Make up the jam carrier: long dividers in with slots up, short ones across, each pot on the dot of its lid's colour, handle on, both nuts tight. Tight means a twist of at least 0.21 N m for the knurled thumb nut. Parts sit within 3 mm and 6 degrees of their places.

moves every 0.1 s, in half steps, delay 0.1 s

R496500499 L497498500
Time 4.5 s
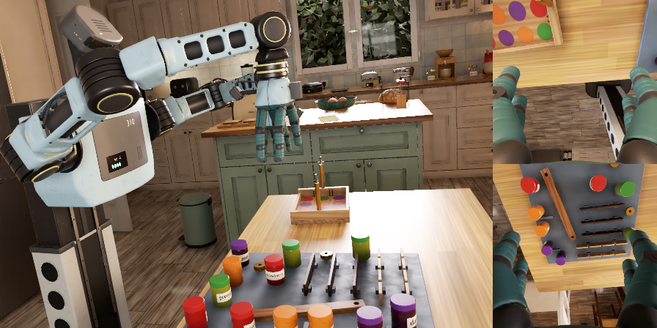C512 R511539464500600500537500593112t519434631i519566631m481566631r481434631e437498447 L515565574500600500463500407111t519566631i519434631m481434631r481566631e471521636

B501501503
B502503510
B503506521
B505509532
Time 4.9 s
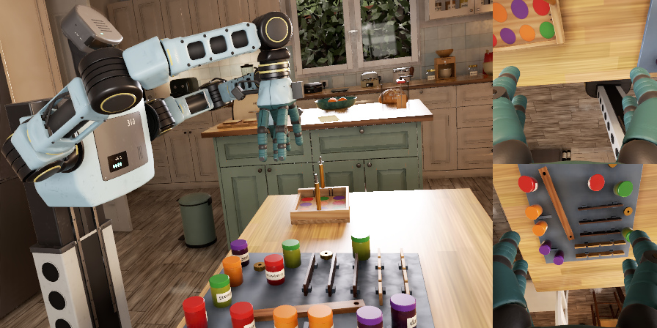C512 R513539466500600500535500594112t519434631i519566631m481566631r481434631e439498448 L515564577500600500465500406111t519566631i519434631m481434631r481566631e471521637

R499498504 L499500502 B507511543
B509514552
B510517560
B511519567
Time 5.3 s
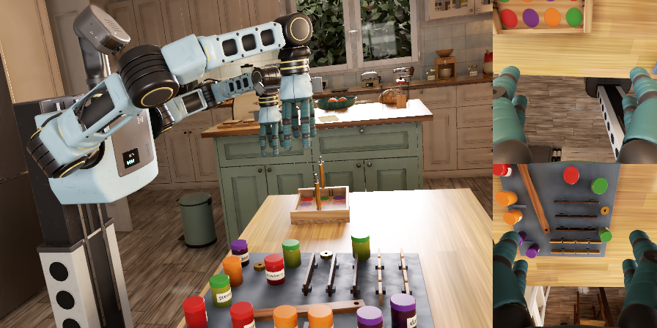C512 R526539487500600500522500597112t519434631i519566631m481566631r481434631e453498458 L513565597500600500478500403111t519566631i519434631m481434631r481566631e463521649

B511520573
B512521577
B512522580
B513523582
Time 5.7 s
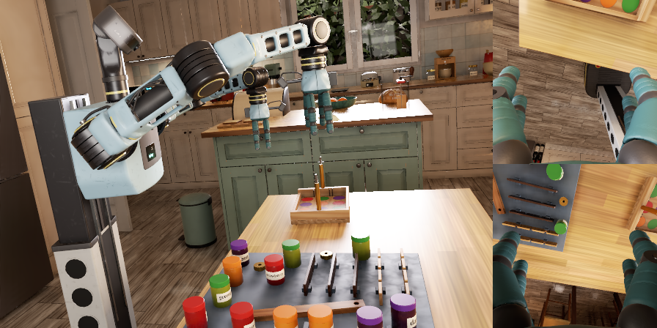C512 R541539525500600500501500600112t519434631i519566631m481566631r481434631e475498479 L505565629500600500499500400111t519566631i519434631m481434631r481566631e445521669

B513523583
B513523582
B512522578
B511521574
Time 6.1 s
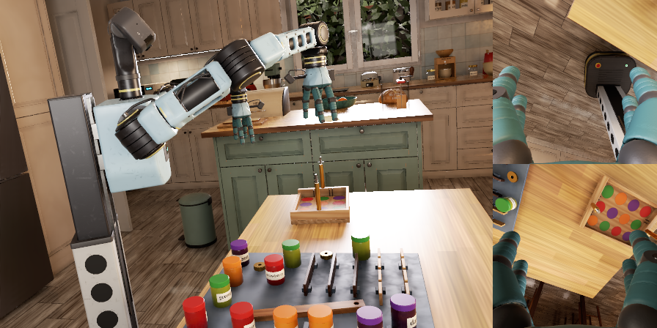C512 R548539569500600500477500597112t519434631i519566631m481566631r481434631e494498509 L488565662500600500523500403111t519566631i519434631m481434631r481566631e419521686

B510519568
B510517561
L498498496 B509514553
B507512544
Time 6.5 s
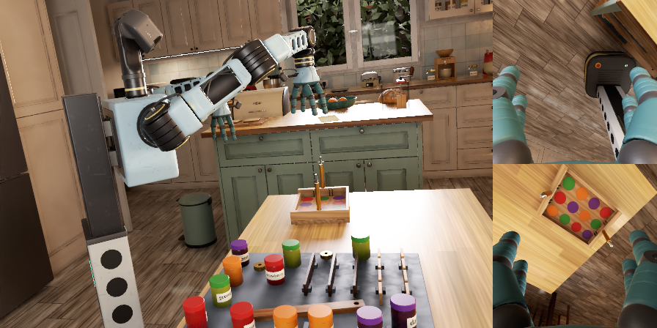C512 R544539605500600500459500591112t519434631i519566631m481566631r481434631e505498537 L468565684500600500541500409111t519566631i519434631m481434631r481566631e396521695

B505509534
B504506524
B502503513
hold
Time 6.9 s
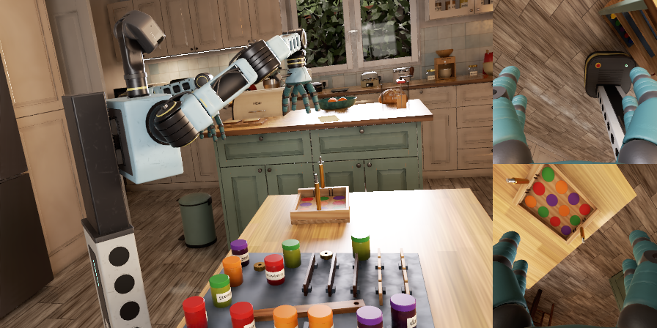C512 R541539621500600500451500587112t519434631i519566631m481566631r481434631e508498552 L457565693500600500550500413111t519566631i519434631m481434631r481566631e382521698

hold
hold
hold
hold
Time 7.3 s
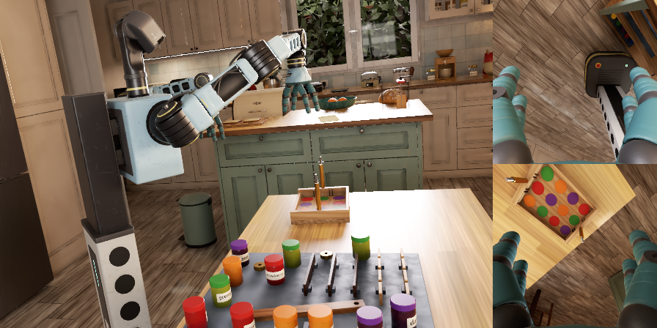C512 R541539621500600500450500587112t519434631i519566631m481566631r481434631e508498553 L457565693500600500550500413111t519566631i519434631m481434631r481566631e382521698

hold
hold
hold
hold
R497504500503498503500
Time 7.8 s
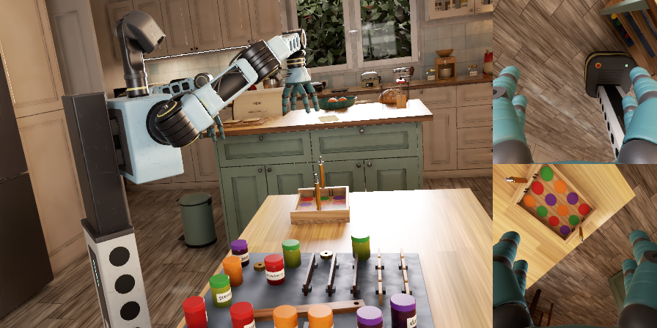C512 R541539621500600500450500587112t519434631i519566631m481566631r481434631e508498553 L457565693500600500550500413111t519566631i519434631m481434631r481566631e382521698

R496518507511492509500
R494536516521484518500
R493556526536474529500e530542478
R493570536554470536500e539558465
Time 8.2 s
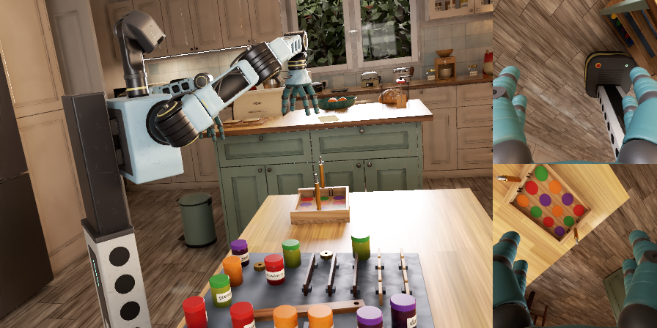C512 R540542623495600504447494585112t519434631i519566631m481566631r481434631e509500553 L457565693500600500550500413111t519566631i519434631m481434631r481566631e382521698

R495576546572468542500e542574452
R501576548591474542500e547592437
R519566545606486537500e544606425
R542542540617504525500e535612408
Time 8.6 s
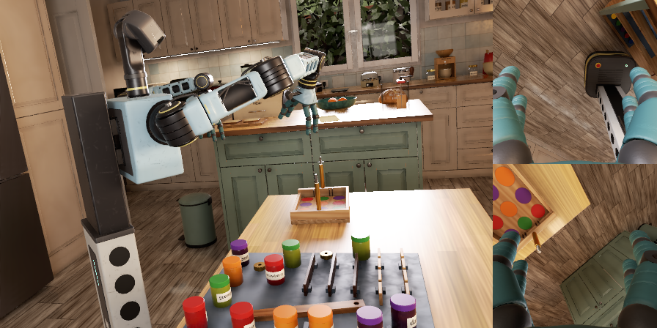C512 R539554631470589536439454565112t519434631i519566631m481566631r481434631e516510546 L457565693500600500550500413111t519566631i519434631m481434631r481566631e382521698

R569492536621524510500e522598408
R590424536622546494500e511570414
R606356531615564484500e503538426 Le506494500
R616312516602578480500e499514438 Le503496500
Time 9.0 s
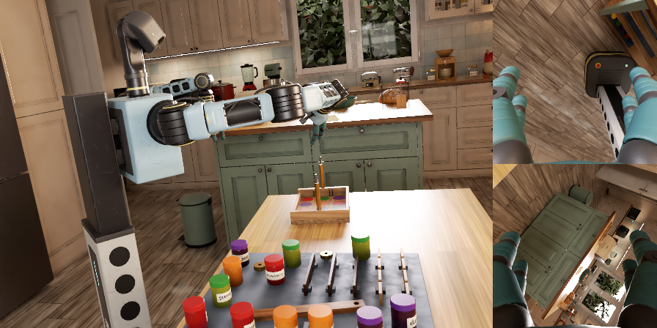C512 R548554640467543584449417523112t519434631i519566631m481566631r481434631e521526531 L457565693500600500550500413111t519566631i519434631m481434631r481566631e381521698

R625304487582590482500e495502445
R627330454556598490500e495494451
R621378425527602502500e494492449
R601434402500596516500e491492447
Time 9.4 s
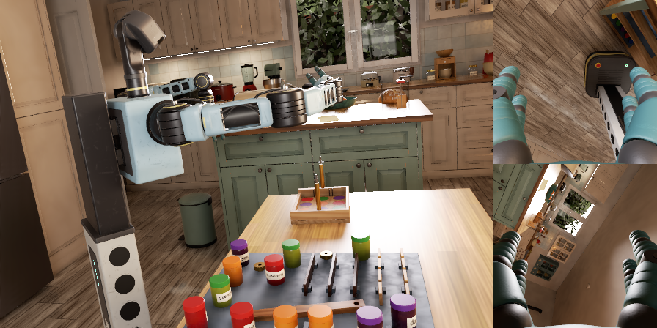C512 R569522642514496599446416504112t519434631i519566631m481566631r481434631e521527521 L457565693500600500550500413111t519566631i519434631m481434631r481566631e381521698

R577492384474584530500e491498450
R561540357454574547500e486500443
R559576313448568569500e483502437
R560596261452566588500e476506427
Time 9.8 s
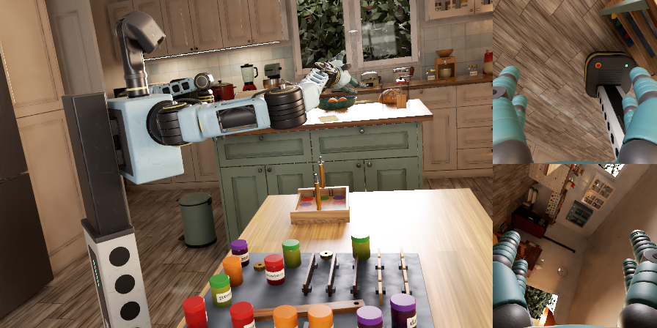C512 R586517624561508579467412535112t519434631i519566631m481566631r481434631e519525512 L457565693500600500550500413111t519566631i519434631m481434631r481566631e382521698

R548604216465566602500e469510417
R526608186475568611500e460510412
R502618157484576613500e453510414 Le504504501
R482632124490592616500e449514416
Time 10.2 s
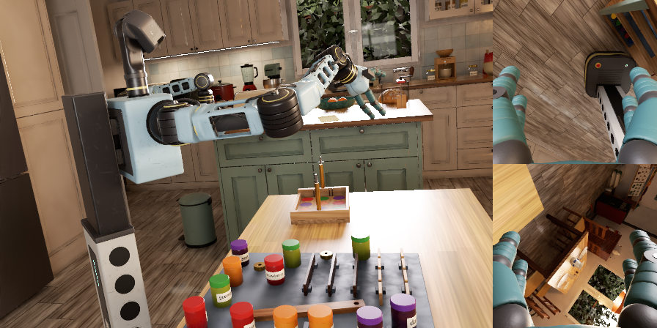C512 R596535580567559545531423555112t519434631i519566631m481566631r481434631e514527498 L457565693500600500550500413111t519566631i519434631m481434631r481566631e381521698

R460638110492604607500
R436628129492608594500
R411604176493600578500
R399576235492588564500
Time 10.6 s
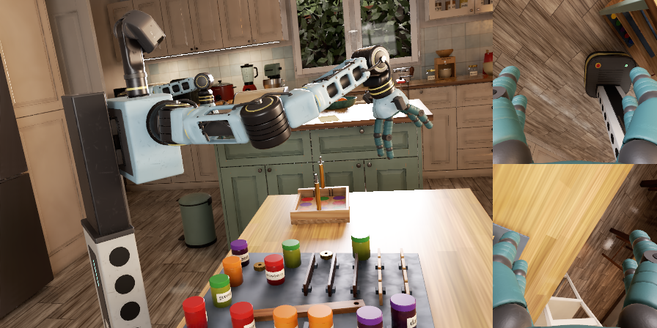C512 R592558517534593513590464523112t519434631i519566631m481566631r481434631e504529483 L457565693500600500550500413111t519566631i519434631m481434631r481566631e382521698

R401550294494572550500
R416530353494554537500
R440516408495536524500
R465506451497520513500
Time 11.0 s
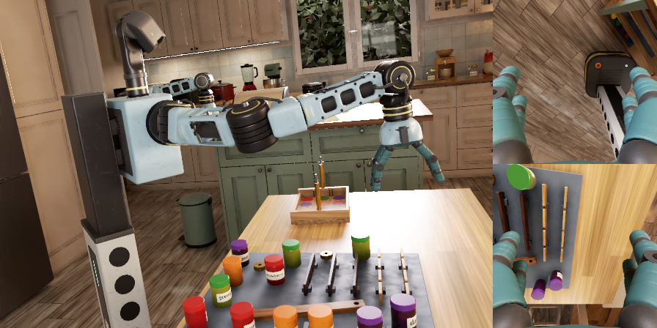C512 R576569478506600502598495481112t519434631i519566631m481566631r481434631e498529477 L457565693500600500550500413111t519566631i519434631m481434631r481566631e382521698

hold
hold
R496498499
hold
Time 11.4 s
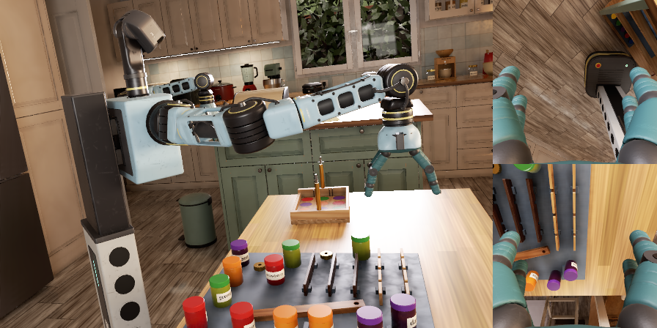C512 R572570472500600500596500473112t519434631i519566631m481566631r481434631e497529476 L457565693500600500550500413111t519566631i519434631m481434631r481566631e382521698

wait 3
R496496502
R494496500
hold
hold
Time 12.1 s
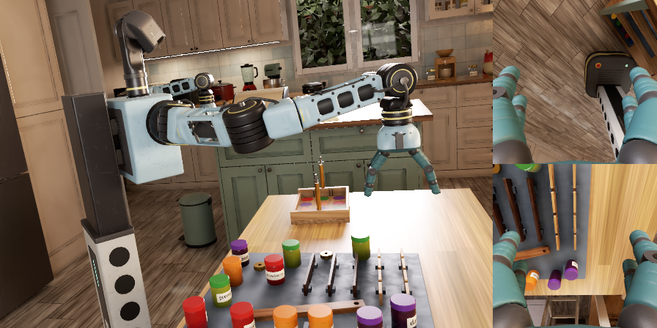C512 R572569472500600500596500473112t519434631i519566631m481566631r481434631e496529475 L457565693500600500550500413111t519566631i519434631m481434631r481566631e382521698

hold
R497510500
R497526500t500506500i500494500m500494500r500506500
R497554500t500512500i500488500m500488500r500512500
R497580500t500512500m500488500r500512500
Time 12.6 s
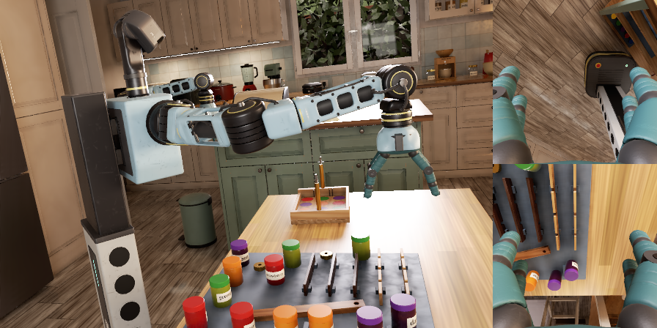C512 R572571472500600500596500473112t519435631i519565631m481565631r481435631e496529475 L457565693500600500550500413111t519566631i519434631m481434631r481566631e382521698

R497604500t500511500i500489500m500489500r500511500
R497618500t500511500i500489500m500489500r500511500
R497622500t500511500i500489500m500489500r500511500
R497616500t500511500i500489500m500489500r500511500
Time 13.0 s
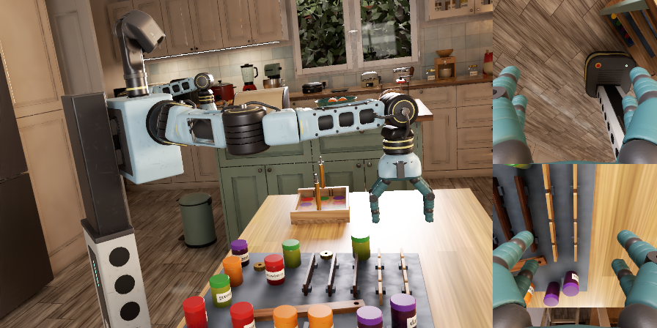C512 R572587472500600500596500473085t519450631i519551631m481551631r481449631e495531474 L457565693500600500550500413111t519566631i519434631m481434631r481566631e382521698

R497592500500500500500t500511500i500489500m500489500r500511500
R496566502t500511500i500489500m500489500r500511500
R496536502t500512500i500489500m500489500r500511500
Rt500512500i500488500m500489500r500511500
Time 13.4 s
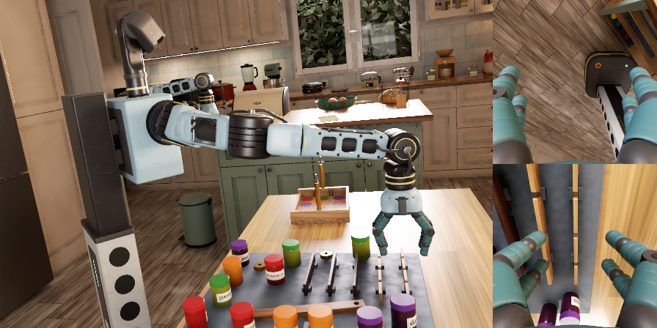C512 R572604472499600500596500473059t519464631i519539632m481538632r481462632e497534476 L458565693500600500550500413111t519566631i519434631m481434631r481566631e382521698

R497502500t500512500i500488500m500488500r500512500
Rt500506499i500487499m500487499r500513499
Rt500506499i500494499m500494499r500506499
Ri500494500m500494500r500506500
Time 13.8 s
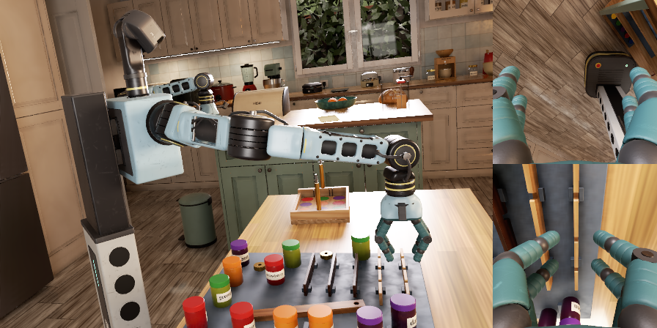C512 R571606472500600500596500473030t519478631i519524631m481524631r481476631e497534476 L457565693500600500550500413111t519566631i519434631m481434631r481566631e382521698

Rt500504500i500495499m500495499r500505499
Rt500510497i500484495m500484495r500516495
R499504502t500501500i500496499m500496499r500504499
R498516499t500508498i500488496m500488496r500512496
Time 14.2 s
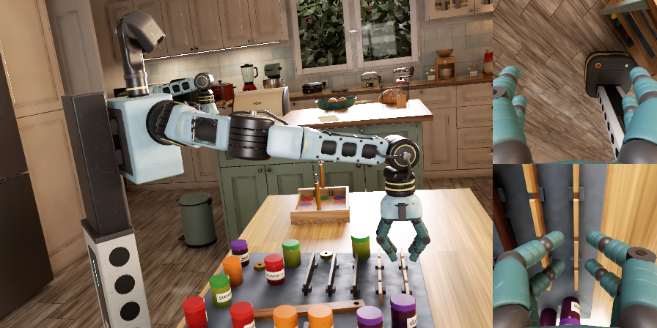C512 R572606472500600500596500473018t519483630i519517630m481517630r481483630e497534476 L457565693500600500550500413111t519566631i519434631m481434631r481566631e382521698

R498532499t500500501i500500501m500500501r500500501
R500546497t500507498i500491497m500491497r500509497
R500550497t500496502i500506503m500506503r500494503
R500542500
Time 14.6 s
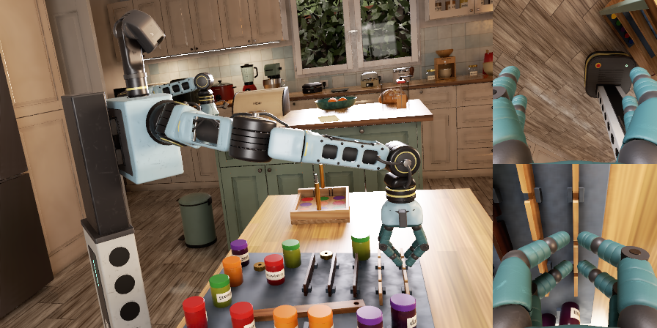C512 R572611472500600500596500473006t519488629i519510628m481510628r481490628e498536477 L457565693500600500550500413111t519566631i519434631m481434631r481566631e382521698

R497528500t500500502i500502503m500502503r500498503
R499514502
R497506500t500505500
Rt500505500i500496500m500495500r500505500
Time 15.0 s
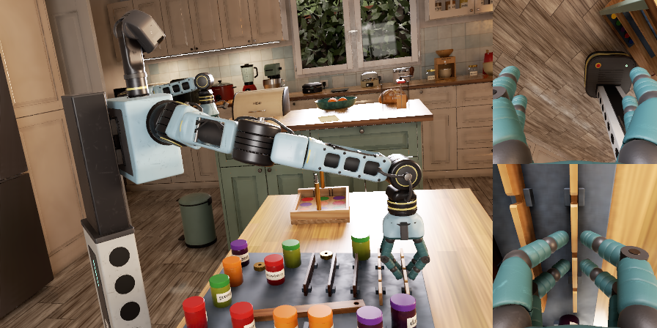C512 R572617472500600500596500473009t519487631i519512631m481512631r481488631e499538479 L457565693500600500550500413111t519566631i519434631m481434631r481566631e382521698

Rt500505500i500495500m500495500r500505500
Rt500503500m500495500r500505500
Rt500505497i500492496m500492496r500508496
Rt500514492i500478488m500478488r500521488
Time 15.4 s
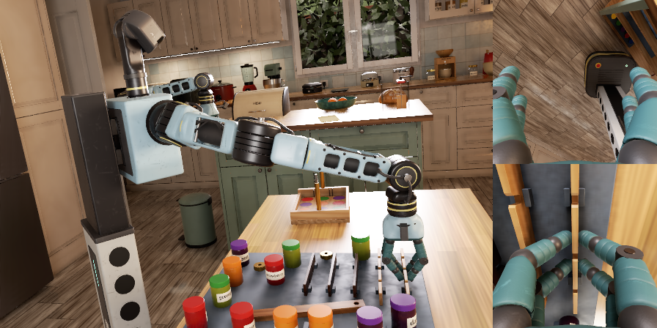C512 R572617472500600500596500473003t519491632i519510632m481510632r481491632e499538479 L457565693500600500550500413111t519566631i519434631m481434631r481566631e382521698

R499496502t500523486i500467477m500467477r500533477
R497484500t500524485i500466474m500465474r500534474
R499468507t500523486i500466475r500534475
R505456531m500466475
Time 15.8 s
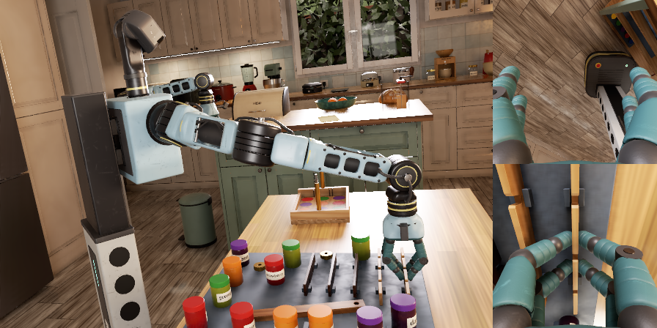C512 R572617472500600500596500473000t519493630i519508630m481508631r481492630e499538479 L458565693500600500550500413111t519566631i519434631m481434631r481566631e382521698

R516450561r500533476
R524458595
R529470616
R525482630501498498500
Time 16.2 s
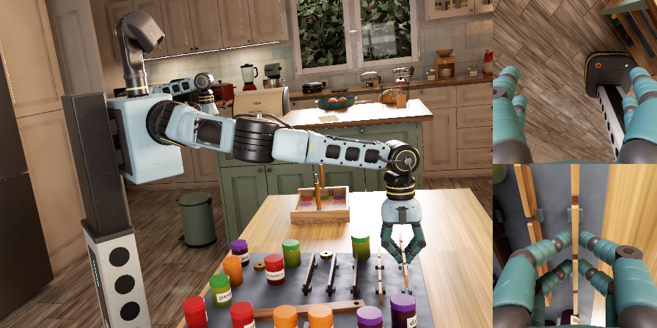C512 R574609480500600500596500473000t519493630i519508630m481508631r481492630e500537479 L457565693500600500550500413111t519566631i519434631m481434631r481566631e382521698

R518488635
R504492636
R495492636500498497500
R487492637
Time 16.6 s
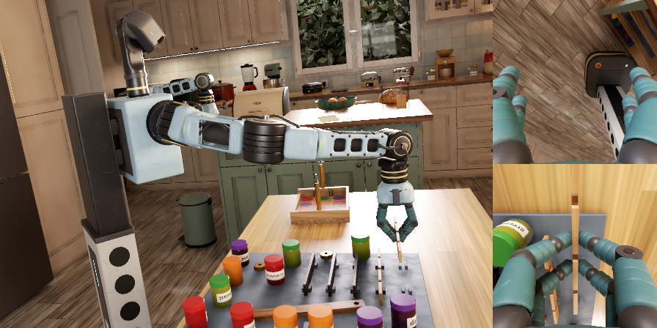C512 R578607502500600500596500474000t519493630i519508630m481508631r481492630e504539484 L458565693500600500550500413111t519566631i519434631m481434631r481566631e382521698

R483492636
R478492635e530504539
R475492635e527508542
R474490634500498500500e529510549
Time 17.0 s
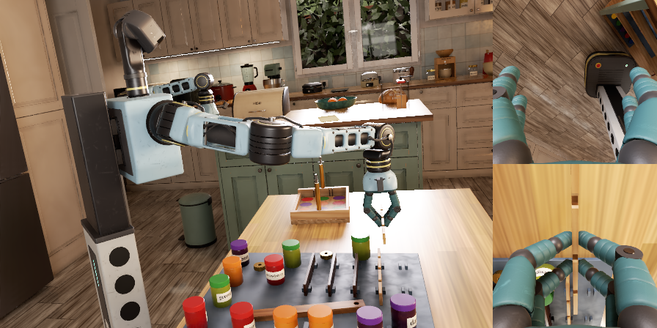C512 R575606525501600499597499474000t519493630i519508630m481508631r481492630e508540489 L457565693500600500550500413111t519566631i519434631m481434631r481566631e382521698

R471492634e529512555
R471492634
R470492633501498498500
R467492633
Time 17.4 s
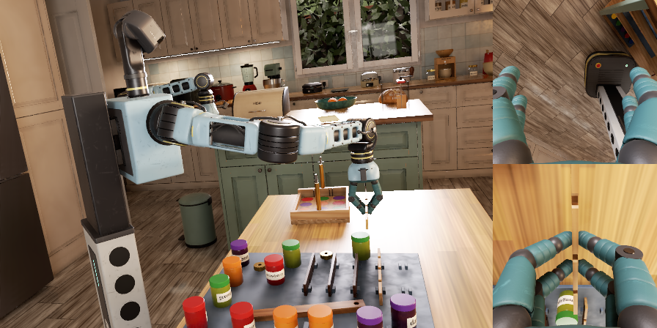C512 R571605547501600499597498475000t519493630i519508630m481508631r481492630e513542498 L457565693500600500550500413111t519566631i519434631m481434631r481566631e382521698

R467492633501496498500
R467492633
R467492633
R465494631e518504598
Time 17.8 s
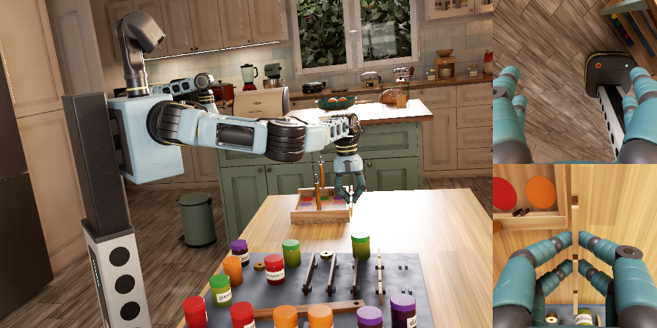C512 R566604570502600499597498477000t519493630i519508630m481508631r481492630e517544510 L457565693500600500550500413111t519566631i519434631m481434631r481566631e382521698

R465498631t500522487m500466474e511502600
R466502627501498498500e506502603
R467510620e497506601
R475516592
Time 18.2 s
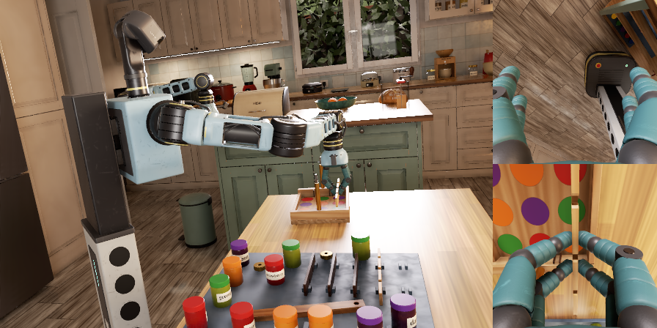C512 R560604592502600499597498477000t519493630i519508630m481508630r481492630e519545527 L457565693500600500550500413111t519566631i519434631m481434631r481566631e382521698

R482520561
R491516529
hold
hold
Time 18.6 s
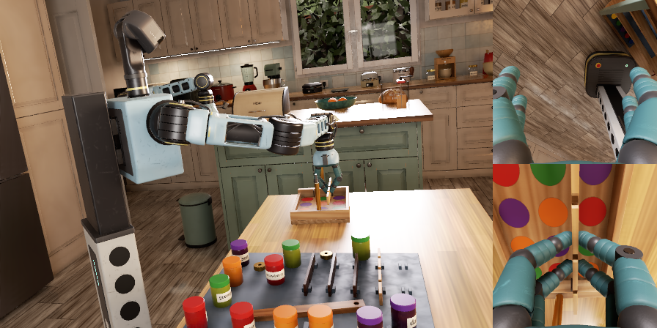C512 R556607605502600499597498478000t519493630i519508630m481508630r481492630e518546538 L457565693500600500550500413111t519566631i519434631m481434631r481566631e382521698

R498500496
hold
hold
R498502499500500494500
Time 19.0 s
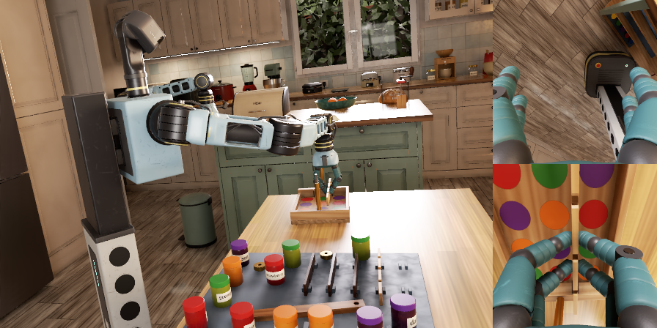C512 R556607606502600499597498478000t519493630i519508630m481508630r481492630e518547538 L457565693500600500550500413111t519566631i519434631m481434631r481566631e382521698

R497506500496498483500
R494510500494498473500
R492512501494498468500
R489512501493500462500
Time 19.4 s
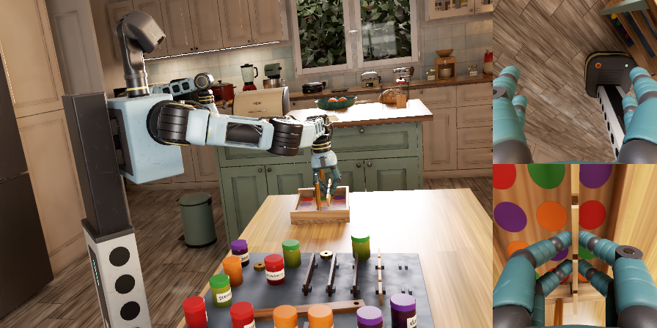C512 R556608606510599498597490478000t519493630i519508630m481508630r481492630e518547538 L457565693500600500550500413111t519566631i519434631m481434631r481566631e382521698

R489510501493500465500
R493506499
R495504496
R497502492498500499500
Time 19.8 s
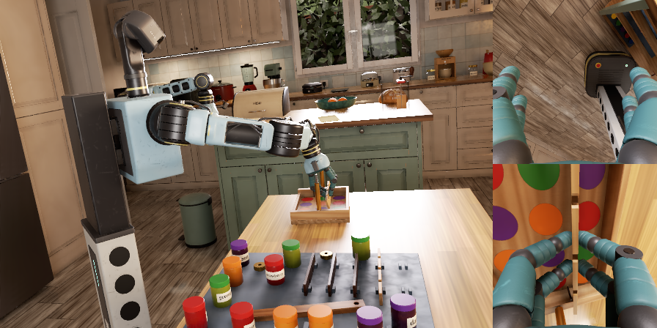C512 R555610606529596494593471479000t519493630i519508630m481508630r481492630e518548536 L457565693500600500550500413111t519566631i519434631m481434631r481566631e382521698

R494504492
R491502495497500500500
R493502499500500506500
R497500497504500520500
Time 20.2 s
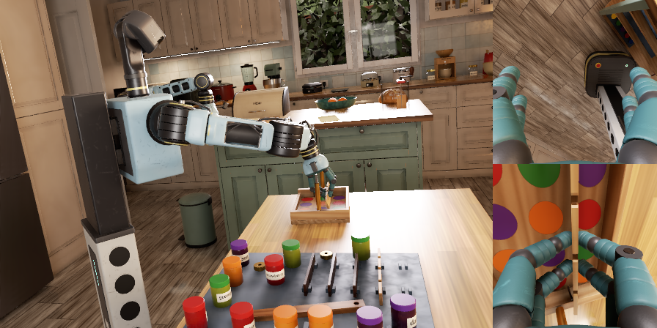C512 R555610606530595493593470480000t519493630i519508630m481508630r481493630e518548536 L457565693500600500550500413111t519566631i519434631m481434631r481566631e382521698

R503500497508500533500
R505500497510500540500
R508504497510500538500
R507506498508500528500t500521488r500533475
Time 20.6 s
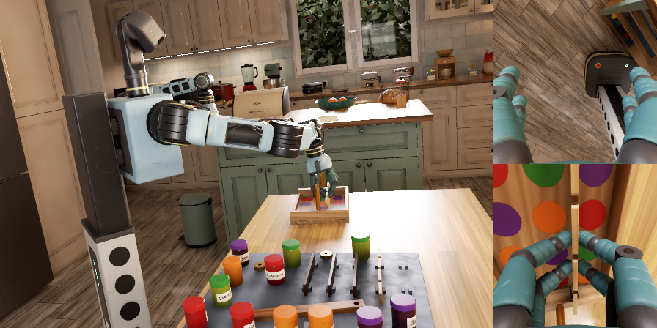C512 R555611605516599496596484479000t519493630i519508630m481508630r481492630e518548537 L457565693500600500550500413111t519566631i519434631m481434631r481566631e382521698

R505510497504500517500
R503510497
R503512497
R500512497
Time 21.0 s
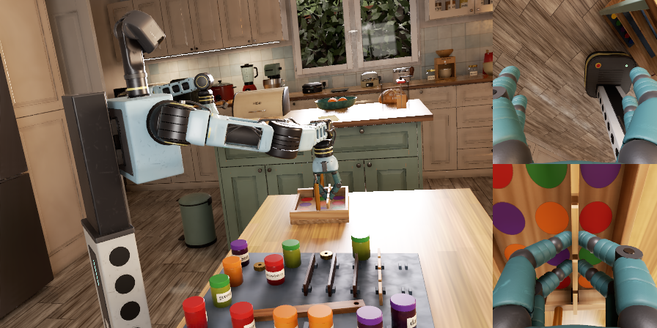C512 R556612605502600498598497479000t519493630i519508630m481508630r481492630e517549539 L457565693500600500550500413111t519566631i519434631m481434631r481566631e382521698

R500514497
R500514497
R500514497
R500514497
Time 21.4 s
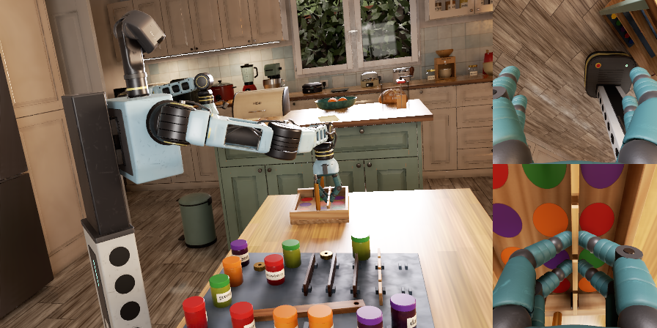C512 R556615605502600498598497479000t519493630i519508630m481508630r481492630e517550540 L457565693500600500550500413111t519566631i519434631m481434631r481566631e382521698

R500512497
R500508497
hold
hold
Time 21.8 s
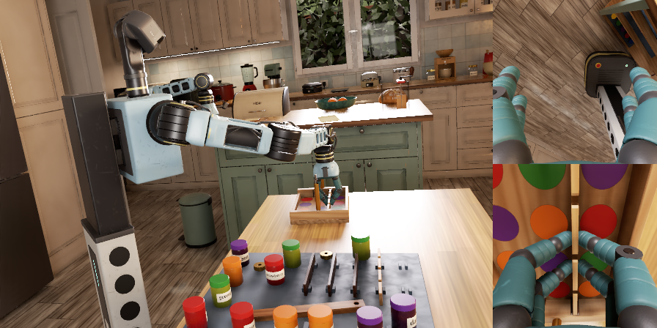C512 R556617606502600498598497479000t519493630i519508630m481508630r481492630e516551540 L457565693500600500550500413111t519566631i519434631m481434631r481566631e382521698

Rt500518490i500470480m500470479r500530480
Rt500508496i500486493m500486493r500514493
Rt500499500i500501500m500501500r500499500
Rt500497500i500503500m500503500r500497500
Rt500496500i500505500m500505500r500496500
hold
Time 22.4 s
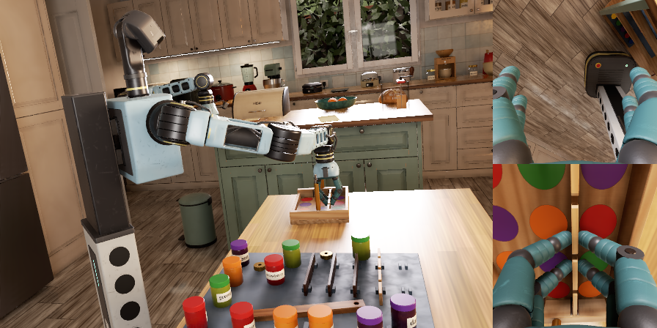C512 R556617605503600499598497479004t519490630i519510631m481510631r481490631e517551540 L457565693500600500550500413111t519566631i519434631m481434631r481566631e382521698

Rt500498500r500498500
Rt500498500i500502500m500502500r500498500
Ri500502500m500502500r500498500
Rt500498500r500498500
R500496497t500498500
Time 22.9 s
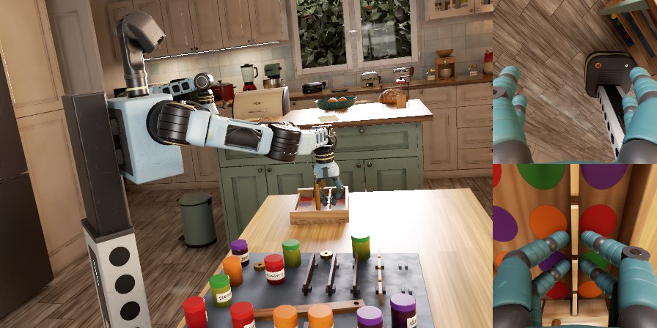C512 R556617605503600498598497479012t519486630i519514631m481514631r481486631e517551540 L457565693500600500550500413111t519566631i519434631m481434631r481566631e382521698

R500486497t500499501
R501472496t500496501i500504501m500504501r500495501
R503448487r500496500e509474484
R509424471m500504500r500496500
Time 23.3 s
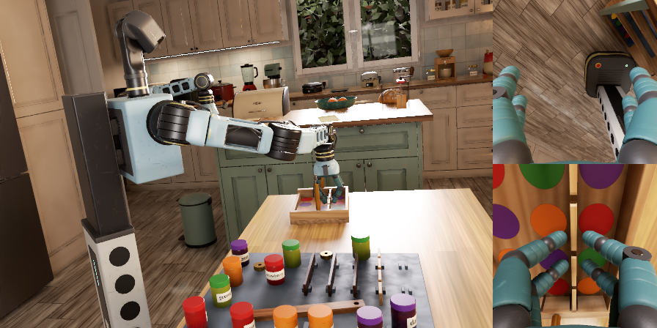C512 R556614605503600498598497479017t519483631i519516631m481516631r481484631e517550540 L457565693500600500550500413111t519566631i519434631m481434631r481566631e382521698

R521424442502502501500t500498500i500502500
R534438413t500499500
R539464385
R535482371
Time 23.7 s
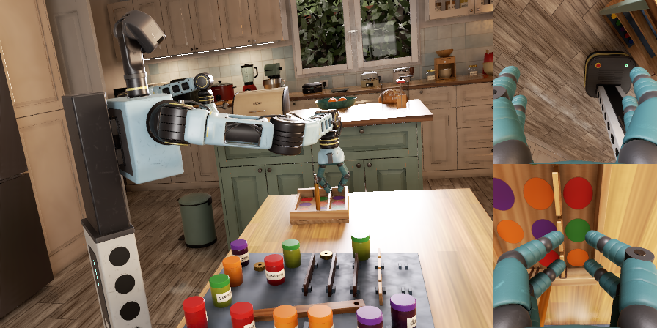C512 R560603596502600499597497478022t519481631i519519631m481519631r481481631e519545532 L457565693500600500550500413111t519566631i519434631m481434631r481566631e382521698

R526494364499502502500
R519496363e484488399
R509498362e479484399
R505498361499502502500
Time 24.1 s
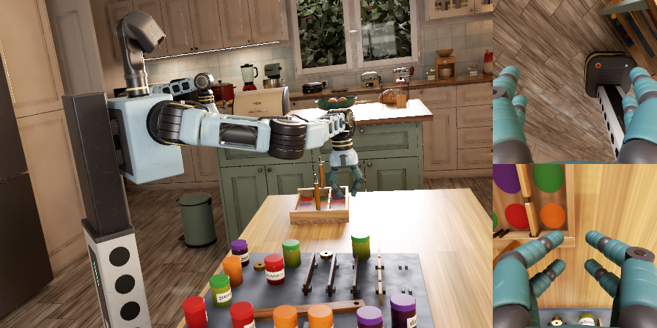C512 R565602573502600499597498477022t519481631i519519631m481519631r481481631e518544515 L457565693500600500550500413111t519566631i519434631m481434631r481566631e382521698

R499498361
R497498360
R493498362502502501500
R492498363
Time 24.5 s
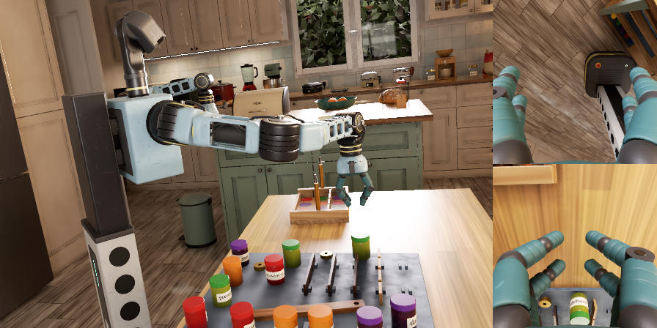C512 R566601547502600500597498476022t519481631i519519631m481519631r481481631e511540493 L457565693500600500550500413111t519566631i519434631m481434631r481566631e382521698

R489498363
R489498363499502502500
R485498362
R485498362499502502500
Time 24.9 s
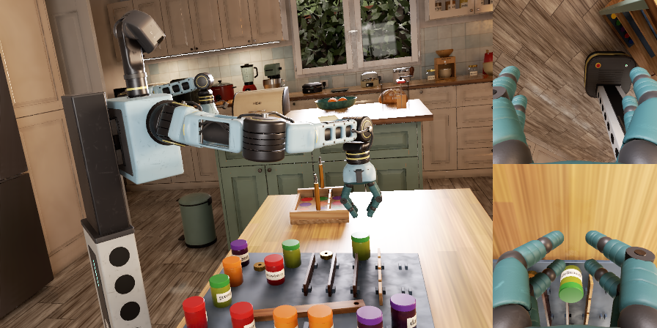C512 R565601527501600500597499475022t519481631i519519631m481519631r481481631e504537483 L457565693500600500550500413111t519566631i519434631m481434631r481566631e382521698

R483498364
R483498364499502502500
R482498362
R482498362500504500500
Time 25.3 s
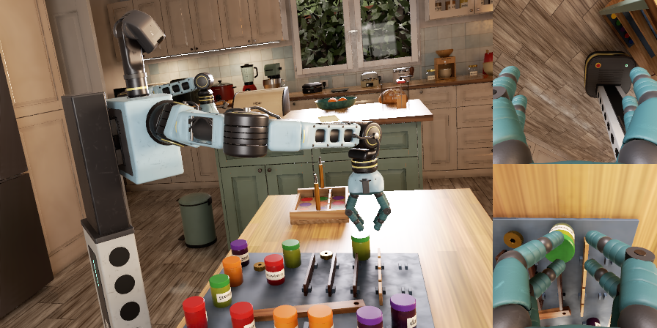C512 R563601504501600500597499474022t519481631i519519631m481519631r481481631e494532474 L457565693500600500550500413111t519566631i519434631m481434631r481566631e382521698

R481504367
R481512372
R484520399
R490526433
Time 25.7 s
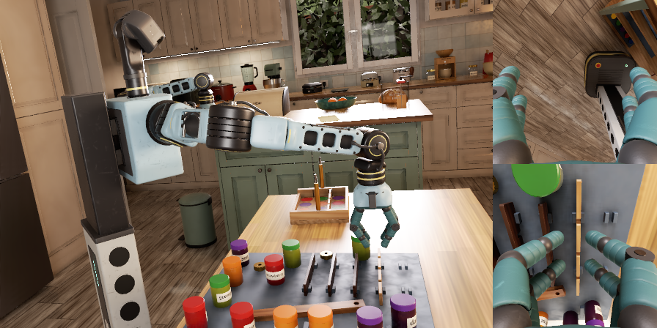C512 R560603482501600501596500473022t519481631i519519631m481519631r481481631e487528469 L457565693500600500550500413111t519566631i519434631m481434631r481566631e382521698

R493522465
hold
R497504497499500502500
hold
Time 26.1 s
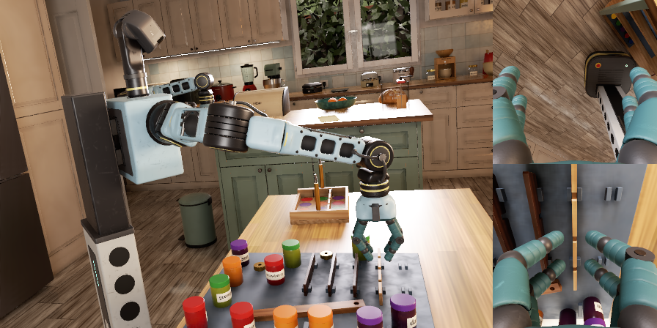C512 R559606475501600500596500473022t519481631i519519631m481519631r481481631e486527468 L458565693500600500550500413111t519566631i519434631m481434631r481566631e382521698

hold
hold
R497510500t500502500i500497500m500498500r500502500
R497522500t500507498i500490497m500491497r500509497
R497540500t500503499i500495499m500496499r500504499
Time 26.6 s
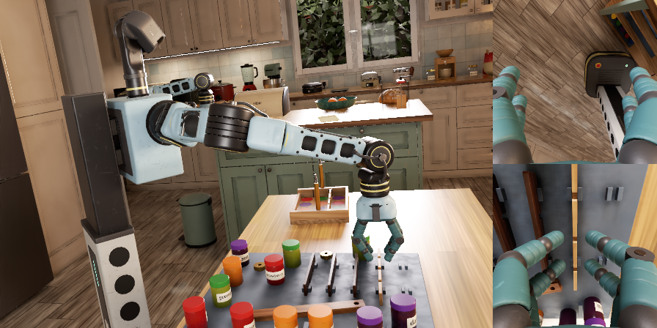C512 R559607475500600500596500473021t519481631i519519631m481519631r481481631e487528469 L457565693500600500550500413111t519566631i519434631m481434631r481566631e382521698

R498550499t500508497i500488496m500488496r500512496
R497548500t500498501i500504501m500503502r500498502
R497538500
Ri500507502
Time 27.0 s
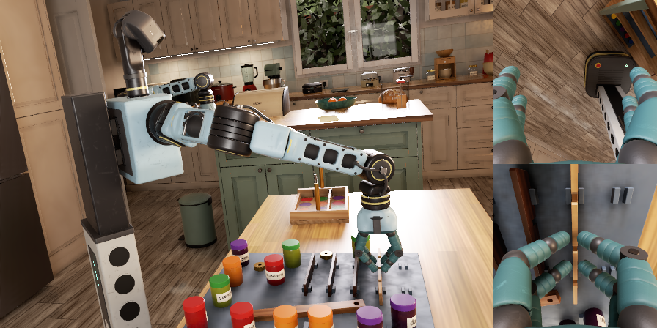C512 R559614475500600500596500473006t519488629i519510629m481511629r481489629e489530470 L457565693500600500550500413111t519566631i519434631m481434631r481566631e382521698

Rm500503501
Rr500498500
Rt500505500i500496500m500495500r500505500
R498500499
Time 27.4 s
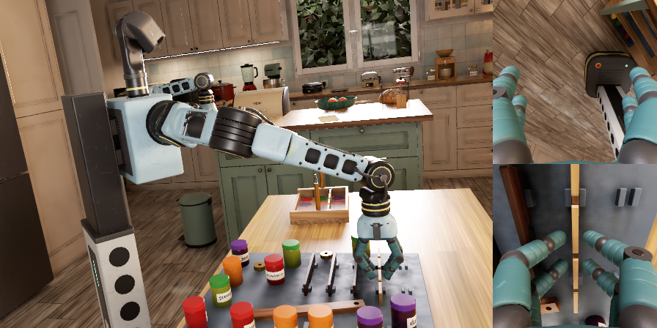C512 R559617475500600500596500473016t519484631i519516631m481516631r481484631e489530470 L457565693500600500550500413111t519566631i519434631m481434631r481566631e382521698

Rt500505500m500495500
Rt500505500i500496500m500495500r500505500
R499500502t500505500i500496500m500495500r500505500
Rt500505500m500495500r500505500
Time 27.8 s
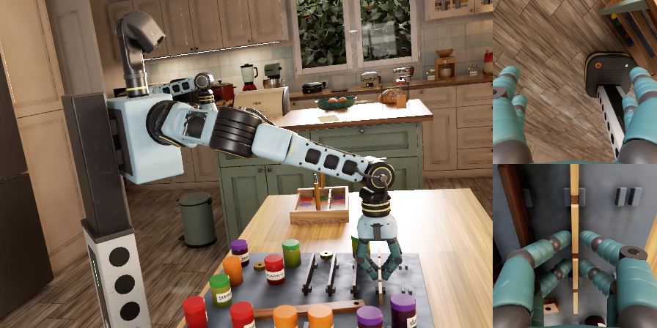C512 R559617475500600500596500473005t519490631i519512631m481511631r481490631e489531470 L457565693500600500550500413111t519566631i519434631m481434631r481566631e382521698

Rt500501499i500501500m500499499r500501499
Rt500509495i500486493m500484492r500515492
Rt500518489i500473484m500471482r500528482
Rt500524485i500465475m500463473r500536474
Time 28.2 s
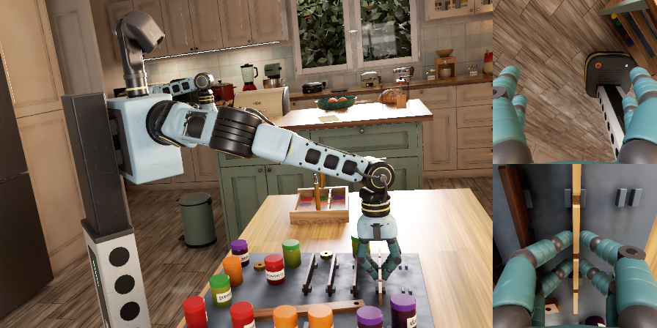C512 R559617476500600500596500473001t519492630i519510630m481509631r481492631e490531470 L457565693500600500550500413111t519566631i519434631m481434631r481566631e382521698

Ri500466477m500464474
Rr500534475
Rt500522487
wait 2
R497482500
R497462500
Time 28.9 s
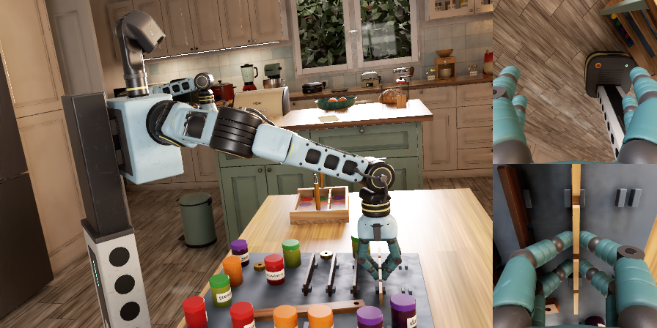C512 R559617475500600500596500473000t519493630i519509630m481509631r481493630e490531470 L457565693500600500550500413111t519566631i519434631m481434631r481566631e382521698

R495428506
R491402516
R483386535e466478481
R474384557
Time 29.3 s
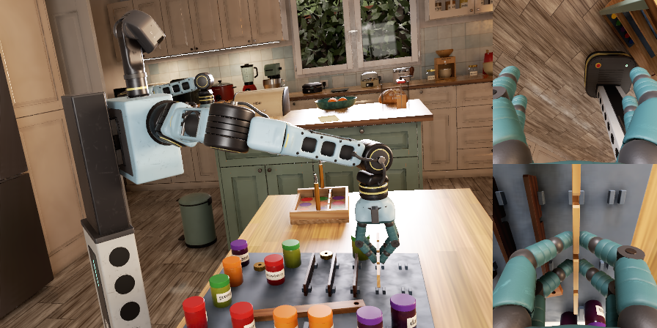C512 R559605477500600500596500473000t519493630i519509630m481509631r481493630e487528469 L457565693500600500550500413111t519566631i519434631m481434631r481566631e382521698

R465400583500498500500
R456420602
R450444618500498500500
R445464627
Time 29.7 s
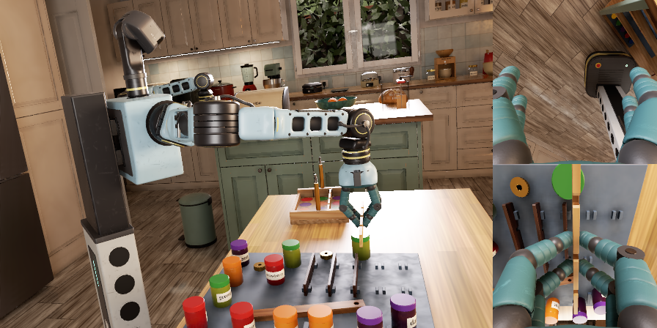C512 R553589491501600499596499474000t519493630i519509630m481509631r481493630e481524466 L457565693500600500550500413111t519566631i519434631m481434631r481566631e382521698

R443482633
R444492634502498501500
R446498636
R447500637
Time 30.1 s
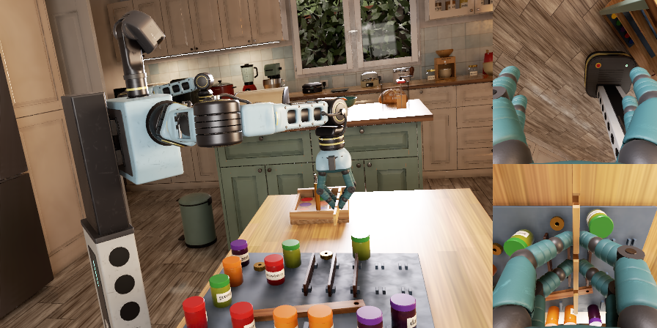C512 R544586512501600499597498474000t519493630i519509630m481509631r481493630e482524466 L457565693500600500550500413111t519566631i519434631m481434631r481566631e382521698

R449500638
R451500638501498498500
R454500638
R459500639e583542567
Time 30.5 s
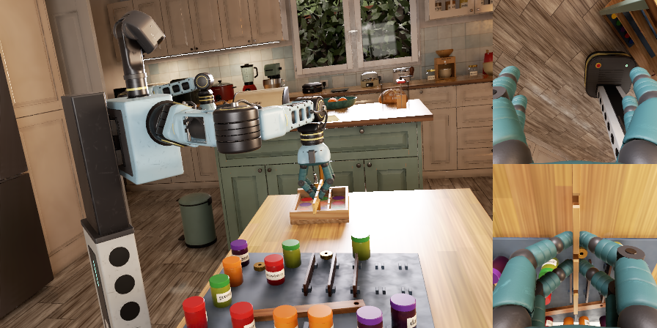C512 R536586535502600499597498475000t519493630i519509630m481509631r481493630e491529471 L457565693500600500550500413111t519566631i519434631m481434631r481566631e382521698

R463500640
R469498640
R473498641502498501500
R480498642
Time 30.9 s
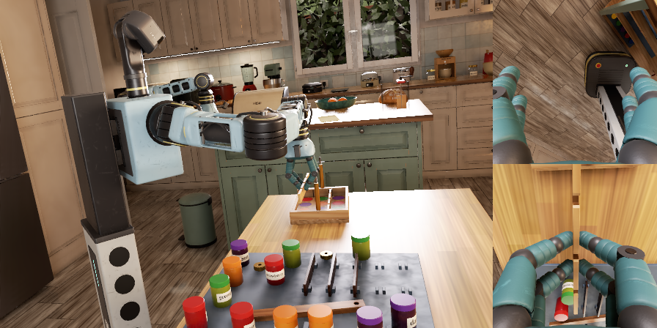C512 R530586559502600499597498475000t519493630i519509630m481508631r481493630e505536484 L457565693500600500550500413111t519566631i519434631m481434631r481566631e382521698

R493500642501498498500
R507500641501498498500
R528502636e542510635
R544506629501498498500
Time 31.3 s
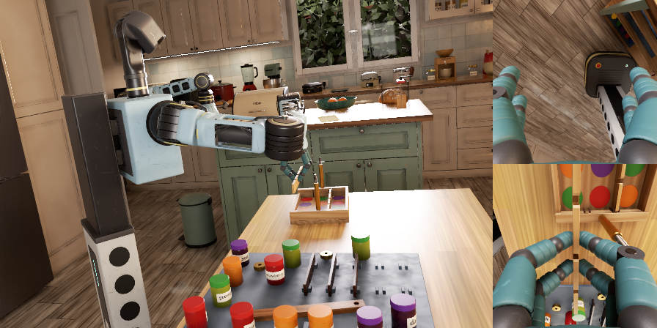C512 R529586583501600498597498477000t519493630i519509630m481508631r481493630e516542506 L457565693500600500550500413111t519566631i519434631m481434631r481566631e382521698

R559524618
R563548605503498497500i500467476m500464473
R552580580
R539600555503498497500
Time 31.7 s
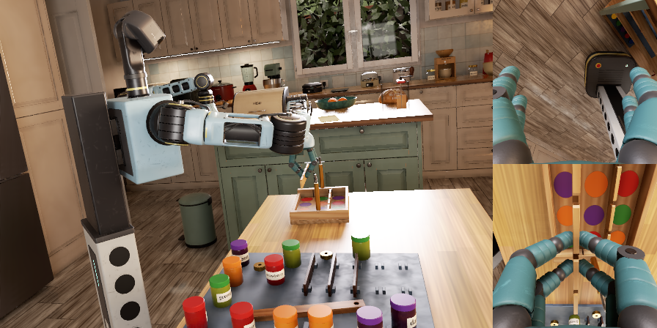C512 R538591603501600498597499477000t519493630i519509630m481508631r481493630e520543527 L457565693500600500550500413111t519566631i519434631m481434631r481566631e382521698

R523596528
R512574511
R506544500
hold
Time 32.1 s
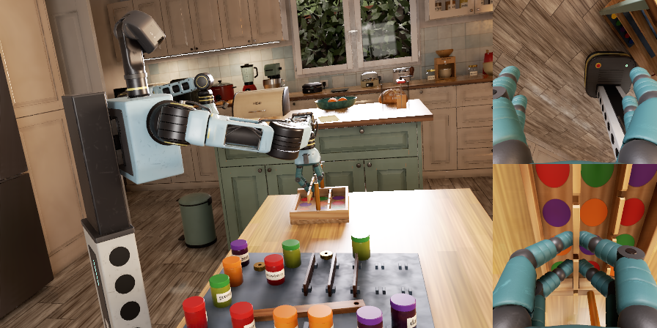C512 R542606609502600498598498478000t519493630i519509630m481508631r481493630e518549536 L457565693500600500550500413111t519566631i519434631m481434631r481566631e382521698

Rt500521488
R500502497
hold
hold
hold
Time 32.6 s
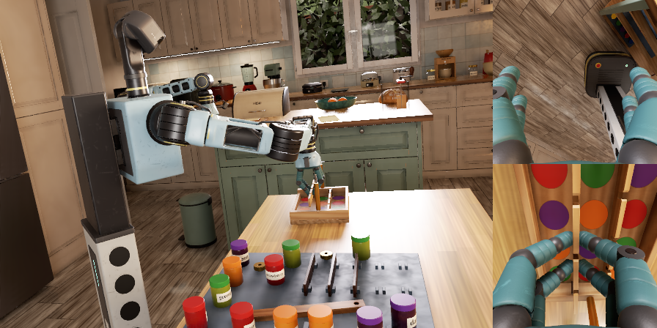C512 R542608609502600499598497478000t519493630i519509630m481508631r481493630e518550536 L457565693500600500550500413111t519566631i519434631m481434631r481566631e382521698

R498498496
R500498494
hold
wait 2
R500500497500500497500
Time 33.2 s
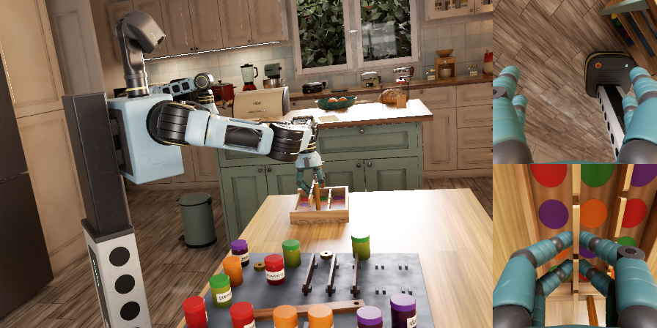C512 R542607608502600499598498478000t519493630i519509630m481508631r481493630e518550536 L457565693500600500550500413111t519566631i519434631m481434631r481566631e382521698

R497504497496500486500
R494508500494500473500
R490510502493500462500
R487512502493500459500
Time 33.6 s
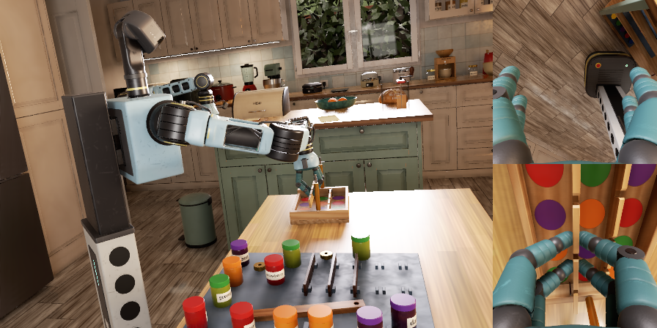C512 R542608608511599497597488478000t519493630i519509630m481508631r481493630e518550535 L457565693500600500550500413111t519566631i519434631m481434631r481566631e382521698

R489510501493500465500e499500507
R491508498e500496506
R495504496
R497504492498500499500
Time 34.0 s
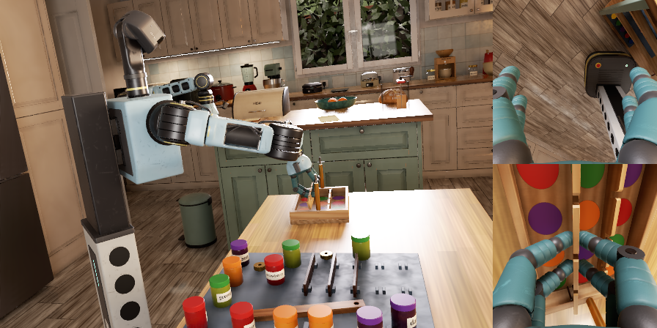C512 R541610609529595494593470479000t519493630i519509630m481508631r481493630e517550536 L457565693500600500550500413111t519566631i519434631m481434631r481566631e382521698

R495502493
R492502493497500500500
R493502496501500508500
R498500496506500521500
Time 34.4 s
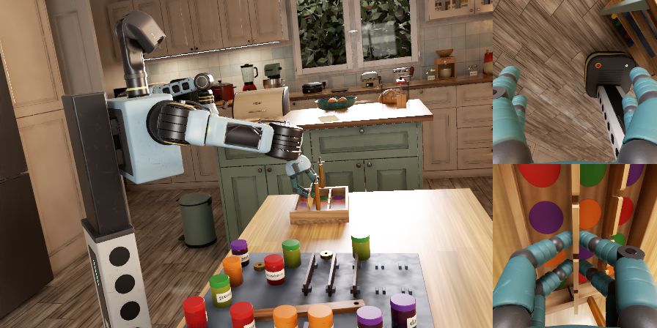C512 R540610609529595493593470480000t519493630i519509630m481509631r481493630e517550536 L457565693500600500550500413111t519566631i519434631m481434631r481566631e382521698

R505498497509500532500
R510500495510500540500
R511504496508500536500
R510506498508500528500
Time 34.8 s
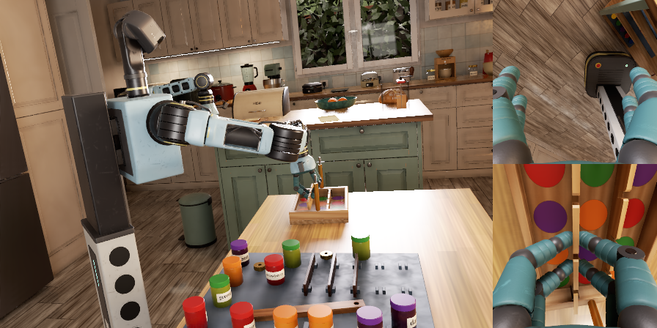C512 R541611608512599496597488479000t519493630i519509630m481508631r481493630e517550535 L457565693500600500550500413111t519566631i519434631m481434631r481566631e382521698

R507510498505500515500
R503510497
R501514496
R500516497
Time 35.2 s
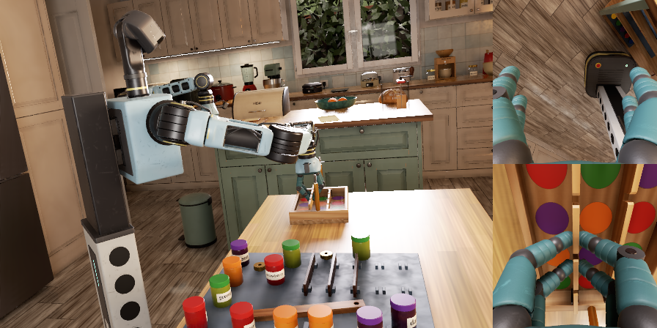C512 R542612608502600499598498479000t519493630i519509630m481508631r481493630e517551536 L457565693500600500550500413111t519566631i519434631m481434631r481566631e382521698

R500516497
R500514497m500464472
R501514496
R503514497
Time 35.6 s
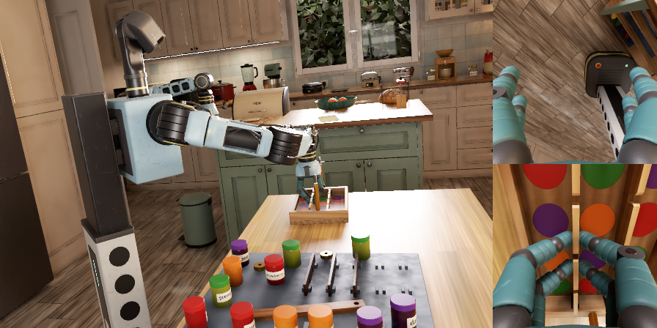C512 R542615608502600499598498479000t519493630i519509630m481508631r481493630e517552536 L457565693500600500550500413111t519566631i519434631m481434631r481566631e382521698

R501512498
hold
hold
hold
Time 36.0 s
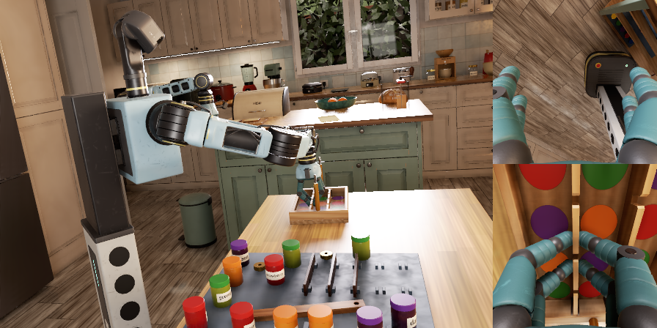C512 R542617608502600499598498479000t519493630i519509630m481508630r481493630e516553536 L457565693500600500550500413111t519566631i519434631m481434631r481566631e382521698

R500500497
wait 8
Rt500511495i500481490m500479489r500519490
Rt500499500i500499500m500499500r500499500
R501500496t500498500i500502500m500502500r500498500
Rt500496500i500504500m500504500r500496500
Ri500504499m500504499
R500500497t500498500i500503500
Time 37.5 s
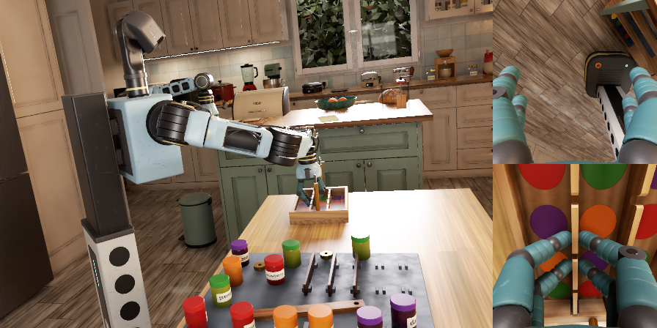C512 R542617608502600499598498478005t519490630i519511630m481511631r481489631e516553536 L457565693500600500550500413111t519566631i519434631m481434631r481566631e382521698

Ri500501500m500502500r500499500
Ri500499500
R498498499
Rt500498500i500500501m500501500r500498500
R498490499i500502501m500501500r500497500
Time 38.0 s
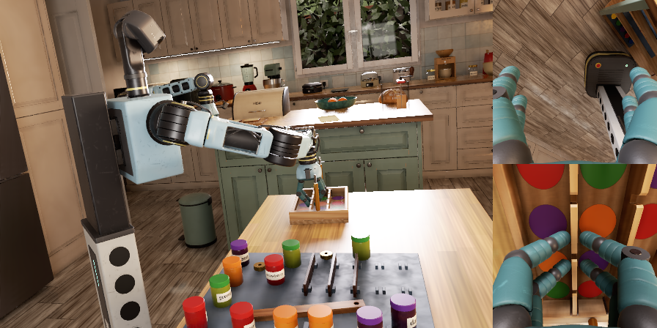C512 R542617608502600499598497478008t519488630i519512630m481514631r481488631e516553536 L457565693500600500550500413111t519566631i519434631m481434631r481566631e382521698

R497478497t500497500m500502500
R489456488t500495500i500506500m500505500r500495500
R474432475i500505500r500495500
R454424452500502500500
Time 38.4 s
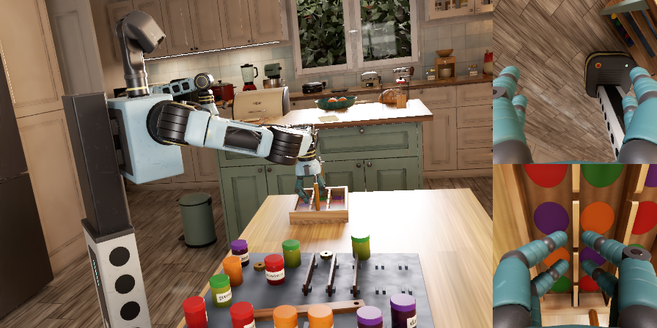C512 R541613608502600499598497478016t519484630i519516631m481517631r481484631e517552535 L457565693500600500550500413111t519566631i519434631m481434631r481566631e382521698

R430436431r500498500
R417460409
R416482392500502503500e488490389
R429496380t500499501i500501501
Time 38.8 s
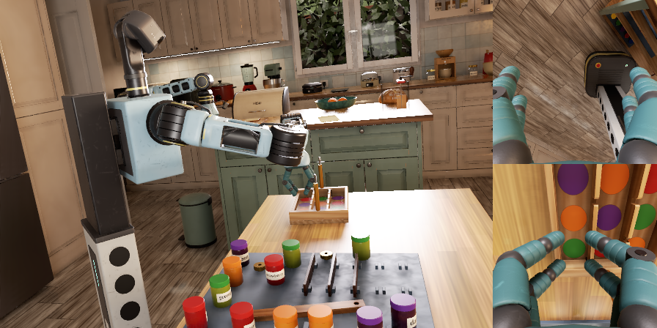C512 R530603596503600500597497478021t519482630i519518631m481519631r481481631e518550523 L457565693500600500550500413111t519566631i519434631m481434631r481566631e382521698

R447504369499502504500
R466506362
R482506357497502503500
R493504356
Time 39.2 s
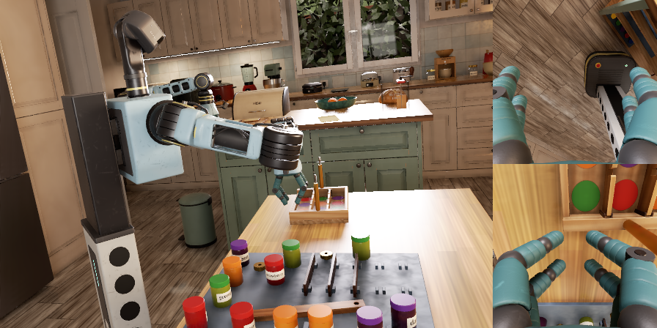C512 R523603575502600500597498477023t519481631i519520631m481519631r481481631e513547501 L457565693500600500550500413111t519566631i519434631m481434631r481566631e382521698

R501504355499502502500
R508504356
R514506356499502502500
R517504358
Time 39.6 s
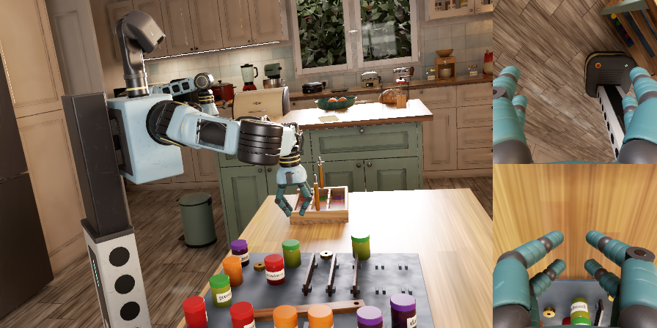C512 R523604551502600500597498476023t519481631i519520631m481519631r481481631e501539481 L457565693500600500550500413111t519566631i519434631m481434631r481566631e382521698

R521504360499502502500
R523504361499502502500
R526504361
R529504361499502502500e433458471
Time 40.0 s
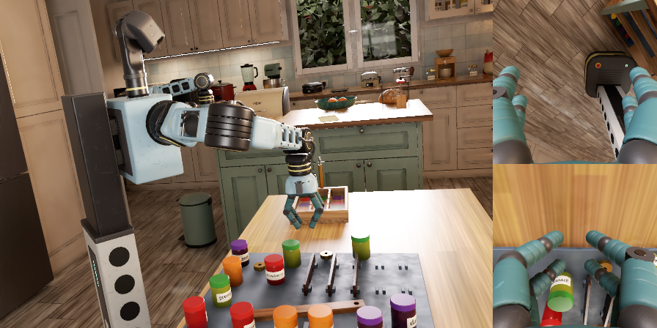C512 R527605528501600500597499475023t519481631i519520631m481519631r481481631e487527469 L457565693500600500550500413111t519566631i519434631m481434631r481566631e382521698

R530504362500502500500
R532504363500504500500
R529504366
R526504382
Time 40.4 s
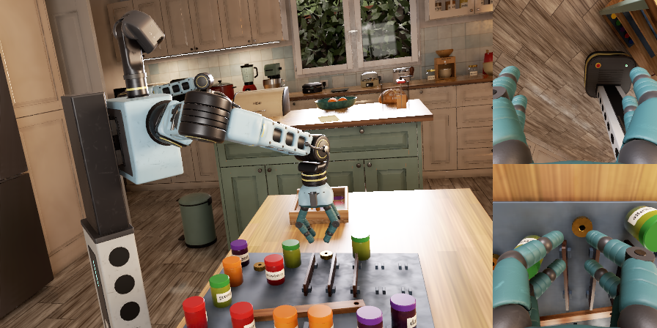C512 R533606505500600501596500473023t519481631i519520631m481519631r481481631e476520464 L457565693500600500550500413111t519566631i519434631m481434631r481566631e382521698

R521502409
R513500442
R507498471
R501498490
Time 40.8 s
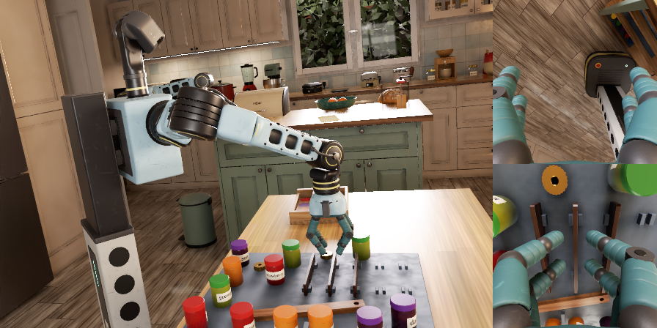C512 R537606490500600500596500473023t519481631i519520631m481519631r481481631e473518464 L457565693500600500550500413111t519566631i519434631m481434631r481566631e382521698

hold
hold
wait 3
R497500503
hold
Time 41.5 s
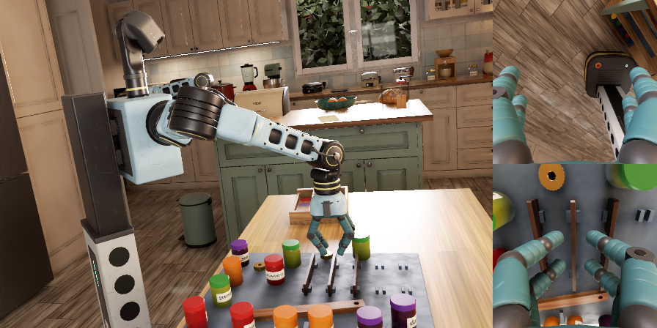C512 R537606489500600500596500473023t519481631i519520631m481519631r481481631e472518464 L457565693500600500550500413111t519566631i519434631m481434631r481566631e382521698

hold
hold
R497510500t500501500i500498500
R497522500t500505498i500492497m500494498r500506498
R497538500t500503500i500497500m500498501r500502500
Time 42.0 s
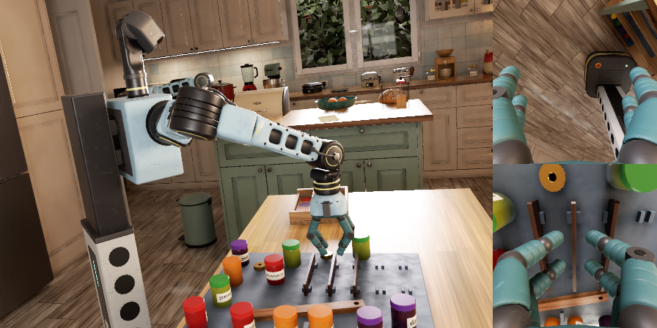C512 R537607490500600500596500473022t519481631i519519631m481519631r481481631e473518464 L457565693500600500550500413111t519566631i519434631m481434631r481566631e382521698

R496546499t500505498i500492497m500493498r500508498
R496544499t500499501i500502501m500500501r500500501
R497534500500500500500t500504499i500494498m500494498r500506498
R497520500t500502501i500498501m500498501r500502501
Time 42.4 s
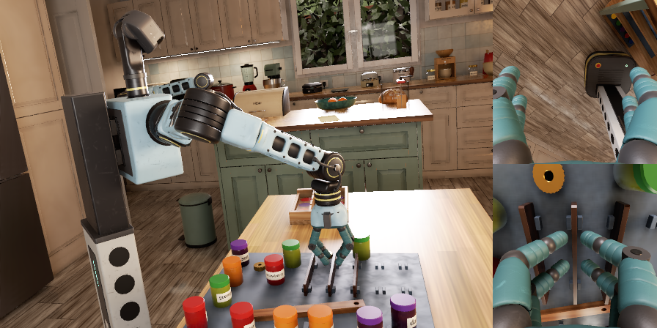C512 R536614490500600500596500473012t519485630i519513630m481514630r481486630e475520464 L457565693500600500550500413111t519566631i519434631m481434631r481566631e382521698

Rt500504501r500503501
R497504500t500503501i500498502m500498502
Rt500504500i500497501m500497501r500503501
Rt500506500i500496500m500496500r500504500
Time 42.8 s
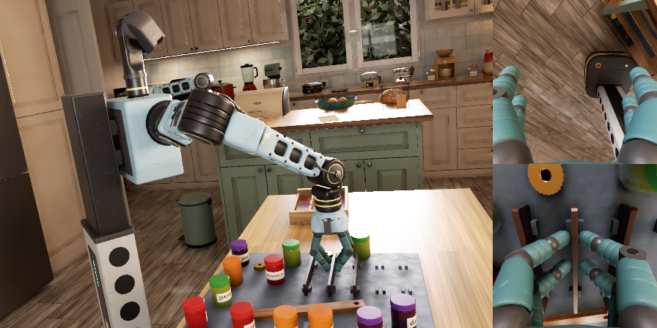C512 R536617490500600500596500473007t519488631i519511631m481512631r481489631e477521465 L457565693500600500550500413111t519566631i519434631m481434631r481566631e382521698

Ri500495500m500495500r500505500
Rt500503499i500495498m500495498r500505498
Rt500512493i500480489m500481490r500518490
R500492500t500521487i500468479m500468479r500530480
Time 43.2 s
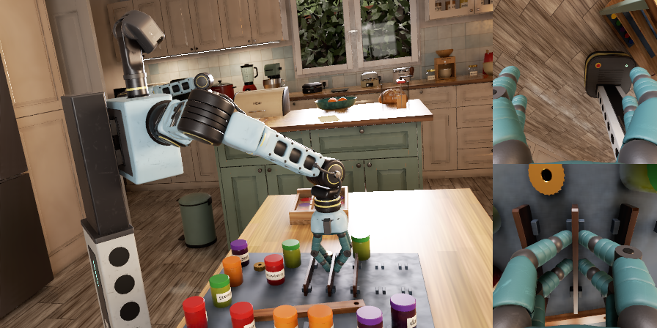C512 R536617490500600500596500473002t519491632i519510632m481510632r481491631e477521465 L457565693500600500550500413111t519566631i519434631m481434631r481566631e382521698

R500476500t500524484i500464473m500464474r500535474
R501452508500496500500t500523485r500534475
R506428524500490500500
R515418550500478500500t500522486e498506499
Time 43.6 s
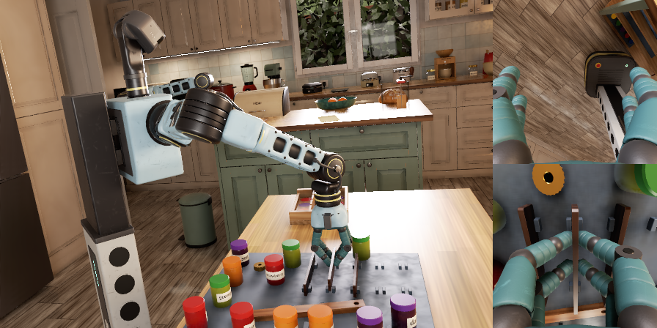C512 R537612491500600500597500474000t519493630i519508631m481508631r481493630e475520464 L457565693500600500550500413111t519566631i519434631m481434631r481566631e382521698

R527422579500468500500i500465474
R536440605500460500500
R542460619500456500500
R546476627501454498500
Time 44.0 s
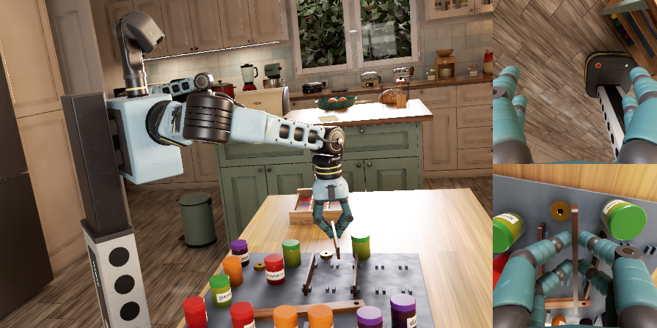C512 R541600504500600500600500492000t519493630i519508631m481508631r481493630e477522465 L457565693500600500550500413111t519566631i519434631m481434631r481566631e382521698

R544486629501454498500
R543492630501456498500
R540496630501456498500
R540498630501456498500
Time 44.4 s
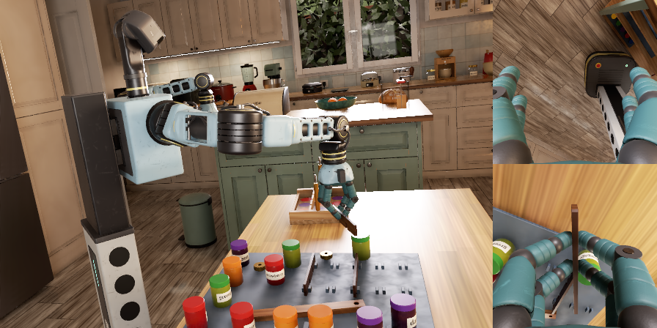C512 R549598525500600500598500518000t519493630i519508631m481508631r481493630e492530472 L457565693500600500550500413111t519566631i519434631m481434631r481566631e382521698

R539498632501454498500
R536498632501454498500
R533498632501454498500
R530498633501456498500e564526609
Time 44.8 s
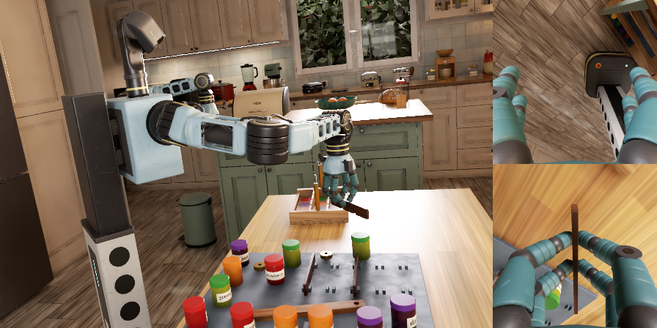C512 R555598548500600501590500543000t519493630i519508631m481508631r481493630e505539486 L457565693500600500550500413111t519566631i519434631m481434631r481566631e382521698

R526498634500456497500
R524498634500454497500
R518498635500454497500
R512498635503454497500
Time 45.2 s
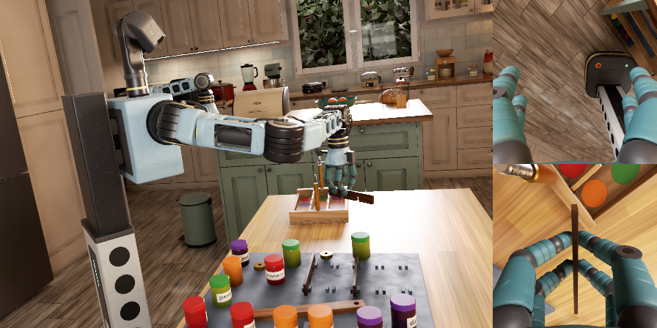C512 R560598571500600500576500565000t519493630i519508631m481508631r481493630e515544505 L457565693500600500550500413111t519566631i519434631m481434631r481566631e382521698

R504498636503456497500
R492500634503456497500
R478498632501456498500
R459500626501454498500
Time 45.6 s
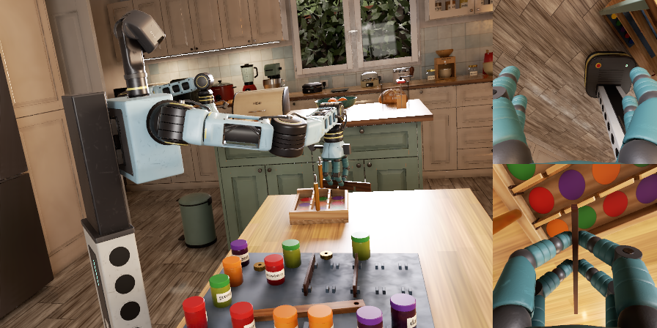C512 R560598594500600501556499583000t519493630i519508631m481508631r481493630e519545525 L457565693500600500550500413111t519566631i519434631m481434631r481566631e382521698

R440502620501454498500e491494596
R431516610501456498500
R430534598501460498500
R444548576501470498500
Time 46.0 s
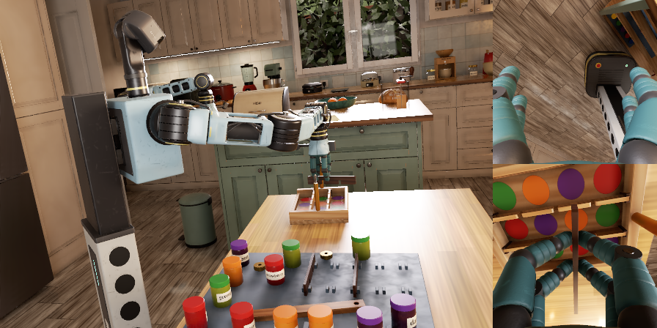C512 R551599614500600501533499594000t519493630i519508631m481508631r481493630e518544542 L457565693500600500550500413111t519566631i519434631m481434631r481566631e382521698

R464550548501482498500
R482540521
R492524503503498500500
hold
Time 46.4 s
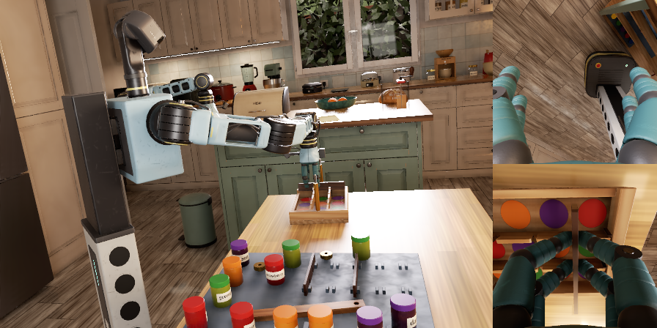C512 R545607622501600501522499597000t519493630i519508631m481508631r481493630e515547551 L457565693500600500550500413111t519566631i519434631m481434631r481566631e382521698

hold
Rt500522487m500465474
R498498499
hold
R495500496
R491502495500498497500
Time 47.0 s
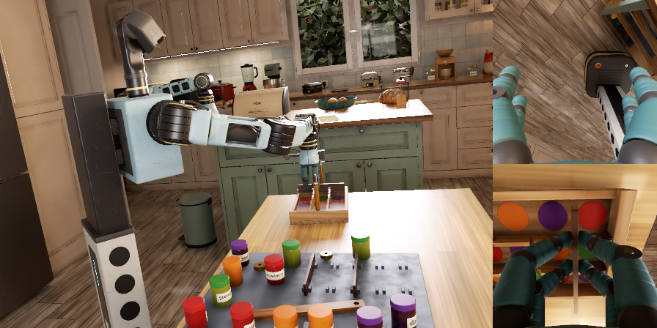C512 R545608623500600502522498597000t519493630i519508631m481508631r481493630e515548550 L457565693500600500550500413111t519566631i519434631m481434631r481566631e382521698

R491508495
R495510496
R497514497
R500512497
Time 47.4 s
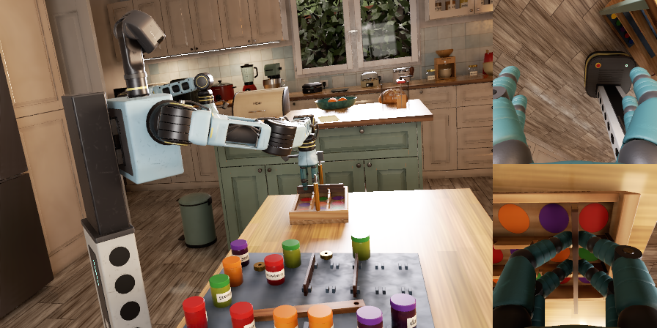C512 R544609622502600502522498598000t519493630i519508631m481508631r481493630e515549550 L457565693500600500550500413111t519566631i519434631m481434631r481566631e382521698

R503512497
R504512495
R504512495
R501512496
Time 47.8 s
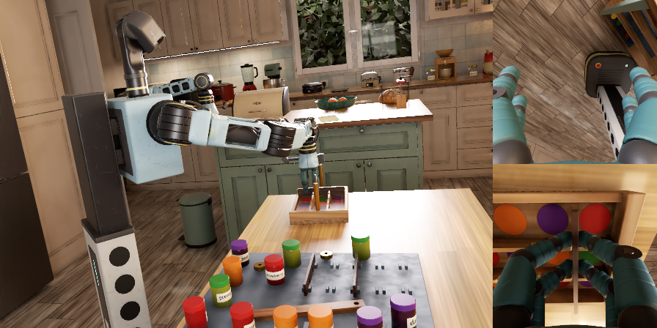C512 R544611622502600502522498598000t519493630i519508631m481508631r481493630e514550550 L457565693500600500550500413111t519566631i519434631m481434631r481566631e382521698

R500512497
R500514497
R497514497
R497514497
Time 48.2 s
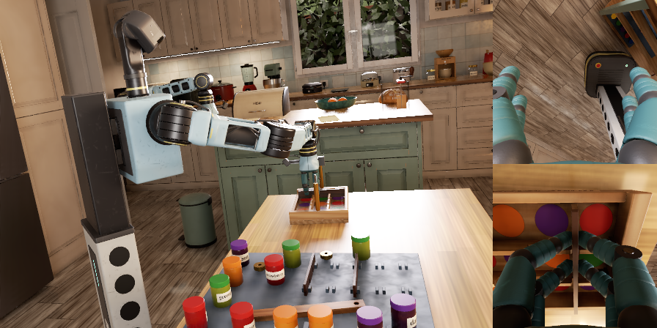C512 R544613622502600502522498598000t519493630i519508631m481508631r481493630e514551550 L457565693500600500550500413111t519566631i519434631m481434631r481566631e382521698

R497516497
R500514497
R500510497
hold
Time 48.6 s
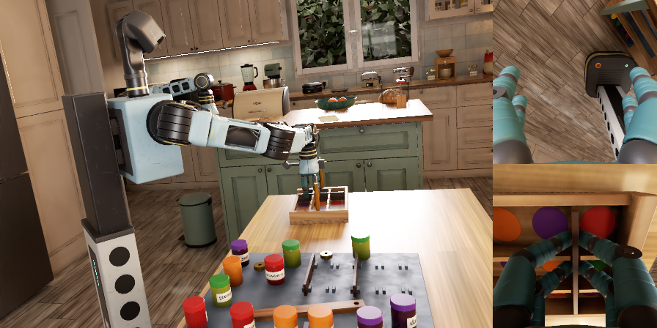C512 R544616622502600502522498598000t519493630i519508631m481508631r481493630e513552551 L457565693500600500550500413111t519566631i519434631m481434631r481566631e382521698

hold
hold
Rt500514493i500475485m500475485r500524486
Rt500503498i500494497m500494497r500506497
Rt500498500i500502500m500502500r500498500
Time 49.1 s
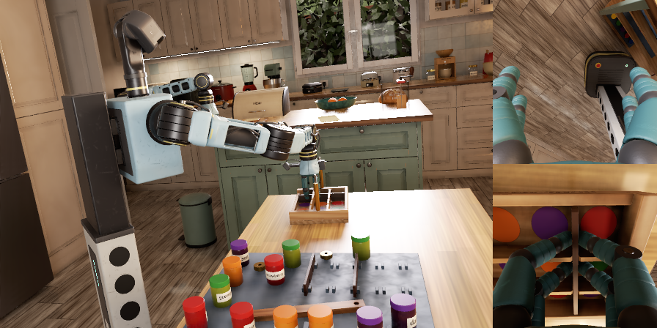C512 R544616622502600502522498598000t519492630i519508631m481508631r481492630e513552551 L457565693500600500550500413111t519566631i519434631m481434631r481566631e382521698

Rt500497500i500504500m500504500r500497500
Rt500496500i500504500m500504500r500496500
hold
Ri500503500m500502500r500497500
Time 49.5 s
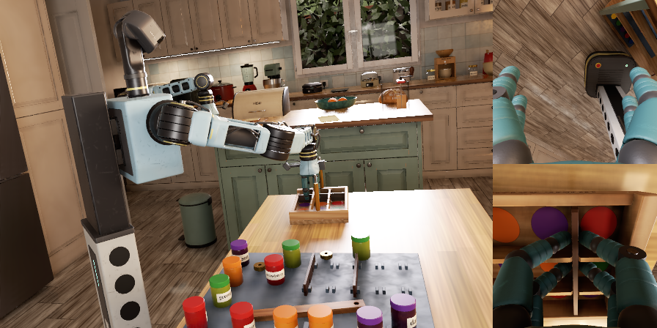C512 R544617622502600502522498598008t519488630i519512631m481512631r481489631e513552551 L457565693500600500550500413111t519566631i519434631m481434631r481566631e382521698

Rm500502500
Rt500498501i500502500m500502500r500498500
hold
R498494496
R498482496
R504462493500504500500t500495500i500504500m500504500r500495500
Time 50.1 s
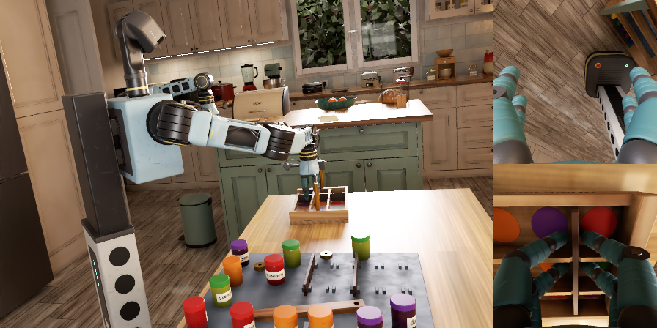C512 R544616622502600502522498598013t519485631i519515631m481515631r481486631e513552551 L457565693500600500550500413111t519566631i519434631m481434631r481566631e382521698

R516438479500514500500
R533424459500524500500m500504500e521464470
R552428434500534500500t500499500i500502500
R566444412500540500500
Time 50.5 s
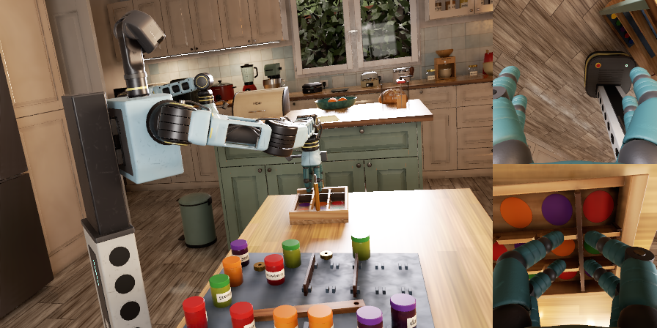C512 R548606619502600502530498595021t519481631i519518631m481518631r481481631e515549548 L457565693500600500550500413111t519566631i519434631m481434631r481566631e382521698

R573464394500542503500
R570482383500544503500
R558490375499544502500
R540494368500544500500
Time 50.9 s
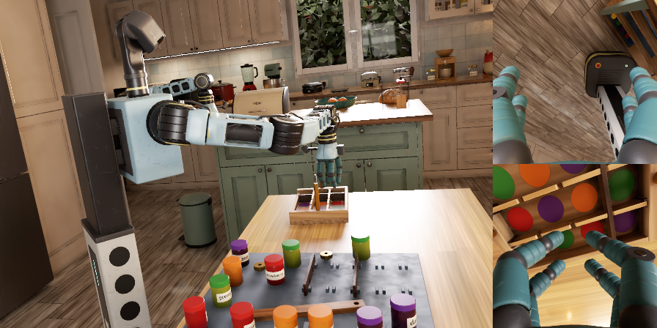C512 R560601601501600502552498585022t519481631i519519631m481519631r481481631e519545537 L457565693500600500550500413111t519566631i519434631m481434631r481566631e382521698

R526494364500544500500e498496395
R511494359500544500500e491494389
R502494361499544502500e481490388
R495492360499544502500
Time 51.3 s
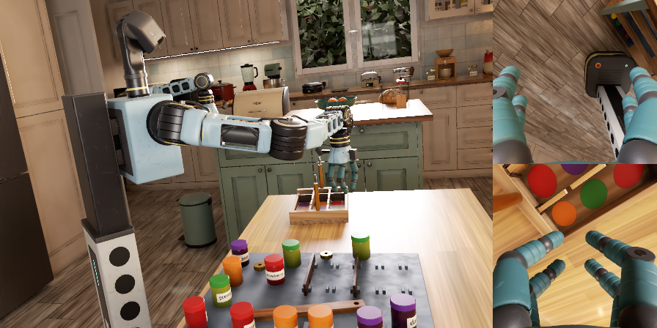C512 R565600579502600501572498569022t519481631i519519631m481519631r481481631e519545518 L457565693500600500550500413111t519566631i519434631m481434631r481566631e381521698

R488494362499544502500
R483494361499544502500
R480494361499544502500
R478494361500544503500
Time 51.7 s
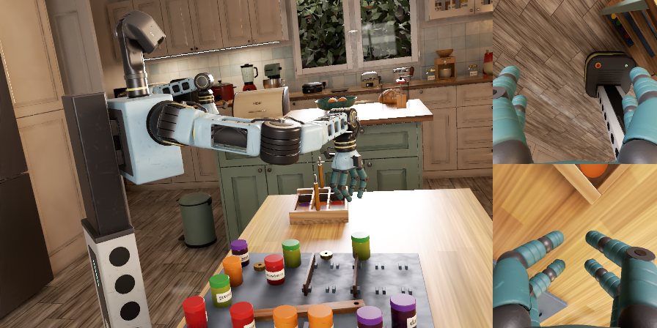C512 R563599556502600501588498548022t519481631i519519631m481519631r481481631e513543499 L457565693500600500550500413111t519566631i519434631m481434631r481566631e382521698

R473494363500546503500
R471494363499544502500
R469494365499544502500
R468494366499544502500
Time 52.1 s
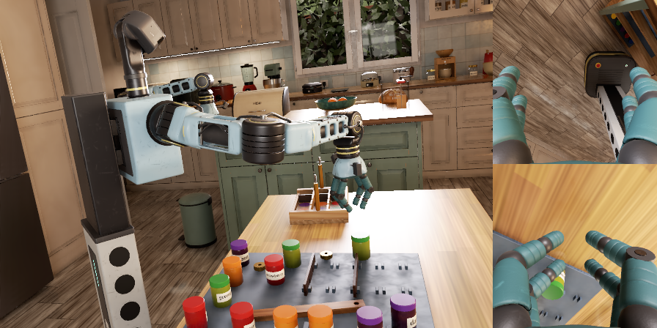C512 R559598533502600501597498524022t519481631i519519631m481519631r481481631e503538483 L457565693500600500550500413111t519566631i519434631m481434631r481566631e382521698

R467494365500544503500
R465496364499544502500
R465502364499544502500
R465510366499544502500
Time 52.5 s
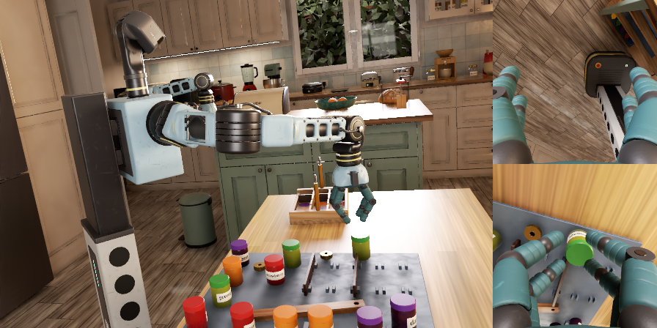C512 R554598510501600500600499499022t519481631i519519631m481519631r481481631e491530471 L457565693500600500550500413111t519566631i519434631m481434631r481566631e382521698

R466524375499542502500
R471534390499536502500
R479542423
R488540455500512500500
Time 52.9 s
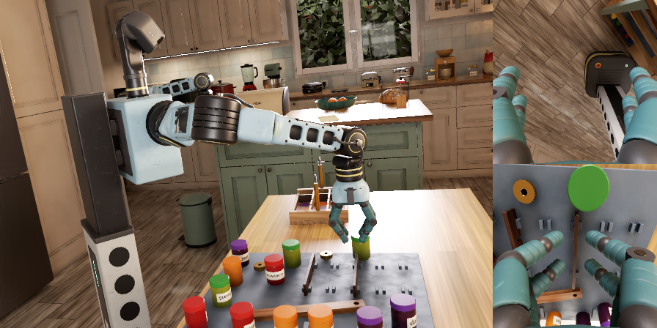C512 R549602489500600500597500475022t519481631i519519631m481519631r481481631e481523466 L457565693500600500550500413111t519566631i519434631m481434631r481566631e382521698

R493526481
hold
hold
hold
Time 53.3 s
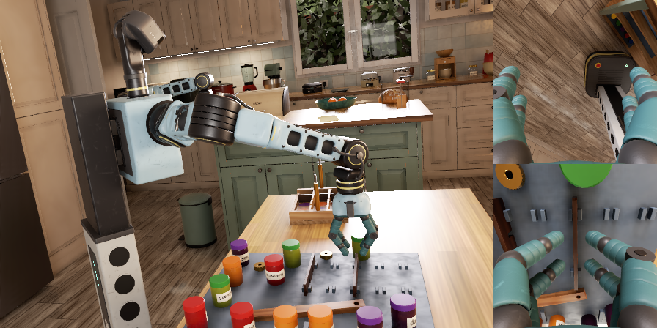C512 R549606485500600500596500472022t519481631i519519631m481519631r481481631e480522466 L458565693500600500550500413111t519566631i519434631m481434631r481566631e382521698

R499510502t500501500i500499500m500499500r500501500
R500522503t500505499i500492498m500492498r500508498
R500540503t500502500i500498500m500497500r500503500
R500548503t500506498i500491497m500491497r500509497
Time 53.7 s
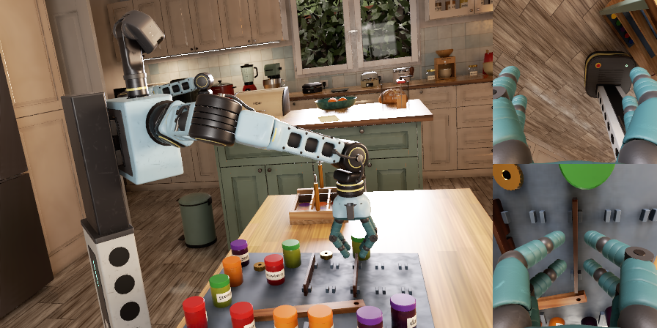C512 R549608486500600500596500472016t519483631i519516630m481516630r481484630e481523466 L457565693500600500550500413111t519566631i519434631m481434631r481566631e382521698

R499546502t500499501i500501501m500501501r500498501
R499534502t500503501i500497501m500497501r500502501
R497520500t500502501r500501502
R497510500t500505500i500497501m500497501r500503501
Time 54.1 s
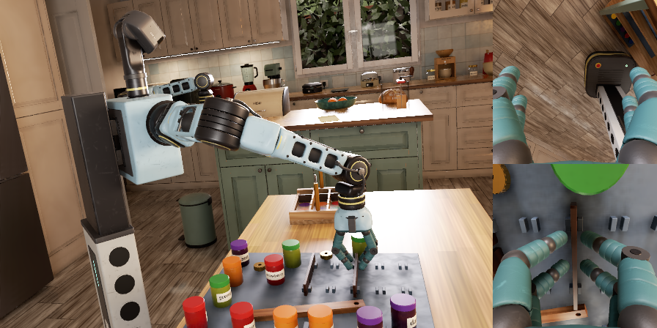C512 R549616486500600500596500472012t519486631i519513631m481513631r481486631e483525467 L457565693500600500550500413111t519566631i519434631m481434631r481566631e382521698

Rt500505500i500495500m500496500r500504500
Rt500505500i500495500m500495500r500505500
Rt500505500i500495500m500495500r500505500
Rt500500499i500500499m500499500r500502500
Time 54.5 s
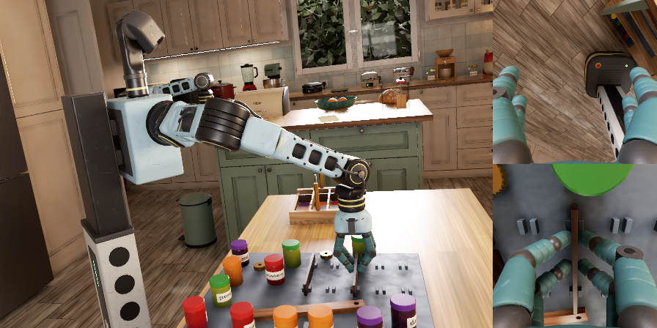C512 R549617486500600500596500472003t519490632i519510632m481510631r481490631e484525467 L457565693500600500550500413111t519566631i519434631m481434631r481566631e382521698

Rt500510495i500485493m500486493r500514493
Rt500519489i500472482m500472482r500527483
R497490500t500525484i500463473m500464473r500535474
R497476500t500524485i500465474m500465474r500534475
R490454515500494500500t500523486r500533476
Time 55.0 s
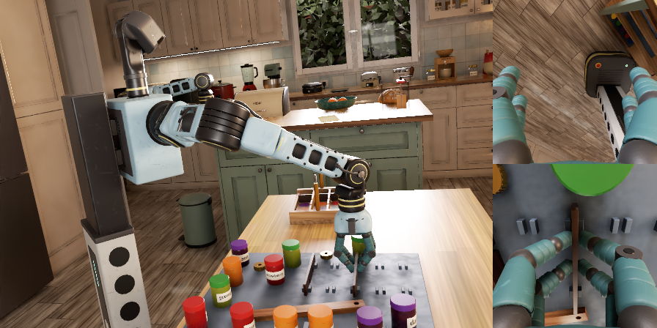C512 R549617486500600500596500472000t519492630i519508631m481508631r481492630e484525467 L457565693500600500550500413111t519566631i519434631m481434631r481566631e382521698

R473436540500484500500e471484488
R457426571500472500500
R443430596500462500500
R443438612500456500500
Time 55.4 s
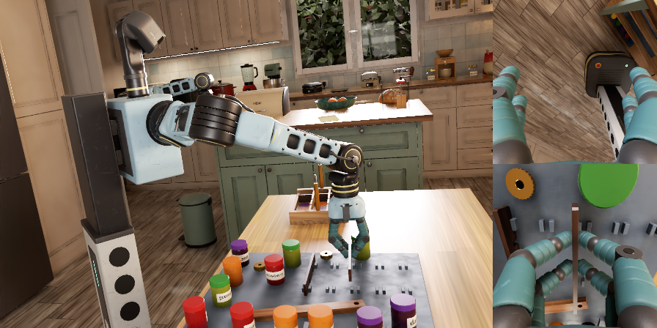C512 R546608491500600500598500480000t519493630i519508630m481508630r481492630e480522466 L457565693500600500550500413111t519566631i519434631m481434631r481566631e382521698

R452442622500452500500
R465444629502450501500
R475446632502450501500
R484446634502450501500
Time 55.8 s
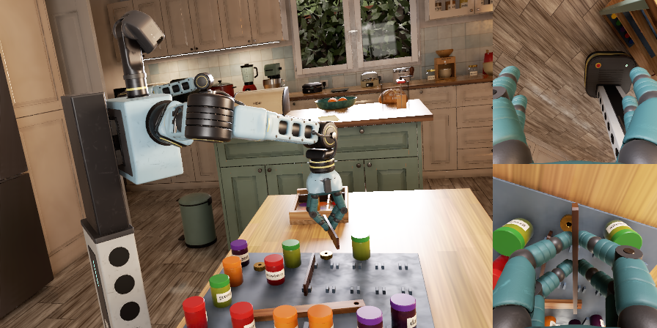C512 R537597511501600500600499506000t519493630i519508630m481508630r481492630e479522465 L457565693500600500550500413111t519566631i519434631m481434631r481566631e382521698

R491444635502452501500
R494444635503452500500
R498444633501452498500
R501444633501450498500
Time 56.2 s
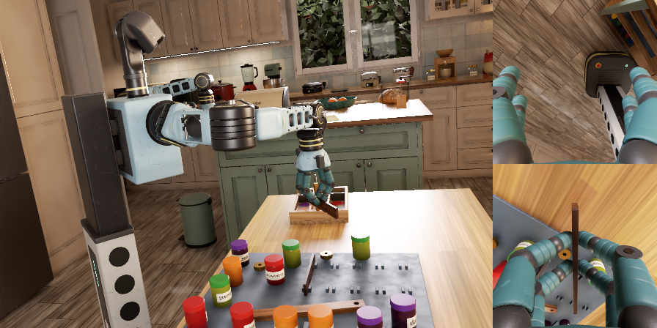C512 R535588533500600500594500534000t519493630i519508630m481508630r481492630e490529471 L457565693500600500550500413111t519566631i519434631m481434631r481566631e382521698

R502444635500450500500e598542598
R505444634502452501500e591534608
R507444636501452498500e583524618
R507452636501452498500e574516628
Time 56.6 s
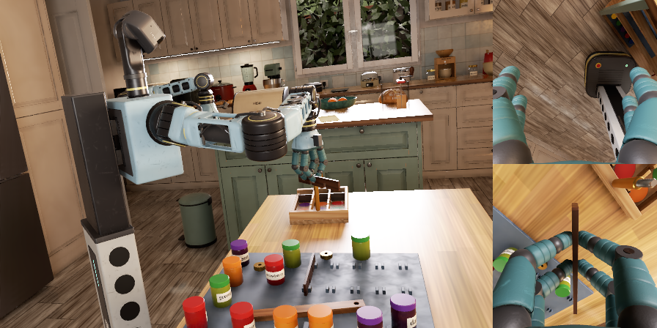C512 R536579556500600500581500559000t519493630i519508630m481508630r481492630e506537486 L457565693500600500550500413111t519566631i519434631m481434631r481566631e382521698

R507464638501450498500e563506632
R506492633501450498500e548494619
R507532623501452498500e533502608
R506574600501452498500t500522487e519516585
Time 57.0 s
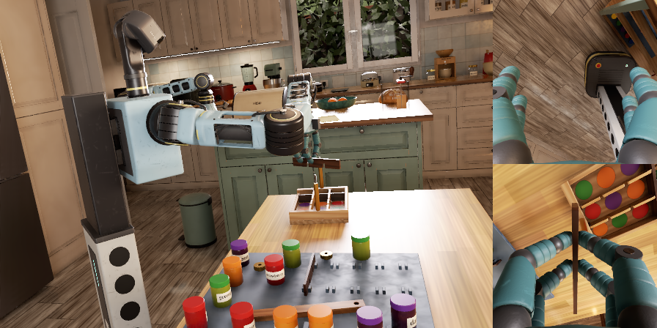C512 R537573579500600501561500580000t519493630i519508630m481508630r481492630e517538508 L457565693500600500550500413111t519566631i519434631m481434631r481566631e382521698

R505608573503452497500e507532559
R503628542504454498500
R501638520504458498500
R499626504503468500500
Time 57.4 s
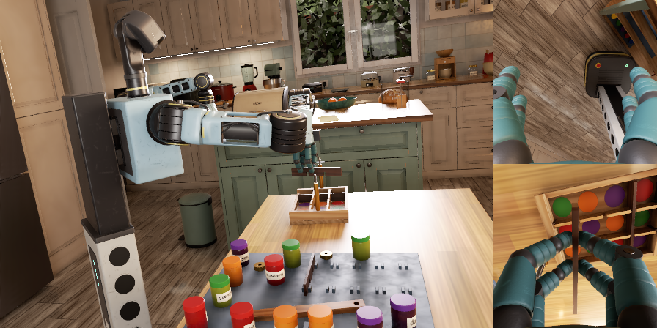C512 R538587594500600501536499593000t519493630i519508630m481508630r481492630e519542520 L457565693500600500550500413111t519566631i519434631m481434631r481566631e382521698

R498600499501480498500
R498566496
R498534496
hold
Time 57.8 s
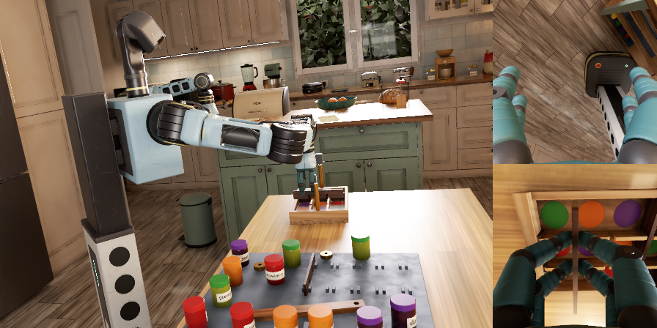C512 R538605595500600501522499597000t519493630i519508630m481508630r481492630e518549520 L457565693500600500550500413111t519566631i519434631m481434631r481566631e382521698

hold
hold
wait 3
R501498496
hold
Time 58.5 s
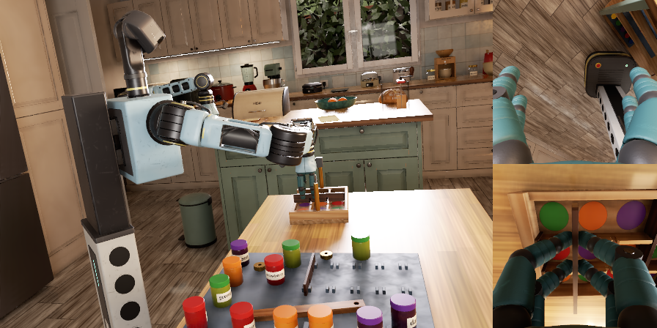C512 R538607595500600501522499597000t519493630i519508630m481508630r481492630e518549520 L457565693500600500550500413111t519566631i519434631m481434631r481566631e382521698

hold
hold
hold
R497502497
R494504498
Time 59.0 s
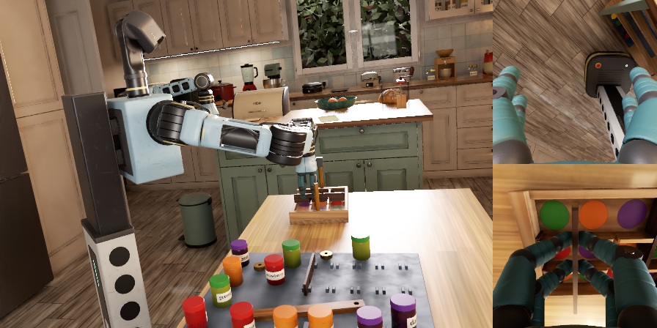C512 R538607595500600501522498597000t519493630i519508630m481508630r481492630e518549520 L457565693500600500550500413111t519566631i519434631m481434631r481566631e382521698

R494508498501498498500t500521488i500465474m500465473r500533475
R496510499
R498512499
R498512499500500500500
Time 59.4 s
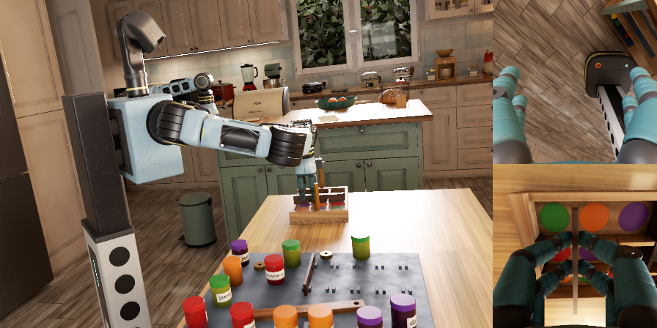C512 R538609595501600502522498598000t519493630i519508630m481508630r481492630e517550519 L457565693500600500550500413111t519566631i519434631m481434631r481566631e382521698

R501512498
R503512497
R503512497
R501514496
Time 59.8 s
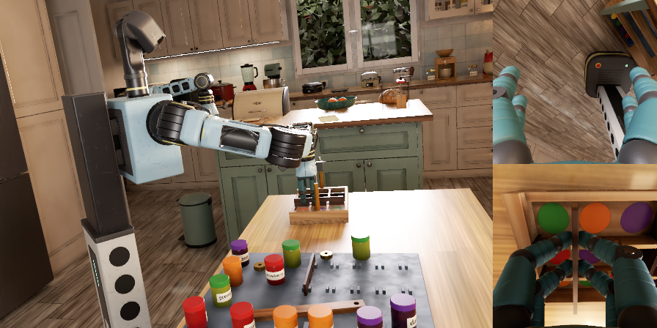C512 R538611595501600502522498598000t519493630i519508630m481508630r481492630e517550520 L457565693500600500550500413111t519566631i519434631m481434631r481566631e382521698

R500514497
R498514499
R498512499
R498514499
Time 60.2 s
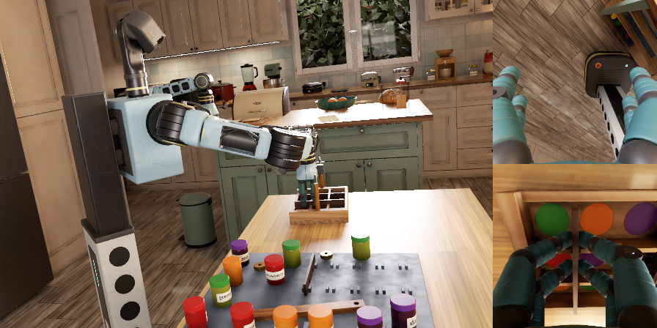C512 R538613595501600502522498598000t519493630i519508630m481508630r481492630e517551520 L457565693500600500550500413111t519566631i519434631m481434631r481566631e382521698

R497514497
R497514497
R497512497
hold
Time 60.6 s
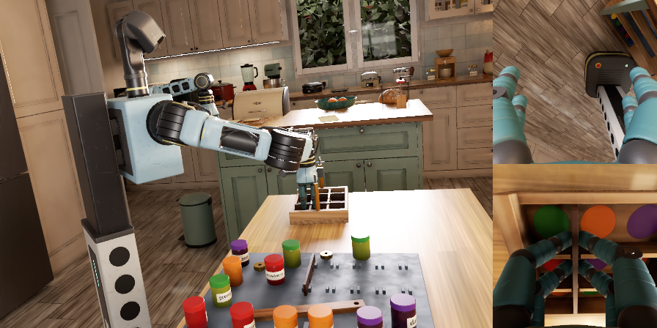C512 R538616595501600502522498598000t519493630i519508630m481508630r481492630e517552520 L457565693500600500550500413111t519566631i519434631m481434631r481566631e382521698

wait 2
Rt500519490i500468477m500468477r500531478
Rt500509496i500484492m500484492r500515492
Rt500499500i500501500m500501500r500499500
Rt500498500i500503500m500503500r500497500
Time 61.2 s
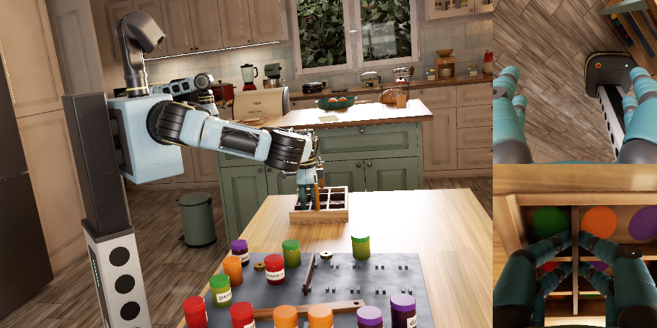C512 R538616595501600502522498598000t519492630i519508630m481508630r481492630e517553520 L457565693500600500550500413111t519566631i519434631m481434631r481566631e382521698

Rt500496500i500504500m500504500r500496500
hold
hold
Rt500498500i500502500m500502500r500498500
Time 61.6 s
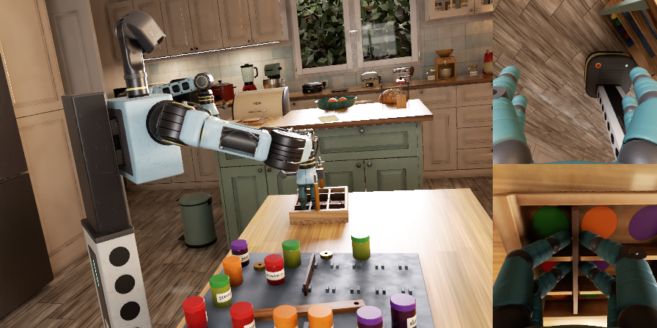C512 R538616594501600502522498598007t519488630i519512631m481512631r481488630e517553520 L457565693500600500550500413111t519566631i519434631m481434631r481566631e382521698

Ri500502500m500502500r500498500
Rt500498500i500502500m500502500
hold
R498488499t500499501r500499501
R498474499t500496501i500504501m500504501r500496501
R500446497500494500500t500495500i500505500m500505500r500495500
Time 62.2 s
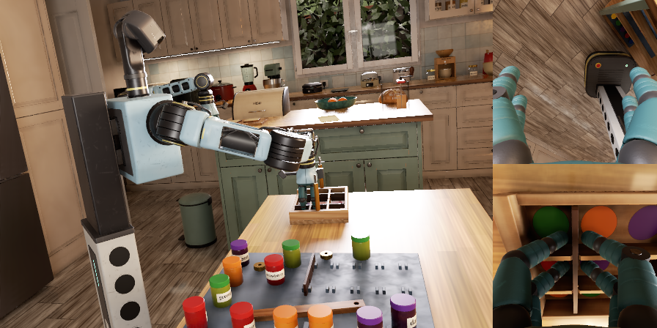C512 R538616594501600502522498598013t519485631i519515631m481514631r481486631e517553520 L457565693500600500550500413111t519566631i519434631m481434631r481566631e382521698

R498418499500486500500t500496500i500504500r500496500
R498390499500474500500
R498374499500466500500m500501500
R494368489498462499500
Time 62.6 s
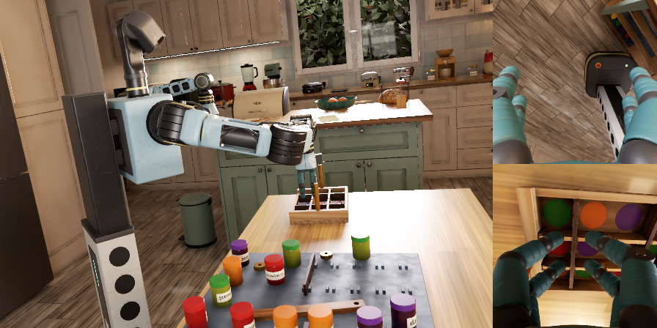C512 R538602595501600502513498599022t519481631i519519631m481519631r481481631e518549519 L457565693500600500550500413111t519566631i519434631m481434631r481566631e382521698

R484372476497460500500
R468396448497460500500
R452430418499458502500
R444466390499458502500
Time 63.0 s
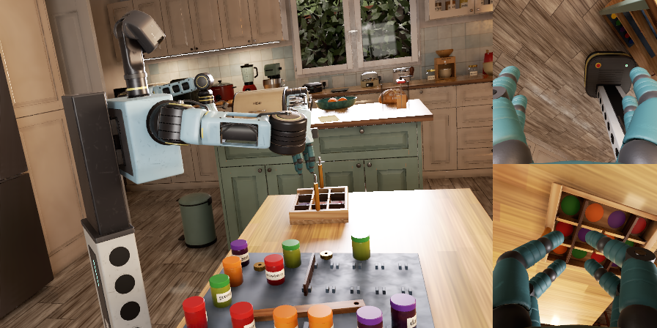C512 R535582590501600502490499599022t519481631i519519631m481519631r481481631e519541516 L457565693500600500550500413111t519566631i519434631m481434631r481566631e382521698

R445490375499458502500
R453506369499460502500
R460516367499460502500
R467522365497460500500
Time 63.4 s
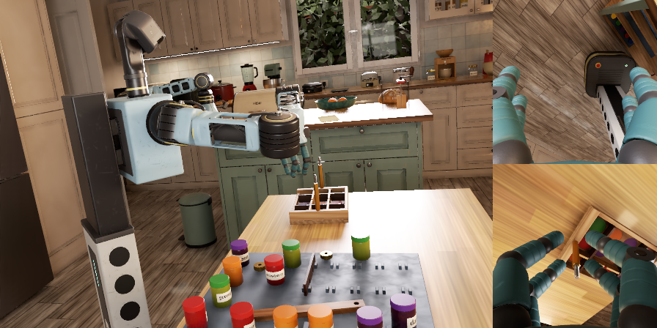C512 R527580570501600502466498594022t519481631i519519631m481519631r481481631e513539497 L457565693500600500550500413111t519566631i519434631m481434631r481566631e382521698

R472526364496458502500
R475530364496458502500
R478532364497458503500
R482534365499460502500
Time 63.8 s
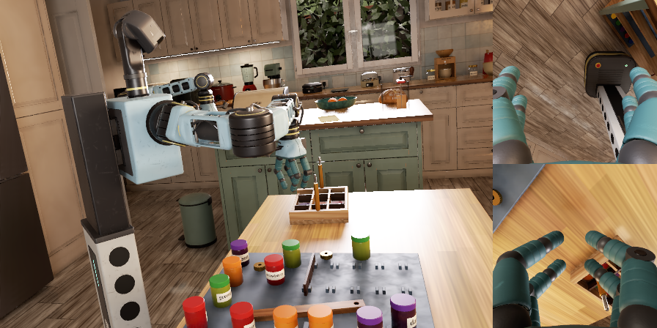C512 R523585547500600501445499583022t519481631i519519631m481519631r481481631e498533477 L457565693500600500550500413111t519566631i519434631m481434631r481566631e382521698

R485536365497460500500e382444437
R486538366498460499500
R488538368498458499500
R491540367497458500500
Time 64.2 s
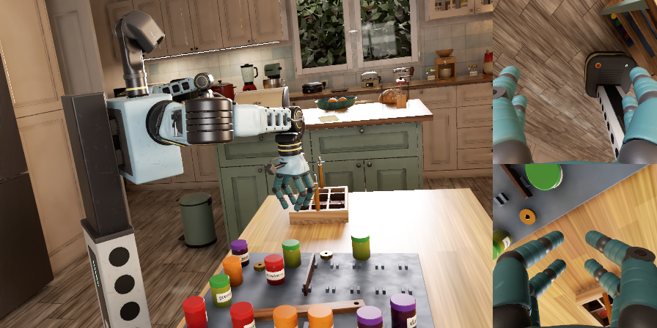C512 R521592522500600501425499566022t519481631i519519631m481519631r481481631e473520463 L457565693500600500550500413111t519566631i519434631m481434631r481566631e382521698

R492540369497458500500
R495542369497460500500
R495542369498460499500e442480497
R495542371498460499500
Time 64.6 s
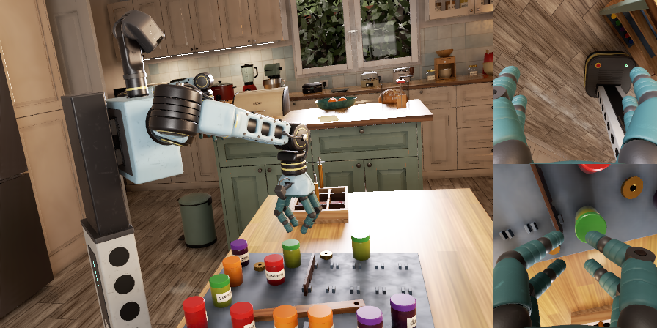C512 R520598503500600501413499549022t519481631i519519631m481519631r481481631e463515462 L457565693500600500550500413111t519566631i519434631m481434631r481566631e382521698

R496542374498460499500
R496534395497468500500
R497526421497480500500
R497514452498490499500
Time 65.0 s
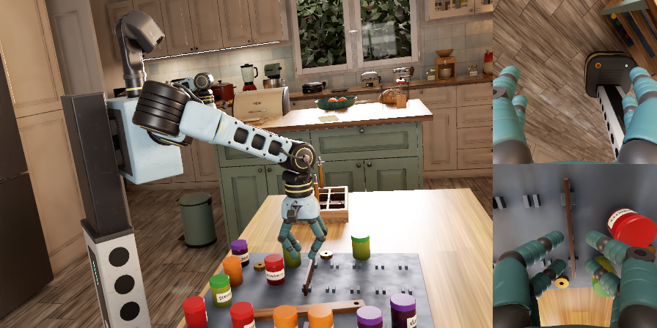C512 R520605483500600501405499530022t519481631i519519631m481519631r481481631e456513461 L457565693500600500550500413111t519566631i519434631m481434631r481566631e382521698

R497508476498496499500
hold
hold
hold
hold
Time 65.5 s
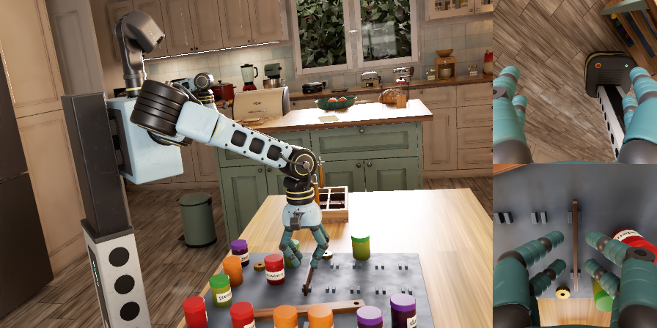C512 R520606479500600500404500527022t519481631i519519631m481519631r481481631e456513462 L457565693500600500550500413111t519566631i519434631m481434631r481566631e382521698

hold
R499498502
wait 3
R497510500t500501500i500499500m500499500r500501500
R497522500t500505499i500492498m500492498r500508498
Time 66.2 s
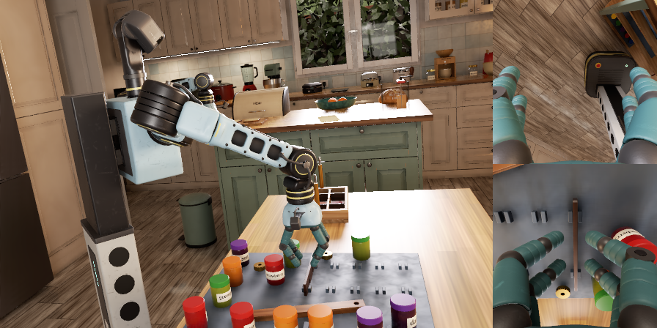C512 R520606479500600500404500527022t519481631i519519631m481519631r481481631e456513462 L457565693500600500550500413111t519566631i519434631m481434631r481566631e382521698

R497540500t500502500i500498500m500498500r500502500
R496548499t500506498i500491497m500491497r500509497
R497546500t500499501i500502501m500501501r500498501
R497534500t500503501i500497501m500497501r500503501
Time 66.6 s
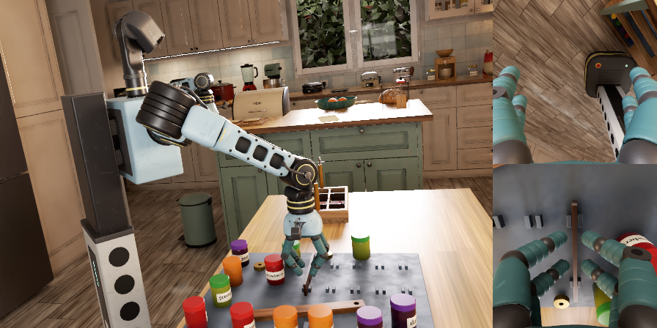C512 R520613479500600500404500527012t519486630i519513630m481513630r481487630e459514461 L457565693500600500550500413111t519566631i519434631m481434631r481566631e382521698

R498520499t500502501
R498510499t500505500i500497501m500497501r500503501
Rt500505500i500496500m500495500r500505500
Rt500505500i500495500m500495500r500505500
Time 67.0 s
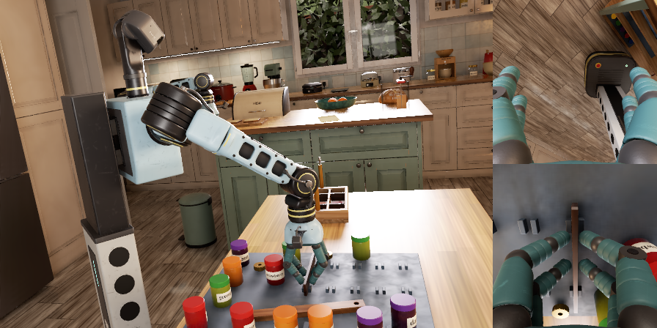C512 R520617479500600500404500527007t519488631i519512631m481512631r481488631e461516461 L457565693500600500550500413111t519566631i519434631m481434631r481566631e382521698

Rt500505500i500495500m500495500r500505500
Rt500504498i500493497m500493497r500507497
Rt500513492i500479488m500479488r500521488
Rt500521486i500468477m500467477r500532477
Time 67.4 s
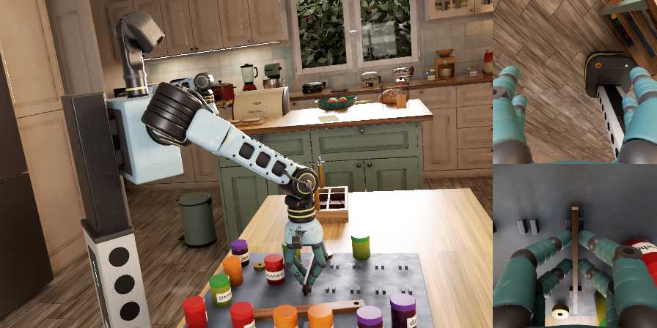C512 R520617479500600500404500527002t519491631i519509631m481509632r481491632e461516461 L457565693500600500550500413111t519566631i519434631m481434631r481566631e382521698

R497492500t500524485i500465475m500465474r500535474
R497476500i500467476
R501456514500504500500t500522487e480496499
R506436539500512500500
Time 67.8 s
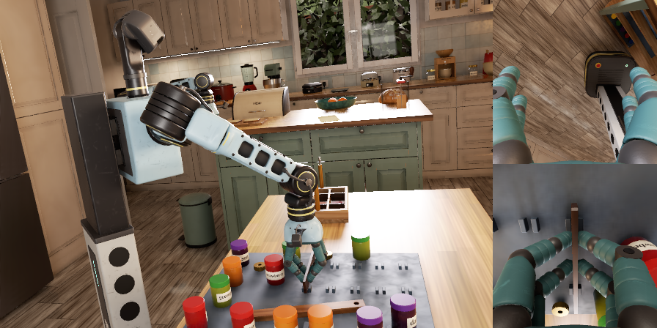C512 R520615479500600500404500527000t519493630i519508630m481508631r481493630e460515461 L457565693500600500550500413111t519566631i519434631m481434631r481566631e382521698

R511428570500520500500
R515426595500530500500
R518432611502536501500
R520438621502538501500
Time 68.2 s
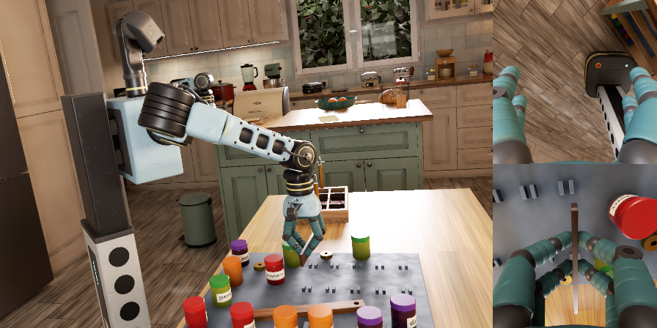C512 R522602493500600500409500542000t519492630i519508630m481508631r481493630e460515462 L457565693500600500550500413111t519566631i519434631m481434631r481566631e382521698

R520442626502540501500
R520444626502540501500
R520444626503540500500
R520446626503540500500
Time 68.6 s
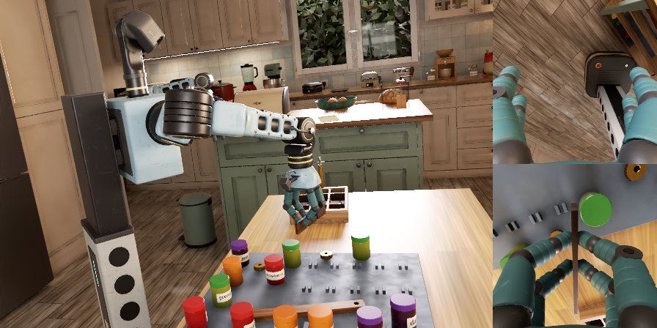C512 R525593512499600500419500559000t519492630i519508630m481508631r481493630e468518462 L457565693500600500550500413111t519566631i519434631m481434631r481566631e382521698

R522448628501540498500
R522450628501540498500
R520452629502540501500
R520454629503540500500
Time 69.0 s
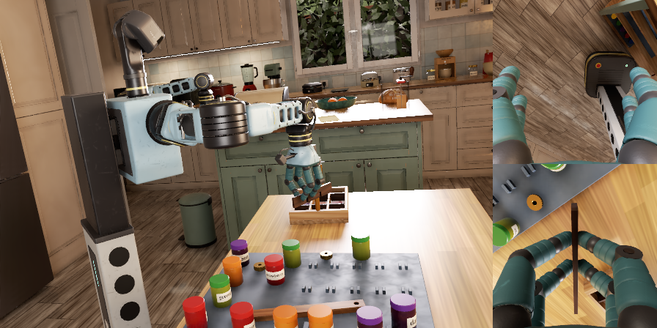C512 R529585533500600500435500576000t519492630i519508630m481508631r481493630e485525468 L457565693500600500550500413111t519566631i519434631m481434631r481566631e382521698

R522458630503540500500
R520460632501540498500e602538602
R520464632501540498500
R520466632501538498500
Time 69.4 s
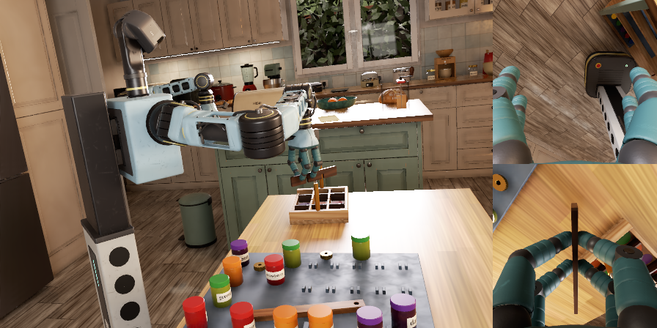C512 R533578555500600500454499589000t519492630i519508630m481508631r481493630e503534482 L457565693500600500550500413111t519566631i519434631m481434631r481566631e382521698

R520472632503538500500
R521476635503540500500
R521486635503540500500
R521498635501540498500
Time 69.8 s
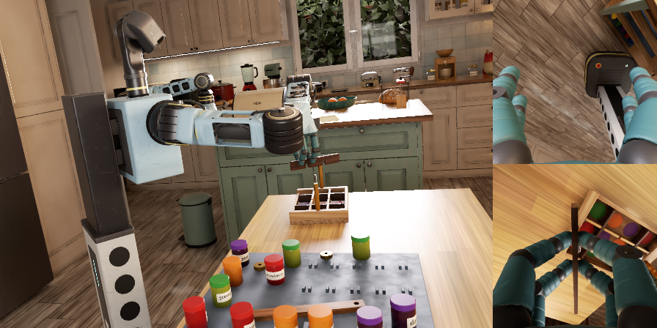C512 R536573578499600501476499597000t519492630i519508630m481508631r481493630e516537503 L457565693500600500550500413111t519566631i519434631m481434631r481566631e382521698

R522522628501540498500
R519552615501540498500
R515584595501540498500
R512608571503540497500
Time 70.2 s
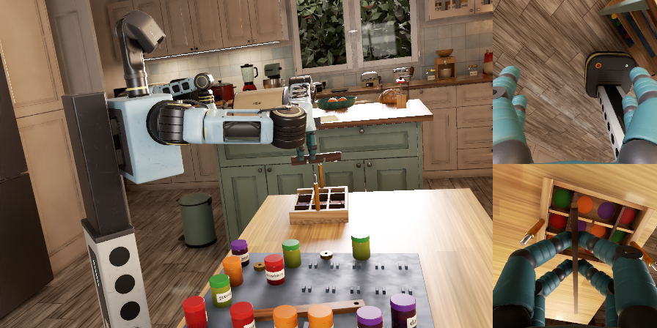C512 R540577599499600500499500600000t519492630i519508630m481508631r481493630e520539525 L457565693500600500550500413111t519566631i519434631m481434631r481566631e382521698

R509624548503536497500e490544539
R506628527504530498500
R504616514504522498500
R502594501t500521488i500467475m500465474
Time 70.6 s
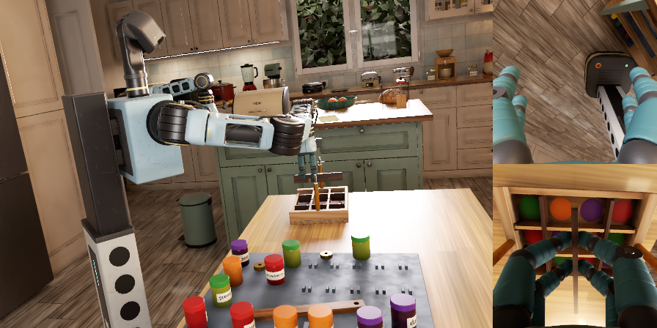C512 R541597608500600501519499598000t519492630i519508630m481508631r481493630e519546534 L457565693500600500550500413111t519566631i519434631m481434631r481566631e382521698

R501562498
hold
R500512497
hold
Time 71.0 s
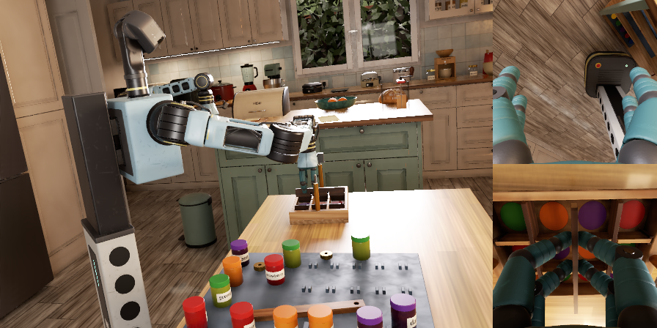C512 R541607609500600502522498597000t519492630i519508630m481508631r481493631e517551535 L457565693500600500550500413111t519566631i519434631m481434631r481566631e382521698

hold
R498500496
hold
R495502496
R495506496500500497500
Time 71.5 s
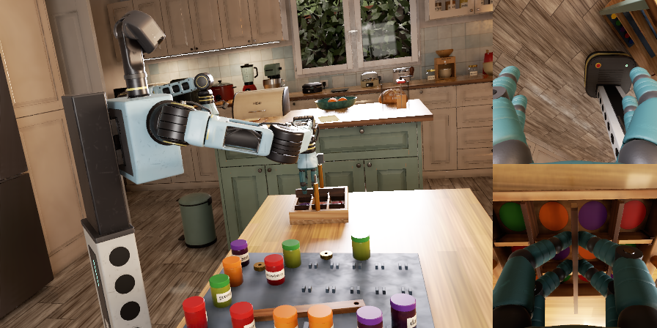C512 R541607609500600502522498597000t519492630i519508630m481508631r481493631e517551534 L457565693500600500550500413111t519566631i519434631m481434631r481566631e382521698

R495510496
R497512497
R498512496
R500512497
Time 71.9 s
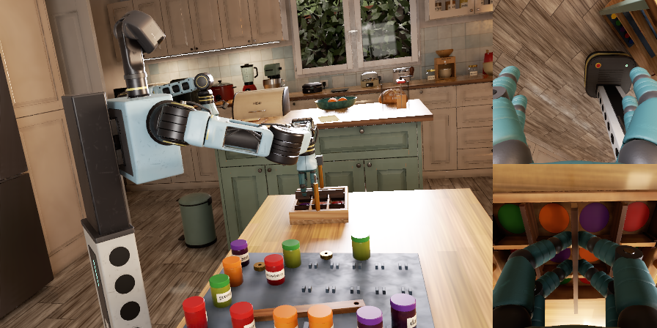C512 R541609608502600502522498597000t519492630i519508630m481508631r481493631e517552534 L457565693500600500550500413111t519566631i519434631m481434631r481566631e382521698

R504512495
R505512497
R503512497
R500512497
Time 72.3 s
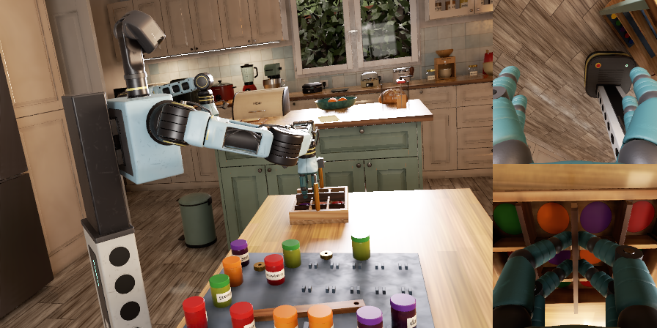C512 R542611608501600502522498597000t519492630i519508630m481508631r481493631e517552534 L457565693500600500550500413111t519566631i519434631m481434631r481566631e382521698

R500514497
R498514499
R497514497
R497514497
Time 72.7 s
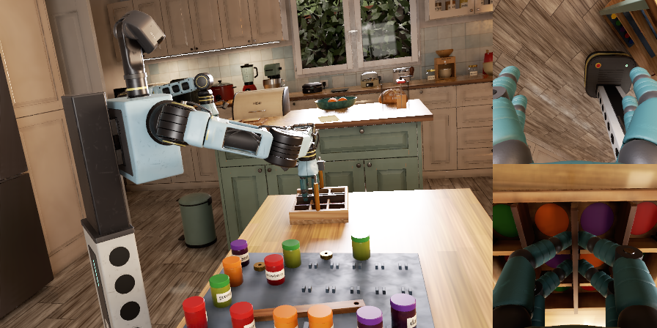C512 R542614608502600502522498597000t519492630i519508630m481508631r481493631e517553534 L457565693500600500550500413111t519566631i519434631m481434631r481566631e382521698

R497514497
R498514499
R498510499
hold
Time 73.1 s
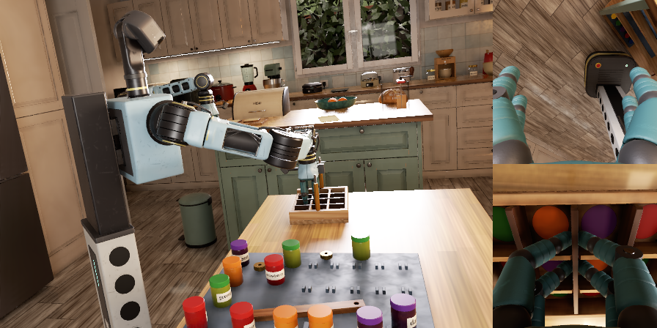C512 R541616608502600502522498597000t519492630i519508630m481508631r481493631e516554534 L457565693500600500550500413111t519566631i519434631m481434631r481566631e382521698

hold
Rt500514493i500477486m500475484r500524485
Rt500503498i500494497m500494497r500506497
Rt500498500i500502500m500502500r500498500
Rt500497500i500503500m500504500r500497500
Rt500497500i500504500r500496500
hold
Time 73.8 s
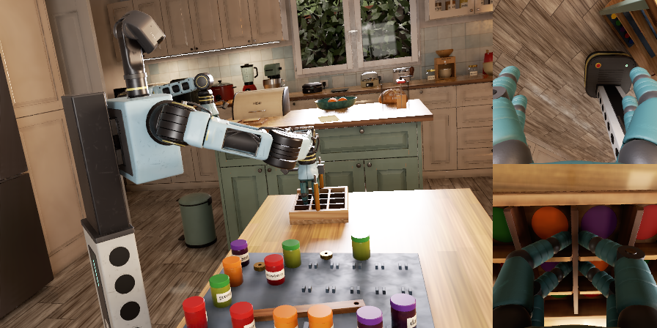C512 R541617608502600502522498597004t519490630i519510630m481511631r481490631e516555535 L457565693500600500550500413111t519566631i519434631m481434631r481566631e382521698

Rm500503500r500497500
Rt500498501i500502500r500497500
Rt500498501
Rt500498501
R500494497i500501500m500501500
R498480496t500499500
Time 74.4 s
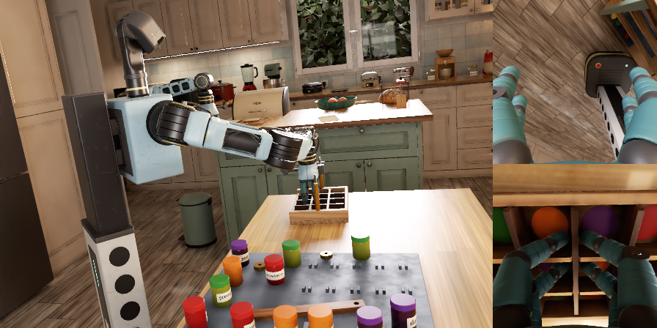C512 R541617608502600502522498597011t519486631i519514630m481514631r481485631e516555535 L457565693500600500550500413111t519566631i519434631m481434631r481566631e382521698

R494462489t500491500i500509500m500509500r500491500
R482436471t500485500i500515500m500514500r500486500
R468422448m500513500e512470441
R450428420i500509500
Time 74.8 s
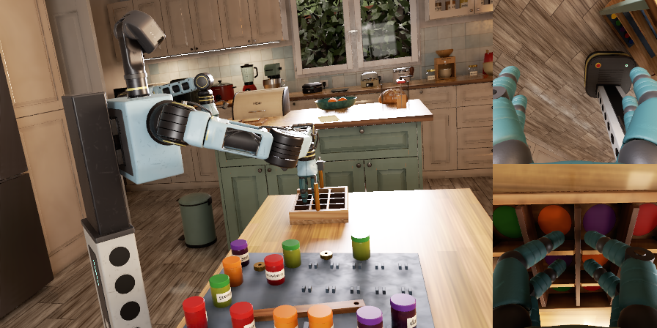C512 R540612607502600502522498597026t519479631i519520631m481521631r481479631e517553532 L457565693500600500550500413111t519566631i519434631m481434631r481566631e382521698

R437448395499500502500
R431472379
R432486371
R440496365
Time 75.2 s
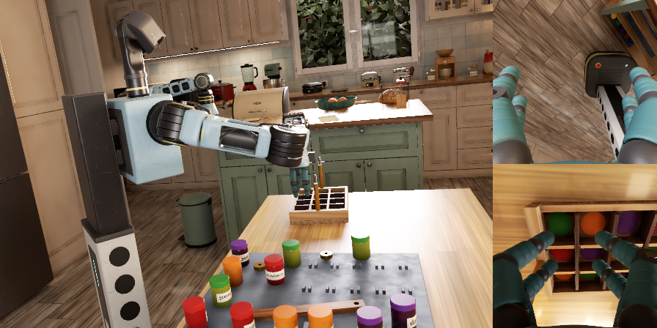C512 R532602592502600502522497597042t519471631i519529631m481529631r481472631e517549515 L457565693500600500550500413111t519566631i519434631m481434631r481566631e382521698

R451498362
R463498357497500503500
R472498356
R480498353
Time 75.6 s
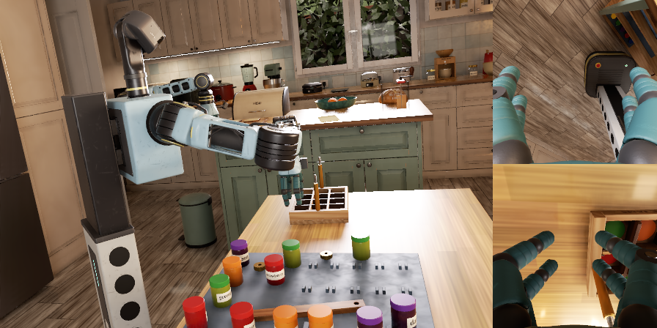C512 R523601569502600502522497597042t519471631i519529631m481529631r481471631e509545492 L457565693500600500550500413111t519566631i519434631m481434631r481566631e382521698

R485498352
R493498353
R498498353
R501498352
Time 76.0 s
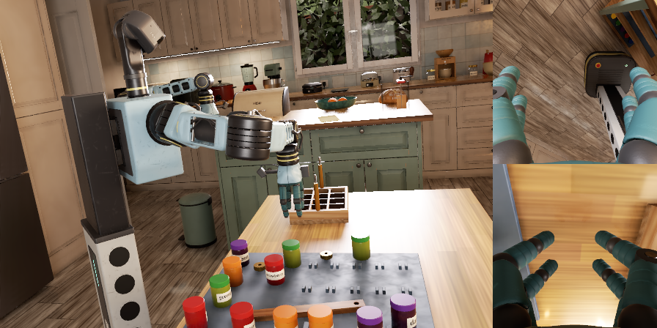C512 R521601545502600502522498597042t519471631i519529631m481529631r481471631e494532473 L457565693500600500550500413111t519566631i519434631m481434631r481566631e382521698

R505496354e395432456
R508498353497500500500
R513498355
R515498354
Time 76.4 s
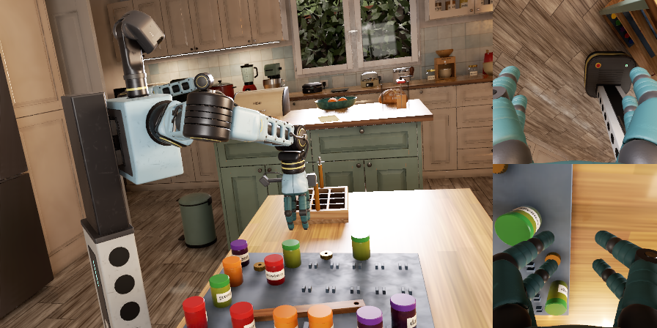C512 R522601521501600502522498598042t519471631i519529631m481529631r481471631e475520464 L457565693500600500550500413111t519566631i519434631m481434631r481566631e382521698

R517498356
R518496357
R521496357497500500500e466490497
R521496357e474500496
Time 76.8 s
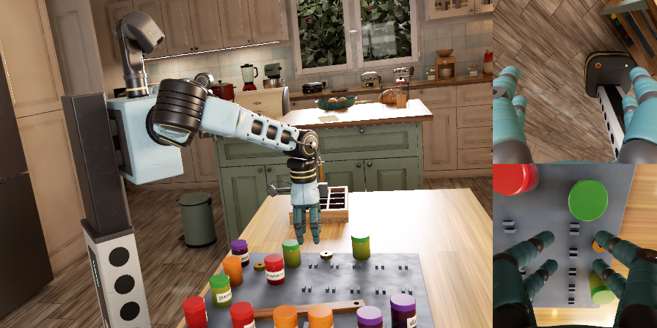C512 R526601496501600501522498597042t519471631i519529631m481529631r481471631e464513463 L457565693500600500550500413111t519566631i519434631m481434631r481566631e382521698

R521498357
R521498357
R523498358
R523498358
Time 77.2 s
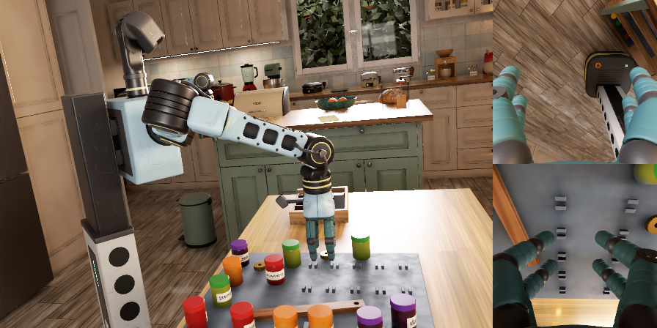C512 R530600472501600501522499597042t519471631i519529631m481529631r481471631e460513462 L457565693500600500550500413111t519566631i519434631m481434631r481566631e382521698

R526498358497500500500
R524498357
R524498359
R522498362
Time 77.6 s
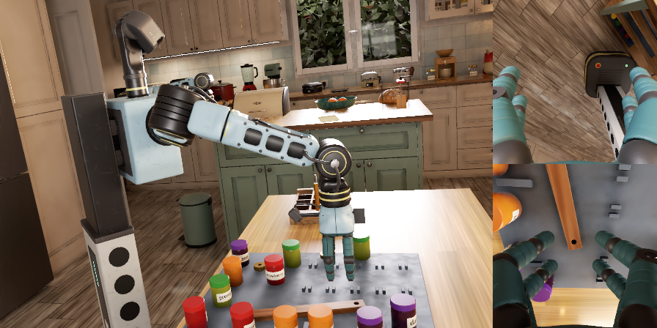C512 R534600448500600501522499597042t519471631i519529631m481529631r481471631e464517462 L457565693500600500550500413111t519566631i519434631m481434631r481566631e382521698

R521498372497498500500
R516498400
R512498431
R507498464
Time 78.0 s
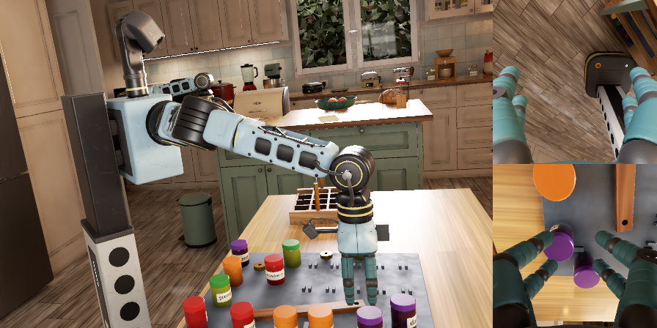C512 R538600426500600501522499598042t519471631i519529631m481529631r481471631e475524464 L457565693500600500550500413111t519566631i519434631m481434631r481566631e382521698

L496500502
hold
hold
hold
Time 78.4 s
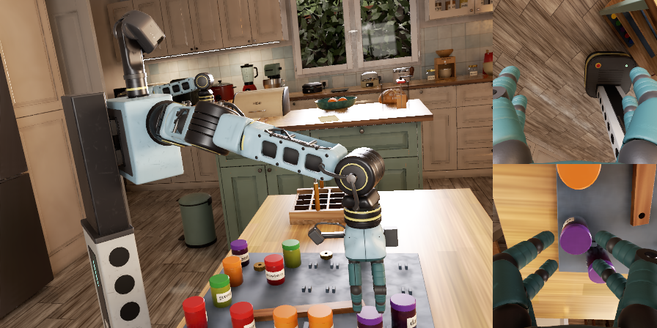C512 R539600422500600500522500598042t519471631i519529631m481529631r481471631e479526465 L457565693500600500550500413111t519566631i519434631m481434631r481566631e382521698

R499508502t500502500i500498500m500498500r500502500
R499518502i500496500m500496500r500504500
R499532502t500507499i500489498m500488498r500511498
R499540502t500503499i500496499m500496499r500504499
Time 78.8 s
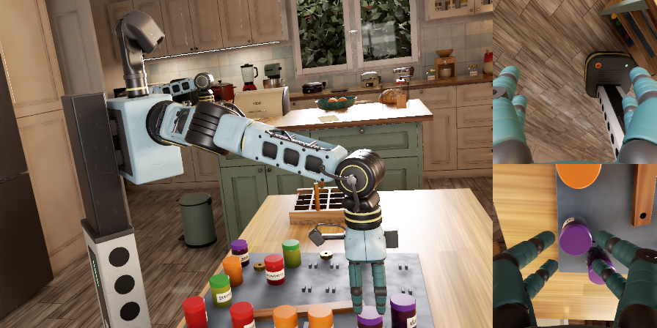C512 R539601422500600500522500598040t519472631i519528631m481528631r481473631e479526465 L457565693500600500550500413111t519566631i519434631m481434631r481566631e382521698

R502538501t500499500i500502500m500502500r500498500
R499528502t500503501i500498501m500497501r500503501
R499516502t500503501i500498501m500497501r500503501
R497508500r500504501
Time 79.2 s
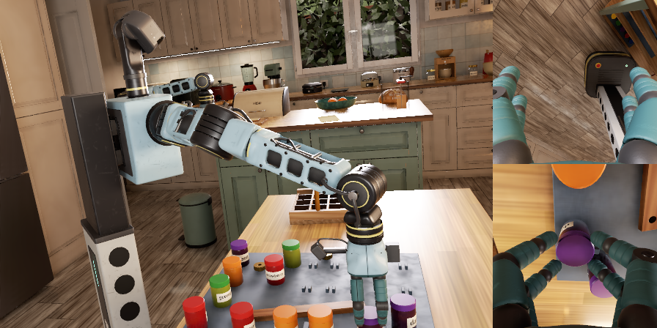C512 R540607422500600500522500598034t519474631i519524630m481524631r481476630e482529466 L457565693500600500550500413111t519566631i519434631m481434631r481566631e382521698

Rt500499500i500501500m500495500r500499500
Rt500504499i500494499m500494499r500506499
Rt500512496i500483494m500484494r500517494
Rt500515495i500479493m500481492r500522492
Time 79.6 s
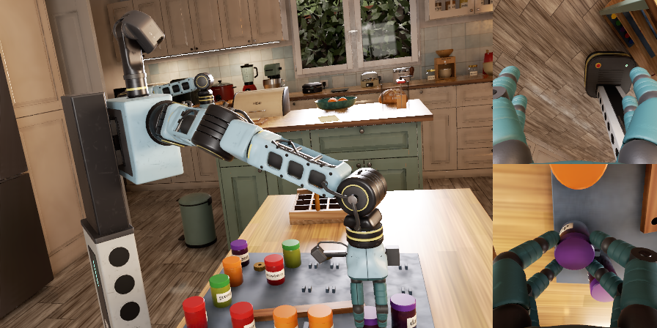C512 R540609422500600500522500598030t519477631i519523631m481520631r481478631e482529466 L457565693500600500550500413111t519566631i519434631m481434631r481566631e382521698

hold
Ri500480492m500481492
R499492504t499513496i500479492r500519492
R499478510t499514495m500480491r500520491
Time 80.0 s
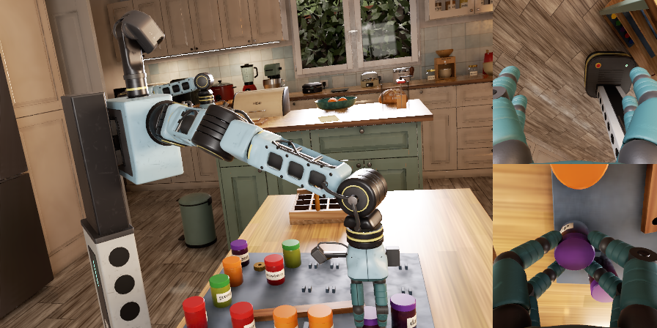C512 R540609422500600500522500598026t519479630i519521630m481518630r481482631e482529466 L457565693500600500550500413111t519566631i519434631m481434631r481566631e382521698

R502464534i500478491
R507450565i500477491m500479491r500521491
R513446598
R516448622t500516494i500474489m500476489r500524489
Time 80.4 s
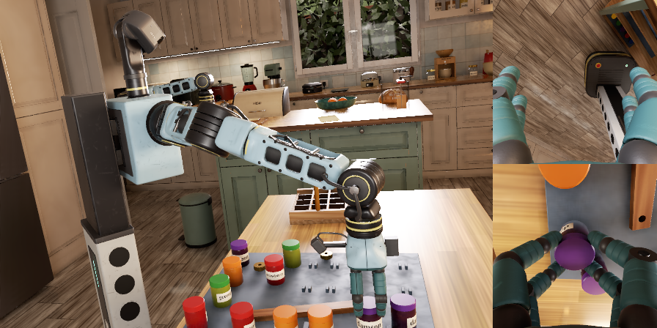C512 R540605426500600500522500598025t519480630i519521630m481518630r481482630e478526465 L458565693500600500550500413111t519566631i519434631m481434631r481566631e382521698

R518454635t500517494i500473488m500475488r500525488
R520460639
R520462639
R520464642
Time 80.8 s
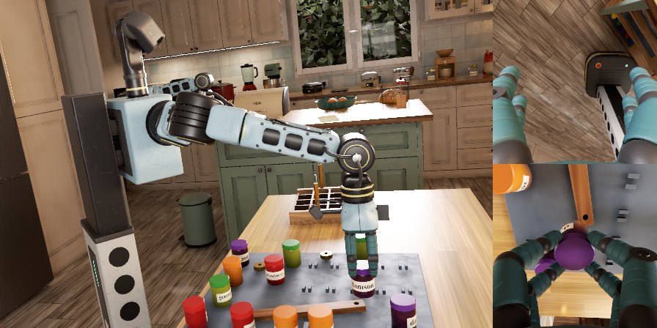C512 R543597447500600499522501598025t520480630i519521630m481517630r481482630e472520463 L457565693500600500550500413111t519566631i519434631m481434631r481566631e382521698

R520464642
R520464642e520512504
R520464642
R520466642
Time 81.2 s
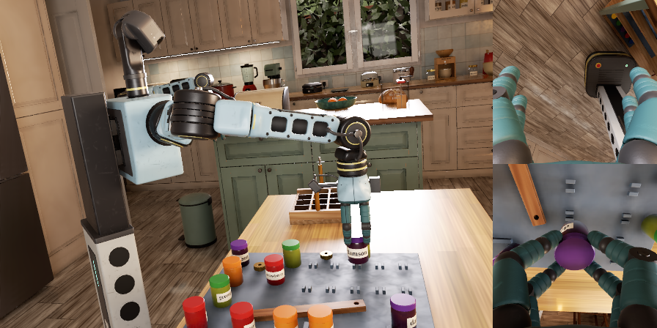C512 R547591471500600499522501598024t520480630i519521630m481517630r481482630e473519463 L457565693500600500550500413111t519566631i519434631m481434631r481566631e382521698

R518466640
R518466640
R518466640
R515468641
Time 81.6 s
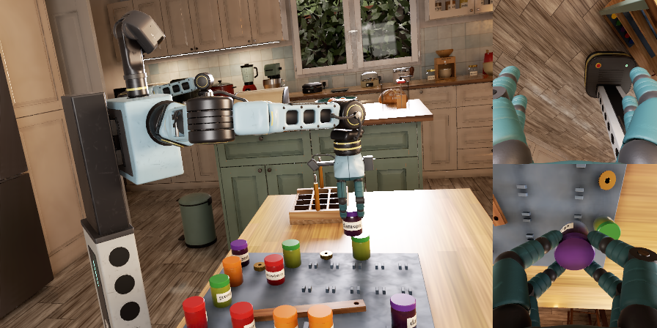C512 R550585494500600499522501598024t520480630i519521630m481517630r481482630e480523466 L457565693500600500550500413111t519566631i519434631m481434631r481566631e382521698

R514470639
R513470641
R511470642
R511472642
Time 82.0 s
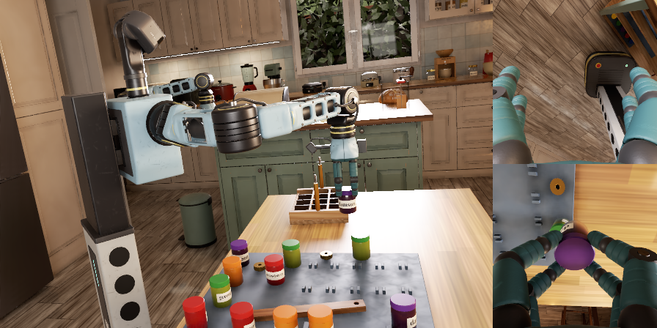C512 R553580518500600499522501598024t520480630i519521630m481517630r481482630e492529472 L457565693500600500550500413111t519566631i519434631m481434631r481566631e382521698

R508474643e581532581
R506476643t499516494i501472487m501475488r501525488
R504478641
R500482643
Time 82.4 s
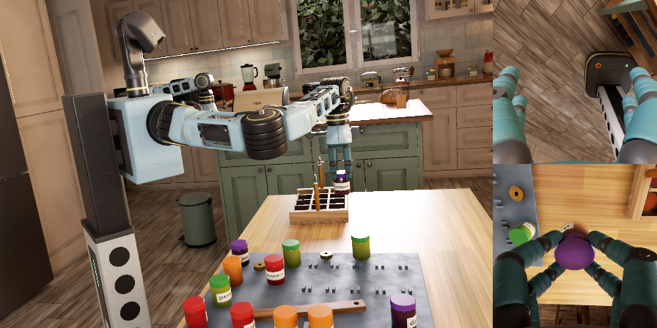C512 R555576542500600499522501598024t520480630i519521630m481517630r481482630e506535485 L457565693500600500550500413111t519566631i519434631m481434631r481566631e382521698

R494486644
R490492642
R483500642
R476508641e530506608
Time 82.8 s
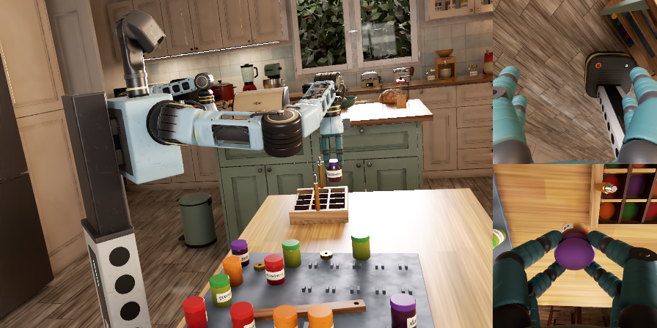C512 R555574566499600499522501598024t520480630i519521630m481517630r481482630e516539503 L457565693500600500550500413111t519566631i519434631m481434631r481566631e382521698

R471528634e521508603
R469550624
R472578603
R478602574i501472487m501475488r501525488
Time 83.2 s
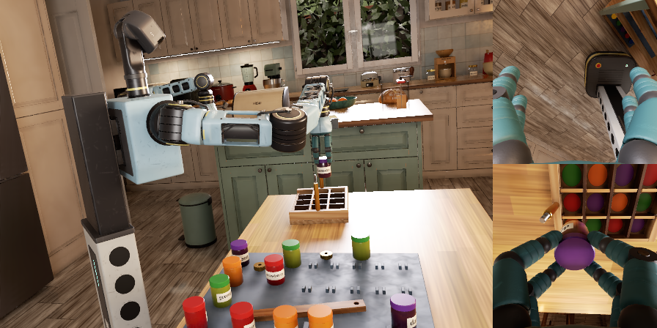C512 R550578589500600499522501598024t520480630i519521630m481517630r481482630e520540521 L457565693500600500550500413111t519566631i519434631m481434631r481566631e382521698

R486606546i501472487m501475488r501525488
R492590522i501472487m501475488r501525488
R496560507i501472487m501475488r501525488
R497532497i501472487m501475488r501525488
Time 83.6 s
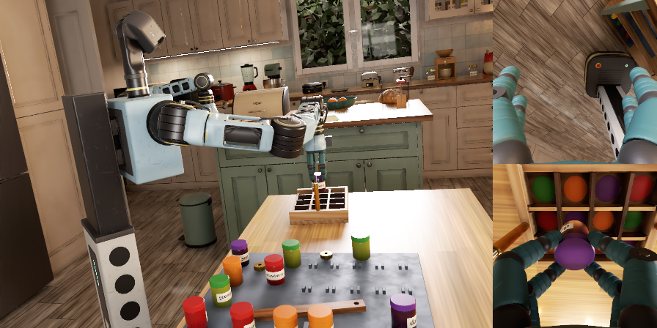C512 R548594600500600499522501598024t520480630i519521630m481517630r481482630e519547530 L457565693500600500550500413111t519566631i519434631m481434631r481566631e382521698

Ri501472487m502475488r501525488
Ri502472487m502475488r502525488
Rt498516494i502472487m502475488r502525488
Ri502472487m502475488r502525488
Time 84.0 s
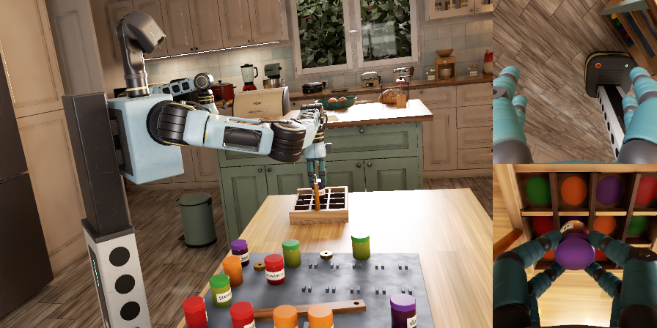C512 R547598600500600500522500598024t520480630i519521630m481517630r481482630e518548529 L457565693500600500550500413111t519566631i519434631m481434631r481566631e381521698

Ri502472487m502475488r502525488
Ri502472487m502475488r502525488
R500498497i502472487m502475488r502525488
R500498494i502472487m502475488r502525488
Ri502472487m502475488r502525488
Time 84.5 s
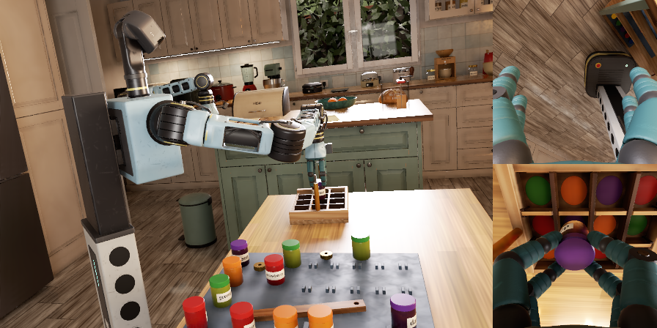C512 R547598600500600500522500598025t519480630i519520630m481517630r481482630e518548529 L457565693500600500550500413111t519566631i519434631m481434631r481566631e382521698

Ri502472487m502475488r502525488
R498498499i502472487m502475488r502525488
Ri502472487m502475488r502525488
Ri502472487m502475488r502525488
Ri502472487m502475488r502525488
R498508499i502472487m502475488r502525488
R498520499i502472487m502475488r502525488
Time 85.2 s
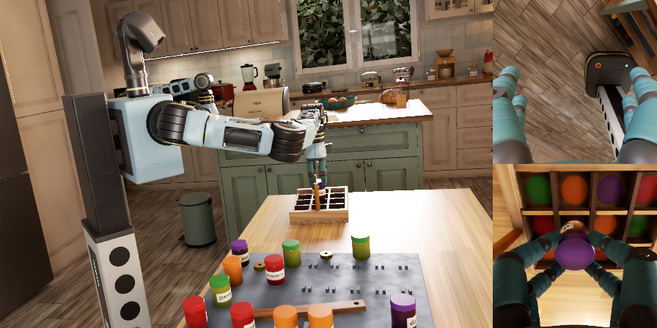C512 R548598600500600500522500598025t519480630i519520630m481517630r481482630e518548529 L457565693500600500550500413111t519566631i519434631m481434631r481566631e382521698

R497538497i502472487m502475488r502525488
R497548497i502472487m502475488r502525488
R498546496i502472487m502475488r502525488
R498536499t499512496i501478491m501481492r501519492
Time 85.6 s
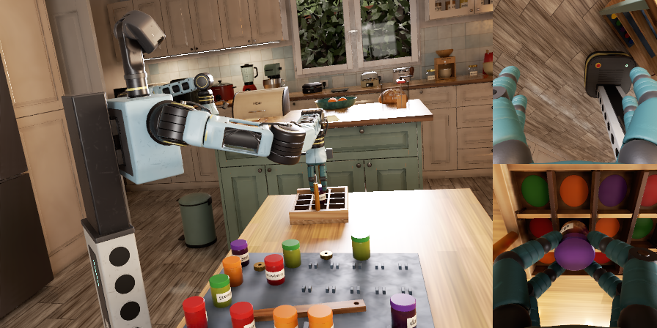C512 R547604600500600500522500598025t519480630i519520630m481517630r481482630e518551529 L457565693500600500550500413111t519566631i519434631m481434631r481566631e382521698

R498520499t500504499i501492498m501493498r501507498
Rt500499500i500501500m500501500r500499500
Rt500497500i500503500m500503500r500497500
Rt500497500i500504500m500504500r500497500
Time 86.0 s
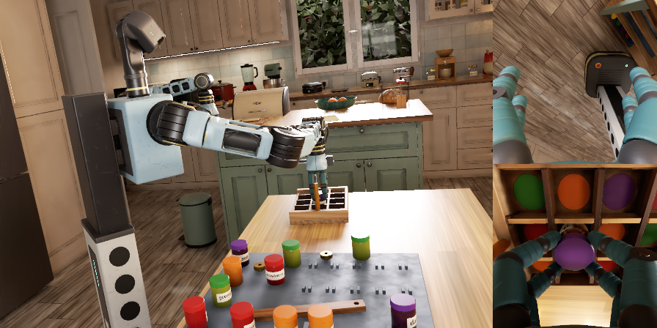C512 R547608600500600500522500598027t519478630i519521631m481518631r481481631e517552529 L457565693500600500550500413111t519566631i519434631m481434631r481566631e382521698

hold
hold
Ri500499500
Ri500499500
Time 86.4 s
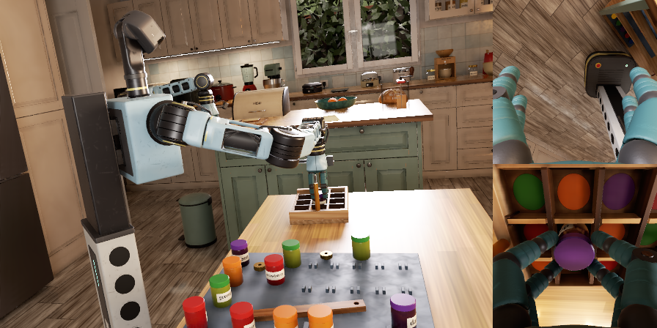C512 R547608600500600500522500598034t519475630i519525631m481522631r481478631e517552529 L457565693500600500550500413111t519566631i519434631m481434631r481566631e382521698

hold
Rt500501500
hold
hold
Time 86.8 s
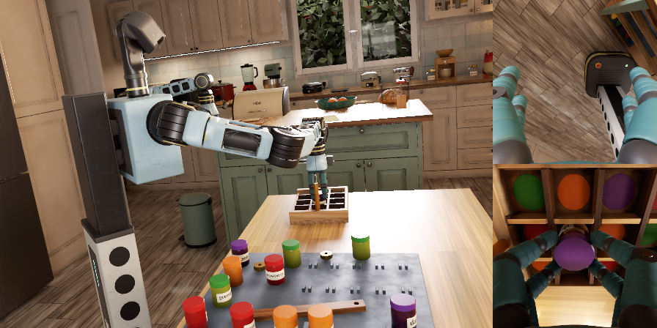C512 R547608600500600500522500598033t519476630i519524631m481522631r481478631e517552529 L457565693500600500550500413111t519566631i519434631m481434631r481566631e382521698

R500484497
R498468496t500497500i500503500m500505500r500495500
R497436492t500496500i500504500m500506500r500494500
R495408485502500501500e510462485
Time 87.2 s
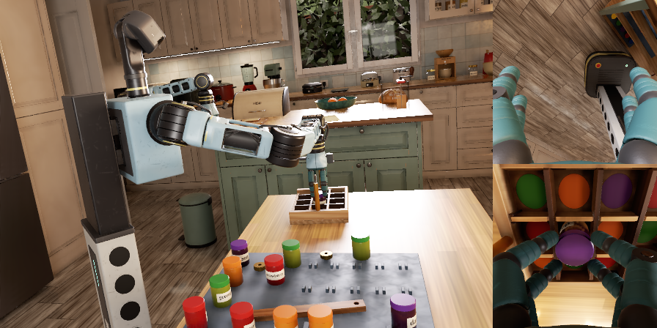C512 R547605600500600500522500598034t519475631i519525631m481524631r481476631e517552529 L457565693500600500550500413111t519566631i519434631m481434631r481566631e382521698

R491386468t500497500i500503500m500504500
R486380448500500503500r500498500
R479392421
R472412398499500504500
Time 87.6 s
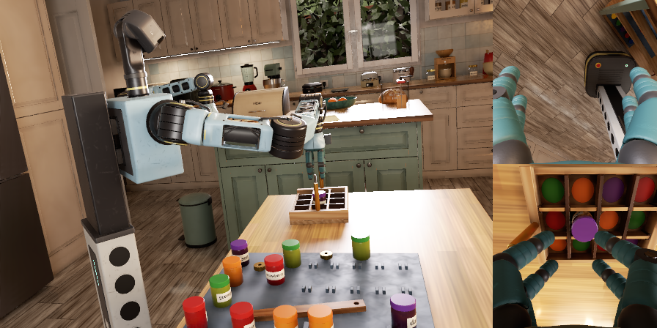C512 R546587595500600501522499598041t519471631i519528631m481529631r481472631e519545524 L457565693500600500550500413111t519566631i519434631m481434631r481566631e382521698

R467442379
R464466368500502506500
R462486361
R460496360
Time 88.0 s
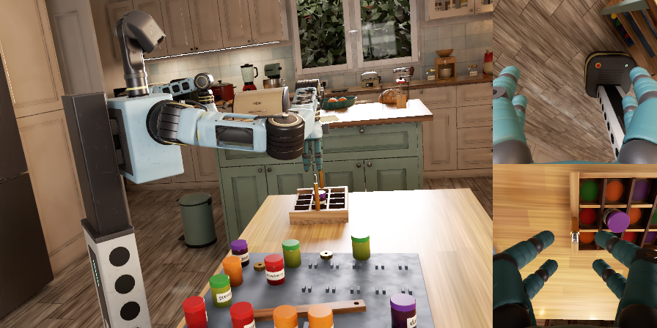C512 R541578575498600501522499598042t519471631i519529631m481529631r481471631e517542507 L457565693500600500550500413111t519566631i519434631m481434631r481566631e382521698

R459504358499500504500
R459508358
R459512358499500504500
R460514360499500504500
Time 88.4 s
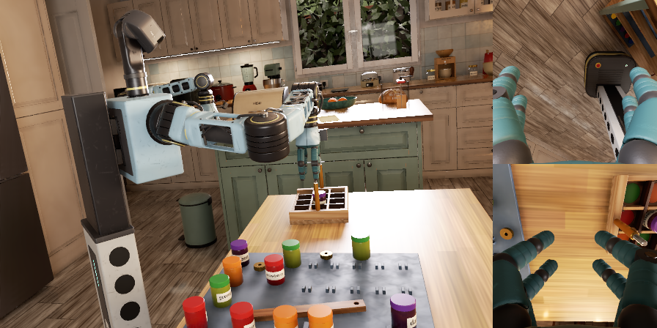C512 R535578552497600502522499597042t519471631i519529631m481529631r481471631e505537485 L457565693500600500550500413111t519566631i519434631m481434631r481566631e382521698

R460518360499500504500
R460518360499500504500e383428430
R459520361499500504500e380436443
R461520362499500504500e382442459
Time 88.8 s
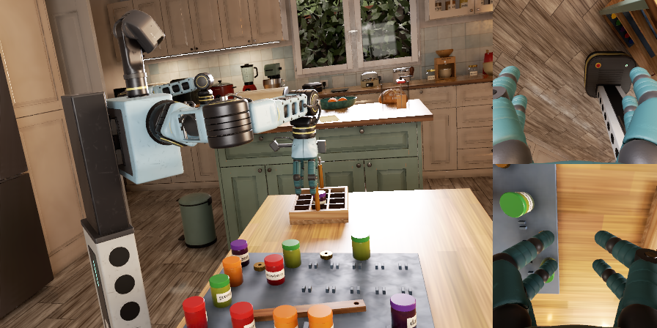C512 R529581528495600502522500598042t519471631i519529631m481529631r481471631e487525469 L457565693500600500550500413111t519566631i519434631m481434631r481566631e382521698

R461522362
R461522362499500504500
R462522364500500503500
R462522364500500503500
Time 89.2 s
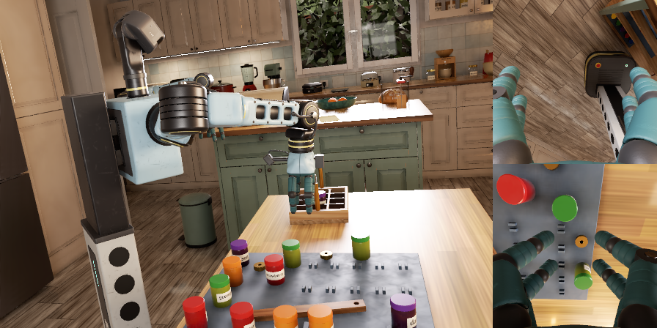C512 R523585505493600502522500598042t519471631i519529631m481529631r481471631e467515463 L457565693500600500550500413111t519566631i519434631m481434631r481566631e382521698

R462524364500500503500
R462524364
R461526365497500503500
R461526362497500503500e456498502
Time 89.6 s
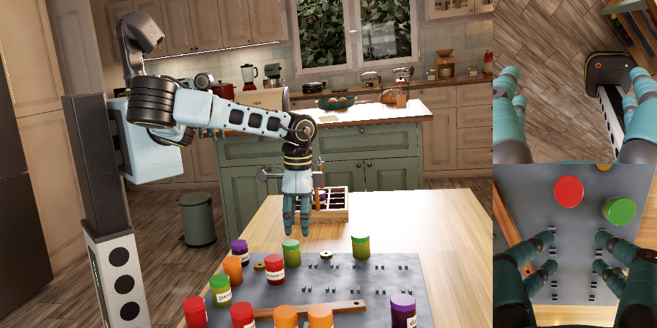C512 R517589482492600503522499598042t519471631i519529631m481529631r481471631e453510462 L457565693500600500550500413111t519566631i519434631m481434631r481566631e382521698

R461526362497500503500e467504501
R461526362e474510499
R462526364499500504500
R462526364
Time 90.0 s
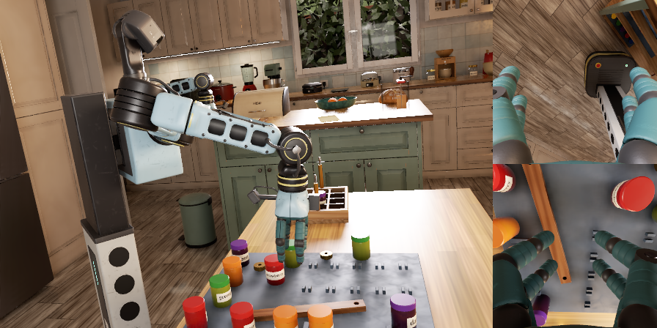C512 R511594459490599503522499598042t519471631i519529631m481529631r481471631e446510462 L457565693500600500550500413111t519566631i519434631m481434631r481566631e382521698

R464524368
R466524375
R472518398
R479514426
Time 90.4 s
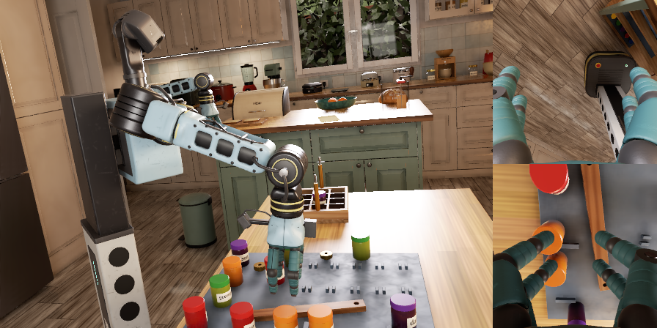C512 R505598437489599504522499598042t519471631i519529631m481529631r481471631e446513462 L457565693500600500550500413111t519566631i519434631m481434631r481566631e382521698

R489508458
R494504482499500502500
R498500496
R500498500
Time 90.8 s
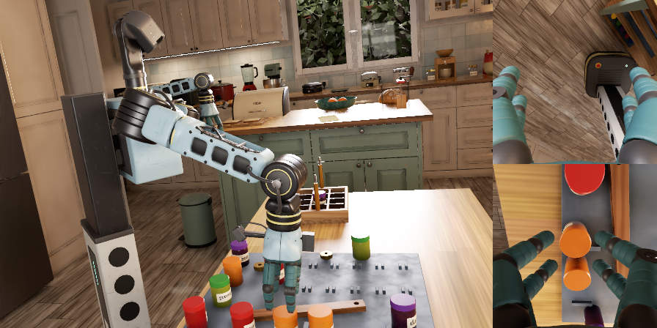C512 R503600430488599503522499598042t519471631i519529631m481529631r481471631e447516461 L457565693500600500550500413111t519566631i519434631m481434631r481566631e382521698

hold
hold
R500508500t499501500i500497500m500497500r500503500
R502518501t499507499i500489498m500488498r500512498
R502532501t500502500i500496500m500496500r500504500
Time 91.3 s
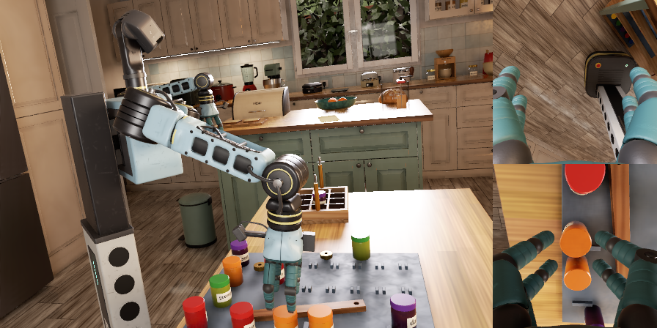C512 R503600430488599503522500597041t519471631i519528631m481529631r481472631e447516461 L457565693500600500550500413111t519566631i519434631m481434631r481566631e382521698

R500540503t500509498i500487497m500487497r500513497
R499536502t500498501i500505501m500505501r500495501
R497528500t500503501i500498501m500497501r500502501
R497516500t500502502i500499502m500504502r500498502
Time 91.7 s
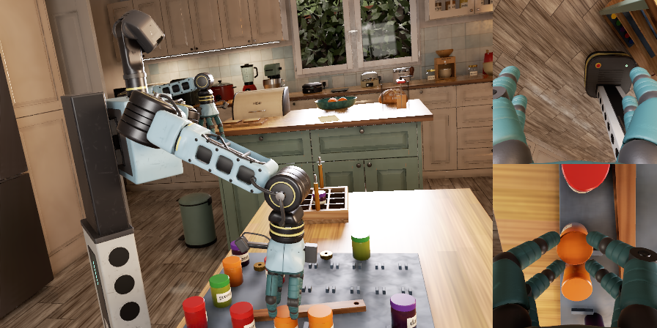C512 R504606430488599503522500597026t519478630i519519629m481519629r481481629e449518461 L457565693500600500550500413111t519566631i519434631m481434631r481566631e382521698

R497510500i500502501m500502501r500498501
Rt500503499i500495499m500495499r500506499
Rt500509496i500483494m500483494r500517494
Rt500511495i500478491m500479492r500522491
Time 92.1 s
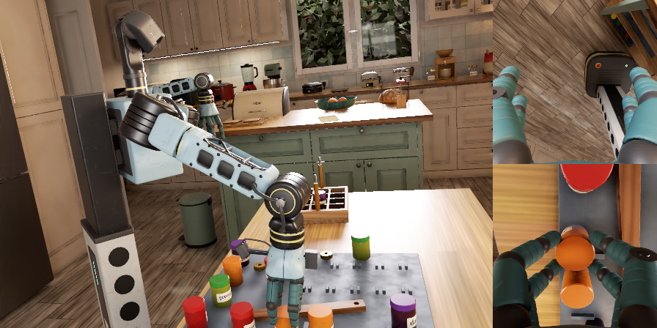C512 R504608430488599503522500598028t519478631i519523631m481523631r481478631e450519460 L457565693500600500550500413111t519566631i519434631m481434631r481566631e382521698

Ri500480492m500481493r500520492
hold
hold
Rm500483494
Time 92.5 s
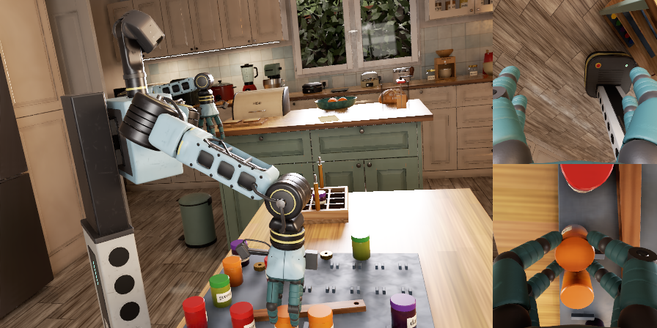C512 R504608430488599503522500598024t519480630i519520630m481520630r481480630e450519460 L457565693500600500550500413111t519566631i519434631m481434631r481566631e382521698

hold
R499498502
hold
R497500503
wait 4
R502484501
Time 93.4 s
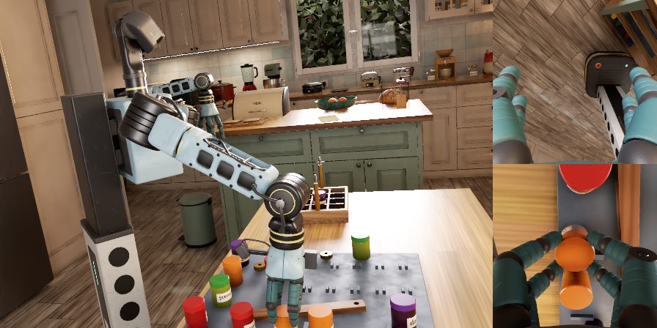C512 R504608431488599503522500598024t519480630i519520630m481520630r481480630e450519460 L457565693500600500550500413111t519566631i519434631m481434631r481566631e382521698

R503466508
R513446530
R525436559
R540442591
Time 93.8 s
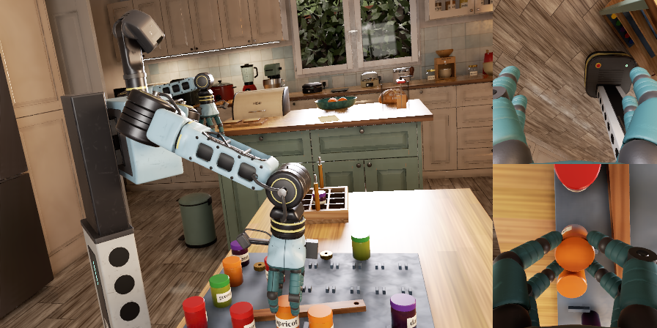C512 R505603433488599503522500598024t519480630i519520630m481520630r481480630e449517461 L457565693500600500550500413111t519566631i519434631m481434631r481566631e382521698

R552456611t500511497i500478491m500480493r500522491
R560472623t500513496i500476489m500477491r500525489
R561482628t500515495i500473487m500475489r500527487
R562488630
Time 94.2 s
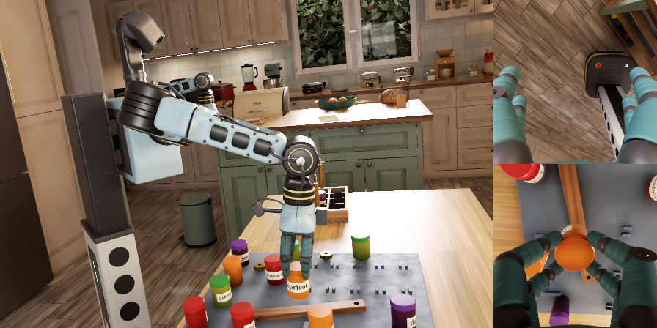C512 R514596451488599502522501598024t519480630i519520630m481519630r481480630e449512462 L457565693500600500550500413111t519566631i519434631m481434631r481566631e382521698

R559490631
R559488631e557520499
R560488629
R560488629
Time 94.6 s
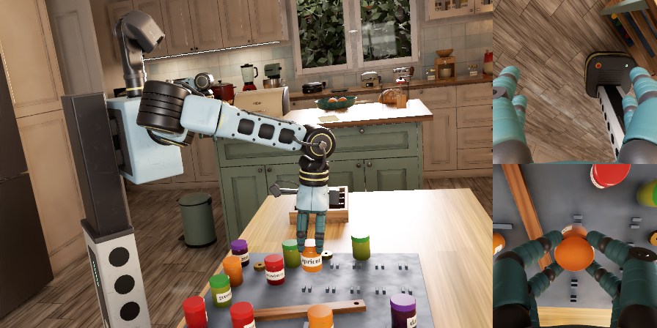C512 R524594473488599502522501598023t520480630i519520630m481519630r481480630e458513462 L457565693500600500550500413111t519566631i519434631m481434631r481566631e382521698

R560488629
R560488629
R557488629
R556488631
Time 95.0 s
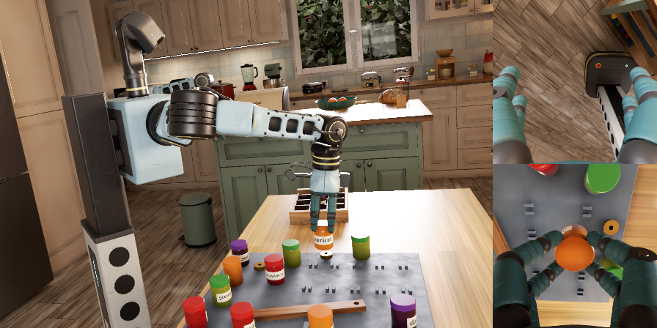C512 R534592495488599502522501598023t520480630i519520630m481519630r481480630e471518463 L457565693500600500550500413111t519566631i519434631m481434631r481566631e382521698

R556488631
R553488631
R552486632
R548486634
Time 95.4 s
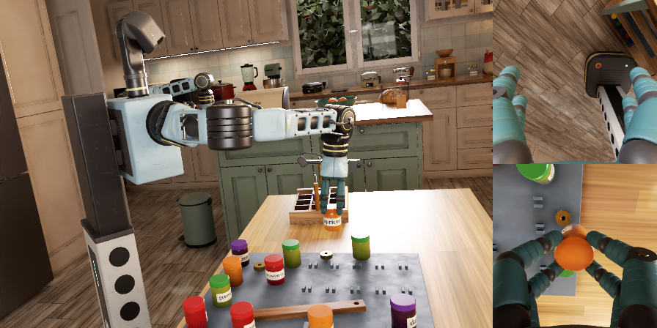C512 R544591517487599502522500598023t520480630i519520630m481519630r481480630e487527469 L457565693500600500550500413111t519566631i519434631m481434631r481566631e382521698

R543486636e592550580
R539488635t499514495i501473487m501477490r501527487e585542588
R535488636e580532596
R531488638
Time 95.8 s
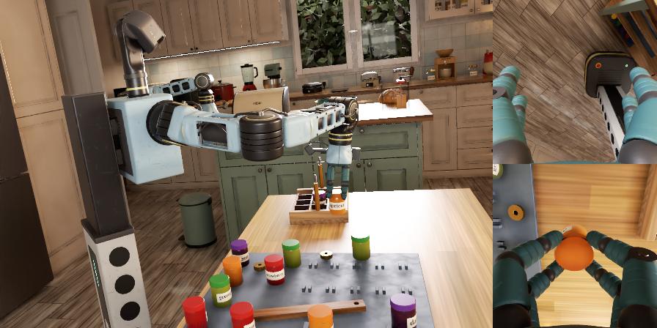C512 R551589540487599503522500598023t519480630i519520630m481519630r481480630e502536482 L457565693500600500550500413111t519566631i519434631m481434631r481566631e382521698

R528486638
R524488640
R518488640
R510488641i501473487m501477490r501527487
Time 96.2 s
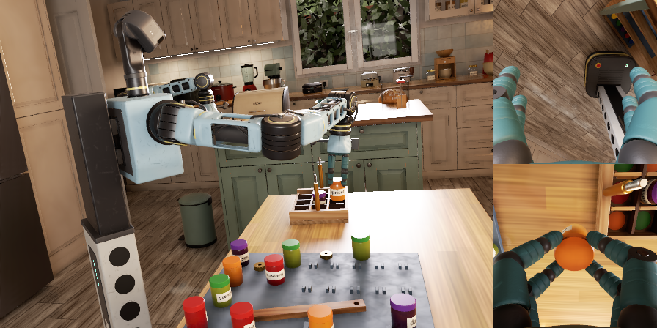C512 R556587563487599502522500597023t519480630i519520630m481519630r481480630e514540500 L457565693500600500550500413111t519566631i519434631m481434631r481566631e382521698

R503486640i501473487m501477490r501527487
R494488641i501473487m501477490r501527487
R487490640i501473487m501477490r501527487e513490625
R477494639i501473487m501477490r501527487e504484623
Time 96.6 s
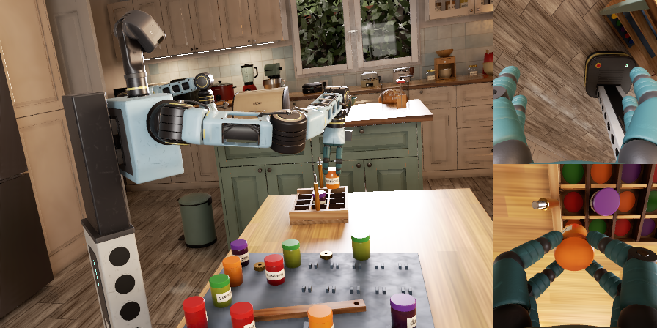C512 R557585587487599502522501598023t519480630i519520630m481519630r481480630e520541521 L457565693500600500550500413111t519566631i519434631m481434631r481566631e382521698

R471504634i501473487m501477490r501527487
R471534613i501473487m502477490r501527487
R475566587i502473487m502477490r502527487
R484578552i502473487m502477490r502527487
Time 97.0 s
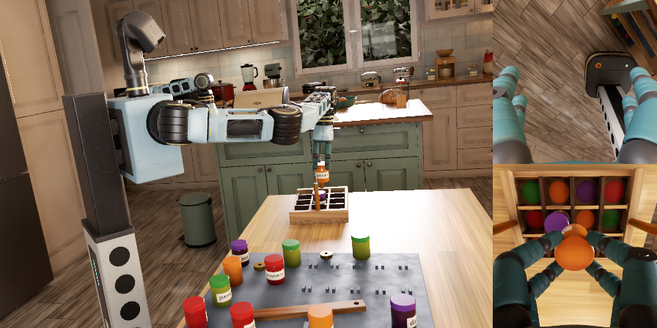C512 R552587609488599502522501598023t519480630i519520630m481519630r481480630e519539541 L457565693500600500550500413111t519566631i519434631m481434631r481566631e382521698

R492566525i502473487m502477490r502527487
R498542506i502473487m502477490r502527487
Ri502473487m502477490r502527487
Ri502473487m502477490r502527487
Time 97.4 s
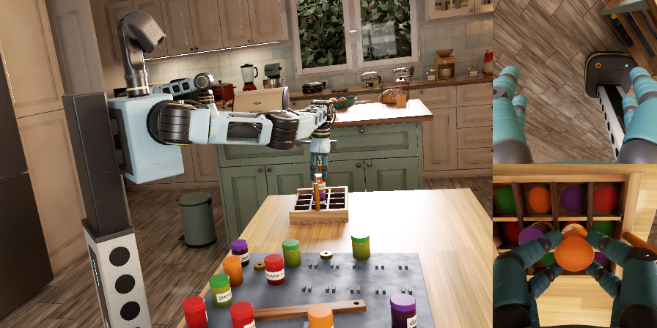C512 R550598615488599502522500598023t519480630i519520630m481519630r481480630e517544547 L457565693500600500550500413111t519566631i519434631m481434631r481566631e381521698

Ri502473487m502477490r502527487
Ri502473487m502477490r502527487
Ri502473487m502477490r502528487
Ri502473487m502477490r502528486
R498498496i502473486m502477490r502528486
R498498493t498514495i502473486m502477490r502527486
Ri502473486m502477490r502527486
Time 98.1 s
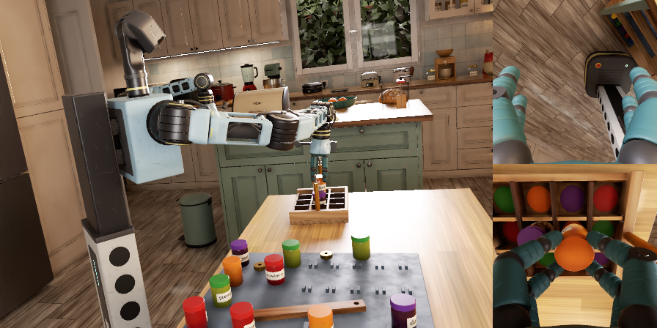C512 R551598614488599503522500598023t519480630i519520630m481519630r481481630e517544547 L457565693500600500550500413111t519566631i519434631m481434631r481566631e381521698

R500498494i502474487m502477490r502527486
Rt499514495i502474487m502477490r502527487
Ri502474487m502477490r502527487
Ri502473487m502477490r502527487
Ri502473487m502477490r502527487
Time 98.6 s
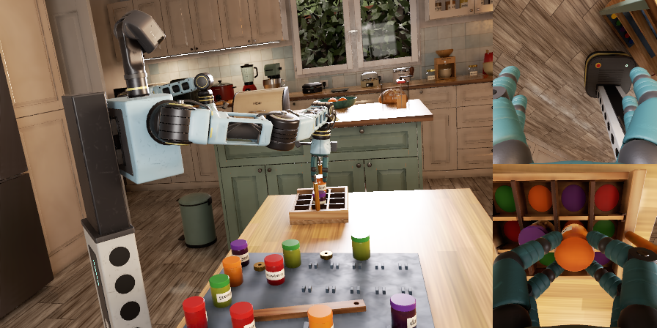C512 R551598614488599503522500598023t519480630i519520630m481519630r481481630e517544547 L457565693500600500550500413111t519566631i519434631m481434631r481566631e381521698

R498504496i502473487m502477490r502527487
R498514496i502473487m502477490r502527487
R498528496i502473487m502477490r502527487
R498542496i502473487m502477490r502527487
R498546496i502473487m502477490r502527487
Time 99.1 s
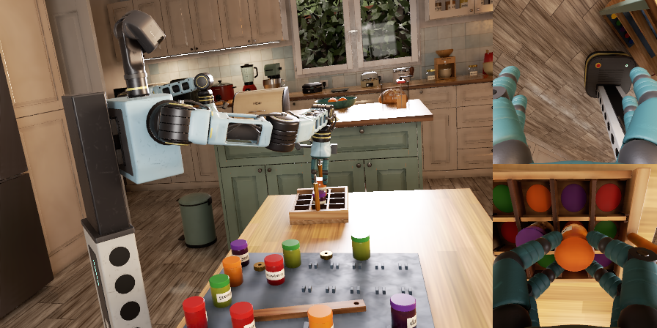C512 R551601614488599503522500598023t519480630i519520630m481519630r481481630e517545547 L457565693500600500550500413111t519566631i519434631m481434631r481566631e381521698

R498540496i502473487m502477490r502527487
R497526497t500507498i501486495m501488496r501514495
Rt500501500i500501500m500501500r500501500
Rt500498500i500502500m500502500r500498500
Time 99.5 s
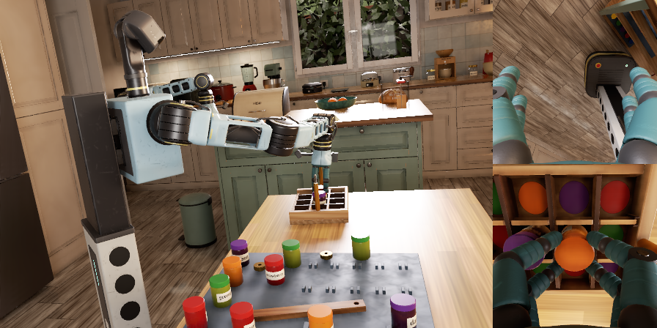C512 R551608614488599503522500598024t519480630i519520630m481519630r481480630e516548547 L457565693500600500550500413111t519566631i519434631m481434631r481566631e381521698

R500502497t500497500i500503500m500503500r500497500
hold
hold
hold
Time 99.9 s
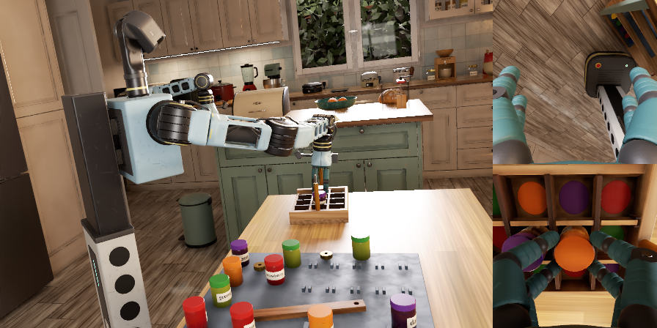C512 R551608614488599503522500598031t519476630i519523630m481522631r481477630e516548547 L457565693500600500550500413111t519566631i519434631m481434631r481566631e382521698

Rt499500500
hold
hold
hold
hold
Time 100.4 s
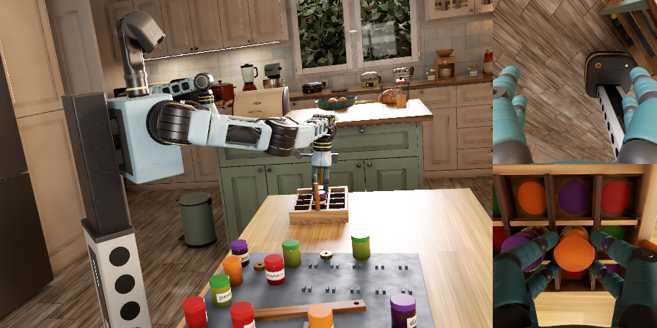C512 R551608614488599503522500598031t518476630i519524630m481522631r481477630e516548547 L457565693500600500550500413111t519566631i519434631m481434631r481566631e382521698

R500482494
R502466486t500496500i500503500m500505500r500496500
R513450458t500494500i500504500m500506500r500495500
R523448425498500499500t500496500i500504500
R537456394t500498501i500503501e518480415
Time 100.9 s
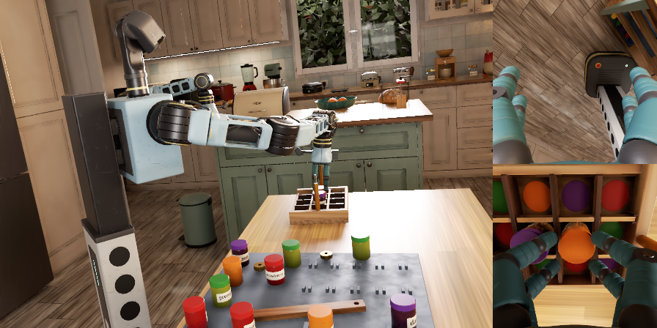C512 R551604612488599503522500598036t518473630i519525630m481526631r481474630e517547545 L457565693500600500550500413111t519566631i519434631m481434631r481566631e381521698

R541472374498500499500r500498501
R539486364500500497500
R533496359i500501500m500501500
R523498358
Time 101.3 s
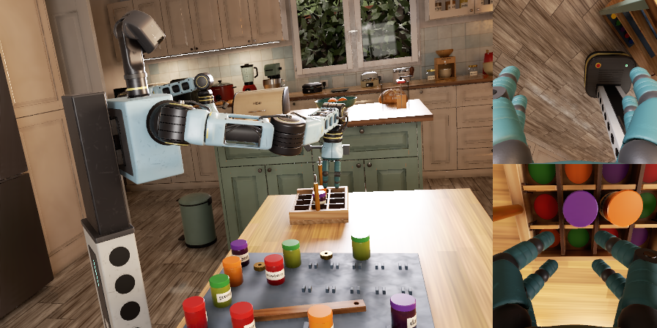C512 R558598593490599502522500598041t518471631i519528631m481528631r481471631e519545529 L457565693500600500550500413111t519566631i519434631m481434631r481566631e381521698

R511500356498500499500
R501500355
R491500355497500497500
R484500356
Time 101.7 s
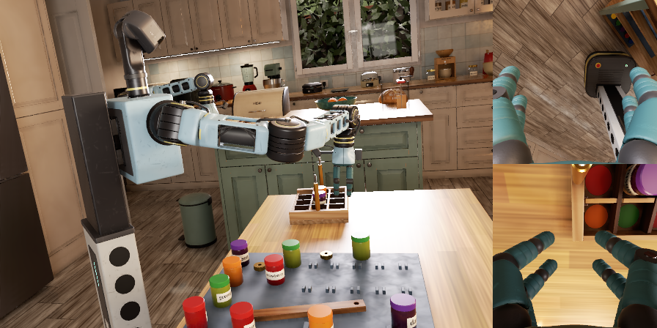C512 R561598569491600503522499597042t518471631i519529631m481529631r481471631e517545509 L457565693500600500550500413111t519566631i519434631m481434631r481566631e381521698

R479500357
R473500357498500499500
R469500359
R463500359498500499500
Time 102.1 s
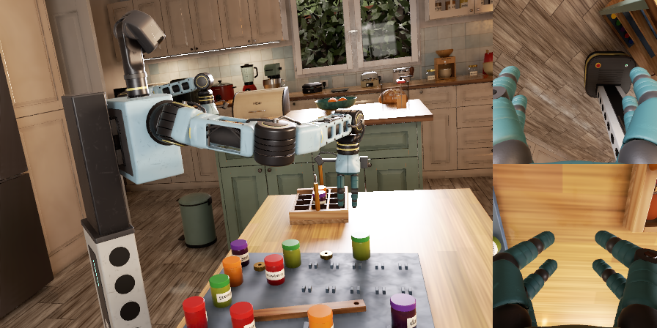C512 R559599545493600502522500598042t518471631i519529631m481529631r481471631e508541490 L457565693500600500550500413111t519566631i519434631m481434631r481566631e382521698

R459500361498500499500
R458500363498500499500
R455500363498500499500
R452500363498500499500
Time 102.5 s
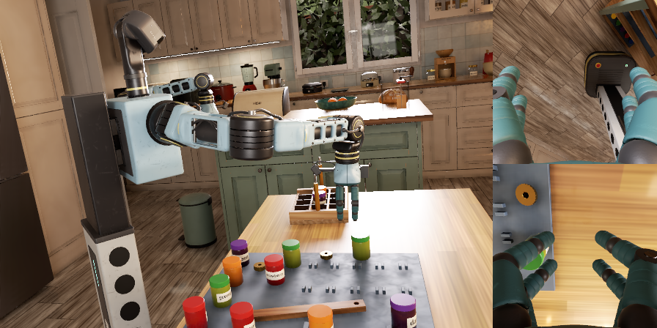C512 R553599522494600502522499598042t518471631i519529631m481529631r481471631e495533475 L457565693500600500550500413111t519566631i519434631m481434631r481566631e382521698

R451500364498500499500e416448453
R450498366498500499500
R447498366500500497500
R445500365
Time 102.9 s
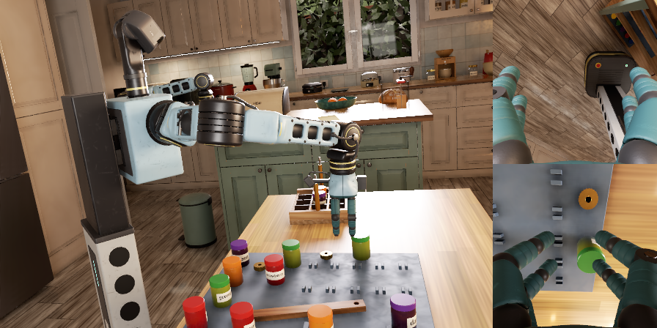C512 R546599499496600501522500598042t518471631i519529631m481529631r481471631e481524466 L457565693500600500550500413111t519566631i519434631m481434631r481566631e382521698

R445500365497500497500
R447500366497500497500
R445500368
R447500366498500499500
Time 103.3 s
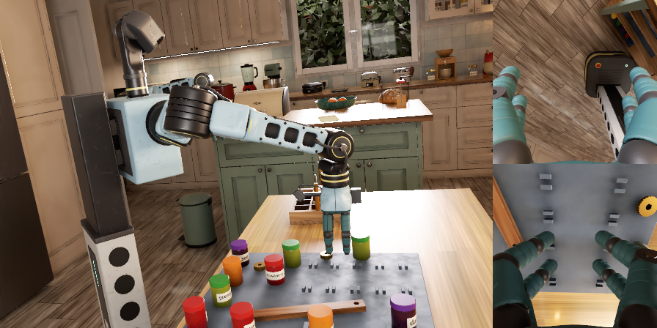C512 R536599473497600501522500598042t518471631i519529631m481529631r481471631e466515462 L457565693500600500550500413111t519566631i519434631m481434631r481566631e382521698

R445500368498500499500
R447498366497500497500
R445498368
R447498369498500496500
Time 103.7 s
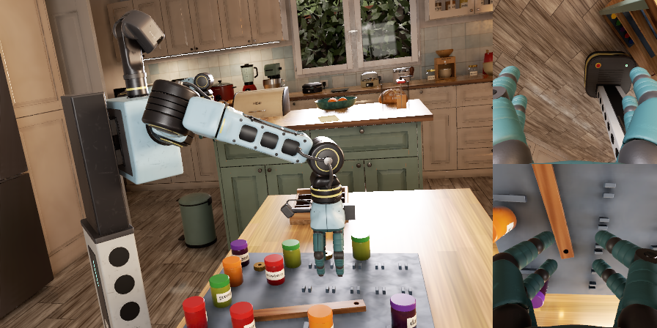C512 R529600453498600501522499598042t518471631i519529631m481529631r481471631e460514462 L457565693500600500550500413111t519566631i519434631m481434631r481566631e382521698

R449500376
R458500399
R468500427
R482498460
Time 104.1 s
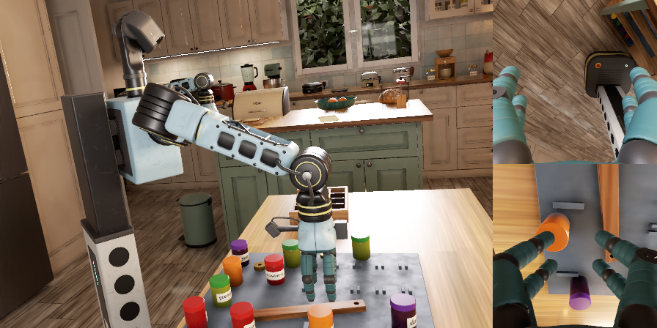C512 R521600432500600501522499598042t518471631i519529631m481529631r481471631e456515461 L457565693500600500550500413111t519566631i519434631m481434631r481566631e382521698

R492498482
hold
hold
hold
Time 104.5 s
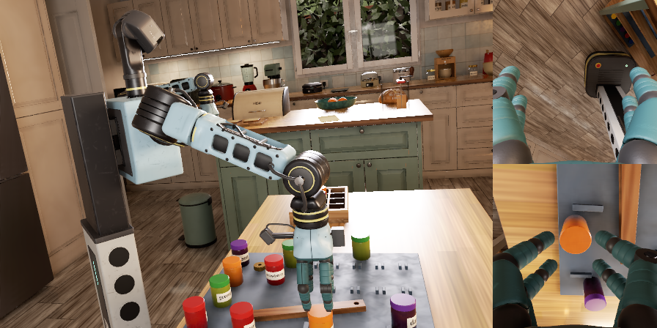C512 R519600427500600500522500598042t518471631i519529631m481529631r481471631e456516461 L457565693500600500550500413111t519566631i519434631m481434631r481566631e382521698

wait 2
R497500503
R496500505
hold
R497498503
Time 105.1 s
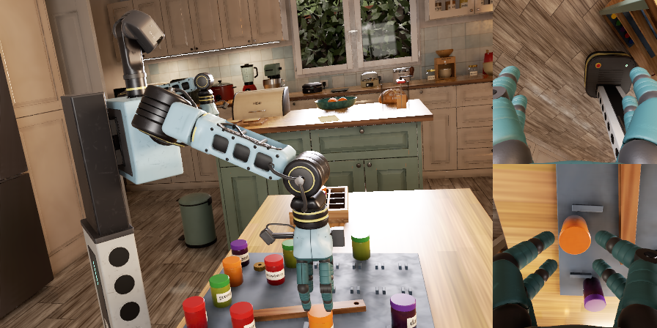C512 R519600427500600500522500598042t518471631i519529631m481529631r481471631e456516461 L457565693500600500550500413111t519566631i519434631m481434631r481566631e382521698

hold
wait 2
R498508499t500503500i500496500m500497500r500504499
R498518499t500507498i500490498m500491498r500511497
R498532499t500503499i500496499m500496500r500505499
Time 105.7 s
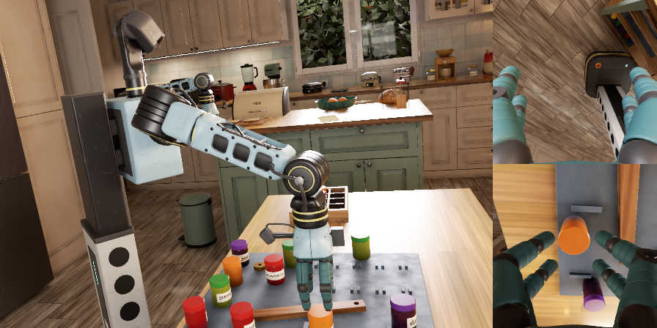C512 R519600428500600500522500598041t518472631i519529631m481529631r481471631e456516461 L457565693500600500550500413111t519566631i519434631m481434631r481566631e382521698

R500538500t500499500i500501500m500501500r500499500
R500536500i500504501m500503501
R500528500t500503501i500497501m500497501r500503501
R497518500i500496501m500496501r500504501
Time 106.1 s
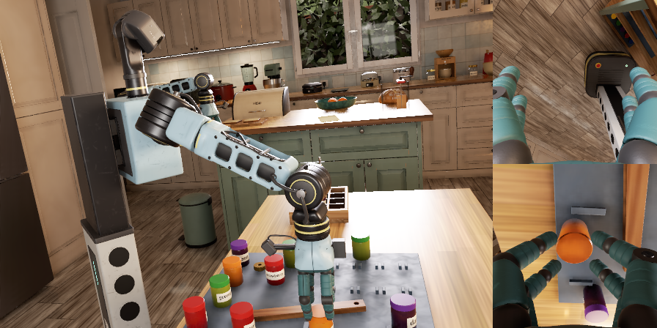C512 R519606427500600500522500598036t518474631i519525630m481526630r481475630e458518461 L457565693500600500550500413111t519566631i519434631m481434631r481566631e382521698

hold
R497502500t501500500i500495500m500495500r500505500
Rt500501500i500499500m500499500r500501500
Rt500508497i500488496m500489496r500511496
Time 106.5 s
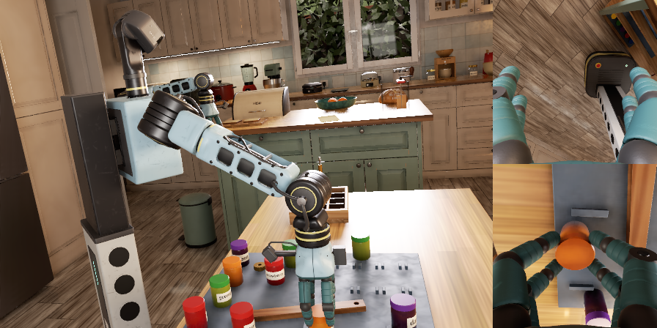C512 R519608427500600500522500598029t518477631i519522631m481522631r481478631e459519461 L457565693500600500550500413111t519566631i519434631m481434631r481566631e382521698

Rt500516495i500478491m500478491r500522491
Rt500520492i500471486m500471486r500529486
Rt500518493m500472487
R499490502
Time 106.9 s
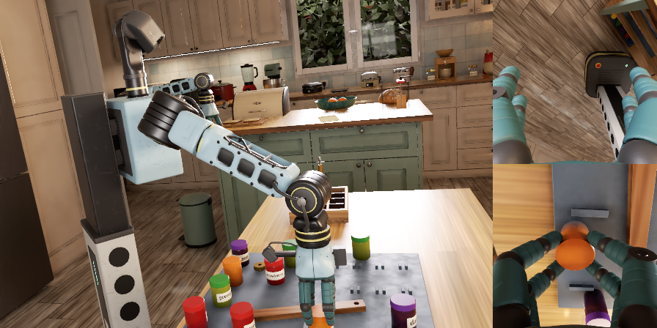C512 R519608427500600500522500598023t519480630i519520631m481519630r481481630e459519461 L457565693500600500550500413111t519566631i519434631m481434631r481566631e382521698

R500474506r500527488
R505456525m500474488
R511442557
R519442591
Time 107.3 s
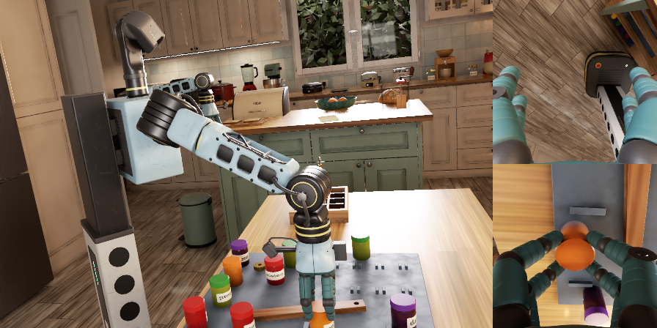C512 R520604429500600500522500598022t519481630i519519630m481519630r481481630e457516461 L457565693500600500550500413111t519566631i519434631m481434631r481566631e382521698

R527454619
R532470634
R535482642
R535490642
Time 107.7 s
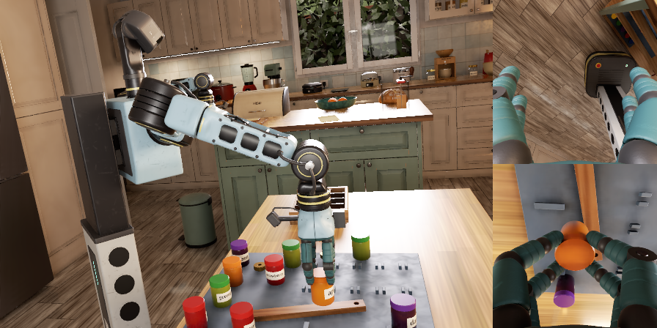C512 R524597446500600499522501598022t519481630i519519630m481519630r481481630e455512462 L457565693500600500550500413111t519566631i519434631m481434631r481566631e382521698

R534494644e528504501
R534494644
R536494645
R536494645
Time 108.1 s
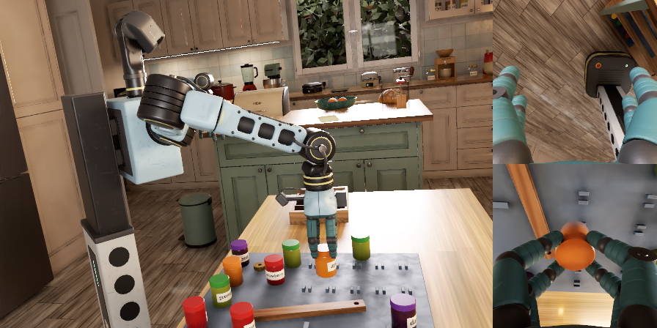C512 R530596472500600499522501598022t519481630i519519630m481519630r481481630e462512462 L457565693500600500550500413111t519566631i519434631m481434631r481566631e382521698

R534494644
R534494644
R534494641
R534494641
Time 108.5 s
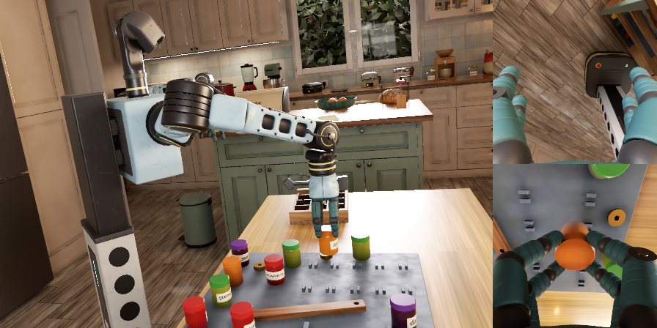C512 R536595494500600499522501598022t519481630i519519630m481519630r481481630e470515463 L457565693500600500550500413111t519566631i519434631m481434631r481566631e382521698

R534494641
R534494644
R534494644
R535494642
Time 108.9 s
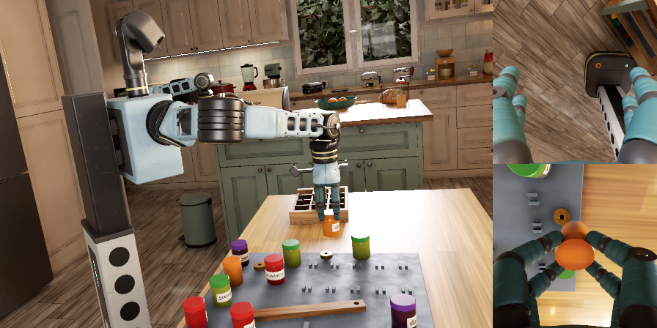C512 R541595518500600499522501598022t519481630i519519630m481519630r481481630e485525468 L457565693500600500550500413111t519566631i519434631m481434631r481566631e382521698

R535494642
R535494642e592566593
R533494642
R533494642
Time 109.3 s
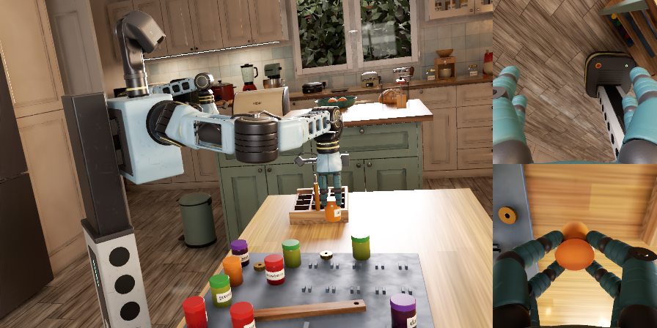C512 R548594542499600500522500598022t519481630i519519630m481519630r481481630e501538481 L457565693500600500550500413111t519566631i519434631m481434631r481566631e382521698

R534494641
R534498641
R534506638
R528514617
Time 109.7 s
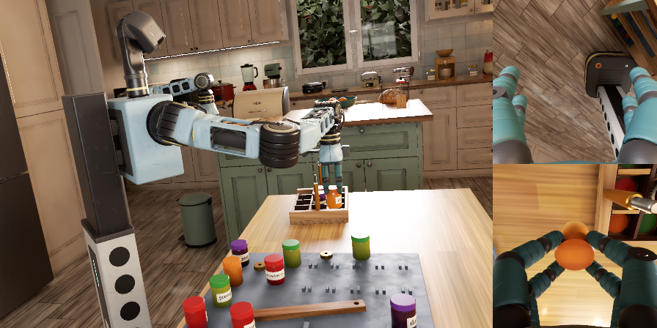C512 R554594566499600500522501598022t519481630i519519630m481519630r481481630e514545501 L457565693500600500550500413111t519566631i519434631m481434631r481566631e382521698

R520524584
R510522549
R506516521
R502506504
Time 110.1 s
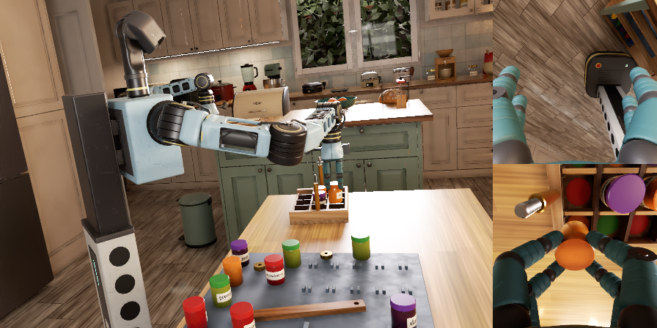C512 R557597583499600499522501598022t519481630i519519630m481519630r481481630e518548517 L457565693500600500550500413111t519566631i519434631m481434631r481566631e382521698

hold
hold
hold
Rt499515494i501472487m501474488r501527487
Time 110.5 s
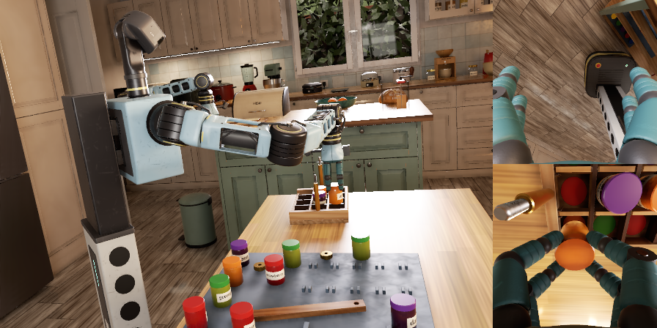C512 R558598583500600500522500598022t519481630i519519630m481519630r481481630e518548518 L457565693500600500550500413111t519566631i519434631m481434631r481566631e382521698

hold
R498498496
Ri501473487m501474487r501527487
Ri501473487m501474487r501527487
Ri501473487m501474487r501527487
Ri501473487m501474488r501527487
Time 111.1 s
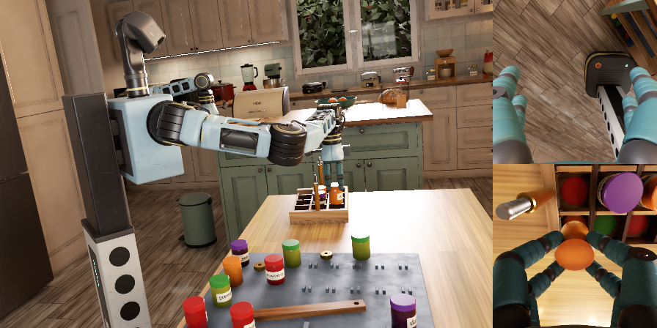C512 R558598583500600500522500598022t519481630i519519630m481519630r481481630e518548518 L457565693500600500550500413111t519566631i519434631m481434631r481566631e382521698

Ri501473487m501474488r501527487
R498500499i501473487m501474488r501527487
R498510499i501473487m501474488r501527487
R498522499i501473487m501474488r501527487
R498538499i501473487m501474488r501527487
R498548499i501473487m501474488r501527487
R498544499i501473487m501474488r501527487
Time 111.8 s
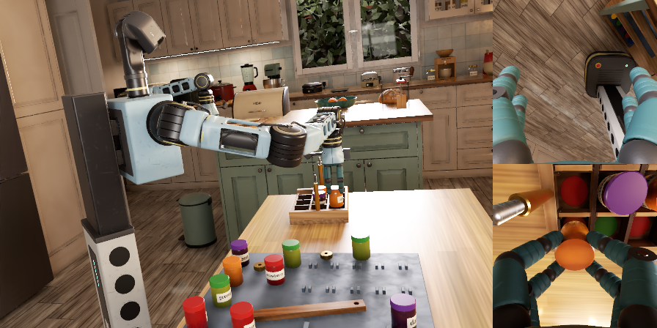C512 R558601583500600500522500598022t519481630i519519630m481519630r481481630e517549518 L457565693500600500550500413111t519566631i519434631m481434631r481566631e382521698

R500534497t499512496i501479491m501480492r501521491
R497520497t500504499i500493498m500493498r500507498
R497510497500500500500t500499500i500501500m500501500r500499500
Rt500497500i500503500m500503500r500497500
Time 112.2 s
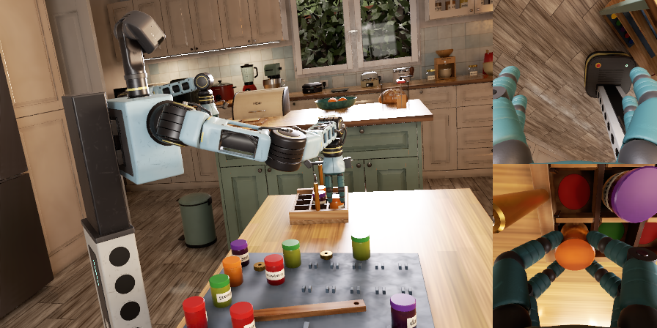C512 R558608583500600500522500598023t519480630i519520630m481519630r481481630e517552518 L457565693500600500550500413111t519566631i519434631m481434631r481566631e382521698

Rt500497500i500503500m500503500r500497500
hold
R498500499
hold
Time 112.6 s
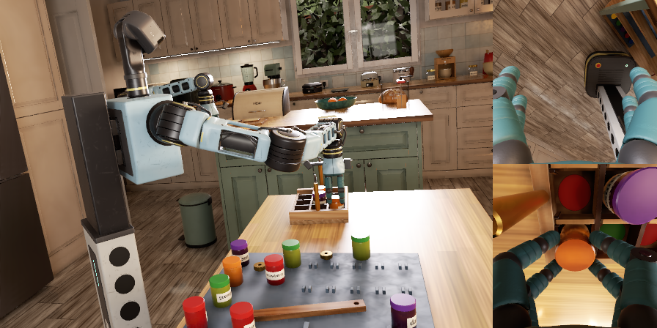C512 R558608583500600500522500598030t519477630i519523631m481523631r481477631e517552518 L457565693500600500550500413111t519566631i519434631m481434631r481566631e382521698

hold
hold
R498496499
hold
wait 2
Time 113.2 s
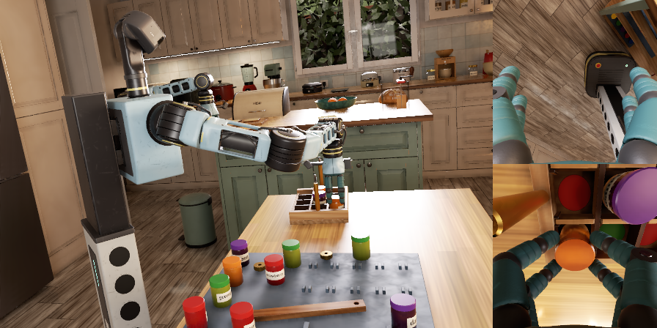C512 R558608583500600500522500598031t519477630i519523631m481523631r481477631e517552518 L457565693500600500550500413111t519566631i519434631m481434631r481566631e382521698

hold
R500486497
R500470494t500497500i500504500m500504500r500496500
R499440480t499496500i500505500m500505500r500495500e504472483
R497422460t499495500r500495500
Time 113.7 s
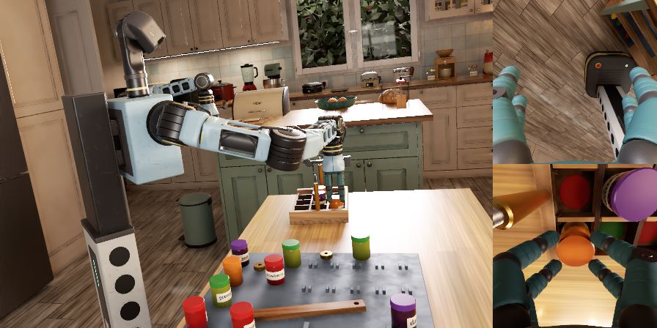C512 R558605583500600500522500598034t519475630i519525631m481525631r481476631e517551518 L457565693500600500550500413111t519566631i519434631m481434631r481566631e382521698

R496430425t499497501
R495454393t500498501m500502500
R495482369i500501500
R496500359
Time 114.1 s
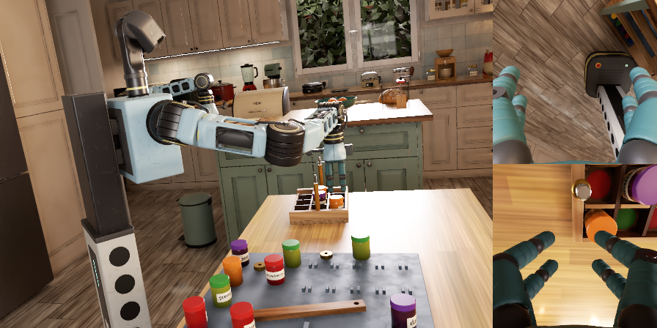C512 R558595570500600500522500598041t519471631i519528631m481528631r481472631e516546508 L457565693500600500550500413111t519566631i519434631m481434631r481566631e382521698

R496510359
R496510359
R495510360
R495510360
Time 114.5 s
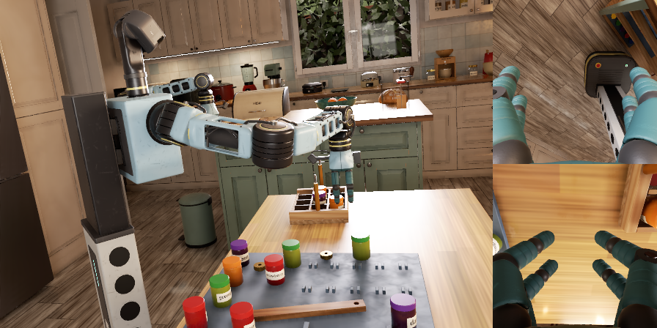C512 R557596547500600500522500598042t519471631i519529631m481529631r481472631e508543491 L457565693500600500550500413111t519566631i519434631m481434631r481566631e382521698

R495510360
R495510360
R493510364
R494510373
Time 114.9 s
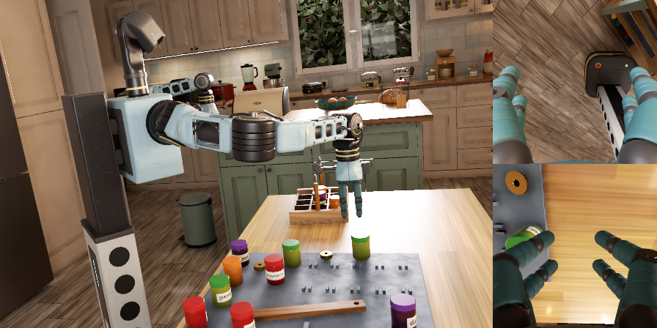C512 R557598523500600500522500598042t519471631i519529631m481529631r481472631e498536477 L457565693500600500550500413111t519566631i519434631m481434631r481566631e382521698

R494508397
R498504424
R498502456
hold
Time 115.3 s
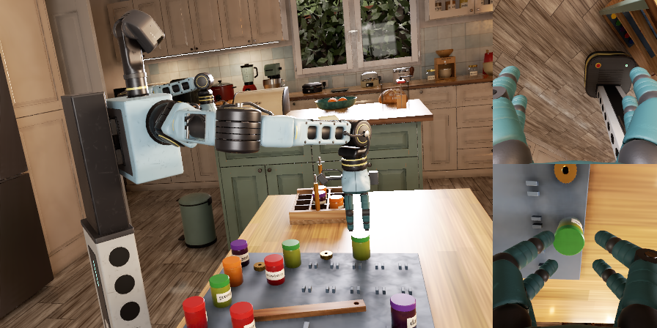C512 R557600507500600500522500598042t519471631i519529631m481529631r481472631e491529471 L457565693500600500550500413111t519566631i519434631m481434631r481566631e382521698

hold
hold
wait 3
R496498502
hold
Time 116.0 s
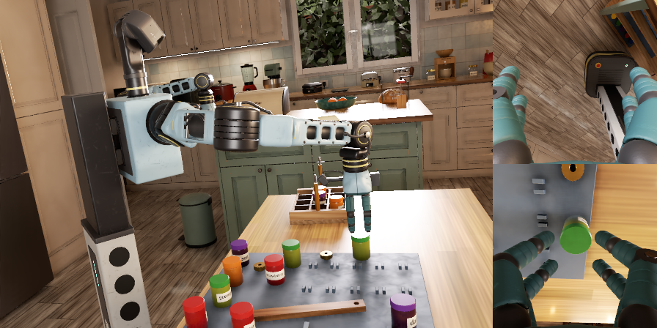C512 R557600505500600500522500598042t519471631i519529631m481529631r481472631e490529471 L457565693500600500550500413111t519566631i519434631m481434631r481566631e382521698

hold
hold
hold
R500508500t500502500i500497500m500498500r500502500
R500520500t500507499i500491499m500491499r500509499
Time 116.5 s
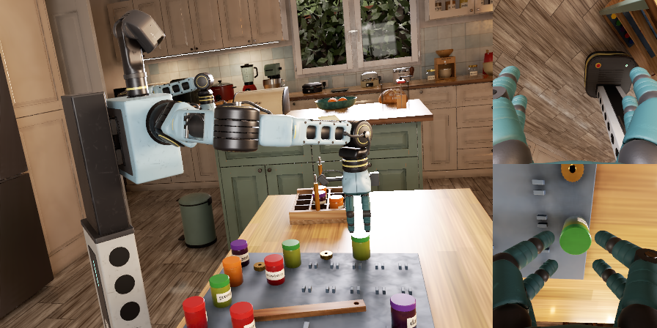C512 R557600505500600500522500598042t519471631i519529631m481529631r481472631e490529471 L457565693500600500550500413111t519566631i519434631m481434631r481566631e382521698

R500534500t500503500i500497500m500497500r500503500
R499542502t500499500i500501500m500500501r500499500
R499538502m500503501
R499530502t500498500
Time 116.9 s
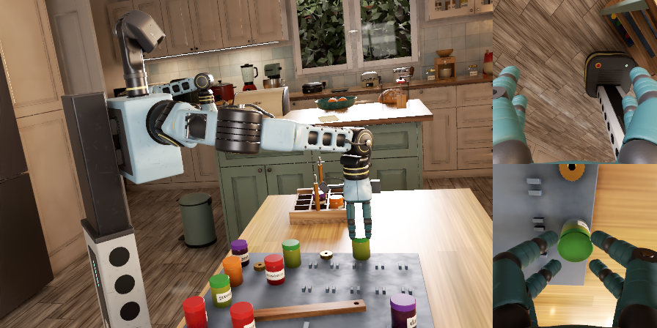C512 R557605506500600500522500598035t519474631i519525631m481525631r481475631e491530471 L457565693500600500550500413111t519566631i519434631m481434631r481566631e382521698

hold
hold
hold
Rt500505500i500496501m500495500r500504501
R498500499
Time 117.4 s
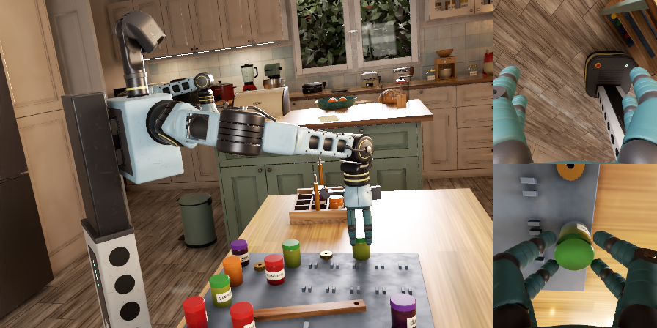C512 R557608506500600500522500598038t519473631i519527631m481527631r481473631e492531472 L457565693500600500550500413111t519566631i519434631m481434631r481566631e382521698

Rt500505500i500496500m500495500r500504500
Rt500505500i500495500m500495500r500505500
R497500500t500505500i500494500m500495500r500506500
Rt500499500i500498500m500499500
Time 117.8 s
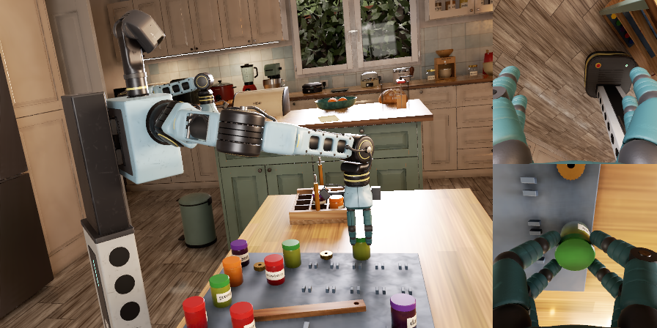C512 R557609506500600500522500598029t519478631i519523631m481522631r481477631e492531472 L457565693500600500550500413111t519566631i519434631m481434631r481566631e382521698

Rt500503499i500495498m500494498r500505498
Rt500511496i500484494m500483494r500515494
Rt500515495i500478492m500477491r500520492
Rr500520492
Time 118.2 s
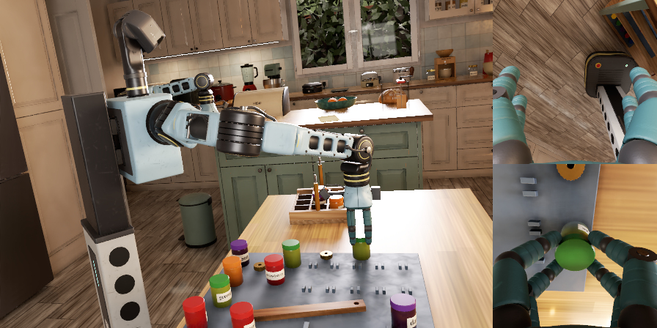C512 R557609506500600500522500598026t519479631i519521631m481521631r481480631e492531472 L457565693500600500550500413111t519566631i519434631m481434631r481566631e382521698

Rm500480492
hold
hold
R499486504
R498472514
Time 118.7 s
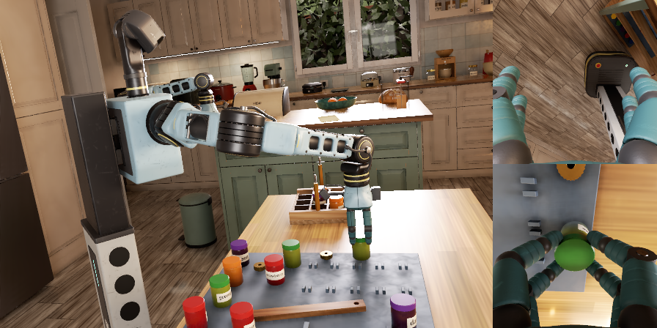C512 R557609506500600500522500598024t519480630i519520631m481519631r481480631e492531472 L457565693500600500550500413111t519566631i519434631m481434631r481566631e382521698

R500456543
R502448574
R504446602t499514495i500479491m500479491r500521491
R504450620t499516494i500476490m500476490r500523490
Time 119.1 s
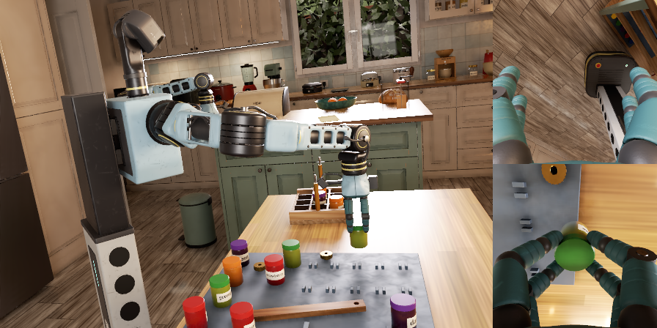C512 R557602513500600500522500598024t519480630i519520631m481519631r481480631e493532473 L457565693500600500550500413111t519566631i519434631m481434631r481566631e382521698

R505454629t499518493i500474488m500474488r500526488e556532551
R505458631i500472487m500472487r500527488e560534562
R505458631e563530574
R505460631
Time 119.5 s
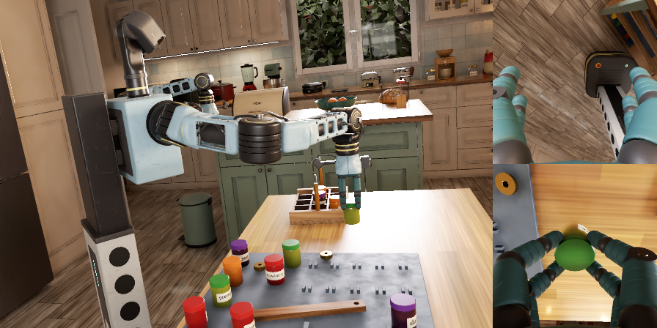C512 R558595535500600500522500598023t519481630i519520631m481519631r481481630e501537481 L457565693500600500550500413111t519566631i519434631m481434631r481566631e382521698

R504462633
R505462631
R505460631
R503460630
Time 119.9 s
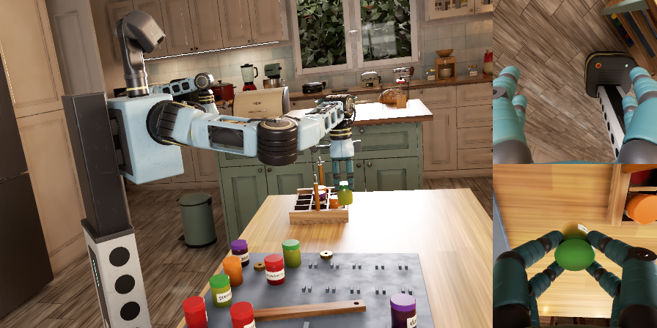C512 R559588557500600499522501598023t519480630i519520631m481519631r481481630e511542495 L457565693500600500550500413111t519566631i519434631m481434631r481566631e382521698

R502462632
R502466632
R503486630
R504512623
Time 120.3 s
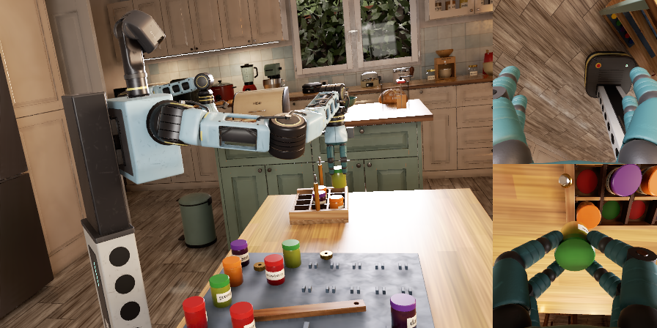C512 R560583579499600499522501598023t519480630i519520631m481519631r481481630e518543514 L457565693500600500550500413111t519566631i519434631m481434631r481566631e382521698

R504552599
R502580571
R500584537e494524534
R500568516
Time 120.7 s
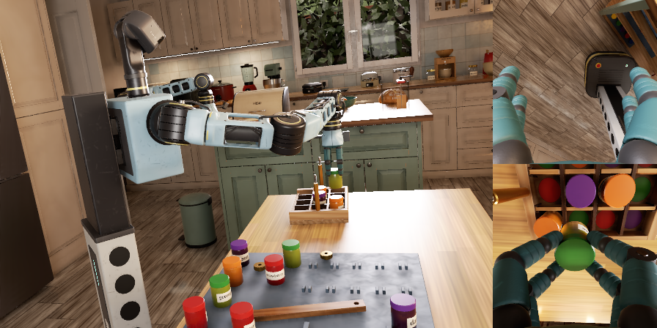C512 R561591596499600499522501598023t519480630i519520631m481519631r481481630e519544531 L457565693500600500550500413111t519566631i519434631m481434631r481566631e382521698

R499542502
hold
hold
hold
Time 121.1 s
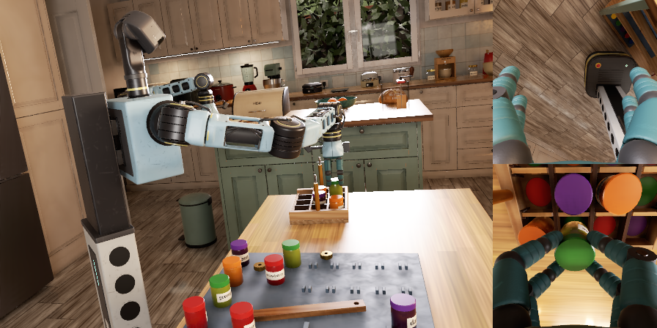C512 R561598597500600500522500598023t519480630i519520631m481519631r481481630e519547533 L457565693500600500550500413111t519566631i519434631m481434631r481566631e381521698

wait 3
R498498496
R500498494
hold
hold
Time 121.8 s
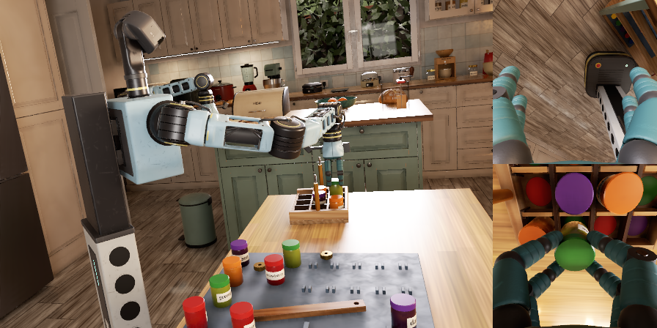C512 R561598597500600500522500598023t519480630i519520631m481519631r481481630e519547533 L457565693500600500550500413111t519566631i519434631m481434631r481566631e382521698

hold
R498508499
R498520499
R497538497
R498546496
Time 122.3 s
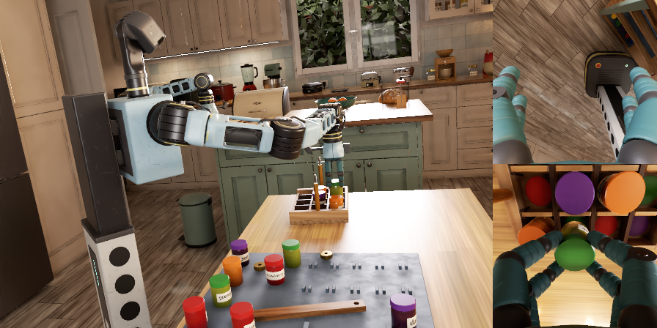C512 R561600597500600500522500598023t519480630i519520631m481519631r481481630e519548533 L457565693500600500550500413111t519566631i519434631m481434631r481566631e382521698

R498544496
R500534497t499514495i501478491m501479491r501520492
R498520499t500505499i500492498m500493498r500507498
Rt500499500i500501500m500501500r500499500
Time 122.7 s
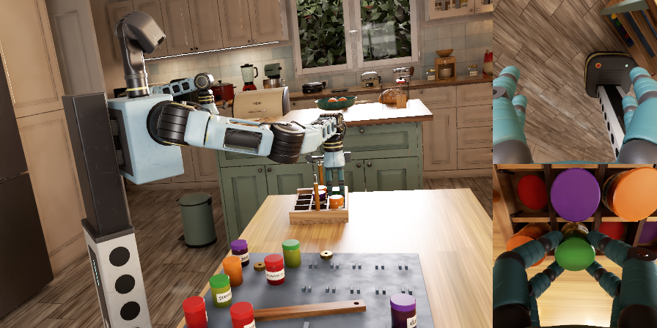C512 R561607597500600500522500598024t519480630i519520631m481519631r481481630e518550533 L457565693500600500550500413111t519566631i519434631m481434631r481566631e382521698

Rt500497500i500503500m500503500r500497500
Rt500496500i500504500m500504500r500496500
hold
hold
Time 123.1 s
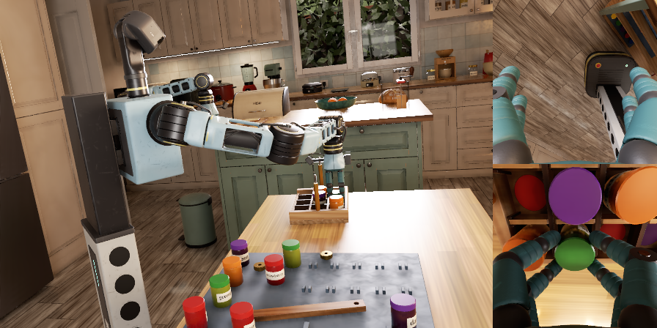C512 R561608597500600500522500598030t519477631i519523631m481522631r481477631e518551533 L457565693500600500550500413111t519566631i519434631m481434631r481566631e382521698

Rm500502500
Rt499499500i500501500m500502500r500499500
Rr500499500
Ri500501500
Rt500499500r500499500
Rr500499500
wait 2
R498484496
R498468490t500497500i500503500m500503500r500497500
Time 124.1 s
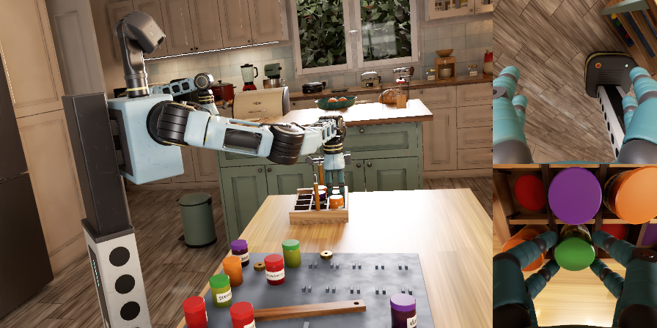C512 R561608597500600500522500598035t519474631i519526631m481526631r481474631e518551533 L457565693500600500550500413111t519566631i519434631m481434631r481566631e382521698

R498444469
R496430441500502497500i500503500m500503500r500497500
R495434405500504497500
R493450380
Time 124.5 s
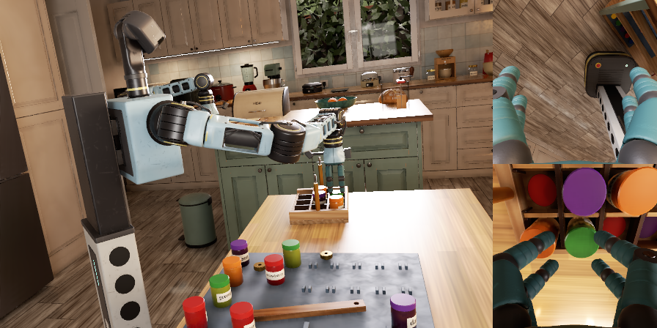C512 R561601593500600500522500598040t519472631i519528631m481528631r481472631e518549528 L457565693500600500550500413111t519566631i519434631m481434631r481566631e382521698

R492470363498504499500
R491488355498504499500e472482380
R493498353498506499500e462476379
R493502353
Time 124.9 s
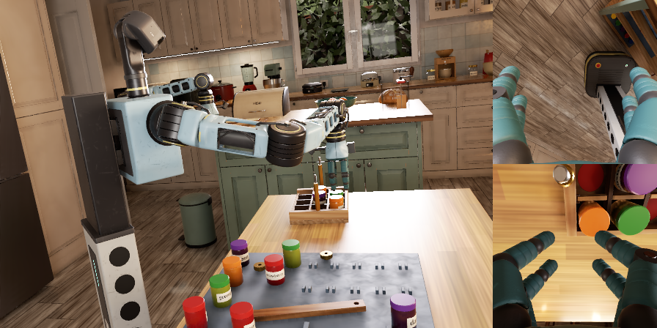C512 R560594572503600500524499597041t519471631i519529631m481529631r481471631e516546509 L457565693500600500550500413111t519566631i519434631m481434631r481566631e382521698

R493504353498504499500
R491504355497504497500
R491506355497504497500
R491504355497504497500
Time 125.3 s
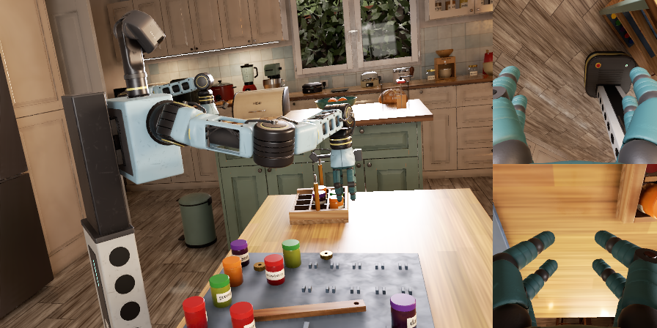C512 R560595548504600500527499596041t519471631i519529631m481529631r481471631e508542489 L457565693500600500550500413111t519566631i519434631m481434631r481566631e382521698

R491504355498504499500
R491504355498504499500
R491504355498506499500
R493504356497506497500
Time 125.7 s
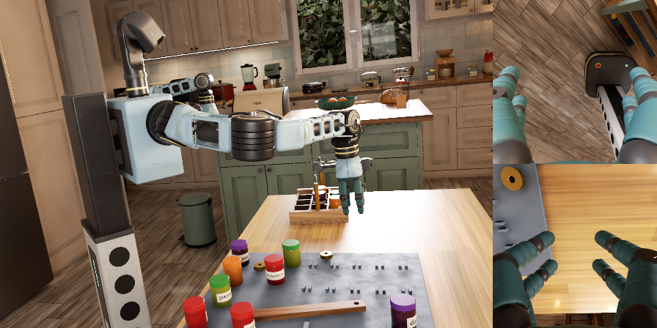C512 R559596523505600499529500596041t519471631i519529631m481529631r481471631e496534476 L457565693500600500550500413111t519566631i519434631m481434631r481566631e382521698

R492504357
R492504357497504497500
R490502356498504496500
R491502355498504496500
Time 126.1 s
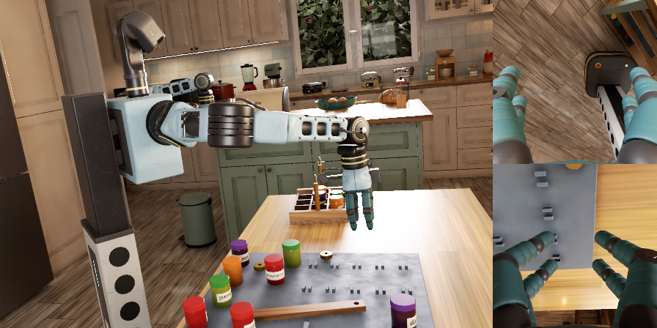C512 R558597499507600498532500595041t519471631i519529631m481529631r481471631e487526469 L457565693500600500550500413111t519566631i519434631m481434631r481566631e382521698

R491502355498504496500
R493504356497506497500e477490490
R492504357
R492504357497506497500
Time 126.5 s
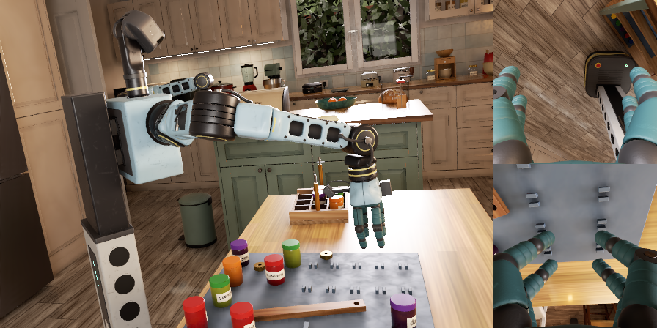C512 R557598475509600497534500594041t519471631i519529631m481529631r481471631e480520466 L457565693500600500550500413111t519566631i519434631m481434631r481566631e382521698

R492504357
R492504357498504496500
R492504360498504496500
R492504366
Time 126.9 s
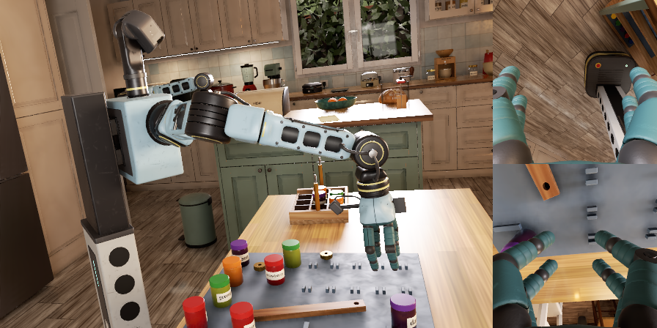C512 R557599451510599497536500593041t519471631i519529631m481529631r481471631e479521465 L457565693500600500550500413111t519566631i519434631m481434631r481566631e382521698

R493502393497504497500
R493500423
R496500456
hold
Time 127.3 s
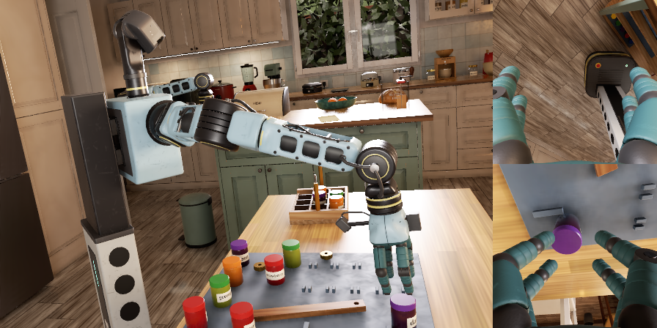C512 R556600431511599496538499592041t519471631i519529631m481529631r481471631e484526467 L457565693500600500550500413111t519566631i519434631m481434631r481566631e382521698

hold
hold
hold
hold
hold
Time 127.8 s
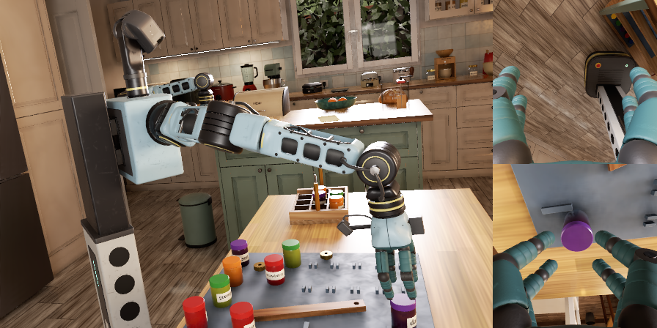C512 R556600429511599495539500592041t519471631i519529631m481529631r481471631e485527468 L457565693500600500550500413111t519566631i519434631m481434631r481566631e382521698

R497498503
hold
R497498503
R497498503
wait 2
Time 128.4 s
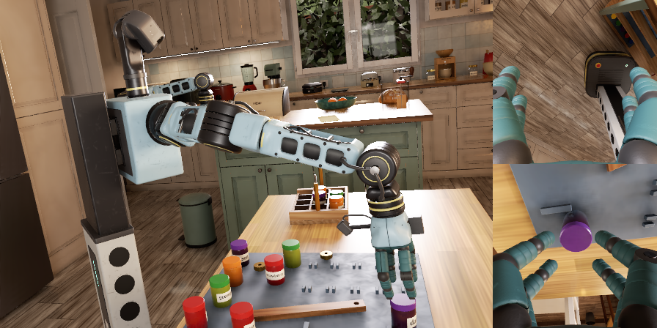C512 R556600429511599495539500592041t519471631i519529631m481529631r481471631e485527468 L457565693500600500550500413111t519566631i519434631m481434631r481566631e382521698

hold
R499506502t500502500i500496499m500496499r500503499
R500518500t500506499i500490498m500489498r500510498
R502532501t500502500i500495499m500495499r500504500
R502540501t500500501i500501501m500502501r500499501
R499538502t500498501m500505501
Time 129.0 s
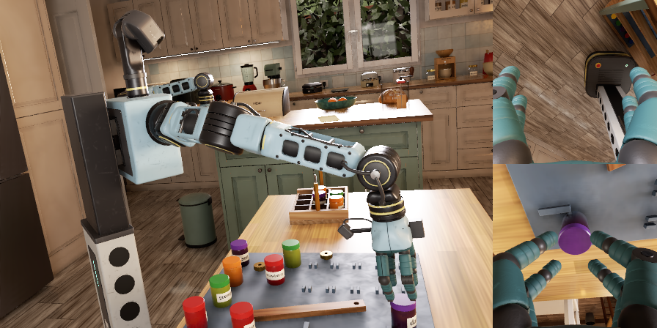C512 R556602429511599495539500592032t519475630i519523630m481522630r481477630e486528468 L457565693500600500550500413111t519566631i519434631m481434631r481566631e382521698

R499528502t500504501i500497501m500497501r500503501
R497516500t500505500m500495500
Rt500506500r500505500
R497502500t500501500m500495500r500506500
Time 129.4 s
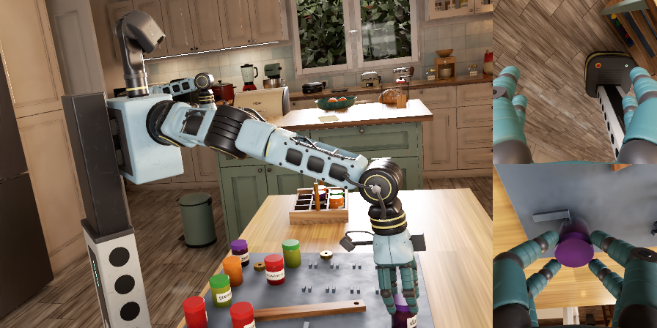C512 R557608429511599495539500592030t519476631i519523631m481523631r481477631e488530469 L457565693500600500550500413111t519566631i519434631m481434631r481566631e382521698

Rt500502499m500498499r500502499
Rt500509497i500487496m500488496r500512496
Rt500516494i500477491m500477491r500522491
Rt500517494i500475489m500475489r500525489
Ri500475489
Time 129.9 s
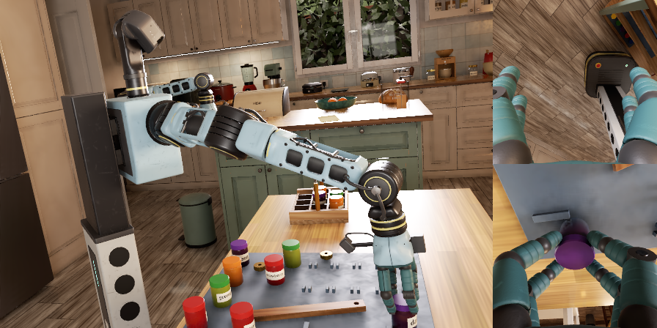C512 R556609429511599495539500592023t519480630i519520631m481519630r481480631e488530469 L457565693500600500550500413111t519566631i519434631m481434631r481566631e382521698

R497490503m500476489r500525489
R496474505t499516494i500475489
R492456522m500475489r500526489
R482440551500498500500i500474488m500475488r500526488
R472438584t500517493i500473487m500474487r500527487
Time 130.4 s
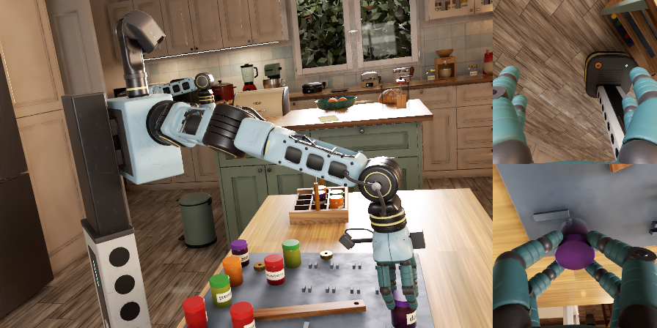C512 R556606430511599495539500592023t519481630i519519631m481519630r481481630e486528468 L458565693500600500550500413111t519566631i519434631m481434631r481566631e382521698

R464452612500496500500
R458470631501496498500
R456484639501496498500
R456490642503496500500e454466495
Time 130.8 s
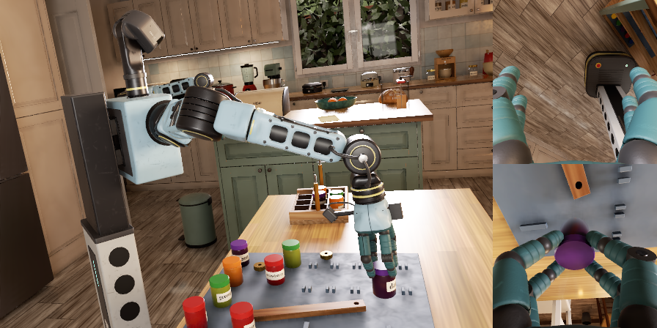C512 R551598446511599494537501593022t520481630i519519630m481518630r481481630e474517464 L457565693500600500550500413111t519566631i519434631m481434631r481566631e382521698

R456494642502496501500
R456494642502496501500
R456494642503496500500
R456496642503496500500
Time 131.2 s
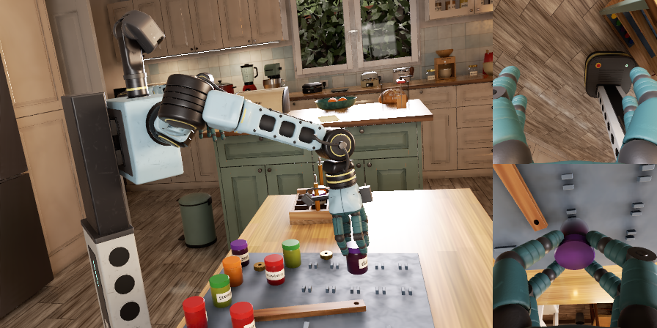C512 R544597469512599494535501594022t520481630i519519630m481518630r481481630e468512464 L457565693500600500550500413111t519566631i519434631m481434631r481566631e382521698

R456496642
R456496642502496501500
R456496642503496503500
R459496642503494503500
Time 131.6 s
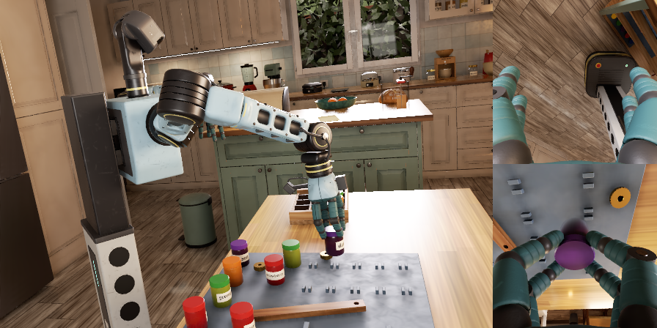C512 R537596493512599495533501594022t520481630i519519630m481518630r481481630e468510464 L457565693500600500550500413111t519566631i519434631m481434631r481566631e382521698

R460496643
R463494643503496500500
R466494643503496500500
R469494643
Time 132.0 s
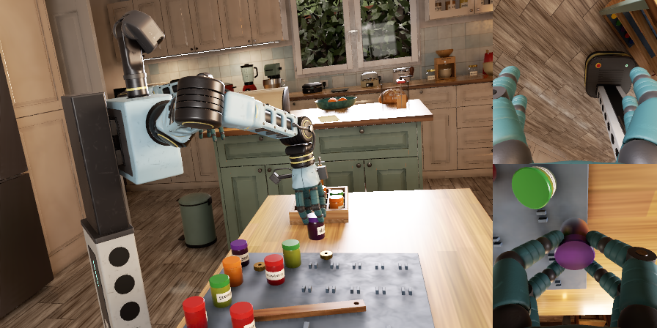C512 R530595517512599495531501595022t520481630i519519630m481518630r481481630e476514465 L457565693500600500550500413111t519566631i519434631m481434631r481566631e382521698

R473496644503496500500
R479496643501496498500t498516494i501472487m501474488r501527487
R482496643501496498500e605618589
R486494644500496500500e601610606
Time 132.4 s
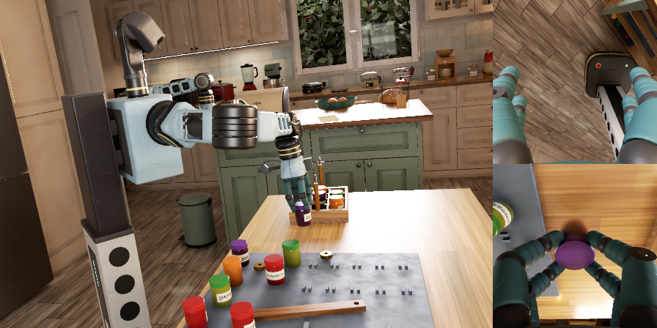C512 R526595541512599496529500596022t520481630i519519630m481518630r481481630e492530472 L457565693500600500550500413111t519566631i519434631m481434631r481566631e382521698

R490494645500496500500
R495494646
R500494646503496500500
R506494646503494500500i501473487m501473487r501527487
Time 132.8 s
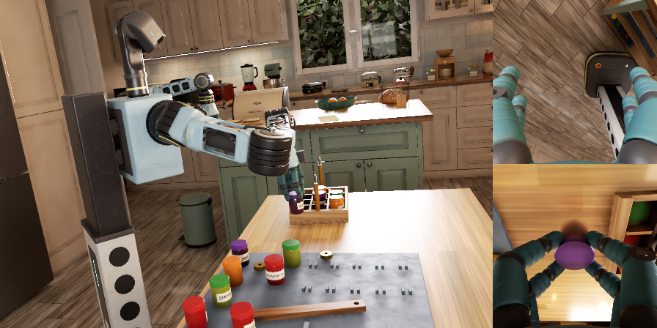C512 R524594565512599496527501596022t519481630i519519630m481519630r481481630e508548492 L457565693500600500550500413111t519566631i519434631m481434631r481566631e382521698

R514494645e545520643
R524494643501494498500e538498639
R535494639e527486637
R543498633501496498500i501473487m501473487r501527487e514486634
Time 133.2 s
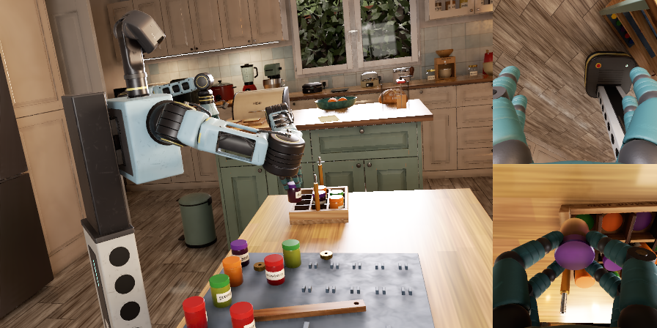C512 R526594589511599496525501597022t519481630i519519630m481519630r481481630e516553516 L457565693500600500550500413111t519566631i519434631m481434631r481566631e382521698

R550504628503496500500i501473487m501473487r501527487e502486629
R546516606504496498500i501473487m501473487r501527487
R534526574i501473487m501473487r501527487
R520526541i501473487m501473487r501527487
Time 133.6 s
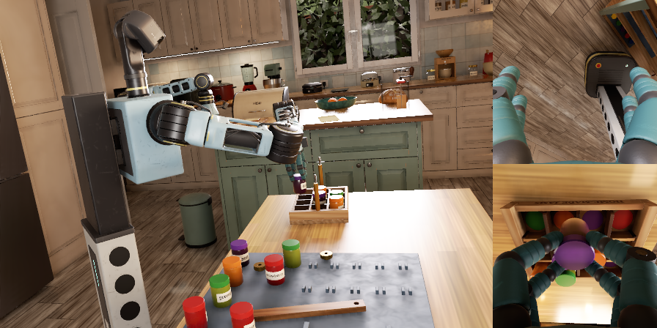C512 R534594611511599496523502597022t519481630i519519630m481519630r481481630e517551538 L457565693500600500550500413111t519566631i519434631m481434631r481566631e382521698

R510518516i501473486m501473487r501527487
Ri501473486m501473487r501527487
Ri501473486m501473487r501527487
Ri501473487m501473487r501527487
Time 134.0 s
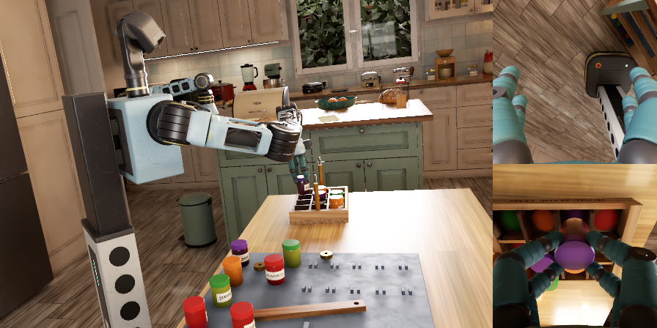C512 R536598617512599497522500597022t519481630i519519630m481519630r481481630e516551543 L457565693500600500550500413111t519566631i519434631m481434631r481566631e382521698

Ri501473487m501473487r501527487
Ri501473487m501473487r501527487
Ri501473487m501473487r501527487
R500498494i501473487m501473487r501527487
Ri501473487m501473487r501527487
R500498494t499516495i501473487m501473487r501527487
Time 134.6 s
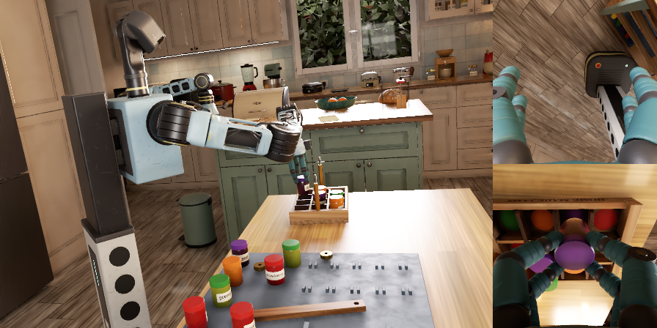C512 R536598617512599497522500598022t519481630i519519630m481519630r481481630e516551543 L457565693500600500550500413111t519566631i519434631m481434631r481566631e382521698

Ri501473487m501473487r501527487
Ri501473487m501473487r501527487
Rt499516494i501473487m501474487r501527487
Ri501473487m501474487r501527487
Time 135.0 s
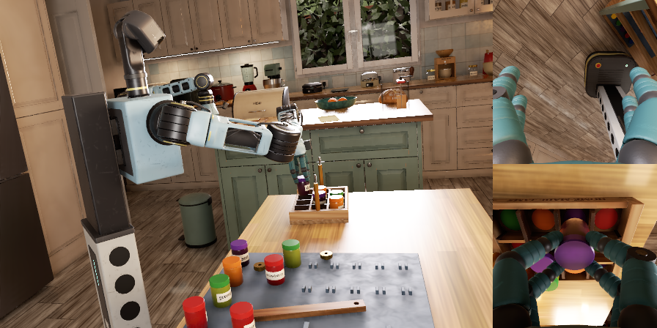C512 R536598617512599497522500598022t519481630i519519630m481518630r481481630e516551543 L457565693500600500550500413111t519566631i519434631m481434631r481566631e382521698

R498500496i501473487m501474487r501527487
R498510496i501473487m501474487r501527487
R500522497i502473487m502474488r502527487
R500538497i502473487m502474488r502527487
R500546497i502473487m502474487r502527487
R498544499i502473487m502474487r502527487
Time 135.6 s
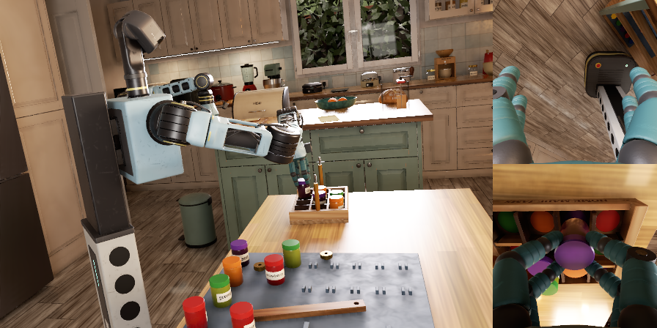C512 R536601616512599497522500597022t519481630i519519630m481518630r481481630e515553543 L457565693500600500550500413111t519566631i519434631m481434631r481566631e382521698

R498534496t499512496i501479491m501480492r501521491
R498520499t500504499i500493498m500493498r500507498
R500508497t500499500i500501500m500501500r500499500
Rt500497500i500503500m500503500r500497500
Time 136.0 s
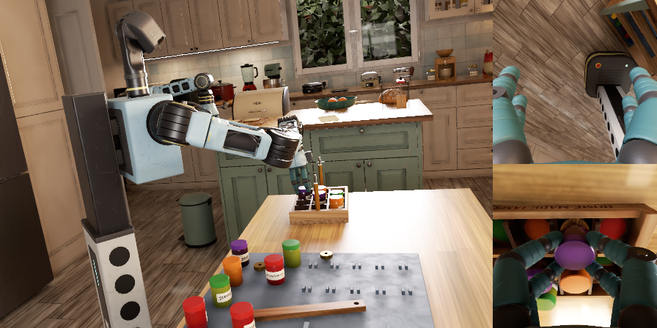C512 R536608617512599497522500598023t519480631i519519630m481519630r481480631e514555543 L457565693500600500550500413111t519566631i519434631m481434631r481566631e382521698

Rt500496500i500504500m500504500r500496500
hold
hold
hold
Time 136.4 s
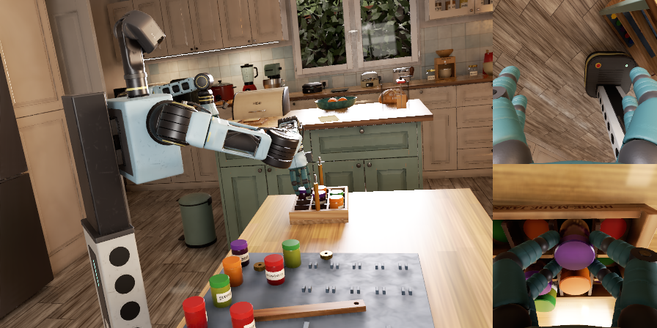C512 R536608617512599497522500598031t519476631i519523631m481523631r481476631e514555543 L457565693500600500550500413111t519566631i519434631m481434631r481566631e382521698

Rt500499500i500501500m500501500r500499500
Ri500502500m500502500r500499500
Rt499499500
Rr500499500
hold
Rt500499500
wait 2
R498484496
R495470493t500497500i500503500m500504500r500496500
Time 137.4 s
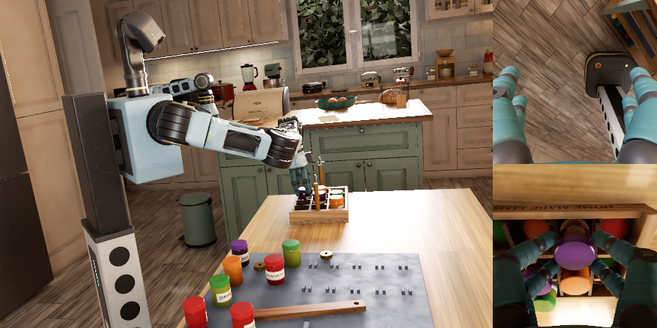C512 R536608617512599497522500598036t518474631i519526631m481525631r481474631e514555543 L457565693500600500550500413111t519566631i519434631m481434631r481566631e382521698

R482450481502498501500
R466442463500494503500r500497500
R451456431500492503500
R445478405499490504500e508500406
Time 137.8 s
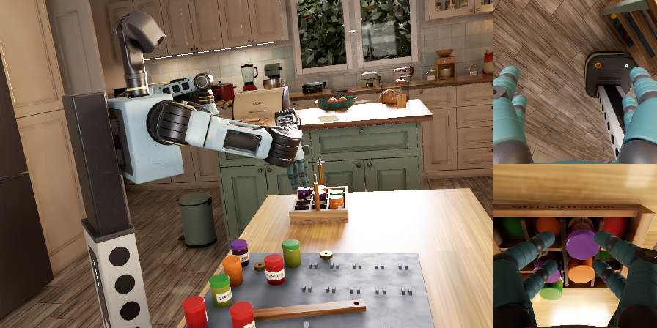C512 R533600613512599498520499598041t518471631i519528631m481529631r481471631e516554540 L457565693500600500550500413111t519566631i519434631m481434631r481566631e382521698

R452498381499490504500
R464508371499490504500
R476510366499490504500
R483510364498488506500
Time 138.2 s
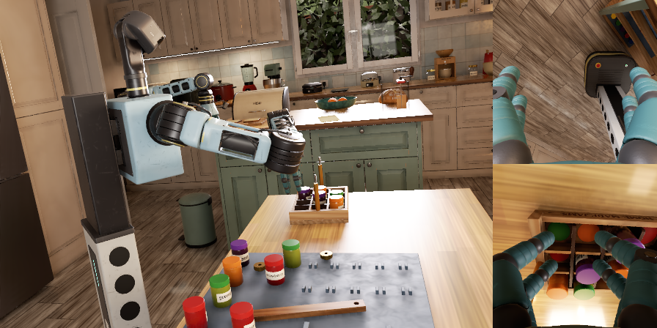C512 R526599594511599499515499599041t518471631i519529631m481529631r481471631e516554522 L457565693500600500550500413111t519566631i519434631m481434631r481566631e382521698

R492510363498488506500
R498510363498488506500
R502510364499490504500
R503508365499490504500
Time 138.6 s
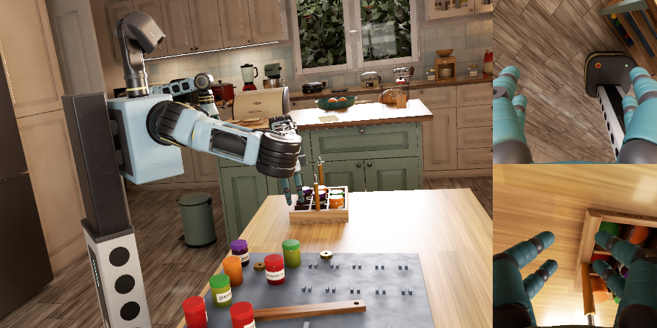C512 R525601572508600500508500600041t518471631i519529631m481529631r481471631e511550499 L457565693500600500550500413111t519566631i519434631m481434631r481566631e382521698

R507508373497490503500
R506506386497492503500
R508506406
R506504426
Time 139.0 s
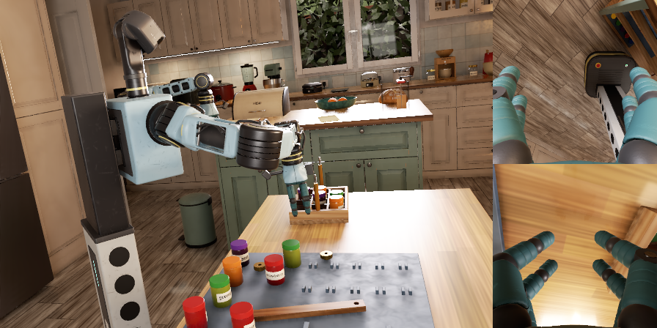C512 R527603552507600500502500600041t518471631i519529631m481529631r481471631e501541481 L457565693500600500550500413111t519566631i519434631m481434631r481566631e382521698

R504502453
R500500476
hold
hold
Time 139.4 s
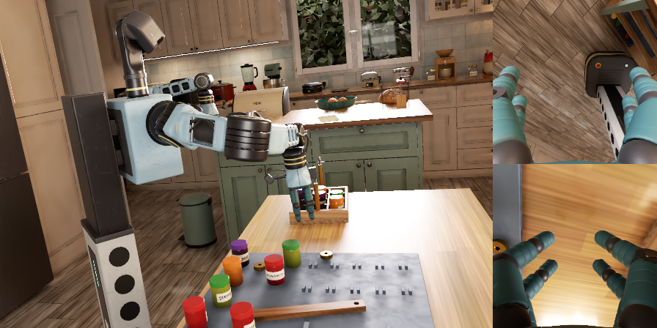C512 R527603544506600499502500600041t518471631i519529631m481529631r481471631e495535475 L457565693500600500550500413111t519566631i519434631m481434631r481566631e382521698

hold
hold
hold
R499500502
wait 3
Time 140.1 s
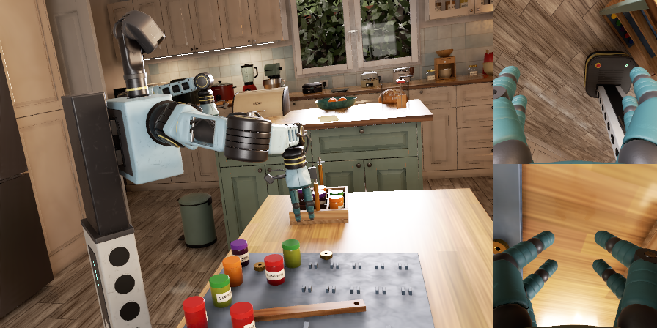C512 R527603544506600499502501600041t518471631i519529631m481529631r481471631e495535475 L457565693500600500550500413111t519566631i519434631m481434631r481566631e382521698

hold
B501503497
B506512486
B512524471
B519536457
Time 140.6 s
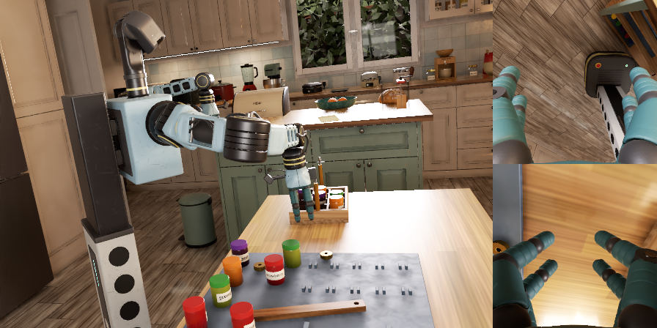C512 R527603544506600499504500600041t518471631i519529631m481529631r481471631e494535476 L459564693500600500548500413111t519566631i519434631m481434631r481566631e383521700

B524545446
B528552438
B530555434
B530555434
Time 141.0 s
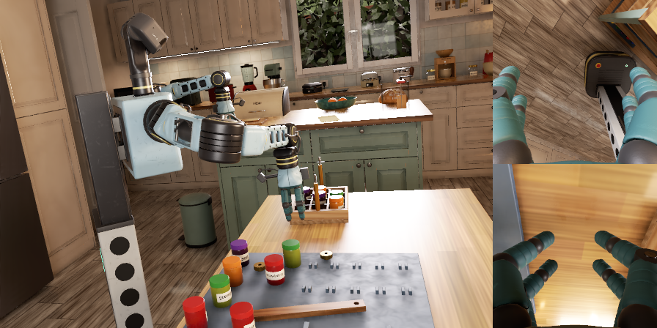C512 R521603547506600498518501598041t518471631i519529631m481529631r481471631e479535484 L476565706500600500535500406111t519566631i519434631m481434631r481566631e403521722

B529552437
B525546444
B520537455
B514526468
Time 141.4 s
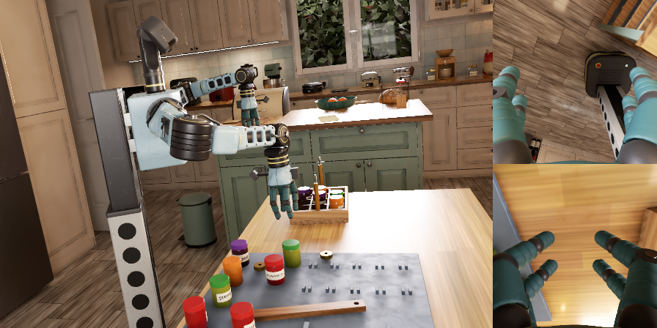C512 R516603552505600497536501593041t518471631i519529631m481529631r481471631e462535497 L501565716500600500517500401111t519566631i519434631m481434631r481566631e431521746

B507514483
hold
hold
hold
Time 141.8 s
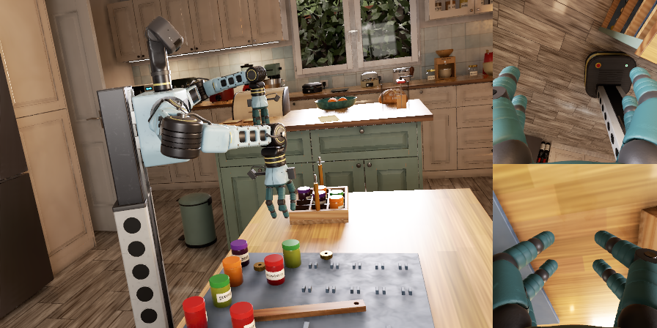C512 R514603554505600497542501591041t518471631i519529631m481529631r481471631e456535502 L509565718500600500511500401111t519566631i519434631m481434631r481566631e442521752

hold
hold
hold
hold
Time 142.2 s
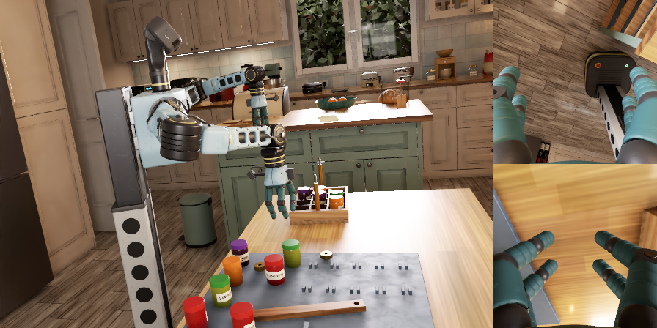C512 R514603553505600497542501591041t518471631i519529631m481529631r481471631e457535502 L509565718500600500511500401111t519566631i519434631m481434631r481566631e441521752

hold
R491498486500498500500
R482498471
R468496448502494501500
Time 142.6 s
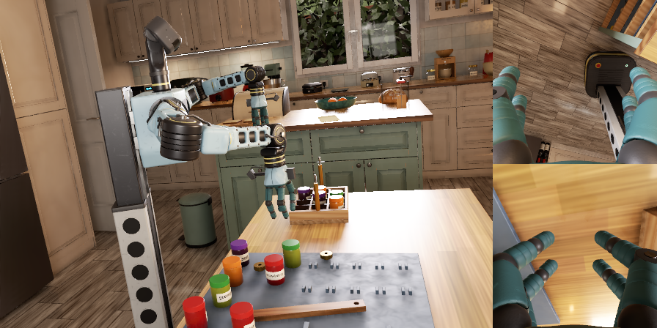C512 R514603553505600497541501591041t518471631i519529631m481529631r481471631e457535502 L509565718500600500511500401111t519566631i519434631m481434631r481566631e441521752

R454496428502492501500
R443494408500490503500
R433494394500490503500
R430492389502490504500
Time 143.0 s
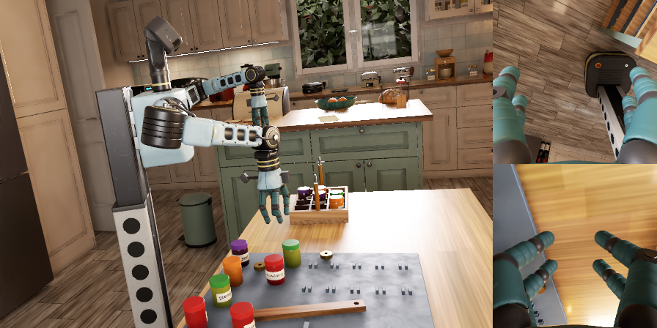C512 R507603542505600498538500593041t518471631i519529631m481529631r481471631e446525500 L509565718500600500511500401111t519566631i519434631m481434631r481566631e441521752

R428492384502488504500
R429492383502488504500e412436525
R429492383500488503500
R429492383500488503500
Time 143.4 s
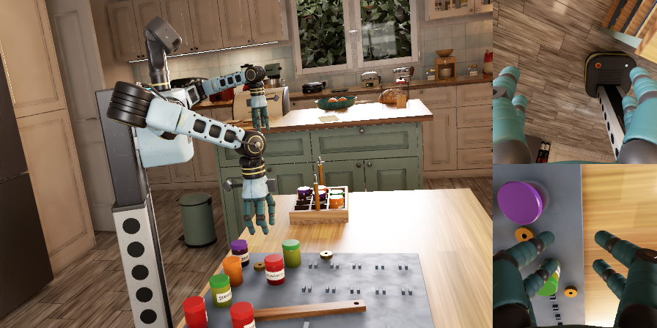C512 R496602523503600499531500595041t518471631i519529631m481529631r481471631e430511503 L509565718500600500511500401111t519566631i519434631m481434631r481566631e441521752

R428492384500488503500
R430492389500488503500
R436492397500490503500
R447494417
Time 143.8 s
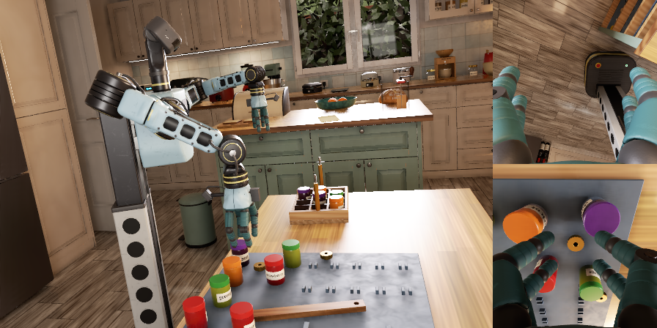C512 R485601503502600500525499597041t518471631i519529631m481529631r481471631e419505507 L509565718500600500511500401111t519566631i519434631m481434631r481566631e441521752

R460496439
R476498463
R488498484499500502500
hold
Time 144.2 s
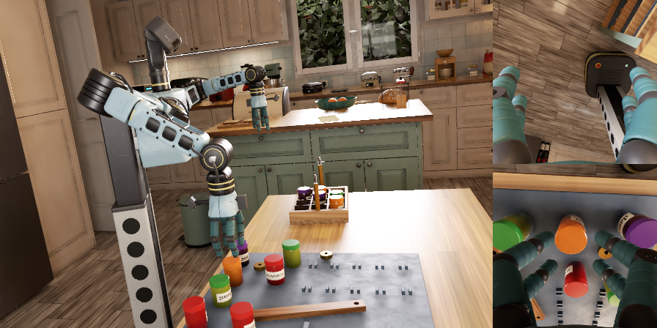C512 R478600491501600501522499597041t518471631i519529631m481529631r481471631e415504509 L509565717500600500511500401111t519566631i519434631m481434631r481566631e441521752

hold
hold
R500508500t500502500i500497500m500497500r500503500
R500518500t500507499i500489498m500490498r500511498
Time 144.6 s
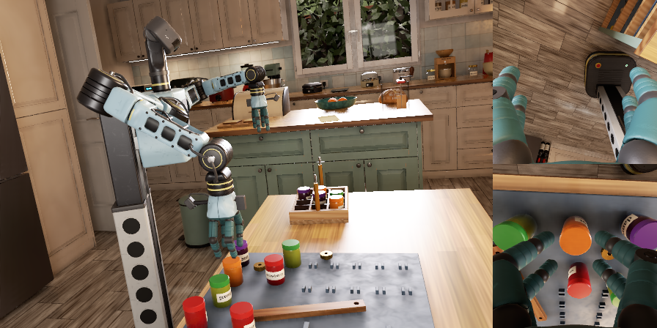C512 R477600491500600500522500597041t518471631i519529631m481529631r481471631e415504509 L509565718500600500511500401111t519566631i519434631m481434631r481566631e441521752

R498532499t500502500i500496500m500496500r500504500
R497538500t500508498i500488497m500488497r500512497
R497536500t500498501i500505501m500504501r500496501
R499528502t500503501i500497501m500498501r500503501
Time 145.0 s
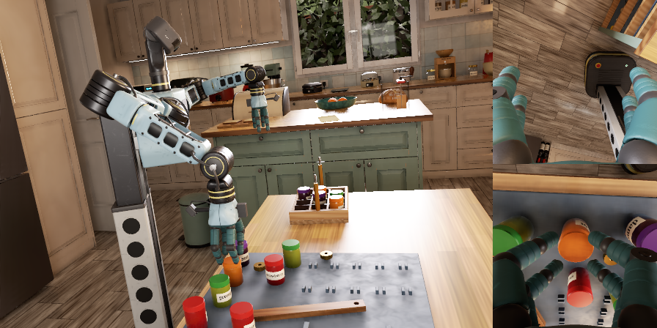C512 R477605491500600500522500598027t519477630i519520630m481521629r481480630e417505508 L509565717500600500511500401111t519566631i519434631m481434631r481566631e441521752

R499516502t500502502i500502502m500499502r500501502
R497510500t500504500i500501501m500502501r500498501
R497504500i500502500
Rt500507498i500488497m500490497r500511497
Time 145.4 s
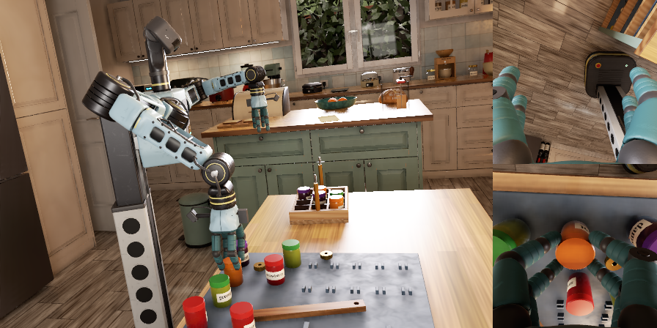C512 R477608491500600500522500597028t519479631i519523631m481523631r481478631e419506507 L509565718500600500511500401111t519566631i519434631m481434631r481566631e441521752

Rt500512496i500478492m500477492r500522492
Rt500512496i500478492m500477492r500522492
hold
Rt500511496i500482493
R499492502
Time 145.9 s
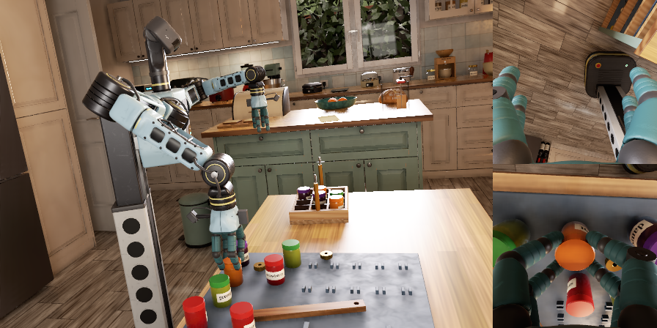C512 R477608491500600500522500597022t519481630i519519630m481520630r481480631e419506507 L509565718500600500511500401111t519566631i519434631m481434631r481566631e441521752

R499478502i500481493m500480492r500521492
R514458512
R535440530
R562440551t499512496i500480492m500479492r500522491
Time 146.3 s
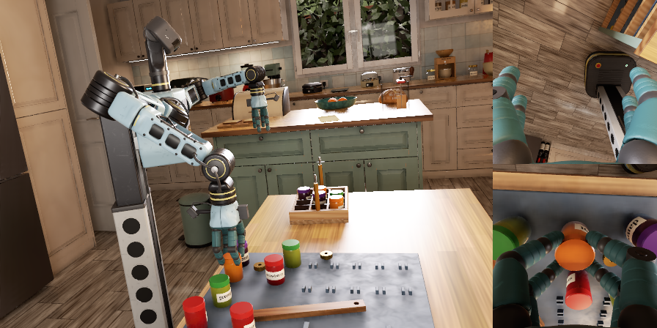C512 R479604492500600500522500598022t519481630i519519631m481520630r481480631e418506507 L509565717500600500511500401111t519566631i519434631m481434631r481566631e441521752

R581454571t499513494i500477490m500476489r500524489e536516483
R591472587t499515494i500475489m500474488r500527488e554528475
R591484600t499516494i500474488m500473487r500528487e562540472
R583490609
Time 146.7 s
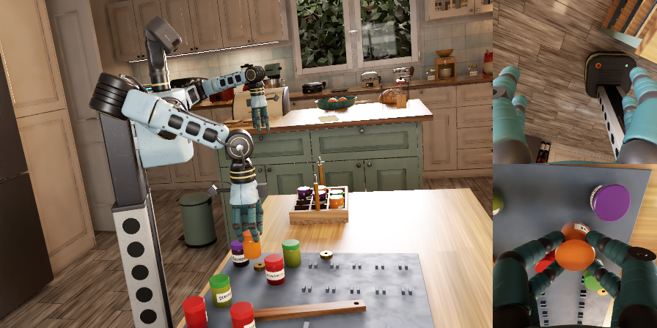C512 R492597504500600500522500597021t519482630i519519630m481520630r481481631e422507506 L509565718500600500511500401111t519566631i519434631m481434631r481566631e441521752

R573492617
R565494623
R560494626
R556494628
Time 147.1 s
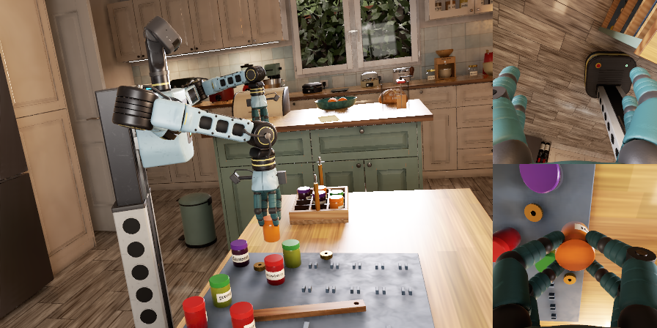C512 R504596523500600499522501597021t519482630i519519630m481520630r481481631e434514501 L509565717500600500511500401111t519566631i519434631m481434631r481566631e441521752

R554494629
R552494630
R550494631
R547492631
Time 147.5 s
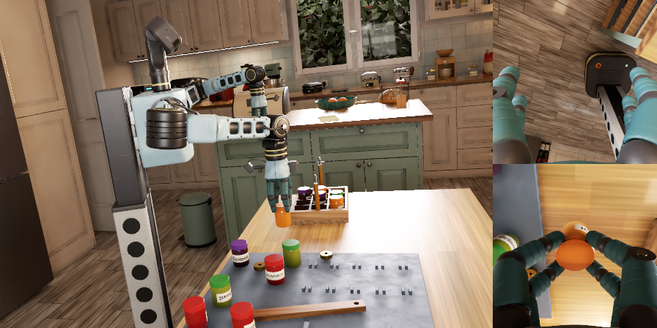C512 R514595545500600499522501597021t519482630i519519630m481520630r481481631e450528501 L509565717500600500511500401111t519566631i519434631m481434631r481566631e441521752

R546492633
R545494632e615580566
R543494633e613568580
R543494633e608554589
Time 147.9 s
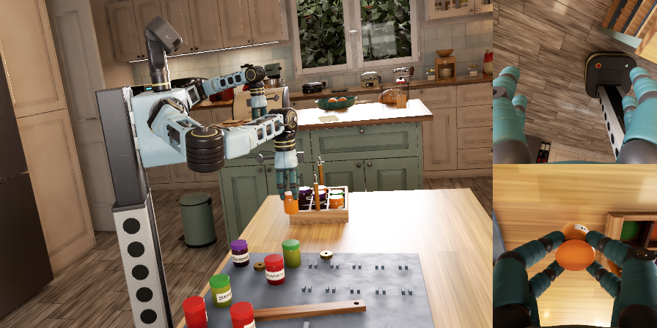C512 R522595567500600500522500597021t519482630i519519630m481520630r481481631e469544508 L509565718500600500511500401111t519566631i519434631m481434631r481566631e441521752

R543496633
R542500632
R540508628
R533514608
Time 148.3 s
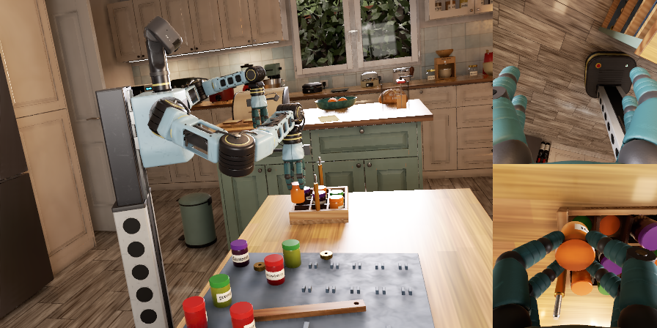C512 R529594589500600499522501597021t519482630i519519630m481520630r481481631e486552524 L509565718500600500511500401111t519566631i519434631m481434631r481566631e441521752

R524522579
R513520546
R504514520
hold
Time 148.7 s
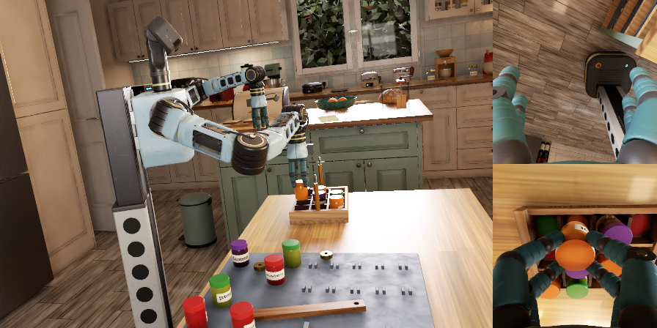C512 R533598603500600499522501597021t519482630i519519630m481520630r481481631e494556538 L509565718500600500511500401111t519566631i519434631m481434631r481566631e441521752

Rt499515495i501474488m501472487r501527487
hold
R498498499
hold
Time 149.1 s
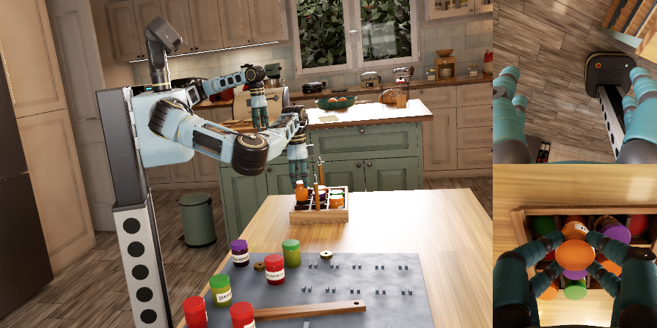C512 R533598603500600500522500598021t519482630i519519630m481520630r481481631e495556538 L509565718500600500511500401111t519566631i519434631m481434631r481566631e441521752

hold
hold
R498498496
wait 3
R498508499
R498522499
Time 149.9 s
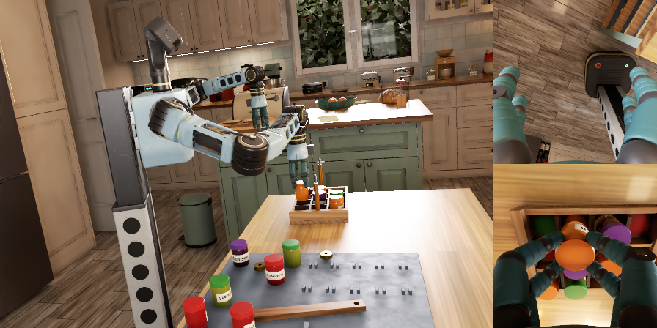C512 R533598603500600500522500598021t519482630i519519630m481520630r481481631e494556538 L509565718500600500511500401111t519566631i519434631m481434631r481566631e441521752

R498538499
R498546499
R498542499
R498534499t500511496i501480492m501478491r501521491
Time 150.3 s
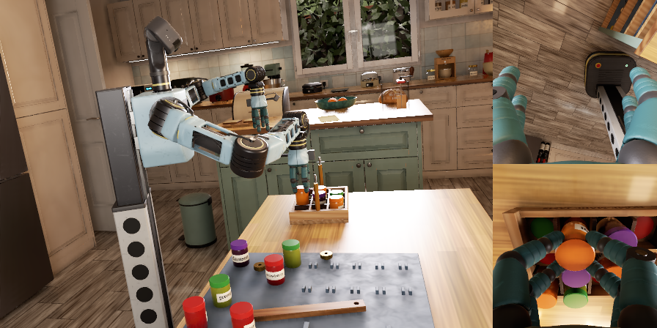C512 R533603603500600500522500598021t519482630i519519630m481520630r481481631e494558538 L509565718500600500511500401111t519566631i519434631m481434631r481566631e441521752

R497520497t500504499i500493498m500492498r500508498
Rt500499500i500501500m500501500r500499500
Rt500497500i500503500m500503500r500497500
Rt500495500i500504500m500504500r500496500
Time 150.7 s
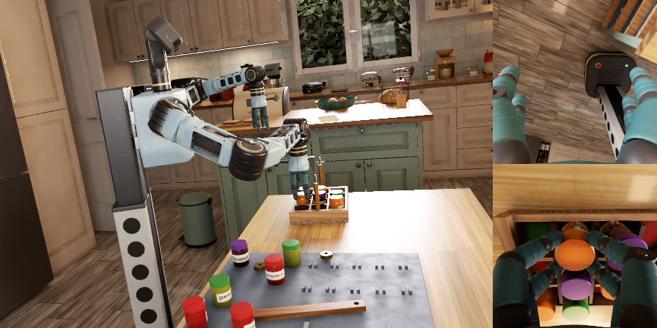C512 R533608603500600500522500598023t519481631i519520631m481521631r481479631e493559538 L509565718500600500511500401111t519566631i519434631m481434631r481566631e441521752

hold
R498500499i500503500m500503500r500497500
hold
Rt499499500m500501500
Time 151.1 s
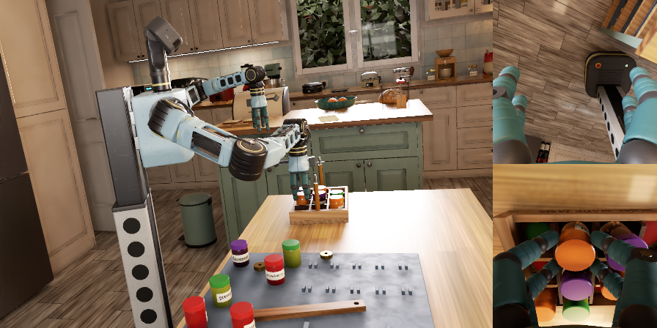C512 R533608603500600500522500598032t519476631i519524631m481525631r481475631e493560538 L509565718500600500511500401111t519566631i519434631m481434631r481566631e441521752

Ri500501500
Rt500499500i500501500
hold
R498498499t500499500
hold
Rm500501500
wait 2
R497484497
R494468489t500497500i500504500m500503500r500496500
R482450463
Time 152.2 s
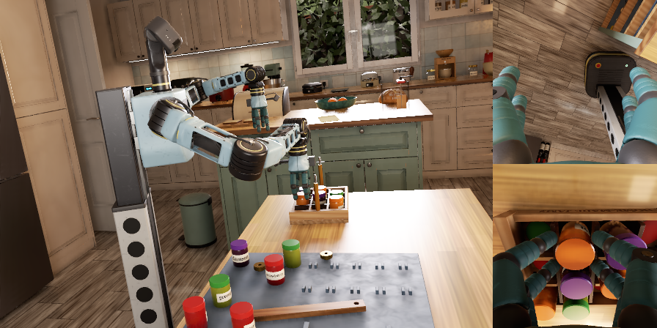C512 R533607603500600500522500598035t519474631i519526631m481526631r481474631e493559538 L509565718500600500511500401111t519566631i519434631m481434631r481566631e441521752

R467444431i500503500r500497500
R452456400
R441474379
R437490368
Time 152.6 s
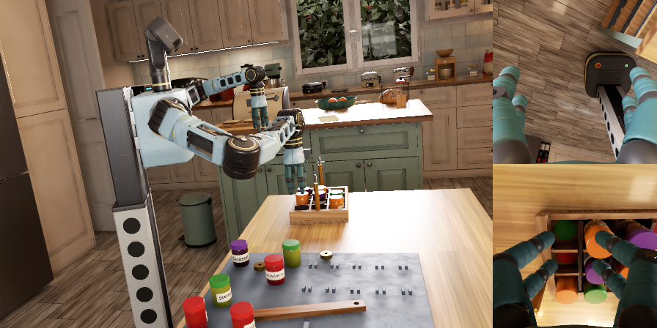C512 R528599591501600500522499598041t519471631i519529631m481529631r481471631e489556529 L509565718500600500511500401111t519566631i519434631m481434631r481566631e441521752

R434498366
R434502366
R434502366
R434502366
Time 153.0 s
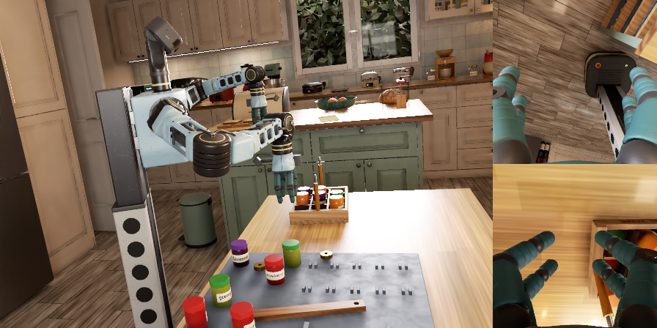C512 R518598569501600501522499598041t519471631i519529631m481529631r481471631e472548511 L509565718500600500511500401111t519566631i519434631m481434631r481566631e441521752

R434500366
R434500368
R434500368e381386487
R435500367e393396505
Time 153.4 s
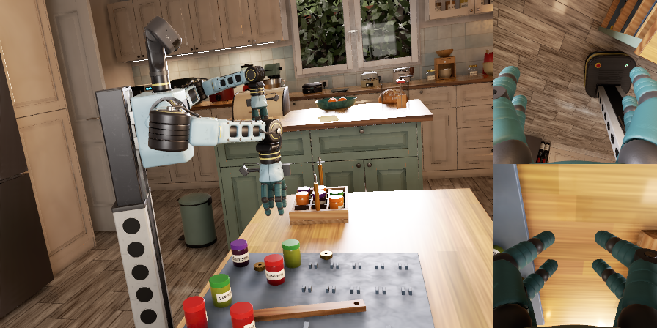C512 R508599547501600500522499598041t519471631i519529631m481529631r481471631e451529501 L509565718500600500511500401111t519566631i519434631m481434631r481566631e441521752

R435500367499500502500e398408514
R435500367e409422522
R434498368
R435498367
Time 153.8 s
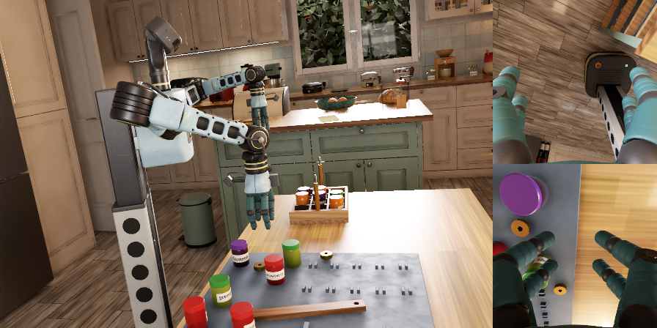C512 R497599524500600500522499598041t519471631i519529631m481529631r481471631e433512502 L509565718500600500511500401111t519566631i519434631m481434631r481566631e441521752

R434500368
R434500368
R434500368
R437500368
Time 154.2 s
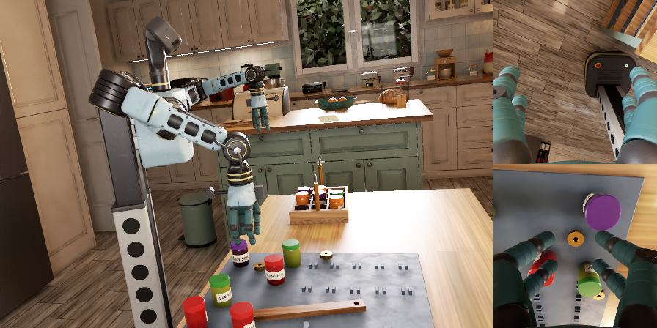C512 R487599502500600501522499598041t519471631i519529631m481529631r481471631e422505506 L509565718500600500511500401111t519566631i519434631m481434631r481566631e441521752

R437500371
R441502382
R446500395
R454500412
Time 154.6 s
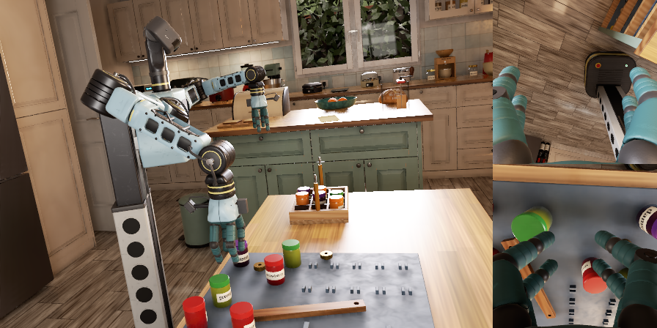C512 R477599481500600501522499598041t519471631i519529631m481529631r481471631e417505508 L509565717500600500511500401111t519566631i519434631m481434631r481566631e441521752

R464500429
R476500455
hold
R495500493
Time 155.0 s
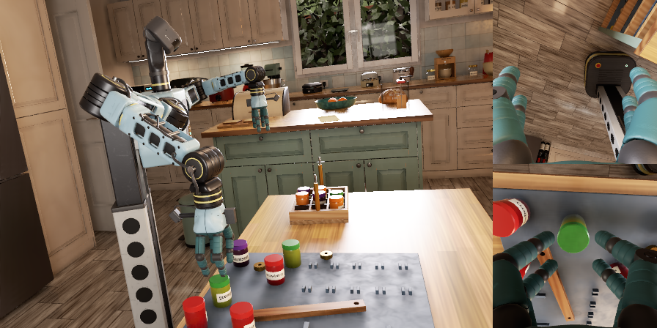C512 R471600469500600500522500598041t519471631i519529631m481529631r481471631e417507507 L509565717500600500511500401111t519566631i519434631m481434631r481566631e441521752

hold
hold
R499498502
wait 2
R499498504
hold
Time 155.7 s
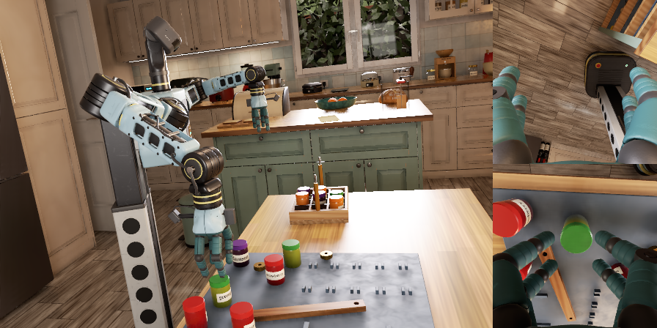C512 R471600469500600500522500598041t519471631i519529631m481529631r481471631e417507507 L509565717500600500511500401111t519566631i519434631m481434631r481566631e441521752

hold
hold
hold
R497508500t500502500i500497499m500497499r500504499
R497520500t500506499i500489498m500490498r500511498
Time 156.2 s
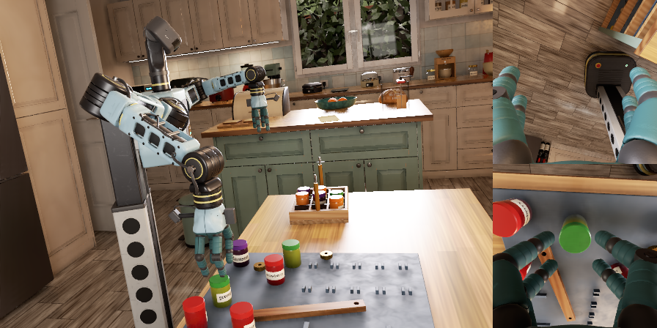C512 R471600469500600500522500598041t519471631i519529631m481529631r481471631e417507507 L509565717500600500511500401111t519566631i519434631m481434631r481566631e441521752

R499534502t500502500i500495499m500496499r500505499
R499542502t500507499i500489498m500489498r500511498
R497538503t500498501i500505501m500504501r500495501
R499530502
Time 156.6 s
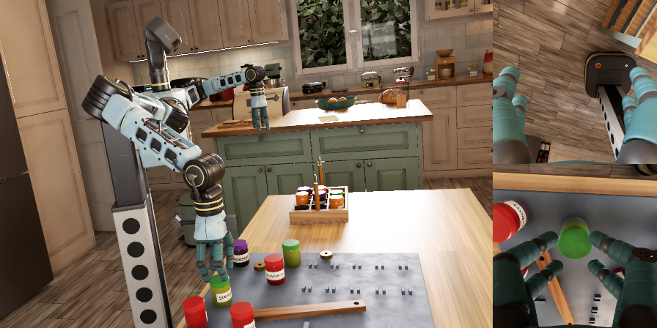C512 R471605469500600500522500598027t519477630i519520629m481521629r481480630e419509506 L509565717500600500511500401111t519566631i519434631m481434631r481566631e441521752

R496518502
R497508500i500504501r500496501
hold
Rt500505500i500496500m500496500r500504500
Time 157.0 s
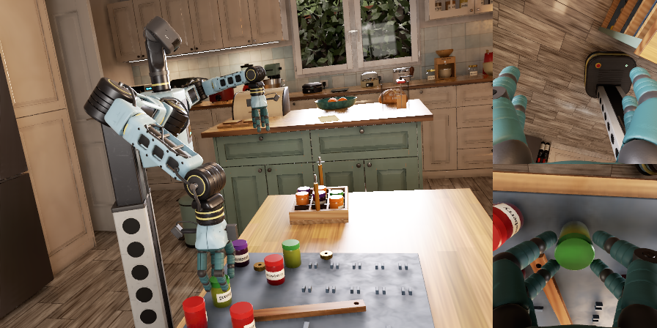C512 R471608469500600500522500598037t519473631i519527631m481526631r481474631e420510505 L509565717500600500511500401111t519566631i519434631m481434631r481566631e441521752

R499500502r500505500
Rt500505500i500495500r500505500
Rt500505500i500495500m500496500r500505500
Rt500499500i500496500m500496500r500505500
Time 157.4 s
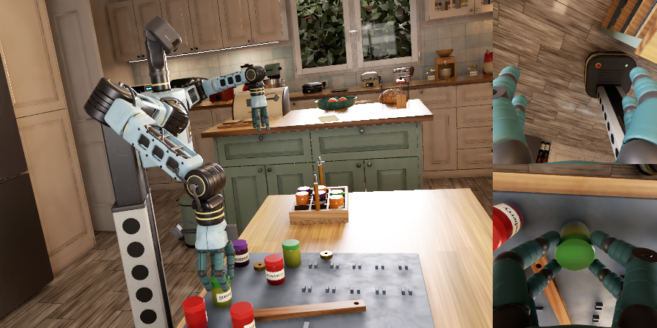C512 R471609469500600500522500598030t519478631i519524631m481523631r481477631e420510505 L509565717500600500511500401111t519566631i519434631m481434631r481566631e441521752

Ri500501500m500501500r500505500
Rt500505499i500494499m500495499r500506499
Rt500513496i500484494m500484495r500516494
Rt500516495i500478492m500479493r500521491
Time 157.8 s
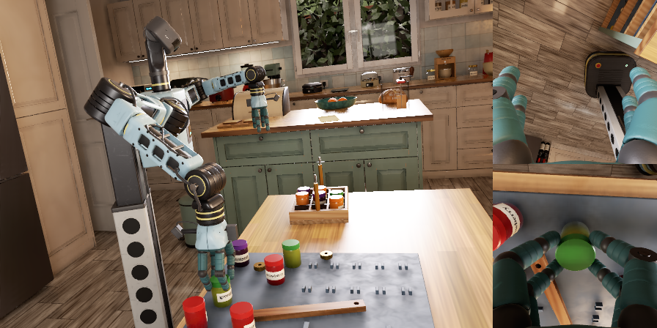C512 R471609469500600500522500598029t519478631i519523631m481523631r481480632e420510505 L509565717500600500511500401111t519566631i519434631m481434631r481566631e441521752

Rt500513495
Rt500513495i500479492m500480492
Rr500520492
Ri500478491m500479491r500520491
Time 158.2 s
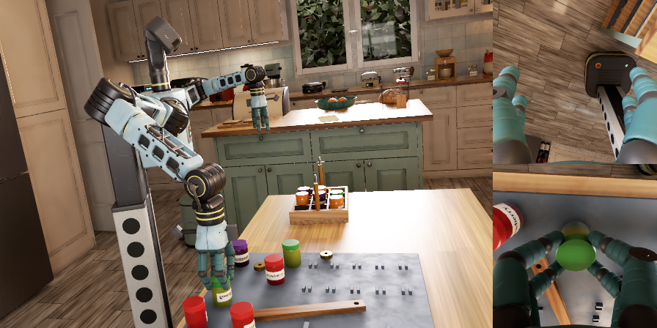C512 R471609469500600500522500598023t519481630i519521631m481521631r481482631e420510505 L509565717500600500511500401111t519566631i519434631m481434631r481566631e441521752

Rt499513495r500521491
Ri500477490m500478491
R500492506t499514495r500522490
R504480511i500476490m500477491r500523490
R518470531m500477490r500523489
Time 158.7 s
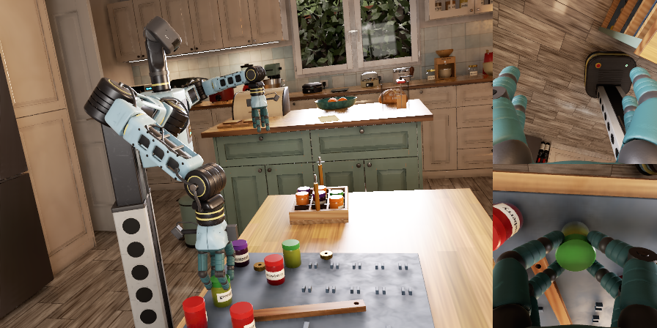C512 R471609470500600500522500598023t519482630i519520630m481520630r481482631e420510505 L509565717500600500511500401111t519566631i519434631m481434631r481566631e441521752

R538464560t499515495i500475490m500476490r500524489
R559466588t499516494i500474489m500474489r500525488
R571472607t499517493i500472487m500473488r500527487
R577478615
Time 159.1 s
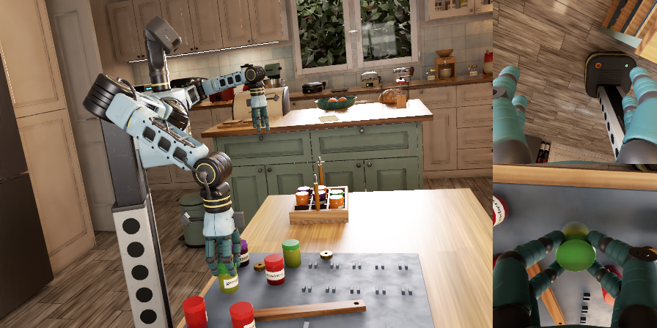C512 R477604478500600500522501598022t519482630i519520630m481520630r481482631e419507506 L509565717500600500511500401111t519566631i519434631m481434631r481566631e441521752

R580482618
R579486619
R579488619
R578488621
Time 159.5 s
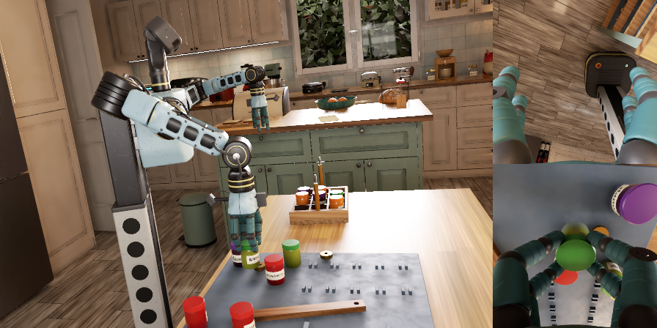C512 R490600497499600499522501598022t519482630i519520630m481520630r481482631e425507505 L509565717500600500511500401111t519566631i519434631m481434631r481566631e441521752

R578488621
R577488622
R574488622
R574488622
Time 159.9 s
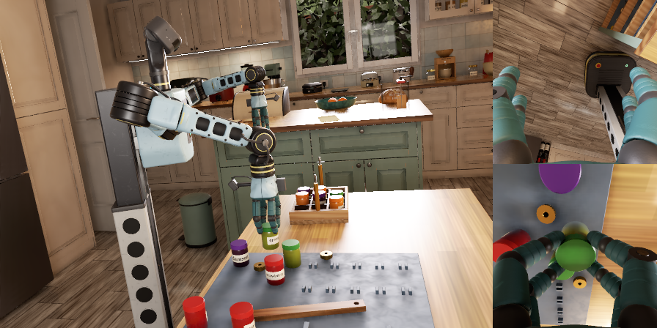C512 R503599517499600499522501598022t519482630i519520630m481520630r481482631e435513502 L509565717500600500511500401111t519566631i519434631m481434631r481566631e441521752

R572488624
R570488624
R568488626
R564488627e610598538
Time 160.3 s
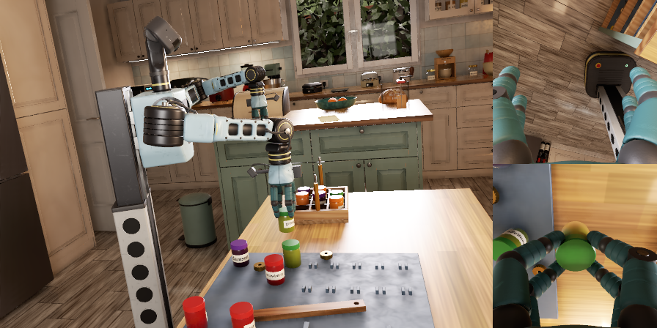C512 R516597538499600499522501598022t519482630i519520630m481520630r481482631e451528501 L509565717500600500511500401111t519566631i519434631m481434631r481566631e441521752

R559488631e614588554
R549488636e611572565
R538488639e606562573
R527490640
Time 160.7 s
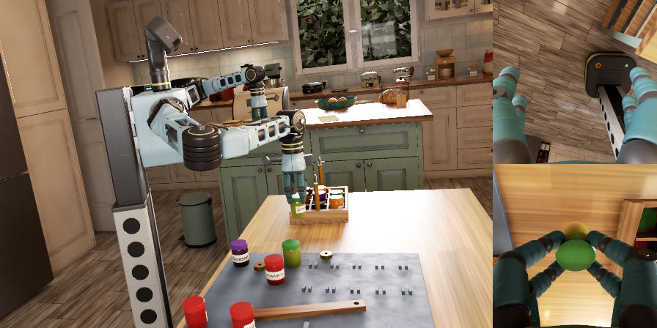C512 R526595560499600499522501598022t519482630i519520630m481520630r481482631e470544509 L509565718500600500511500401111t519566631i519434631m481434631r481566631e441521752

R517498639
R511508618
R505520586
R501522548
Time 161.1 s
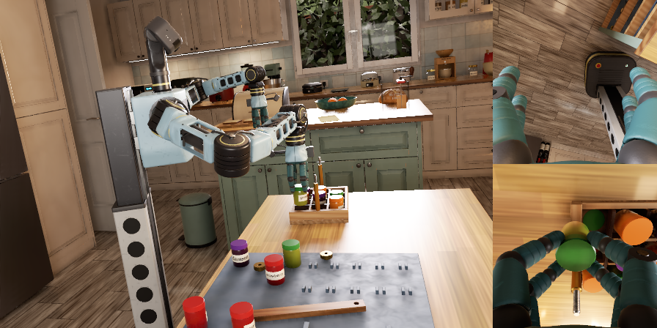C512 R530595583499600499522501598022t519482630i519520630m481520630r481482631e485552523 L509565718500600500511500401111t519566631i519434631m481434631r481566631e441521752

R499516520
hold
hold
Ri501473487m501473487r501526487
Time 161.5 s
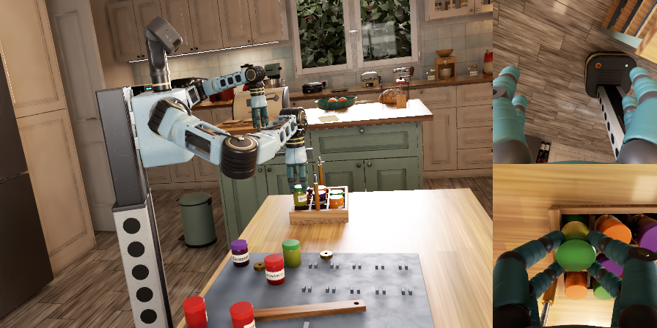C512 R530598589500600499522501598022t519482630i519520630m481520630r481482631e488555527 L509565718500600500511500401111t519566631i519434631m481434631r481566631e441521752

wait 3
R497498497t499516494i501473488m501473488r501526488
Ri501473488m501473488r501526488
Ri501473488m501473488r501526488
Ri501473488m501473488r501526488
Ri501473488m501473488r501526488
Ri501473487m501473487r501526487
Ri501473487m501473487r501526487
R497500497i501473488m501473488r501526488
R498510499i501473488m501473487r501526488
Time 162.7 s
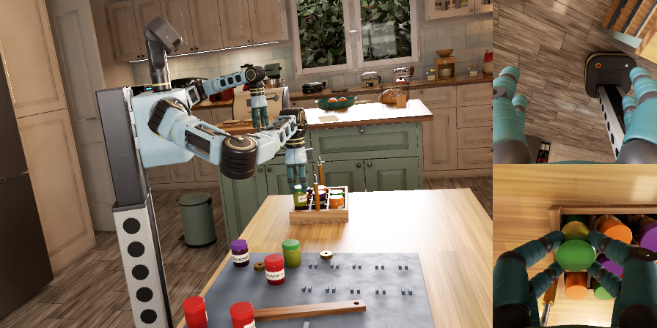C512 R530598589500600500522500598022t519482630i519520630m481520630r481482630e487555527 L509565718500600500511500401111t519566631i519434631m481434631r481566631e441521752

R498522499i501473488m501473487r501526488
R498538499i501473487m501473487r502526488
R497548500i502473487m502473487r502526488
R498544499501500498500i502473487m502473487r502526488
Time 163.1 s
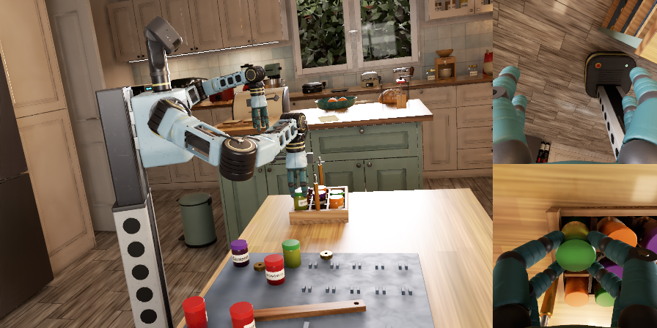C512 R530603589500600500522500598022t519482630i519520630m481520630r481482631e487556527 L509565718500600500511500401111t519566631i519434631m481434631r481566631e441521752

R498536499t499512496i501479492m501479492r501520492
R498520499t500504499i500493498m500493498r500507498
Rt500499500i500501500m500501500r500499500
R497502500t500497500i500503500m500503500r500497500
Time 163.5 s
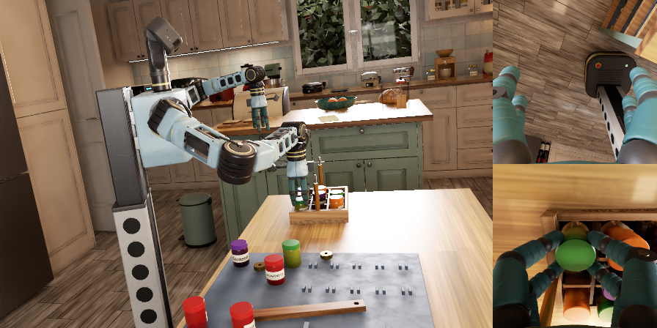C512 R530608589500600500522500598025t519481630i519521631m481521630r481480631e486558527 L509565718500600500511500401111t519566631i519434631m481434631r481566631e441521752

Rt500496500i500504500m500504500r500496500
hold
hold
Rt500499500m500500499r500498500
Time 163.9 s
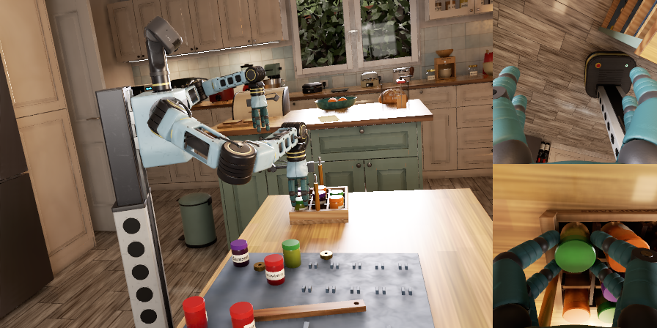C512 R530609589500600500522500598032t519477630i519525631m481525631r481477631e486558527 L509565718500600500511500401111t519566631i519434631m481434631r481566631e441521752

Rt499498500m500501500r500498500
R498498499r500498500
Ri500501500m500501501
Rt500499501r500499500
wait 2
R497484497
R495468490500498500500t500497499i500503500m500503500r500496500
R488450465500494503500
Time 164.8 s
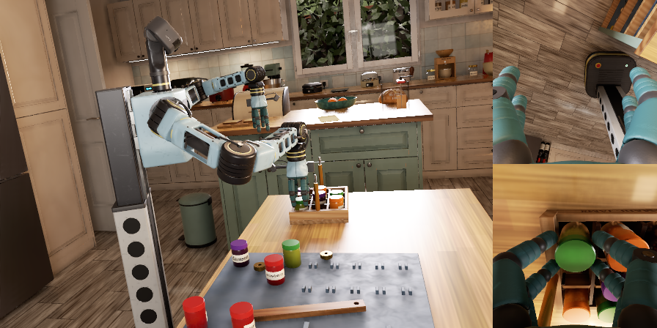C512 R530608589500600500522500598035t519474631i519526631m481526631r481474631e486558527 L509565718500600500511500401111t519566631i519434631m481434631r481566631e441521752

R481444436500490503500t500497500r500497500
R472454404500484503500
R465474382499482504500
R461490368499480507500
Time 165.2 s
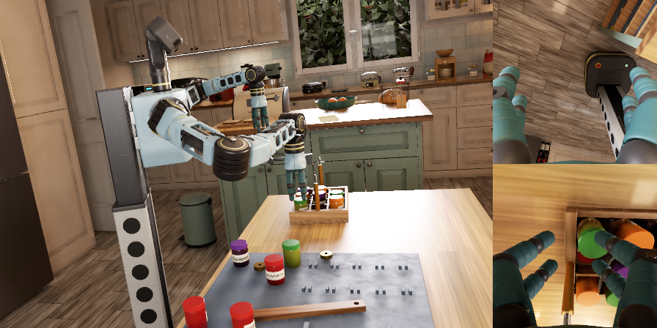C512 R528600580499600500517500599041t519471631i519528631m481528631r481471631e482553520 L509565718500600500511500401111t519566631i519434631m481434631r481566631e441521752

R459498364499478507500
R459500364499478507500
R459500364499478504500
R459502364499480504500
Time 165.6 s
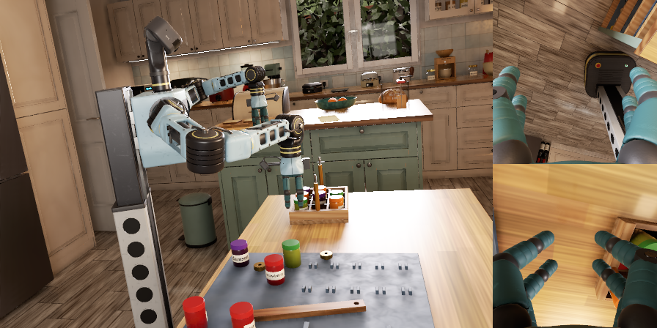C512 R522599558496600500505500600042t519471631i519529631m481529631r481471631e467543507 L509565718500600500511500401111t519566631i519434631m481434631r481566631e441521752

R459500364499480504500
R458500365498480506500
R460500367498478506500
R460500367498478506500
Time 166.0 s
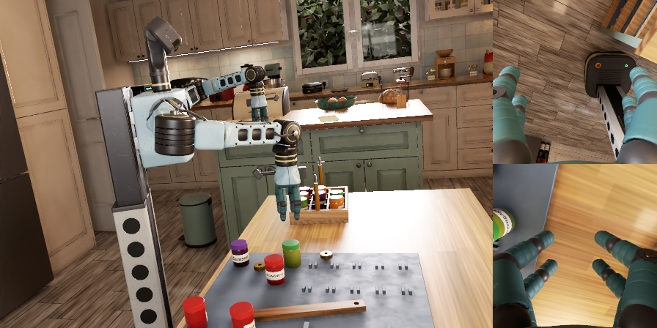C512 R516599535493600500493500600042t519471631i519529631m481529631r481471631e452530501 L509565718500600500511500401111t519566631i519434631m481434631r481566631e441521752

R461500365498478506500
R461500365499480504500e455466500
R460500367499480504500e466472502
R461500374499482504500e472480502
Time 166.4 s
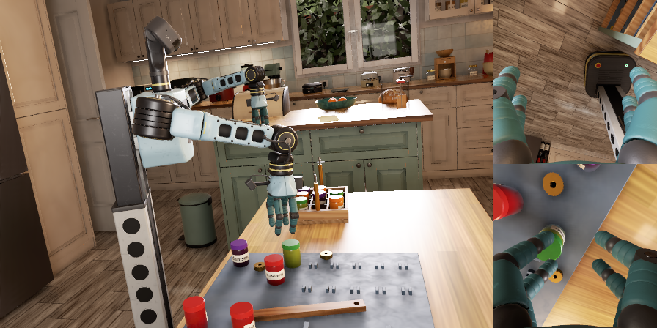C512 R509600513490600498480500598042t519471631i519529631m481529631r481471631e443521500 L509565718500600500511500401111t519566631i519434631m481434631r481566631e441521752

R464502386499484504500
R469500404497488503500
R476500427
R484498454
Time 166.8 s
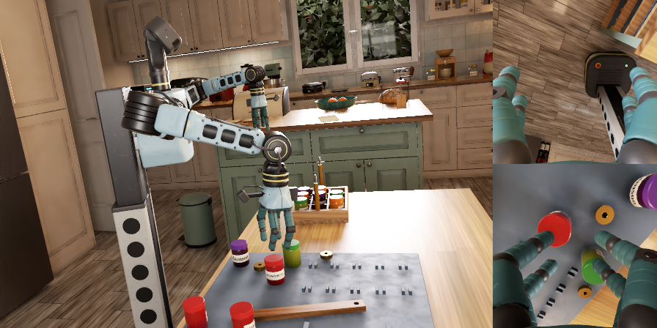C512 R504600493488599498471499596042t519471631i519529631m481529631r481471631e439518501 L509565717500600500511500401111t519566631i519434631m481434631r481566631e441521752

hold
R497498495
hold
hold
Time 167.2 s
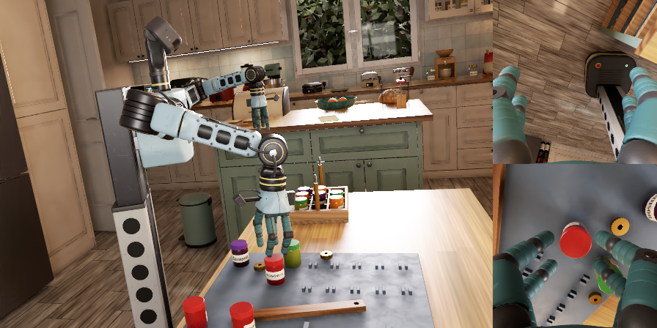C512 R502600487488599496470500595042t519471631i519529631m481529631r481471631e438517501 L509565717500600500511500401111t519566631i519434631m481434631r481566631e441521752

hold
hold
hold
R499500504
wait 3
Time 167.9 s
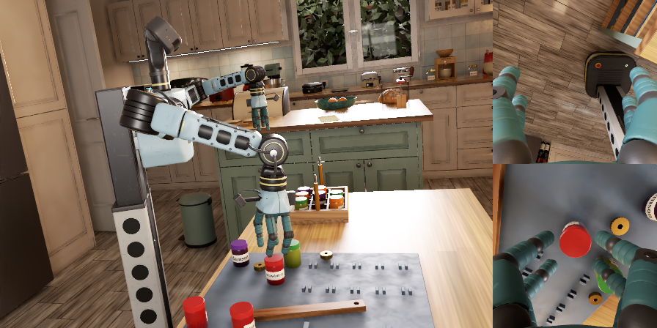C512 R502600487488599496470500595042t519471631i519529631m481529631r481471631e438517501 L509565717500600500511500401111t519566631i519434631m481434631r481566631e441521752

hold
R499508502t500503500i500497500m500496500r500504500
R499518502t500507498i500491498m500490498r500510498
R497530500t500503499i500496499m500496499r500504499
R497538500t500499500i500501500m500501500r500499500
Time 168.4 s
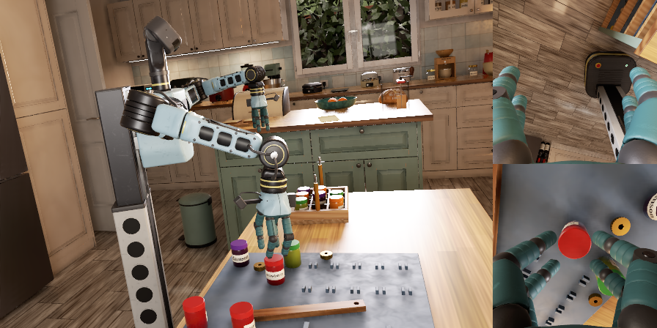C512 R502602487488599496470500595033t519475630i519524630m481524630r481476630e439518501 L509565717500600500511500401111t519566631i519434631m481434631r481566631e441521752

R497536500t500497501i500504501
R496528502t500503501i500498501m500497501r500503501
R499516502i500497501m500496501r500504501
R497508500t500505500
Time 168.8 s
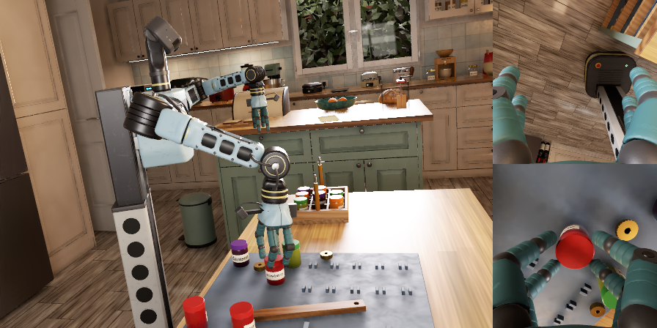C512 R502608487488599496470500595034t519475631i519525631m481524631r481476631e441519500 L509565717500600500511500401111t519566631i519434631m481434631r481566631e441521752

Rt500505500i500496500m500495500r500505500
Rt500501500i500500501m500494500r500506500
R499500502t500504499i500494499m500493498r500507498
Rt500511496i500482494m500483494r500517494
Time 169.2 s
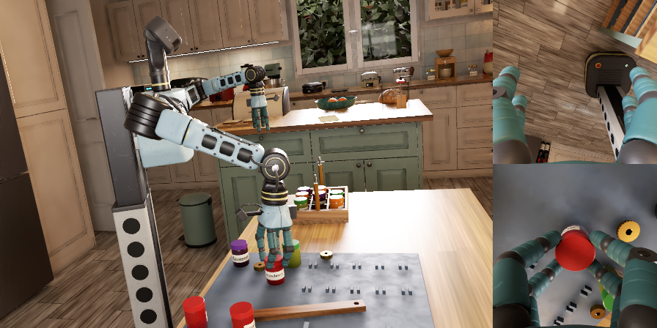C512 R502608487488599496470500595029t519478631i519523631m481521632r481479632e441520500 L509565718500600500511500401111t519566631i519434631m481434631r481566631e441521752

Rt500517493i500474488m500475488r500525488
Rt500513495i500479492m500480492r500520492
Rr500519492
Rt499513496m500481492r500519492e491516498
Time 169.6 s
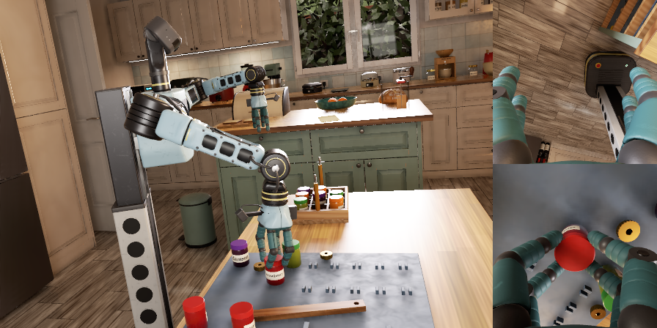C512 R502609487488599496470500595025t519480630i519521631m481518631r481481631e441520500 L509565717500600500511500401111t519566631i519434631m481434631r481566631e441521752

Ri500479492m500480492r500520492e487526497
Rt499514495i500478491m500479491r500520491e484530497
Rr500521491e487532497
Ri500477491m500478491e487532497
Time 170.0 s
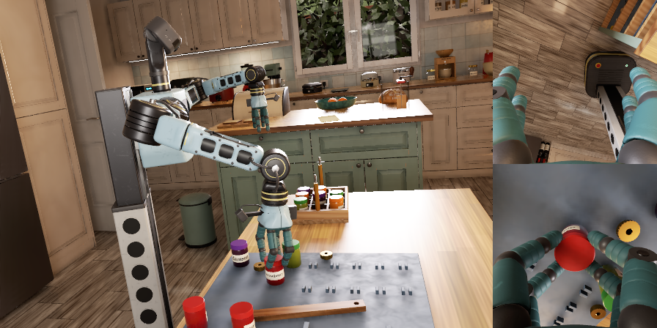C512 R502609487488599496470500595025t519480630i519521631m481518631r481481631e439523500 L509565717500600500511500401111t519566631i519434631m481434631r481566631e441521752

Ri500477490m500478490r500522490e487532497
Rt499515494i500476490m500477490e491528498
Rr500523490e492530501 Le503502500
Rt499516494i500475489m500476489e490530502
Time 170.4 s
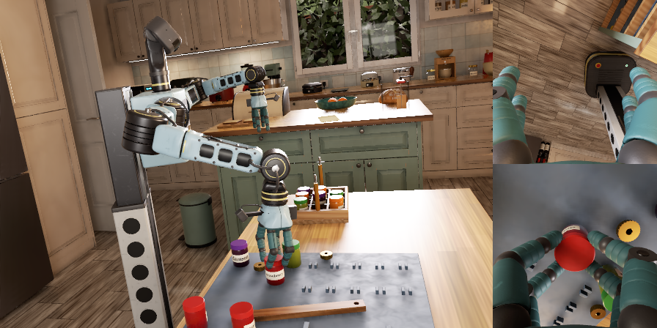C512 R502609487488599496470500595024t519480630i519521631m481518631r481482630e437528500 L509565717500600500511500401111t519566631i519434631m481434631r481566631e441521752

Ri500474489r500524489e492532503
hold
Rt499516494i500473488m500475488r500525488
Rt499517494m500474488
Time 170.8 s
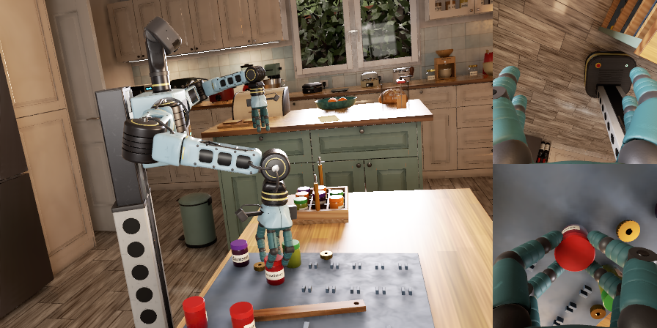C512 R502609487488599496470500595024t519480630i519521631m481518631r481482630e436533500 L509565717500600500511500401111t519566631i519434631m481434631r481566631e441522752

Rt499517493i500472487m500474487r500526488
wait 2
R497484500
R497466500
R499432502500496500500
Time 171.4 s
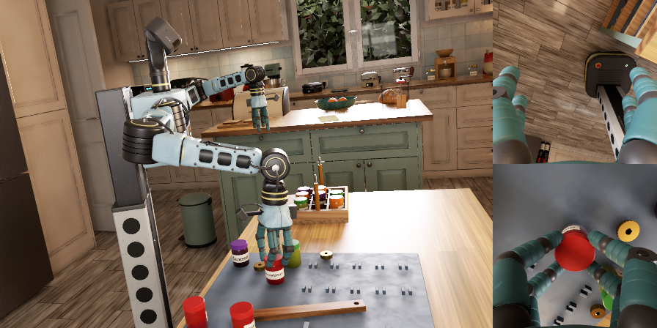C512 R502608487488599496470500595024t519480630i519521631m481518630r481482630e436533500 L509565717500600500511500401111t519566631i519434631m481434631r481566631e441522752

R497404503500490500500e485506502
R499380507500484500500
R498372517500480500500
R501388548500476500500
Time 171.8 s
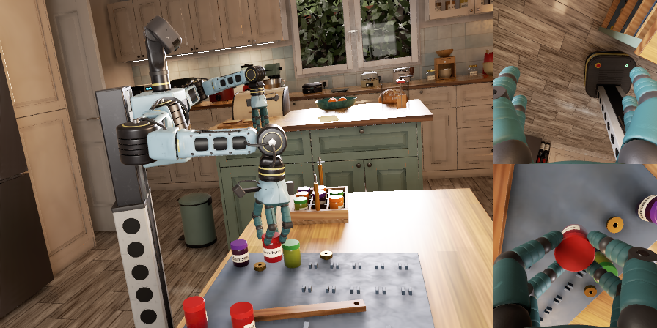C512 R502592488489599496464500593024t519481630i519521631m481518630r481482630e433534500 L509565717500600500511500401111t519566631i519434631m481434631r481566631e441522752

R504412583500474500500
R508438613502474501500
R512456630502474501500
R514466637502474501500
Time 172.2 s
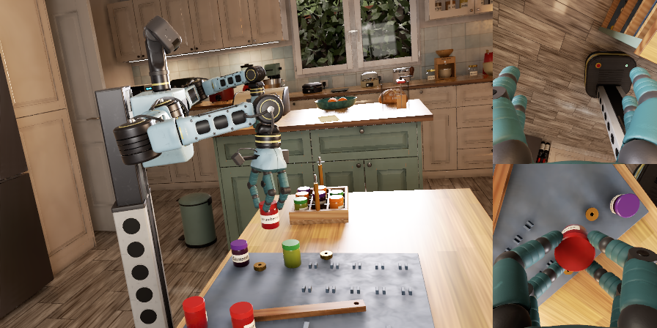C512 R503578501490599494451501587024t519481630i519521631m481518630r481482630e433533500 L509565717500600500511500401111t519566631i519434631m481434631r481566631e441521752

R515470638502474501500
R517470636502474501500
R519470636502476501500
R524470637502476501500
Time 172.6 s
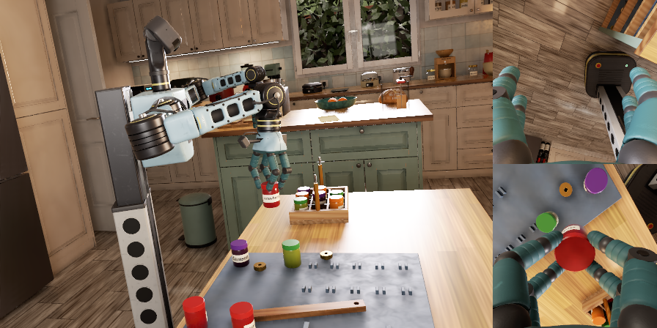C512 R507572526491599492437501578024t519481630i519521631m481518630r481482630e443530500 L509565717500600500511500401111t519566631i519434631m481434631r481566631e441521752

R527470637503476500500
R531470635503474500500
R535470634503474500500e614470536
R543470630502474501500e621464547
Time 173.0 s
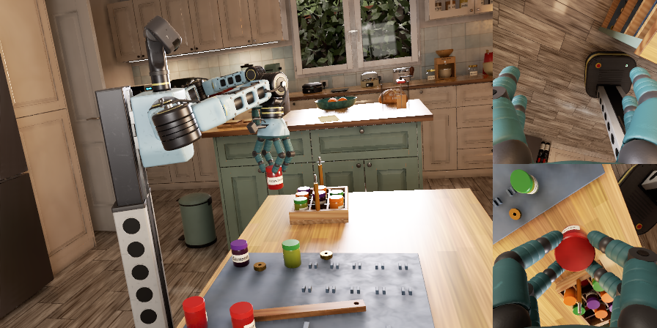C512 R511568546491599491428500570024t519481630i519521631m481518630r481482630e455528502 L509565718500600500511500401111t519566631i519434631m481434631r481566631e441521752

R550470628500474500500e622458561
R560470623501474498500
R569470619501474498500
R581470608503474500500
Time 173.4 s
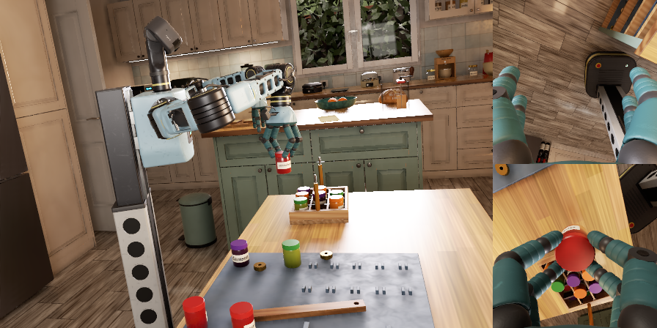C512 R520563566493599489418500558024t519481630i519521631m481518630r481482630e475521511 L509565718500600500511500401111t519566631i519434631m481434631r481566631e441522752

R592474599503474500500
R602486584501474498500
R604504567501474498500
R580548543501476498500t499516494i501472486m501474487r501526488e547508565
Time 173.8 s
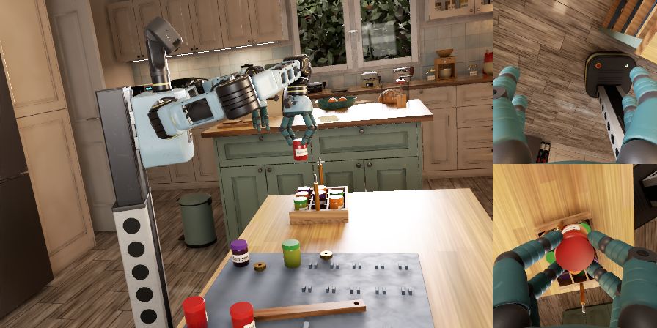C512 R535559582493599489411499545024t519481630i519521631m481518630r481482630e492517526 L509565718500600500511500401111t519566631i519434631m481434631r481566631e441522752

R548592524501476498500e525530529
R520622507501474496500e513542509
R506634500501474496500i501472487m501474488r501526488e505552497
R498636499503478497500e506552500
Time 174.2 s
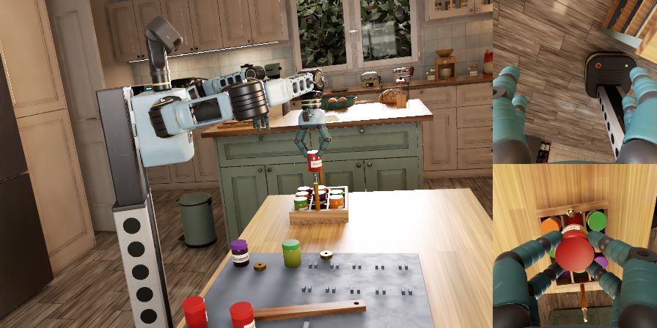C512 R544573587495599488405499532024t519480630i519520630m481518630r481482630e498521534 L509565718500600500511500401111t519566631i519434631m481434631r481566631e441522752

R497630500501482498500e504550501
R497606500e505538504
R498576499i501472487m501474488r501526488
R498542499i501472487m501474488r501526488
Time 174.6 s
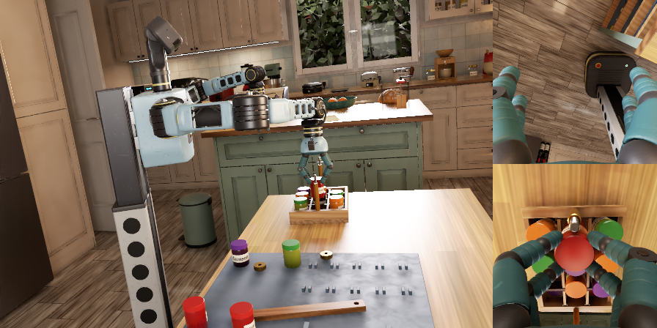C512 R544594587497599488403499523024t519480630i519520630m481518630r481482630e498529534 L509565718500600500511500401111t519566631i519434631m481434631r481566631e441522752

R497518497501498498500i501472487m501474488r501526488
Ri501472487m501474488r501526488
Ri501472487m501474488r501526488
Ri501472487m501474488r501526488
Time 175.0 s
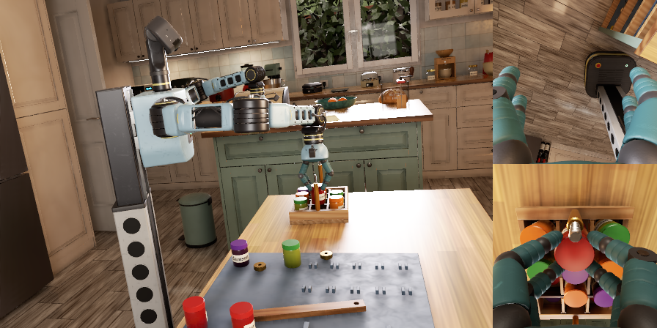C512 R544598587497599488402500522024t519480630i519520630m481518630r481482630e498530534 L509565718500600500511500401111t519566631i519434631m481434631r481566631e441522752

Ri501472487m501474488r501526488
Ri501472487m501474488r501526488
Ri501472487m501474488r501526488
Ri501472487m501474488r501526488
R497498497i501472487m501474488r501526488
Ri501472487m502474488r502526488
Ri502472487m502474488r502526488
Ri502472487m502474488r502526488
Ri502472487m502474488r502526488
Ri502472487m502474488r502526488
R498504499i502472487m502474488r502526488
R497516497i502472487m502474488r502526488
R497530497i502472486m502474488r502526488
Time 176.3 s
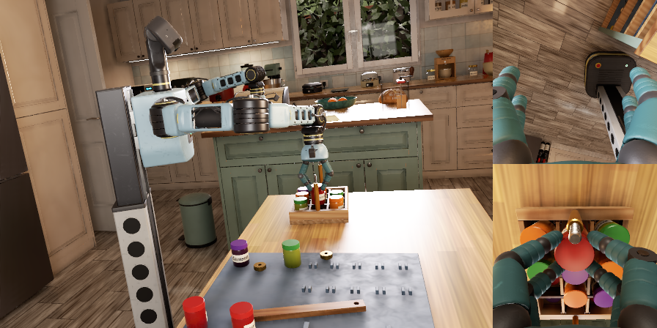C512 R544598587497599488402500522024t519480630i519520630m481518630r481482630e498531534 L509565718500600500511500401111t519566631i519434631m481434631r481566631e441522752

R496544499i502472486m502474488r502526488
R497546500i502472487m502474488r502526488
R497540500i502472487m502474488r502526488
R498526499t499508498i501485495m501486495r501514495
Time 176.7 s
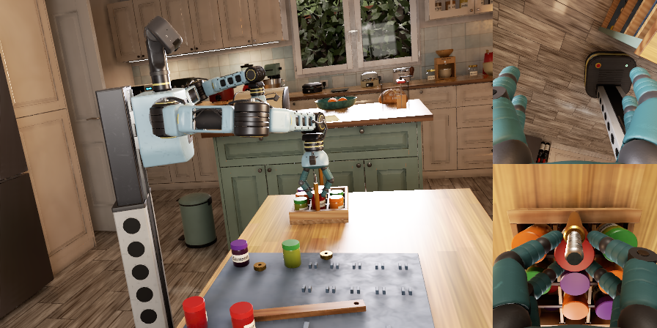C512 R544604586497599488402500522024t519480630i519520630m481518630r481482630e498533534 L509565718500600500511500401111t519566631i519434631m481434631r481566631e441522752

R497514497t500499500i500500499m500499500r500499500
Rt500498500i500502500m500502500r500498500
Rt500497500i500504500m500504500r500496500
hold
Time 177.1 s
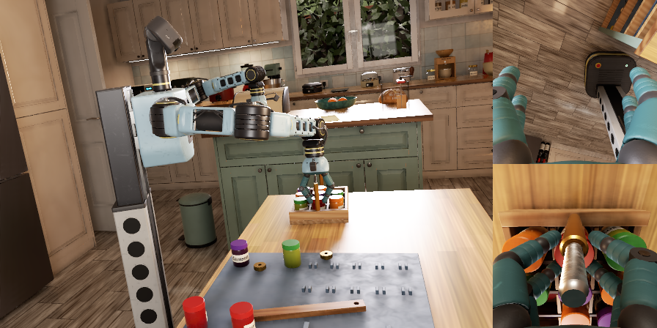C512 R544608586497599488402500522028t519478630i519522630m481520631r481480631e498535535 L509565718500600500511500401111t519566631i519434631m481434631r481566631e441522752

hold
Rt500499500
Ri500499500
Ri500499500m500502500r500498500
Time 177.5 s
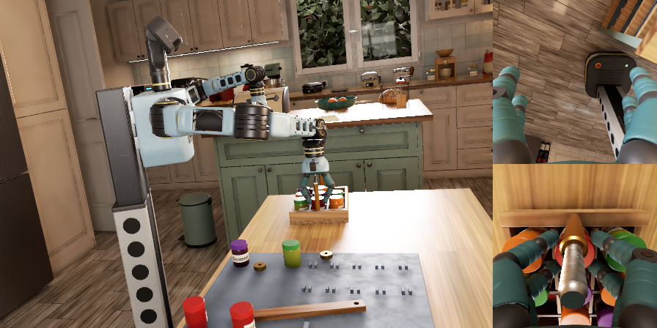C512 R544608586497599488402500522033t519476631i519525631m481523631r481477631e498535535 L509565718500600500511500401111t519566631i519434631m481434631r481566631e441522752

Ri500501500m500503500
Rt499499500r500498500
hold
Rr500499500
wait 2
Rt500504500i500496500m500496500r500505500
hold
Rm500496500
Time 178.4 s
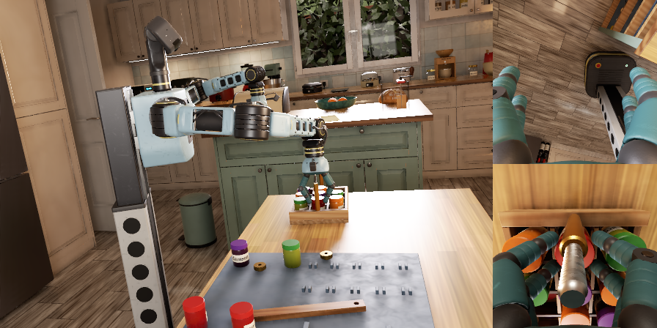C512 R544608586497599488402500522032t518476631i519524631m481524631r481476631e498535535 L509565718500600500511500401111t519566631i519434631m481434631r481566631e441522752

Rt500498500i500501500m500496500r500505500
Rm500496500r500505500
Rm500496500r500499500
Rt500507499i500490498m500491498r500509497
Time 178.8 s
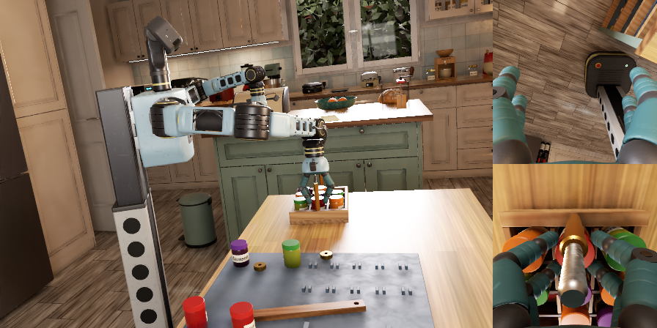C512 R544608586497599488402500522033t518475631i519525631m481521631r481480631e498535535 L509565718500600500511500401111t519566631i519434631m481434631r481566631e441522752

Rt500512497i500483495m500485494r500516494
Rt500511497i500485496m500487495r500515495
Rt500511497i500483495m500485494r500515495
Rt500513496i500480493m500483493r500517493
hold
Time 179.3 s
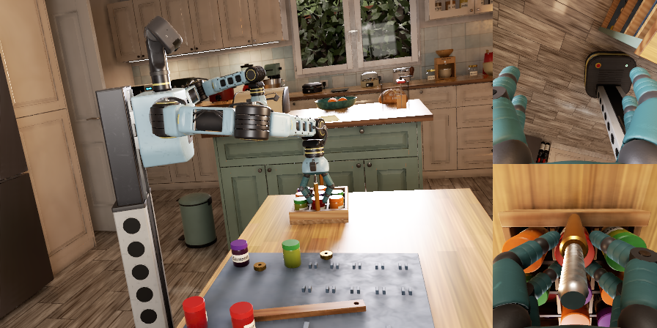C512 R544608586497599488402500522028t519478630i519522631m481518630r481483630e498535535 L509565718500600500511500401111t519566631i519434631m481434631r481566631e441522752

hold
R497494500
R499494502
R500492503
R500496503
R500500503
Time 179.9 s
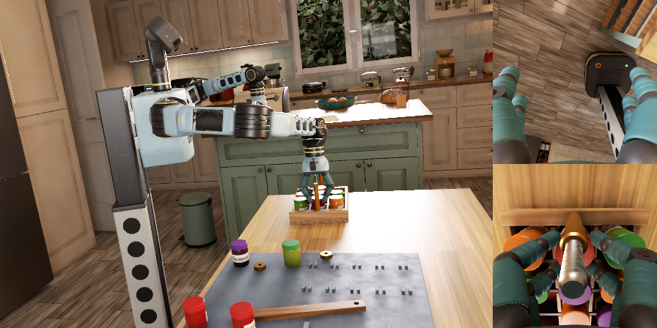C512 R544607587497599488402500522028t519478630i519522631m481518630r481483630e498535535 L509565718500600500511500401111t519566631i519434631m481434631r481566631e441522752

R499504502t500506498i500490497m500491497r500508497
Rt500501500i500501500m500501500r500500501
Rt500498500i500502500m500502500r500498500
Rt500497500i500503500m500503500r500497500
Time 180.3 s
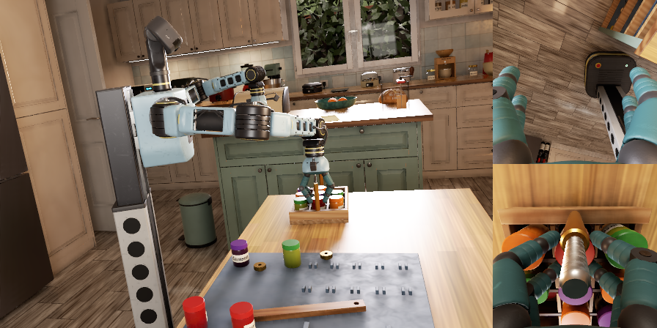C512 R544608587497599488402500522030t519477631i519524631m481519630r481482631e499535535 L509565718500600500511500401111t519566631i519434631m481434631r481566631e441522752

hold
hold
Rt500499500i500499500
Ri500499500
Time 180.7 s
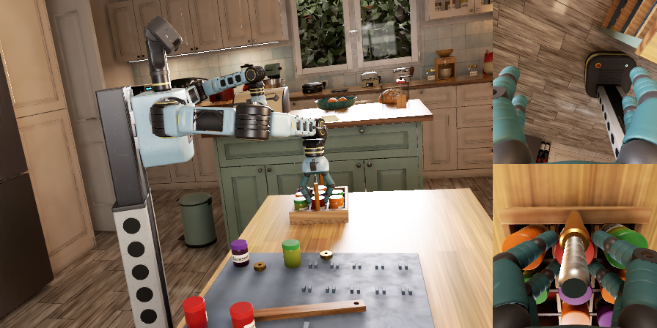C512 R544608587497599488402500522035t519475630i519526631m481521630r481480630e499535535 L509565718500600500511500401111t519566631i519434631m481434631r481566631e441522752

hold
Rt500501500m500504500r500496500
hold
Rm500503500
hold
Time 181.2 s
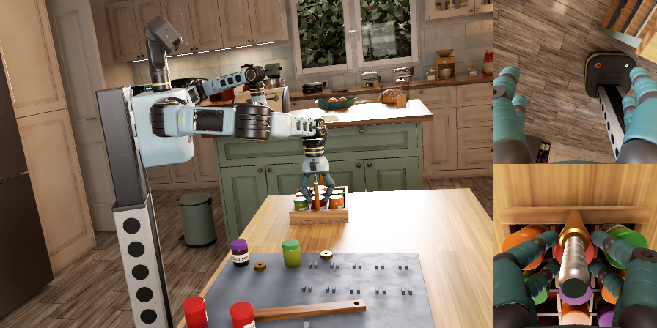C512 R544608587497599488402500522034t519475631i519525631m481524631r481477631e499535535 L509565718500600500511500401111t519566631i519434631m481434631r481566631e441522752

hold
R497484497
R497468497500504500500t500497500i500503500m500503500r500496500
R495438493500512500500t500496500i500504500m500504500
R493414486500524500500e495464485
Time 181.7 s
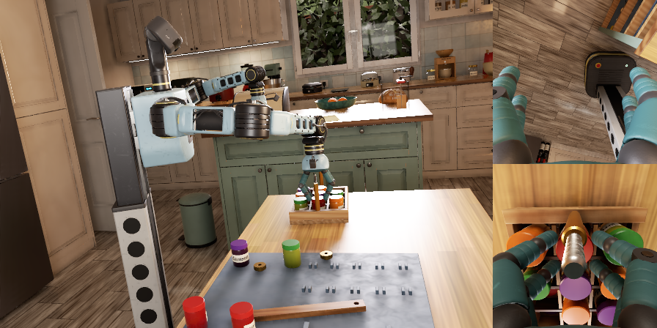C512 R544605587497599488403500523036t519474631i519526631m481526631r481474631e498534535 L509565718500600500511500401111t519566631i519434631m481434631r481566631e441522752

R488396468500536500500e482456471
R479396448500544500500
R469420420499548502500
R459452398499548502500r500499500
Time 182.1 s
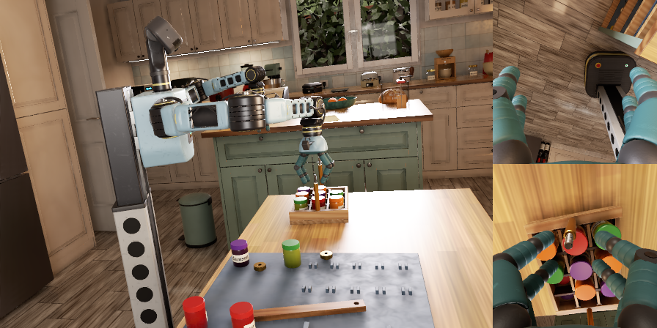C512 R542589581496599489409501542041t519471631i519529631m481528631r481472631e496528530 L509565718500600500511500401111t519566631i519434631m481434631r481566631e441522752

R454488383500550503500
R452510379500550503500
R452524376500550503500
R450528377499550502500
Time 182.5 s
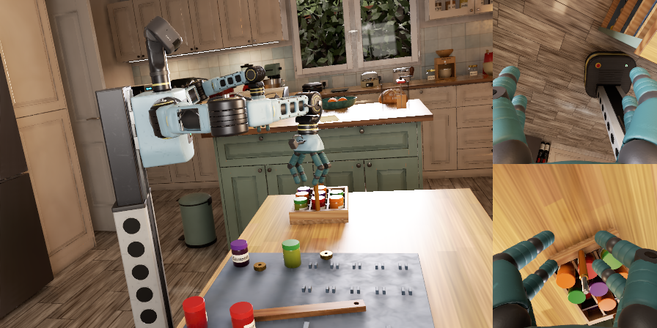C512 R535586563492599492425500566042t519471631i519529631m481528631r481471631e484527517 L509565718500600500511500401111t519566631i519434631m481434631r481566631e441522752

R450528377499550502500
R452528379497550500500
R452528379499548502500
R452528379499548502500
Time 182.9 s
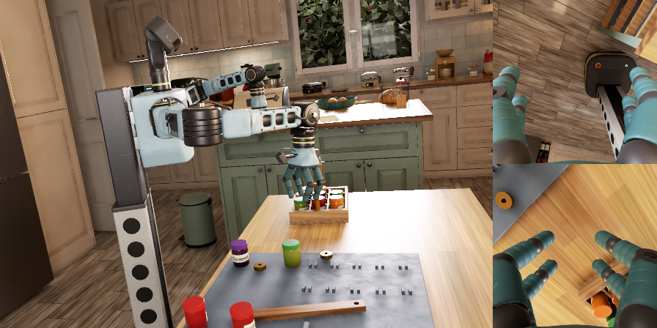C512 R528591542490599494447500585042t519471631i519529631m481528631r481471631e469530507 L509565718500600500511500401111t519566631i519434631m481434631r481566631e441522752

R452528379499548502500
R451526380497548500500
R454526386498546499500
R457524394498540499500
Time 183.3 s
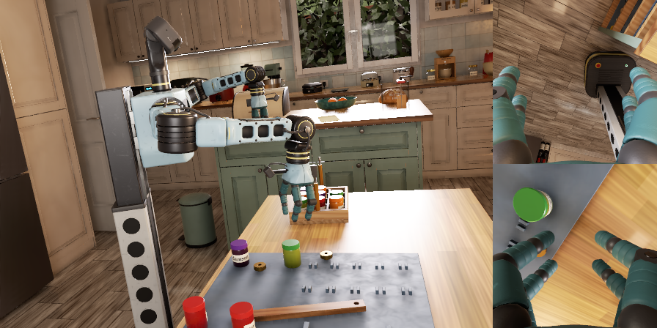C512 R520596522488599497472499596042t519471631i519529631m481528631r481471631e455531502 L509565717500600500511500401111t519566631i519434631m481434631r481566631e441522752

R464520410500528500500
R471516430
R481508457
hold
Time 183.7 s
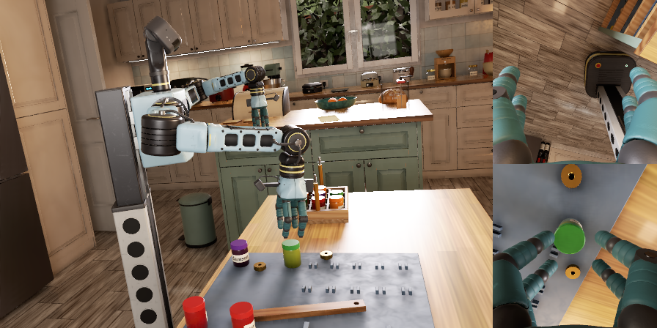C512 R514600507488599499488499599042t519471631i519529631m481528631r481471631e447531500 L509565717500600500511500401111t519566631i519434631m481434631r481566631e441522752

hold
hold
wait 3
R497500503
hold
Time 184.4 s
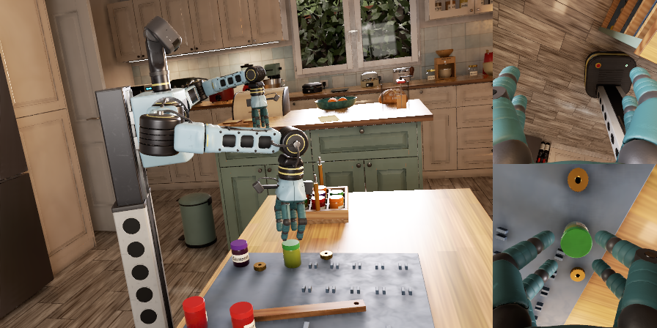C512 R514600505488599499488499599042t519471631i519529631m481528631r481471631e446531500 L509565717500600500511500401111t519566631i519434631m481434631r481566631e441522752

hold
R499498502
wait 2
R499508502t499501500i500497500m500497500r500503500
R499518502t499507499i500489498m500489498r500511498
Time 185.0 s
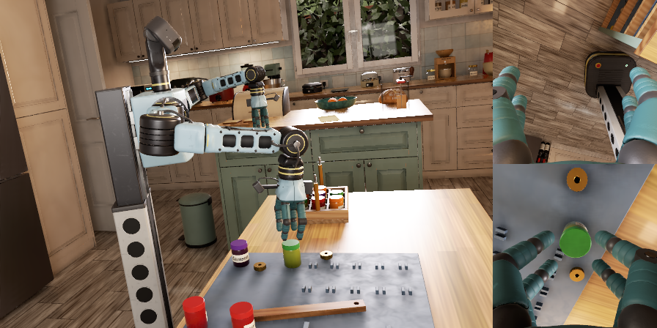C512 R514600506488599499488499599042t519471631i519529631m481528631r481471631e446531500 L509565717500600500511500401111t519566631i519434631m481434631r481566631e441522752

R499532502t500502500i500496500m500496500r500504500
R499540502t500508498i500488497m500488497r500512497
R499538502t500498501i500504501m500505501r500496501
R499530502t500503501i500497501m500498501r500502501
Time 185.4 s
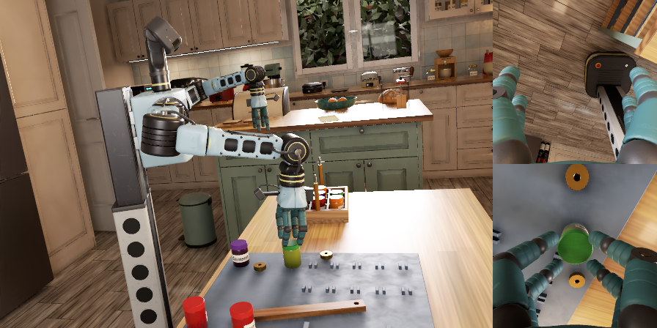C512 R514605506488599499488499599027t519477630i519520629m481520629r481480629e447531500 L509565717500600500511500401111t519566631i519434631m481434631r481566631e441522752

R499518502i500499502m500504502r500496502
R497510500t500504501i500502501m500502501
Rt500503499i500495499m500495499r500505499
Rt500509497i500484494m500484495r500516495
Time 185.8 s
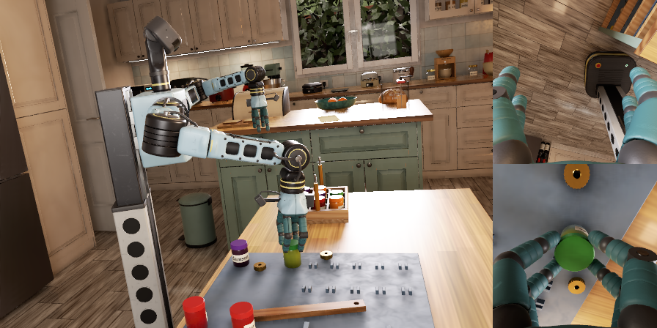C512 R514608506488599499488499599029t519478631i519522631m481523631r481477631e448531500 L509565718500600500511500401111t519566631i519434631m481434631r481566631e441522752

R499500502t500511495i500479491m500479492r500521492
Rt500511496i500481492m500482493r500518493
hold
Rm500484494
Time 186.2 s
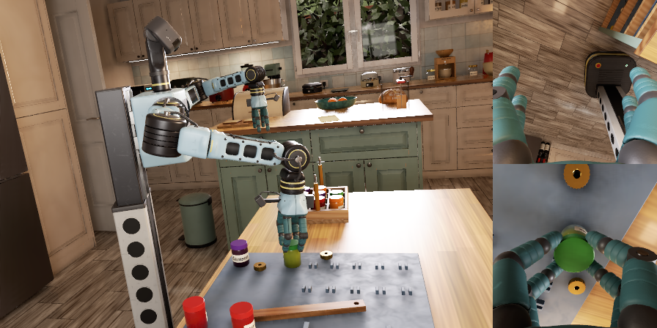C512 R514609506488599499488500599023t519480630i519519630m481519630r481480630e448531500 L509565717500600500511500401111t519566631i519434631m481434631r481566631e441522752

R500492503
R499478507
R502462525498508499500
R505450552500520500500
R510446580500534500500
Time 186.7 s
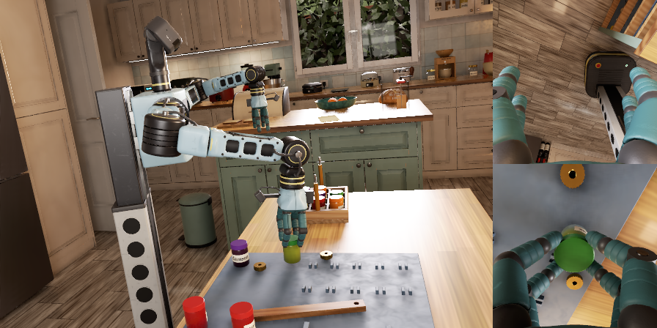C512 R515605508488599499490500599023t519480630i519519630m481519630r481480630e447531500 L509565717500600500511500401111t519566631i519434631m481434631r481566631e441522752

R513448598500542500500i500482493m500483494r500519493
R515452608500546500500t500512496i500479491m500480492r500522491
R515456611500548500500t500514495i500476489m500477490r500525489
R516460612502548501500t499515494i500475488m500476489r500526488
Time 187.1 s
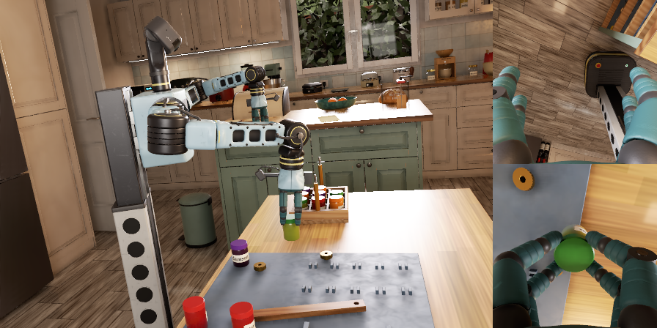C512 R517597524488599501513500599023t519480630i519519630m481519630r481480630e450531501 L509565718500600500511500401111t519566631i519434631m481434631r481566631e441522752

R518462614502548501500
R518462614502548501500
R519464615500548500500
R521464613501550498500
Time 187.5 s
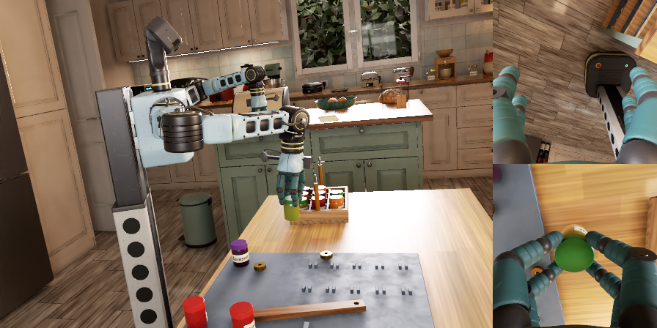C512 R520590543489599504540501592022t519481629i519518630m481519630r481480630e458531502 L509565718500600500511500401111t519566631i519434631m481434631r481566631e441522752

R522466615501550498500e570492526
R523466613503550500500e575492533
R526468613503548500500e576490540
R528470611503548500500e577492549
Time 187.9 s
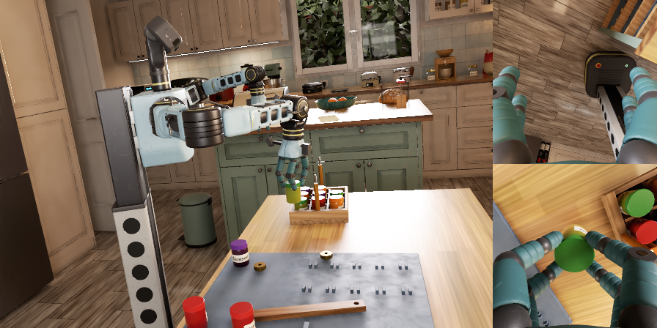C512 R524585563491599507565501576022t519481629i519518630m481519630r481480630e470530507 L509565718500600500511500401111t519566631i519434631m481434631r481566631e441521752

R530470611501548498500e577490554
R533472611501548498500e576490558
R536476611501550498500e575490566
R540478612501550498500e575488576
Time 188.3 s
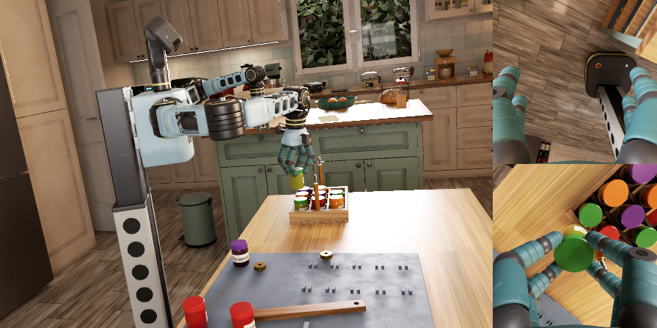C512 R529580581493599510583501556022t519481629i519518630m481519630r481480630e483529516 L509565718500600500511500401111t519566631i519434631m481434631r481566631e441522752

R543482609501550498500
R547484607501548498500
R553486607501548498500
R557494605501548498500
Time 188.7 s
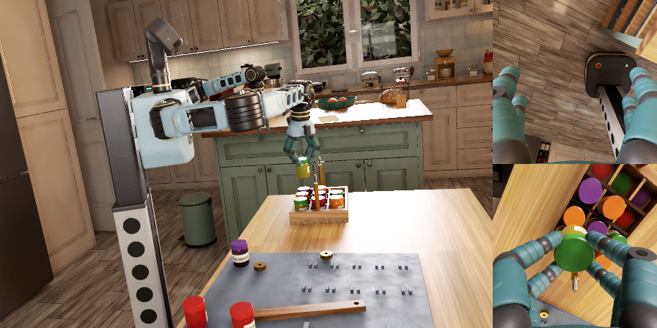C512 R537578600496599511595501530022t519481629i519518630m481519630r481480630e495527529 L509565718500600500511500401111t519566631i519434631m481434631r481566631e441522752

R561504601501548498500
R560520595501548498500
R557542587501548498500
R549566572501546498500e523522581
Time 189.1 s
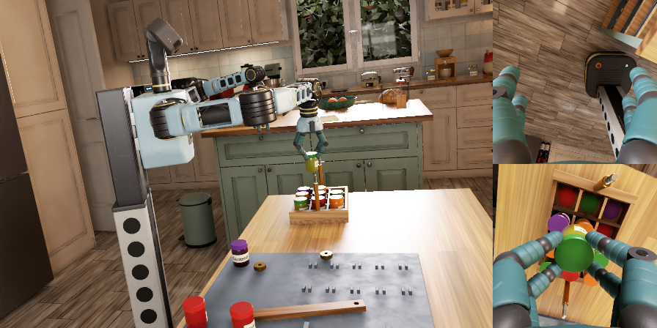C512 R547579617498599512600501502022t519481629i519518630m481519630r481480630e503527545 L509565718500600500511500401111t519566631i519434631m481434631r481566631e441522752

R536588553500542497500
R522592532501532496500
R511580515
R505556504
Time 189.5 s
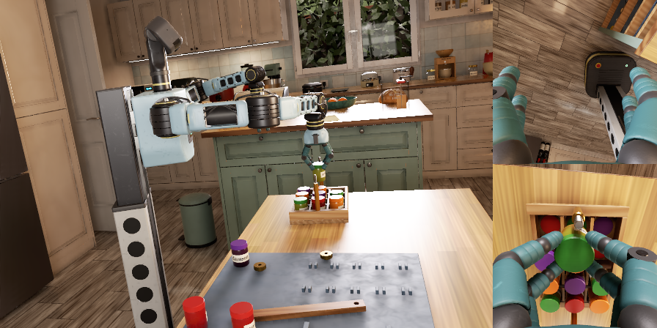C512 R553593627501599511598501480022t519481629i519518630m481519630r481480630e507531558 L509565718500600500511500401111t519566631i519434631m481434631r481566631e441522752

R503530497501502498500
hold
hold
hold
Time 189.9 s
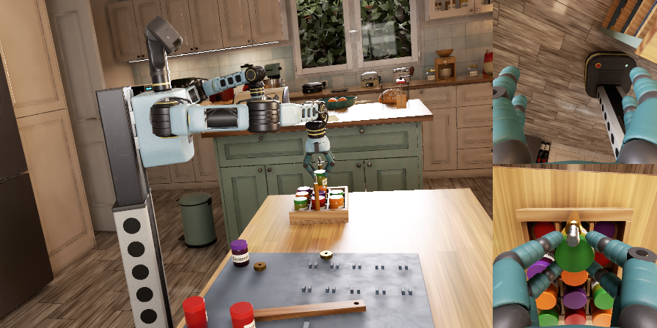C512 R554598627502599512598500478022t519481629i519518630m481519630r481480630e507535559 L509565718500600500511500401111t519566631i519434631m481434631r481566631e441522752

R497498497
R497500497
R497510497
R498522496
R498538496
R497546497497500500500
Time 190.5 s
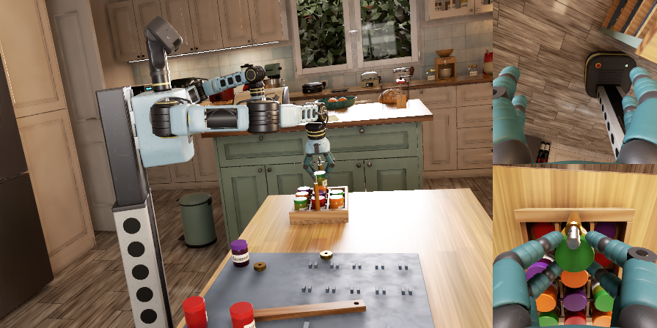C512 R553600627503599512598500478022t519481629i519518630m481519630r481480630e507536559 L509565718500600500511500401111t519566631i519434631m481434631r481566631e441522752

R497544497
R497534497t500510497i501480492m501482493r501520492
R497520497t500504499i500493498m500494498r500507498
Rt500499500i500501500m500501500r500499500
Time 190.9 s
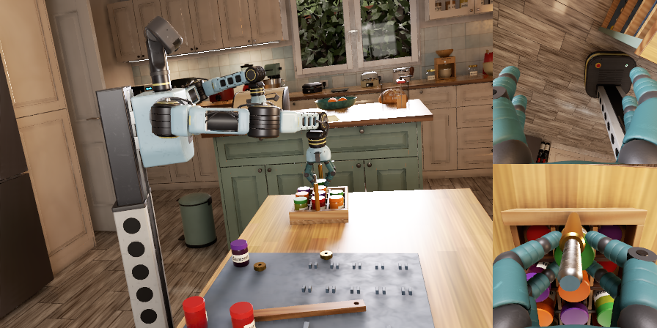C512 R553607627502599510598500478022t519480629i519518630m481519630r481480630e506539561 L509565718500600500511500401111t519566631i519434631m481434631r481566631e441522752

Rt500497500i500503500m500503500r500497500
hold
hold
Rm500501500
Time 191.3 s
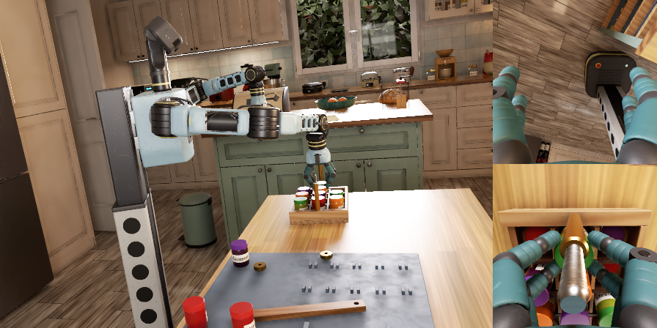C512 R553608627502599510598500478028t519477630i519522630m481522630r481477630e506540561 L509565718500600500511500401111t519566631i519434631m481434631r481566631e441522752

hold
hold
Rt499500500
hold
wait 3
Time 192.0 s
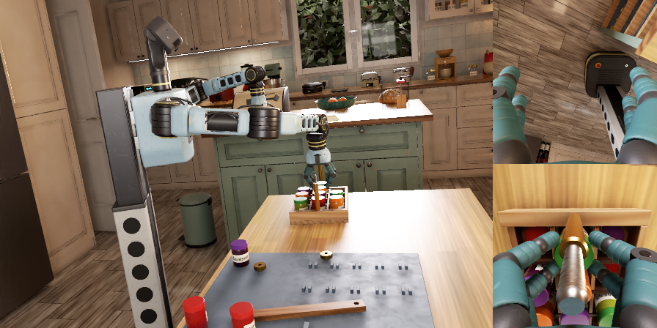C512 R553608627502599510598500478029t518477630i519522630m481522630r481477630e506540561 L509565718500600500511500401111t519566631i519434631m481434631r481566631e441522752

R497498495
hold
hold
hold
Rt501500499
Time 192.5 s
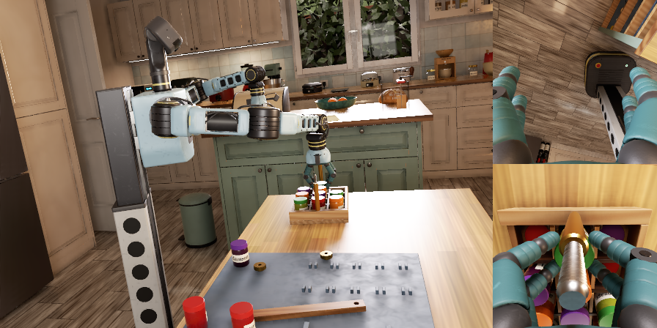C512 R553608627502599511598500478029t518477630i519522630m481522630r481477630e506540560 L509565718500600500511500401111t519566631i519434631m481434631r481566631e441522752

hold
hold
Rt500497502i500497501m500497501r500503501
Rt499496502
Ri500502501m500497501r500504501
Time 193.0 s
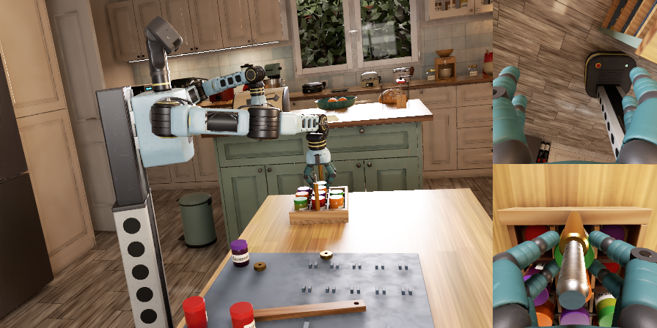C512 R553608627502599510598500478030t519476629i519522630m481522630r481477630e506540560 L509565718500600500511500401111t519566631i519434631m481434631r481566631e441522752

Rt500502500i500496499m500496499r500504499
Rt500511497i500485494m500485494r500516494
Rt500518494i500474489m500475489r500525489
Rt500515495i500476490m500478490
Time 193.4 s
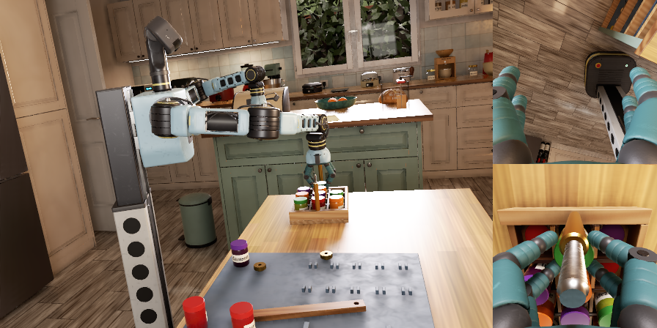C512 R553608627502599510598500478028t519476630i519520630m481519631r481479631e506540560 L509565718500600500511500401111t519566631i519434631m481434631r481566631e441522752

Rt500509497i500482493m500484493r500519492
Rm500484494
R498500499
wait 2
R498498496
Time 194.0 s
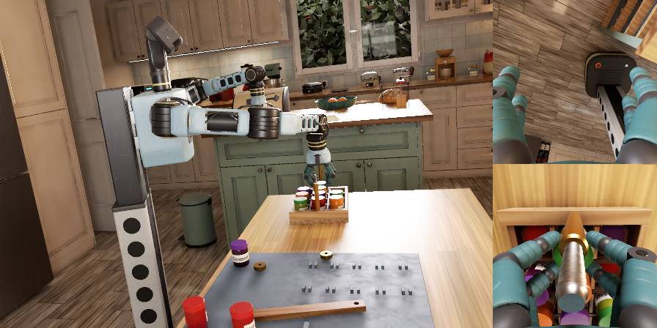C512 R553608627502599511598500478024t519478629i519519630m481517630r481480630e506540560 L509565718500600500511500401111t519566631i519434631m481434631r481566631e441522752

R498496496
R498494499
R499492502
R499494502
R499500502
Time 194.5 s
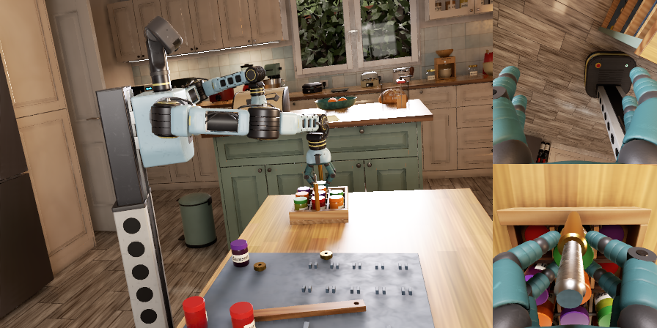C512 R553608627502599510598500478024t519478629i519519630m481517630r481480630e506540561 L509565718500600500511500401111t519566631i519434631m481434631r481566631e441522752

R498504499t500505499i500491497m500492497r500510497
Rt500499500i500499500m500500499r500499500
Rt500498500i500502500m500502500r500498500
Rt500498500i500502500m500502500r500498500
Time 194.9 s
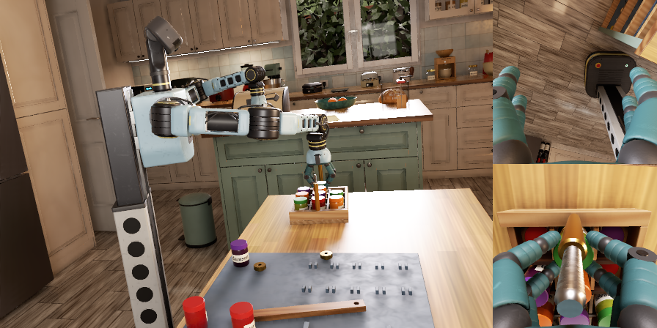C512 R553608627502599511598500478026t519478630i519520630m481518630r481479631e506540561 L509565718500600500511500401111t519566631i519434631m481434631r481566631e441522752

hold
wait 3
R498498499
Re500494503
Rm500501500
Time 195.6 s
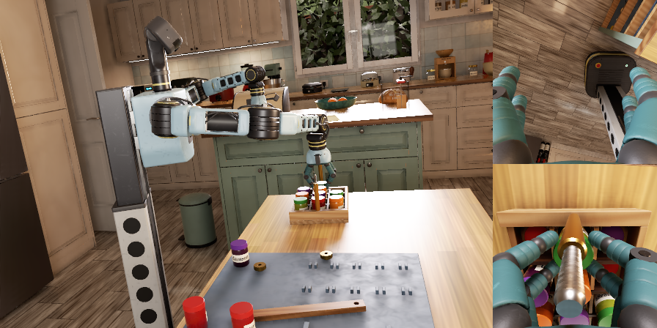C512 R553608627502599510598500478030t519476630i519522630m481520630r481477631e506540561 L509565718500600500511500401111t519566631i519434631m481434631r481566631e441522752

hold
Ri500500499
hold
R497496497m500499500
R495484496i500499500
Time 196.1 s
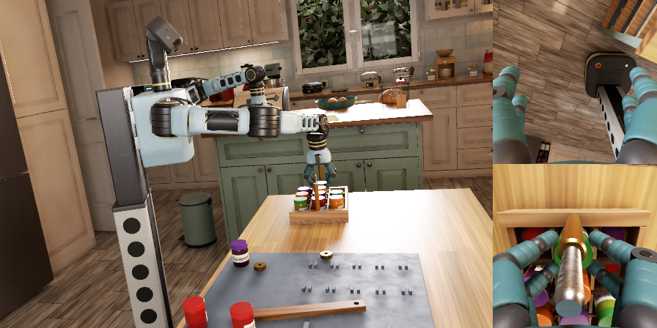C512 R554608627502599511598500478031t519475630i519522630m481521630r481477631e506539561 L509565718500600500511500401111t519566631i519434631m481434631r481566631e441522752

R492468493t499496499i500502500m500502500r500497499
R479442479t500496500i500503500r500497500
R463424460t500497500
R439430433t500500501i500504501m500506501r500497501
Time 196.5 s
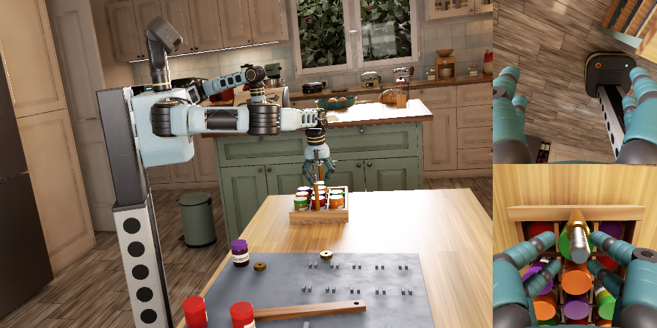C512 R552602626503599511598500478035t519472629i519524630m481522630r481475630e506537559 L509565718500600500511500401111t519566631i519434631m481434631r481566631e441522752

R419448413t500500501i500504501e465470385
R406472397502500501500m500505501r500497500e452480376
R404488390t500499501m500503500r500498500e442486381
R406500386m500502500
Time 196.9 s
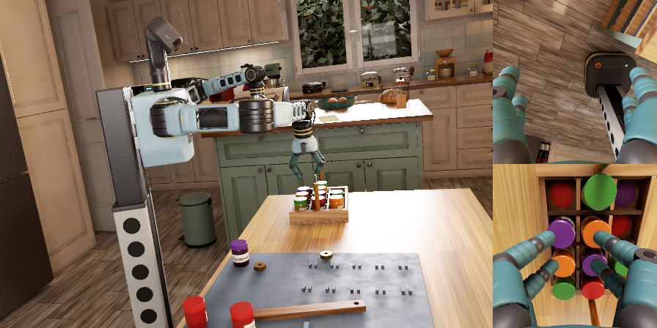C512 R539594611504599511598499478039t519472630i519527631m481527631r481472631e502532541 L509565718500600500511500401111t519566631i519434631m481434631r481566631e441522752

R408504383i500501500
R412506379m500501500
R416506377
R422504374
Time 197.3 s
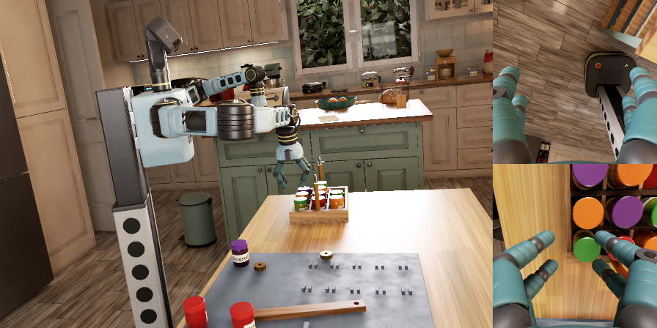C512 R525595592504599512598499478041t519471631i519528631m481528631r481471631e488531521 L509565718500600500511500401111t519566631i519434631m481434631r481566631e441522752

R425504373
R426504372
R427506370
R429506369
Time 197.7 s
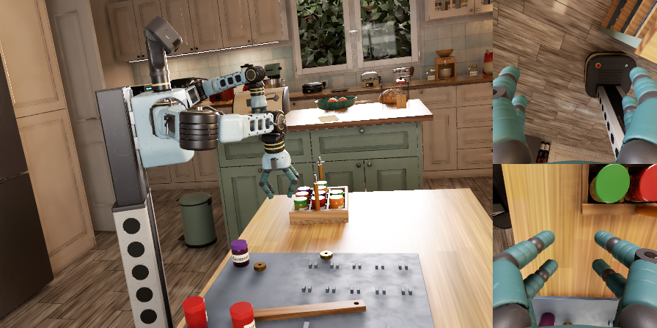C512 R513595571503599512598499478041t519471631i519528631m481529631r481471631e467532506 L509565718500600500511500401111t519566631i519434631m481434631r481566631e441522752

R431506369
R431506369e350494486
R434504368e356498502 Le503502500
R435504367e365500512
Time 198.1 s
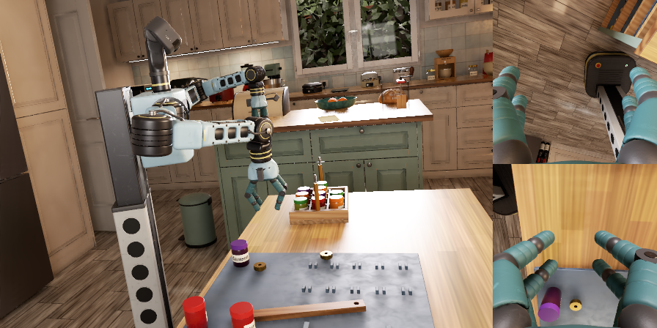C512 R502596549503599512598500478041t519471631i519528631m481529631r481471631e441530500 L509565718500600500511500401111t519566631i519434631m481434631r481566631e441522752

R438504367e378498521
R438506367e394496527
R440506365e408494529
R440504365e424494529
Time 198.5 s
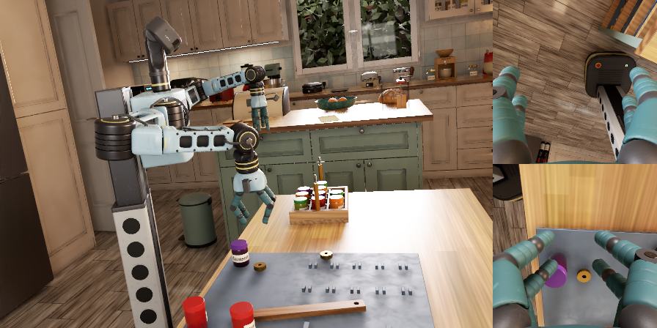C512 R493597527503599512598500478041t519471631i519528631m481529631r481471631e419530502 L509565718500600500511500401111t519566631i519434631m481434631r481566631e441522752

R438504364e439498527
R438504364
R438504364
R438504364
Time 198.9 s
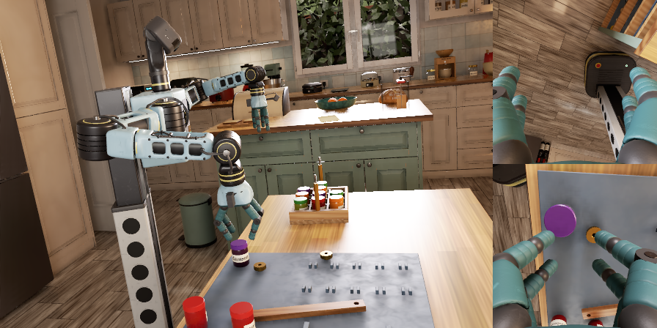C512 R483598504503599512598500478041t519471631i519528631m481529631r481471631e408530507 L509565718500600500511500401111t519566631i519434631m481434631r481566631e442522752

R441504364e486502507
R441504364e497506500
R441506364e507506495
R440506365e517506493
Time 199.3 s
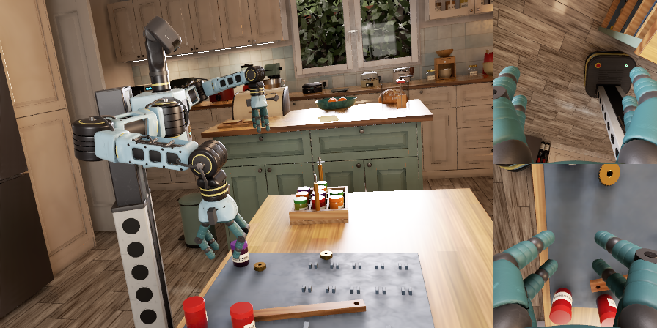C512 R474598482503599513598500478041t519471631i519528631m481529631r481471631e405530508 L509565718500600500511500401111t519566631i519434631m481434631r481566631e442522752

R440504365e529508485
R441504369
R445504378
R455504400
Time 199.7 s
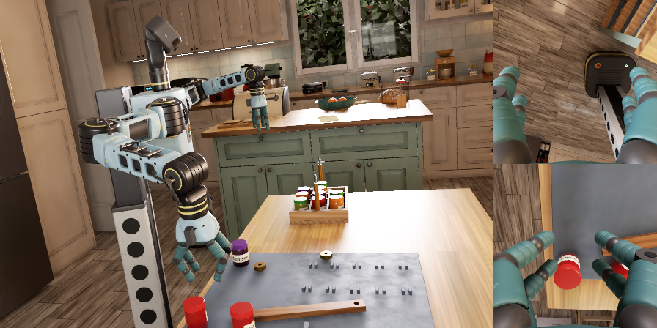C512 R464599457503599513598500478041t519471631i519528631m481529631r481471631e411531505 L509565717500600500511500401111t519566631i519434631m481434631r481566631e441522752

R464502426
R479500458
R489498480
hold
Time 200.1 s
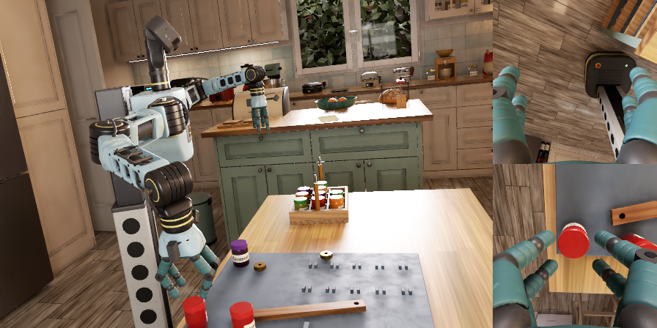C512 R460600448503599512598500478041t519471631i519528631m481529631r481471631e416532503 L509565717500600500511500401111t519566631i519434631m481434631r481566631e441522752

hold
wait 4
R497498503
hold
hold
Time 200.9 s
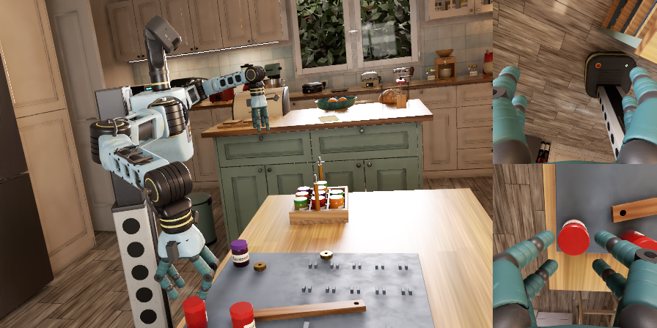C512 R460600447502599512598500478041t519471631i519528631m481529631r481471631e416532503 L509565717500600500511500401111t519566631i519434631m481434631r481566631e441522752

hold
R497508503t500502500i500497500m500497500r500503500
R497520503t500506498i500491498m500490498r500510498
R496532505t500503500i500497500m500496500r500504500
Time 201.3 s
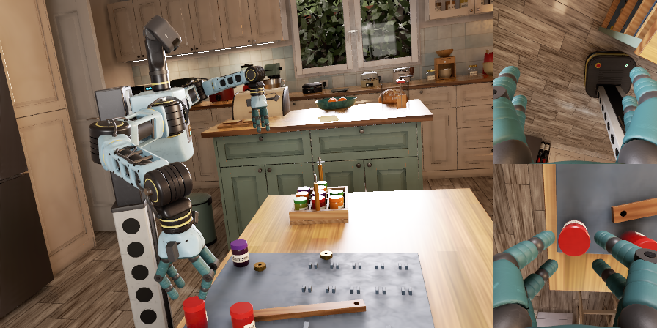C512 R459601447502599512598500478037t519473631i519526630m481526631r481474631e416532503 L509565717500600500511500401111t519566631i519434631m481434631r481566631e441522752

R497540503t499500500i500501500m500501500r500499500
R497538503i500504501m500504501
R499530502t500504501i500497501m500496501r500504501
R499518502i500496500m500496500r500504500
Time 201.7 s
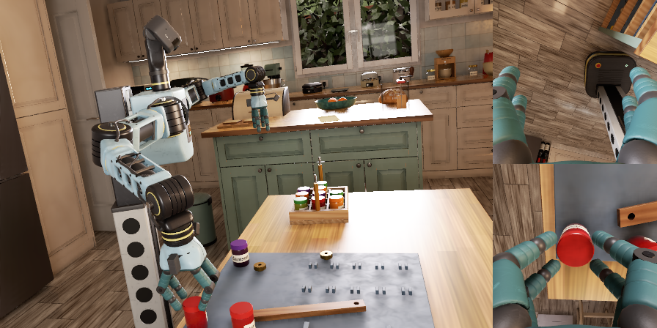C512 R459607448502599512598500478036t518474631i519526631m481526631r481474631e417534503 L509565717500600500511500401111t519566631i519434631m481434631r481566631e441522752

Ri500496500m500495500
Rt500506500i500495500m500495500r500505500
Rt500501499i500501500m500498500r500500501
Rt500508497i500490497m500490497r500510497
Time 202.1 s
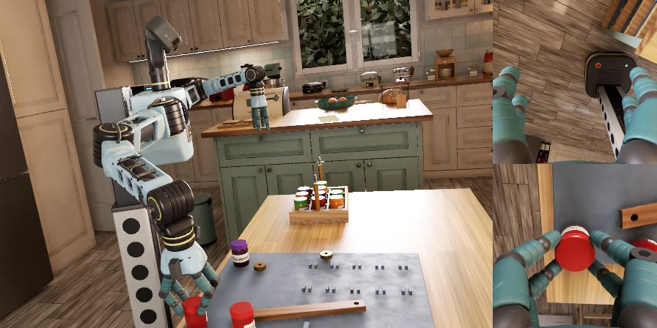C512 R459609448502599512598500478028t519479632i519523631m481521631r481479631e417534503 L509565717500600500511500401111t519566631i519434631m481434631r481566631e441522752

Rt500514494i500479492m500479491r500521491
Rt500520492i500471487m500471486r500529486
hold
R499492504t499517493r500526488
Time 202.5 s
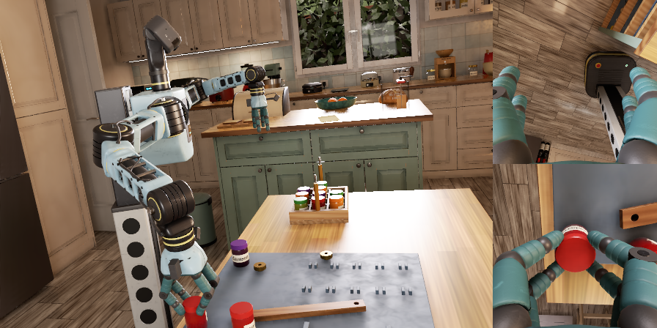C512 R459609448502599512598500478023t519482630i519520630m481519630r481482630e417534503 L509565717500600500511500401111t519566631i519434631m481434631r481566631e441522752

R502478510
R509464529
R524454558
R536452587
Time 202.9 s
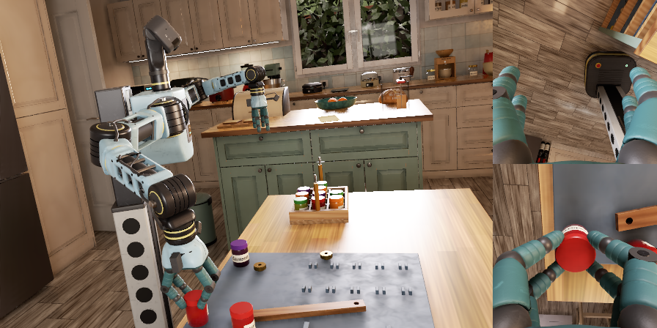C512 R460605450502599511598500478022t519482630i519520630m481519630r481482630e416533504 L509565717500600500511500401111t519566631i519434631m481434631r481566631e441522752

R546454609
R552458620e460490518
R554464627
R554466627
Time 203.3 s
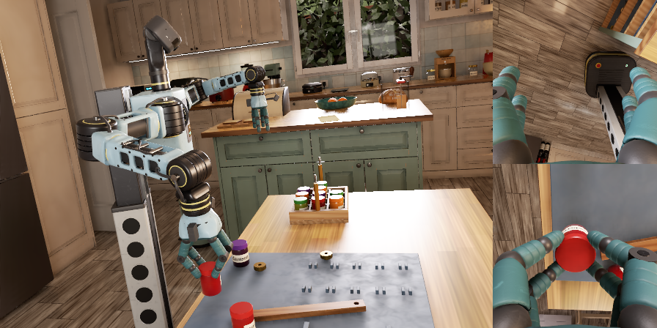C512 R469598470502599511598500478022t519482630i519520630m481519630r481482630e406530508 L509565717500600500511500401111t519566631i519434631m481434631r481566631e442522752

R554468627
R554468627
R556468628e505498497
R556470628e512504492
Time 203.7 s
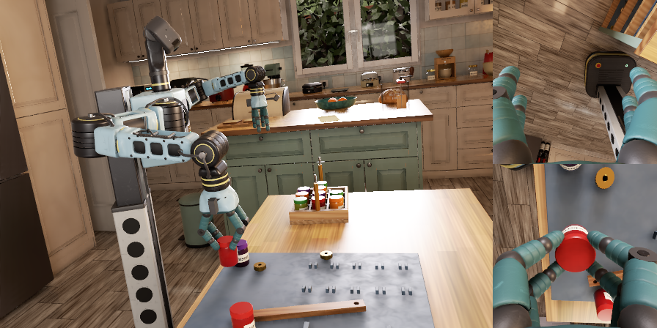C512 R477593488502599510598500478022t519482630i519520630m481519630r481482630e405528508 L509565717500600500511500401111t519566631i519434631m481434631r481566631e442522752

R556470628
R554472627
R554472627
R556474628
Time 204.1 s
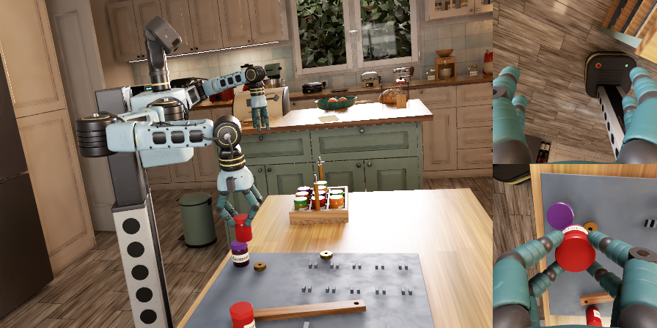C512 R487588510502599510598500478022t519482630i519520630m481519630r481482630e408528507 L509565717500600500511500401111t519566631i519434631m481434631r481566631e442522752

R556474628e573508471
R556476628
R556476628
R554476629
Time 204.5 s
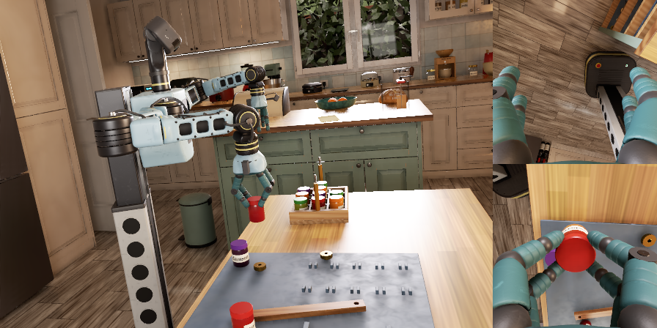C512 R496584531502599511598500478022t519482630i519520630m481519630r481482630e420528502 L509565718500600500511500401111t519566631i519434631m481434631r481566631e442522752

R554478629
R554480629
R556480628
R557482629
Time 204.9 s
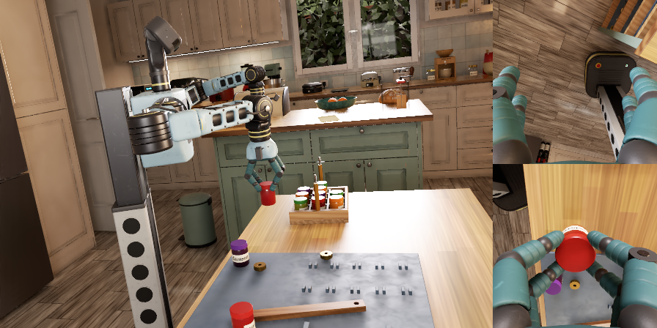C512 R505581552502599511598500478022t519482630i519520630m481519630r481482630e440529500 L509565718500600500511500401111t519566631i519434631m481434631r481566631e441522752

R557484629
R556486631t499516494i501473488m501473487r501525488e645500549 Le500500500
R556486631
R556486631
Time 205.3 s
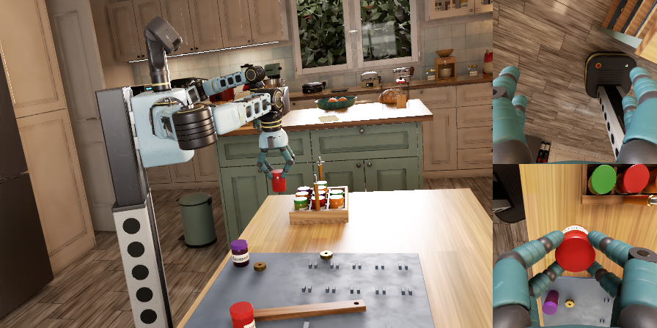C512 R515579573502599511598501478022t519482630i519520630m481519630r481482630e465530505 L509565718500600500511500401111t519566631i519434631m481434631r481566631e441522752

R556488631
R556490631503500497500
R556492631e599492602
R556498631
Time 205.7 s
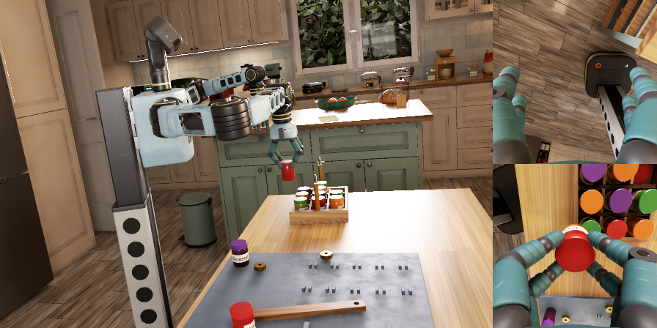C512 R524577595502599511598501478022t519482630i519520630m481519630r481482630e486529519 L509565718500600500511500401111t519566631i519434631m481434631r481566631e441522752

R556504628
R554520624
R551538618
R544564602
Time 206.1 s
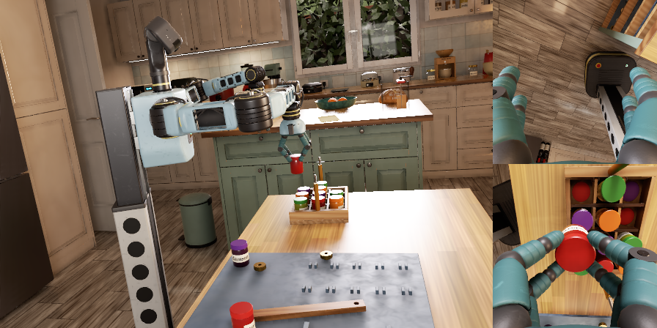C512 R533579616502599511598501478022t519482630i519520630m481519630r481482630e500529538 L509565718500600500511500401111t519566631i519434631m481434631r481566631e441522752

R534588580
R522594551e514540557
R512580526e505532531
R505556510e501522514
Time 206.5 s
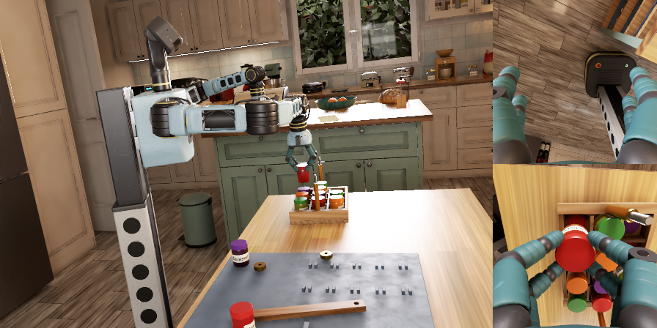C512 R539593629502599511598501478022t519482630i519520630m481519630r481482630e505535553 L509565718500600500511500401111t519566631i519434631m481434631r481566631e441522752

Re500510506
hold
hold
hold
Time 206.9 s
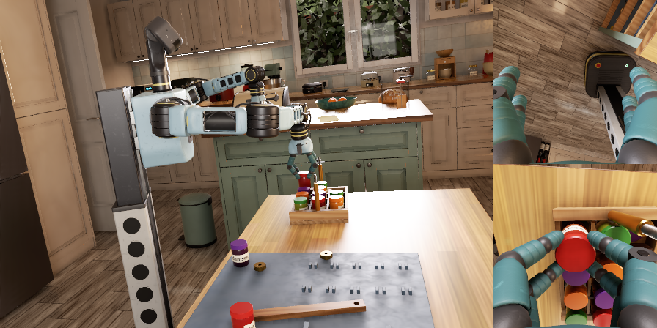C512 R539598630503599512598500478022t519482630i519520630m481519630r481482630e506537554 L509565718500600500511500401111t519566631i519434631m481434631r481566631e441522752

Rt499515495i501473487m501473487r501525488
hold
hold
R498498496
Rt499516494i501473488m501473487r501525488
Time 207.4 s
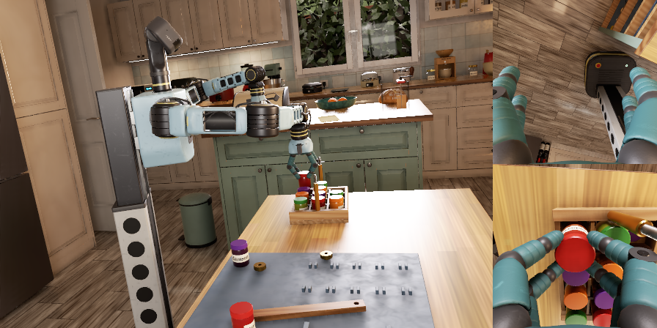C512 R540598630503599512598500478023t519481630i519520630m481519630r481482630e506537554 L509565718500600500511500401111t519566631i519434631m481434631r481566631e441522752

Ri501473488m501473487r501526488
Ri501473488m501473487r501526488
Ri501473487m501473487r501526488
Ri501473487m501473487r501526488
Ri501473488m501473487r501526488
R497500497i501473488m501473487r501526488
R498510496i501473488m501473487r501526488
R498522496i501473487m501473487r501526487
R498538496499500502500i501473487m501473487r501526487
R498548496i501473487m501473487r501526487
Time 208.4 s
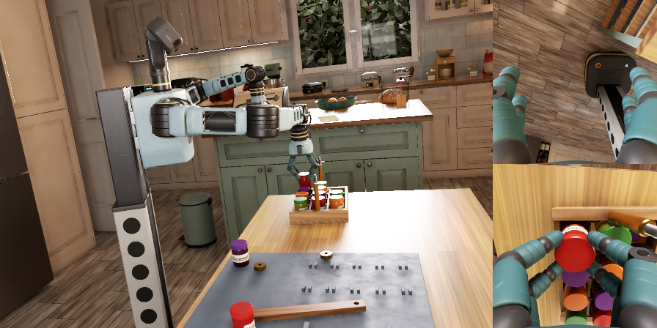C512 R540600630503599512598500478022t519481630i519520630m481519630r481482630e505538554 L509565718500600500511500401111t519566631i519434631m481434631r481566631e441522752

R498546496i501473488m501473487r501526488
R497534497t499512496i501479492m501479491r501520492
R497520497t500504499i500493498m500493498r500507498
Rt500499500i500501500m500501500r500499500
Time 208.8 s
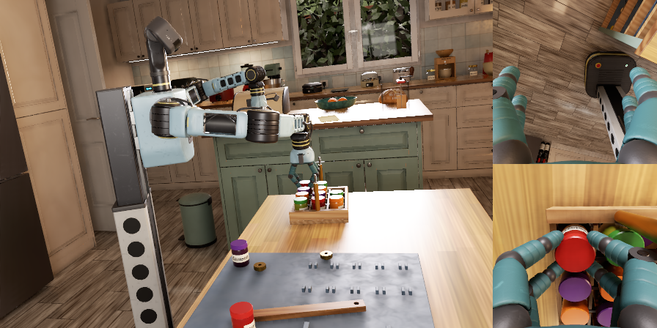C512 R540607630502599511598500478023t519481630i519520630m481519630r481481630e505541555 L509565718500600500511500401111t519566631i519434631m481434631r481566631e441522752

Rt500497500i500503500m500503500r500497500
Rt500496500i500504500m500504500r500496500
hold
hold
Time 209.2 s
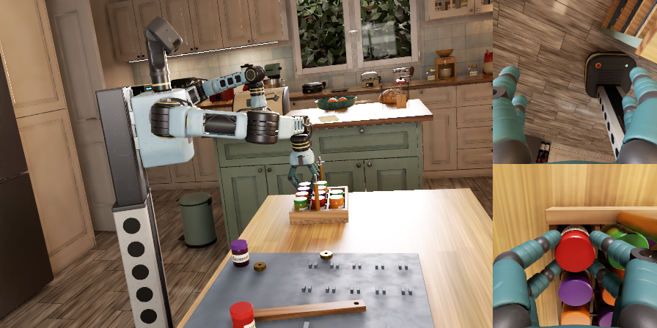C512 R539608630502599511598500478029t519478631i519523630m481522630r481478631e505542555 L509565718500600500511500401111t519566631i519434631m481434631r481566631e441522752

Ri500500499
Ri500499500m500501500
Rt500499500i500500501m500501500r500499500
R498498499t499499500i500501501m500502500
Rr500499500
Rt499499500r500499500
Ri500501500
Rr500499500
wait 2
R497484495
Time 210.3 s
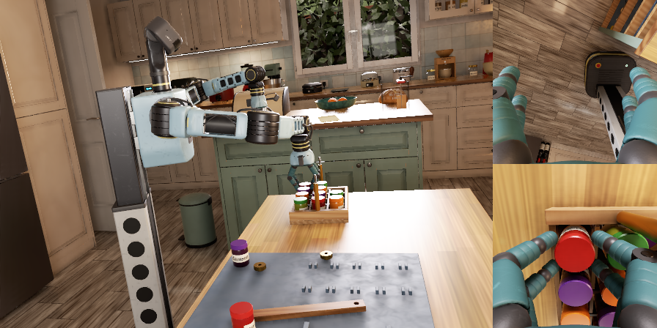C512 R540608630502599511598500478035t518475631i519525631m481526631r481475631e505542555 L509565718500600500511500401111t519566631i519434631m481434631r481566631e441522752

R492470488t500496500i500504500m500503500r500496500
R479454463
R464448434
R450456406e468476400
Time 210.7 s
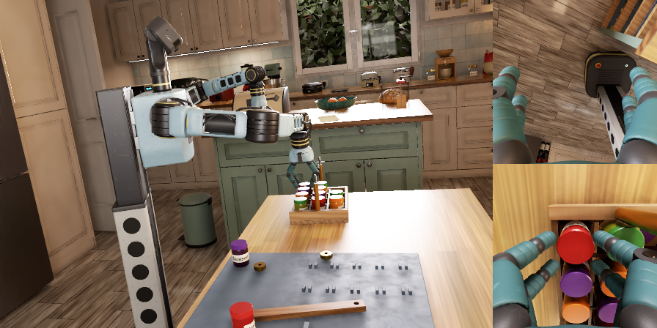C512 R539605628502599511598500478040t518472631i519528631m481527631r481472631e505540553 L509565718500600500511500401111t519566631i519434631m481434631r481566631e441522752

R441470388e455476390
R436486378
R433496376
R433500376
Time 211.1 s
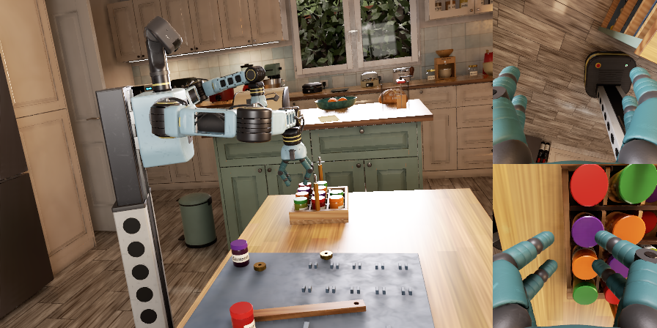C512 R530599611503599512598499478042t518471631i519529631m481528631r481471631e498536535 L509565718500600500511500401111t519566631i519434631m481434631r481566631e441522752

R432502374
R432502374
R432502374
R432502374
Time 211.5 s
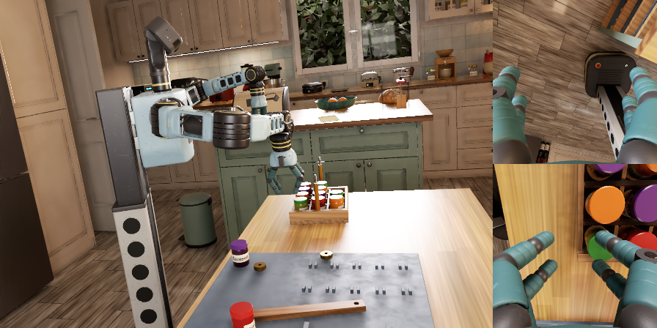C512 R520599590503599512598499478042t518471631i519529631m481528631r481471631e483535516 L509565718500600500511500401111t519566631i519434631m481434631r481566631e441522752

R432502374
R432502374
R433502376
R433502376
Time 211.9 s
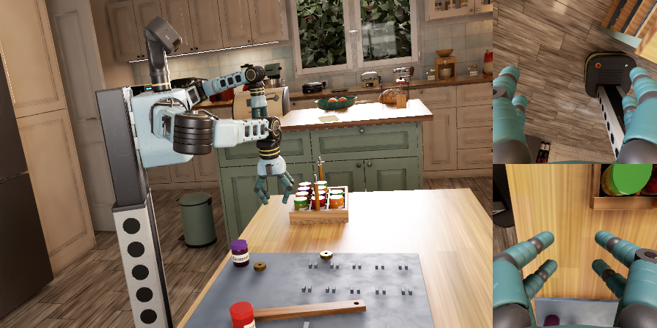C512 R509599569503599512598500478042t518471631i519529631m481528631r481471631e461533503 L509565718500600500511500401111t519566631i519434631m481434631r481566631e441522752

R432502374500500500500e347478486
R430502376
R432502377
R433502376499500502500
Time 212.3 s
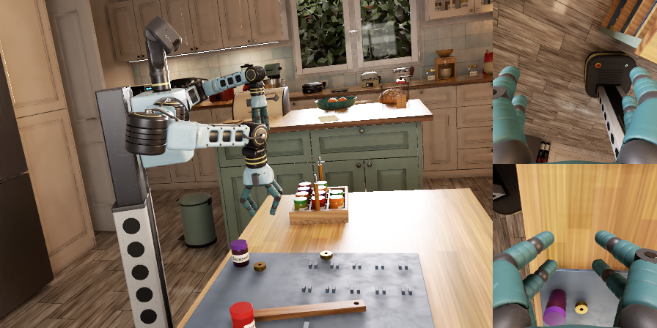C512 R499599549503599512598500478042t518471631i519529631m481528631r481471631e435529500 L509565718500600500511500401111t519566631i519434631m481434631r481566631e441522752

R433502376e390482532
R438502382e403484532
R440502395e421490532
R450500411
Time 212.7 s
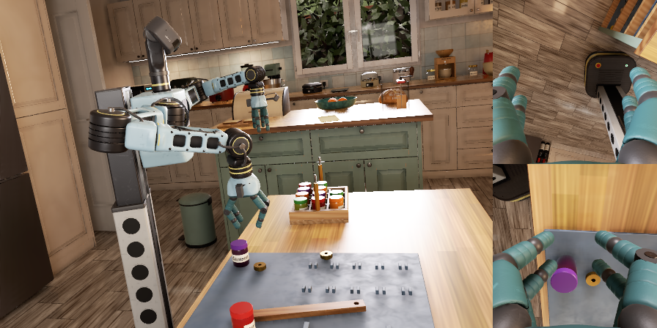C512 R488600528503599512598500478042t518471631i519529631m481528631r481471631e415525504 L509565718500600500511500401111t519566631i519434631m481434631r481566631e442522752

R460500428
R474500454
R486500477
hold
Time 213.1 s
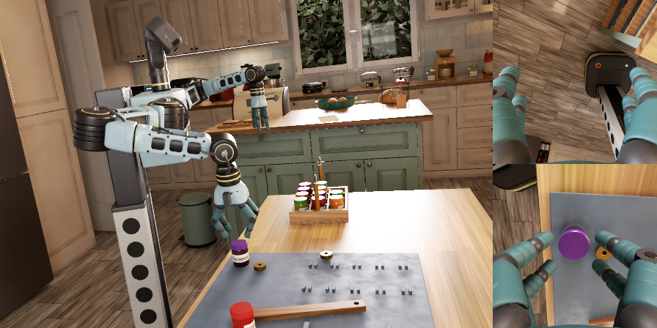C512 R481600515503599512598500478042t518471631i519529631m481528631r481471631e406524508 L509565718500600500511500401111t519566631i519434631m481434631r481566631e442522752

hold
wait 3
R499500502
R500500503
hold
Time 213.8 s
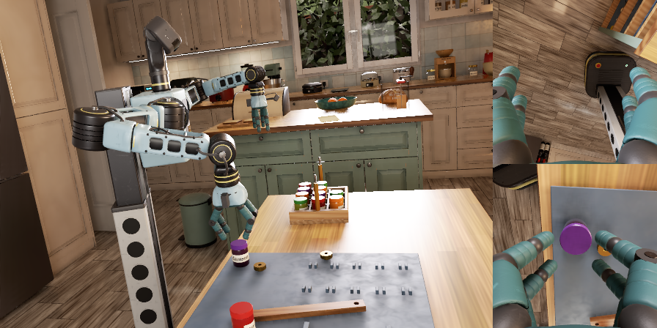C512 R481600514503599512598500478042t518471631i519529631m481528631r481471631e406524508 L509565718500600500511500401111t519566631i519434631m481434631r481566631e442522752

hold
hold
R499508502
R497518503t500504499i500493499m500493499r500507499
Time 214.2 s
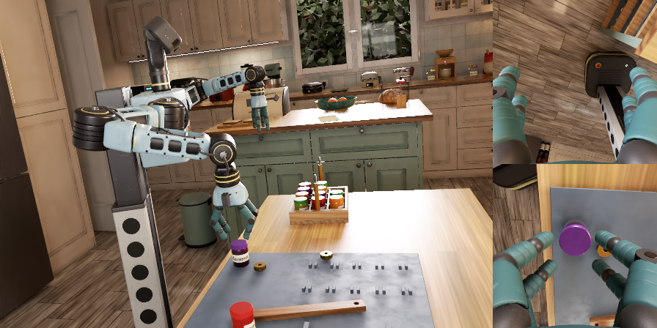C512 R481600515502599512598500478042t518471631i519529631m481528631r481471631e406524508 L509565718500600500511500401111t519566631i519434631m481434631r481566631e442522752

R499532504t500502500i500498500m500499500r500502500
R500540503t500506499i500491498m500491498r500509498
R499538502t500499501i500500501m500501501r500499501
R500528500t500503501i500496501m500497501r500503501
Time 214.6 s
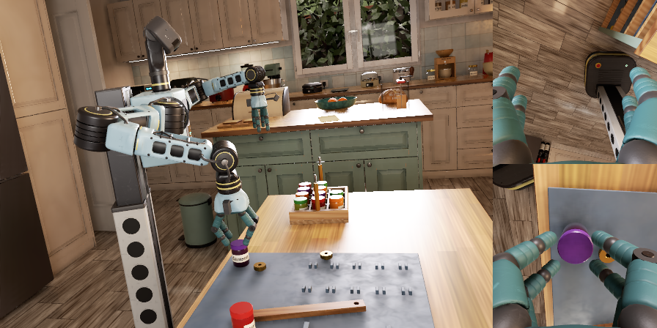C512 R481605515502599512598500478033t518475630i519524630m481523630r481476630e408524507 L509565718500600500511500401111t519566631i519434631m481434631r481566631e442522752

R497516500t500503501i500497501m500498501r500502501
R497508500t500505500i500496500r500504500
Rt500505500i500498500m500496500r500505500
Rt500501500i500501500m500499500r500499500
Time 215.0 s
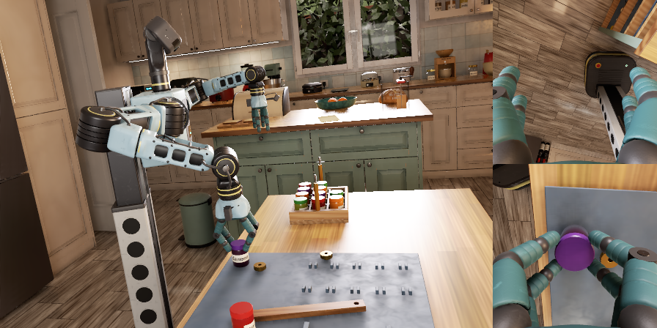C512 R481608515502599512598500478029t518477631i519522631m481522631r481478631e409524506 L509565718500600500511500401111t519566631i519434631m481434631r481566631e442522752

Rt500507498i500488496m500490497r500510497
Rt500513495i500477491m500479492r500520492
R500500500t500519492i500470486m500472487r500529487
Ri500472487r500527488
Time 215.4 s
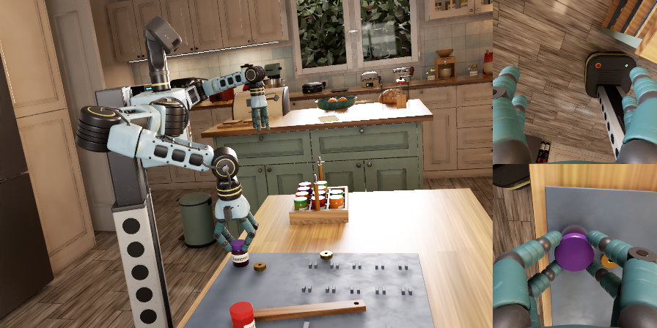C512 R481608515502599512598500478024t519480630i519519630m481519630r481480630e409524506 L509565718500600500511500401111t519566631i519434631m481434631r481566631e442522752

R500492503t500511496i500481493m500483493r500518493
R503478508e496504502
R513464527m500482493e498504499
R530452557e521508491
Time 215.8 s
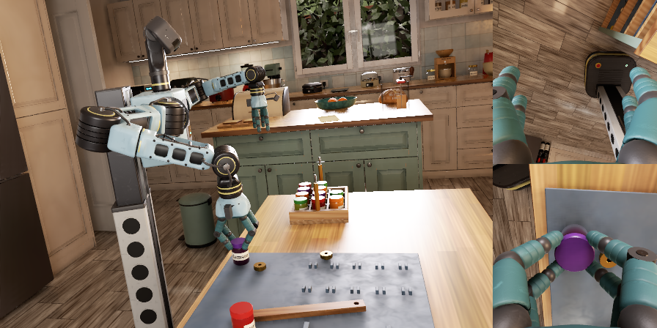C512 R482607516502599512598500478023t519480630i519520630m481519630r481481630e409524506 L509565717500600500511500401111t519566631i519434631m481434631r481566631e442522752

R547450586t499512496i500479491m500481492r500519492e544510480
R560454608t499514495i500476490m500478491r500522491e570516471
R566458619t499515494i500474488m500475489r500525489
R568462623t500516494i500473487m500474488r500526488
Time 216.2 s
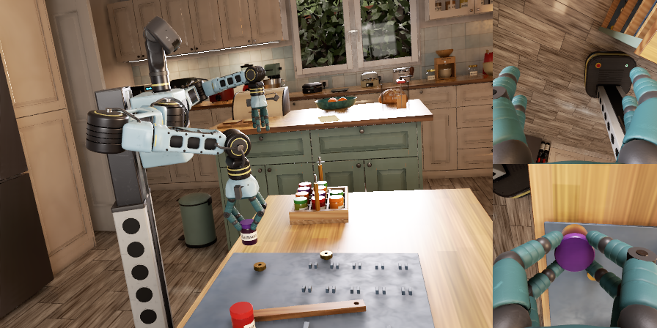C512 R490599530502599511598500478023t519480630i519519630m481519630r481481630e415526504 L509565718500600500511500401111t519566631i519434631m481434631r481566631e442522752

R568466623
R569468621
R572468621
R575468621
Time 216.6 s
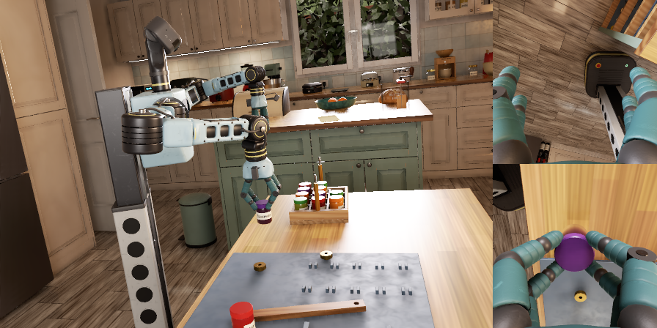C512 R501593551502599511598500478022t519481630i519519630m481518630r481481630e436529500 L509565717500600500511500401111t519566631i519434631m481434631r481566631e442522752

R576470619
R579472619
R580472618e646506558
R582474616e638500573
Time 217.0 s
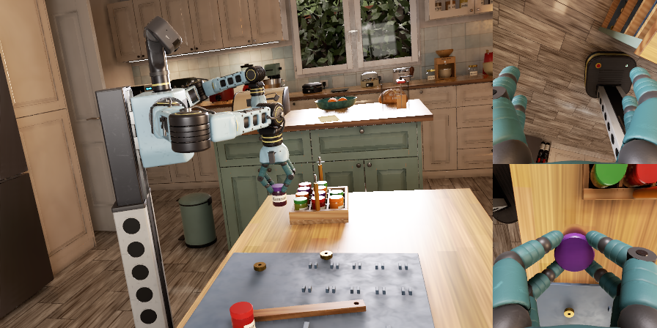C512 R515589571502599511598501478022t519481630i519519630m481518630r481481630e462531504 L509565718500600500511500401111t519566631i519434631m481434631r481566631e441522752

R586476615e628494582
R589480612e615494590
R594482608e605496599
R597482605e592496604
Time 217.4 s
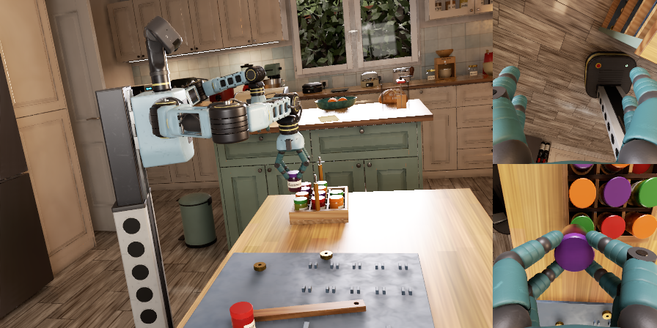C512 R529585590502599511598501478022t519481630i519519630m481518630r481481630e485531517 L509565718500600500511500401111t519566631i519434631m481434631r481566631e441522752

R602486602e583494612
R606490598
R608500592
R610510587
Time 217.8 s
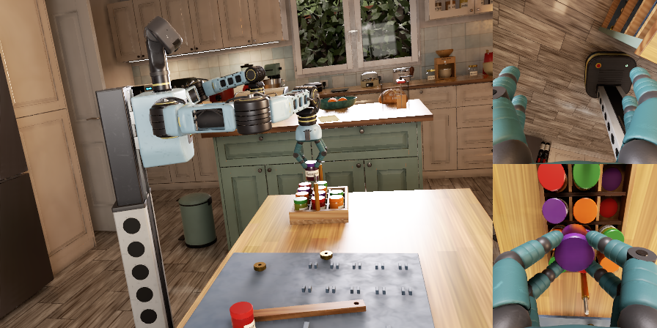C512 R546583608501599511598501478022t519481630i519519630m481518630r481481630e499530536 L509565718500600500511500401111t519566631i519434631m481434631r481566631e441522752

R605532578
R593558567
R568574546
R541572525
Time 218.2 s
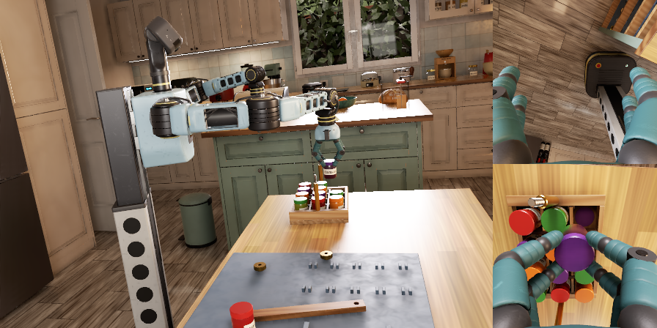C512 R563589622501599511598502478022t519481630i519519630m481518630r481481630e507533559 L509565718500600500511500401111t519566631i519434631m481434631r481566631e441522752

R519554506t499516494i501473488m501475488r501526488
R507530498i501473488m501475488r501526488
Ri501473488m501475488r501526488
Ri501473488m501475488r501526488
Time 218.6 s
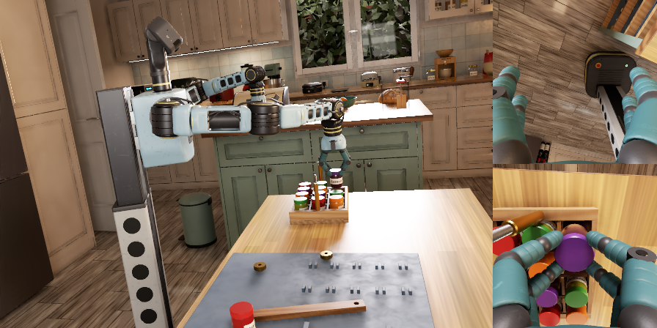C512 R567598624502599512598501478022t519481630i519519630m481518630r481481630e507537568 L509565718500600500511500401111t519566631i519434631m481434631r481566631e441522752

Ri501473488m501475488r501526488
Ri501473488m501475488r501526488
Ri501473488m501475488r501527488
Ri502473488m502475488r502527488
R497498495i502473488m502475488r502527488
R495496493i502473488m502475488r502526488
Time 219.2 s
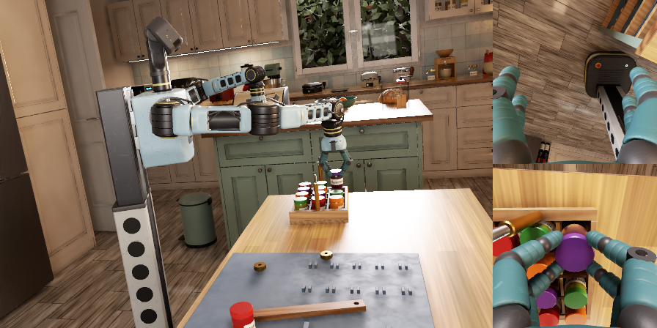C512 R567598624503599512598500478022t519481630i519519630m481518630r481481630e507537568 L509565718500600500511500401111t519566631i519434631m481434631r481566631e441522752

Ri502473488m502475488r502526488
Ri502473488m502475488r502527488
R498498496i502473488m502475488r502527488
Ri502473488m502475488r502527488
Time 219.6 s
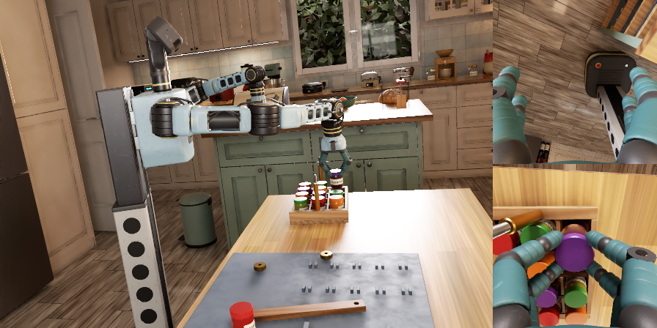C512 R567598624503599512598500478022t519481630i519519630m481518630r481481630e507537567 L509565718500600500511500401111t519566631i519434631m481434631r481566631e441522752

Ri502473488m502475488r502527488
R497500497i502473487m502475487r502527487
R497510497i502473487m502474487r502527487
R498522499i502473488m502475488r502527488
R500538497i502473488m502475488r502527488
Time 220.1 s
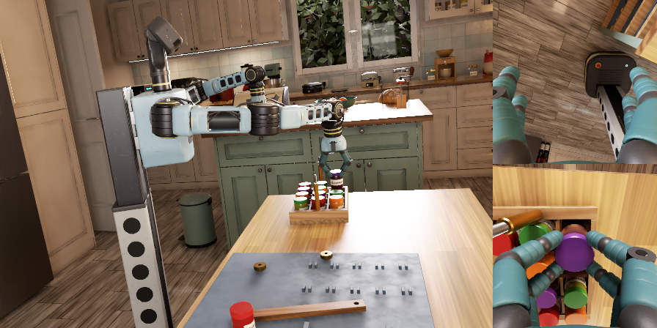C512 R567599623503599512598500478022t519481630i519519630m481518630r481481630e507538567 L509565718500600500511500401111t519566631i519434631m481434631r481566631e441522752

R500548497i502473488m502475488r502527488
R498546499498500499500i502473488m502475488r502527488
R497536497t499512496i502479491m502480491r502521491e500510516
R497520497t500504499i501493498m501493498r501507498
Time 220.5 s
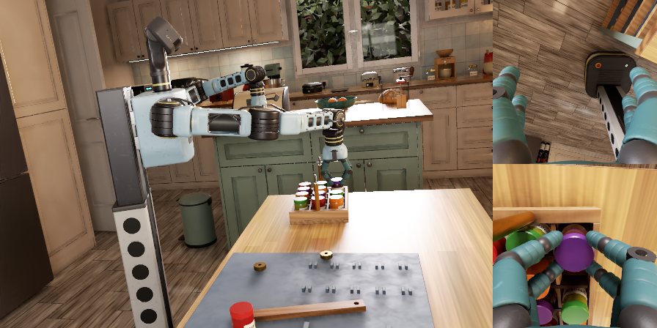C512 R567606624502599511598500478022t519481630i519519630m481518630r481481630e506541569 L509565718500600500511500401111t519566631i519434631m481434631r481566631e441522752

Rt500499500i500501500m500501500r500499500
Rt500497500i500503500m500503500r500497500
Rt500497500i500503500m500503500r500497500
hold
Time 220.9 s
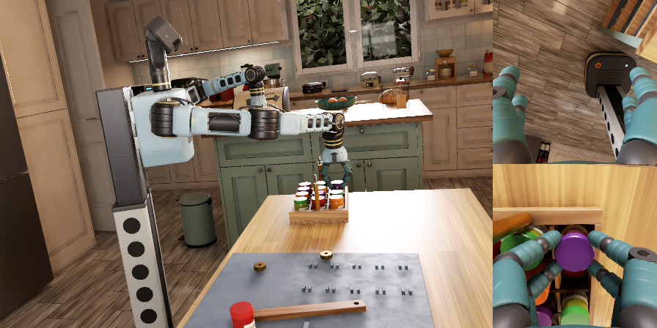C512 R567608623503599511598500478028t519478630i519522631m481521630r481478630e506541569 L508565718500600500511500401111t519566631i519434631m481434631r481566631e441522752

hold
Rt500499500m500501500r500499500
hold
hold
Rt500501500
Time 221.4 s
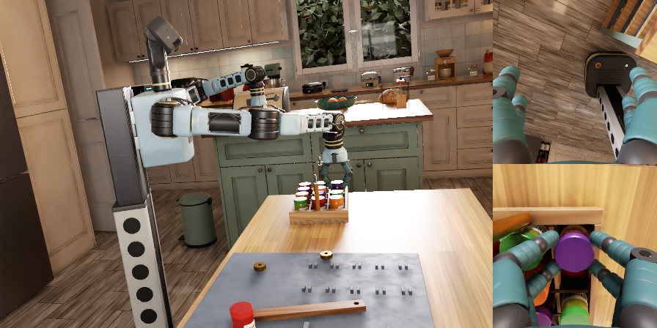C512 R567608623503599511598500478031t519476630i519523631m481523630r481476630e506541569 L509565718500600500511500401111t519566631i519434631m481434631r481566631e441522752

hold
hold
R497482495
R498468485t500497500i500504500m500504500r500497500
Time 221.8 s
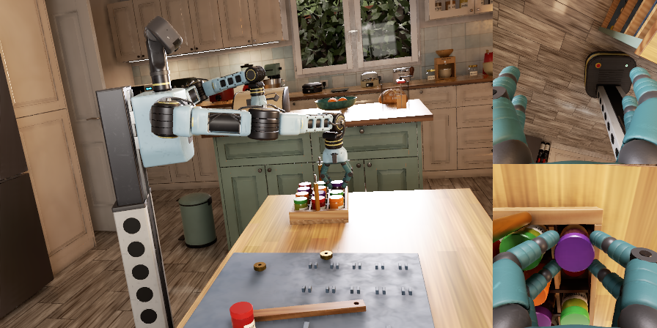C512 R567608623503599511598500478031t519476630i519523631m481523630r481476630e506541569 L509565718500600500511500401111t519566631i519434631m481434631r481566631e441522752

R501452453t499496500i500505500m500505500r500496500
R501448419499500502500t499495500m500505500r500496500
R503456386496500502500i500503500
R504470368t500498501m500502501
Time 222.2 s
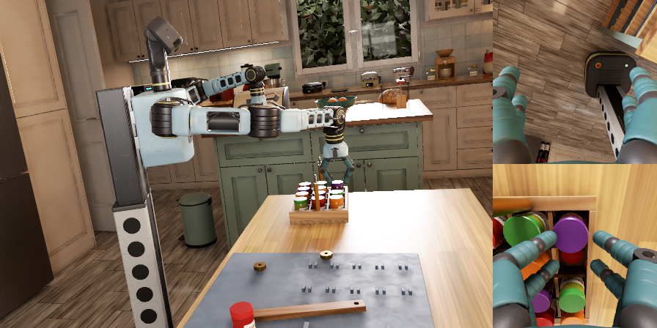C512 R567602618503599511598499478038t519473630i519527631m481527630r481473631e507539563 L509565718500600500511500401111t519566631i519434631m481434631r481566631e441522752

R501486358496500502500r500499501e481488412
R494496354495500503500e475488412
R484500354 Le504496498
R474500356495500503500
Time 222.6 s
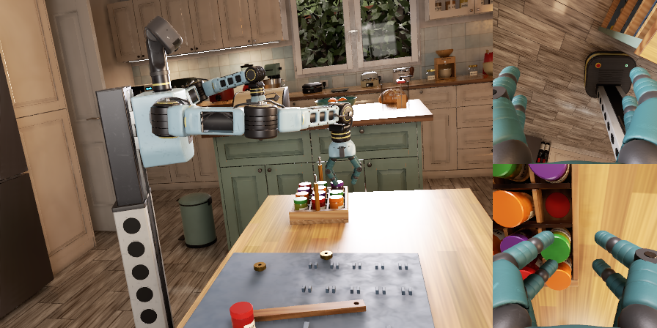C512 R568598595502600508598499478042t519471631i519529631m481529631r481471631e504536547 L509565718500600500511500401111t519566631i519434631m481434631r481566631e441522752

R465498358494500500500
R458500360493500502500
R451500362
R445500365495500503500
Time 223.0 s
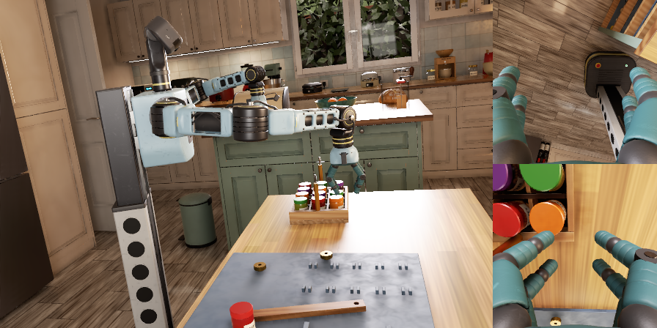C512 R564598571502600505598499478042t519471631i519529631m481529631r481471631e496535531 L509565718500600500511500401111t519566631i519434631m481434631r481566631e441522752

R441500367
R437500368495500503500
R433500370493500502500
R430502373
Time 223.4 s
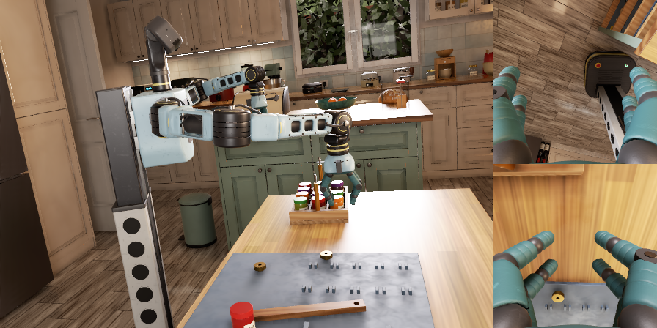C512 R555599548501600503598500478042t519471631i519529631m481529631r481471631e484534517 L509565718500600500511500401111t519566631i519434631m481434631r481566631e441522752

R426500375495500503500
R425500376495500503500
R422500376
R419500379494500500500
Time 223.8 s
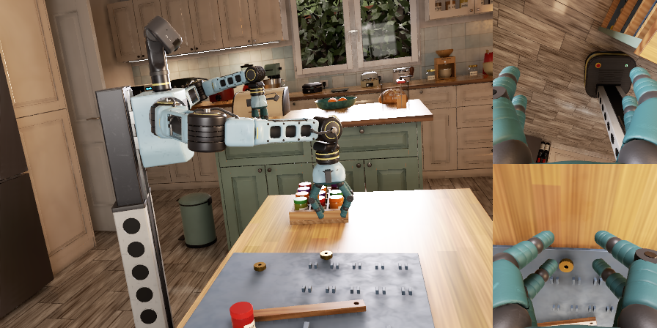C512 R543599527500600500598500478042t519471631i519529631m481529631r481471631e470533507 L509565718500600500511500401111t519566631i519434631m481434631r481566631e441522752

R418500381494500500500
R417498382493502502500
R415500381
R415500381495500503500
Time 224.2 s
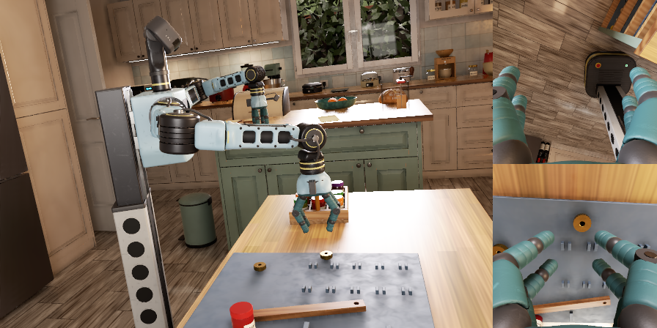C512 R530599506500600497598499478042t519471631i519529631m481529631r481471631e455531501 L509565717500600500511500401111t519566631i519434631m481434631r481566631e441522752

R415500381495500503500e434492490
R415500384493500502500e439494494
R414500383e443498495
R414498383494500500500e449498498
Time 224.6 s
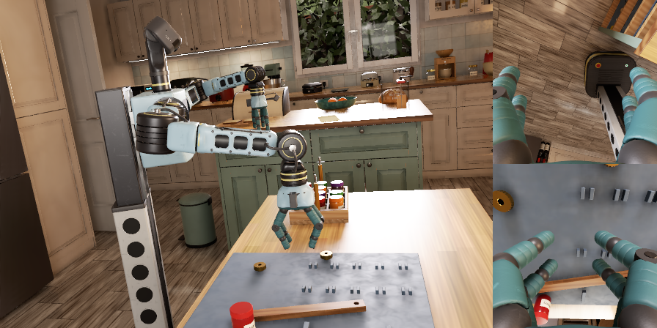C512 R517599486499600495598500478042t519471631i519529631m481529631r481471631e443529500 L509565717500600500511500401111t519566631i519434631m481434631r481566631e441522752

R414500383496500502500
R415500384493500502500
R415500384
R415498384493500502500
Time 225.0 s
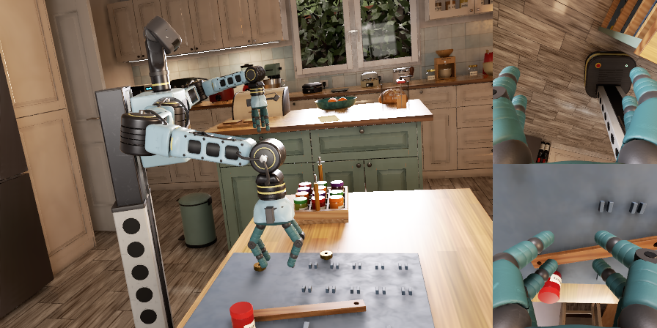C512 R503600466498600492598500478042t519471631i519529631m481529631r481471631e435529500 L509565717500600500511500401111t519566631i519434631m481434631r481566631e441522752

R417500388493500502500
R422500395
R436500412
R451498434
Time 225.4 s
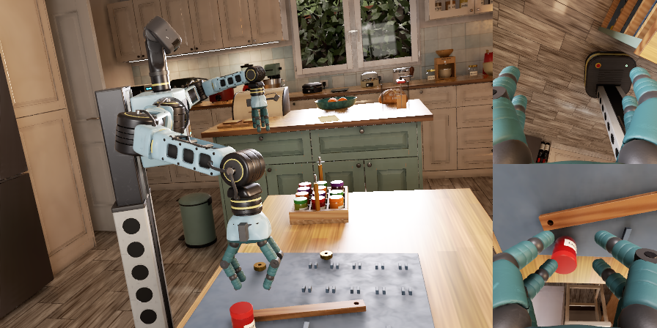C512 R489600446498599490598500478042t519471631i519529631m481529631r481471631e433529500 L509565717500600500511500401111t519566631i519434631m481434631r481566631e441522752

R472498462
hold
hold
hold
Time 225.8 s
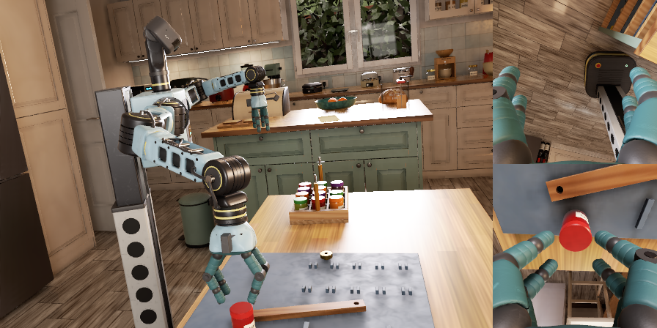C512 R483600437498599489598500478042t519471631i519529631m481529631r481471631e435529500 L509565717500600500511500401111t519566631i519434631m481434631r481566631e441522752

hold
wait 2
R499498504
R500498506
hold
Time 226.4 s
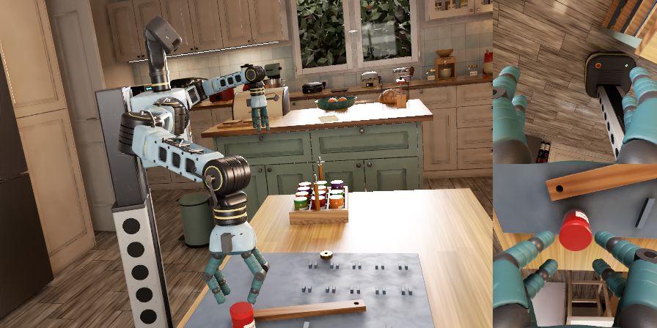C512 R483600438497599488598500478042t519471631i519529631m481529631r481471631e435529500 L509565717500600500511500401111t519566631i519434631m481434631r481566631e441522752

hold
hold
R499506502t500502500i500499501m500498500r500502500
R497518500t500504499i500496500m500495499r500506499
R497530500t500501500i500499500m500499500r500501500
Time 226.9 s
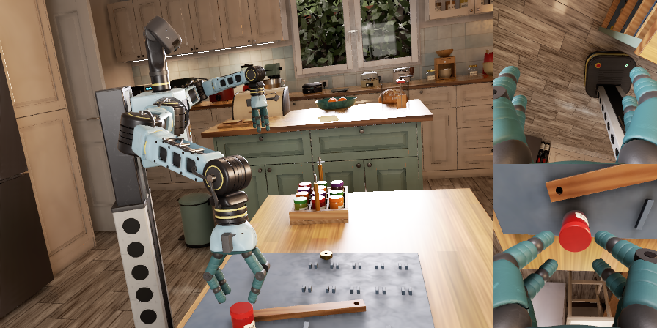C512 R483600438497599488598500478041t519471631i519529631m481529631r481471631e435529500 L509565717500600500511500401111t519566631i519434631m481434631r481566631e441522752

R498538499t500501500
R498536499m500501500
R499528502t500505500i500495500m500495500r500505500
R499516502i500495500
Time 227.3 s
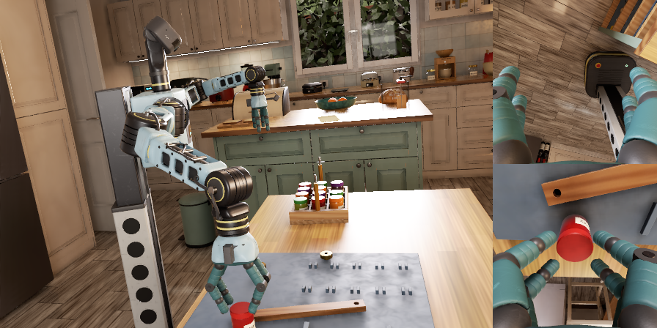C512 R483606438497599489598500478038t519473631i519527631m481527631r481473631e437530500 L509565717500600500511500401111t519566631i519434631m481434631r481566631e441522752

R497508503t500505500m500495500r500506500
Rt500505500i500495500m500495500r500506500
R499500502t499500500i500495500m500499500r500506500
Rt500501500i500499500m500498500r500502500
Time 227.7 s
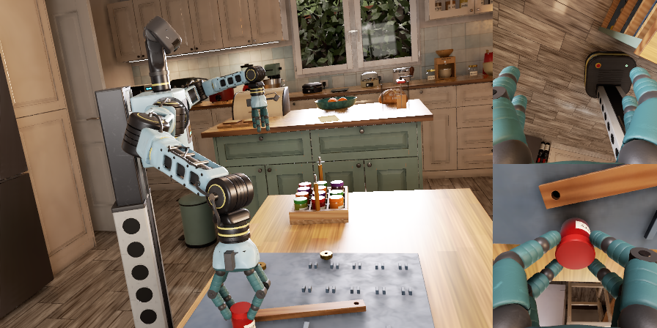C512 R483608438497599488598500478028t519478631i519523631m481523631r481479631e437530500 L509565717500600500511500401111t519566631i519434631m481434631r481566631e441522752

Rt500508498i500489497m500487496r500512496
Rt500516494i500479491m500477490r500522490
Rt500520492i500471487m500470486r500529486
R499490502t500518492
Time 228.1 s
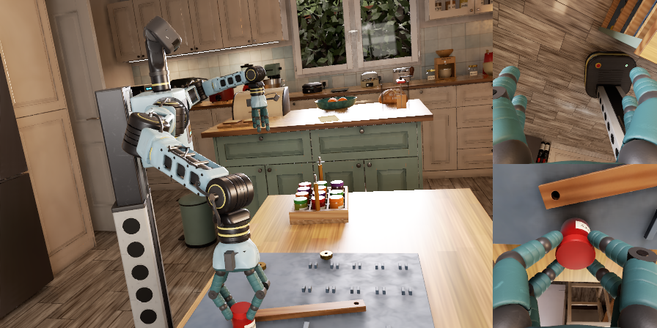C512 R483609438497599489598500478024t519481631i519521631m481521631r481481631e438530500 L509565717500600500511500401111t519566631i519434631m481434631r481566631e441522752

R500476506
R512458523t499516493
R525444551
R542438579e460490503
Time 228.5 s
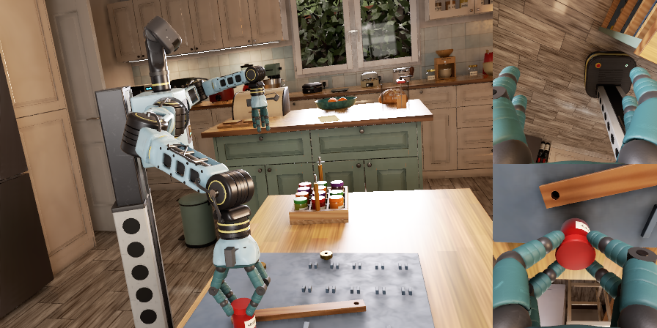C512 R484606438497599489598500478022t519482630i519520631m481520630r481482631e436530500 L509565717500600500511500401111t519566631i519434631m481434631r481566631e441522752

R557444600e468494504
R566454613
R571466620
R571474623
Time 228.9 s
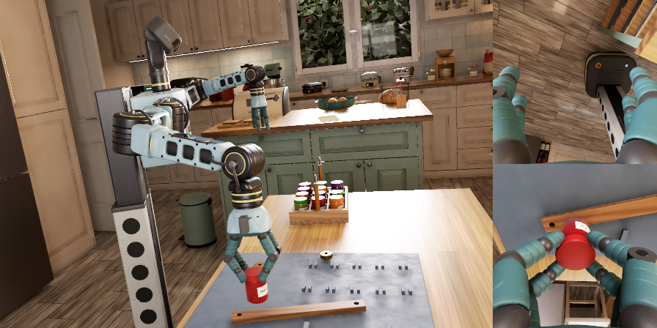C512 R493597453497599488598500478022t519482630i519520631m481520630r481482631e430528500 L509565717500600500511500401111t519566631i519434631m481434631r481566631e441522752

R571480625
R571482625
R571482625
R573482627
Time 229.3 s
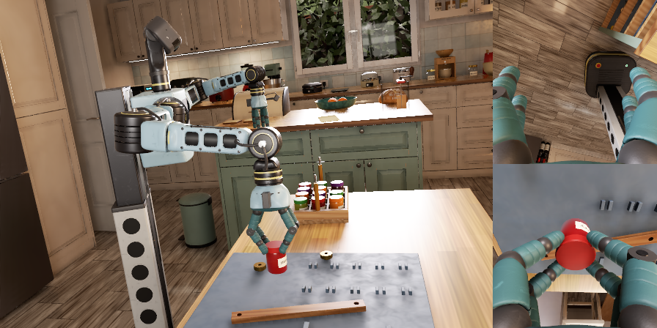C512 R505593473497599488598500478022t519482630i519520631m481520630r481482631e433527500 L509565717500600500511500401111t519566631i519434631m481434631r481566631e441522752

R573484627
R571484625
R571484623
R570482624
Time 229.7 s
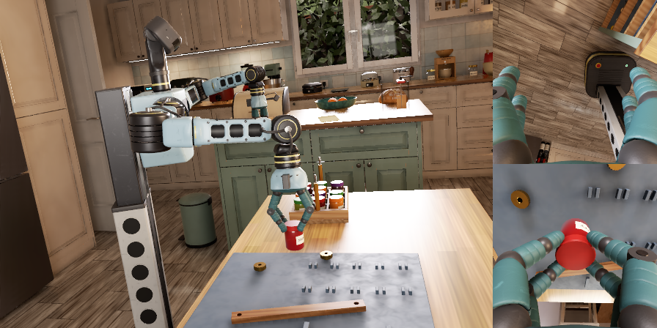C512 R517590494497599488598500478022t519482630i519520631m481520630r481482631e442528500 L509565717500600500511500401111t519566631i519434631m481434631r481566631e441522752

R570482624
R568482626
R568482626
R568482626e600506534
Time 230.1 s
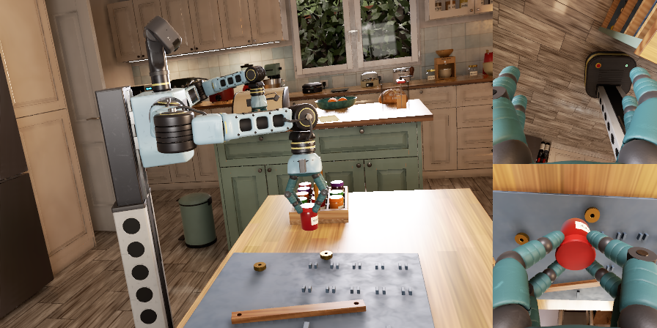C512 R529588515497599488598500478022t519482630i519520631m481520630r481482631e456531502 L509565717500600500511500401111t519566631i519434631m481434631r481566631e441522752

R565482626e602502544
R563482626
R561482628
R560482629
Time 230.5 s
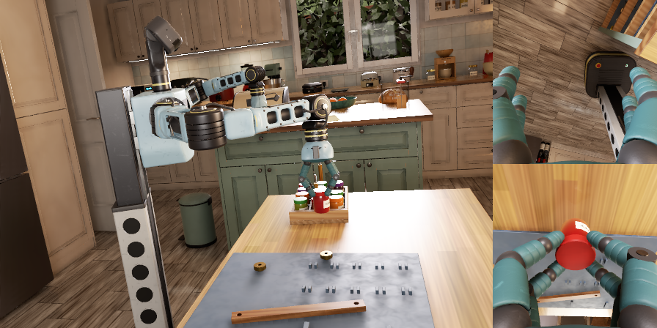C512 R540585536497599488598500478022t519482630i519520631m481520630r481482631e473531509 L509565717500600500511500401111t519566631i519434631m481434631r481566631e441522752

R558482628
R556482631
R553482631
R549482633e578488600
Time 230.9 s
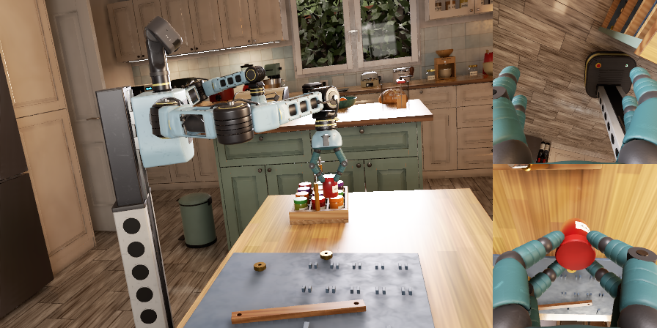C512 R550582558497599488598501478022t519482630i519520631m481520630r481482631e489532521 L509565718500600500511500401111t519566631i519434631m481434631r481566631e441522752

R543482633
R539484635
R532486637
R528498636
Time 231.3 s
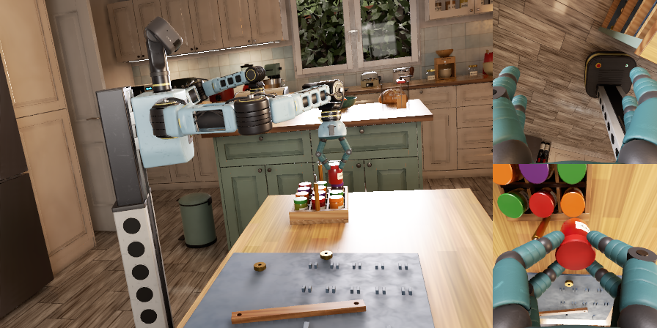C512 R558580581497599488598501478022t519482630i519520631m481520630r481482631e501530539 L509565718500600500511500401111t519566631i519434631m481434631r481566631e441522752

R522518633
R516550615
R512582587t499515495i501473487
R507594553
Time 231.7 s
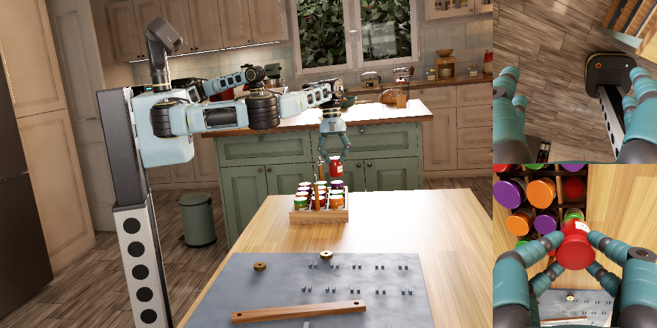C512 R563582603497599488598501478022t519482630i519520631m481520630r481482631e507531559 L509565718500600500511500401111t519566631i519434631m481434631r481566631e441522752

R502584525
R499558507e500520518
R498532499
hold
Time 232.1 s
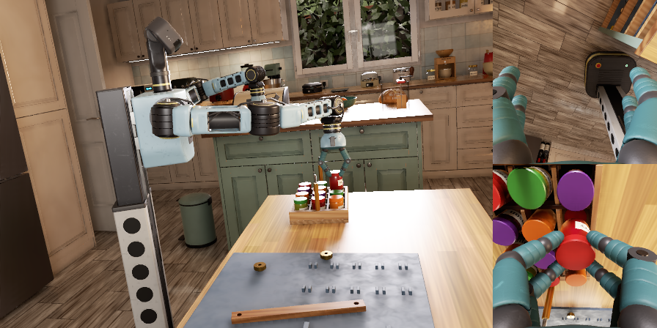C512 R564596611497599488598500478022t519482630i519520630m481519630r481482631e507538567 L509565718500600500511500401111t519566631i519434631m481434631r481566631e441522752

hold
hold
hold
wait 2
R497498495
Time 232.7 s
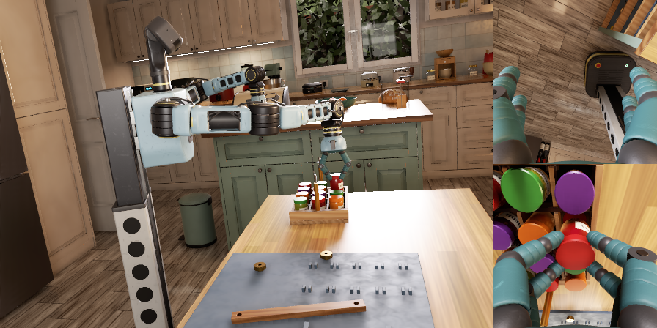C512 R564598611497599488598500478022t519482630i519520630m481519630r481482631e507537567 L509565718500600500511500401111t519566631i519434631m481434631r481566631e441522752

hold
R497498495
hold
hold
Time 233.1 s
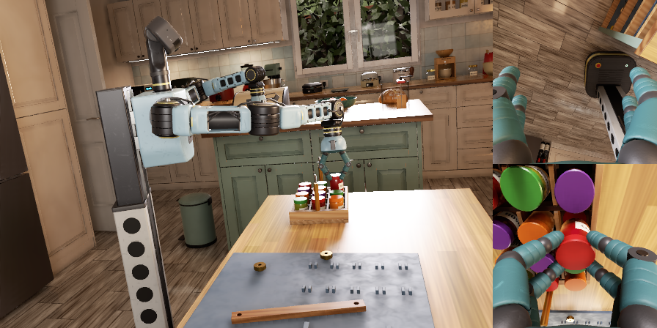C512 R564598610497599488598500478022t519482630i519520630m481519630r481482631e507538567 L509565718500600500511500401111t519566631i519434631m481434631r481566631e441522752

hold
R497508497
R497522497
R496538499
R496548499
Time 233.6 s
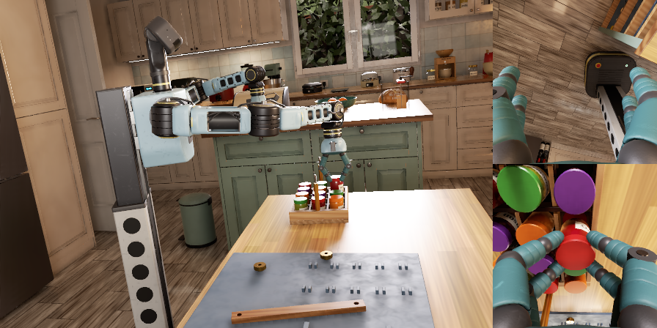C512 R564600610497599488598500478022t519482630i519520630m481519630r481482631e507538567 L509565718500600500511500401111t519566631i519434631m481434631r481566631e441522752

R497544497
R497536497t499512496i501479491m501479492r501521491
R497520497t500504499i500493498m500493498r500507498
Rt500499500i500501500m500501500r500499500
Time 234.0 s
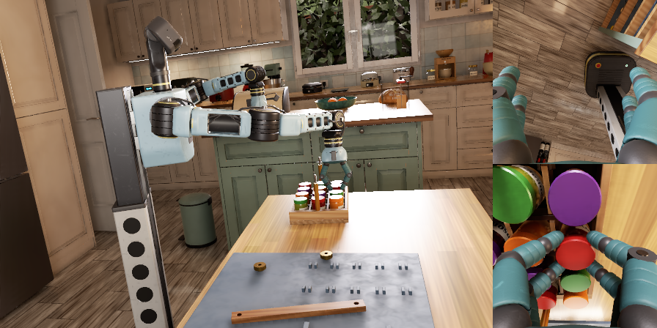C512 R564607610497599488598500478022t519481630i519520630m481520631r481481631e506542568 L509565718500600500511500401111t519566631i519434631m481434631r481566631e441522752

Rt500497500i500503500m500503500r500497500
Rt500496500i500504500m500504500r500496500
hold
hold
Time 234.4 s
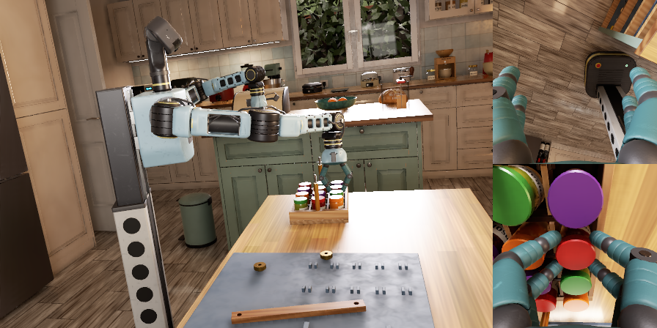C512 R564608610497599488598500478030t519478631i519523631m481524631r481478631e506542568 L509565718500600500511500401111t519566631i519434631m481434631r481566631e441522752

Rt500499500
Rt500499500r500498500
hold
hold
hold
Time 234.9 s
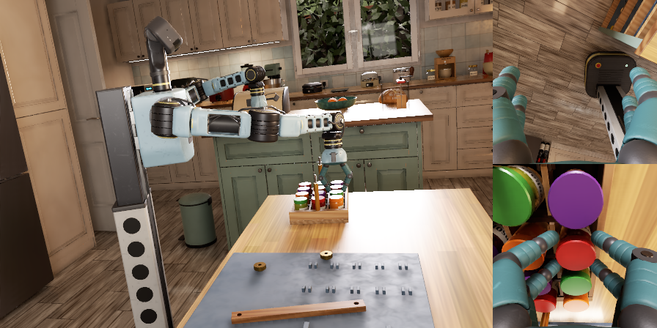C512 R564608610497599488598500478033t519476631i519525631m481525631r481475631e506542568 L509565718500600500511500401111t519566631i519434631m481434631r481566631e441522752

R497482497
R498466490500498500500t500496500i500503500m500503500r500497500
R502448467500490500500i500504500m500504500
R504444435500480500500r500497500
R506458399502470501500t499498500r500498500
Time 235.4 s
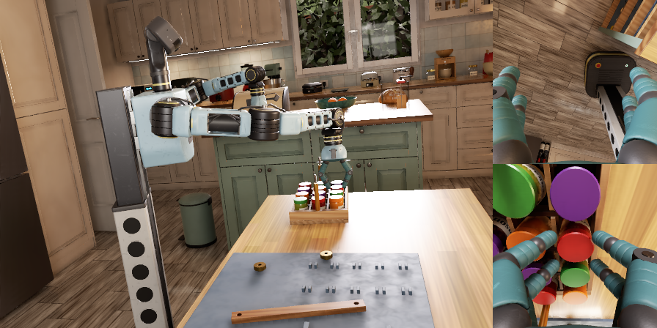C512 R564604609498599488598500480037t519473631i519527631m481527631r481473631e506541566 L509565718500600500511500401111t519566631i519434631m481434631r481566631e441522752

R504482374503464503500e486488406
R497500360503462503500e477494398
R490506356502460504500e466496396
R480508355502460504500e460494396
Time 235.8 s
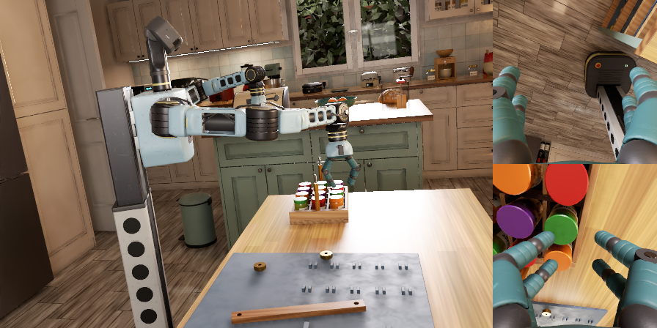C512 R565599591499599489600501499041t518471631i519528631m481529631r481471631e504538550 L509565718500600500511500401111t519566631i519434631m481434631r481566631e441522752

R473508357503460503500e449498397
R463508359502460501500e443496400
R456508361502460501500
R449508363500460503500
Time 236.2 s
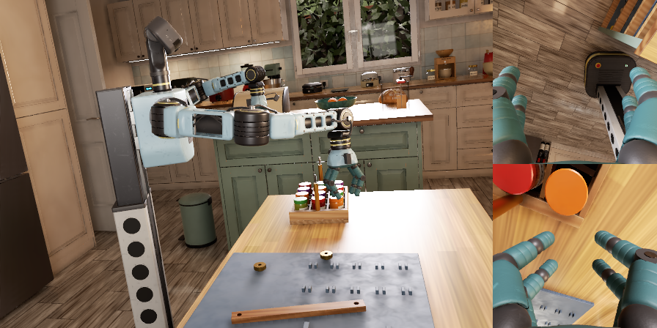C512 R562601567501600491598501522041t518471631i519529631m481529631r481471631e496537532 L509565718500600500511500401111t519566631i519434631m481434631r481566631e441522752

R447508366502460504500
R441508369502460504500
R437508371503458503500
R433508373503458503500
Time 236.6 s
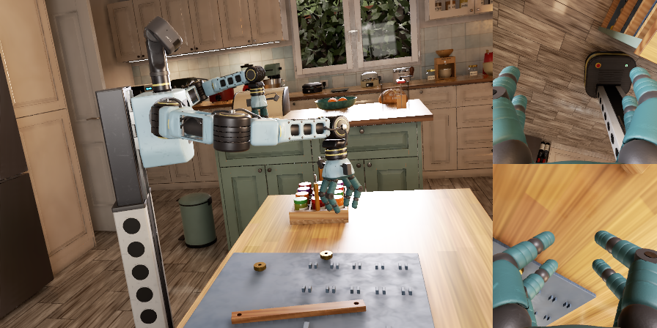C512 R554602544502600492590502545041t518471631i519529631m481529631r481471631e484537517 L509565718500600500511500401111t519566631i519434631m481434631r481566631e441522752

R429508375503460503500
R425508376502460504500
R422508379500460503500
R421508381500458503500
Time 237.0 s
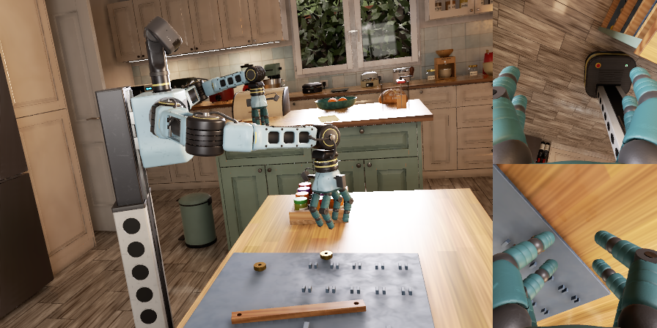C512 R543604523502600494576502565041t518471631i519529631m481529631r481471631e468535506 L509565718500600500511500401111t519566631i519434631m481434631r481566631e441522752

R418508381500458503500
R417508382503460503500
R414508383503460503500
R414506385503460503500
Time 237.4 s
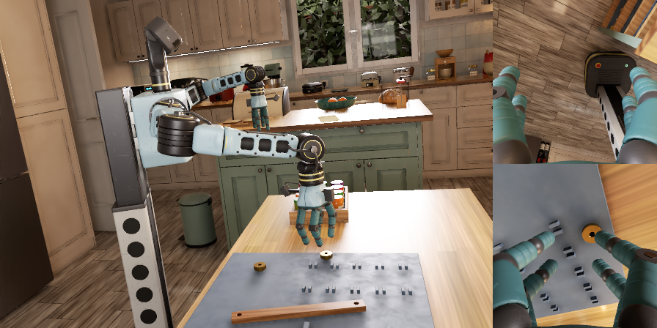C512 R529606502502600496559502581041t518471631i519529631m481529631r481471631e454532501 L509565717500600500511500401111t519566631i519434631m481434631r481566631e441522752

R413506387500458503500
R413506387500458503500
R413508387500458503500e456492496
R411508386502460501500e466498497
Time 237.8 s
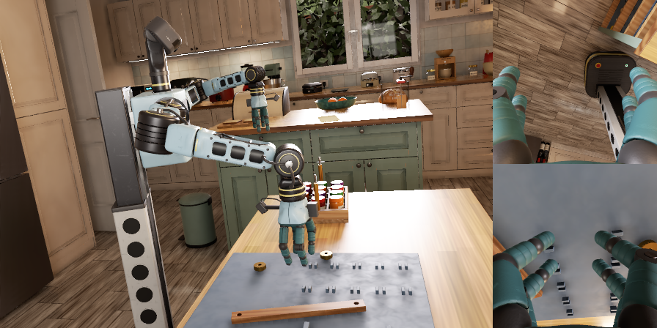C512 R515607483502600498538501593041t518471631i519529631m481529631r481471631e443529500 L509565717500600500511500401111t519566631i519434631m481434631r481566631e441522752

R413508387502460501500
R414508388502460501500
R419506395500462503500
R434504414500472503500
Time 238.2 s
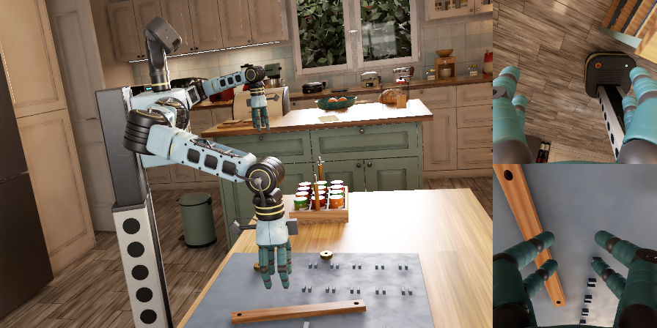C512 R501609464501600500515500599041t518471631i519529631m481529631r481471631e438528500 L509565717500600500511500401111t519566631i519434631m481434631r481566631e441522752

R450502438
R472500465
R486500485
hold
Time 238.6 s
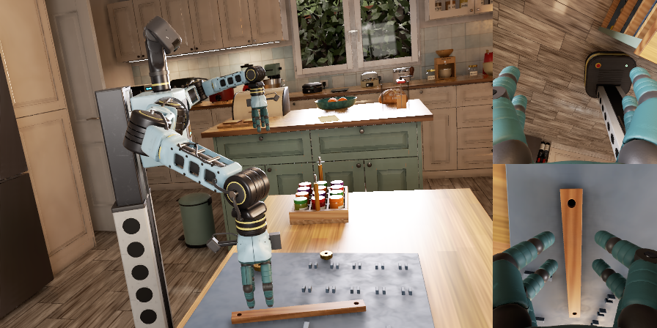C512 R492609451500600501503499600041t518471631i519529631m481529631r481471631e439529500 L509565717500600500511500401111t519566631i519434631m481434631r481566631e441522752

hold
hold
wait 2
R499498504
R500498506
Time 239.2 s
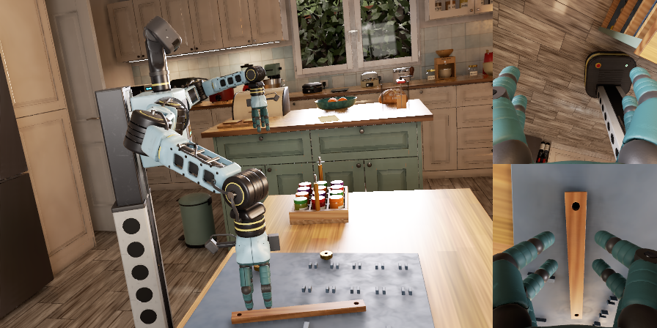C512 R492610451500600500503500600041t518471631i519529631m481529631r481471631e439529500 L509565717500600500511500401111t519566631i519434631m481434631r481566631e441522752

hold
hold
hold
R499508502t500502500i500499500m500498500r500502500
R499522502t500503500i500495499m500494499r500506499
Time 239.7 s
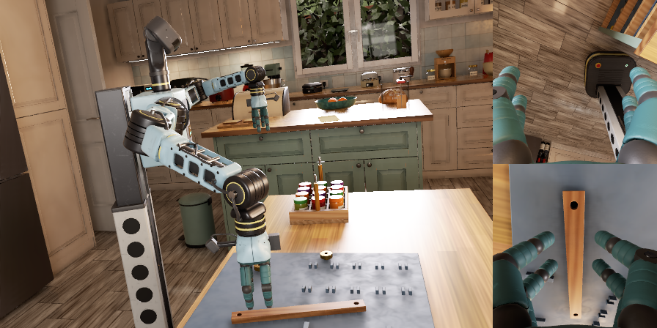C512 R492610451500600500503500600041t518471631i519529631m481529631r481471631e439529500 L509565717500600500511500401111t519566631i519434631m481434631r481566631e441522752

R499538502t500500501i500500501m500499500r500501500
R499548502t500505499i500492498m500492498r500508498
R499544502t501500500i500501500m500502500r500498500
R497534500t500505500i500496500m500496500r500504500
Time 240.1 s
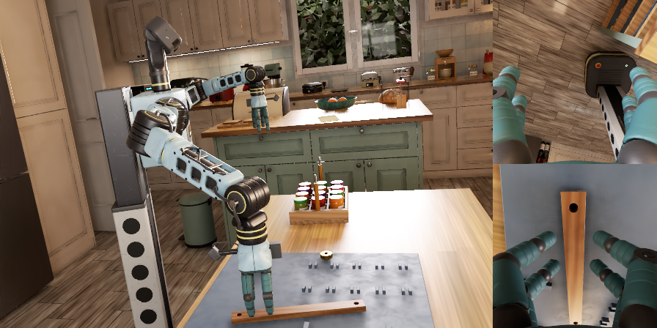C512 R492615451500600500503500600037t518473631i519526631m481525630r481475631e441530500 L509565717500600500511500401111t519566631i519434631m481434631r481566631e441522752

R499520502t500504501i500497501m500498501r500503501
R499510502
Rt500505500i500496501m500496501r500504501
Rt500505500i500496500m500496500r500505500
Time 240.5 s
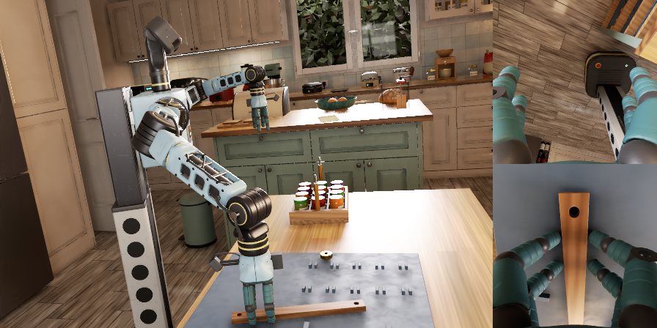C512 R492619451500600500503500600029t518477631i519522631m481522631r481478631e444531500 L509565717500600500511500401111t519566631i519434631m481434631r481566631e441522752

Rt500506500i500495500m500495500r500505500
Rt500501500i500498500m500498500r500506500
Rt500505498i500493498m500493498r500507498
Rt500515494i500478491m500478491r500522491
R499496504t500524488i500465481m500465481r500534481
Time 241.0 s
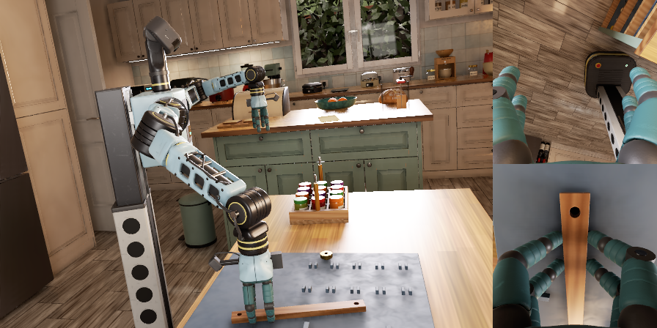C512 R492619451500600500503500600022t518481631i519520631m481520631r481481631e444531500 L509565718500600500511500401111t519566631i519434631m481434631r481566631e441522752

R501482508500498500500t500526487i500462477m500463477r500537477
R508464528500494500500t500525488m500463478r500536478
R517446554500484500500t500524488
R528434583500474500500
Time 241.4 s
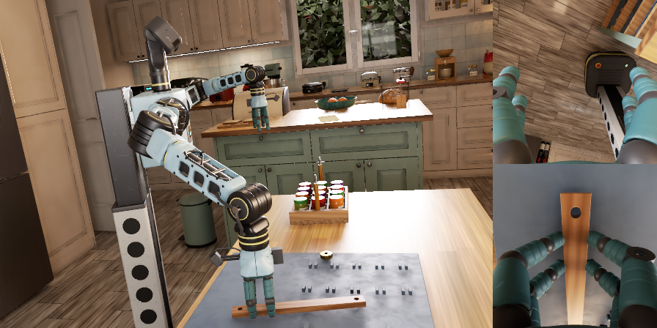C512 R493617454500600500501500600019t518483630i519519631m481518631r481483630e441530500 L509565717500600500511500401111t519566631i519434631m481434631r481566631e441522752

R534430604500468500500
R539432614501464498500e458490503
R539436619503464500500e470492503
R541440620503464500500e482494503
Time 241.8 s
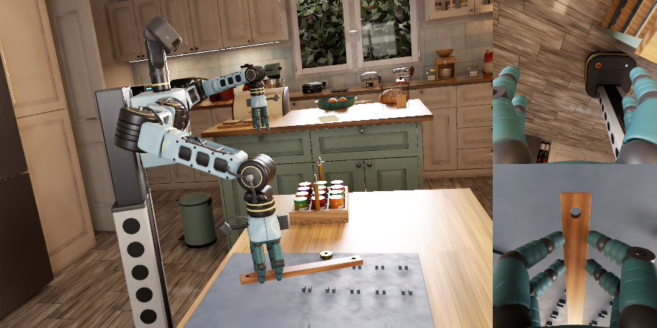C512 R499606470500600499483501599019t518483630i519519631m481518631r481483630e433526500 L509565717500600500511500401111t519566631i519434631m481434631r481566631e441522752

R541442623502464501500e497498500
R541444623502462501500
R541446626503462500500
R541448626503462500500
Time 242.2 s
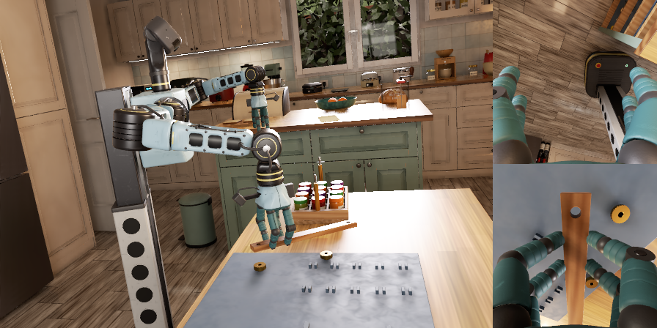C512 R506596490499600499463501593019t518483630i519519631m481518631r481483630e431526500 L509565717500600500511500401111t519566631i519434631m481434631r481566631e441522752

R541450626503462500500
R543452627503462500500
R543454627503462500500
R543456627503464500500
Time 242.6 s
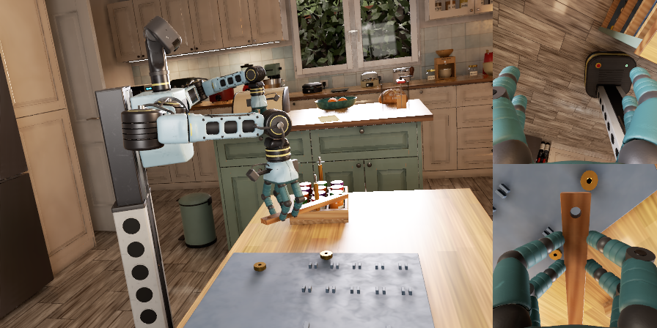C512 R513588511499600500444500583019t518483630i519519631m481518631r481483630e437526500 L509565717500600500511500401111t519566631i519434631m481434631r481566631e441522752

R543458627502464501500
R543462630502464501500
R543464630502462501500
R543468630503462500500
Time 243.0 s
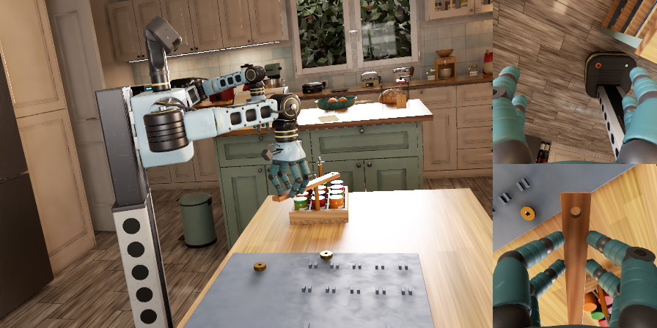C512 R520581533499600500428499569019t518483630i519519631m481518631r481483630e450529500 L509565717500600500511500401111t519566631i519434631m481434631r481566631e441522752

R543472630503464500500
R543478630503464500500e611508543
R543482630503464500500
R545486632501462498500
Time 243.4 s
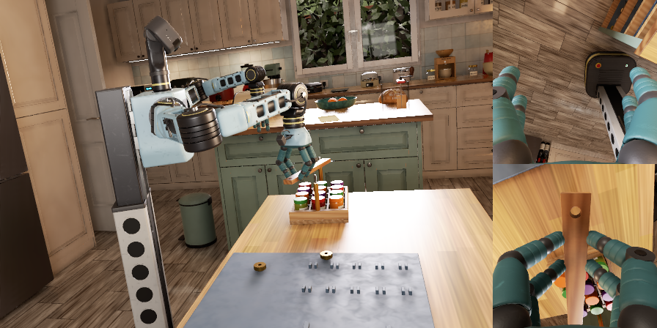C512 R528577555498600500415498552019t518483630i519519631m481518631r481483630e467531506 L509565718500600500511500401111t519566631i519434631m481434631r481566631e441522752

R545492632501462498500
R543502630501464498500t500523489
R541512626503466500500
R534520607503472500500
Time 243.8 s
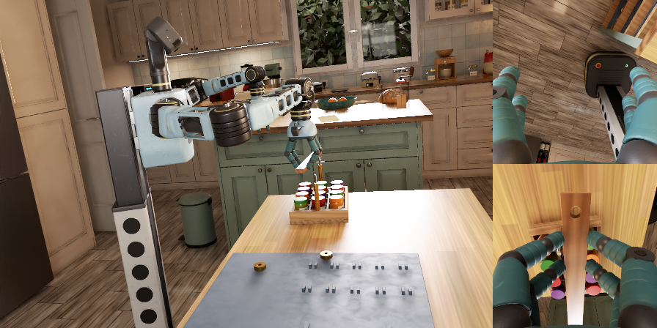C512 R535576577498600499405498532019t518483630i519519631m481518631r481483630e485532518 L509565718500600500511500401111t519566631i519434631m481434631r481566631e441522752

R524526576501482498500
R513524543
R506516518
hold
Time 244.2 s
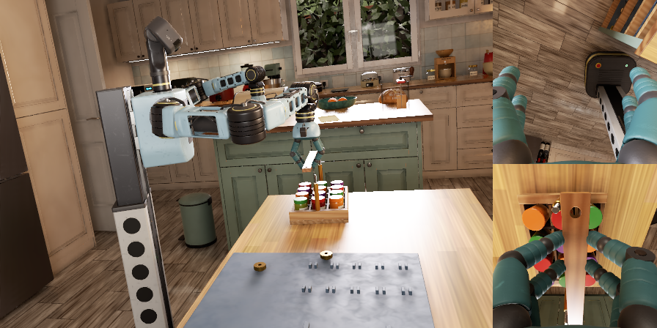C512 R540580590498600499403498522019t518483630i519518631m481518631r481483630e495534529 L509565718500600500511500401111t519566631i519434631m481434631r481566631e441522752

hold
hold
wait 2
R497500497
R497500495
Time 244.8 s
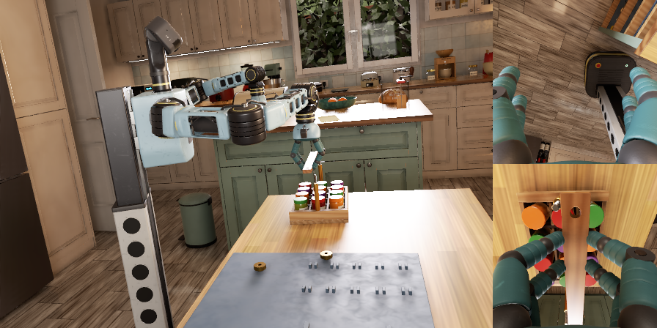C512 R540580590498600500403498522019t518483630i519518631m481518631r481483630e495535529 L509565718500600500511500401111t519566631i519434631m481434631r481566631e441522752

hold
hold
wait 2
R501500498
R505500497503498500500
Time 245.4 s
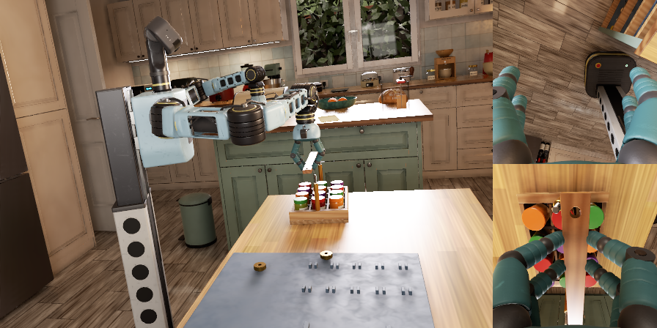C512 R540581590498600500403498522019t518483630i519518631m481518631r481483630e495535529 L509565718500600500511500401111t519566631i519434631m481434631r481566631e441522752

R508500497
R511500496
R511502496
R511502496
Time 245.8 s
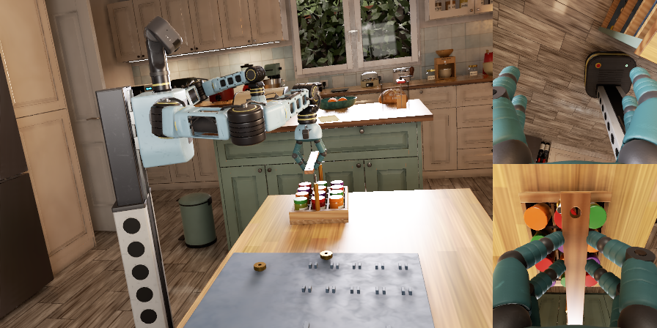C512 R541581589498600501402498522019t518483630i519518631m481518631r481483630e495535529 L509565718500600500511500401111t519566631i519434631m481434631r481566631e441522752

R511502496
R513500498
R511502496501498498500t500523490m500463477
R508502497
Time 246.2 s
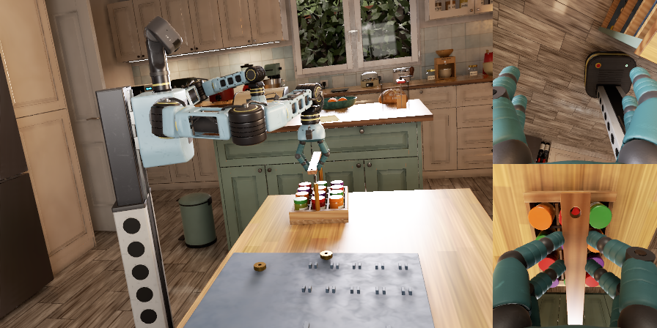C512 R544581589498600501402498522019t518483630i519518631m481518631r481483630e496535530 L509565718500600500511500401111t519566631i519434631m481434631r481566631e441522752

R503506497
R500508497
R498510499
R498512499
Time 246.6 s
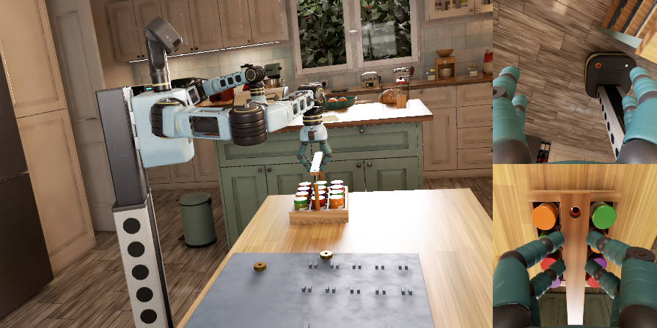C512 R545582589498600501402498521019t518483630i519518631m481518631r481483631e496536530 L509565718500600500511500401111t519566631i519434631m481434631r481566631e441522752

R497512500
R497514500
R497514500
R498514499
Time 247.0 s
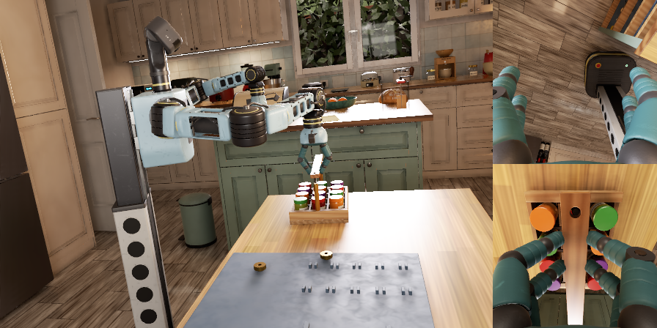C512 R545585589498600501402498521019t518483630i519518631m481518631r481483631e496536530 L509565718500600500511500401111t519566631i519434631m481434631r481566631e441522752

R498514499e500498500
R498514499
R497512497
R497512497
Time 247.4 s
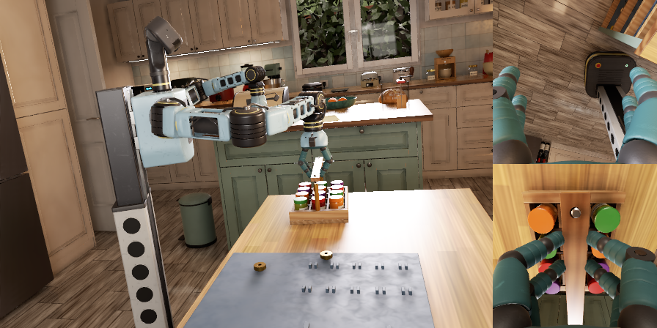C512 R545587589498600501402498521019t518483630i519518631m481518631r481483631e496537530 L509565718500600500511500401111t519566631i519434631m481434631r481566631e441522752

R498512499
R498510499
hold
hold
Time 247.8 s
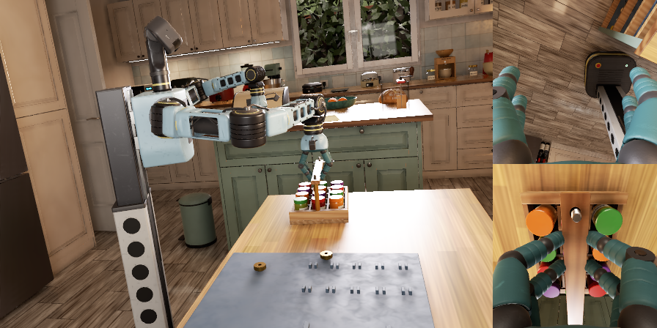C512 R545590589498600501402498521019t518483630i519518631m481518631r481483631e495537530 L509565718500600500511500401111t519566631i519434631m481434631r481566631e441522752

Rt500521491i500465480m500466480r500533482
Rt500510497i500483493m500483493r500516494
Rt500499500i500501500m500501500r500499500
Rt500497500i500503500m500503500r500497500
Rt500496500i500504500m500504500r500496500
Rt500492500i500508500m500508500r500491500
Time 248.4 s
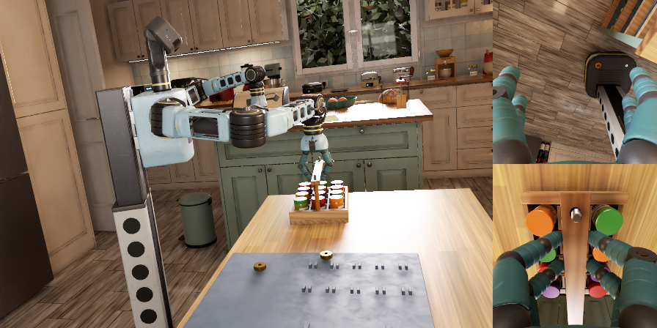C512 R545590589499600501402498521025t518480630i519521631m481521631r481480631e495537530 L509565718500600500511500401111t519566631i519434631m481434631r481566631e441522752

Rt500492500m500508500
Ri500505500m500505500r500494500
hold
hold
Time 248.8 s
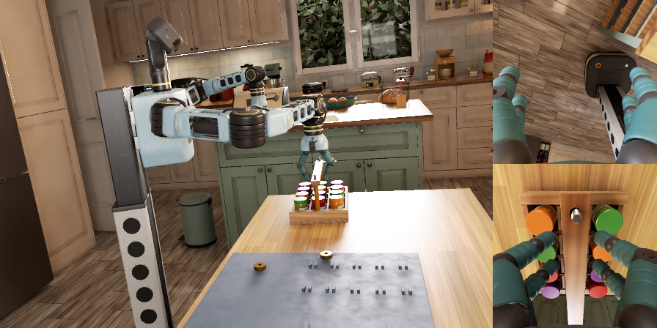C512 R545590589498600501402498521040t518472631i519528631m481528631r481472631e495537530 L509565718500600500511500401111t519566631i519434631m481434631r481566631e441522752

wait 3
R497486497
R497472495m500501500
R495454469500504500500
R491444437501510498500
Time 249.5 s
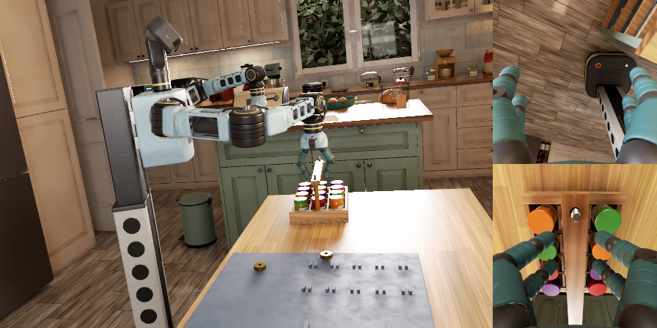C512 R545587588499600501402498521040t518472631i519528631m481528631r481472631e495537530 L509565718500600500511500401111t519566631i519434631m481434631r481566631e441522752

R487452402501514498500
R484470375504516498500
R483496361504518498500
R483514358503518500500
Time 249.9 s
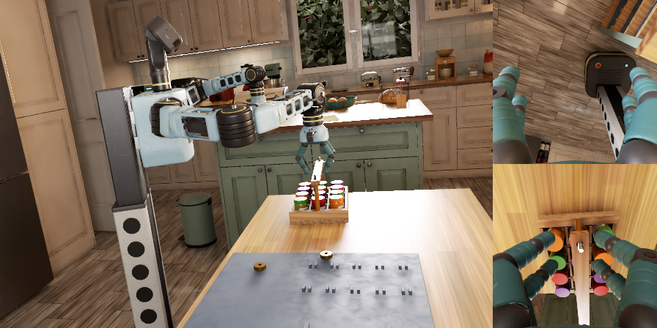C512 R543580572500600503404499528040t518472630i519528631m481529631r481472631e488534521 L509565718500600500511500401111t519566631i519434631m481434631r481566631e441522752

R483528358501518498500
R483536361501518498500
R485544362503518497500
R483548364503520497500
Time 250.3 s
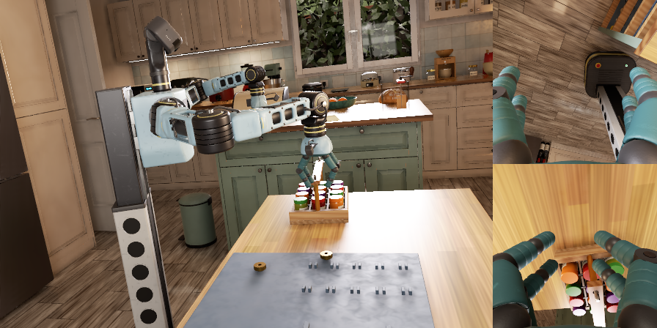C512 R541585549501600505408499538040t518472631i519528631m481529631r481472631e475534510 L509565718500600500511500401111t519566631i519434631m481434631r481566631e441522752

R484554366503520497500
R484560369500518497500
R485572381500518497500
R487584393500516497500
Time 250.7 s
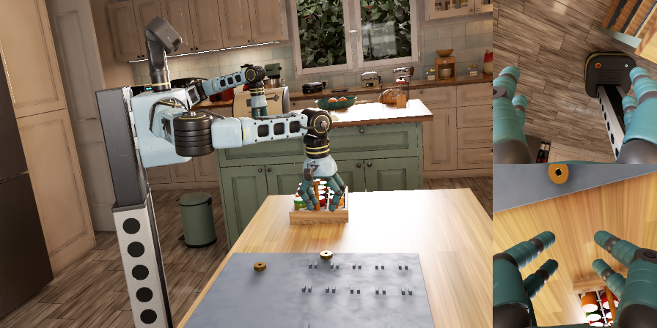C512 R539595526503600507412499548040t518472630i519528631m481529631r481472631e464534505 L509565717500600500511500401111t519566631i519434631m481434631r481566631e441522752

R489582421501512498500
R492570451
R494546479
hold
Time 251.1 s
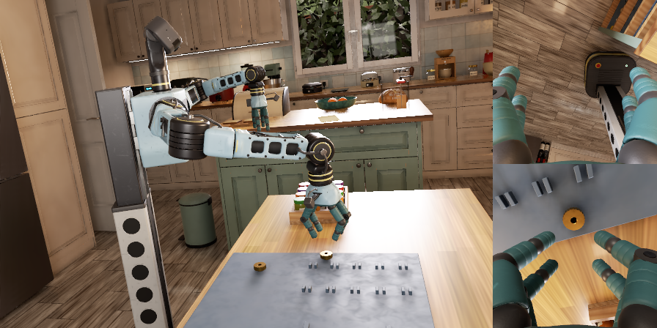C512 R538608513504600508416499554040t518472630i519528631m481529631r481472631e461535504 L509565717500600500511500401111t519566631i519434631m481434631r481566631e441522752

hold
hold
hold
hold
hold
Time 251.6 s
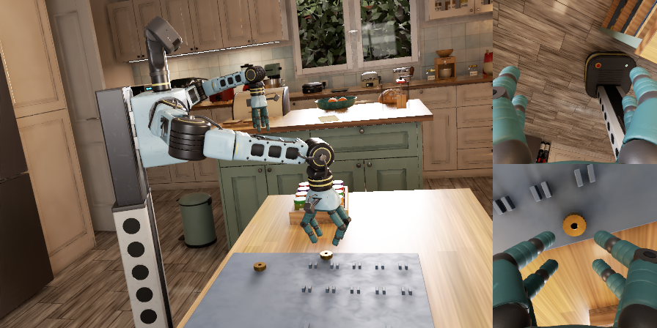C512 R538610513504600507416500554040t518472630i519528631m481529631r481472631e461536504 L509565717500600500511500401111t519566631i519434631m481434631r481566631e441522752

R500498503
hold
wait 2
R499508502t500501500i500498500m500498500r500502500
R499518502t500502500i500496499m500496499r500504499
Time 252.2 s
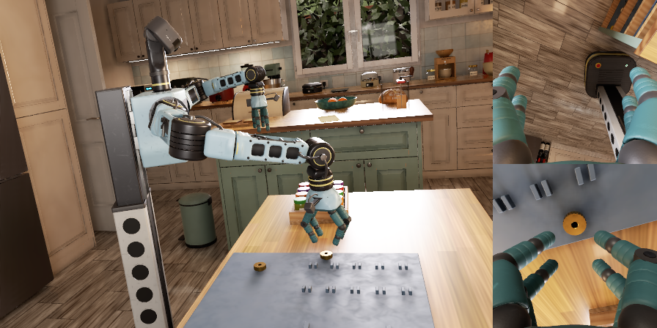C512 R538610513504600507416500554040t518472630i519528631m481529631r481472631e461536504 L509565717500600500511500401111t519566631i519434631m481434631r481566631e441522752

R499532502t500507498i500488497m500488497r500512497
R499538502t500502500i500496499m500496499r500504499
R497536500t500507499i500490498m500490498r500510498
R497528500t500502502i500499502m500499502r500501502
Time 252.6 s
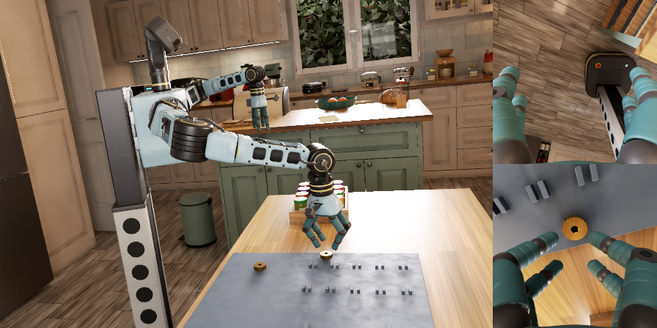C512 R538614513504600507416499554028t518476630i519521629m481521629r481479629e463537504 L509565718500600500511500401111t519566631i519434631m481434631r481566631e441522752

R497516500i500499502m500499502r500501502e509498502
R499508502t500502501i500502502m500499502r500501502
Rt500499500i500502501m500497501r500503501
Rm500495500r500505500
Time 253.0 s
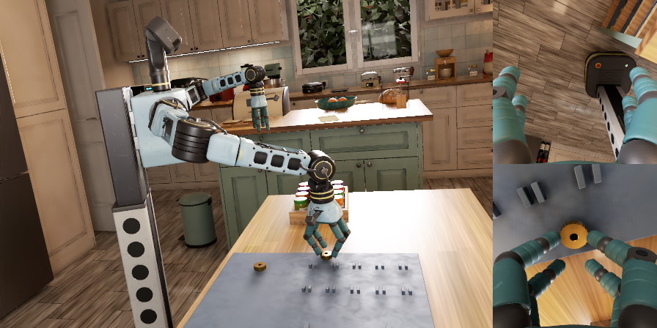C512 R538618513504600507416500554026t518478631i519520631m481520631r481481631e464537505 L509565718500600500511500401111t519566631i519434631m481434631r481566631e441522752

R497500500t500499500m500495500r500505500
Rm500495500r500506500
Rm500495500r500505500
Rm500495500r500505500
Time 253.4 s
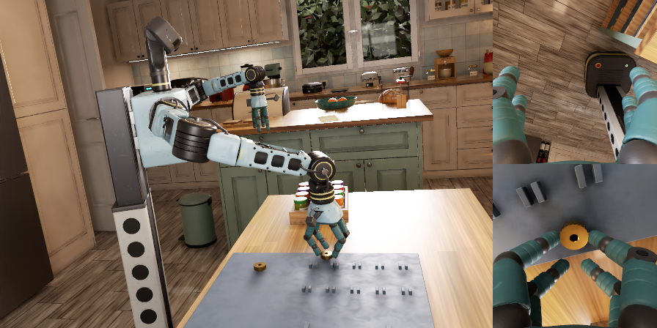C512 R538618513504600507416500554028t518477631i519521631m481514631r481486631e464537505 L509565717500600500511500401111t519566631i519434631m481434631r481566631e441522752

Rm500495500r500505500
Rm500495500r500505500
Rm500495500r500505500
Rt500502499i500498499m500499499r500502499
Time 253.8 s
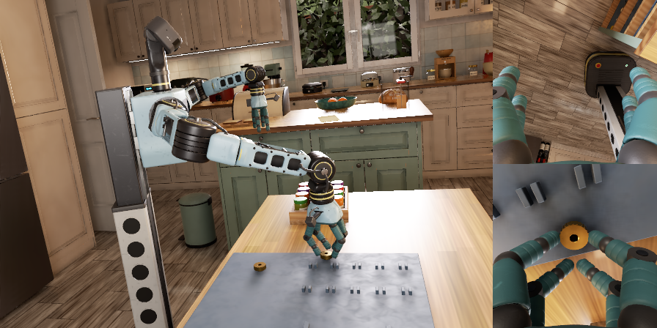C512 R538618513504600507416500554028t518478631i519521631m481509631r481492631e464537505 L509565718500600500511500401111t519566631i519434631m481434631r481566631e441522752

Rt500508498i500488496m500490495r500510495
Rt500505500i500495500m500497500r500503500
Rt500503499i500495499m500494498r500506498
Rt500509497i500485495m500486493r500515493
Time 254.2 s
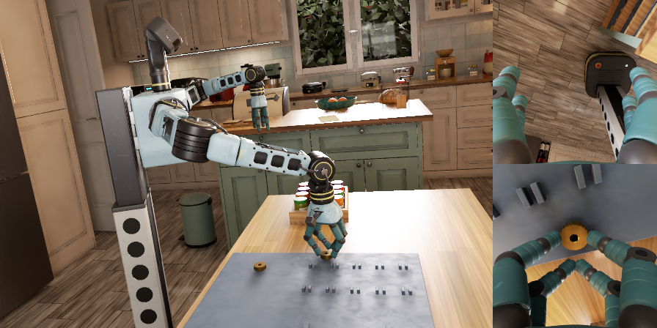C512 R538618513504600507416500554024t518480631i519520631m481507631r481494631e464537505 L509565717500600500511500401111t519566631i519434631m481434631r481566631e441522752

R499492502t500515494i500475489m500477486r500524486
R499478507t500515494i500474488m500476485r500524484
R500454521500494500500t500516494i500474488m500475485r500525484
R499432544500482500500
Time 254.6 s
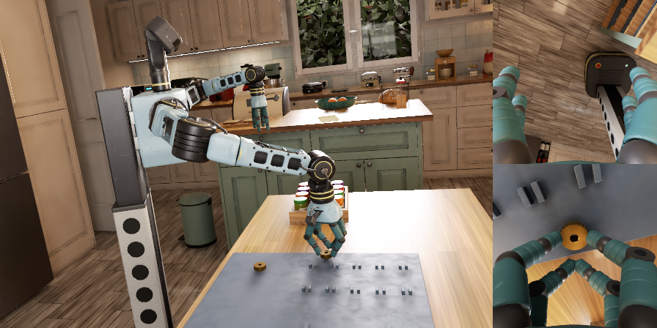C512 R538617514504600507416500554022t518481630i519519631m481506630r481495631e463537505 L509565717500600500511500401111t519566631i519434631m481434631r481566631e441522752

R499416568500468500500r500524485
R502408586500458500500
R501408599500454500500
R502410605500452500500
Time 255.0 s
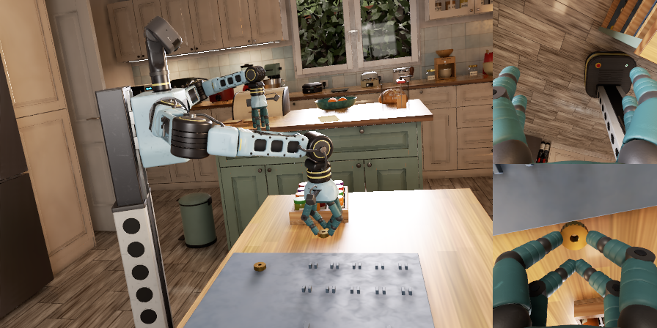C512 R538605523503600507409500541022t518481630i519519631m481506631r481496631e463535504 L509565717500600500511500401111t519566631i519434631m481434631r481566631e441522752

R502416610500450500500
R499420613502450501500
R501426618502450501500
R500434622502452501500
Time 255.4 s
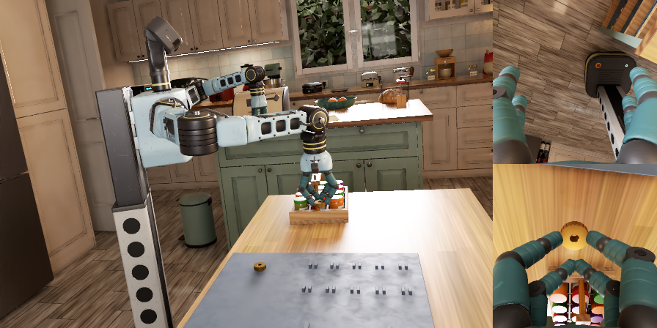C512 R539590541501600508401500514022t518481630i519519631m481506631r481496631e467534506 L509565718500600500511500401111t519566631i519434631m481434631r481566631e441522752

R502444626500452500500e571492540
R502452629500452500500
R502460629500452500500
R500470628502454501500
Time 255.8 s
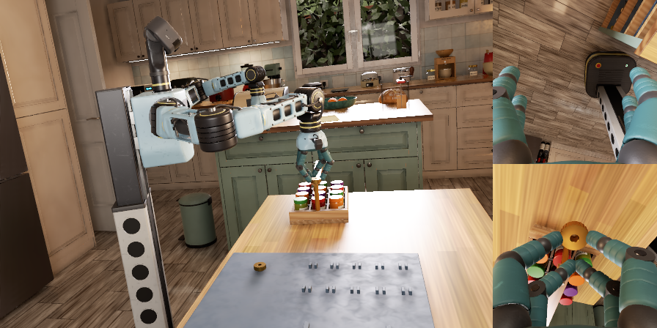C512 R539580562499600508401500486022t518481630i519519631m481506631r481496631e478533512 L509565718500600500511500401111t519566631i519434631m481434631r481566631e441522752

R499480613503462500500
R501488591503476500500
R500494558
hold
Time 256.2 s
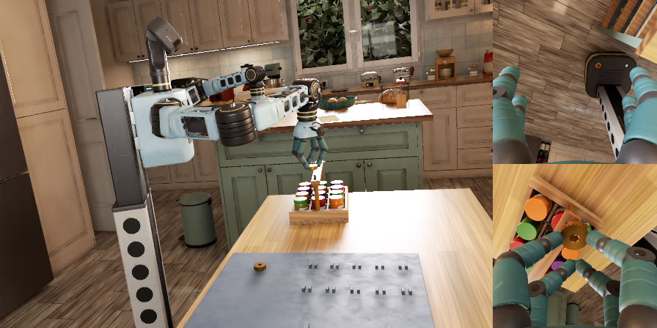C512 R539577581497600507407500464022t518481630i519519631m481506631r481496631e489533522 L509565718500600500511500401111t519566631i519434631m481434631r481566631e441522752

R498498509
hold
hold
hold
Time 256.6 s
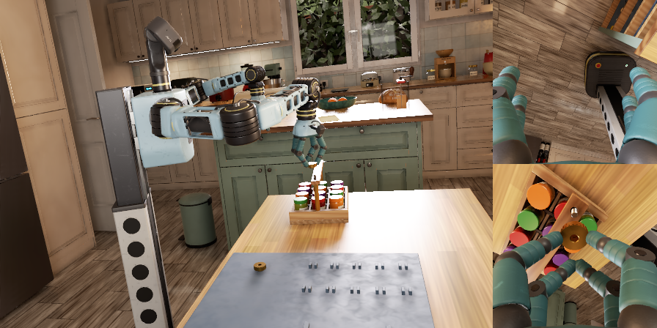C512 R539576585497600508407500462022t518481630i519519631m481506631r481496631e491533524 L509565718500600500511500401111t519566631i519434631m481434631r481566631e441522752

hold
hold
hold
R497500497
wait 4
R498502496
R499506492
R501508490
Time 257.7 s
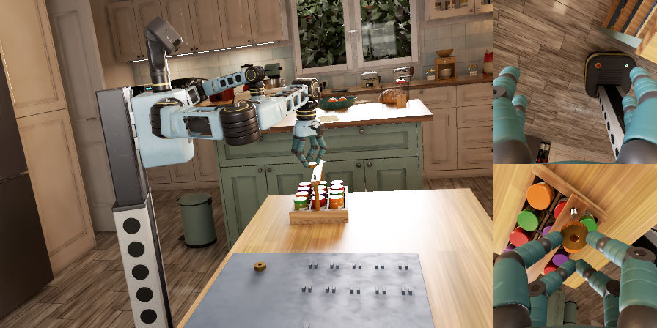C512 R539576585497600508407500463022t518481630i519519631m481506631r481496631e491533524 L509565718500600500511500401111t519566631i519434631m481434631r481566631e441522752

R501510490
R501510490
R501510490
R499510489
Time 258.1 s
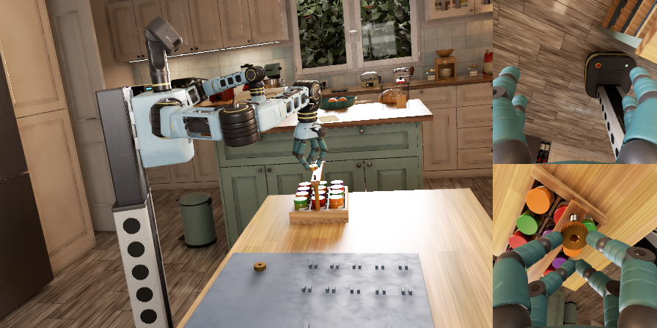C512 R540578583497600508407500462022t518481630i519519631m481506631r481496631e490534523 L509565718500600500511500401111t519566631i519434631m481434631r481566631e441522752

R499510492
R500508494
R500508497
R498510499
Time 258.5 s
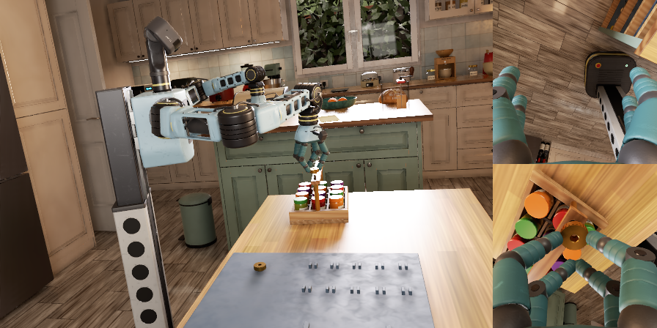C512 R540580582496600508407500463022t518481630i519519631m481506631r481496631e489535522 L509565718500600500511500401111t519566631i519434631m481434631r481566631e441522752

R497512500
R497514500
R498514499
R498516499
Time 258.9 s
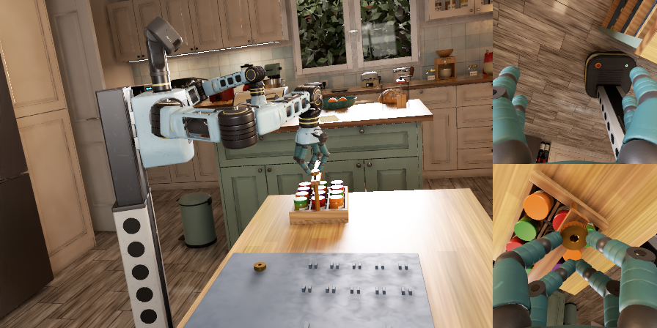C512 R540582582497600508407500463022t518481630i519519631m481506631r481496631e489535522 L509565718500600500511500401111t519566631i519434631m481434631r481566631e441522752

hold
hold
R497502497
hold
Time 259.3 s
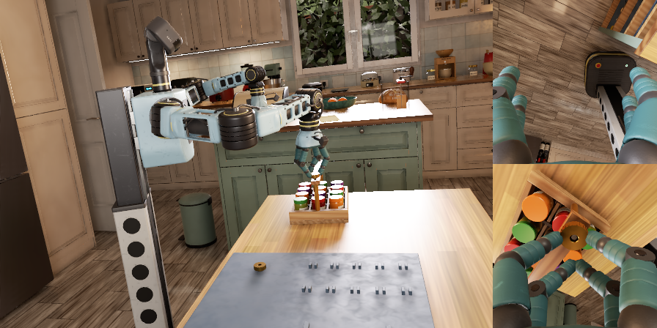C512 R540584582497600508407500462022t518481630i519518631m481506631r481496631e489536522 L509565718500600500511500401111t519566631i519434631m481434631r481566631e441522752

hold
R500500500500522500500t500515495i500476489m500477487r500523486
R504500501500550500500t500513495i500478490m500479488r500521487
R511500499500590500500t500512496i500480491m500480489r500520489e500496500
R515502498500622500500t500511496i500481492m500481490r500519490e500496500
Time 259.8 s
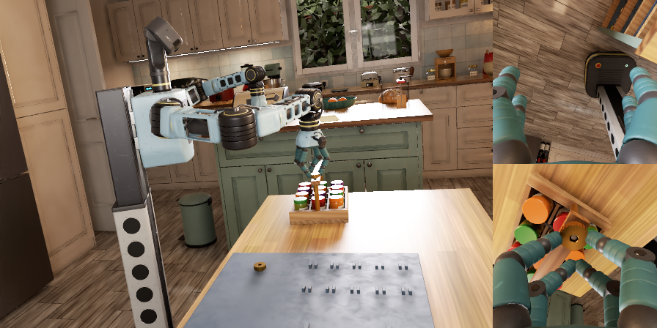C512 R541584582497600508404500472022t518480630i519518631m481506631r481496631e489536522 L509565718500600500511500401111t519566631i519434631m481434631r481566631e441522752

R518500494500642500500t500511497i500482493m500482491r500518491e502496501
R519502490501652498500r500518490
R517500486501654498500i500483493m500483491r500517490
R514500481501654498500r500517491
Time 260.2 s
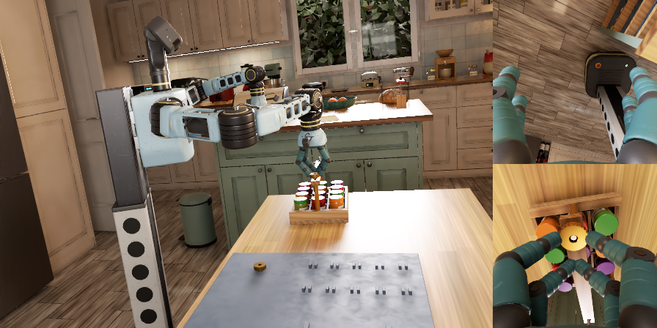C512 R544584582504600507411500545022t518480631i519518630m481506631r481495631e489536522 L509565718500600500511500401111t519566631i519434631m481434631r481566631e441522752

R510502477500654500500
R505502476500654500500e502498501
R500502476500654500500t501510497i500483494r500516491e503496503
R495500475500654500500t501509497m500484492
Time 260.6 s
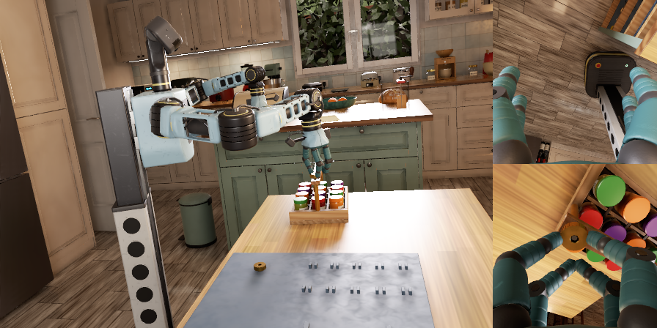C512 R546584579508600502479500598022t518480631i519519631m481506631r481495631e489536522 L509565718500600500511500401111t519566631i519434631m481434631r481566631e441522752

R488500477500654500500
R484502478500654500500
R480502483500652500500
R478500486500652500500e502500501
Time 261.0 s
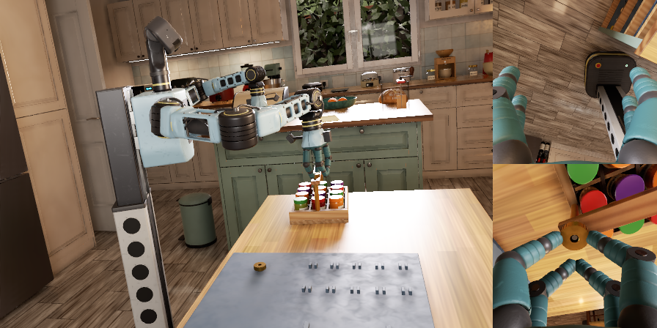C512 R546584575506600495563500578022t519481630i519519631m481506631r481495631e489536522 L509565718500600500511500401111t519566631i519434631m481434631r481566631e441522752

R477500490500652500500
R476500495500654500500
R475500502500654500500
R476502506500654500500
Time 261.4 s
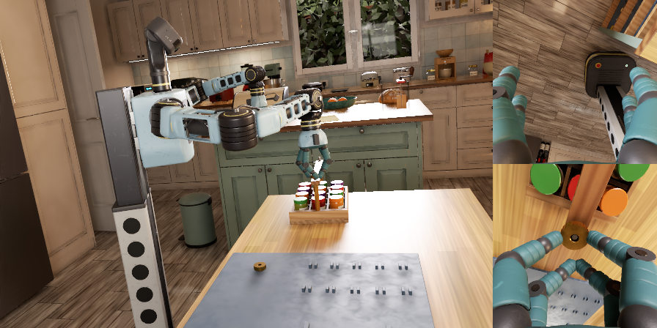C512 R542584573500600492600500500022t519481630i519519631m481506631r481495631e489537522 L509565718500600500511500401111t519566631i519434631m481434631r481566631e441522752

R478502510499654502500e503508505
R483502514500654500500e503506505
R486502517500654500500e502506504
R489500519500654500500e500502500
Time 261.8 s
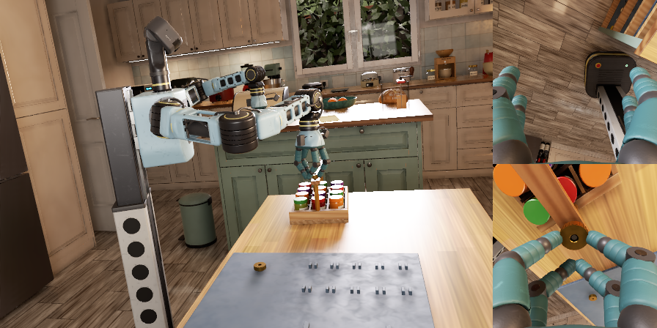C512 R539584575494600494563500422022t519480630i519519631m481506631r481495631e489538523 L509565718500600500511500401111t519566631i519434631m481434631r481566631e441522752

R494500522500654500500
R499502520502642501500t500507498i500487496m500488494r500512494
R499500513502588501500t500503499i500496499m500496498r500504498
R499502502500520500500t500499500i500501500m500501500r500499500
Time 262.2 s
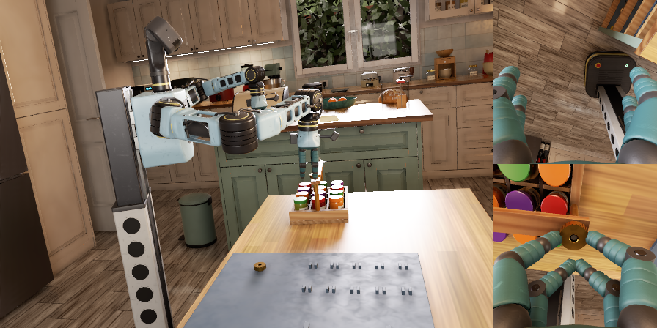C512 R538584579492600501481500402023t519480630i519518631m481506631r481495631e489539523 L509565718500600500511500401111t519566631i519434631m481434631r481566631e441522752

R498502490500446500500t500497500i500504500m500503500r500497500
R497500482500394500500t500495500i500505500m500505500r500495500
R500500479500364500500t500490500i500510500m500518500r500481500
R501498477500352500500i500508500e503492503
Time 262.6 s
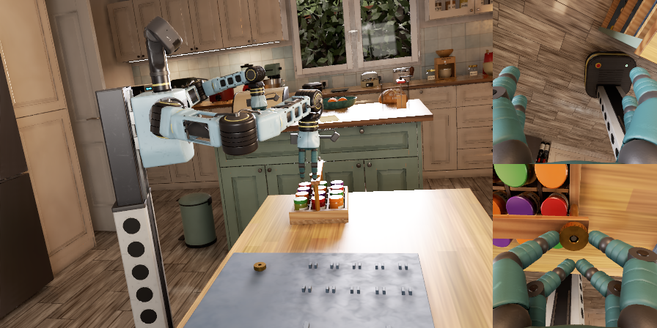C512 R538585578492600501491500400029t519476631i519522631m481509631r481492631e489539523 L509565718500600500511500401111t519566631i519434631m481434631r481566631e441522752

R507498480500348500500t500497501i500502500e503492503
R511498481500348500500t500504500r500493499e501486498
R516500488501348498500t500505500
R518500494504348498500
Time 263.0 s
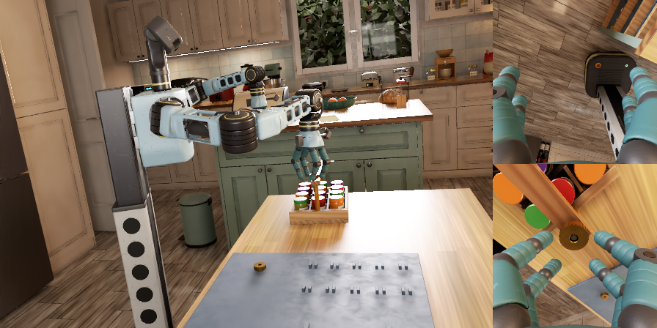C512 R539585575494600494570500429041t519471631i519527631m481525631r481475632e489538523 L509565718500600500511500401111t519566631i519434631m481434631r481566631e441522752

R519498503504348498500
R516498506504348498500
R512498511504348501500
R508500512504348501500e502494501
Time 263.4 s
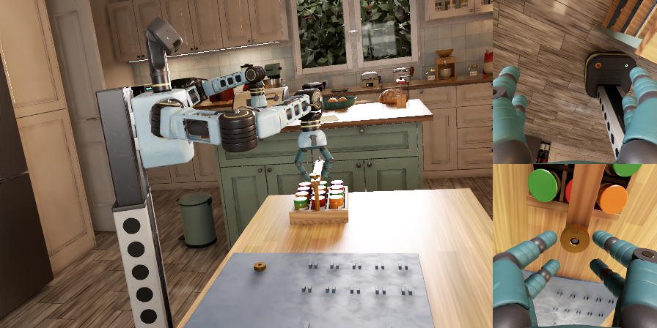C512 R542585574501600494600500509036t519474631i519526631m481526631r481474631e489537522 L509565718500600500511500401111t519566631i519434631m481434631r481566631e441522752

R504500514503348503500e502492501
R499498513503348503500
R494498510502348504500
R492498509502348504500t500504500i500495500m500494500r500505500
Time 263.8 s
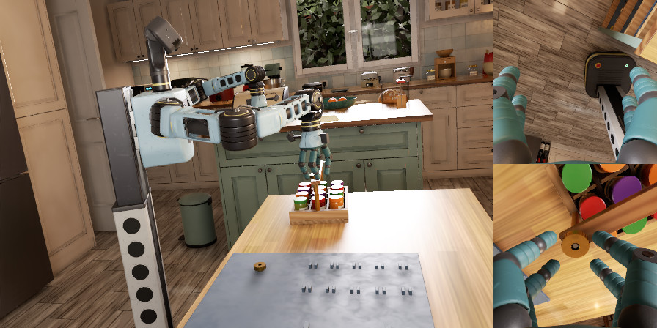C512 R544585577503600498547500588036t519474631i519526631m481526631r481474631e489536522 L509565718500600500511500401111t519566631i519434631m481434631r481566631e441522752

R490498505500348506500
R490498502499348504500t500504500i500495500
R493498499499348504500t500504500i500495500m500494500r500504500e505494504
R496500499499348502500t500504500i500495500m500494500r500504500
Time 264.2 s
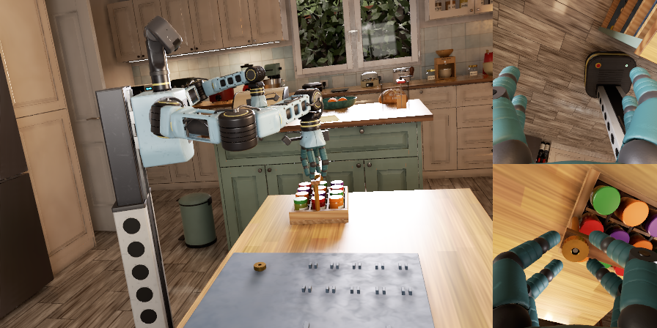C512 R542584578501600500472500596028t519478631i519522631m481521631r481478631e489537522 L509565718500600500511500401111t519566631i519434631m481434631r481566631e441522752

R497500497500348500500t500504500i500495500r500504500
R498498499500348500500t500504500i500495500m500494500r500504500
R497498500500348500500t500504500i500495500m500494500r500504500
R497498500500348500500t500504500i500495500m500494500r500504500e503496503
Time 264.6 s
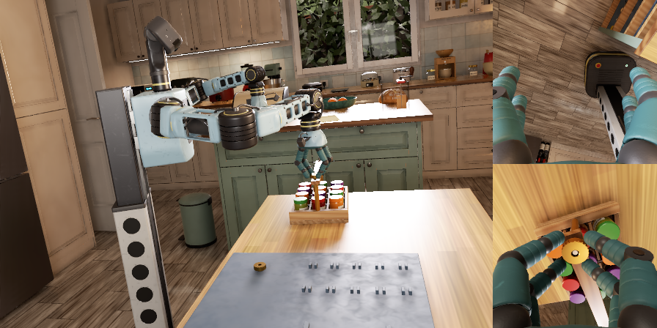C512 R542585578500600500408500540018t519482631i519517631m481515631r481482631e489536522 L509565718500600500511500401111t519566631i519434631m481434631r481566631e441522752

R497500500500348500500t500504500i500495500m500494500r500504500
R498500499500356500500t500504500i500495500m500494500r500504500
R498500499500398500500t500504500i500495500m500494500r500504500
R500500497501444498500t500504500i500500499m500499500r500504500
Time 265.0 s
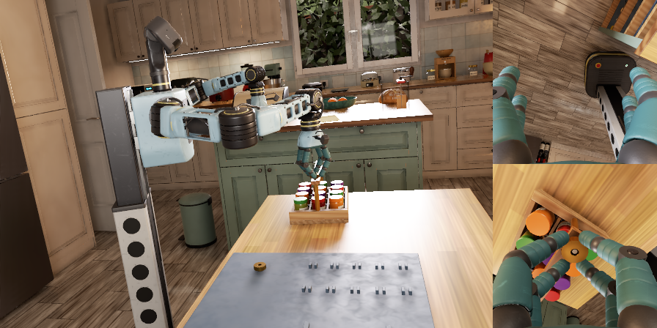C512 R542584578499600500411499455009t519487631i519512631m481508631r481487631e490536523 L509565718500600500511500401111t519566631i519434631m481434631r481566631e441522752

Rt499500500i500497499m500498499r500501500
Rt500504498i500490496m500491496r500507497
Rt500508497i500484494m500485493r500512495
R498498499t500510496i500482492m500483491r500515493
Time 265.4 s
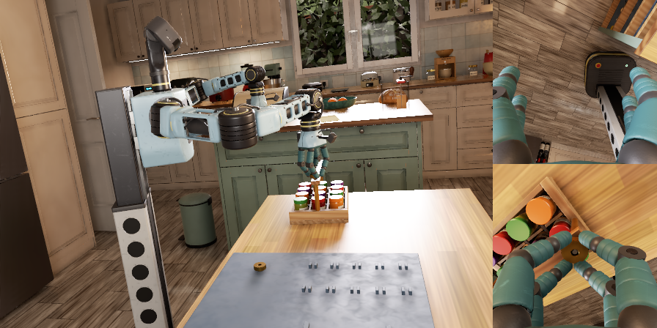C512 R542585578500600500424500435003t519490630i519509631m481505631r481491630e489536522 L509565718500600500511500401111t519566631i519434631m481434631r481566631e441522752

R498498499498514499500
R498498499498536499500m500484492
R500498500500570500500r500513494e503494503
R500498500500606500500
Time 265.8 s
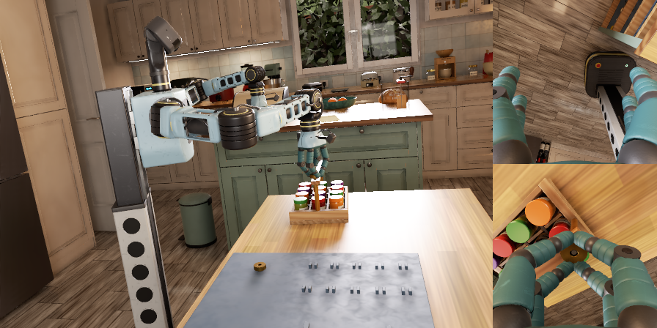C512 R542585578500600500420500440000t519492630i519506630m481504631r481492630e489536522 L509565718500600500511500401111t519566631i519434631m481434631r481566631e441522752

R500498500500632500500
R498498499500646500500
R500498497500652500500
R500498497500654500500e502500501
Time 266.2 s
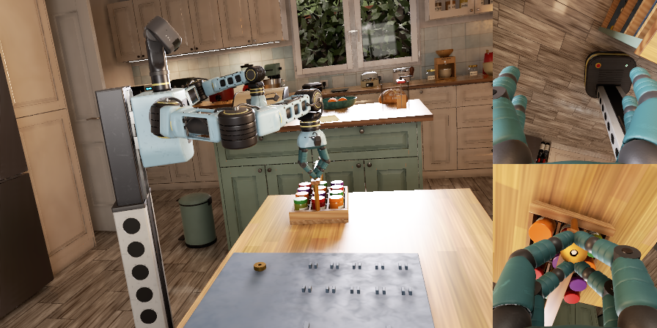C512 R542585578500600500400500502000t519493630i519506630m481504631r481493630e489536522 L509565718500600500511500401111t519566631i519434631m481434631r481566631e441522752

R500498497500654500500
R500498497500652500500
R500498497500652500500
R497498497500652500500
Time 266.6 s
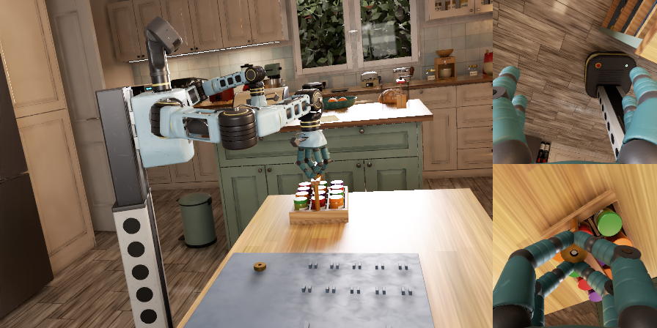C512 R542585578500600500437500577000t519493630i519506630m481504631r481493630e489536522 L509565718500600500511500401111t519566631i519434631m481434631r481566631e441522752

R497498497500654500500e502498501
R497498497500654500500
R497498497500654500500
R497498497500652500500
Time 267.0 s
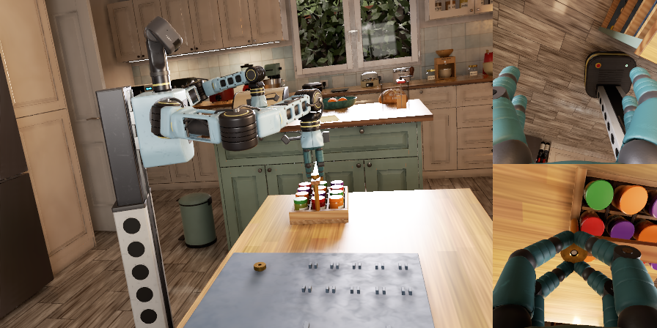C512 R542585578500600500519500598000t519493630i519506630m481504631r481493630e489536522 L509565718500600500511500401111t519566631i519434631m481434631r481566631e441522752

R497498497500652500500
R497498497500652500500e500498500
R496498499500652500500
R496498499500652500500
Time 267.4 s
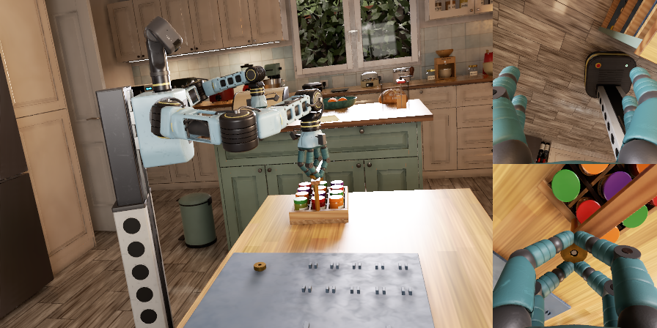C512 R542585578500600500587500549000t519493630i519506630m481504631r481493630e490537523 L509565718500600500511500401111t519566631i519434631m481434631r481566631e441522752

R496498499501652498500
R496498499501652498500
R496498499501652498500
R497498500500650500500e500500500
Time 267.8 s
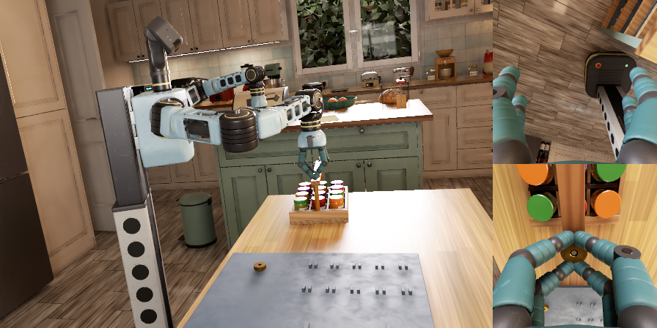C512 R542585578500600500593500464000t519493630i519506630m481504631r481493630e489538523 L509565718500600500511500401111t519566631i519434631m481434631r481566631e441522752

R497498500500650500500
R497498500500650500500
R497498500501650498500
R497498500501650498500
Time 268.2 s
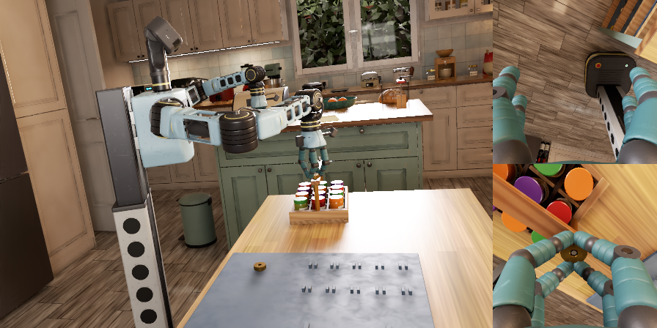C512 R542585578500600500533500406000t519492630i519506630m481504631r481493630e489538523 L509565718500600500511500401111t519566631i519434631m481434631r481566631e441522752

R497498500501616498500t499506497i500489495m500486493r500511495
R499498502500556500500t499500499i500498498m500497497r500503498
R499498502500480500500t500492501i500508501m500509500r500493501
R499498502500416500500t500490501i500512501m500513500r500490501e505494504
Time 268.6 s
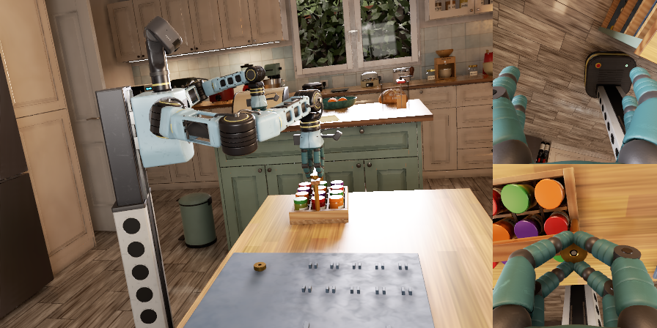C512 R542585578500600500465500406000t519492630i519506630m481505631r481492630e489539523 L509565718500600500511500401111t519566631i519434631m481434631r481566631e441522752

R498498499500374500500t500490501i500512501m500514500r500489501
R497498497500356500500t500494501i500511501m500512500r500492501
R497500497500350500500t500498500i500504500m500507500r500497500
R497500497500348500500i500501500m500501500e502494501
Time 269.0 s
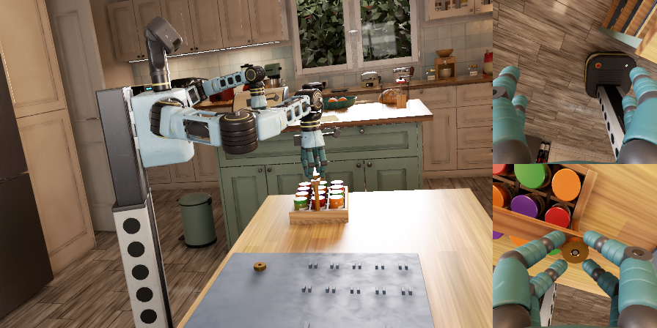C512 R542585578500600500523500403021t519482631i519518631m481518631r481482631e489539523 L509565718500600500511500401111t519566631i519434631m481434631r481566631e441522752

R498500499500348500500t500501500i500498500m500498500
R497498500500348500500
R497498500500348500500
R497498500500348500500e500492497
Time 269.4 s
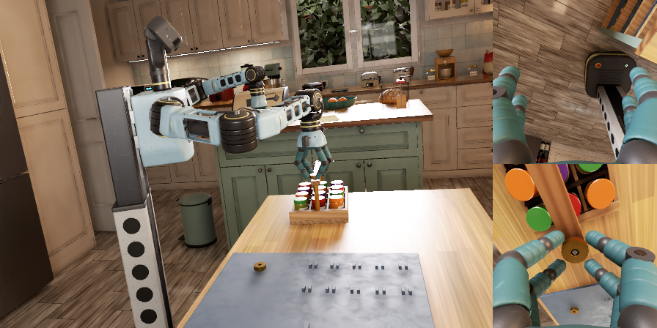C512 R542585578500600500590500455021t519482631i519519631m481519631r481482631e489538523 L509565718500600500511500401111t519566631i519434631m481434631r481566631e441521752

R498500499500348500500
R498500499500348500500
R498498499500348500500
R498498499500348500500
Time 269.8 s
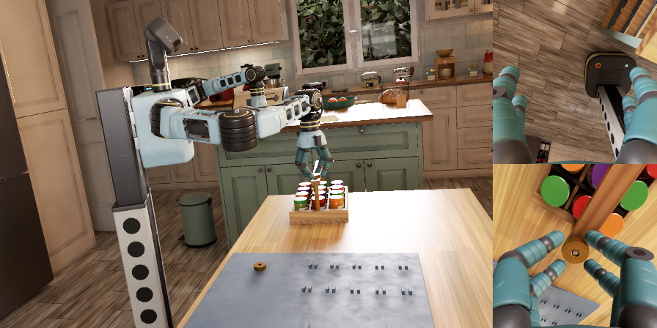C512 R542585578500600500591500541020t519482631i519518631m481518631r481482631e489537522 L509565718500600500511500401111t519566631i519434631m481434631r481566631e441522752

R498498499500348500500
R497500500500348500500e502494501
R497500500500348500500
R497500500500348500500
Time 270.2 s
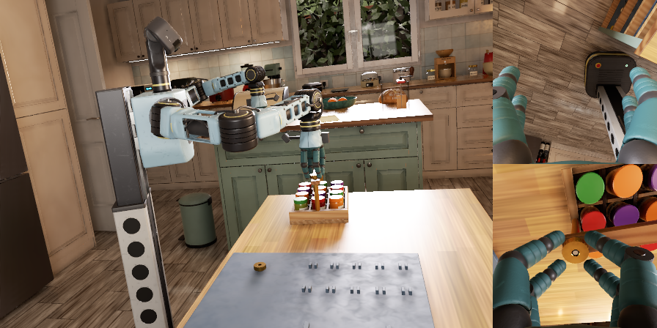C512 R542585578500600500527500596020t519482631i519518631m481518631r481482631e489537522 L509565718500600500511500401111t519566631i519434631m481434631r481566631e441522752

R498500499500348500500
R498498499500348500500
R498498499500348500500e505494504
R497498500498348499500
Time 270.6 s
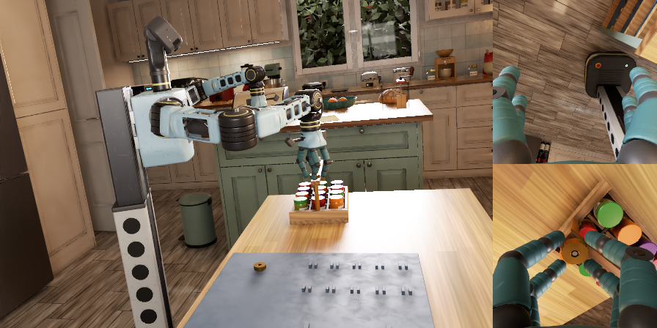C512 R542585578500600500443500582020t519482631i519518631m481518631r481482631e489536522 L509565718500600500511500401111t519566631i519434631m481434631r481566631e441522752

R497498500498348499500t500505500i500495500m500496500r500504500
R498498499498348499500
R498500499500348500500t500505500i500495500
R498500499500348500500t500505500i500495500m500496500r500504500e503496503
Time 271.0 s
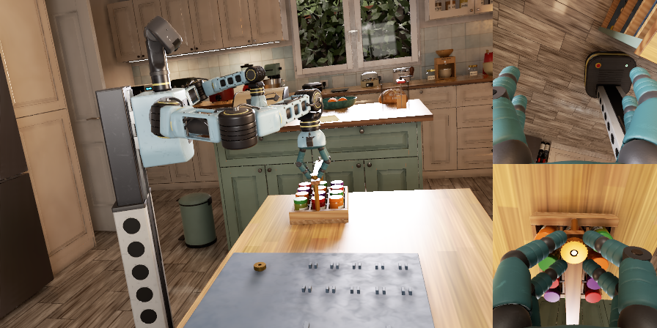C512 R542585578500600500400500508014t519485631i519515631m481516631r481484631e489536522 L509565718500600500511500401111t519566631i519434631m481434631r481566631e441522752

R498500499500374500500t500505500i500495500m500496500r500504500
R498498499500422500500t500505500i500495500r500504500
Rt500505500i500495500m500496500r500504500
R496498499500490500500t500505500i500495500m500496500r500504500
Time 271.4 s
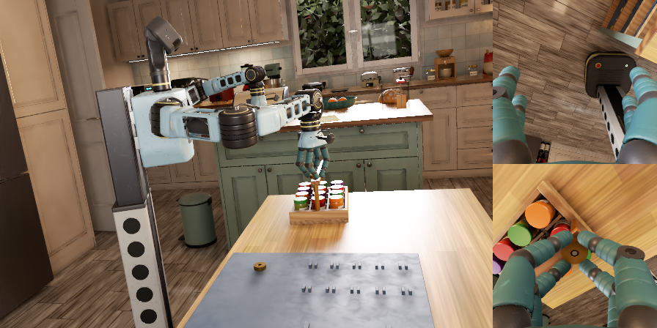C512 R542585578500600500421500438003t519491631i519510631m481512631r481488631e489535522 L509565718500600500511500401111t519566631i519434631m481434631r481566631e441522752

Ri500499500r500502501
Ri500500499m500495500r500499500
R497500500500504500500m500495500
R497500500500524500500m500494499
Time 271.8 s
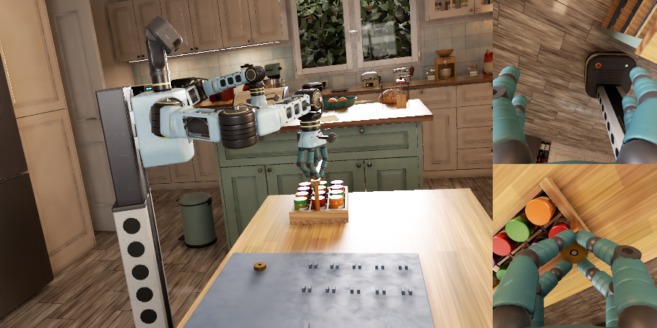C512 R542585578500600500424500435000t519494632i519509632m481510632r481489632e489535522 L509565718500600500511500401111t519566631i519434631m481434631r481566631e441522752

R498500499500550500500t499505498i500494498m500495498r500506498
R498500499500588500500t499509496i500488495m500490494r500512495
R498500499501618498500t499512494i500483492m500485491r500518492e502500501
R497498500501638498500i500483492m500485492
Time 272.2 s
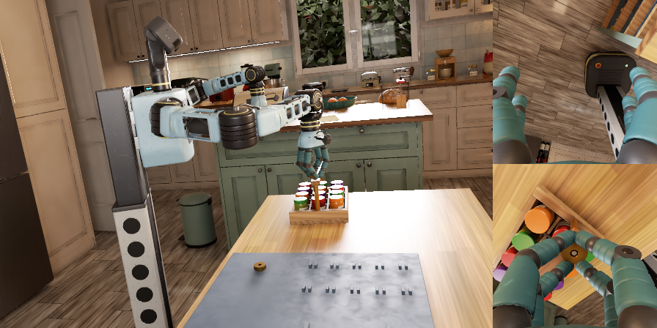C512 R542585578500600500407500463000t519495631i519506630m481507631r481492630e489536522 L509565718500600500511500401111t519566631i519434631m481434631r481566631e441522752

R497498500500648500500i500486493
R497498500500650500500
R498498499500650500500e502498501
R498498499500650500500
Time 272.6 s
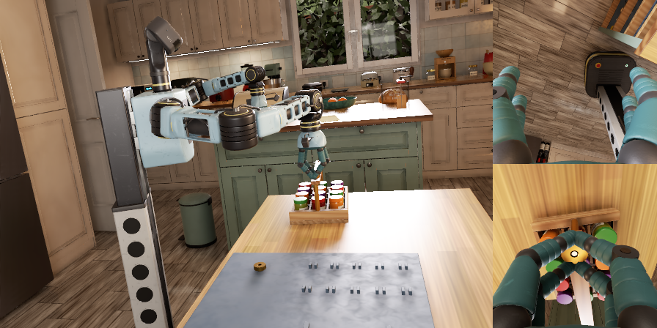C512 R542585578500600500410500545000t519497630i519504630m481506630r481494630e489536522 L509565718500600500511500401111t519566631i519434631m481434631r481566631e441522752

R498498499500650500500
R498498499500652500500
R497498497500652500500
R497498497500650500500
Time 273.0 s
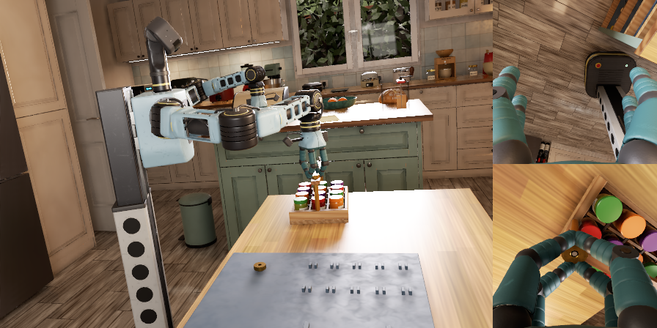C512 R542585578500600500476500597000t519497630i519504630m481506630r481494630e489536522 L509565718500600500511500401111t519566631i519434631m481434631r481566631e441522752

R497498497500650500500e500498500
R497498497501650498500
R497496497501650498500
R497498497501650498500
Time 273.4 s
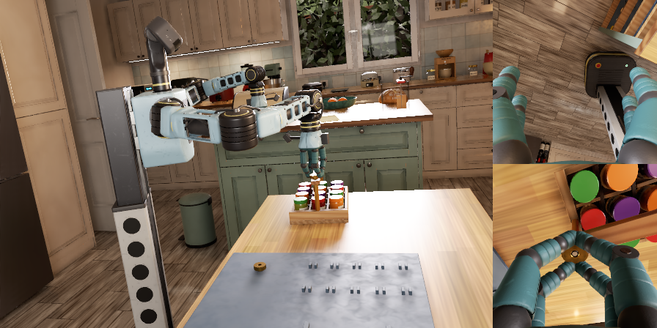C512 R542585578500600500559500581000t519497630i519505630m481506630r481494630e489537522 L509565718500600500511500401111t519566631i519434631m481434631r481566631e441522752

R497498497500650500500
R497498497500650500500
R497498497500650500500e502498501
R497498497500652500500
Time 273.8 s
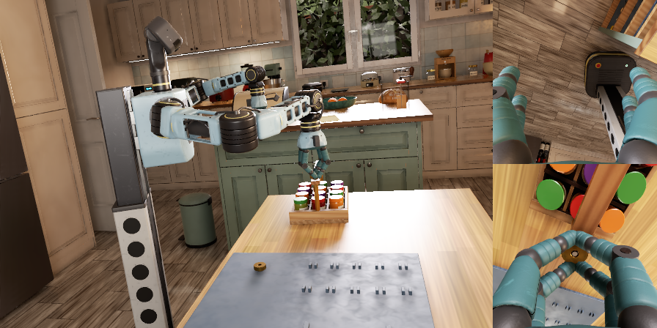C512 R542585578500600500600500507000t520497630i519505630m481506630r481494630e489538523 L509565718500600500511500401111t519566631i519434631m481434631r481566631e441522752

R497498497500652500500
R497498497501650498500
R496498499501650498500
R496498499500650500500
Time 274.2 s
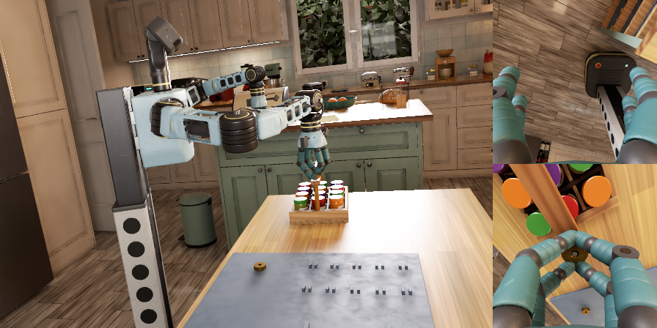C512 R542585578500600500570500428000t520497630i519505630m481506630r481494630e489538523 L509565718500600500511500401111t519566631i519434631m481434631r481566631e441522752

R496496499500650500500e502498501
R496496499500650500500
R496496499500640500500
R496498499500588500500t499503497i500493496m500493496r500507496
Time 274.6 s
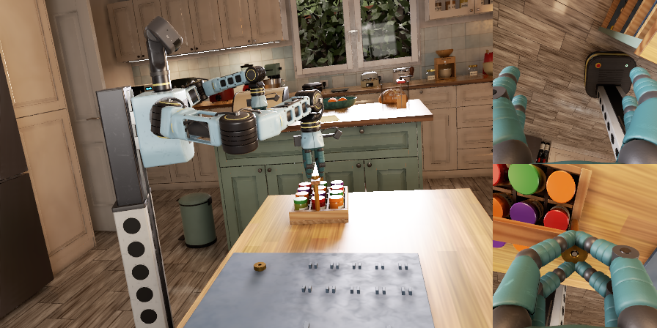C512 R542585578500600500490500400000t520497630i519505630m481506630r481494630e489538522 L509565718500600500511500401111t519566631i519434631m481434631r481566631e441522752

R496498499500520500500t499493500i500504500m500504500r500496500
R497498500500444500500t499486501i500512501m500511501r500489501
R497496500500392500500t499486501i500514501m500513501r500489501
R497498500500362500500t499488501i500514501m500513501r500489501
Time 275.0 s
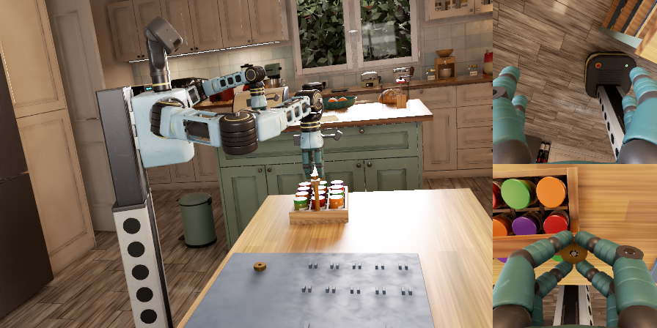C512 R542585578500600500482500402006t519488631i519510630m481511630r481488630e489539523 L509565718500600500511500401111t519566631i519434631m481434631r481566631e441522752

R498500499500352500500i500507501m500507501r500495501e503494503
R498500499500350500500t500499500i500502500m500502500r500499500
R498500499500348500500t500502500i500499500m500499500r500501500
R498498499500348500500
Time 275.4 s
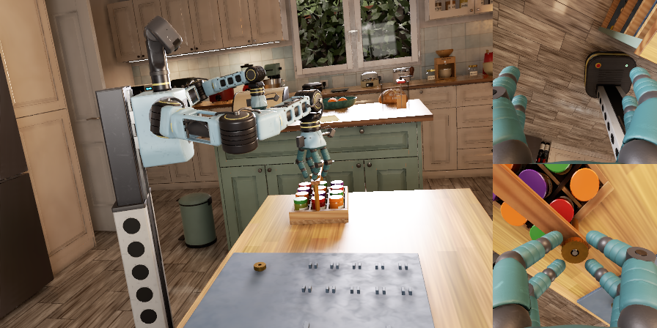C512 R542585578500600500562500421023t518480631i519520631m481520631r481481631e489538523 L509565718500600500511500401111t519566631i519434631m481434631r481566631e441522752

R498498499500348500500e502496501
R498498499500348500500
R498498499500348500500
R497500500500348500500
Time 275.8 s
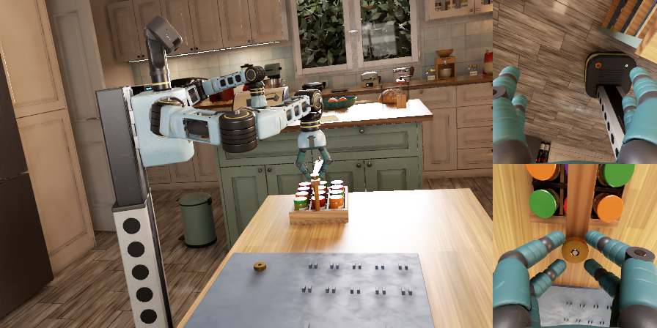C512 R542585578500600500600500498020t518482631i519519631m481519631r481482631e489538523 L509565718500600500511500401111t519566631i519434631m481434631r481566631e441521752

R497500500500348500500e501492498
R497500500500348500500
R498498499500348500500
R498498499500348500500
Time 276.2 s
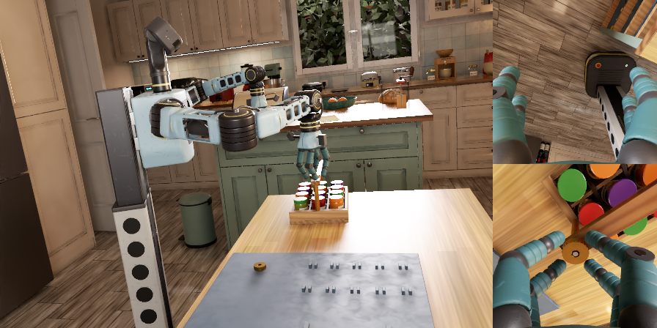C512 R542585578500600500565500576020t518482631i519519631m481519631r481482631e489537522 L509565718500600500511500401111t519566631i519434631m481434631r481566631e441522752

R498498499500348500500
R498500499500348500500e502492501
R498498499500348500500
R498498499500348500500
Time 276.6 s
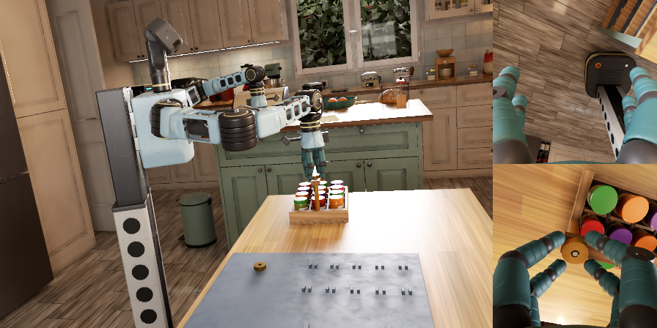C512 R542585578500600500483500599020t518482631i519519631m481519631r481482631e489537522 L509565718500600500511500401111t519566631i519434631m481434631r481566631e441522752

R497500500498348499500
R497500500498348499500
R497500500498348499500t500505500i500495500m500495500r500505500
R498498499500348500500
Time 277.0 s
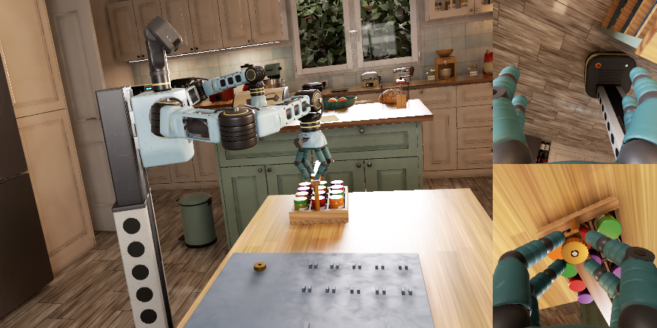C512 R542585578500600500413500550020t518482631i519518631m481518631r481482631e489536522 L509565718500600500511500401111t519566631i519434631m481434631r481566631e441522752

R498498499500348500500t500505500e503496503
R498498499500348500500t500505500i500495500m500495500r500505500
R497500500500356500500t500505500i500495500m500495500r500505500
R497500500500398500500t500505500m500495500r500505500
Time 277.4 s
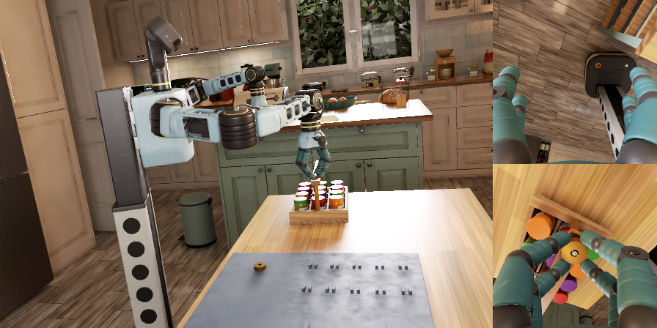C512 R542585578500600500406500465008t518489631i519513631m481513631r481487631e489536522 L509565718500600500511500401111t519566631i519434631m481434631r481566631e441522752

R497500500500444500500t500505500i500495500m500495500r500505500
Rt500505500i500495500m500495500r500501500
Ri500500499m500495500
Rt500503498i500497498m500497498r500504498
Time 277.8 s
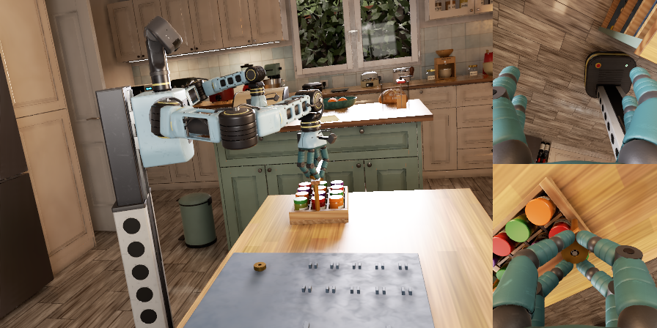C512 R542585578500600500424500435000t519493632i519509632m481509632r481490632e489536522 L509565718500600500511500401111t519566631i519434631m481434631r481566631e441522752

Rt499506497i500491496m500491496r500511496
R498500499500514500500t499510494i500484493m500485492r500516492
R497498497500536500500t499510495i500483492m500484492r500517492
R497498497500570500500e502496501
R498498499500604500500i500486493
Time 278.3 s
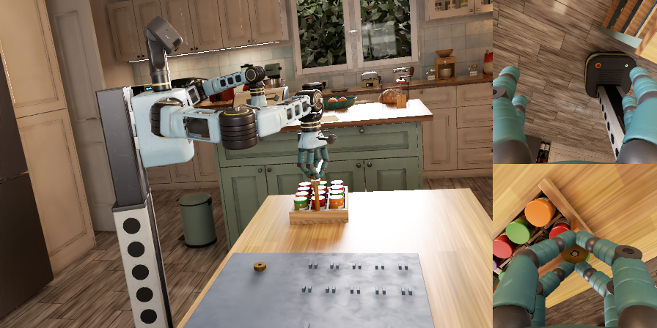C512 R542585578500600500420500440000t519496630i519506630m481506630r481493630e489536522 L509565718500600500511500401111t519566631i519434631m481434631r481566631e441522752

R498496499498630499500
R498498499498644499500
R498496499500648500500e502500501
R497498497501650498500
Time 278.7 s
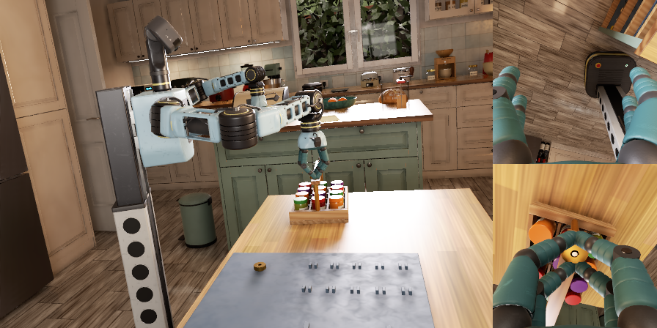C512 R542585578500600500400500503000t519496630i519505630m481505630r481495630e489536522 L509565718500600500511500401111t519566631i519434631m481434631r481566631e441522752

R497498497500650500500
R497496497500650500500
R497496497500650500500e502498501
R496498499500650500500
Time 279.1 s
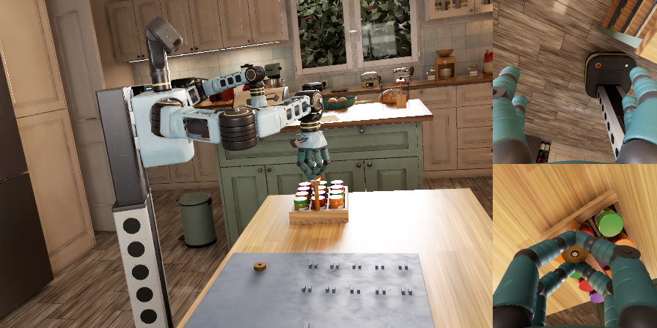C512 R542585578500600500437500578000t519496630i519505630m481505630r481495630e489536522 L509565718500600500511500401111t519566631i519434631m481434631r481566631e441522752

R496498499500652500500
R496496499500652500500
R497496497500650500500
R496496499500650500500e500500500
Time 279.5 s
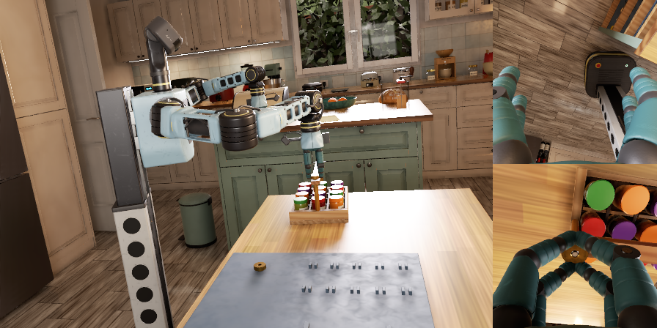C512 R542586578500600500520500598000t519496630i519505630m481505630r481495630e489537522 L509565718500600500511500401111t519566631i519434631m481434631r481566631e441522752

R496498499501650498500
R498498499501650498500
R498496499501650498500
R498496499500650500500
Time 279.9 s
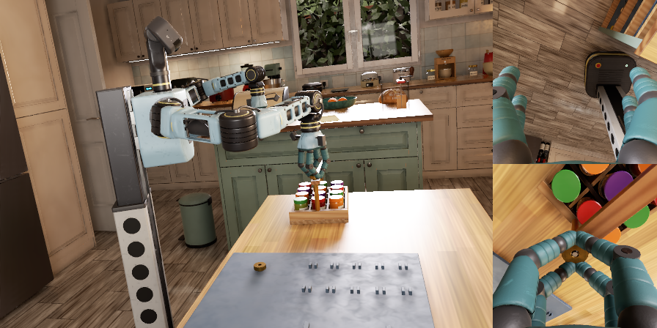C512 R542586578500600500588500548000t519496630i519505630m481505630r481495630e489537522 L509565718500600500511500401111t519566631i519434631m481434631r481566631e441522752

R498498499500650500500e500498500
R497498497500650500500
R496496499500652500500
R496498499500652500500
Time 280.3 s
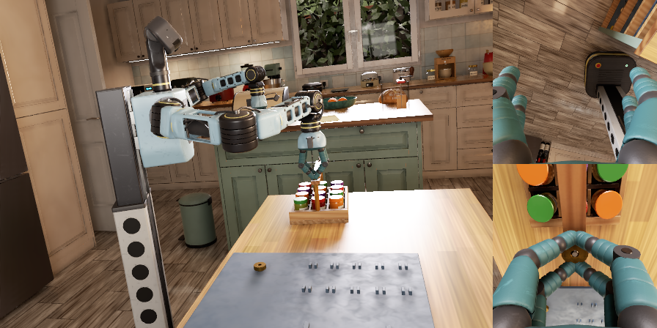C512 R542586578500600500594500465000t519496630i519505630m481505630r481495630e489537523 L509565718500600500511500401111t519566631i519434631m481434631r481566631e441522752

R497498497500650500500
R497496497500650500500
R498496499500650500500e500500500
R497496500498650499500
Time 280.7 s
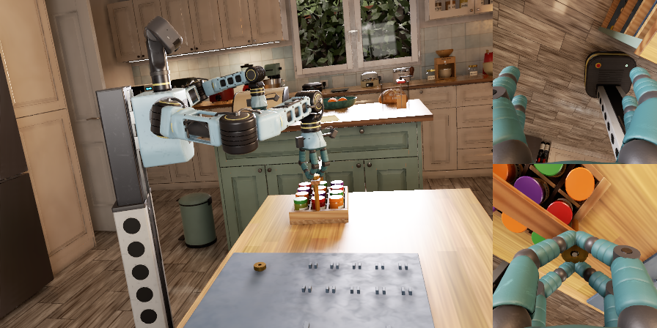C512 R542586578500600500533500406000t519496630i519505630m481505630r481495630e489539523 L509565718500600500511500401111t519566631i519434631m481434631r481566631e441522752

R497496500498616499500t499505498i500490495m500490495r500510495
R498496499498556499500t499494500i500502499m500502499r500498499
R498496499500480500500t499482501i500516501m500516501r500484501
R498498499500416500500t499482501i500521501m500521501r500479501
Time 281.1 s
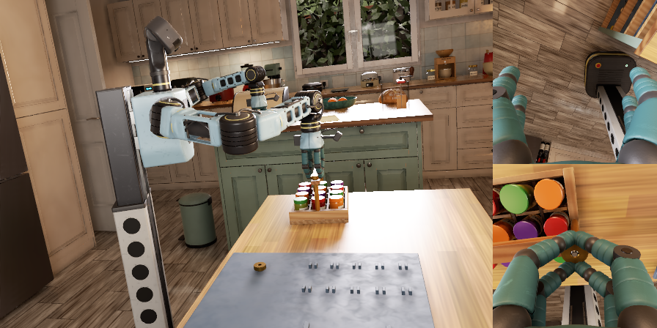C512 R542586578500600500465500406000t519495630i519506630m481506630r481494630e489539523 L509565718500600500511500401111t519566631i519434631m481434631r481566631e441522752

R497498500500374500500t499480501i500522501m500522501r500479501
R497500500500356500500t500489500i500512500m500513500r500488500
R498500499500350500500t500495500i500504500m500505500r500495500e502496501
R497500497500348500500r500499500
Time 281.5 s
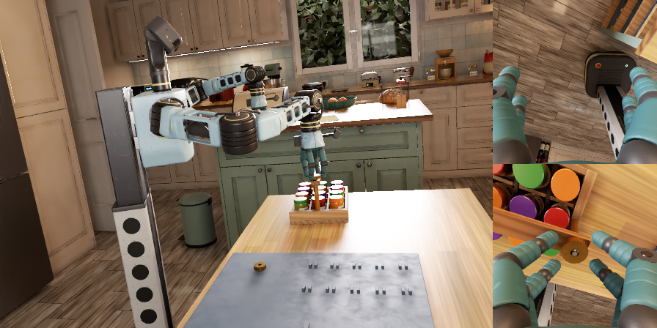C512 R542585578500600500523499403038t518473631i519527631m481527631r481474631e489539523 L509565718500600500511500401111t519566631i519434631m481434631r481566631e441522752

R497500497500348500500t500501500m500499500r500501500
R497498495499348502500e500490497
R498498493496348502500
R501498490496348502500
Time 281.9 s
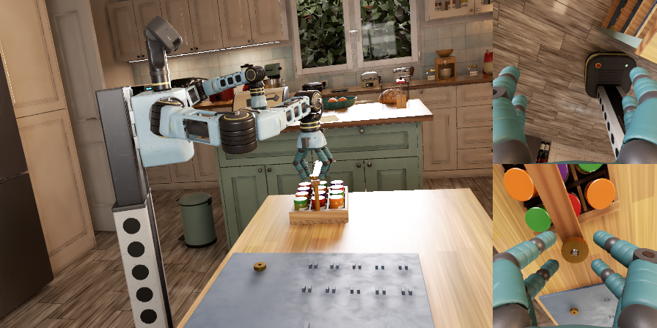C512 R542585578500600499590499456038t518473631i519527631m481527631r481473631e489538522 L509565718500600500511500401111t519566631i519434631m481434631r481566631e441522752

R505498491494348500500
R508500494496348499500
R510500498494348498500
R510500501495348496500e503492503
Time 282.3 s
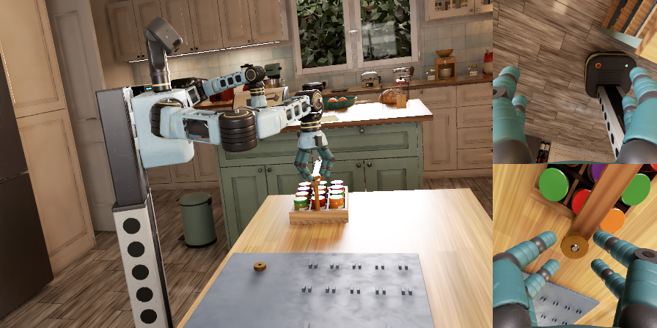C512 R543585576502600497591500541038t518473631i519527631m481527631r481473631e489537522 L509565718500600500511500401111t519566631i519434631m481434631r481566631e441522752

R512498505495348496500e503492503
R511498509498348496500e503494503
R509498514498348496500e502496501
R506498518501348496500e502498501
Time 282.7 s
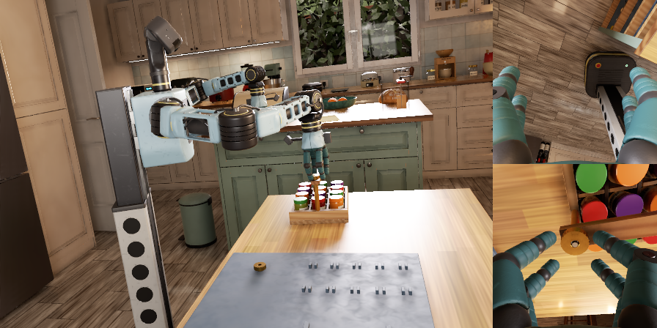C512 R545585577506600498527500596038t518473631i519527631m481527631r481473631e489536522 L509565718500600500511500401111t519566631i519434631m481434631r481566631e441522752

R500498518501348496500e500498500
R491498519503348497500
R486498517501348498500
R481498513501348498500
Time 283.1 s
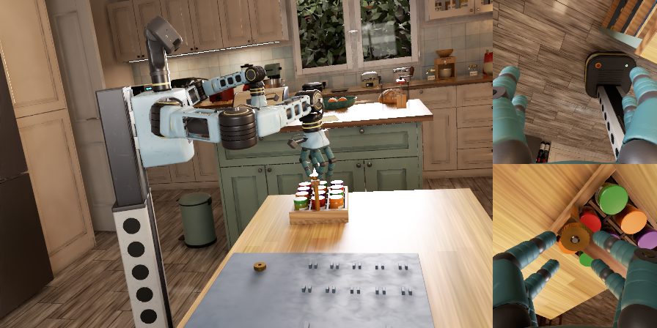C512 R546585580506600505443500582038t518473631i519527631m481527631r481473631e489536522 L509565718500600500511500401111t519566631i519434631m481434631r481566631e441522752

R477500509500348500500t500505500i500495500m500495500r500505500
R476500503500348500500e503498503
R474500499500348500500t500505500r500505500e503496503
R477498493500348500500t500505500i500496500m500495500r500505500e503496503
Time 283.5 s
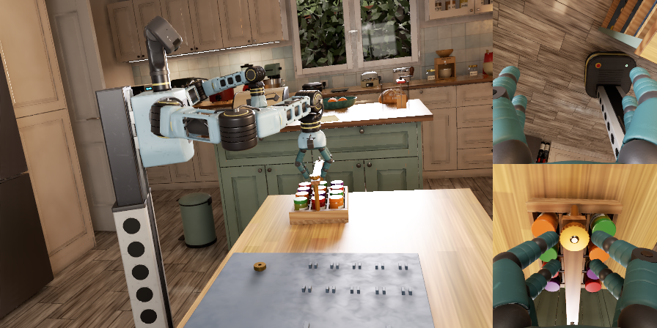C512 R542585582500600508400500508032t518476631i519524631m481524631r481476631e489536522 L509565718500600500511500401111t519566631i519434631m481434631r481566631e441522752

R480498493501374498500t500505500i500496500m500496500r500505500e502498501
R488498495501422498500t500499500i500496500m500496500r500505500e502498501
R493498496500466500500t500499500i500501500m500496500r500505500
Ri500501500m500496500r500505500
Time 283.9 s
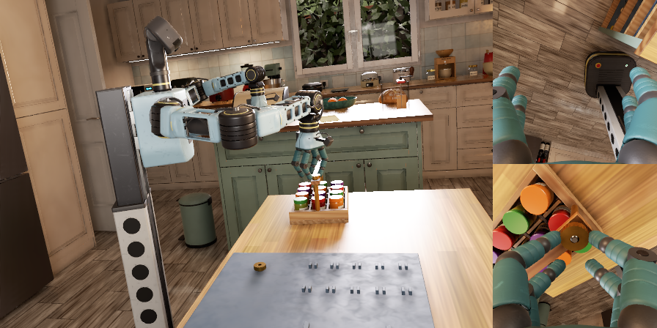C512 R539585581495600507421500438026t518479631i519521631m481520631r481482631e489536522 L509565718500600500511500401111t519566631i519434631m481434631r481566631e441522752

R498500499500498500500m500496500r500505500
Rm500496500r500505500
Rm500496500r500505500
Rm500496500r500505500
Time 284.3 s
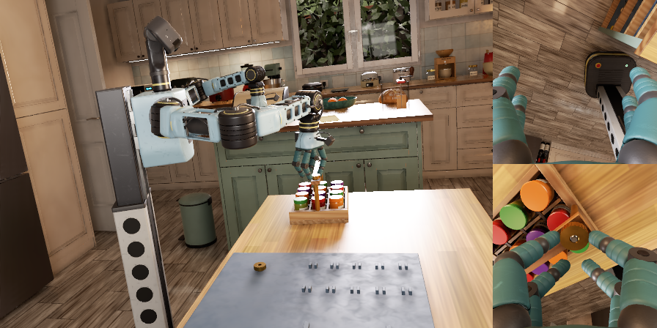C512 R539585581495600506424500435028t518478631i519522631m481515631r481487631e489536522 L509565718500600500511500401111t519566631i519434631m481434631r481566631e441522752

Rm500496500r500505500
Rm500496500r500505500
Rm500496500r500505500
Rt500503499i500496499m500498499r500503499
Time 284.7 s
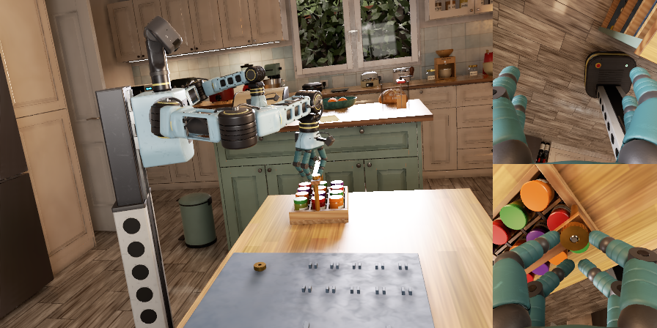C512 R539585581495600506424500435028t518478631i519522631m481511631r481493631e489536522 L509565718500600500511500401111t519566631i519434631m481434631r481566631e441522752

R499498502500510500500t500504500i500496500m500497500r500502500
R502498501500532500500t500505500i500495500m500495500
R505498504500564500500t500499500i500501500m500496500
R510500504500596500500t500503499i500497499m500498499r500503499
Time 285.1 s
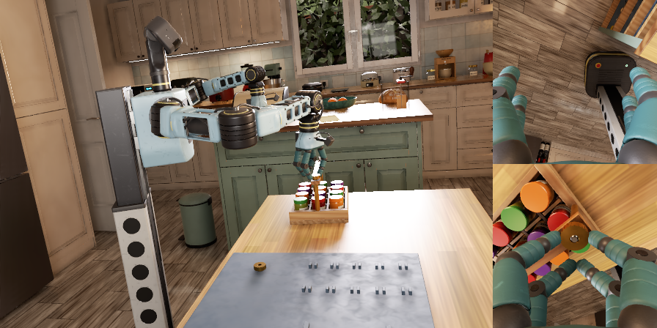C512 R539585581495600507420500439025t518479632i519521631m481509631r481495631e489536522 L509565718500600500511500401111t519566631i519434631m481434631r481566631e441522752

R515500505500620500500t500511497i500485495m500488494r500514493
R517500502500632500500t500519493i500474489m500477486r500525485e502498501
R517500499500636500500t500523490i500467484m500471481r500530479
R517498493500638500500
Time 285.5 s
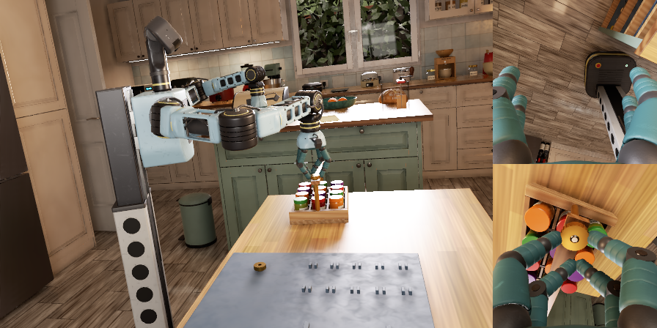C512 R542585582500600508400500497023t518480631i519520631m481507631r481496631e489536522 L509565718500600500511500401111t519566631i519434631m481434631r481566631e441522752

R514498491500638500500
R513498488501638498500
R510498485501638498500e502498501
R507498482500638500500e503496503
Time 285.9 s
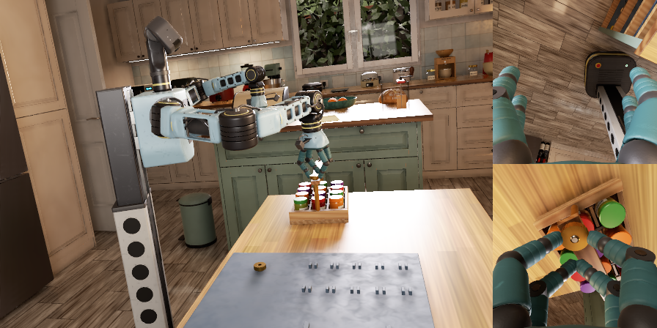C512 R545585581505600506428500569022t518481631i519519631m481507630r481497630e489536522 L509565718500600500511500401111t519566631i519434631m481434631r481566631e441522752

R503498481500638500500e503496503
R500498482500638500500
R496498480500638500500
R492498482500638500500
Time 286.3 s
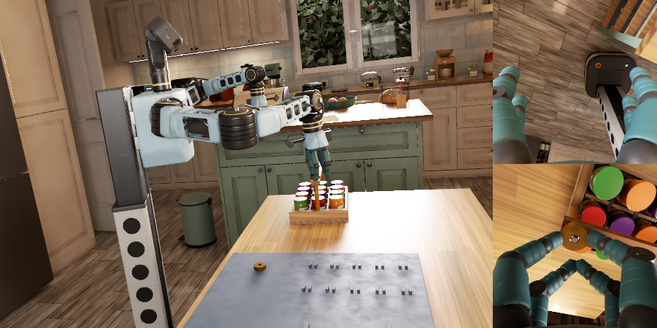C512 R547585578508600500499500600022t518481631i519519631m481507630r481497630e489536522 L509565718500600500511500401111t519566631i519434631m481434631r481566631e441522752

R490498484500628500500
R489498488500604500500
R491498492500582500500
R491498495500566500500e503496503
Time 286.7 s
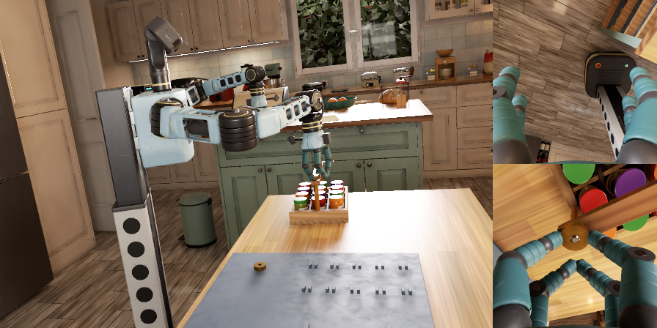C512 R545585575506600495567500575022t518481631i519519631m481507630r481497630e489537522 L509565718500600500511500401111t519566631i519434631m481434631r481566631e441522752

R491498495500562500500
R491498495500560500500
R490498496500560500500
R491498498500560500500
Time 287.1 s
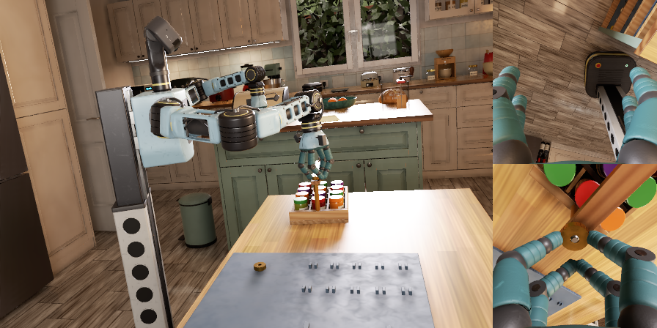C512 R544586574504600493589500545022t518481631i519519631m481507630r481497630e489537522 L509565718500600500511500401111t519566631i519434631m481434631r481566631e441522752

R491498498500560500500
R491498498500560500500
R490498499500554500500
R493498499500542500500
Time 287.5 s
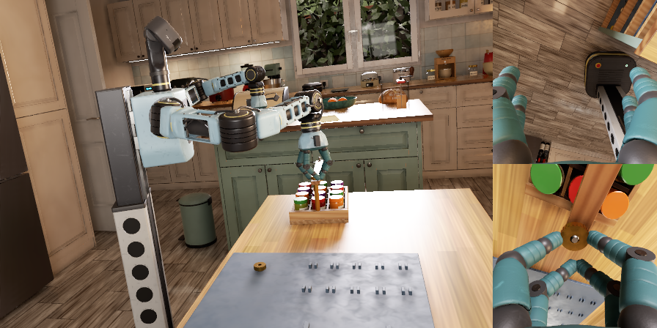C512 R543586573501600492599500512022t518481631i519519631m481507630r481497630e489537523 L509565718500600500511500401111t519566631i519434631m481434631r481566631e441522752

R494498500500532500500
R498500499500498500500
hold
hold
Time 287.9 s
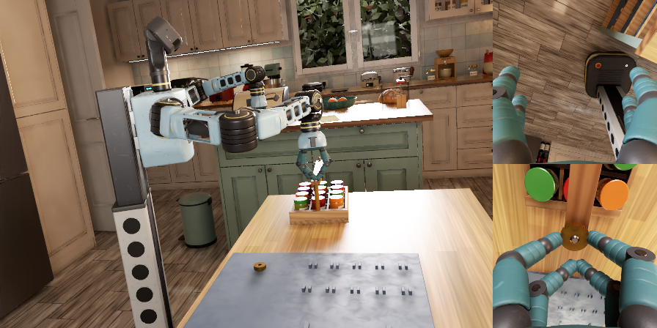C512 R542586574500600491600500493022t517481631i519519631m481507630r481497630e489538523 L509565718500600500511500401111t519566631i519434631m481434631r481566631e441522752

Rt501521491i499468483
hold
hold
R497498500500508500500
R496498499500516500500
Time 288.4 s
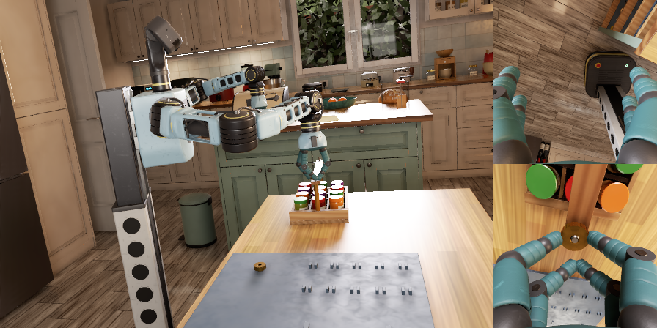C512 R542586573500600491600500499022t518481631i519519631m481507630r481497630e489538523 L509565718500600500511500401111t519566631i519434631m481434631r481566631e441522752

R494498500500522500500
R494498500500524500500
R494498500500524500500
R496498499500520500500i499468483
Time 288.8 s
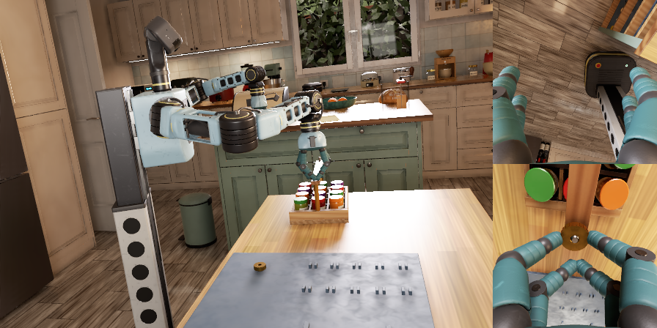C512 R542586574500600491599500490022t518481631i519519631m481507630r481497630e489538523 L509565718500600500511500401111t519566631i519434631m481434631r481566631e441522752

R496500499500514500500i499468483
Ri499468483
Ri499468483
Ri498467483
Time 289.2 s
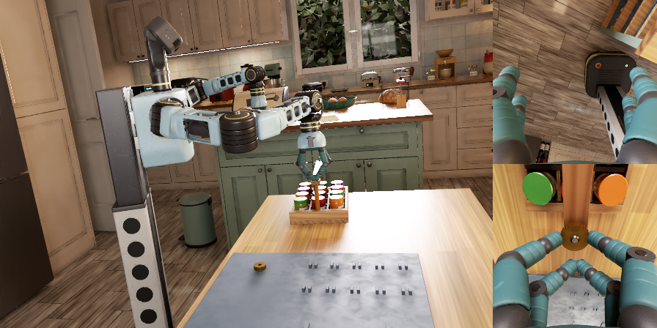C512 R541586574499600491598500481023t518481631i519520631m481507630r481497630e489538523 L509565718500600500511500401111t519566631i519434631m481434631r481566631e441522752

Ri498467483
Ri498467483
R498498499500498500500t501513495i499479491m500482490r500518489
R501498498500488500500t500502500i500496499m500497499r500503499
R501498498500476500500t500498500i500502500m500502500r500498500
R504498498500468500500t500496500i500504500m500504500r500496500
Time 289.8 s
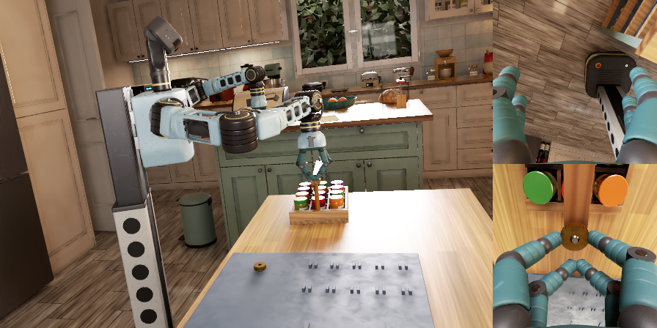C512 R541585574499600491599500485025t518480631i519520631m481508631r481496631e489538523 L509565718500600500511500401111t519566631i519434631m481434631r481566631e441522752

R504496498500458500500t500493500i500508500m500511500r500489500
R506488500500448500500t501487500i500513500m500519500r500478500
R507482501500430500500t501493500i500507500
R510478504500404500500t501499500i500502500e503484500
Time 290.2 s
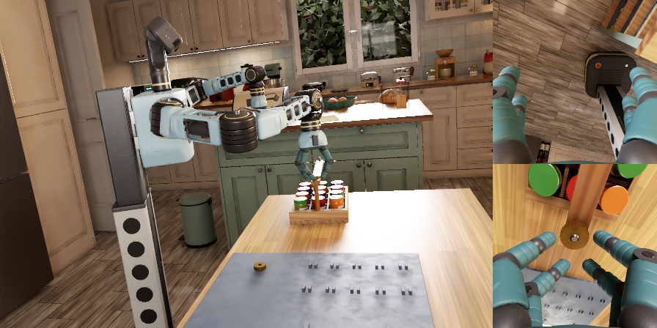C512 R543584574501600491599500511043t518470631i519529631m481520631r481482631e489538523 L509565718500600500511500401111t519566631i519434631m481434631r481566631e441522752

R513478506500382500500i500498500r500493500
R515476510500368500500
R512476513500362500500m500501500
R510476516500362500500
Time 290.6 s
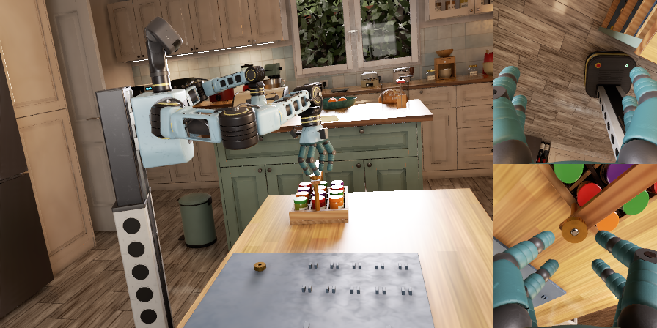C512 R545581575506600494571500570042t519471631i519529631m481528631r481472631e490536523 L509565718500600500511500401111t519566631i519434631m481434631r481566631e441522752

R505480515501378498500
R502486510501420498500
hold
R497498500500488500500
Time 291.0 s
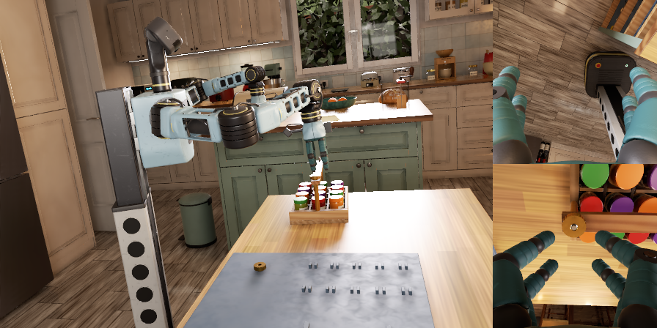C512 R546578577509600499516499599042t519472631i519529631m481528631r481472631e490535522 L509565718500600500511500401111t519566631i519434631m481434631r481566631e441522752

hold
hold
R489500488500498500500
R480500474500494500500
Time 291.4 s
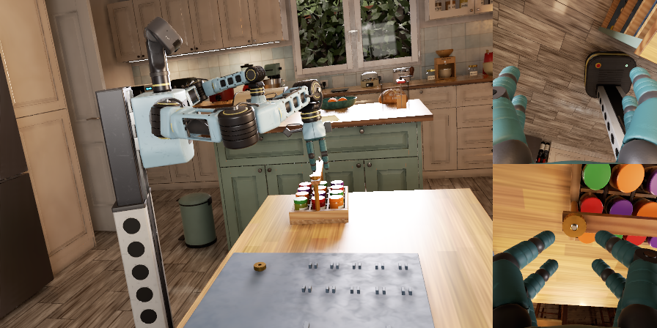C512 R546578577509600499513499599042t519472631i519529631m481528631r481472631e490535522 L509565718500600500511500401111t519566631i519434631m481434631r481566631e441522752

R464502453500488500500
R450506433500484500500e439488445
R437512414500478500500
R429518401500476500500
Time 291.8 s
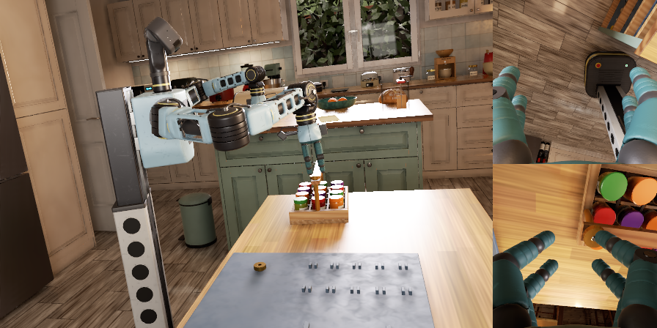C512 R541579569509600500506499600041t519472631i519529631m481528631r481472631e484535517 L509565718500600500511500401111t519566631i519434631m481434631r481566631e441522752

R426526396499474502500
R425532395499474502500
R425538395499472502500
R425540397499472502500e383474464
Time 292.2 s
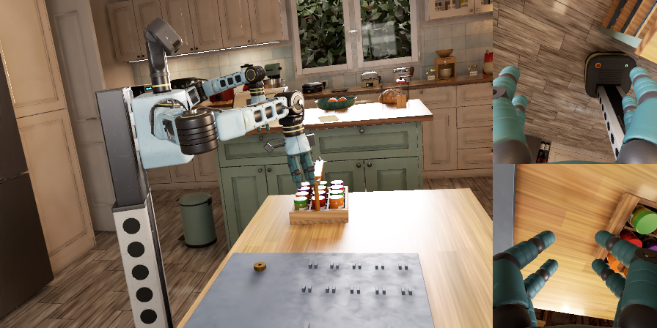C512 R529583552509600501491499600041t519472631i519529631m481528631r481472631e466533505 L509565718500600500511500401111t519566631i519434631m481434631r481566631e441523752

R425546397499472502500
R425548400499472502500
R427552402499474502500
R428554403499474502500
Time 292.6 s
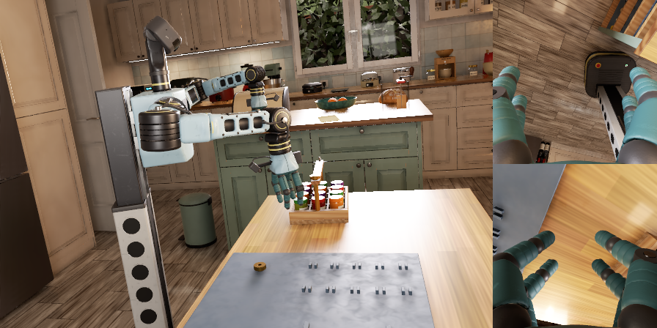C512 R515592533508600503473500596041t519472631i519529631m481528631r481472631e442527500 L509565718500600500511500401111t519566631i519434631m481434631r481566631e441522752

R429558401499474502500
R430558404499472502500
R436556412498476499500
R441552422498482499500
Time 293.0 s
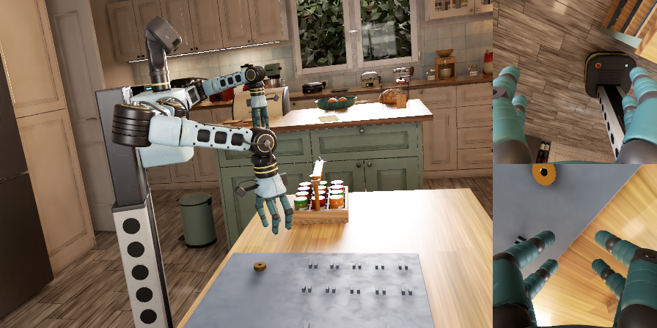C512 R505601518507600504460499592041t519472631i519529631m481528631r481472631e431524500 L509565718500600500511500401111t519566631i519434631m481434631r481566631e441522752

R451544434498490499500
R461536447
R474522466499498502500
hold
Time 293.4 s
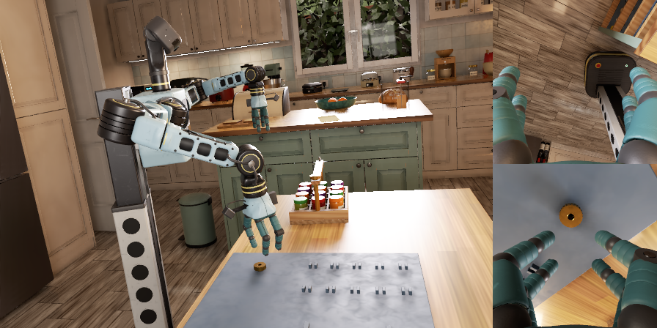C512 R498609507508600504454500589041t519472631i519529631m481528631r481472631e425521502 L509565717500600500511500401111t519566631i519434631m481434631r481566631e441522752

hold
hold
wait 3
R500500503
hold
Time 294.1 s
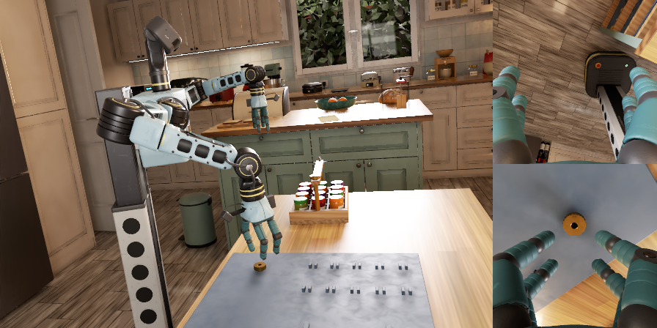C512 R497609506507600504454500589041t519472631i519529631m481528631r481472631e424521502 L509565717500600500511500401111t519566631i519434631m481434631r481566631e441522752

hold
R499498502
hold
hold
R498508499t500503499i500496499m500496499r500504499
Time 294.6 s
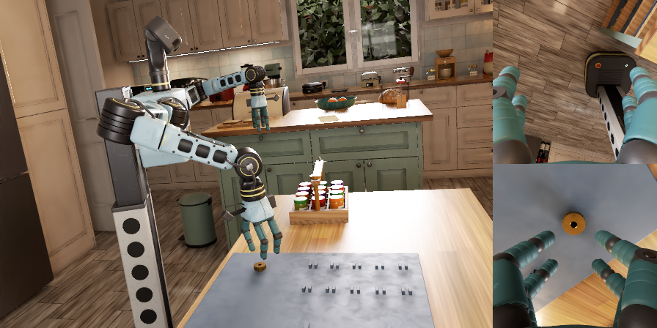C512 R497609507507600504454500589041t519472631i519529631m481528631r481472631e425521502 L509565717500600500511500401111t519566631i519434631m481434631r481566631e441522752

R498518499t500507499i500490498m500490498r500510498
R498532499t500503499i500496499m500496499r500505499
R499540502t500499501i500500501m500501501r500499501
R497538500i500503501r500496501
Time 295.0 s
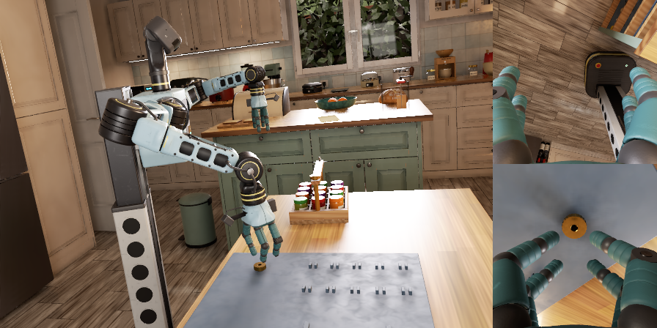C512 R497613506507600504454500589031t519476630i519523630m481522630r481478630e426521501 L509565718500600500511500401111t519566631i519434631m481434631r481566631e441522752

R497528500t500504501i500497501m500497501r500503501
R497518500i500495500
Rt500506500
Rt500506500i500495500m500495500r500506500
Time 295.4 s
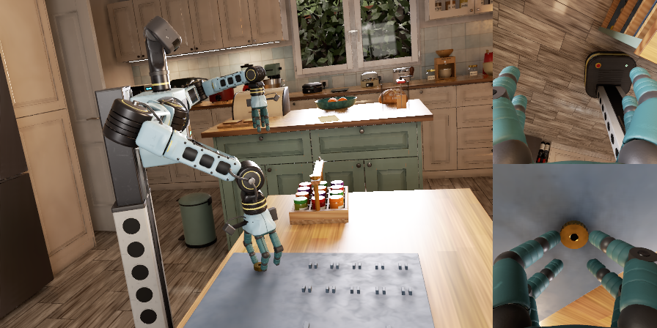C512 R497618506507600504454500589027t519478631i519522631m481521631r481479631e428522501 L509565717500600500511500401111t519566631i519434631m481434631r481566631e441522752

Rt500501500i500498500m500495500r500506500
Ri500499500m500495500r500506500
Rm500495500r500506500
Ri500500499m500495500r500506499
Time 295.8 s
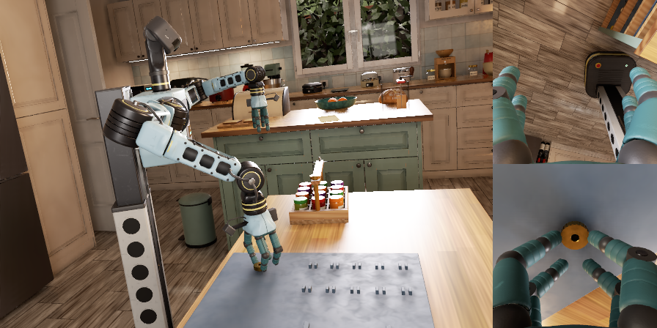C512 R497618506507600504454500589026t519479632i519521632m481516631r481485631e429522501 L509565718500600500511500401111t519566631i519434631m481434631r481566631e441522752

Rm500495500r500506500
Rm500495500r500505500
Rm500495500r500505500
Rm500495500r500505500
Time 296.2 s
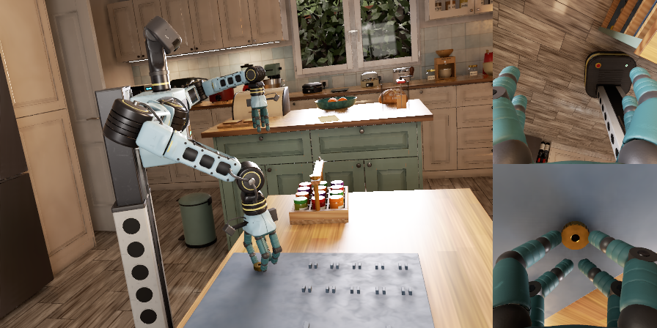C512 R497618506507600504454500589027t519479632i519522631m481511631r481491631e429522501 L509565718500600500511500401111t519566631i519434631m481434631r481566631e441522752

Ri500500501m500495500
Rt500502499i500499500m500499500r500501500
Rt500508497i500490497m500491495r500509495
Rt500515494i500479492m500481489r500519489
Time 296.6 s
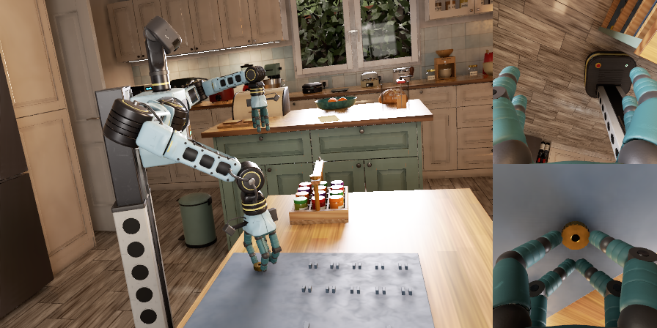C512 R497618506507600504454500589026t519480631i519522631m481508631r481494632e429522501 L509565717500600500511500401111t519566631i519434631m481434631r481566631e441522752

Rt500518493i500473488m500476485r500525484
R499492504i500474489r500524486
R502480510500498500500r500523486
R509464526500492500500e489504501
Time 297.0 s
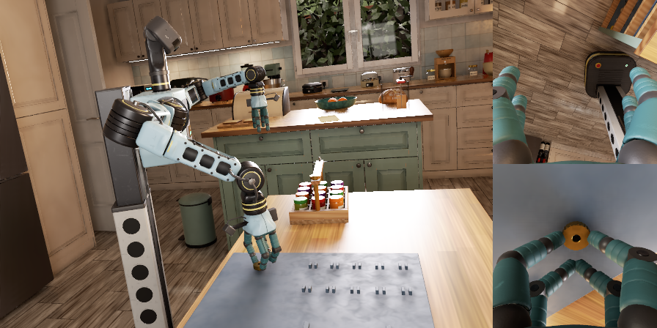C512 R497618507507600504454500589022t519483630i519521631m481506630r481496630e429522501 L509565717500600500511500401111t519566631i519434631m481434631r481566631e441522752

R521450552500482500500
R531442580500472500500
R540440601500464500500
R545442613500458500500
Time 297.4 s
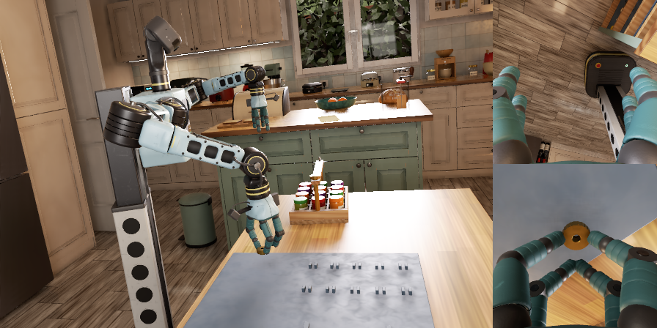C512 R501610516507600504445500583022t519483630i519521631m481506630r481496630e428523501 L509565717500600500511500401111t519566631i519434631m481434631r481566631e441522752

R546444617500458500500
R548446619501458498500
R548448619501458498500
R547450620503456500500
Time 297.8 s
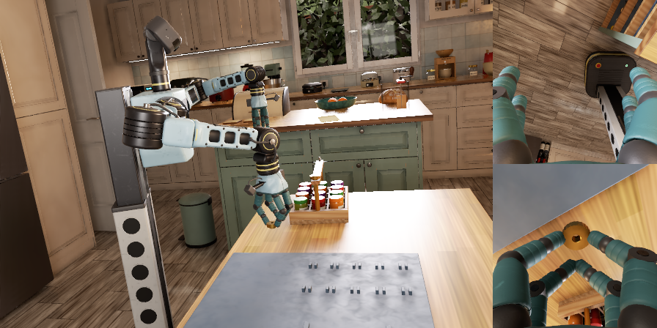C512 R509600535506600505426501568022t519483630i519521631m481506630r481496630e437526500 L509565718500600500511500401111t519566631i519434631m481434631r481566631e441522752

R547450620502458501500
R547452620502458501500
R547452620501458498500
R548454621501458498500
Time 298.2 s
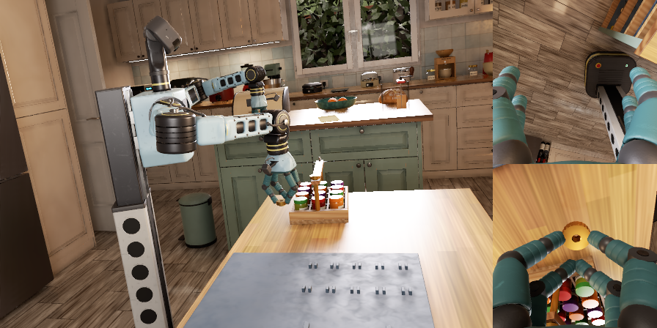C512 R517592555503600507412500547022t519483630i519521631m481506630r481496630e455531501 L509565718500600500511500401111t519566631i519434631m481434631r481566631e441522752

R548456621501458498500e622520555
R548458621501458498500e621512568
R548460621501458498500e613506574
R547462623501458498500e608504586
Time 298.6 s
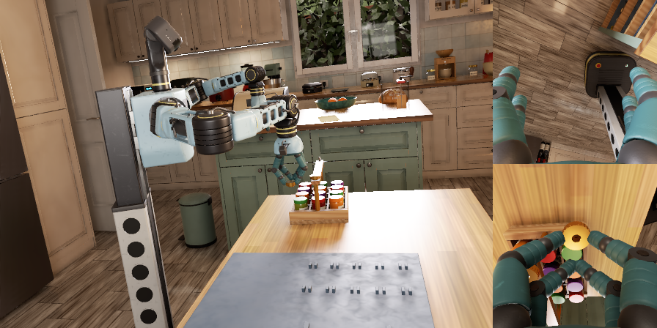C512 R525585576502600508403500524022t519483630i519521631m481506630r481496630e475535510 L509565718500600500511500401111t519566631i519434631m481434631r481566631e441522752

R548464624501458498500e603500598
R548466624501458498500e595494607
R548470624501458498500
R550474626501458498500
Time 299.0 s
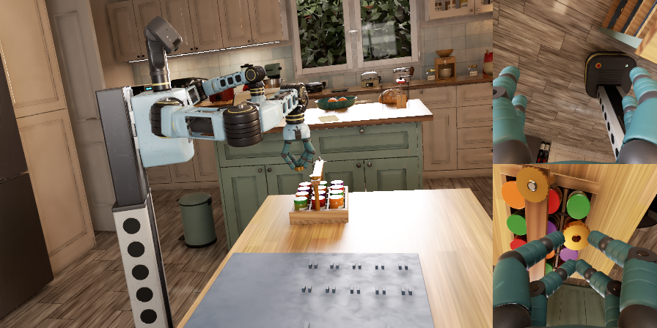C512 R533579597499600508400499500022t519483630i519521631m481506630r481496630e492535526 L509565718500600500511500401111t519566631i519434631m481434631r481566631e441522752

R550478626501458498500
R551484624501458498500
R551488624501458498500
R549494620501460498500
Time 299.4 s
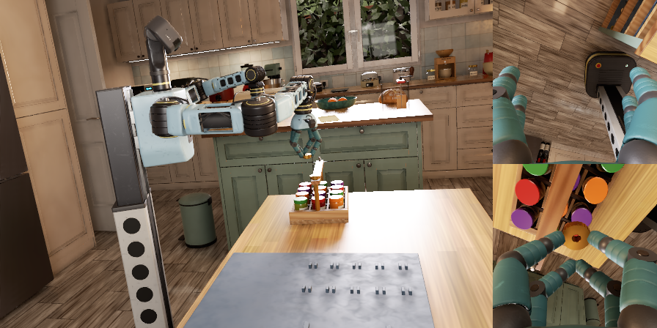C512 R542576618497600507403499475022t519483630i519521631m481506630r481496630e504533546 L509565718500600500511500401111t519566631i519434631m481434631r481566631e441522752

R548498616503462497500
R541504602503470497500
R532506579
R520506550t500515495i500473488
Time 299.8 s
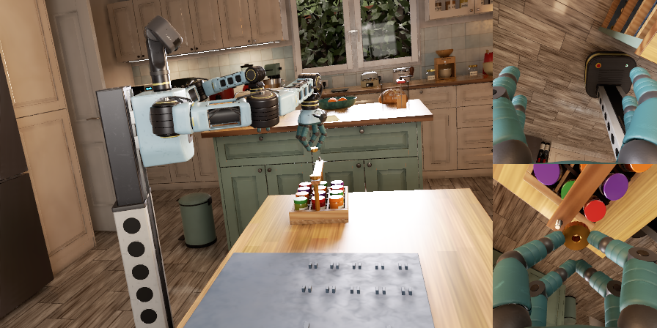C512 R549575638495600507410498455022t519483630i519521631m481506630r481496630e507531570 L509565718500600500511500401111t519566631i519434631m481434631r481566631e441522752

R512504523
hold
hold
hold
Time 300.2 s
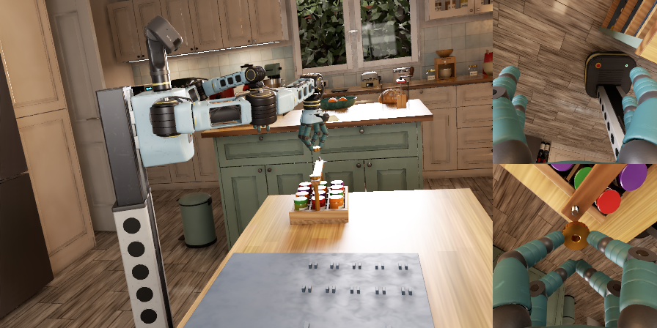C512 R552576643496600507411499454022t519482631i519520631m481506630r481496630e507530579 L509565718500600500511500401111t519566631i519434631m481434631r481566631e441521752

hold
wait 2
R497498495
R498498493
hold
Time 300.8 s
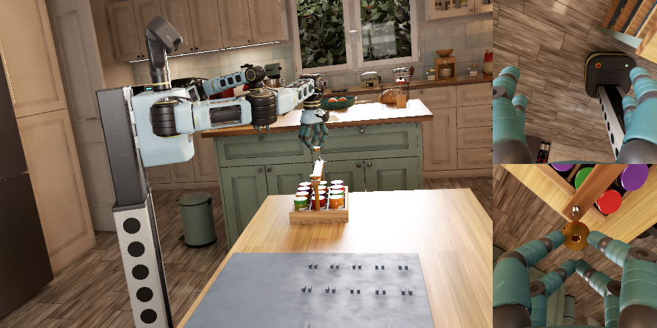C512 R552576643496600507411500454022t519482631i519520631m481506630r481496630e507531579 L509565718500600500511500401111t519566631i519434631m481434631r481566631e441522752

hold
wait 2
R498502493
R499506492
R502508489
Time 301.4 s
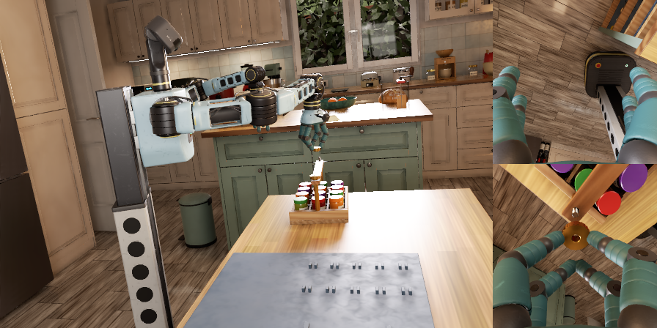C512 R552576642496600508411500454022t519482631i519520631m481506630r481496630e507531578 L509565718500600500511500401111t519566631i519434631m481434631r481566631e441522752

R503508487
R503508487
R502508489
R502510489
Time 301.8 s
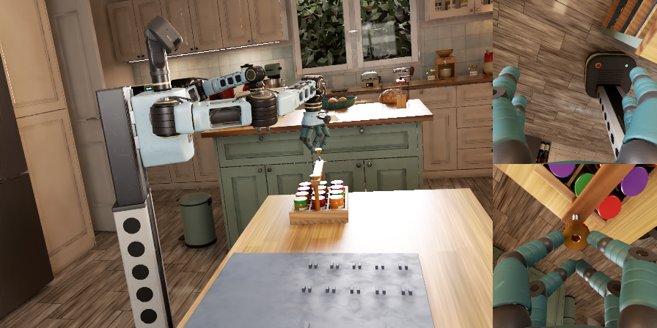C512 R553578641496600508411500454022t519482631i519520631m481506630r481496630e507532577 L509565718500600500511500401111t519566631i519434631m481434631r481566631e441522752

R502510489497500500500
R501508490
R498508493
R497510497
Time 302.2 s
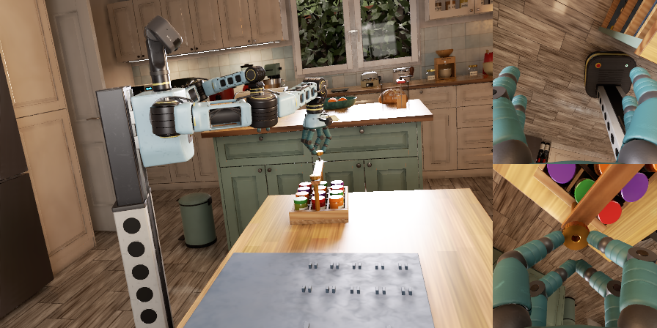C512 R554580639496600507411499454022t519482631i519520631m481506630r481496630e507532577 L509565718500600500511500401111t519566631i519434631m481434631r481566631e441522752

R497512497
R497512497
R497512497e498498499
R497514497
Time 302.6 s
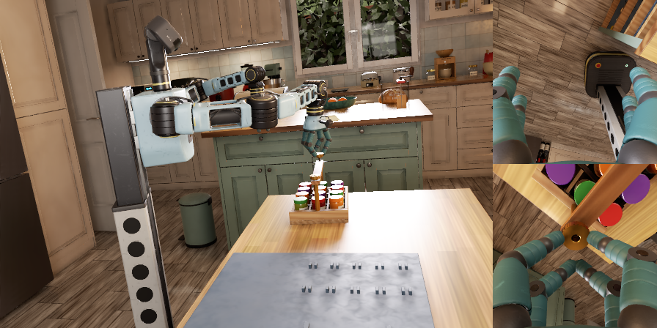C512 R553582639496600506411499454022t519482631i519520631m481506630r481496630e507533577 L509565718500600500511500401111t519566631i519434631m481434631r481566631e441522752

R497512497
R497508497
hold
R498500496
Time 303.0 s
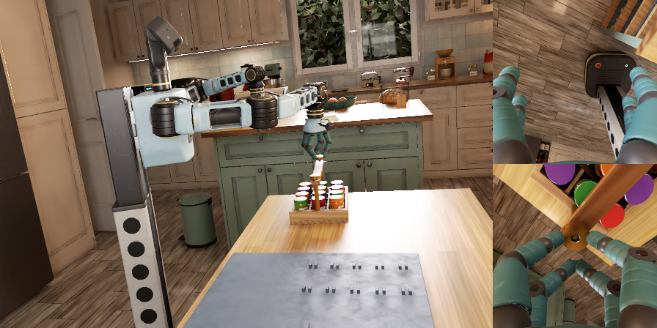C512 R553584640496600506411499454022t519482631i519520631m481506630r481496630e507533576 L509565718500600500511500401111t519566631i519434631m481434631r481566631e441522752

hold
hold
R503500497503522500500i500476490m500479488r500522487
R505500497503550500500t500514495i500478491m500481489r500520489
R511500496500590500500t500513496i500480492m500482491r500518490
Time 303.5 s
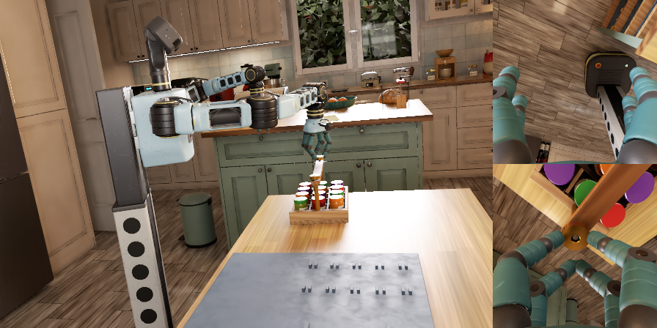C512 R554584640496600507409499460022t519482631i519520631m481506630r481496630e507533576 L509565718500600500511500401111t519566631i519434631m481434631r481566631e441522752

R517500496500622500500t500512496i500481492m500483491r500517490
R519500493500644500500i500482493m500484492r500517491
R519500487500654500500t500511496r500516491e498500496
R517500483500654500500i500482493m500485492e498496496
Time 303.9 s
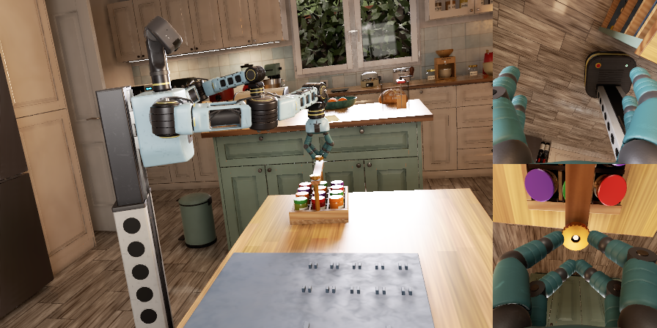C512 R557584640502600508404499527022t518482631i519520631m481506630r481496630e507534576 L509565718500600500511500401111t519566631i519434631m481434631r481566631e441522752

R514500481500654500500e500496500
R510500477501654498500i500483494r500515492e501498496
R505500476500654497500
R500500473500654500500t500510497
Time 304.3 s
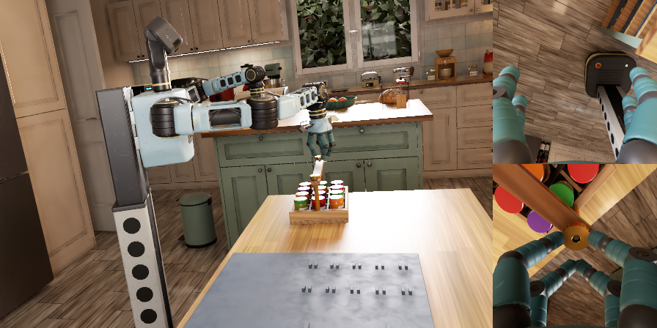C512 R559584637507600504460499592022t518482631i519521631m481506630r481496630e507534575 L509565718500600500511500401111t519566631i519434631m481434631r481566631e441522752

R495500475500654500500m500485493
R490500475500654500500
R487500478500654500500t501509497e499502504
R482500481500654500500e499502504
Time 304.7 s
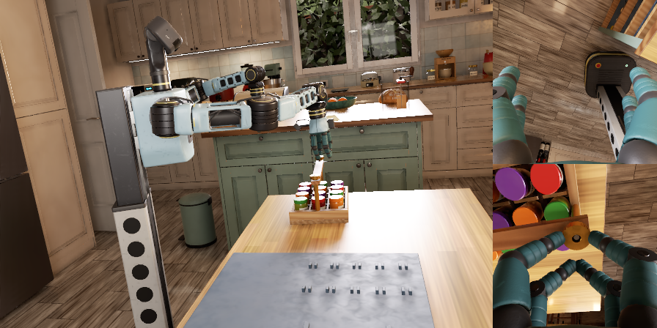C512 R559584633507600497546500589022t518483631i519521631m481506630r481496630e507534575 L509565718500600500511500401111t519566631i519434631m481434631r481566631e441522752

R479500484500656500500e501502508
R477500490498656499500e498506509
R477500493498654499500e499508513
R477500499500654500500e498508509
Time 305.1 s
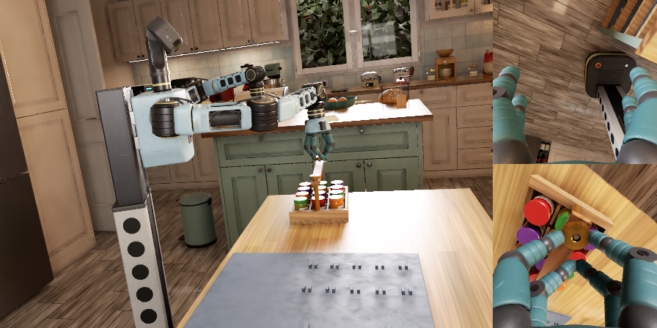C512 R556584631502600492598499519022t519482631i519521631m481506631r481496630e507535575 L509565718500600500511500401111t519566631i519434631m481434631r481566631e441522752

R478500504500654500500
R479500509500654500500
R482500511500654500500
R487500515500654500500
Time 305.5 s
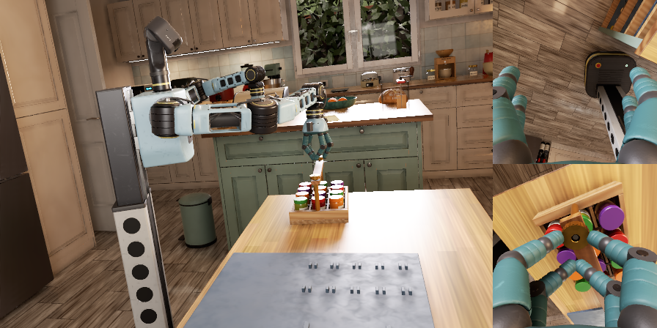C512 R552584632495600493577499436022t519482631i519520631m481506631r481496630e507537576 L509565718500600500511500401111t519566631i519434631m481434631r481566631e441522752

R490500518500654500500e498508509
R497500519500656500500
R498500517500644500500t500508498i500488496m500489495r500511495
R501502508500590500500t500503499i500496499m500496498r500504498
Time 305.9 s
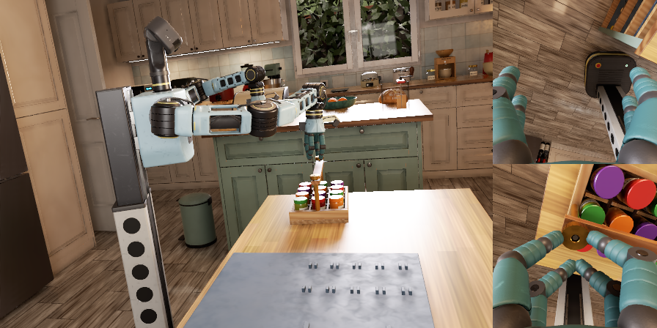C512 R551584636492600500498499400022t519481631i519520631m481506631r481496630e506539577 L509565718500600500511500401111t519566631i519434631m481434631r481566631e441522752

R498500499500522500500t500499500i500501500m500501500r500499500
R496500489500446500500t500497500i500503500m500503500r500497500
R496500480500392500500t500495500i500505500m500505500r500495500
R498500477500362500500t500490500i500511500m500517500r500481500e501486498
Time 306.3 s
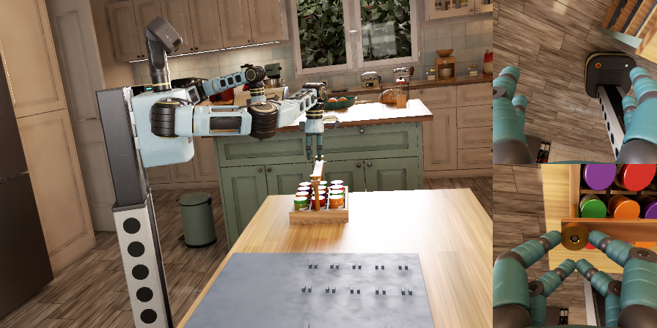C512 R551584636492600500489499401027t519479631i519522631m481509631r481493631e506539578 L509565718500600500511500401111t519566631i519434631m481434631r481566631e441522752

R501498477500352500500t500491500i500508500e501484496
R507498480500350500500t500496500i500502500m500513500e501484498
R511498481500348500500t500503500i500497500r500493500e501488498
R515498486501348498500e503488497
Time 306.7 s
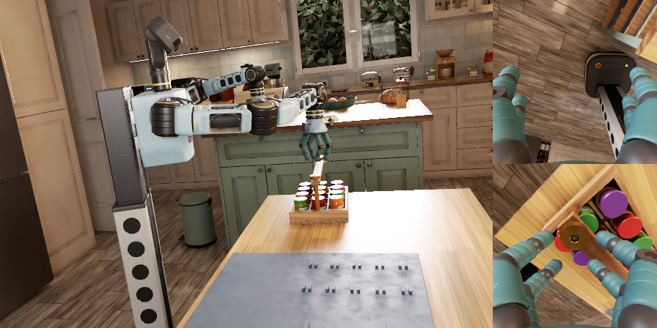C512 R552584632494600494567499426043t519470631i519529631m481524631r481476631e506537577 L509565718500600500511500401111t519566631i519434631m481434631r481566631e441522752

R518500492503348500500e500490494
R517500499504348501500e500494500
R516500503504348501500e500494500
R512498508504348501500e500494500
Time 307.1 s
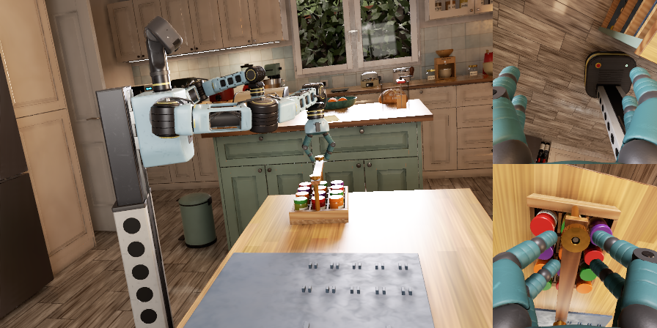C512 R555585632500600493600500505036t519474631i519526631m481526631r481475631e507536576 L509565718500600500511500401111t519566631i519434631m481434631r481566631e441522752

R508498509504348501500e502494501
R502500513505348504500e499494502
R498500511503348505500
R495500509503348505500
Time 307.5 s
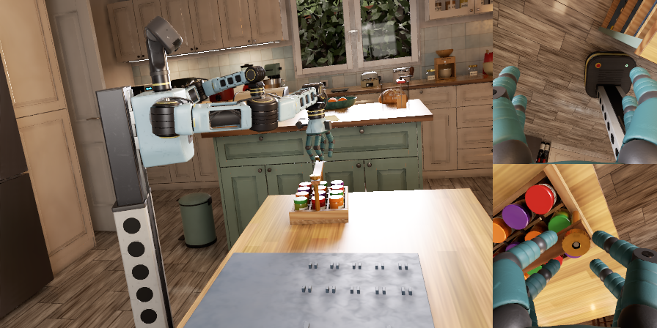C512 R557585634503600497560500580036t519474631i519526631m481526631r481475631e507535575 L509565718500600500511500401111t519566631i519434631m481434631r481566631e441522752

R492498506502348504500t500505500i500495500m500495500r500505500
R492498503499348504500
R492498501499348504500t500505500r500505500
R493498499497348503500t500505500i500496500m500495500r500505500e499490507
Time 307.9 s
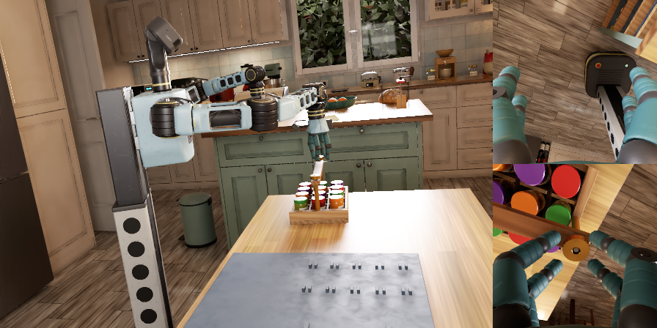C512 R556585635501600500476500597028t519478631i519522631m481522631r481478631e507535575 L509565718500600500511500401111t519566631i519434631m481434631r481566631e441522752

R494500498499348502500t500505500i500496500m500495500r500505500
R495498496500348500500t500505500i500496500m500495500r500505500
R497498497500348500500t500505500i500496500m500495500r500505500
R497498497500348500500t500505500i500496500m500495500r500505500
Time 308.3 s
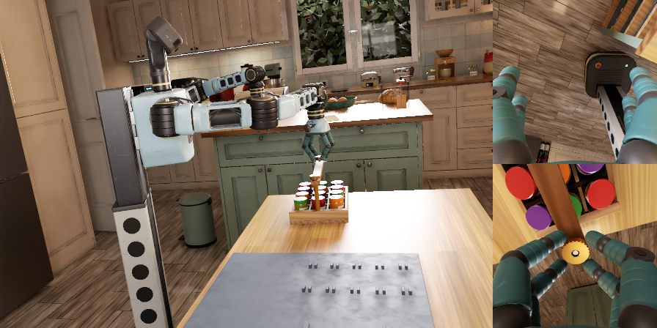C512 R555585635500600500410500544018t519484631i519518631m481517631r481483631e507534576 L509565718500600500511500401111t519566631i519434631m481434631r481566631e441522752

R497500497500348500500t500505500i500496500m500495500r500505500e500494503
R497500497500348500500t500505500i500496500m500495500r500505500
R497498497500356500500t500505500i500496500m500495500r500505500
R498498496500398500500t500505500i500496500m500498500r500505500
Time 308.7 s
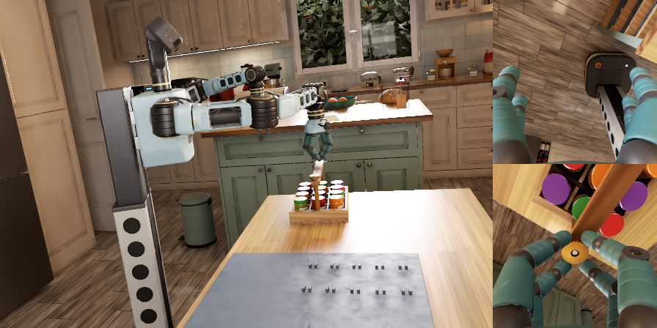C512 R555585635500600500409500458008t519490631i519514631m481512631r481489631e507533576 L509565718500600500511500401111t519566631i519434631m481434631r481566631e441522752

R497498497500444500500t499502500i500501500r500501500
R497500497t499503498i500495498m500494497r500509496
Rt499506496i500489495m500488494r500515492
Rt500509495i500485493m500484492r500518490
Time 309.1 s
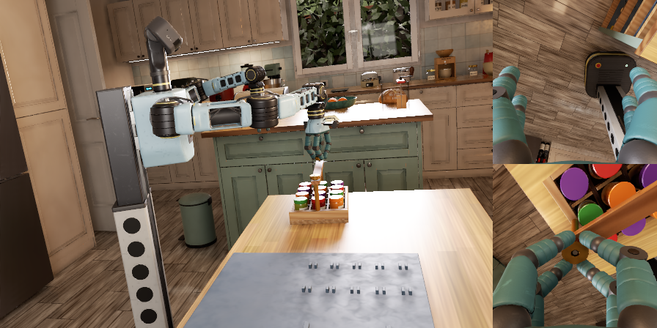C512 R555585635500600500429500430000t519494630i519510630m481509630r481492630e507533576 L509565718500600500511500401111t519566631i519434631m481434631r481566631e441522752

Ri500489495r500514493
R498496496500514500500i500489495r500513494
R498496496500536500500m500487494
R498496496500570500500
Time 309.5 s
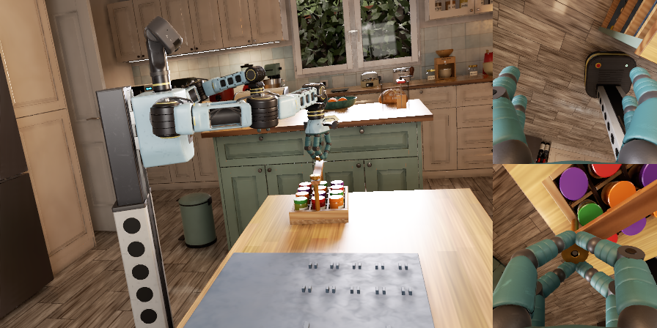C512 R555585635500600500426500432000t519495630i519507629m481507629r481494629e507533576 L509565718500600500511500401111t519566631i519434631m481434631r481566631e441522752

R498496496501604498500e502500504
R498498496501630498500
R498498496501644498500
R497498497500650500500e499502507
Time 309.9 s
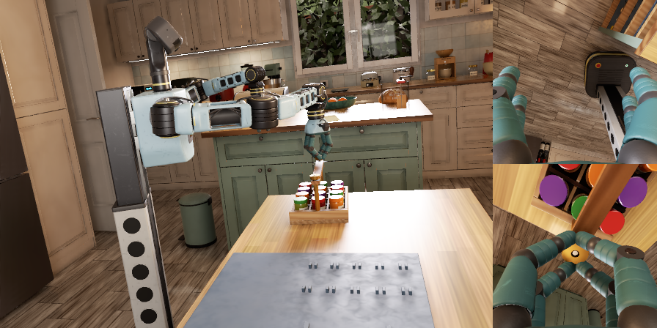C512 R555585635500600500400500496000t519495630i519507629m481507630r481494629e507534575 L509565718500600500511500401111t519566631i519434631m481434631r481566631e441522752

R497496497500650500500
R497496497500650500500
R497498497500650500500e499498504
R497498497500650500500
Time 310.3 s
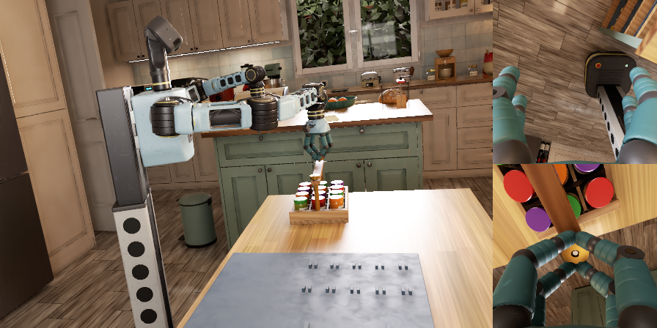C512 R555585635500600500425500566000t519495630i519507629m481507630r481495629e507534576 L509565718500600500511500401111t519566631i519434631m481434631r481566631e441521752

R497496497500650500500
R497496497500650500500
R498498496501650498500
R498498496501650498500
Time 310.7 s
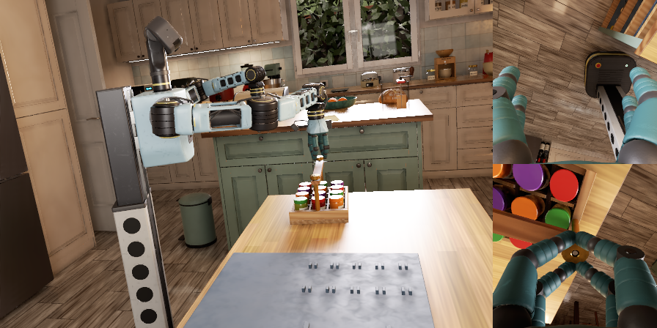C512 R555585635500600499502501600000t519495630i519507629m481507630r481495629e507534576 L509565718500600500511500401111t519566631i519434631m481434631r481566631e441522752

R498498496501650498500e502500504
R498496499500652500500
R500496497500652500500
R498498496500650500500
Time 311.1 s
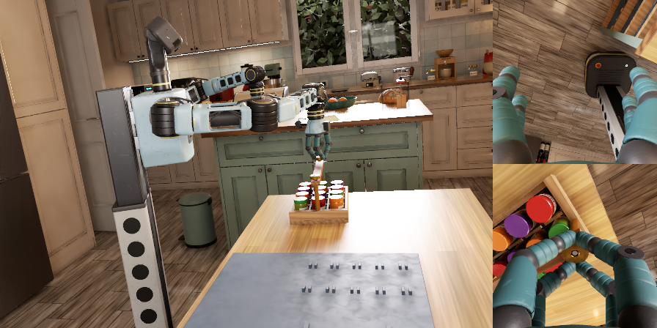C512 R555585635500600499578500563000t519495630i519507629m481507630r481494629e507535576 L509565718500600500511500401111t519566631i519434631m481434631r481566631e441522752

R497498497501650498500
R497498497501650498500e500504503
R497498497501650498500
R497498497501650498500
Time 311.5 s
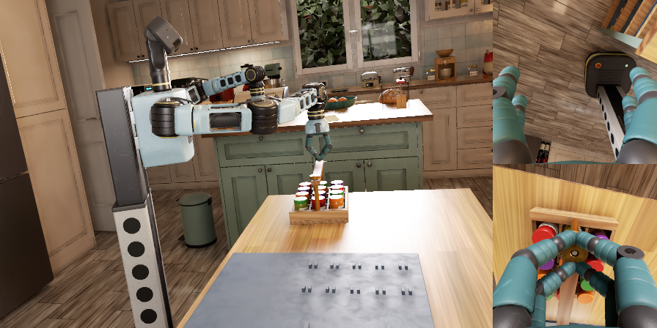C512 R555585635500600500598500481000t520495630i519507629m481505629r481496629e507537576 L509565718500600500511500401111t519566631i519434631m481434631r481566631e441522752

R497498497500650500500
R498496499500650500500e499504510
R500496497500650500500
R500496497500650500500
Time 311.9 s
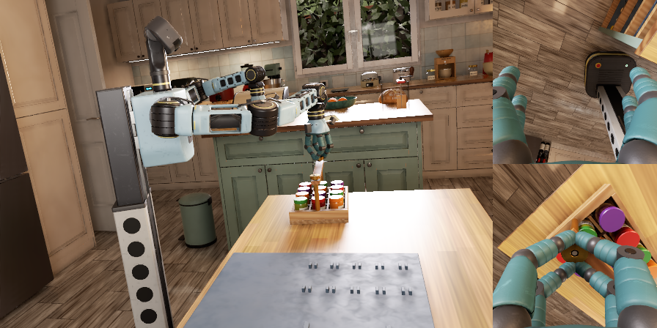C512 R555585635500600500549500413000t520495630i519507629m481505629r481496629e506538576 L509565718500600500511500401111t519566631i519434631m481434631r481566631e441522752

R500498497500650500500e498506506
R500498497500616500500t499506497i500492496m500491495r500509495
R500496497498556499500t499499500i500499500m500499499r500500499
R500496497498482499500t499490501i500508502m500509501r500490501
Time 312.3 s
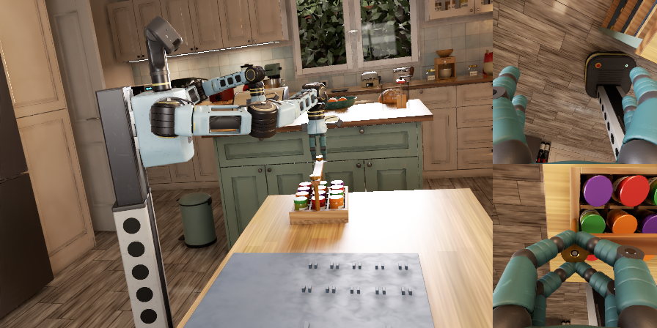C512 R555585635499600500474500403000t520494630i519507629m481506629r481496629e506539577 L509565718500600500511500401111t519566631i519434631m481434631r481566631e441522752

R498496496501416498500t499488501i500511502m500512502r500487502
R498498496501374498500t499488501i500512502m500513502r500486502e503492497
R498500496500354500500m500511501r500489501
R497500497500350500500t500498500i500503500m500504500r500496500
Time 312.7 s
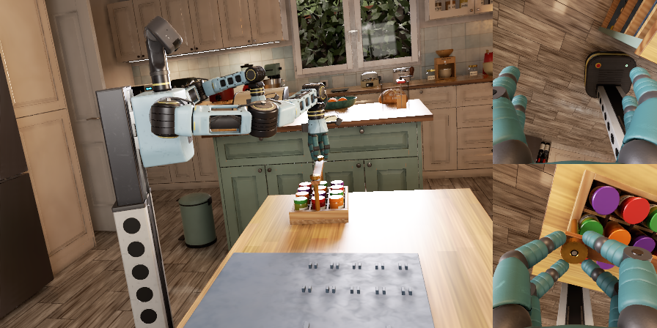C512 R555585635500600500519500402019t519482631i519517631m481517631r481483631e506539577 L509565718500600500511500401111t519566631i519434631m481434631r481566631e441522752

R496498499500348500500t500501500m500500499
R496498499500348500500i500499500m500498500r500502500e502488501
R497498497500348500500
R500498497500348500500
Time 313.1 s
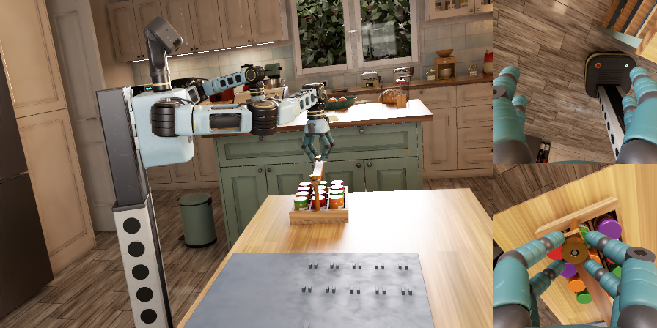C512 R555585635500600500588500452021t518482631i519519631m481519631r481481631e507537576 L509565718500600500511500401111t519566631i519434631m481434631r481566631e441522752

R498500496500348500500
R497500497500348500500
R497498497500348500500e502488501
R497498497499348502500
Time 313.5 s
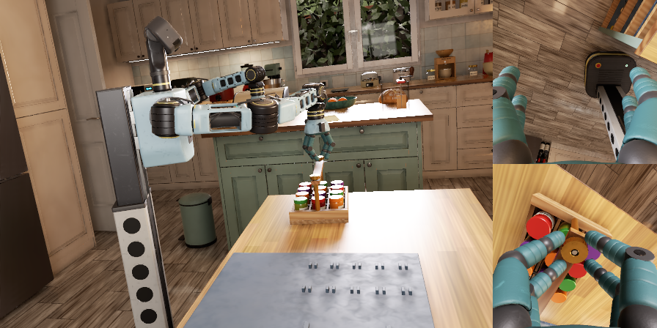C512 R555585635501600500593500537020t518482631i519518631m481518631r481482631e507536576 L509565718500600500511500401111t519566631i519434631m481434631r481566631e441522752

R498498499499348502500
R498498499499348502500
R497500497500348500500
R497498497500348500500
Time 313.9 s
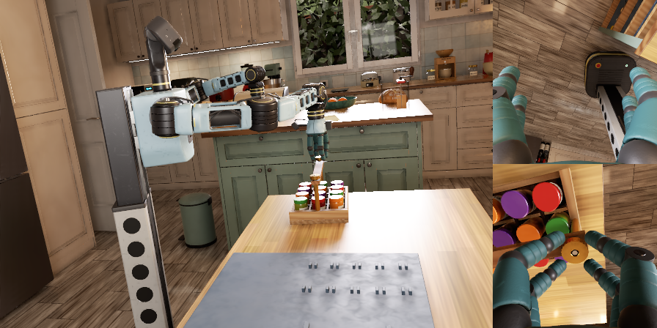C512 R555585635500600499531501595020t518482631i519518631m481518631r481482631e507535576 L509565718500600500511500401111t519566631i519434631m481434631r481566631e441522752

R497500497500348500500e502494504
R498498496500348500500
R497498497500348500500
R497498497500348500500
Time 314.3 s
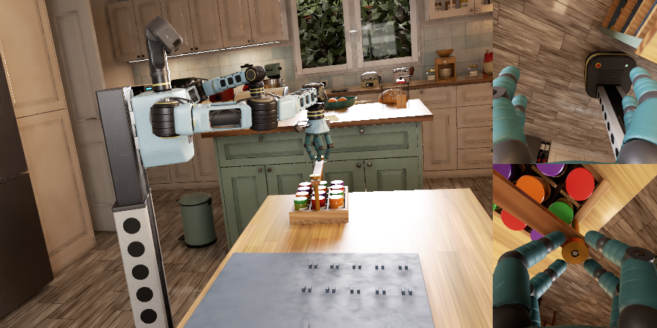C512 R555585635500600500446500584020t518482631i519518631m481518631r481482631e507534576 L509565718500600500511500401111t519566631i519434631m481434631r481566631e441522752

R498498499500348500500
R498500499500348500500t500505500i500495500m500495500r500504500e499494504
R497498497500348500500
R498498496500348500500i500495500m500495500r500504500
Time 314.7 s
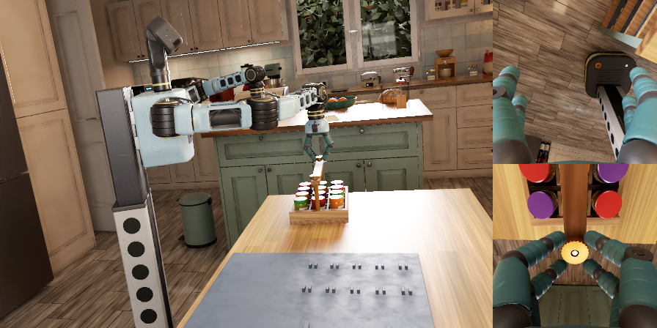C512 R555585635500600500401500512016t518484631i519516631m481516631r481483631e507534576 L509565718500600500511500401111t519566631i519434631m481434631r481566631e441522752

R497498497500348500500t500505500i500495500m500495500r500504500
R497500497500374500500t500505500i500495500m500495500r500504500
R497500497500422500500t500505500i500495500m500495500r500505500
Rt500505500i500495500m500495500r500505500
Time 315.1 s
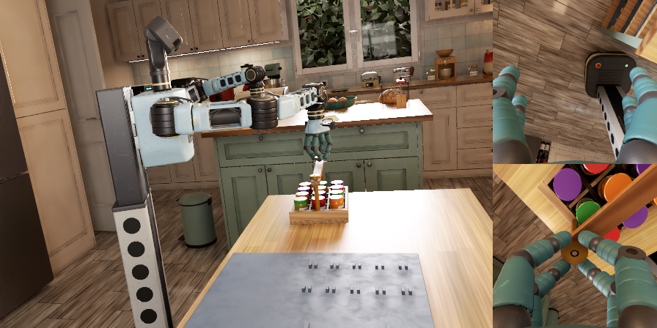C512 R555585635500600500423500436004t519490631i519511631m481511631r481488631e507534576 L509565718500600500511500401111t519566631i519434631m481434631r481566631e441522752

R497498497500490500500t500505500i500495500m500495500r500505500
Rt500501500i500499500m500498500r500501500
Rt500504498i500493497m500493497r500507497
R500500497501504498500t500508495i500487493m500487493r500512493
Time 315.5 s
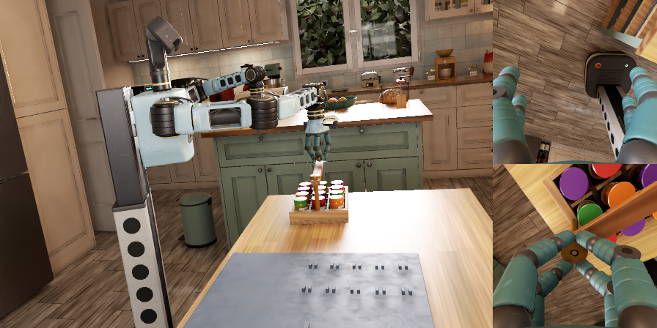C512 R555585635500600499429499430000t519492632i519509632m481509632r481490632e507534576 L509565718500600500511500401111t519566631i519434631m481434631r481566631e441522752

R500500497501524498500t499510494i500484491m500484491r500516492e500494500
R500498497500550500500
R498496496500588500500t499508496m500486493
R500496497500620500500
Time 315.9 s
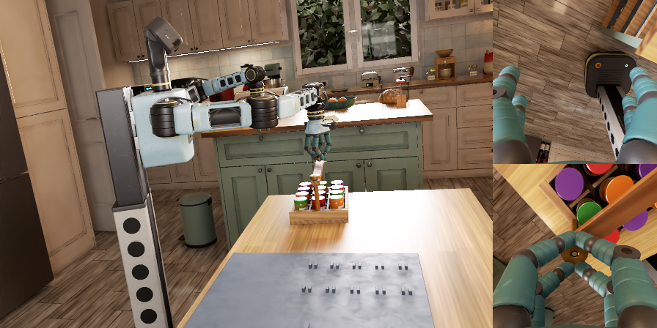C512 R555585635500600500418500443000t519496629i519505630m481505630r481494630e507533575 L509565718500600500511500401111t519566631i519434631m481434631r481566631e441522752

R498496496500640500500
R498496496500648500500e500498506
R498496496500650500500
R498496496498652499500
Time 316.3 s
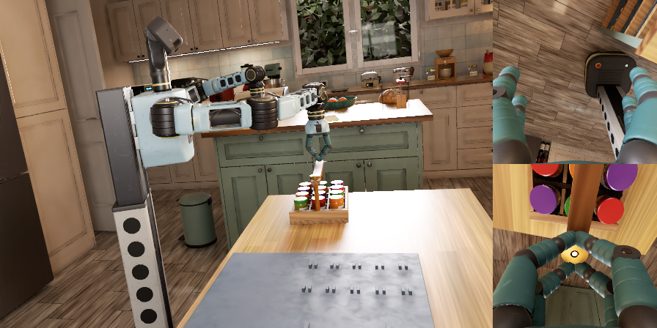C512 R555585635500600500401500517000t519496629i519505630m481505630r481494629e507534576 L509565718500600500511500401111t519566631i519434631m481434631r481566631e441522752

R498496496498652499500
R498496496500652500500
R498496496501652498500e500502503
R498496496501650498500
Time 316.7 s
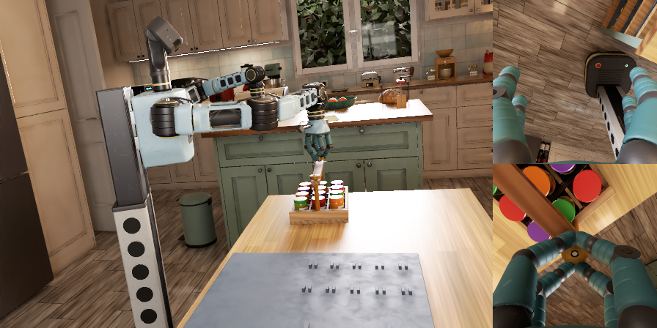C512 R555585635500600500450500587000t519496629i519505630m481505630r481494629e507534576 L509565718500600500511500401111t519566631i519434631m481434631r481566631e441522752

R498496496500650500500
R498496496500650500500
R498496496500650500500e501500508
R498496496500650500500
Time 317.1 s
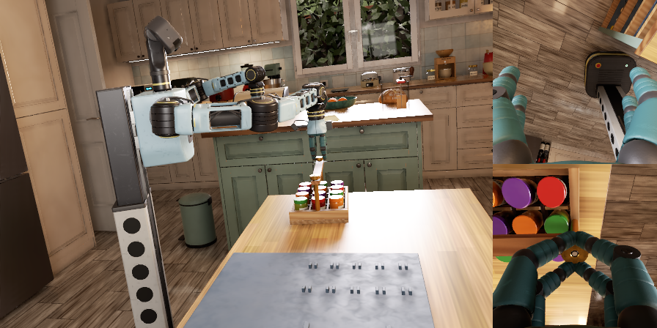C512 R555585635500600500534500594000t519496629i519505630m481505630r481494629e507535576 L509565718500600500511500401111t519566631i519434631m481434631r481566631e441522752

R498496496500650500500
R498496496501650498500
R497496497501652498500
R497496497501652498500e500502503
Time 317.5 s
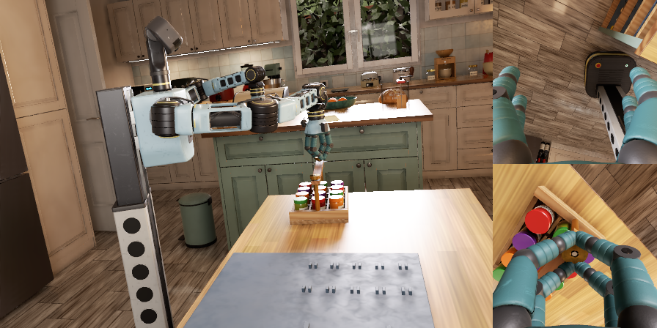C512 R555585635500600500594500535000t519496629i519505630m481505630r481494630e507536576 L509565718500600500511500401111t519566631i519434631m481434631r481566631e441522752

R497496497500650500500
R497496497500650500500
R497496497500650500500
R497496497500650500500
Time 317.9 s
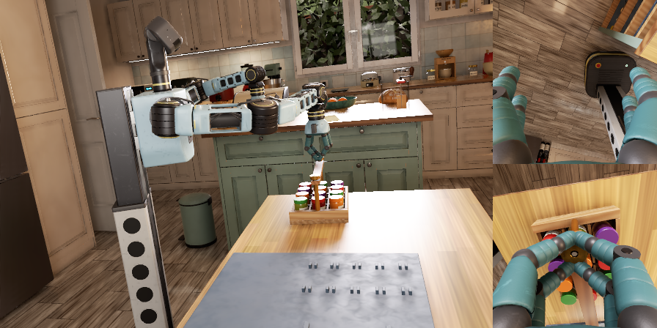C512 R555585635500600500587500451000t519496629i519505629m481504630r481494630e507537576 L509565718500600500511500401111t519566631i519434631m481434631r481566631e441522752

R497496497500650500500e499500504
R497496497501650498500
R497496497500650497500
R497496497498640499500i500487494m500488494
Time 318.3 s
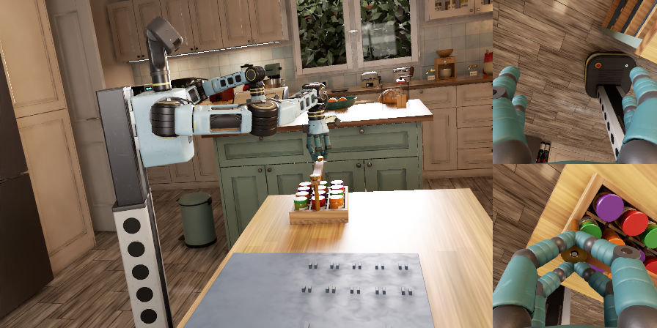C512 R555585635500600500519500402000t519496629i519505629m481505630r481494630e506538576 L509565718500600500511500401111t519566631i519434631m481434631r481566631e441522752

R497496497500588500500t499502498i500493496m500494496r500507496
R498496499500520500500t499493501i500504500m500505500r500496500
R498496499500444500500t499487502i500512501m500512501r500489501
R498496499500392500500t499487502i500513501m500513501r500488501
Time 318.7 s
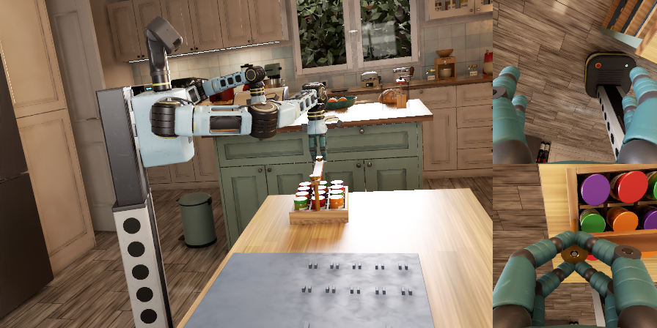C512 R555585635500600500476500403000t519493629i519507630m481507630r481492630e506539577 L509565718500600500511500401111t519566631i519434631m481434631r481566631e441522752

R498498496500364500500t500489501i500512501m500513501r500488501e502490501
R498500496500352500500t500495501i500506501m500509501r500495501
R498500496500350500500t500499500i500502500m500502500
R497500497500348500500t500502500i500499500m500499500r500501500
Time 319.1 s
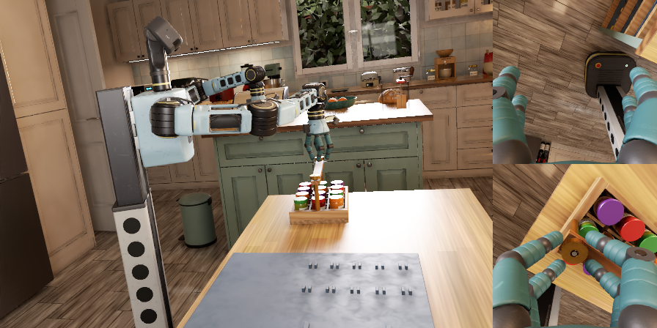C512 R555585635500600499559500419023t518480631i519519631m481520631r481481631e506538577 L509565718500600500511500401111t519566631i519434631m481434631r481566631e441522752

R497498497500348500500t500502500e502490501
R497498497500348500500m500498500
R497498497502348501500
R497498497502348501500
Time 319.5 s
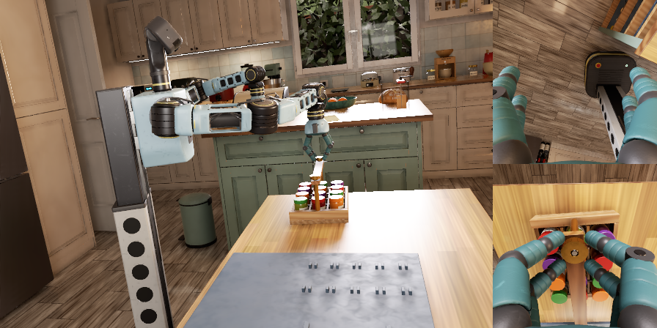C512 R555585635501600499599499483020t518482631i519518631m481518631r481482631e507537576 L509565718500600500511500401111t519566631i519434631m481434631r481566631e441522752

R498498499500348500500e500490503
R498498499500348500500
R498500496500348500500
R497498497500348500500
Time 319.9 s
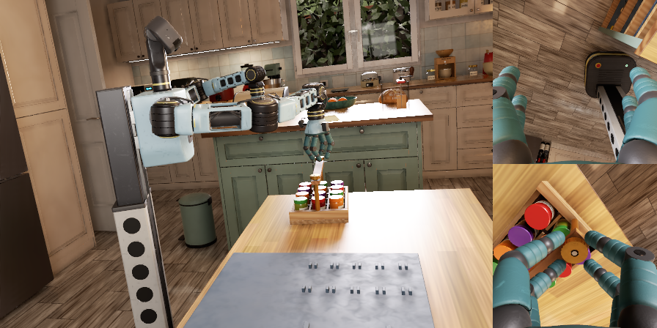C512 R555585635500600500576500565020t518482631i519518631m481518631r481482631e507536576 L509565718500600500511500401111t519566631i519434631m481434631r481566631e441522752

R498498496500348500500
R497498497500348500500e500492503
R497498497500348500500
R497500497500348500500
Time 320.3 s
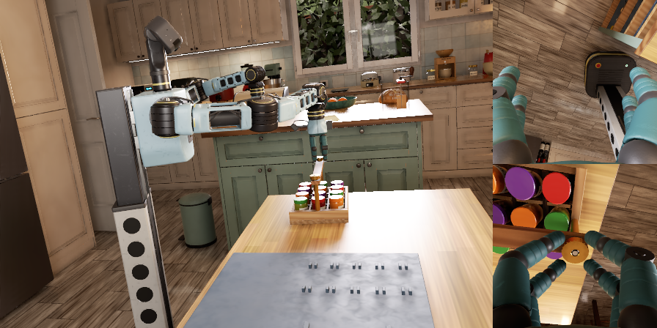C512 R555585635500600500498500600020t518482631i519518631m481518631r481482631e507535576 L509565718500600500511500401111t519566631i519434631m481434631r481566631e441522752

R497500497500348500500
R498500499500348500500
R498498499500348500500e499490504
R498498499500348500500t500505500i500496500m500496500r500505500
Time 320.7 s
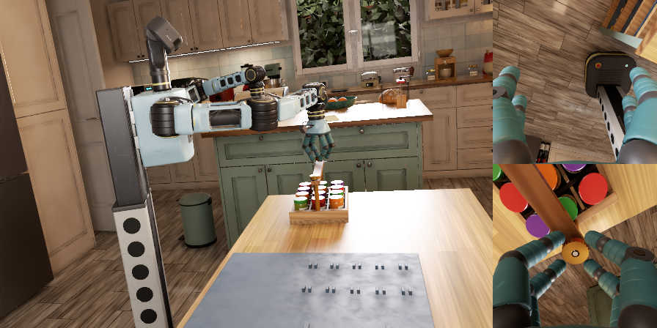C512 R555585635500600500422500562020t518482631i519518631m481518631r481482631e507535576 L509565718500600500511500401111t519566631i519434631m481434631r481566631e441522752

R497498497498348499500
R497498497500348500500t500506500i500496500m500496500
R497498497500348500500t500506500i500496500m500496500r500505500
R497500497500356500500t500505500i500496500m500496500r500505500
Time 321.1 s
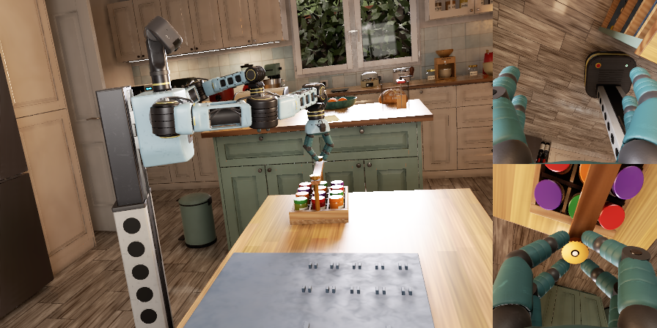C512 R555585635500600500402500479011t518488631i519514631m481514631r481486631e507533576 L509565718500600500511500401111t519566631i519434631m481434631r481566631e441522752

R497498497501398498500t500506500i500496500m500496500
R497498497501444498500t500506500i500496500m500496500r500505500
Ri500496500m500496500r500501500
Ri500495500m500495500
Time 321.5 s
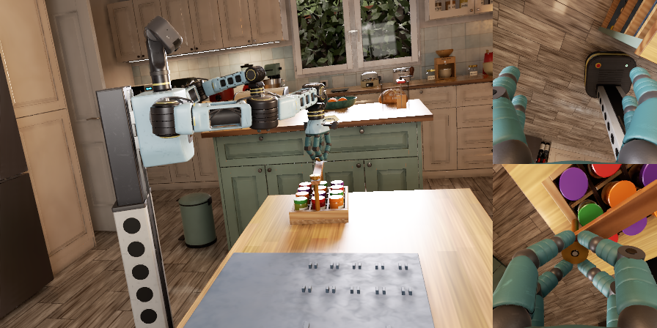C512 R555585635500600500428500431001t519493632i519510631m481511631r481490631e507534576 L509565718500600500511500401111t519566631i519434631m481434631r481566631e441522752

Ri500501500m500495500r500499500
Ri500501500m500494500
R500500497500512500500t500507497i500493497m500493497r500508497e499496504
R500500497500534500500t500511495i500486494m500487493r500514494
R500500497500570500500t499513493i500482491m500483490r500518491
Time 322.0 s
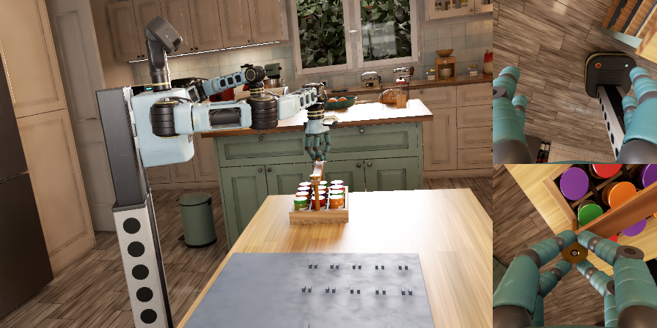C512 R555585635500600500428500431000t519494632i519510631m481509632r481490631e507533575 L509565718500600500511500401111t519566631i519434631m481434631r481566631e441522752

R498500496500606500500t499508496i500488495m500489494r500511495
R497498497500632500500i500489495m500489495r500510495e500496506
R497498497500644500500t499506497i500488495m500488494r500512495
R497498497500648500500t499507496i500486494m500486493r500513494
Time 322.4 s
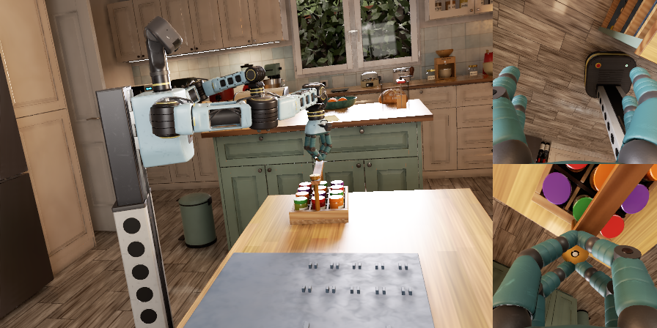C512 R555585635500600500403500475000t520499630i519506630m481507631r481493630e507534576 L509565718500600500511500401111t519566631i519434631m481434631r481566631e441522752

R497498497500650500500t499508496i500486493m500485492r500514493
R497498497500650500500
R498498499500650500500
R500498497500650500500e497500503
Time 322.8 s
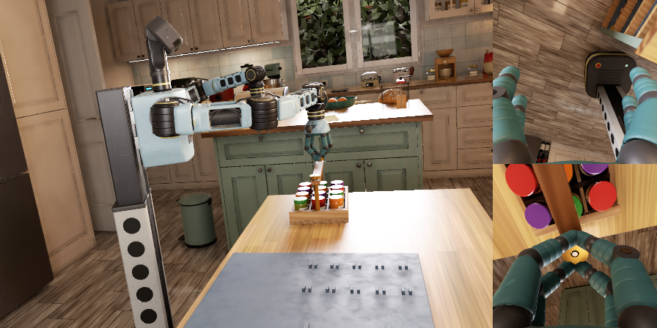C512 R555585635500600500418500557000t520499630i519505630m481507630r481494630e507534576 L509565718500600500511500401111t519566631i519434631m481434631r481566631e441522752

R498498496500650500500
R498498496500650500500
R498498496500652500500
R498498496500652500500
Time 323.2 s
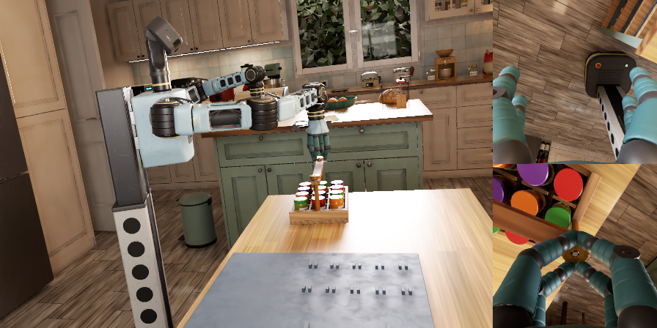C512 R555585635500600500491500600000t520499630i519505630m481506630r481494630e507535576 L509565718500600500511500401111t519566631i519434631m481434631r481566631e441522752

R500498497500650500500e499502507
R500498497498650499500
R497498497500650497500
R498498496500650497500
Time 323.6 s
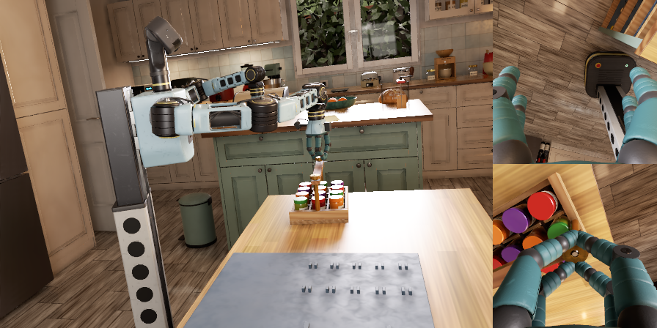C512 R555585635499600500570501571000t520499630i519505630m481505630r481494630e507536576 L509565718500600500511500401111t519566631i519434631m481434631r481566631e441522752

R498498496501650498500e500502500
R498498496501650498500
R498498496500650500500
R498498496500650500500
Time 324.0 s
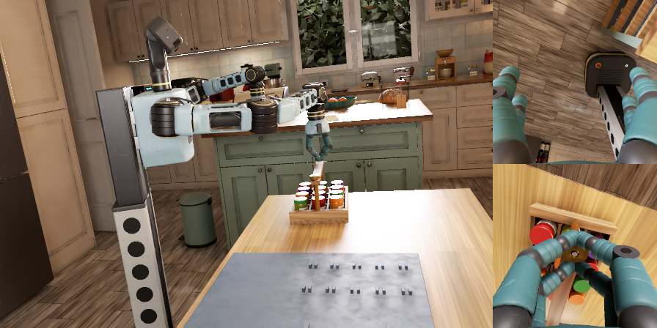C512 R555585635500600500600500492000t520499630i519505630m481505630r481494630e507536576 L509565718500600500511500401111t519566631i519434631m481434631r481566631e441522752

R497498497500652500500
R497498497500652500500e497504503
R497498497500650500500
R498498496500650500500
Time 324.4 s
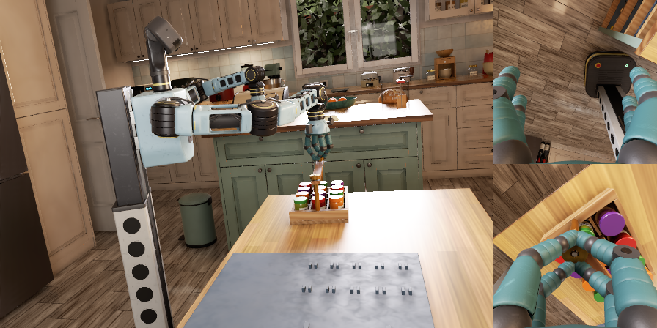C512 R555586635500600500558500419000t520499630i519505630m481505630r481494630e506538576 L509565718500600500511500401111t519566631i519434631m481434631r481566631e441522752

R497498497498650499500
R497498497498616499500t499505497i500490495m500490495r500510495
R497498497500554500500t499493500i500502499m500502499r500498499
R498498496500480500500t499483501i500516501m500516501r500484501e502492504
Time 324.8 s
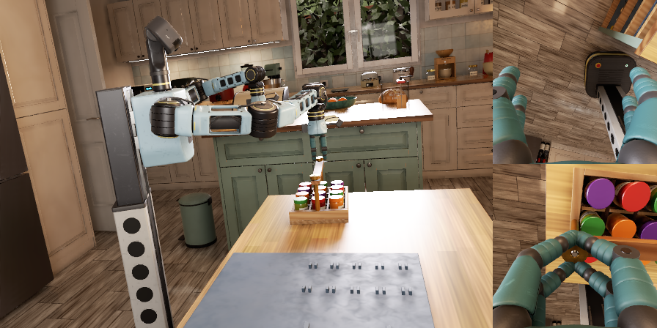C512 R555586635500600500479500402000t520499630i519505630m481505630r481494630e506539577 L509565718500600500511500401111t519566631i519434631m481434631r481566631e441522752

R500498497500416500500t499480501i500521501m500521501r500480501
R498496499500376500500t499477501i500522501m500522501r500479501
R498498499500356500500t499487500i500512500m500514500r500488500
R497498497500350500500t500494500i500504500m500505500r500496500
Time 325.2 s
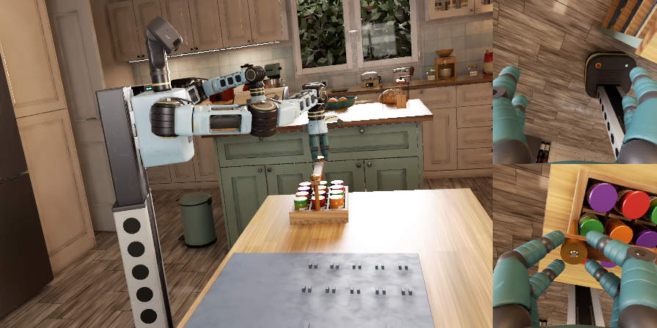C512 R556585635500600499509499400028t519478631i519523631m481523631r481477631e506538577 L509565718500600500511500401111t519566631i519434631m481434631r481566631e441522752

R497500497500348500500t500501500m500500501e500490497
R497500495500348500500t500501500m500498500
R498498493499348502500
R498498490497348503500m500499500
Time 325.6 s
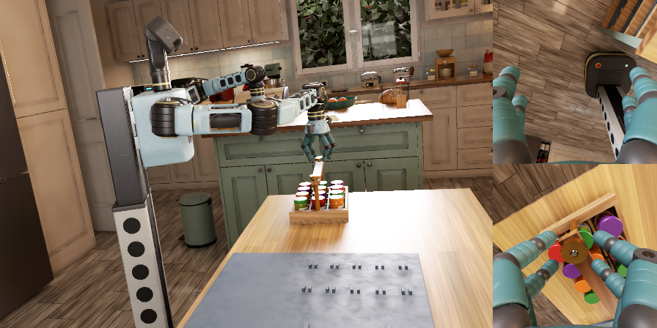C512 R555585635500600499582499443037t519473631i519527631m481527631r481473631e507537576 L509565718500600500511500401111t519566631i519434631m481434631r481566631e441522752

R501498490496348502500
R502500491494348500500e500488503
R507500492496348499500e500486500
R510498495497348497500
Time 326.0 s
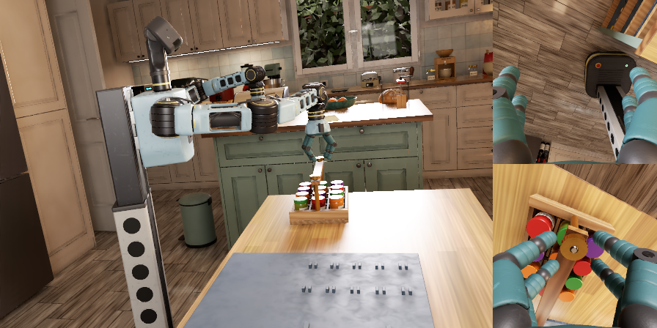C512 R556585634501600498596500527037t519473631i519527631m481527631r481473631e507536576 L509565718500600500511500401111t519566631i519434631m481434631r481566631e441522752

R511498499497348497500
R510498504498348496500
R511498509497348495500
R507498514500348494500e500494503
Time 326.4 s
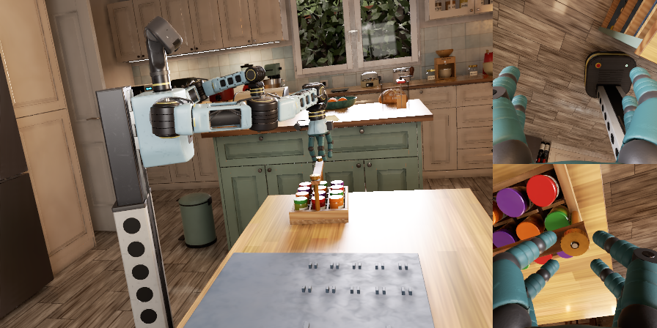C512 R558585634504600498541500591037t519473631i519527631m481527631r481473631e507535576 L509565718500600500511500401111t519566631i519434631m481434631r481566631e441522752

R504498517500348494500e500494506
R497498519501348496500e500494503
R491498516503348497500
R484498512501348498500
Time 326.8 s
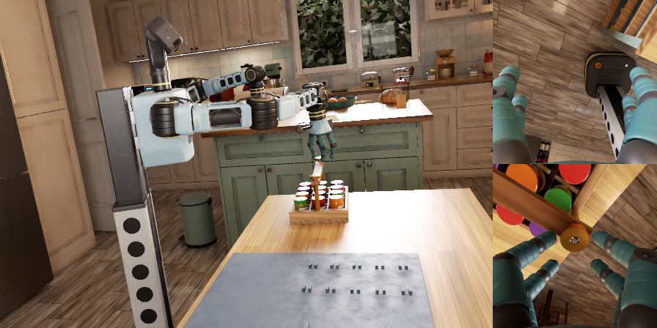C512 R559585637507600503455500589037t519473631i519527631m481527631r481473631e507534576 L509565718500600500511500401111t519566631i519434631m481434631r481566631e441522752

R479498509500348500500
R476498506500348500500t500505500i500495500m500495500r500505500
R475498502500348500500
R474500496500348500500m500495500e500496503
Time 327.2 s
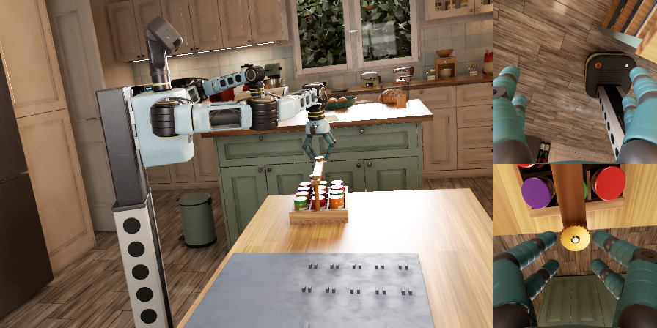C512 R556585640502600508403500522036t519474631i519526631m481526631r481474631e507534576 L509565718500600500511500401111t519566631i519434631m481434631r481566631e441522752

R477500490500348500500t500505500i500495500m500495500r500505500e500492503
R481498489500374500500t500505500i500495500m500495500r500505500
R488498492502422501500t500499500i500501500m500495500
Rt500499500i500501500m500495500r500505500
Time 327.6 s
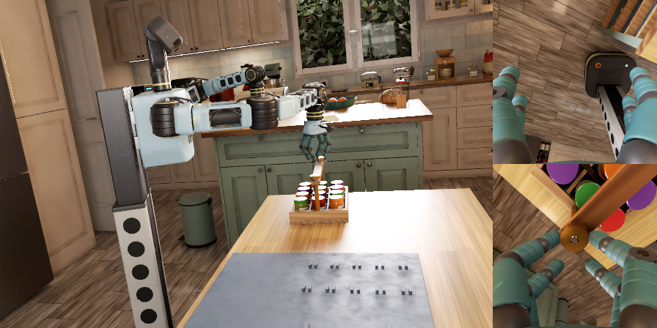C512 R553585639495600506419500441026t519479631i519521631m481520631r481480631e507534575 L509565718500600500511500401111t519566631i519434631m481434631r481566631e441522752

R495498496500490500500m500495500r500504500
Rm500495500r500504500
Rm500495500r500504500
Rm500495500r500504500
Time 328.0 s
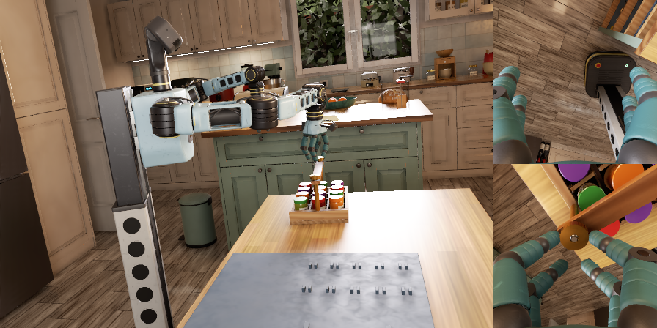C512 R552585639494600506429500429028t519478631i519522631m481514631r481485631e507534576 L509565718500600500511500401111t519566631i519434631m481434631r481566631e441522752

Rm500495500r500504500
Rm500495500r500504500
Rm500495500r500504500
Rm500495500r500504500
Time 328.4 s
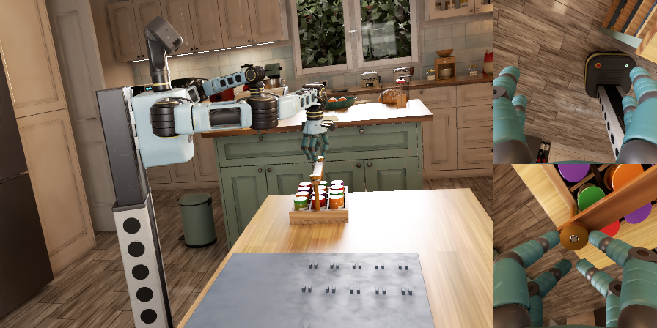C512 R552585639494600505429500430028t519478631i519522631m481509631r481489631e507534576 L509565718500600500511500401111t519566631i519434631m481434631r481566631e441522752

R500500500500512500500m500497500r500504500
R502500501500536500500r500505500
R506500502500568500500t500504499i500494499m500494498r500505498
R510498504501598498500t500512496i500483494m500483491r500515492
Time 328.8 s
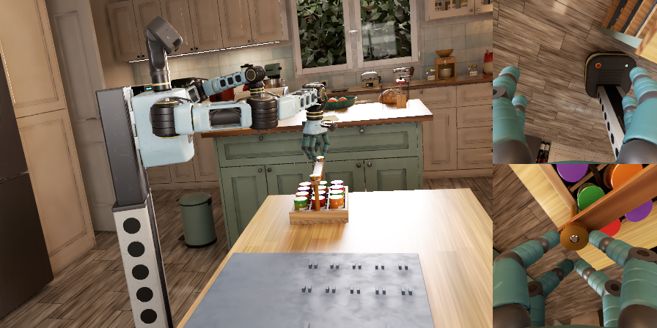C512 R552585639494600506424499435028t519478631i519522631m481506632r481492631e507534576 L509565718500600500511500401111t519566631i519434631m481434631r481566631e441522752

R514498502501620498500t500519492i500472488m500473483r500525484
R517498499501632498500t500522491i500469485m500470479r500529481e502498501
R517498496500636500500e499496502
R517498493500638500500i500469484e499496504
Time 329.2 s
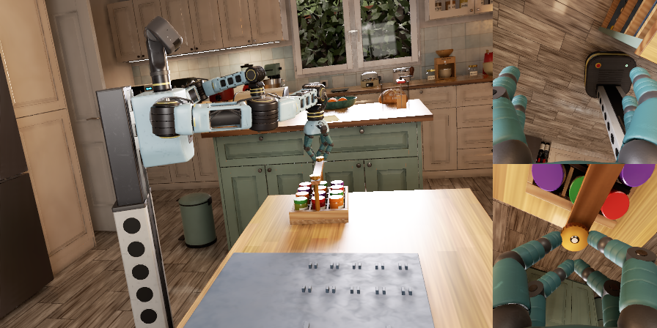C512 R555585640499600508400500491023t518481630i519519631m481504631r481494630e507535575 L509565718500600500511500401111t519566631i519434631m481434631r481566631e441522752

R515498489500638500500e499498504
R513498485500638500500e500496506
R510498482501636498500
R507496480501636498500
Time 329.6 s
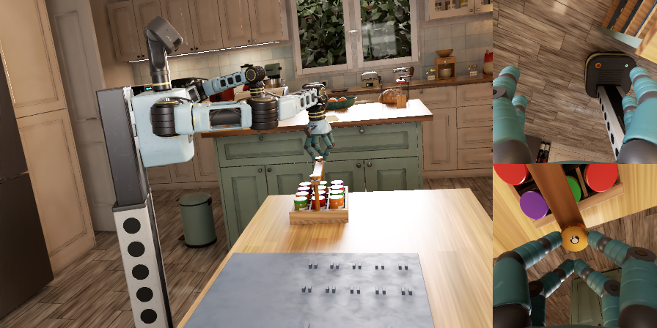C512 R558586639505600506424500565022t518481630i519519631m481504631r481494630e507534575 L509565718500600500511500401111t519566631i519434631m481434631r481566631e441522752

R504496477498636499500
R501498477500638500500
R496498478500638500500
R493498478500638500500e499498507
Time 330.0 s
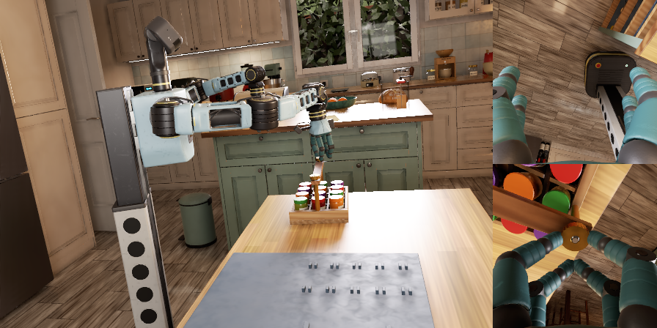C512 R560586636508600500493500600022t518481630i519519631m481504631r481494630e507534575 L509565718500600500511500401111t519566631i519434631m481434631r481566631e441522752

R490498481500624500500
R490498484500600500500
R489498488500578500500
R491498489500564500500
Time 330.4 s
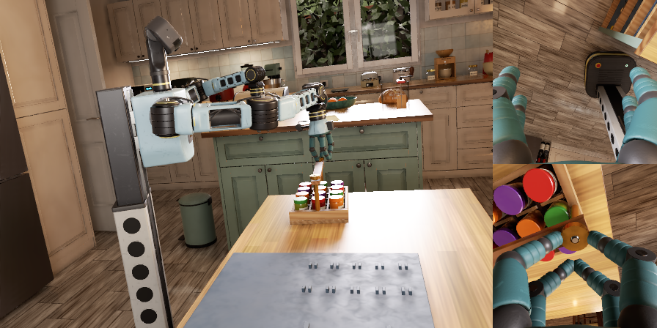C512 R559586633507600495561500579022t518481630i519519631m481504631r481494630e507534575 L509565718500600500511500401111t519566631i519434631m481434631r481566631e441522752

R491498492500560500500
R491498492500560500500
R490498494500560500500
R490498494500560500500
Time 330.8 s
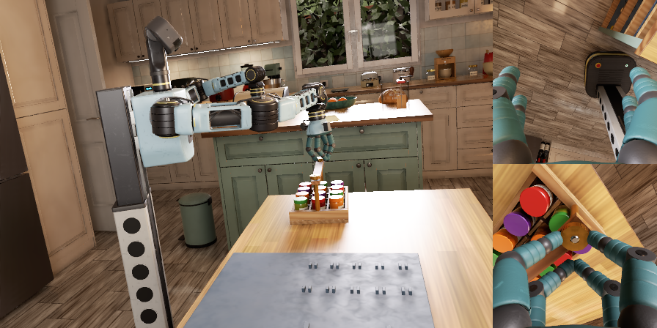C512 R558586632505600493586500552022t518481630i519519631m481504631r481494630e507535575 L509565718500600500511500401111t519566631i519434631m481434631r481566631e441522752

R490498494500560500500
R488498495500560500500
R488498495500554500500e500494503
R491498495500542500500e499498502
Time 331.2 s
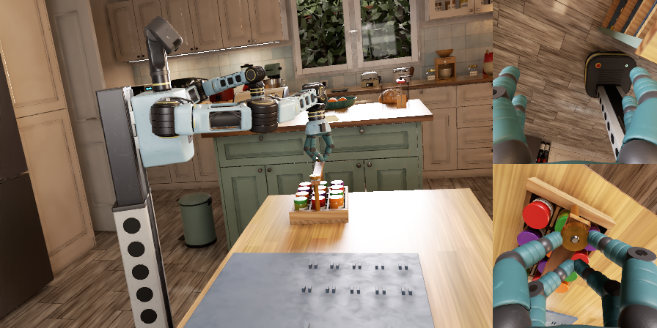C512 R556586631502600491598500520022t518481630i519519631m481504631r481494630e507536576 L509565718500600500511500401111t519566631i519434631m481434631r481566631e441522752

R493498496500530500500e499494502
R494498495500524500500e500500506
R498498496500492500500
hold
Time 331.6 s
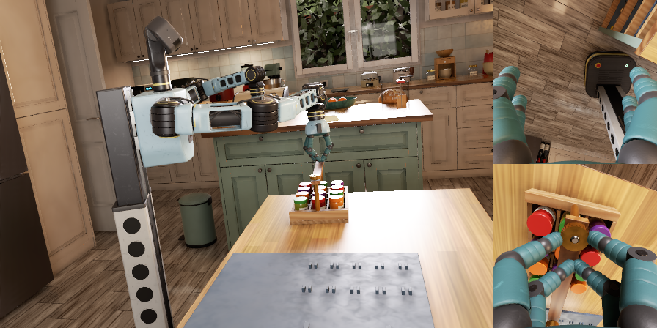C512 R555586631500600491600500499023t518481630i519520631m481504631r481494630e507535576 L509565718500600500511500401111t519566631i519434631m481434631r481566631e441522752

hold
R497498497
hold
R497498497500504500500
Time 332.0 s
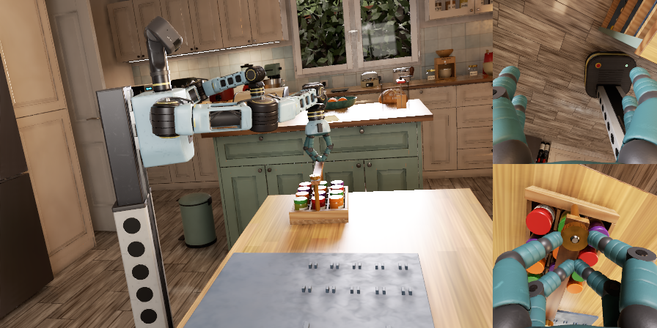C512 R555586631501600491600500506022t518481630i519519631m481504631r481494630e507535576 L509565718500600500511500401111t519566631i519434631m481434631r481566631e441522752

R494498498500512500500
R494498498500520500500
R494498498500522500500
R494498498500522500500
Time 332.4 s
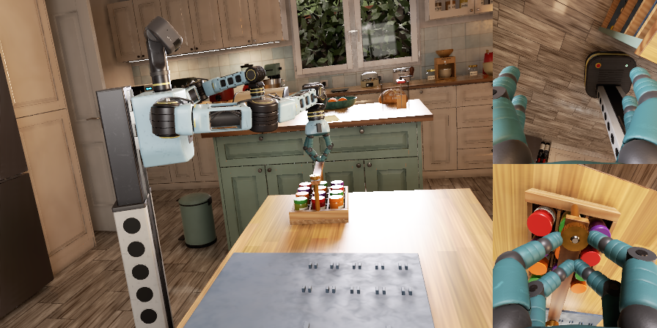C512 R555586631500600491600500499023t518481630i519520631m481504631r481494630e507536576 L509565718500600500511500401111t519566631i519434631m481434631r481566631e441522752

R494498498500520500500
R495498496501516498500
R495498496
Rt501519492i499468483
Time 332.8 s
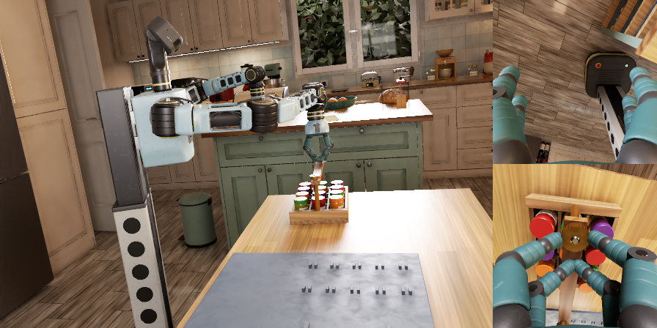C512 R555586631500600491599499489023t517481630i519520631m481504631r481494630e507536576 L509565718500600500511500401111t519566631i519434631m481434631r481566631e441522752

Ri499468483
Ri499468483
Ri498468483
Rt501515495i499475489m500477486r500522487
R498498496500490500500t500505498i500491497m500492496r500508496
R501498496500478500500t500499500i500501500m500501500r500499500
R501498496500468500500t500497500i500503500m500503500r500497500
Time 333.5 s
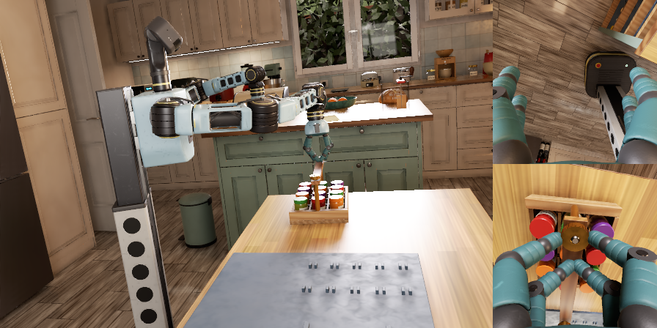C512 R555586631500600491599499490024t517480630i519521631m481504631r481493631e507536576 L509565718500600500511500401111t519566631i519434631m481434631r481566631e441522752

R503494497500466500500t500495500i500505500m500505500r500495500
R503482497500474500500t501487500i500512500m500522500r500481500
R498464499t501494500i500507500m500517500r500486500
R479442503504502501500t501489500i500511500m500522499r500480500
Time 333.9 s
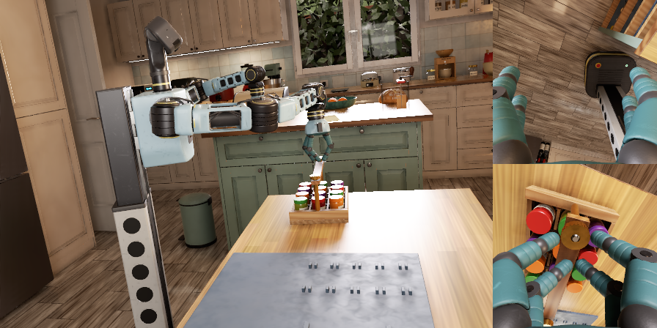C512 R555585631501600491600499508036t518474631i519526631m481511631r481487631e507535576 L509565718500600500511500401111t519566631i519434631m481434631r481566631e441522752

R458426509507516501500t500496500i500504500m500514499
R439426513513528501500t500498501i500502500e503480466
R426434515513536501500e502484464
R430450513511530502500t500501500e502482467
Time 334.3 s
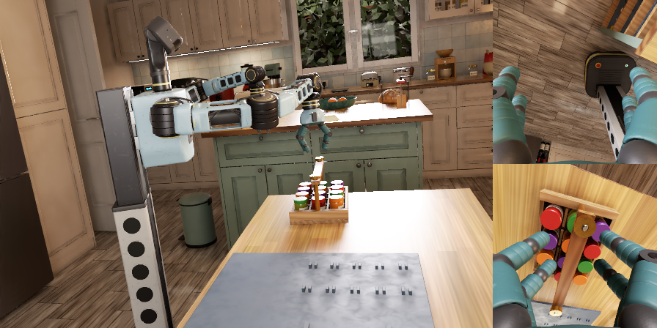C512 R551574632501600495600499502052t518466631i519534631m481532631r481469631e507532572 L509565718500600500511500401111t519566631i519434631m481434631r481566631e441522752

R443462511509522502500e500478479
R465478507
R482490503
hold
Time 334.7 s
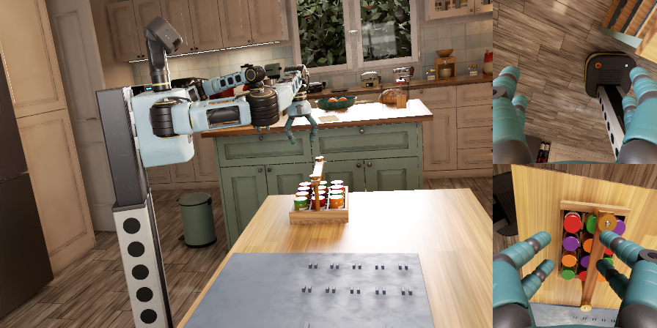C512 R541567635501600500599499488050t518467631i519534631m481533631r481467631e507529567 L509565718500600500511500401111t519566631i519434631m481434631r481566631e441522752

hold
R497498497
hold
hold
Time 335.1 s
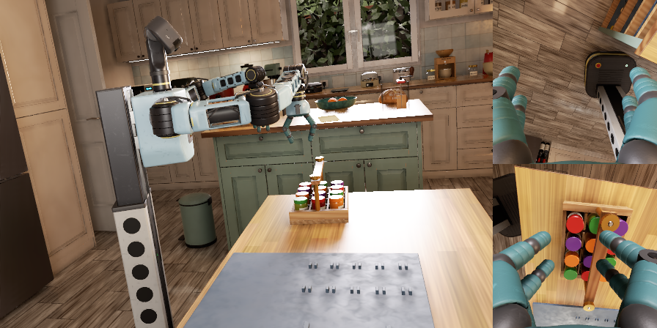C512 R540567635500600500599500487050t518467631i519534631m481533631r481467631e507529567 L509565718500600500511500401111t519566631i519434631m481434631r481566631e441522752

hold
hold
hold
hold
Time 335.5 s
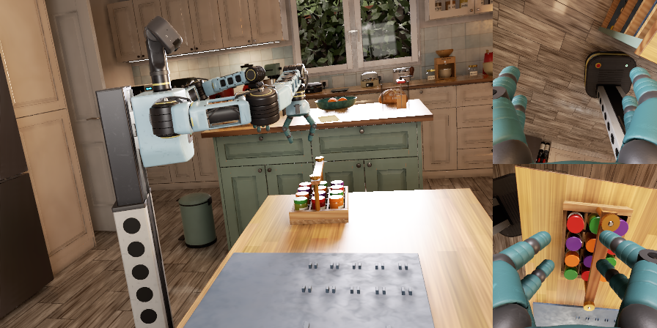C512 R540567635500600500599500487050t518467631i519534631m481533631r481467631e507529567 L509565718500600500511500401111t519566631i519434631m481434631r481566631e441522752

done
